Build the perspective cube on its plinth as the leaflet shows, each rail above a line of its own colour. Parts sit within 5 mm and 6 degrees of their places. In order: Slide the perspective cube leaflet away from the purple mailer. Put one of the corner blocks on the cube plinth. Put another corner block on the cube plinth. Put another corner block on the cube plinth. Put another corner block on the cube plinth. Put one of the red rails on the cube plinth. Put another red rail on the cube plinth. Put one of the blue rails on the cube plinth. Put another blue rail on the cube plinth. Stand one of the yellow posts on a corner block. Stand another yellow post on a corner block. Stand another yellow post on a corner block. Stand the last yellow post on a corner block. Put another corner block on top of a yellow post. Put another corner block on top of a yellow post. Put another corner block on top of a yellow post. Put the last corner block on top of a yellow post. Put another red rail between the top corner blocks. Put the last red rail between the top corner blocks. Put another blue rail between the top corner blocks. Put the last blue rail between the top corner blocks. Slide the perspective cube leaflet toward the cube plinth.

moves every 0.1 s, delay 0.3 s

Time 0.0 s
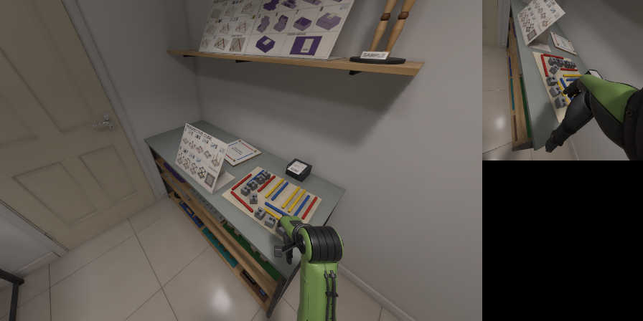C536 R539631319500600500497500600096t515488623i521606624m504606625r487607622e545639250 E499537

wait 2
Ri501500500r500489501
Ri502500500m501500500r500458494
Ri502500500m502500500r502437467
Rm502500500r503449447
Rr502477457
Rr501496479
Rr500499493
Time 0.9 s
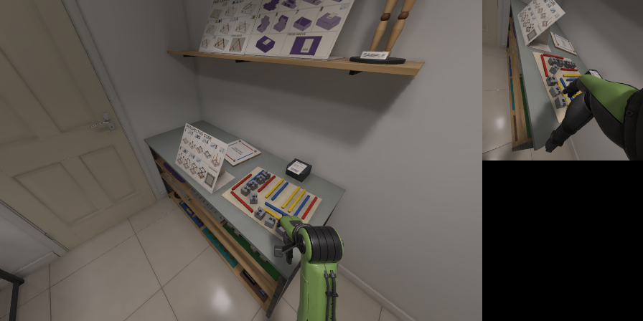C536 R539631319500600500497500600096t515488623i523605624m505606625r488563614e545639250 E499537

Rr500500495
B500500503
Rr500501498 B500500512
B501500525
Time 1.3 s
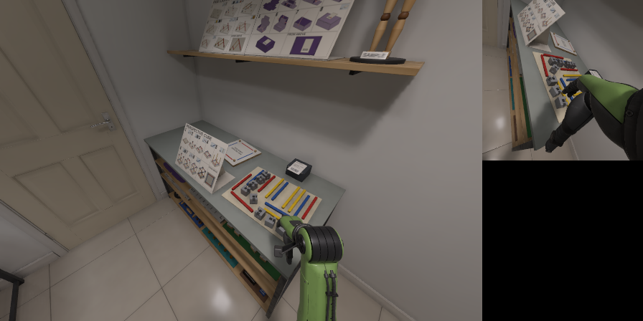C536 R539631319500600500497500600096t515488623i523606624m506606625r490539570e545639250 E499537

B502500538
R499500501 B502500549
B502500558
R499500500 B502500566
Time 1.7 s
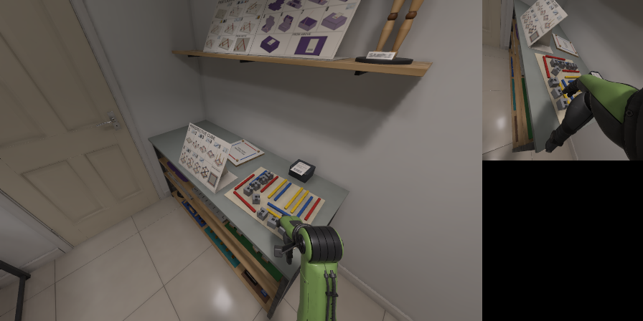C536 R539631320500600500497500600096t515488623i523606624m506606625r490540566e545639250 E499537

B502500573
B503500578
B503500580
B503500581
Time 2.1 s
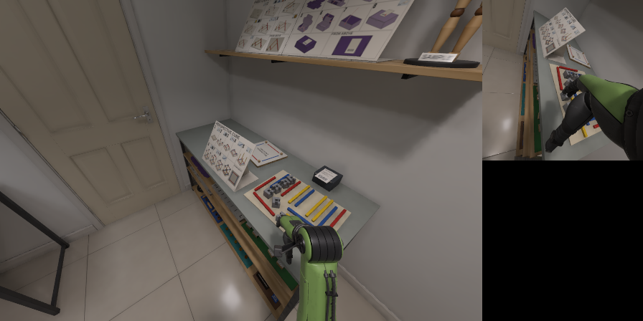C536 R539631320499600500497500600096t515488623i523606624m506606625r490540566e545639250 E499537

B502500580
B503500576
B503500571
B502500564
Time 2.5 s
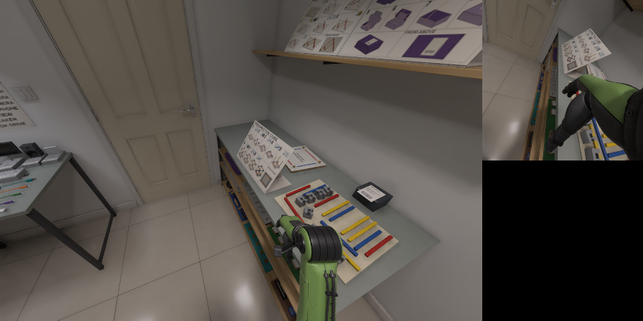C536 R539631319499600500497500600096t515488623i523606624m506606625r490540566e544639250 E499537

B502500554
B502500544
B501500532
R500500500 B500500520
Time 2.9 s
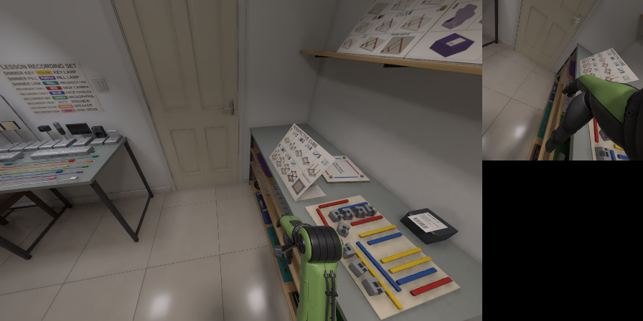C536 R539631319500600500497500600096t515488623i523606624m506606625r490540566e545639250 E499537

hold
R501500499
hold
R500500500
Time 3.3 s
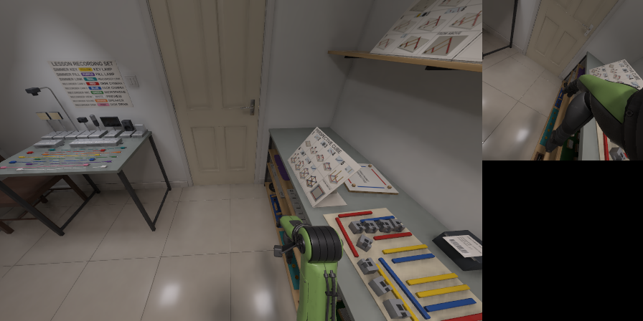C536 R539631319500600500497500600096t515488623i523606624m506606625r490540566e545639250 E499537

hold
hold
R503502507501505502500t500505501i500492501m500495500
R507505516502511505500t500512501i500485501m500488500
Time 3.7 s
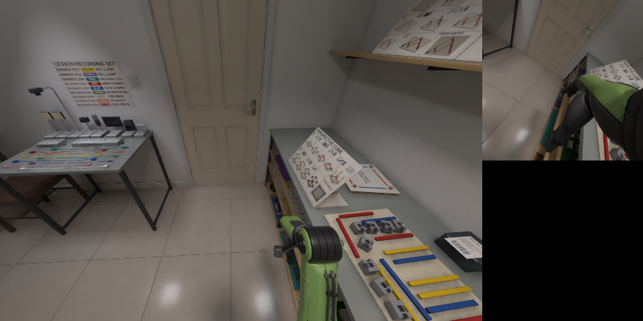C536 R539631319500600500497500600096t515488623i523606624m506606625r490540566e545639250 E499537

R511508523503516507500i501486501m500488500
R514509526504519509500t500513500i501489500m500488500
R517510530505522511500t500513500i500489500m500488500
R521511533507524512500t500514500i500489500m500488500
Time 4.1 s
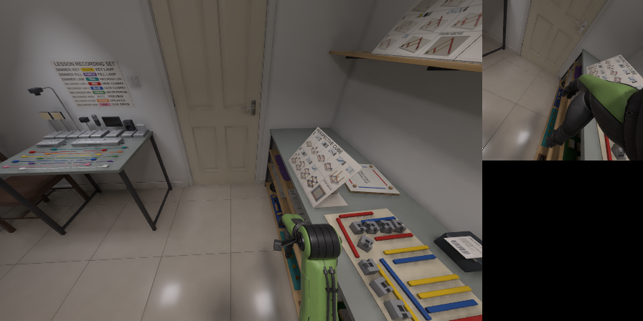C536 R541633324495600502507499600085t515496624i523594626m506598625r490540566e547639250 E499537

R524511534508525513500t500513500i500489500m500488500
R527511533509525514500t500511500i500490500m500488500
R529510532510524514500t500509500i500494500m500493500
R531509531510524514500t500502500i500496500m500495500
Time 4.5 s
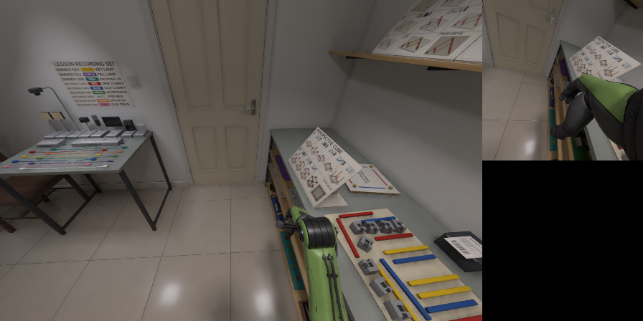C536 R547637337482598513539495592055t515512624i524580626m506583625r490540566e555638252 E499537

R534508529511523515500t500502500m500497500
R536507528512523515500t500502499i500497499m500497499
R539506526512522515500t501512497i499493498m500494498r500500498
R541504524513521516500t500502500i500499500m500499500r501500500
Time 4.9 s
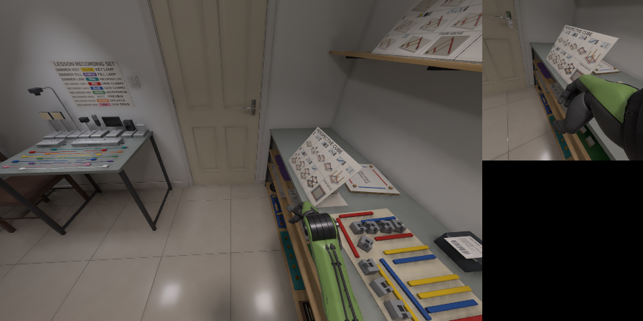C536 R558641351470590533569496572037t515520624i524572626m506574625r490540566e565636253 E499537

R542503522514520516500t500507499i500497499m500496499r500500499
R544501520514520516500t499495502i500504501m500502501r500500501
R547499518514519517500
R548498516515519517500
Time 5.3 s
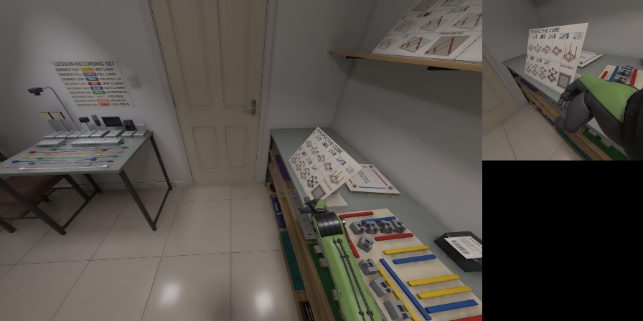C536 R573643363466574558588503548027t516526623i523568625m506569624r490540565e575633253 E499537

R550496513515518517500
R550494511515517517500
R549493508515515517500
R545493505514513516500
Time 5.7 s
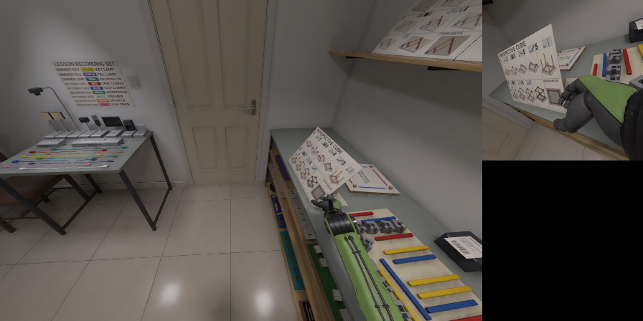C536 R592642371469552580595519525033t515523625i523571625m506571625r490540566e585628254 E499537

R538492503512511513500
R531493502510508511500
R526494501508507509500
R523494500506506507500
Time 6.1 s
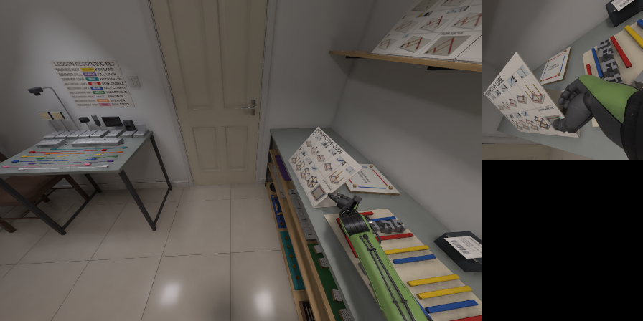C536 R611639375477528593592537512033t515523625i523571625m506571625r490540566e594622254 E499537

R514496500504503504500
hold
hold
hold
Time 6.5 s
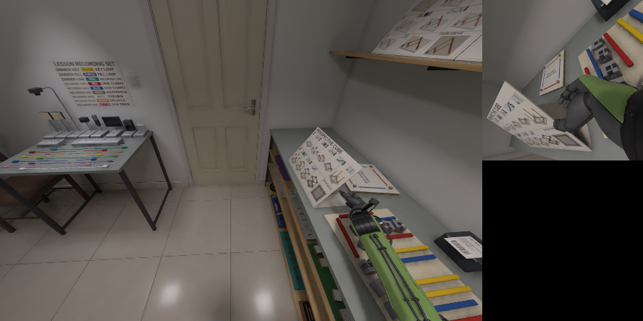C536 R622636375483515597588547508033t515523625i523571625m506571625r490540566e598619254 E499537

hold
R497500508500501501500t500506500i500496500m500496500
R494500516500502502500t500507500i500495500
R493501523500501502500i500495500m500495500
R494502524500501502500i500495500m500495500
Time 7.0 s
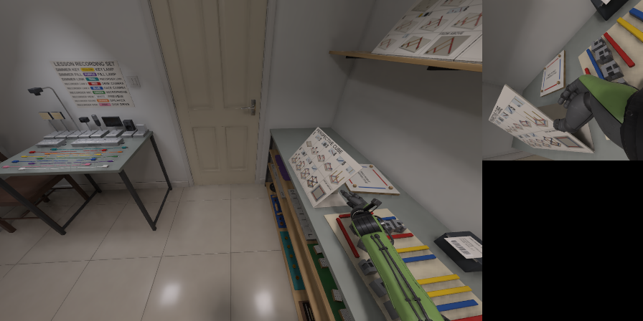C536 R622636375483514598588548509033t515523625i523571625m506571625r490540566e599619254 E499537

R495501521t501509498i500496499m500496499r500500499
R497501517499500500500t500501500i500498500m500498500r500500501
R497502514
R498501513r500500501
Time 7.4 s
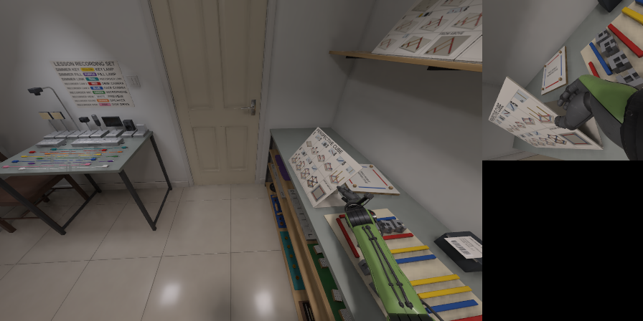C536 R620637384484513598586550507021t515530625i523565625m506565625r490540566e593620263 E499537

R498501508
R499500503500500500500
hold
hold
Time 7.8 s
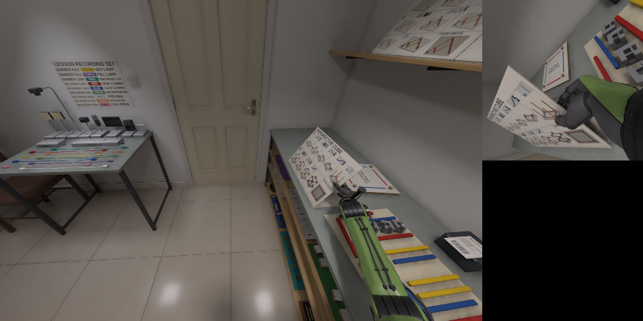C536 R618637390484514598586550507017t515531625i523563625m506563625r490540566e589620270 E499537

hold
R500500500t500505500i500496500m500496500
Rt500506500i500495500
Rt500506500i500495500m500495500
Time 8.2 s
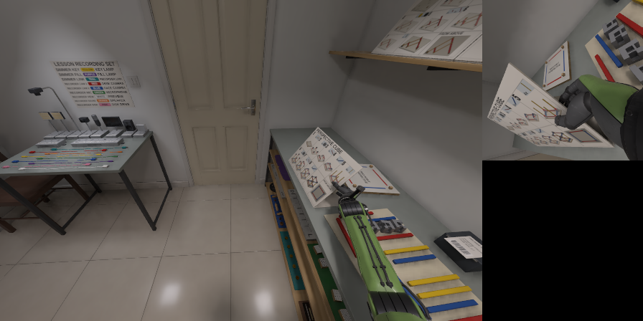C536 R618637391484514598586550507018t515531625i523563625m506563625r490540566e588620271 E499537

Rt500506500i500495500m500495500
Rt500505500i500495500m500495500
Rt500505500i500494500m500495500
Rt500502500i500494500m500495500
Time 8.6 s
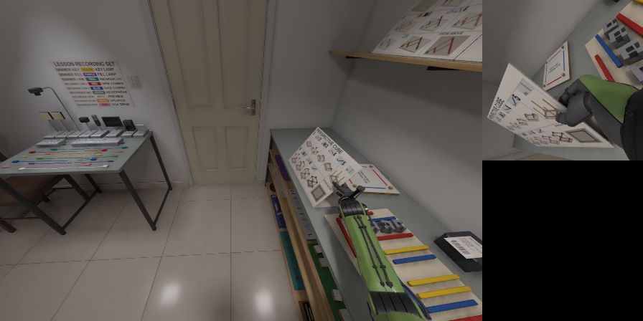C536 R618637391484514598586550507007t515536625i523558626m506559625r490540566e588620271 E499537

Rt500504499i500498500m500499500
Rt501512496i499496498m500497498r500500498
Rt502520492i498493496m500494496r500500497
Rt503523490i498490495m499491495r500500497
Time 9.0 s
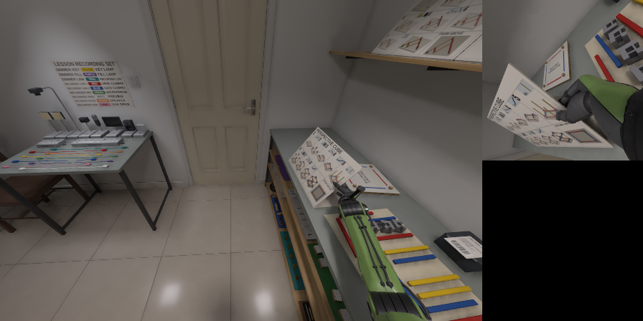C536 R618637391484514598586550507000t515538625i524554627m506554626r490540566e588620271 E499537

R500499503t502521491m499491495r500500497
R501498506r500500497
R501497510i497489496r500500497
R500498513r500500497
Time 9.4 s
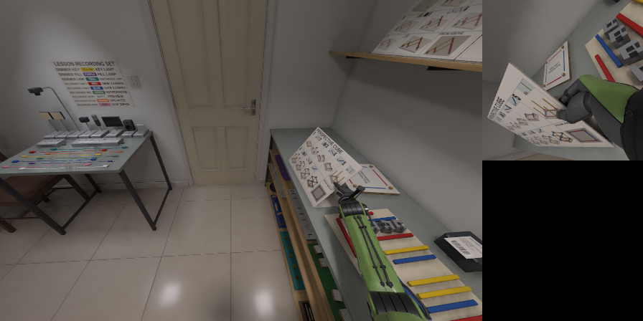C536 R618637391484514598586550507000t515541624i524554626m506554625r490540563e588620271 E499537

R499498514
R499498513r500501497
R500498513
R499499512
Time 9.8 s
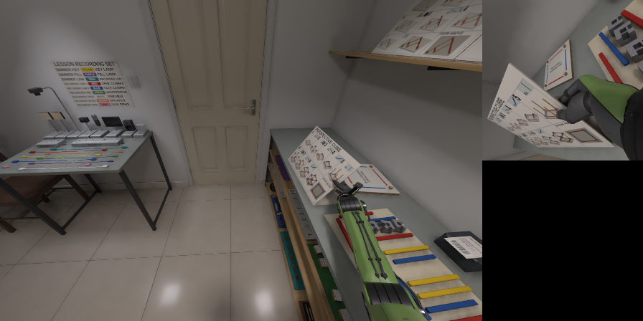C536 R618637395484514598586550507000t515541624i524554626m506554625r490540560e587618275 E499537

R498499508t503521492i497489495r500501499
R499499503
hold
Rr500501499
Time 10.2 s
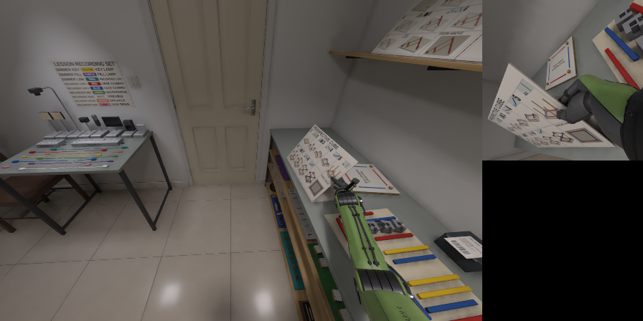C536 R618637401483514598586551507000t515541624i524554626m506554625r490541557e584616281 E499537

R500499499500500500500 B501500500
B508500500
B520500500
R500501502 B535500501
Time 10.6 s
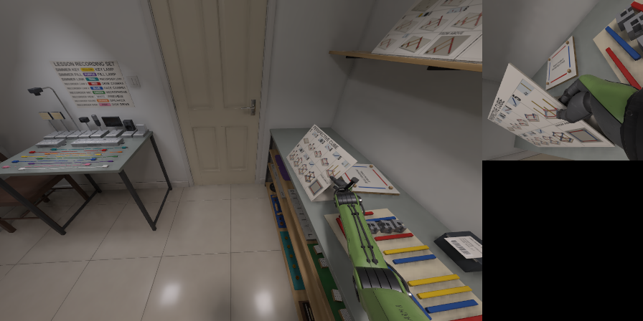C536 R618636401483514598586551507000t515542625i524554626m506554625r490543556e584615282 E499537

B548500501
B557500501
B561500500
B562500500
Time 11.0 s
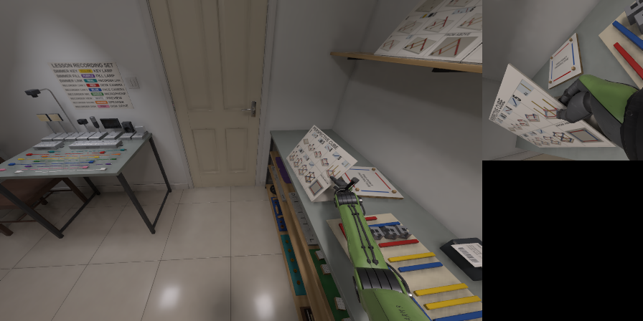C536 R618636401483514598586551507000t515542625i524554626m506554625r490543556e584616280 E499537

B559500500
B552500500
B540500500
B526500500
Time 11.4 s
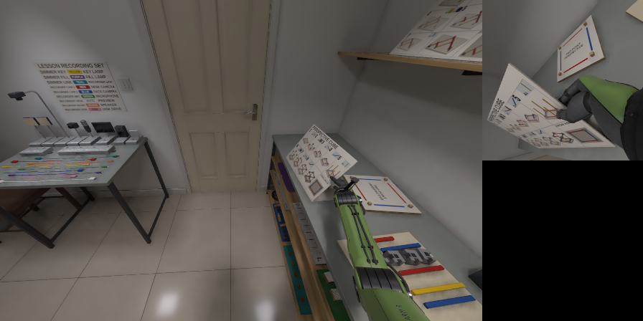C536 R618636401483514598586551507000t515542625i524554626m506554625r490543556e584615279 E499537

hold
hold
hold
hold
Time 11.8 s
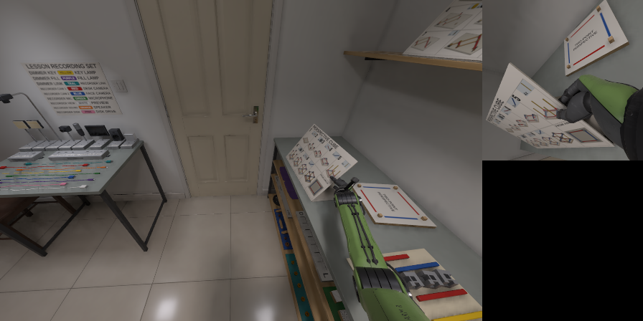C536 R618637400483515598586551507000t515542625i524554626m506554625r490543556e584615280 E499537

hold
hold
hold
Ri497488495
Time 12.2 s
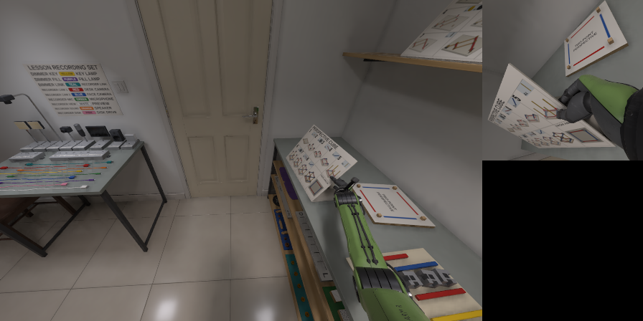C536 R618636401483514598586551507000t515542625i524554626m506554625r490543556e584615282 E499537

hold
hold
B501500500
B507500500
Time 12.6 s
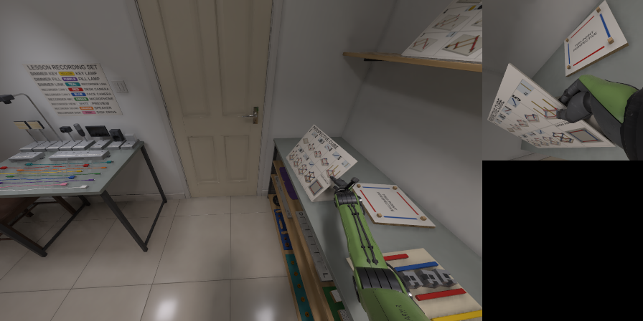C536 R618636401483514598586551507000t515542625i525554626m506554625r490543556e584615282 E499537

B518500500
B532500499
B545500499
B555500499
B562500499
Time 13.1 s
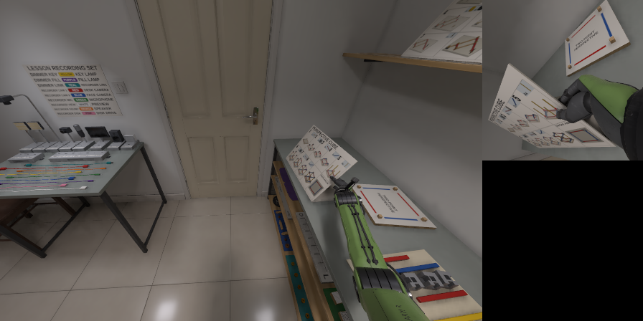C536 R618636401483514598586551507000t515541625i525554626m506554625r490543556e584616283 E499537

B565500498
B564500498
B562500498
Rt504521491i496487494 B556500499
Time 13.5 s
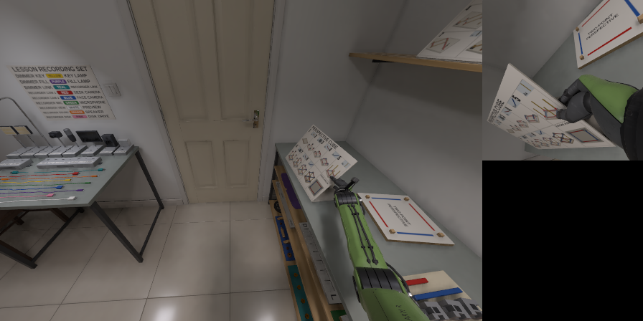C536 R618636401483514598586551507000t515541625i525554626m506554625r490543556e584615282 E499537

B547500499
B536500499
B522500499
B509500500
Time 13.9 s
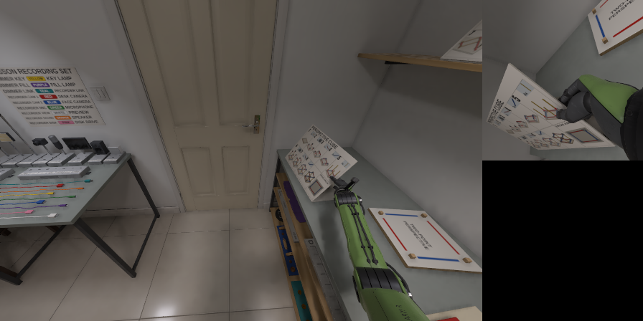C536 R618637401483514598586551507000t515541625i525554625m506554625r490543556e584615281 E499537

hold
hold
hold
hold
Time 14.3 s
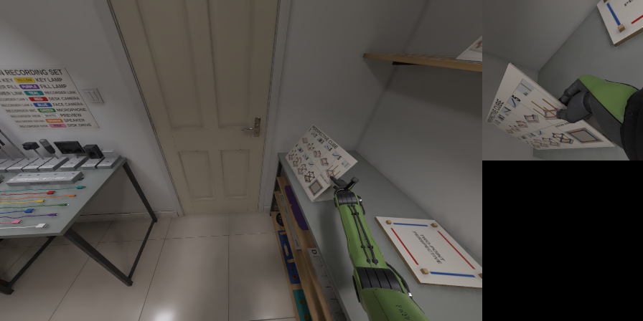C536 R618637401483515598586551507000t515542625i524554625m506554625r490543556e584615281 E499537

hold
hold
R500499499t504520492i497488495
R500502500t502510497i498494498m500496498
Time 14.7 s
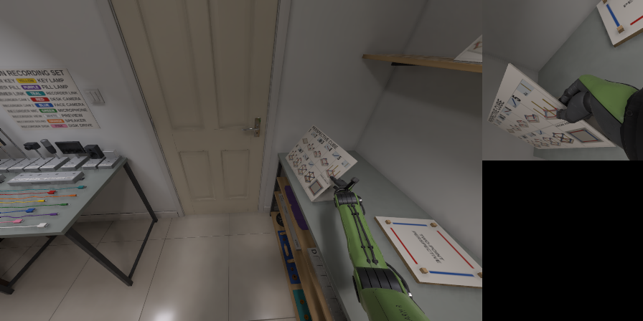C536 R618636401483514598586551507000t515542625i524554625m506554625r490543556e584615282 E499537

R500504500t500499500i500501500m500501500
Rt500498500i500501500m500502500
Rt500497500i500503500m500503500
Rt500497500i500503500m500503500
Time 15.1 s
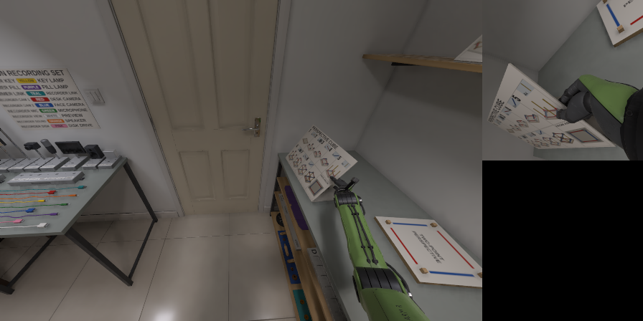C536 R618637401483514598586551507000t515541625i524554626m506555625r490543556e584615282 E499537

R500500498t500491500i500508500m500508500r500499503
R502499490t500484500i500515500m500516500r500498506
R504498481500501499500t500477499i500520500m500522500r500497507
R504497471499500498500i500517499m500516500r500499506
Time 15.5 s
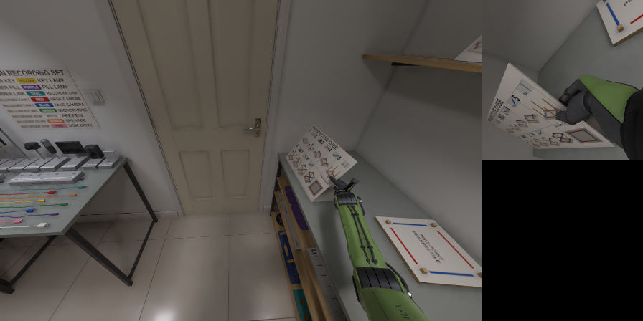C536 R618637401483514598586551507004t515538625i524557626m506558625r490543556e584615282 E499537

R501498466497499495500i500510500r500500504
R496501467490497489500t500496500i500504500
R491505472484494484500r500500502
R488507478481493482500
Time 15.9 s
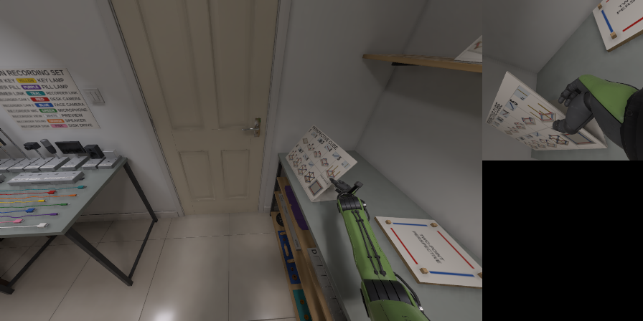C536 R620637394484515598587549506046t515517624i524577626m506579625r490540563e587618274 E499537

R487509482480492482500
R487509482480491483500
R487509480480490484500
R487508478479490484500
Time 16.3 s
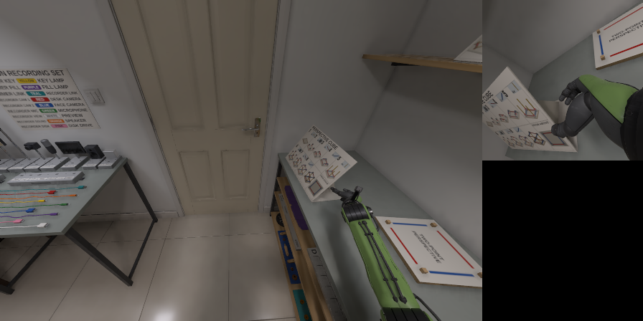C536 R617639381483537591594533505053t515513624i524581626m506581625r490540566e592620264 E499537

R488508478479489485500
R488508476479489485500
R488507475479488486500
R488505473478488487500
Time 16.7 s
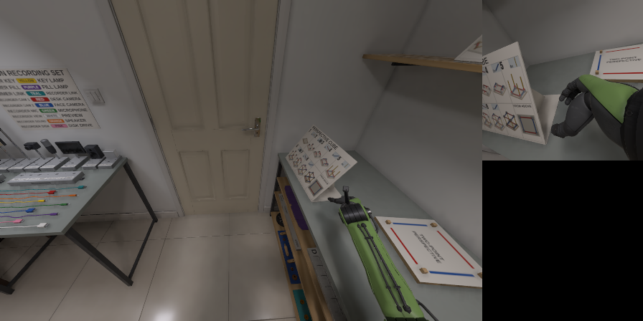C536 R612644372484565574599511511053t515513624i524581626m506581625r490540566e592622260 E499537

R488505471478488488500
R488504470478487488500
R489503470479487489500
R490502471480488491500
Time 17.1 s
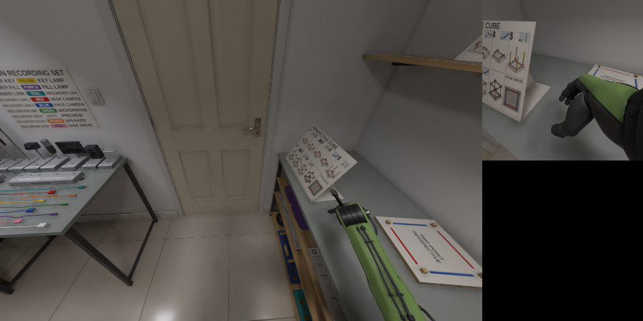C536 R608647360490587548596497527053t515513624i524581626m506581625r490540566e592622257 E499537

R491501474482489492500
R492500476484489493500
R493500478486491495500
R495500486491495497500
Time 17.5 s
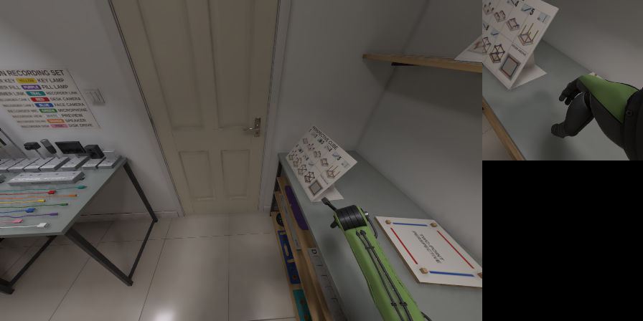C536 R604649347498598519589493545053t515513624i524581626m506581625r490540566e593623254 E499537

R497500495496498499500
hold
hold
R500500500
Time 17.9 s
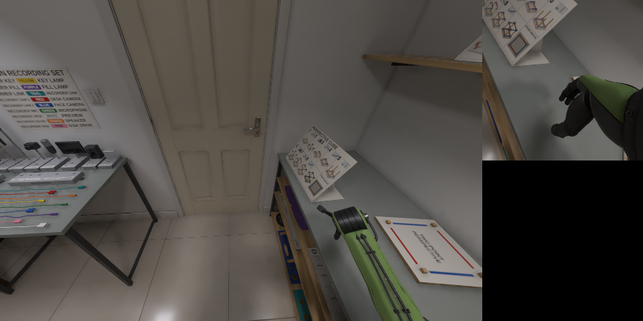C536 R602649337505600501582496557053t515513624i524581626m506581625r490540566e593624253 E499537

hold
B498500497
B490500490
B479500479
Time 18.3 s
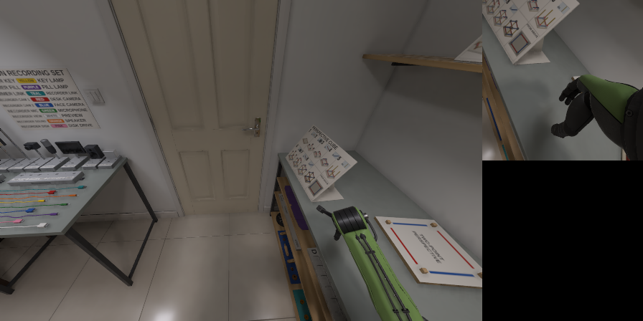C536 R602649337505600500582496557053t515513624i524581626m506581625r490540566e592624253 E499537

R501498497 B467501467
B458502455
B449503446
B442503441
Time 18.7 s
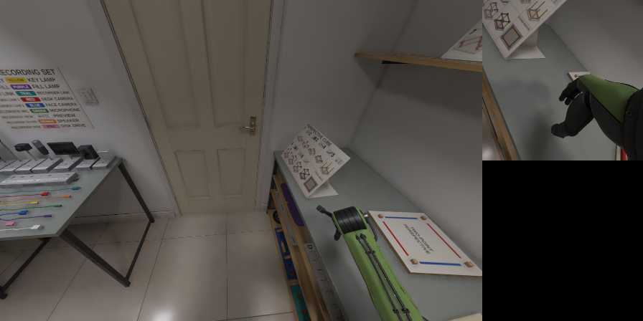C536 R602649336505600499582496557053t515513624i524581626m506581625r490540566e592624254 E499537

B436504436
R500499498 B431504430
B430505428
B430505429
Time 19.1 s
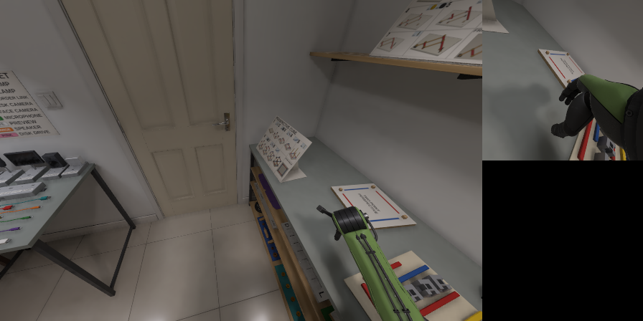C536 R602649337505600499582496557053t515513624i524581626m506581625r490540566e591624257 E499537

B432504431
B436504436
R499500501 B441504439
B449503447
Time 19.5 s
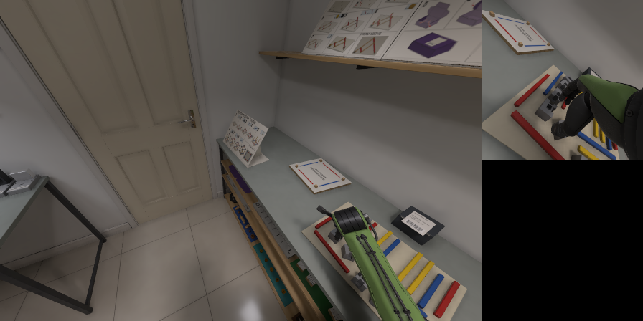C536 R602649337505600500582496557053t515513624i524581626m506581625r490540566e591624258 E499537

B457502459
R499500502 B467501469
R498500503 B478501479
B490501489
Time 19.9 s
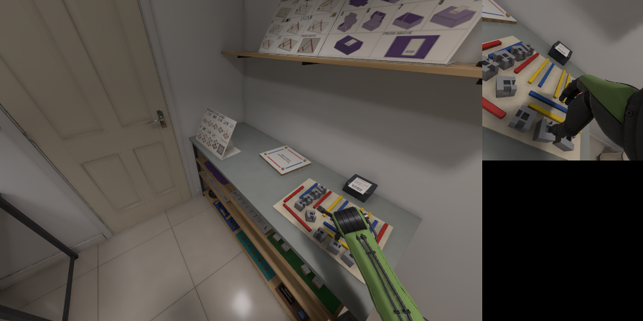C536 R602649337505600500582496557053t515513624i524581626m506581625r490540566e592624257 E499537

hold
hold
R499511503499499501500 B500500500
R499520502499498502500
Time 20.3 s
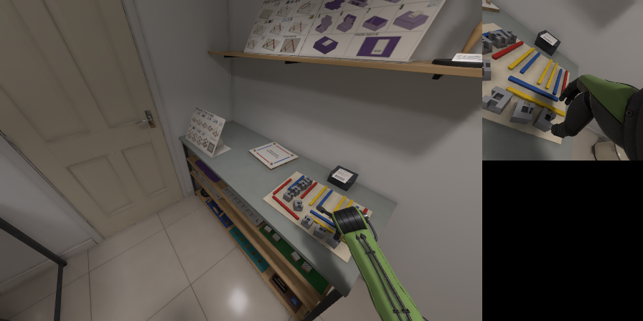C536 R602649337505600500582496557053t515513624i524581626m506581625r490540566e592624254 E499537

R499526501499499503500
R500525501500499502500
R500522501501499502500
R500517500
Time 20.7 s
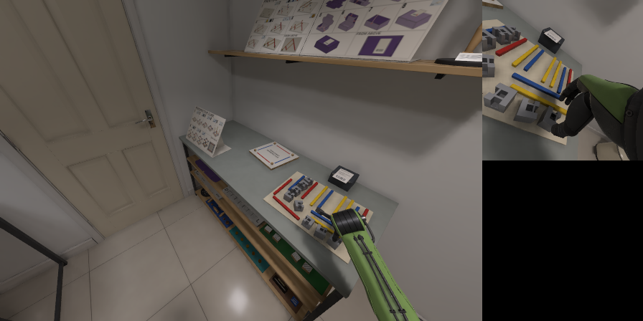C536 R601654338503600499581498559053t515513624i524581626m506581625r490540566e591625253 E499537

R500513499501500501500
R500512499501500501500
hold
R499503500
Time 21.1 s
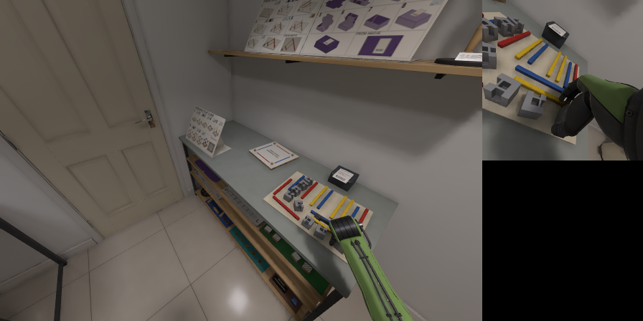C536 R601663338500600499580500559053t515513624i524581626m506581625r490540566e589626250 E499537

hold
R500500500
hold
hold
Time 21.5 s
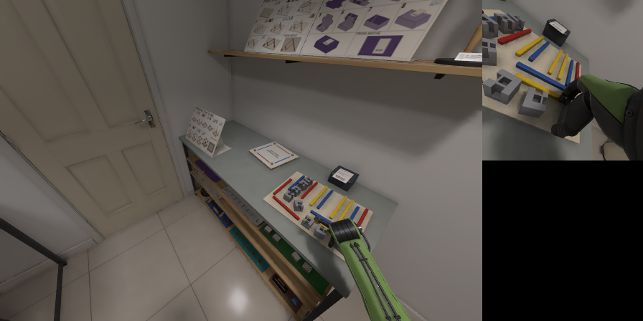C536 R601665338499600500580500560053t515513624i524581626m506581625r490540566e589627249 E499537

R503500502
R506500502499499499500
R508499498498499498500
R509499494498500497500
R509499491
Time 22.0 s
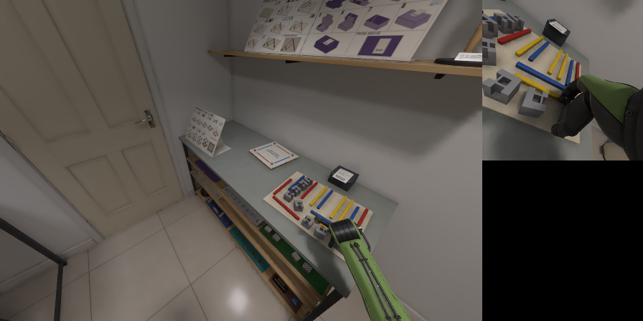C536 R602665338500600500580500559053t515513624i524581626m506581625r490540566e589627249 E499537

R507499490499500498500
R505499491499500498500
R504500493
R502500496499500499500
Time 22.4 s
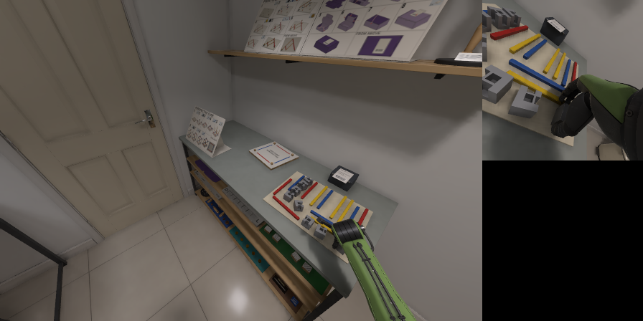C536 R605665336503600498580499560053t515513624i524581626m506581625r490540566e591626248 E499537

hold
R500499500500500500500
hold
R500500500t500505500i500496500m500496500
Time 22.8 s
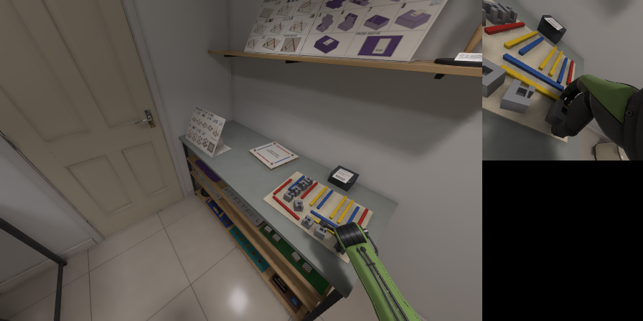C536 R607665333505600497580498560053t515513624i524581626m506581625r490540566e593625246 E499537

Ri500495500m500495500
Rt500505500i500495500m500495500
Rt500504500i500494500m500495500
Rt500504500i500494500m500495500
Rt500504500i500494500m500495500
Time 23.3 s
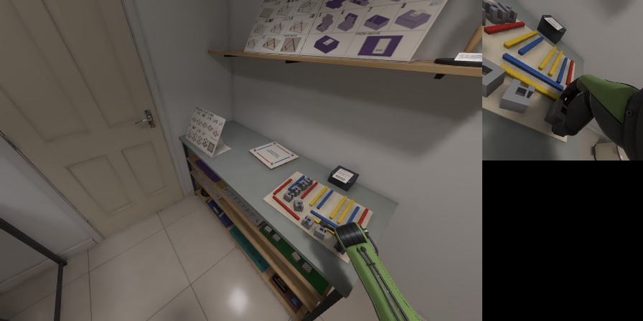C536 R607665333505600497580498560047t515516624i524578626m506578625r490540566e593625246 E499537

Rt500501500i500497500m500495500
Rt500503499m500499499
Rt501510499i499495499m500497499r500500498
Rt501516497i499493498m500495498r500500497
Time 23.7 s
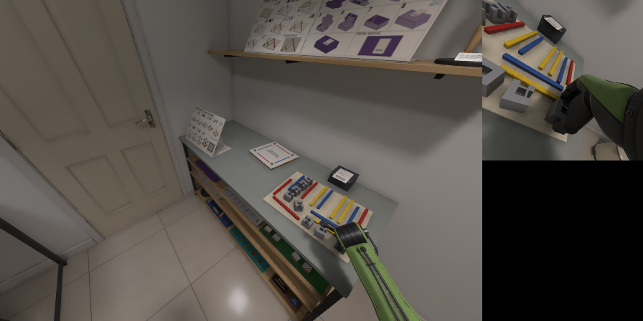C536 R607665333505600497580498560038t515519625i524571626m506572625r490540566e593625246 E499537

R500498500t501517497i499492498m500493498
R501489501500501499500t501517496i499490498m500492498r500500497
R504479503500502498500r500500497
R514477509500505497500m500492498
R525480516500508498500r500500497
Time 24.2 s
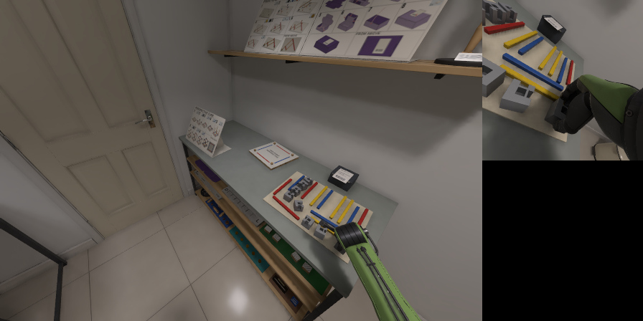C536 R607664333506600497580498560035t515521624i524571625m506571625r490540563e593625246 E499537

R536484522501511498500
R542485524501513499500
R543486521501513500500r500501497
R539487517501512500500
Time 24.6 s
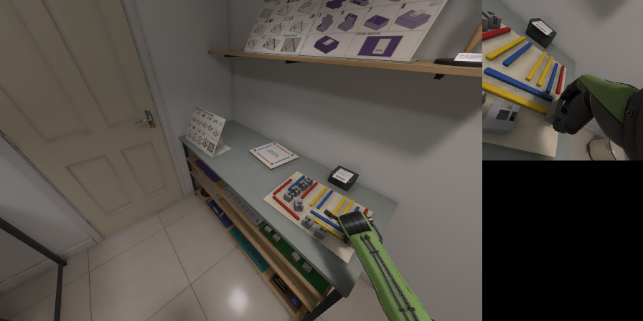C536 R614656338508600496585495552035t515521624i524570626m506571625r490540560e595622252 E499537

R536487513502511500500
R532487510502511501500t502517497r500501499
R521492506
hold
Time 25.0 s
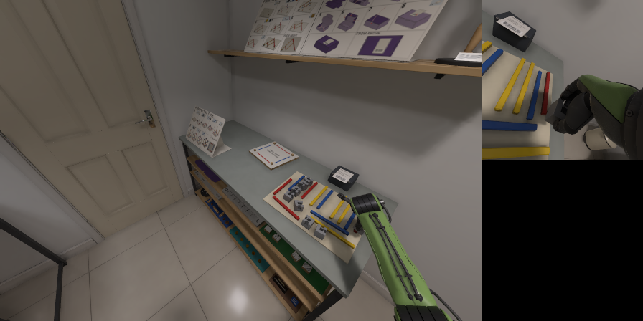C536 R631651347508600496593494536035t515521624i524570626m506571625r490541557e598616264 E499537

hold
hold
R500499499
hold
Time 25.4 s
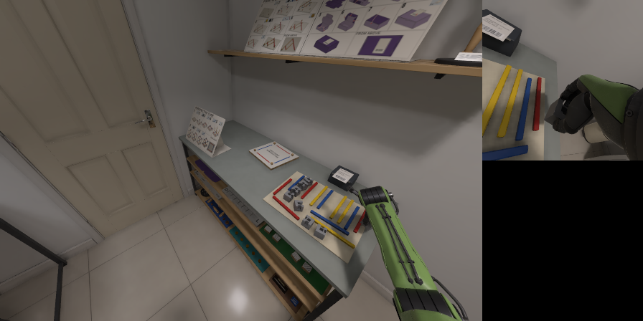C536 R638648349506600497596495529035t515521625i524570626m506571625r490542556e599612270 E499537

R500499499
hold
hold
R500499500500500500500
hold
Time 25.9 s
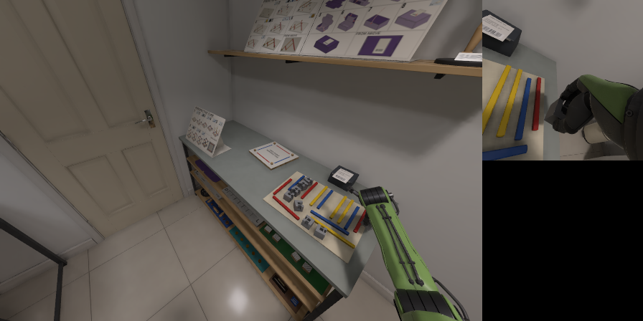C536 R638648349507600497596494529035t515521625i524570626m506571625r490542556e599612270 E499537

hold
B504500506
B512500517
B522501530
B530501541
R498501504 B538502551
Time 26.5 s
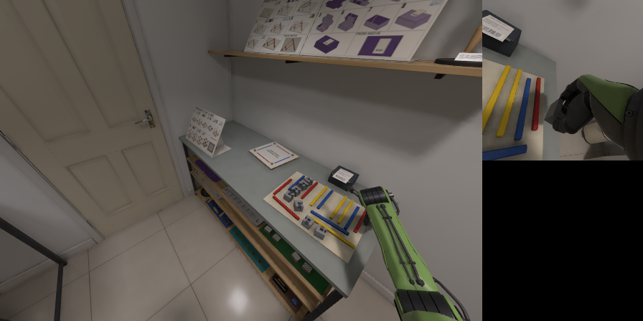C536 R638648349507600497596494529035t515521625i524570626m506571625r490542556e599612270 E499537

B545502561
B550503569
B554504575
B557504579
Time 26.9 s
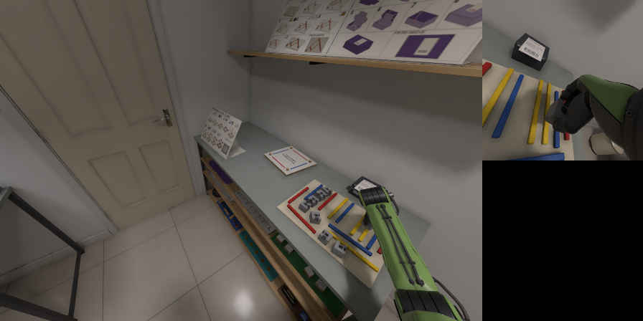C536 R638648349507600497596495529035t515521625i524570626m506571625r490542556e599612270 E499537

R498500501 B559504579
B559504580
B557504579
B553504574
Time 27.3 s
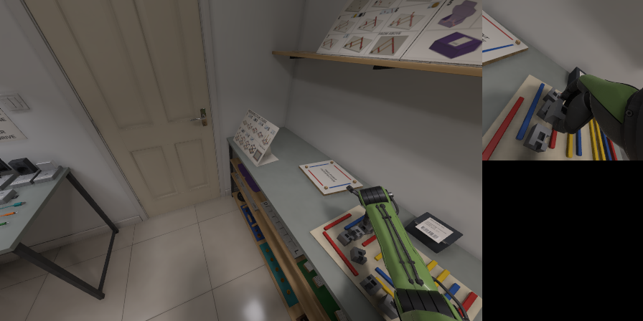C536 R638648349506600497596495529035t515521625i524570626m506571625r490542556e599612270 E499537

B548504567
B542503558
R500498498 B536502547
B528502536
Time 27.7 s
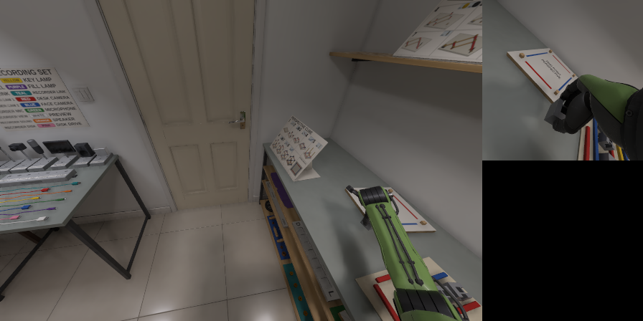C536 R638648349506600497596495529035t515521625i524570626m506571625r490542556e599612270 E499537

B519501526
R500499498 B510501513
R501499497 B506501502
B511501492
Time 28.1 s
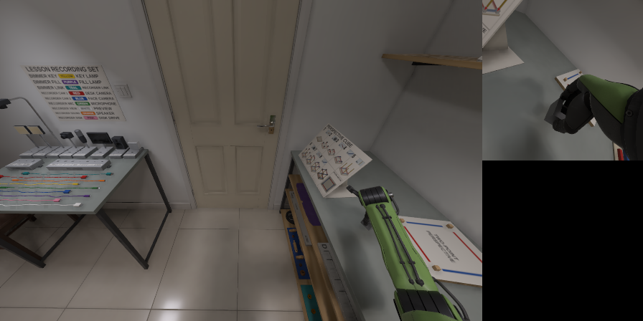C536 R638648349507600496596495529035t515521625i524570626m506571625r490542556e599611269 E499537

B523500482
B536500471
R500502504500501500500 B547499461
R501501501 B556498453
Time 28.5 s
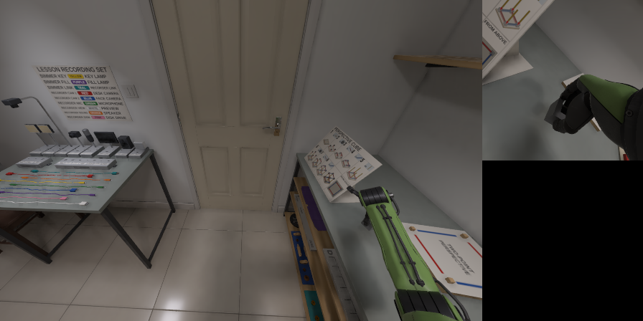C536 R638648349507600497596494529035t515521625i524570626m506571625r490542556e599612271 E499537

B562497447
B566497445
B568496444
B568496444
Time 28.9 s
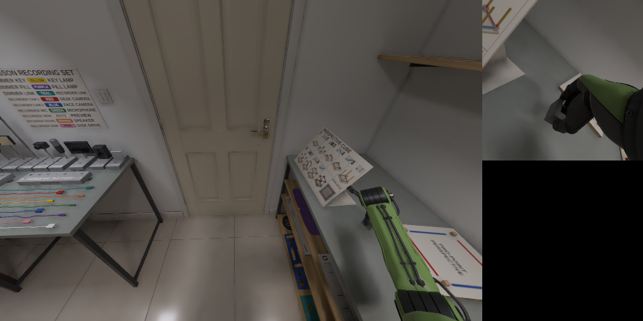C536 R639648348507600497596494528035t515521625i524570626m506571625r490542556e600612269 E499537

B565496447
B559497454
B552497459
B543498467
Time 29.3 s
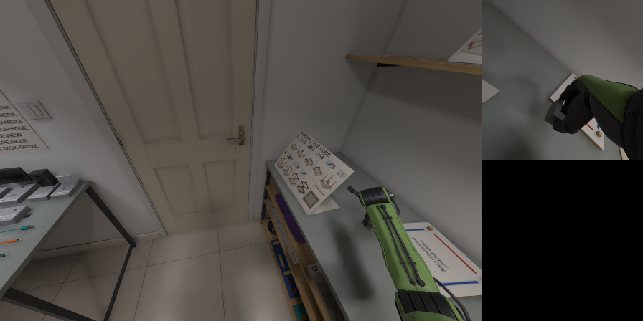C536 R639648348507600497596494528035t515521625i524570626m506571625r490542556e600612269 E499537

B531498476
B519499487
R499498499
hold
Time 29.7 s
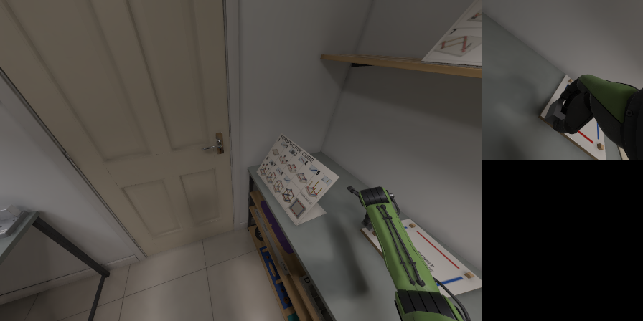C536 R639648348507600497596494528035t515521625i524570626m506571625r490542556e599611269 E499537

hold
hold
hold
hold
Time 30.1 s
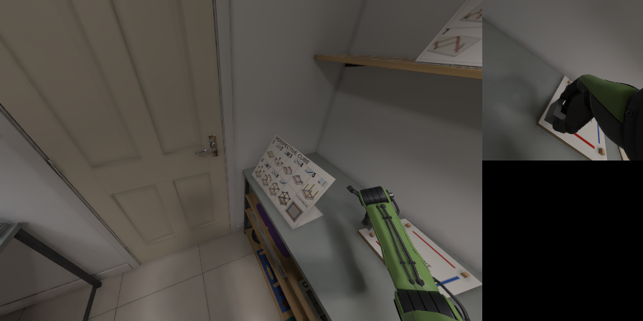C536 R638648349507600497596494528035t515521625i524570626m506571625r490542556e599612270 E499537

hold
R509505497499503500500
R517511494498505501500
R520514494497506501500
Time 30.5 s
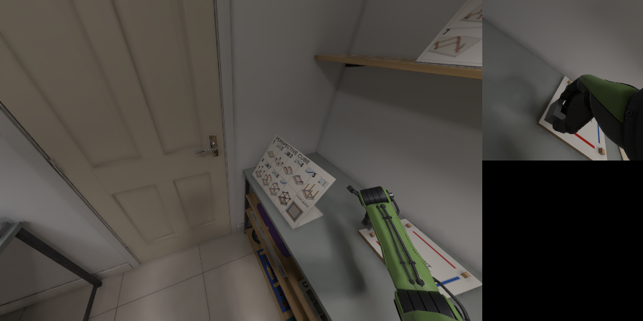C536 R638648349507600497596494528035t515521625i524570626m506571625r490542556e599612270 E499537

R516514494498505501500
R510511495499503501500
R504509497
R501508499
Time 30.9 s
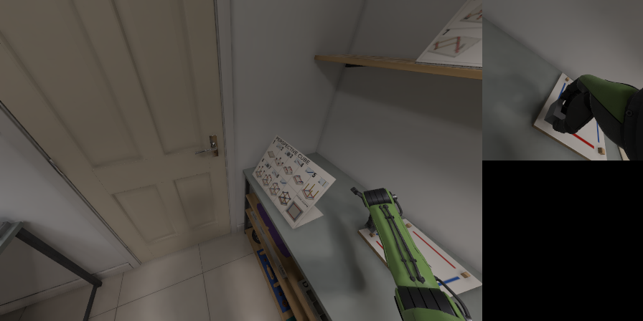C536 R644652347505600494597496523035t515521625i524570626m506571625r490542556e600610271 E499537

R500508499
R500505499500500500500
hold
hold
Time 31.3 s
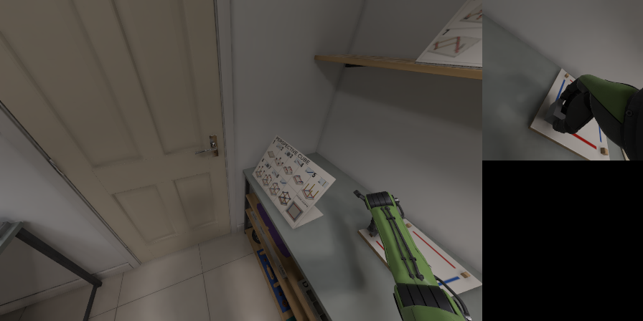C536 R647656346504600493598498520035t515521625i524570626m506571625r490542556e599610272 E499537

hold
hold
R499500501
hold
R499499501500500500500
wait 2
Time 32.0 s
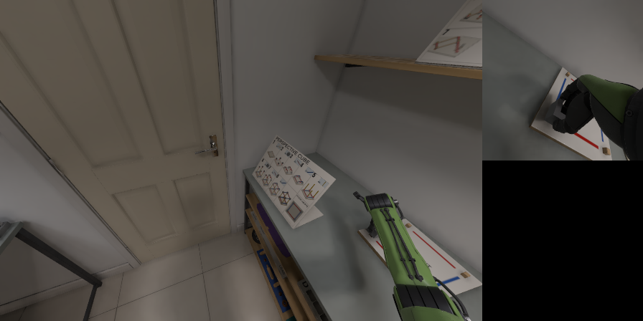C536 R646658346503600493598498520035t515521625i524570626m506571625r490542556e599610272 E499537

R500500500
hold
R501501500
R502502500
R501504500
R500505500501500500500
R500505500
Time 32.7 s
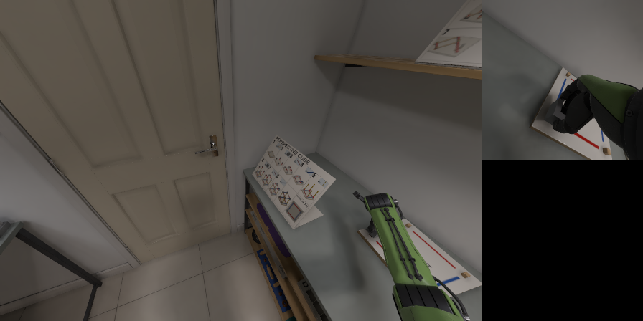C536 R647658346503600494598498520035t515521625i524570626m506571625r490542556e599610272 E499537

R500505499
R500507499
R501509499t503517496i500492498m499493498r500501500
R501506500500499500500
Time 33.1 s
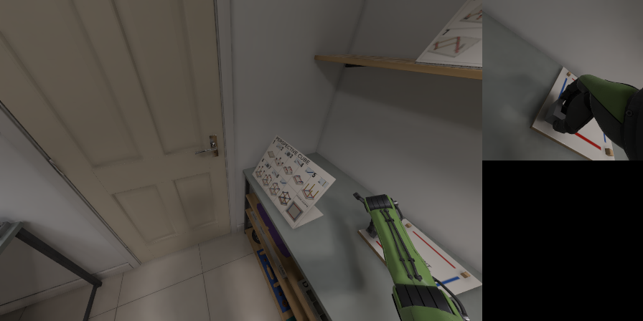C536 R647659346503600494598498520035t515521625i524570626m506571625r490542556e599611272 E499537

R500505500
R500505500
R500505501
R500503501500500500500
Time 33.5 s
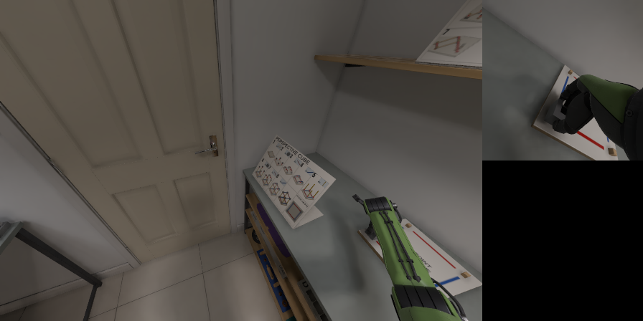C536 R647662346503600494598498521035t515520625i524570626m506570625r490543556e598611272 E499537

hold
R500501501
hold
hold
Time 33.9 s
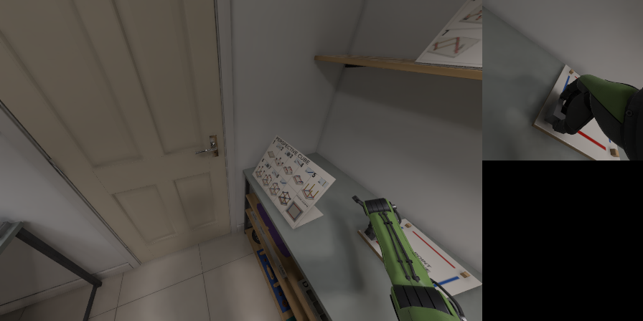C536 R647663346503600495598499522035t515520624i525570625m506570625r490543556e598611272 E499537

hold
hold
hold
R500500501 B500500500
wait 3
Rt501512498i499495499m500496499
Rt500504500i500498500m500499500
Rt500499500i500501500m500501500
Rt500498500i500502500m500502500
R500501500t500497500i500504500m500503500
Rt501496500i500505500m500505500
Rt500493500i500509500m500508500r500498504
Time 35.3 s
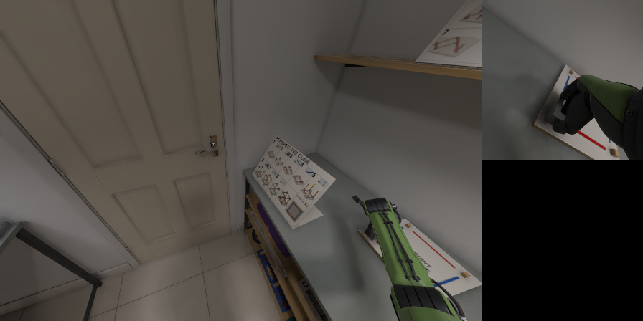C536 R647663346503600495598499522037t515519625i525571626m506571625r490543556e598611272 E499537

Rt500496500r500497506
Ri499504500r500497507
Rm501502500r500499506
Rt500501500
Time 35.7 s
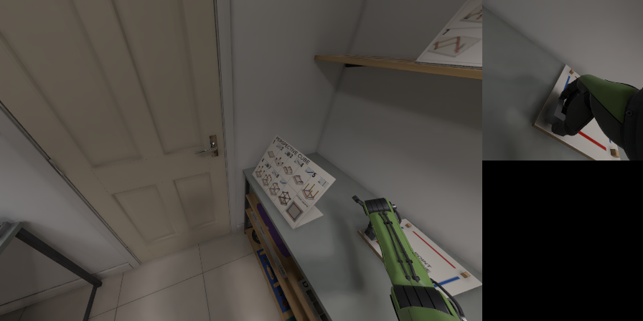C536 R647663346503600495598499522048t515514625i525577626m506577625r490543557e598611272 E499537

hold
Rr500500501
R500499500
R500497500
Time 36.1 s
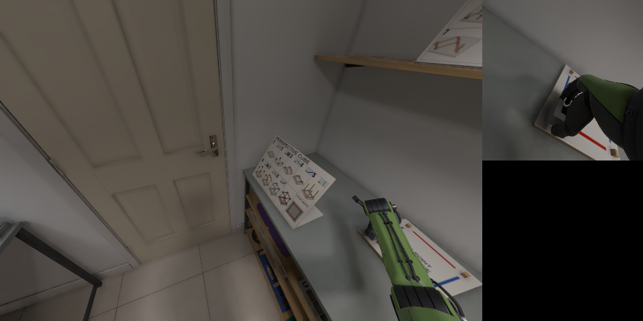C536 R647663346503600495598499522054t515512625i524581626m506581625r490540565e598611272 E499537

R499487500500501499500
R499479499500504499500
R499478494501511500500
R499483489503518501500
R499489484505524501500
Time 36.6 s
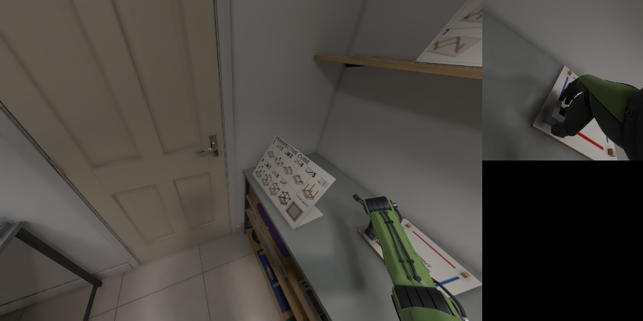C536 R647660346503600495598498520053t515513625i524581626m507581625r490540566e599611271 E499537

R499494481506527501500
R499496480506528500500
R499496479506529499500
R499496479506528497500
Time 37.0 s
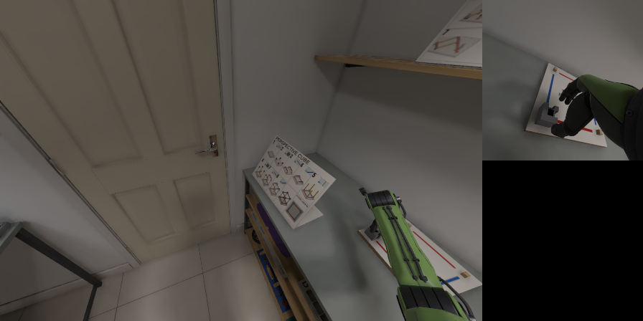C536 R646653341501600499600499493053t515513625i524581626m507581625r490540566e600610271 E499537

R499495479505528496500
R499494479504525496500
R499494482504522495500
R499495483503520495500
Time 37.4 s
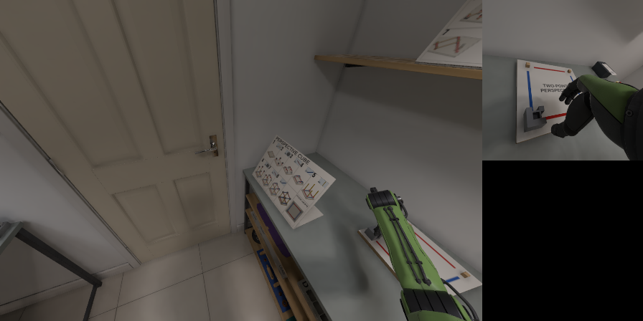C536 R646652333506600507589498454053t515513625i524581626m507581625r490540566e601610270 E499537

R499495485502518496500
R499497491501511497500
R500499497
R500500500500500500500
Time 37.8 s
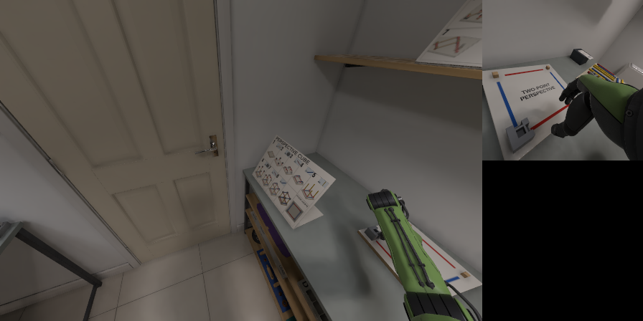C536 R646649326515598510569497428053t515513625i524581626m507581625r490540566e602610268 E499537

hold
hold
hold
B498500494
B493500480
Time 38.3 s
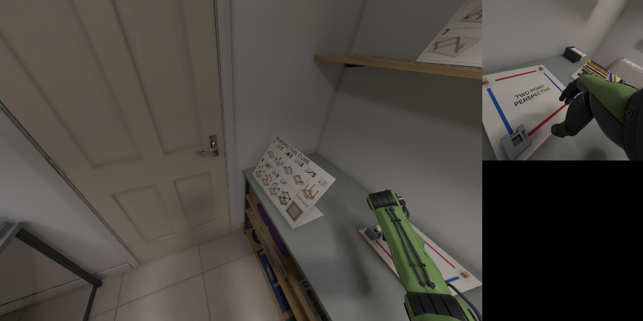C536 R646649324517598510565496424053t515513625i524581626m507581625r490540566e602610268 E499537

R500500498 B487500461
R501499497 B482501444
R502499497 B479501434
R501499498500500500500 B478501433
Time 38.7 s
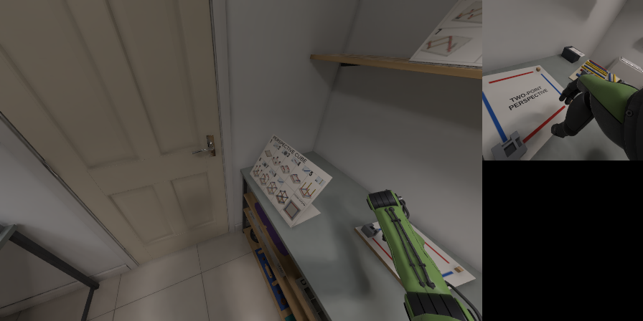C536 R646649324517598509565496424053t515513625i524581626m507581625r490540566e602609269 E499537

B480501439
B484501450
R499500502 B491501469
B498500485
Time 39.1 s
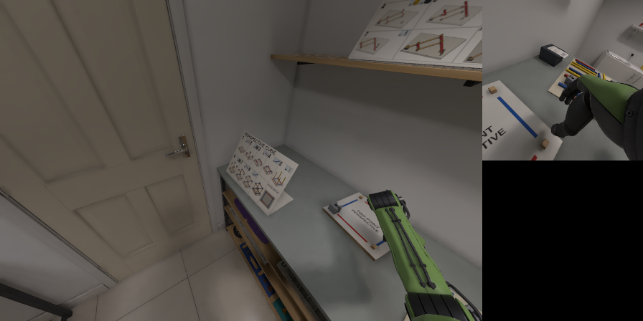C536 R646649324517598509565496424053t515513625i524581626m507581625r490540566e601610271 E499537

B508500484
B518500469
B527499452
R501501500 B532499442
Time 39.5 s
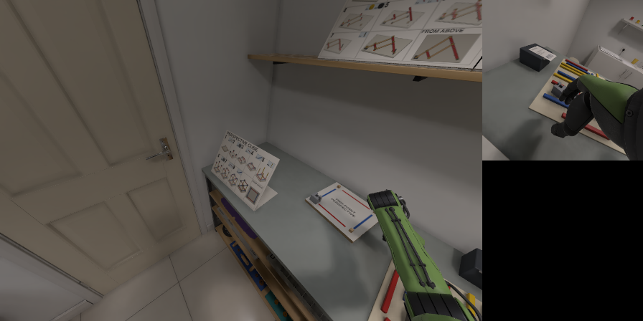C536 R646649325517598510565496424053t515513625i524581626m507581625r490540566e602610269 E499537

B534499439
B531499443
B525499452
B516500469
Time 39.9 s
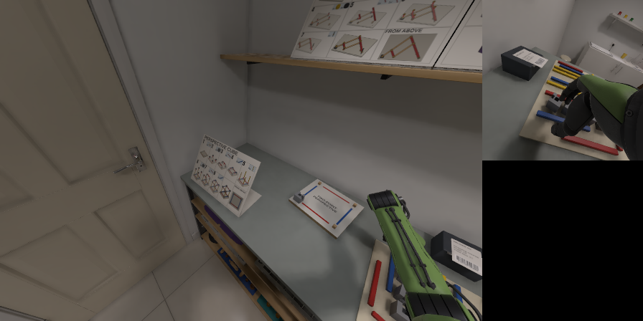C536 R646649324517598509565496424053t515513625i524581626m507581625r490540566e601610268 E499537

hold
R498499500
hold
hold
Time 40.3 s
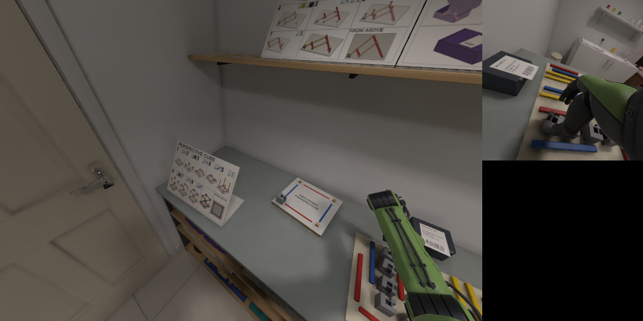C536 R646649324517598509565496424053t515513625i524581626m507581625r490540566e602609268 E499537

R501500500500500500500
hold
hold
hold
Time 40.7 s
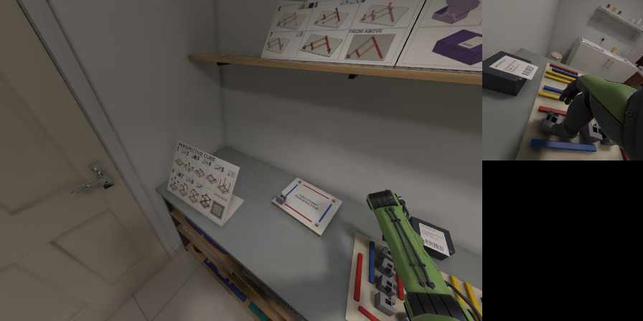C536 R646649324517598510565496424053t515513625i524581626m507581625r490540566e602610268 E499537

hold
hold
R500510500500501501500
R500521500500501502500
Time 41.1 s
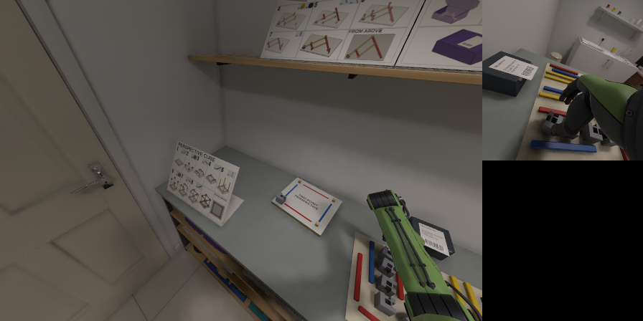C536 R646649324517598510565496424053t515513625i524581626m507581625r490540566e602610268 E499537

R499526501501501502500
R500524501501501502500
R500520500
R500515500501500501500
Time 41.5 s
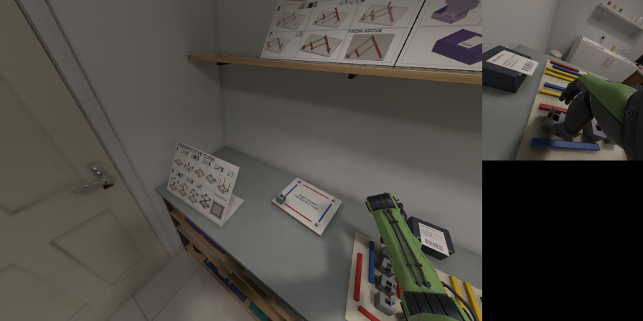C536 R646654324515598509564497423053t515513625i524581626m507581625r490540566e601610269 E499537

R500513500
R499512499
R499508500
R500503500500500500500
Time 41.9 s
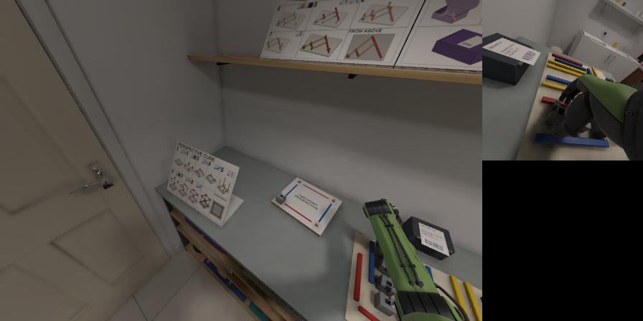C536 R646662324514598510564499423053t515513625i524581626m507581625r490540566e599612269 E499537

hold
hold
Rt500505500i500495500m500495500
hold
Rt500505500i500495500m500495500
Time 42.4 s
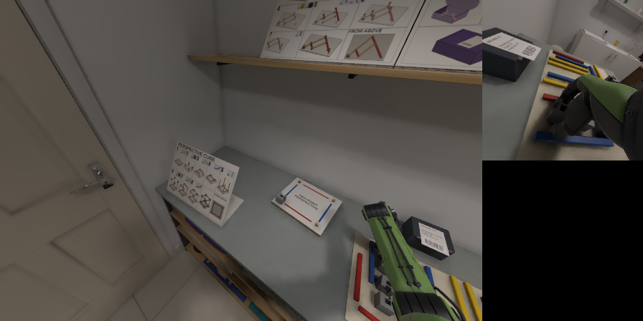C536 R646665324513599511564500423053t515513625i524581626m507581625r490540566e598613269 E499537

Rt500504500i500495500m500495500
Rt500504500i500494500m500495500
Rt500504500i500494500m500495500
Rt500500499i500497500m500495500
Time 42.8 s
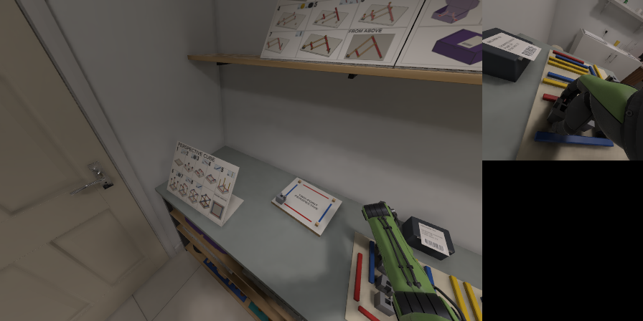C536 R646665324513598511564500423043t515518625i524576626m507576625r490540566e598613269 E499537

Rt500504499m500499499
Rt501511498i500496499m500497499r500501498
Rt501517497i499493498m499495498r500500497
R499494500t501517497i499492498m499493498
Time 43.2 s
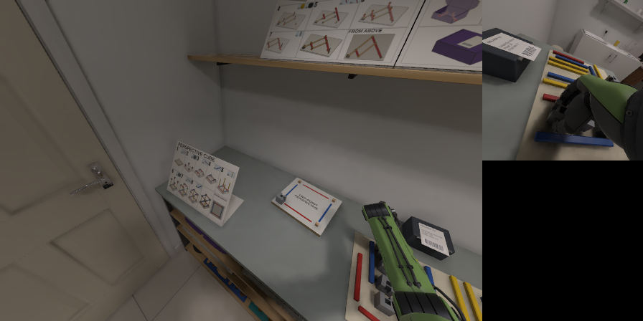C536 R646665324513598511564500423038t515518624i524571626m507571626r490540566e598613269 E499537

R499483501499500499500i499491498m499492498r500500497
R496476505499496500500r500500497
R490476514499490503500
R483484522499483505500r500500497
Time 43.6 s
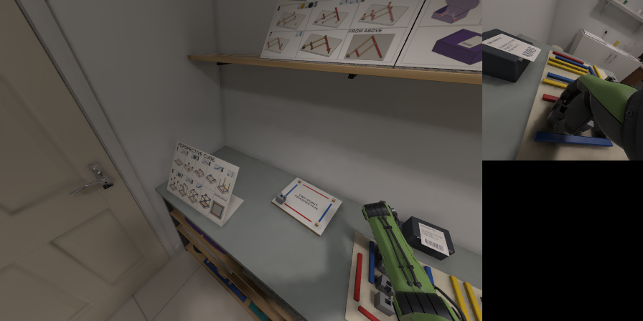C536 R646663324514598511564500423035t515521624i524571625m506572625r490540563e598613269 E499537

R476495530500477507500
R472503534500473508500
R470506535501471507500m500493498r500501498
R469505535502471506500
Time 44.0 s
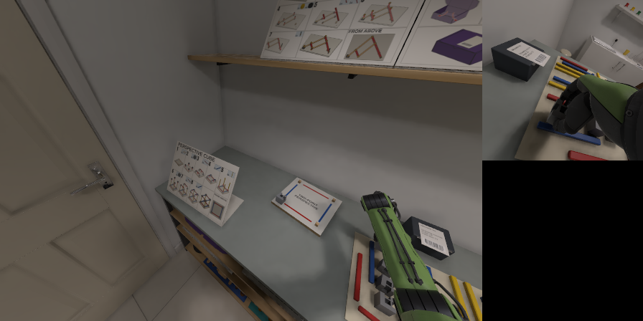C536 R641655331507599511576502435035t515521624i524571625m506571625r490540559e599612270 E499537

R467504535502471505500
R466501534502471504500r500501499
R466500533502471502500
R465498533503471501500
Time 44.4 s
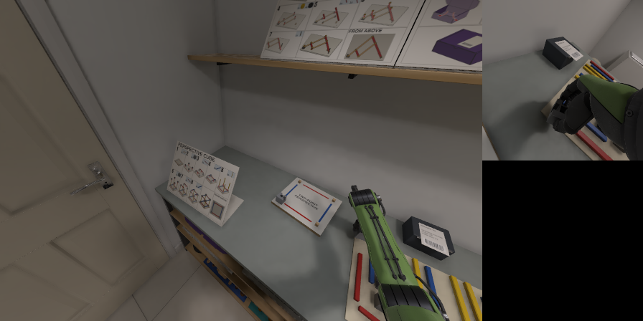C536 R628658345493599512595511471035t515521624i524571625m506571625r490541557e593615273 E499537

R464496533504471500500
R464494532504471499500
R464492531504472497500
R465491528505473496500
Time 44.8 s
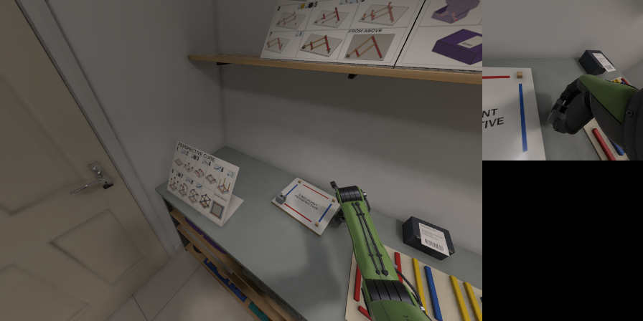C536 R614657358485598510598514513035t515521624i524571625m506571625r490542556e587617276 E499537

R468490525505476496500
R471490522505479496500
R474490520505481495500
R479492514504486496500
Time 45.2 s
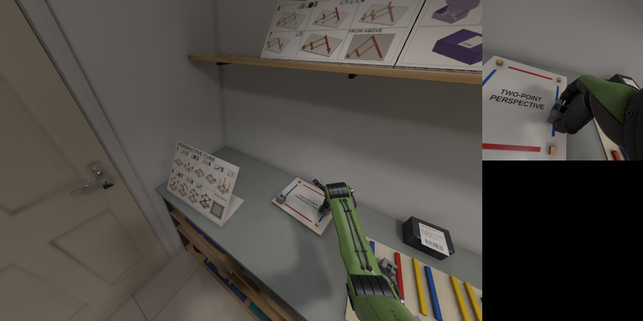C536 R599654370486598510586507551035t515521624i524571625m506571625r490542556e580619279 E499537

R489496507502493498500
hold
hold
R500500500
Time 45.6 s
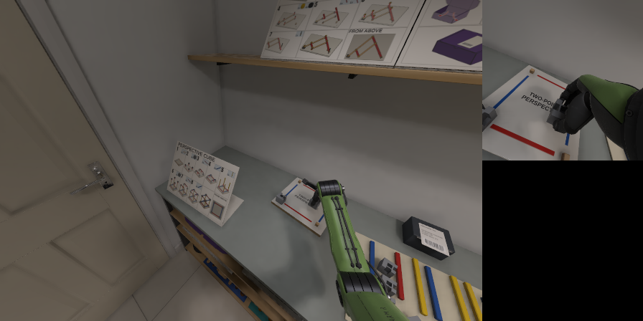C536 R590650377489599512572499570035t515521624i524571625m506571625r490542556e575620281 E499537

B496500501
B484500502
B469500504
B462500508
B467499510
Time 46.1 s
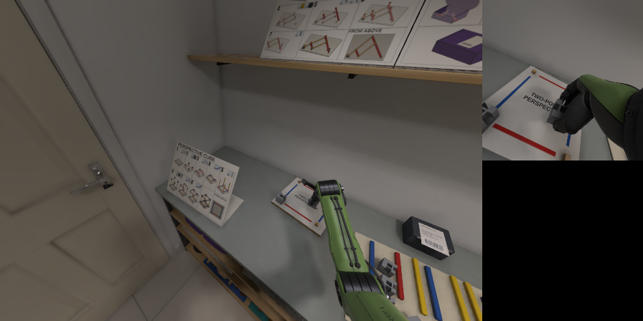C536 R590650377489599512571499570035t515521624i524571625m506571625r490542556e574620281 E499537

B481499508
hold
hold
hold
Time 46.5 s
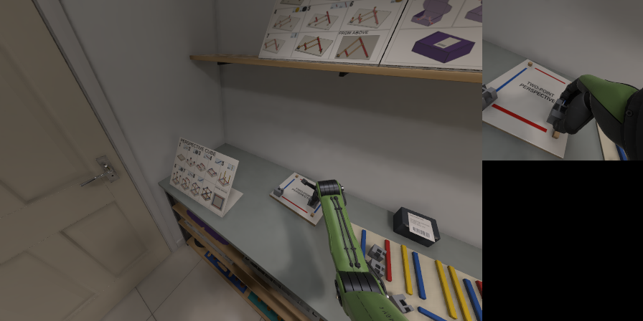C536 R590650378489599513571499570035t515521624i524571625m506571625r490542556e574621284 E499537

hold
hold
hold
hold
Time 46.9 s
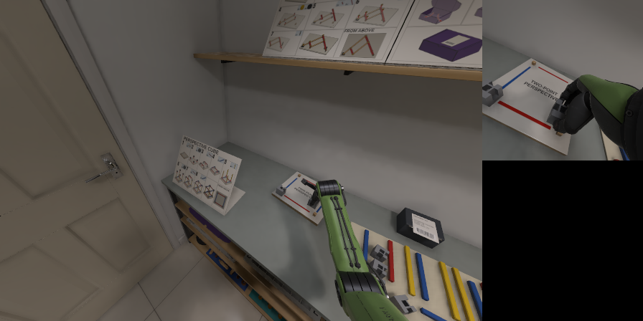C536 R590651377489599512571499570035t515521624i524571625m506571625r490542556e574620281 E499537

hold
hold
hold
R502505491500502500500
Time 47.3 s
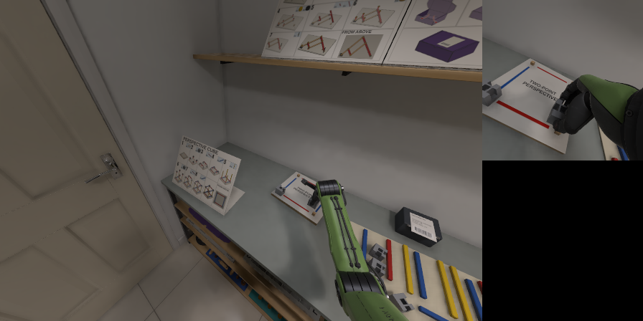C536 R590650378489599512571499570035t515521624i524571625m506571625r490542556e575620281 E499537

R505510484499503500500
R505512484
R503510491
R501510497
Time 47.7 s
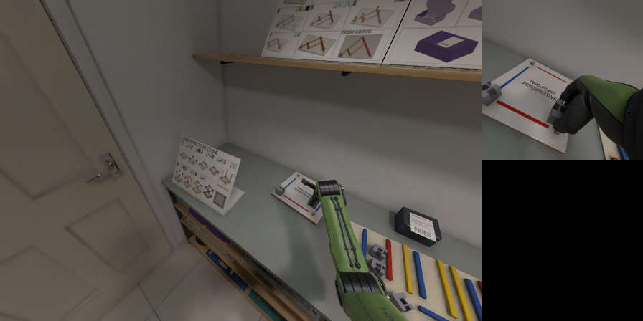C536 R590651376489599513572499569035t515521624i524571625m506571625r490542556e575621281 E499537

R500508500
R500505500
hold
hold
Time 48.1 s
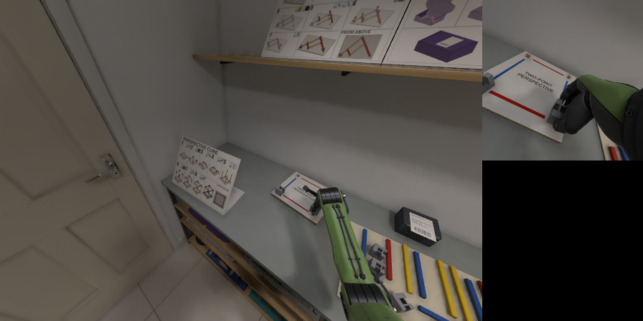C536 R592656372490599512573500568035t515521624i524571625m506571625r490542556e576623276 E499537

hold
hold
R500500500
R500501500
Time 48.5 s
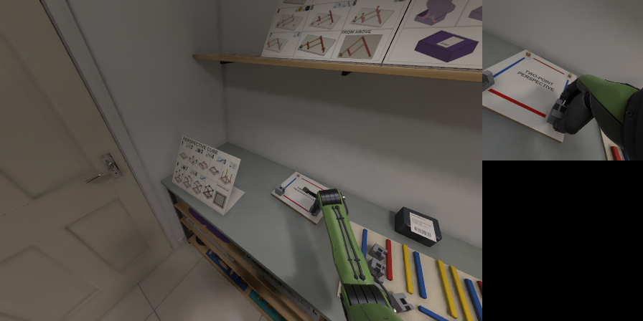C536 R592657372489599512573500568035t515521624i524571625m506571625r490542556e576623276 E499537

R500503500
R500504500
R500505500
R500504500
R500504500
R500505500
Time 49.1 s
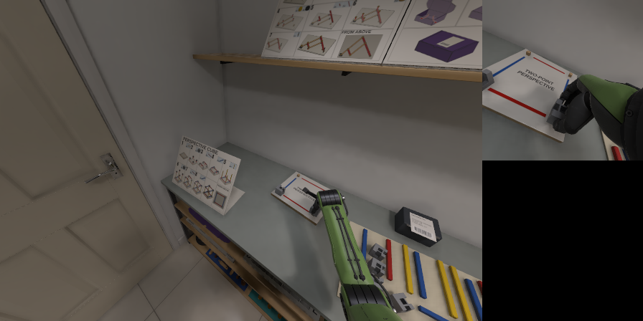C536 R592658372489599512573500568035t515521624i524571625m506571625r490542556e576624276 E499537

R500507500
R500505500500500500500
R500504500
R500504500500500500500
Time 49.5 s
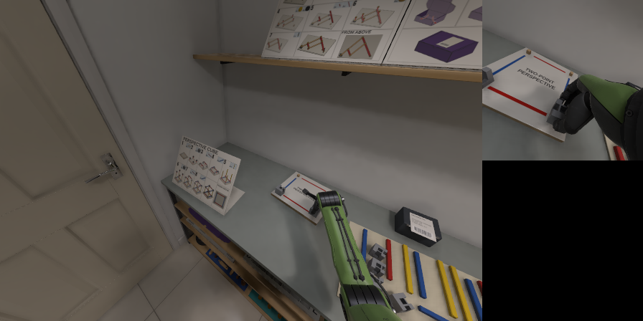C536 R592660372489599512573500568035t515521624i524571625m506571625r490542556e576624276 E499537

R500505500
R500505500
hold
hold
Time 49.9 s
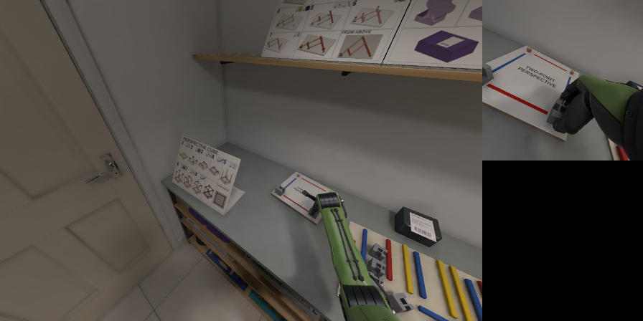C536 R592662372489599512573500568035t515521624i524571625m506571625r490542556e576624276 E499537

Rt502512498i499493499m500494498r500501499
Rt501504500i500498500m500498500r500501500
Rt500499500i500501500m500501500r500499500
Rt500498500i500502500m500502500r500499501
Rt500497500i500504500m500504500
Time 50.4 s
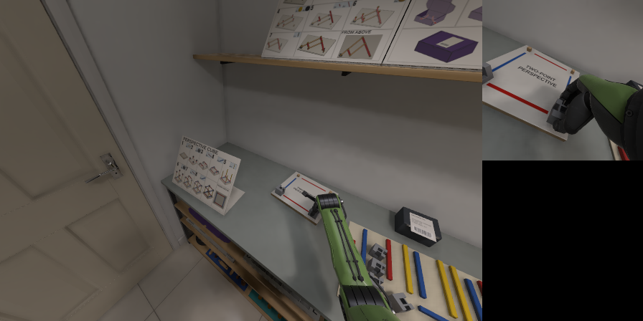C536 R592663372488599512573500568035t515520624i524571626m506571625r490543556e575624276 E499537

Rt500496500i500504500m500504500
R500500500500500500500t500493500i500508500m500508500r500499504
Rt500496500m500506500r500499505
Rr500498506
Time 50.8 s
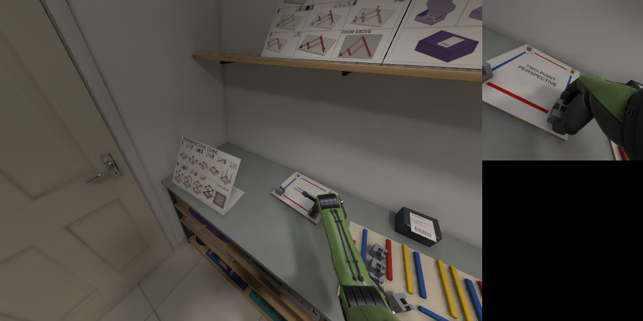C536 R592663372488599512573500568042t515517625i524574626m506574625r490542557e575624275 E499537

Rr500499505
Rr500500504
hold
hold
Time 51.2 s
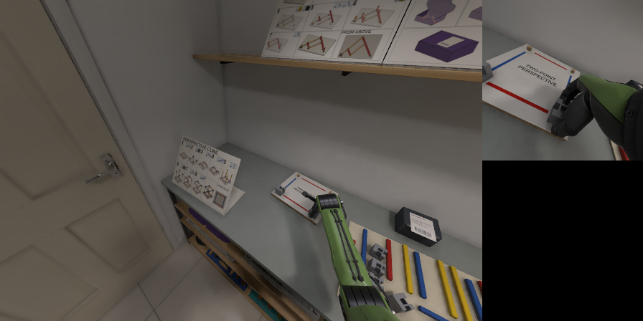C536 R592663372488599512573500568053t515513625i524581626m506581625r490540562e575624275 E499537

Rr500500501
R500498500
R501489499500500499500
R503480499500501498500
R508473504499501498500
R513469510499500497500
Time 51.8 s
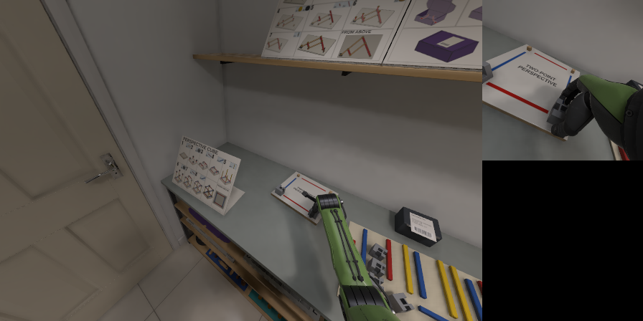C536 R592663372488599512573500568053t515513625i524581626m506581625r490540566e575624275 E499537

R519465518499500496500
R523464521498499496500
R526461522498499496500
R527460521498499496500
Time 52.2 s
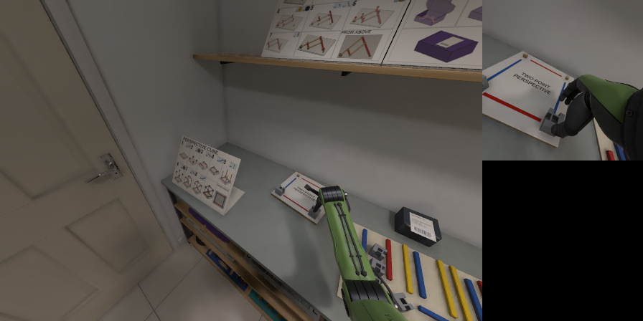C536 R595653374492599511573498568053t515513625i524581626m506581625r490540566e578621279 E499537

R526459519498499497500
R526458517498499498500
R526456514498499498500
R525455512498499499500
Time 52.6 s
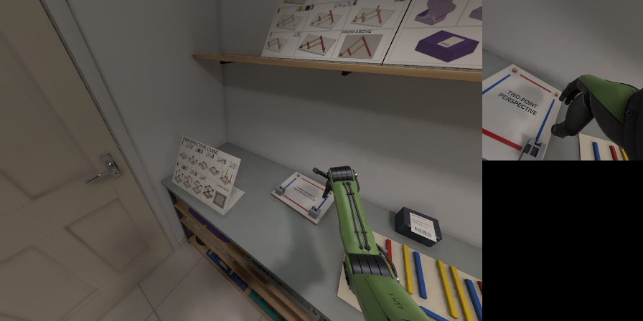C536 R605637383497600508573496569053t515513625i524581626m506581625r490540566e580610290 E499537

R524455509498499499500
R523455506498499499500
R520460503499499500500
R518463501499499500500
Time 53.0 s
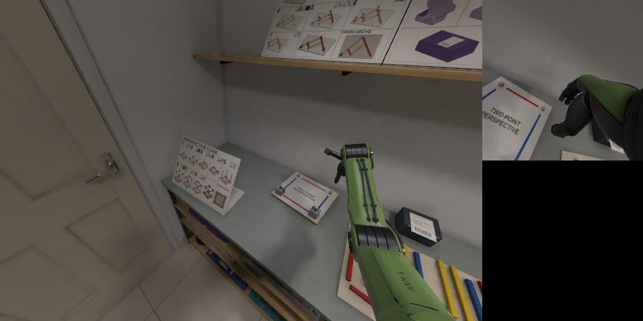C536 R616620389499600505571497570053t515513625i524581626m506581625r490540566e583596301 E499537

R516466499499498501500
R513470498499498501500
R507482499
R503493499
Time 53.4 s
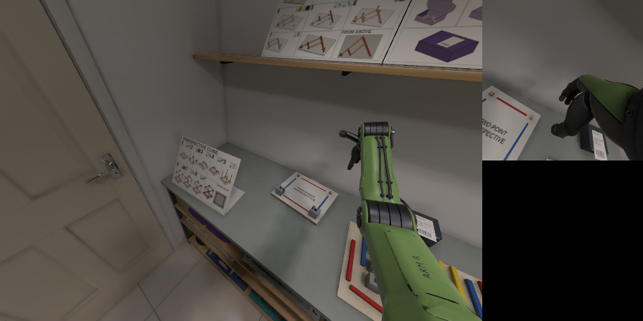C536 R625603391499600503570498571053t515513625i524581626m506581625r490540566e586581306 E499537

hold
R500500500500500500500
hold
hold
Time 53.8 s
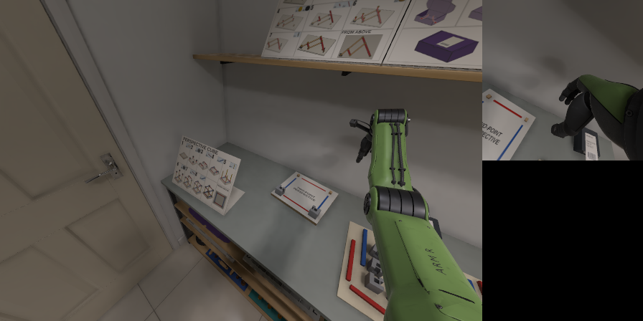C536 R628594391498600502569500572053t515513625i524581626m506581625r490540566e587573308 E499537

B499500500
B492500499
B480500496
B465501488
B453502478
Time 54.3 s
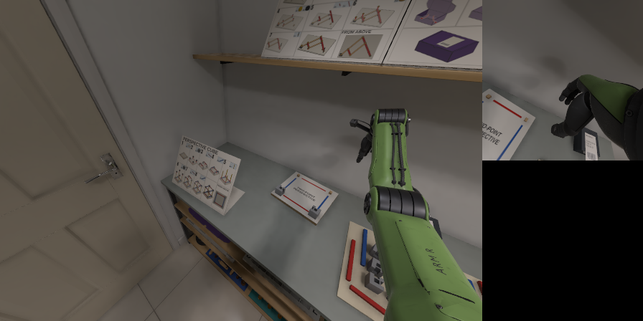C536 R628594390498600501569500572053t515513625i524581626m506581625r490540566e587573308 E499537

R503496493 B443502476
B438503477
B436503478
B438503480
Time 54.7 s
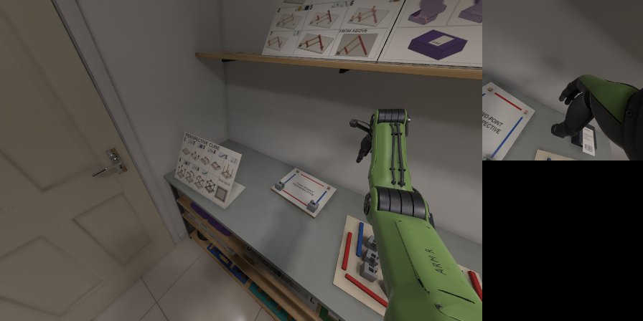C536 R628595390499600501569500572053t515513625i524581626m506581625r490540566e588573307 E499537

R498500501 B444503484
R499500501 B454503486
B466503491
B480503497
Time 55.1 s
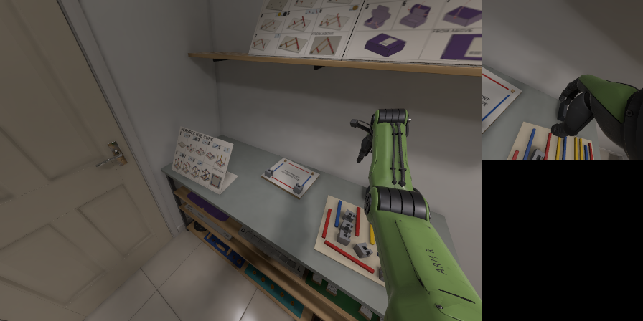C536 R628594390498600501569500572053t515513625i524581626m506581625r490540566e587573308 E499537

hold
hold
hold
hold
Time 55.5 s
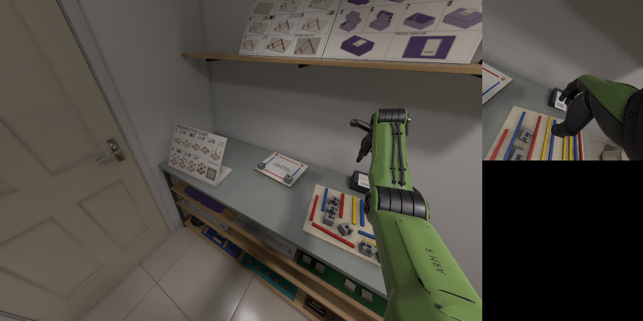C536 R628594391498600502569500572053t515513625i524581626m506581625r490540566e587573309 E499537

hold
hold
hold
hold
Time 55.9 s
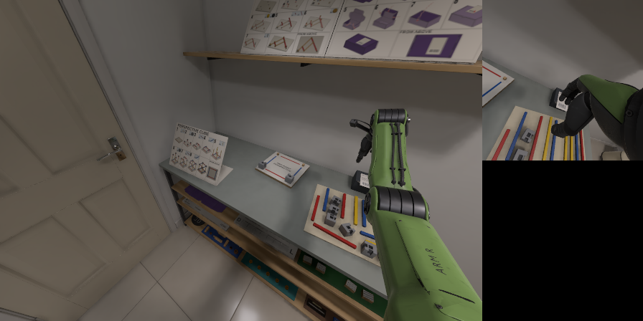C536 R628595390498600501569500572053t515513625i524581626m506581625r490540566e587573307 E499537

R500501500 B500500500
R500504499e500504500
R500509499e500510500
R500515500e500515500
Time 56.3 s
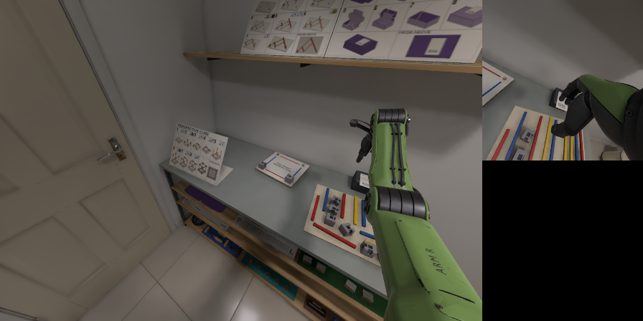C536 R628594390498600501569500572053t515513625i524581626m506581625r490540566e587573308 E499537

R500519501e500519500
R500524500e500523500
R499528499e500526499
R499528500e500527499
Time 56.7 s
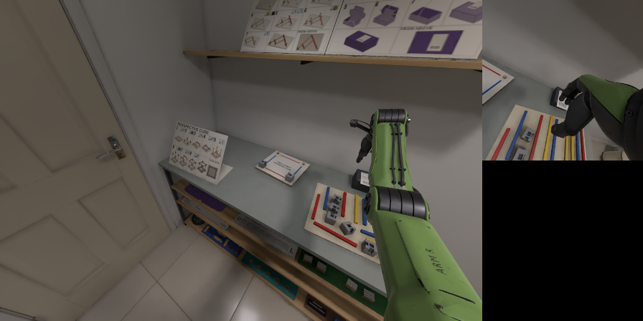C536 R628594391498600501569500572053t515513625i524581626m506581625r490540566e587573308 E499537

R500525500e500524500
R500524500e500523500
R500523499e500523500
R500523499e500523500
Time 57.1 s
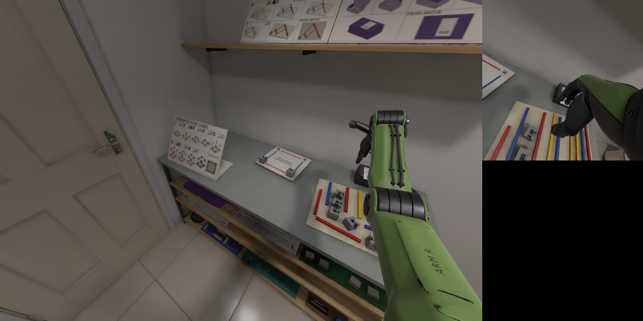C536 R628596391499600501569500572053t515513625i524581626m506581625r490540566e587574308 E499537

R500524500e500524500
R500524500e500524500
R499524500e500524500
R499522499e500523500
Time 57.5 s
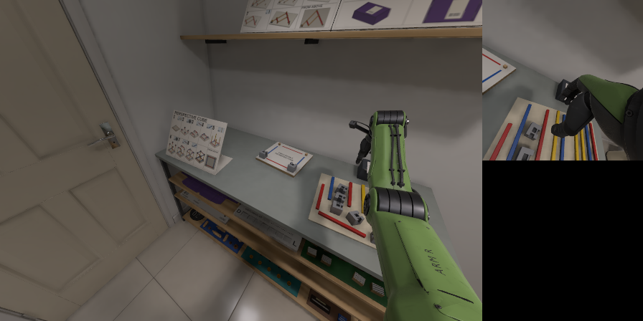C536 R628596391499600501569500572053t515513625i524581626m506581625r490540566e587574308 E499537

R499523499e500524500
R500524500e500524500
R500524500e500524500
R500524500e500523500
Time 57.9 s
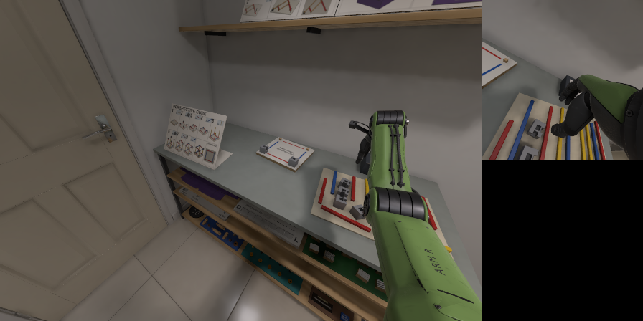C536 R628596391498600501569500572053t515513625i524581626m506581625r490540566e587574308 E499537

R500523500e500523500
R500523500e500523500
R500521500e500522500
R500517499e500521500
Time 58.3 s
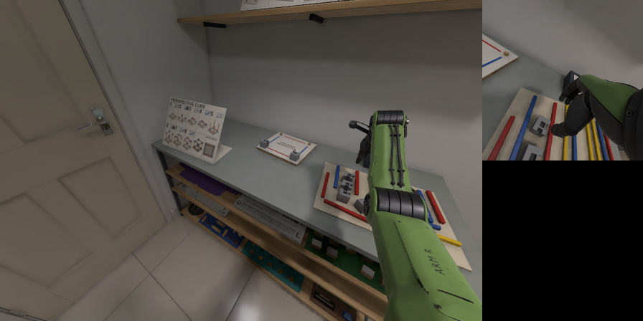C536 R628596391499600501569500572053t515513625i524581626m506581625r490540566e587574308 E499537

R500512499e500514500
R500506500e500507500
hold
hold
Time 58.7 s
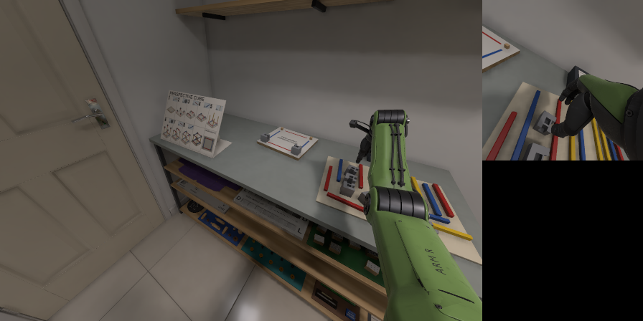C536 R628595391498600501569500572053t515513625i524581626m506581625r490540566e587573308 E499537

hold
R497514501
R495527502
R495531502499501499500
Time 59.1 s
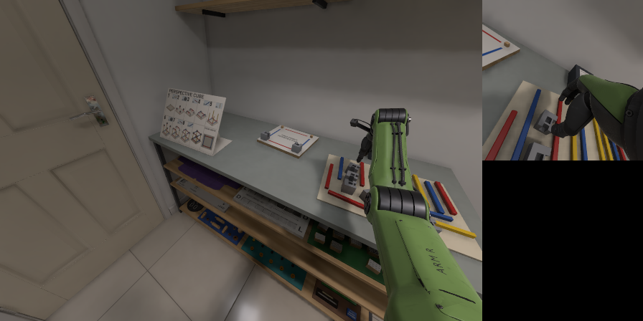C536 R628594391498600502569500572053t515513625i524581626m506581625r490540566e587573308 E499537

R498526501
R499521500
R499517500
R499510501
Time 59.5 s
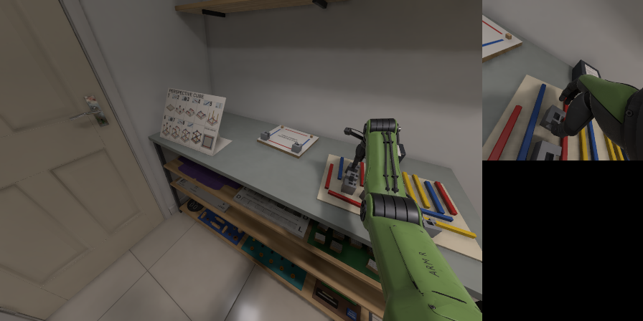C536 R627604391499600501570500572053t515513625i524581626m506581625r490540566e587578307 E499537

hold
hold
R500500500
Rt500504500i500496500m500496500
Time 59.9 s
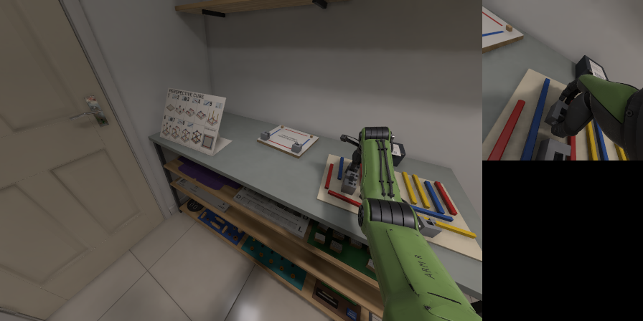C536 R627610391499600501570500572053t515513625i524581626m506581625r490540566e586581306 E499537

Rt500505500i500495500m500495500
Rt500505500i500495500m500495500
Rt500504500i500494500m500495500
Rt500504500i500494500m500495500
Rt500504500i500494500m500495500
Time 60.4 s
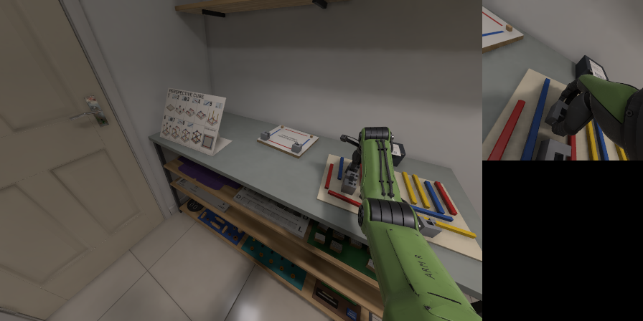C536 R627610391499600501570500572046t515516625i524577626m506577625r490540566e586581306 E499537

Rt500505500i500494500m500495500
Rt500505500i500494500m500495500
Rt500505500i500499500m500495500
Rt500505500m500495500
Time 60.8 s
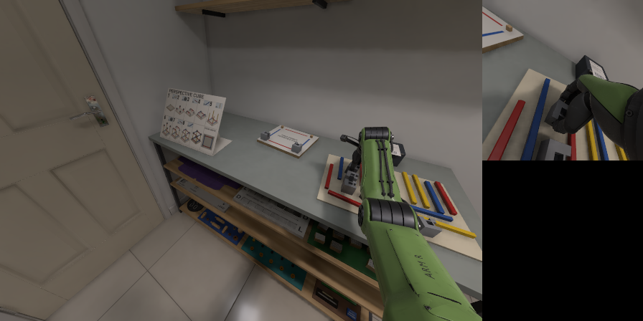C536 R627610391499600501570500572035t515521625i524570626m506571625r490540566e586581306 E499537

Rt500502499i500497499m500499499
Rt501508498i499493499m500497499r500500499
Rt501514496i499491498m500494497r500500497
Rt502517496i499491498m500493498
R500498500r500500497
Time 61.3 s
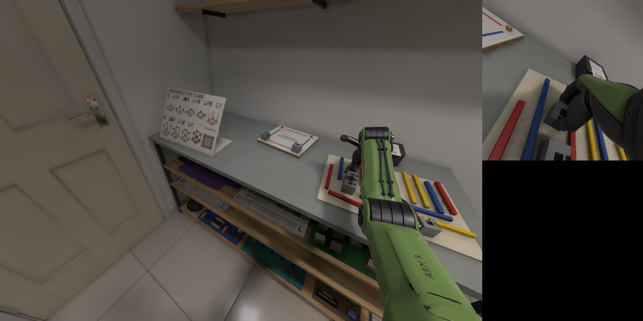C536 R627610391499600501570500572029t515524625i524568626m506567626r490540566e586581306 E499537

R500488500m499493497r500500497
R500476500501499500500
R502463502502499500500r500500497
R504457503503499501500
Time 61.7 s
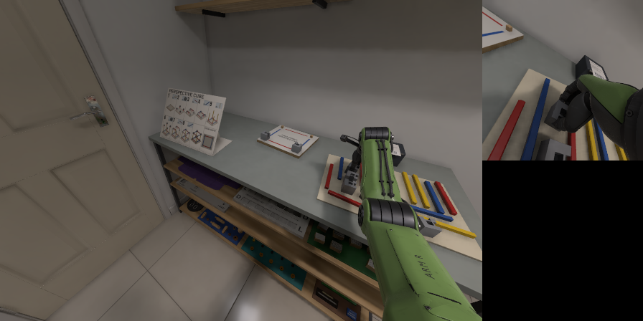C536 R627610391499600501570500572026t515525624i524566626m507566625r490540563e586581306 E499537

R506450503504499501500m500493498r500501497
R507445502505499501500
R508442500506498501500
R508442498505498501500t501516496i499491498r500501498
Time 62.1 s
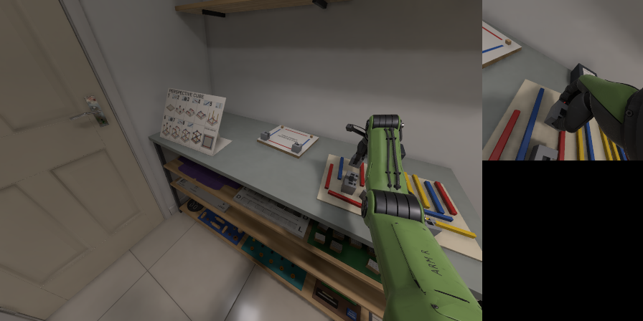C536 R628597392499600503569498572026t515525624i524566626m506566625r490540560e587574308 E499537

R507443496506498501500
R507444494506498501500
R507449492506498501500
R506454491505498501500
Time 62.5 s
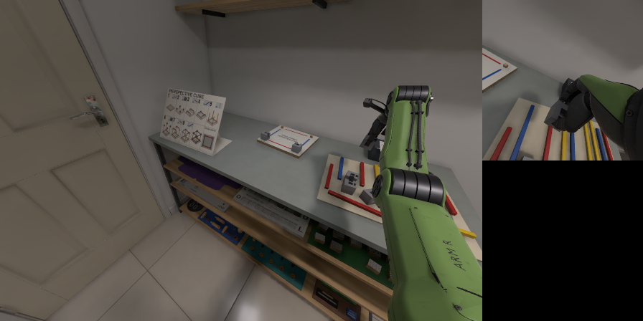C536 R631573393497599511567494574026t515525624i524566626m506566625r490542557e588559310 E499537

R505459490505498500500
R504465491504499500500
R502478494
R501491498501500501500
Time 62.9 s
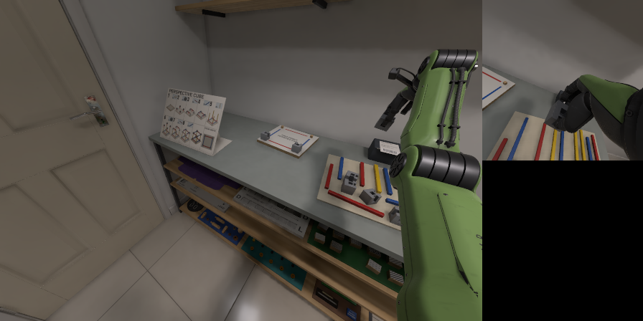C536 R634552390495598518565489575026t515525624i524566626m506566625r490542556e590545308 E499537

hold
R500500501500500500500
B500500501
R499500500 B504500507
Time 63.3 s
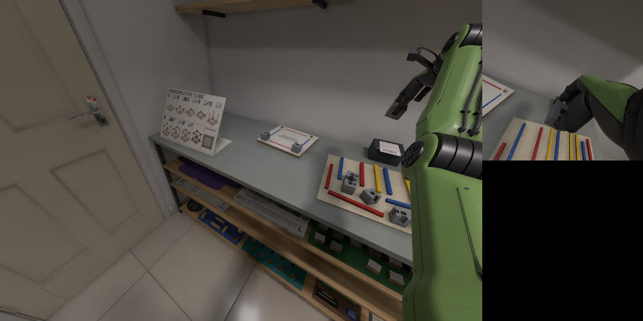C536 R635542388494597522565487575026t515525624i524566626m506566625r490542556e591540307 E499537

B512500519
R498501502 B521501533
R497502505 B528501545
B535502555
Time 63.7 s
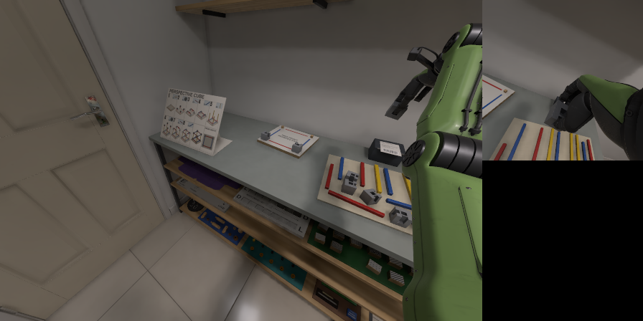C536 R635542388494597523565486575026t515525624i524566626m506566625r490542556e590540307 E499537

R498500500 B540502564
B545503572
R498501502 B547503576
R498500502t503516496i498491497r500501500 B549503579
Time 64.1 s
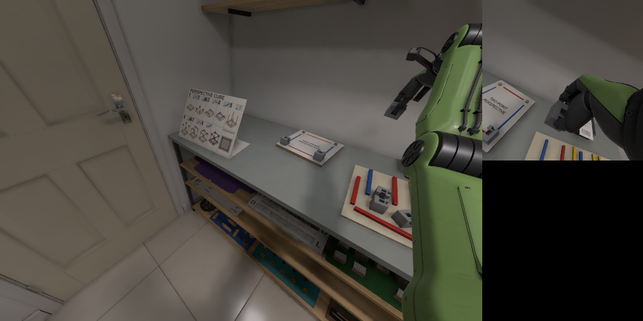C536 R635542388494597522564487575026t515525624i524566626m506566625r490542556e590540307 E499537

B548503577
B545503574
B540503568
R500498498 B536502559
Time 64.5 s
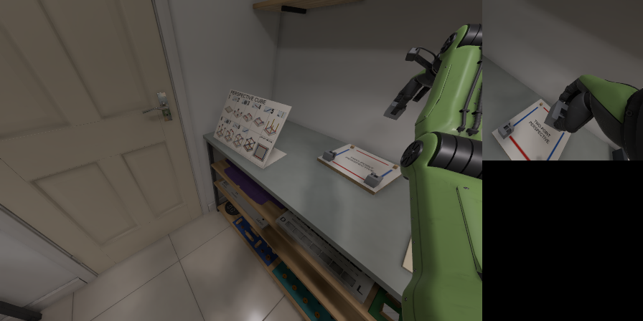C536 R634543388494597522564487575026t515525624i524566626m506566625r490542556e590540307 E499537

R500498498 B529502546
R502498497 B521501533
B512501521
R502498497 B506501506
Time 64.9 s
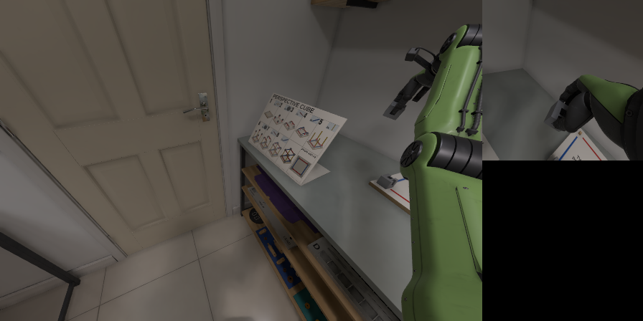C536 R634543388494597522564487575026t516525624i524566626m506566625r490543556e590540306 E499537

R502498497 B509500492
B520500475
R501500501t501516496m500494498 B533499459
R501502503 B543498444
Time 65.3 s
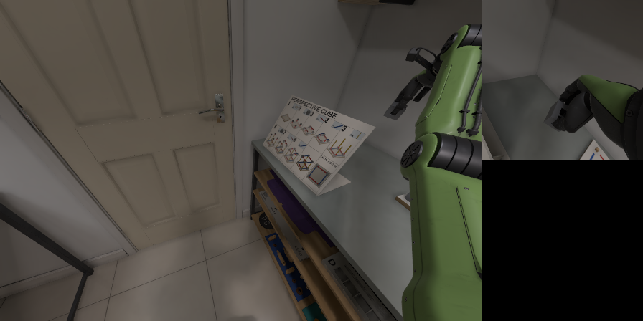C536 R635543388494597522565487575026t516525624i523566626m506566625r490543556e591540307 E499537

B551497432
R503500498 B557496425
B559496423
B558496425
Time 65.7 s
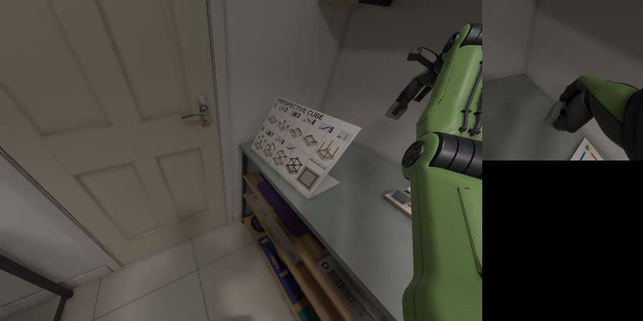C536 R635542388495597522565486575026t515525624i523566626m506566625r490543556e591540307 E499537

B554496430
B547497438
R499499499 B537498453
B525499468
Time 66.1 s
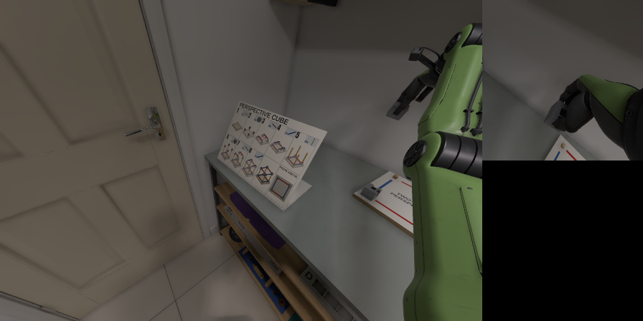C536 R636542387494597522565487575026t515525624i523566625m506566625r490543556e591539306 E499537

R497498499 B512499484
R497498499
hold
hold
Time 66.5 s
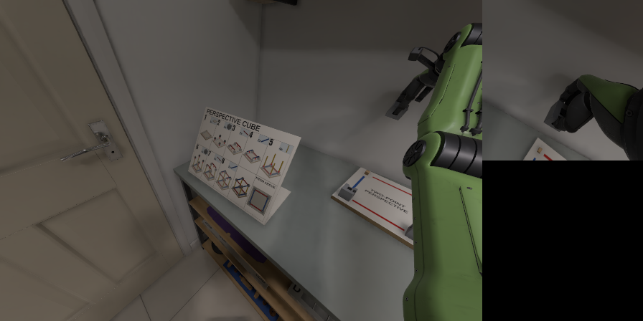C536 R635543388494597522565487575026t515525624i523566625m506566625r490543556e591539306 E499537

hold
hold
hold
hold
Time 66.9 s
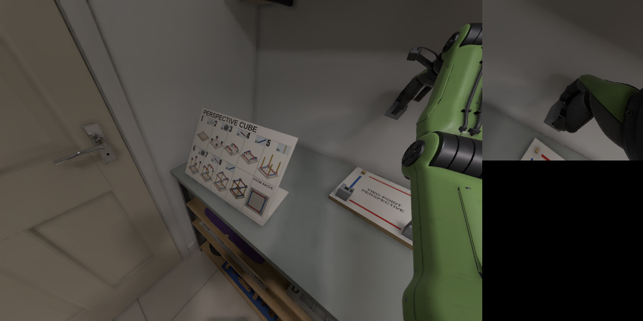C536 R635542388494597522565486575026t515525624i523566625m506566625r490543556e591540307 E499537

hold
hold
R501512502499501500500
R501526504497502500500t500516496
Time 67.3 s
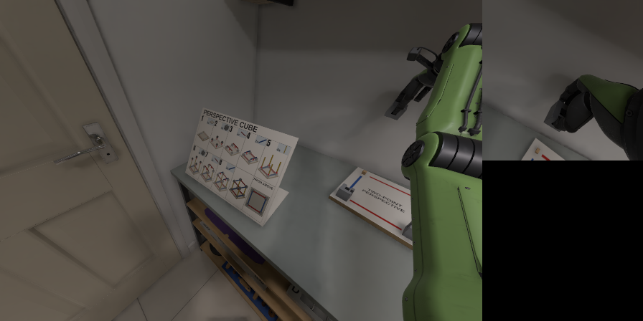C536 R635542388494597522565487575026t515525624i523566625m506566625r490543556e591540307 E499537

R502538506496503500500
R503543505495504500500
R503548503495504499500
R503551502494504499500
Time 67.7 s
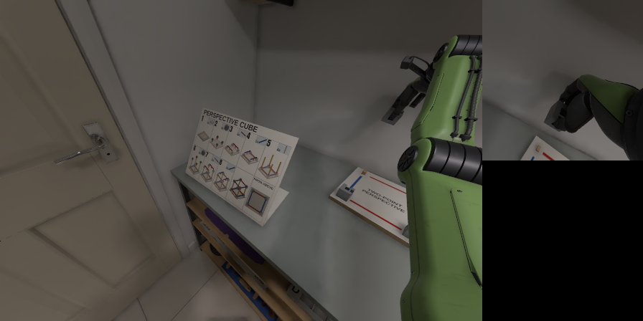C536 R635549389495598520566489574026t515525624i523566625m506566625r490543556e591543307 E499537

R503553501494504499500
R503554499494504499500
R502552496495504499500
R502548495495504499500
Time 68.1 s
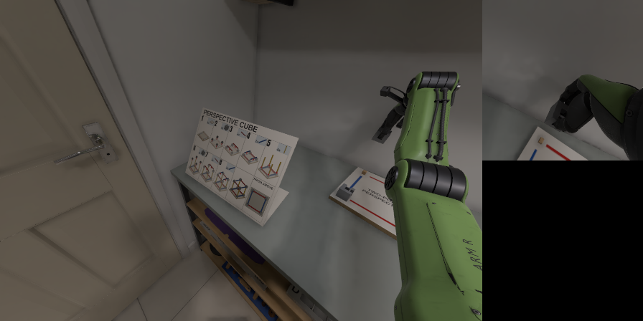C536 R637569390497599512570494571026t514525624i523566625m507566625r490543556e591555308 E499537

R502541495496503499500
R502534495496502499500
R501524496
R500517498499501500500
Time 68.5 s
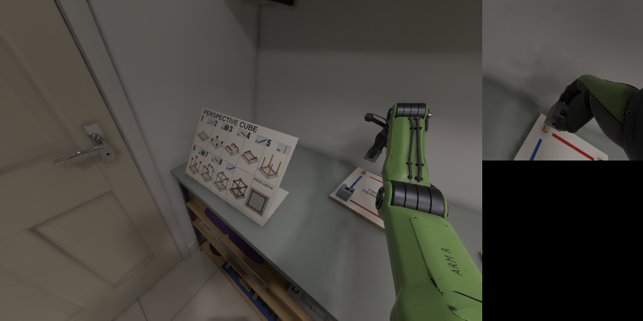C536 R638591388498600505574498567026t514525624i523566625m507566625r490543556e591568307 E499537

R499511500
R499509500t502516496m499493497
R500505500500500500500
hold
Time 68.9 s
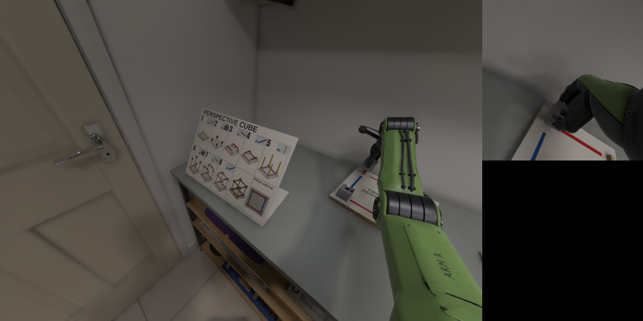C536 R638600387499600502575499566026t514525624i523566625m507566625r490543556e591574305 E499537

R499499499500500500500
R499499499
hold
R500500500
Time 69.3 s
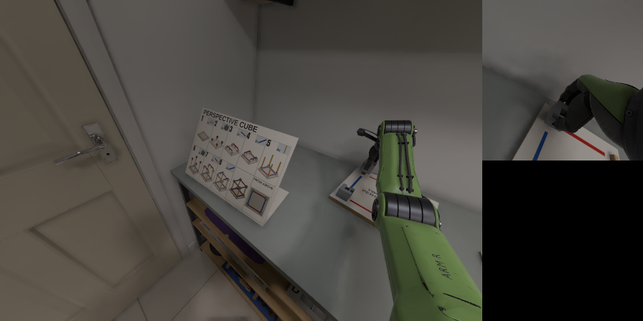C536 R638602387499600502575499566026t514525624i523566625m506566625r490543556e591575305 E499537

hold
R500501501500501501500
R500503501
R500505500
R499505500
R499505500
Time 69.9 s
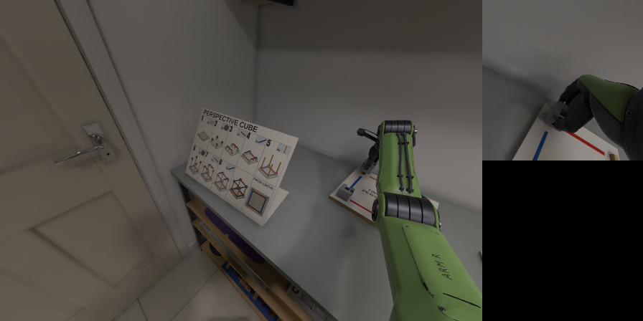C536 R638602387499600502576500565026t514525624i523566625m506566625r490543556e591575305 E499537

R500505500
R500506500
R500505500
R500506500500500500500
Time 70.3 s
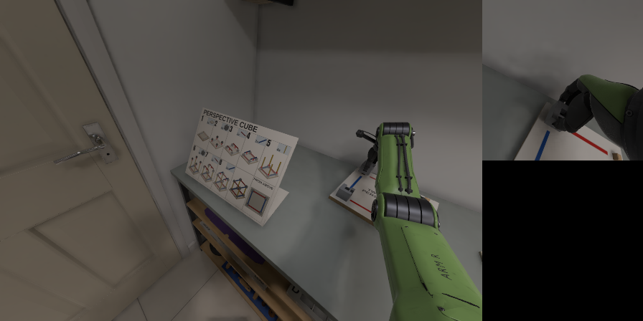C536 R638605387498600502576500565026t514525624i523566625m506566625r490543556e591576305 E499537

R500505500
R500505500
hold
R500503500
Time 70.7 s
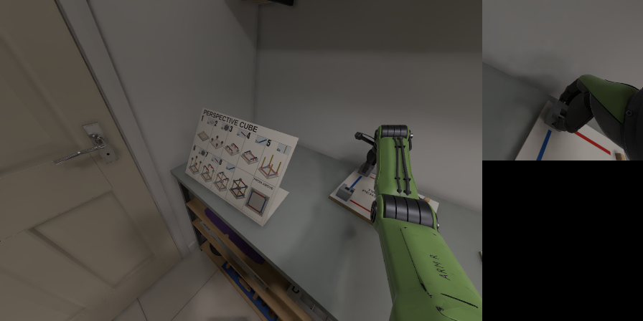C536 R638607387499600502576500565026t514525624i523566625m506566625r490543556e591576305 E499537

hold
hold
R500500500
hold
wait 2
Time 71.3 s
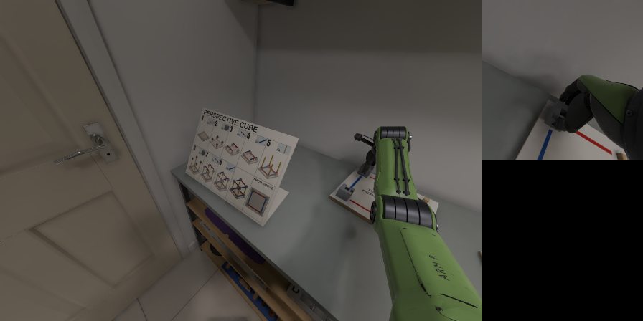C536 R638608387499600502576500565026t514525624i523565625m506565625r490543556e591577305 E499537

R500501500t501510498i500495499m500496499
R500502500t500502500i500499500m500499500
R500503500t500499500i500501500m500501500
Rt500498500i500503500m500503500
Rt500497500i500504500m500504500
R499502500500500500500t500494500i500508500m500507500r500499501
Rt501487500i500512500m500512500r500499505
Rt501487499r500497506
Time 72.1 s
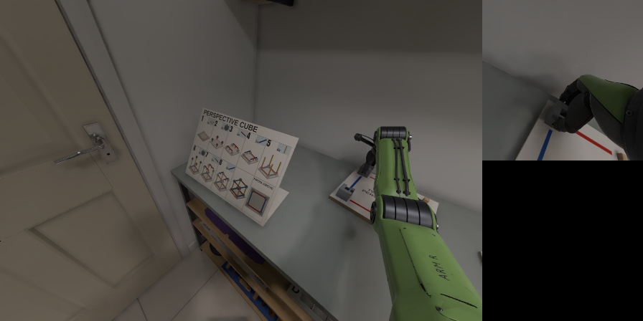C536 R638608387499600502576500565030t514523624i524567626m506567625r490543556e591577305 E499537

R500499500t501492500r500498507
Rt501500500i500502500r500499505
Rt500503500
Rr500500502
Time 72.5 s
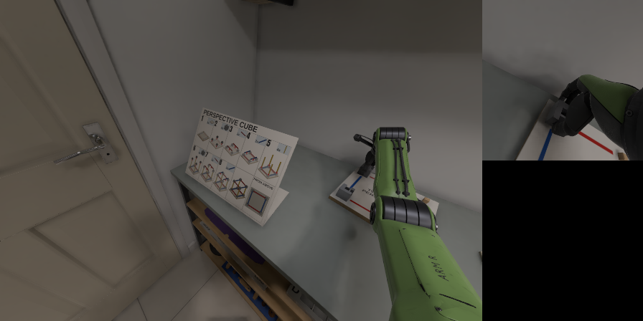C536 R638608387499600501576500565052t515512624i524579626m506579625r490541560e591577305 E499537

hold
hold
R500495500
R500484499
R499473497501500499500
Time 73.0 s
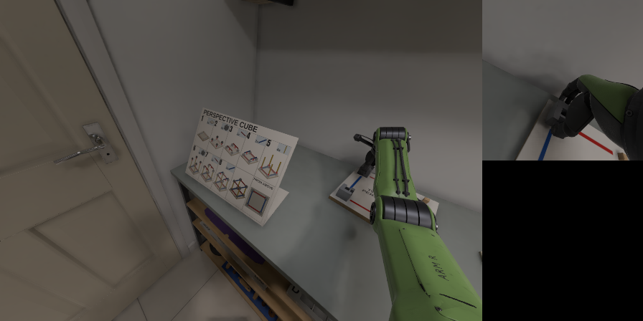C536 R638608387499600502576500565053t515512624i524580626m506580625r490540566e591577305 E499537

R495467493503501497500
R491467488504501495500
R486468483504502494500
R480471478504501494500
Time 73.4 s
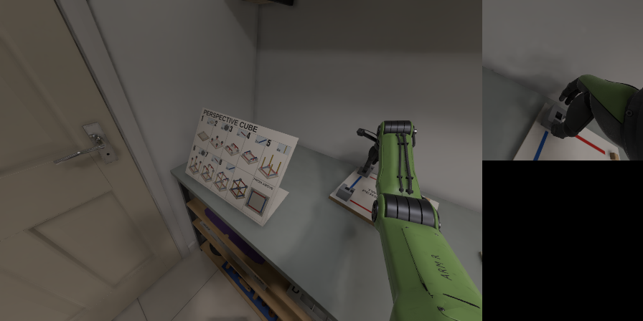C536 R638601386500600503576498565053t515512624i524581626m506580625r490540566e591576305 E499537

R473475474505501493500
R469479471505500493500
R465483467504499494500
R464486465504499494500
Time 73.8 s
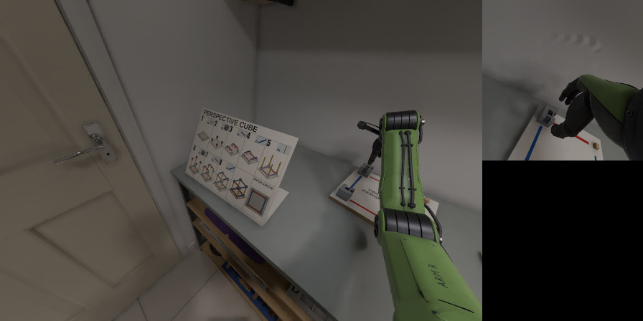C536 R632588379509599510577487563053t515512624i524581626m506580625r490540566e593583301 E499537

R466490465504499495500
R469494467503499496500
R471497469502498497500
R476498475502498498500
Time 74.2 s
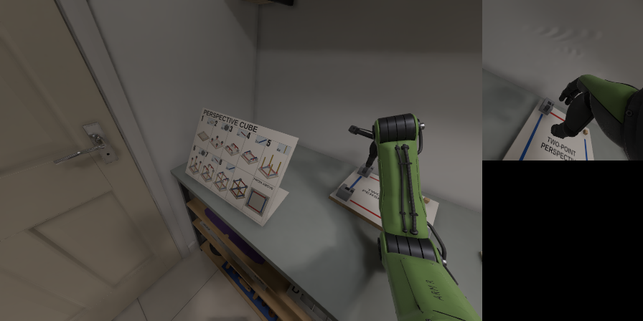C536 R618581366518597518574474562053t515512624i524581626m506580625r490540566e596594293 E499537

R487499486501499499500
hold
hold
hold
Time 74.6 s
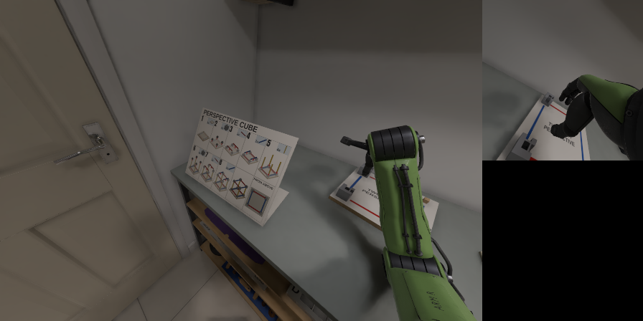C536 R608579354522595523571468562053t515512624i524581626m506580625r490540566e597599287 E499537

B498500502
B492500509
B482500520
R499499499 B471499529
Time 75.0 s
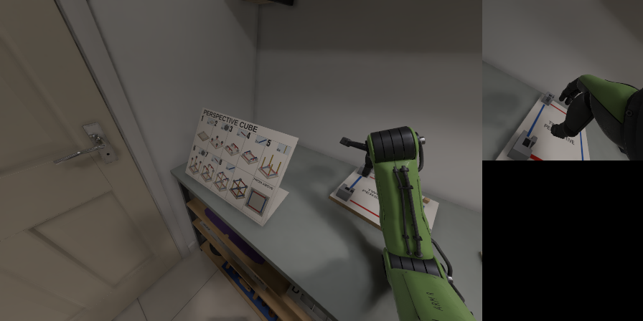C536 R607579354522595522571469563053t515512624i524581626m506580625r490540566e597600287 E499537

B461499536
B453499544
R499499499 B445499554
B439498564
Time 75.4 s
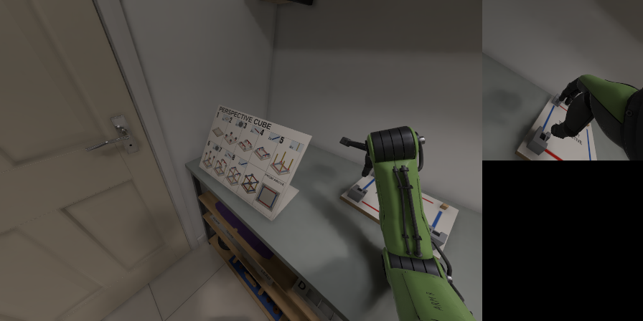C536 R607579354522595522571469563053t515512624i524581626m506580625r490540566e598600287 E499537

B436498571
B434497575
B433497577
R500501501 B435497577
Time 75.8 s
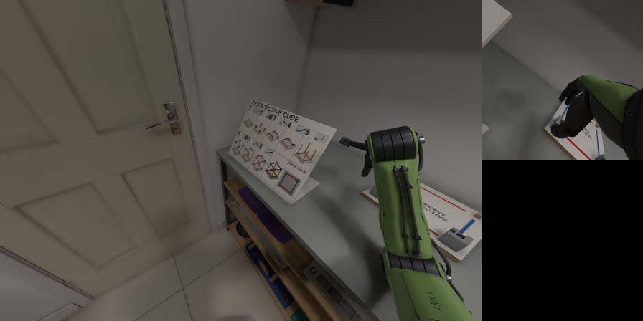C536 R607579354522595522571469563053t515512624i524581626m506580625r490540566e599600288 E499537

B438497574
B444498568
B450498561
B458499553
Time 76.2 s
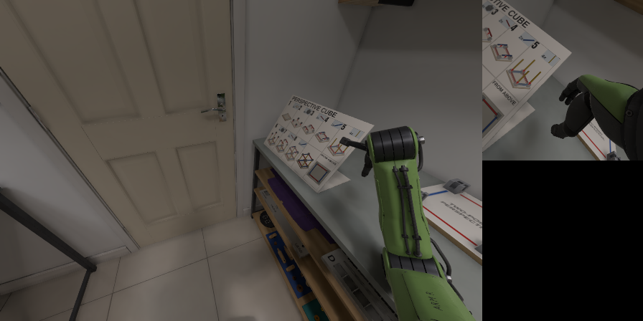C536 R607579354522595522571469563053t515512624i524581626m506580625r490540566e599600288 E499537

R500500501 B467499541
R500500501 B478500528
B489500516
R501501501 B495500503
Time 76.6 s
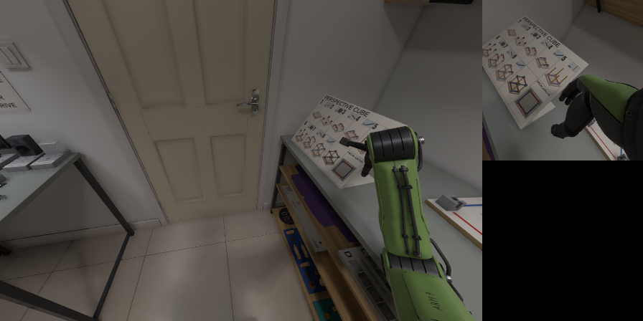C536 R607579354522595522571469563053t515512624i524581626m506580625r490540566e598600288 E499537

R501501501 B494500492
B487500481
B480501469
B473501458
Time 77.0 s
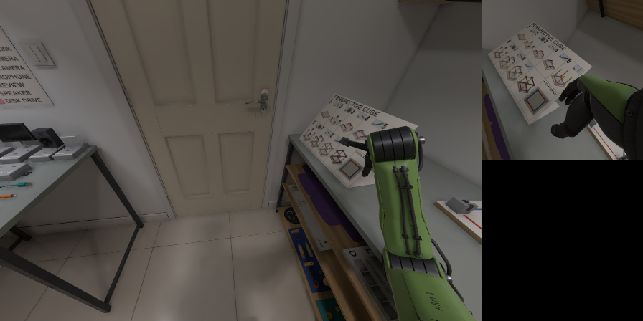C536 R607579354522595522571469563053t515512624i524581626m506580625r490540566e597600287 E499537

R501499498500500500500 B467502449
B462502442
B457503433
B453503427
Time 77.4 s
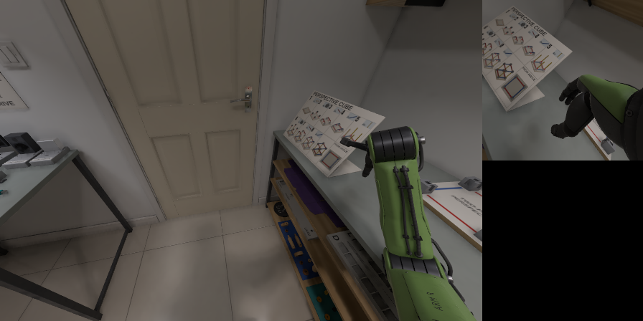C536 R607579354522595522571469563053t515512624i524581626m506580625r490540566e596600290 E499537

B449504422
R500499499 B447504419
B446505417
B445505416
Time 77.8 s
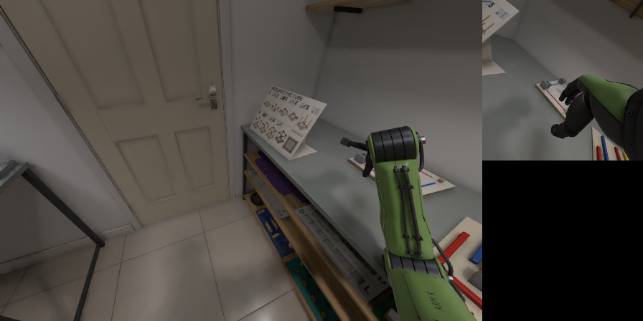C536 R608579354522595522571469563053t515512624i524581626m506580625r490540566e595600292 E499537

R499500499500500500500 B445505417
R499499499 B446504421
B448504423
B451504427
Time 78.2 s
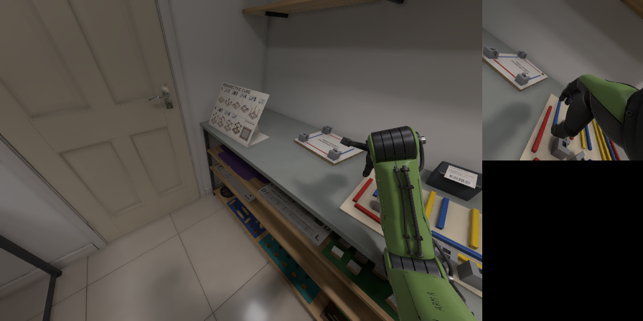C536 R608579354523595522572469563053t515512624i524581626m506580625r490540566e595599292 E499537

B455504431
B460503440
B466502449
B471502458
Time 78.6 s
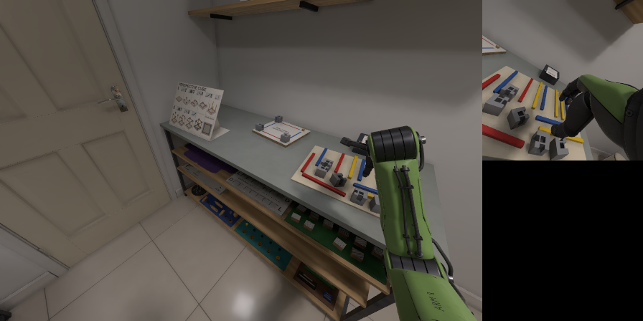C536 R608579354522595522572469563053t515512624i524581626m506580625r490540566e595600292 E499537

R499501502 B477502466
B483501476
B491501487
R498501502
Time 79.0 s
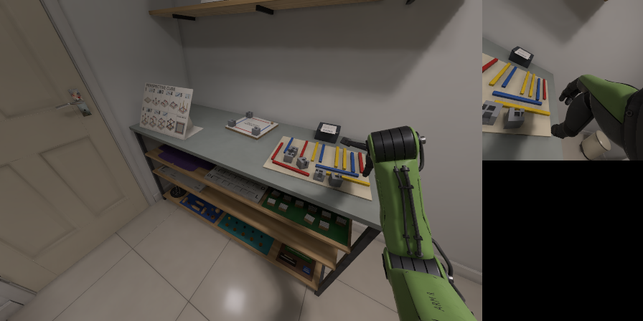C536 R608579354522595522572469563053t515512624i524581626m506580625r490540566e596600290 E499537

hold
R500500501500500500500
hold
R500499499
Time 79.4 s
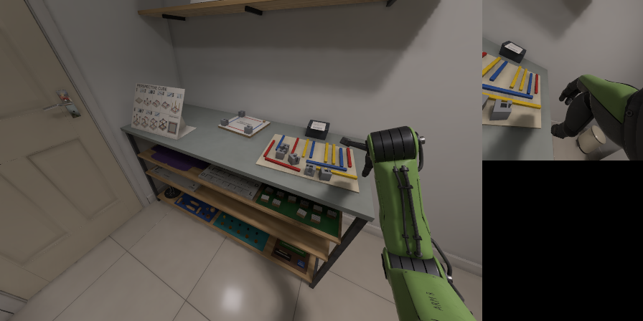C536 R607579354522595522571469563053t515512624i524581626m506580625r490540566e597600287 E499537

hold
hold
hold
R497505510498498502500 B500500500
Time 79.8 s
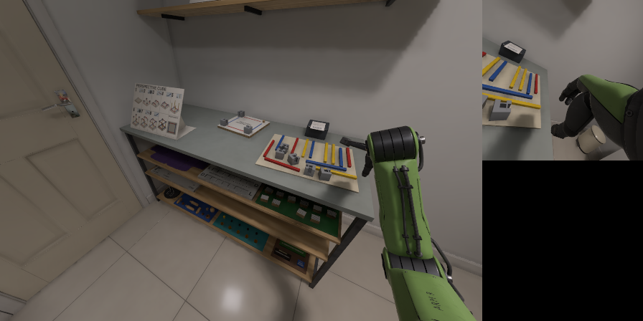C536 R607579354522595522571469563053t515512624i524581626m506580625r490540566e597600287 E499537

R494511522496495504500
R489515530494493505500
R486516533494492505500
R481518536493490506500
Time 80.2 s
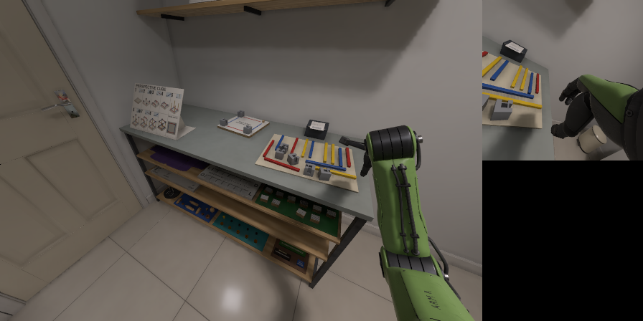C536 R607581357520596520571471565053t515512624i524581626m506580625r490540566e596600288 E499537

R477520538493489506500
R472520538493488505500
R469520535494488505500
R467520532495488504500
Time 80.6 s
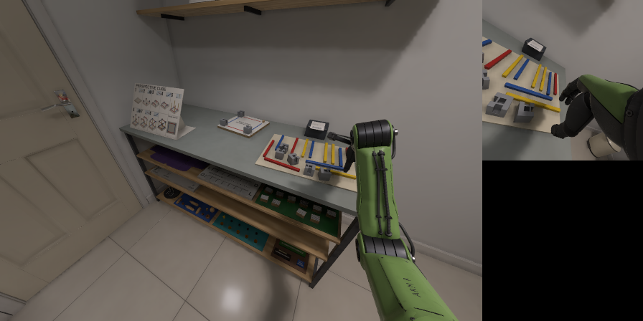C536 R600588370510599512564484575053t515512624i524581626m506580625r490540566e586600296 E499537

R467521529495488504500
R472521523496490503500
R478521517497493502500
R486519509499496501500
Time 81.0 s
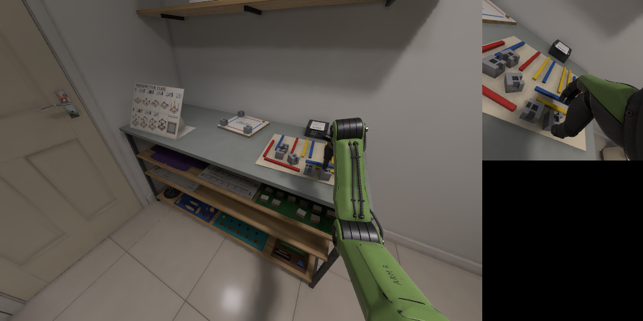C536 R587597384502600504550496586053t515512624i524581626m506580625r490540566e574597304 E499537

R493518504500498500500
R498517501
R499514500
R499509499
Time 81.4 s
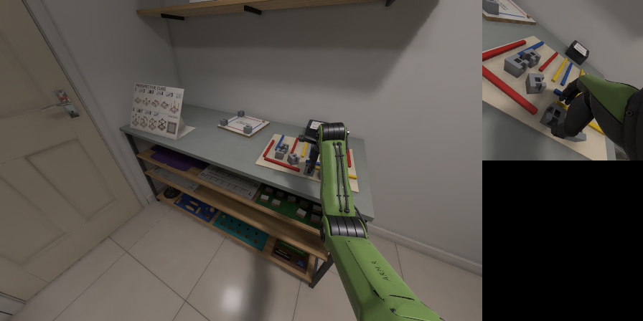C536 R579605389499600500542500591053t515512624i524581626m506580625r490540566e567597307 E499537

hold
hold
hold
Rt500505500i500495500m500495500
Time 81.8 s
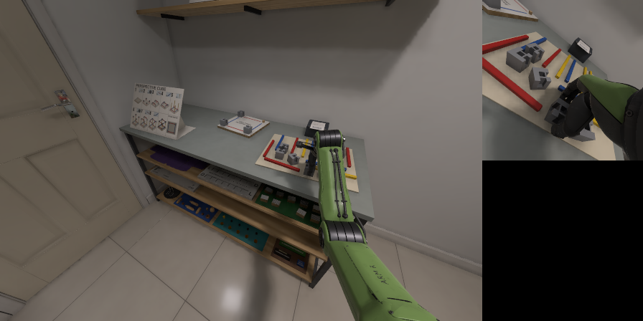C536 R579610389500600500542500591053t515512624i524581626m506580625r490540566e567600305 E499537

hold
Rt500505500i500495499
Rt500504500i500494499m500496500
Rt500504500i500495500m501496500
Rm501496500
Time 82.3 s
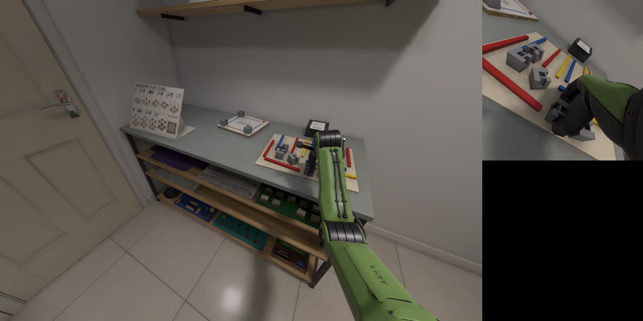C536 R579610389500600500542500591045t515516624i524576626m506576625r490540566e567600305 E499537

Rt500503500i500496500m500496500
Rt500504500i500495500m500496500
Ri500495500m500496500
Rt500504500i500496500m500496500
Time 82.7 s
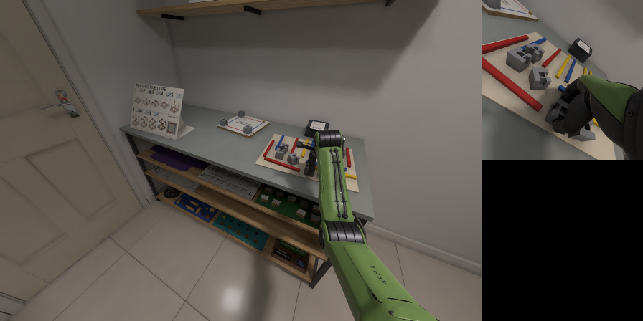C536 R579610389500600500542500591036t515520624i524571625m507572625r490540566e567600305 E499537

Rt500504500i500501500m500495500
Rt500504500m499500500
Rt500505499i499496499m500498499
Rt500510498i499493499m500495498r500500497
Rt501515496i499491498m500492497
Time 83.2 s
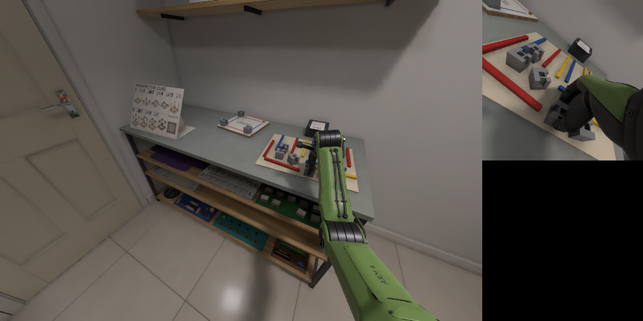C536 R579610389500600500542500591029t515523624i524567625m506567625r490540566e567600305 E499537

Rr500500497
R500494500t501516496i499491498m499492497r500500497
R500484501t501515496
R503473501r500500497
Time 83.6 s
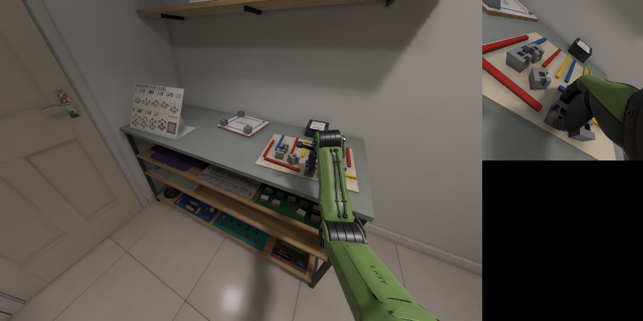C536 R579610389500600500542500591027t515525624i523566625m506567625r490540564e567600305 E499537

R507467501500501500500
R518468502500504500500r500501497
R532474504500507500500
R544483503500509500500
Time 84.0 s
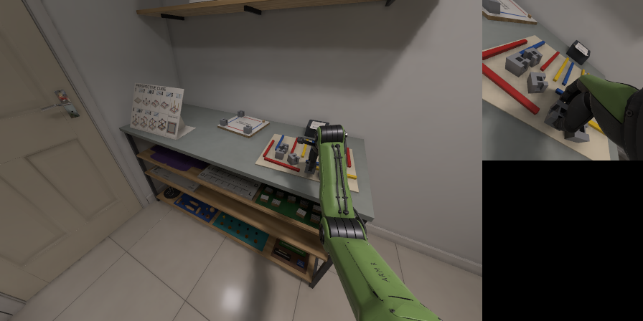C536 R579604390500600500542500591026t515525624i524566626m506566625r490540560e567597307 E499537

R550491502500510499500r500501498
R549495500500510499500
R543497498501509500500
R538497497501508500500
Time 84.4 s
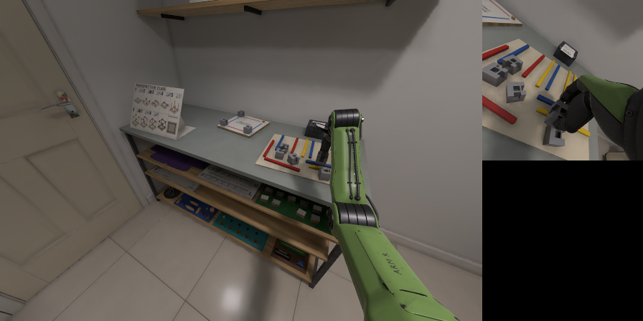C536 R591594391499600500550500587026t515525624i524566626m506566625r490541558e573587310 E499537

R536498495501507500500
R528498495500506500500
R514500497
hold
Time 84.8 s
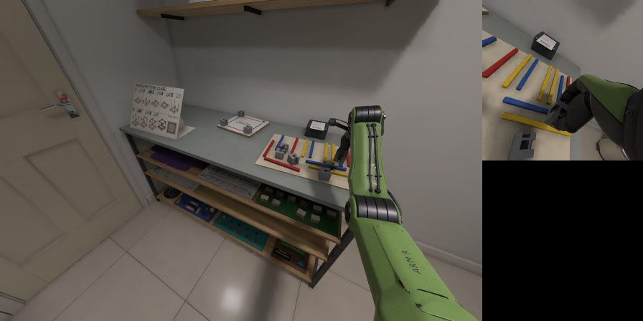C536 R609592391499600500561500580026t515525624i524566626m506566625r490542556e581581309 E499537

hold
B501500501
B505500507
B513500518
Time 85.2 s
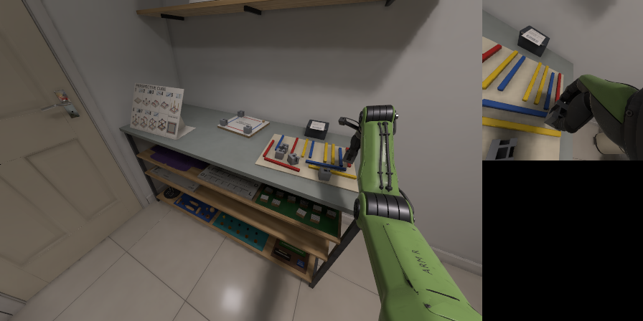C536 R617592390499600500565500576026t515525624i524566626m506566625r490542556e584578309 E499537

B522501532
R497501503 B532501544
B540502554
R499500501500500499500 B547502563
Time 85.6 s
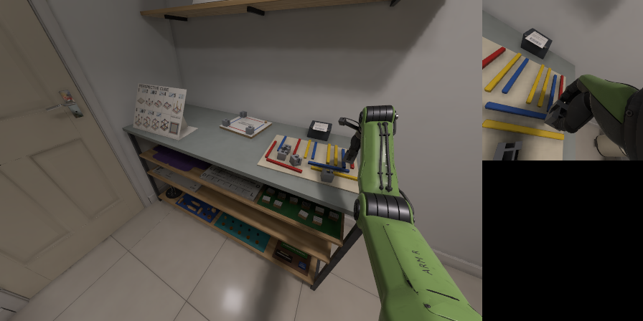C536 R617592390499600501565500576026t515525624i524566626m506566625r490542556e583578309 E499537

R498501501 B551503572
R498500501 B554504577
B556504580
R499499500500500500500 B556504577
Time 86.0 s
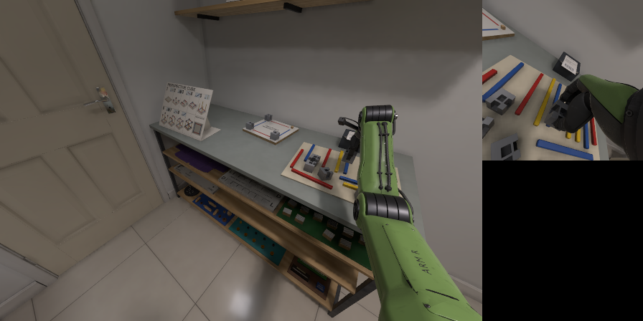C536 R616592390499600501565500576026t515525624i524566626m506566625r490542556e583578309 E499537

B553504574
B549503570
B544503561
B537502551
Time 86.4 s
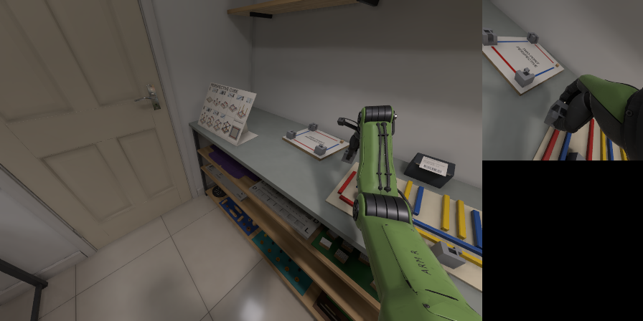C536 R616592390500600501564500577026t515525624i524566626m506566625r490542556e583579308 E499537

R500499499 B528502540
R501498498 B519501527
R501498498 B510501513
R502498497 B507501500
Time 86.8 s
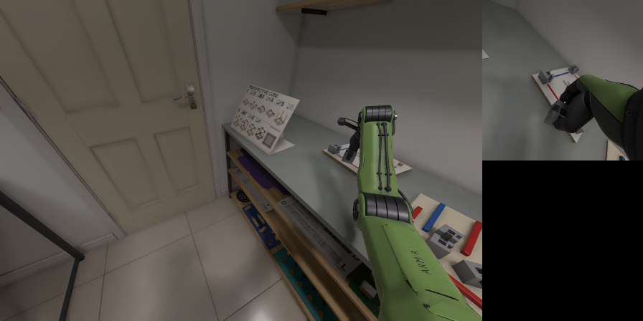C536 R616592390500600501564500577026t515525624i524566626m506566625r490542556e583579308 E499537

B514500488
Rt500515496m500493498r499501500 B527500474
R500502503 B540499461
R501503503 B551498450
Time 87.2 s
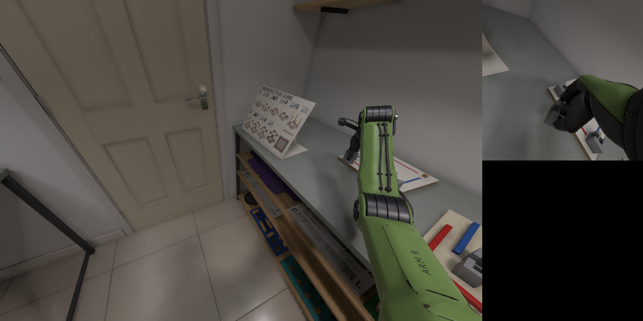C536 R617592390500600501565500576026t515525624i524566626m506566625r490542556e584579308 E499537

R502501500500500500500 B559497441
R502500500 B564496436
B566496434
B565496436
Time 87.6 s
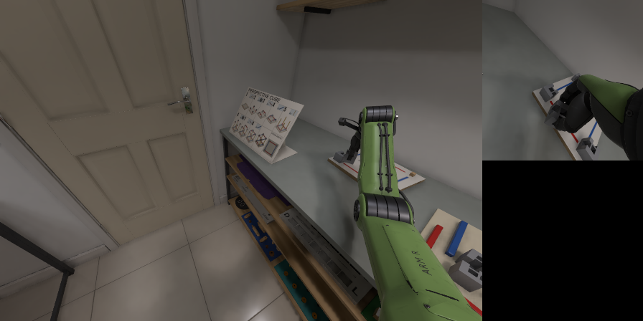C536 R617592390500600501565499576026t514525624i524566626m506567625r489543556e584579308 E499537

B561496440
B554497447
B545497457
B534498468
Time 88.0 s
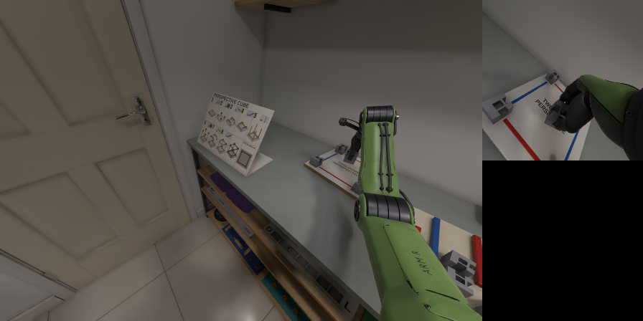C536 R617592390500600501565499576026t514525624i524566626m506567625r489543556e584579308 E499537

R499498498 B521499481
R498498498
R497498499
Rt502515496
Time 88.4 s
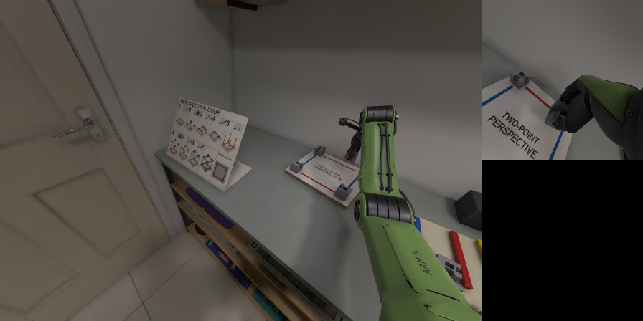C536 R617592390500600501565500576026t514525624i524566626m506567625r489543556e584579308 E499537

hold
hold
hold
R500499499
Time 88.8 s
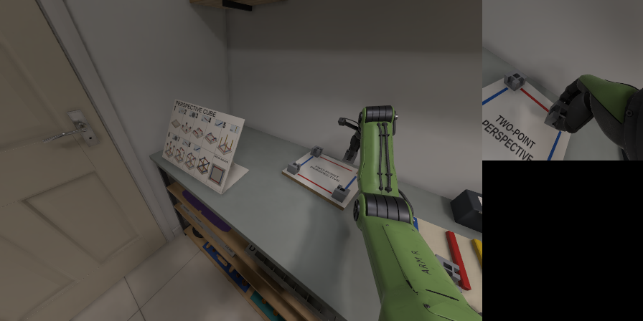C536 R616592390500600501565499576026t514525624i524566626m506567625r489543556e584579309 E499537

hold
hold
R510504498500503500500
R521508496501506501500
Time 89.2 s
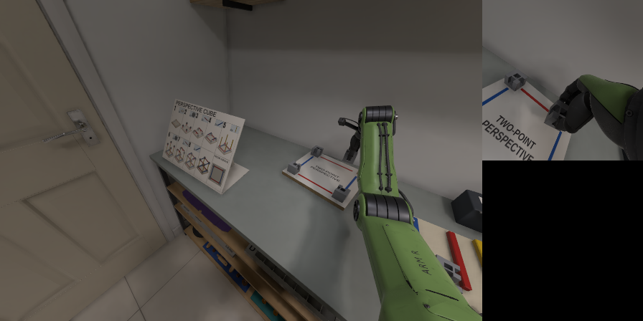C536 R617592390500600501565499576026t515525624i524566626m506567625r489543556e584579308 E499537

R528511494501508501500
R529511493501508501500
R525511493501508500500
R520511494501506500500
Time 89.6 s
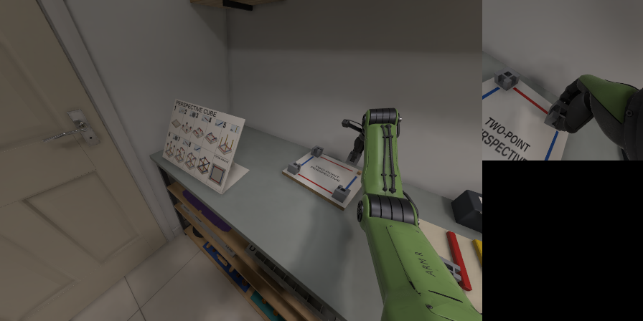C536 R622594389499600501569499573026t515525624i524566626m506566625r489543556e585579308 E499537

R513511496501504500500
R506509498
R502508498500501499500
R500507499
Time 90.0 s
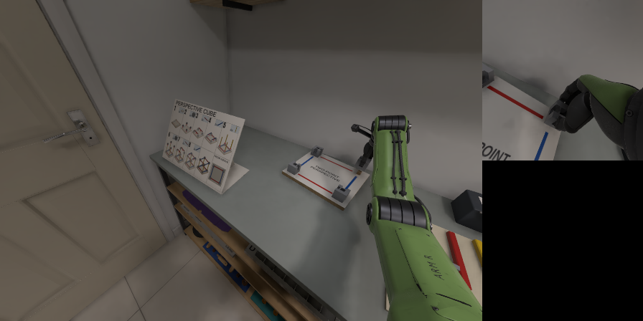C536 R632599387499600503575499566026t515525624i524566626m506566625r489543556e589578305 E499537

hold
hold
R500500500t503515496i499491497m500492497
hold
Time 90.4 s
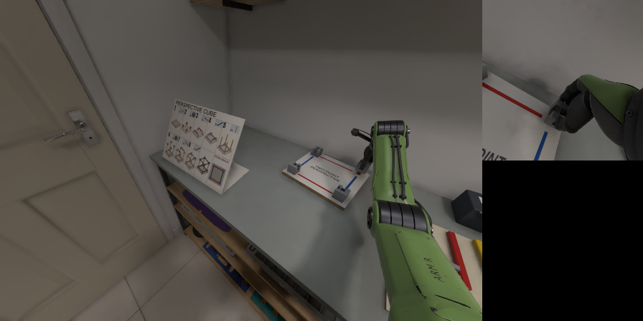C536 R633602386500600503576498564026t515525624i524566626m506566625r489543556e590580304 E499537

hold
hold
R499501500
R499503500
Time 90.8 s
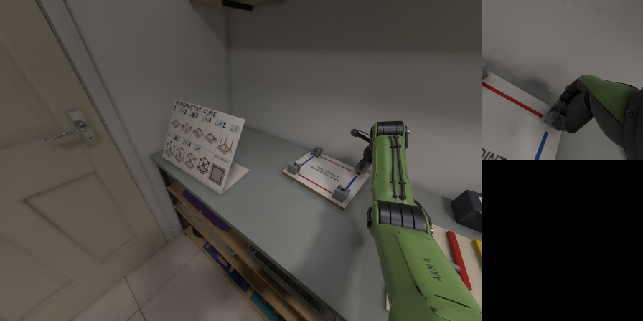C536 R633602386500600503576498564026t516524624i524565625m506566625r489543556e590580304 E499537

R499505500
R500505500
R500505500499500501500
R500505500t501515497m500494498
R499505500500500500500
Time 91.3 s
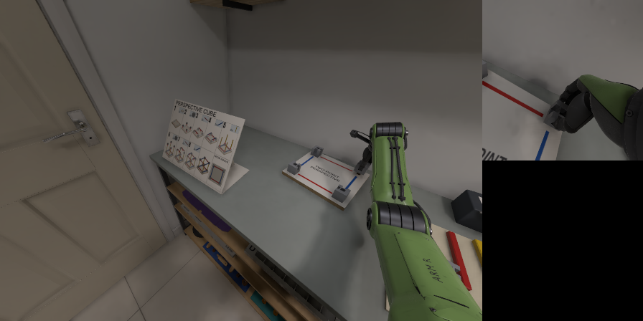C536 R633604386500600503577498564026t516524624i524565625m506566625r489543556e590581304 E499537

R499505500
R499505500
R499506500
R500505500
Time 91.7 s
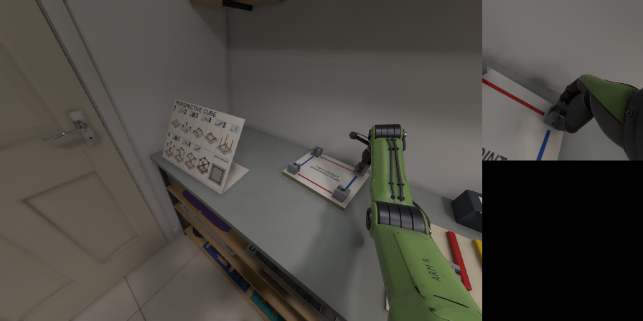C536 R633606386499600502577499564026t515524624i524565625m507566625r489543556e590582304 E499537

R500503500
hold
hold
E491501
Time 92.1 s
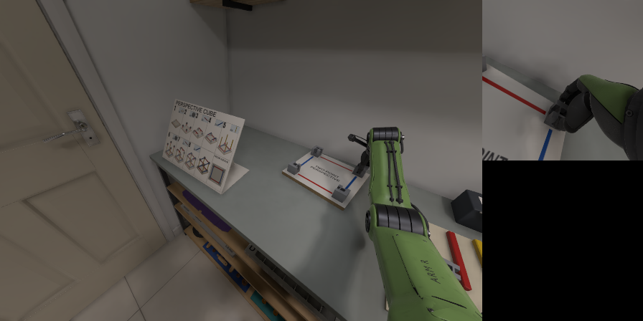C536 R633608387500600502577499564026t515524624i524565625m507566625r489543556e590583303 E499537

E468504
E435508
E408511
E398512
E410511
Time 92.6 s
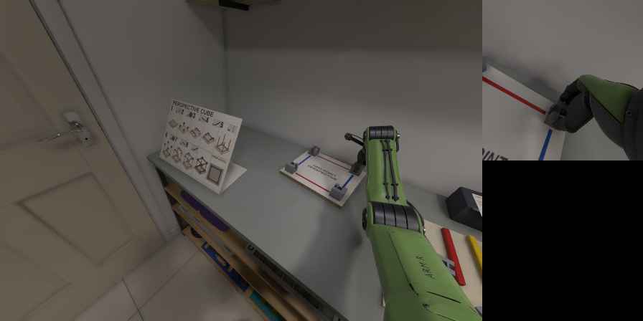C536 R627608391499600502574499567026t515524624i524565625m507566625r489543556e587582307 E497537

E441507
hold
hold
hold
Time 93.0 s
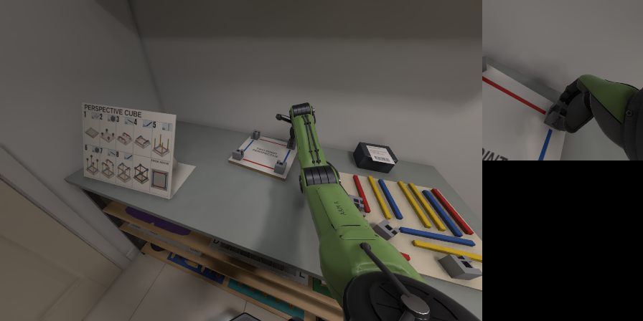C539 R558607426499600502544499590026t515524624i524565625m507566625r489543556e552582333 E475539

hold
hold
hold
R500500500
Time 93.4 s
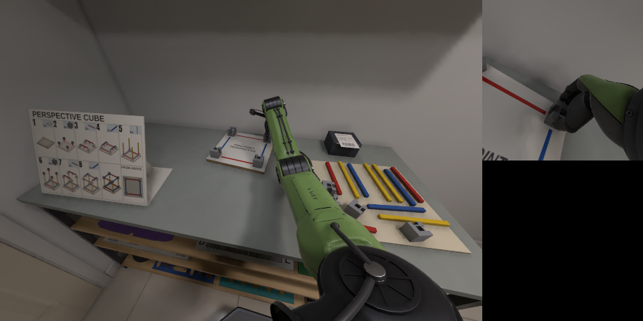C540 R537607431498600502534499594026t515524624i524565625m507566625r489543556e541581338 E469540

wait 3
Rt502513497i499493498
R500502500t501506499i500497499m500498499
R499503499t500499500i500501500m500501500
Rt500498500i500502500m500502500
Rt500497500i500503500m500503500
R500502500500500500500t500495500i500503500m500504500
R500500500t500489500i500511500m500511500r500499504
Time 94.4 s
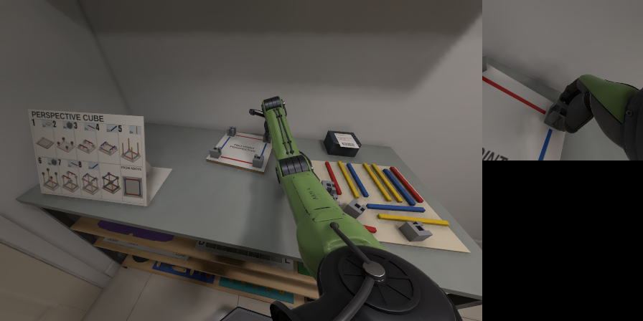C540 R537607431498600502534499594028t515524624i524567625m507567625r489543556e541581338 E469540

Rt500486500i500512500m500511500r500499505
Rt500487500r501499505
Rt500497500r501499505
Rt500502500r500499504
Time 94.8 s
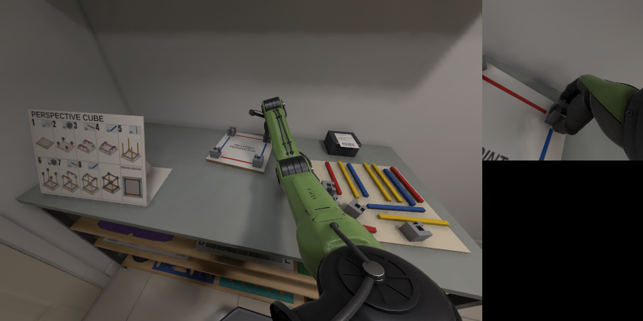C540 R537607431499600502535499594044t515516624i524574625m507575625r489542558e541582337 E469540

Rt500504500r500499504
hold
hold
R500499500t500501500
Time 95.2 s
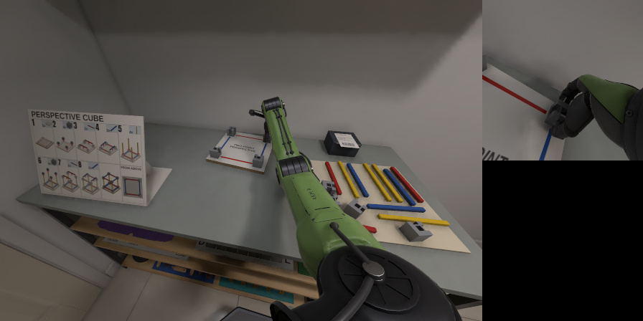C540 R537607431498600502535499594055t515511624i524581625m507581625r490541564e541582337 E469540

R500491500
R499482499
R493476495500498500500
R486475491500496499500
R487482493500496499500
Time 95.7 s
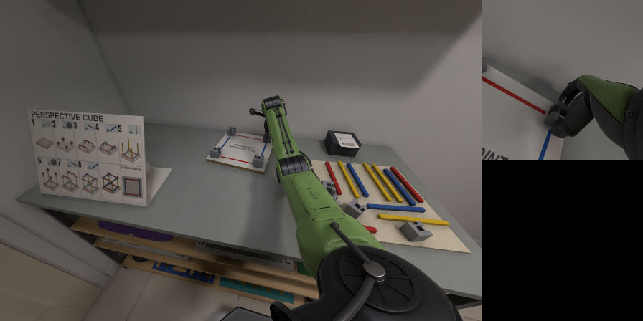C540 R537605431498600502534499594053t515512624i524581625m507581625r490541566e541581337 E469540

hold
hold
hold
R484495490499496499500t500503500i500497500m500498500
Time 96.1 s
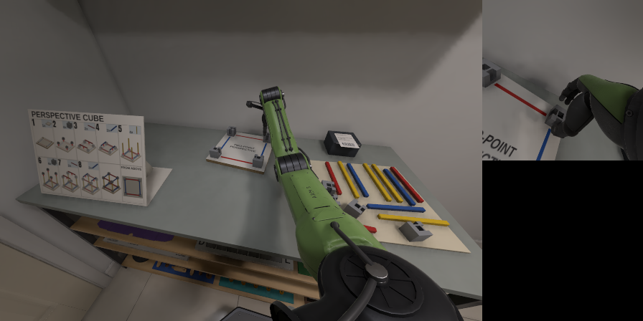C540 R533597428499600502530498595053t515513624i524581625m507581625r490541566e540580338 E469540

R469492480499492497500t500511500i500489500m500489500
R466499476499491497500t500512500i500488500m500488500
R472508477499492497500t500511500i500488500m500488500
R477515479499493497500t500501500i500499500m500499500
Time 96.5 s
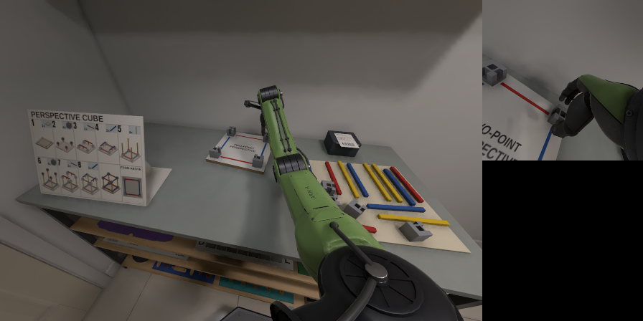C540 R529596426500600501527499596050t515514624i524579625m507580625r490541566e539580338 E469540

R481517481499494498500t500506499i499497499m499497499r500500499
R488511488t500503500i500498500m500498500r500499500
R495504495
Rt500503499i500499500m500498500r500500499
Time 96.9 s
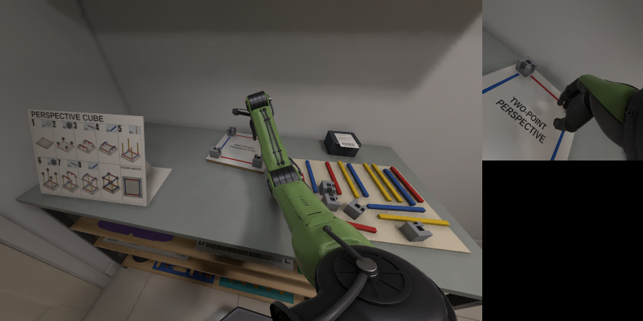C540 R518599416504600501515498599029t515524624i524568625m507568625r490541566e535589334 E469540

Rt500501500m500499500r500501500
hold
R500494500t500499501r500500501e500494500
R500486500e500486500
R500478500e500479501
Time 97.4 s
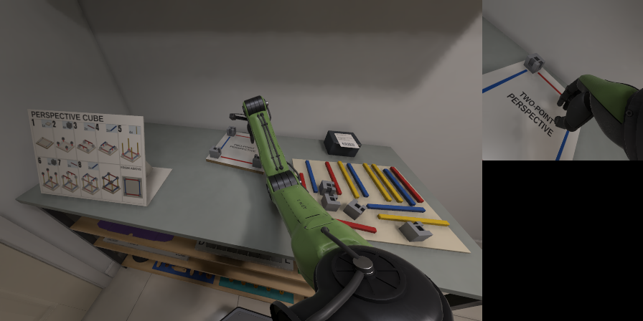C540 R516601414505600500514499599021t515529624i524565625m506565625r490540565e535593333 E469540

R500474500i500500501e499476501
R500474500e499476501
R500477500e500478500
R500483500e500481499
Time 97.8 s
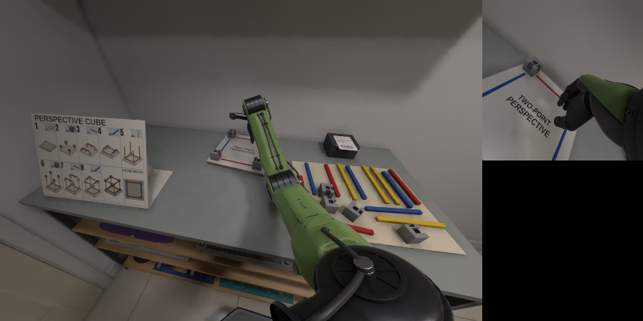C540 R516600414505600500514499599022t515528625i524566625m506565625r490540566e535592333 E469540

Re501489499
hold
hold
hold
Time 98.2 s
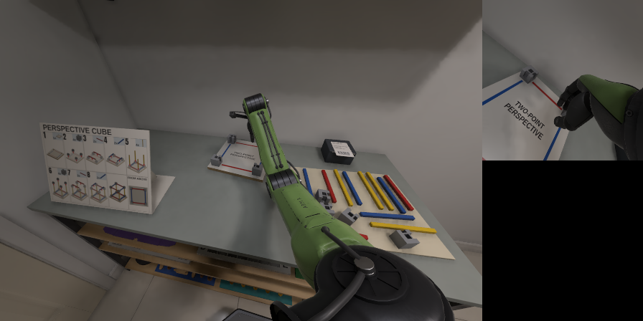C540 R516600414505600500514499599022t515528625i524566626m506565625r490540566e535592333 E469540

hold
B499500499
B492500490
B478501473
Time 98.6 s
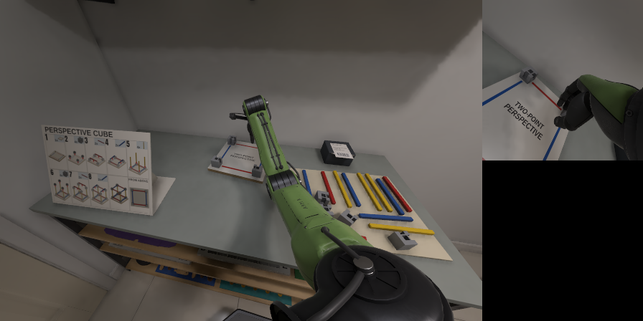C540 R516601414505600500514499599022t515528625i524566626m506565625r490540566e535592333 E469540

R501498498 B463502450
R505496496 B454503433
B452504431
R499500500500500500500 B458504439
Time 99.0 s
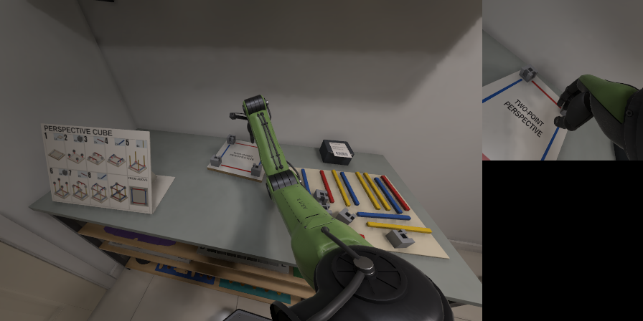C540 R517601414505600500514500599022t515528625i524566626m506565625r490540566e536592331 E469540

B472503456
R497501501 B487502478
R497502502 B489502494
R496502502 B480502502
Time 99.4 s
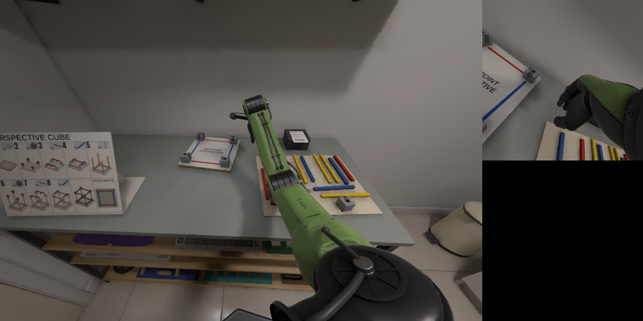C539 R517600414505600500514499599022t515528625i524566626m506565625r490540566e534592333 E469540

B466502502
B455502500
B445502500
B438502501
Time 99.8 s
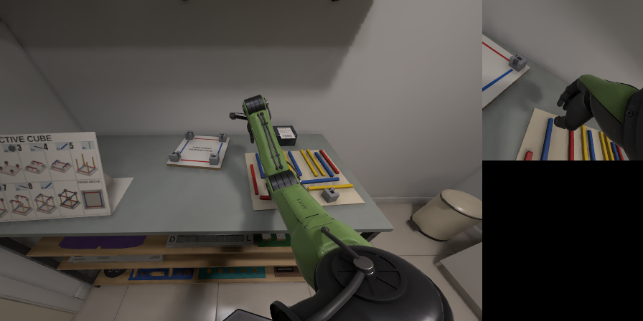C540 R517601414505600500514500599022t515528625i524566626m506565625r490540566e536592331 E469540

B434502502
B433501503
B435501503
B439501503
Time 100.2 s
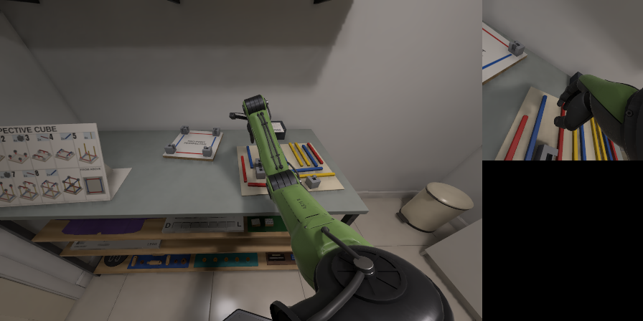C540 R516601414505600500514499599022t515528625i524566626m506565625r490540566e535592332 E469540

B447501502
B457501503
B469501502
B481501502
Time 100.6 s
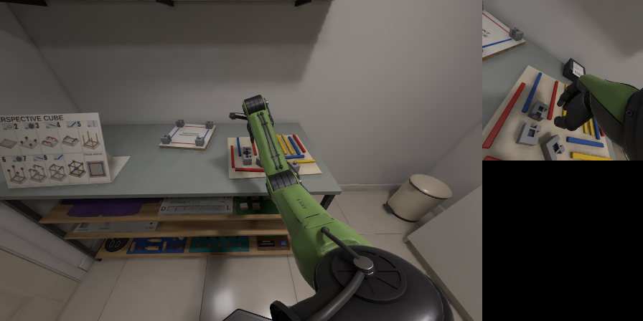C539 R516600414504600500514499599022t515528625i524566626m506565625r490540566e535592333 E469540

hold
hold
hold
hold
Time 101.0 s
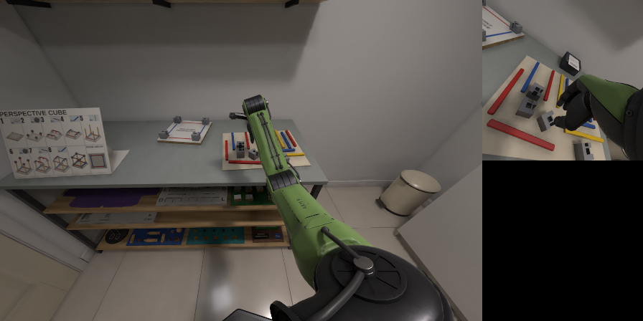C539 R516600414504600501514499599022t515528625i524566626m506565625r490540566e534592333 E469540

hold
hold
hold
hold
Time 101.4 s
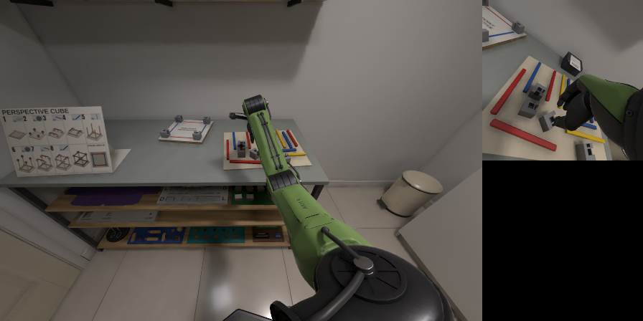C540 R516601414505600500514499599022t515528625i524566626m506565625r490540566e535592333 E469540

hold
hold
R495511494500499499500 B500500500
R490523488500497499500
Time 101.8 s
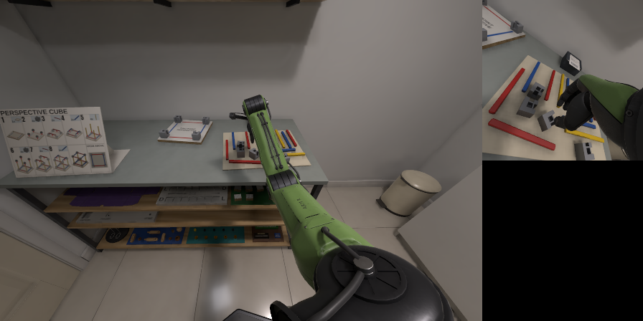C540 R516601414505600500514499599022t515528625i524566626m506565625r490540566e535592333 E469540

R486534483499496498500
R486536482499495499500
R487537482499496499500
R490534485500497500500
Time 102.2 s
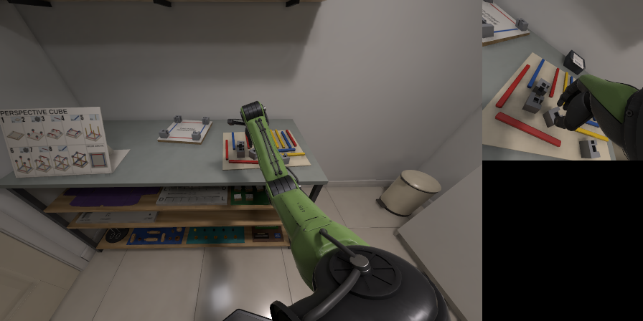C540 R514607411506600500511499599022t515528625i524566626m506565625r490540566e535596331 E469540

R495527491500498500500
R498520496
R499515499
R499512500
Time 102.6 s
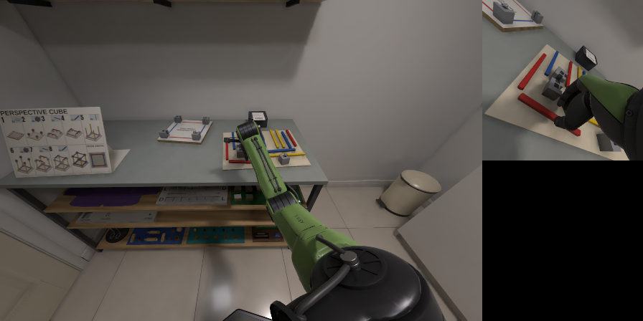C540 R509621404507600500506500600022t515528625i524566626m506565625r490540566e536607323 E469540

R499507500
hold
hold
Rt500506500i500494500m500495500
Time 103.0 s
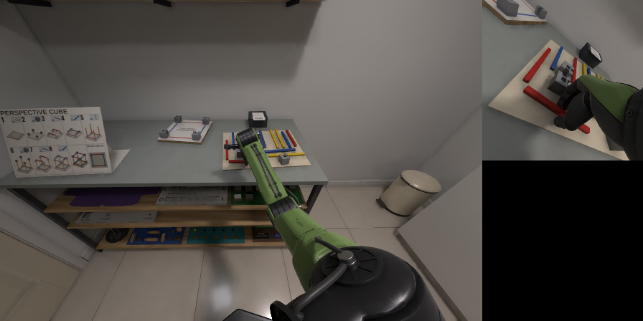C540 R509627404507600500505500600022t515528625i523565626m506565625r490540566e536610321 E469540

hold
Ri500493499m500495500
Rt500505500i500491499m500495500
Rt499500500i500492499m499500500
Rt500502499i500498499m500499499
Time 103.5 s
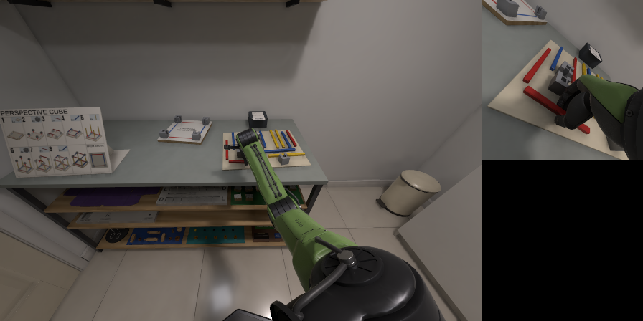C540 R509627404506600500505499600016t515532625i524564626m507562625r490540566e536610321 E469540

Rt501508497i499497498m500497498r500500499
Rt501514495i499494497m500494497r500500497
Rt501515495i498492497m499493497
Rr500500497
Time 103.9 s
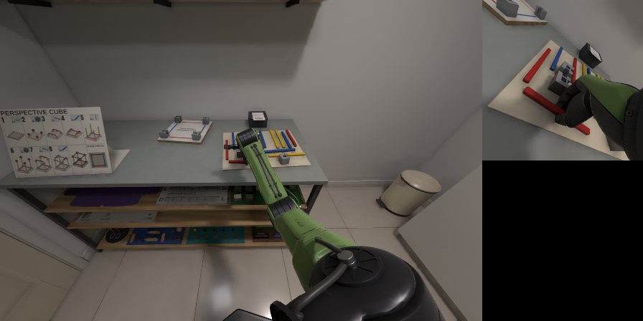C540 R509627404506600500505499600012t515533625i524559626m506560625r490540566e536610321 E469540

R500496499r500500497
R501486500
R503475502500501499500r500500497
R507468504500502499500
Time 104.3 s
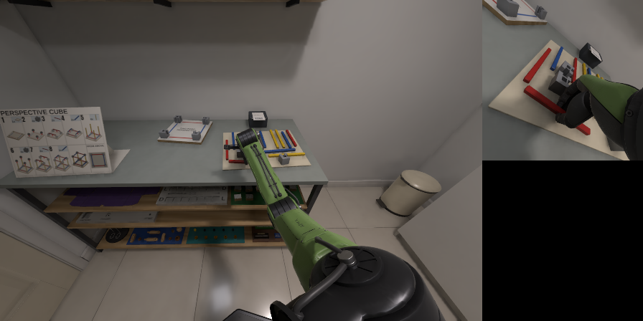C540 R509627404506600500505499600009t515535624i524560625m506560625r490540563e536610321 E469540

R517470507499506499500r500501497
R532476512499511500500
R543485515499515500500
R548491516500516500500r500501498
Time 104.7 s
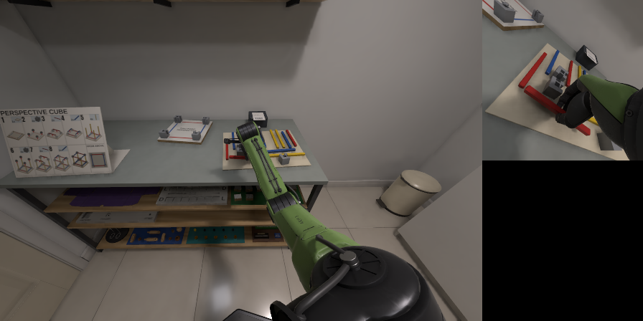C540 R510619405507600500507500600009t515535624i523560625m506559625r490540559e536607324 E469540

R549494514500516500500
R550493512500516500500
R548493510500515500500
R543494507501514500500
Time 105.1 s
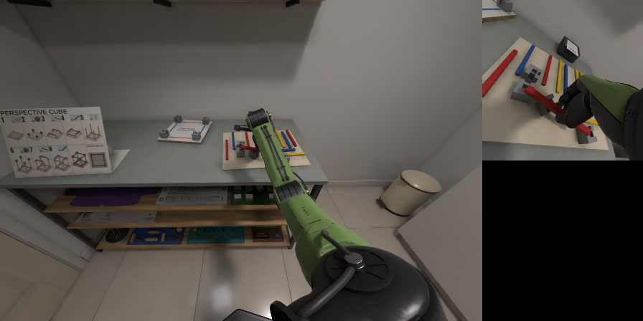C540 R526612410507600497525501597009t515535624i523560625m506559625r490542557e542599329 E469540

R538495505501512500500
R535495503501511500500
R527496502501509500500
R514497501
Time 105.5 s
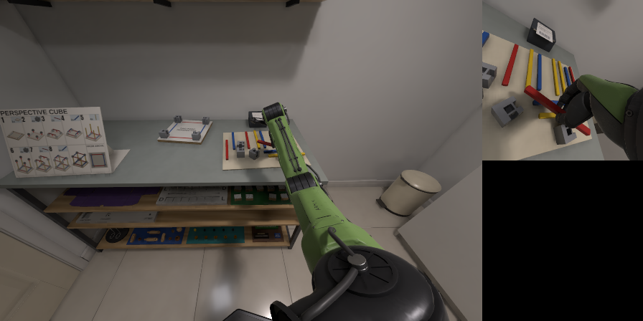C540 R545609415506600496546501589009t515535624i523560625m506559625r490542556e550593331 E469540

hold
R500500499
hold
B503500503
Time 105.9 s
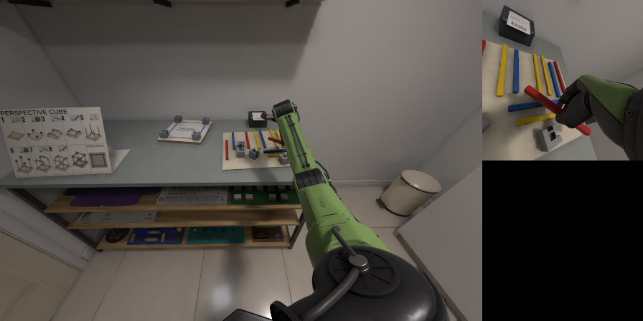C540 R556607416505600496556501583009t515535624i523560625m506559625r490542556e555590332 E469540

B512500512
B525501526
R496501502 B538501539
B548502548
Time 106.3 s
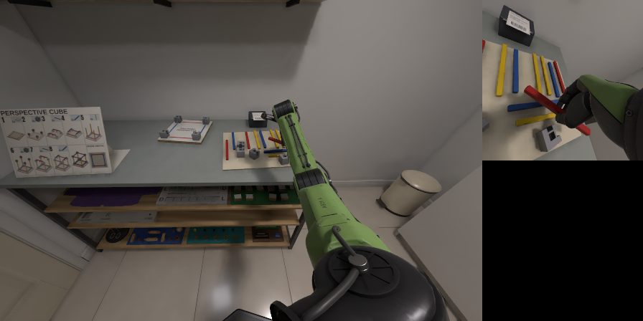C540 R556607416505600496556500583009t515535624i523560625m506559625r490542556e555590332 E469540

R498501501 B557503557
B563503565
R497500500 B566504568
B566504570
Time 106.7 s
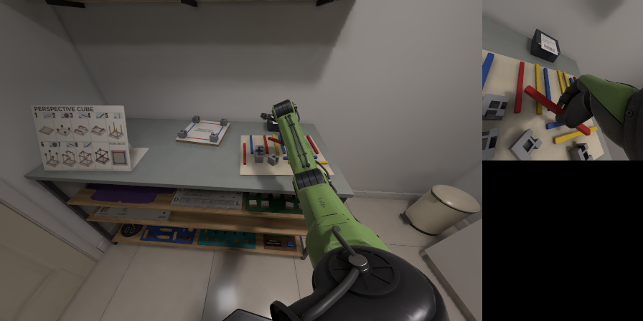C540 R555607416505600496556500583009t515535624i523560625m506559625r490542556e555590332 E469540

B563504568
B557503560
R501498499500500500500 B549502551
B539502540
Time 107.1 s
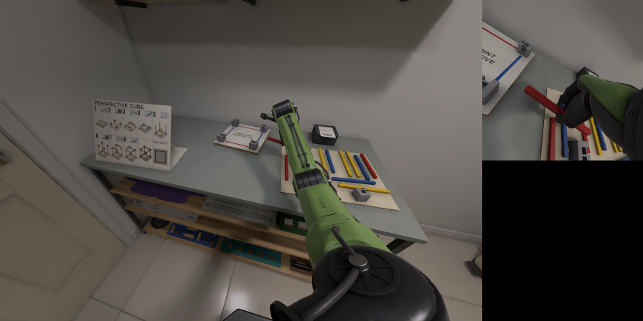C540 R555608416505600496556501583009t515535624i523560625m506559625r490542556e555590331 E469540

B526501528
B512500513
R504498497
hold
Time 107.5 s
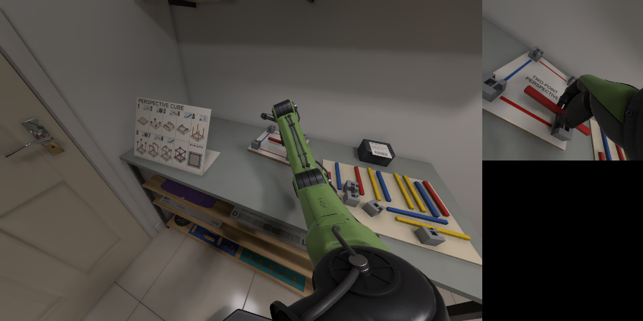C540 R556608416505600496556501583009t515535624i523560625m506559625r490542556e555590331 E469540

R500499500
hold
hold
hold
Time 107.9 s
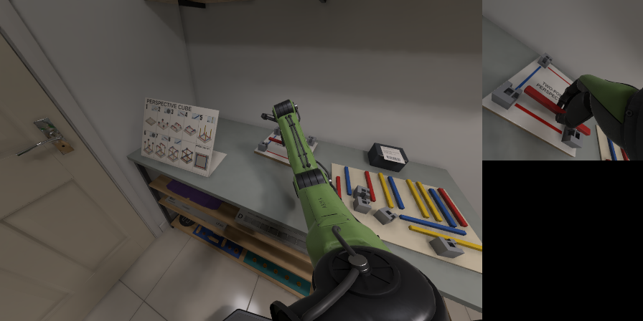C539 R556607416505600496556500583009t515535624i523560625m506559625r490542556e555590332 E469540

hold
hold
R496506501501499500500
R493511501502498500500
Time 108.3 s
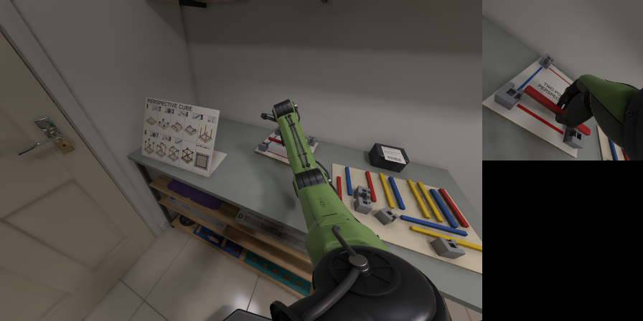C540 R556607416505600496556501583009t515535624i523560625m506559625r490542556e555590332 E469540

R493512500
R496509500501499500500
R498508500
R499507500
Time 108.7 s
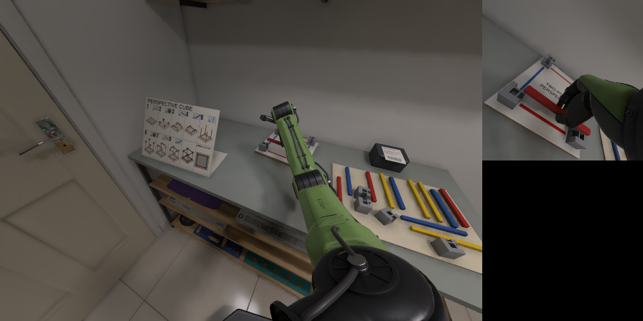C540 R554610416505600497555499583009t515535624i523560625m506559625r490542556e555591331 E469540

R500504500
R500501500
hold
hold
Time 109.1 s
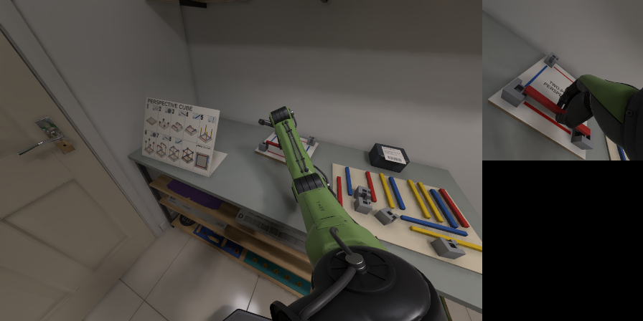C540 R553613416506600498555499584009t515535624i523560625m506559625r490542556e555593330 E469540

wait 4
R501500500500499499500
R501500500501499499500
R501502500
R500504500
R500505500
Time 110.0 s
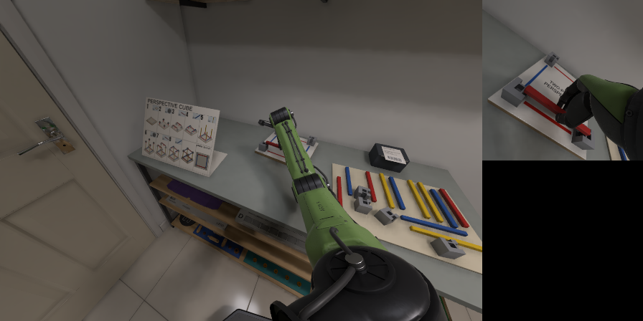C540 R554614417506600498554498584009t515535624i523560625m506559625r490542556e555594330 E469540

R500505499
R500503499
hold
hold
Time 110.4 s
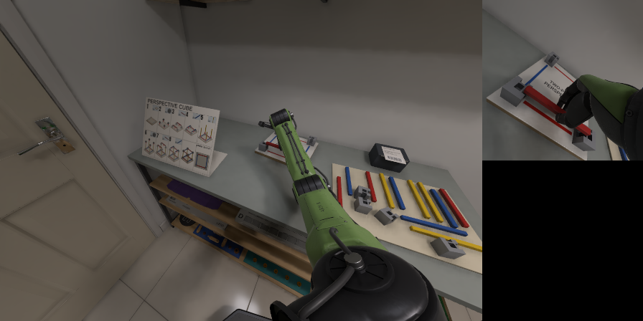C540 R554615417507600499554497584009t515535624i523559625m506559625r490542556e555594329 E469540

hold
R499499501499499500500
R499498501
R499498501499500500500
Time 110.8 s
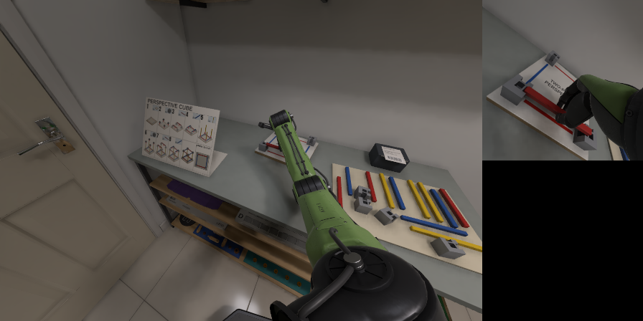C540 R554616416507600499554497584009t515535624i523559625m506559625r490542556e555595329 E469540

hold
R500502500
R500503500
R500504500
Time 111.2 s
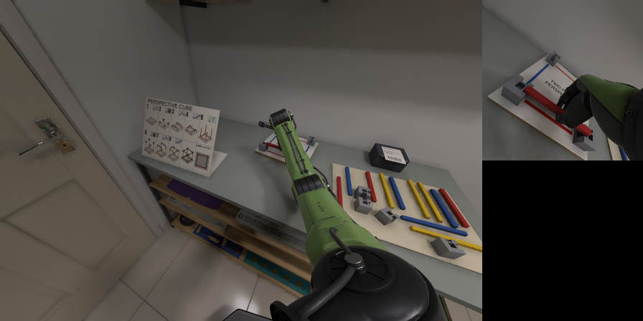C540 R554615417507600497553499585009t515535624i523559625m506559625r490542556e555594330 E469540

R499504500
hold
R500501500
R500500500500500500500
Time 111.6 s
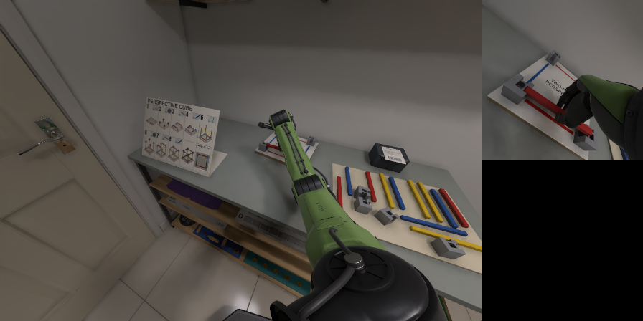C540 R554616417507600497553499584009t515535624i523559625m506559624r490542556e555594330 E469540

hold
R500500500
R500502500501499500500t500513496r500501500
R500504499501499499500
R500505499
R500505500501500500500
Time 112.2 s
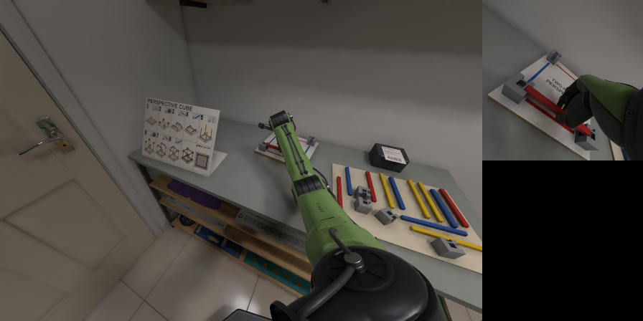C540 R554617417507600497554499584009t515535624i523559625m506559625r490542556e555595329 E469540

R499505500
R499505500
R500504500
R500505500
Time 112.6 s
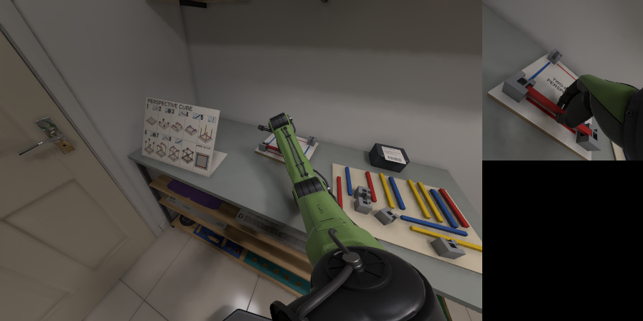C540 R554619416507600499553497585009t515535624i523559625m506559625r490543556e555596328 E469540

R500505500
R499504500
R500503500
hold
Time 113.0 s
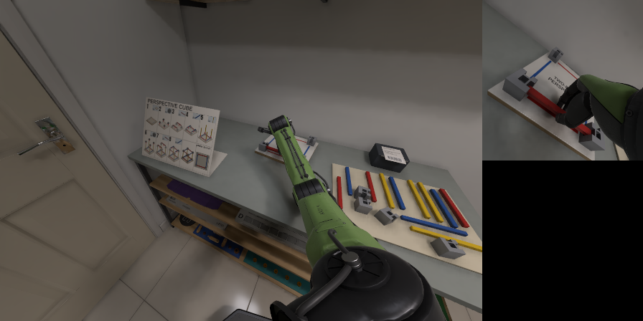C540 R554621416507600499553497585009t515535624i523559625m506559625r490543556e556597328 E469540

R500503500
hold
R500500501
hold
R500501500
hold
R500500500
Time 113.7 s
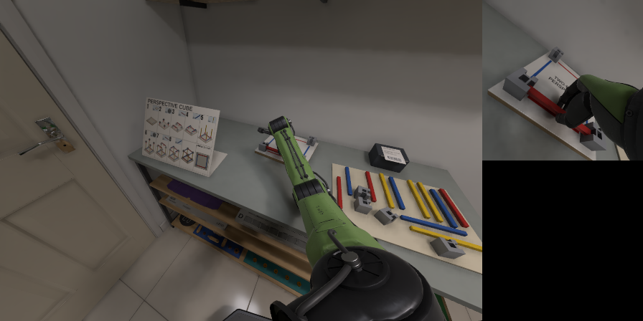C540 R554622417507600499553497585009t515535624i523559625m506559625r490543556e555597328 E469540

hold
hold
hold
hold
R500501500t500506498i500497499m500497499
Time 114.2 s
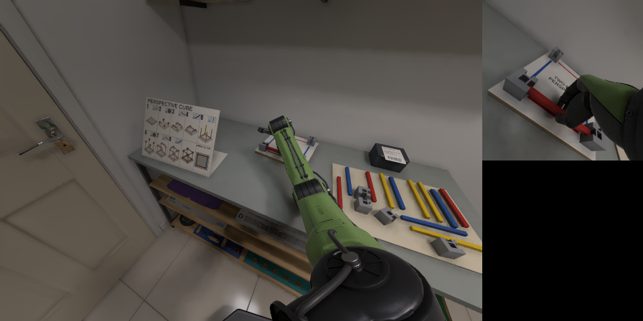C540 R554621417507600499553497585009t515535624i523559625m506559625r490543556e555597328 E469540

R500503500t500499500i500501500m500501500
Rt500498500i500502500m500502500
Rt500497500i500503500m500503500
Rt500497500i500504500m500504500
Rt500494500i500505500m500505500r500499503
Ri500504500m500505500r500499505
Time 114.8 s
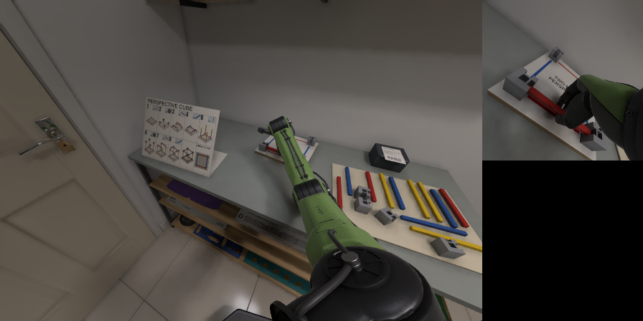C540 R554622417507600499553497585012t515533624i523561625m506560625r490543556e555597328 E469540

Ri500503500r500499505
Rr500499505
Rr500499505
Rr500499504
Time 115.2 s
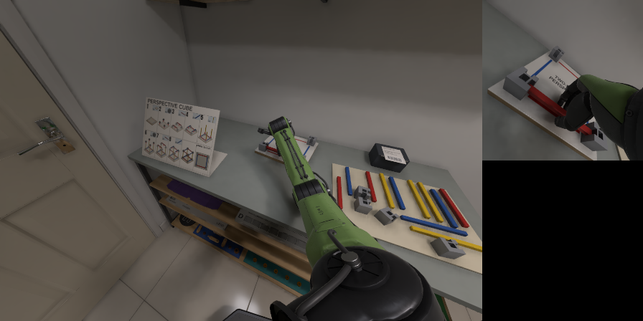C540 R554622417507600499553497585023t514528624i523566625m506566625r490542559e555597328 E469540

hold
R500493500
R501483500500501500500
R510475500501506502500
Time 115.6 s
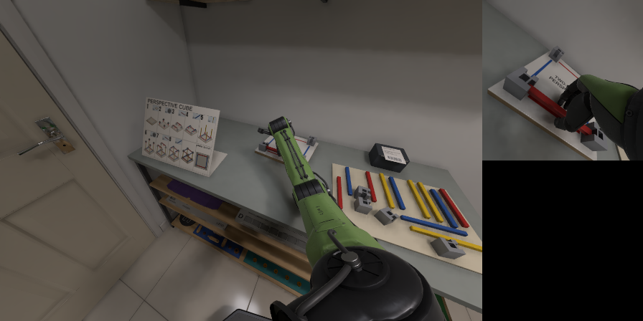C540 R554622417507600499553497585026t514527624i523567625m506567625r490541565e555597328 E469540

R523475500501513503500
R537482499502519505500
R548490498502525505500
R549499497503525505500
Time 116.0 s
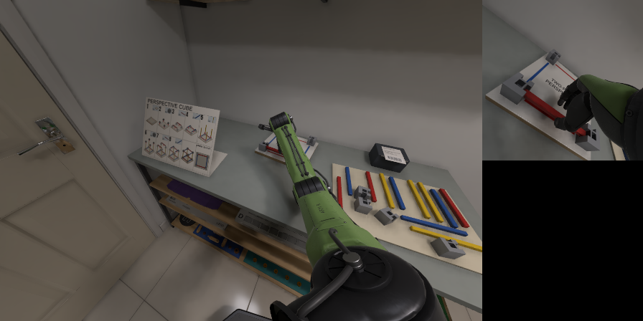C540 R555616417506600499556497583026t514526624i523567625m506567625r490541565e556595329 E469540

R545506496503523504500
R540512494503521503500
R536514493503519502500
R526511494502513501500
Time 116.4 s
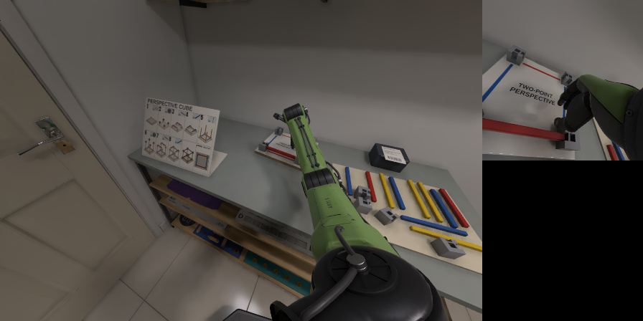C540 R572612417499600501579500561026t514526624i523567625m506567625r490541565e562588331 E469540

R512505497501506500500
hold
hold
R500499499
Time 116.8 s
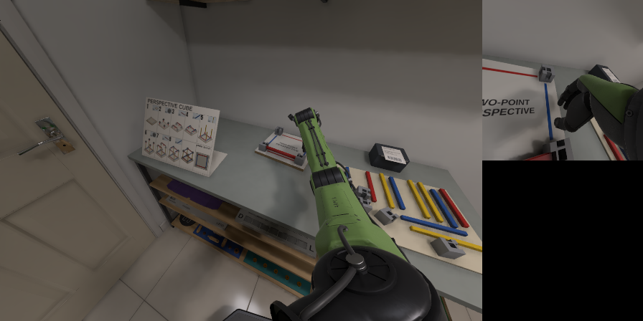C540 R587617415497600506592501539026t514526624i523567625m506567625r490541565e567586330 E469540

hold
B500500498
B500500488
B500500470
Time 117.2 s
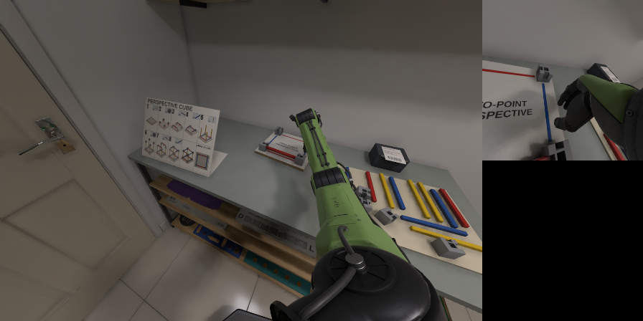C540 R587617414497600506593501537026t514526624i523567625m506567625r490541565e567586329 E469540

R502500500 B500500452
R503500500 B500500441
B500500439
R500499500 B500500446
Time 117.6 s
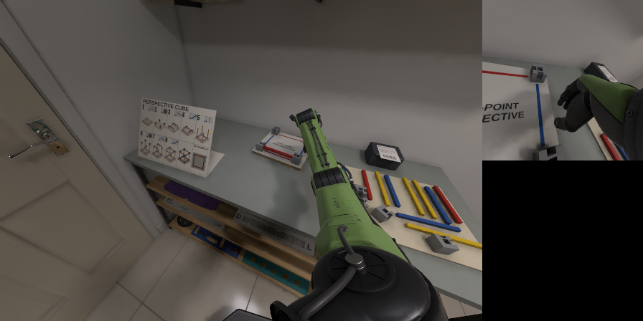C540 R588617414497600506593500537026t514526624i523567625m506567625r490541565e568586329 E469540

B500500461
R498500499 B500500480
B502500489
R497500500 B507500484
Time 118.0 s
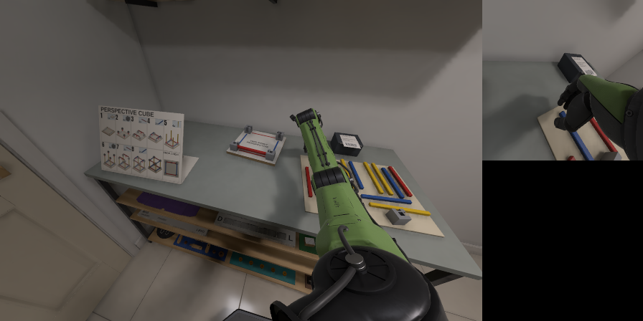C540 R588617414497600506593501537026t514526624i523567625m506567625r490541565e567586329 E469540

R500500500 B513500470
B519499455
R502501500 B524499443
B528498434
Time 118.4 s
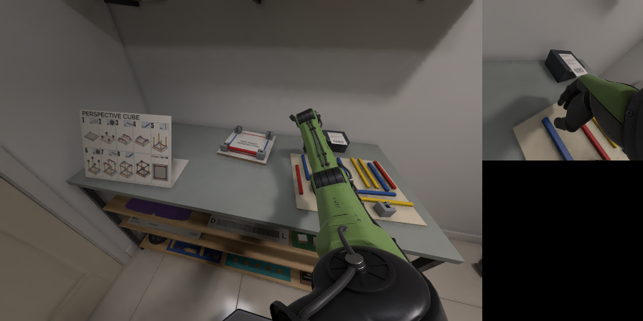C540 R588617415497600506593501538026t514526624i523567625m506567625r490541565e568586330 E469540

B530498428
R501500500 B531498425
B531498425
B530498427
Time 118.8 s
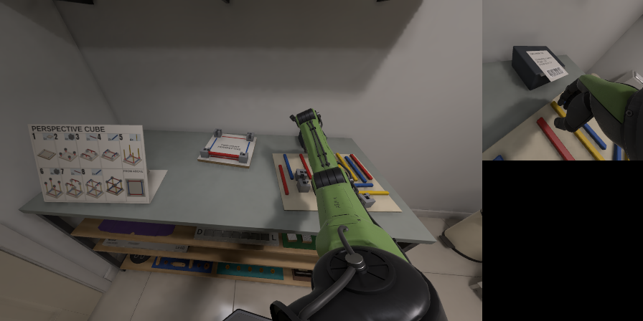C540 R588617414497600506593500537026t514526624i523567625m506567625r490541565e568586329 E469540

B528498432
B525499441
B520499453
R498499499 B514499466
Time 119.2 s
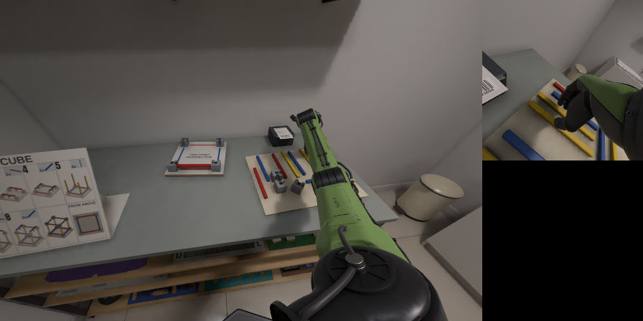C540 R588617414497600506593501537026t514526624i523567625m506567625r490541565e568586329 E469540

B508500480
R499499499
R498500499
hold
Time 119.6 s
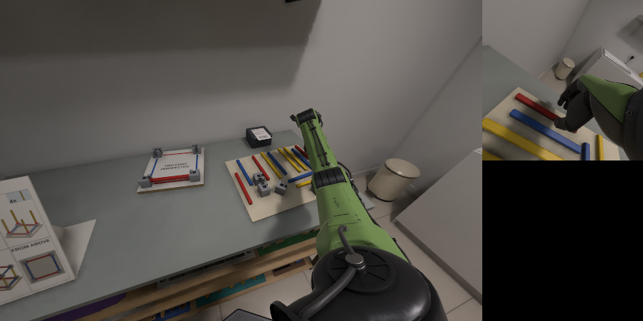C540 R588617414497600506593501537026t514526624i523567625m506567625r490541565e568586329 E469540

hold
hold
R497510501t501502500i500498500m501498500
R495520502501499500500t501504500i500499500m501499500
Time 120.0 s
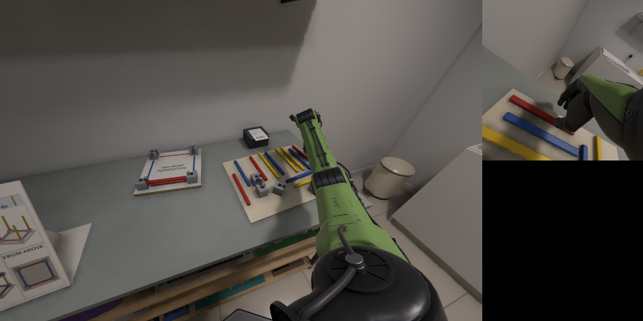C540 R587617414497600506593501537026t514526624i523567625m506567625r490541565e567586329 E469540

R496522502t500501500i500498500
R499516501t500504499i500498500m500499500
R500512500t500499500i500499500
R499510499
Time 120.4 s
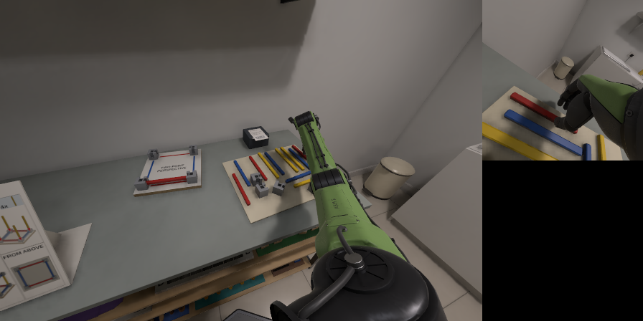C540 R586621415497600506593501538023t515528624i523566625m506566625r490541565e567588329 E469540

R499506500m500500501
R500502500
hold
hold
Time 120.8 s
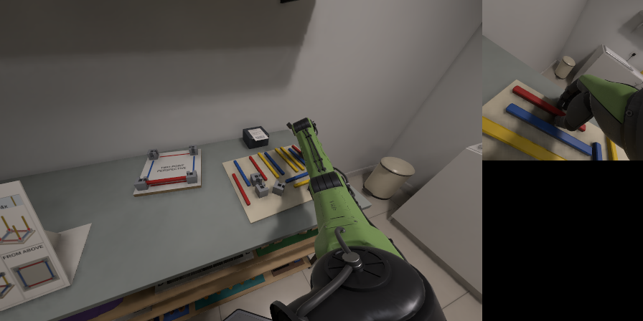C540 R586627415497600507592500538021t515529624i523565625m506565625r490541565e566590328 E469540

Rt500504500i500496500m500496500
Rm500495500
Rt500504500i500495500
R499501500t500504500i500495500m500494500
Rt500504500i500495500m500495500
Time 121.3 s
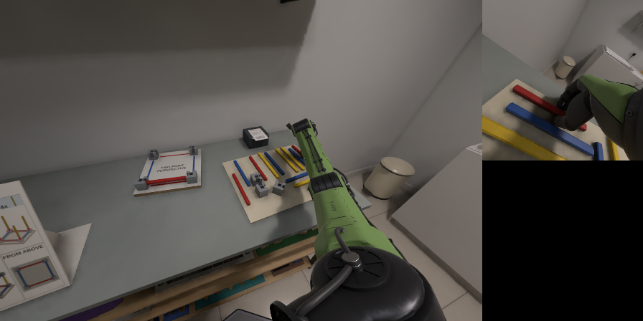C540 R586627415497600507592500538018t515530624i523563625m507564625r490541565e566590328 E469540

Rt500499500i500499500m500494500
Rt500501499i500498499m500498499
R498502501t500507498i500496499m499497498
Rt501513496i499494498m499495497r500500497
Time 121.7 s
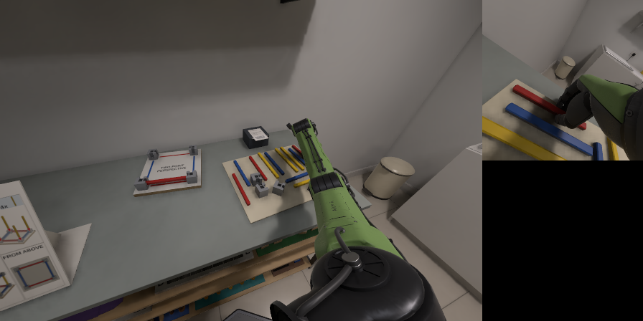C540 R586627415497600507592500538012t515533625i524559626m507560626r490541565e566590328 E469540

Rt502516495i499493498m499493497
R499499500r500500497
R499490500r500500497
R500478501i498492497
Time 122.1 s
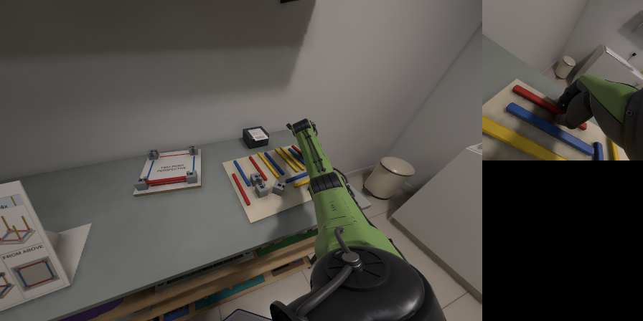C540 R586627415497600507592500538010t515533624i524558626m506559625r490541564e566590328 E469540

R501466501r500500497
R499460501500499501500
R491458504500495502500r500501497
R481460507500491503500
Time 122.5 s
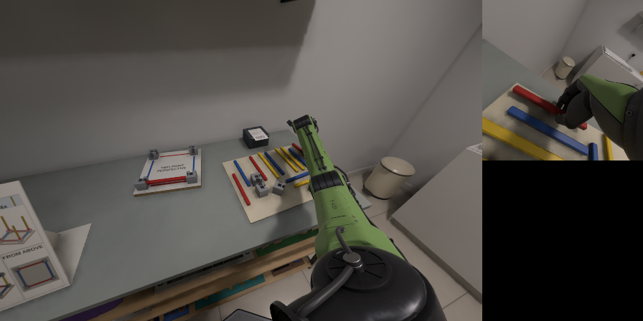C540 R586622415497600507592500538009t515534624i524558626m506558625r490541560e566589328 E469540

R467472512499485503500
R455487516498481503500t501514496r500501498
R449497518499479502500
R448499518499479502500
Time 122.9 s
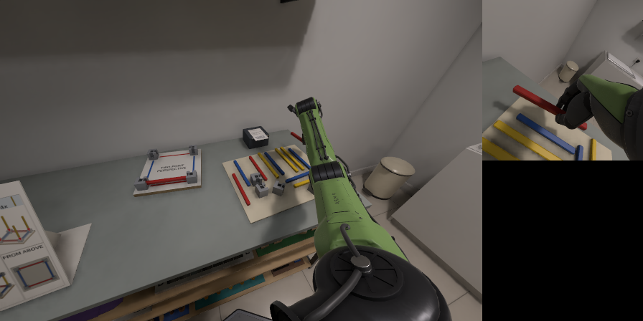C540 R581605417493600506589503546009t515534624i523558625m506558625r490542557e565583332 E469540

R448498517500479501500
R448498516501479500500
R448499514502479499500
R448499513502480499500
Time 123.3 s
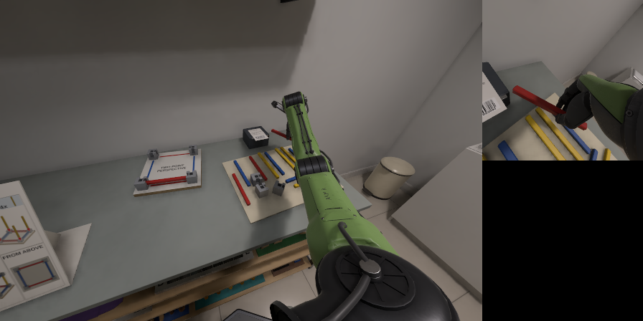C540 R560603424489599501571507570009t515534624i523558625m506558625r490543556e555580336 E469540

R452499511502482499500
R457499510502484499500
R461498508503485499500
R465497506503487499500
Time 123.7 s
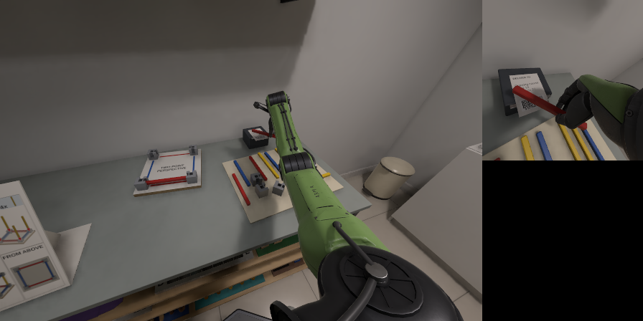C540 R539603429490600500547505588009t515534624i523558625m506558625r490543556e543579338 E469540

R478498504502492499500
R491499502
hold
hold
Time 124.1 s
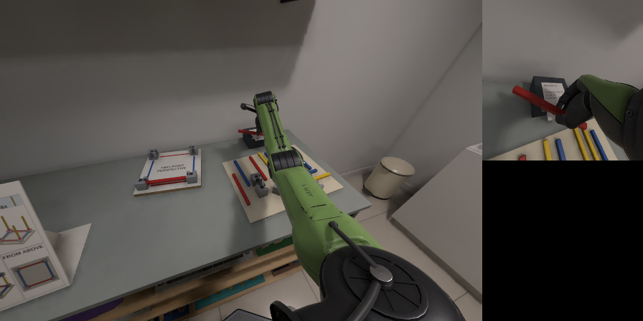C540 R524602432492600502529501596009t515534624i523558625m506558625r490543556e535577339 E469540

hold
hold
R499500500
hold
R499500500500500500500
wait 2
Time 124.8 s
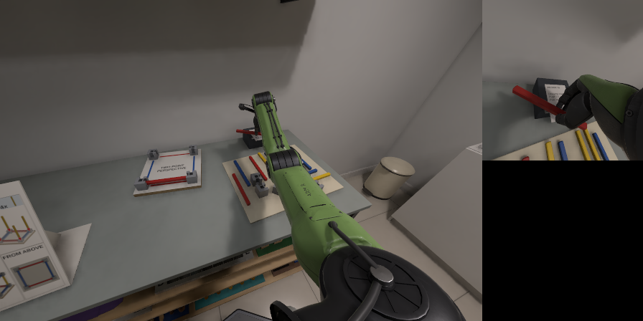C540 R522602432492600502528500596009t515534624i523558625m506558625r490543556e534577339 E469540

hold
B500500504
B501500515
B502500530
R497500500 B503500546
R496500500 B503500558
B504500568
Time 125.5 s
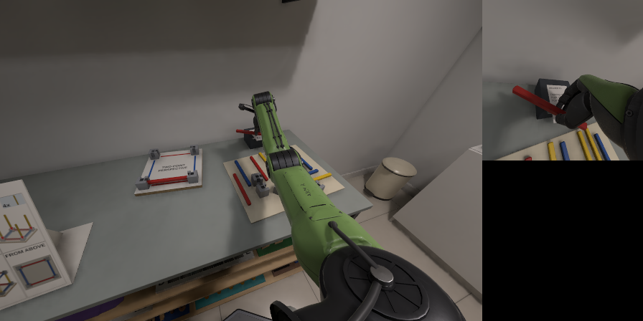C540 R522602433492600502528500596009t515534624i523558625m506558625r490543556e533577339 E469540

B504500573
B504500574
R499500500 B504500572
R499499499500500500500 B504500567
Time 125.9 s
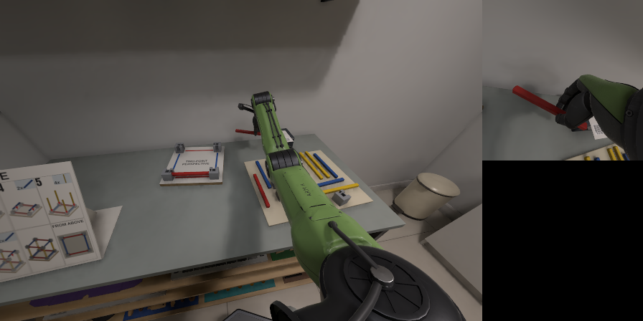C540 R522602433491600502527500596009t515534624i523558625m506558625r490543556e533577339 E469540

R500499500 B504500557
B503500544
R502499500 B502500529
Rm500495498r500501500 B500500514
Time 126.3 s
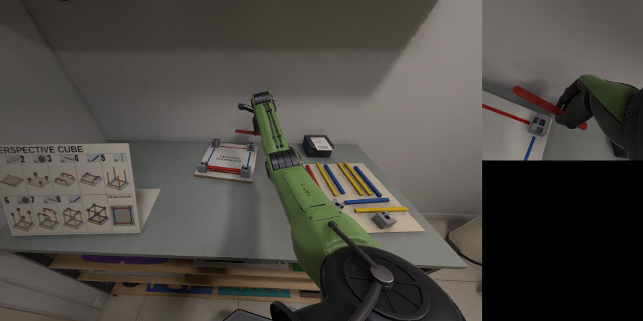C540 R521602432492600502527501596009t515534624i523558625m506558625r490543556e533577339 E469540

R503500500
hold
hold
hold
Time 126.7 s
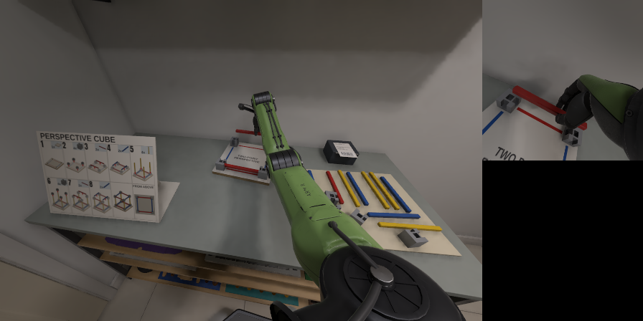C540 R522602432492600502527500596009t515534624i523558625m506558625r490543556e534577339 E469540

hold
hold
R500512501501501501500
R499523501501503501500
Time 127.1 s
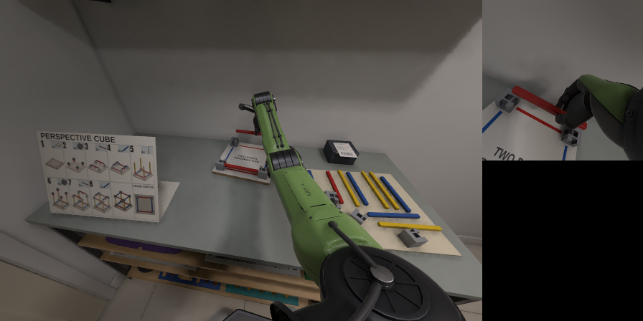C540 R522602433492600502528500596009t515534624i523558625m506558625r490543556e534577339 E469540

R499525501501502501500
R499517501
R500512500
R500509499500501500500
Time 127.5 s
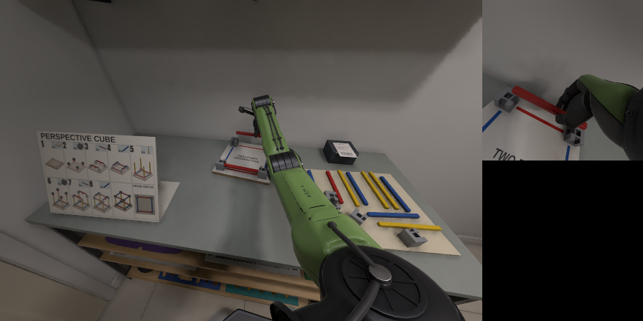C540 R522607433491600503529500596009t515534624i523558625m506558625r490543556e534579338 E469540

R500505500
hold
hold
hold
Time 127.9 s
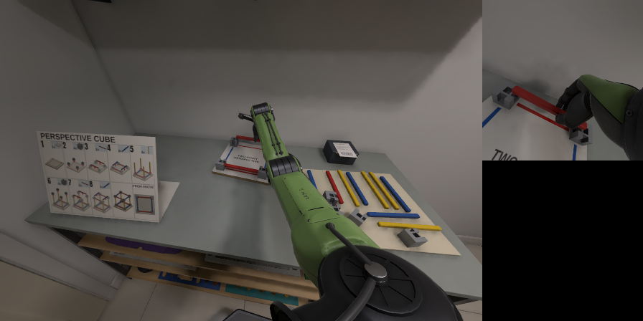C540 R522613433491600503530499595009t515534624i523558625m506558625r490543556e534582337 E469540

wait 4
R501500500
R501501500
R500503500
R500505500
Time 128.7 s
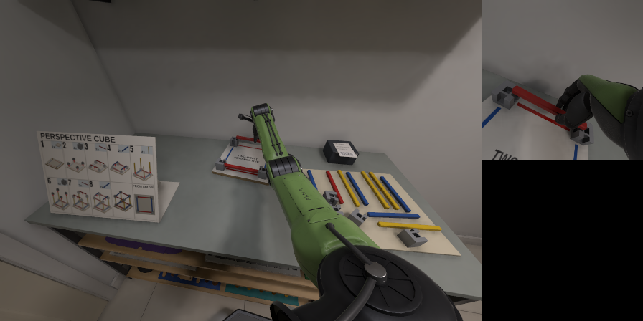C540 R522613433491600504531499595009t515534624i523558625m506558625r490543556e534582337 E469540

R500506500
R500505499
R500504499
hold
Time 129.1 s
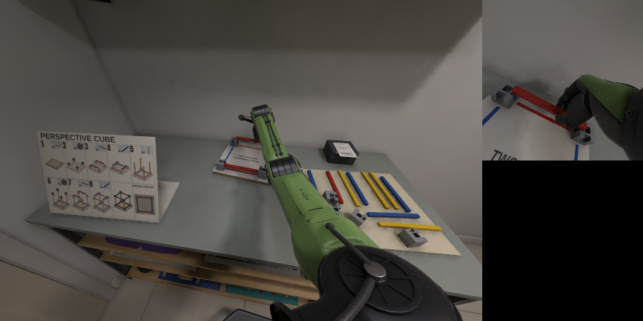C540 R522615433491600504531499595009t515534624i523558625m506558625r490543556e534582337 E469540

hold
hold
R499499500
hold
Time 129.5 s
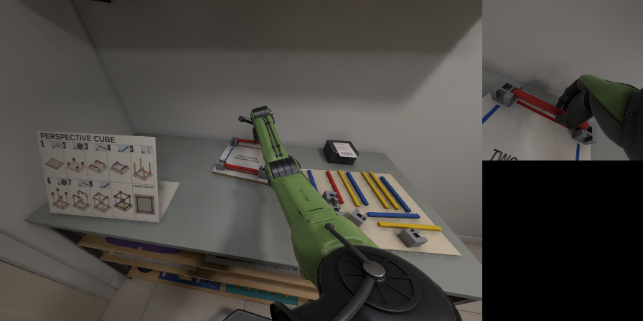C540 R522616433491600504531499595009t515534624i523558625m506558625r490543556e534583337 E469540

Rt503515495i499492497
hold
R499501500
R499503500
R500504500
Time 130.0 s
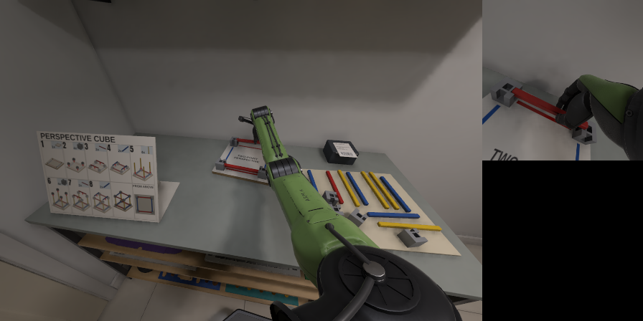C540 R522616433491600503531499595009t515534624i524558625m506558625r490543556e534583337 E469540

R500504500
hold
hold
hold
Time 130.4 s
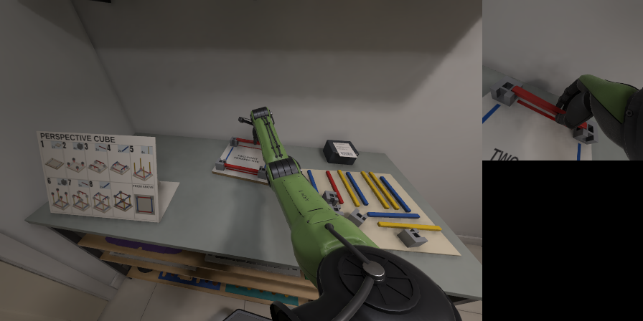C540 R522617433491600503531500595009t515534624i524558625m506559625r490543556e534584337 E469540

R499501501499500500500
R499503501
R499504501
R499506500
R499506500
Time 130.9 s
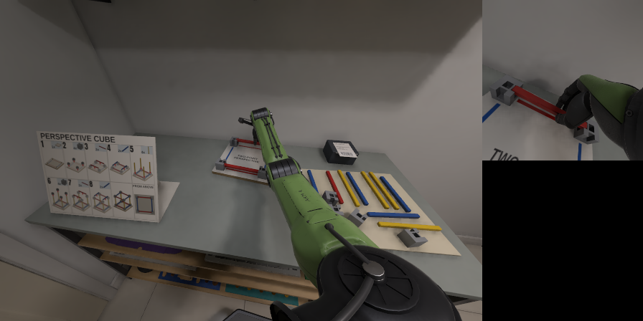C540 R522618433491600503531500595009t515534624i524558625m506559625r490543556e534583337 E469540

R499505500
R500505500
R500505500
R499505500
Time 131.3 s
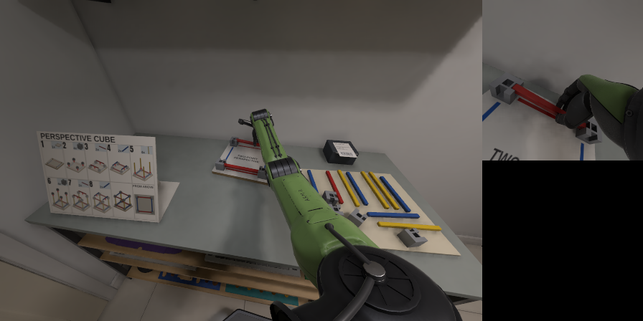C540 R522620433491600503531501595009t515534624i524558625m506559625r490543556e533583337 E469540

hold
hold
Rt501507498i499496498m500497499
R500502500t501500500i500500501m500499500
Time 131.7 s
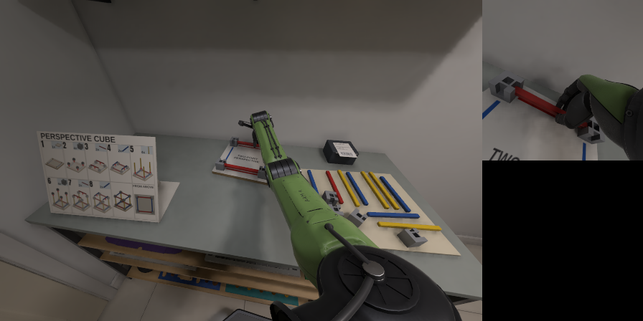C540 R522621434491600503531500595009t515534624i524558625m506558625r490543556e533584337 E469540

Rt500499500i500502500m500502500
Rt500498500i500503500m500503500
Rt500497500i500504500m500504500
Rt500493500i500508500m500507500r500499502
Rt500495500r500499505
Rr500499505
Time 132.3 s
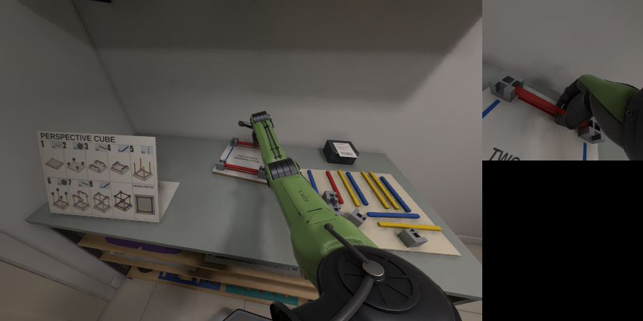C540 R522622433491600503531500595014t515531624i524560625m507561625r490543556e534584336 E469540

Rr500499505
Rr500499505
Rr500499504
Rr500499503
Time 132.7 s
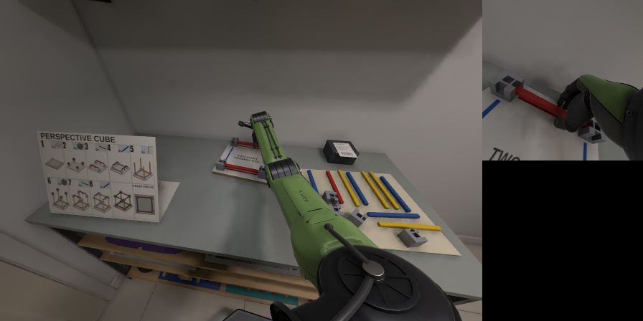C540 R522622433491600503531500595026t515526624i524567625m507567625r490542560e534584336 E469540

R500495500
R501489500
R502483500
R502480499
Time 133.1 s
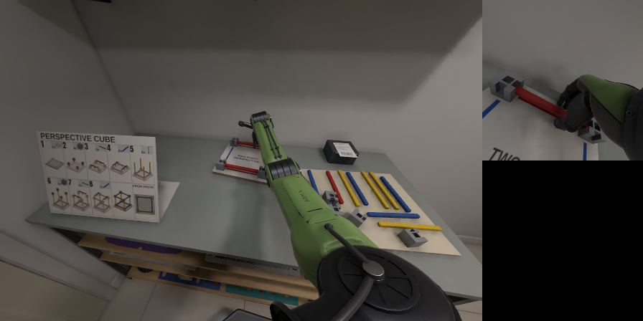C540 R522622433491600503531500595026t515526624i524568625m507567625r490541565e534584336 E469540

R502484499
hold
hold
R500500500
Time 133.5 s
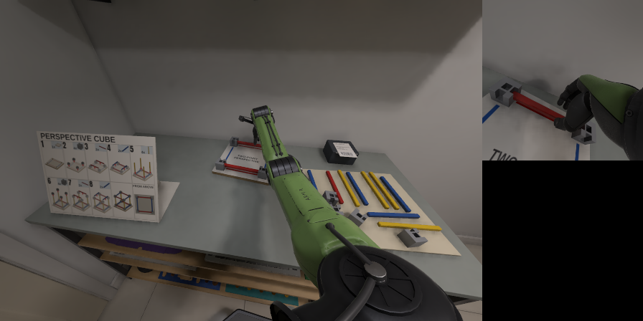C540 R523615433491600503531500595026t515526624i524568625m507567625r490540566e534582337 E469540

hold
R500498500
R500493500e500493500
R500486500e500485500
R500478499e500479500
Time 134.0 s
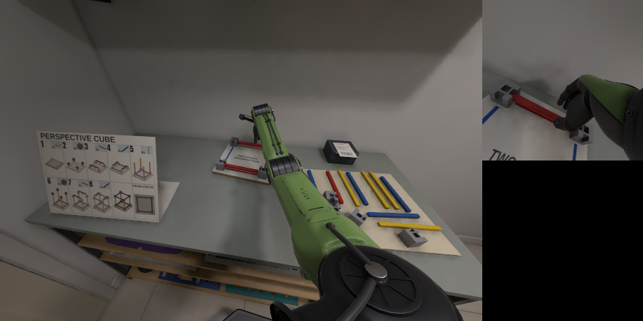C540 R523614433491600503531500595026t515526624i524568625m507567625r490540566e534582337 E469540

R500473499e500476500
R500472500e500475501
R500474500e500476501
R499478499e500478500
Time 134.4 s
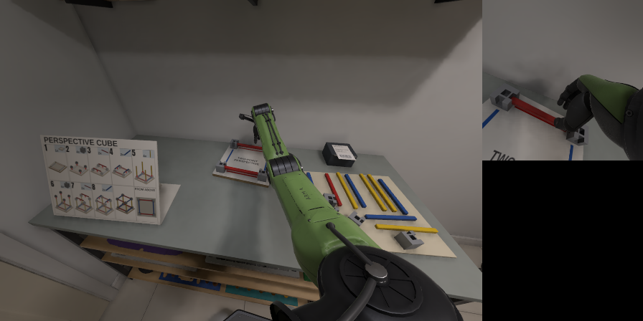C540 R523614433491600503531500595026t515526624i524568625m507567625r490540566e534582337 E469540

R499478500e500477500
R499478500e500477500
R500477500e500477500
R500478499e500478500
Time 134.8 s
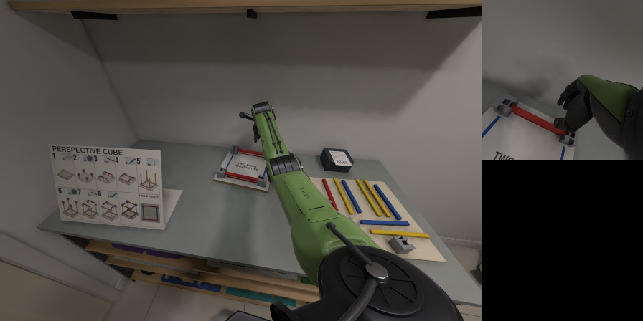C540 R523612433491600503531500595026t515526624i524568625m507567625r490540566e534581338 E469540

R500479500e500478500
R500483500e500480500
R500490500e500486500
hold
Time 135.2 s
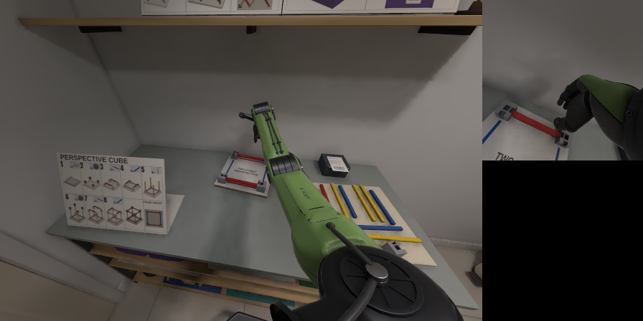C540 R523612433491600503531500595026t515526624i524568625m507567625r490540566e534581338 E469540

hold
hold
hold
hold
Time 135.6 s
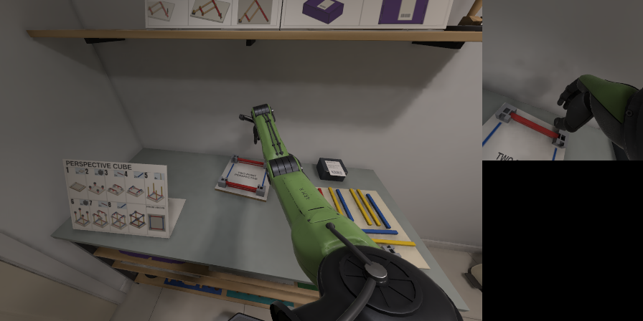C540 R523614433491600502531500595026t515526624i524568625m507567625r490540566e534582337 E469540

B497500502
R500499500 B487500508
B472500517
B457499526
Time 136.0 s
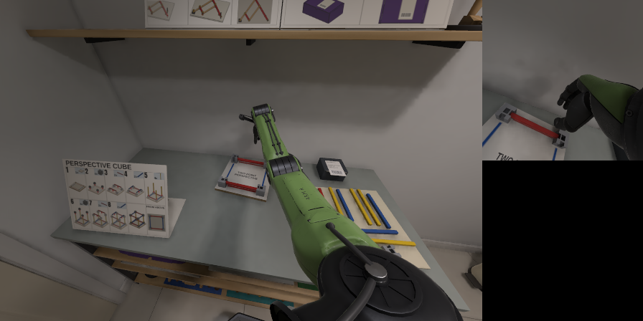C540 R523614433491600502531500595026t515526624i524568625m507567625r490540566e534582337 E469540

R500495495 B447498533
B442498536
B441498534
B446498531
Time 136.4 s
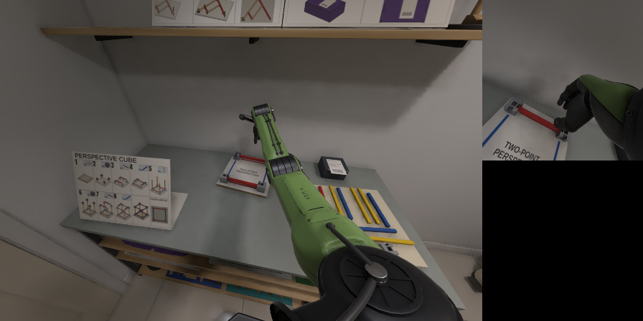C540 R523615433491600502531501595026t515526624i524568625m507567625r490540566e534581336 E469540

R501501501 B456499526
B470499517
R500502503 B486500508
hold
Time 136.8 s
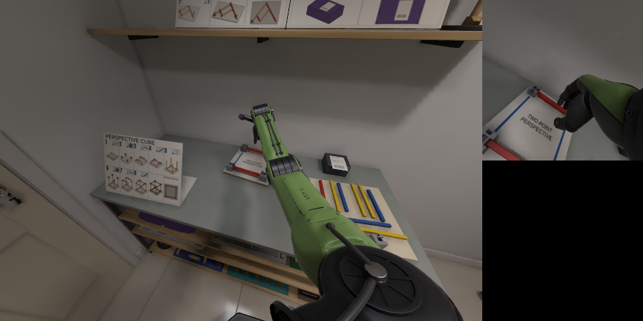C540 R522614433491600503531500595026t515526624i524568625m507567625r490540566e534582338 E469540

hold
hold
R500498498
hold
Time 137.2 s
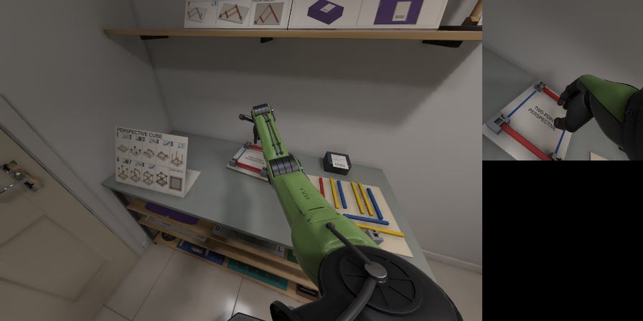C539 R523614433491600503531500595026t515526624i524568625m507567625r490540566e534582338 E469540

hold
hold
R508509496498505501500t500502500i500499500m500499500
R517517490496511503500t501507499i499496499m500496499r500500499
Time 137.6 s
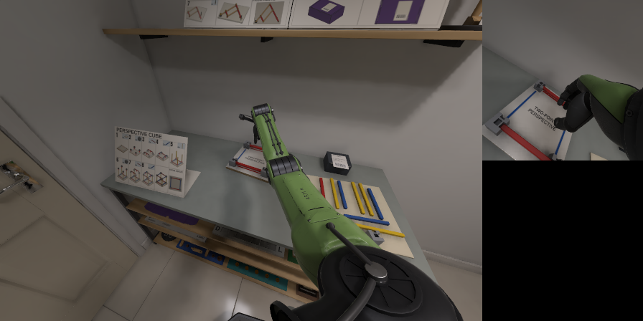C539 R523614433491600503531500595026t515526624i524568625m507567625r490540566e534582338 E469540

R524524486494516504500t500502500i500498500m500498500r500500501
R527527484494519504500t501507499i499496500m500496499r500500499
R532530480494522503500t500498500i500501500m500501500r500500501
R535530478494524503500i500501500
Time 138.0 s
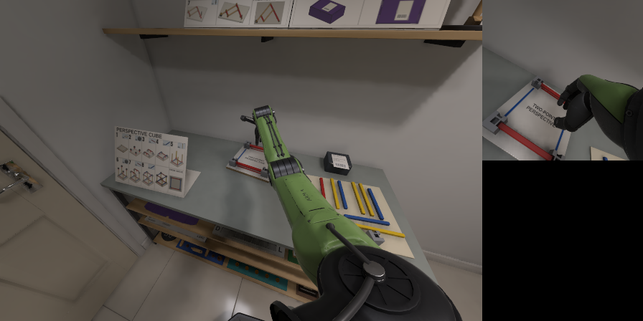C540 R526618431490599501538503593023t515528624i524566625m507566625r490540565e536584337 E469540

R537529476494525502500t499496501
R538528475495526501500
R539527473495527500500
R539524472496527498500
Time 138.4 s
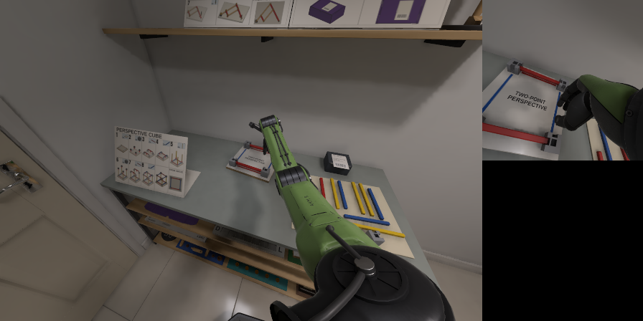C540 R538629424484599496564513576020t515530624i523565625m507565625r490540566e542590334 E469540

R539521471497527497500
R540520470498527496500
R540517470499527495500
R540515469500527493500
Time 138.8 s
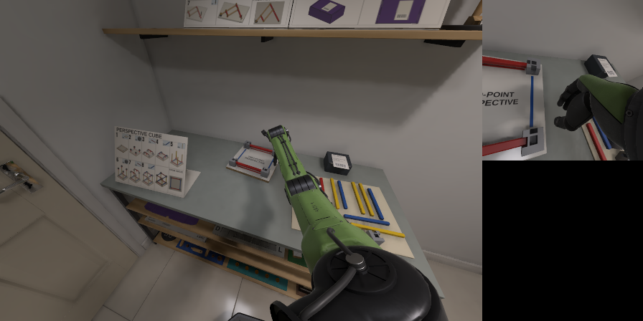C540 R554640413482598496587517546023t515528625i523565625m507566625r490540566e551596329 E469540

R539512469501526492500
R536510470502524492500
R531509474502520492500
R524510480501516494500
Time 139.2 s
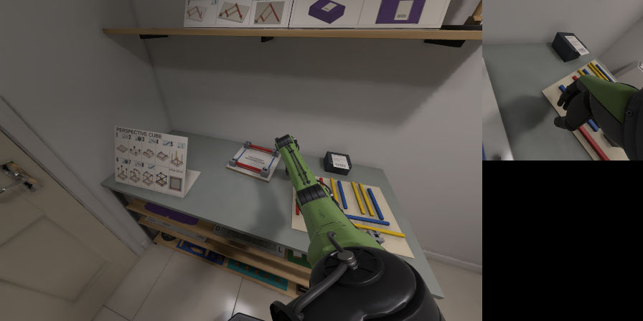C540 R571648401489599501599511509023t515528625i523565625m507566625r490540566e559601324 E469540

R515511487501510496500
R507513493
R502513497500501500500
R500511499
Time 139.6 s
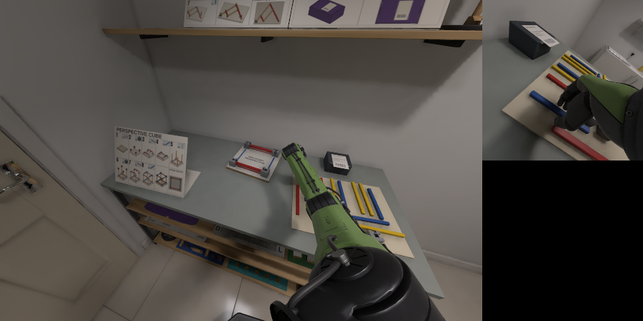C540 R584652391501600506598501479023t515528625i523566625m507566625r490540566e566603320 E469540

R499506500
hold
hold
Rt500506500i500496500m500496501
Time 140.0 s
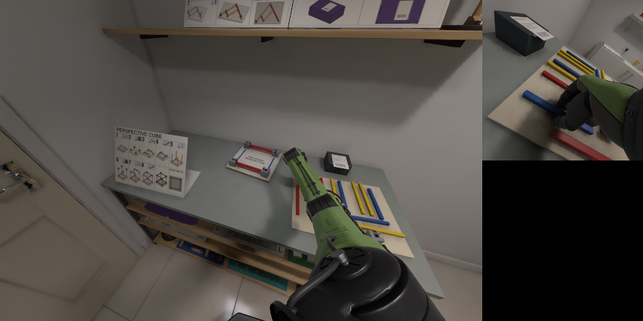C540 R586657390502600506597500475023t515528625i523566625m507566625r490540566e566605319 E469540

hold
Rt500506500i500495500m500495500
Rt500505500i500495500m500494500
Rt500505500i500495500m499493499
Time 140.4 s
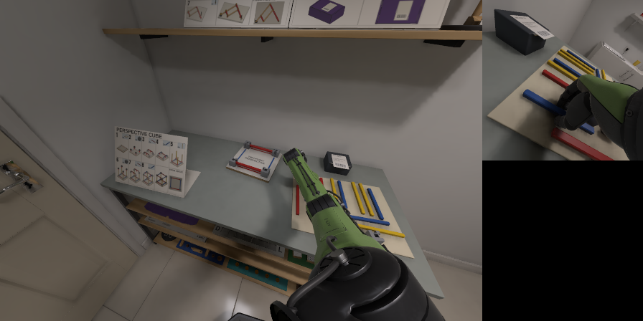C540 R586658390502600506597500475019t515531625i524564625m507565625r490540566e566605319 E469540

Rt500500499i500500499
Rt500500499i500501499
Rt501508498i499496499r500500499
Rt501515496i499493499m500495498r500500497
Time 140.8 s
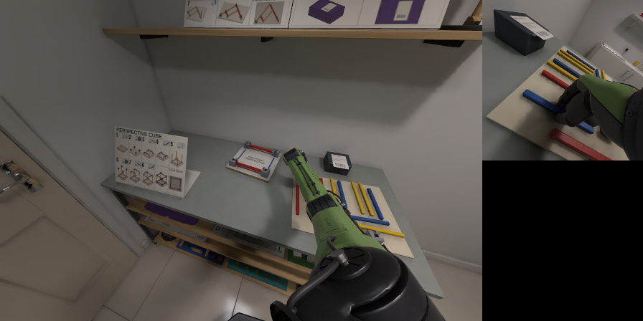C540 R587657390502600506597500475011t515534625i524560626m507561626r490540566e566605319 E469540

Rt502518495i499491498m500493497
R499496500i499491497m500492496r500500497
R500485501500500499500t501515495r500500497
R503473502499501499500
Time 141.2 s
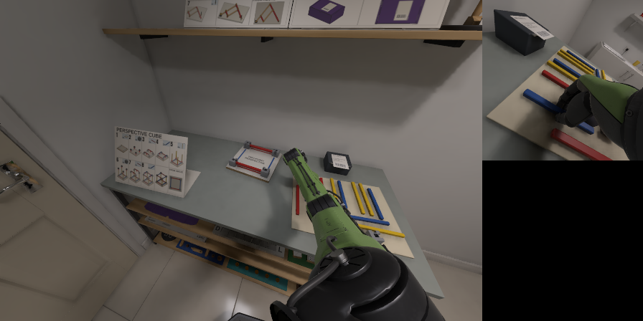C540 R587657390502600506597500475010t515536625i524560626m506560626r490541564e566605319 E469540

R506465504499503500500m499493497r500500497
R512460506498505502500
R519455508496507504500r500501497
R522456506496508506500
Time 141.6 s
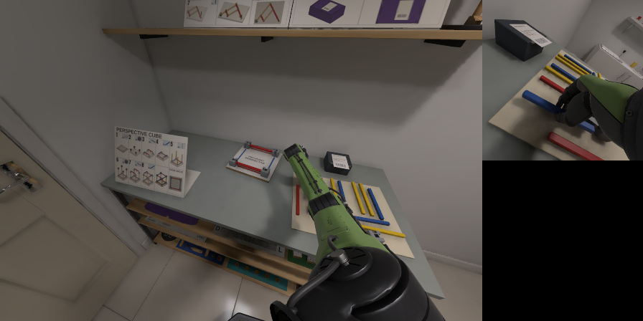C540 R587650390503600505597499474009t515536625i524559626m507560625r490541561e567603319 E469540

R522459502496508508500
R521464498496508509500i498491497r500501498
R519466495496507510500
R514475494497505508500
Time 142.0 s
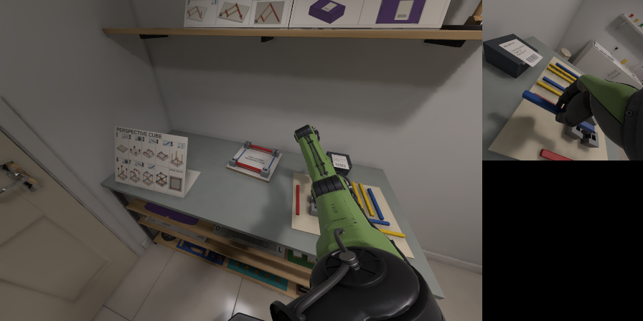C540 R594633392497600501593503465009t515536625i524559626m506560625r490541558e568592326 E469540

R507487497
R501497499500501501500
hold
R499500500500500500500
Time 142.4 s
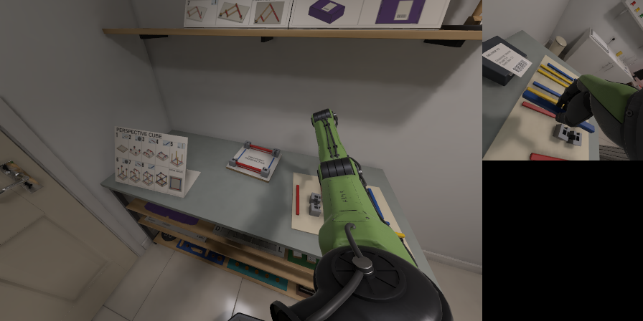C540 R601620391484599497589513456009t515536625i524559625m506560625r490542556e570579331 E469540

B501500503
B505500513
B511500528
B516501543
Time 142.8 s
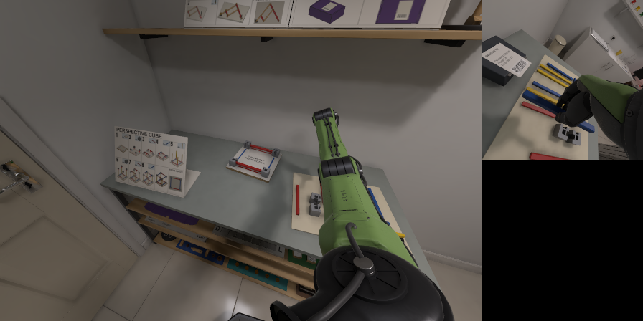C540 R601620391484599497589513456009t515536625i524559625m506560625r490542556e570578331 E469540

R496501502 B521501556
R496500501 B525501565
B527502571
B528502576
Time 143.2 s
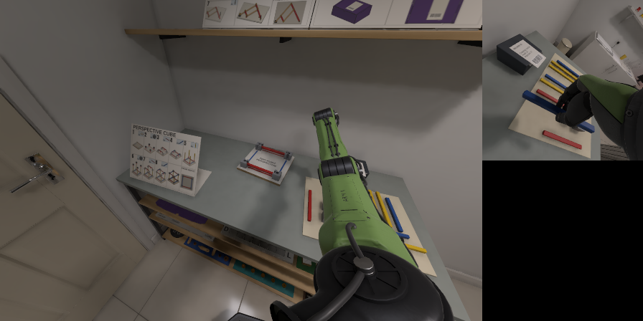C540 R601620391483599497589513456009t515536625i524559625m506560625r490542556e573578329 E469540

B529502576
B528502572
B526502567
B522501558
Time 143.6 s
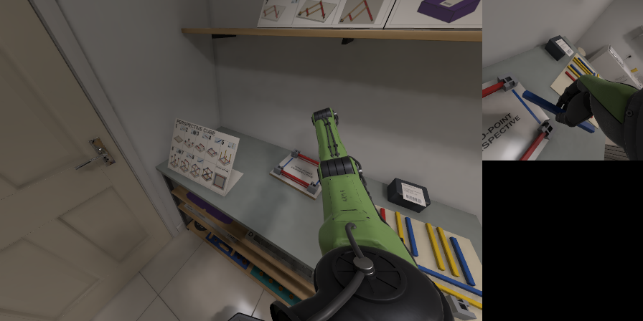C540 R600620391484599497589513456009t515536625i524559625m506560625r490542556e574578328 E469540

B518501547
Rt502515495i498490497r500501500 B512501533
R502499499 B507500519
R503499499 B504500502
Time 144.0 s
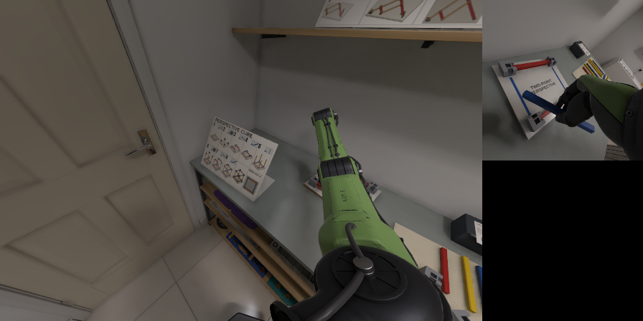C540 R601620391484599496589513456009t515536625i524559625m506560625r490542556e573578329 E469540

R504499498 B506500487
B512500470
B519500454
R500501501 B525499441
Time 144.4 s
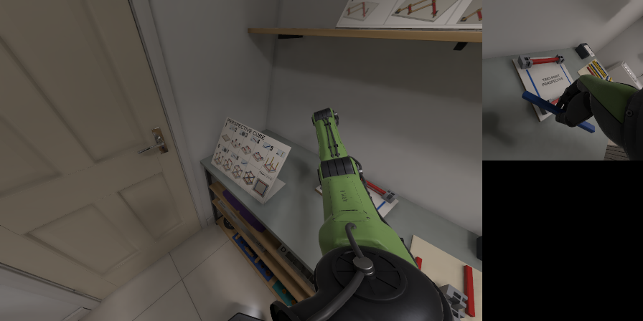C540 R601620391484599497589513456009t515535625i524559626m506560625r490543556e570578331 E469540

B529498431
R502500499i498490496m500494498 B531498425
B531498425
B531498427
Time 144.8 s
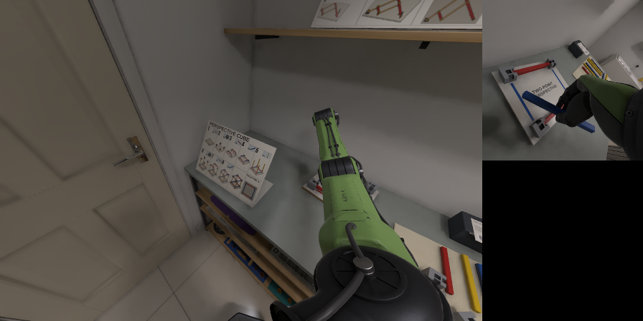C540 R601620391484599496589513456009t515535625i524559626m506560625r490543556e569578331 E469540

B529498431
B525499441
B519499455
R499499499 B513499470
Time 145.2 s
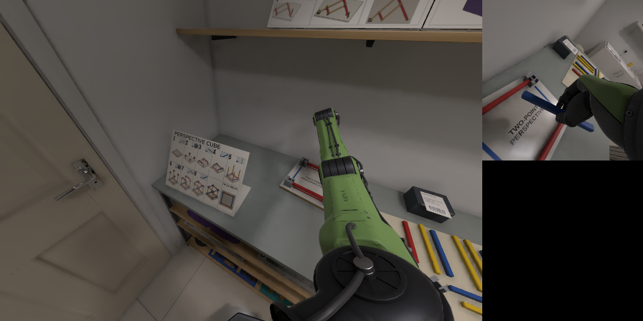C540 R602620391484599496589513456009t514535625i523559625m507560626r490543556e569578331 E469540

R498499499 B506500486
R497499500
hold
hold
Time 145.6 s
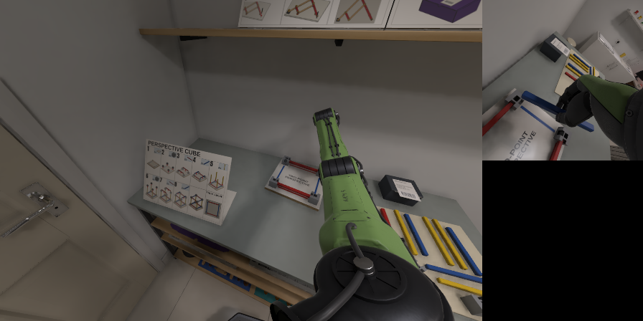C540 R601620391484599496589513456009t514535625i523559625m507560626r490543556e570578331 E469540

hold
hold
hold
Rt504515495
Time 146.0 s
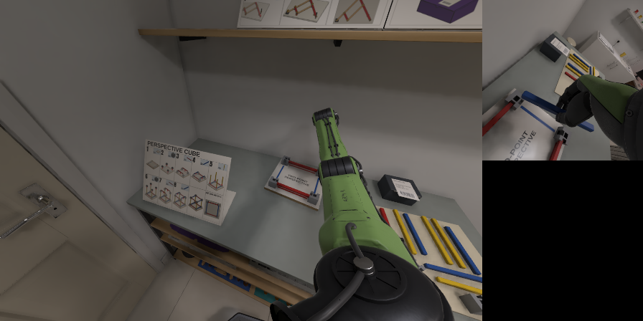C540 R601620391484599497589513456009t514535625i523559625m507560626r490543556e570578331 E469540

hold
hold
R499511500502502496500
R498524500503505492500
R497533499504506490500
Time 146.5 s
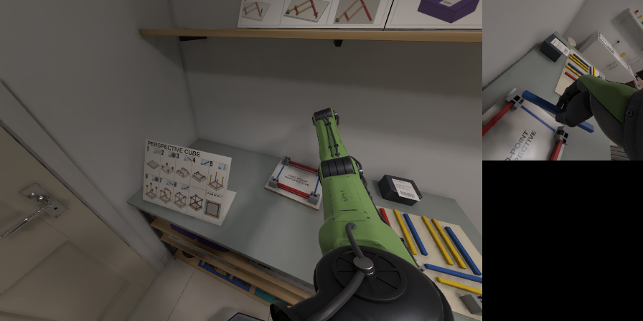C540 R601620391484599497589513456009t515535625i524559625m507560626r490543556e570578331 E469540

R497534498505506489500
R497532497505505491500
R498528497504504493500
R499520498503503496500
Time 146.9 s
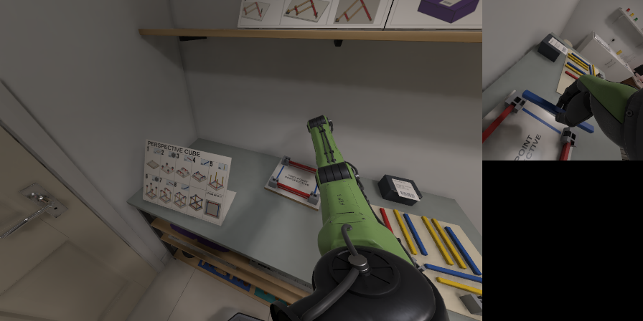C540 R601629391493600501587507451009t515535625i524559625m507560626r490543556e569583330 E469540

R499513499
R499510500
R500508499
R500505499
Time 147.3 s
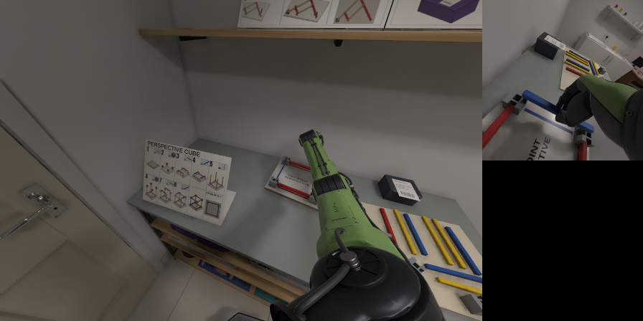C540 R601640390503600507584501446009t515535625i524559625m507560626r490543556e569591326 E469540

R500501500
hold
hold
R500500501500498500500
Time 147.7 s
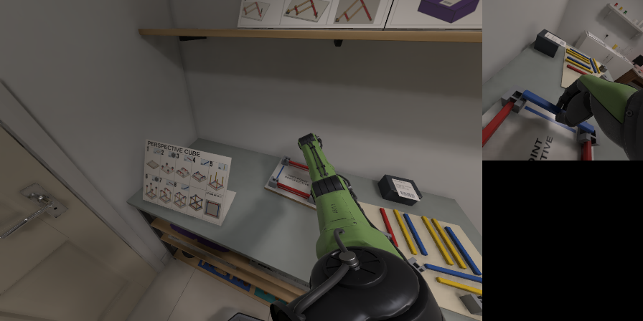C540 R600644390503600507584501446009t515535625i524559625m507560626r490543556e568592326 E469540

R500501501500497499500
hold
R500500500500499500500
R499502500
R499504500
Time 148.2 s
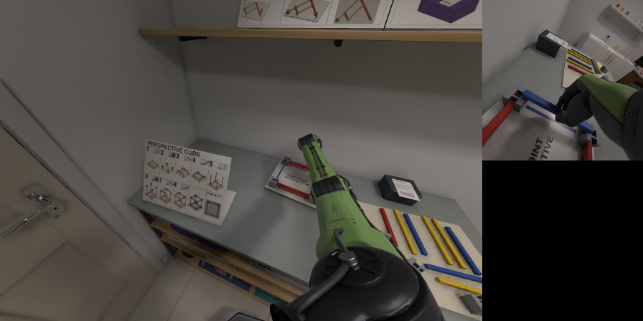C540 R600644390504600507585501448009t515535625i524559625m507560626r490543556e568593326 E469540

R500505499
R500505499
R500503500
Rt502515495
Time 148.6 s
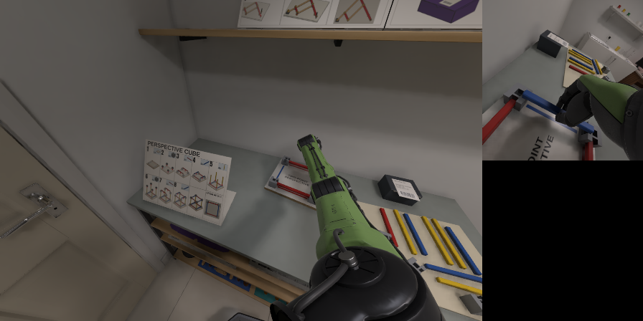C540 R600645390503600507586501449009t515535625i524559625m507560626r490543556e568593326 E469540

hold
hold
R500499500
R500498499
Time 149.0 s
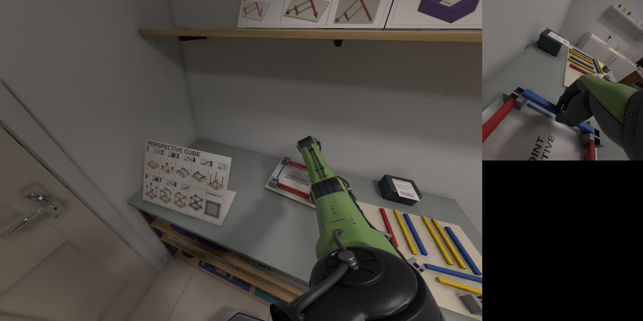C540 R600646390503600508586501449009t515535625i523559625m507560626r490543556e568593326 E469540

R500498499500500499500
hold
R500501500
R500503500
R499504500
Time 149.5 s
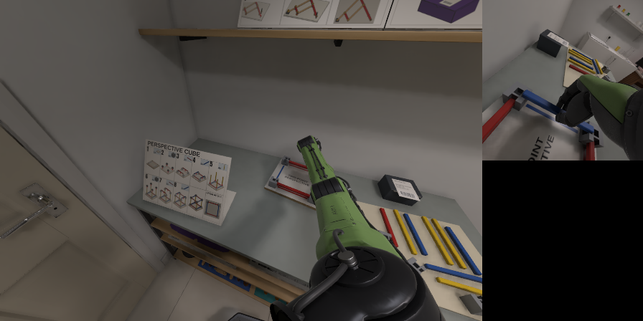C540 R600646390504600508586500449009t515535625i523559625m507560626r490543556e568593325 E469540

R499504500
hold
R500501500500500500500
hold
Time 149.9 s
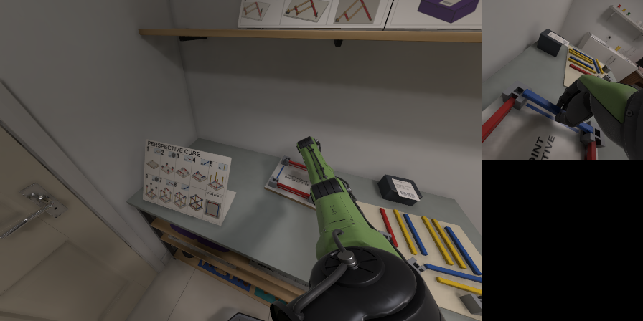C540 R600647390504600508586500449009t515535625i523559625m507560626r490543556e568594325 E469540

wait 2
R499502500
R499504500
R500506500500500500500
R500506500
R499505500501500500500
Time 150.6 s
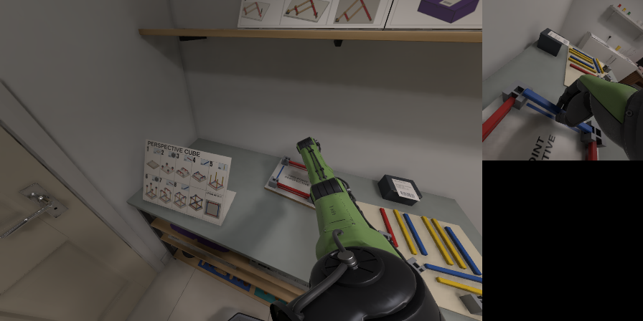C540 R600648390504600508586501449009t515535625i523559625m507560626r490543556e568594325 E469540

R499505500
R500505500
R500505500
hold
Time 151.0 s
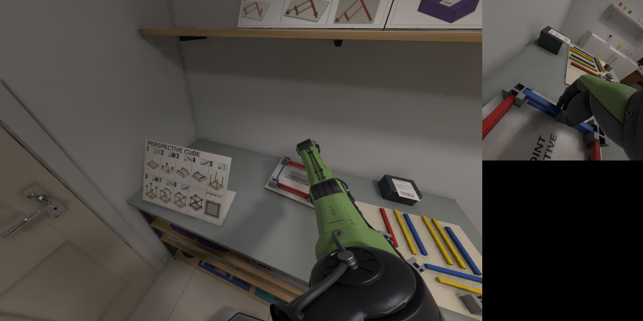C540 R600650390504600509586501449009t515535625i523559625m507560626r490543556e567594325 E469540

hold
R500501500t502512497i499492498m499496499
Rt501504499i500497499m500499500
Rt500499500i500501500m500501500
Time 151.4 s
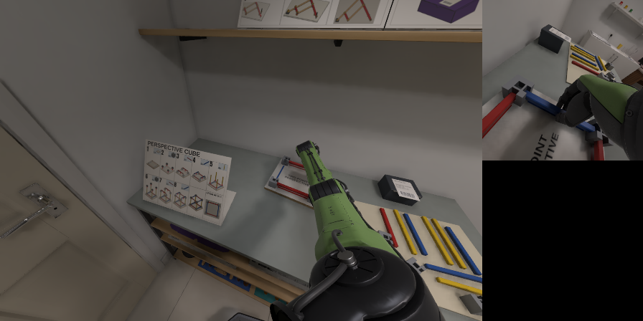C540 R600652390504600509586501449009t515535625i523559625m507560626r490543556e567595325 E469540

Rt500498500i500502500m500502500
Rt500497500i499503500m500503500
Rt500496500i500504500m500504500
R500499500t500493500i500507500m500506500r500498504
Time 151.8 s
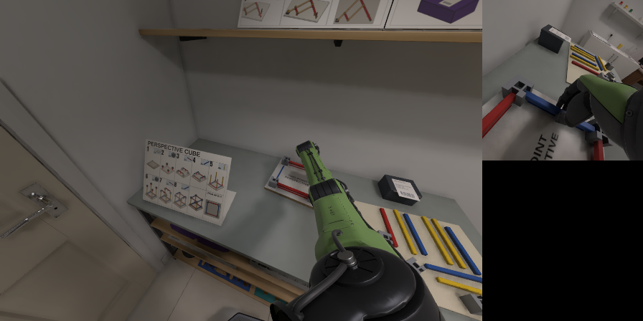C540 R600652390504599509586501449012t515533625i524560626m507561626r490543556e567595325 E469540

Ri500505500r500497506
Rr500497507
Rr500499506
Rt500500499
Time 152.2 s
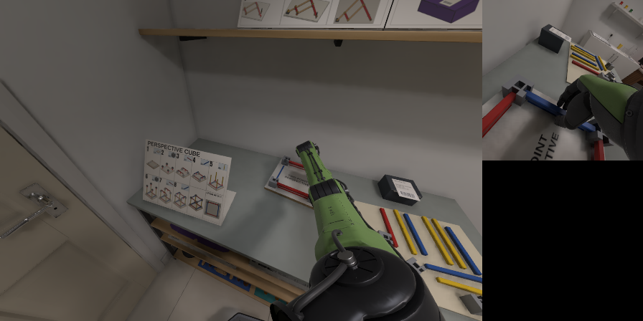C540 R600652390504600509586501449023t515528625i524566626m507566626r490542558e567595325 E469540

hold
Rr500500501
Rm500500499
R500499500
R499491500
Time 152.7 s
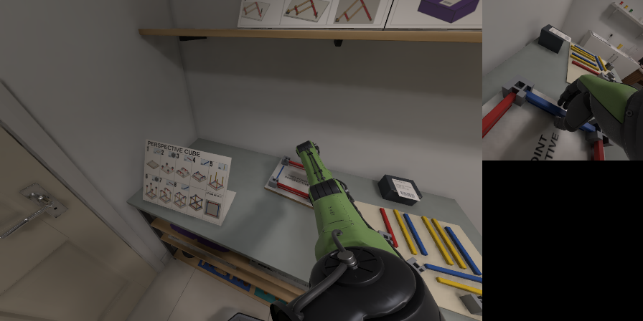C540 R600652390504600509586501449026t515526624i523567626m507568626r490540566e567595325 E469540

R498482500499499499500
R494480504499493500500
R491484509499486501500
R487489514499480501500
R485492516499477501500
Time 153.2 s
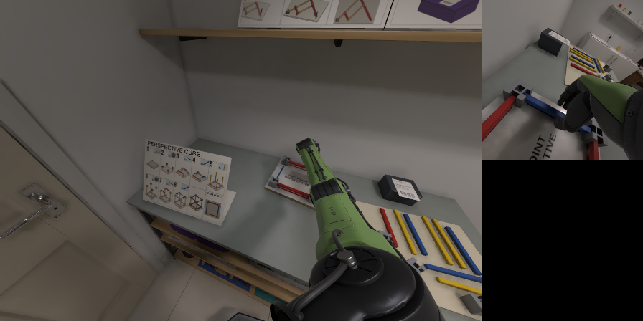C540 R600647390505600508587500450026t515526624i523567626m507568625r490540566e567594325 E469540

R485495515499477500500
R486496514499479500500
R486496512500482500500
R487497511500483499500
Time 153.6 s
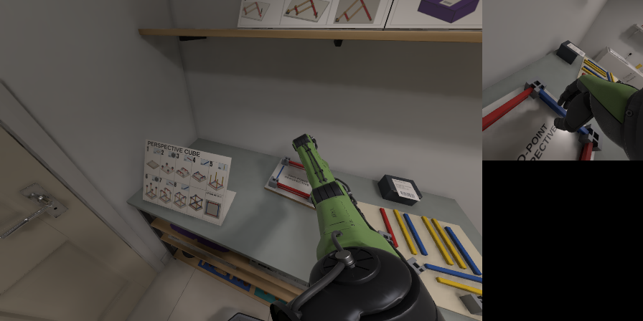C540 R594643396501600507597501477027t515526624i523567626m507568625r490540566e569596324 E469540

R491498507500489499500
R496499503500495500500
hold
hold
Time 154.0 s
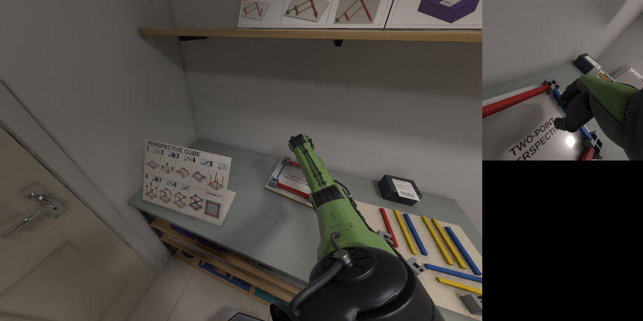C540 R589642400500600507600499503027t515526624i523567626m507568625r490540566e569598322 E469540

hold
B500500494
B500500483
B500500468
R502500499 B500500455
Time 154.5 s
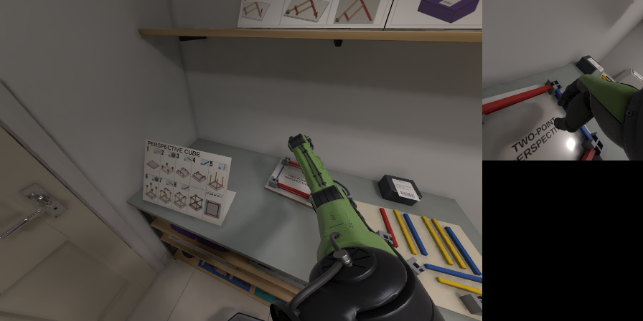C540 R589641401500600506600499504027t515526624i523567626m507568625r490540566e569598322 E469540

R503500499500501500500 B500500444
B500500435
B500500428
B500500423
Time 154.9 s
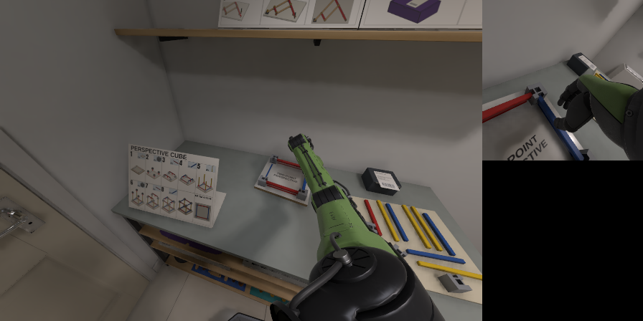C540 R589641400501600506600499504027t515526624i523567626m507568625r490540566e567598323 E469540

B500500421
B500500421
R500499500 B500500424
B500500430
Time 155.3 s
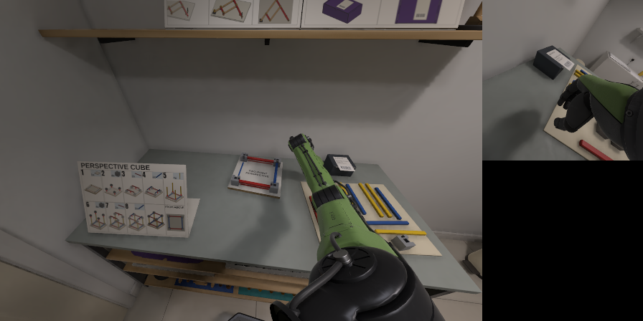C540 R589641400500600506600499504027t515526624i523567626m507568625r490540566e566598323 E469540

B500500438
B500500448
B500500459
R498500500 B501500472
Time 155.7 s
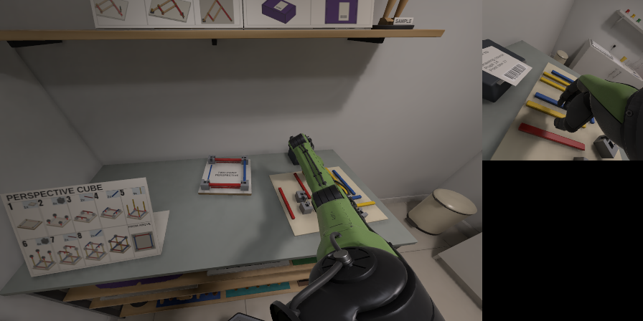C540 R589641401500600506600500504027t515526624i523567626m507568625r490540566e566598323 E469540

B501500486
R497500500500499500500
hold
hold
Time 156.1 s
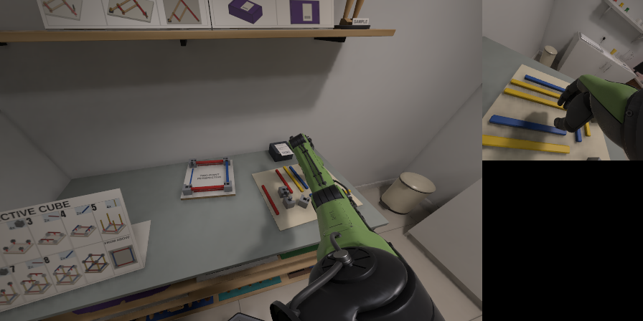C540 R589641401500600507600500504027t515526624i523567626m507568625r490540566e568598322 E469540

hold
hold
R494509504500493500500t500501500i500498500m500499500
R489519507500486500500t501502500
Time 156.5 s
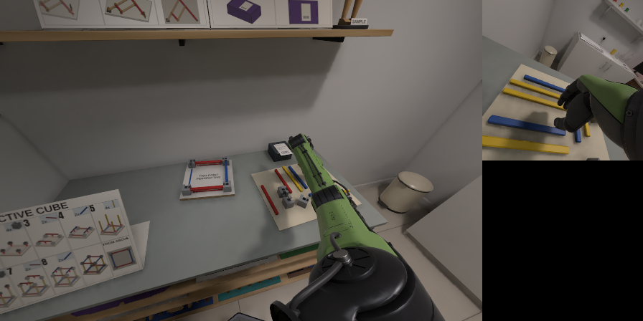C540 R589641401500600506600500504027t515526624i523567626m507568625r490540566e569598322 E469540

R486526507500483500500t501507499i500496499m499497499r500500498
R488527507500485500500t500501500i500499500m499500500r500500501
R491524505500489500500t500506499i500497499m500497499r500500499
R496518502501494500500t500498501i500501501m500500501r500500501
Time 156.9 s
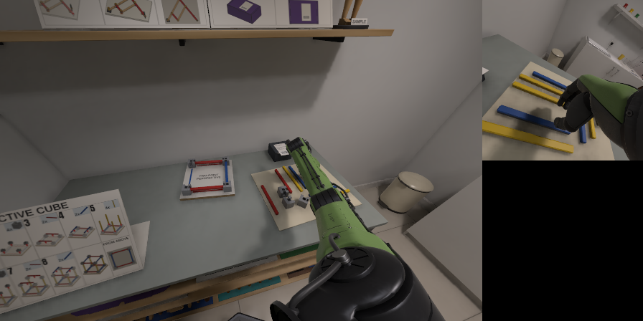C540 R586646402500600506599499517024t515527624i523566626m507567625r490540566e568600321 E469540

R498514501501498501500i500501500
R499511500
R499507500
hold
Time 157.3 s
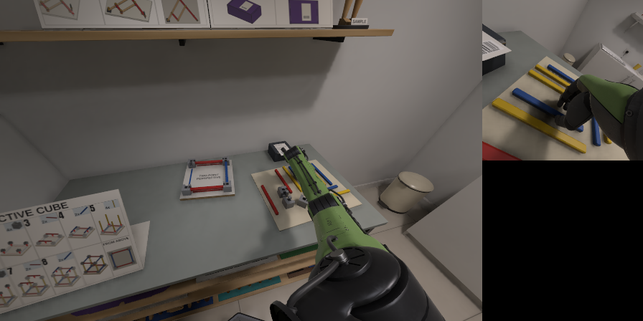C540 R583655404499600506595499530019t515530624i523564625m506565625r490540565e567604319 E469540

hold
R500501500t500505500i500497500m500496500
Rt500506500i500496500
Rt500506500i500496500m500495500
Rt500506500i500496500m500495500
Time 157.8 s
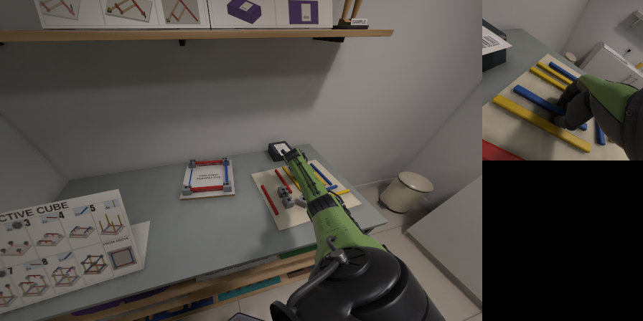C540 R583658404498600507595500530022t515529625i523565625m506566625r490540566e566604319 E469540

Rt500505500i500495500m500495500
Rt500500499i500501500m500495500
Rm500494499
Rt500506498i500497499m500498499
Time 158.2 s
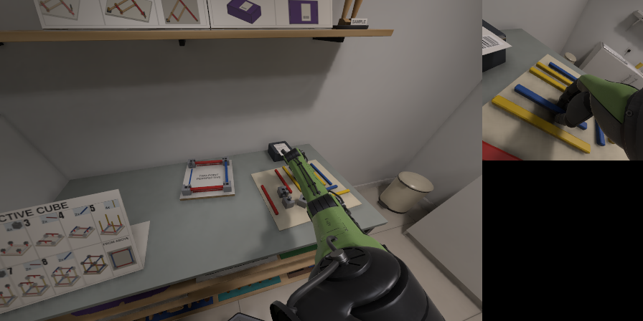C540 R583658404498600507595500530013t515534625i524561625m506562625r490540566e566604319 E469540

Rt500512497i499493499m500496498r500500499
Rt501517495i499491498m500494497r500500497
R499500500t501517495i499491497m500493497
R500491500r500500497
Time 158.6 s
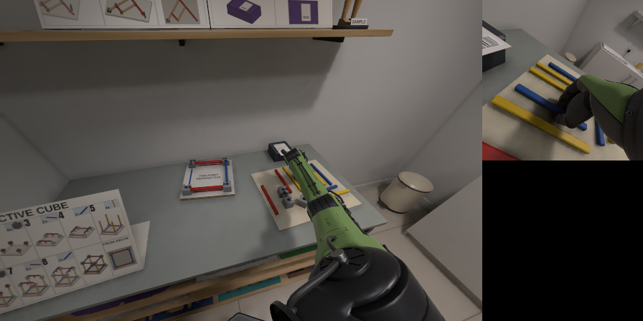C540 R583657404498600507595500530012t515534624i524561625m506560626r490540566e566604319 E469540

R502480500499502499500i498491497m499493497r500500497
R508471500499507499500
R515468498498513501500r500500497
R522464495497520502500
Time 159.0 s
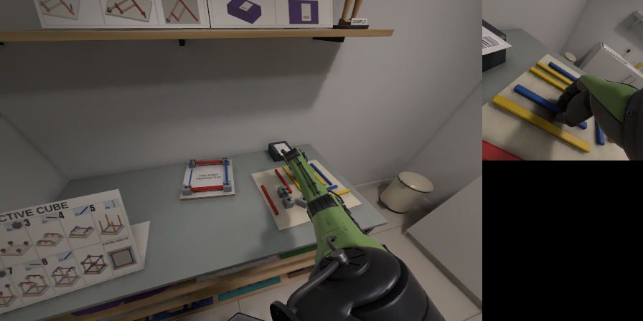C540 R583657404498600506595500530009t515536625i524560626m507560625r490540563e566604319 E469540

R525462491496524504500t503516495r500501497
R525462487495525505500
R523464483495525506500
R519468482495523506500r500501499
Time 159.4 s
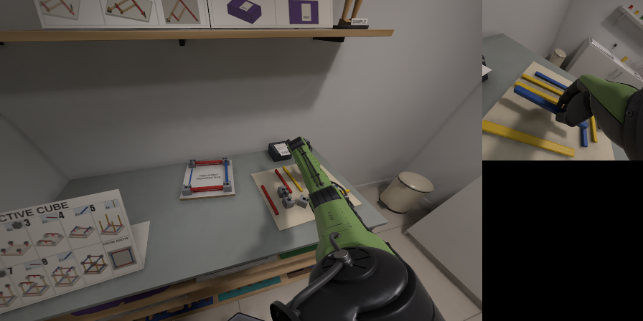C540 R588644403498600504599501513009t515536625i523560626m506560625r490540559e567598323 E469540

R514473482495520505500
R510475482495518505500
R508478483495516505500r500501499
R505486489497510504500
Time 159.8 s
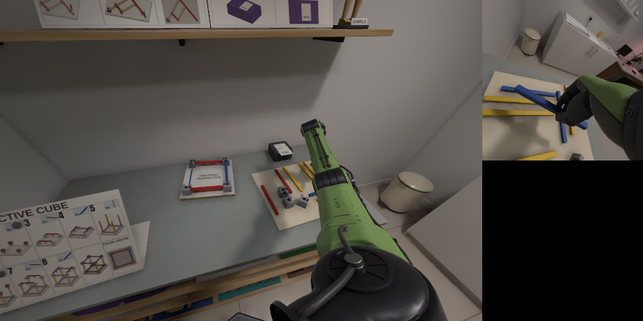C540 R598629397491600499597509477009t515536625i524560626m506560625r490541557e569585329 E469540

hold
hold
hold
hold
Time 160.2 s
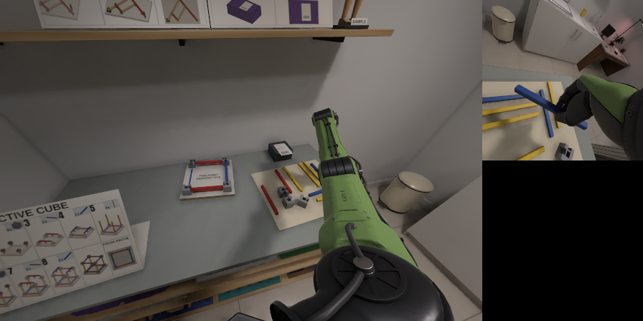C540 R601620391483598496589514456009t515536625i524560626m506560625r490543556e570577332 E469540

hold
R501500499
hold
hold
hold
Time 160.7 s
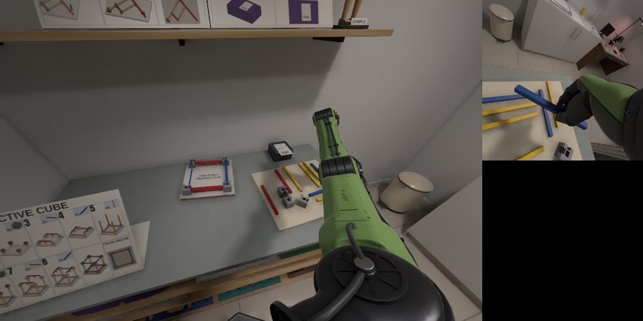C540 R601620391483598496589514456009t515536625i524560626m506560625r490543556e570577332 E469540

B497500503
B489500513
B477499528
R499499498i499490497 B465499544
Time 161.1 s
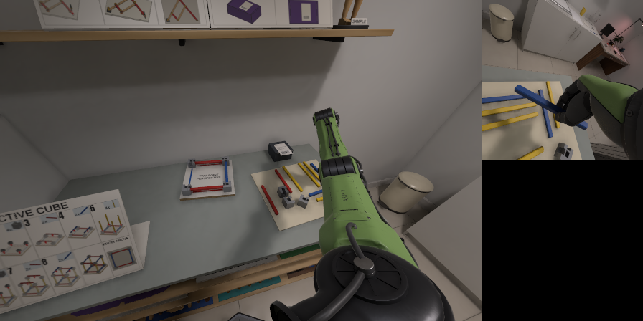C540 R601621391483598496589514456009t515536625i524560626m506560625r490543556e570577331 E469540

R498498498 B455498556
B447497566
B441496574
R499500500 B438496576
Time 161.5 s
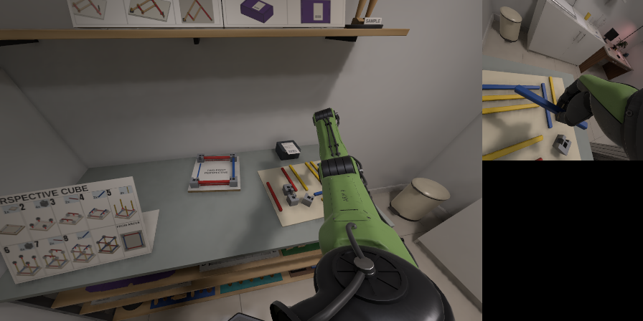C540 R601621391483598496589514456009t515536625i524560626m506560625r490543556e571577332 E469540

B437495576
B440496574
B444496567
R501500501 B452497557
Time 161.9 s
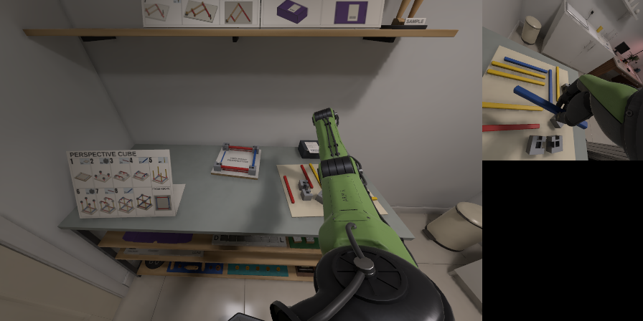C540 R600621391483598496589514456009t515536625i524560626m506560625r490543556e572578333 E469540

R501501501 B461498547
B473499532
R501500501 B485499517
B498499509
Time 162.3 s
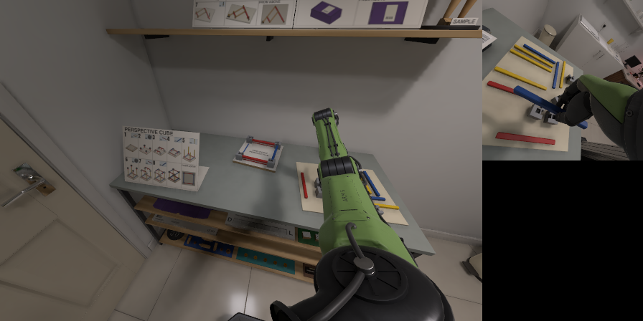C539 R600620391483598496589514456009t515536625i524560626m506560625r490543556e571578333 E469540

R501501501 B512499513
B525500528
R496501503i498490496 B536501546
B546502559
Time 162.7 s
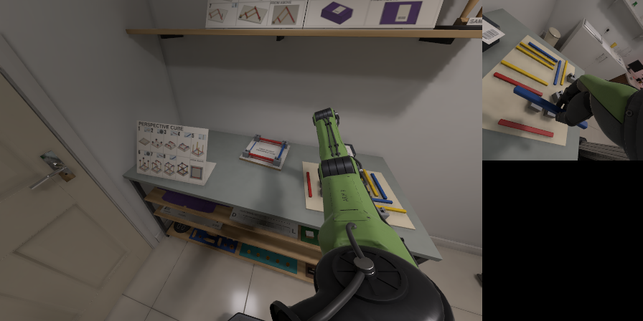C539 R601620391483598496589514456009t515536625i524560626m506560625r490543556e570577332 E469540

B555503568
R497500500 B561504574
B564504578
B565505579
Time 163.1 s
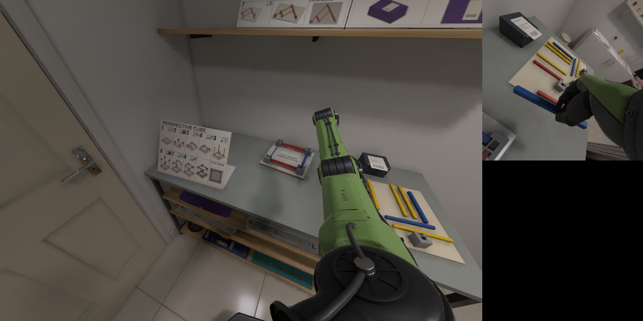C540 R601621391483598496589514456009t515536625i524559625m506560625r490543556e574577328 E469540

B563505577
Rt504516495 B558504570
B551503559
R502498498 B541502548
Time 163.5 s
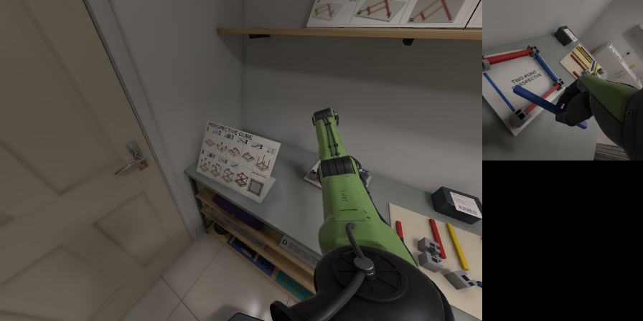C540 R600621391483598496589514456009t515536625i524559625m506560625r490543556e575578326 E469540

B530502536
R503498498i498490496m500495498 B517501520
B508501503
R504498497 B508501487
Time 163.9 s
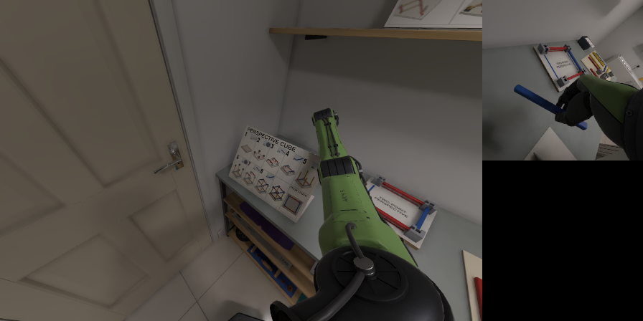C540 R601621390483598496589513456009t516536625i524559625m506560625r490543556e573578328 E469540

B517500474
R501501501 B528500460
R499502503 B537499448
B545498436
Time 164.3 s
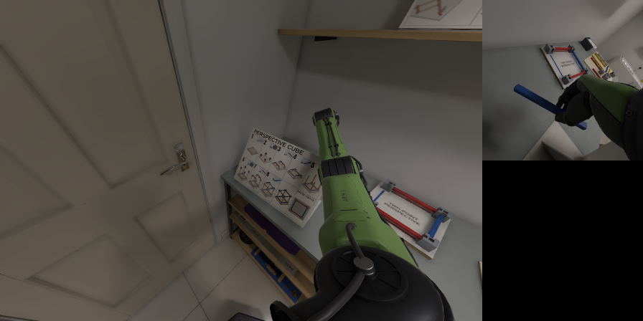C539 R601620391483598496589514456009t516535625i524559625m506560625r490543556e569578332 E469540

B551497427
R502500499 B555496423
B556496421
B557496421
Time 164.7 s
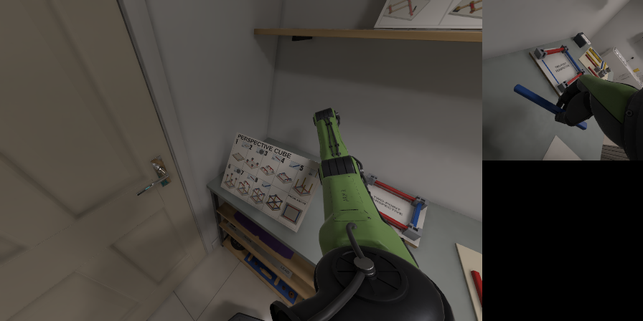C540 R602620391483598496589513456009t516535625i524559625m506560625r490543556e569577331 E469540

B555496424
B551496429
B545497438
B538498449
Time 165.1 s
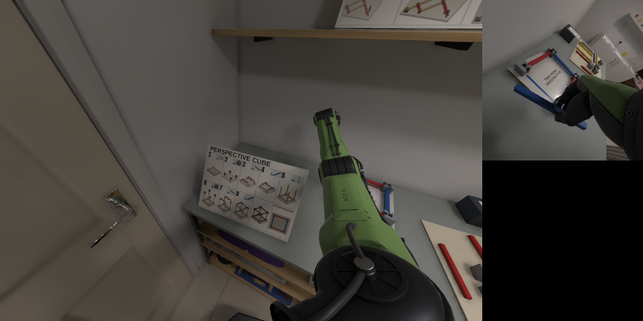C540 R602620391483598496589514456009t516535625i524559625m506560625r490543556e569577330 E469540

R499499499 B528498461
B519499474
R499499498 B508499489
R498499499
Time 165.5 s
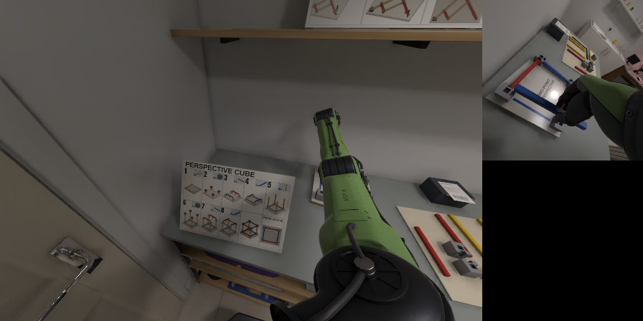C540 R602621390483598496589514456009t516535625i524559625m506560625r490543556e570577331 E469540

R498499499
hold
hold
hold
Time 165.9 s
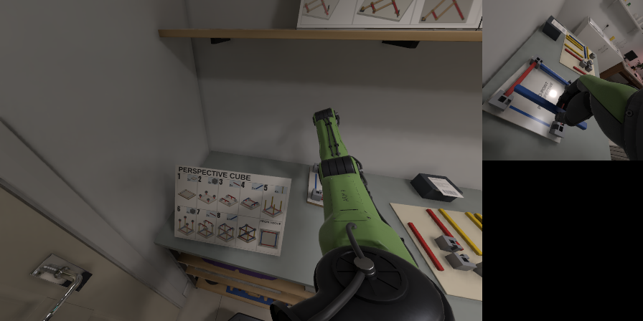C540 R601621391483598496589514456009t516535625i524559625m506560625r490543556e570577331 E469540

R499511502502499495500
R498523503504497491500
R496532504505496489500
R496534503505496489500
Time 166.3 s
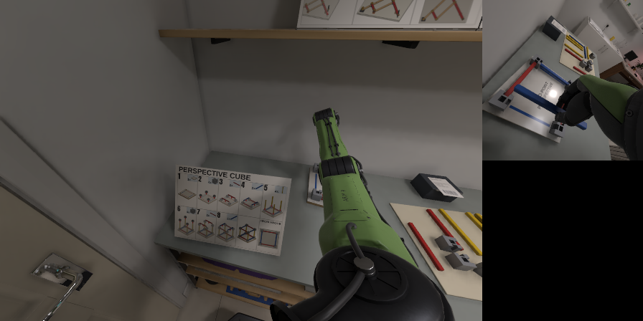C540 R601621391483599496589513456009t516535625i524559625m506560625r490543556e570577331 E469540

R496532500505496491500
R496527499504496493500
R497519499
R499514499501499499500
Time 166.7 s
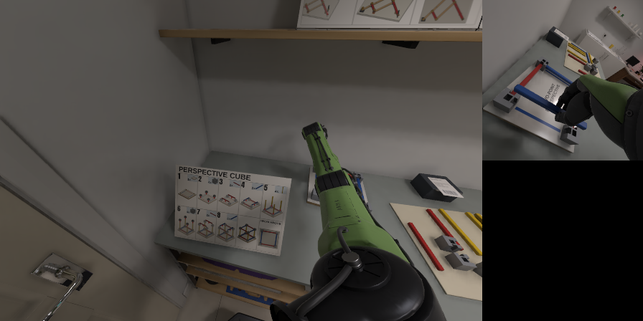C540 R601634392499600502592502462009t516535625i524559625m506560625r490543556e570588327 E469540

R499510500
R499508500
R500504500501500500500
hold
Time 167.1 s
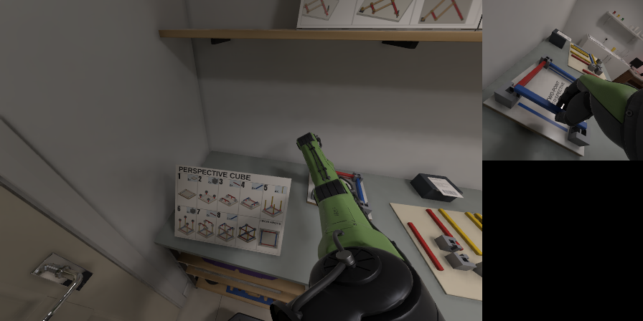C540 R600642392503600505593499465009t516535625i524559625m506560625r490543556e570594324 E469540

hold
R500500499500500500500
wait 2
R500500500499500501500
R500502500
R500504500499501501500
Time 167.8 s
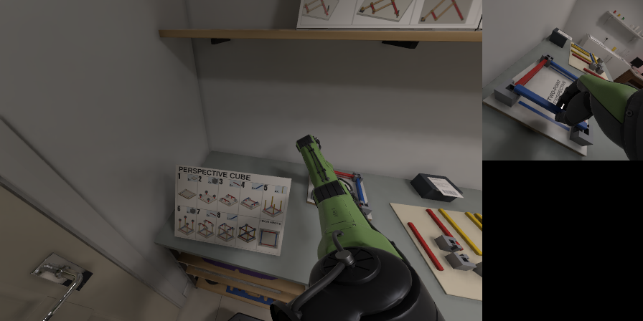C540 R600644392504600506593499465009t516535625i524559625m506560625r490543556e570595324 E469540

R500506500
R500506500500500500500
R500505500
hold
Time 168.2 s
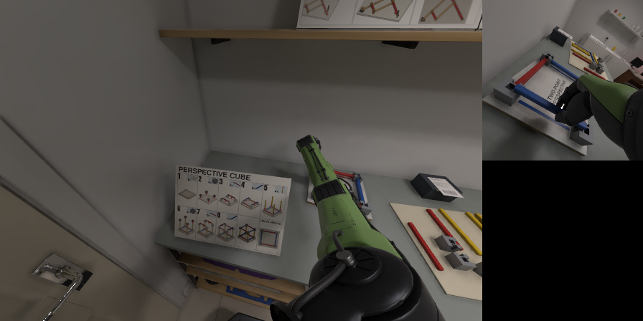C540 R600645392502600505593499464009t516535625i524559625m506560625r490543556e569594324 E469540

hold
hold
hold
hold
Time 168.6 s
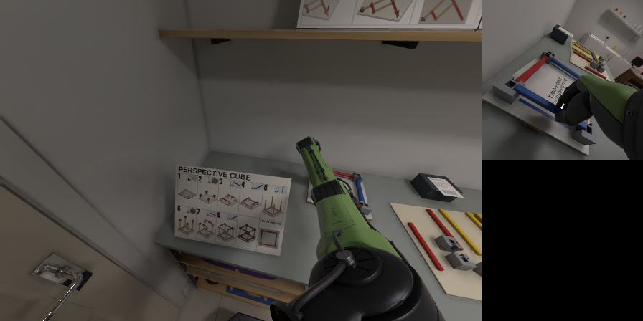C540 R600647392502600505593500464009t516535625i524559625m506560625r490543556e569595324 E469540

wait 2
R500501501500500500500t503517494m500496499
R500503501500500501500
R499505501
R499505501
R500506501
R500506501500500501500
R500506501
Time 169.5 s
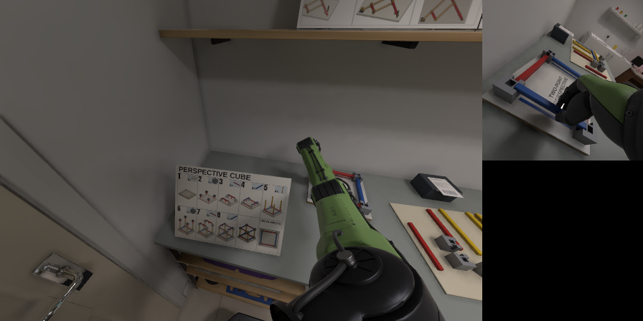C540 R600648392501600505593501464009t516536625i524560625m507560626r490543556e568595325 E469540

R500505501
R500506500
R500507500501500500500
R500506501
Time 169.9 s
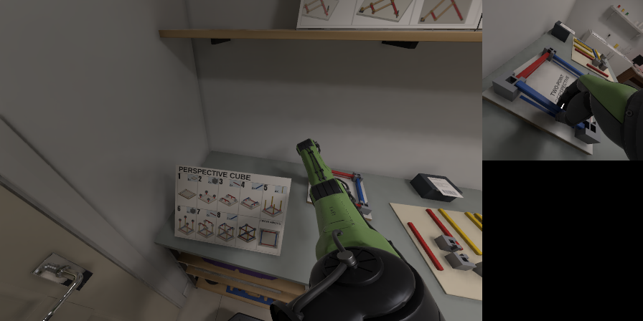C540 R600650392500600505593502464009t515536625i524560625m507561626r490543556e568594325 E469540

hold
R500500500500500500500
hold
hold
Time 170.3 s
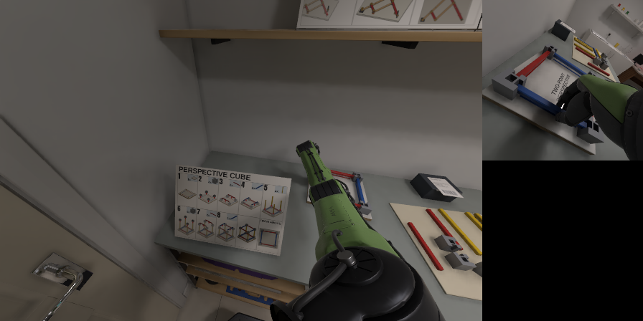C540 R600652392500600506593502464009t515536625i524559625m507560626r490543556e567595325 E469540

hold
hold
hold
Rt504515495i498490497
R500500501500499500500t502507498i499496499m500498499
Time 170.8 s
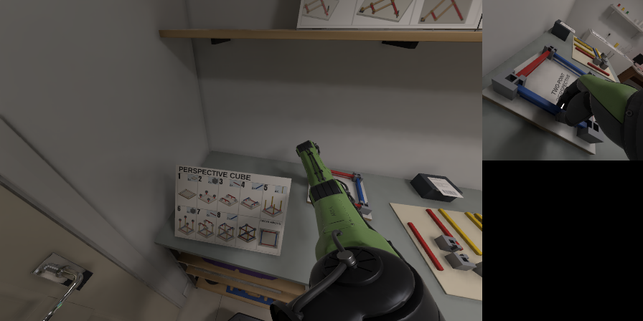C540 R600652392500600506593502464009t515536625i524559625m507560626r490543556e567595325 E469540

Rt500499500i500501500m500501500
Rt500498500i500502500m500502500
Rt500497500i500503500m500503500
Rt500497500i500504500m500504500
Rt500492500i500507500m500507500r500499503
Ri500504500m500504500r500499505
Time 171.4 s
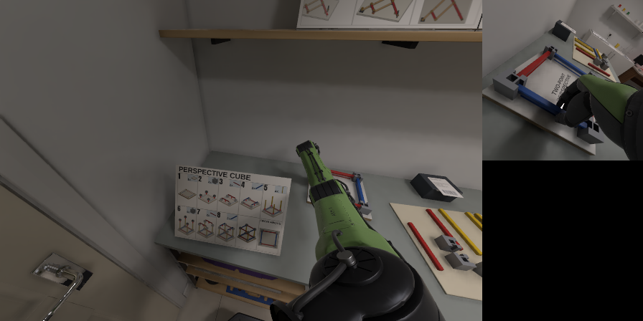C540 R600652392500600506593502464013t515534625i524562625m507562626r490543556e567595325 E469540

Rt500495499r500499505
Rt500499499r500499506
Rr500499505
Rr500499504
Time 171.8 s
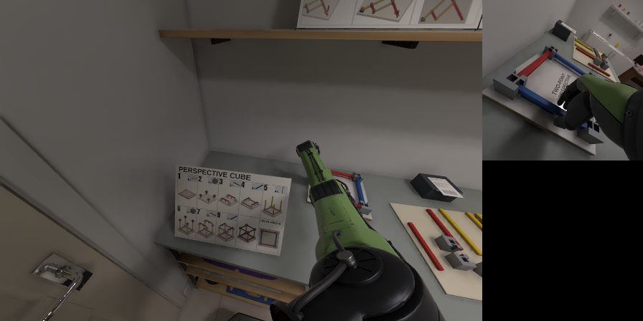C540 R600652392500600506593502464026t515526625i524567625m507568626r490542560e567595325 E469540

hold
R500492500
R500481500499500499500
R502470501500498497500
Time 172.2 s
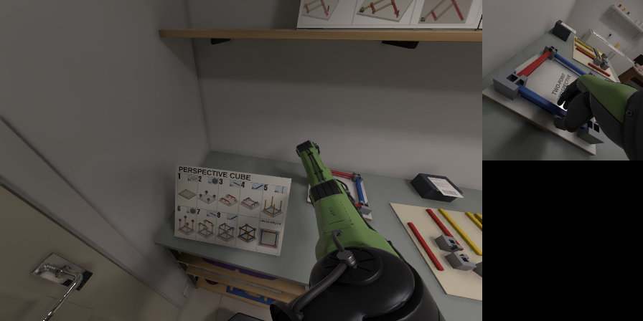C540 R600652392500600506593502464026t515526624i524567625m507568626r490540565e567595325 E469540

R505464504502496496500
R508458506504493494500
R508452508505490493500
R505448507505488491500
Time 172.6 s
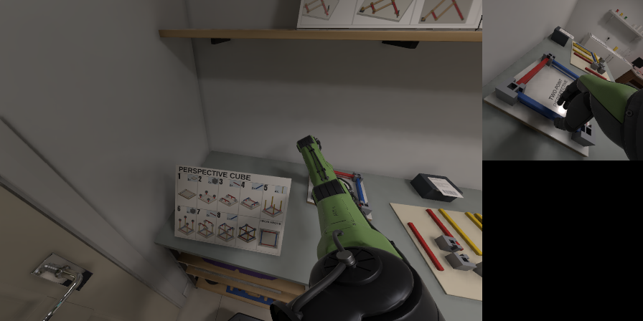C540 R601643393503600506594499466026t515526624i524567625m507568626r490540566e569594324 E469540

R502447505505487490500
R498447502505486489500
R494447500505485489500
R491452497504486489500
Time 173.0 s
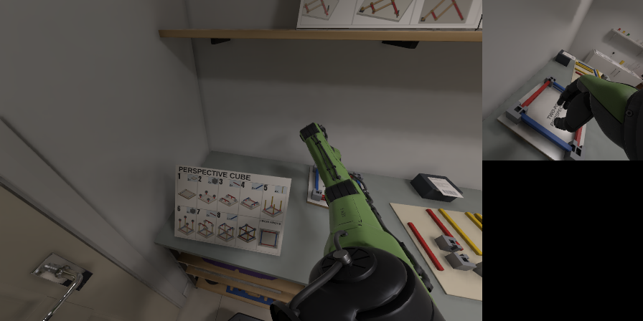C540 R604623396512598514597491480026t515526624i524567625m507568626r490540566e577592322 E469540

R489458495503487489500
R487463493502488490500
R485467492502489491500
R489477494501492494500
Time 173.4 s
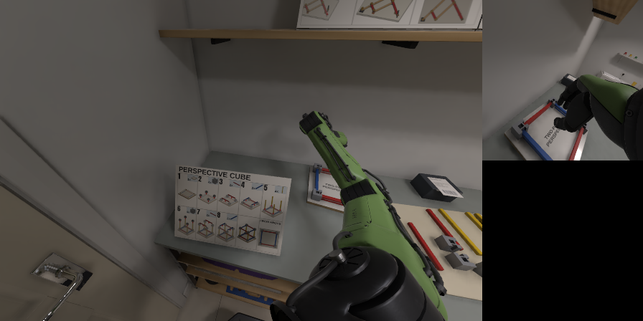C540 R601602396524594524597475499026t515526624i524567625m507568626r490540566e585588318 E469540

hold
hold
R500501500500500500500
hold
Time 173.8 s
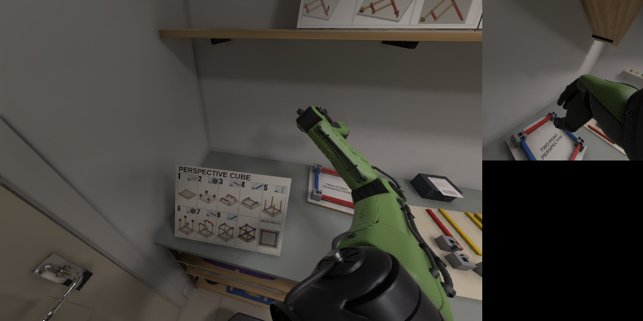C540 R597590394531590530593464511026t515526624i524567625m507568626r490540566e591584316 E469540

hold
B498500504
B492500513
B484500524
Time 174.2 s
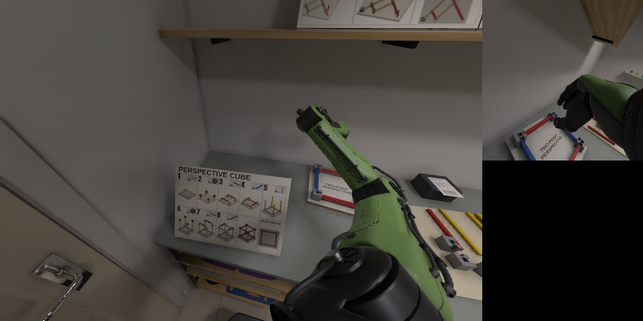C540 R597590394531590530593464511026t515526624i524567625m507568626r490540566e591584315 E469540

R499499499 B477499532
B471499538
B464499547
B459499554
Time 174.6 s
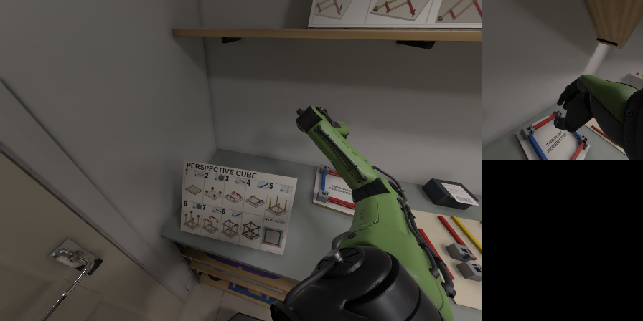C540 R597590394531590530593464511026t515526624i524567625m507568626r490540566e592584315 E469540

R500500499 B455499563
R499499499 B453498569
B452498574
B451498576
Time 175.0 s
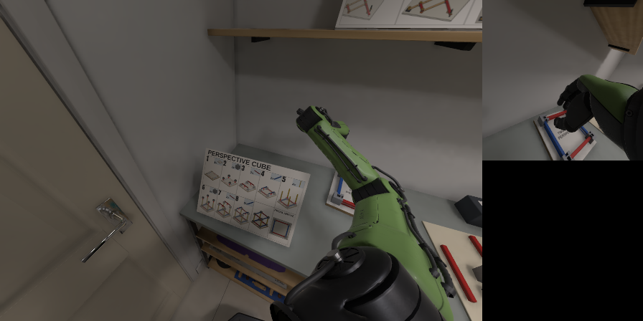C540 R597590394531590530593464511026t515526624i524567625m507568626r490540566e592584315 E469540

Rm499500499 B451498576
R500500500 B453498576
B457498571
B460499565
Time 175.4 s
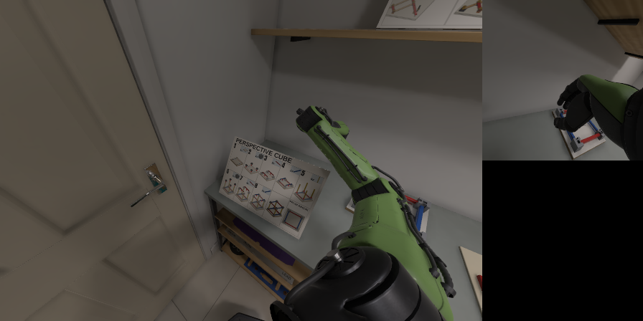C540 R597590394531590530593464511026t515526624i524567625m507568626r490540566e592584315 E469540

B465499557
B471499549
R500500501 B477500539
B484500526
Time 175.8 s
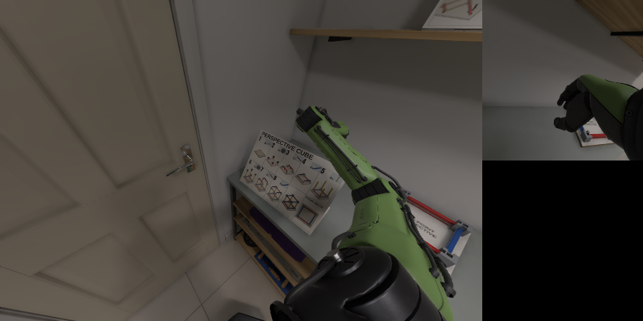C540 R597590394531590530593464511026t515526624i524567625m506568625r490540566e592584315 E469540

R501501501 B492500515
B495500504
B488501491
B475501478
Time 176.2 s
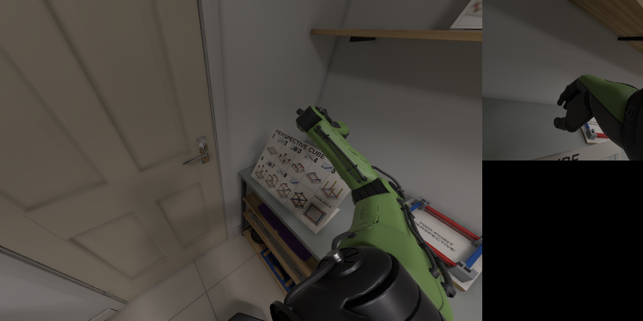C539 R597590394531590530593464511026t515526624i524567625m506568625r490540566e591584316 E469540

R503498496 B461502466
B450502456
B442503448
R500499499500500500500 B436504443
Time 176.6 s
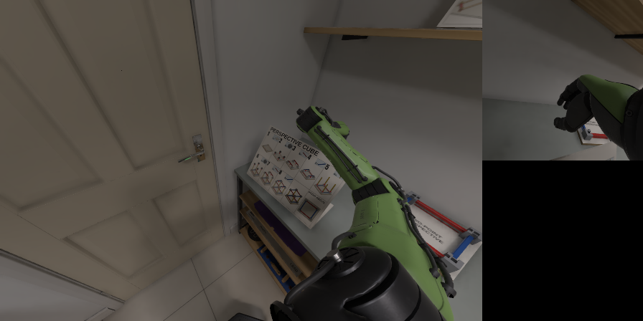C540 R597591393531590529593464511026t515526624i524567625m506568625r490540566e590583316 E469540

B434504441
B434504442
B437504445
B443503450
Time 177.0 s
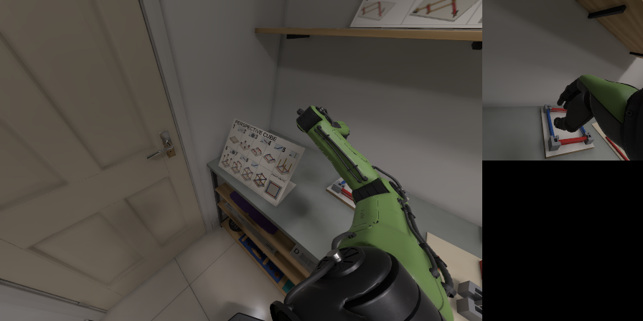C540 R597590393531590529593464511026t515526624i524567625m506568625r490540566e587584320 E469540

B451502459
B461502468
B474501478
R498501502 B488501490
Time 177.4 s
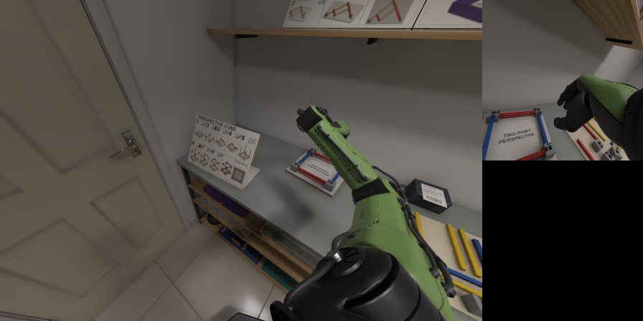C539 R597590394531590530593464511026t515526624i524567625m506568625r490540566e587584319 E469540

R496501503 B499501493
B506501484
R499500501 B511500468
B516500453
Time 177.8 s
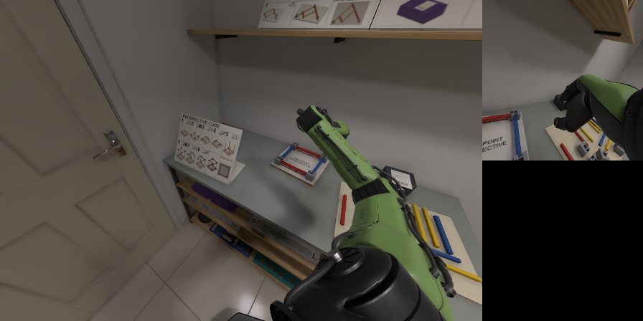C539 R597590394531590530593464511026t515526624i524567625m506568625r490540566e590584316 E469540

R503500499 B520500441
B523499432
B525499424
R500500500 B526499420
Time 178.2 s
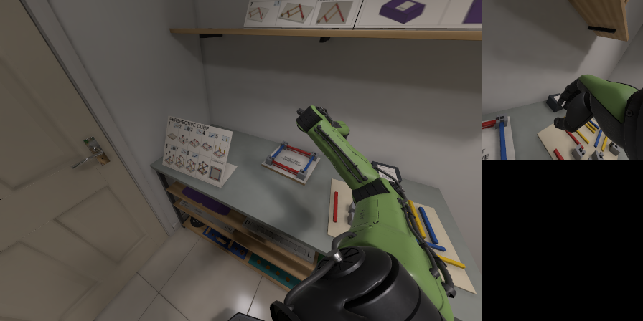C539 R597590394531590530593464511026t515526624i524567625m506568625r490540566e589584316 E469540

B527498418
R501499499 B527498417
B526498421
B523499430
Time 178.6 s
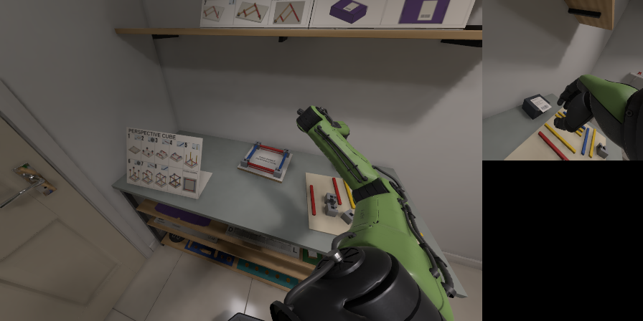C540 R597590394531590530593464511026t515526624i524567625m506568625r490540566e589584316 E469540

B520499438
B516499450
R499500499 B512499463
B507500479
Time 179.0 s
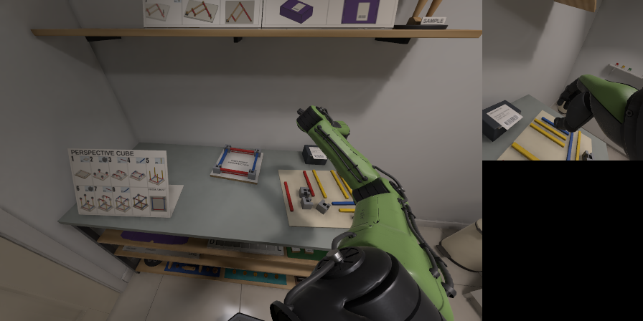C540 R598590394532590529593464511026t515526624i524567625m506568625r490540566e590583316 E469540

hold
R498499500
hold
R499500500500500500500
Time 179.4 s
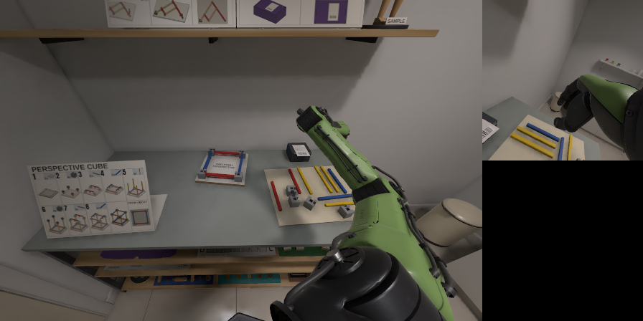C540 R597590394531590530593464511026t515526624i524567625m506568625r490540566e591584315 E469540

R500500500
hold
hold
R501511504498501502500t500502500i500498500m500498500
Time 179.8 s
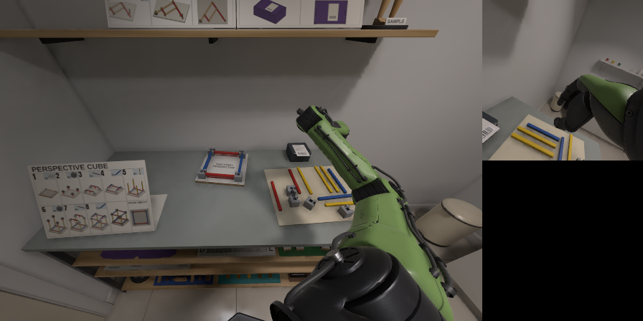C540 R597590394531590530593464511026t515526624i524567625m506568625r490540566e591584315 E469540

R503524508497502505500t500503500i499498500m500499500
R504535511495502506500t501507498i499496499m500497499r500500498
R503539511495502507500t500501500i500498500m500499500r500500501
R501544510494502508500t500505499i500497499m500497499r500500499
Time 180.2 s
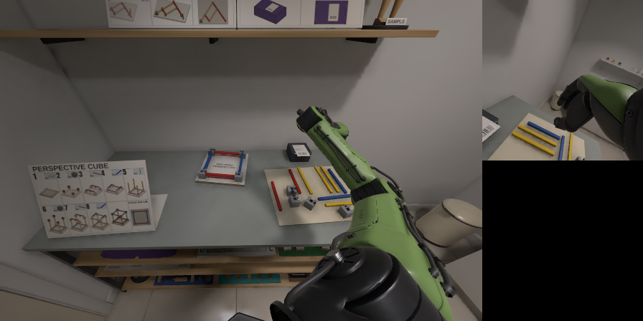C540 R597593395529591528594467511024t515527624i524566625m506567625r490540566e590584316 E469540

R499548509494502508500t500498500i500501500m500501500r500500501
R497551507494502508500t500497501i500502500m500500501
R494551505494502508500
R492551503493502508500
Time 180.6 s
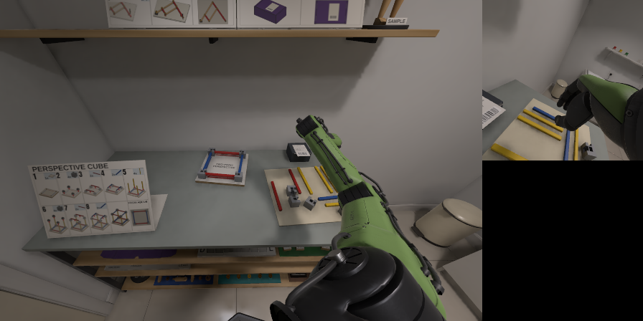C540 R598611399520596519597478510017t515532623i524563625m506565624r490540565e584590317 E469540

R490550501493501508500
R488548499494501507500
R487545497495500506500
R489539497496500505500
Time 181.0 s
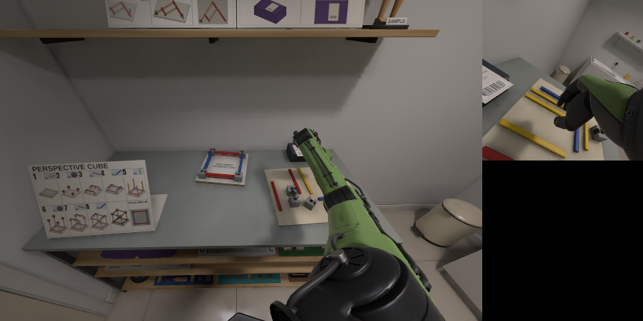C540 R595632400509599509599490509022t515528624i524565625m506565625r490540566e576596319 E469540

R491532497497500504500
R494524498498500503500
R497517499
R500512500501499501500
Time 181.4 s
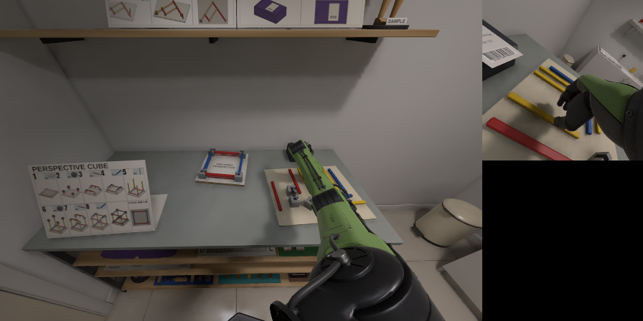C540 R590650399501600502600499509022t515528624i524565625m506565625r490540566e569600320 E469540

R500510500
R500507499
hold
hold
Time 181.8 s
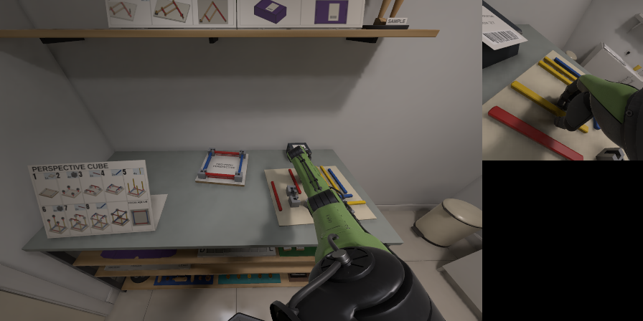C540 R589657398498600501600502510022t515528624i524565625m506565625r490540566e566602321 E469540

Rt500506500i500496500m500496500
hold
Rm500495500
Rt500505500i500496500m500495500
Rt499505500i500496500m500495500
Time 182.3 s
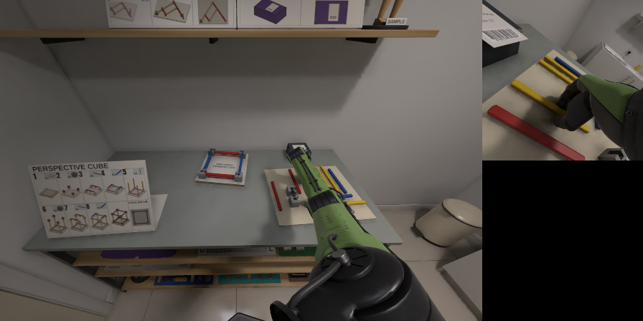C540 R589658398498600502600501510021t515528625i524565625m506565625r490540566e566602320 E469540

Rt499500500i500498501m500494500
Ri500501500
Rm500494499
Rm500493499
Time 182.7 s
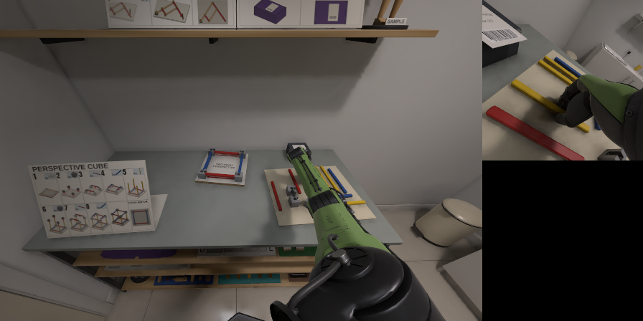C540 R590658398499600502600501510013t515534625i524561626m506563626r490540566e566602320 E469540

hold
Rt501507498i499497499m500497498
Rt501513496i499494498m499495497r500500497
Rt502517495i499492498m499493496
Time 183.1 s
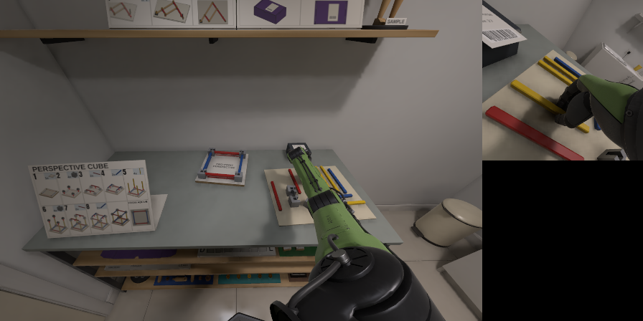C540 R590658398499600502600501510013t515533625i524561626m507560626r490540566e566602321 E469540

Rt501515495m499492497r500500497
R498496501499499500500r500500497
R497486503499498499500
R494479506499493499500r500500497
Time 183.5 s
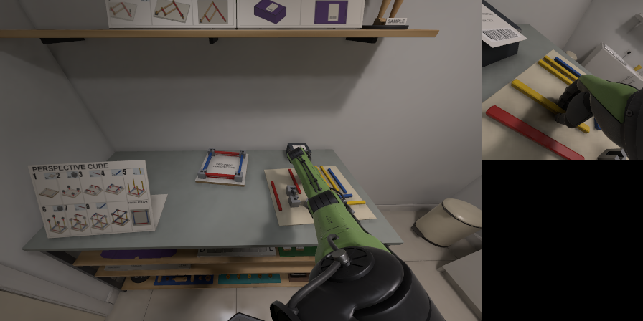C540 R590658398499600501600501510010t515535624i524560625m506560625r490540564e566602320 E469540

R490482511498485499500
R486489515498478498500r500501497
R483494518498473498500
R481496519498471496500
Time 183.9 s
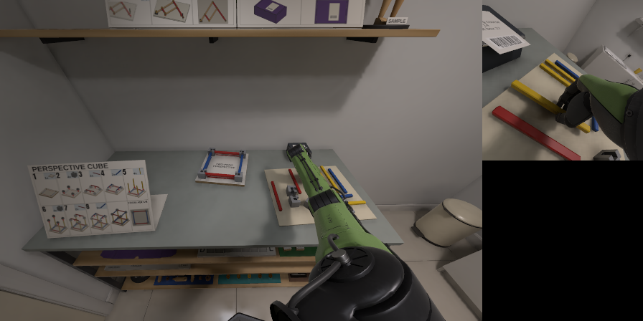C540 R588653399499600500599501514009t515535624i524560625m506559626r490540560e567601320 E469540

R481495519498470495500r500501498
R481495518498471494500
R480494518499471493500
R480493518500471492500
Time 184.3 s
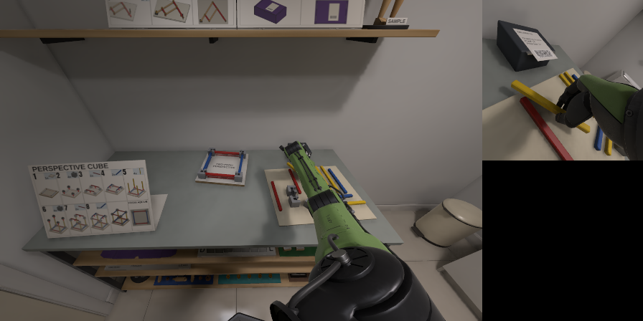C540 R582650406503600497587498548009t515535624i524560625m506559626r490541558e566602320 E469540

R480492517501472491500
R480491517501472490500
R480489516502472488500
R480488516503473487500
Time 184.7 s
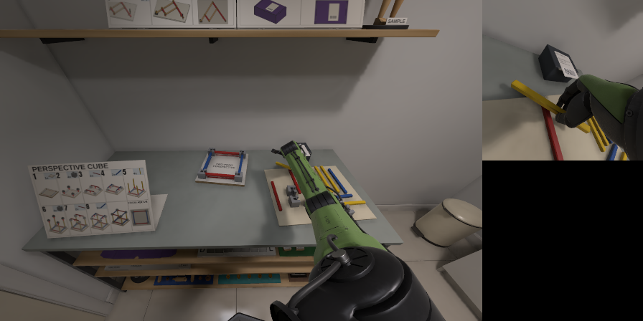C540 R574647413515599499559492580009t515535624i524560625m506559626r490542556e565603320 E469540

R480488515503474486500
R480489515504475486500
R479489515505475485500
R479489514506475484500
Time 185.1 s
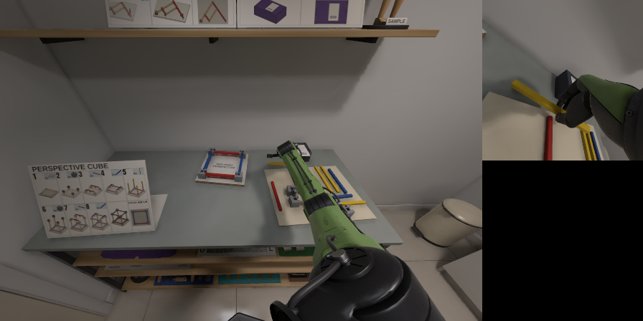C540 R567643420529595510522483596009t515535624i524560625m506559626r490542556e564605320 E469540

R479490514506476483500
R479490513507477482500
R478489512508478482500
R478488511510479481500t501513496i498492497r499501500
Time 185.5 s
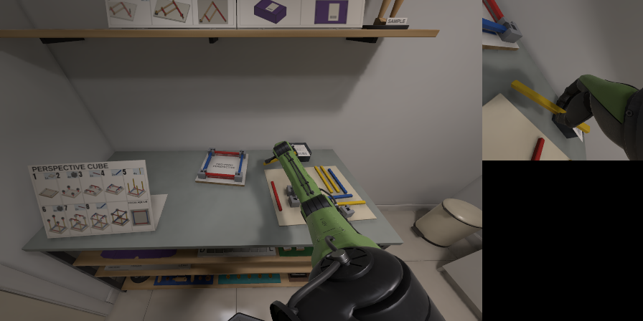C540 R559638427543586529482477596009t515535624i524560625m506559626r490542556e562606319 E469540

R477487511511480481500
R477486509512481481500
R477484508513482480500
R477483506514483479500
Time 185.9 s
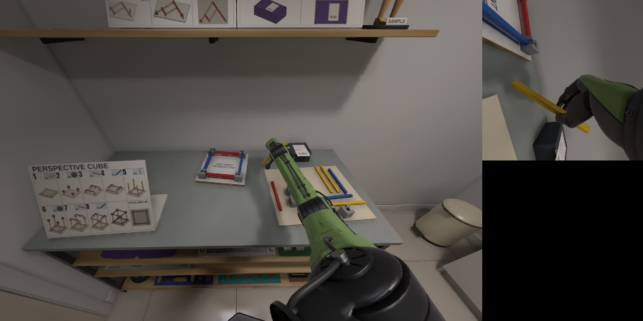C540 R551632433550568553447476581009t515535624i524560625m506559626r490542556e559608318 E469540

R476482505515484479500
R477482503515486480500
R480482502514489482500
R482483500514491484500
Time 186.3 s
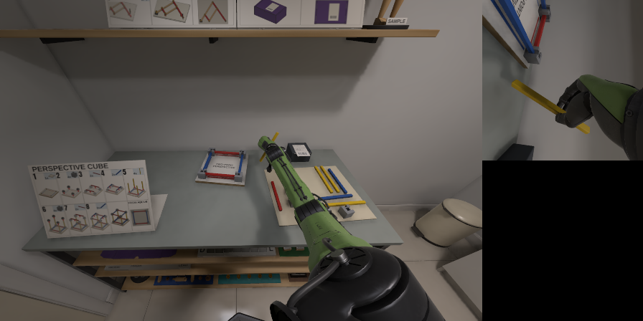C540 R541625438549542576422483560009t515535624i523559625m506559625r489543556e557610317 E469540

R483484499513492486500
R488489498510494489500
R494494499
hold
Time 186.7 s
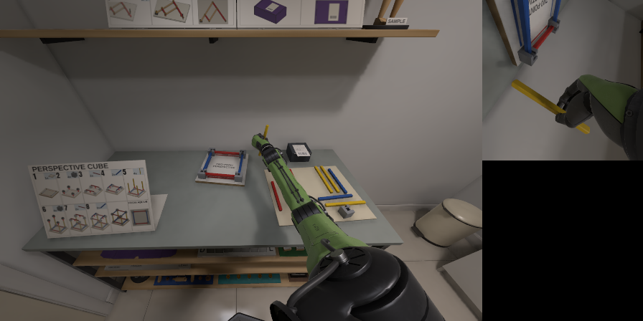C540 R532616439542512590410494543009t515535624i523559625m506559625r489543556e555612316 E469540

hold
R500500500500500500500
Rt500514495m500494497 B503500504
B511500517
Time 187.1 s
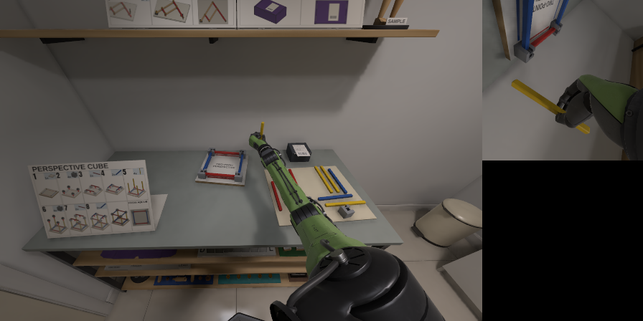C540 R529613439538500593407500538009t515535624i523559625m506559625r489543556e554612316 E469540

B522501535
R495502503 B532501551
B539502559
R497500502500500500500 B541502563
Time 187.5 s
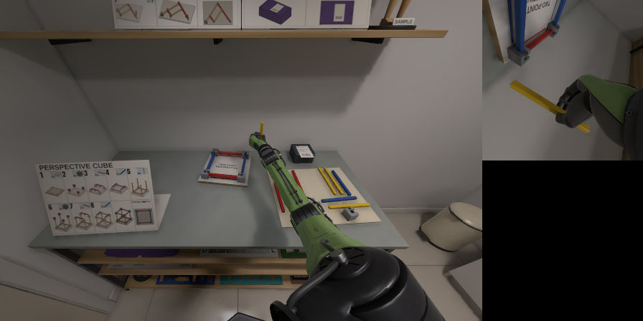C539 R528612439538499593407499538009t514535624i523559625m507559625r489543556e555613315 E469540

B539502561
B533501551
R501499498 B524501537
B512500519
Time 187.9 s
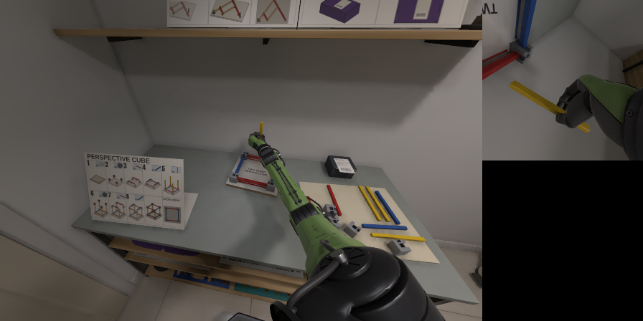C540 R528613439538500593407499538009t514535624i523559625m507559625r489543556e557612313 E469540

R503499497
R505497496
hold
R499501500
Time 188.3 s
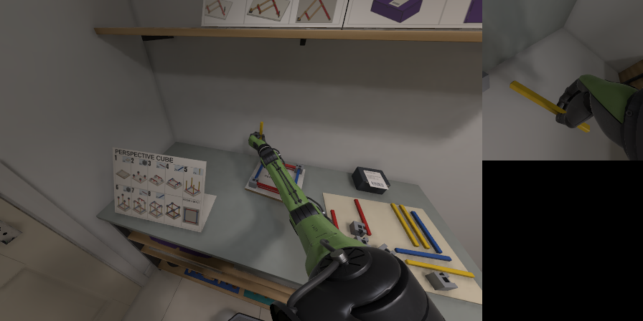C540 R529613439538500593407500538009t514535624i523559625m507559625r489543556e554612315 E469540

hold
hold
hold
hold
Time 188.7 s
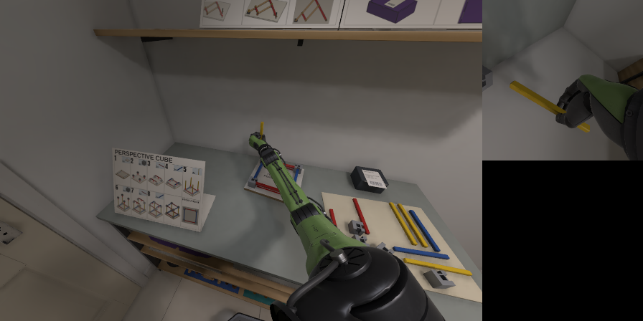C540 R529613439538500593407499538009t514535624i523559625m507559625r489543556e555612316 E469540

hold
R511504497499500501500
R523507494498501501500
R523509493
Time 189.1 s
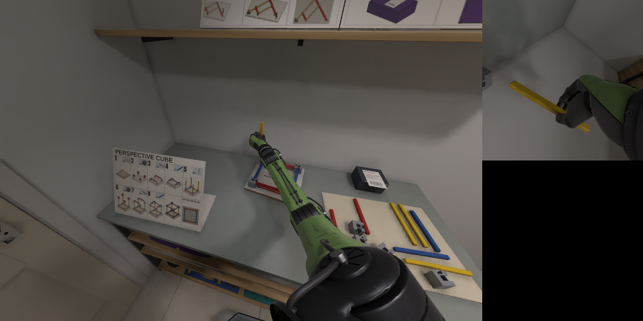C540 R529613439538500593407499538009t514535624i523559625m507559625r489543556e554612316 E469540

R514510496499500501500
R505511499
R501509500
R500505500
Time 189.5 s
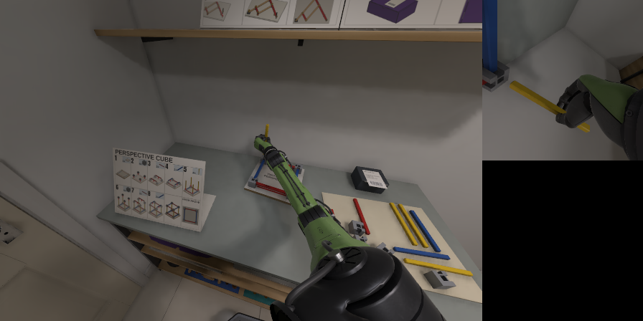C540 R536616437538502592408499538009t514535624i523559625m507559625r489543556e559613314 E469540

Rt502514496
hold
hold
hold
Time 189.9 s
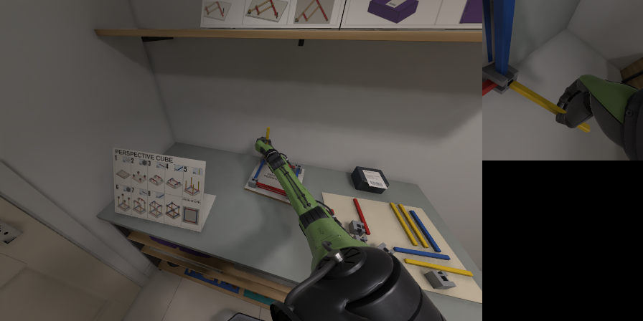C540 R537619437538503592408499538009t514535624i523559625m507559625r489543556e561613313 E469540

hold
R499500499500500499500
R499501500
R499503500
R500504500
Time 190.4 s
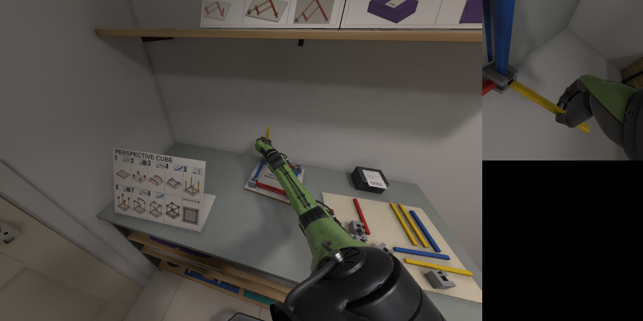C540 R537619437538503592408499538009t514535624i523559625m507559625r489543556e560613313 E469540

R500505500
R500506500
R500505500
R500505499
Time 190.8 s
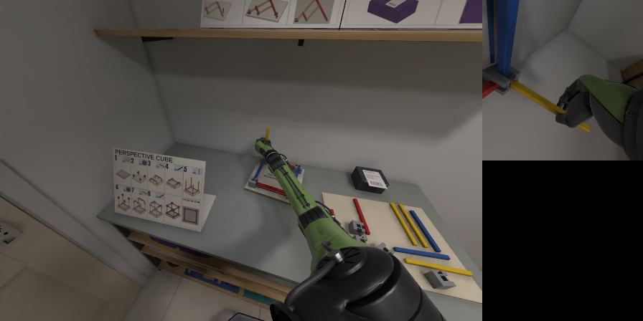C540 R537620437538502592408500538009t514535624i523559625m507559625r489543556e560613313 E469540

R500505499500500500500
R500506500
R500505500
R500505500
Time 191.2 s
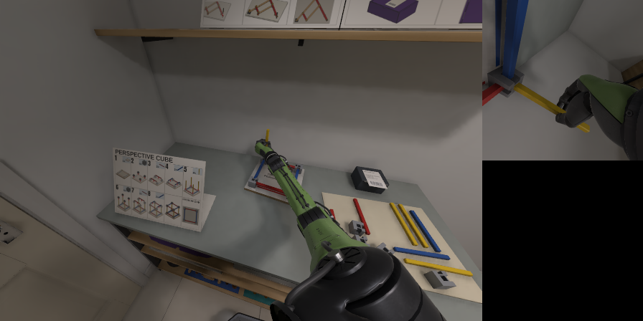C540 R537623437538502593407500538009t514535624i523559625m507559625r489543556e559613313 E469540

R500504499
R500503499500500500500
R500503500
hold
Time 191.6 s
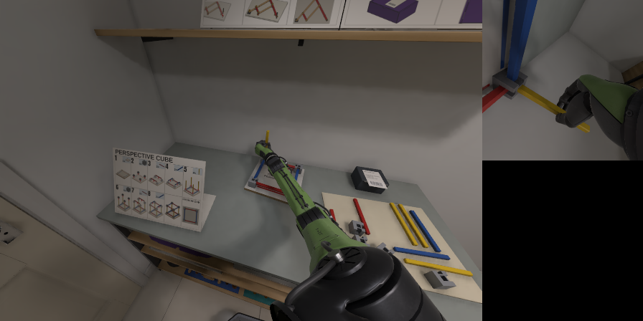C540 R537624437538502593407500538009t514535624i523559625m507559625r489543556e559614313 E469540

R500503500
Rt501507498i500496499m500497499
Rt501500500i500500501m500499500
Rt500499500i500502500m500502500
Rt500498500i500503500m500503500
Rt500497500i500504500m500504500
Rt501492500i500508500m500507500r500499502
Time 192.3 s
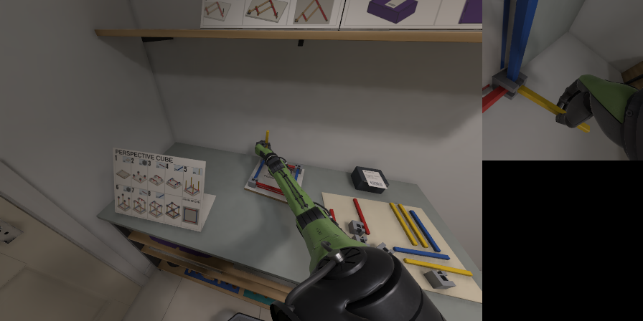C540 R537624437537502593407500537011t514534625i523560625m507560626r489543556e558614313 E469540

Rt501492500m500507500r501498506
Rr501497507
Ri501502500r500498506
Rr500500504
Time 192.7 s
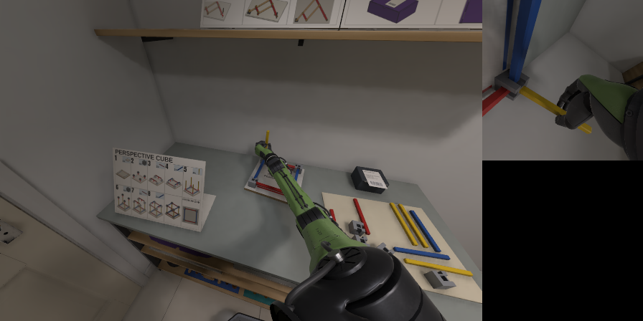C540 R537625437537502593407500537019t514530625i523564626m507564626r489543556e558614313 E469540

Rr500500503
hold
hold
hold
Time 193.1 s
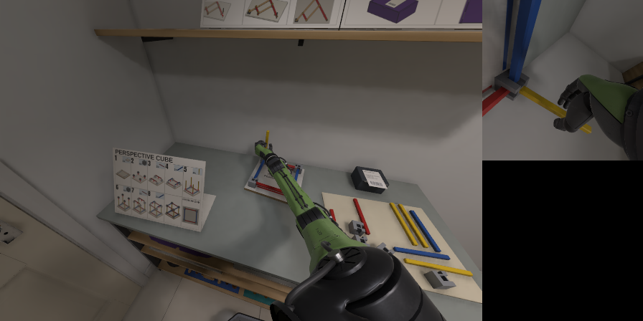C540 R537625437537503593407500537030t515524625i524569625m507569626r490540564e558614313 E469540

R498500495499499500500
R495499487498498500500
R491501479495498503500
R486505475491500508500
R482508473487502513500
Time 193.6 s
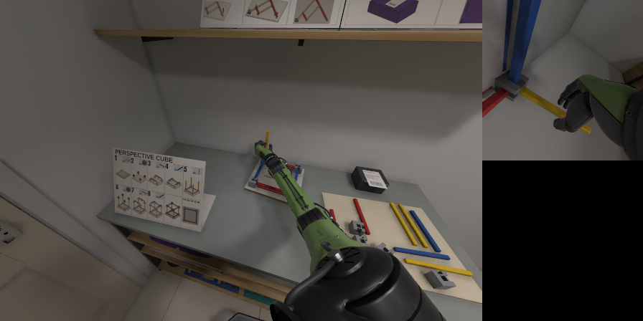C540 R536625436537503593407500537030t515524625i524569625m507569626r490540566e559614312 E469540

R479511472484505518500
R480512471482507520500
R481511469482509521500
R482510467482510521500
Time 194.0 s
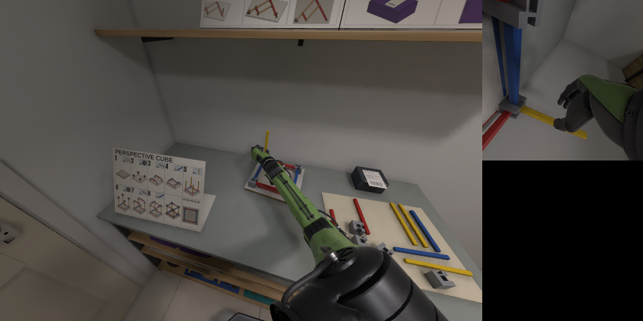C540 R530628425536521591408493538030t515524625i524569625m507569626r490540566e563618306 E469540

R483509464482511520500
R484508462483512520500
R486507460483514520500
R488505459483515519500
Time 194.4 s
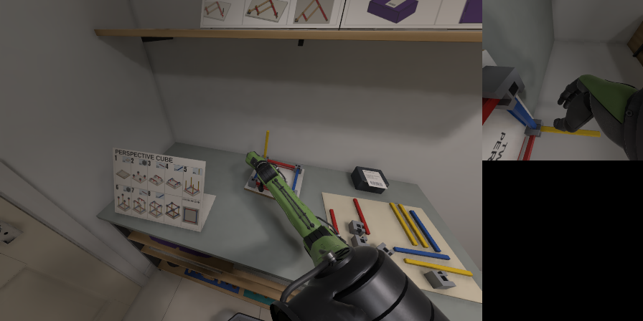C540 R523634412536554576419479554030t515524625i524569625m507569626r490540566e563621301 E469540

R489503457484516518500
R490503458485515517500
R493504461487514515500
R495511469489512512500
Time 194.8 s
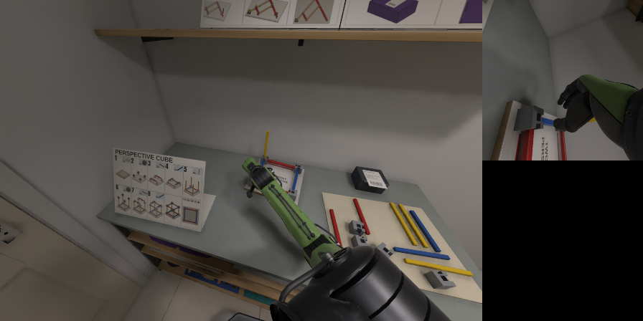C540 R517637394530579553438474574030t515524625i524569625m507569626r490540566e562625297 E469540

R497521479492507508500
R498522488495503505500
R499513495
hold
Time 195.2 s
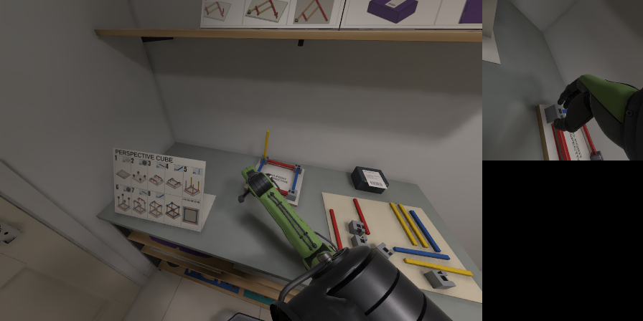C540 R514641379521592533459478588030t515524625i524569625m507569626r490540566e562627291 E469540

hold
hold
B498500503
B491500511
B481500522
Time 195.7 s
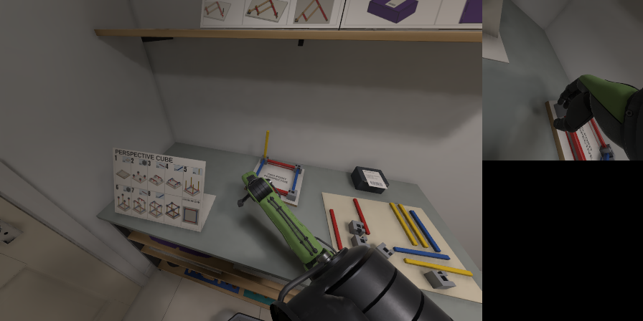C540 R514646376518594530460479589030t515524625i524569625m507569626r490540566e562629288 E469540

B470499534
R500498498 B460499545
B452498555
R500499499 B445497564
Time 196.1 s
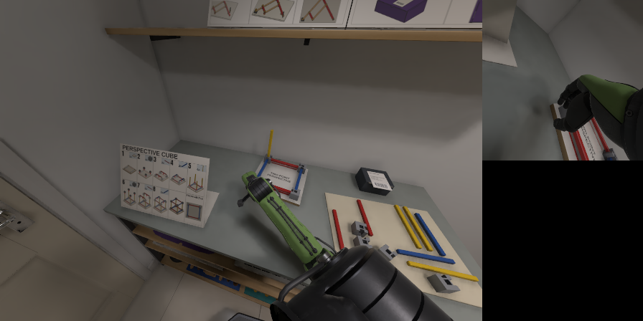C540 R514646376519594530460479589030t515524625i524569625m507569626r490540566e562629288 E469540

B439496572
R499499499 B434496576
B432495579
B431495582
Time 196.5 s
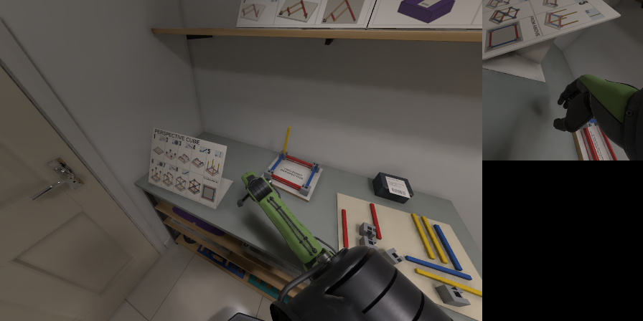C540 R514646376518594530460479589030t515524625i524569625m507569626r490540566e562629289 E469540

B433495580
B435495576
B439496572
B445496563
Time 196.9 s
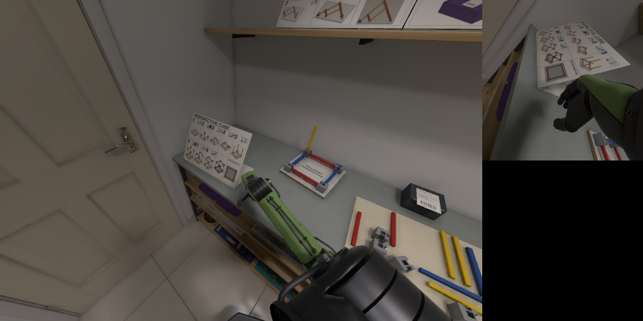C539 R514645377518594530460479589030t515524625i524569625m507569626r490540566e561629290 E469540

R500501501 B453497555
B461498546
R500502501 B470498534
B480499523
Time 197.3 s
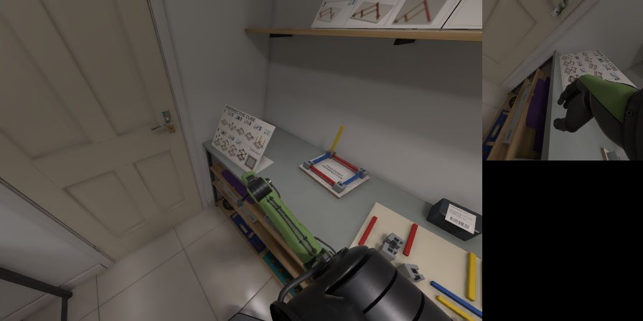C539 R514645377518594530460479589030t515524625i524569625m507569626r490540566e561629290 E469540

R500501501 B490499510
R501501501 B495499499
B492499489
R500500500 B484500477
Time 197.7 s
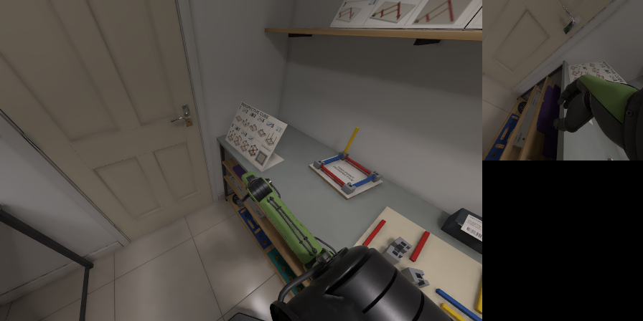C539 R514645377518593530460479589030t515524625i524569625m507569626r490540566e561629289 E469540

R501498498 B476500464
R502498497 B468501453
R502499498500501500500 B461501442
B456502432
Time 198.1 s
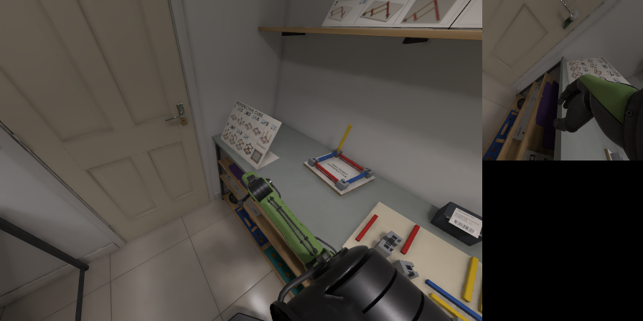C540 R515646376519594530460479589030t515524625i524569625m507569626r490540566e561629289 E469540

R501499499 B451503424
B447504418
B443505415
B442505413
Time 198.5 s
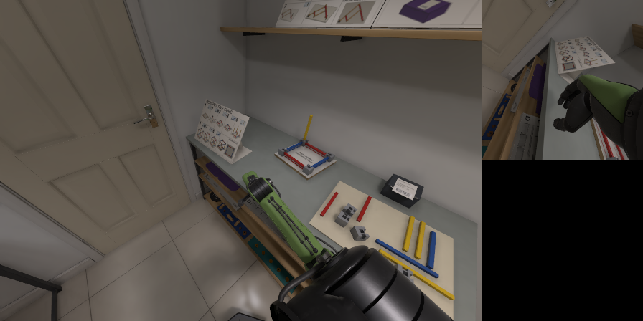C540 R515646376519594530461479590030t515524625i524569625m507569626r490540566e559629291 E469540

R500499499 B440506413
B441506413
B442506416
B444505422
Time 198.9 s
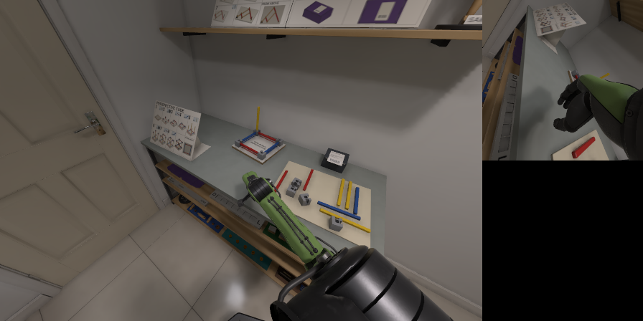C540 R514646376519594530461479590030t515524625i524569625m507569626r490540566e558629292 E469540

B447505428
B452504434
R499500501 B458504442
B464503452
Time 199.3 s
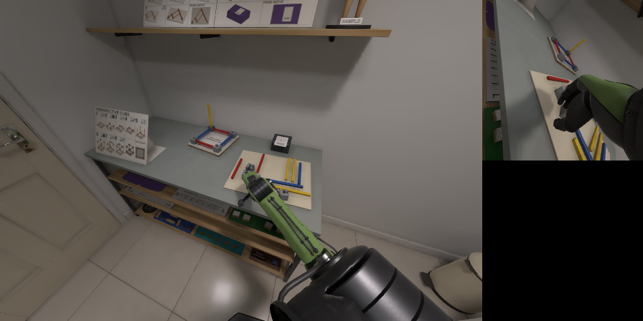C540 R515646376519594530461479590030t515524625i524569625m507569626r490540566e558629292 E469540

R498500501 B471502462
R498500500500500500500 B478502473
R498500501 B486502482
B494502491
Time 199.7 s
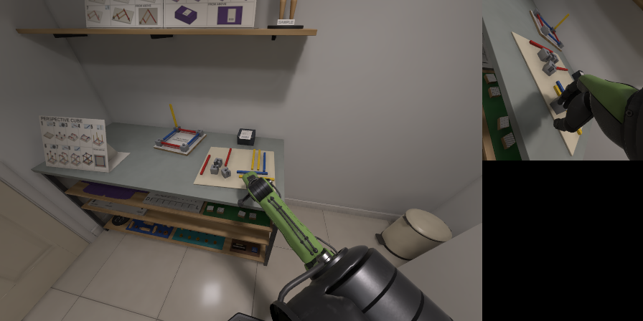C540 R514646377519594530461479590030t515524625i524569625m507569626r490540566e560629291 E469540

R498501502
hold
hold
R501499499
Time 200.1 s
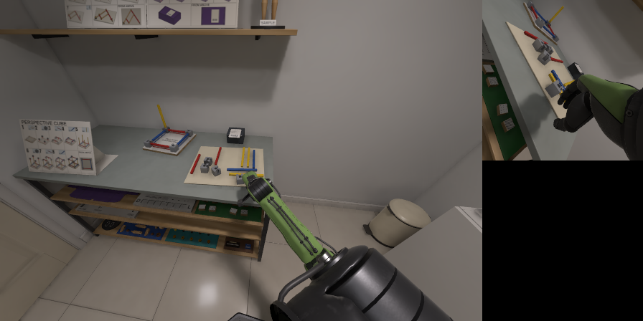C539 R514645377518594530461479590030t515524625i524569625m507569626r490540566e561629289 E469540

hold
hold
hold
hold
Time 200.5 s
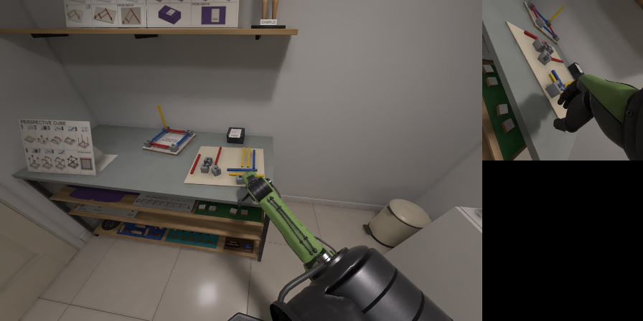C540 R514646377518594530461479590030t515524625i524569625m507569626r490540566e561629289 E469540

hold
R500501512499504502500t500503500i500499500m499498500 B500500500
R500503526497508504500t501507499i499497500m499496499r500500499
R499504537495512506500t500504500i500497500m500496500r500500501
R498503541494514507500t500504499m500498499r500501500
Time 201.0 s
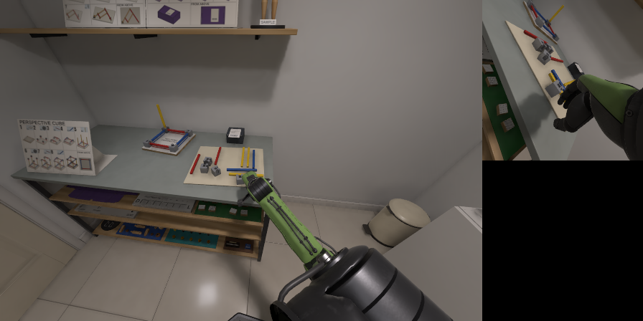C540 R514646376518594530461479590030t515524625i524569625m507569626r490540566e562629288 E469540

R497500546493516509500t501508498i500496499m500496499r500501498
R496498548493517510500t500499500i500499500m500499500r500501500
R495499545493516510500m500501501r500499501
R495503538493514509500
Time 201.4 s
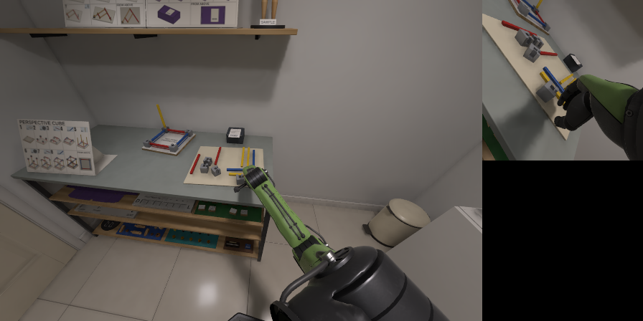C540 R514647389515597521477483596022t515529624i524567625m506566625r490540566e553626298 E469540

R496511526495510507500m500501500
R497518515497506505500
R499520505
R501516501
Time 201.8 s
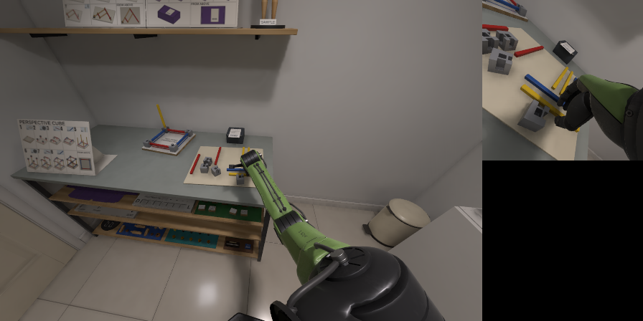C540 R511648407505600508501492600021t515529624i524565625m506565625r490540566e540617314 E469540

R501513499500500500500
R500511500
hold
R500502500
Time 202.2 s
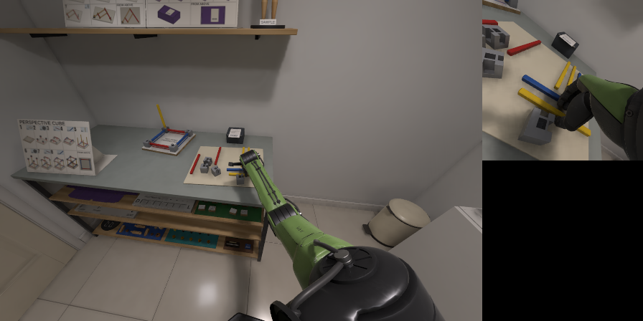C540 R510655411501600504506496600022t515529624i524565625m506565625r490540566e537614316 E469540

R500502499500500500500
hold
Rt500504500i500496500m500496500
Ri500495500m500495500
Rt501505500i500495500m500495500
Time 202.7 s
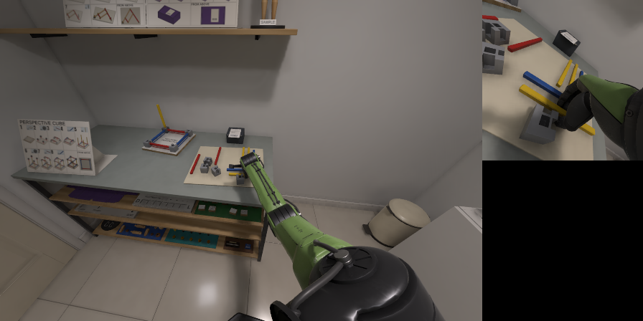C540 R510658411500600504506496600022t515529624i524565625m506565625r490540566e537615317 E469540

Rt501505500i500495500m500495500
Rt501506500i500495500m500495500
R501502501t501507500i500494500m500495500
Rt501503499m500495500
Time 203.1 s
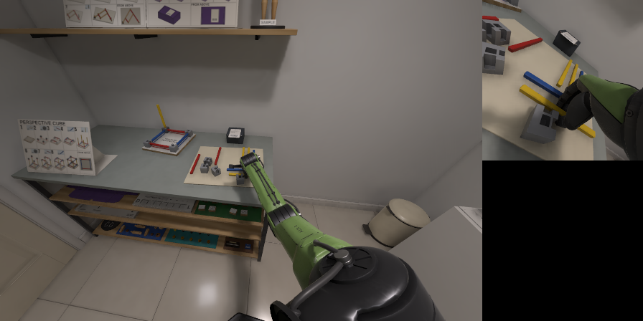C539 R510657411500600504506496600015t514530625i524561625m506560625r490540566e536615317 E469540

Rt501508498i499498499m500499499
Rt502514496i499496498m500497498r500501498
Rt502519494i498494497m500495497r500500497
R501500500t502519494r500500497
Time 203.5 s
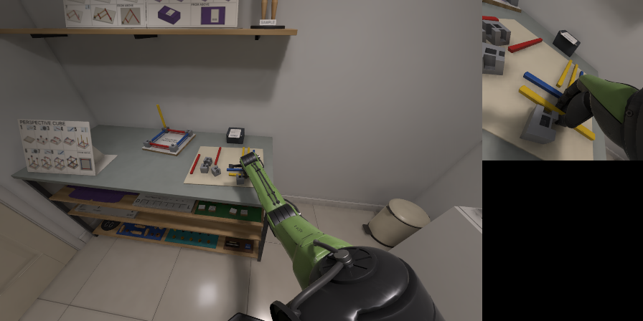C540 R509657411500600504506496600011t514530625i524557626m506556626r490540566e536615317 E469540

R501490500i498492498m499493497r500500497
R501478501501499498500i499492497r500500497
R500470504504494495500r500500497
R498469508507487492500r500500497
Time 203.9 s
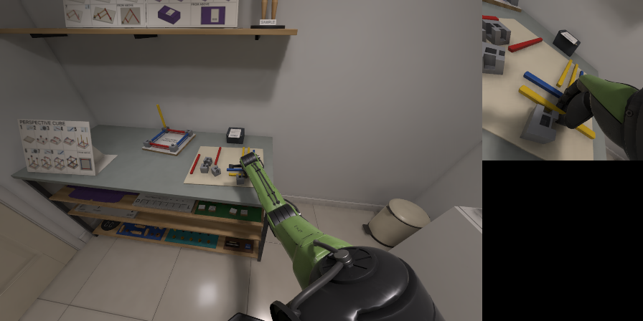C540 R510657411500600504506496600009t514533625i523557626m507557625r490540563e536615316 E469540

R497475512510482488500
R497481515512479486500m500492496r500501497
R497484516513478485500
R497484516514479484500
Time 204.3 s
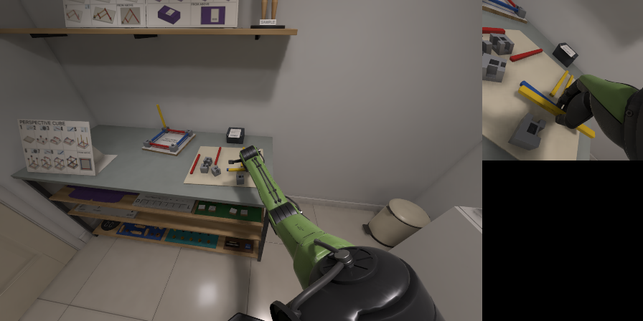C540 R510646414508599512494489599009t514533625i524557625m506557626r490540560e537614317 E469540

R496483515515480483500r500501499
R496483515515481482500
R497484514516482482500
R497485514516483481500t503517495r500501499
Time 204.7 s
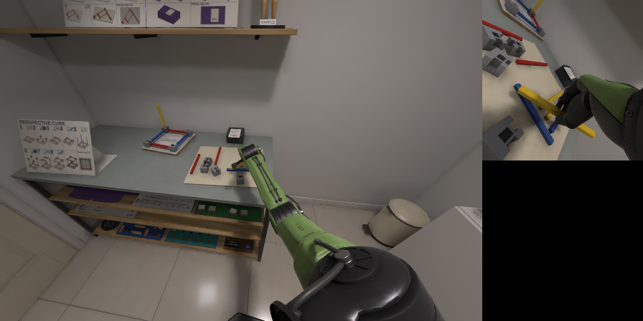C540 R509638421522591535460476589009t514533625i524557625m507557625r490541557e538613318 E469540

R497487512516484481500
R496488512517485480500
R496490511518486480500
R496491510518487480500
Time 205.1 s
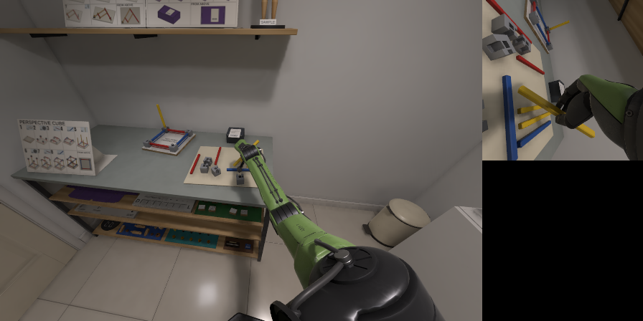C540 R508631428532573560433473569009t514533625i524557625m507557625r490543556e538614317 E469540

R496490508519488480500
R496489506519489480500
R497489504518491481500
R497490503516493483500
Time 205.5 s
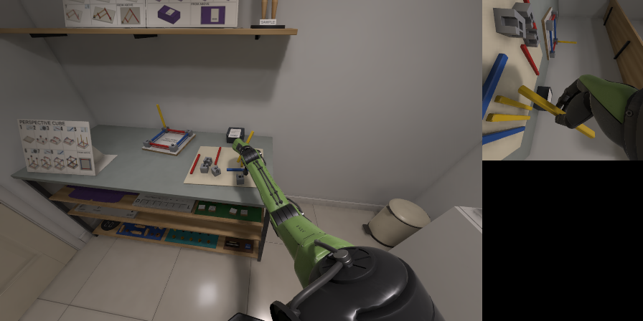C540 R507626434535544582414480547009t514533625i524557625m507557625r490543556e539614316 E469540

R497491502515495485500
R498492501514496487500
R499494500509498492500
hold
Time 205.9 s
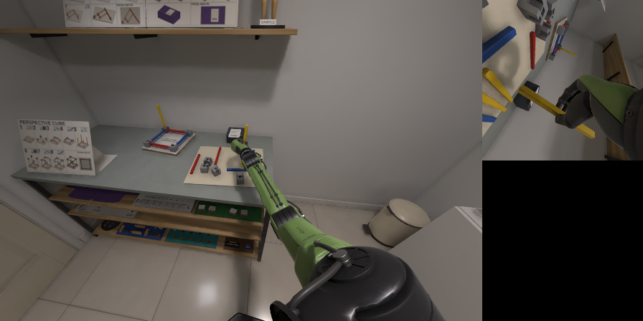C540 R505620436532513594406494533009t514533625i524557625m507557625r490543556e539616315 E469540

R500499500500500499500
hold
R499499500500500500500
hold
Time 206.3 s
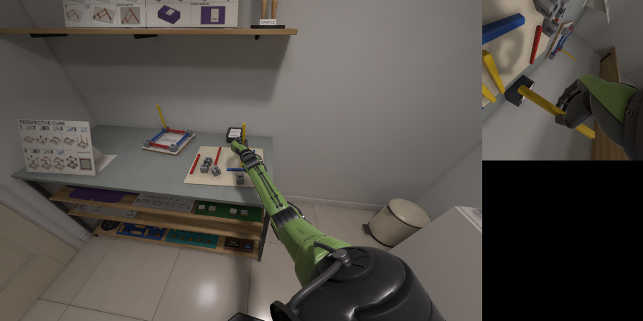C540 R505618436530500595405500530009t514533625i524557625m507557625r490543556e539616315 E469540

hold
R500500499
hold
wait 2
B503500503
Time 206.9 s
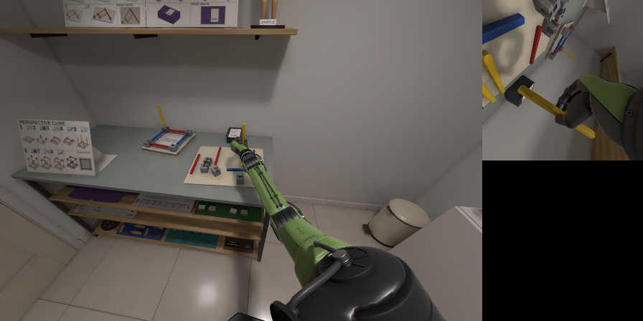C540 R504618436530500595405500530009t514533625i524557625m507557625r490543556e539616315 E469540

B510500513
B522501528
R496502502 B534501542
R494502503 B544502552
B551503562
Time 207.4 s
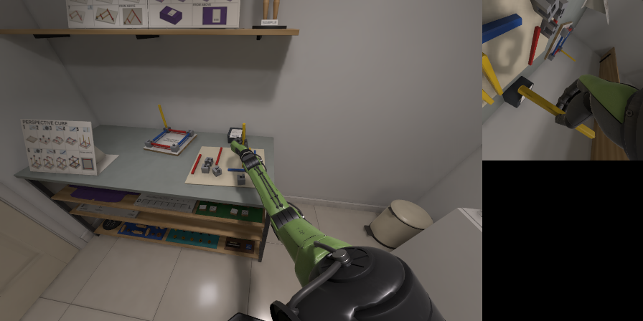C539 R504617436530500595405500530009t514533625i524557625m507557625r490543556e538616315 E469540

R498500501 B556503570
B559504573
R498500500 B560504575
B557504573
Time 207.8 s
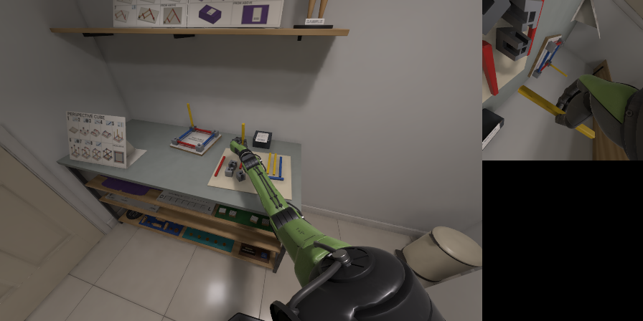C540 R503618435530500595405500530009t514533625i524557625m507557625r490543556e538616314 E469540

B552503566
B545502557
R502498497 B536502545
B525501533
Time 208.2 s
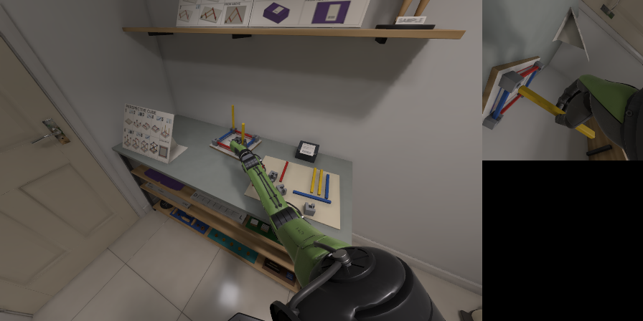C540 R503618436530500595405500530009t514533625i524557625m507557625r490543556e538616314 E469540

R502499498 B513501517
R504497497 B508500500
B513500486
B526500471
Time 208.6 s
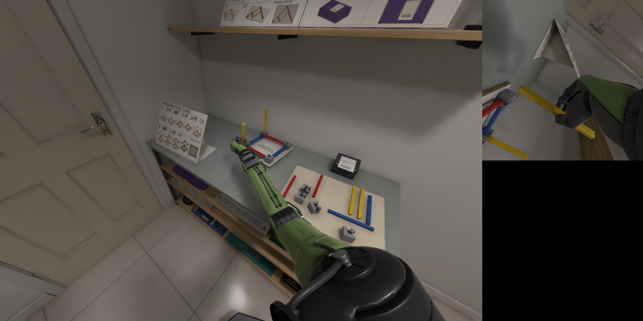C540 R504618436530500595405500530009t514533625i524557625m507557625r490543556e539616314 E469540

R498504503 B540499455
R499505504 B551498440
R502502502 B559496429
B564496424
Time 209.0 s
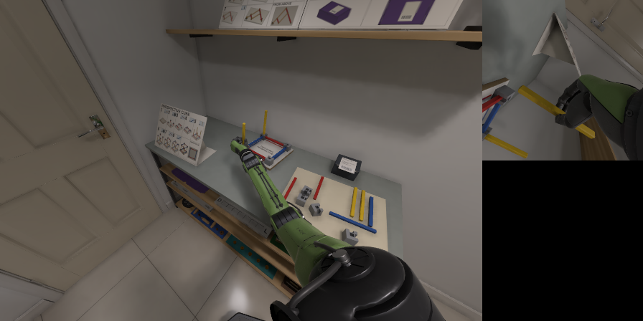C539 R504617436530500595405500530009t514533625i524557625m507557625r490543556e538616316 E469540

B566495423
B563495427
B558496433
B550497444
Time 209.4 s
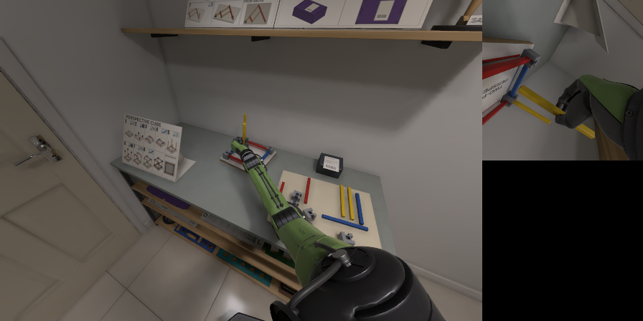C539 R505617436530500595405500530009t514533625i524557625m507557625r490543556e539616315 E469540

B539498456
R500498499 B526498470
R499497498 B512499487
R498497498
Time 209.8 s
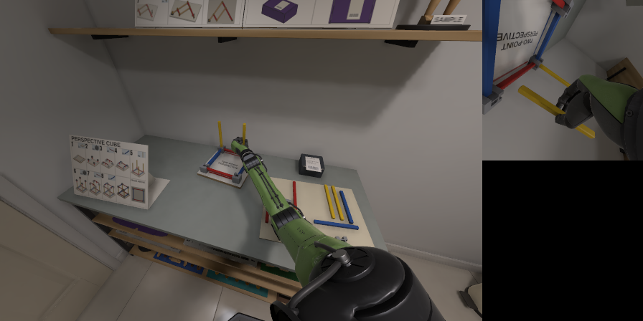C540 R505618436530500595405500530009t514533625i524557625m507557625r490543556e540616314 E469540

hold
hold
hold
hold
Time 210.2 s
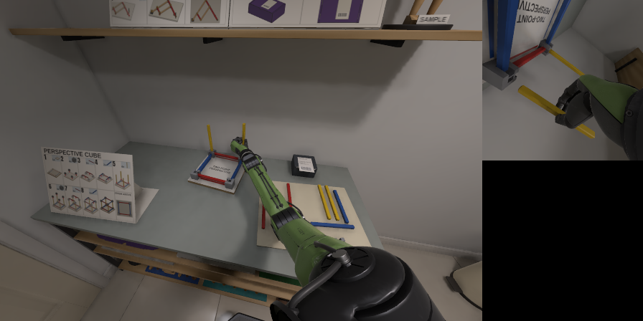C540 R504618436530500595405500530009t514533625i524557625m507557625r490543556e539616314 E469540

hold
hold
R499505501500500499500
R498511502
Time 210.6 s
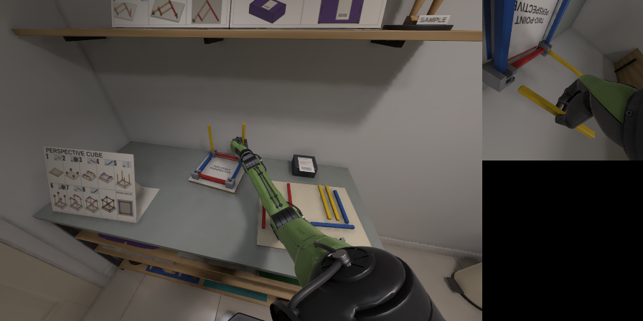C540 R504618436530500595405500530009t514533625i524557625m507557625r490543556e539616314 E469540

R498512502501500499500
R499509501
R500508499500500500500i498493498m499491496
R500506499
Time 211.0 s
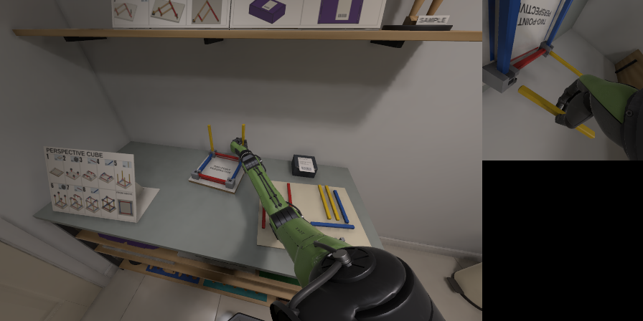C540 R504620436530500595405501530009t514533625i524557625m507557625r490543556e538616315 E469540

R500505499
hold
hold
hold
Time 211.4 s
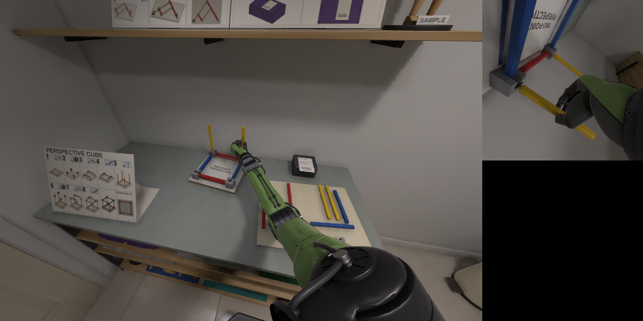C540 R504623437530499596404501530009t515533625i524557626m507556625r490543556e537616315 E469540

hold
R499500500499501498500
R499501500497501497500
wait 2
R500502500
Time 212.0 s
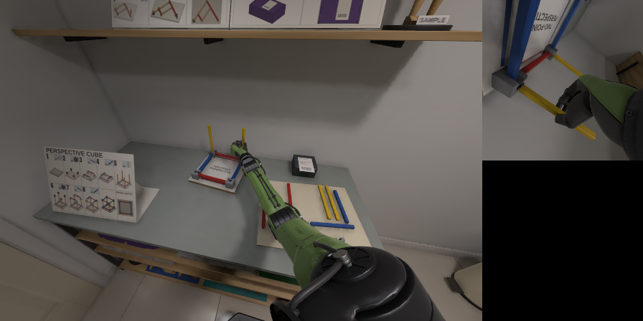C540 R504624436530500595405502530009t515533625i524557626m507556625r490543556e537616315 E469540

R500504500
R500505500
R500505500
R500505500
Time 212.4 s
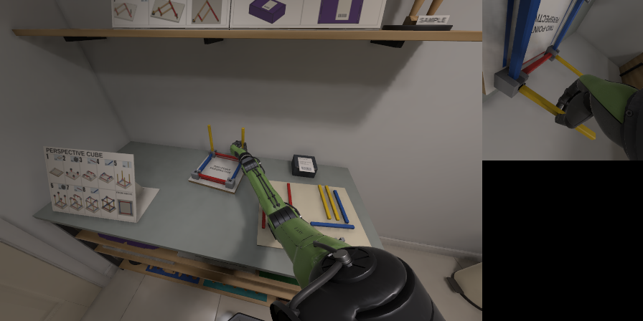C540 R504624437530501595405504530009t515533625i524557626m507556625r490543556e537616315 E469540

R500505500
R500505500
R500506500
R500506500t502516495i499492497
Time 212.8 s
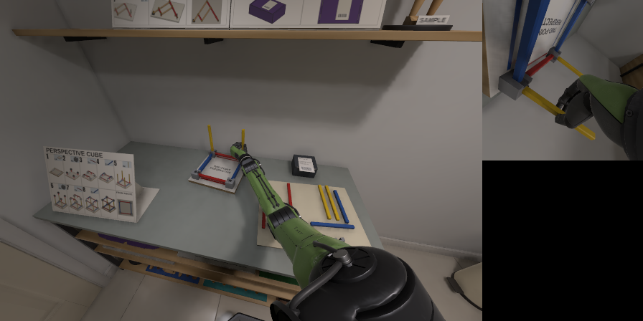C540 R504627437530501595405504530009t515533625i524557626m507556625r490543556e536616315 E469540

R500505500500500500500
hold
hold
hold
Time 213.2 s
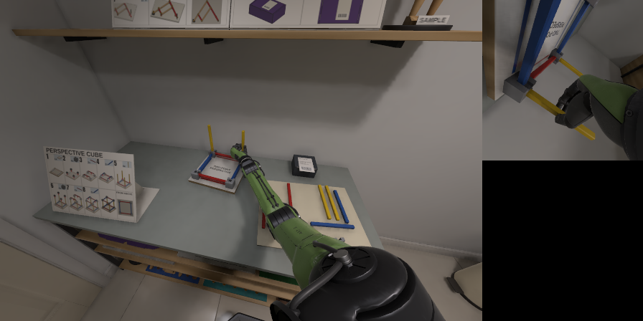C540 R504629437530501595405504530009t515533625i524557626m507556625r490543556e536616315 E469540

Rt501508498i499496499m499496498
Rt501500500i500500501m500499500
Rt500499500i500502500m500502500
Rt500498500i500503500m500503500
Rt500497499i500504499m500504499
Rt501493500i500509500m500509500r500499502
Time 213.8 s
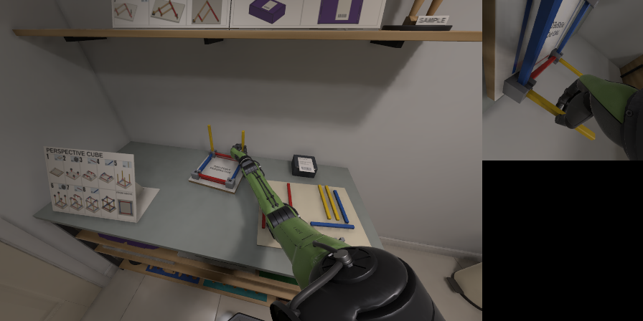C540 R504629437530501595405504530011t514532625i524557626m506557625r490543556e536616315 E469540

Ri500510500m500510500r500499505
Rt501496500r500499505
Rr500499506
Ri500500499r500499505
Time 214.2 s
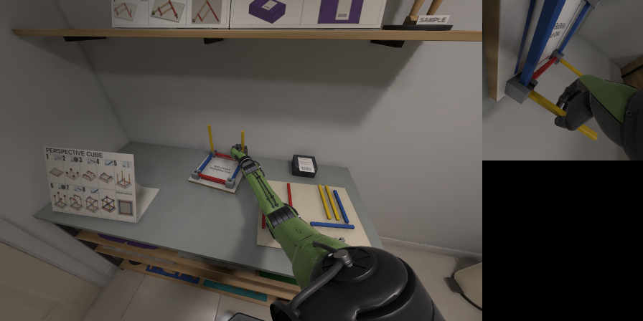C540 R504630437530501595405504530019t514528625i524562626m506562625r490543556e536616315 E469540

Rr500499504
hold
Rr500500501
R500500499r500500501
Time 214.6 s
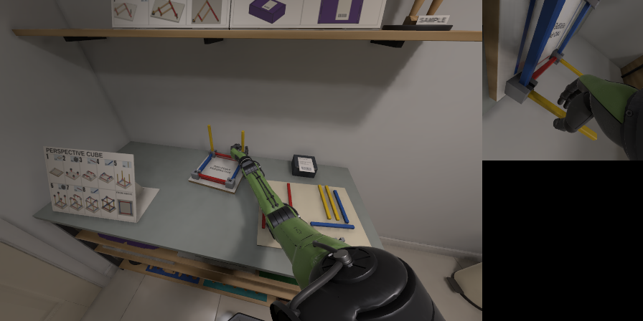C540 R504630437530501595405504530030t515524625i524570626m506569625r490541563e536616315 E469540

R499500495
R497500487499499500500
R504502482498499500500
R517506481497500501500
R533509483496501502500
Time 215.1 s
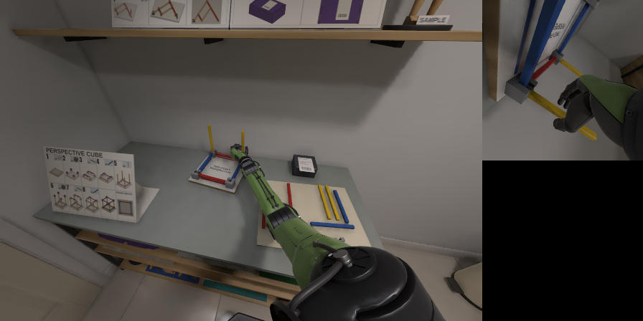C540 R504630436530501595405504530030t515524625i524569625m506569625r490540566e536616315 E469540

R544511485495503502500
R550509486494504502500
R551507487494504503500
R551505486494504503500
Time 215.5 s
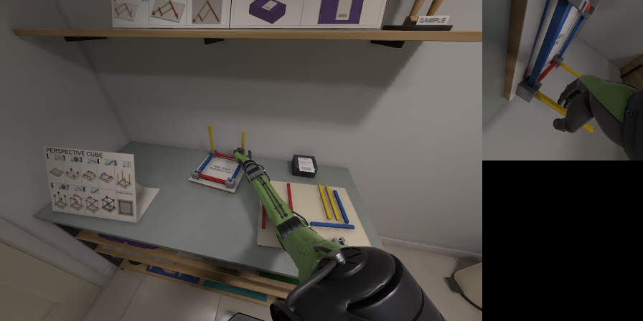C540 R510632429530506595405504529030t515524625i524569625m506569625r490540566e545621308 E469540

R551503484494504503500
R551499481493504503500
R549495478492504503500
R545493476491503503500
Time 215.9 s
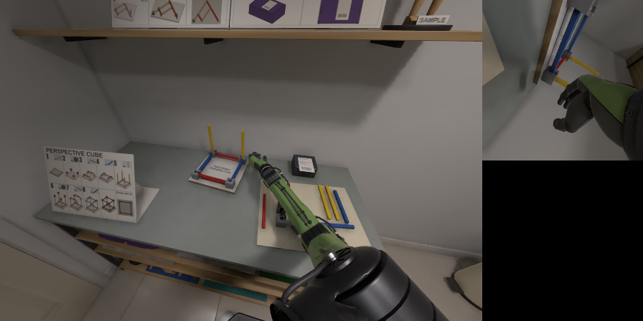C540 R531636422534515593406504534030t515524625i524569625m506569625r490540566e564620303 E469540

R539493476490503504500
R533494478490503505500
R529494481489503505500
R523495485490502505500
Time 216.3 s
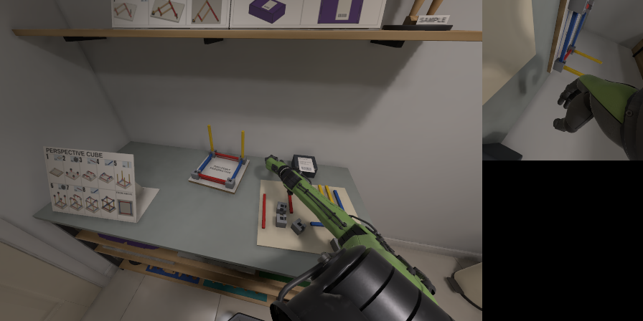C540 R551635413538527589408504538030t515524625i524569625m506569625r490540566e587609297 E469540

R517496488491502505500
R511497490491502504500
R507497490491502504500
R504498492493502503500
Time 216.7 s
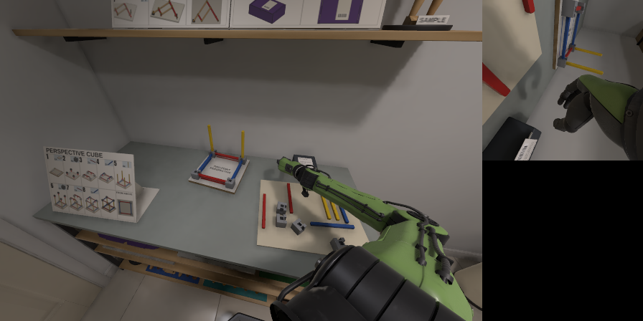C540 R564633405538542582409503541030t515524625i524569625m506569625r490540566e603589296 E469540

hold
R500500499
hold
hold
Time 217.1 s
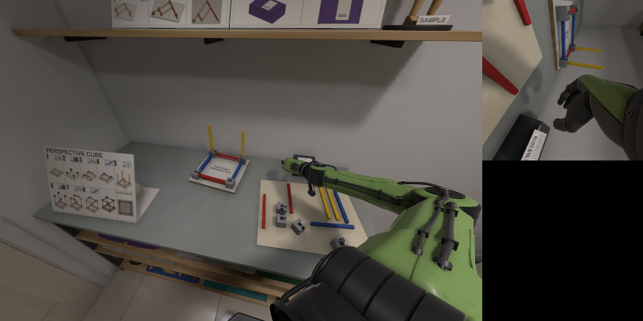C540 R567633401538554576410503543030t515524625i524569625m506569625r490540566e608573300 E469540

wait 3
R501500500
hold
R500500500
hold
hold
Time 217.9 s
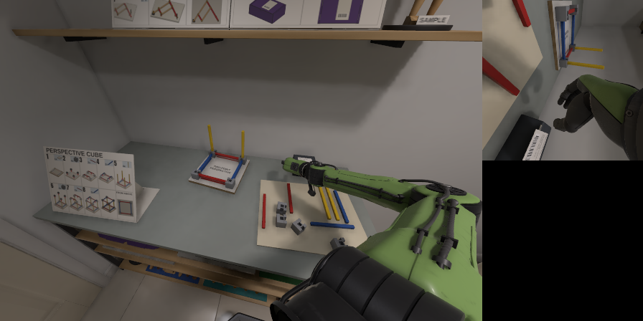C540 R568633401538554575410503543030t515524625i524569625m506569625r490540566e608572300 E469540

B499500506
B498500515
B496500527
B494500537
R498499499 B493500547
B492500555
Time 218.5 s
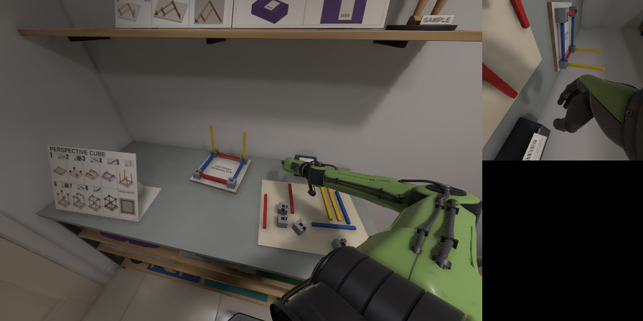C540 R567633401538554575410503543030t515524625i524569625m506569625r490540566e607572300 E469540

R499500500500499500500 B491500563
R499500500 B491499569
B490499575
B490499579
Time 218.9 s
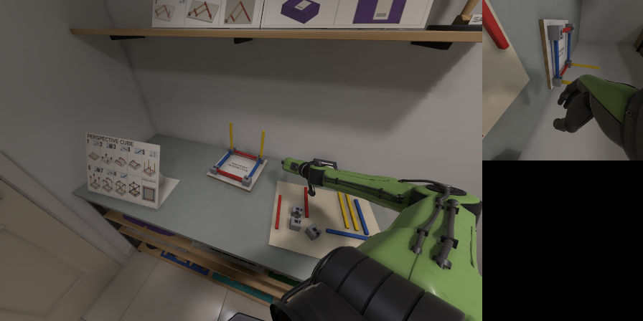C540 R567633401538554575410503543030t515524625i524569625m506569625r490540566e607572300 E469540

B489499581
B490499581
B490499581
B491499578
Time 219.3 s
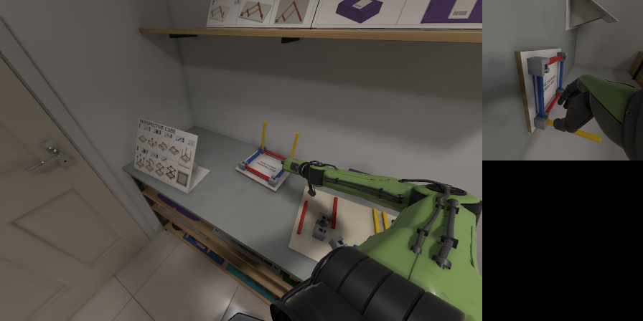C540 R567633401537554575409503542030t515524625i524569625m506569625r490540566e608572300 E469540

B491499574
B492499568
B492499562
B494499553
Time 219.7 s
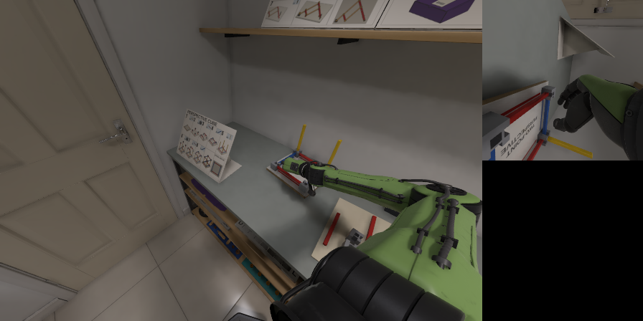C540 R567633401537554575409503542030t515524625i524569625m506569625r490540566e608572300 E469540

B495499543
R501500500 B497499532
B498499522
R501500500 B499499510
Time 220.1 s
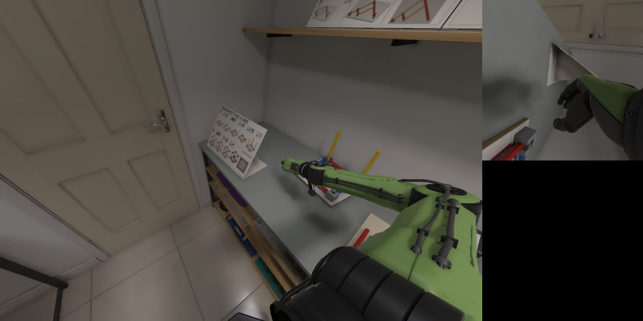C540 R567633401537554575409503542030t515524625i524569625m506569625r490540566e608572300 E469540

R501500500500501500500 B494499496
B483499478
R501499499 B470500457
R503498497 B460502435
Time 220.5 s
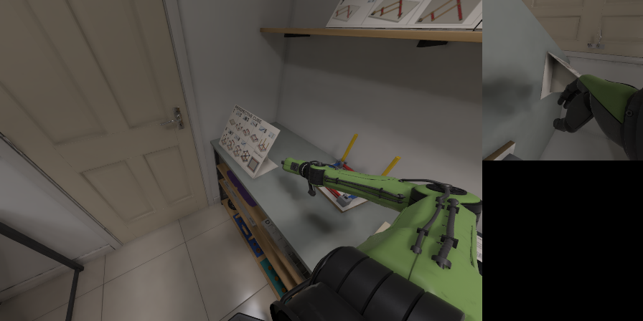C540 R567633401537554575410503542030t515524625i524569625m506569625r490540566e608572300 E469540

R504498497 B453503422
B449504418
R500499500 B450504422
B456504430
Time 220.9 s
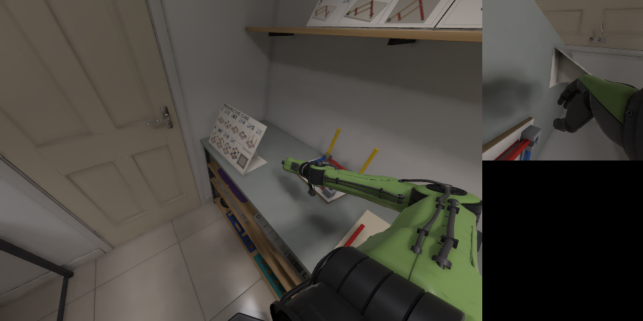C540 R568633401538554575410504543030t515524625i524569625m506569625r490540566e608572300 E469540

R498500500 B465503444
B477503462
B490502482
R496501502
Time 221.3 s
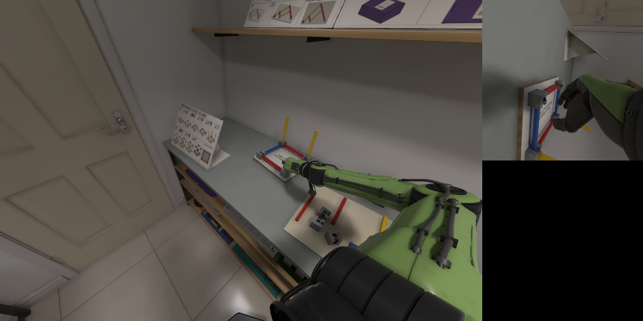C539 R568633402538554575410503543030t515524625i524569625m506569625r490540566e607572301 E469540

hold
hold
hold
hold
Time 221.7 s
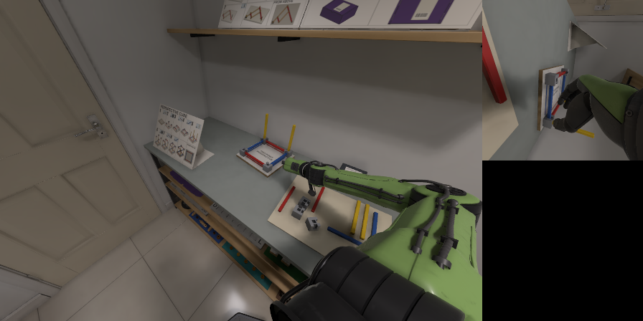C540 R568633401538554575410503543030t515524625i524569625m506569625r490540566e607573301 E469540

hold
R500501501t500501500m500499500 B500500500
R505504501498498503500t500502500
R510508501496496506500t500507499i499498500m500497499r500500499
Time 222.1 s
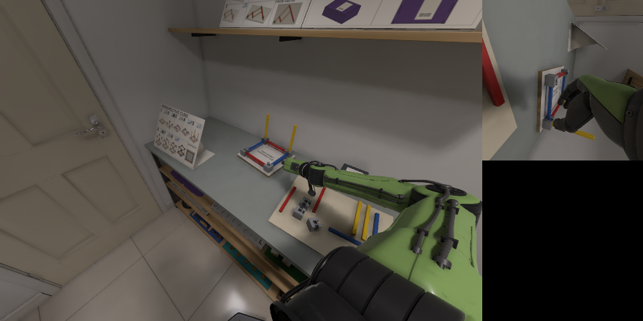C540 R567633401538554575410503543030t515524625i524569625m506569625r490540566e607573300 E469540

R515511501494495508500t500501500i499501501m500499500r500499500
R518512499492494509500t500506499i499498500m500497499r500500499
R522511497490493510500t500500501i500498500m500498500r500500501
R524508493489493511500t500503500m500499500r500501500
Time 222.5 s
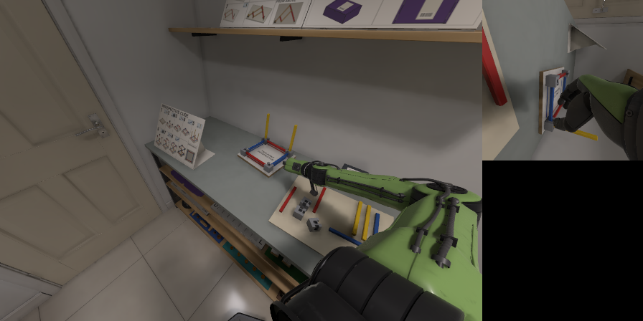C540 R569635401534558574409501541027t515526624i524569625m506568625r490540566e608571301 E469540

R525505490487493511500t501507498i500496499m500497499r500500498
R525502486486493511500t500499500i500499500m500500501r500499500
R525498484485494511500r500500501
R526494481484494510500m500501501
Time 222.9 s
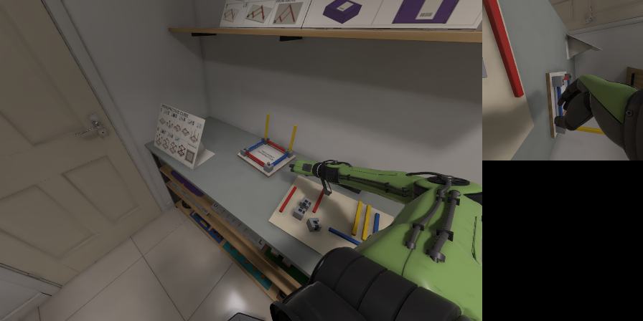C540 R577640400518571568406492532022t515529625i523567625m506566625r490540566e608567302 E469540

R526490478483495509500
R526488474482495509500
R528487470481496508500
R531488466480498507500
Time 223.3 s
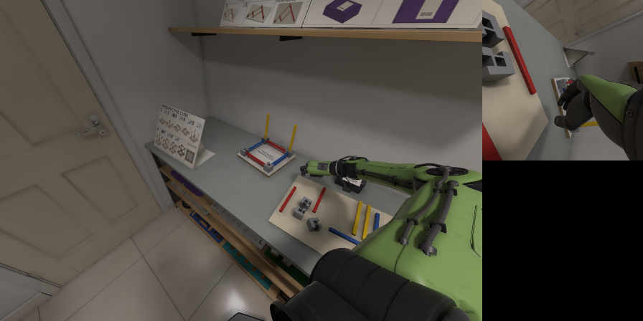C540 R588640393500585553405484526021t515529624i523566625m506566626r490540566e607562304 E469540

R533493464480501505500
R534499462482504504500
R534502460483505503500
R534502459483506502500
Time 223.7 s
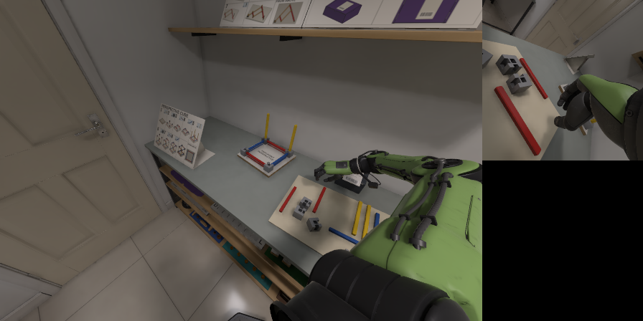C540 R599635380487595528406479526022t515529624i523566625m506565625r490541566e606559306 E469540

R533500459484507501500
R532500459485507501500
R529506461486508499500
R525514466489508497500
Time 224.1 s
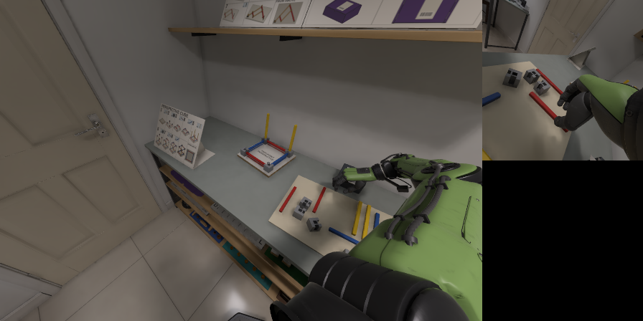C540 R613635363483598505409483537022t515529624i523566625m506565625r490541566e607561304 E469540

R515523478494507496500
R506528488499505495500
R501525495502503495500
R500519499502501495500
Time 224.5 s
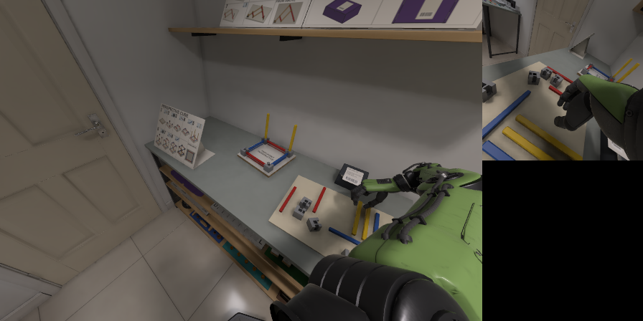C540 R626637347484598488414491549022t515529624i523566625m506565625r490541566e610564300 E469540

R499514499502501496500
R499511499
R500506500501501499500
hold
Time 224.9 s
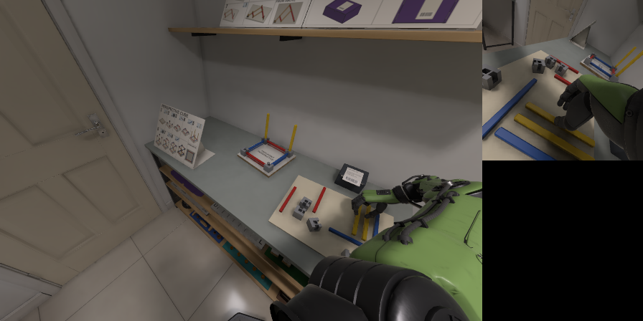C540 R628648344489599489416497554022t515528624i523566625m506565625r490541566e611566296 E469540

hold
hold
R498507499501501498500
R498513499501502497500
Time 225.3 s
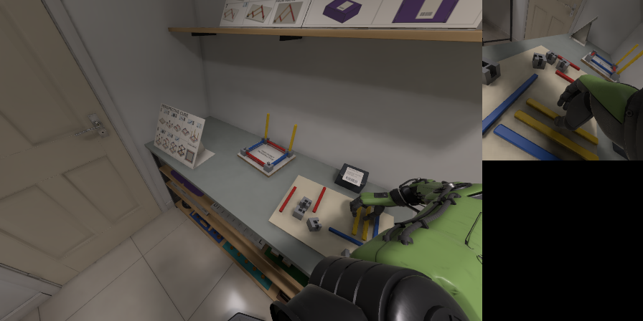C540 R628650344491599491416498555022t515528624i523566625m506565625r490541566e611566296 E469540

R498513499501502498500
R499510500501502499500
R500509500502502499500
R500508500501502498500
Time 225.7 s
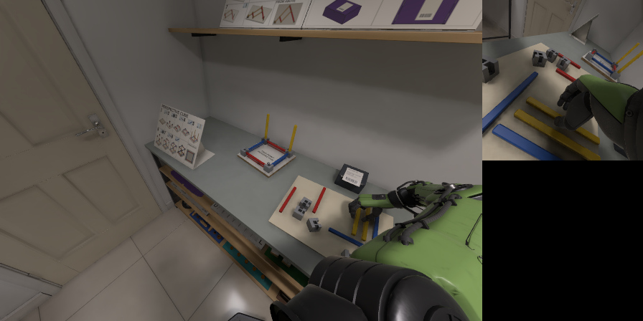C540 R627654344493599492417499556022t515528624i523566625m506565625r490541566e612566295 E469540

hold
hold
hold
hold
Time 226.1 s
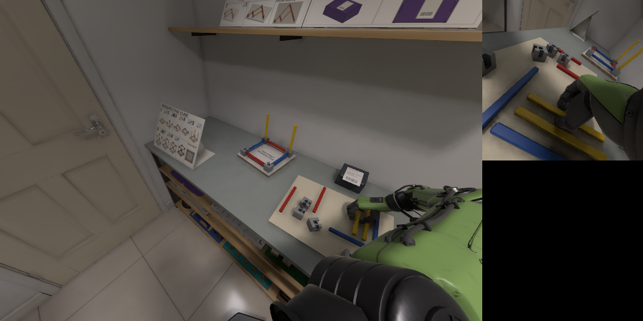C540 R627657344495600494419500558022t515528624i523566625m506565625r490541566e612567294 E469540

hold
Rt500506500i500496500m500496500
hold
Rt500506500i500496500m500495500
R500501499t500505500i500496500m500495500
Rt500503500i500495500m500495500
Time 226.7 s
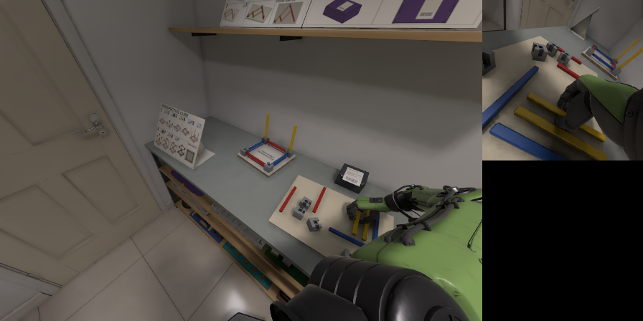C540 R627657344495600494419500558021t515529625i523565625m506565625r490541566e612567294 E469540

Rt500500499i501500500m500495500
Ri500501500m500494500
Rt500505499i500497499m500498499
Rt501511498i499494499m499496498r500500498
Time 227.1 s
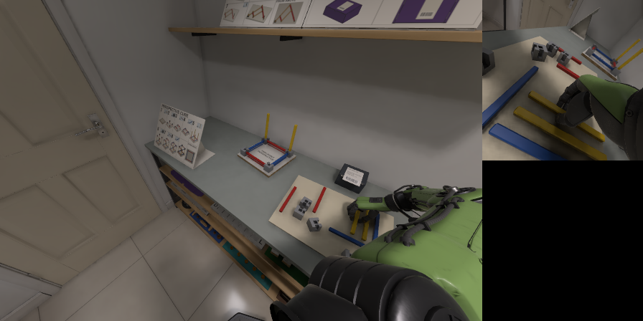C540 R627657344495600494419500558012t515534625i524561626m507561626r490541566e612567294 E469540

Rt501516496i499492498m499494497r500500497
R501495499499500501500t501517495i498492498m499492497
R501485500497499504500i498491497r500500497
R501473503495500506500t502515495r500500497
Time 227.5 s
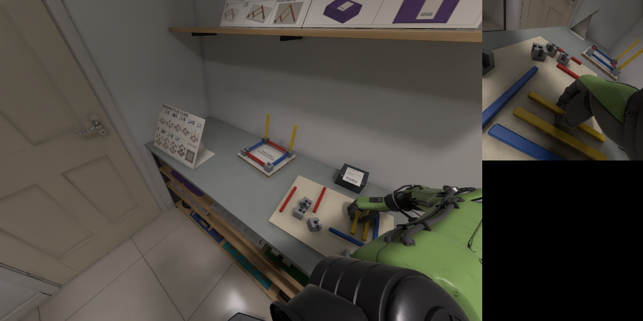C540 R627657344495600494419500558011t515535625i524560626m507560626r490541566e612567294 E469540

R500463506494503508500
R500456508492507510500r500500497
R500450508489510512500
R500448507488512512500
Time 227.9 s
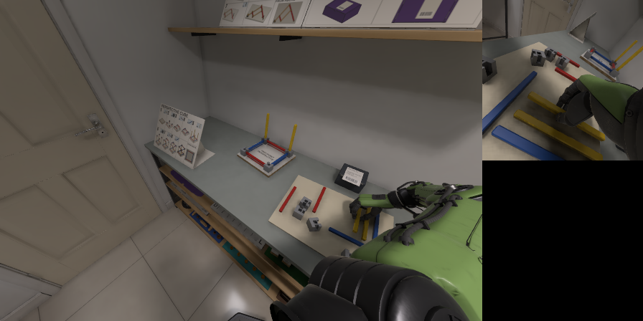C540 R627652344491599490419498558009t515536625i524560626m506560626r490541562e611566295 E469540

R500445505487512512500r500501497
R498444502487511512500
R497445498486511512500
R492449501487510512500r500501499
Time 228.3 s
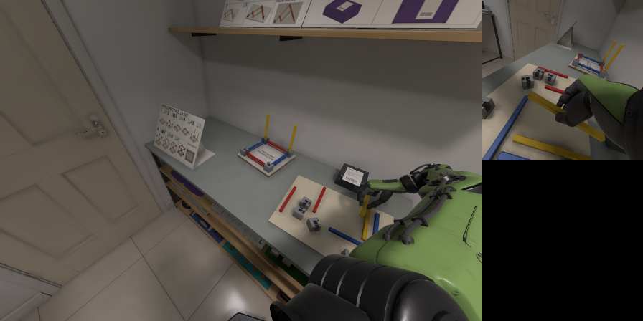C540 R627632347474594479427495569009t515536625i524560626m506560626r490541559e610564299 E469540

R485456506488509514500
R475471516491507515500
R465492525497503514500
R459504531501501513500
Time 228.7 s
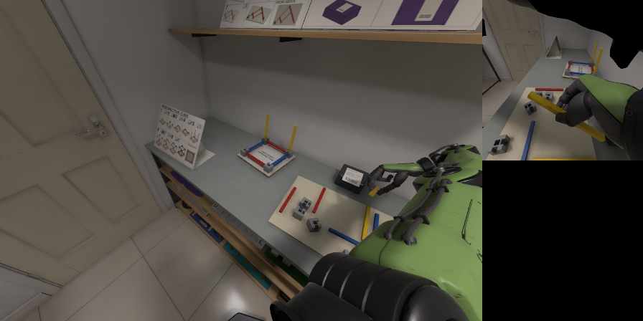C540 R625610347455584468440498580009t515536625i524560626m506560626r490542556e608562303 E469540

R456506532503500512500
R455503530504500511500
R453499528504499510500
R452495526504499510500
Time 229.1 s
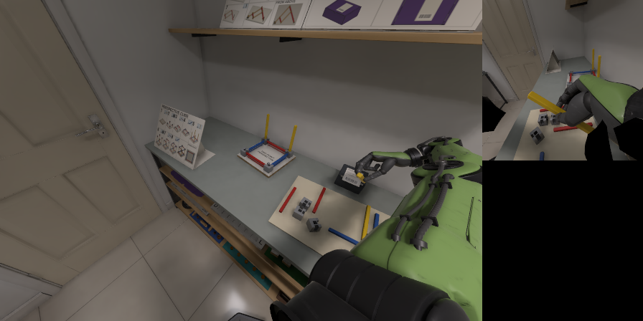C540 R612603356438571466445492583009t515536625i524560626m506560626r490542556e606560305 E469540

R451492525504499510500
R451491523504500510500
R451491522505502511500
R453497523506507512500
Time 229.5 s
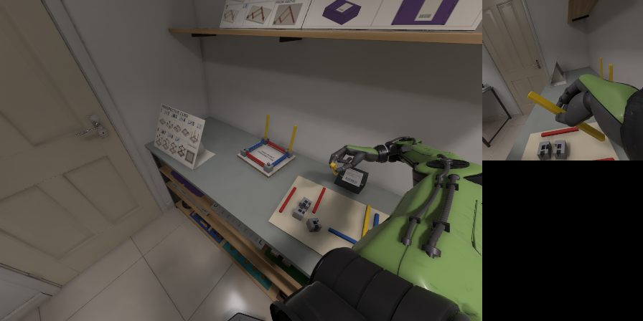C540 R592603368429562468446481582009t515536625i524560626m506560626r490542556e606559306 E469540

R457509526507513514500
R462520530507519515500
R465526532506522516500
R463527533504523515500
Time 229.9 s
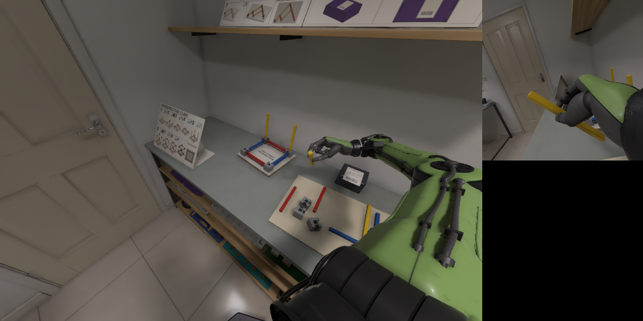C540 R571598377419553473452468581009t515536625i524560626m506560626r490542556e606562305 E469540

R460524532501522515500
R456519530500521514500
R453515528498519514500
R451510526496518513500
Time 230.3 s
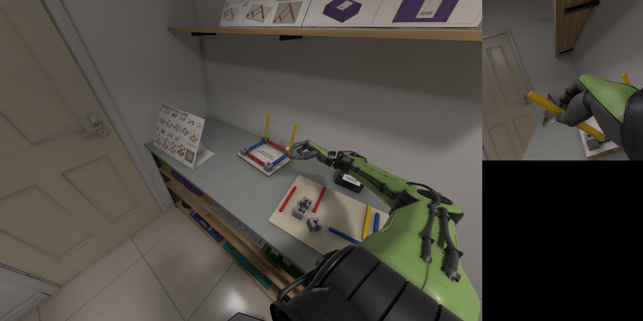C540 R555606390406534500484454587009t515536625i524560626m506560626r490542556e603581302 E469540

R449506524495516513500
R447501521494514512500
R446498518493512512500
R446493514493510511500
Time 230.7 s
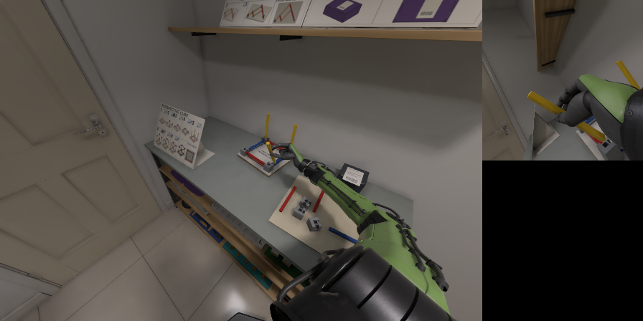C540 R537611403404515525516457589009t515536625i524560626m506560626r490542556e592601301 E469540

R445490511492508510500
R446486508492506509500
R447483505491505509500
R447481501491503509500
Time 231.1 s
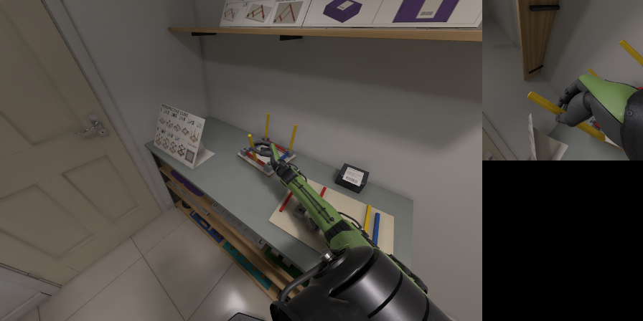C540 R515609411408502540537470588009t515536625i524560626m506560626r490542556e574615302 E469540

R448482498491502508500
R453491496492500507500
R463507496493499505500
R477524497495498503500
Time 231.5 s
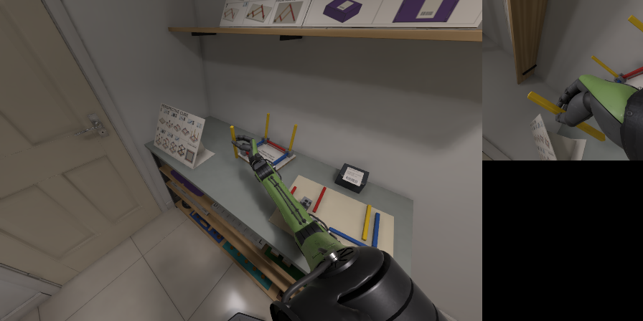C540 R493602413412495546547487587009t515536625i524560626m506560626r490542556e555622305 E469540

R490533498
R498529498
R501515498500499500500
hold
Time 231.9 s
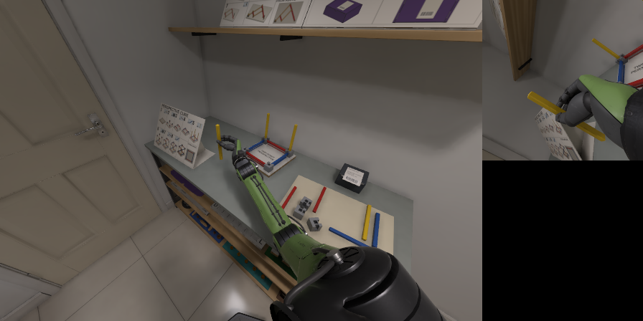C540 R478604412412493547547499588009t515536625i524560626m506560626r490542556e540624304 E469540

hold
hold
B501500496
B503500484
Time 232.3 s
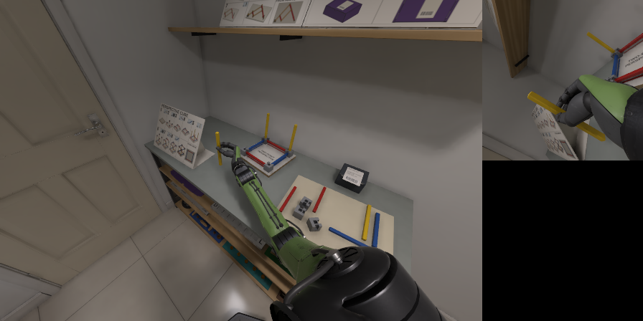C540 R477612412411493546546500589009t515536625i524560626m506560626r490542556e539625303 E469540

B506500467
R501500500 B508500451
R502500501t501515495r500501500 B511499439
R502500500 B512499431
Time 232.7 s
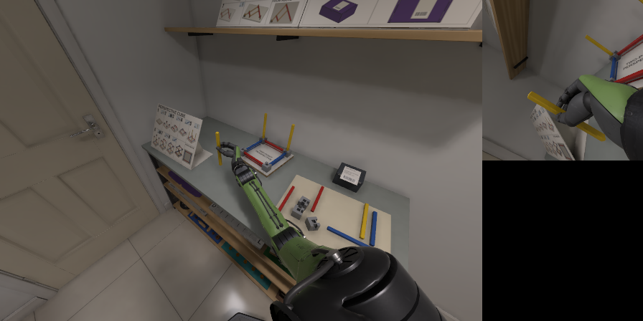C540 R477611412411493546546500589009t515536625i524560626m506560626r490542556e539625303 E469540

R501500500 B513499429
B512499431
R500500500500500500500 B511499438
R500500500 B509500450
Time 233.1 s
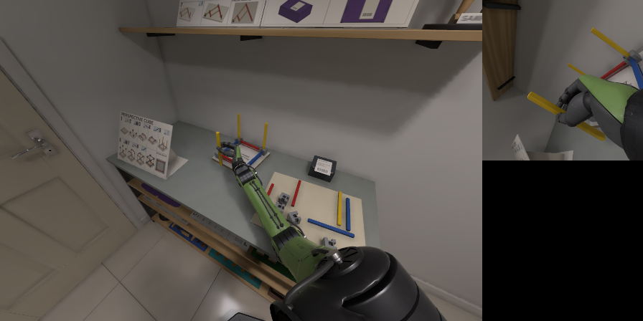C540 R477612412411493546546500589009t514536625i524560626m506560626r490543556e538625303 E469540

B507500465
R498499500 B504500482
hold
R498499499
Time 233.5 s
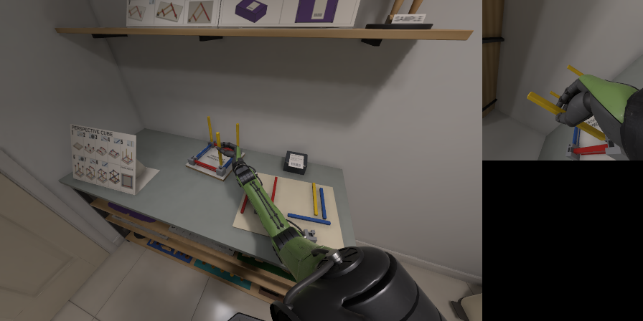C540 R477612411411493546546500589009t514536625i524560626m506560626r490543556e539625303 E469540

hold
hold
hold
R491505498501499500500
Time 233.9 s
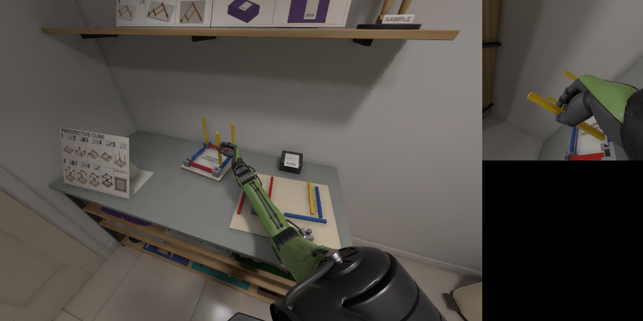C540 R477611411411493546546500589009t514536625i524560626m506560626r490543556e540625303 E469540

R482509496
R483511496501499501500
R491510498501499501500
R498510499
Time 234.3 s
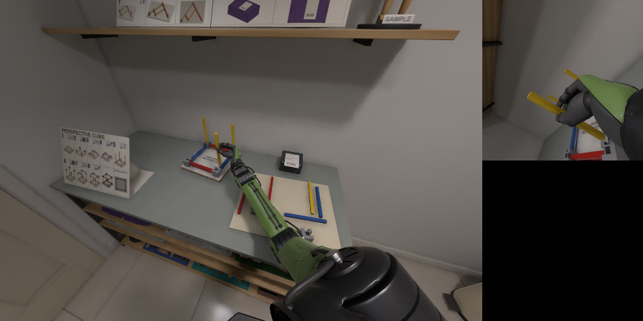C540 R474613411411492545545499589009t514536625i524560626m506560626r490543556e538626302 E469540

R500508499
R500505499
hold
hold
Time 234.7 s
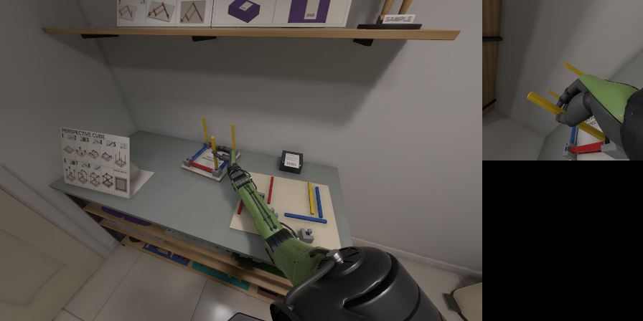C540 R471617410410491544544499590009t514536625i524560626m506560626r490543556e534626302 E469540

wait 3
R499500500
R499501501
R499503501499500500500
R500504500
R500505499
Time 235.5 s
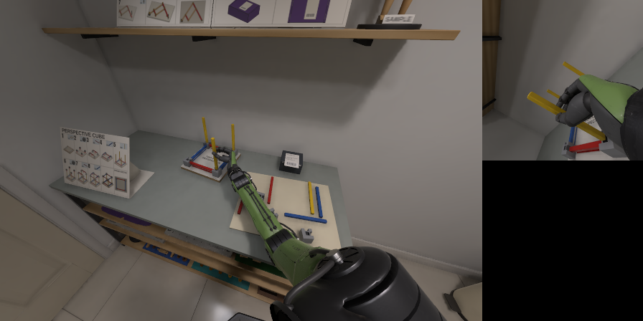C540 R471618410410491544544499590009t514536625i524560626m506560626r490543556e534626301 E469540

R500505499
R500505500
R500505500
R500504500
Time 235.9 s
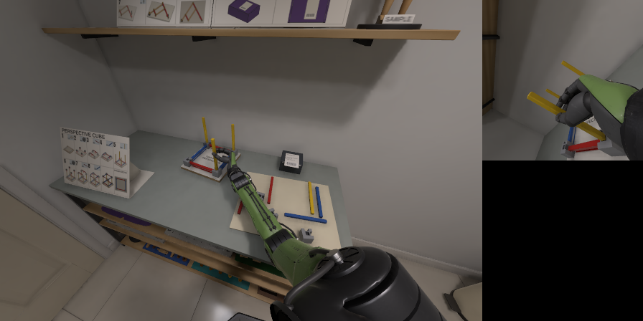C540 R471619410410492544544500590009t514536625i524560626m506560626r490543556e534626301 E469540

R500504500
R500505500
R500505500
R500504500
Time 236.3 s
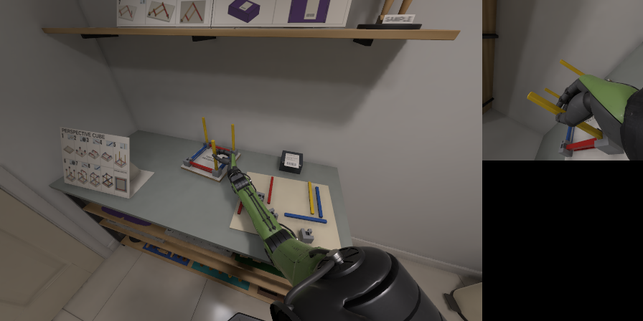C540 R471622410410492544544500590009t514536625i524560626m506560626r490543556e534626301 E469540

R500504500
hold
hold
Rt501511497i499493498m500494498
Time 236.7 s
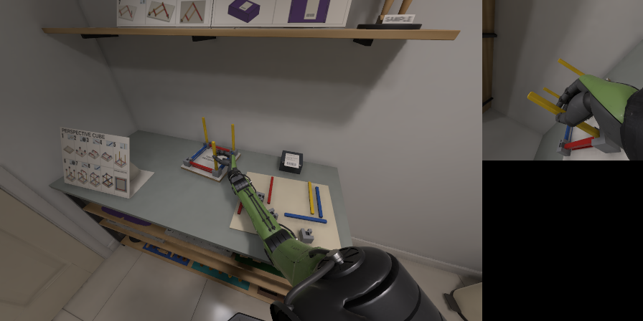C540 R471623410410492543544500590009t514536625i524560626m506560626r490543556e533626301 E469540

Rt500504499i500498499m500498499
Rt500499500i500501500m500501500
Rt500498500i500502500m500502500
Rt500497500i499503500m500503500
Rt500496500i500504500m500504500
Rt500490500i500508500m500509500r500498504
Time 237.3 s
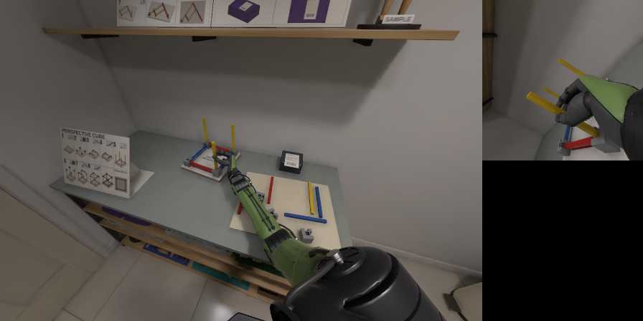C540 R471624410410491543544499590011t515534625i524561626m506560626r490543556e533626302 E469540

Rt500492500m500506500r500499505
Rt500495499r500499505
Rr500499505
Rr500499504
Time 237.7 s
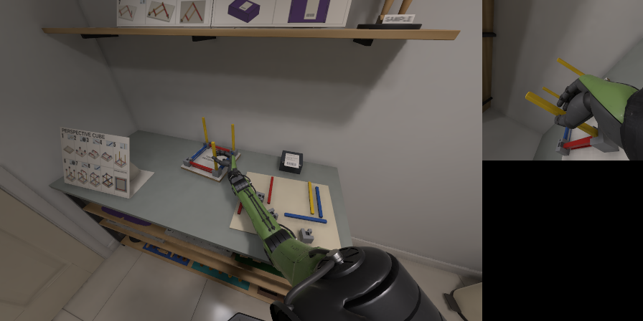C540 R471624410410492544544500590021t515529625i524566626m506566626r490543557e533626301 E469540

Rr500499504
Rm500500499
hold
R502500499
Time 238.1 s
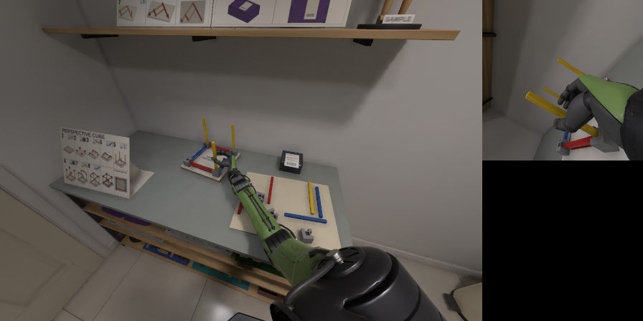C540 R471624410410492543544500590030t515524624i524570626m506569626r490541564e533626301 E469540

R510499495
R519498491
R529495491502500498500
R537494493504500496500
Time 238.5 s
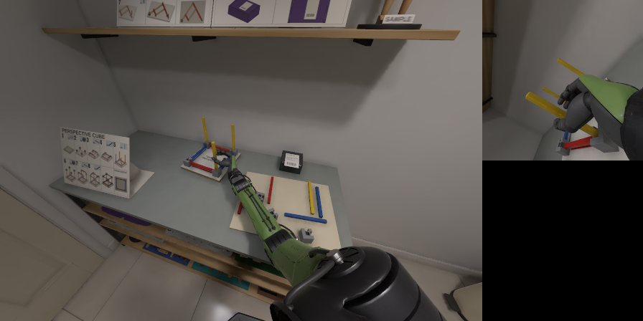C540 R472624410410492543544500590030t515524624i524570626m506569625r490541566e534626301 E469540

R544501495506499494500
R549511495506499492500
R552516494507498491500
R552517493507497491500
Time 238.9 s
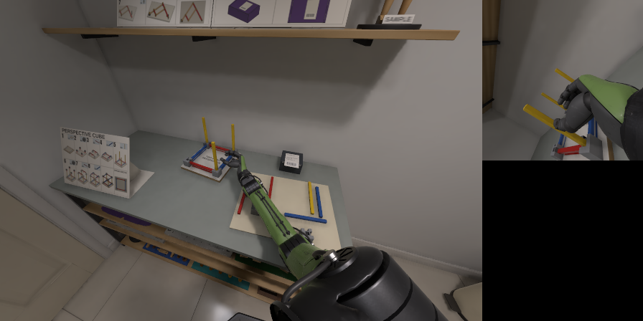C540 R485623407410494543543495590030t515524624i524570626m506569625r490541566e545628298 E469540

R552515491507496491500
R551512489507495490500
R552509487507494490500
R552507485506493489500
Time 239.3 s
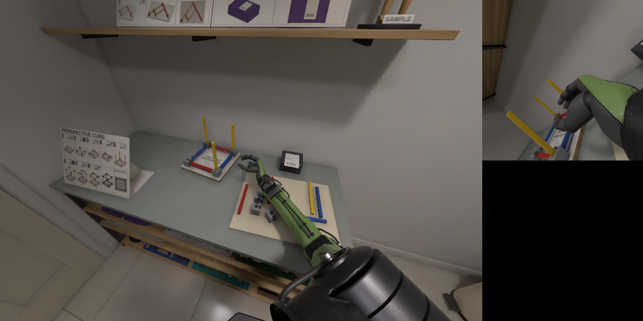C540 R506629404408501540539481590030t515524624i524570626m506569625r490541566e563625296 E469540

R551503482505491489500
R550499480505490489500
R550495479505488488500
R549492477504487488500
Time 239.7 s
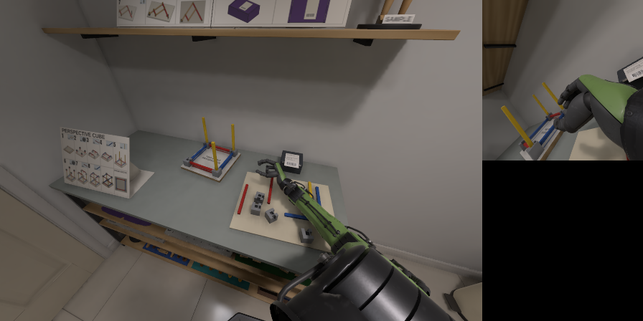C540 R528633398406513532526467591030t515524624i524570626m506569625r490541566e580617294 E469540

R546488476503485488500
R545484474502484487500
R542478474501482487500
R539475473499481487500
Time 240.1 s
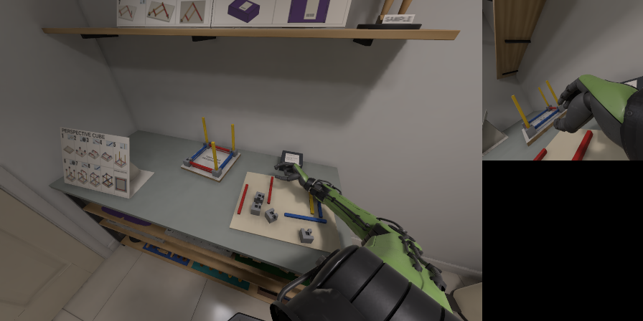C540 R549632388405527516504459591030t515524624i524570626m506569625r490541566e595603294 E469540

R538476472498481486500
R539480472499482485500
R542489473501485484500
R545500475503489484500
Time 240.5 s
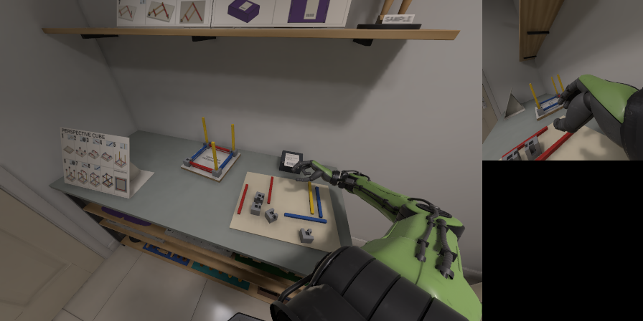C540 R566624377411545493473461588030t515524624i524570626m506569625r490541566e605585297 E469540

R547506476505492484500
R547507476506493484500
R547505476506492484500
R547502475507491484500
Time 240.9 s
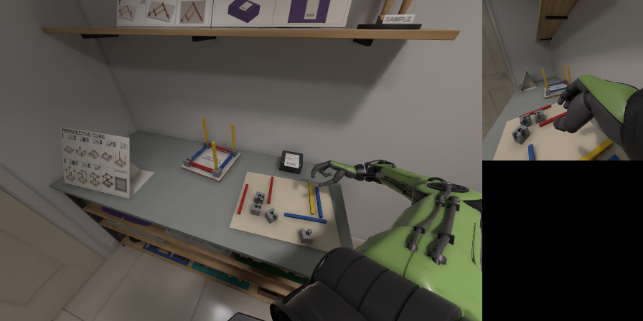C540 R585622366426564479449468580030t515524624i524570626m506569625r490541566e608571300 E469540

R547497475507490483500
R546493475506489483500
R545490475506487482500
R542493476506487482500
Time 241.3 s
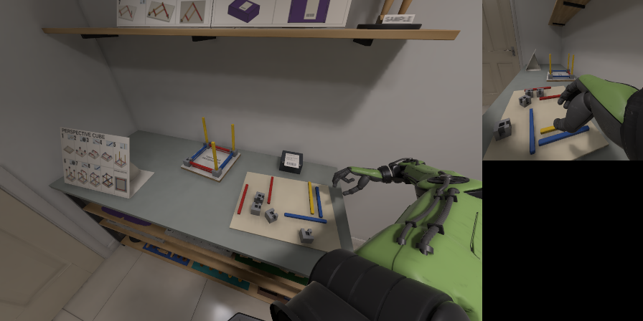C540 R606623356445581479434474570030t515524624i524570626m506569625r490541566e609566301 E469540

R533513482507491483500
R521535489506496486500
R510545494505499489500
R503543497504501492500
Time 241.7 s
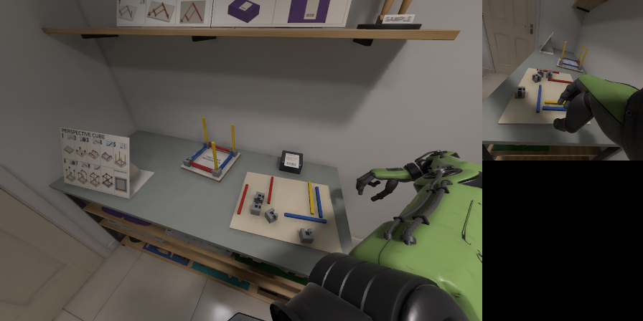C540 R625621347471593480418486556030t515524624i524570626m506569625r490541566e608562302 E469540

R499540498504503494500
R498535497503503494500
R499521498
R500508499
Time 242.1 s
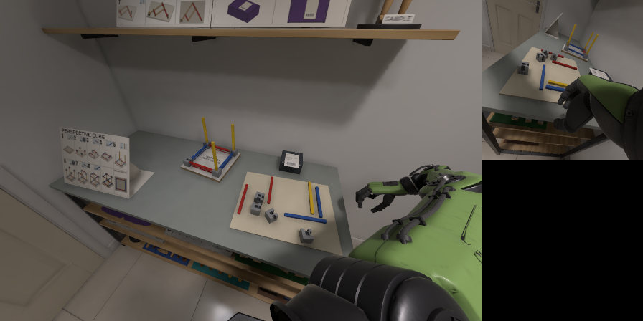C540 R628639345484598486416494555030t515524624i524570626m506569625r490541566e610564299 E469540

hold
hold
hold
B497500508
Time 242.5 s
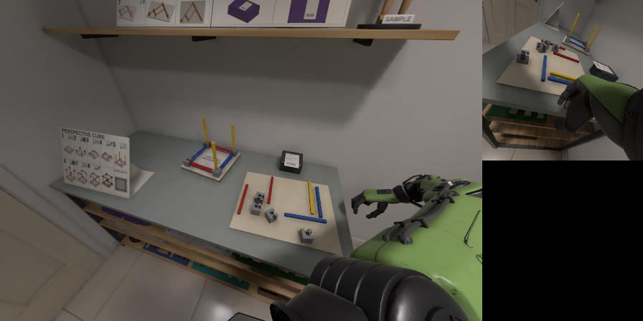C540 R628646344488599488417497556030t515524624i524570626m506569625r490541566e611566296 E469540

B491500524
R499500501 B484499542
B478499556
R499499501 B475498566
B473498572
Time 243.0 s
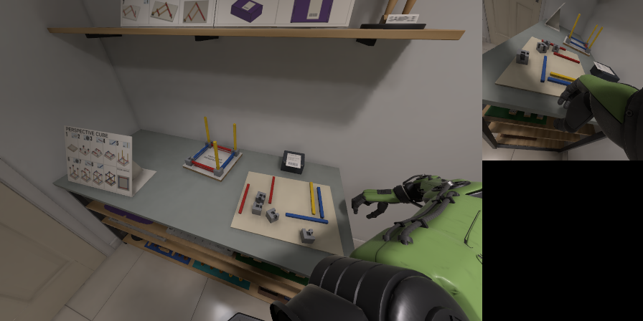C540 R628646344488599488418497556030t515524624i524570626m506569625r490541566e611566296 E469540

R499500501 B473498572
B474498566
B477499558
B482499544
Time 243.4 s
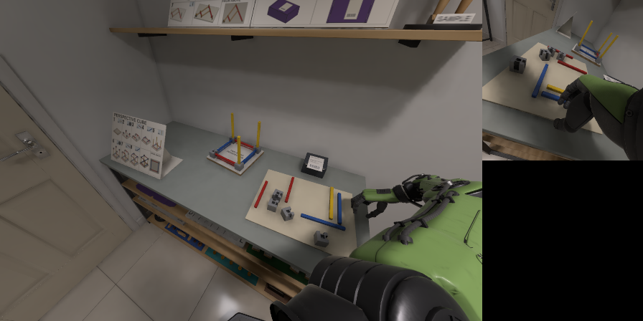C540 R628646345488599488417497556030t515524624i524570626m506569625r490541566e611565297 E469540

R501500499 B489500528
hold
R501500499
R501500500
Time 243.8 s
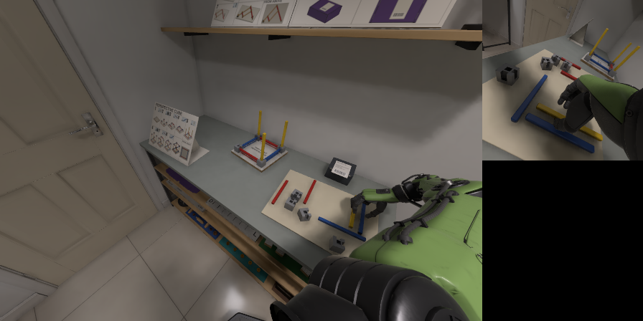C540 R628646345488599488417497556030t515524624i524570626m506569625r490541566e611565297 E469540

hold
hold
hold
R500500500500500500500
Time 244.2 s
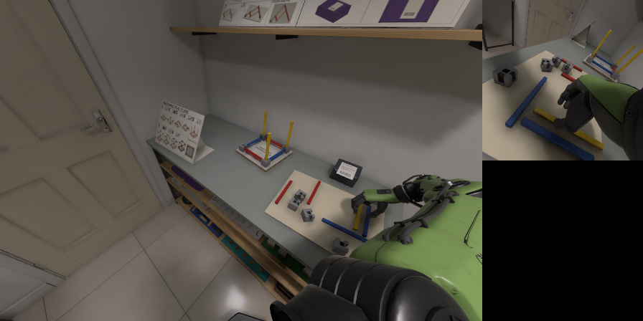C540 R628646344488599488417497556030t515524624i524570626m506569625r490541566e611565296 E469540

hold
hold
R499511501502500497500t500504500i500495499m500496500
R497521502504501495500i500497499m500499500
R497522501504502495500t500502500i500496500m500498500
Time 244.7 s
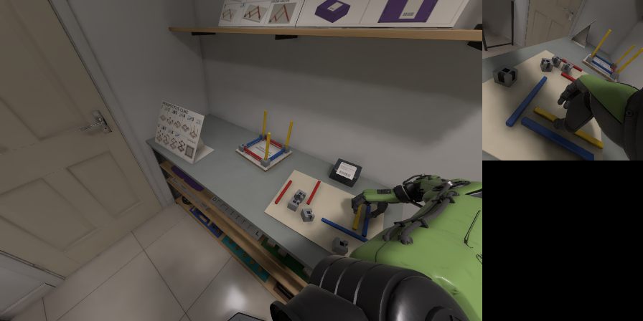C540 R628646344488599488418497556030t515524624i524570626m506569625r490541566e611566296 E469540

R499517500503502496500t500503500i500498500m500499500
R500513500502502497500t501508498i499496499m500496499r500500498
R499510499501503498500t500502500i500499500m500499500r500499500
R499506500t500498500i500501500
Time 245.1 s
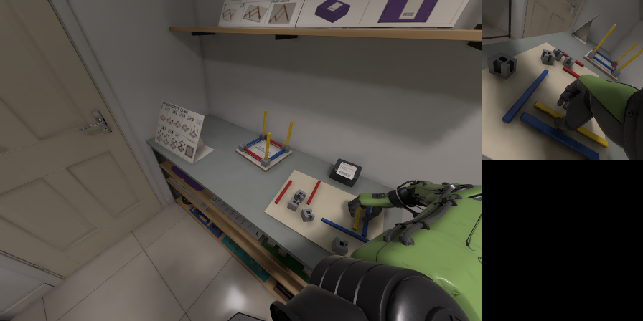C540 R628654345493600493418499558024t515528624i524566625m506567625r490541566e612566295 E469540

Rm500501501r500500501
hold
hold
Rt500503501i500497501m500497501
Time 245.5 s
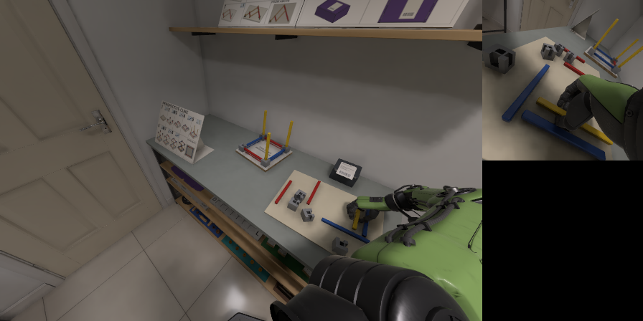C540 R628657345495600494420500560020t515530624i523565625m506565624r490540566e612567294 E469540

Rm500496500
Rt500504500i500495500m500496500
Rt500506500i500493500m500495500
R501501499500500500500t500506500i500494500m500495500
Rt500503500i500494500
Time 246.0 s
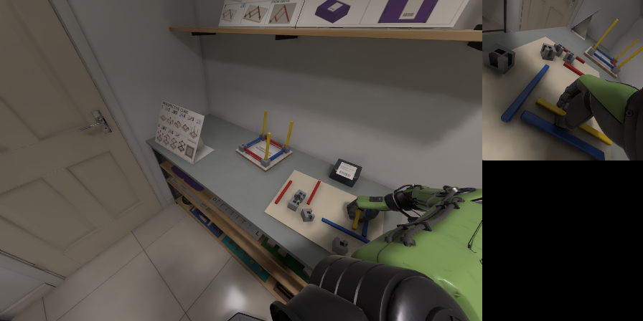C540 R628657345496600494420500560017t515531625i524563626m506563625r490540566e612567294 E469540

Rt500500499i500499499m500494499
Rt500505498i499495498m500498499
Rt501512497i499493498m499496499r500500498
R500501499t501518495i499491497m499495497r500500497
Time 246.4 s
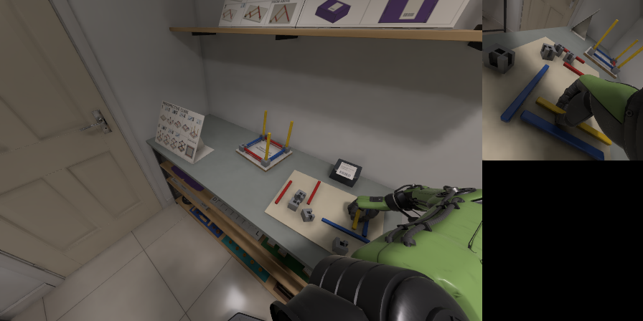C540 R628657345496600495420500560011t515533625i524559627m507560626r490540566e613567294 E469540

R500499499t502518495i498491497m499493497
R501490500498499502500i498490497r500500497
R501478501497497505500r500500497
R501466503496496506500
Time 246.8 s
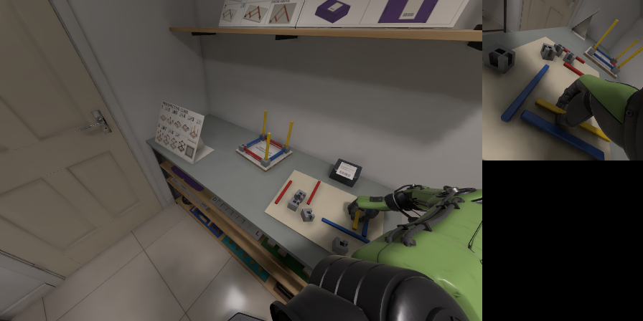C540 R628657345496600495420500560009t515534625i525558626m506559625r490540564e612567294 E469540

R502459504496497507500i498490496r500500497
R503452505496497507500
R502447504496497508500
R501443502495496507500r500501498
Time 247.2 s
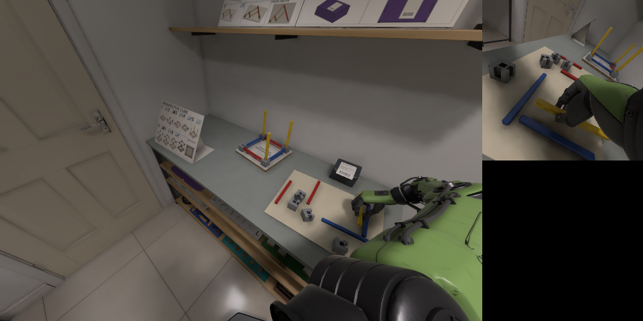C540 R628647346489599490418497557009t515535625i525558626m506559625r490540561e611566296 E469540

R498444500495496507500
R490448501494498509500
R481456505493501512500t503517494r500501499
R469479513492505514500
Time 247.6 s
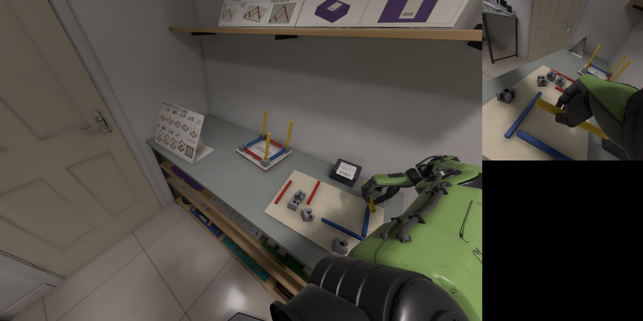C540 R629625347480597483416492553009t514534625i525557626m506559625r490541558e609563301 E469540

R459502521491508515500
R453513524491509514500r500501499
R452512525492509514500
R450508524492508513500
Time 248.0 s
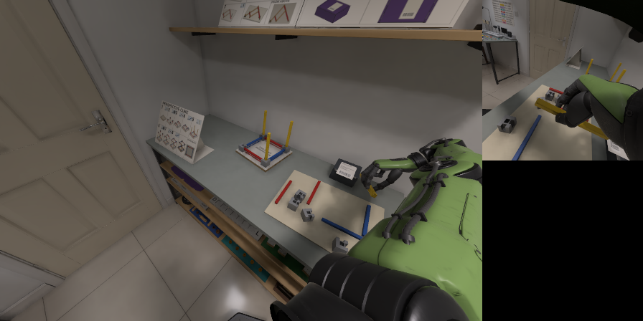C540 R619611350464590475420483557009t515534625i525558626m506559625r490542557e607560305 E469540

R449504522492507513500
R448500521493506513500
R448496519493506513500
R448492518492505512500
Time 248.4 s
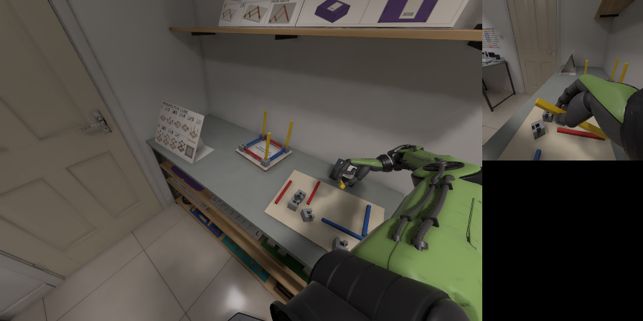C540 R598615360445577469430477568009t515534625i525557626m506559625r490543556e607560305 E469540

R448490516493505512500
R447493516494507513500
R448499516496510514500
R451510519499515515500
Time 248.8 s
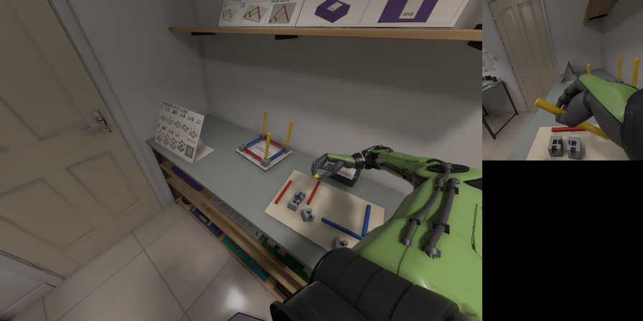C540 R577612367430563465440474576009t515534625i525557626m506559625r490543556e607562305 E469540

R454519522501519515500t504517495
R455524523502522515500
R454523524501523514500
R451519523499523514500
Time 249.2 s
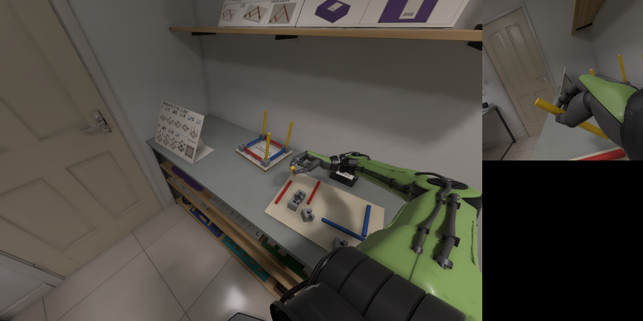C540 R555613374415546475458468585009t515534625i525557626m506559625r490543556e607569302 E469540

R449514522497521514500
R447509519496520513500
R445503517494518513500
R444497514493516513500
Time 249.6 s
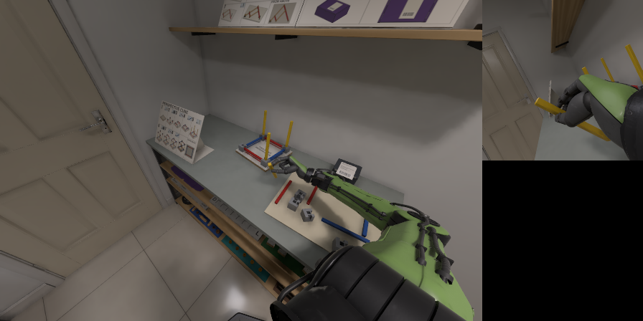C540 R536620384404527503493463593009t515534625i525558626m506559625r490543556e602591296 E469540

R444492512492515512500
R445488509491513512500
R446484505490511512500
R451482501491508510500
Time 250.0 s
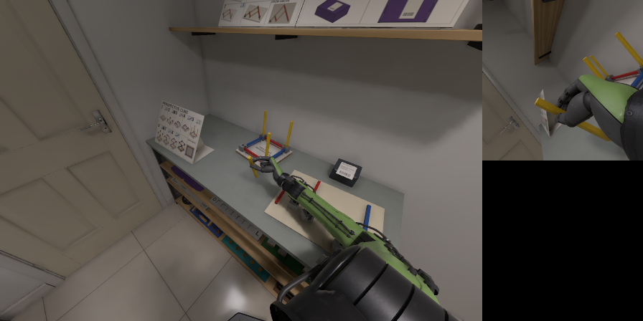C540 R514620391404510525522473594009t515534625i525558626m506559625r490543556e588611292 E469540

R458481499492506509500
R464482497492504508500
R469483496493503507500
R481489496495502504500
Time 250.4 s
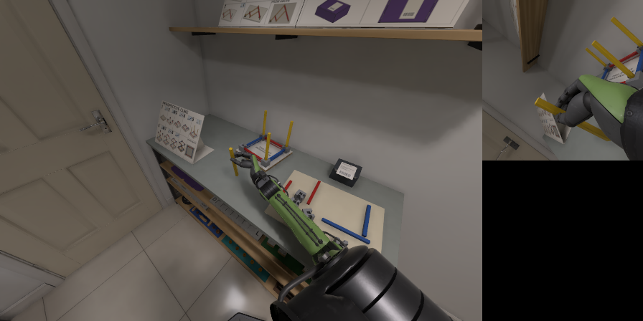C540 R493613394407499538538490592009t515534625i525558626m506559625r490543556e568625291 E469540

R493495498
R500500499500500500500
hold
hold
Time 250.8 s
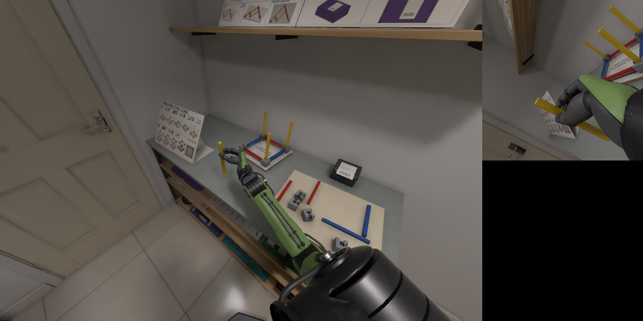C540 R483607393409496541541501591009t515534625i525558626m506559625r490543556e555629292 E469540

Rt504517494i497489496 B501500501
B506500509
B515500524
R498501501 B526501540
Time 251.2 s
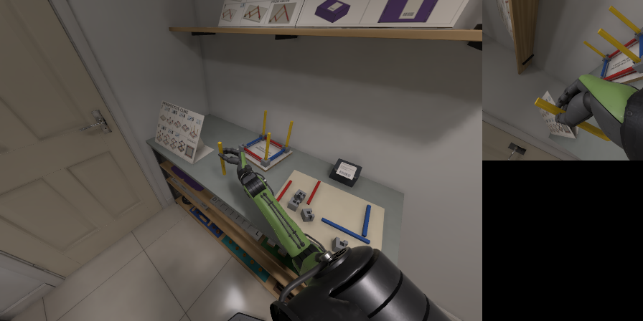C540 R482607393409495541541501591009t515534625i525558626m506559625r490543556e554629291 E469540

R495502502 B536502553
B543502562
B545502566
B545502567
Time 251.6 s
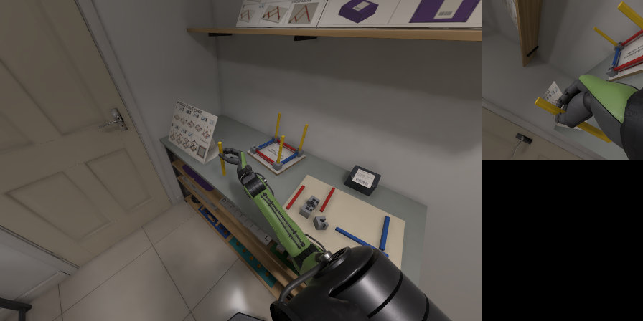C539 R482607393409495541541501591009t515534625i524558626m506559625r490543556e556630289 E469540

B541502564
B535502555
B526501541
B516500523
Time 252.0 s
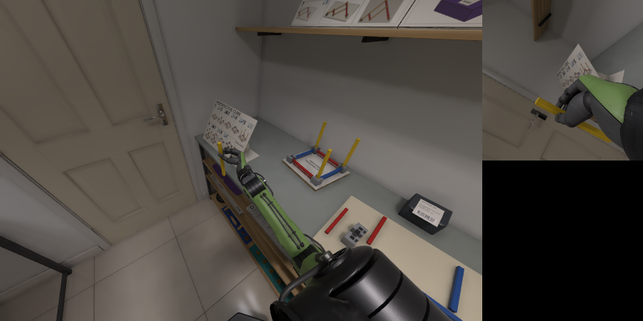C540 R482607392409495541541501591009t515534625i524558626m506559625r490543556e556630288 E469540

R503498498 B506500506
R504498498 B503500492
B507500479
B513500465
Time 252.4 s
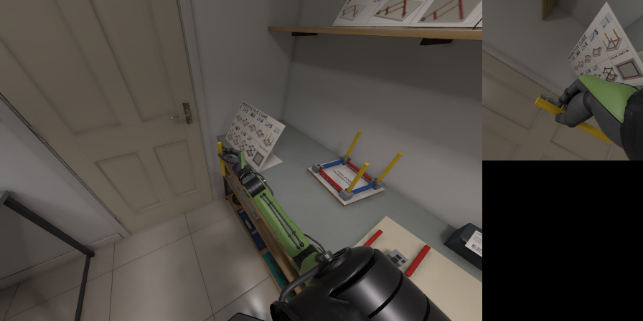C540 R482607392409496541541501591009t515534625i524558626m506559625r490543556e555630290 E469540

R500502502 B518499453
B521499441
B524499433
R501499499 B527498425
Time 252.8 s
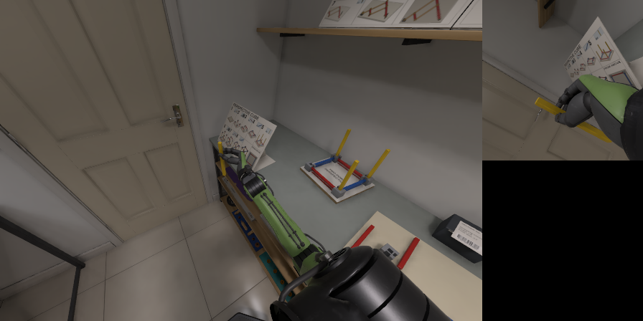C540 R483607393409495541541501591009t516534625i524558626m506559625r490543556e554629292 E469540

B529498420
R500501501 B530498418
R501500501 B530498418
B529498419
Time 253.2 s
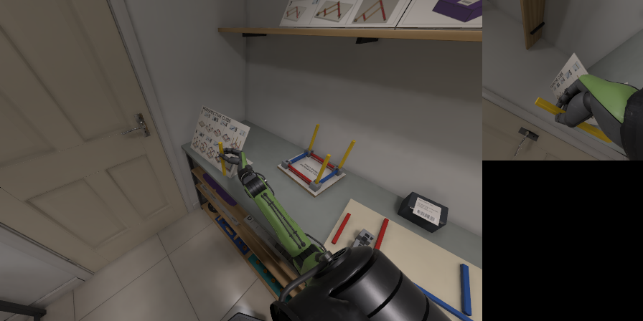C540 R483607393409495541541501591009t516534625i524558626m506559625r490543556e553629292 E469540

B527498423
B525498430
B522498439
B518498450
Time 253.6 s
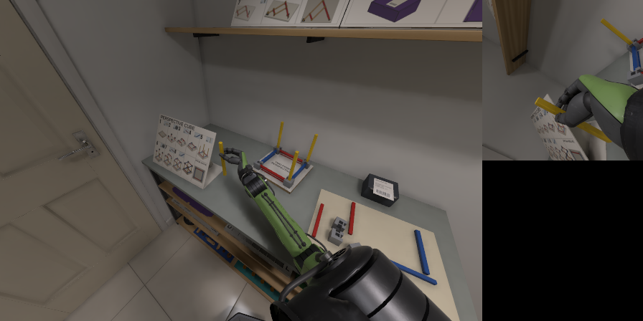C540 R483607393409495541541501591009t516534625i524558626m506559625r490543556e554629291 E469540

R499499500 B513499463
R498499499t502517494m500494497 B509499477
B505499489
R498500499
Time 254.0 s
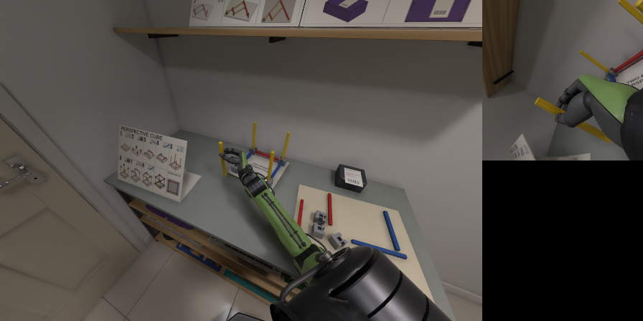C540 R483607393409495541541501591009t516534625i524558626m506559625r490543556e555629291 E469540

hold
hold
R500499500
hold
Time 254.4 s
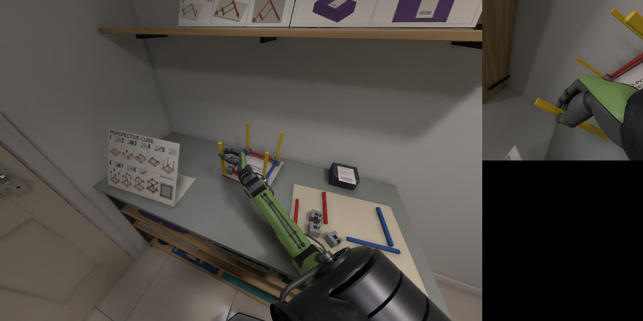C540 R483607392409495541541501591009t515534625i524558626m506559625r490543556e555629291 E469540

hold
hold
R503501512500501501500 B500500500
R506503525499503501500
R509504535499504502500
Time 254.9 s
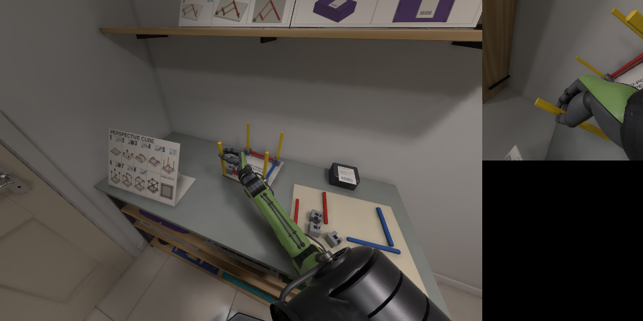C540 R483607393409495541541501591009t515534625i524558626m506559625r490543556e554629291 E469540

R511504538498505502500
R512503537499505502500
R512503532499504502500
R509506522
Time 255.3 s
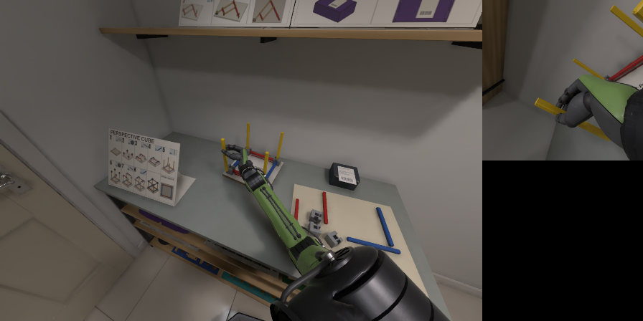C540 R485608403411494545545503589009t515534625i524558626m506559625r490543556e552627296 E469540

R505507513499502501500
R502508506
R501508502t504517494
R500505500
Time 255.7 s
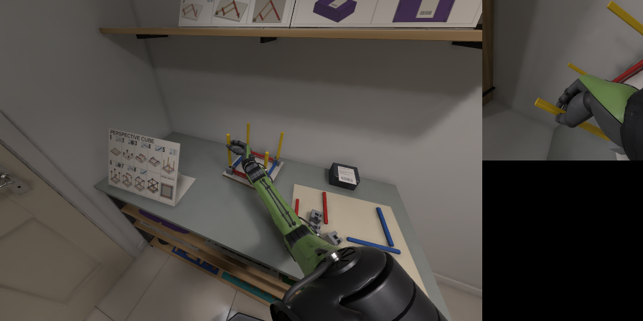C540 R489610414413492549549505587009t515534625i524558626m507559625r490543556e549624303 E469540

R500502500
hold
R500500500500500500500
hold
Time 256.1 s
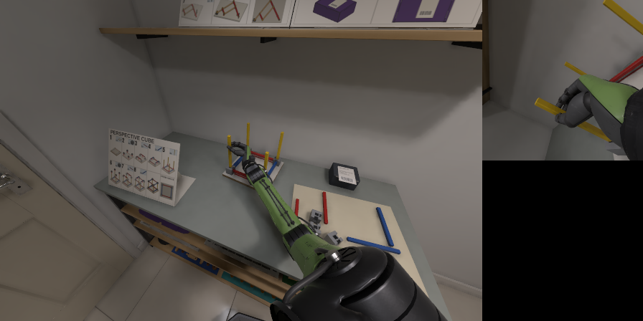C540 R490613415413492549549506587009t515534625i524558626m507559625r490543556e548624304 E469540

R499500500501500500500
hold
R499500500501500500500
hold
R500502500
R500504500
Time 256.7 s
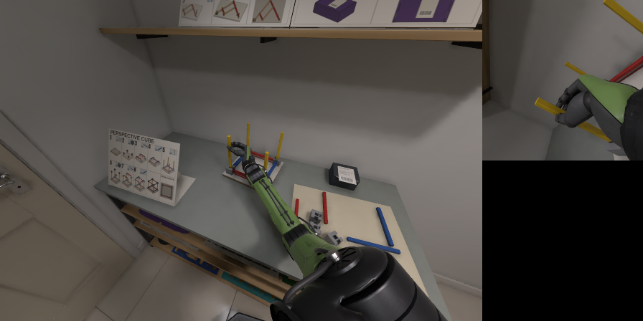C540 R490613416413492549549505587009t515534625i524558626m507559625r490543556e548623304 E469540

R500505500
R500505500500500500500
R500505499
R500505499
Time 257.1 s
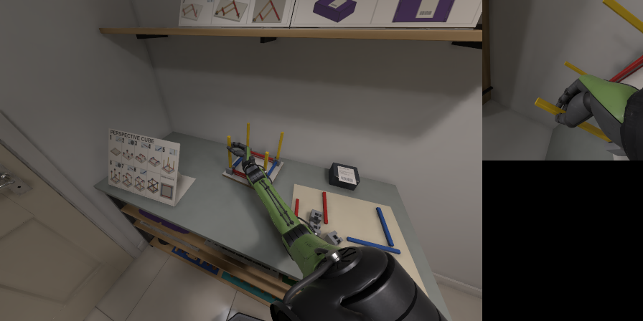C540 R490614416413492549548505587009t515534625i524558626m507559625r490543556e548624304 E469540

R500505500
R499505500
R499504500
R500504500500500500500
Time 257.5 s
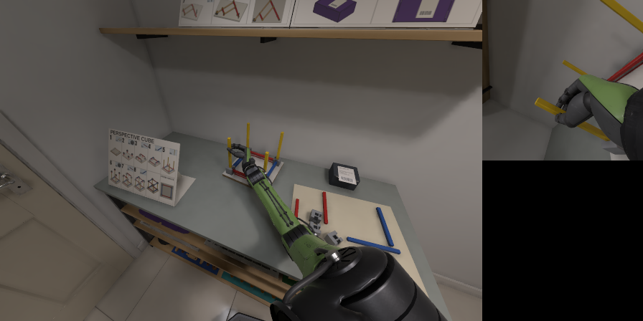C540 R490616416413492548548505588009t515534625i524558626m507559625r490543556e548624304 E469540

R500504500
R500504500
R500503500
hold
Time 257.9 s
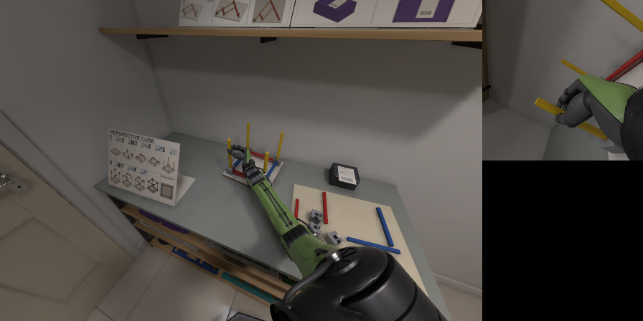C540 R490618416413492548548505588009t515534625i524558626m506559625r490543556e547624304 E469540

hold
R500502500t501509497i499495498m500497499
Rt499500500i500499500m500499500
Rt500499500i500502500m500502500
Rt500498500i500503500m500503500
Rt500497500i500504500m500504500
Rt500493500i500509500m500508500r500499502
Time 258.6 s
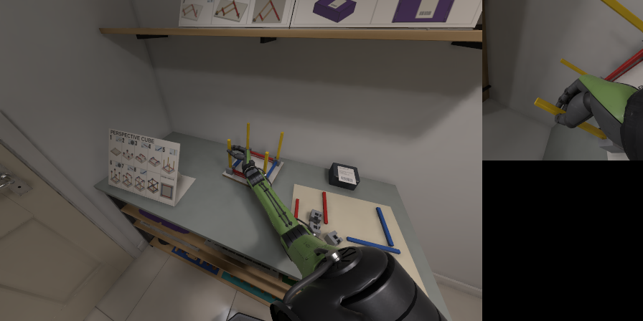C540 R490619416413492548548505588011t516533625i524559626m507559625r490543556e547624304 E469540

Rt500492500i499509500r500498506
Ri499506499r500498508
Rt500498499m500502500r500498506
Rr500499504
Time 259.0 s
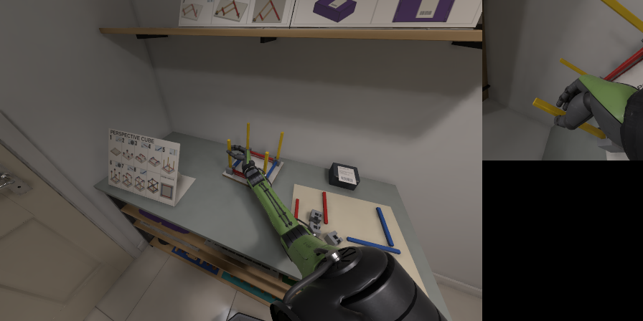C540 R490619416413492548548505588023t516528625i524565626m507566625r490542557e547624304 E469540

hold
Rr500500502
hold
hold
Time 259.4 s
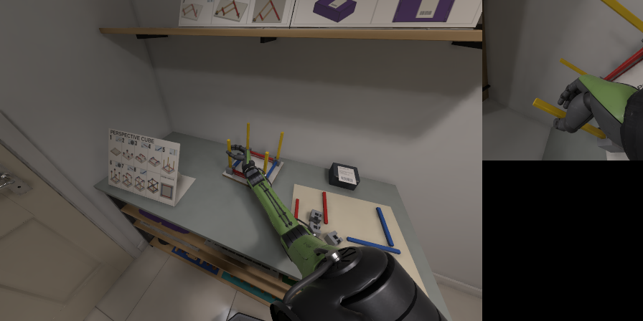C540 R490619416413492548548505588030t516524624i523569625m507569625r490540564e547624304 E469540

R505501496500500499500
R514502490499499498500
R514505482498500494500
R504508475496500488500
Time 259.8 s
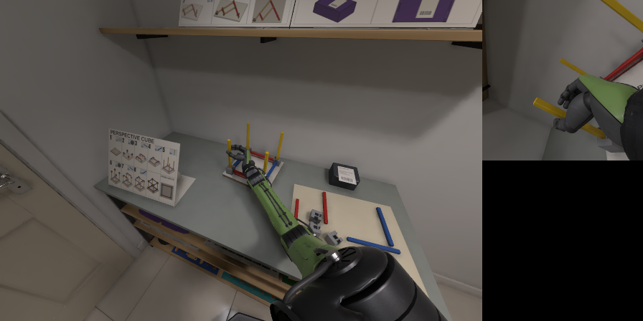C540 R490619416413492548548505588030t516525624i523569625m507569625r490540566e547624304 E469540

R492511468494501482500
R486512463492501478500
R487510468493500481500
R493505482
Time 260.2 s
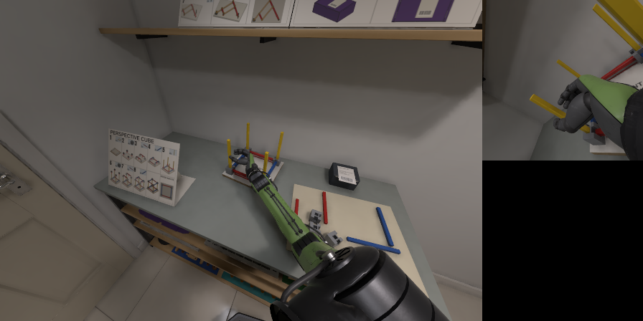C540 R493622408413505548549503587030t516525624i523569625m507569625r490540566e554626299 E469540

R498502494
hold
hold
hold
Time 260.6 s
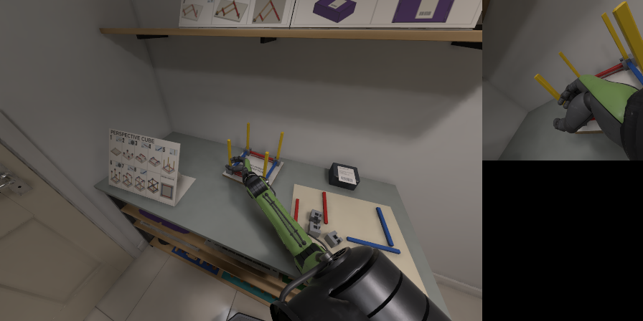C540 R490626398416526548549499587030t516524624i523569625m507569625r490540566e556629292 E469540

R496502485497499492500t499495500i500505500m500505500
R494505471495499485500t499488500i500512500m500512500
R495505463494498482500
R497506464494497484500t500493500
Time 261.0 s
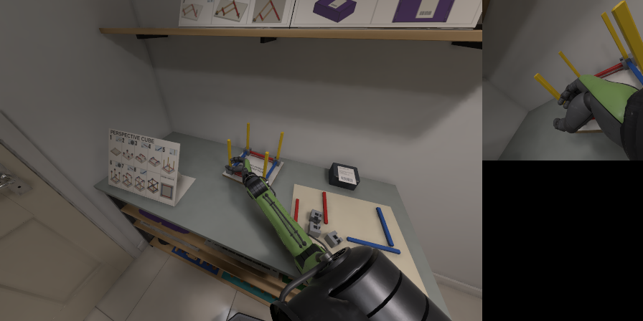C540 R490626397416527547549499587030t516524624i523569625m507569625r490540566e556629291 E469540

R498504477496498490500
hold
hold
hold
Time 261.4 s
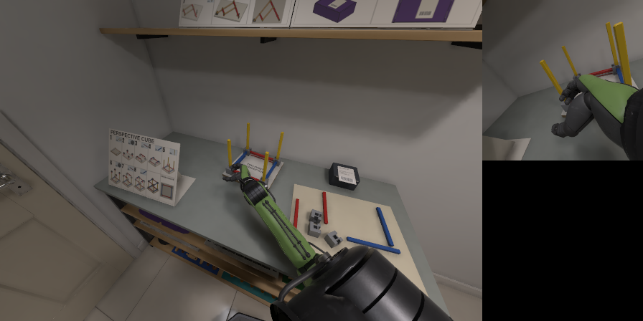C540 R489629383424550542546495589053t515513624i523581625m507581625r490540566e557631286 E469540

hold
hold
B497500499
B489500498
B477500495
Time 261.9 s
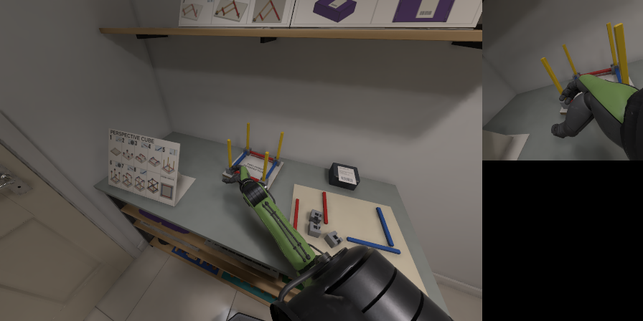C540 R488630382424551541545495589053t515513624i523581625m507581625r490540566e556632284 E469540

B464500492
B453501489
B444501488
B438501488
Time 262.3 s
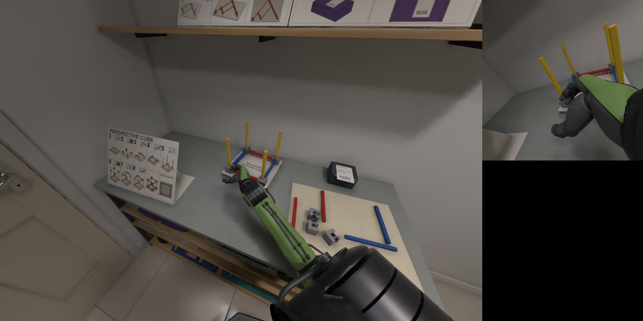C540 R488630382424551541545495589053t515513624i523581625m507581625r490540566e557632283 E469540

B434501488
B432501486
B433501487
B437501488
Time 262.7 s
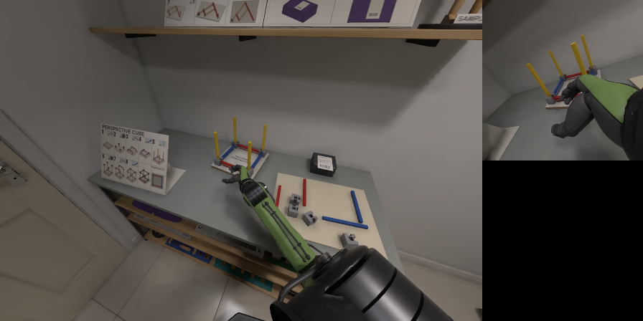C540 R488630382424551541545495589053t515513624i523581625m507581625r490540566e556632284 E469540

B444501489
B452500491
B463500494
B474500495
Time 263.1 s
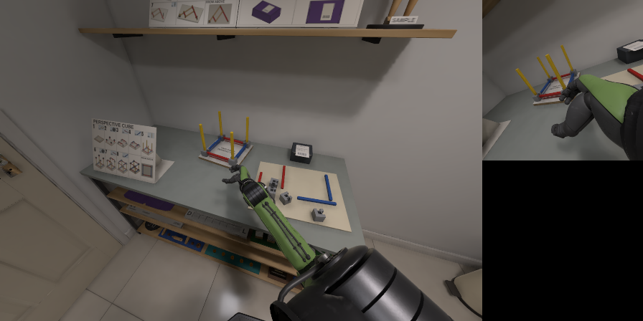C539 R488630382424551541545495589053t515513624i523581625m507581625r490540566e556632285 E469540

B487500496
hold
hold
hold
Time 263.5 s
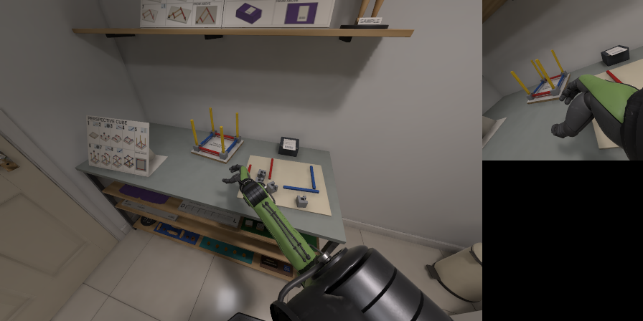C539 R488629382424551541545495589053t515513624i523581625m507581625r490540566e556632285 E469540

hold
hold
hold
hold
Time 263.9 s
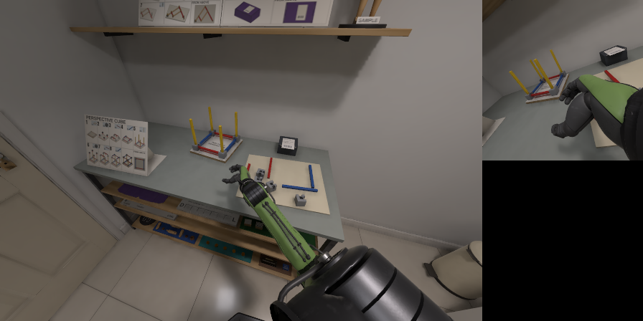C540 R488630382424551541545495589053t515513624i523581625m507581625r490540566e556632284 E469540

R504505509499501494500
R510510518498501488500
R515514526497501483500
R519515529495502480500
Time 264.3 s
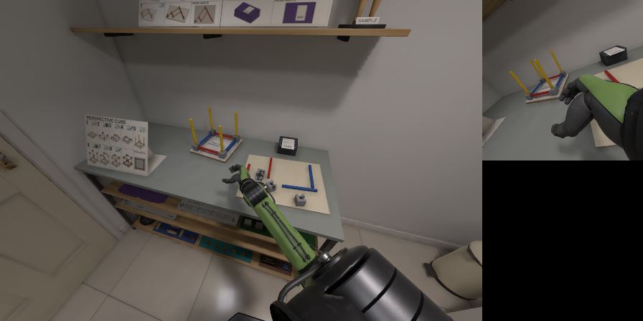C540 R488630382424551541545495589053t515513624i523581625m507581625r490540566e556632284 E469540

R524514532494502477500
R529514533492501476500
R533512532490501475500
R536508530489500475500
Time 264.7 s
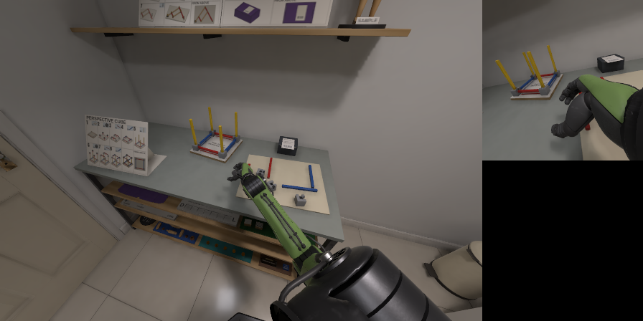C540 R494636391438568540545489589053t515513624i523581625m507581625r490540566e554629292 E469540

R537505526487500476500
R537503521486499479500
R534499516487499482500
R530497511488499485500
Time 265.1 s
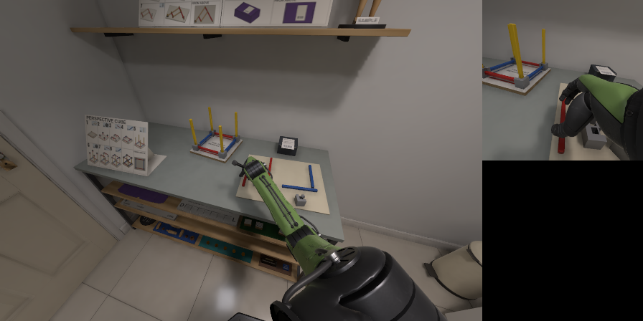C540 R508642404466589530541486590053t515513624i523581625m507581625r490540566e550623305 E469540

R523497506490499489500
R518497503492499492500
R514497502493499494500
R512497501494499495500
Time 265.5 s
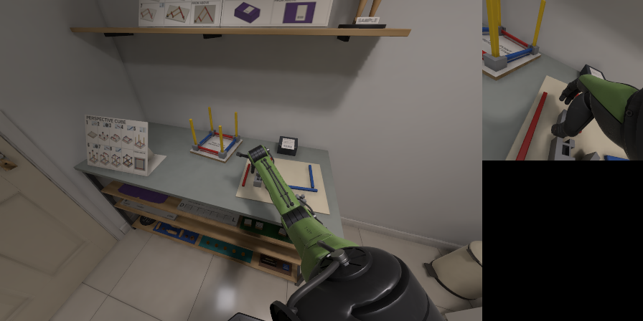C540 R522643411491599511537493593053t515513624i523581625m507581625r490540566e547614316 E469540

R507498501
R503499500
hold
hold
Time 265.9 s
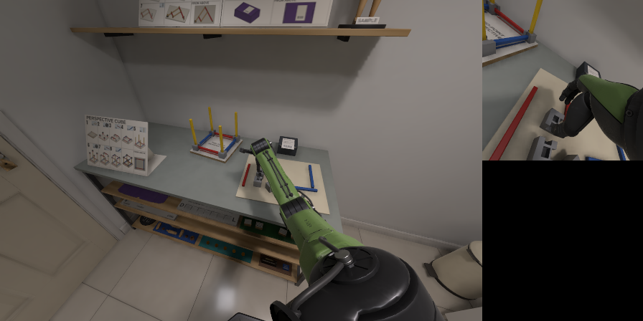C540 R529642411501600500535499594053t515513624i523581625m507581625r490540566e546610320 E469540

R501509500
R501518500
R500521499500500501500
R500516499
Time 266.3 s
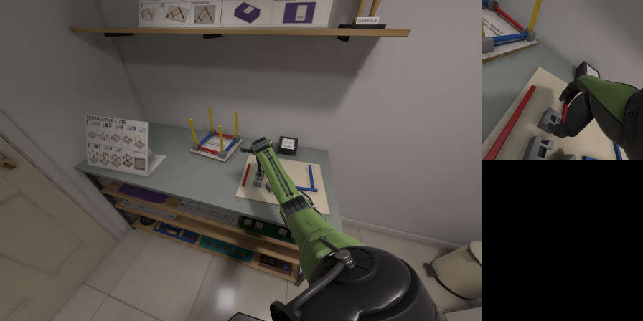C540 R529642412502600500535500594053t515513624i523581625m507581625r490540566e546609321 E469540

R500514499
R500512500500500501500
R499507500
hold
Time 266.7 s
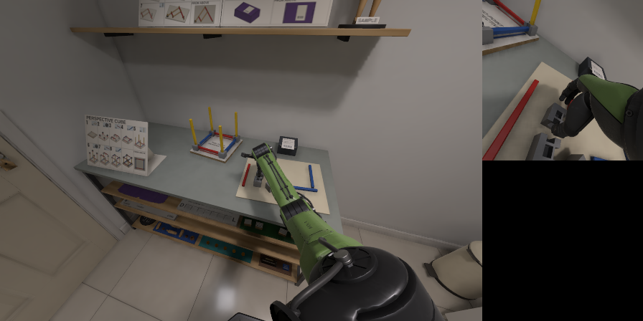C540 R530649411501600500535500594053t515513624i523581625m507581625r490540566e547611319 E469540

hold
hold
R500500500t500506500i500495500m500495500
hold
Ri500495500m500495500
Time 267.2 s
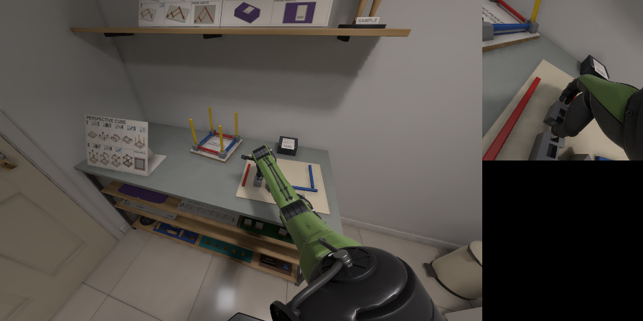C540 R530652411500600500535500594053t515513624i523581625m507581625r490540566e546612318 E469540

Rt500504500i500495500m500495500
Rt500503500i500495500m500495500
Rt500503500i500496500m500495500
Rt500503500i500496500m500495500
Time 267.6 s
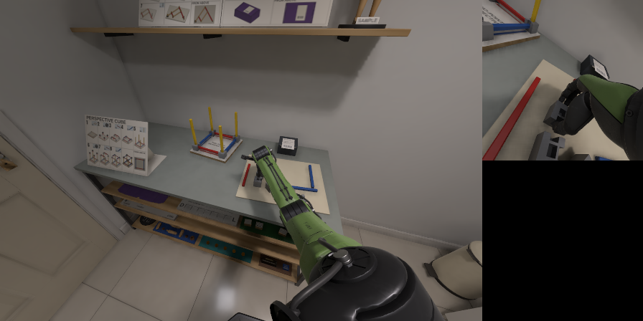C540 R530652411500600500535500594043t515518624i523576625m507576625r490540566e546612318 E469540

Rt500504500i500496500m500495500
Rt500504500i500496500m500495500
Rt500504500i500496500m499500500
Rt500504500i500496500
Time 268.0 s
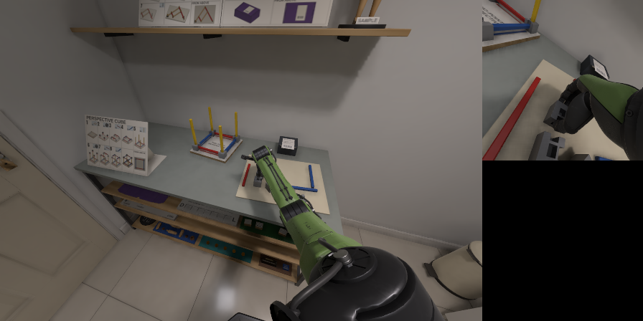C540 R530652411500600500535500594034t515521624i523570625m507570625r490540566e546612318 E469540

Rt500501500i501500500m500498500
Rt500507499i500497499m500495499r500500499
Rt501513497i499494498m500492498r500500497
Rt501516496i499492498m500492497
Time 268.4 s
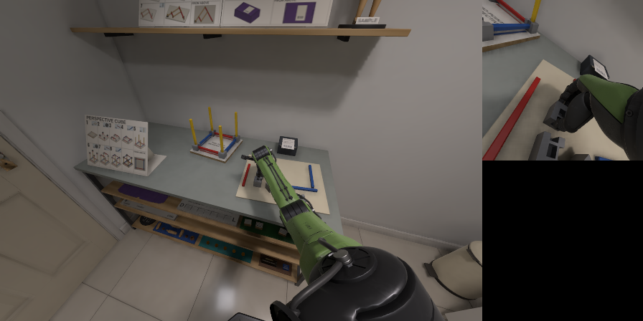C540 R530652411500600500535500594029t515524625i524567626m506569626r490540566e546612318 E469540

Rr500500497
R500494500t501516496i499492498m500491497r500500497
R500482501500500499500
R501470505501500499500m499491497r500500497
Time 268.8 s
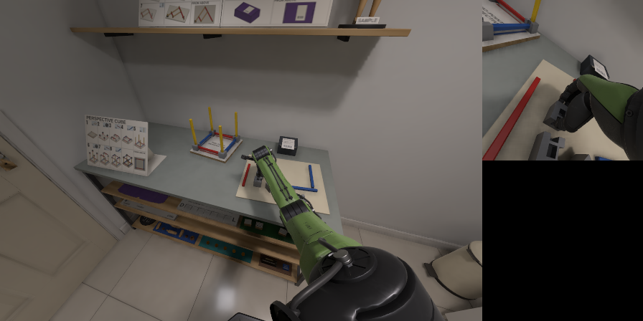C540 R530652411500600500535500594026t515525624i524567625m507567625r490540563e546612318 E469540

R501463510
R503458515501500499500r500501497
R505453520
R507449522501500500500
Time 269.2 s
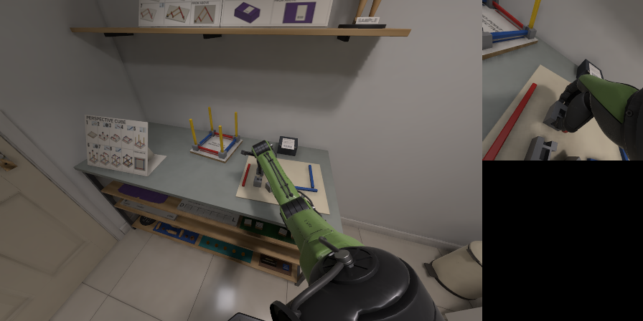C540 R530644413501600501535499594026t515525624i524566625m506566625r490540560e546610320 E469540

R507447520t502516496r500501498
R508447517501500500500
R510446516502499501500
R511446514t501516496r500501499
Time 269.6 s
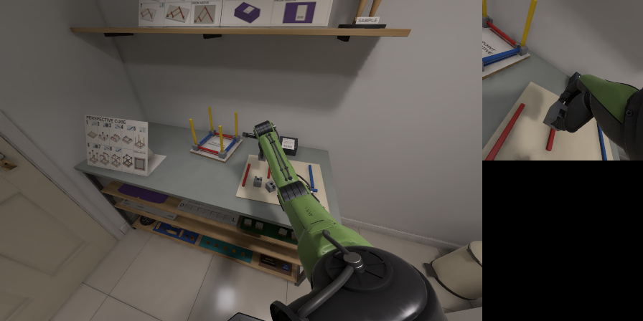C540 R532624421501600502535498594026t515525624i524566625m506566625r490541557e544600328 E469540

R511446511501499501500
R512448507501499501500
R511452505501499502500
R511458503500499502500
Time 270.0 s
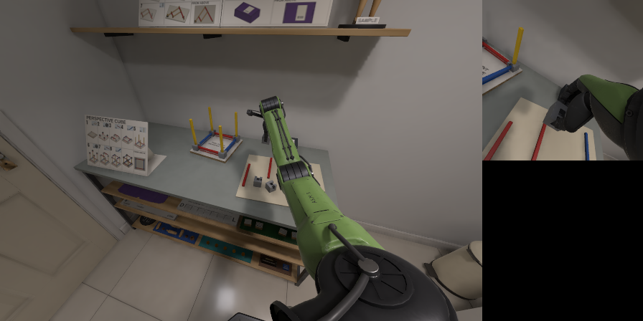C540 R536602428500600503534497594026t516525624i524566625m506566625r490542555e542586336 E469540

R510462502500499502500
R508471500501499501500
R504485500
hold
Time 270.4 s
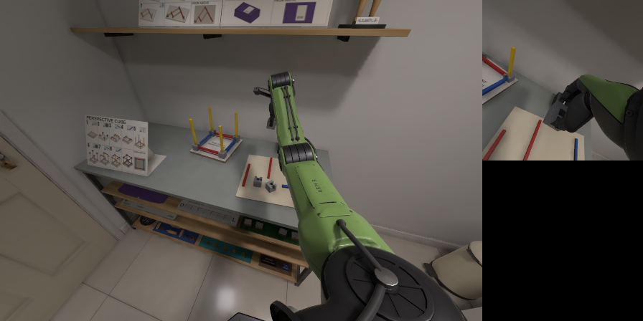C540 R540583430497600504532497595026t516525624i524566625m506566625r490543555e542572340 E469540

hold
hold
B502500503
B508500511
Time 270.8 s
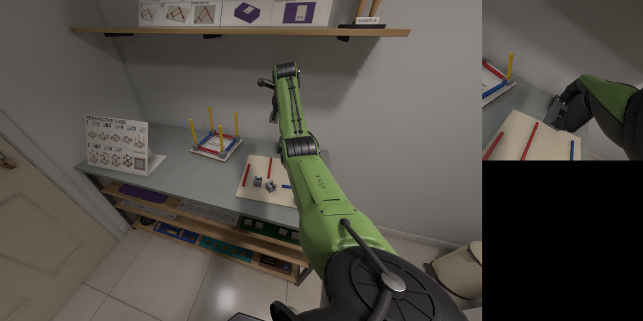C540 R542577430497600505532497595026t516525624i524566625m506566625r490543555e543567341 E469540

B516500523
R496501502499500500500 B525501536
B533501548
R496501501 B541502559
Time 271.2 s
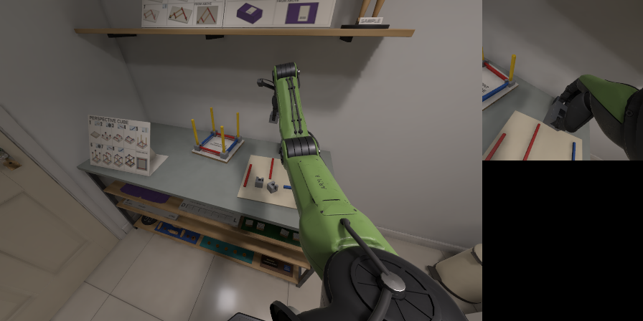C539 R542577430496600505532496595026t516525624i524566625m506566625r490543555e543567341 E469540

R498500500 B546503567
B551504574
R497500500 B555504577
B557504579
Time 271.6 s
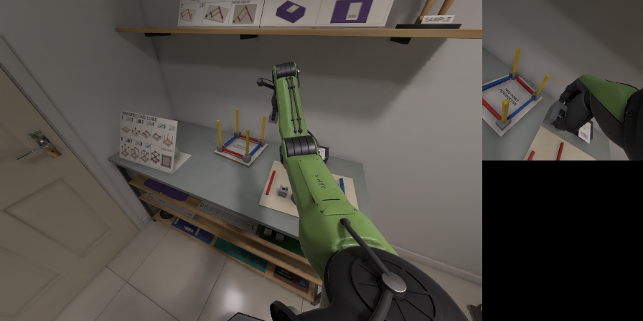C540 R541577430496600504532497595026t516525624i524566625m506566625r490543555e546566338 E469540

B557504580
B556504579
B554504576
B550504571
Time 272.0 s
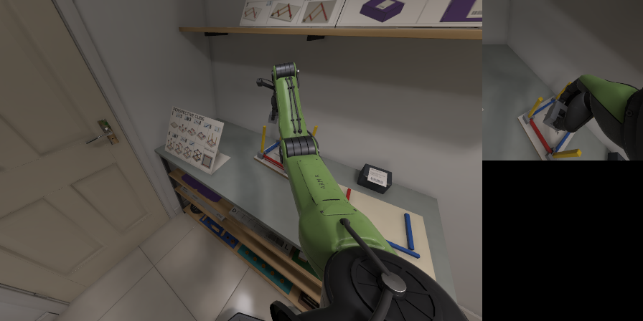C540 R541578430496600504531497595026t516525624i524566625m506566625r490543555e547566337 E469540

B545503563
R501498498 B539502554
B532502543
B524501533
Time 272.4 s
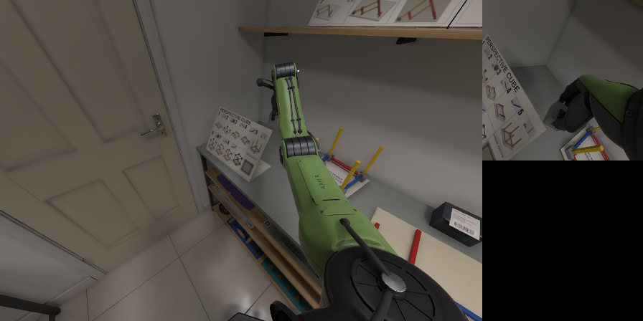C540 R541578430496600504531497595026t516525624i524566625m506566625r490543555e547567337 E469540

R502497498 B515501521
B507501508
R504498498 B505501496
R503498499 B509501484
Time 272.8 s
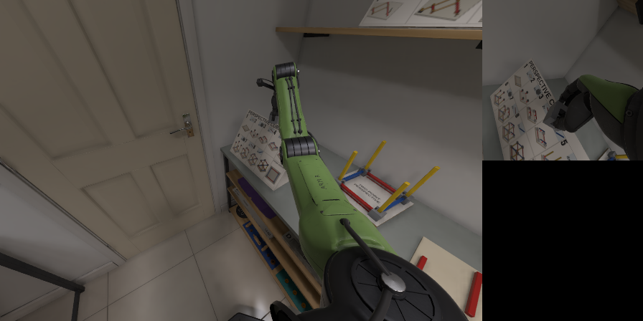C540 R542578429496600504532497595026t516525624i524566625m506566625r490543555e544567339 E469540

B517500472
R498501503 B525500460
R500502502 B532499448
B538498438
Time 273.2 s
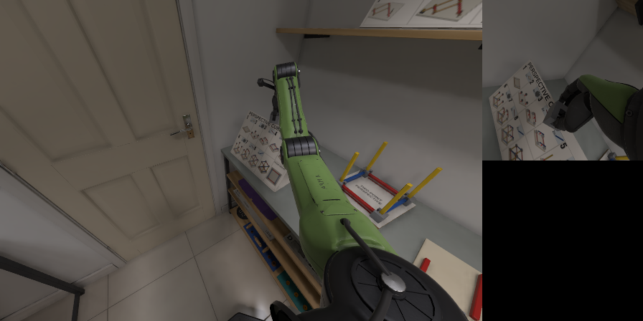C539 R542577430496600504532497595026t516525624i524566625m506566625r490543555e542567341 E469540

B543498429
B547497424
R500500501 B550496419
B552496415
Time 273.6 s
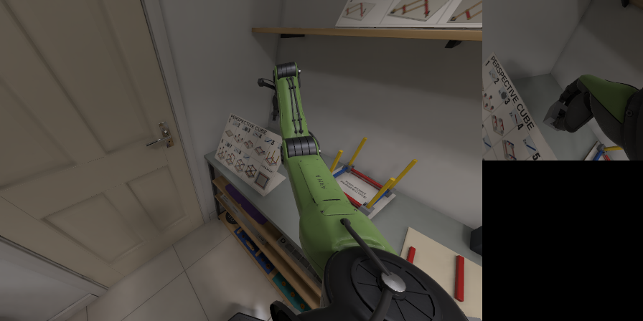C540 R543577430497600504532497595026t516525624i524566625m506566625r490543555e541567340 E469540

B553496415
B553496415
B552495417
B549496422
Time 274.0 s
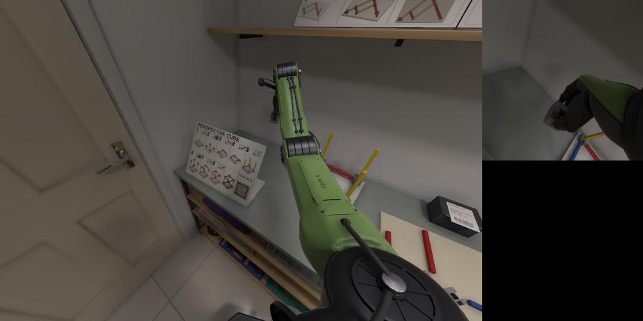C540 R543577430497600504532497595026t516525624i524566625m506566625r490543555e541566340 E469540

B545496430
B540497438
B535497446
R499499498 B529498456
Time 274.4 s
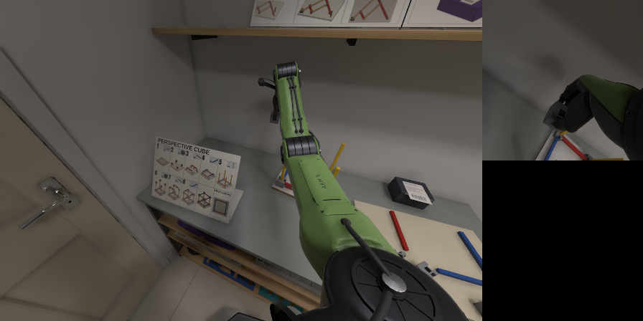C540 R543577430497600504532497595026t516525624i524566625m506566625r490543555e542566339 E469540

B522498468
R498499499 B514499480
B507499490
R498499498t500516495m500492497
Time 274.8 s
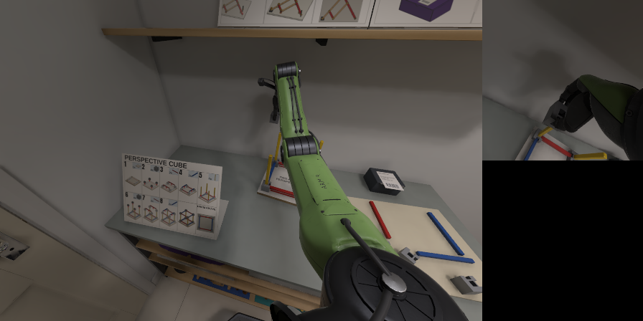C540 R543577430496600504532497595026t516525624i524566625m506566625r490543555e542566340 E469540

hold
hold
hold
R505512503499501499500 B500500500
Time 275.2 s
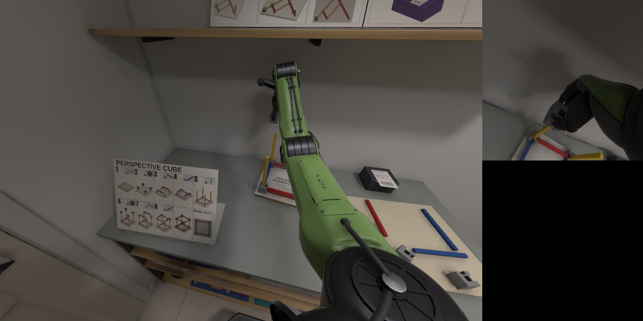C540 R542577430496600504532497595026t515525624i524566625m506566625r490543555e543566341 E469540

R510523505498501498500
R512530505498502498500
R511528505498502498500
R507523503
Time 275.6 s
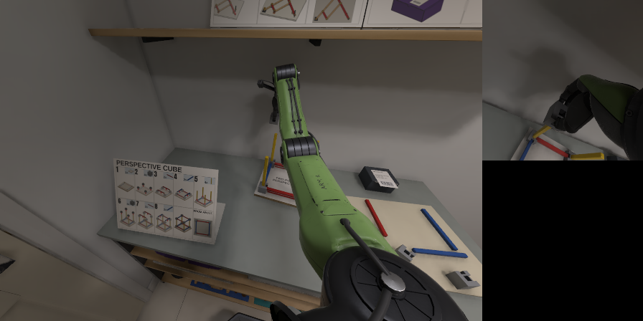C540 R543580430497600503532498595026t515525624i524566625m506566625r490543555e543567341 E469540

R504516501499501499500
R501511500
R500508500
R500505500
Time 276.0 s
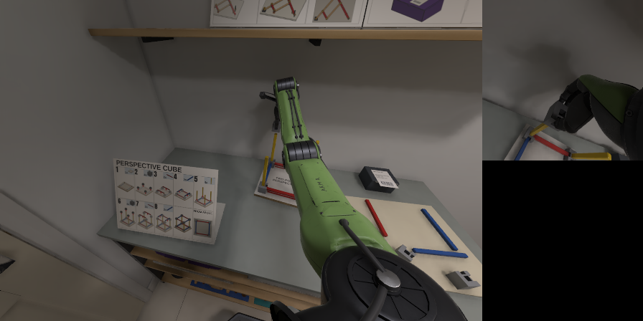C540 R547591432499600501534499594026t515525624i524566625m506566625r490543555e544570340 E469540

hold
hold
hold
R500500499500500500500
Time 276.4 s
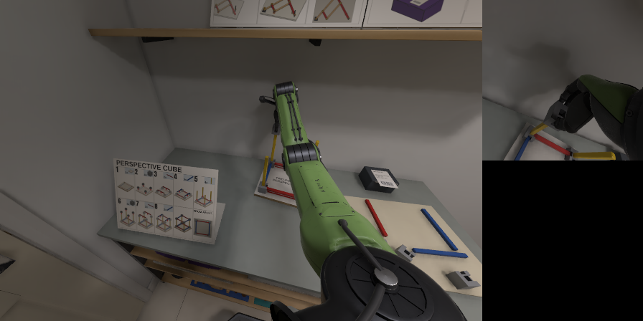C540 R547594432500600501535500594026t515525624i524566625m506566625r490543555e545572340 E469540

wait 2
R500501500
R499503499t502516496
R499504499
R499504500500500500500
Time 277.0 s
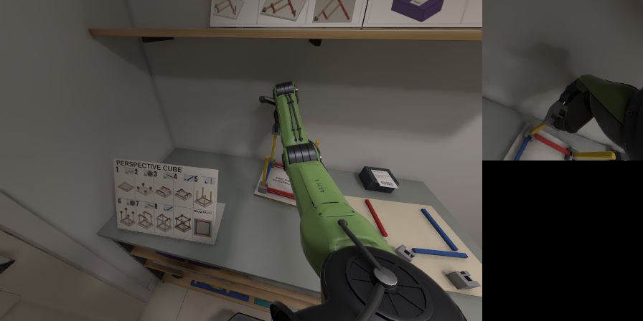C540 R547594432500600500535500594026t515525624i524566625m506566625r490543555e545572340 E469540

R500504500
R500505499
R500505499500501500500
R500505500
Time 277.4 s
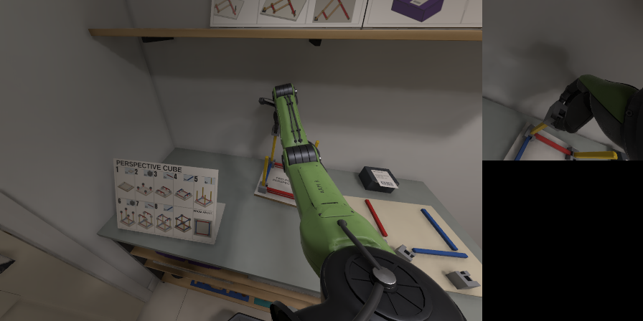C540 R547596432500600500535500594026t515525624i524566625m506566625r490543555e545573340 E469540

R500504500
R499504500
R499504500
R500505500
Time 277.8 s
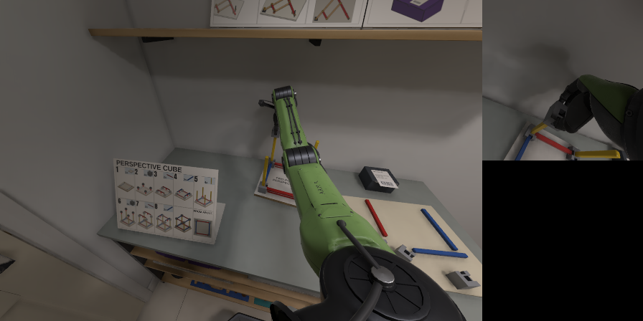C540 R547598432500600500536500593026t515525624i524566625m506566625r490543555e545574339 E469540

R500504500500500499500
R500503499
hold
hold
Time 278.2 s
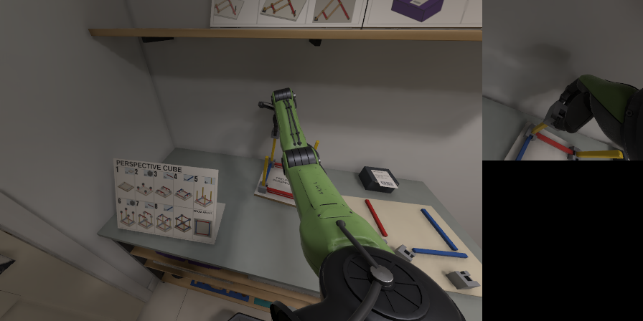C540 R547600432500600500536500593026t515525624i524566625m506566625r490543555e545575339 E469540

R500500501500500500500
hold
hold
hold
hold
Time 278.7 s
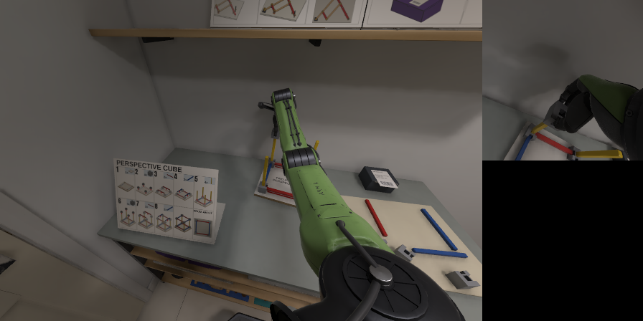C540 R547600432501600501536499593026t516525624i524566625m506566625r490543555e545575339 E469540

R500501500t501510498i499495499m500495498
R500502500t500502500i500499500m500499500
R500503500t500499500i500501500m500501500
Rt500498500i500503500m500502500
Rt500497500i500504500m500504500
Rt500495500i500506500m500507500r500500501
Rt500487500i500511500m500513500r500499505
Rt500486500i500510500m500510500r500498508
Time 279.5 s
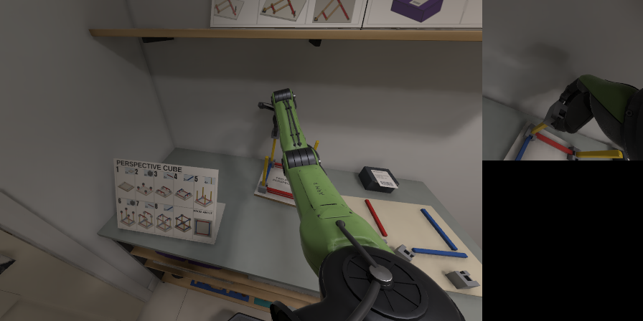C540 R547600432501600501536499593030t515523624i524568625m507568625r490543555e545575339 E469540

Rt500488500r500498508
hold
Rr500500503
hold
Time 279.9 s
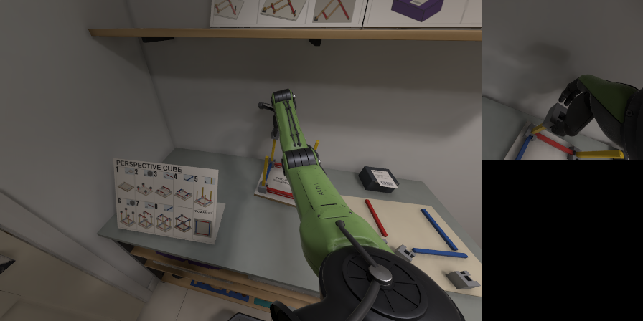C540 R547601432501600501536499593052t515512624i524578625m507579626r490541560e545575339 E469540

R499499499t500503500r500500501
Rt500506500
R500497500
R500488499
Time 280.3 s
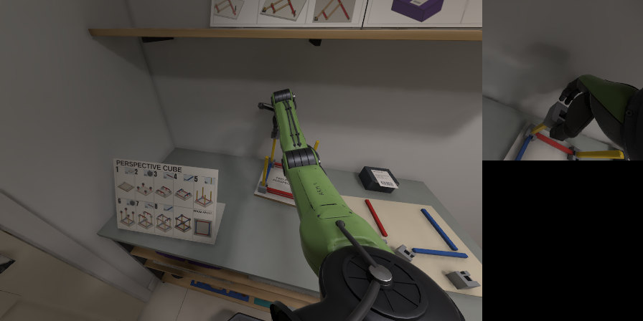C540 R547601432501600501536499593060t515506624i524581625m507581626r490541565e545575339 E469540

R501479496500501501500
R503478487500504501500
R505483477499507500500
R506491467498510498500
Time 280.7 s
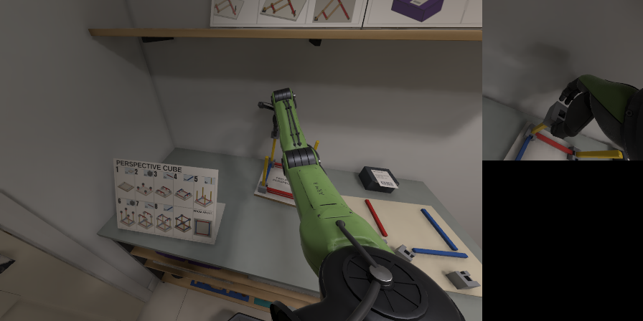C540 R547599432501600501536499593054t515512624i524581625m507581626r490540566e545575339 E469540

R505498461498511498500
R502508457498512497500
R501517459498510497500
R500527471498507497500
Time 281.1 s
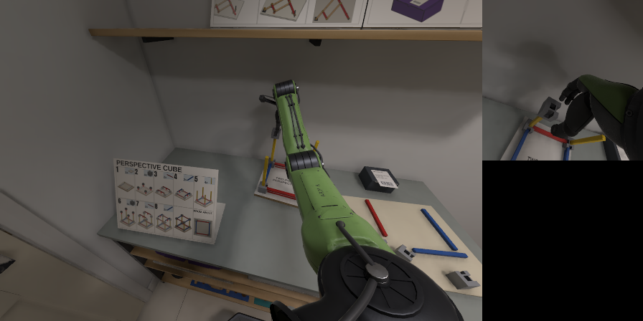C540 R549591424501600500544500590054t515512624i524581625m507581626r490540566e548579337 E469540

R500534484499504497500
R501536493499502498500
R500532497499501499500
R500518499499501500500
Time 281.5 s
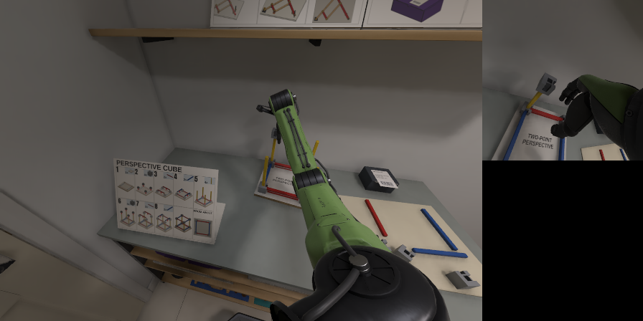C540 R550597408505600498556499583054t515512624i524581625m507581626r490540566e555591331 E469540

hold
hold
hold
B497500496
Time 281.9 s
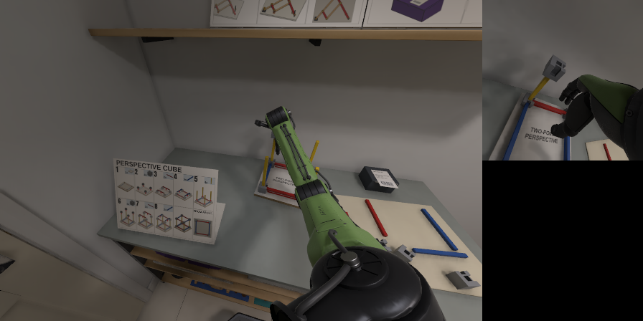C540 R550610406507600497558498582054t515512624i524581625m507581626r490540566e557597327 E469540

B491500485
B484500471
B476501456
R503498498 B469502444
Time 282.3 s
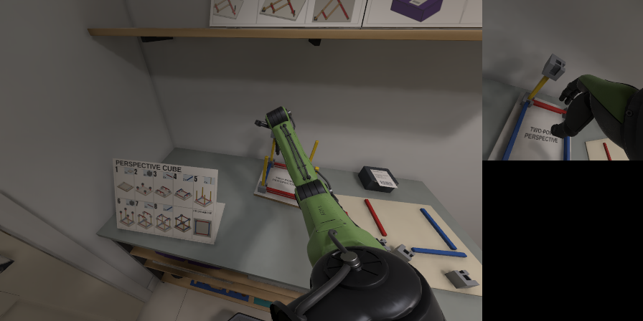C540 R550610406507600497558499581054t515512624i524581625m507581626r490540566e557597327 E469540

B463502435
R501499499 B459503430
B455503424
R501499499 B454503421
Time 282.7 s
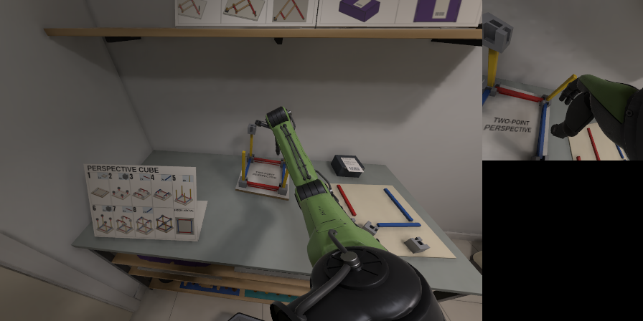C540 R551610406507600497558499581054t515512624i524581625m507581626r490540566e554597329 E469540

B455503422
B457503425
R498500500500500500500 B460503431
B464502439
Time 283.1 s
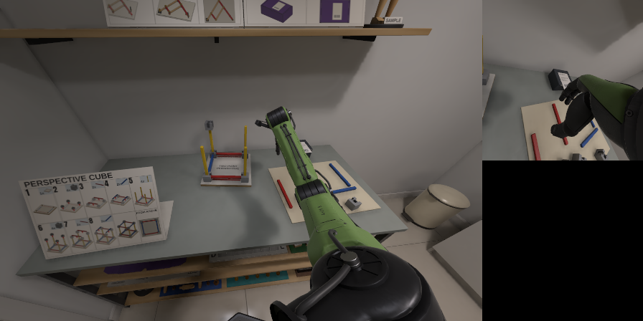C540 R551610406507600497558499581054t515512624i524581625m507581626r490540566e552597330 E469540

B470502450
R498500500 B477501462
B485501475
R497501501 B494501489
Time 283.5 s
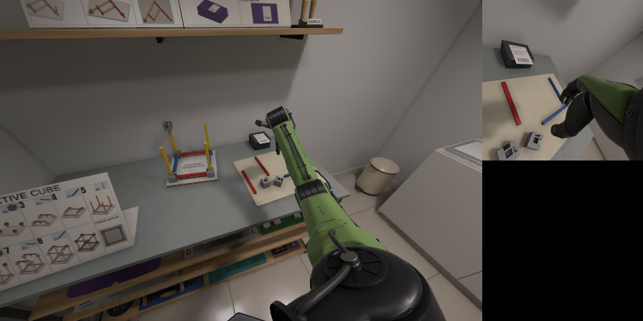C540 R550610407507600497558499581054t515512624i524581625m507581626r490540566e554597330 E469540

hold
hold
hold
hold
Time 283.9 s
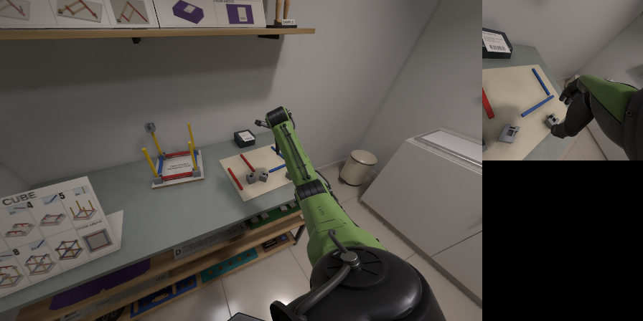C539 R550609407507600497558499581054t515512624i524581625m507581626r490540566e557597328 E469540

R506510501500503500500 B500500500
R512522505500506501500
R517531507500508501500
R521533506500509501500
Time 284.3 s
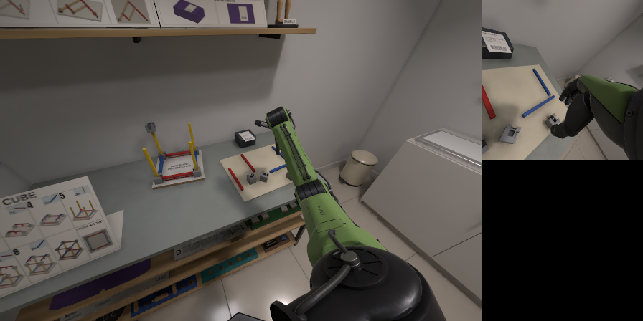C540 R550610407507600497558499581054t515512624i524581625m507581626r490540566e557597327 E469540

R525537504501510501500
R527540502501511501500
R528542500501511501500
R526541499501510501500
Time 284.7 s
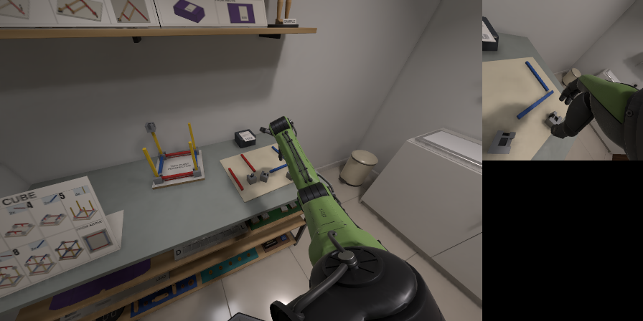C540 R558623409505600496568500574054t515512624i524581625m507581626r490540566e559599325 E469540

R522537498502508500500
R516531497502505500500
R509525497501503500500
R504520498501501501500
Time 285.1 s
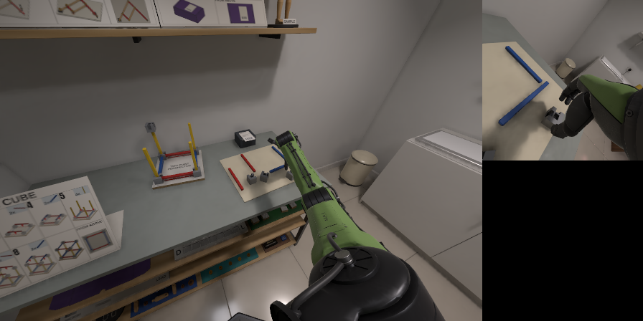C540 R569640409503600496578500563054t515512624i524581625m507581626r490540566e562601323 E469540

R501517499
R500515500501500501500
R500509500
hold
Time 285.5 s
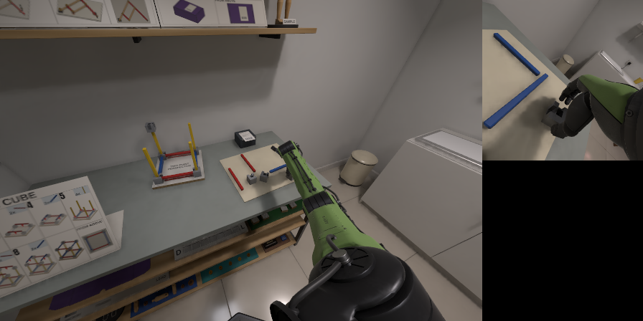C540 R572650408502600498580500560054t515512624i524581625m507581626r490540566e563604321 E469540

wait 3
Rt500504500i500496500m500495500
Rt500505500i500495500
Ri500495500m500495500
Rt500504500i500495500m500495500
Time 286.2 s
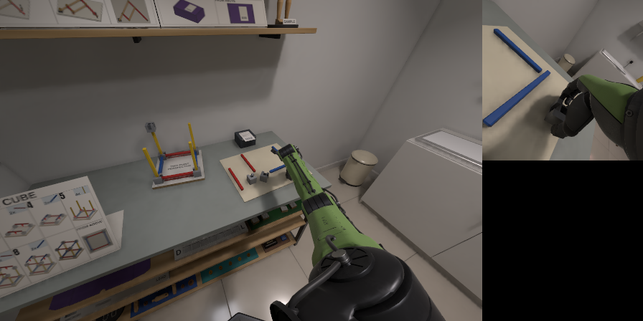C540 R572653408501600498580500560054t515512624i524581625m507581626r490540566e563605320 E469540

Rt500504500i500495500m500495500
Ri500495500m500494500
Rt500504500i500496500m500494500
Rt499499500i500495500m500499500
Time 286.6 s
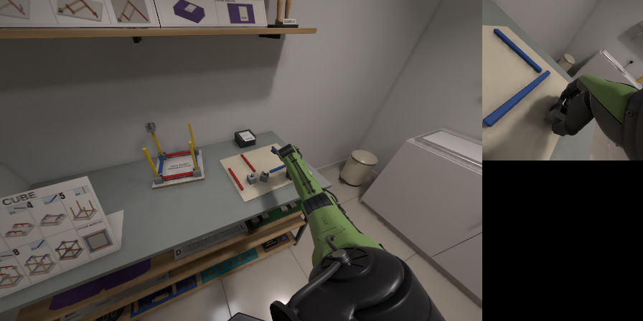C540 R572653408501600498580500560043t515517624i524575625m507575626r490540566e563605320 E469540

Rt500506499i500499500m500498499
Rt500512498i499497499m499495498r500500497
R499498499t501518496i499495498m499493497
R498489500500500499500t501516497i499493498r500500497
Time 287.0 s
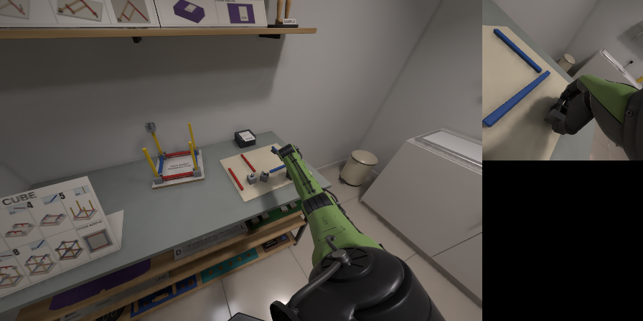C540 R572653408501600498580500560037t515518625i524570625m507570626r490540566e563605320 E469540

R496478501500499499500t501516497i500492498m500491497r500500497
R486473504499496500500
R474473507498493501500r500500497
R463474510498489503500
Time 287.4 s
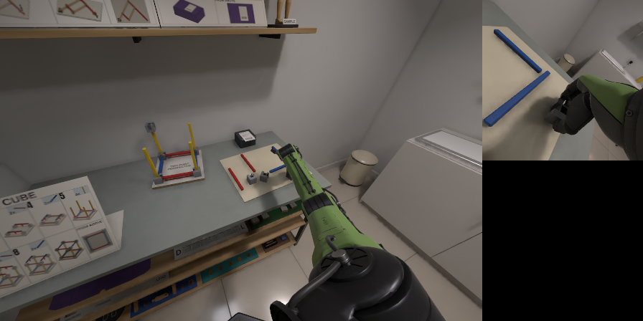C540 R572652408502600498580500560035t515520624i523571625m506571625r490540563e563604320 E469540

R457474512498487503500r500501497
R453474512498485503500
R454472511498485503500
R454470510499484503500r500501498
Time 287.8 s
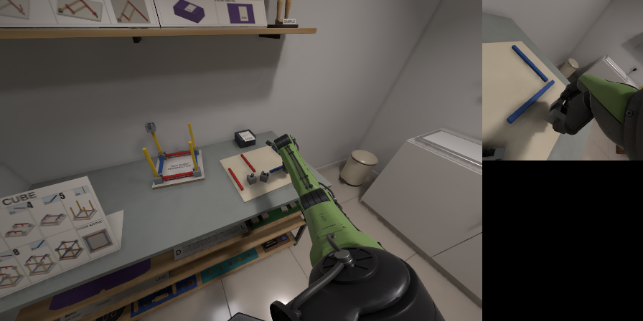C540 R563641411501600497574502567035t515520624i524570625m506570625r490541559e559602323 E469540

R455468509499484503500
R456467508500484502500
R457466507501484502500
R458464505501484501500
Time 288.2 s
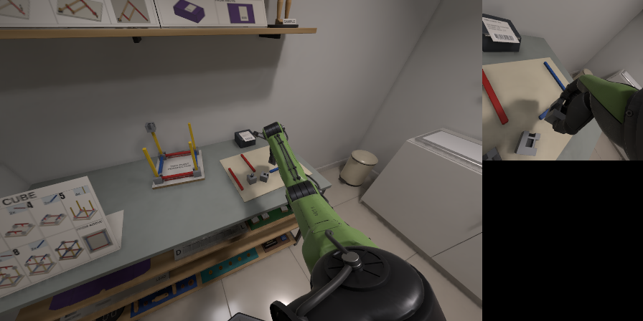C540 R544629415497600494558506581035t515520624i524570625m506570625r490542557e549599328 E469540

R460462503502484501500
R461460502502484501500
R462460501502485500500
R466463500503486500500
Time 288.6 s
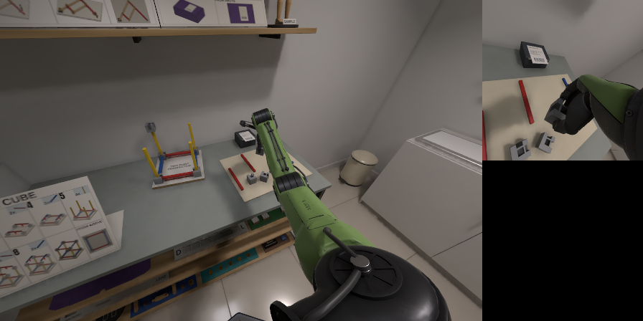C540 R526615418497600494537507593035t515520624i524570625m506570625r490542556e539593332 E469540

R470467499503487500500
R474469498503488500500
R478472498503490500500
R486483499502494500500
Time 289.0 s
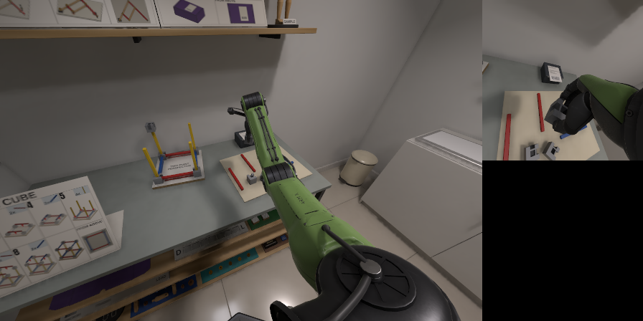C540 R511599418498600497516504599035t515520624i524570625m506570625r490542556e530586335 E469540

hold
R499499500
hold
B500500501
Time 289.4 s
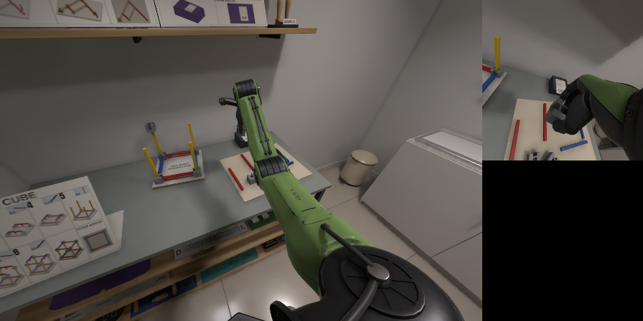C540 R502589418499600500503500600035t515520624i524570625m506570625r490542556e525581337 E469540

B502500510
Rt502516497i498492499r500501500 B504500526
R498501501 B507500544
B510501558
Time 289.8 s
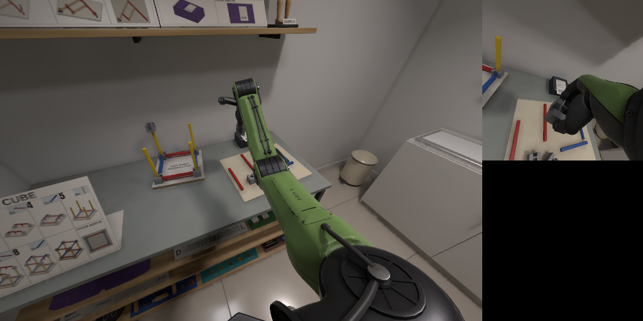C540 R502588418499600500502500600035t515520624i524570625m506570625r490542556e524581337 E469540

R497500500500499499500 B512501566
R498500499 B511501566
B510501559
B508500548
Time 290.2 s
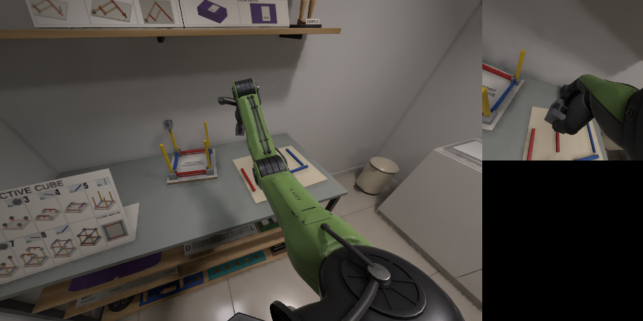C540 R501589418498600500502500600035t516520624i523570625m506570625r490543556e524581337 E469540

B505500531
R502499500
R503499500500501500500
hold
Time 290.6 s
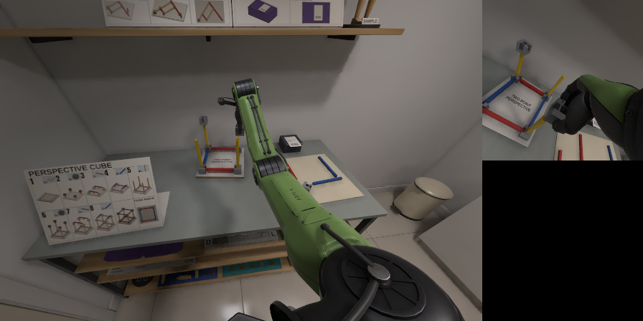C540 R502589418499600500501500600035t516520624i523570625m506570625r490543556e524581336 E469540

hold
R498500500500500500500
hold
Rt500516497i500492498m500492498
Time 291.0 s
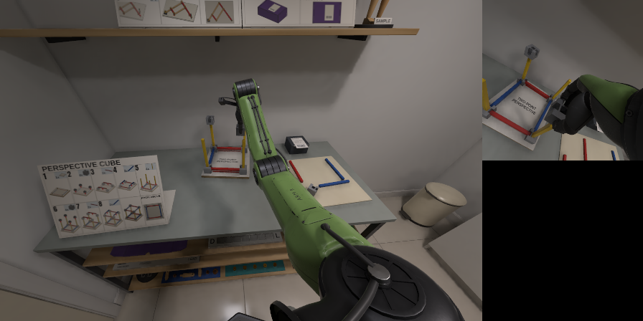C540 R502589418499600500502500600035t516520624i523570625m506570625r490543556e524581337 E469540

hold
hold
hold
R505506498500501499500
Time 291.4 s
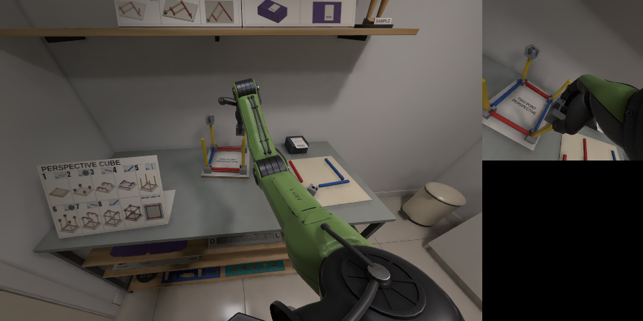C540 R502589418499600500502500600035t516520624i523570625m506570625r490543556e524581337 E469540

R510512496500502498500
R510514496
R506511498
R502509499499500499500
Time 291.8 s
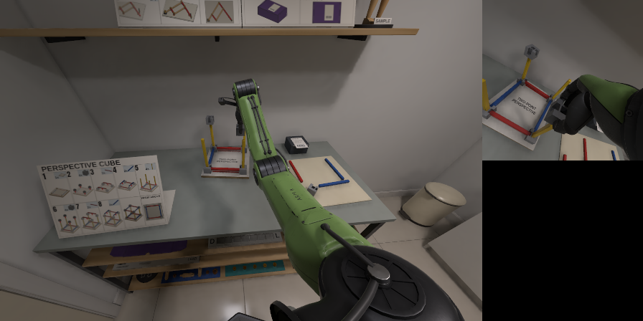C540 R503589418499600500502500600035t515520624i524570625m507570625r490543556e525582336 E469540

R500507500
R499505500500500500500
hold
hold
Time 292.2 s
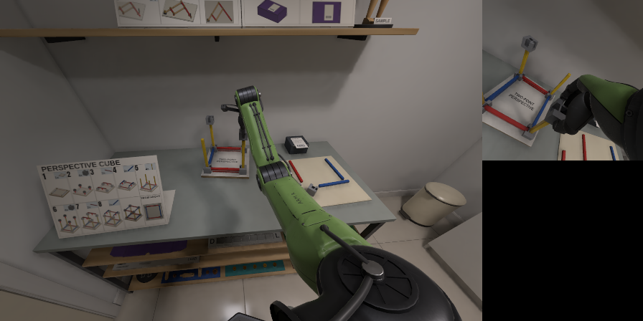C540 R505594417502600500504500600035t515520624i524570625m507570625r490543556e527586335 E469540

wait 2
R501501500
R501502500500501500500
R501504500
R500505499
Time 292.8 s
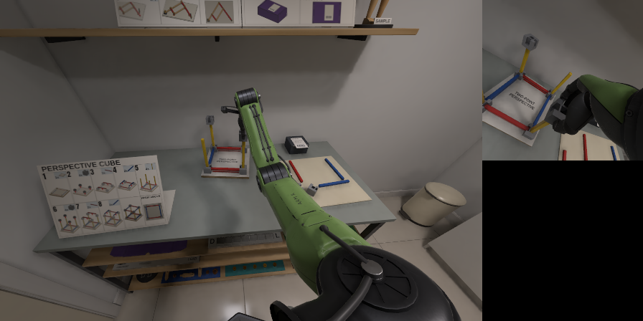C540 R505596417502600500504500600035t515520624i524570625m507570625r490543556e527587335 E469540

R500505499
R500505500
R500505500
R500505500
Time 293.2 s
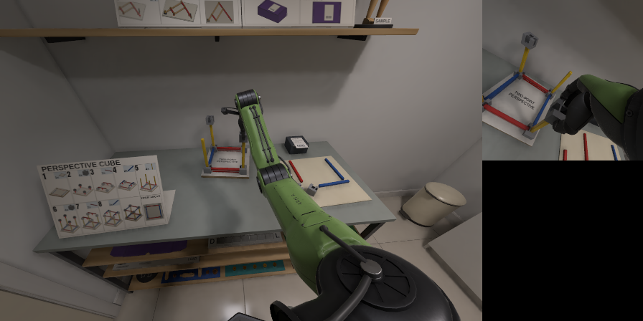C540 R506597417501600500505500600035t515520624i524570625m507570625r490543556e527588334 E469540

R500505500
R500506500
R499506499
R499504499500500500500
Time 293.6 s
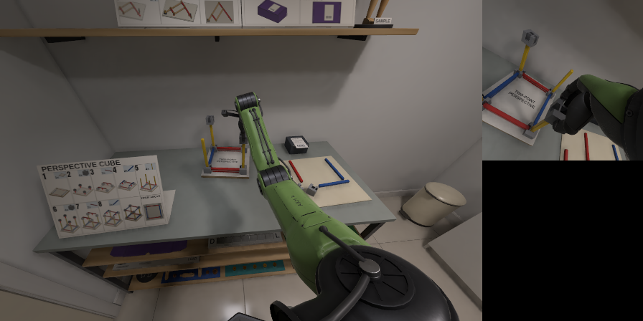C540 R506599417502600500505500600035t515520624i524570625m507570625r490543556e528589334 E469540

Rt502517497
hold
hold
R500500501
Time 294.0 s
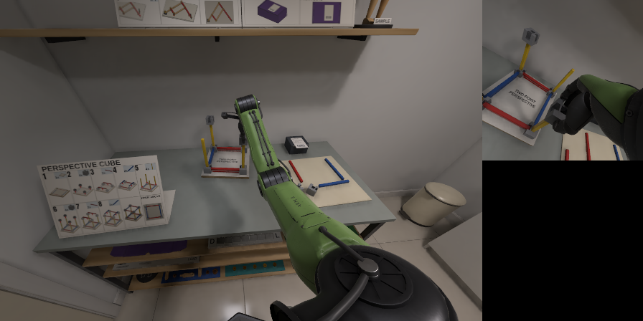C540 R505601417502600500505500600035t515520624i524570625m507570625r490543556e528590334 E469540

hold
hold
hold
hold
R500501500t501512498i499495499m499495499
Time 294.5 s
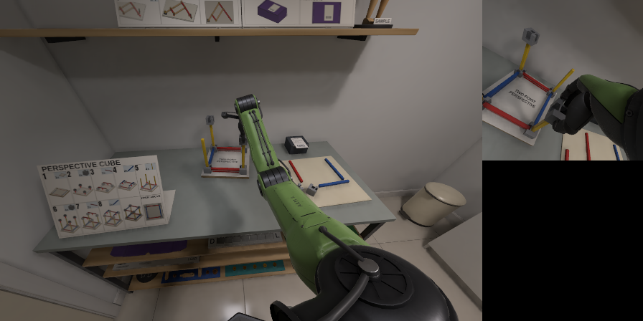C540 R506601417502600500505500600035t515520624i524570625m507570625r490543556e528590334 E469540

R500502500t500503500i500498500m500498500
Rt500499500i500501500m500501500
Rt500498500i500502500m500502500
R500503500t500497500i500504500m500504500
Rt500496500i500505500m500505500
Rt500494500i500508500m500509500r500498504
Rt500496500r500497506
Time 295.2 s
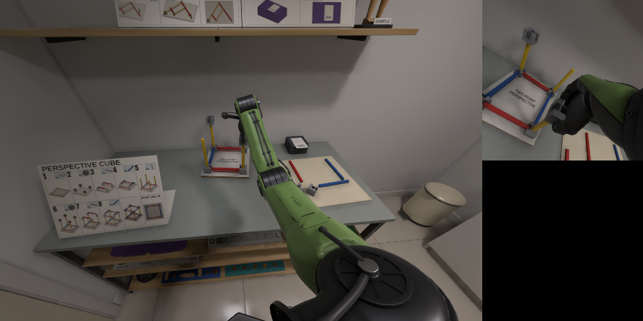C540 R506601417502600500505500600039t515517624i524572625m507572626r490543556e528590334 E469540

Rt500498500r500498507
R500499500i500502500r500499506
hold
hold
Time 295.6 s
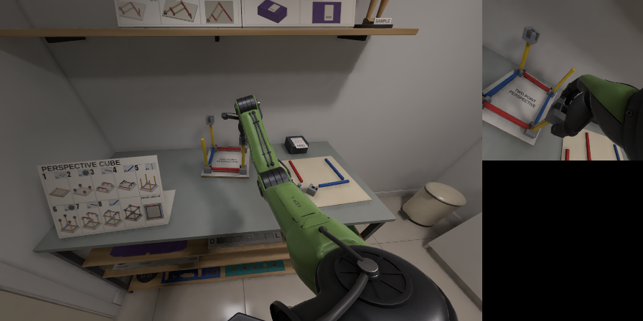C540 R506602417502600500505500600053t515512625i524580625m507581626r490541560e528590333 E469540

Rt500501500r500500501
hold
R500497500r500500501
R501488500
R504480500500501500500
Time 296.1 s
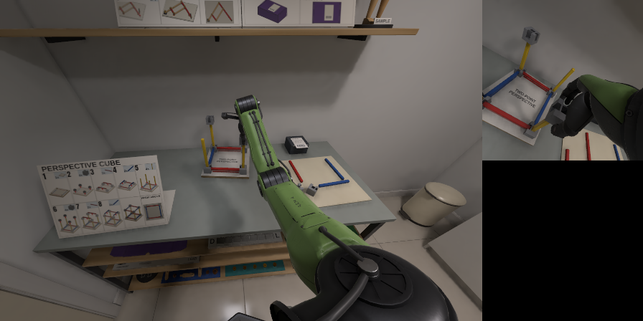C540 R506602417502600500505500600054t515512624i524581625m507581626r490540565e528590333 E469540

R516480500499506501500
R529485500499511502500
R542491500499515502500
R549497498499517501500
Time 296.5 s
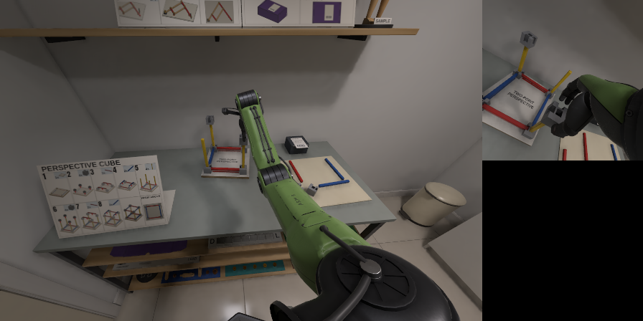C540 R507596417501600500506500600053t515513624i524581625m507581626r490540566e528588335 E469540

R552501495500518500500
R551505494501518499500
R544516495501515498500
R534530496501512498500
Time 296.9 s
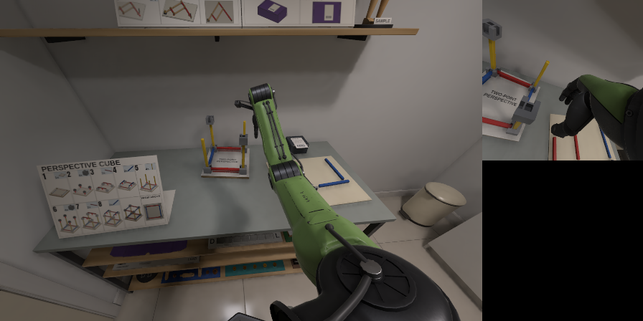C540 R524593416499600498528502596053t515513624i524581625m507581626r490540566e536585336 E469540

R518542499501507498500
R507549501
R501552501500501499500
R500550499
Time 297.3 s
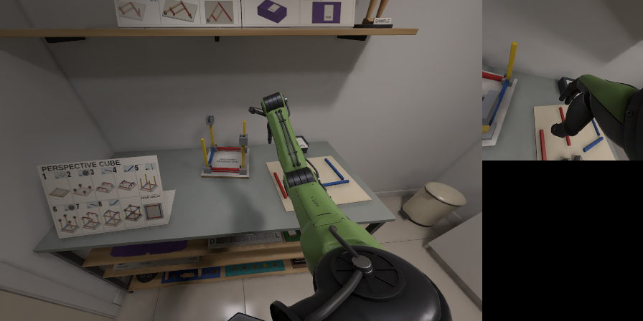C540 R541602415501600500547499588053t515513624i524581625m507581626r490540566e547590333 E469540

R500546497
R501540496
R501536496
R501532496
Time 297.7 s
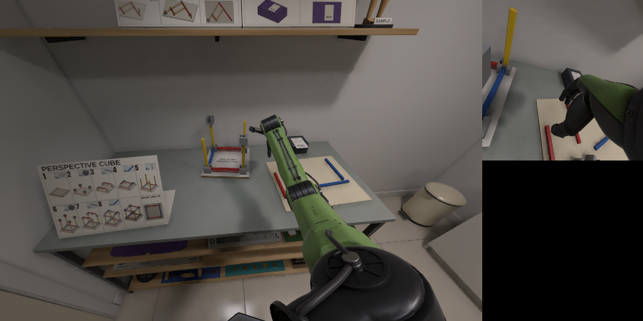C540 R542623415503600500549499587053t515513624i524581625m507581626r490540566e550599328 E469540

R500519497
R500506499500500500500
hold
hold
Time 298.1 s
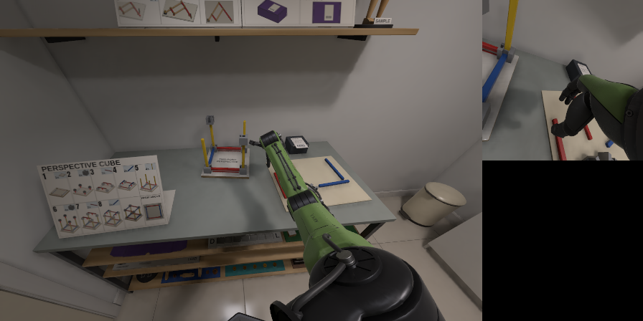C540 R542637413503600500549499587053t515513624i524581625m507581626r490540566e552605323 E469540

B499500498
B491500488
R500500499 B477501470
R503499497 B464502452
B457502442
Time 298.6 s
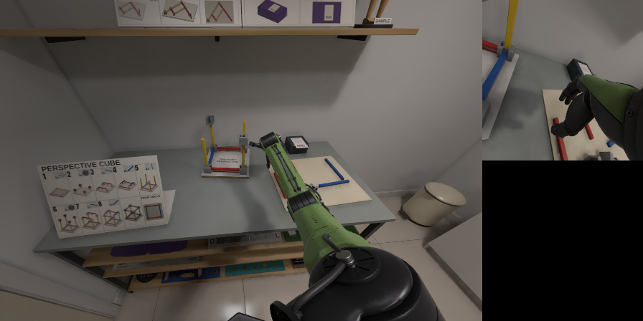C540 R542637413503600500549499587053t515513624i524581625m507581626r490540566e552606322 E469540

R503497498 B458502444
B465502453
R496501502 B478501470
hold
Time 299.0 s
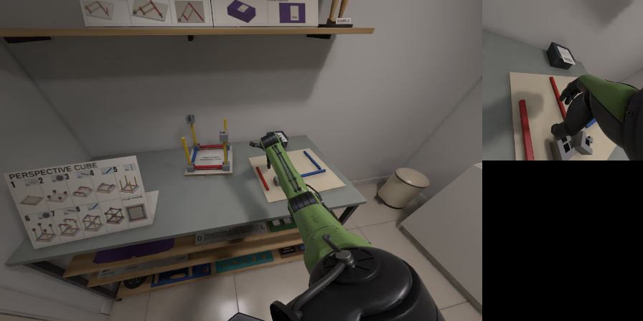C540 R543638413503600500549499587053t515513624i524581625m507581626r490540566e552606322 E469540

R496502502
hold
hold
R502498498
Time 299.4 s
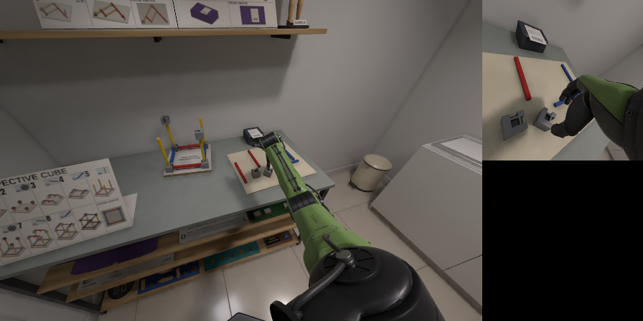C539 R542637414502600500549499587053t515513624i524581625m507581626r490540566e551606324 E469540

hold
R500500500
hold
hold
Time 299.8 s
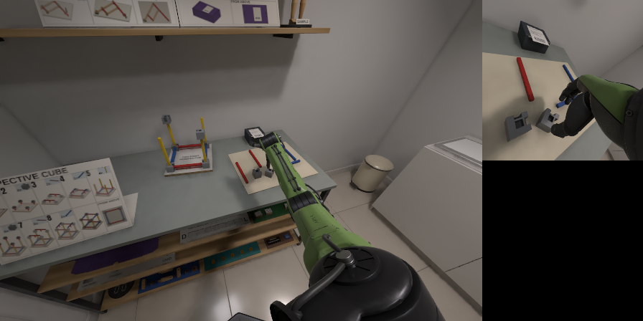C540 R542637413502600500549499587053t515513624i524581625m507581626r490540566e552606323 E469540

hold
R500510500
R500521501499500501500
R500526501
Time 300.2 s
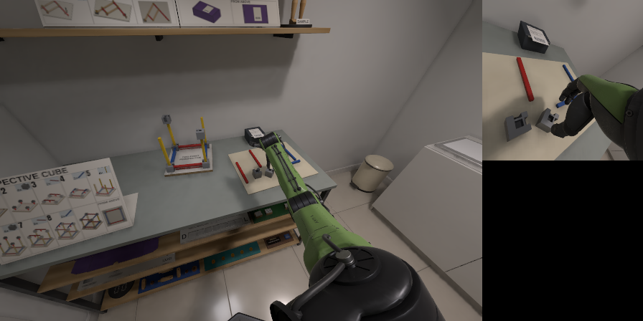C540 R542637413503600500549499587053t515513624i524581625m507581626r490540566e552606322 E469540

R500523501500499501500
R500519500
R500515499501500501500
R500513499
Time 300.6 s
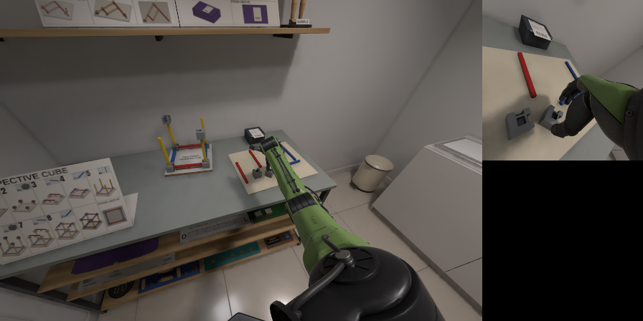C540 R542644413502600499548500587053t515513624i524581625m507581626r490540566e551607322 E469540

R500512500
R500508500
R500503500500500500500
hold
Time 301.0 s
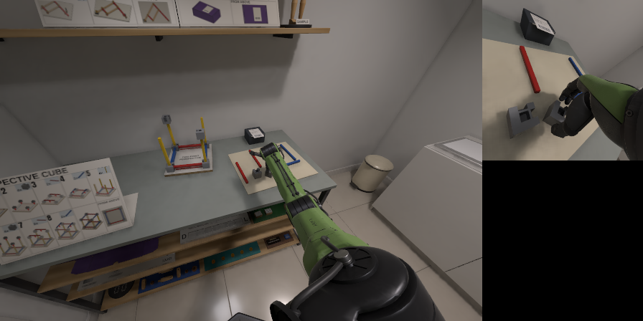C540 R542651413500600500548500588053t515513624i524581625m507581626r490540566e551609320 E469540

hold
Rt500504500i500496500m500495499
Rt500505500i500495500m500494499
Ri500495500
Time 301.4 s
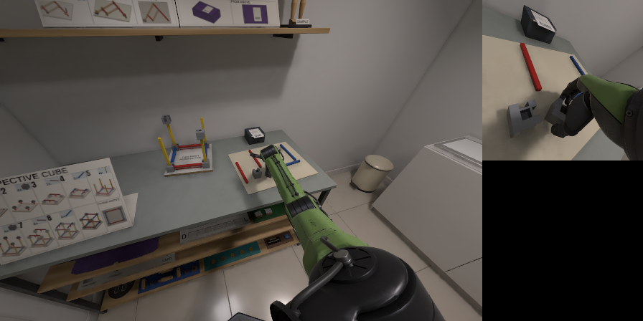C540 R543653413500600499548500588053t515513624i524581625m507581626r490540566e551609320 E469540

Rt500504500i500495500m500495500
Rt500504500i500495500m500496500
Rt500504500i500495500m500496500
Rt500504500i500495500m500496500
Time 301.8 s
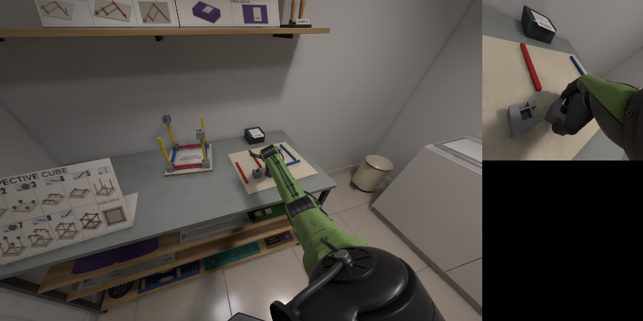C540 R543653413500600499548500588044t515517625i524576625m506576625r490540566e551609320 E469540

Rt500501500i500499500m499500500
Rt500507498i500497499m500498499r500500499
Rt501513497i499495498m500495498r500500497
R499498500t501517496i499492498m500493498
R499489500t501515497r500500497
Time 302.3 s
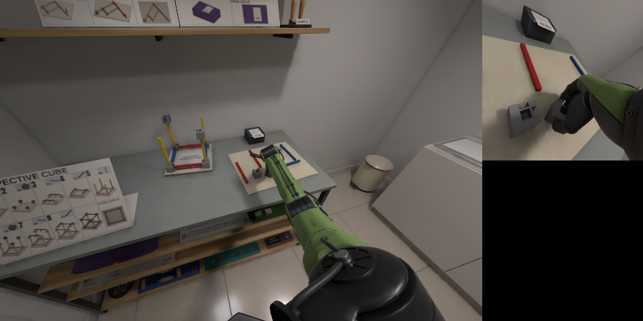C540 R543653413500600499548500588038t515519625i524572626m506572625r490540566e551609320 E469540

R499478501t501515497i499491499m500493498r500500497
R499470504501500499500
R498465507r500500497
R497458510
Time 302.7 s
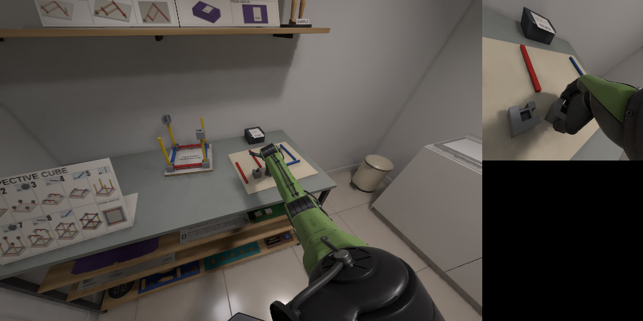C540 R542650413500600500548500588035t515521624i524571625m506572625r490540563e551609320 E469540

R497453512500499500500i499492498r500501497
R497450512
R498450511500498500500
R499449510500498501500m499493498r500501498
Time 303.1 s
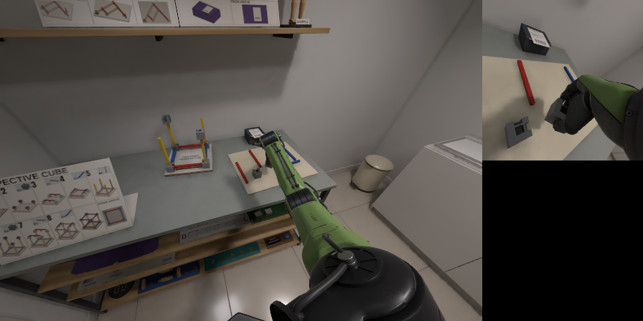C540 R541635417501600500548499588035t515521624i524571626m507572625r490540559e550604324 E469540

R500449508500498501500
R500449505500498501500
R501450503500498501500
R502454501501498501500t502515497r500501500
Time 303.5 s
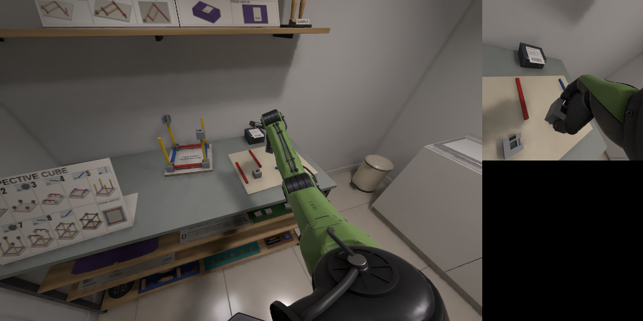C540 R541614421500600500546500589035t515521624i524571625m506571625r490542557e547594331 E469540

R502459500500498501500
R502463499500498501500
R502467498500498501500
R501480498
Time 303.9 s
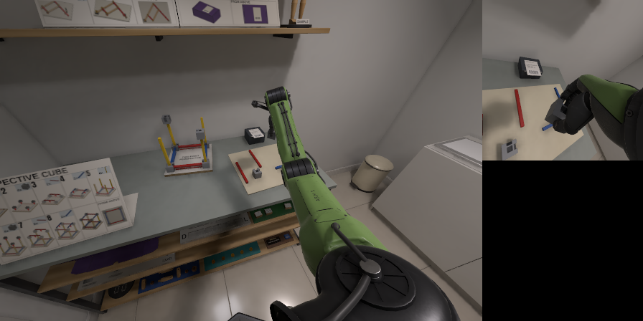C540 R541594423499600501543500590035t515521624i523571625m506571625r490543556e546583336 E469540

R500492499
hold
hold
R500500500 B501500503
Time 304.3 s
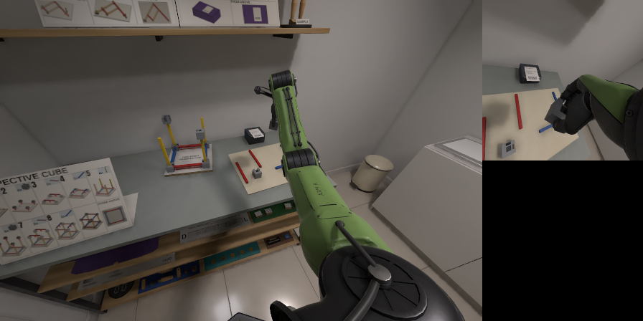C540 R542583422497600501541500591035t515521624i523571625m506571625r490543556e545576339 E469540

B504500513
B508500526
R496501501500500500500 B511500540
B515501550
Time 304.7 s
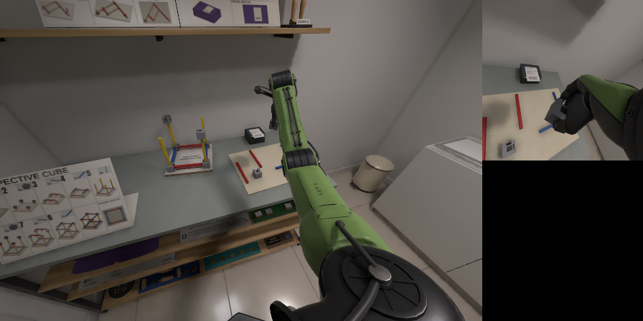C540 R542583422497600501541500591035t515521624i523571625m506571625r490543556e545576339 E469540

B518501561
R498499500 B520501567
B521501572
B522501576
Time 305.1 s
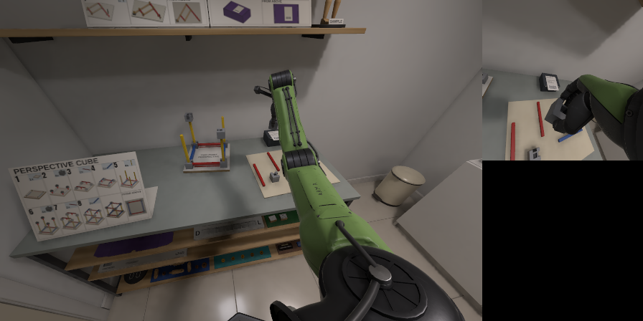C540 R541583422497600501541500591035t515521624i523571625m506571625r490543556e548576337 E469540

B522501576
B521501573
B520501569
B517501561
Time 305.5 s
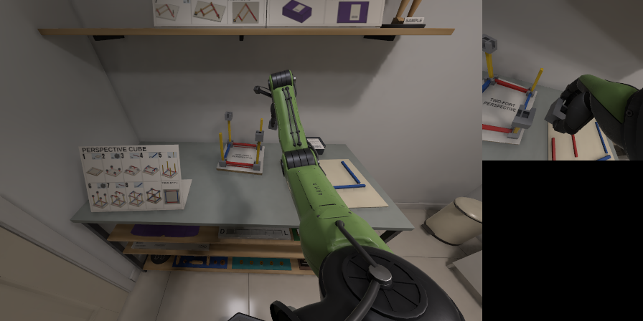C540 R541583422497600501541500591035t515521624i523571625m506571625r490543556e548576337 E469540

Rt500515497 B514501550
R501499499 B510501537
R502499499 B507500524
R502499499
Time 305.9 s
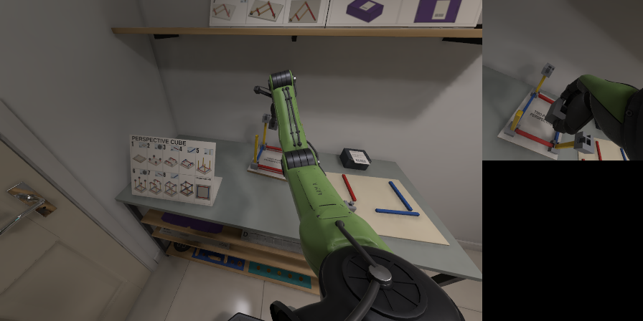C540 R541584422497600501541500591035t515521624i523571625m506571625r490543556e547576337 E469540

R503499499
hold
hold
hold
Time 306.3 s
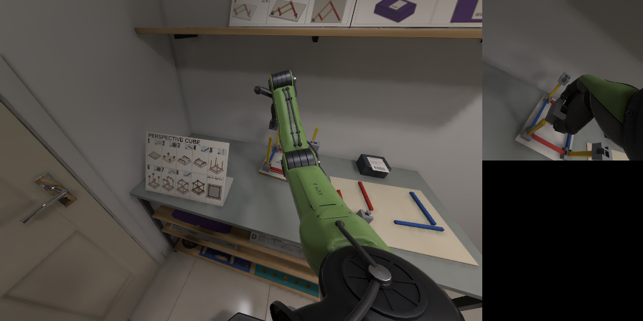C540 R542584422497600501541500591035t515521624i523571625m506571625r490543556e545576338 E469540

hold
hold
hold
R496512501
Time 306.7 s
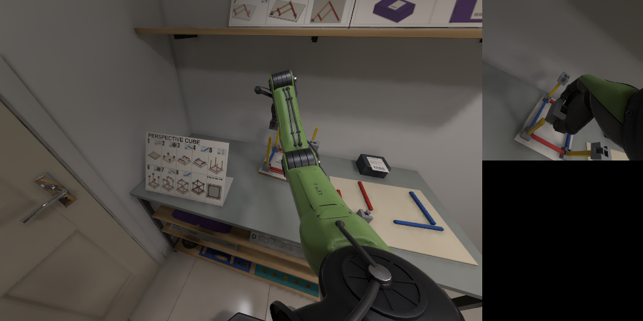C540 R542584422497600501541500591035t514521624i523571625m506571625r490543556e545576339 E469540

R492524502500500499500
R492526502
R496519501
R499513500
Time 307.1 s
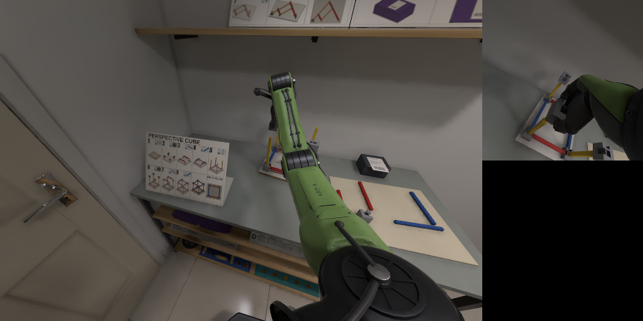C540 R541587422497600501541500591035t514521624i523571625m506571625r490543556e545577339 E469540

R499510500
R499506500500500500500
hold
hold
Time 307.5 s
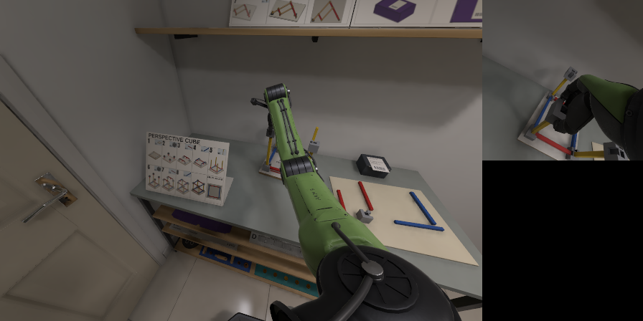C540 R539594423498600501541500591035t514521624i523571625m506571625r490543556e544582337 E469540

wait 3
R501499499t502515497
hold
hold
R500499500500500500500
hold
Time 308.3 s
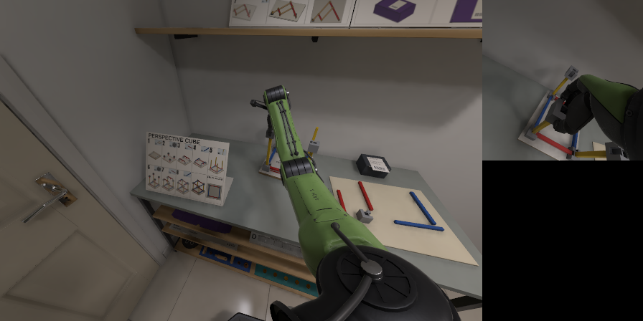C540 R539595423498600501541500591035t515521624i523571625m506571625r490543556e544583337 E469540

hold
R500501500
hold
R500503500
R500504500
R500506500
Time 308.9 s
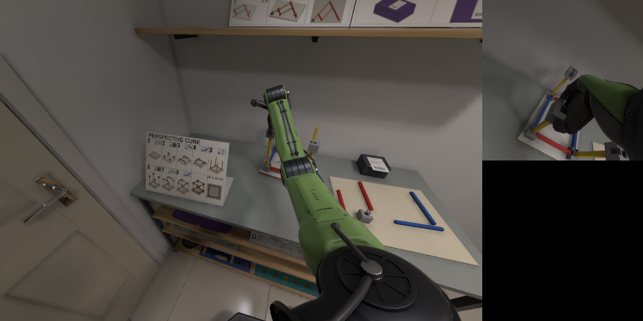C540 R539595423499600501541500591035t515521624i523571625m506571625r490543556e545583337 E469540

R500505500
R500505500500500500500
R499505500
R499506499
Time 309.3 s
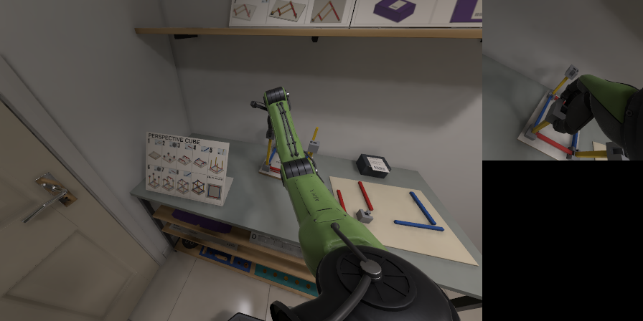C540 R540597423499600501541500591035t515521624i523571625m506571625r490543556e545583336 E469540

R500506499
R500505500500500500500
R500505500
R500503500500500500500
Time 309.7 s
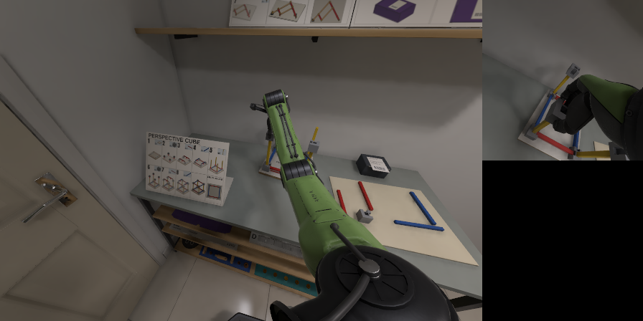C540 R539599423499600501542500591035t515521624i523571625m506571625r490543556e545585336 E469540

hold
hold
Rt501511498i499494499m500495499
Rt500504500i500498500m500498500
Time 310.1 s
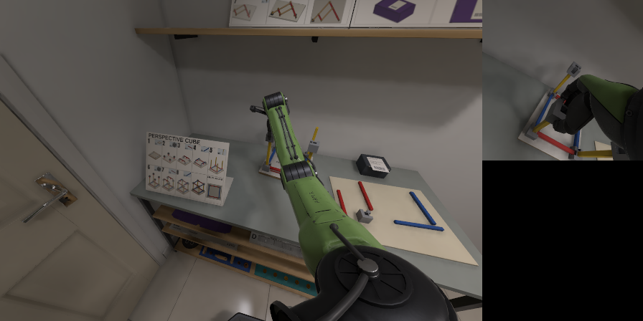C540 R540601423499600501542500591035t515521624i523571625m506571625r490543556e545585336 E469540

Rt500499500i500501500m500501500
Rt500498500i500502500m500502500
Rt500497500i500504500m500504500
Rt500496500i500504500m500504500
Rt500494500i500507500m500507500r500498504
Ri500506500r500497506
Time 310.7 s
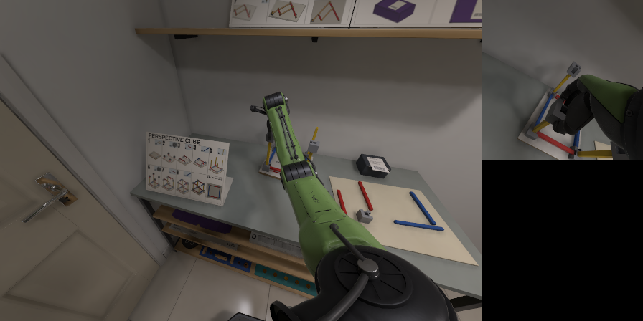C540 R540601423499600501542500591039t515519624i523572625m506573625r490543556e545585336 E469540

Rr500497507
Rr500499506
hold
hold
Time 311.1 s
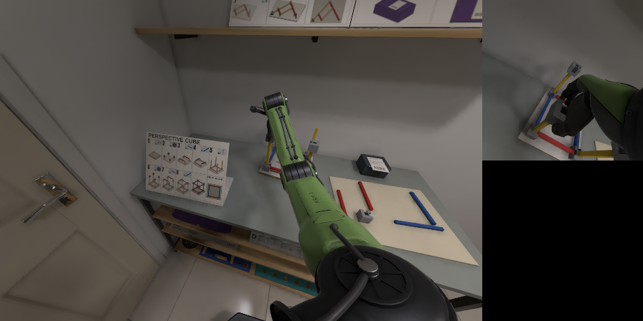C540 R540601423499600500542500591051t515514624i523579626m506580625r490541560e545586336 E469540

hold
Rr500500501
R500497500
R500488499
R502479499
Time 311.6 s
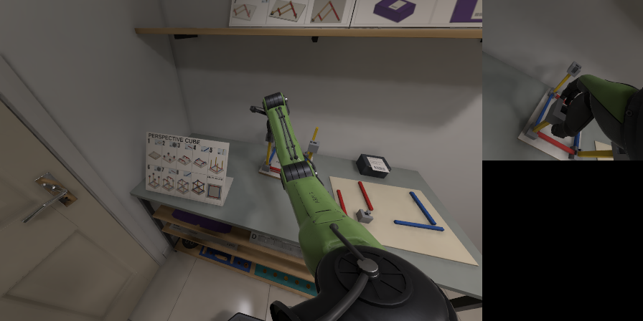C540 R540601423499600500542500591053t515512624i523581626m506581625r490540565e545586335 E469540

R512476501502502500500
R526482503504505500500
R540493504506509498500
R550505503508511497500
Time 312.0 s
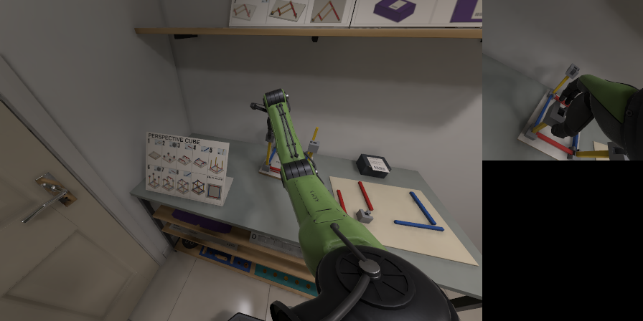C540 R540597423499600501542500591053t515512624i523581626m506581625r490540566e545583336 E469540

R554511502509512495500
R554511501509511495500
R554509499510511494500
R554507497511510493500
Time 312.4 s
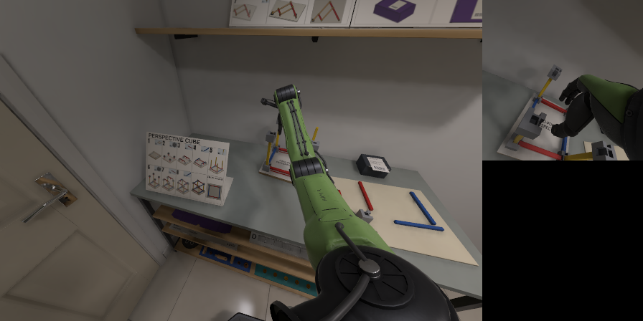C540 R555593425502600509551492585053t515512624i523581626m506581625r490540566e553583335 E469540

R554504496512508492500
R554499496512507491500
R554493495514505490500
R552486494515503489500
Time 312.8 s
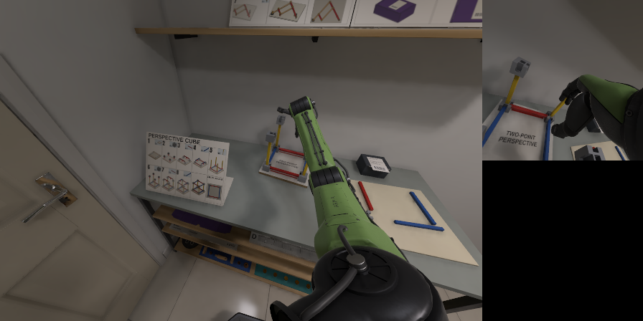C540 R578597425513597522563475574053t515512624i523581626m506581625r490540566e568587329 E469540

R546476495517498487500
R537468497518493486500
R516466501516487486500
R498468503513482488500
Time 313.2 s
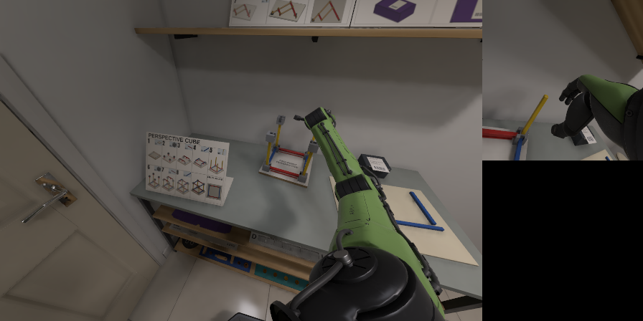C540 R601595424528588538563453562053t515512624i523581626m506581625r490540566e584585320 E469540

R486478505508483492500
R482490504503487495500
R482500503500491498500
R487500502500492498500e503476499
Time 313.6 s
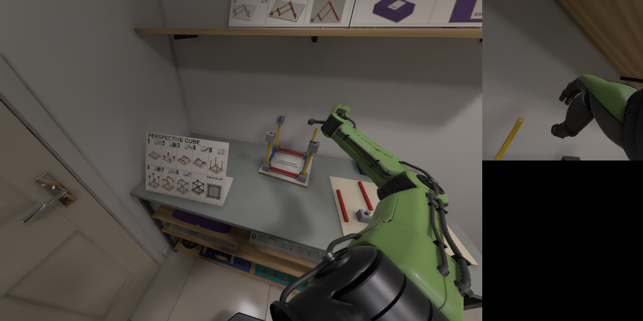C540 R609581425534570562542429557053t515512624i523581626m506581625r490540566e602570309 E469540

R486499502499492498500e501457502
R482498502499491498500e499471501
R474503502498488499500
R464511502495484500500
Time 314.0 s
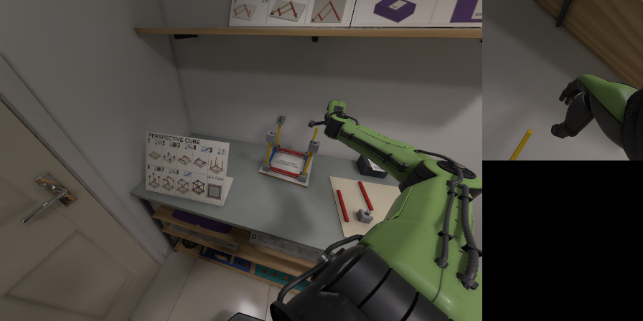C540 R603578427528567569529426560053t515512624i523581626m506581625r490540566e605560307 E469540

R456517501492480500500
R452523497490480500500
R454529493488480502500
R459533490486480504500
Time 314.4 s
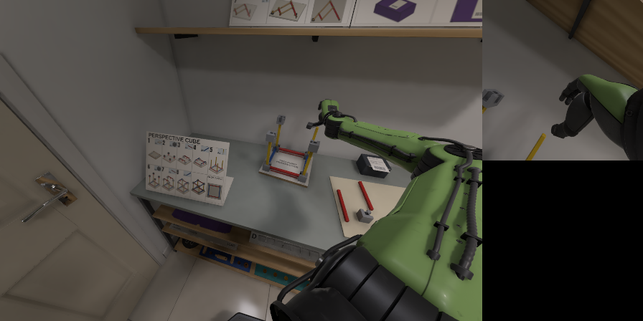C540 R592579428517569571516427567053t515512624i523581626m506581625r490540566e604551308 E469540

R464535486484480505500
R469536480483480507500
R472535475481479508500
R475533470480479508500
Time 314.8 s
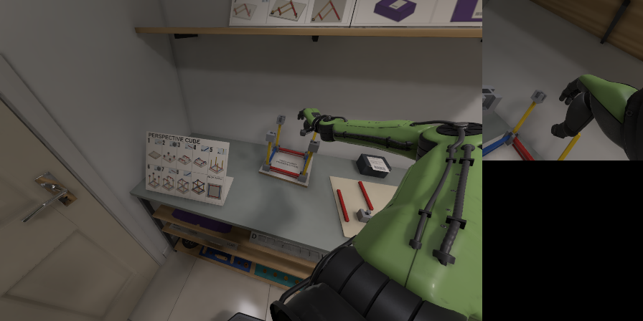C540 R572590425496580560496440580053t515512624i523581626m506581625r490540566e601542312 E469540

R478531466480480509500
R481528461479481509500
R484524458478481509500
R487519454478481509500
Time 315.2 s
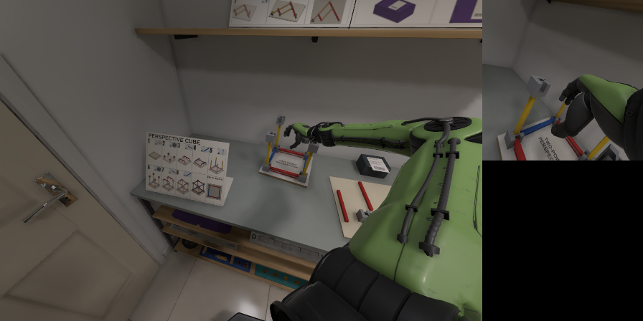C540 R559606414473590533476460589053t515512624i523581626m506581625r490540566e599541314 E469540

R490515452477482509500
R494511451477483509500
R498506450476483508500
R501501450476484508500
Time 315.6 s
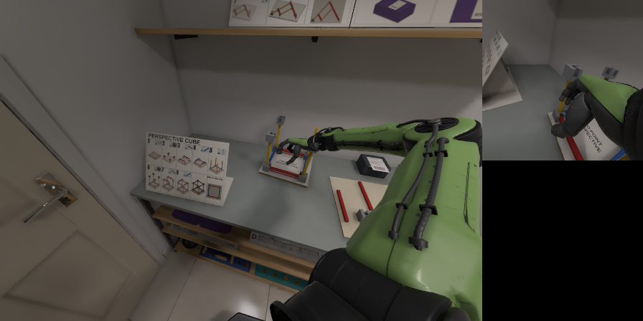C540 R552616395457590496456483588053t515512624i523581626m506581625r490540566e598542315 E469540

R504497449475484508500
R507493450475484508500
R510488452475484507500
R513483454475485507500
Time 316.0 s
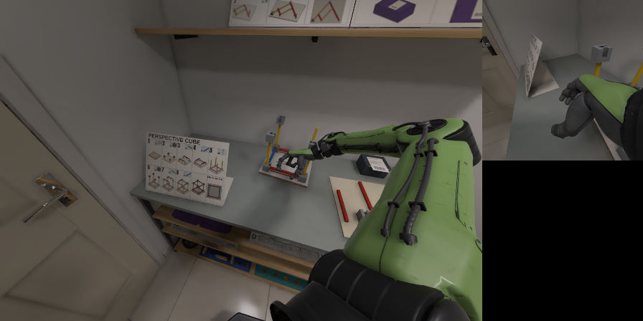C540 R551619373453577457437505577053t515512624i523581626m506581625r490540566e597544316 E469540

R516479456474485507500
R519476459474486507500
R523475462476486508500
R529478464478488509500
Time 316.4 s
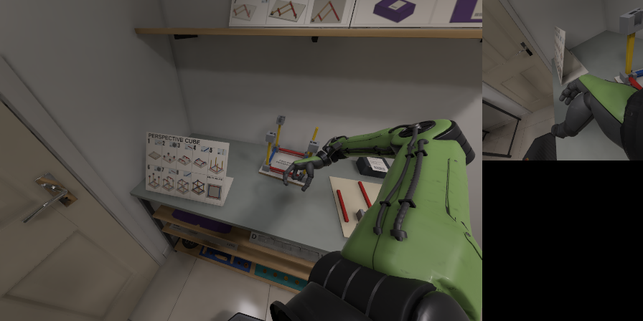C540 R555614352459551424421521557053t515512624i523581626m506581625r490540566e596545318 E469540

R530493471488493510500
R526518481505502510500
R521539490519510508500
R518548495525513504500
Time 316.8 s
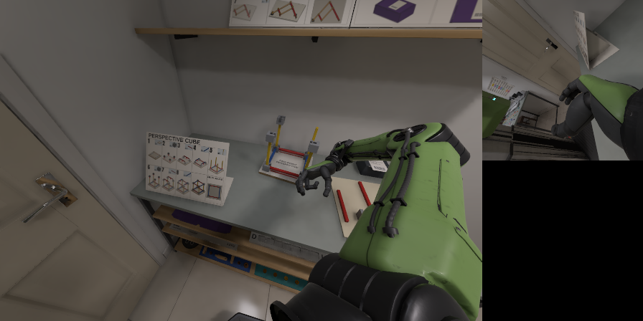C540 R565603336471517406409527533053t515512624i523581626m506581625r490540566e596548318 E469540

R516547498525512502500
R515542499523511500500
R514538499521509498500
R515535499519508496500
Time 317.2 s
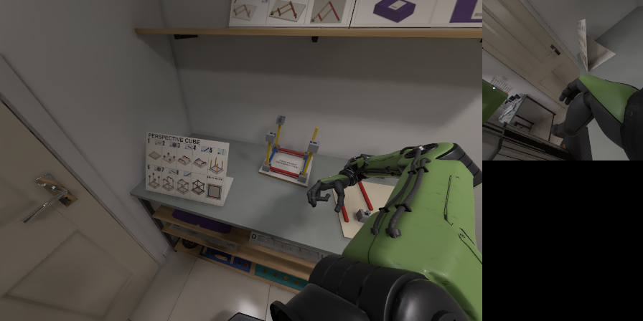C540 R574616331460530414411510545053t515512624i523581626m506581625r490540566e603555311 E469540

R512528498514506496500
R507515499508504498500
hold
hold
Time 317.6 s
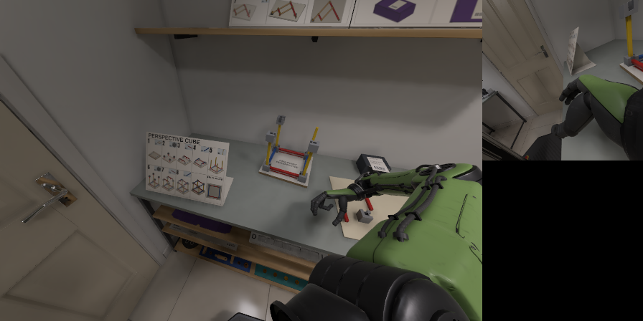C540 R580633331450555433418496557053t515512624i523581626m506581625r490540566e608561303 E469540

hold
hold
hold
B499500506
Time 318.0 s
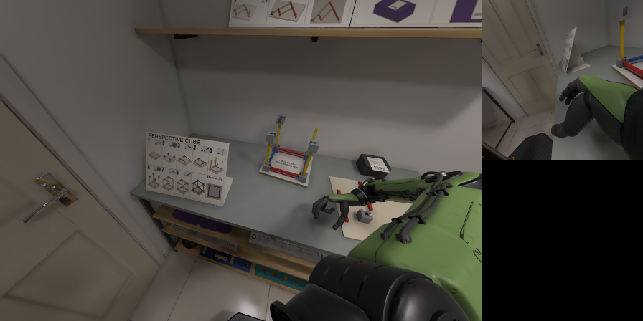C540 R582638331449560438420493560053t515512624i523581626m506581625r490540566e609563301 E469540

B497500517
B495500532
R498500500 B494500545
B492500557
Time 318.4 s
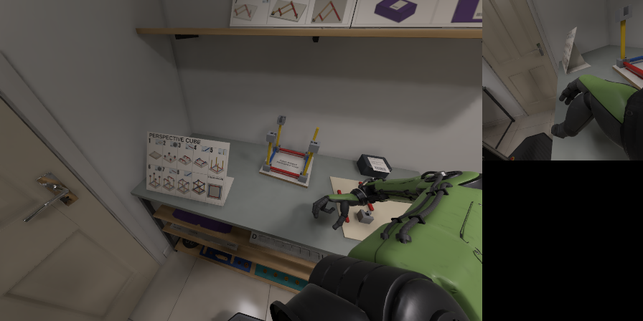C540 R582637331449560438420493560053t515512624i523581626m506581625r490540566e609563300 E469540

R498499501500499500500 B491499566
B490499573
B489499577
B488499578
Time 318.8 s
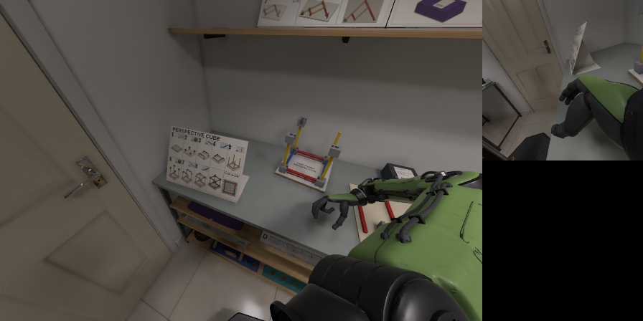C540 R582638331449560438420493560053t515512624i523581626m506581625r490540566e611563299 E469540

B489499577
B490499572
B491499566
B492499556
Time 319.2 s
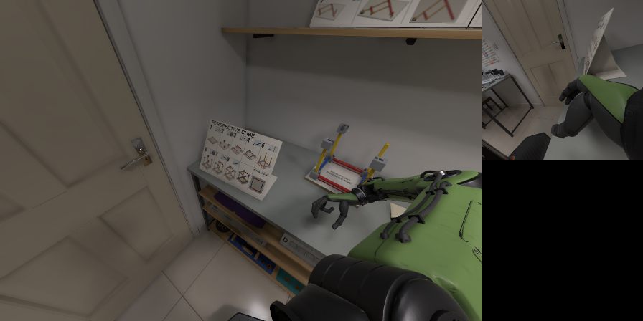C540 R581637331449560438420493559053t515512624i523581626m506581625r490540566e611563299 E469540

B494500545
B496500532
R501501499 B497500519
B497500510
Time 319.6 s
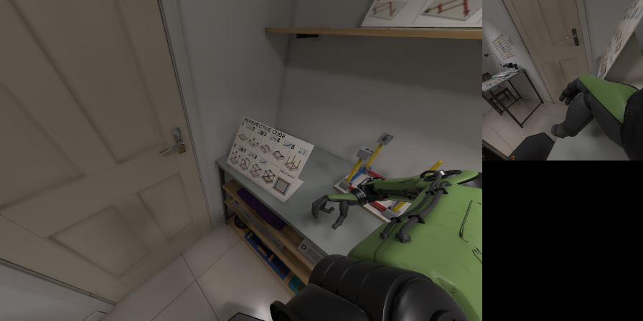C540 R581637331449560438420493559053t515512624i523581626m506581625r490540566e610563300 E469540

R501500499500501500500 B491500512
B481499525
R500499499500500500500 B470499540
B460498551
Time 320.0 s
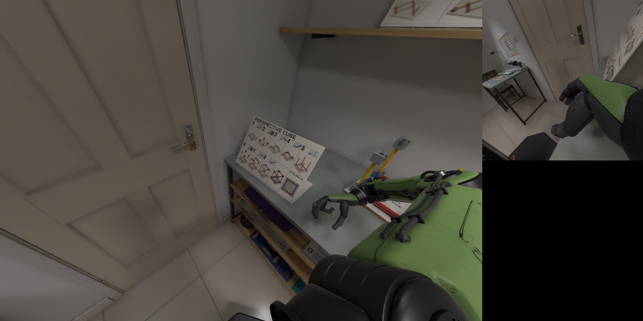C540 R582638331449560438420493559053t515512624i523581626m506581625r490540566e609563301 E469540

R500499499 B452497561
R500499500 B447497569
R499500500 B443496573
B442496576
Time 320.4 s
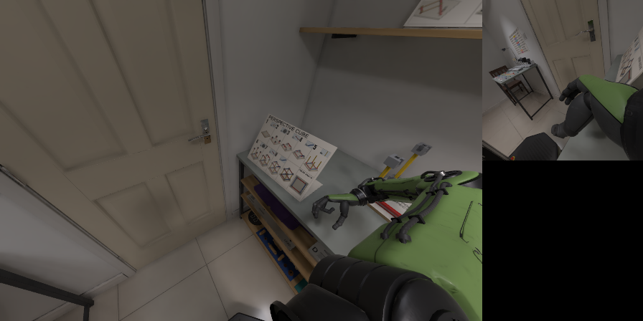C540 R582637331449560438420493559053t515512624i523581626m506581625r490540566e610563300 E469540

B443496576
B448497568
B453497561
B461498552
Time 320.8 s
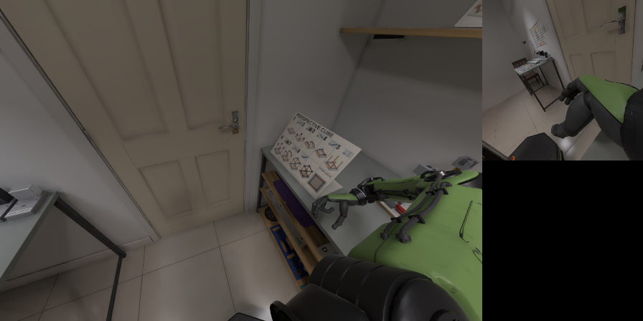C540 R581637331449560438420493559053t515512624i523581626m506581625r490540566e610563301 E469540

R500500501 B470498540
R500500501 B481499525
hold
R501501501 B493499495
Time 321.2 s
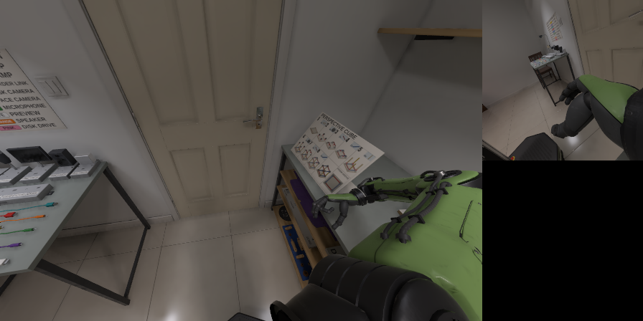C539 R581637331449560438420493559053t515512624i523581626m506581625r490540566e609563301 E469540

B485500481
B473500465
R504499495 B463501449
B454502436
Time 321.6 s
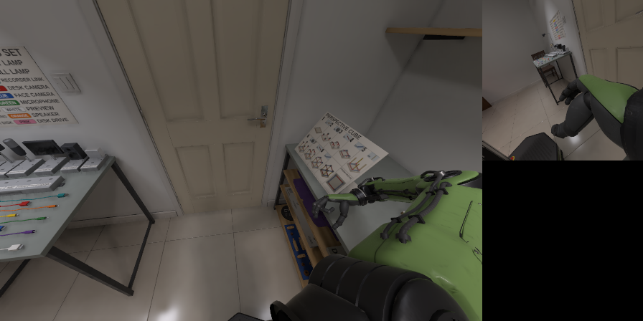C540 R582638331449560438420493559053t515512624i523581626m506581625r490540566e609563301 E469540

B447503426
R500500499 B443504421
R500499498 B441505418
B442505420
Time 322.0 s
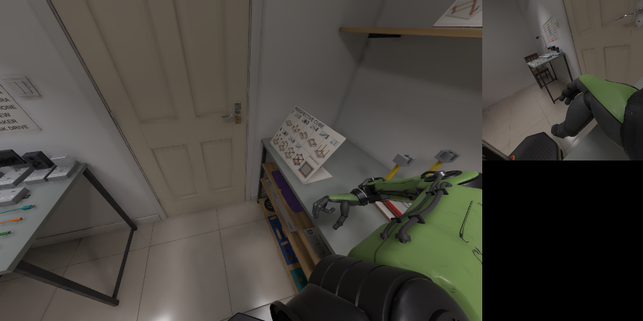C540 R582638331449560438420493559053t515512624i523581626m506581625r490540566e605563305 E469540

B445504426
B451504435
B458503444
B468502458
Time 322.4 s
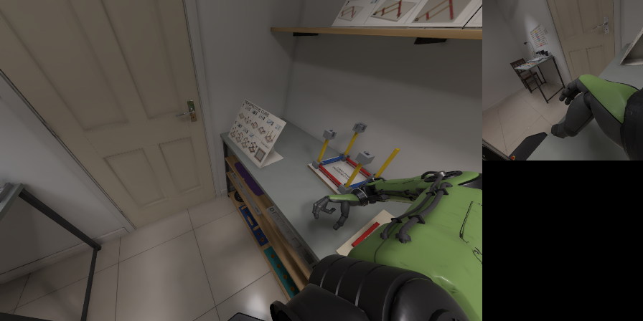C539 R582638331449560438420493559053t515512624i523581626m506581625r490540566e605563306 E469540

R498500502 B479502475
R497500503 B491501489
R496500503
hold
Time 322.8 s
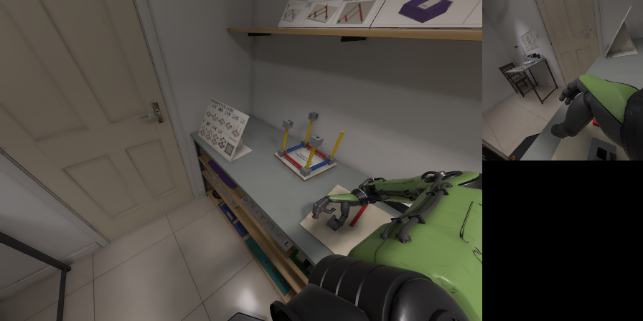C539 R582637331449560438420493559053t515512624i523581626m506581625r490540566e607563304 E469540

R499500501
hold
hold
hold
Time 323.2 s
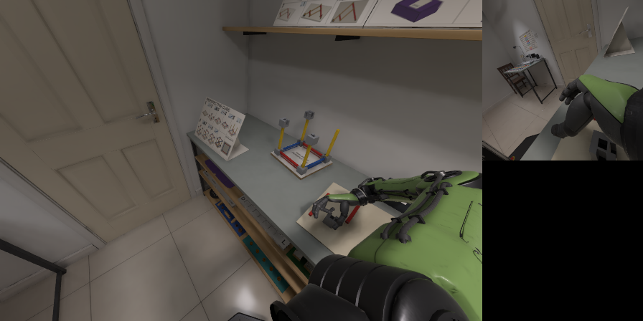C540 R582637331449560438420493559053t515512624i523581626m506581625r490540566e610563300 E469540

hold
R508503507502503497500 B500500500
R518507513505507493500
R525510518507510490500
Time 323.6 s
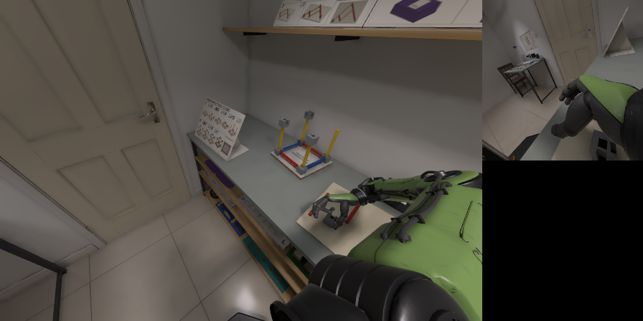C540 R582637331449560438420493559053t515512624i523581626m506581625r490540566e609563301 E469540

R527512520508510489500
R525515518508510488500
R521518513508508489500
R514518507506506491500
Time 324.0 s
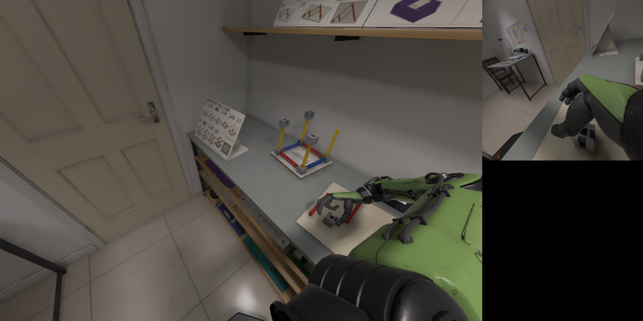C540 R589641337450569448426496567053t515512624i523581626m506581625r490540566e609564300 E469540

R506517503505503493500
R501516501504502494500
R500514500504501495500
R500509500
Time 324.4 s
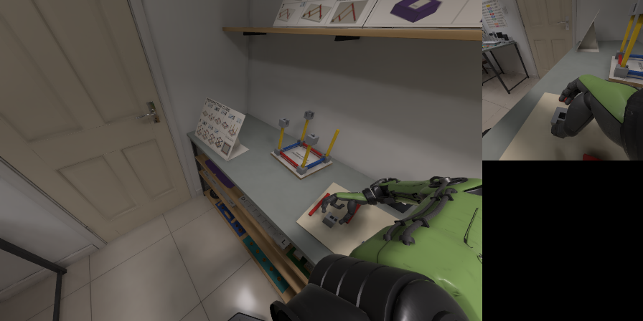C540 R597648342455580460433500574053t515512624i523581626m506581625r490540566e610565298 E469540

hold
hold
hold
hold
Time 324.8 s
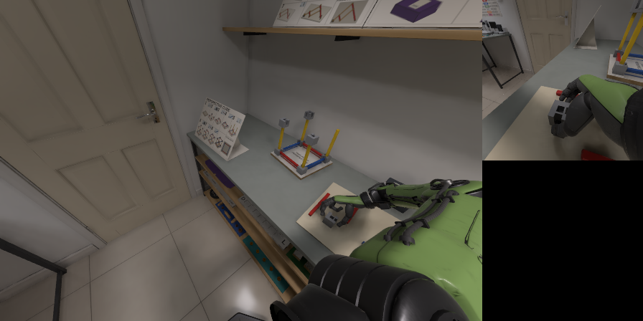C540 R598653342460584464434500575053t515512624i523581626m506581625r490540566e611566297 E469540

R499500500
hold
R499500500
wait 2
Rt500505500i500495500m500495500
hold
Rt500505500i500495500
Rt500504500i500495500m500496500
Rt500504500i500495500m500496500
Rt500504500i500495500m500496500
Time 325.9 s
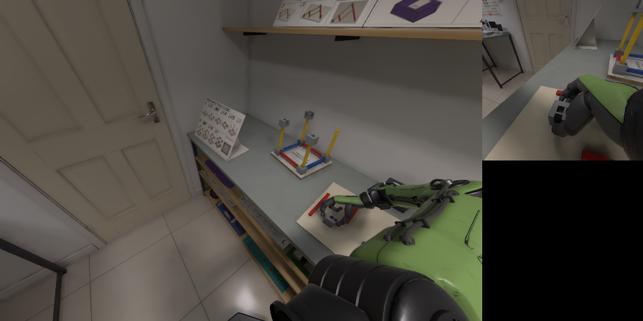C540 R597653342460584464434500575047t515516624i523577626m506577625r490540566e611566297 E469540

Rt500504500i500495500m500496500
Rt500504500i500494500m500496500
Rt500504500i500499500m500496500
Rt500501500i500498499m501500500
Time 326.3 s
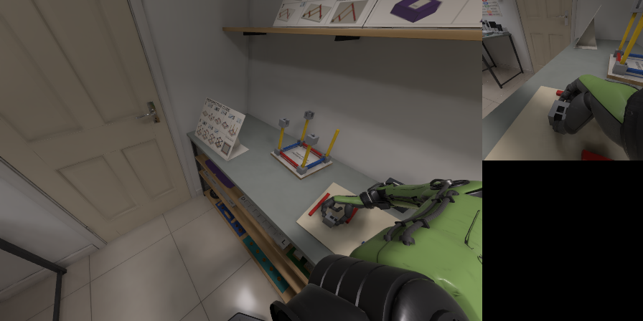C540 R597653342460584464434500575037t515520624i523572626m506572625r490540566e611566297 E469540

Rt501507499i500495499m500498499r500500499
Rt501513497i499492498m500495498r500500497
Rt502516496i499491498m499493498
Rr500500497
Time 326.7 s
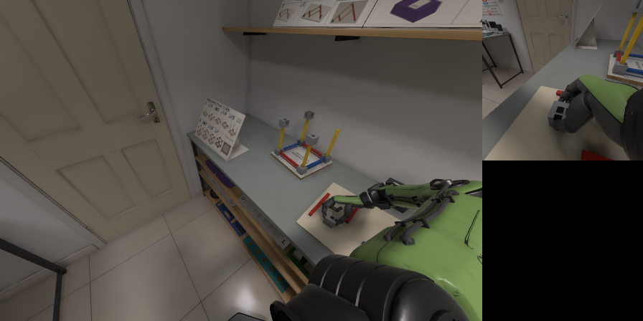C540 R597653342460584464434500575033t515521625i524569626m507570625r490540566e611566297 E469540

R500494500499499502500i499491498m500492498r500500497
R500483501497497504500r500500497
R500474507497497506500i499490498r500500497
R498470516499498506500i499491498r500500497
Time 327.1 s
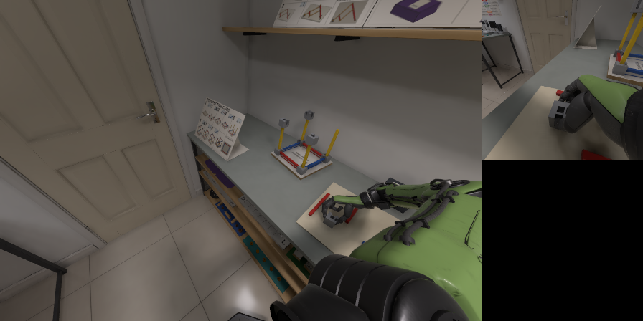C540 R597653342459584464434500575028t515525623i524568625m506569625r490540563e611566297 E469540

R497474529505503503500
R497484542511508500500t502514497r500501498
R497492550514513497500
R499495553515516496500
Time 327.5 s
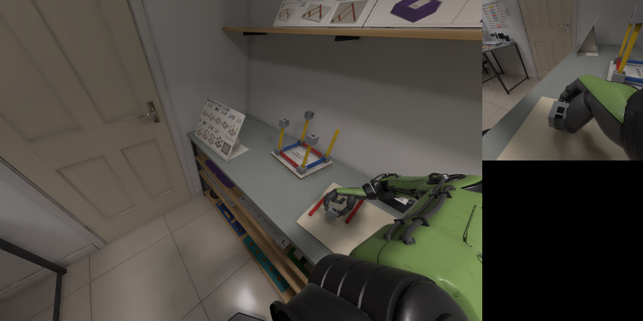C540 R597643347455580461432496573028t515525624i524567626m507568625r490540559e610564300 E469540

R501495554516518496500r500501499
R502493553516518496500
R504489553516519496500
R506486552515520497500r500501499
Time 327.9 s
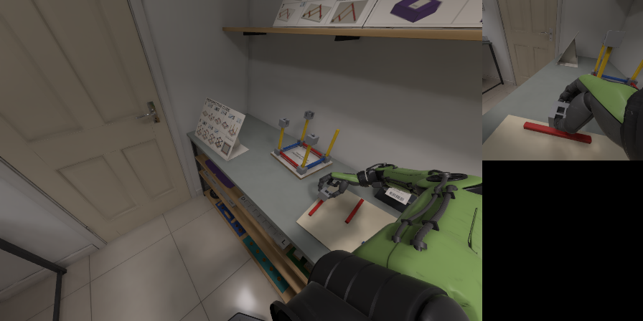C540 R596639368453587487446483582028t515525624i524567626m507568625r490541557e609565301 E469540

R508483551515521498500
R510480549514522498500
R513476547514523499500
R514473544513523500500
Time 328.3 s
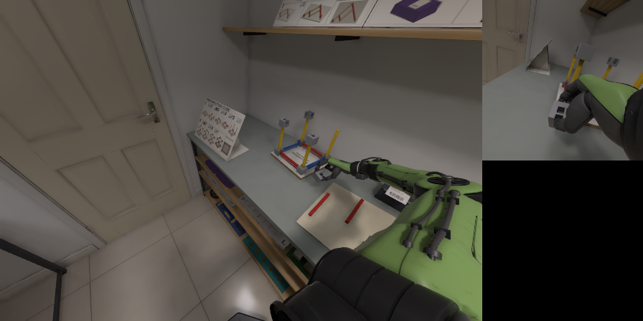C540 R598634391458589518468467589028t515525624i524567626m507568625r490542556e608567301 E469540

R516471542513524501500
R518468539512526502500
R520466535511527504500
R522463531511528505500
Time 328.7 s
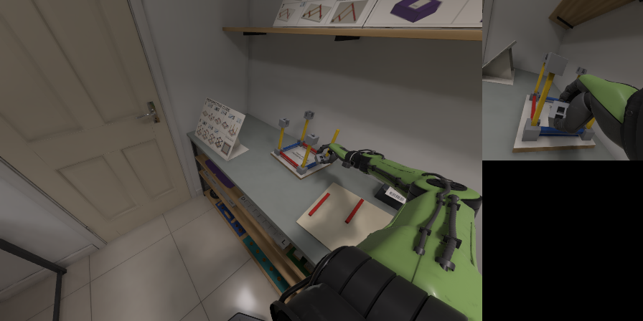C540 R603623411469583546496451587028t515525624i524567626m507568625r490543556e607570302 E469540

R523463526510528506500
R523464520509529508500
R522466514507529509500
R521466509506528510500
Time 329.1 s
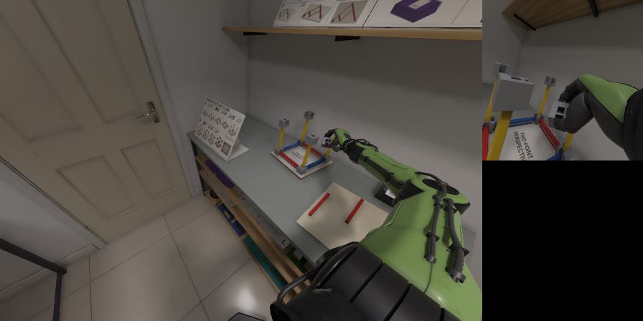C540 R613608426486573567530439573028t515525624i524567626m507568625r490543556e605573305 E469540

R519469504505527512500
R517470500504527514500
R513472495502526515500t503513497m499493497
R510473489501526516500
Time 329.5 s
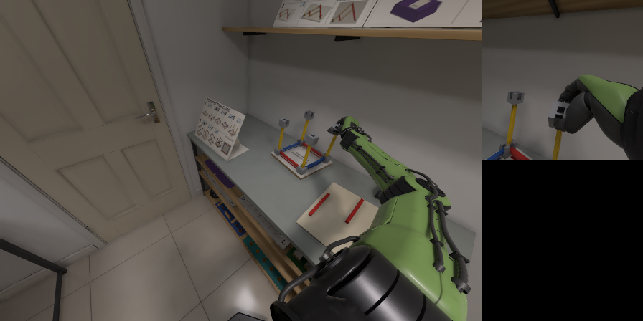C540 R623594431505566575564440548028t515525624i524567626m507568625r490543556e601575308 E469540

R506476483500525517500
R502479480499523519500
R496481478497522520500
R490482475496521521500
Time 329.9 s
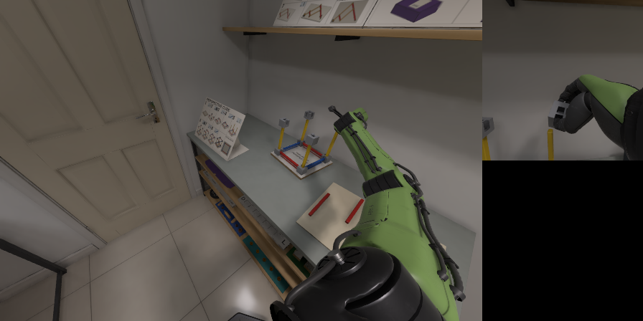C540 R628583428518566573588457518028t516525624i524567626m506568625r490543556e595577315 E469540

R486485474495519521500
R484488474495516519500
R485498479495513515500
R488511485495510510500
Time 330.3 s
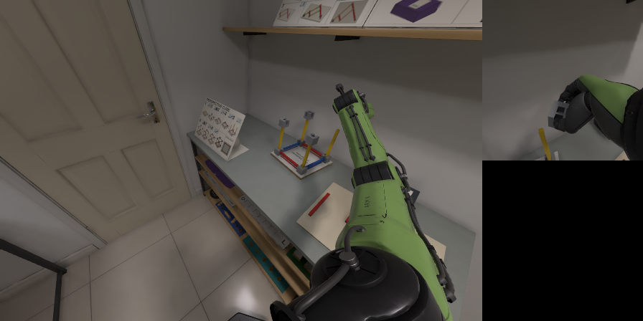C540 R626576419518575564598485490028t516525624i524567626m506568625r490543556e589574321 E469540

R492517491495507506500
R496511496
hold
hold
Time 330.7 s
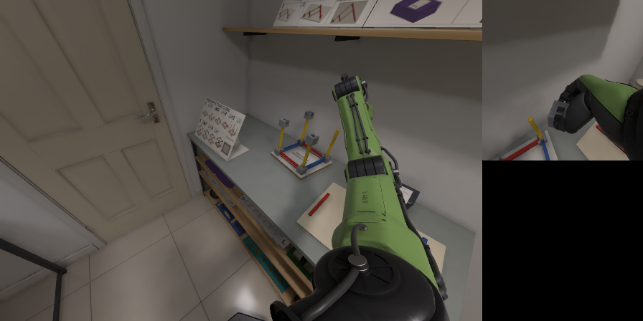C540 R620577411513582556596503474028t516525624i524567626m506568625r490543556e585572325 E469540

hold
hold
R500500500
B506500505
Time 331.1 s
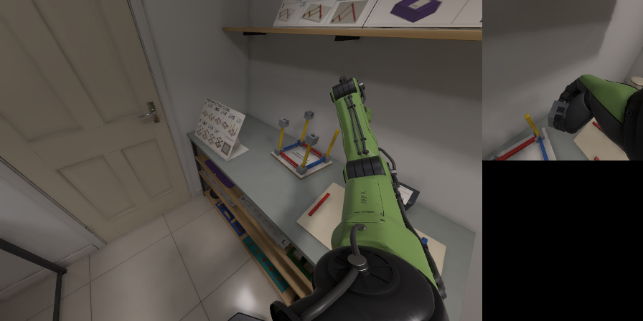C540 R620579411513583555596503472028t516525624i524567626m506568625r490543556e584572325 E469540

B517500512
B531501522
B542501530
R495502504t501513497 B552502537
B560502541
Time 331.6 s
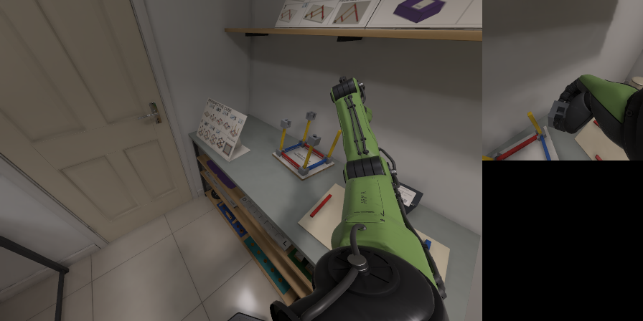C539 R619579411513583555596504472028t516525624i524567626m506568625r490543556e583573327 E469540

B565503546
B568503548
B567503548
R498499500500500500500 B565503545
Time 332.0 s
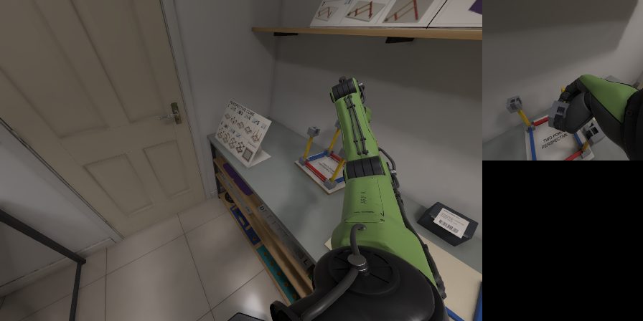C540 R619579411513583555596504472028t515525624i524567626m506568625r490543556e584573325 E469540

B559502542
R500498498 B551502535
B541501529
R502498497 B530501521
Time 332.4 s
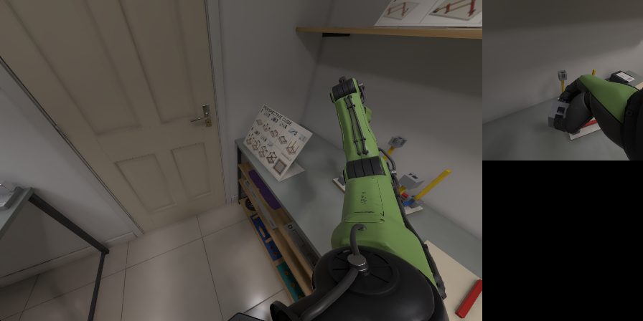C540 R619579411513583554596503472028t515525624i524567626m506568625r490543556e584573324 E469540

B517500512
R503498497 B507500502
B506500493
B512500483
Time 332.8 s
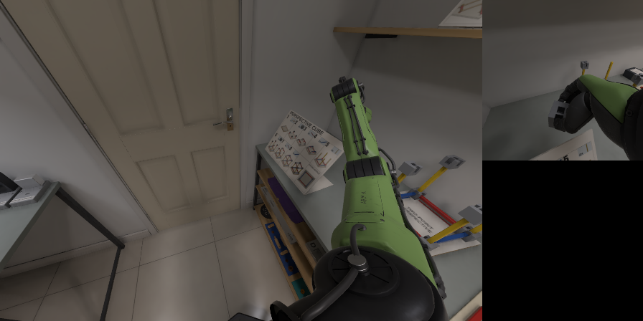C540 R620579410513583554596503472028t515525624i524567626m506568625r490543556e585572324 E469540

B521500473
R498501503 B529499462
R500501502 B536499453
R502500499 B542498444
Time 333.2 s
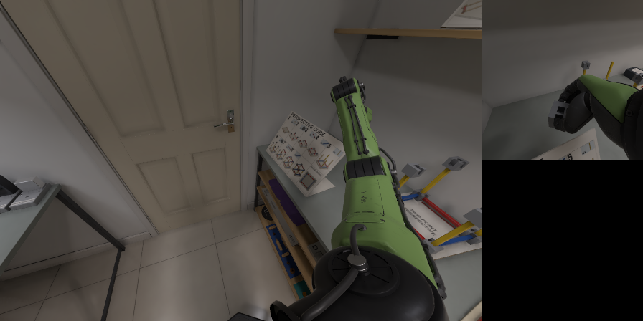C539 R620579411513583555596504472028t515525624i524567626m506568625r490543556e584573326 E469540

B547497437
R500500500500500500500 B552497430
B557496427
B561496421
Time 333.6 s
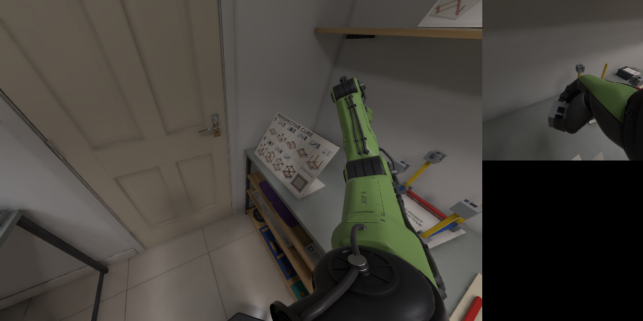C540 R620579411513583554596503472028t515525624i524567626m506568625r490543556e584572325 E469540

R501500500 B563495417
B565495416
B566495415
R500500500500500500500 B566495416
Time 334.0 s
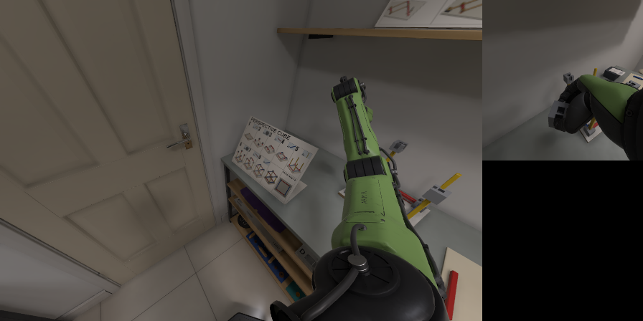C540 R620579410513583554596503472028t515525624i524567626m506568625r490543556e585572325 E469540

B564495416
B562495419
B559495424
B555496431
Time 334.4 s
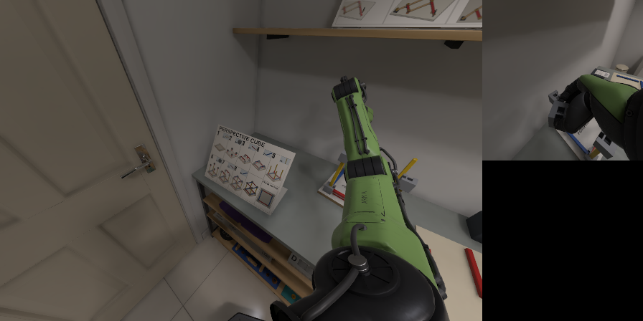C540 R621579410513583554596503472028t515525624i524567626m506568625r490543556e585572325 E469540

B550496437
R499500499 B545497443
B539497451
R499500499 B532498460
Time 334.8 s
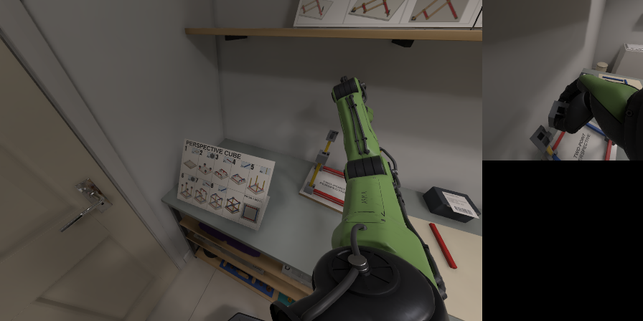C540 R621579410513583554596503472028t515525624i524567626m506568625r490543556e584572325 E469540

B525498469
R499499499 B518499480
B510499489
R498499499
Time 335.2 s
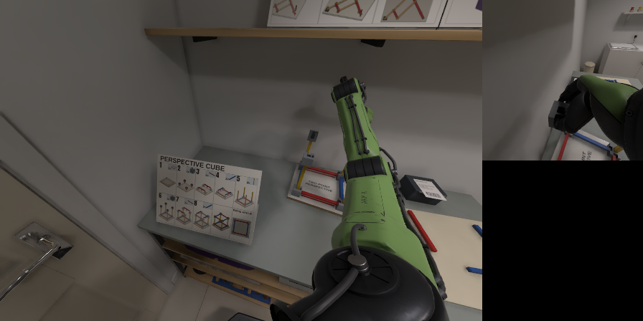C540 R620579410513583554596503472028t515525624i524567626m506568625r490543556e585572325 E469540

hold
hold
hold
R500500501500500500500
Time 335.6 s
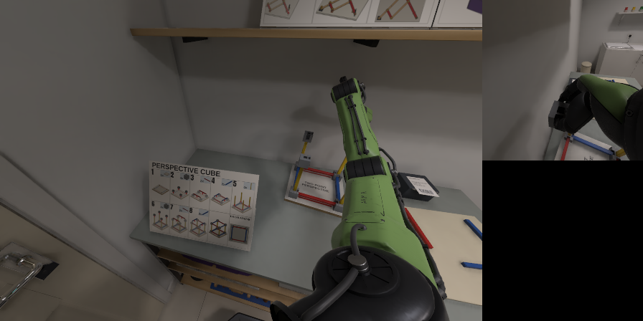C540 R620579410513583554596503472028t515525624i524567626m506568625r490543556e584572325 E469540

hold
hold
hold
hold
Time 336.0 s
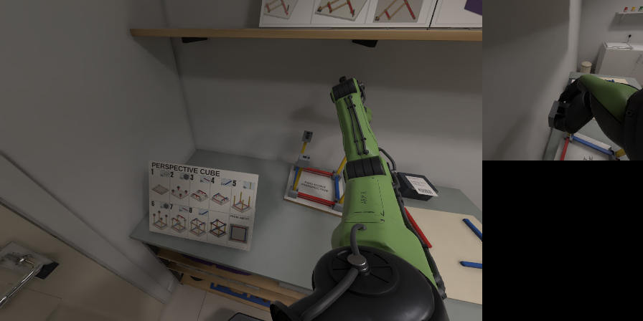C540 R620579410513583554596503472028t515525624i524567626m506568625r490543556e584572325 E469540

hold
R507507496498502499500
R514515492497505499500t501512498i498490497
R519521490496506498500
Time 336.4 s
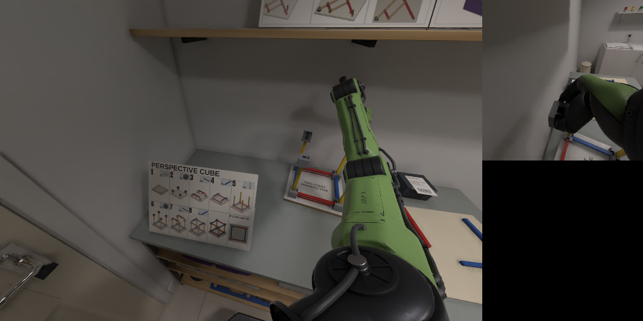C540 R620579411513583554596503472028t515525624i524567626m506568625r490543556e584572325 E469540

R520522489495506498500
R517520489496506498500
R513517490497505498500
R508514494498503499500
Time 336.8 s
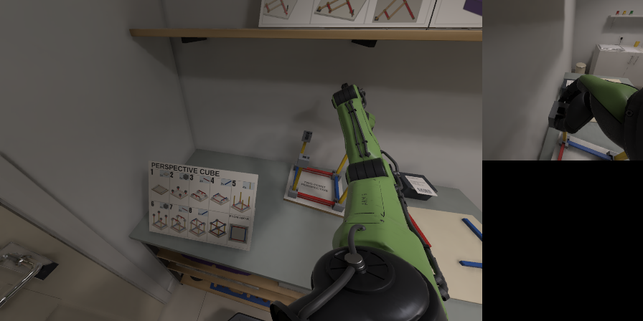C540 R626586407518585550594500466028t514524624i523567625m506568625r490543556e586573324 E469540

R504511497498502499500t503513498i499492498m500493497
R501509499
R500507499
R499504500
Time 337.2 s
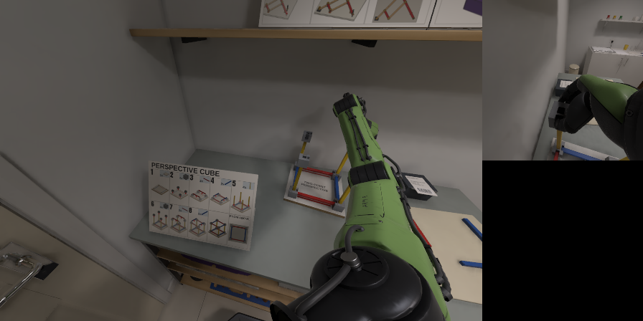C540 R631593404522587545592497460028t514524624i523567625m506568625r490543556e587575322 E469540

hold
hold
hold
R500500500
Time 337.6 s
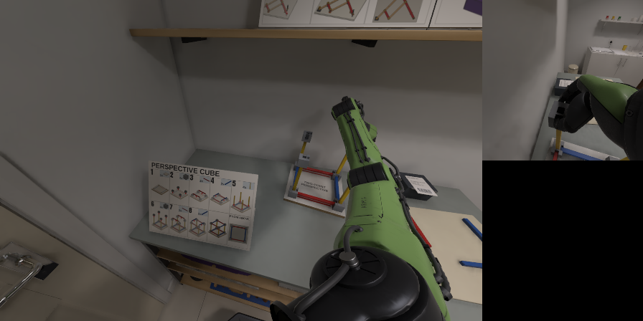C540 R631595404523587544591496460028t515524624i523567625m506568625r490543556e587576322 E469540

R500500500499500501500
R500501500
R500503501
R500505501
R500506500
R500505500
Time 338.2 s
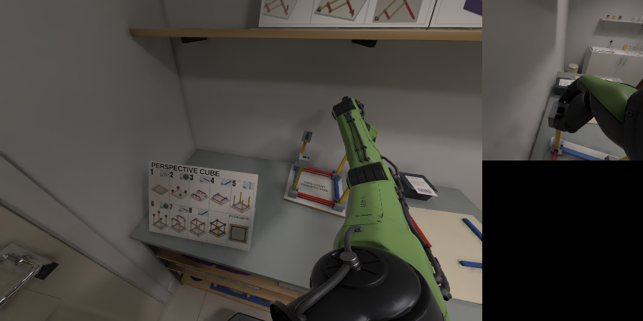C540 R631596404522587543592496460028t515524624i523567625m506568625r490543556e587576322 E469540

R499505500
R499505500
R500506499
R500505499
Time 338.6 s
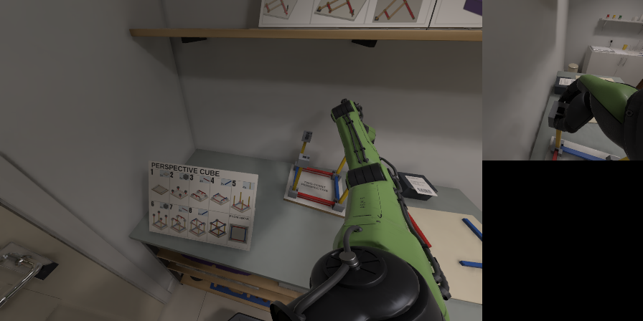C540 R631598404522587543592496460028t515524624i523567625m506568625r490543556e586576322 E469540

R500505500500500500500
R499504500
hold
hold
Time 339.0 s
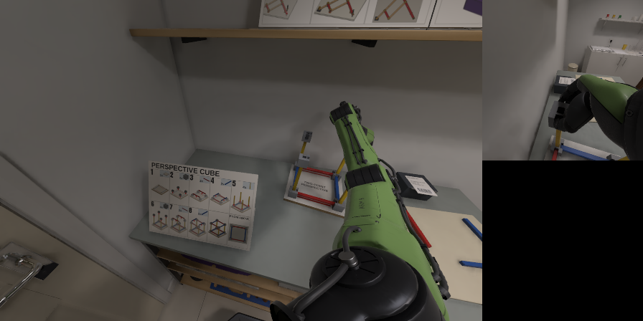C540 R631601404523587543591496460028t515524624i523567625m506568625r490543556e586577322 E469540

hold
Rt501510498i499493498m500495498
Rt500503499i500498499m500498499
Rt500499500i500501500m500501500
Rt500498500i500502500m500502500
Rt500497500i500503500m500503500
Rt500495500i500504500m500504500
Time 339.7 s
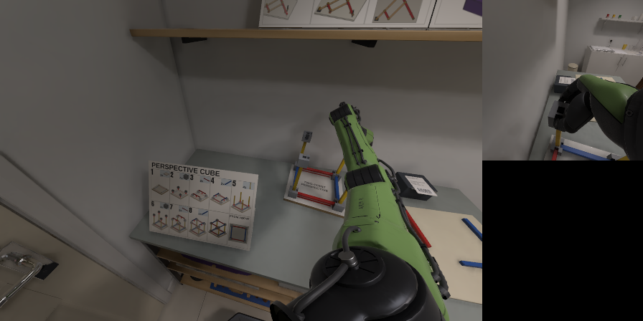C540 R631601404523587543591496460029t515524624i524568625m506568625r490543556e586578322 E469540

Rt499488500i500511500m500510500r500498504
Rt499487500r500499505
R500500500500500500500t499488500r500499505
Rt500496500m500503500r500499506
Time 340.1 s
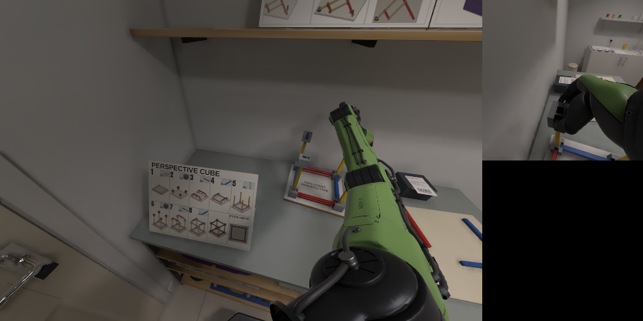C540 R631601404523587543591496460037t516521624i524572625m506572625r490543556e586578322 E469540

R500499499t500502500r500499505
hold
Rt500503500
Rr500500501
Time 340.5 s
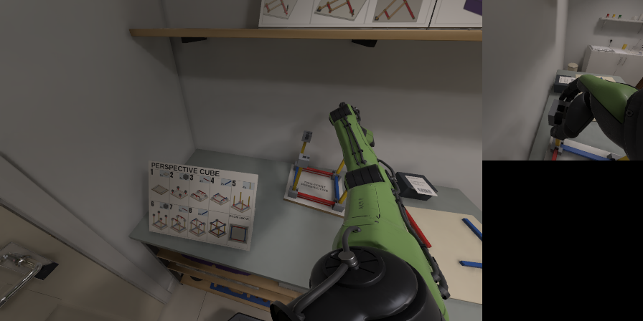C540 R631602404523588543591496460057t515509624i524580625m506581625r490540563e586578322 E469540

R500498499500500500500
R498492496499501500500
R496485493
R494480491498502499500e504495499
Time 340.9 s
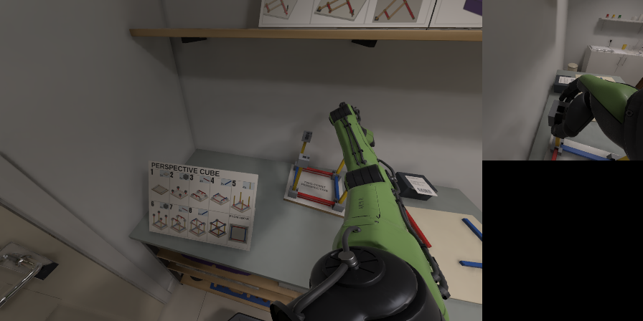C540 R631601404523588543591496459054t515512624i524580625m506581625r490540566e586578322 E469540

R494477490
R496473492
R497476494
R499483497
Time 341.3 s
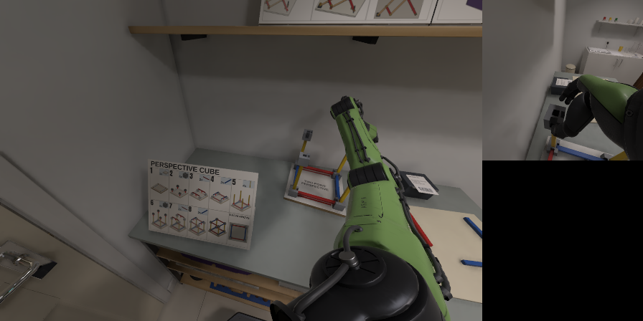C540 R630594401524588541590494458054t515512624i524580625m506581625r490540566e587577322 E469540

hold
hold
hold
Rt500509500i500492500m500492500
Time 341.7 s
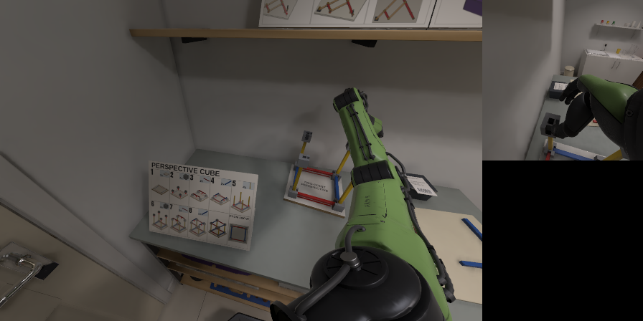C540 R629587399524588540590494458054t515512624i524580625m506581625r490540566e589573322 E469540

R500499500t500512500i500488500m500489500
R500499500500500500500t500512500i500488500m500489500
Rt500509500i500495500
Rt500502500i500496500m500496500
Rt500502500i500497500m500496500
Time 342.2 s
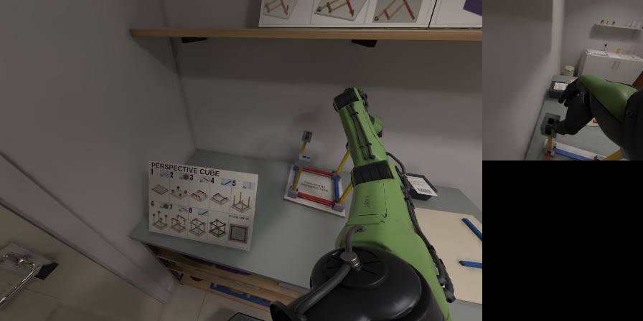C540 R629587399524588540590494458036t515521624i524571625m506573625r490540566e588573322 E469540

Rt500499500i500499500m500501500
Rt500505499i500498499m500499499r500500499 B499500500
Rt500502500i500499500m500499500r499500500 B493500498
Rt500503500i500498500r500500499 B481500495
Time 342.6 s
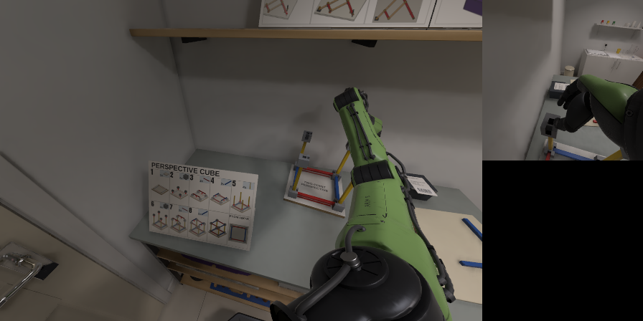C540 R629587399524588540590494458025t515526624i524566625m506567625r490540566e589573322 E469540

Rt501507498i499496499m500496499r500500498 B468501487
R502498496501500500500t500499500i500501500m500501500r500500501 B457502476
Rt500503500i500499500m500499500r500500501 B447502473
Rt499496501i501503501m500502501 B439503474
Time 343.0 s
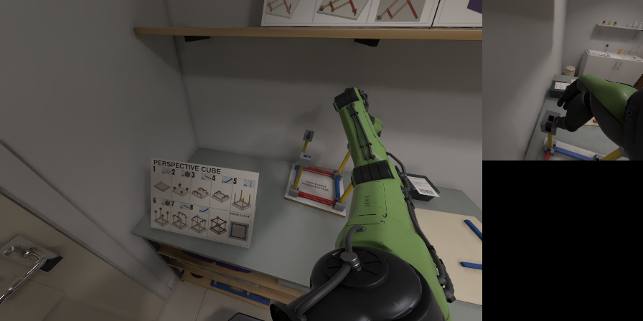C540 R629587399524588540590494458021t515529624i524564625m506566625r490540565e589573322 E469540

Rt500503500i500498500m500498500r500500499 B435503473
Rt500497501i500501501m500500501r500500501 B433504473
R500499499i500501500 B434504477
Rr500500501 B437504479
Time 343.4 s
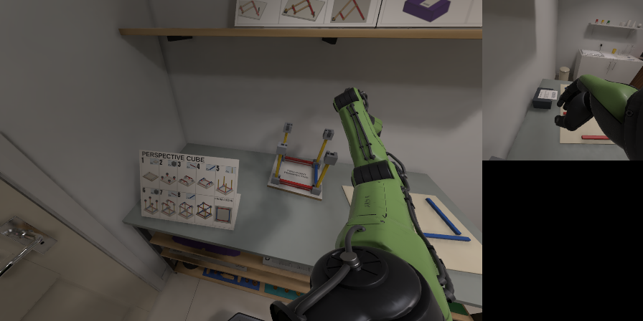C540 R629587399525588540590494458020t515530624i524564625m506566625r490540566e586573325 E469540

B444504484
R497500502 B451503488
B462503494
B475503497
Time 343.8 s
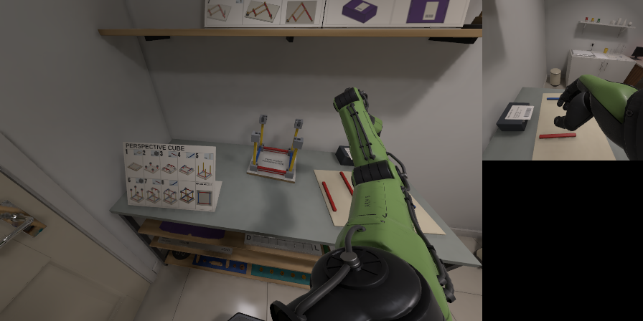C539 R629586399524588541590495458022t515528625i524565625m506565626r490540567e586573325 E469540

B488502500
hold
hold
hold
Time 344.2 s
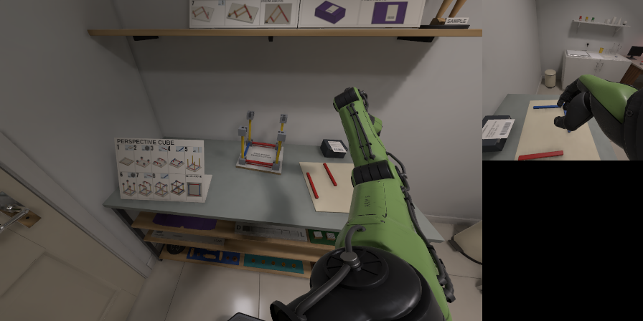C539 R629586400524588541591495458022t515528625i524565625m506565626r490540567e587573323 E469540

hold
hold
hold
hold
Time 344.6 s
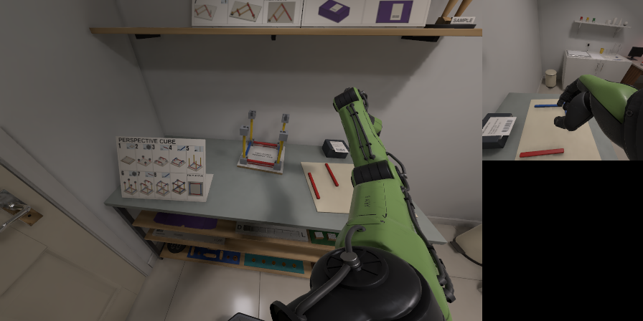C540 R629587399524588541590494458022t515528625i524565625m506565626r490540567e589573321 E469540

R494512502497498501500 B500500500
R489525504494496502500
R484537505492494502500
R481541505491494503500
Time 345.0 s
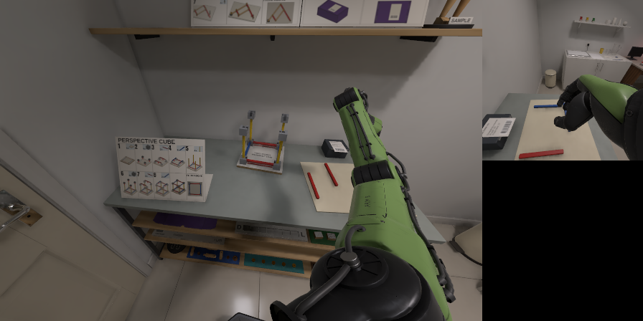C540 R629587399524588541591494458022t515528625i524565625m506565626r490540567e589573321 E469540

R478547504490493503500
R477549502489492504500
R476550500489492504500
R475550498489492504500
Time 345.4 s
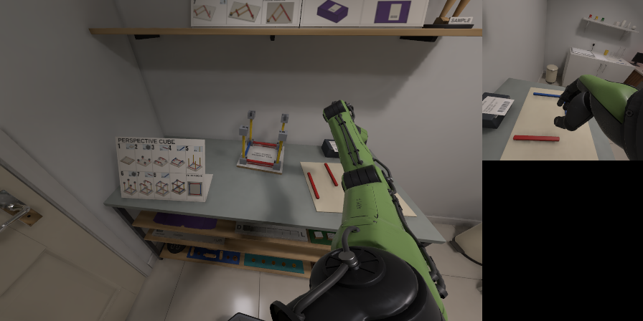C540 R622603401518593531594494466022t515528625i524565625m506565626r490540567e585579323 E469540

R474551496489492504500
R475550494489493504500
R475549492490493504500
R476547490490493504500
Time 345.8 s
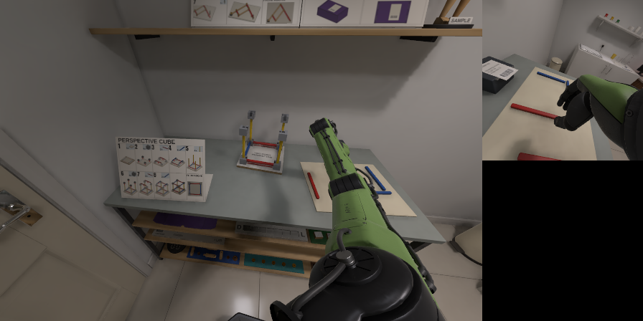C540 R611624400510598517597494478022t515528625i524565625m506565626r490540567e579587323 E469540

R479542490491494503500
R484536492494495503500
R490528495497496502500
R495521497
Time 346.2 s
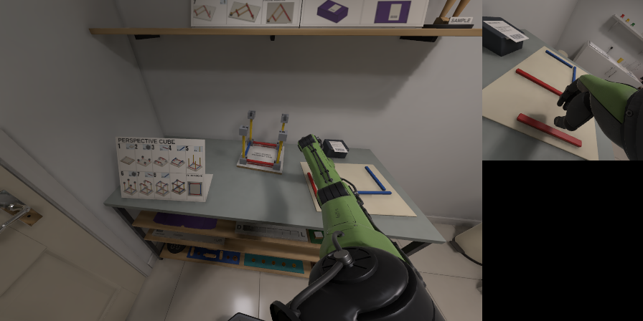C540 R601644396503600503599497489022t515528625i524565625m506565626r490540567e572595322 E469540

R498515498500499501500
R499511500
R500506501
hold
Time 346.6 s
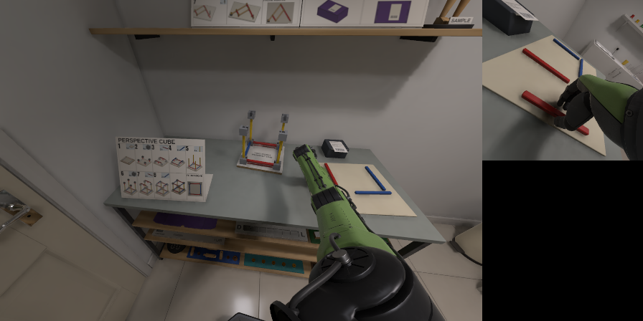C540 R597655394501600499600499494022t515528625i524565625m506565626r490540567e569599321 E469540

R500502500
hold
Rt501505500i500496500m500495500
Rt501506500
Ri500495500m500494500
Rt501507500i500495500m500494500
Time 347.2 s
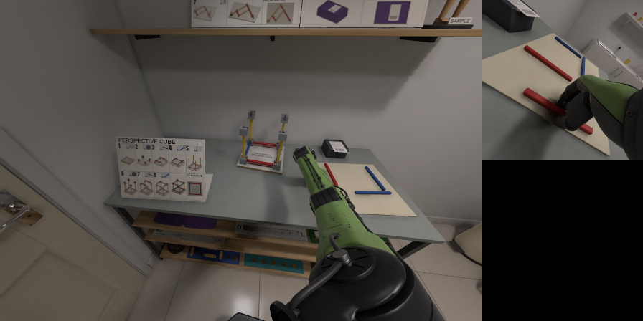C540 R597657394500600500600500494022t514528624i524565625m506565626r490540567e568600322 E469540

Rt501507499i500495500m500494499
Rt501508499i500495500m500496499
Rt502503499i500495500m500500499
Rt502507498i500499499m500497499
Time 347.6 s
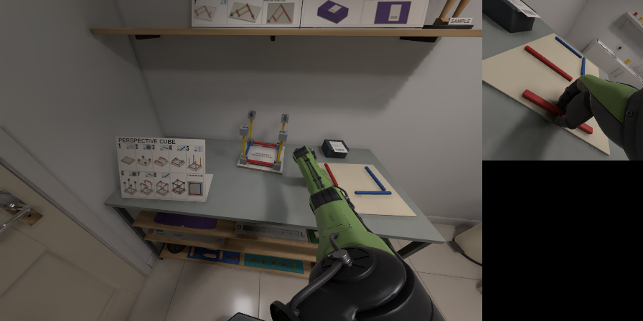C540 R597657394500600500600500494014t514531625i524560625m507559626r490540567e568600322 E469540

Rt502513497i499497499m499495498r500500498
Rt503518495i498495498m499492497r500500497
R501501498t503520494i498494498r500500497
R502491499499500499500m500492497r500500497
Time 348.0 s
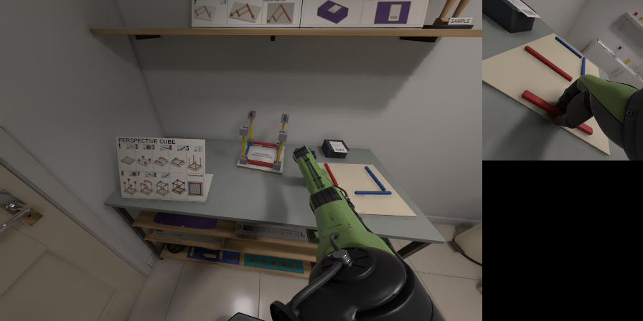C540 R597657394500600500600500494011t514531625i524556626m507558626r490540567e568600322 E469540

R503479500499500498500i499493497r500500497
R504466503501499497500r500500497
R504459504502497496500m499491496r500500497
R505453506503495495500
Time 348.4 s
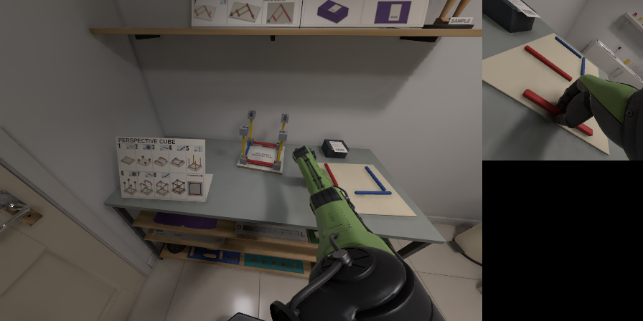C540 R597656394500600499600500494009t514533625i523557626m506557626r490540563e568600321 E469540

R505448507504494494500r500501497
R504446506505493493500
R502445504505492493500
R500445501505492492500t502518495r500501498
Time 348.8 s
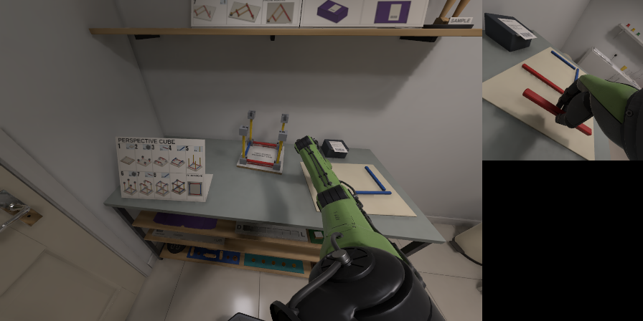C540 R599640396506600502600494498009t514533625i524557625m507557626r490540559e573597321 E469540

R498445498504492492500
R496445495504492491500
R493447494503491492500
R486454499500490497500
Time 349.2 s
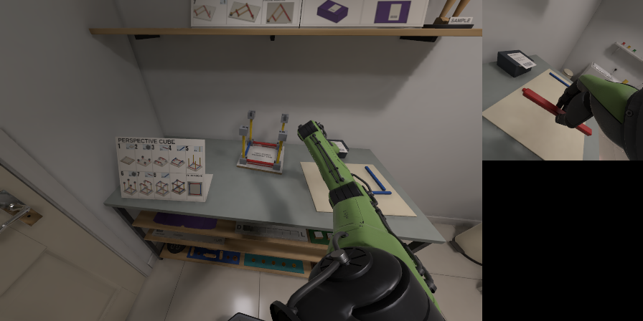C540 R600617398516598510598484508009t514533625i524557625m507557626r490541557e580591319 E469540

R479464507497488504500
R470483519493487512500
R464498529490486517500
R457503532490485518500
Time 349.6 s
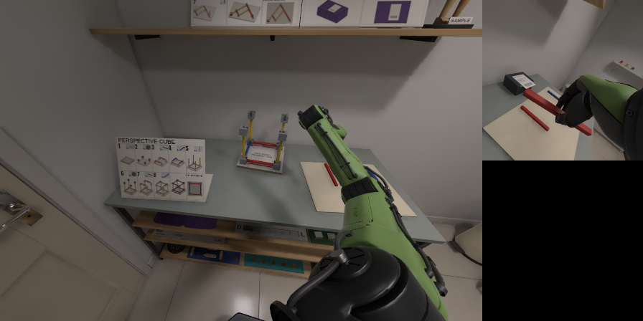C540 R597596397523596517594474520009t514533625i524557625m507557626r490542556e585585319 E469540

R454499529491483516500
R452494525493482513500t501517494r500501500
R451491524496480510500
R450492524498477506500
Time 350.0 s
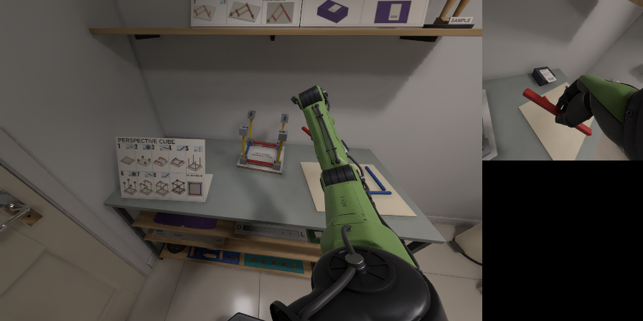C540 R582592406500600507592497540009t514533625i524557625m507557626r490542556e571582329 E469540

R450494524500475502500
R452496523502473499500
R454498521504473496500
R459498519505475495500
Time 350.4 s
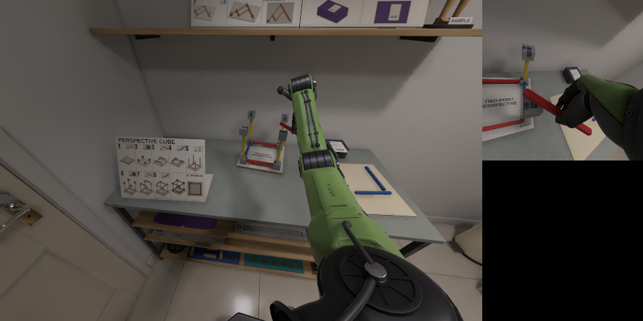C540 R562589416485599496575514564009t514533625i524557625m507557626r490543556e555575337 E469540

R463498517505478495500
R466497515505480495500
R469498512505482495500
R480498507504489497500
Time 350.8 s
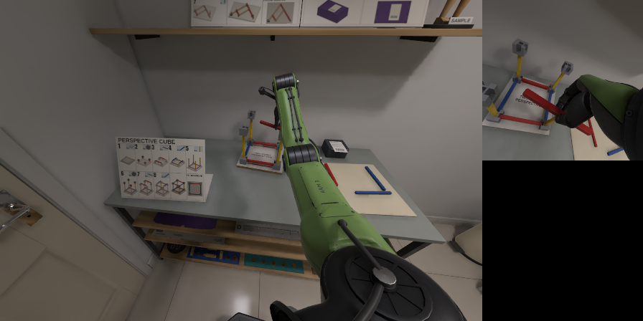C540 R543589424491599495546509588009t514533625i524557625m507557626r490543556e544572340 E469540

hold
hold
hold
hold
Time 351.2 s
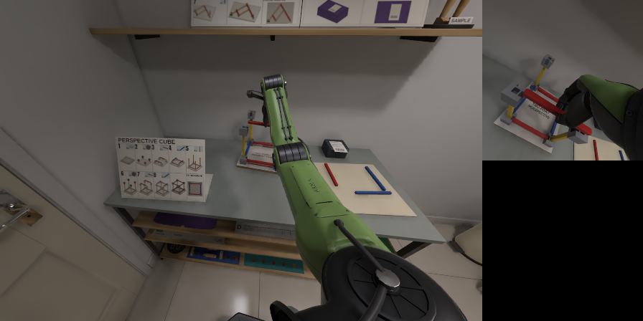C540 R532588429499600500524501597009t514533625i524557625m507557626r490543556e538572340 E469540

R499500500500500500500
B506500504
B514500509
B517500510
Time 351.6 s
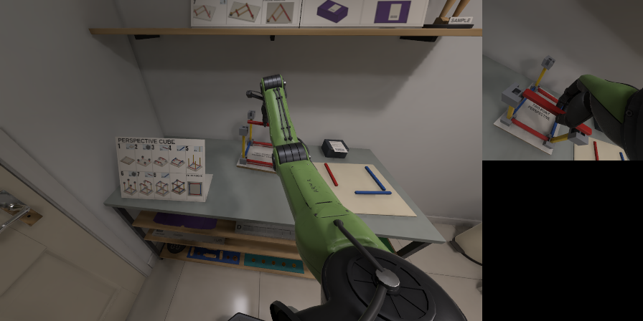C540 R531588429498600500524500597009t514533625i524557625m507557626r490543556e538572340 E469540

hold
hold
hold
hold
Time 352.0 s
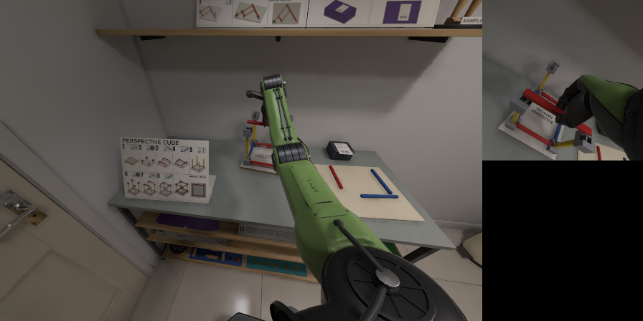C540 R531588430498600500524500597009t514533625i524557625m507557626r490543556e537572340 E469540

hold
R497502503
hold
hold
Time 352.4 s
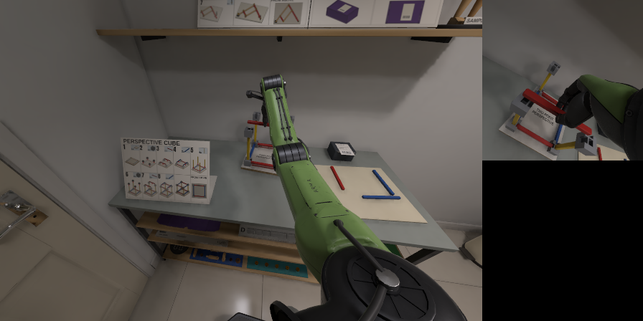C539 R531587430498600501524500597009t514533625i524557625m507557626r490543556e537572341 E469540

hold
hold
R501501500
R508503497501502499500t500517495m499490495
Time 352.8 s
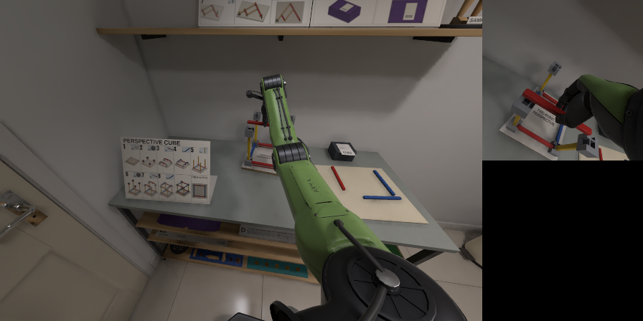C540 R531588430498600500524500597009t514533625i524557625m507557626r490543556e537572340 E469540

R516506493501504498500
R515508494501504498500
R508509497
R502509499500501499500
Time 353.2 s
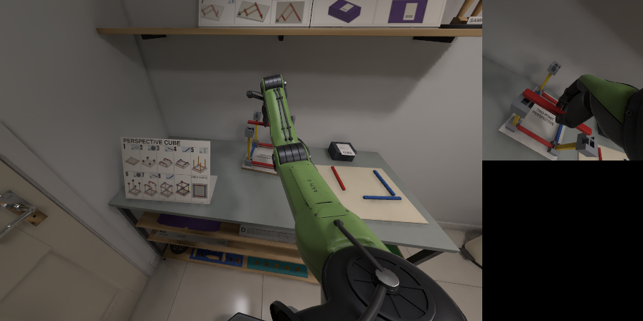C540 R533588429499600501525500597009t514533625i524557625m507557626r490543556e539573340 E469540

R500509499
hold
hold
hold
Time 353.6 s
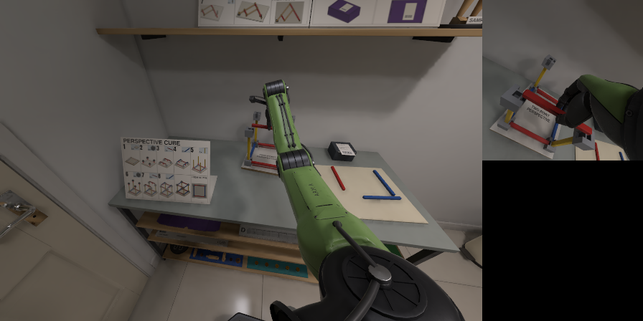C540 R537592428501600502529498596009t513533625i524556625m507557626r490543556e541577339 E469540

hold
R500501500
R501502500499501500500
R501504500
R501505500
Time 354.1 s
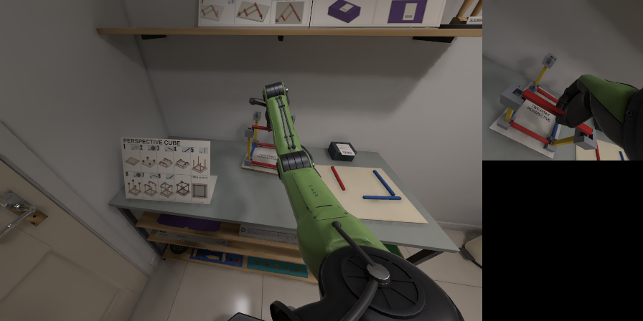C540 R537593428502600501529498596009t513533625i524556625m507557626r490543556e542578338 E469540

R500506500
R499505500
R499503500
hold
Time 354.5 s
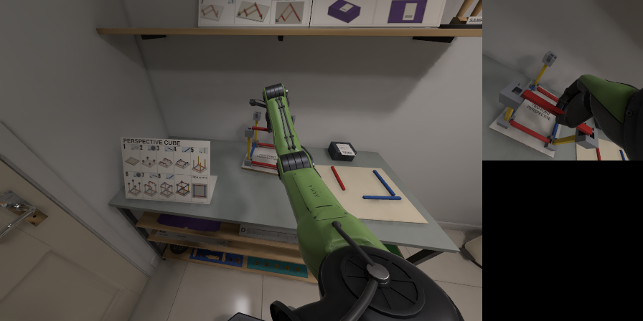C540 R537595428502600500530499595009t513533625i524556625m507557626r490543556e542578338 E469540

R500500499
hold
hold
hold
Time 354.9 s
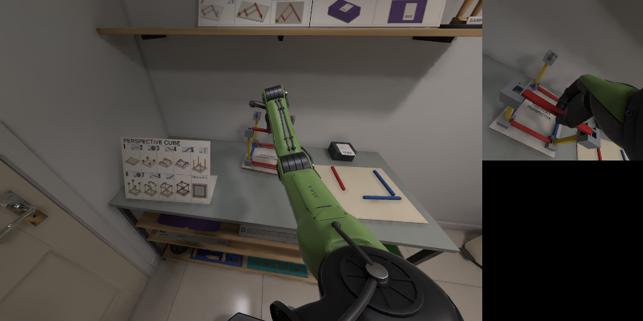C540 R537596428502600501530499595009t513533625i524556625m507557626r490543556e542579338 E469540

hold
R500501500501500500500
R499503500
R499505500501500499500
R499506500
R500506500
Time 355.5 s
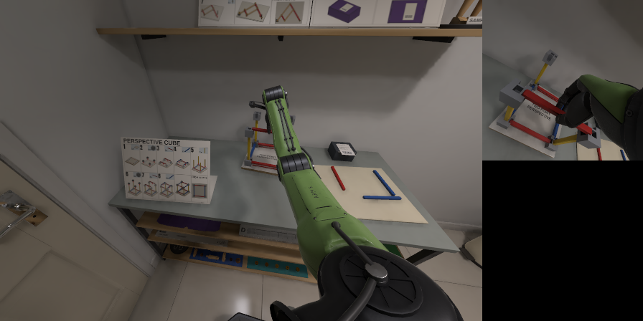C540 R537597428502600501530498595009t513533625i524556625m507557626r490543556e542580338 E469540

R500505500
R500505500t502517495i499494498
R499505500
R499505500
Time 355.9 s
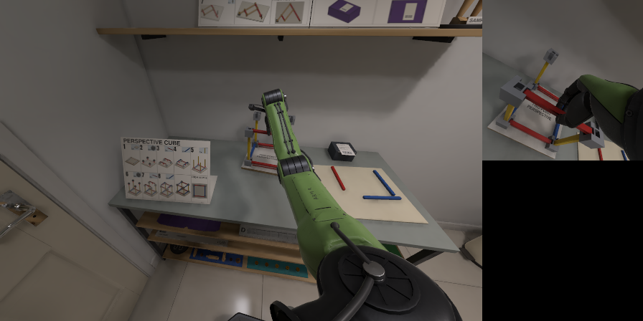C540 R537599428503600502530497595009t513533625i524556625m507557626r490543556e542581337 E469540

R500505500
R500504500
hold
hold
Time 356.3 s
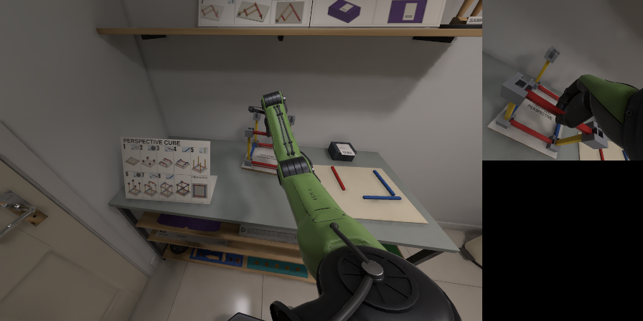C540 R537601428503600502530497595009t514533625i524557625m507557626r490543556e542582337 E469540

hold
Rt501509498i499497499m499495498
Rt501500500i500500501m500499500
Rt500499500i500502500m500502500
Rt500497500i500503500m500503500
Rt500497499i500504499m500504499
Rt500494500i500508500m500508500r500499502
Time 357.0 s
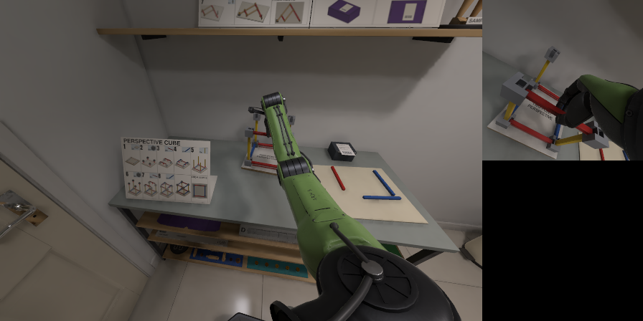C540 R537601428503600502530497595010t514532625i524557626m506557626r490543556e542583337 E469540

Rt501495500i500507500m500508500r500498506
Rt501497500r500497507
Rt501500499i500502500r500498506
Ri500501500r500500504
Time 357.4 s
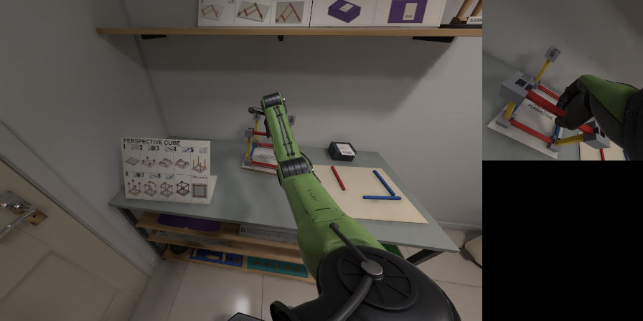C540 R537602428503600502530497595019t514528625i524562625m507562625r490543556e542583337 E469540

Rr500500503
hold
hold
hold
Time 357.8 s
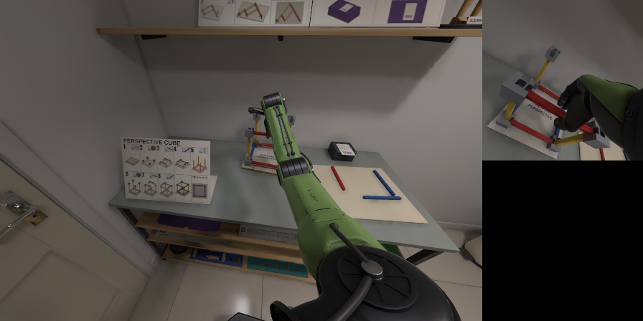C540 R537602428503600502530497595027t515526624i524567625m507568626r490540564e542583337 E469540

R501494499
R502483498501500500500
R511477493502504500500
R524479487502510500500
R536484479503515500500
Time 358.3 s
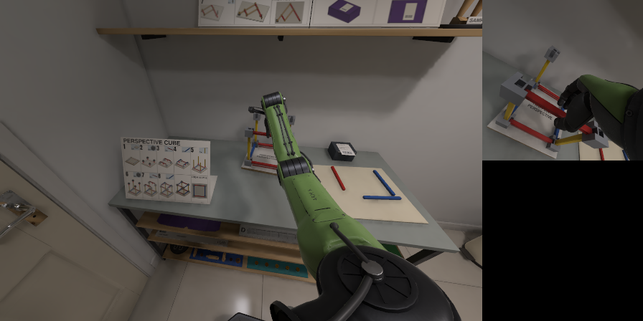C540 R537601428503600502530497595027t515526624i524567625m507568626r490540566e542583337 E469540

R544488473504519499500
R545491467506521498500
R543494461507522496500
R537502457508522495500
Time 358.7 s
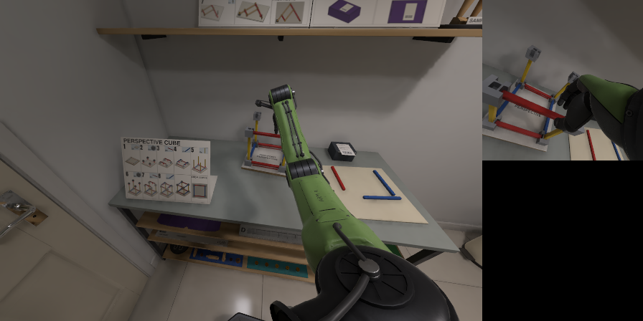C540 R548592422504600506544493589027t515526624i524567625m506568626r490540566e549583336 E469540

R532512454510521493500
R524519455511517493500
R517521457510513493500
R510520461509509494500
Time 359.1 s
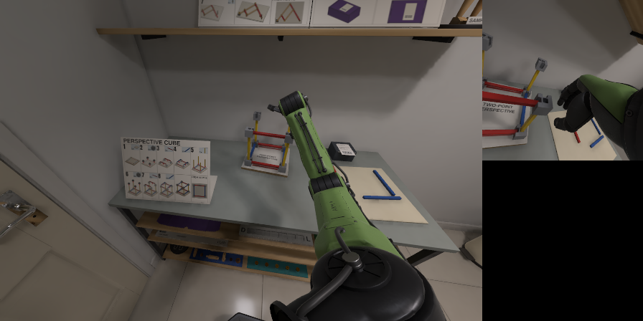C540 R565591406512598515569481570027t515526624i524567625m506568626r490540566e566590328 E469540

R505518463508506494500
R502513472506503496500
R500507485
R499503496500501500500
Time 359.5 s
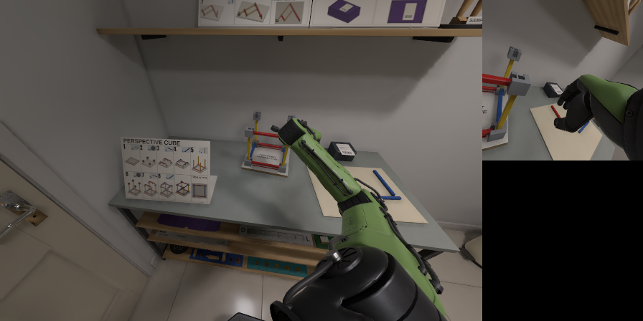C540 R572599390525593527576464553027t515526624i524567625m506568626r490540566e585594314 E469540

hold
hold
B500500502
B498500508
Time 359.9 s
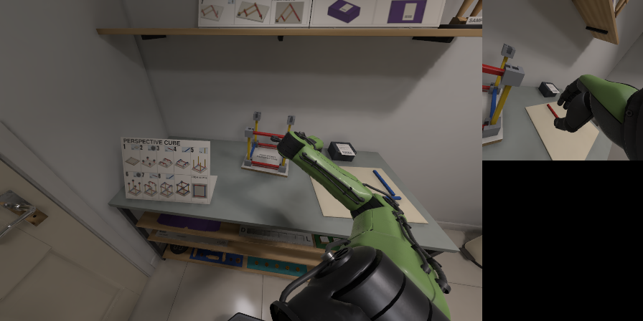C540 R572602384528591530577460550027t515526624i524567625m506568626r490540566e591593309 E469540

R500500500 B496500518
B495500528
R499499500 B493500537
B491500545
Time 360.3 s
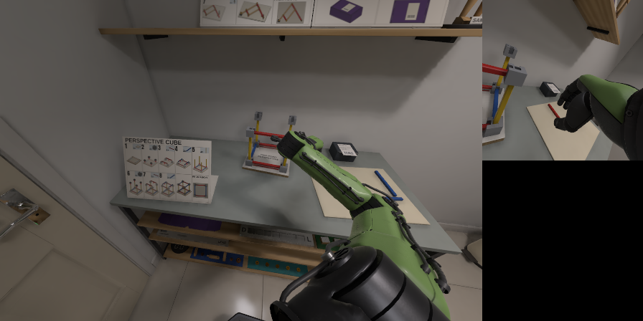C540 R572602384528591530577460550027t515526624i524567625m506568626r490540566e591593309 E469540

B490500553
B489499560
R499500500500499500500 B487499566
B486499572
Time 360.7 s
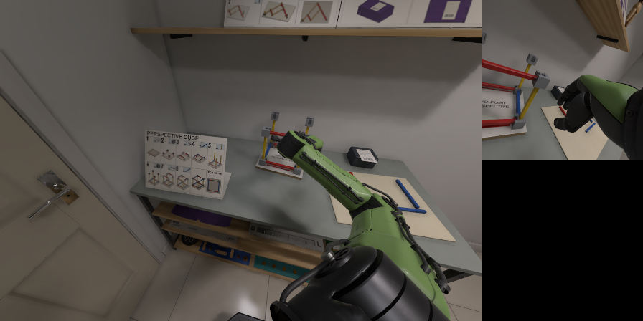C540 R572602384528591530577460550027t515526624i524567625m506568626r490540566e592593308 E469540

B485499577
B485499581
B484499584
R499499500 B484499585
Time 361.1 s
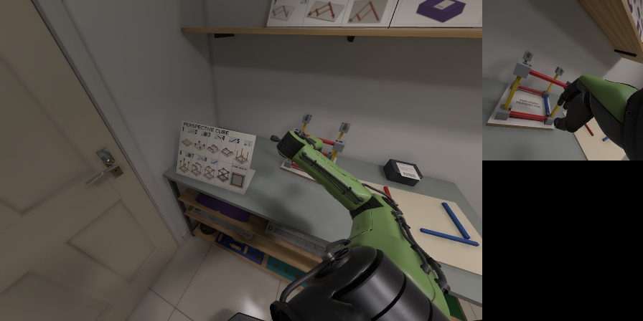C540 R572602384528591530576460551027t515526624i524567625m506568626r490540566e593593308 E469540

B483499586
B484499584
B484499583
B485499581
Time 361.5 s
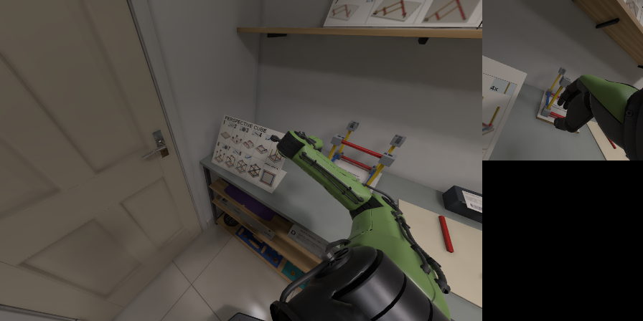C540 R572602384528591530576460551027t515526624i524567625m506568626r490540566e593593308 E469540

B486499576
B486499571
B487499565
B489499559
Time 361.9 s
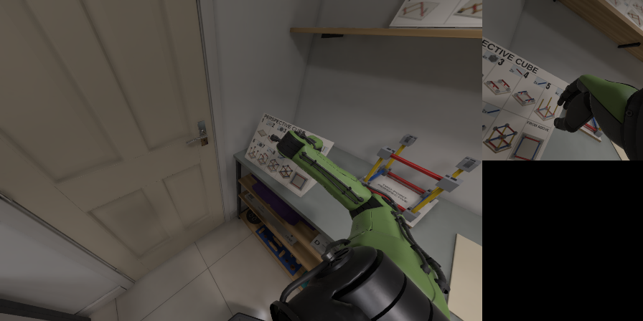C540 R572602384528591530576460551027t515526624i524567625m506568626r490540566e593593308 E469540

B491499551
R500501500 B492499543
B493499534
R501500499500500500500 B495499525
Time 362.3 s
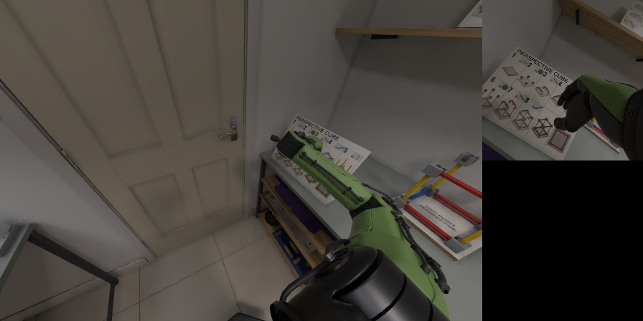C540 R572601384528591530576460551027t515526624i524567625m506568626r490540566e592593309 E469540

B497499515
R501500500500501500500 B498499505
B495499493
B486500478
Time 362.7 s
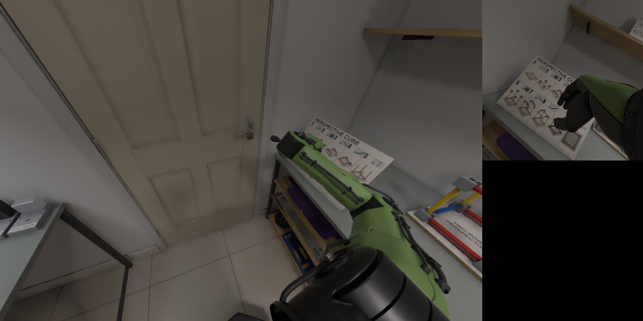C540 R572602384528591530576460551027t515526624i524567625m506568626r490540566e591593309 E469540

B476500462
R503498497 B466501448
B458502435
R501499498 B452503426
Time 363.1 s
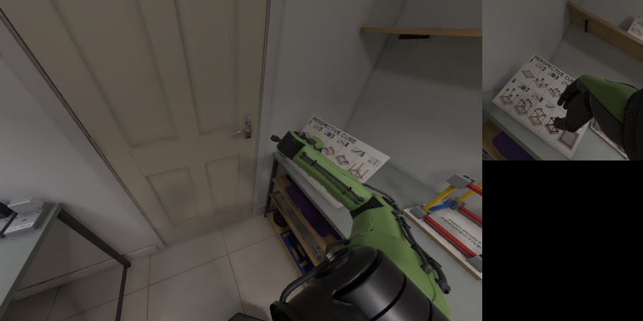C540 R573602384529591529577460550027t515526624i524567625m506568626r490540566e590593310 E469540

B449504420
R500499498 B447504418
B447504419
B448504423
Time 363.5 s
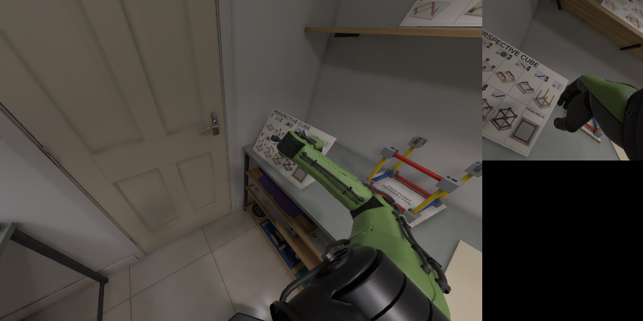C540 R573602384529591529577460550027t515526624i524567625m506568626r490540566e587593313 E469540

B453504428
B459503439
R498500501 B467503451
B475502465
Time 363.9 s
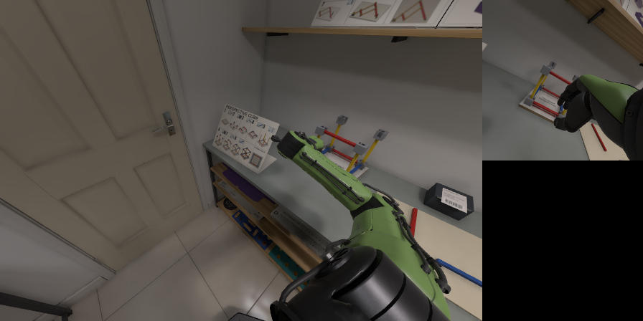C540 R573602384528591530577460550027t515526624i524567625m506568626r490540566e587593314 E469540

B485501480
R498500502 B496501492
B508501490
R498501502 B520501478
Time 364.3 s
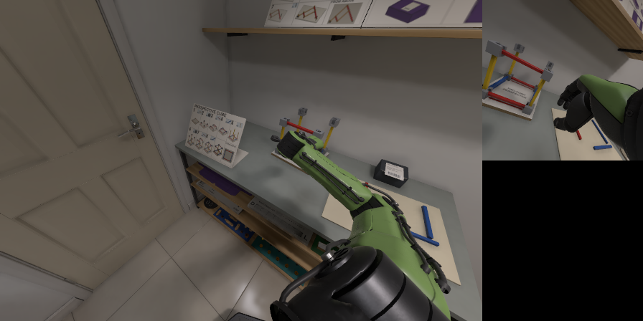C539 R572602384528591530577460550027t515526624i524567625m506568626r490540566e589593311 E469540

B530500461
B540499446
B549498434
R501501501 B555497427
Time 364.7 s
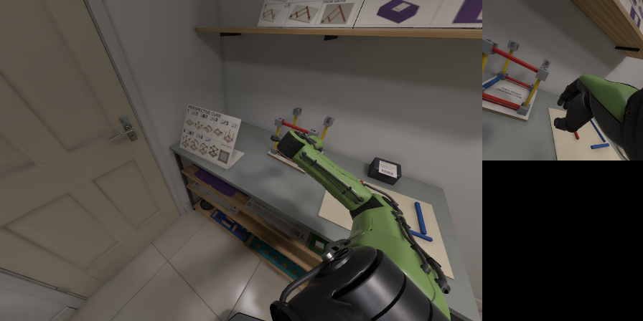C539 R572602384528591530577460550027t515526624i524567625m506568626r490540566e591593310 E469540

B559497422
B560496420
B560496420
B558496423
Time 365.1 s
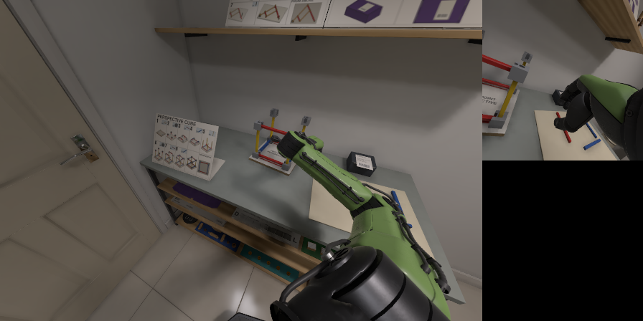C540 R573602384529591530577460550027t515526624i524567625m506568626r490540566e590593309 E469540

B552497432
B545497440
B536498452
B526499466
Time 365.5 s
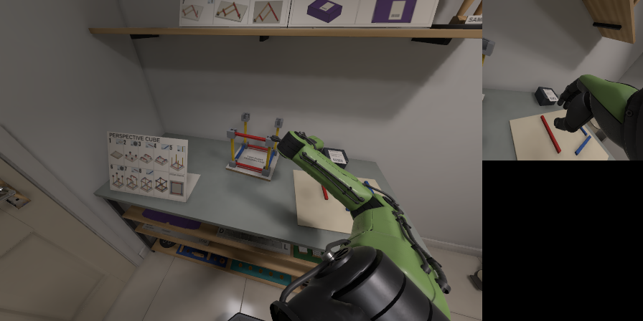C540 R573602384529591530577460550027t515526624i524567625m506568626r490540566e590593309 E469540

R500499498 B514499482
R499498498
R499498498
hold
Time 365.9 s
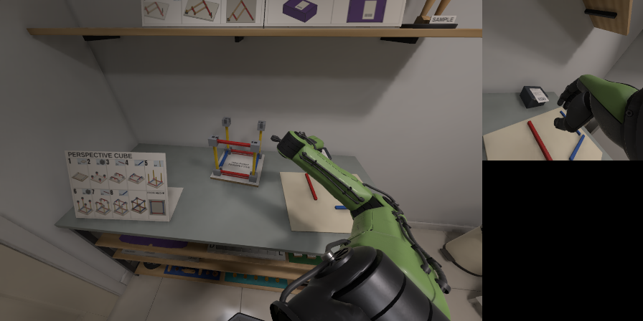C540 R573602384529591529577460550027t515526624i524567625m506568626r490540566e591593309 E469540

hold
hold
hold
hold
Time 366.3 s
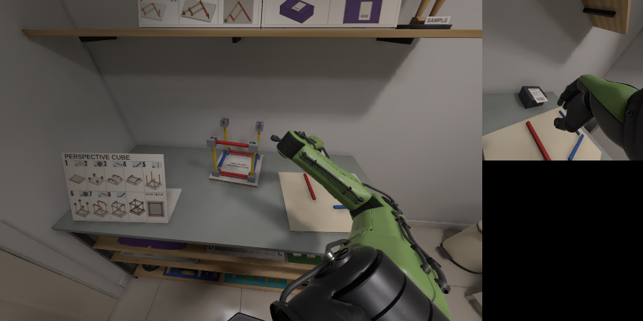C540 R572602384528591530577460550027t515526624i524567625m506568626r490540566e591593310 E469540

R508507507499505503500t500502500i500498500m500498499
R516516515498510505500t501504500m500497499
R523525520497513507500t500502500m500498500
R526531521496515508500t500504499i500498499m500498499
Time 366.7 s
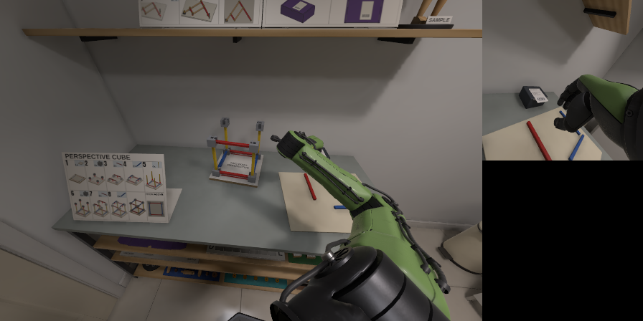C540 R573602384528591529577460550027t515526624i524567625m506568626r490540566e591593310 E469540

R528538518495517510500t500499500i499500500m500500501
R527543515494518510500i500501500
R524548511493518510500t500498501m500501501
R520551506492517510500
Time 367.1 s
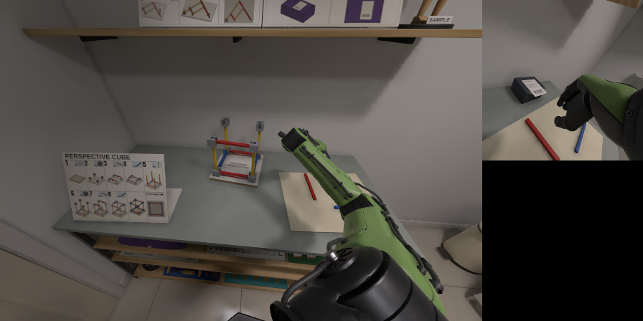C540 R582613392522596519589472535020t515530624i524564625m506565625r490540566e586596312 E469540

R515553500492516510500
R510551495492515509500
R505545493493512507500
R501537493495508505500
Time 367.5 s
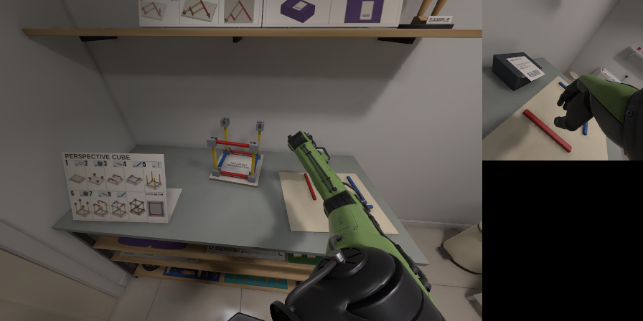C540 R591634395511599504599489513023t515528625i524566625m506566626r490540566e577599317 E469540

R500527495498504503500
R500520497499502502500
R500515499
R499512500
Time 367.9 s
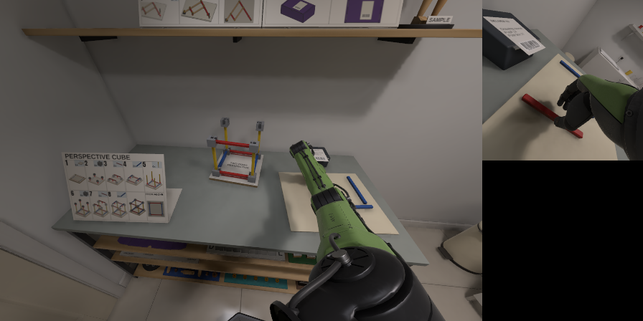C540 R593651392500600493600499499023t515528625i524566625m506566626r490540566e569600321 E469540

R500507500501499500500
hold
hold
Rt500505500i500497501m500495500
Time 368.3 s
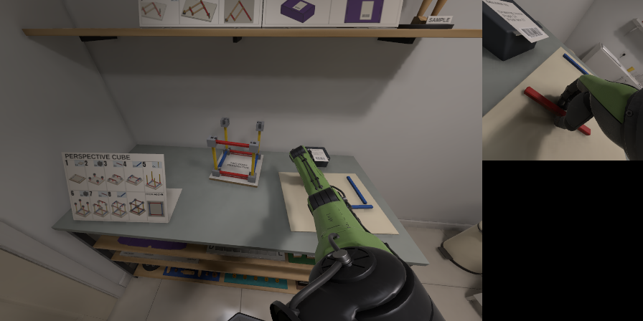C540 R593657392499600494600501498023t515528625i524566625m506566626r490540566e567601321 E469540

Rt500506500m500494500
Rt500507499i500495500m500494499
Rt500506499i500493499m500494499
Rt500503500m500494500
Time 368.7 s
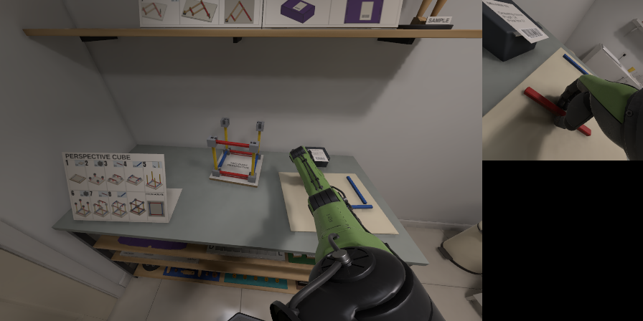C540 R593657392499600494600501498019t515530625i524565626m506563626r490540566e567601321 E469540

Rt500499500i500493500m500499500
Ri500493499
Rt500507498i499497499m499496498
Rt501513496i499495497m499493497r500501498
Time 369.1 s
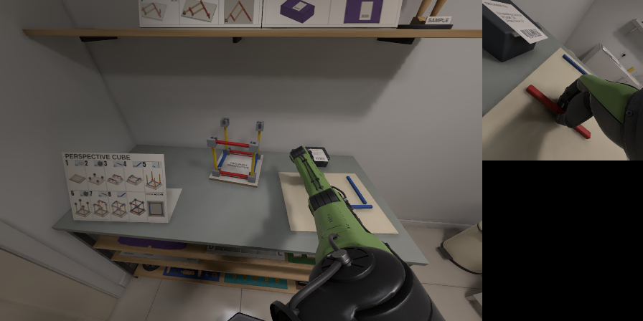C540 R593657392499600494600500498011t515533625i524561626m507559626r490540566e567601321 E469540

Rt501517495i498493497m499491497r500500497
R498500500r500500497
R497491501499500500500m500491496r500500497
R495479503498498500500r500500497
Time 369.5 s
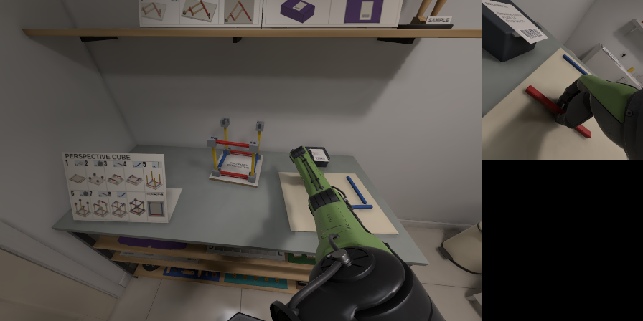C540 R593657392499600494600500498010t515534624i524560626m506558626r490540565e567601321 E469540

R489471510498493502500
R481470517498487504500r500501497
R473469524498482506500
R469467528499478506500
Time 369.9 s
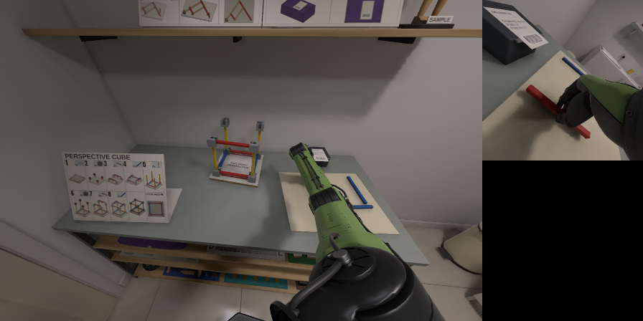C540 R591652393499600493600501500009t515534624i523559625m507558626r490540561e567600321 E469540

R468464530500476506500r500501498
R469462529500475505500
R470461527501475504500
R471459526502476503500r500501499
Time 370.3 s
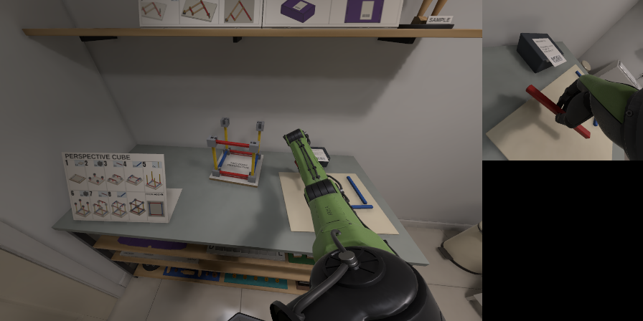C540 R580639403494599489596509527009t515534624i523559625m507558626r490541558e564596326 E469540

R472457524502476502500
R474455523503476500500
R476453521504476499500
R478453519504476498500
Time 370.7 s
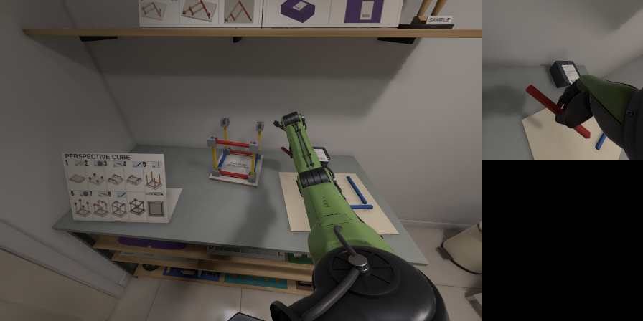C540 R568622414493599488580513559009t515534624i523559625m507558626r490543556e558589332 E469540

R481456516504479497500
R483459514505482497500
R486462512505484497500
R488466509504486497500
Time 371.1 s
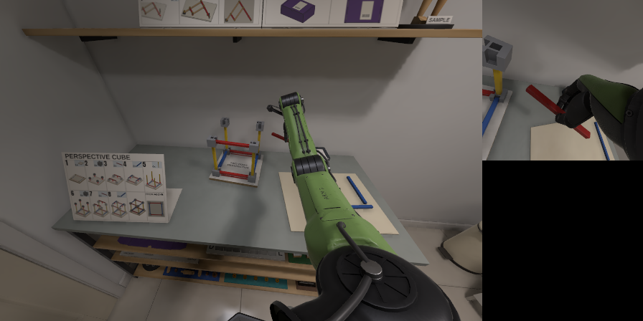C540 R558603422498600491555508583009t515534624i523559625m507558626r490543556e552580336 E469540

R493479505503491498500
R497492502
hold
R500501500500500500500
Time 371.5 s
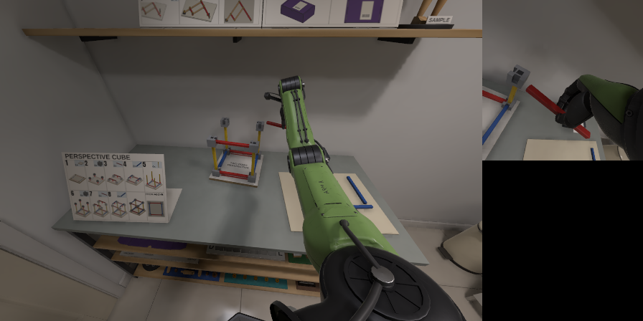C540 R553588427504600498536501593009t515534624i523559625m507558626r490543556e549573339 E469540

R500500500 B501500500
B509500506
B524500515
B540501530
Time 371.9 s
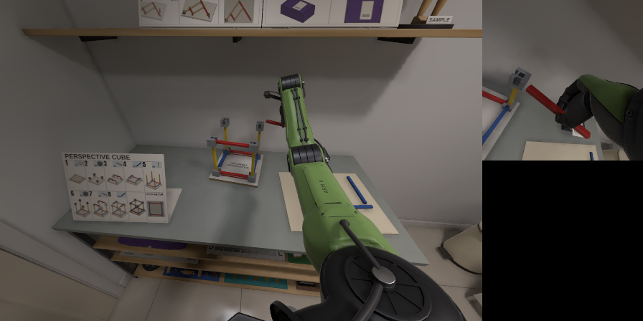C540 R553588427505600498535500594009t515534624i523559625m507558626r490543556e548572339 E469540

R495504505 B550503543
R493504504 B552503546
B547503540
B535503530
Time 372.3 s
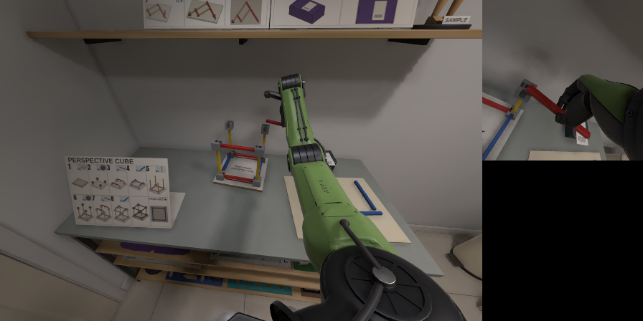C539 R553587428504600499535500594009t515534624i523559625m507558626r490543556e550572337 E468540

B518502519
R503497497
R503497497
hold
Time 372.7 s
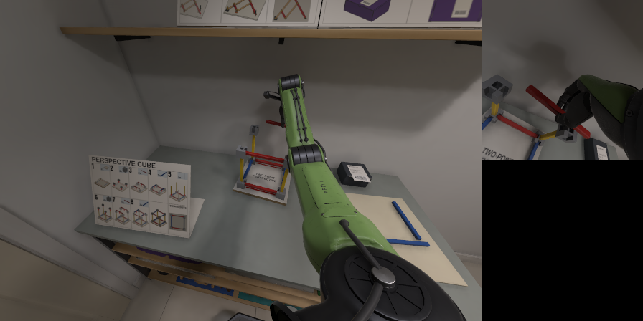C540 R553588427505600498535500594009t515534624i523559625m507558626r490543556e550572337 E469540

hold
hold
hold
hold
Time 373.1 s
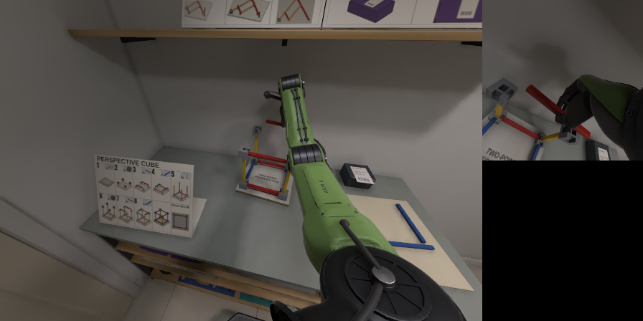C539 R553587427505600498535500594009t515534624i523559625m507558626r490543556e548572340 E469540

hold
hold
hold
R488503503501496499500 B500500500
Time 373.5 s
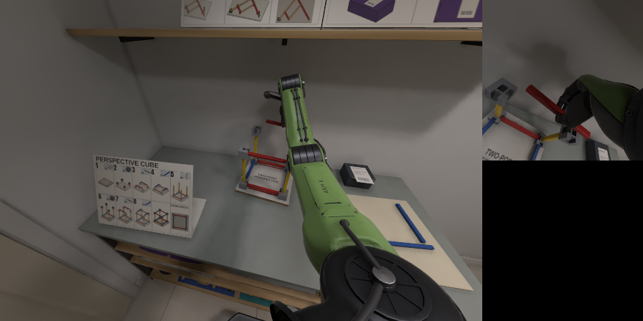C540 R553588427505600498535500594009t515534624i523559625m507558626r490543556e548572339 E469540

R479506504501493498500
R479510504501493498500
R487511503
R495510501500498499500
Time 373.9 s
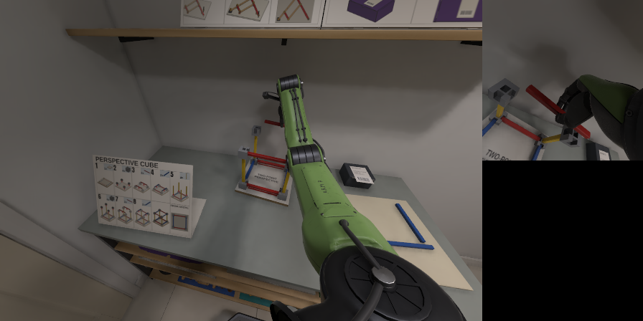C540 R550588428505600499532499595009t515534624i523559625m507558626r490543556e547573339 E469540

R499508500
R499505500
Ri499494498
hold
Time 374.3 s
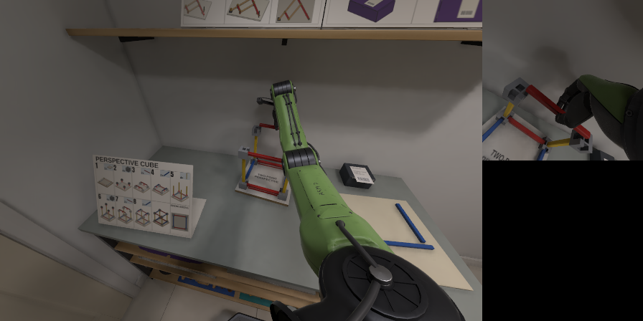C540 R546593429508600500527498596009t515534624i523559625m507558626r490543556e545575339 E469540

hold
hold
R500501500501500499500
R500502500
R500504500
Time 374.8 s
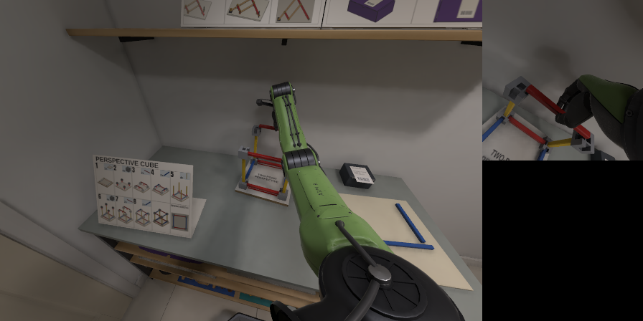C540 R546594429508600500526498596009t515534624i523559625m507558626r490543556e545576339 E469540

R500504500
R500504499
hold
R500501500
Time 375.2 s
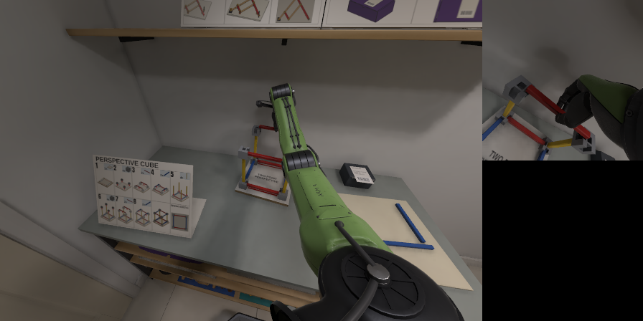C540 R546595429508600501526497596009t515534624i523559625m507558626r490543556e545577338 E469540

hold
hold
hold
R499501499
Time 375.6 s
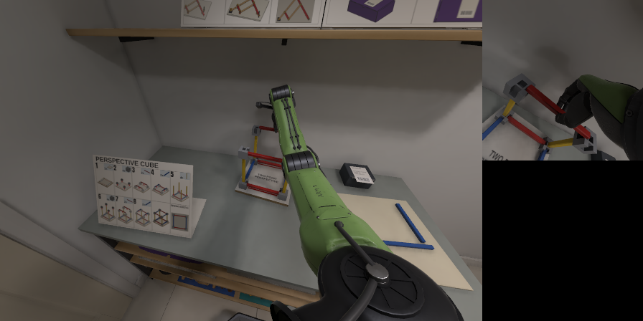C540 R546596429509600501527497596009t515534624i523559625m507558626r490543556e545578338 E469540

R499503499500499499500
R499505499
R499505500
R499505500
R500505500i500495498m499491495
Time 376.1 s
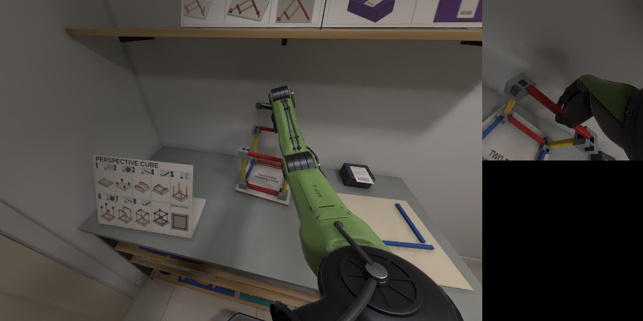C540 R546597429509600501526497597009t515534624i523559625m507558626r490543556e545578338 E469540

R500505500
R500505500500500500500
R500505500
R500505500
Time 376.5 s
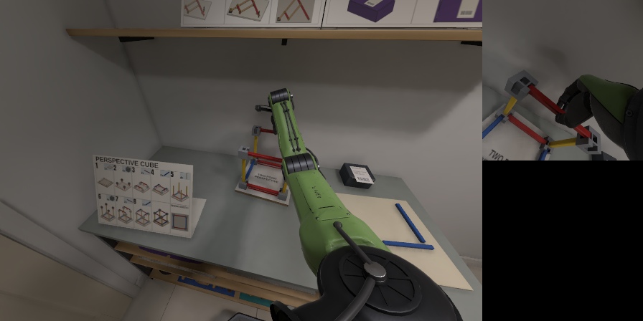C540 R546599429510600501526497597009t515534624i524559625m506558625r490543556e545580338 E469540

R500504499
R499504499500500499500
hold
R500502500
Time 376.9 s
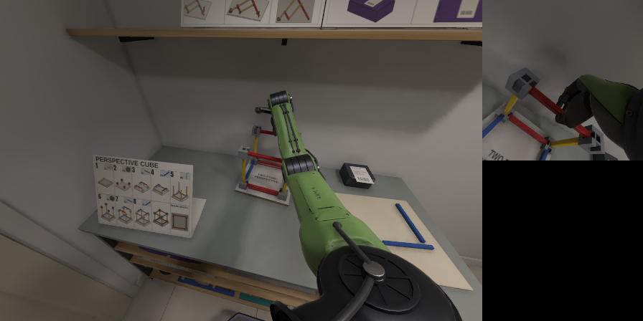C540 R546601429510600500526497597009t515534624i524559625m506558625r490543556e545580337 E469540

hold
hold
hold
Rt500510497i499497499m500494497
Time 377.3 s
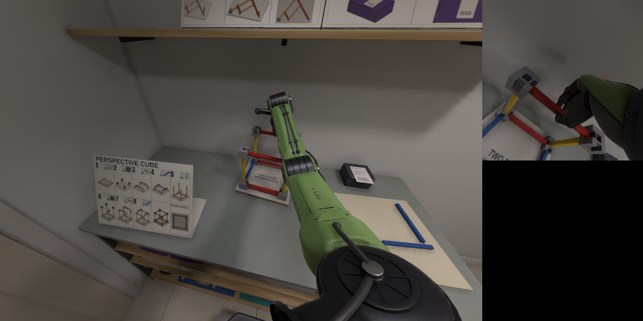C540 R546602429510599501526496597009t515534624i524559625m506558625r490543556e546581337 E469540

Rt500502500i500499500m500499500
Rt500499500i500501500m500501500
Rt500498500i500502500m500502500
Rt500497500i500504500m500503500
R499500500500500500500t500495500i500505500m500507500r500500501
Rt500494500i500505500m500507500r500498505
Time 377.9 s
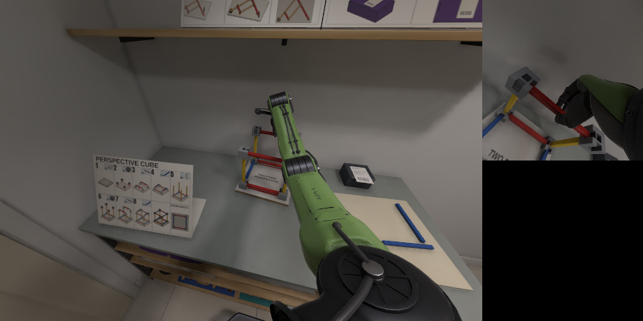C540 R546602429510599501526497597011t515533625i524560625m506559626r490543556e546581337 E469540

Rr500497506
Rr500498507
Rr500499505
hold
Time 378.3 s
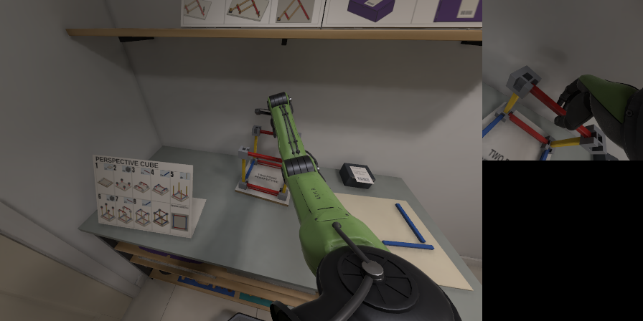C540 R545602429510599501526497597022t515528625i524565625m506565625r490542558e545581337 E469540

Rr500500502
R500496500
R501486499
R506477497501501500500
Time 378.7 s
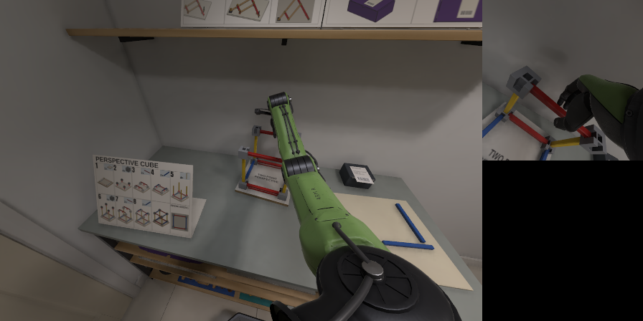C540 R545602429510599501526497597026t515526625i524567625m506567625r490540565e545581337 E469540

R517474493502504499500
R530476488503507498500
R541476484503510497500i499500500
R545476480504512496500
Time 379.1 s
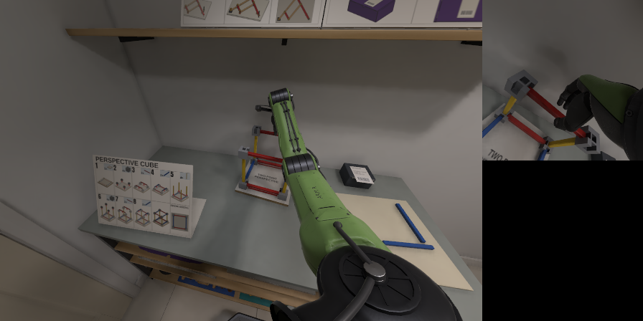C540 R546597428510599501526496596026t515526625i524567625m506567625r490540566e546579337 E469540

R545474476505512494500
R542473473506512493500
R538472470506511493500
R535471468506511492500
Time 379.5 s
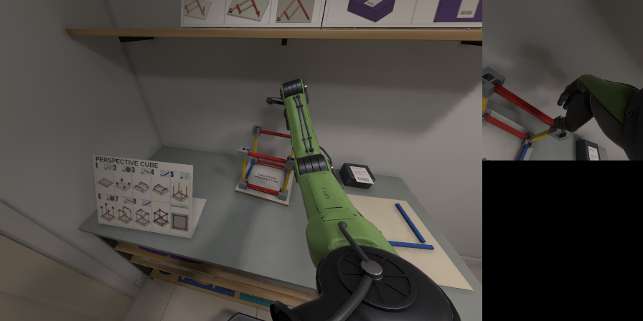C540 R561587423515599505538490592026t515526625i524567625m506567625r490540566e556580336 E469540

R532469465506511492500
R528467463507511491500
R522467459508510490500
R515476459508510488500
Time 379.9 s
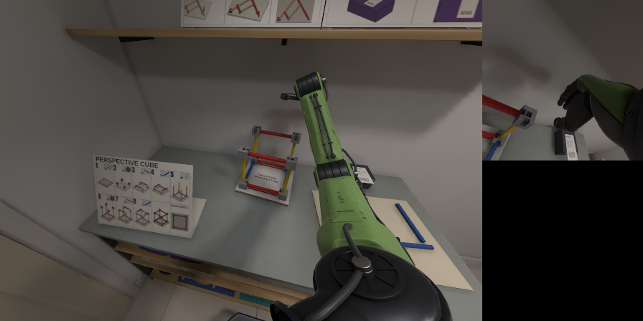C540 R578575411526596511551477583026t515526625i523567625m506567625r490540566e570580331 E469540

R506502465508509488500
R498529474507508489500
R493548482506505491500
R492554486504502494500
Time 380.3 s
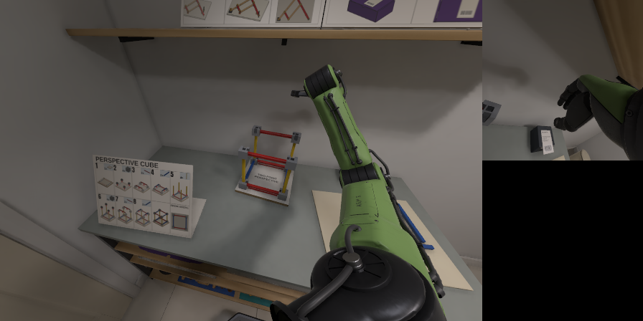C540 R588562396541590517558460571026t515526625i523567625m506567625r490540566e585577323 E469540

R492555485502500496500
R493554482502499497500
R494553478502498498500
R495551475501497499500
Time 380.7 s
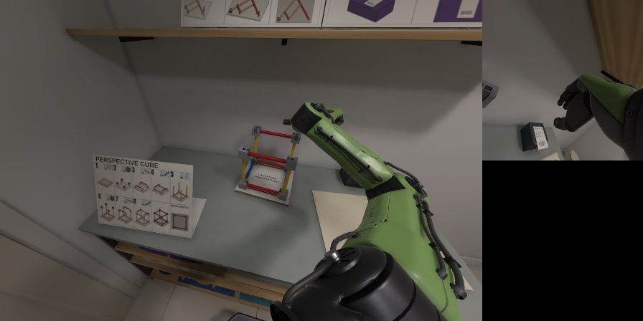C540 R587578387554581522556446562026t515526625i523567625m506567625r490540566e597578312 E469540

R495550472499497501500
R496548469499497502500
R497546466498497502500
R499543463497497503500
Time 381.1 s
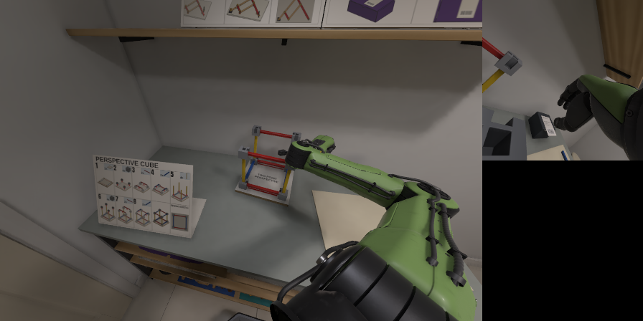C540 R585600378557578526552441562026t515526625i523567625m506567625r490540566e604576304 E469540

R500540461497497504500
R501537460496498504500
R502532462495499504500
R502527464495499504500
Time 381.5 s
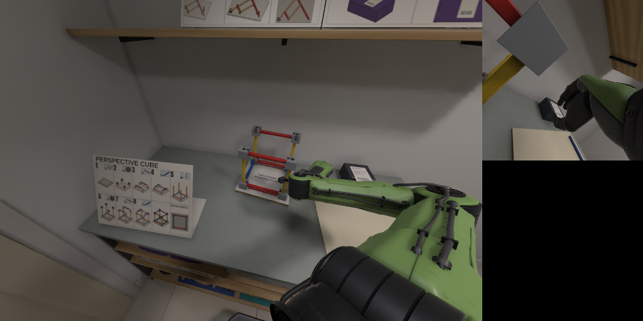C540 R584619364553580528550444566026t515526625i523567625m506567625r490540566e608573299 E469540

R502522466496500504500
R502517471496500504500
R501510483
hold
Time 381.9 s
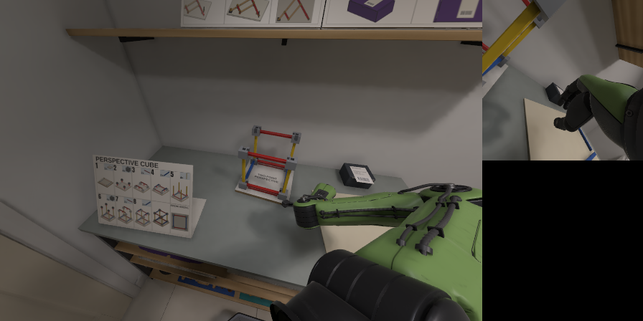C540 R585633348548584525551450570026t515526625i523567625m506567625r490540566e610568297 E469540

hold
hold
R500499500
R500496500e500497499
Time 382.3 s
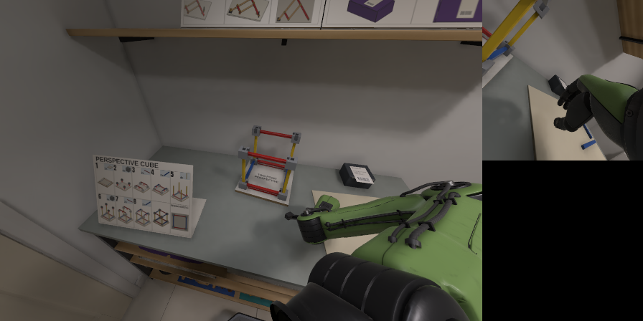C540 R585637340545586522552454572026t515526625i523567625m506567625r490540566e611567297 E469540

R500490500e500491499
R500484500e500484500
R500479500e500480500
R500474500e500477501
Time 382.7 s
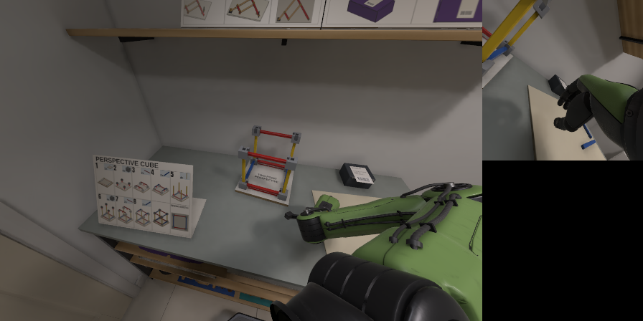C540 R585637340545586522552454572026t515526625i523567625m506567625r490540566e611567297 E469540

R501470500e500476501
R501471500500500500500e500476501
R501474500e500476501
R501475499e500477500
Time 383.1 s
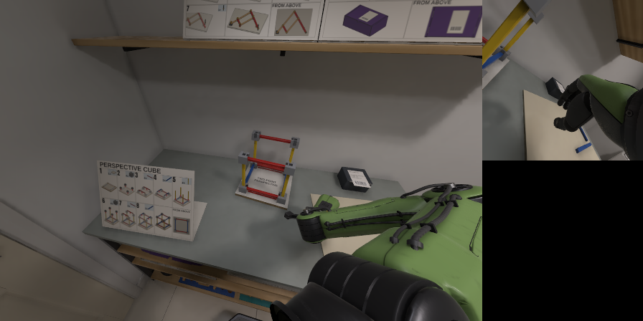C540 R585637340546586522552454572026t515526625i523567625m506567625r490540566e611568296 E469540

R501475500e500477500
R501476500e500477500
R501475500e500477500
R501476500e500476500
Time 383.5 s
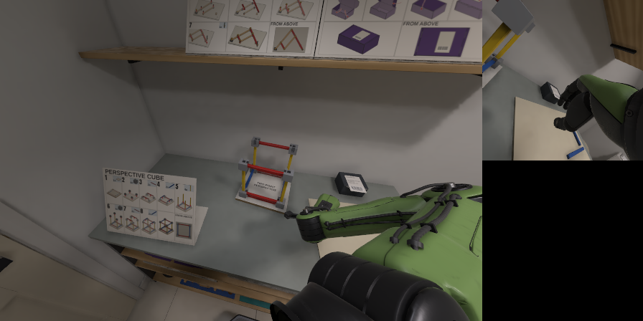C540 R585636340546586522552453571026t515526625i523567625m506567625r490540566e611568297 E469540

R501476500e500476500
R501475500e500476501
R501475500e500477501
R501475500e500477500
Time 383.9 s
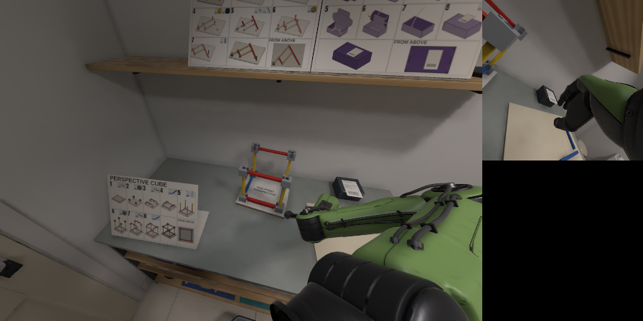C540 R585636340546586522552453571026t515526625i523567625m506567625r490540566e611568297 E469540

R501477499e500477500
R501480499e500477500
R501487500e500483500
R500494500e500492500
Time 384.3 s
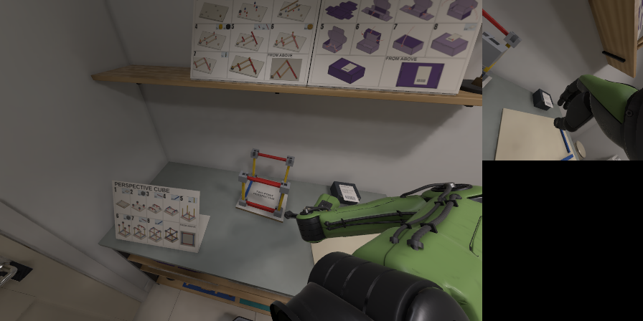C540 R585636340546586522552453571026t515526625i523567625m506567625r490540566e611568297 E469540

hold
hold
hold
hold
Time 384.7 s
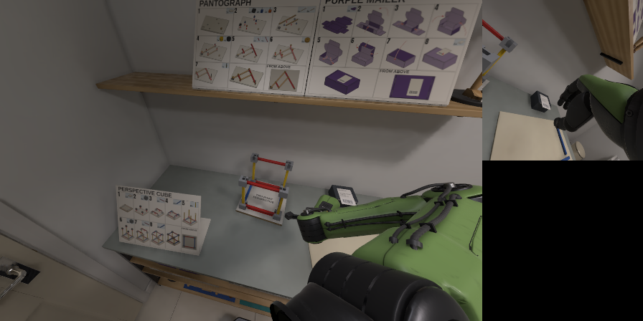C540 R586638340546586522553454572026t515526625i523567625m506567625r490540566e611567297 E469540

hold
B497500505
B492500514
B485500526
R500499499 B478499538
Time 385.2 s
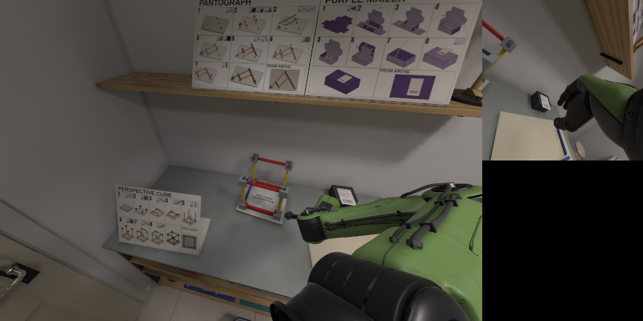C540 R586637340545586522552454572026t515526625i523567625m506567625r490540566e611567297 E469540

B471499550
R499499499 B465498559
B461498567
R500499500 B457497574
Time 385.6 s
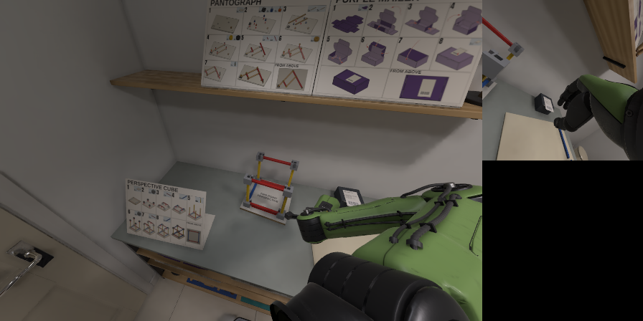C540 R586637340546586522553454572026t515526625i523567625m506567625r490540566e611567296 E469540

B454497578
B452496581
B452496581
R500500500 B453496580
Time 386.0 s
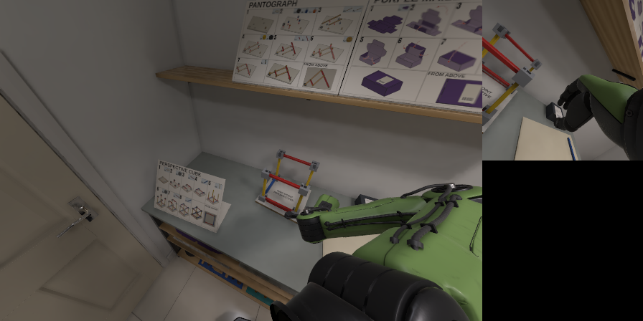C540 R585637340545586522553454572026t515526625i523567625m506567625r490540566e611568296 E469540

B454497576
B457497572
B461497566
B465498559
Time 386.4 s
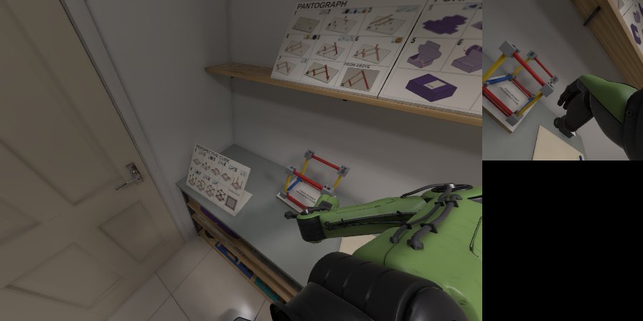C540 R585637341546586522552454572026t515526625i523567625m506567625r490540566e611568297 E469540

B471498547
B477499537
R500501500 B484499527
B492499514
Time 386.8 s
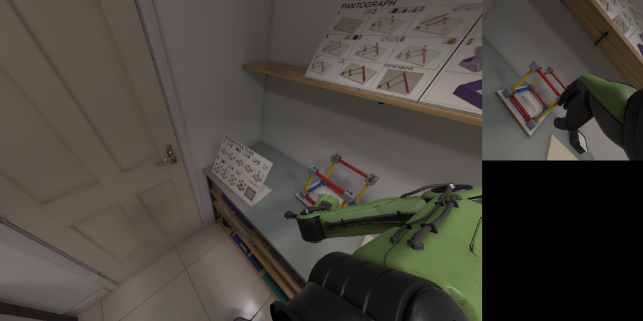C540 R585637341546586522553454572026t515526625i523567625m506567625r490540566e611568297 E469540

R500500500 B494499501
B486500485
B471500467
R503499495 B457501450
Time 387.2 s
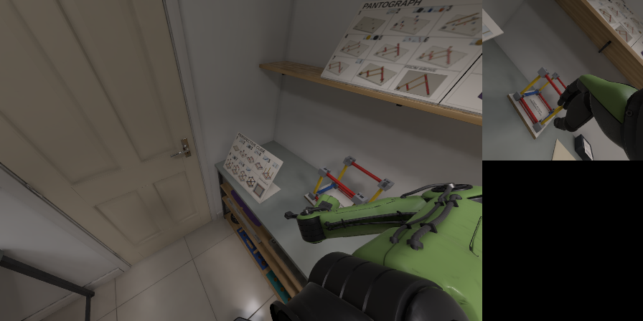C539 R585637341545586522553454572026t515526625i523567625m506567625r490540566e610568297 E469540

R505499492 B447503436
R504499494 B441504429
B440504430
B444503436
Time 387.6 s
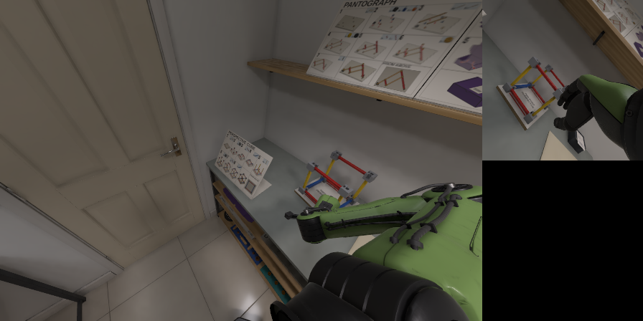C540 R586637339546586521552454572026t515526625i523567625m506567625r490540566e612567294 E469540

R497499501 B452503444
B465502458
B480501477
R497500504
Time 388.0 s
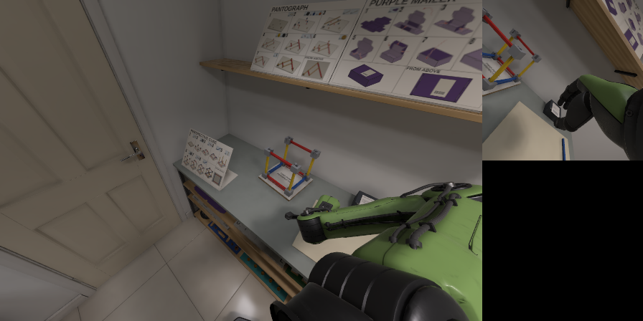C539 R586637340545586522553454572026t515526625i523567625m506567625r490540566e610567297 E469540

R495500506
hold
hold
hold
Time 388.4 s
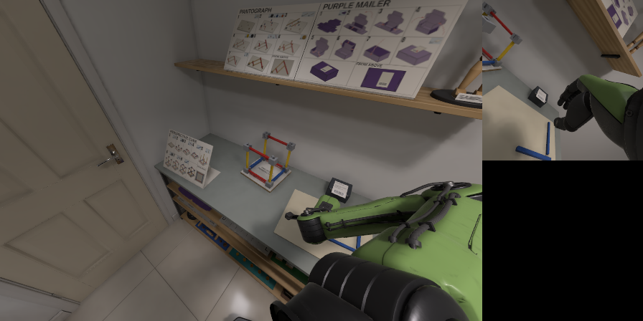C539 R585637341545586523552454571026t515526625i523567625m506567625r490540566e609567298 E469540

hold
hold
hold
hold
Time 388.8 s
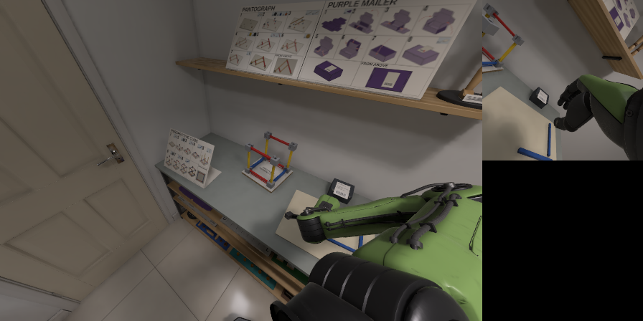C540 R586637340546586522553454572026t515526625i523567625m506567625r490540566e611567297 E469540

hold
R505511503498500502500t500501500m500499500
R509523509497499504500t500506499i500498500m500497499r500500499
R514533513495498505500t500502500m500498500r501500500
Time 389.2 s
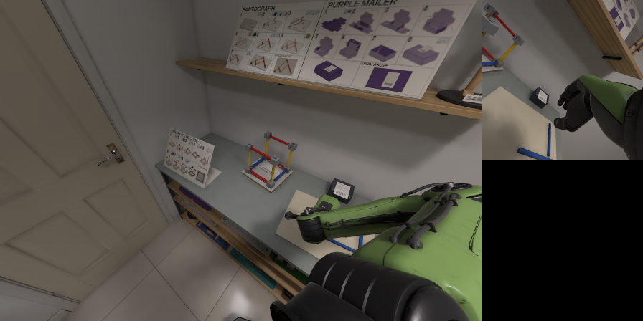C540 R586637340546586522552454572026t515526625i523567625m506567625r490540566e611567296 E469540

R517537514495498506500t500505499i500498500m500497499r500500499
R521542512494498508500t500499500i501500500m500501500r500500501
R525544511494498509500m500501500
R529545508494497509500
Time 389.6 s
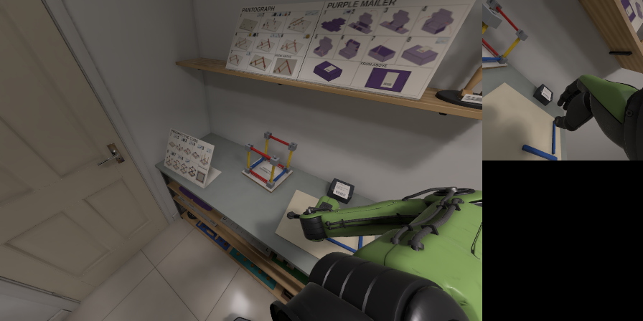C540 R589645343542589519553459574021t515529624i523566625m506565625r490540566e612569294 E469540

R531544505494497509500
R532543500494497510500i499500500
R534541496495497510500
R535538491495496510500
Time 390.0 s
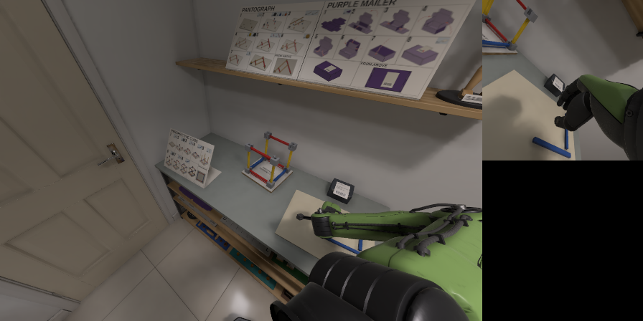C540 R599664348531594512555472579022t515529624i524565625m506566625r490540566e613575288 E469540

R535536487496496510500
R534533483496497510500
R531530480497497510500
R526526480498497508500
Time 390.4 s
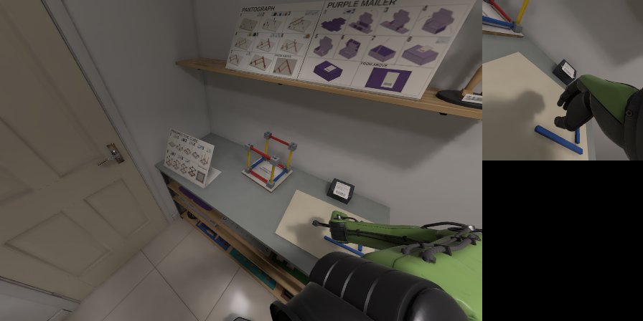C540 R612681346517598505554487583022t515529624i523566625m506566625r490540566e614581280 E469540

R520523483499497506500
R511519489500498504500
R504516495
R501513499
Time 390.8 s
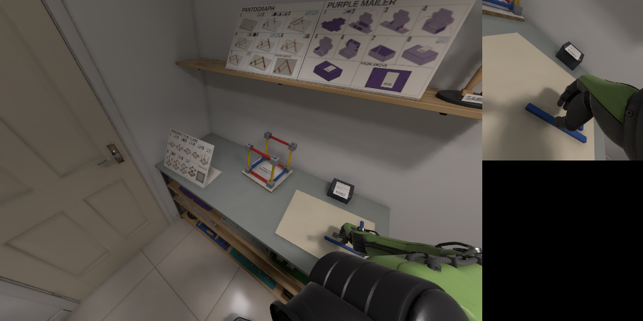C540 R625694338503600500551498586022t515529624i523565625m506566625r490540566e613588272 E469540

R500511500
R500507500
R499503501500500500500
R500503501
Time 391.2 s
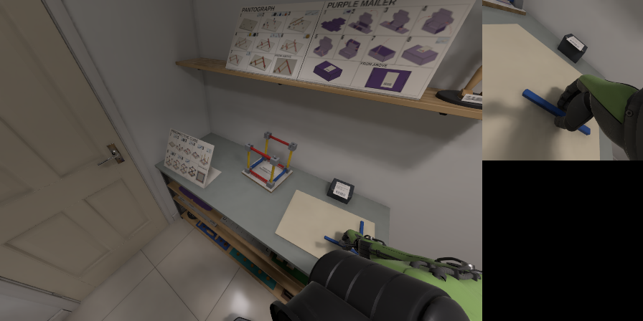C540 R628702335500600500550500587022t515529624i523565625m506566625r490540566e610595269 E469540

Rt501499501
Rt501502501i501496500m500496500
Rt501503500i500495500
Rt501504500i500495500m500495500
Rt501505500i500495500m500495500
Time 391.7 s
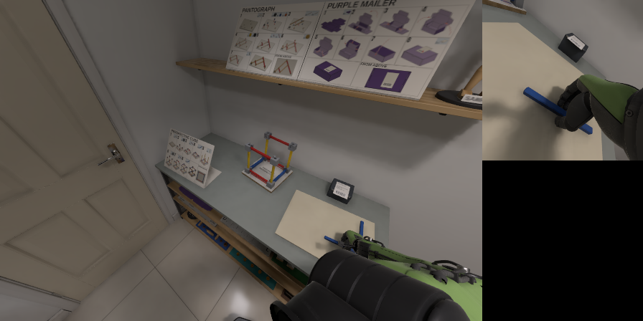C540 R628703335500600501550499587022t514529624i523566625m506566625r490540566e609597269 E469540

R501503502i500495500m500495500
Rt501505500i500495500m500495500
Rt501502500i500498500m500499500
Rt501507498i499497499m500498499r500500499
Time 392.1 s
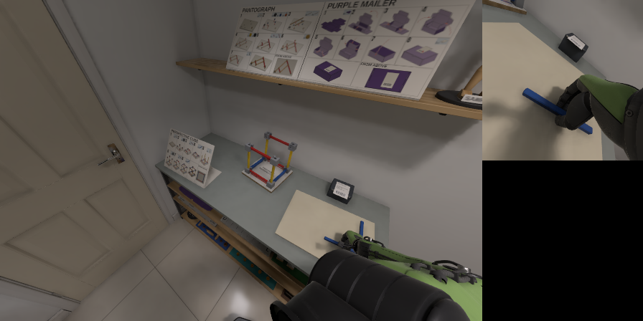C539 R628703335500600501550500587014t514531624i524560625m506560625r490540566e609597269 E469540

Rt502513496i499495498m499496497r500500497
Rt502517494i499494497m499494496
R501502503t502516495m499494497r500500497
R502492505500501499500t502516495i499493498m500494498r500500497
R502482509500502499500t502516495r500500497
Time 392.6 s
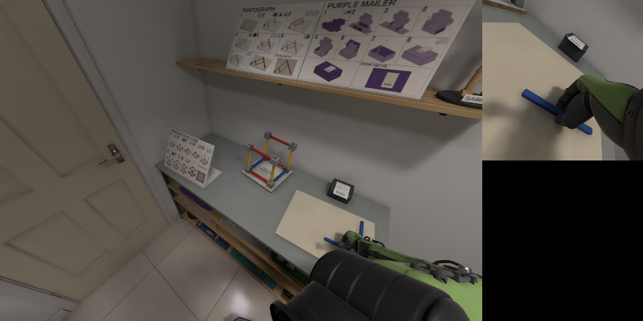C539 R628702334500600500550500587011t514532625i524557626m506558625r490540565e610597269 E469540

R501477521503504497500r500500497
R500479532505507495500r500500497
R500479542508511493500
R500479547509513493500m499493497r500501497
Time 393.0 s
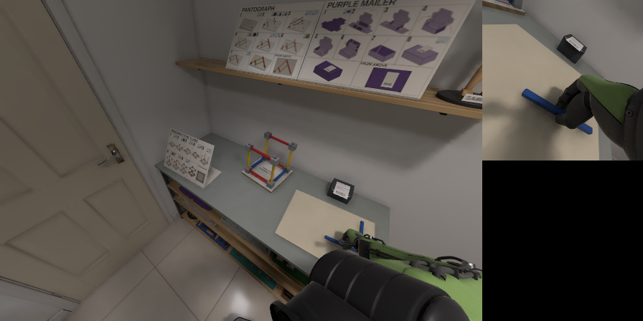C540 R628699335500600500551499586009t515533624i524557626m506558625r490540561e611593270 E469540

R500477551510515493500
R500475551510517493500
R499470549509519494500i498492497r500501499
R497466546509521495500
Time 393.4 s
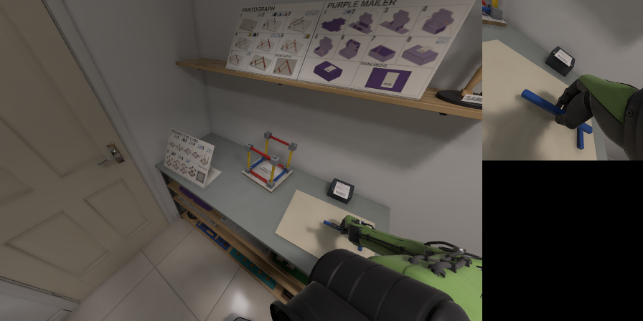C540 R629690352510599510562486578009t514533624i524557626m506558625r490540558e610593276 E469540

R494462542508523497500
R491459538507525499500r500501499
R486456534505526501500
R482454528503526504500
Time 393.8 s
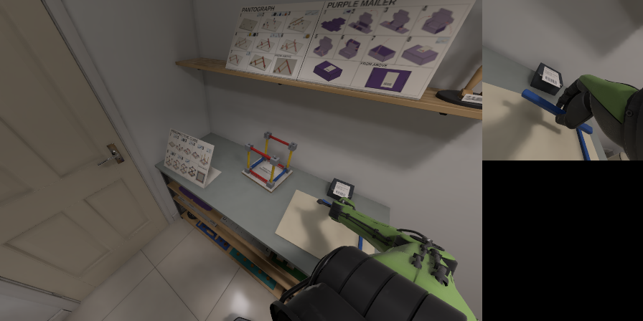C540 R629679372522596519578472556009t514533624i524557626m506558625r490542556e601600286 E469540

R476453522501526506500
R473453517500525509500
R470454511498523511500
R468456507497520512500
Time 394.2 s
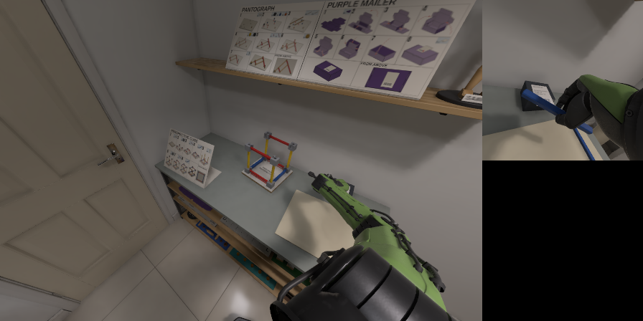C540 R623662387527595516593470522009t514533624i524557626m506558625r490543555e590603301 E469540

R470460504496516512500
R472465502496513511500
R475469500496510510500
R478473500497508509500
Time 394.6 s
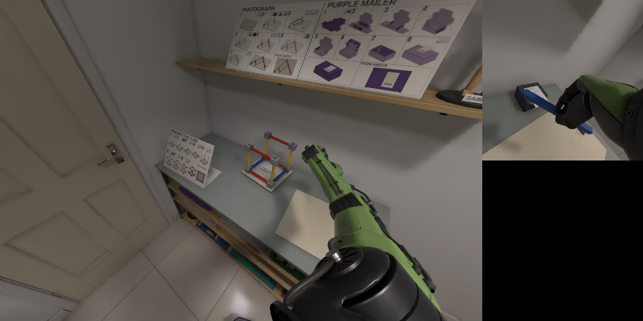C540 R611643392516598507598484490009t514533624i524557626m506558625r490543555e579598316 E469540

R487482500498505506500
hold
hold
hold
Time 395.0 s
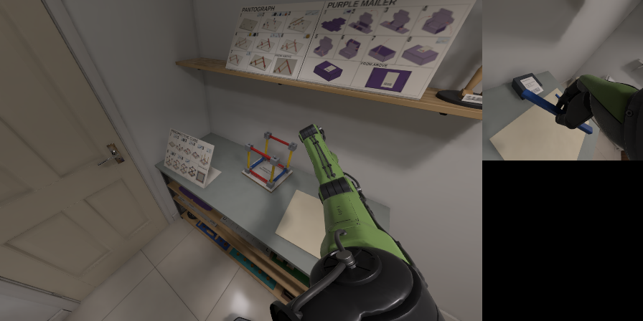C540 R600630392502600500597498475009t514533624i524557626m506558625r490543555e573591325 E469540

hold
B501500501
B505500507
B513500519
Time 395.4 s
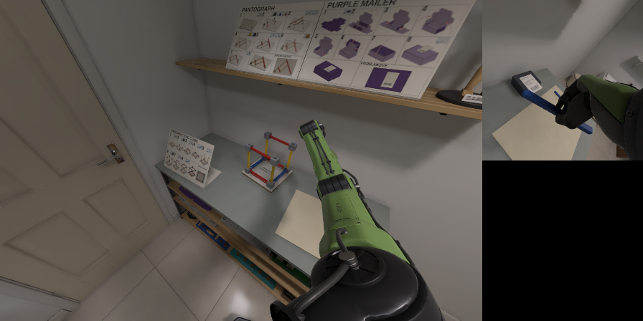C540 R598628392500600500596500473009t514533624i524557626m506558625r490543555e572590326 E469540

B524501531
R495501503 B534501540
B542501548
B548502558
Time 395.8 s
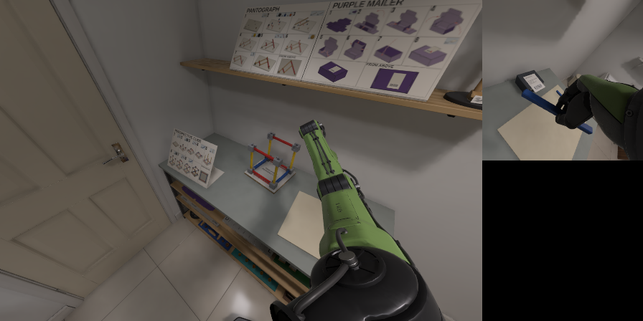C539 R598628393500600500596500473009t514533624i524557626m506558625r490543555e571590327 E469540

R498499499 B552502568
R497499499t501515496m500493497 B555503572
B556503575
B555503574
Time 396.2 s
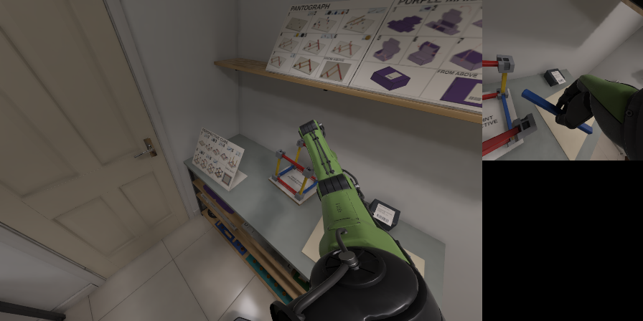C540 R598628393500600500596500473009t514533624i524557626m506558625r490543555e571590325 E469540

B551502569
B547502563
B540501555
R501498498 B531501544
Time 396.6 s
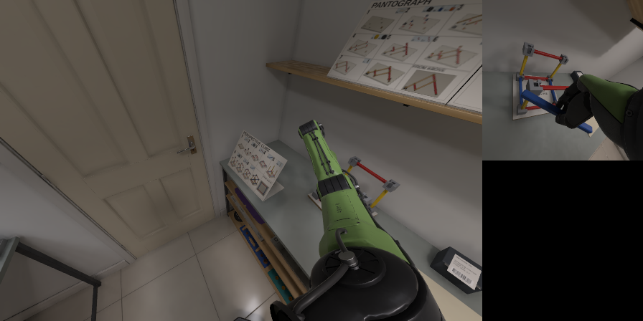C540 R598629392500600499596500473009t514533625i524557626m506558625r490543555e572590325 E469540

B522500532
R503498498 B512500518
B504500505
R504499497 B499500498
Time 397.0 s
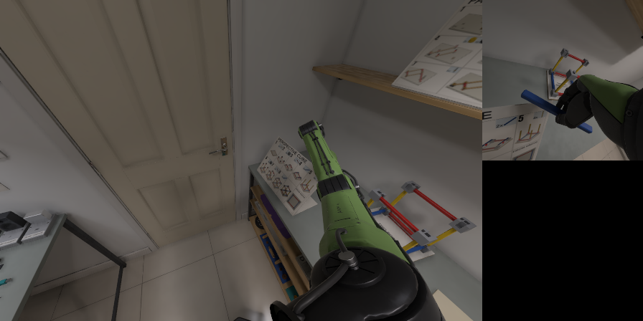C540 R598628392500600499596499473009t514533625i524557626m506558625r490543555e572590325 E469540

B499500497
B500500498
B504500494
B510499486
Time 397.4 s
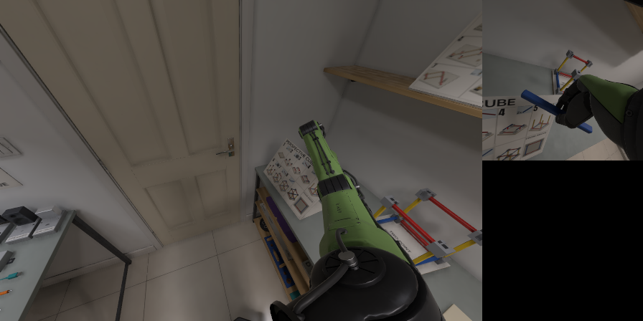C540 R598628392500600499596500473009t514533625i524557626m506558625r490543555e572590325 E469540

B518499474
R501500500 B524499464
R501500501 B529498455
R501500501 B534498445
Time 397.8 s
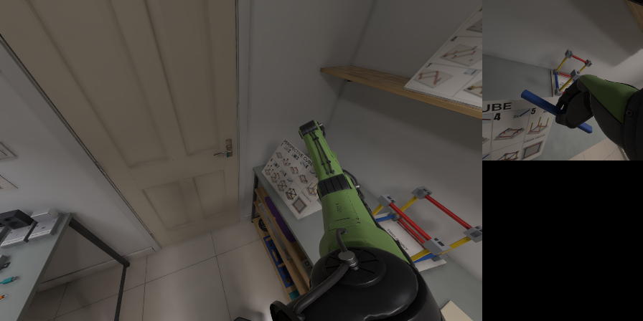C540 R598628393500600500596500473009t514533625i524557626m506558625r490543555e572590326 E469540

R501500500500501500500 B540497439
B545497433
B548496428
R500501501 B551496424
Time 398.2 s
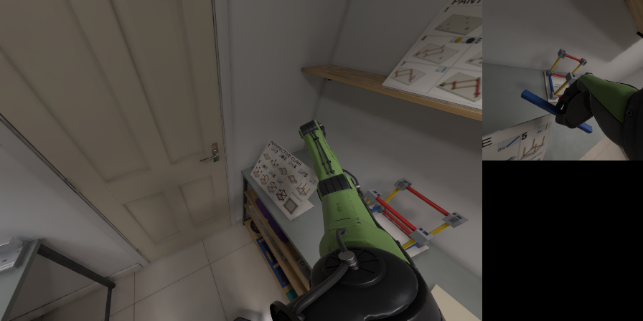C540 R599628392500600499596500473009t514533625i524557626m506558625r490543555e572590326 E469540

B553496420
B555495418
B556495416
B557495416
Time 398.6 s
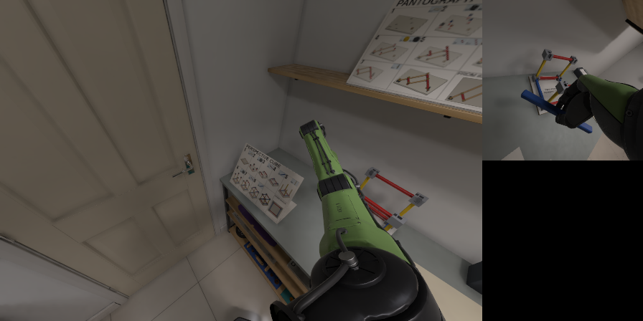C540 R599628392500600500596500472009t514533625i524557626m506558625r490543555e572590326 E469540

B555495418
B554495420
Rt503515495i498492497 B552496424
B549496428
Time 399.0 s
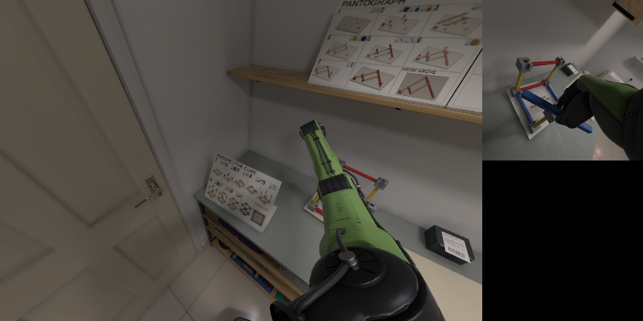C540 R599628392500600500596500472009t514533625i524557626m506558625r490543555e572590326 E469540

B545496432
B541497438
B537497447
B532498455
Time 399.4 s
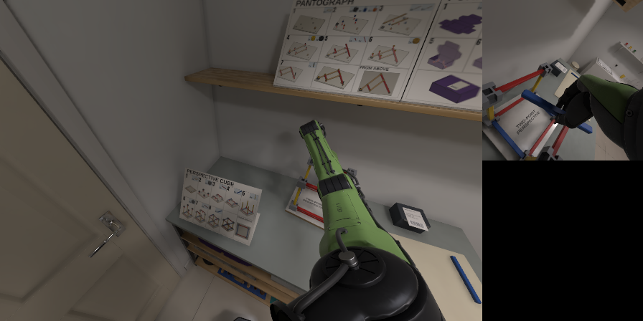C540 R599628392500600499596500472009t514533625i524557626m506558625r490543555e572590325 E469540

R499499499 B526498463
B519499472
R499499499 B513499480
B507499490
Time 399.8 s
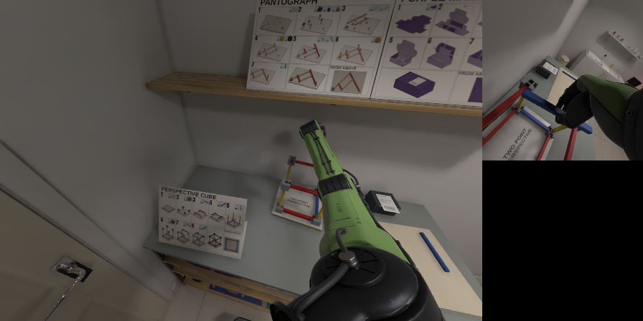C540 R599628392500600499596500472009t514533625i523557626m506558625r490543555e572590325 E469540

R499499499500499500500
hold
hold
hold
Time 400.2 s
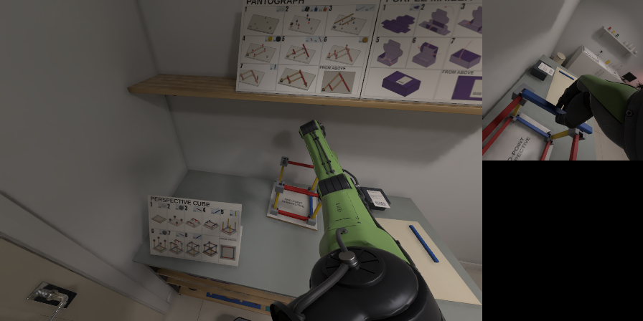C540 R599628392500600500596500472009t514533625i523557626m506558625r490543555e572590325 E469540

hold
hold
hold
hold
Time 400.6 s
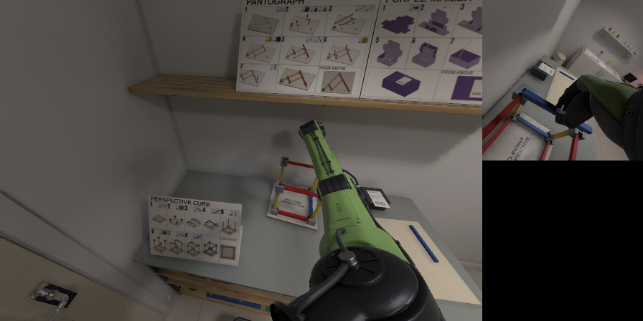C540 R598628392500600499596500473009t514533625i523557626m506558625r490543555e572590326 E469540

R501501499
R507507497500502499500
R513514495500504498500
R515516494499504498500
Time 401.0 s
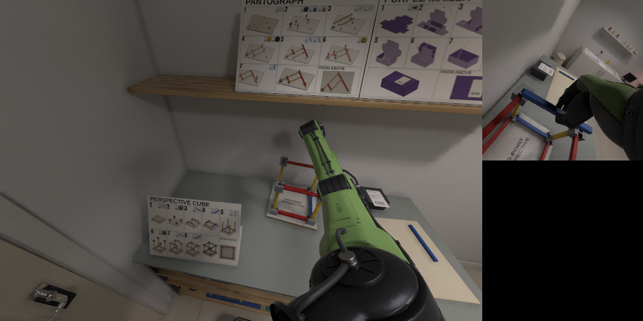C540 R598628392500600499596500473009t514533625i523557626m506558625r490543555e572590326 E469540

R512515495500503499500
R507513497500502499500
R503510498
R501508499
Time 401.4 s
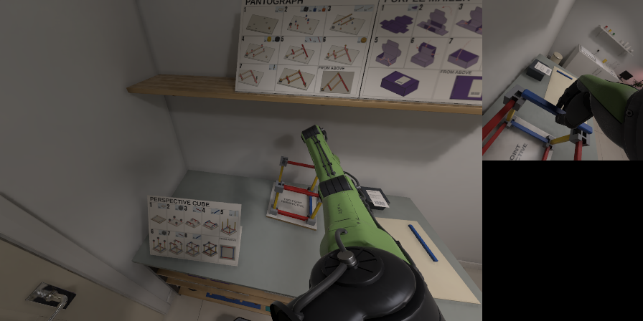C540 R603634390502600499595497469009t514533625i523557626m506558625r490543555e572590325 E469540

R500507499
hold
hold
hold
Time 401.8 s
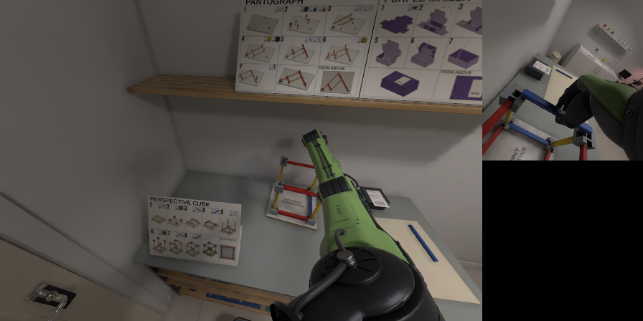C540 R605638390503600499595497468009t514533625i523557626m506558625r490543555e572591324 E469540

R499500500
hold
Rt501515496
hold
R499502500501501500500
R499504500
R500506500
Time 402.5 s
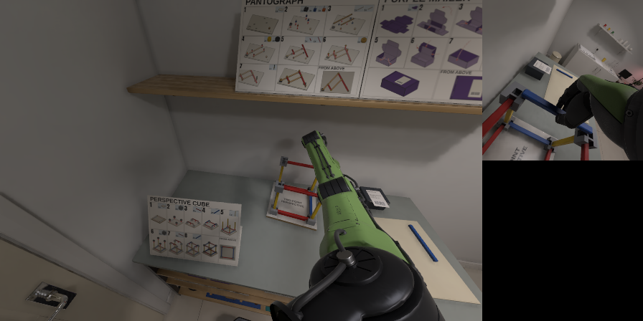C540 R605639390503600499595497468009t514533625i523557626m506558625r490543555e572592324 E469540

R500506500
R500505500
hold
hold
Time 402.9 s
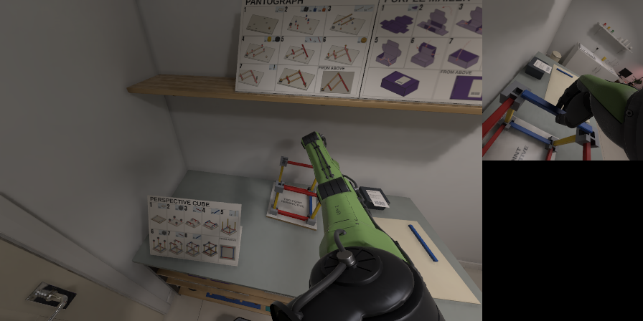C540 R605640390503600499594497467009t514533625i523557626m506558625r490543555e572592324 E469540

hold
R499501500
R500503500499500501500
R500505500
R500505500
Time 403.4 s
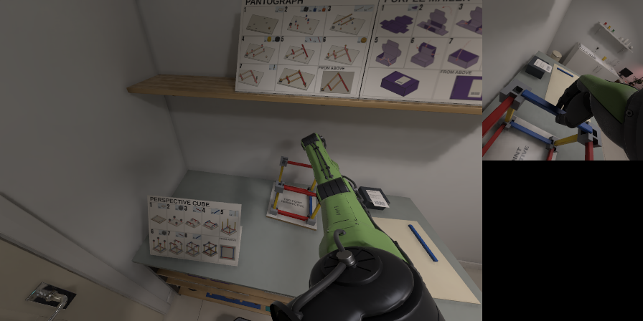C540 R605642390503600500594497467009t514533625i523557626m506558625r490543555e571592324 E469540

R499505500
R500505500500500500500
R500505500
R500505500501500500500
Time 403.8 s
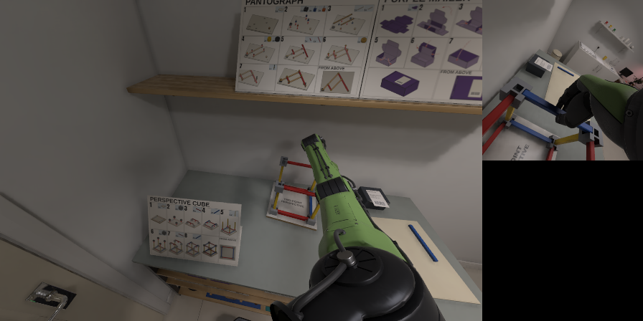C540 R605644390502600499594498467009t514533625i523557626m506558625r490543555e571592325 E469540

R500505500
R500505500
R500503500
hold
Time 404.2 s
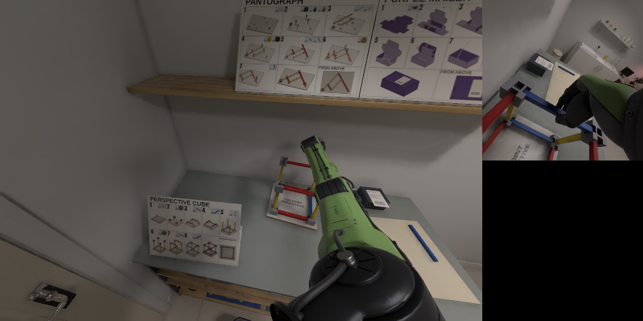C540 R605646390501600499594498467009t514533625i523557626m506558625r490543555e570593325 E469540

hold
R499502500t502514495i499493497m500494497
Rt501506498i499497499m500497499
R500501500t500499500i500501500m500501500
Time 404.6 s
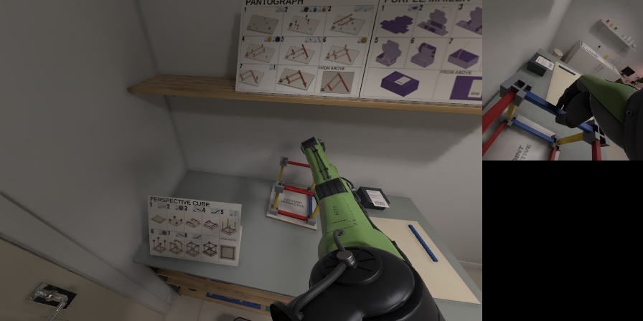C540 R605647390501600500594499467009t514533625i523557626m506558625r490543555e570593325 E469540

Rt500498500i500502500m500502500
R500501500t500497500i500503500m500503500
Rt500497500i500504500m500504500
Rt501493500i500509500m500508500r500499503
Rt501496500i500507500r500497506
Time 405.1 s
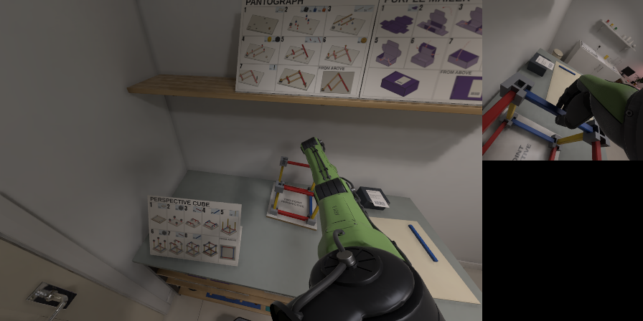C540 R605647390501600500594499467013t514531625i524559625m507559625r490543555e570593325 E469540

Rr500497507
Rr500499506
Rr500500505
hold
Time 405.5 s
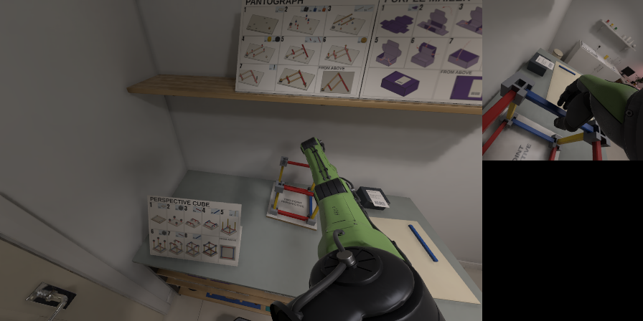C540 R605647390501600500594499467026t514526625i523567625m507567625r490541559e570593325 E469540

R500499500
R499492500
R499483500499500500500
R497475500499500499500
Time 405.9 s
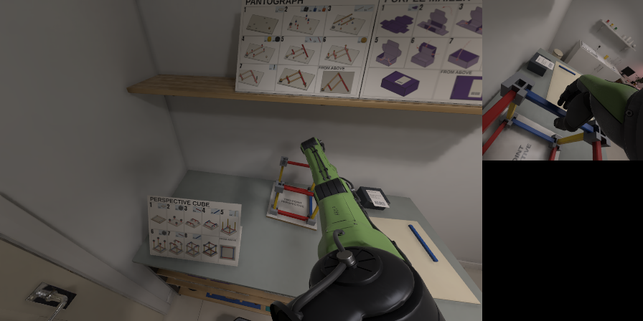C540 R605647390501600500594499467027t514526625i523567625m507568625r490540565e570593324 E469540

R494471499500500498500
R490470498500499498500
R488470498500498498500
R490479498
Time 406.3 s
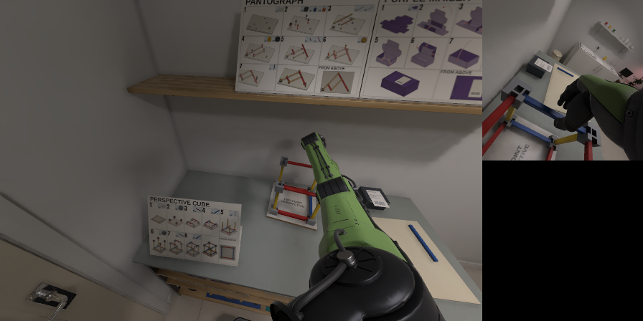C540 R604640390502600499594498467027t514526625i523567625m507568625r490540566e571592325 E469540

R495491498
R499499499
R500500500500500500500
hold
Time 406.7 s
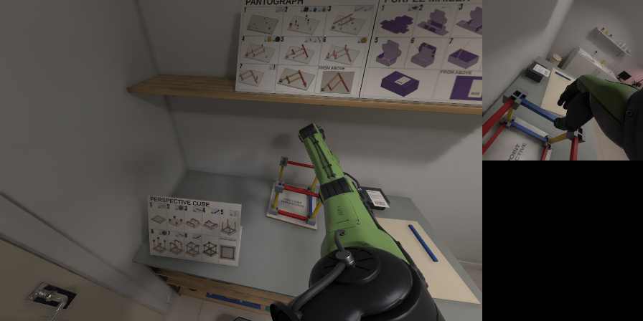C540 R600630390505600500595495469027t514526625i523567625m507568625r490540566e573592324 E469540

hold
B500500502
B500500503
R500500500 B500500504
B498500504
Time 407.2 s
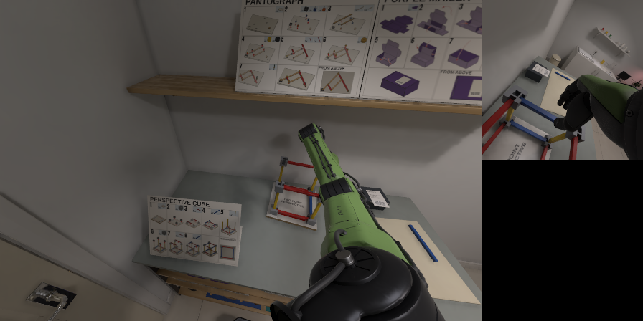C540 R600630389505600500595495469027t514526625i523567625m507568625r490540566e573592324 E469540

B494500508
B489500515
B483500521
B478500527
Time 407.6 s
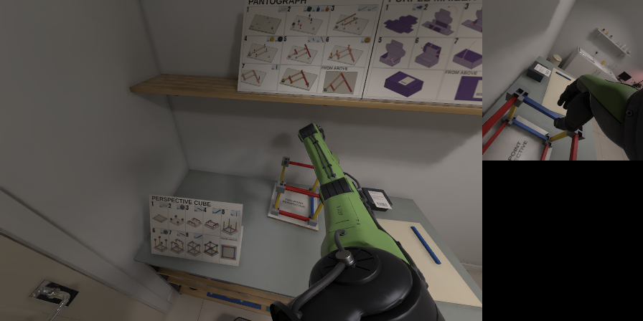C540 R600630389505600499595495469027t514526625i523567625m507568625r490540566e574592323 E469540

R499499499 B472500533
B467499541
B462499548
B458499554
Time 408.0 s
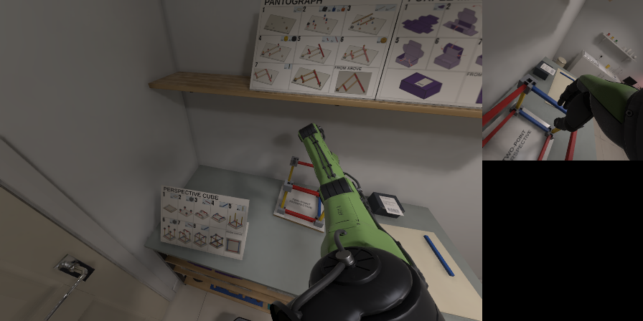C540 R600630389505600500595495469027t514526625i523567625m507568625r490540566e574592324 E469540

B455499560
R500500499 B451498568
R499500500 B448498574
B445497578
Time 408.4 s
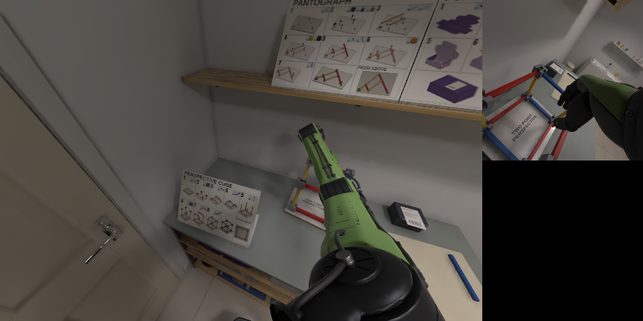C540 R600630389505600500595495469027t514526625i523567625m507568625r490540566e575592324 E469540

B444497582
B442496585
B442496586
B442496587
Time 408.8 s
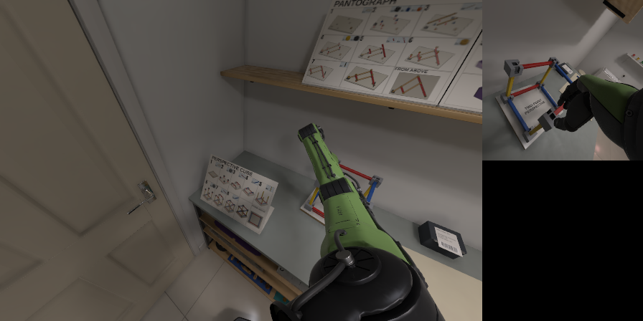C540 R599630390505600500595495469027t514526625i523567625m507568625r490540566e575592324 E469540

B442496586
B443496585
B445496583
B447496579
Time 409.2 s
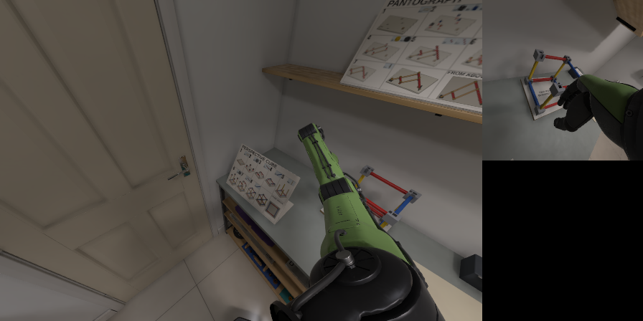C540 R599630390505600500595495469027t514526625i523567625m507568625r490540566e575592324 E469540

B450496574
B453497568
B458497562
B462498556
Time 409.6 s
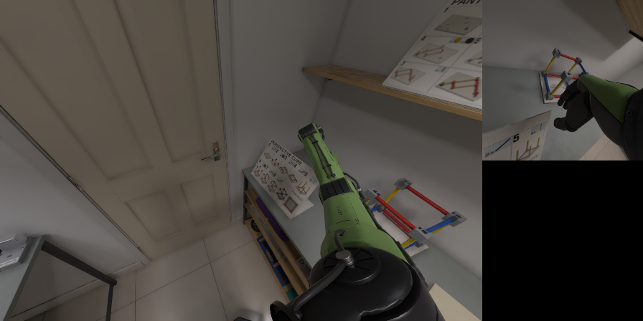C540 R599629390505600500595495469027t514526625i523567625m507568625r490540566e575592324 E469540

B466498550
R500500501 B471498542
B477499534
R501500501 B482499525
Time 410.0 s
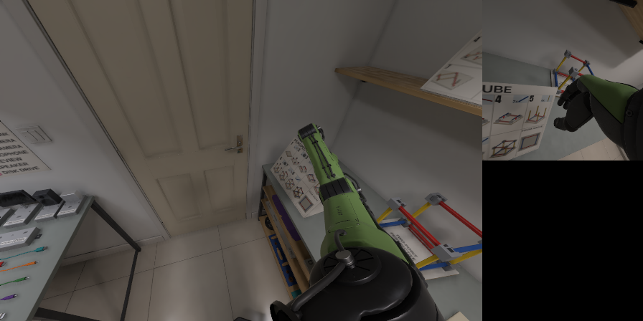C540 R599630390505600500595495469027t514526625i523567625m507568625r490540566e574592324 E469540

B488499517
R501501501 B494499510
hold
hold
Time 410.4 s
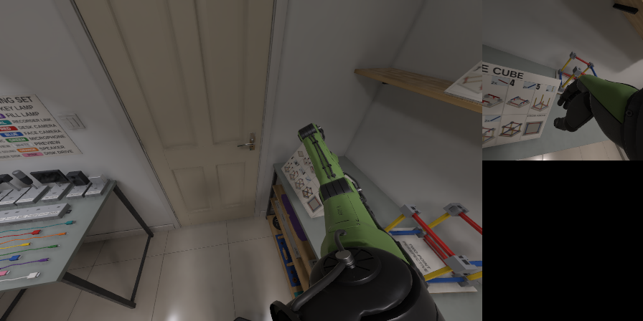C540 R600629390505600500595495469027t514526625i523567625m507568625r490540566e574592324 E469540

hold
hold
R500499499
hold
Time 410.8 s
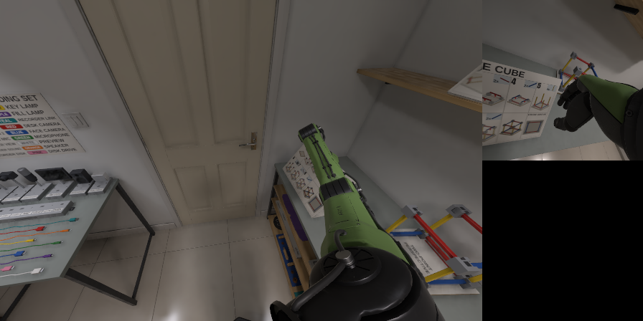C540 R600630389505600500595495469027t514526625i523567625m507568625r490540566e573592323 E469540

hold
hold
hold
hold
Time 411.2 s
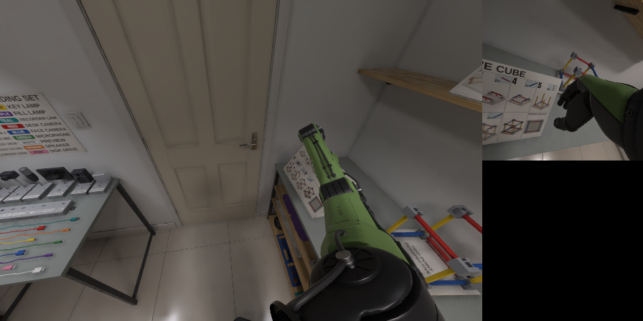C540 R600630389505600500595495469027t514526625i523567625m507568625r490540566e573592324 E469540

B500500499
B498500495
B495500487
B491500475
R502499498 B487500464
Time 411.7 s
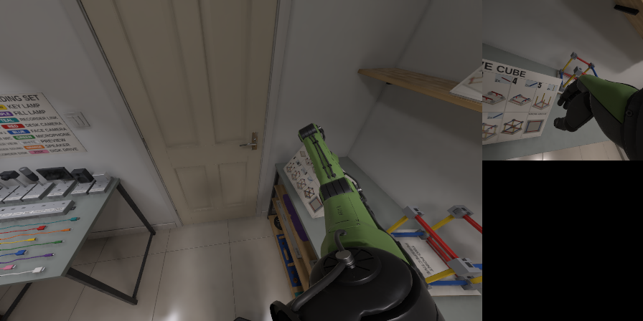C540 R600630389505600500595495469027t514526625i523567625m507568625r490540566e573592324 E469540

B483501454
B480501446
R501500499 B477502437
B474502430
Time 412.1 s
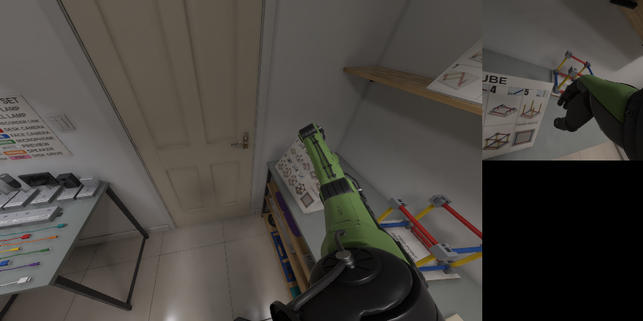C540 R600630389505600499595495469027t514526625i523567625m507568625r490540566e572592325 E469540

R501499499 B472502423
B470503418
R501499498 B468503413
B466504411
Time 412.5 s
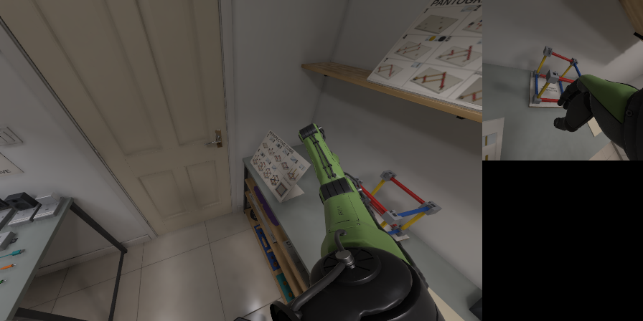C540 R600630389505600499595495469027t514526625i523567625m507568625r490540566e570592326 E469540

B466504410
B466504410
B466504412
R499499500500500500500 B466504414
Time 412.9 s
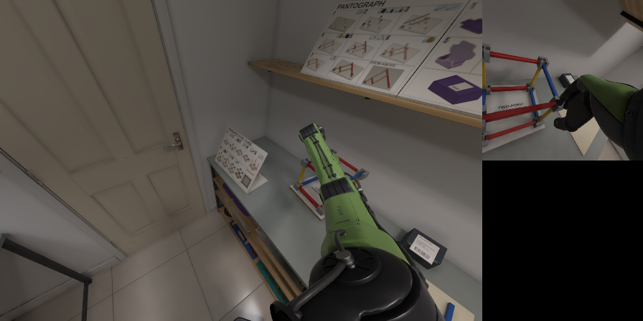C540 R601630389505600499595495469027t514526625i523567625m507568625r490540566e569592327 E469540

R499499499 B467504417
B468504421
B470503427
B472503434
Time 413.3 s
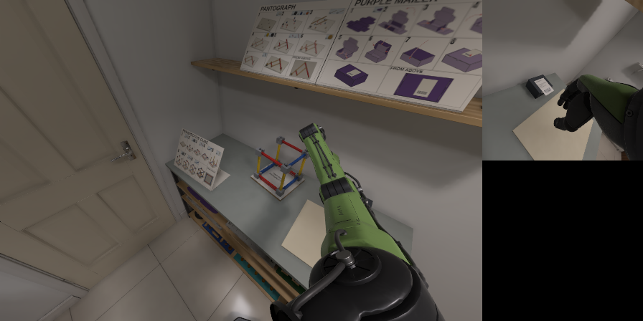C540 R601630389505600499595495469027t514526625i523567625m507568625r490540566e569591327 E469540

B475503440
R498500500 B478502446
R498500500 B481502454
B484502462
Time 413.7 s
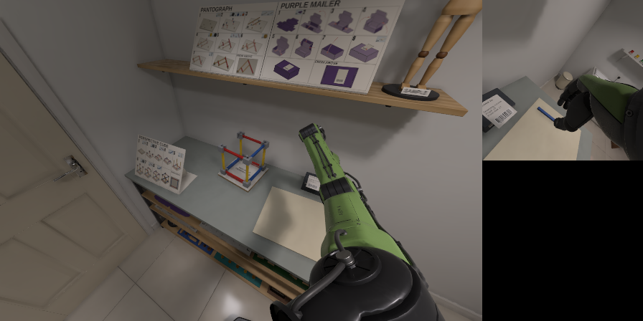C540 R600630389505600499595495469027t514526625i523567625m507568625r490540566e570591326 E469540

B488502470
R498500501 B491501479
B495501488
R497500501
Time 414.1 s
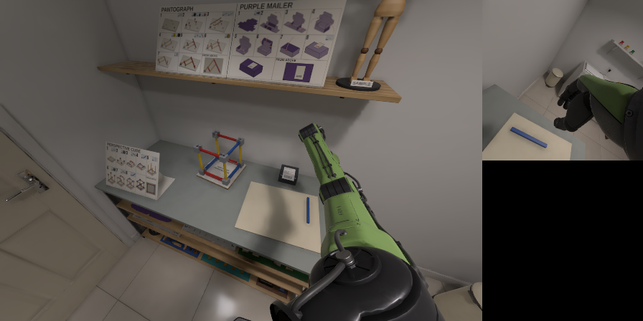C540 R600630389505600499595495469027t514526625i523567625m507568625r490540566e572592325 E469540

hold
hold
hold
hold
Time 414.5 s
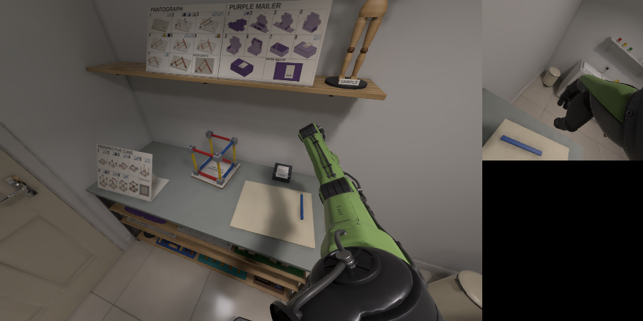C540 R600630390505600500595495469027t514526625i523567625m507568625r490540566e573592324 E469540

R500501499 B500500500
R500506500e500506500
R499513501e500514500
R499520501e500521500
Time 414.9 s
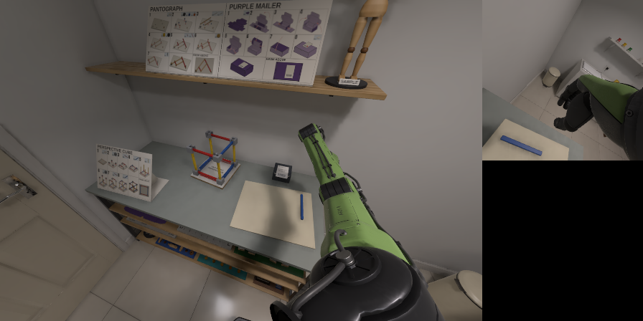C540 R600630389505600499595495469027t514526625i523567625m507568625r490540566e573592324 E469540

R500526500e499524500
R500528500e499524499
R500524500e499522500
R500520500e500521500
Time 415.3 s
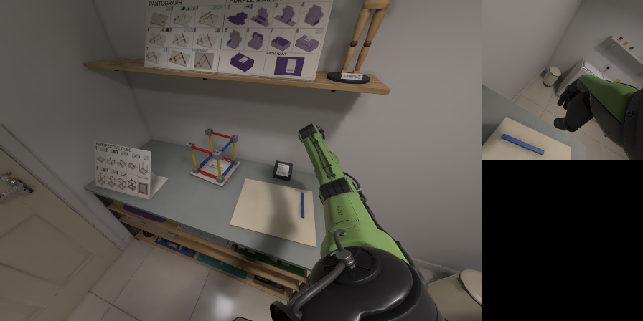C540 R600630389505600499595495469027t514526625i523567625m507568625r490540566e573591324 E469540

R500521500e500522500
R500522500e500523500
R500523500e500523500
R499522500e500522500
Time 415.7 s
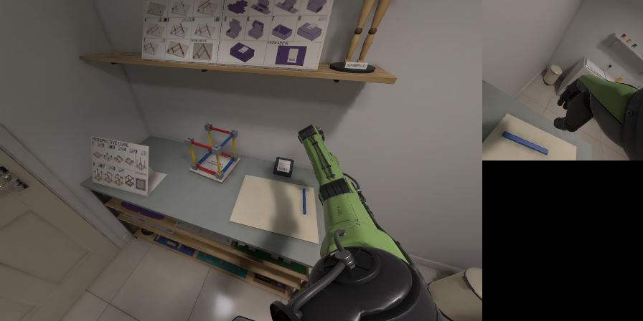C540 R600631389505600499595495469027t514526625i523567625m507568625r490540566e573591324 E469540

R499521500e500521500
R499516500e501520500
R500510500e501515501
hold
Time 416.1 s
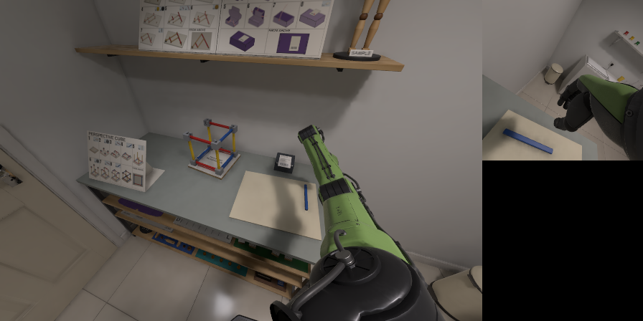C540 R600632389505600499595495469027t514526625i523567625m507568625r490540566e573591323 E469540

hold
hold
hold
hold
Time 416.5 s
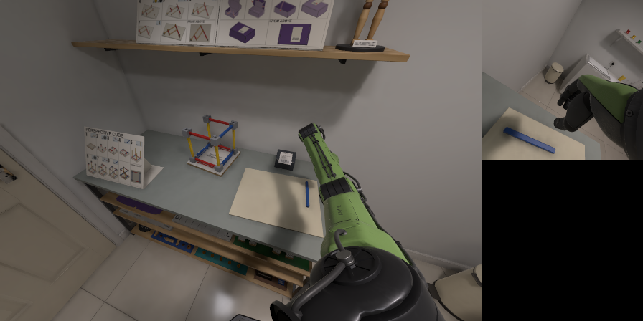C540 R600630389505600499595495469027t514526625i523567625m507568625r490540566e573592324 E469540

R497512500500499500500t501504500i500499500m500499500
R495524501501499500500t501508498i500496499m500497499r500500499
R492534500502499499500t501504499i500498500m500499500r500500501
R491537500502498499500t500499500m500499500
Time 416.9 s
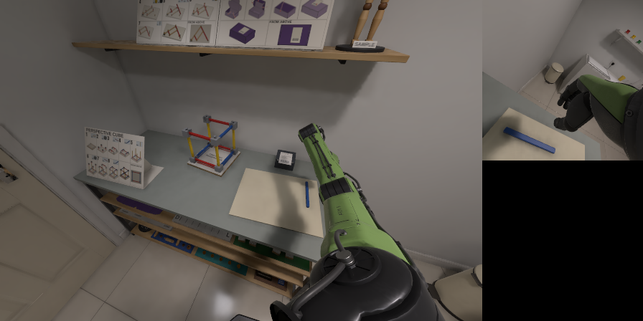C540 R600630389505600500595495469027t514526625i523567625m507568625r490540566e573592324 E469540

R490543498502498500500r500500501
R490545496502498501500
R490546494502498501500
R490542494502499501500
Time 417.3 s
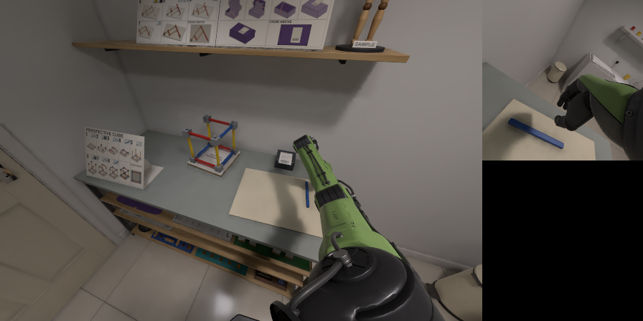C540 R597644389505600502596495471021t515530624i523565625m507566625r490540566e571597322 E469540

R492536494502499501500
R495529495502499501500
R497522497
R499516499501499501500
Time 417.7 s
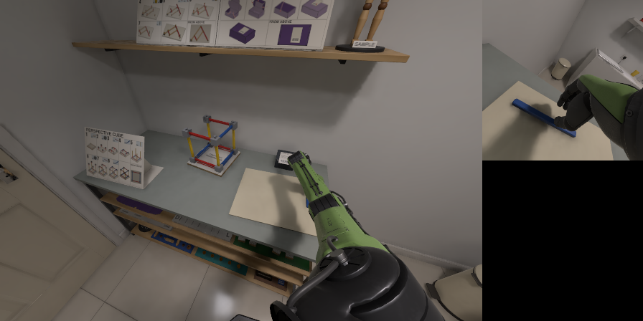C540 R593663387504600504596498473022t515528624i523565625m507566625r490540566e567604318 E469540

R499512500501499501500
R499510500
R500506500
R500502500500500500500
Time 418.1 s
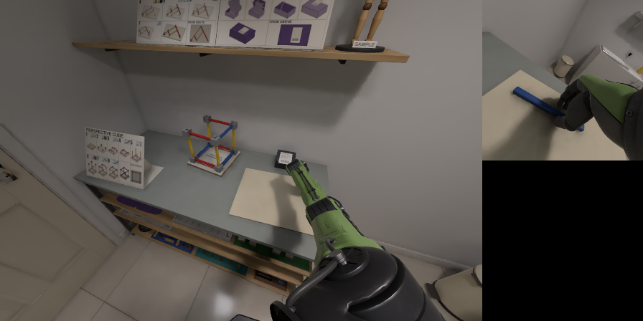C540 R592671386502600506597499474022t515528624i523565625m507566625r490540566e565607317 E469540

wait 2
Rt500505500i500495500m500496501
hold
Rt500505500i500494500
Rt500505500i500494500m500495500
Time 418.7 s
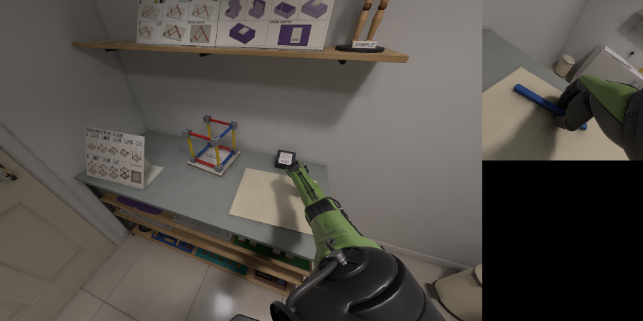C540 R592673386502600507597500474022t515528624i523565625m507565625r490540566e565607317 E469540

Ri500494500m499494500
Rt500499500i500500499
Rm499493499
Rt500500499m500493499
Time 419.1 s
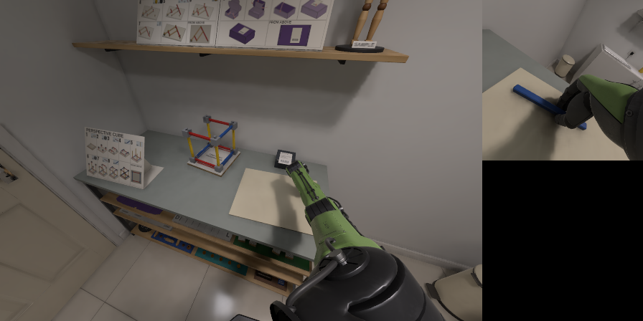C540 R592673386502600507597500474014t515533625i524559626m507563626r490540566e565607317 E469540

Rm500493499
Ri500501500m500494499
Rt500506499i500499500m500496498r500500499
Rt501512497i499496499m499494497r500500497
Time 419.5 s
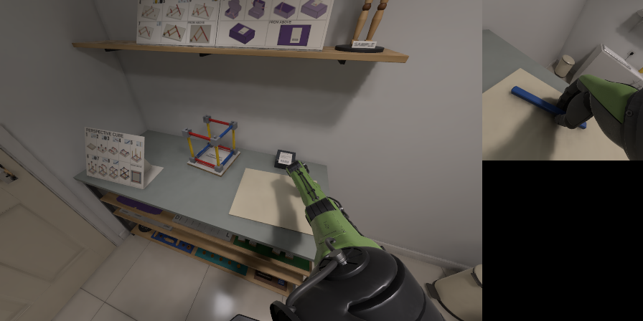C540 R592673386502600507597500474013t515532625i524559625m506560626r490540566e565607317 E469540

Rt501516495i499494498m499492496
Rt501514496i499494498r500500497
R498497501r500500497
R498487501499501499500t501512496i499494498m500491496r500500497
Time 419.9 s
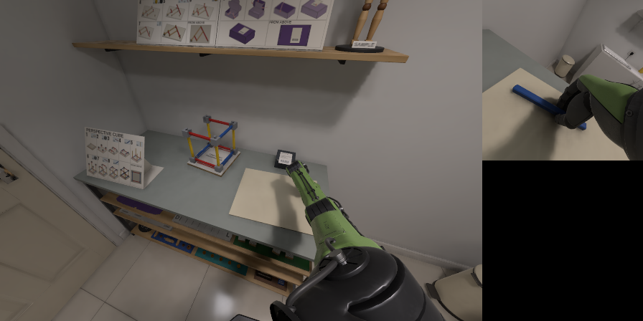C540 R592673386502600507597500474011t515534624i524559625m507559626r490540565e565607317 E469540

R501476503499501498500r500500497
R504469506
R506463509500501499500t501513496m499492497r500501497
R509458511500502499500
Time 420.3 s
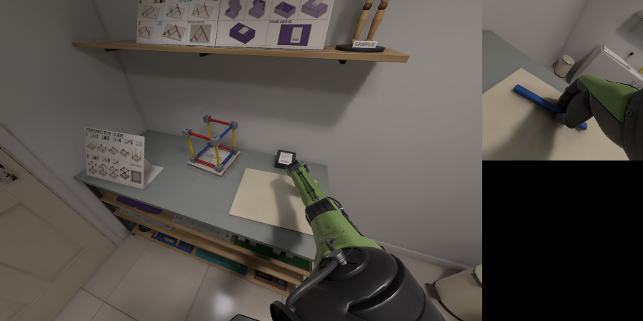C540 R592671386502600506597499474009t515534624i524559625m506559625r490540561e565607317 E469540

R510455512500502500500
R511454511500502501500r500501498
R511456508500502501500
R510460505500502501500
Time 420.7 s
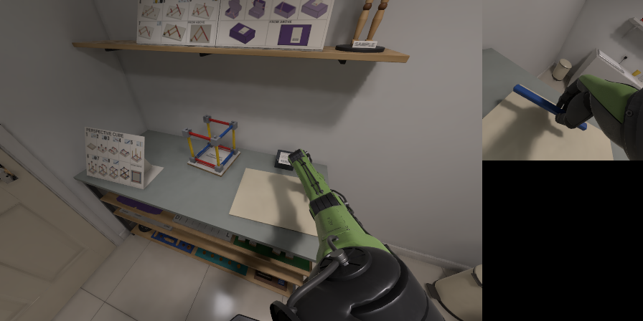C540 R594656390504600506596497473009t515534624i524559625m507558625r490541558e568602319 E469540

R510464504500502501500r500501499
R509467502500502501500
R507475501
R503487500
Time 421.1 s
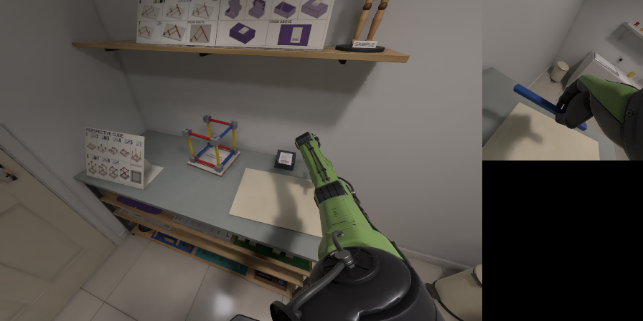C540 R599638393503600506595499470009t515534624i524559625m506558626r490542556e571594324 E469540

hold
hold
hold
R500499500
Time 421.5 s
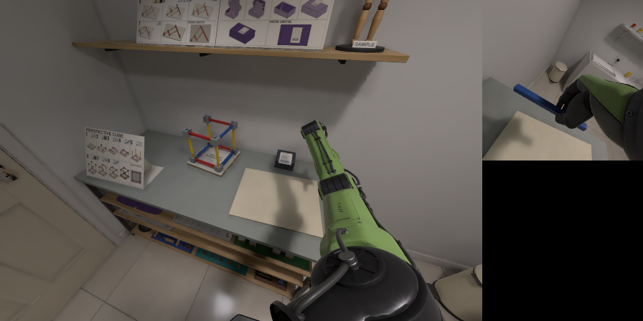C540 R601628394502600506595500468009t515534624i524559625m506558626r490543555e573589326 E469540

R500493500e500493500
R500485500e500485500
R499478500e500478500
R499473500e500476501
R499472500e500475501
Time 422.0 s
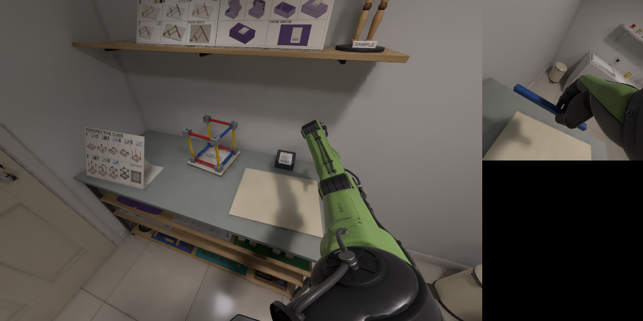C540 R601628394502600506595500468009t515534624i524559625m506558626r490543555e573589325 E469540

R500474500500501500500e500476501
R500476500e500477500
R500478500e500478500
R500478500e500478500
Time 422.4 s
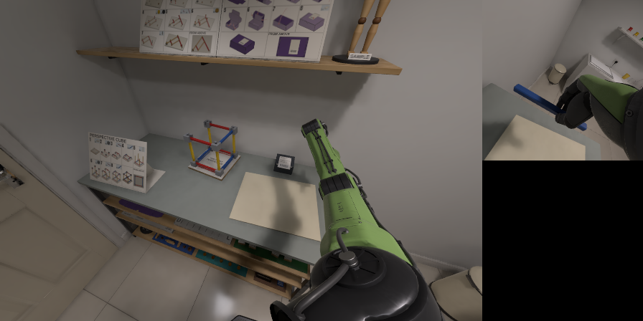C540 R601626394502600506595500468009t515534624i524559625m506558626r490543555e573589326 E469540

R499478500e500478500
R499477500e500478500
R499479500e500479500
R500485500e499481499
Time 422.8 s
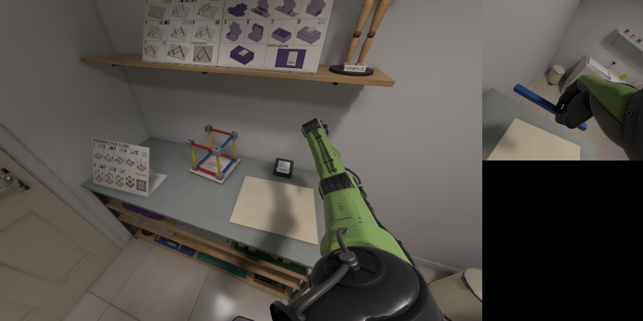C540 R601626394502600506595500467009t515534624i524559625m506558626r490543555e573588326 E469540

hold
hold
hold
hold
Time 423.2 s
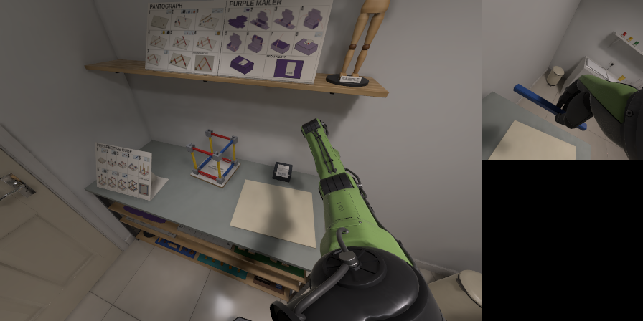C540 R601627394502600506595500467009t515534624i524559625m506558626r490543555e573589326 E469540

R500498500
hold
B503500504
B508500512
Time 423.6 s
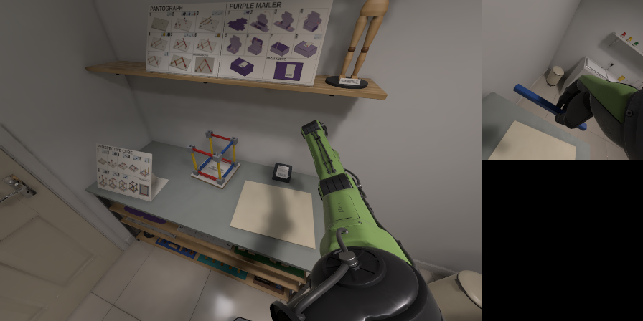C540 R601628394502600506595500467009t515534624i524559625m506558626r490543555e572589325 E469540

B514500521
Rt500512496 B520501530
R496501502 B526501539
B532501547
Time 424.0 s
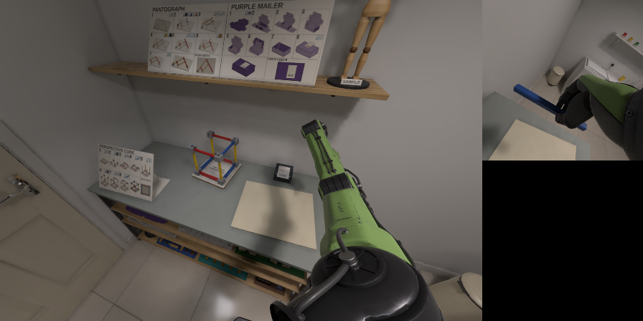C539 R601627394502600506595500467009t515534624i524559625m506558626r490543555e572589326 E469540

B536502553
R498499501 B541502561
R498499501500499500500 B546503567
R498499501 B550503573
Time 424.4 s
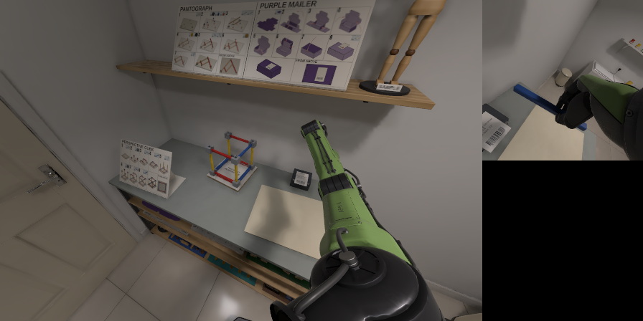C540 R601628394502600506595500467009t515534624i524559625m506558626r490543555e572589326 E469540

B552504579
R497499500 B554504581
B556504583
B557505584
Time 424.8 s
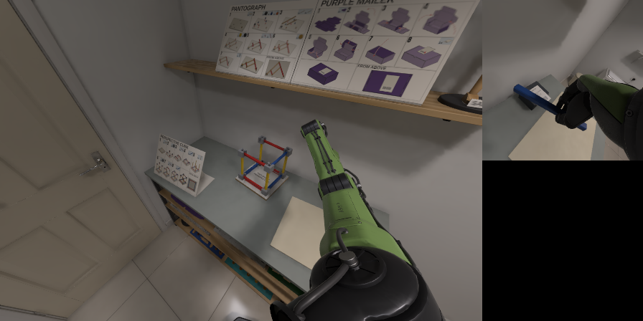C540 R601628394502600506595500468009t515534624i524559625m506558625r490543555e572589326 E469540

B557505586
B557505584
B556504581
R499499499 B554504579
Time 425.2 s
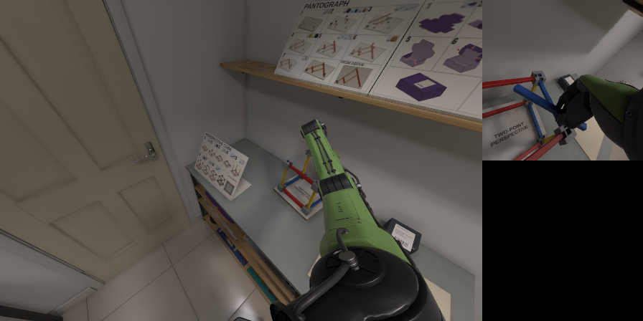C540 R601628394502600506595500468009t515534624i524559625m506558625r490543555e572589325 E469540

B551504576
B549504573
B545503566
B540503558
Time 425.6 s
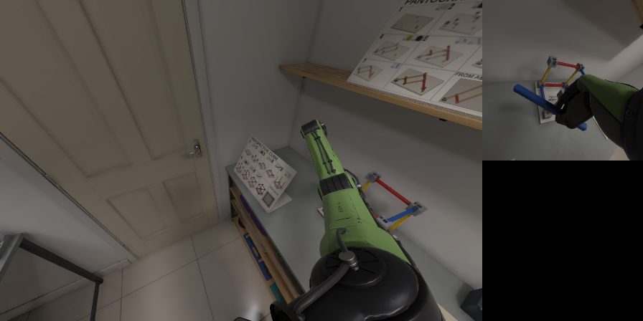C540 R601628394502600506595500468009t515534624i524559625m506558625r490543555e572589325 E469540

R501499498 B535502552
B530502544
R502498498 B525502536
B519501528
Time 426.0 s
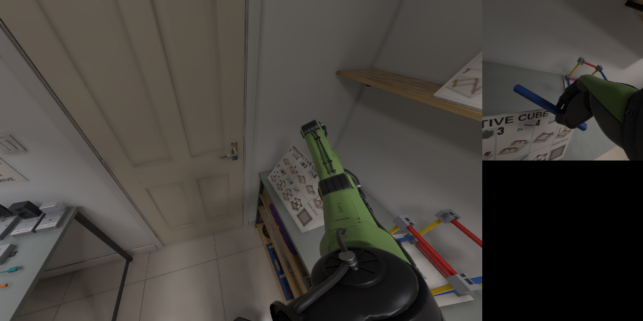C540 R601628394502600506595500468009t515534624i524559625m506558625r490543555e573589325 E469540

R501499499 B513501518
R502499498 B507501510
R503499498
hold
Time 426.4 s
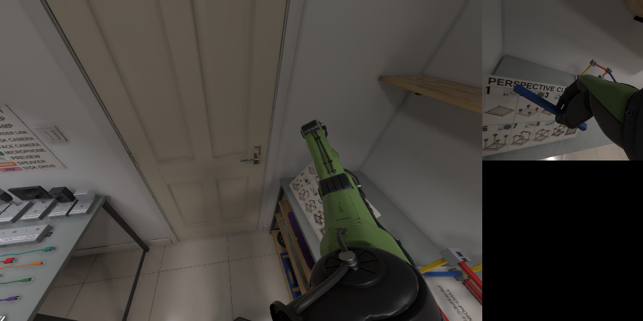C540 R601628394502600506595500468009t515534624i524559625m506558625r490543555e573589325 E469540

R501499499
hold
hold
R499500500500501500500
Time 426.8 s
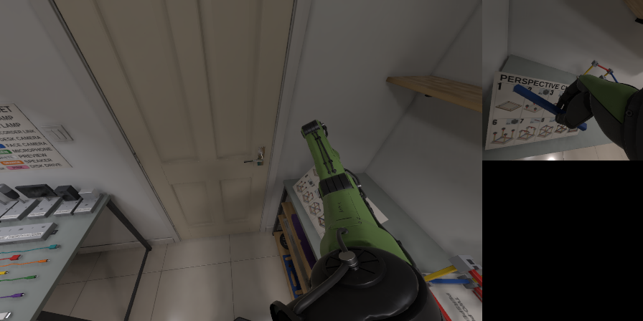C540 R601628394502600506595500468009t515534624i524559625m506558625r490543555e572589326 E469540

hold
hold
hold
hold
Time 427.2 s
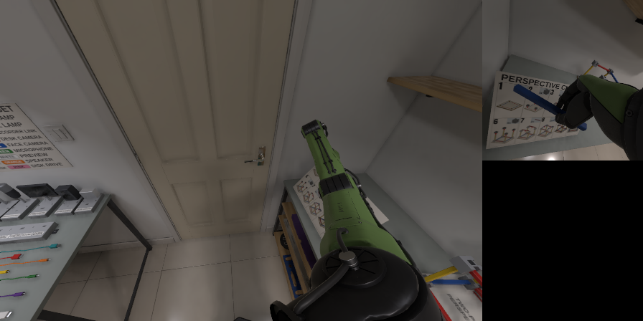C540 R601628394502600506595500468009t515534624i524559625m506558625r490543555e573589325 E469540

B500500499
B503500495
B508500487
B514500476
R500501501 B520499464
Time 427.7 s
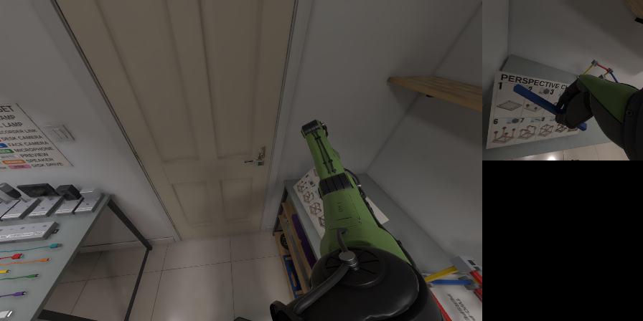C540 R601628394502600506594500467009t515534624i524559625m506558625r490543555e573589326 E469540

B526499454
R502500500 B531498445
B535498436
B539497429
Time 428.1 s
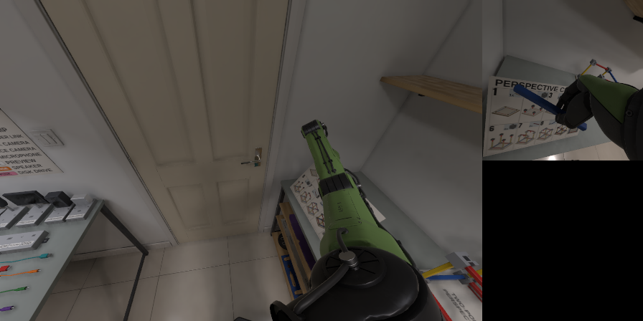C540 R601627394502600506595500467009t515534624i524559625m506558625r490543555e573589326 E469540

B543496424
B546495419
R501501501 B549495417
Rt499512496i499494498 B552495415
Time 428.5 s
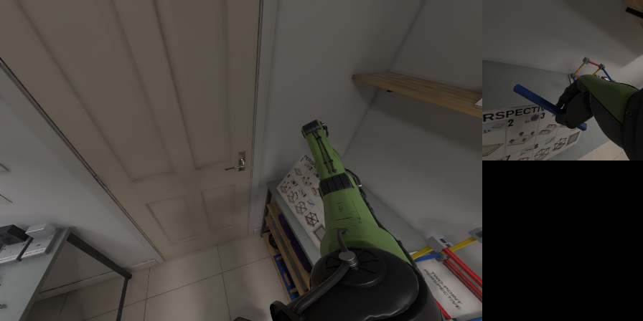C540 R602627394502600506594500467009t515534624i524559625m506558625r490543555e573589326 E469540

B553494414
R500500500 B553494413
B554494415
B553495417
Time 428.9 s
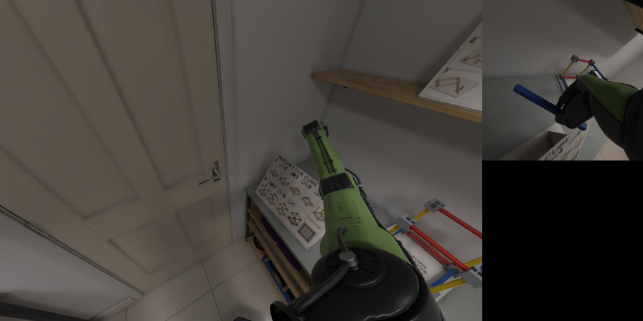C540 R602628394502600506594500467009t515534624i524559625m506558625r490543555e573589326 E469540

B552495419
B550495421
B548495425
B545496431
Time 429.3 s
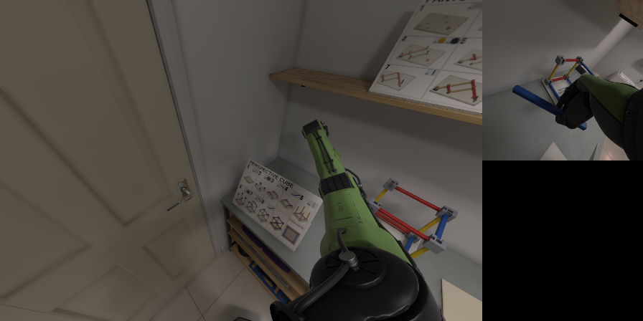C540 R602628394502600506594500467009t514534624i523558625m506558625r490543555e573589326 E469540

R500499499 B542496437
B537497443
R499499499 B533497450
B528497458
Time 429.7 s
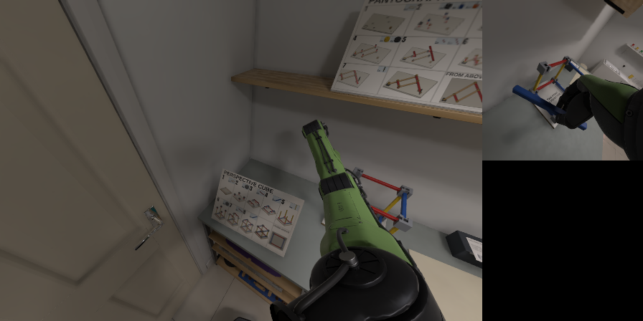C540 R602628394502600506594500467009t514534624i523558625m506558625r490543555e573589325 E469540

R500500499 B523498465
R499500499 B517498476
B512498484
R498499499 B506498492
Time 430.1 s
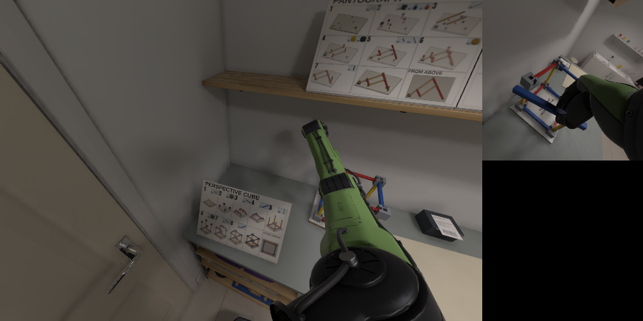C540 R602627394502600506594500467009t514534624i523558625m506558625r490543555e573589325 E469540

hold
hold
hold
hold
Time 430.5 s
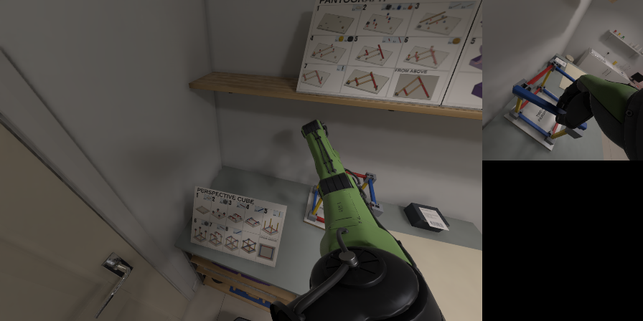C540 R602628394502600506594500467009t514534624i523558625m506558625r490543555e573589325 E469540

hold
hold
hold
hold
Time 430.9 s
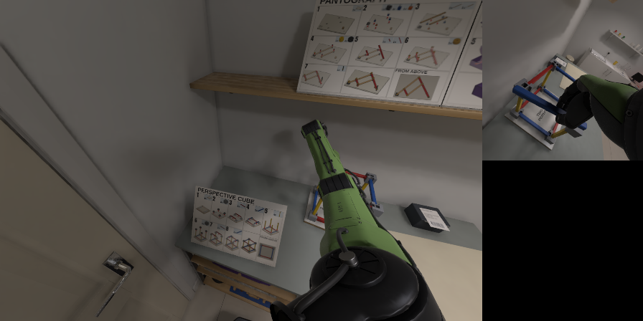C540 R601628394502600506594500467009t514534624i523558625m506558625r490543555e572589326 E469540

hold
Rt501512496
R502501499500501500500 B500500500
R509507496500505499500
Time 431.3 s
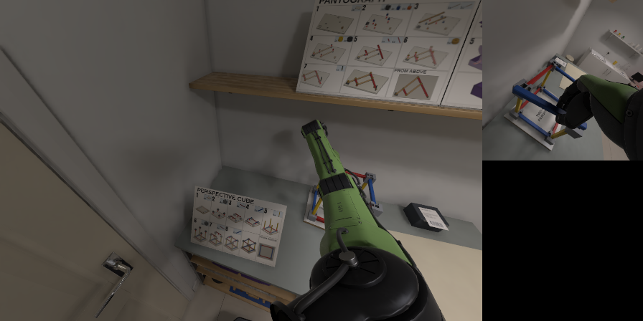C540 R601628394502600506594500467009t514534624i523558625m506558625r490543555e573589326 E469540

R516513492500508498500
R518516491500509498500
R515516492501508498500
R509513495501505499500
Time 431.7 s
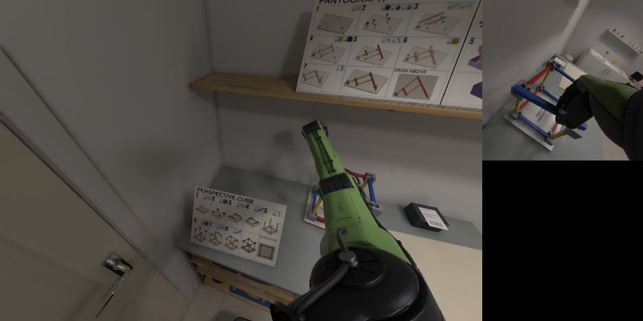C540 R603629393503600506594500465009t515534624i523558625m506558625r490543555e573589326 E469540

R503511497
R500508499500501500500
R500507499
R500504500
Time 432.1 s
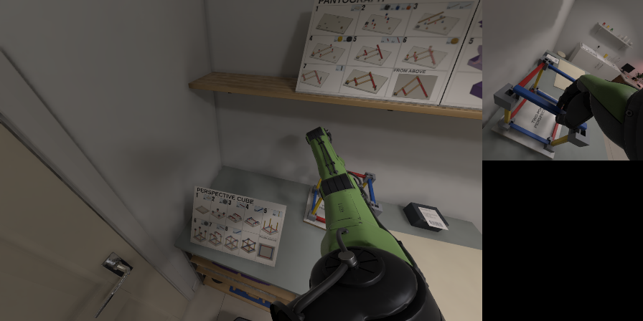C540 R609635390506600506589498455009t515534624i523558625m506558625r490543555e573589325 E469540

hold
hold
hold
R500500500500499500500
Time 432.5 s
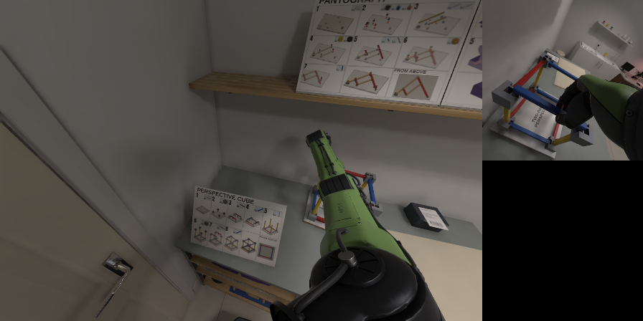C540 R609638390505600506589498454009t515534624i523558625m506558625r490543555e573590325 E469540

R500501500499499501500
R500503499
R499505500
R499506500
R500505500
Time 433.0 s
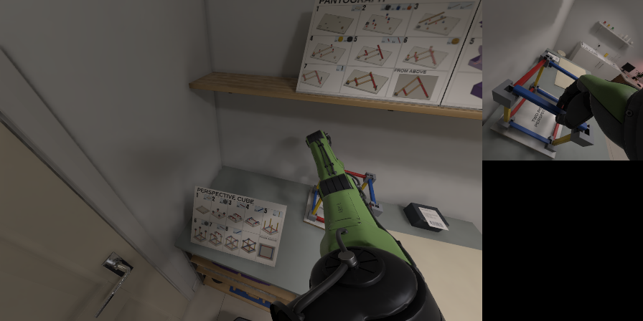C540 R610639390505600505589498455009t515534624i523558625m506558625r490543555e573590325 E469540

R500503500
R500501500
hold
hold
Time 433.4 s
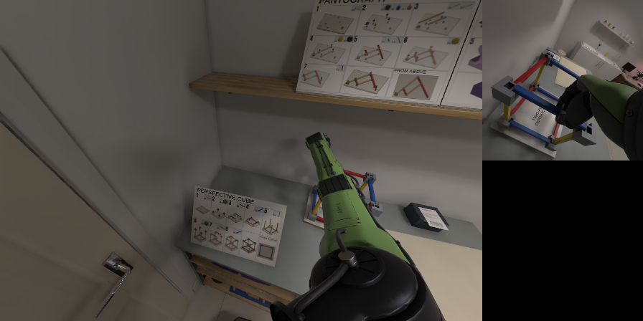C540 R609641390504600505589499455009t515534624i523558625m506558625r490543555e572590325 E469540

R500501500
R500503499501500499500
R500505499
R500506500
R500506500
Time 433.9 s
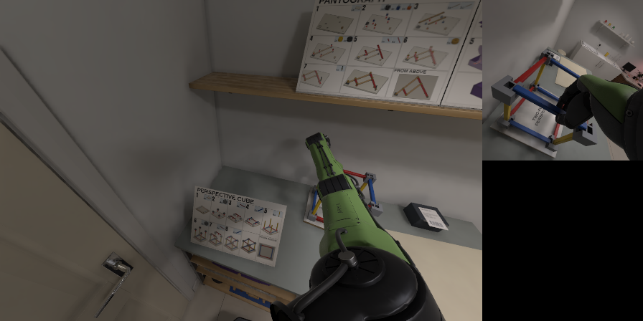C540 R609642390504600506589499455009t515534624i523558625m506558625r490543555e572590325 E469540

R500505500
R500505500
R500505500
R500506500501500500500
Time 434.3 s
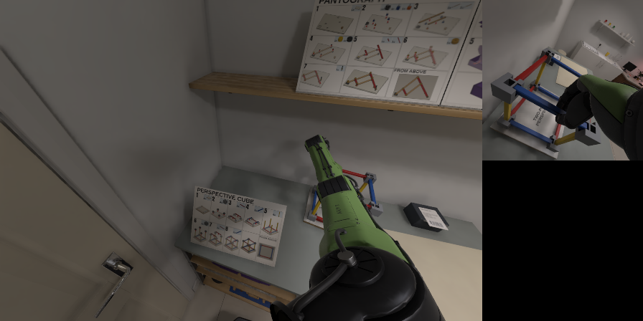C540 R610644390505600506589498455009t515534624i523558625m506558625r490543555e572591325 E469540

R500506500
R499505499
hold
R500500500
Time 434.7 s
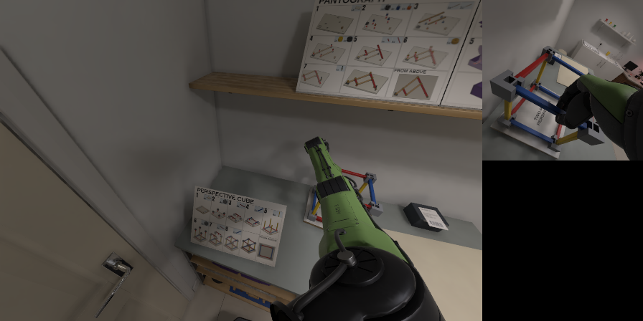C540 R610646390505600507589499455009t515534624i523558625m506558625r490543555e571591325 E469540

hold
hold
hold
hold
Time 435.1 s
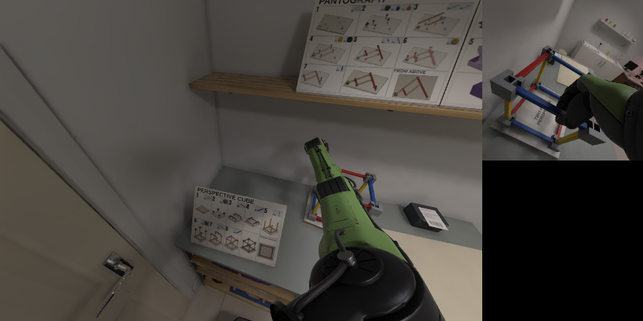C540 R610646390505600507589499455009t515534624i523558625m506558625r490543555e571592325 E469540

hold
Rt501512497m499493497
Rt501506499i500497499m500497499
Rt500499500i500501500m501500500
Rt500499500i500502500m500502500
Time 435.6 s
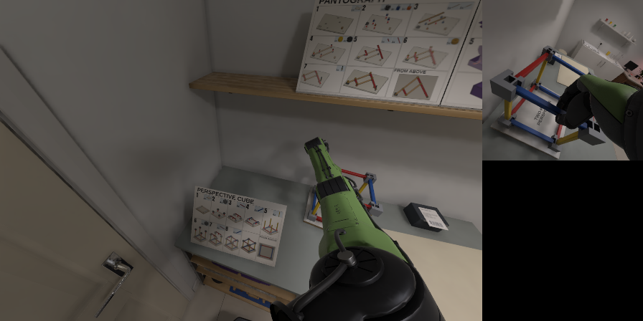C540 R610647390505600507589499455009t515534624i523558625m506558625r490543555e571592325 E469540

Rt500498500i500503500m500503500
Rt500497500i500504500m500504500
Rt500494500i500506501m500508500r500499503
R499499499t500496500m500506500r500498506
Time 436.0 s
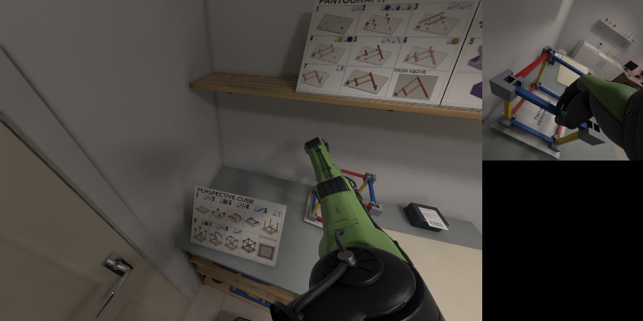C540 R610647390505600507589499455012t515532624i524559625m507559626r490543555e571592325 E469540

Ri500504501r500498508
Ri500502500
R500500500r500500504
Rr500500503
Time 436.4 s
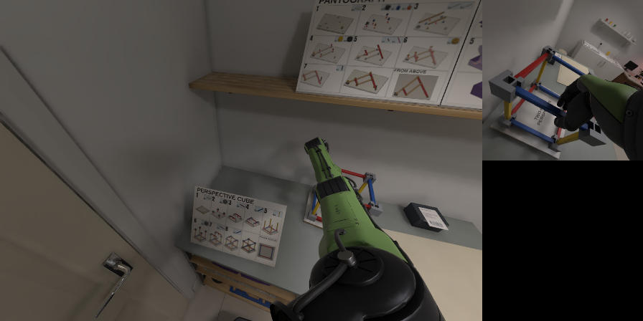C540 R610647390505600507589499455024t515527624i524565625m506566625r490542558e571592325 E469540

hold
hold
hold
R499494499499500500500
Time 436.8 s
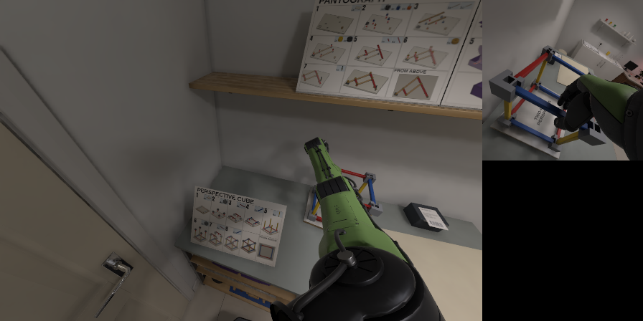C540 R610647390505600507589499455025t515527624i524567625m507567625r490540565e571592325 E469540

R499484499
R499476499499501499500
R499471499499501499500
R499469499
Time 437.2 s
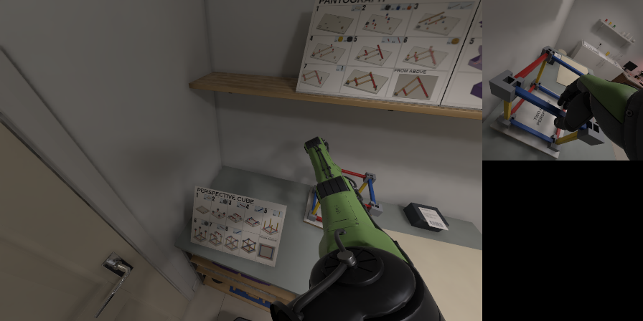C540 R609645390505600506589498455025t515527624i524567625m507567625r490540566e571592325 E469540

R500468499
R499477499
R500488499
hold
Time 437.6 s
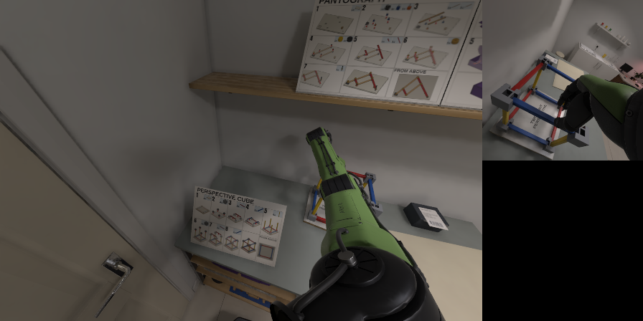C540 R609633390506600505589497454025t515527624i524567625m507567625r490540566e574589325 E469540

hold
hold
B498500503
R499500500500500500500 B494500509
R499500499 B487500519
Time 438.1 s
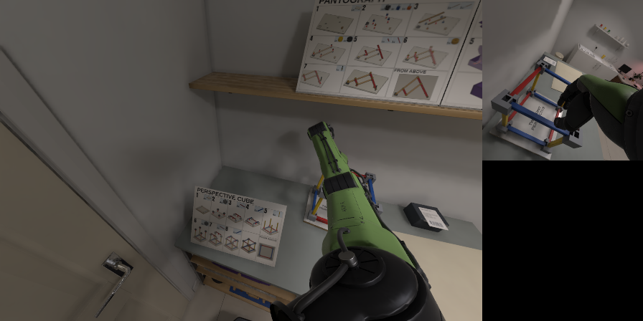C540 R609629390506600505589497454025t515527624i524567625m507567625r490540566e575587325 E469540

B480500529
R499499498 B473499538
B467499546
B462498554
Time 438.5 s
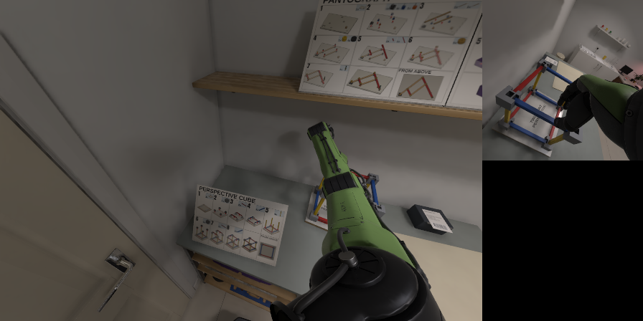C540 R609629389506600505589497454025t515527624i524567625m507567625r490540566e575587324 E469540

B457498562
R499500500500499500500 B453497569
B449497574
B447496579
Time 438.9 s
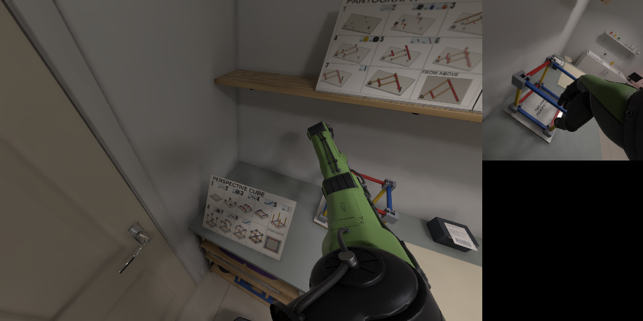C540 R609629389506600505589497454025t515527624i524567625m507567625r490540566e575588325 E469540

B445496582
B443496584
R500500501 B442496584
B443495585
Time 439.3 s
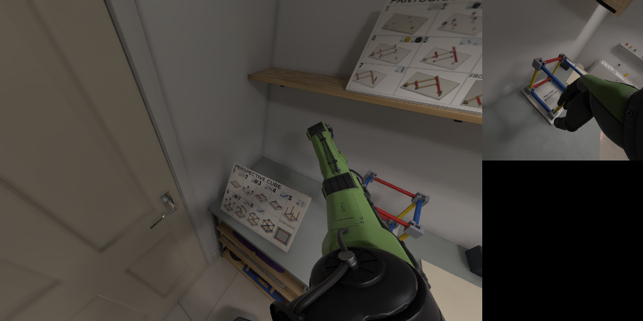C540 R609629390506600505589496455025t515527624i524567625m507567625r490540566e575588325 E469540

B445495583
B447496578
B449496573
B453496569
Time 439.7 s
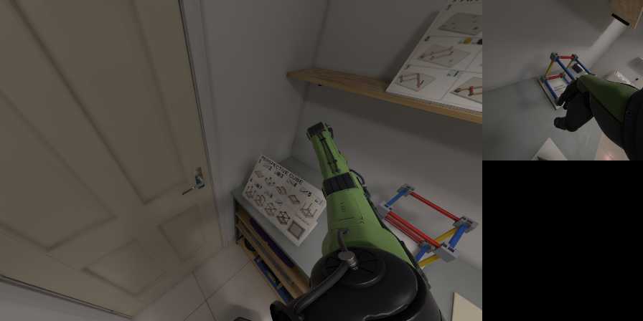C540 R609629390506600505589497455025t515527624i524567625m507567625r490540566e575588325 E469540

R501500500 B457497563
B462498553
B468498546
R501501501 B474498539
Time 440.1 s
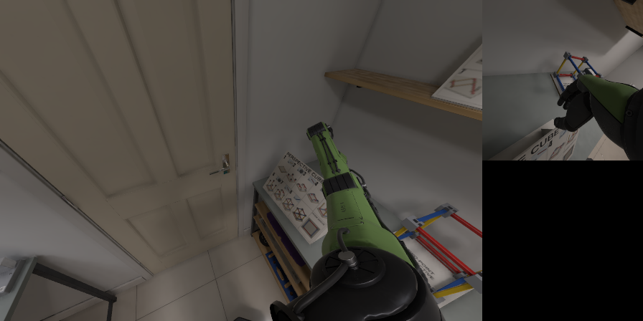C540 R608629390506600505589497455025t515527624i524567625m507567625r490540566e575588325 E469540

B480499530
R500500501 B487499518
B494499509
R501500500500501500500 B494499498
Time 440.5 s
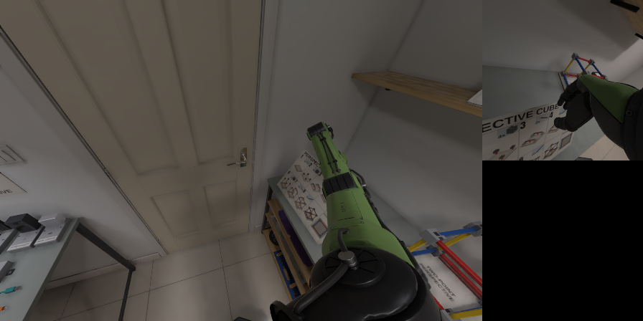C539 R609629390506600505589497455025t515527624i524567625m507567625r490540566e575588325 E469540

B486499483
B473500464
R504498496 B461501443
R507497494 B453502429
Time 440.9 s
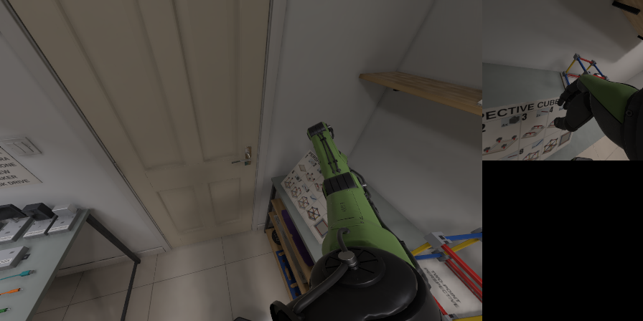C540 R609629389507600505589496454025t515527624i524567625m507567625r490540566e575588325 E469540

R506498495 B450503424
B450504424
B455503431
B463503444
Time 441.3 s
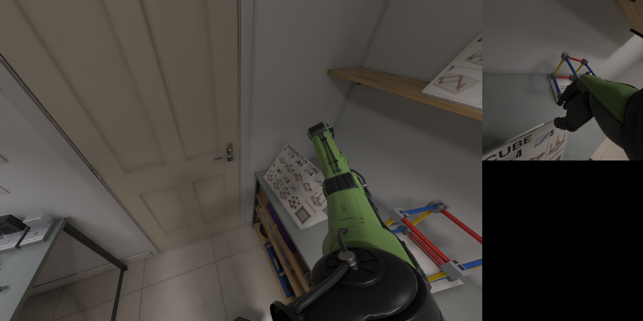C540 R610629389507600505589496454025t515527624i524567625m507567625r490540566e575587324 E469540

R496500501 B475502461
B487501479
R496501503
R494501504
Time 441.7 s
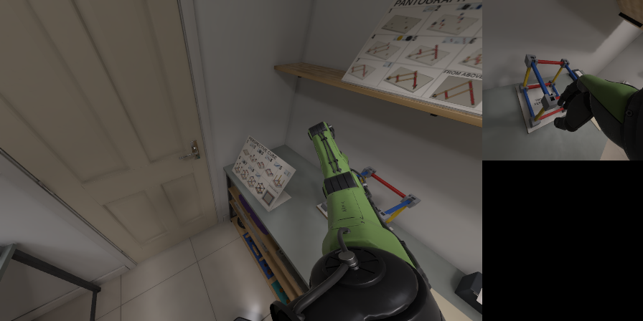C539 R610629390506600505589497454025t515527624i524567625m507567625r490540566e574587326 E469540

hold
hold
hold
hold
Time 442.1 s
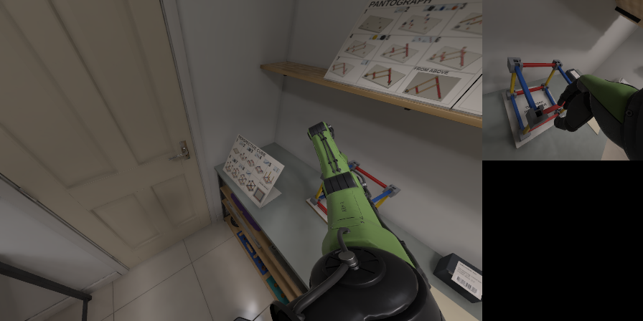C540 R609629390506600505589497454025t515527624i524567625m507567625r490540566e575587325 E469540

hold
hold
R494499505504499497500t500497500i500503500m500503500 B500500500
R488497508509497493500
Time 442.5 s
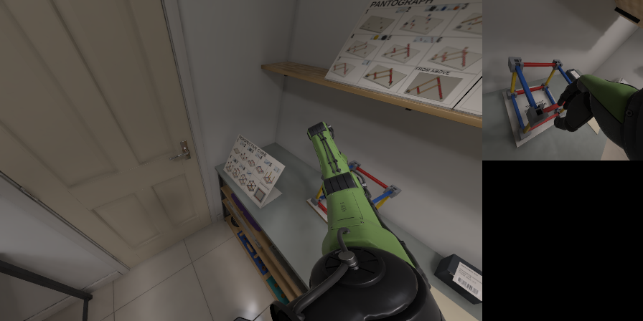C539 R609629390506600505589497454025t515527624i524567625m507567625r490540566e575588325 E469540

R481497510513495491500
R476497510516494491500
R470499509519493491500
R467501505522491492500
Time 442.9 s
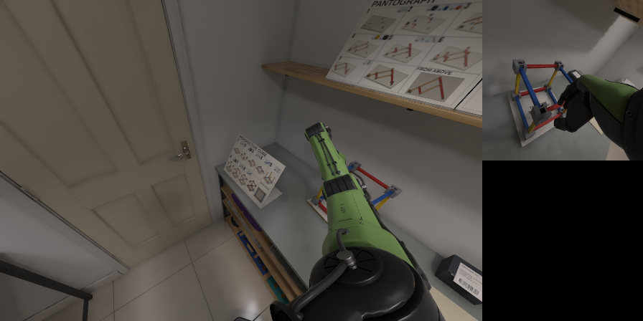C540 R607628391511599511590495456030t515525625i524569625m507569625r490540566e575590323 E469540

R472506501523488493500
R479509498523486494500
R481514497522483497500
R479519495520481501500
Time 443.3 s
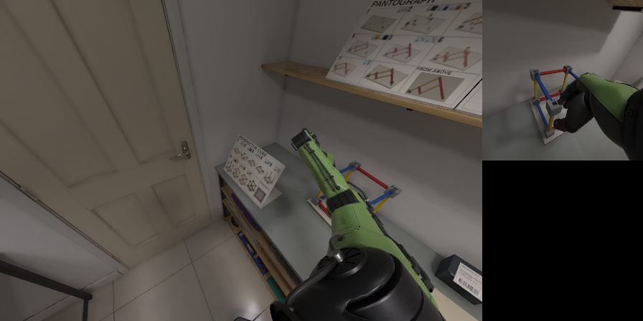C540 R596627396520590538593494464031t515524625i524570625m507570626r490540566e579598315 E469540

R477526494517479505500
R477529494513478508500
R476532494509478511500
R477534494506480514500
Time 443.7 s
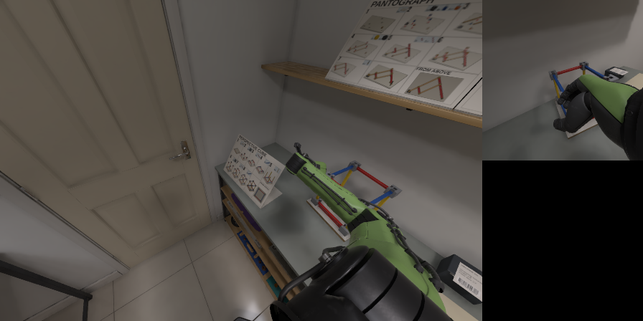C540 R587632395511572568599498485031t515524625i524570625m507570626r490540566e591601302 E469540

R479535494504482515500
R481535494502483516500
R482534496502485517500
R482532499503487518500
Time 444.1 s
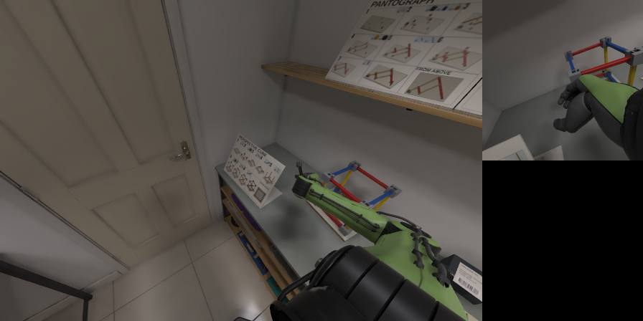C540 R577644393479560577598513516031t515524625i524570625m507570626r490540566e600598292 E469540

R482528502504490517500
R482524505504492515500
R483518505504494512500
R485514503504495509500
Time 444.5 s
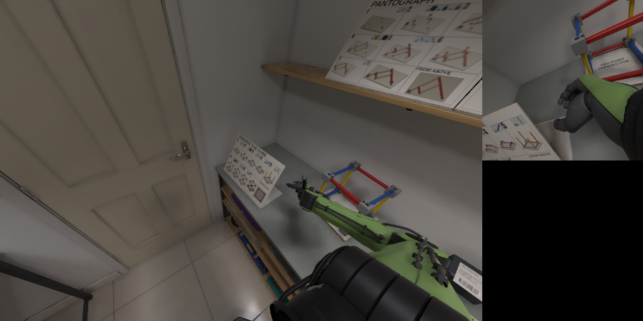C540 R568657391449548571586535537031t515524625i524570625m507570626r490540566e601601286 E469540

R487511501503496508500
R489509501503497507500
R493505500502498504500
hold
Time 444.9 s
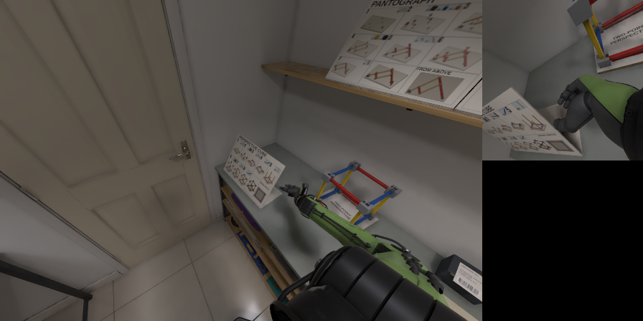C540 R560665393435534568574547548031t515524625i524570625m507570626r490540566e594610284 E469540

hold
hold
R500500500
R499500501t500505500i500495500m500495500
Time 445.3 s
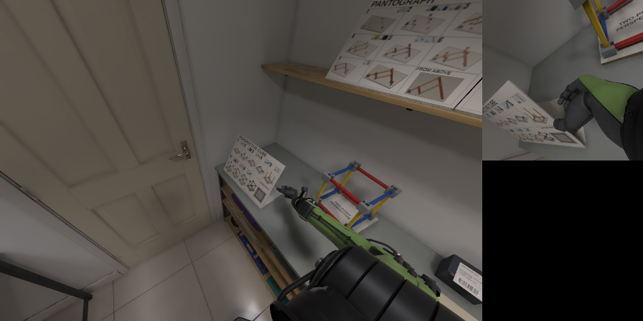C540 R557667393431527567570550551031t515524625i524570625m507570626r490540566e591613283 E469540

R494502506501501501500t500506500
R489504512502501501500t500506500i500495500m500494500
R485506516502502501500t501504499m500498499
R484506518502502501500t501508498i500496499m500496498r500500498
R485505516502501501500t500502499i500498499m500498499r500499500
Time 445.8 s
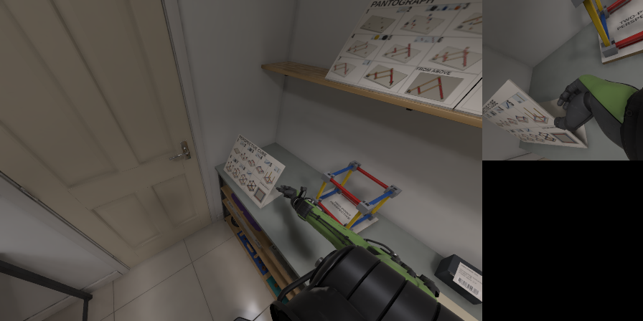C540 R555668394431526568569550551023t515528625i524566626m507566626r490540566e590614284 E469540

R487504513502501501500t500505499i499497499m500496499r500500499
R489503510501501501500t501508498i499496499m499495499r500500497
R490502509t501509497i499495499r500500497
R494501506t499494502i501503501m500504502r500500502
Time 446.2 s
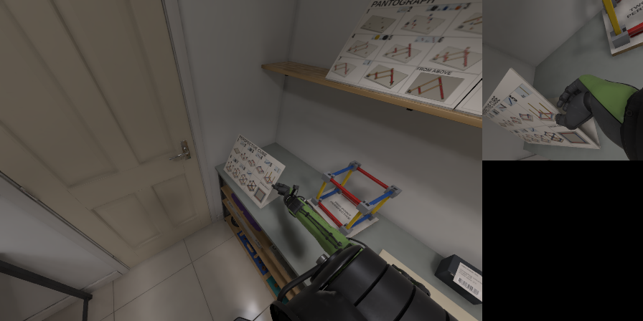C540 R549670401432523570570550552013t515534623i524562625m506562624r490540565e580620288 E469540

Rt499489503
Rt499488503
Rt500496500
hold
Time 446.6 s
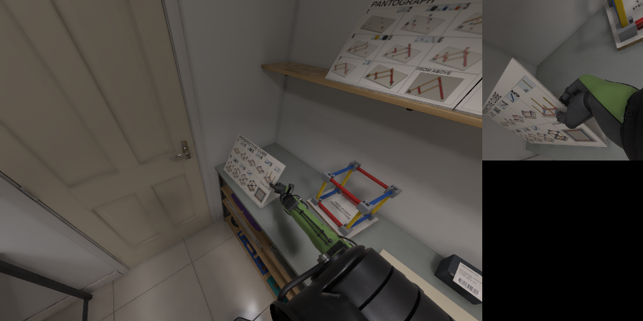C540 R546671404432522570570550551009t515536623i523561625m506561625r490540564e574622291 E469540

Rt500501500
Rt500505500i500495500m500494499
R500500500t500504500
Rt500505500i500495500m500495500
Rt500504500i500495500m500496500
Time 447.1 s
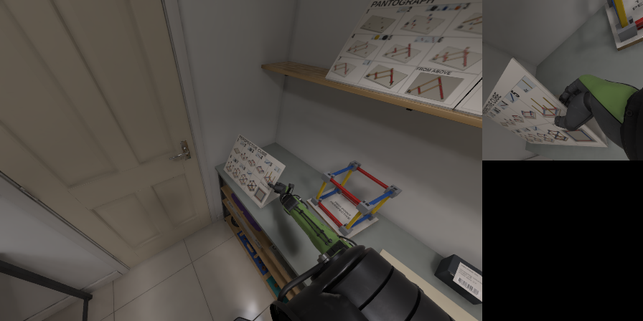C540 R546671404432522570570550551019t515530624i524563625m506563626r490540566e574622291 E469540

Ri500495500m500496500
Rt500504500i500495500m500495500
Rt500504500i500494500m500495500
Rt500504500m500496500
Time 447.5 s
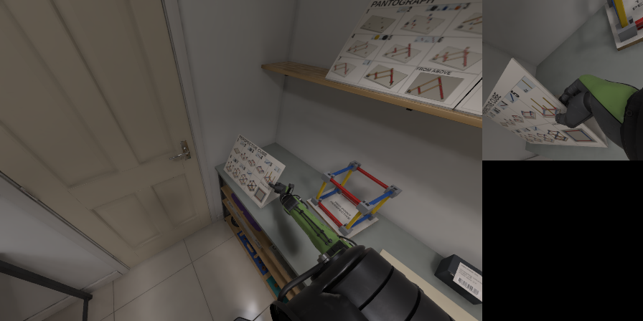C540 R546671404432522570570550551006t515535624i524557626m506556625r490540566e574622291 E469540

Rt500503499i499498499m500498499
Rt501511496i498495497m499496497r500500498
Rt502518493i497492496m499493495r500500497
Rt502520492i497491496m499491495
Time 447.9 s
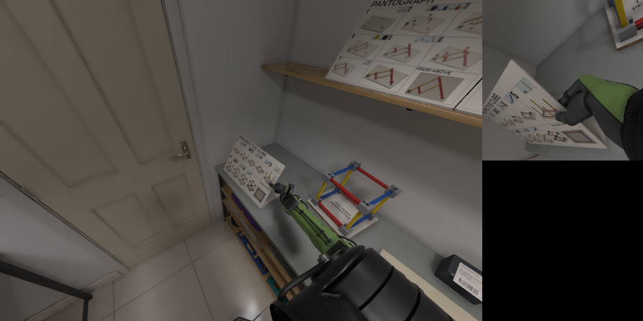C540 R546671404432522570570550551000t515537625i525552626m506553626r490540566e574622291 E469540

R501499498i498490496r500500497
R502498496i498490496r500500497
R504498494
R505498492r500500497
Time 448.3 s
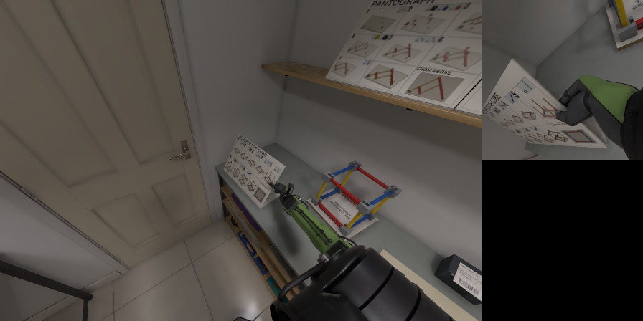C540 R546671404432522570570550551000t515539624i523552625m506552625r490540563e574622291 E469540

R506498490499499501500
R506498489
R505499491r500501498
hold
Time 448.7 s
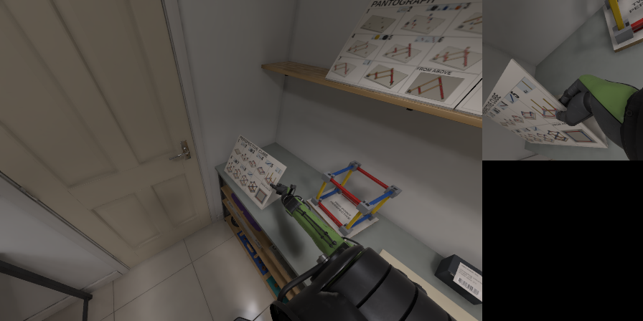C540 R548670402432522570569550551000t515539624i524552625m506552625r490540560e577621289 E469540

hold
Rr500501498
hold
B498500500
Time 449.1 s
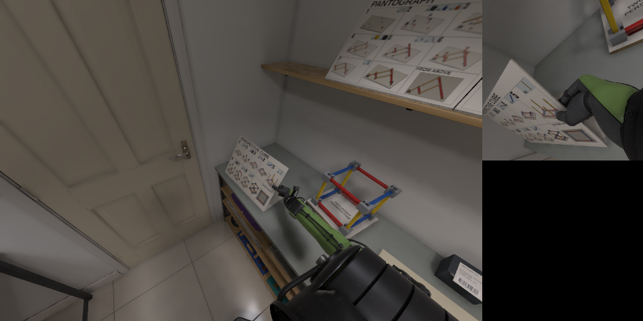C540 R549670399431522569569551551000t515539624i524552625m506552625r490541557e580620287 E469540

B492500500
B483500500
R501498497500500500500 B473500500
B463500500
B455500499
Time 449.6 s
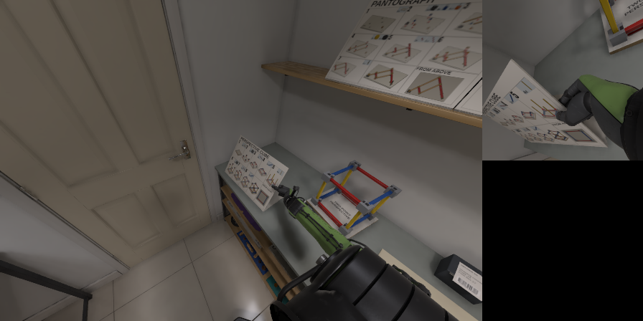C540 R549670399431523569569551551000t515539624i524552625m506552625r490542556e581620286 E469540

R501499498 B448500499
B442500499
B436500500
B432500500
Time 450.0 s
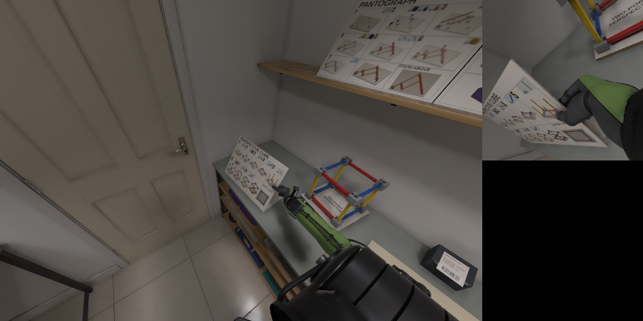C540 R549670399432523569569551551000t515539624i524552625m506552625r490542556e581620286 E469540

B430500500
B428500500
B427500500
B428500499
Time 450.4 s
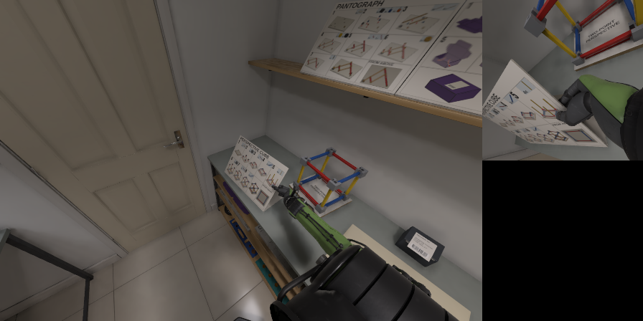C540 R549670399431523569569551551000t515539624i524552625m506552625r490542556e581620286 E469540

B430500499
B434500499
B438500500
B444500500
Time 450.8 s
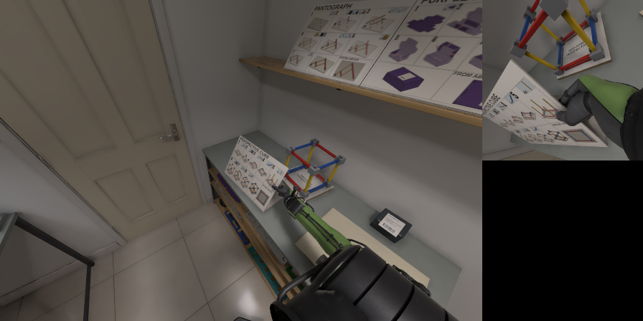C540 R549670399431523569569551551000t515539624i524552625m506552625r490542556e581620287 E469540

B451500500
B459500500
B467500500
B476500500
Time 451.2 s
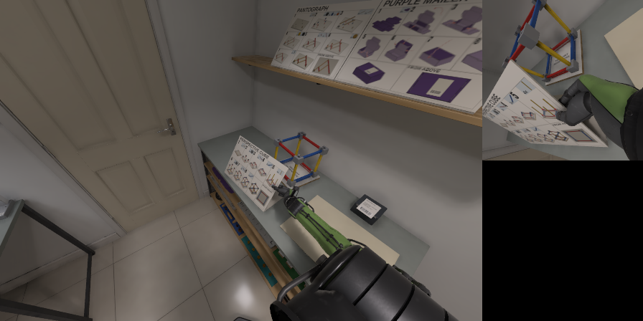C540 R549670399431522569569551551000t515539624i524552625m506552625r490542556e580620287 E469540

B486500500
hold
hold
hold
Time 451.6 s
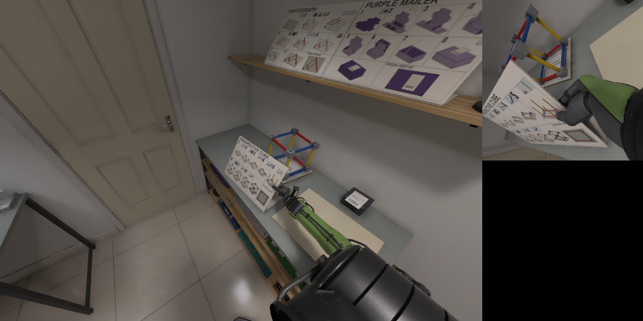C539 R549670399431522569569551551000t515539624i524552625m506552625r490542556e580620287 E469540

hold
hold
R500501499t502517493i498491496m500492496r500501500
R500503501t501508498i499496499m500496499
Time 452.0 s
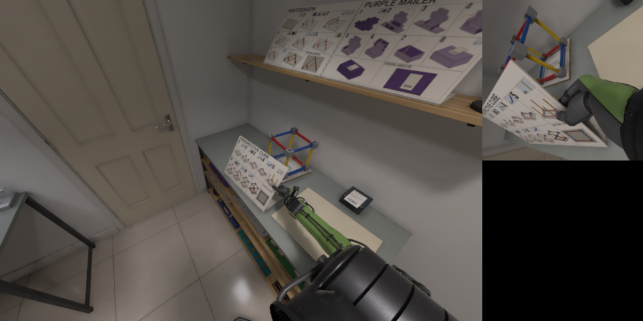C540 R549670399431523569569551551000t515539624i524552625m506552625r490542556e581620286 E469540

Rt500499500i500501500m500501500r500499500
Rt500498500i500502500m499502500r500499500
Rt500497500i500503500m499503500
R501500498t500497500i500504500m500504500
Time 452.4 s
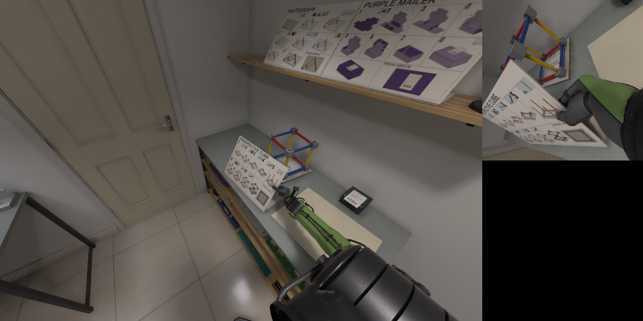C540 R549671399432523569569551551000t515539624i524552625m506553625r490543556e580620287 E469540

R506499494t500491500i500511500m500510500r500499503
R512496488499499499500t500483500i500517500m501518500r500499505
R518493482498499498500t500477500i500523500m500522500r500499505
R520492478496498496500t500473500i500526500m500525500r500499506
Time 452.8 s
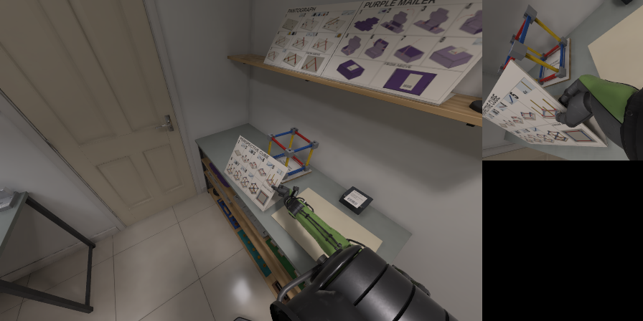C540 R549671399431522569569551551005t515536624i524555626m505556625r490542556e580620287 E469540

R517490474494498493500t500479500i500522500m500521500r500500505
R511489472493499490500r500500504
R503489472492499488500
R498490473493500488500r500500501
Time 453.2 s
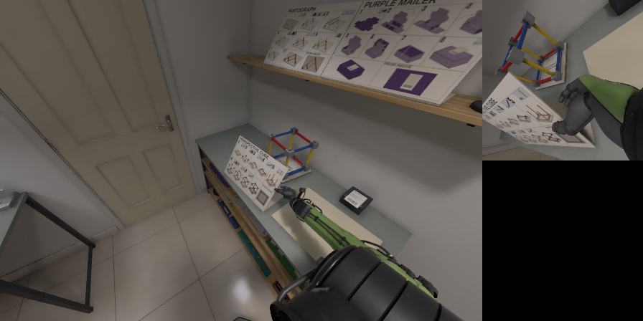C540 R556669393431527567569551551053t515513625i524580626m506580625r490540562e590615283 E469540

R495490473493500488500
R495490471493500487500
R495489470494499487500
R495489470494499488500
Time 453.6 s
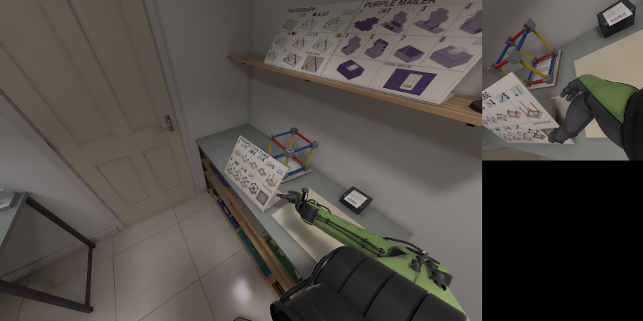C540 R559665381436544563577544546078t515500624i524593626m506593625r490540566e601604280 E469540

R496491473495499490500
R497493478496499492500
R498494482497500494500
R498495484497500495500
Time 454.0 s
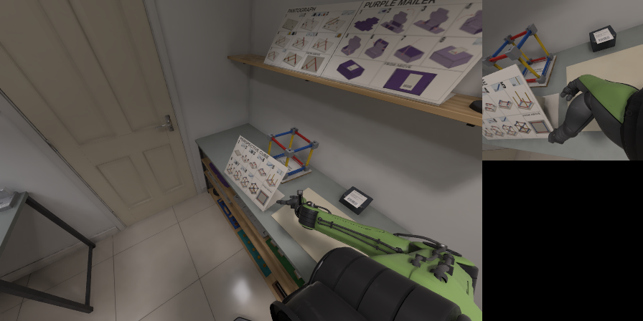C540 R557661369446560558584534543079t515500624i524593626m506593625r490540566e607596280 E469540

R498497490
R499499496
hold
R500500500
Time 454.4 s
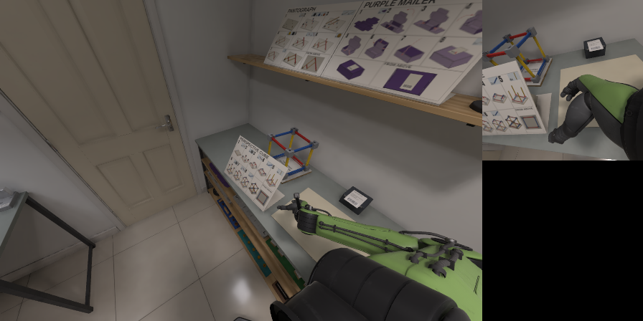C540 R557658361452568555587528542079t515500624i524593626m506593625r490540566e609592280 E469540

hold
hold
hold
hold
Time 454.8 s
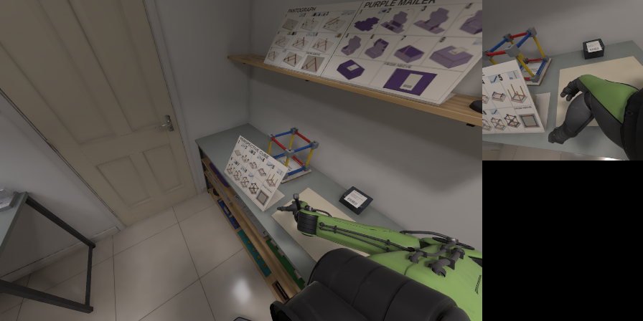C540 R556658360452569554587527542079t515500624i524593626m506593625r490540566e609591280 E469540

hold
hold
hold
hold
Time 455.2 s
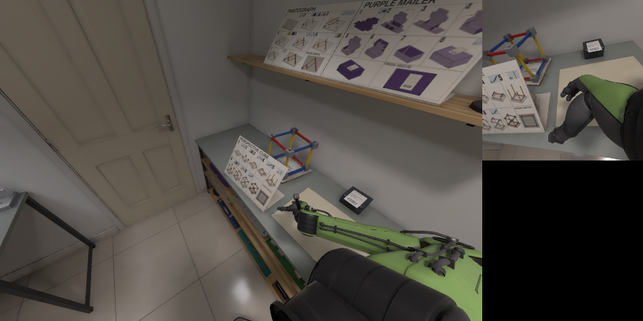C540 R557658360452569554587527542079t515500624i524593626m506593625r490540566e609591280 E469540

done
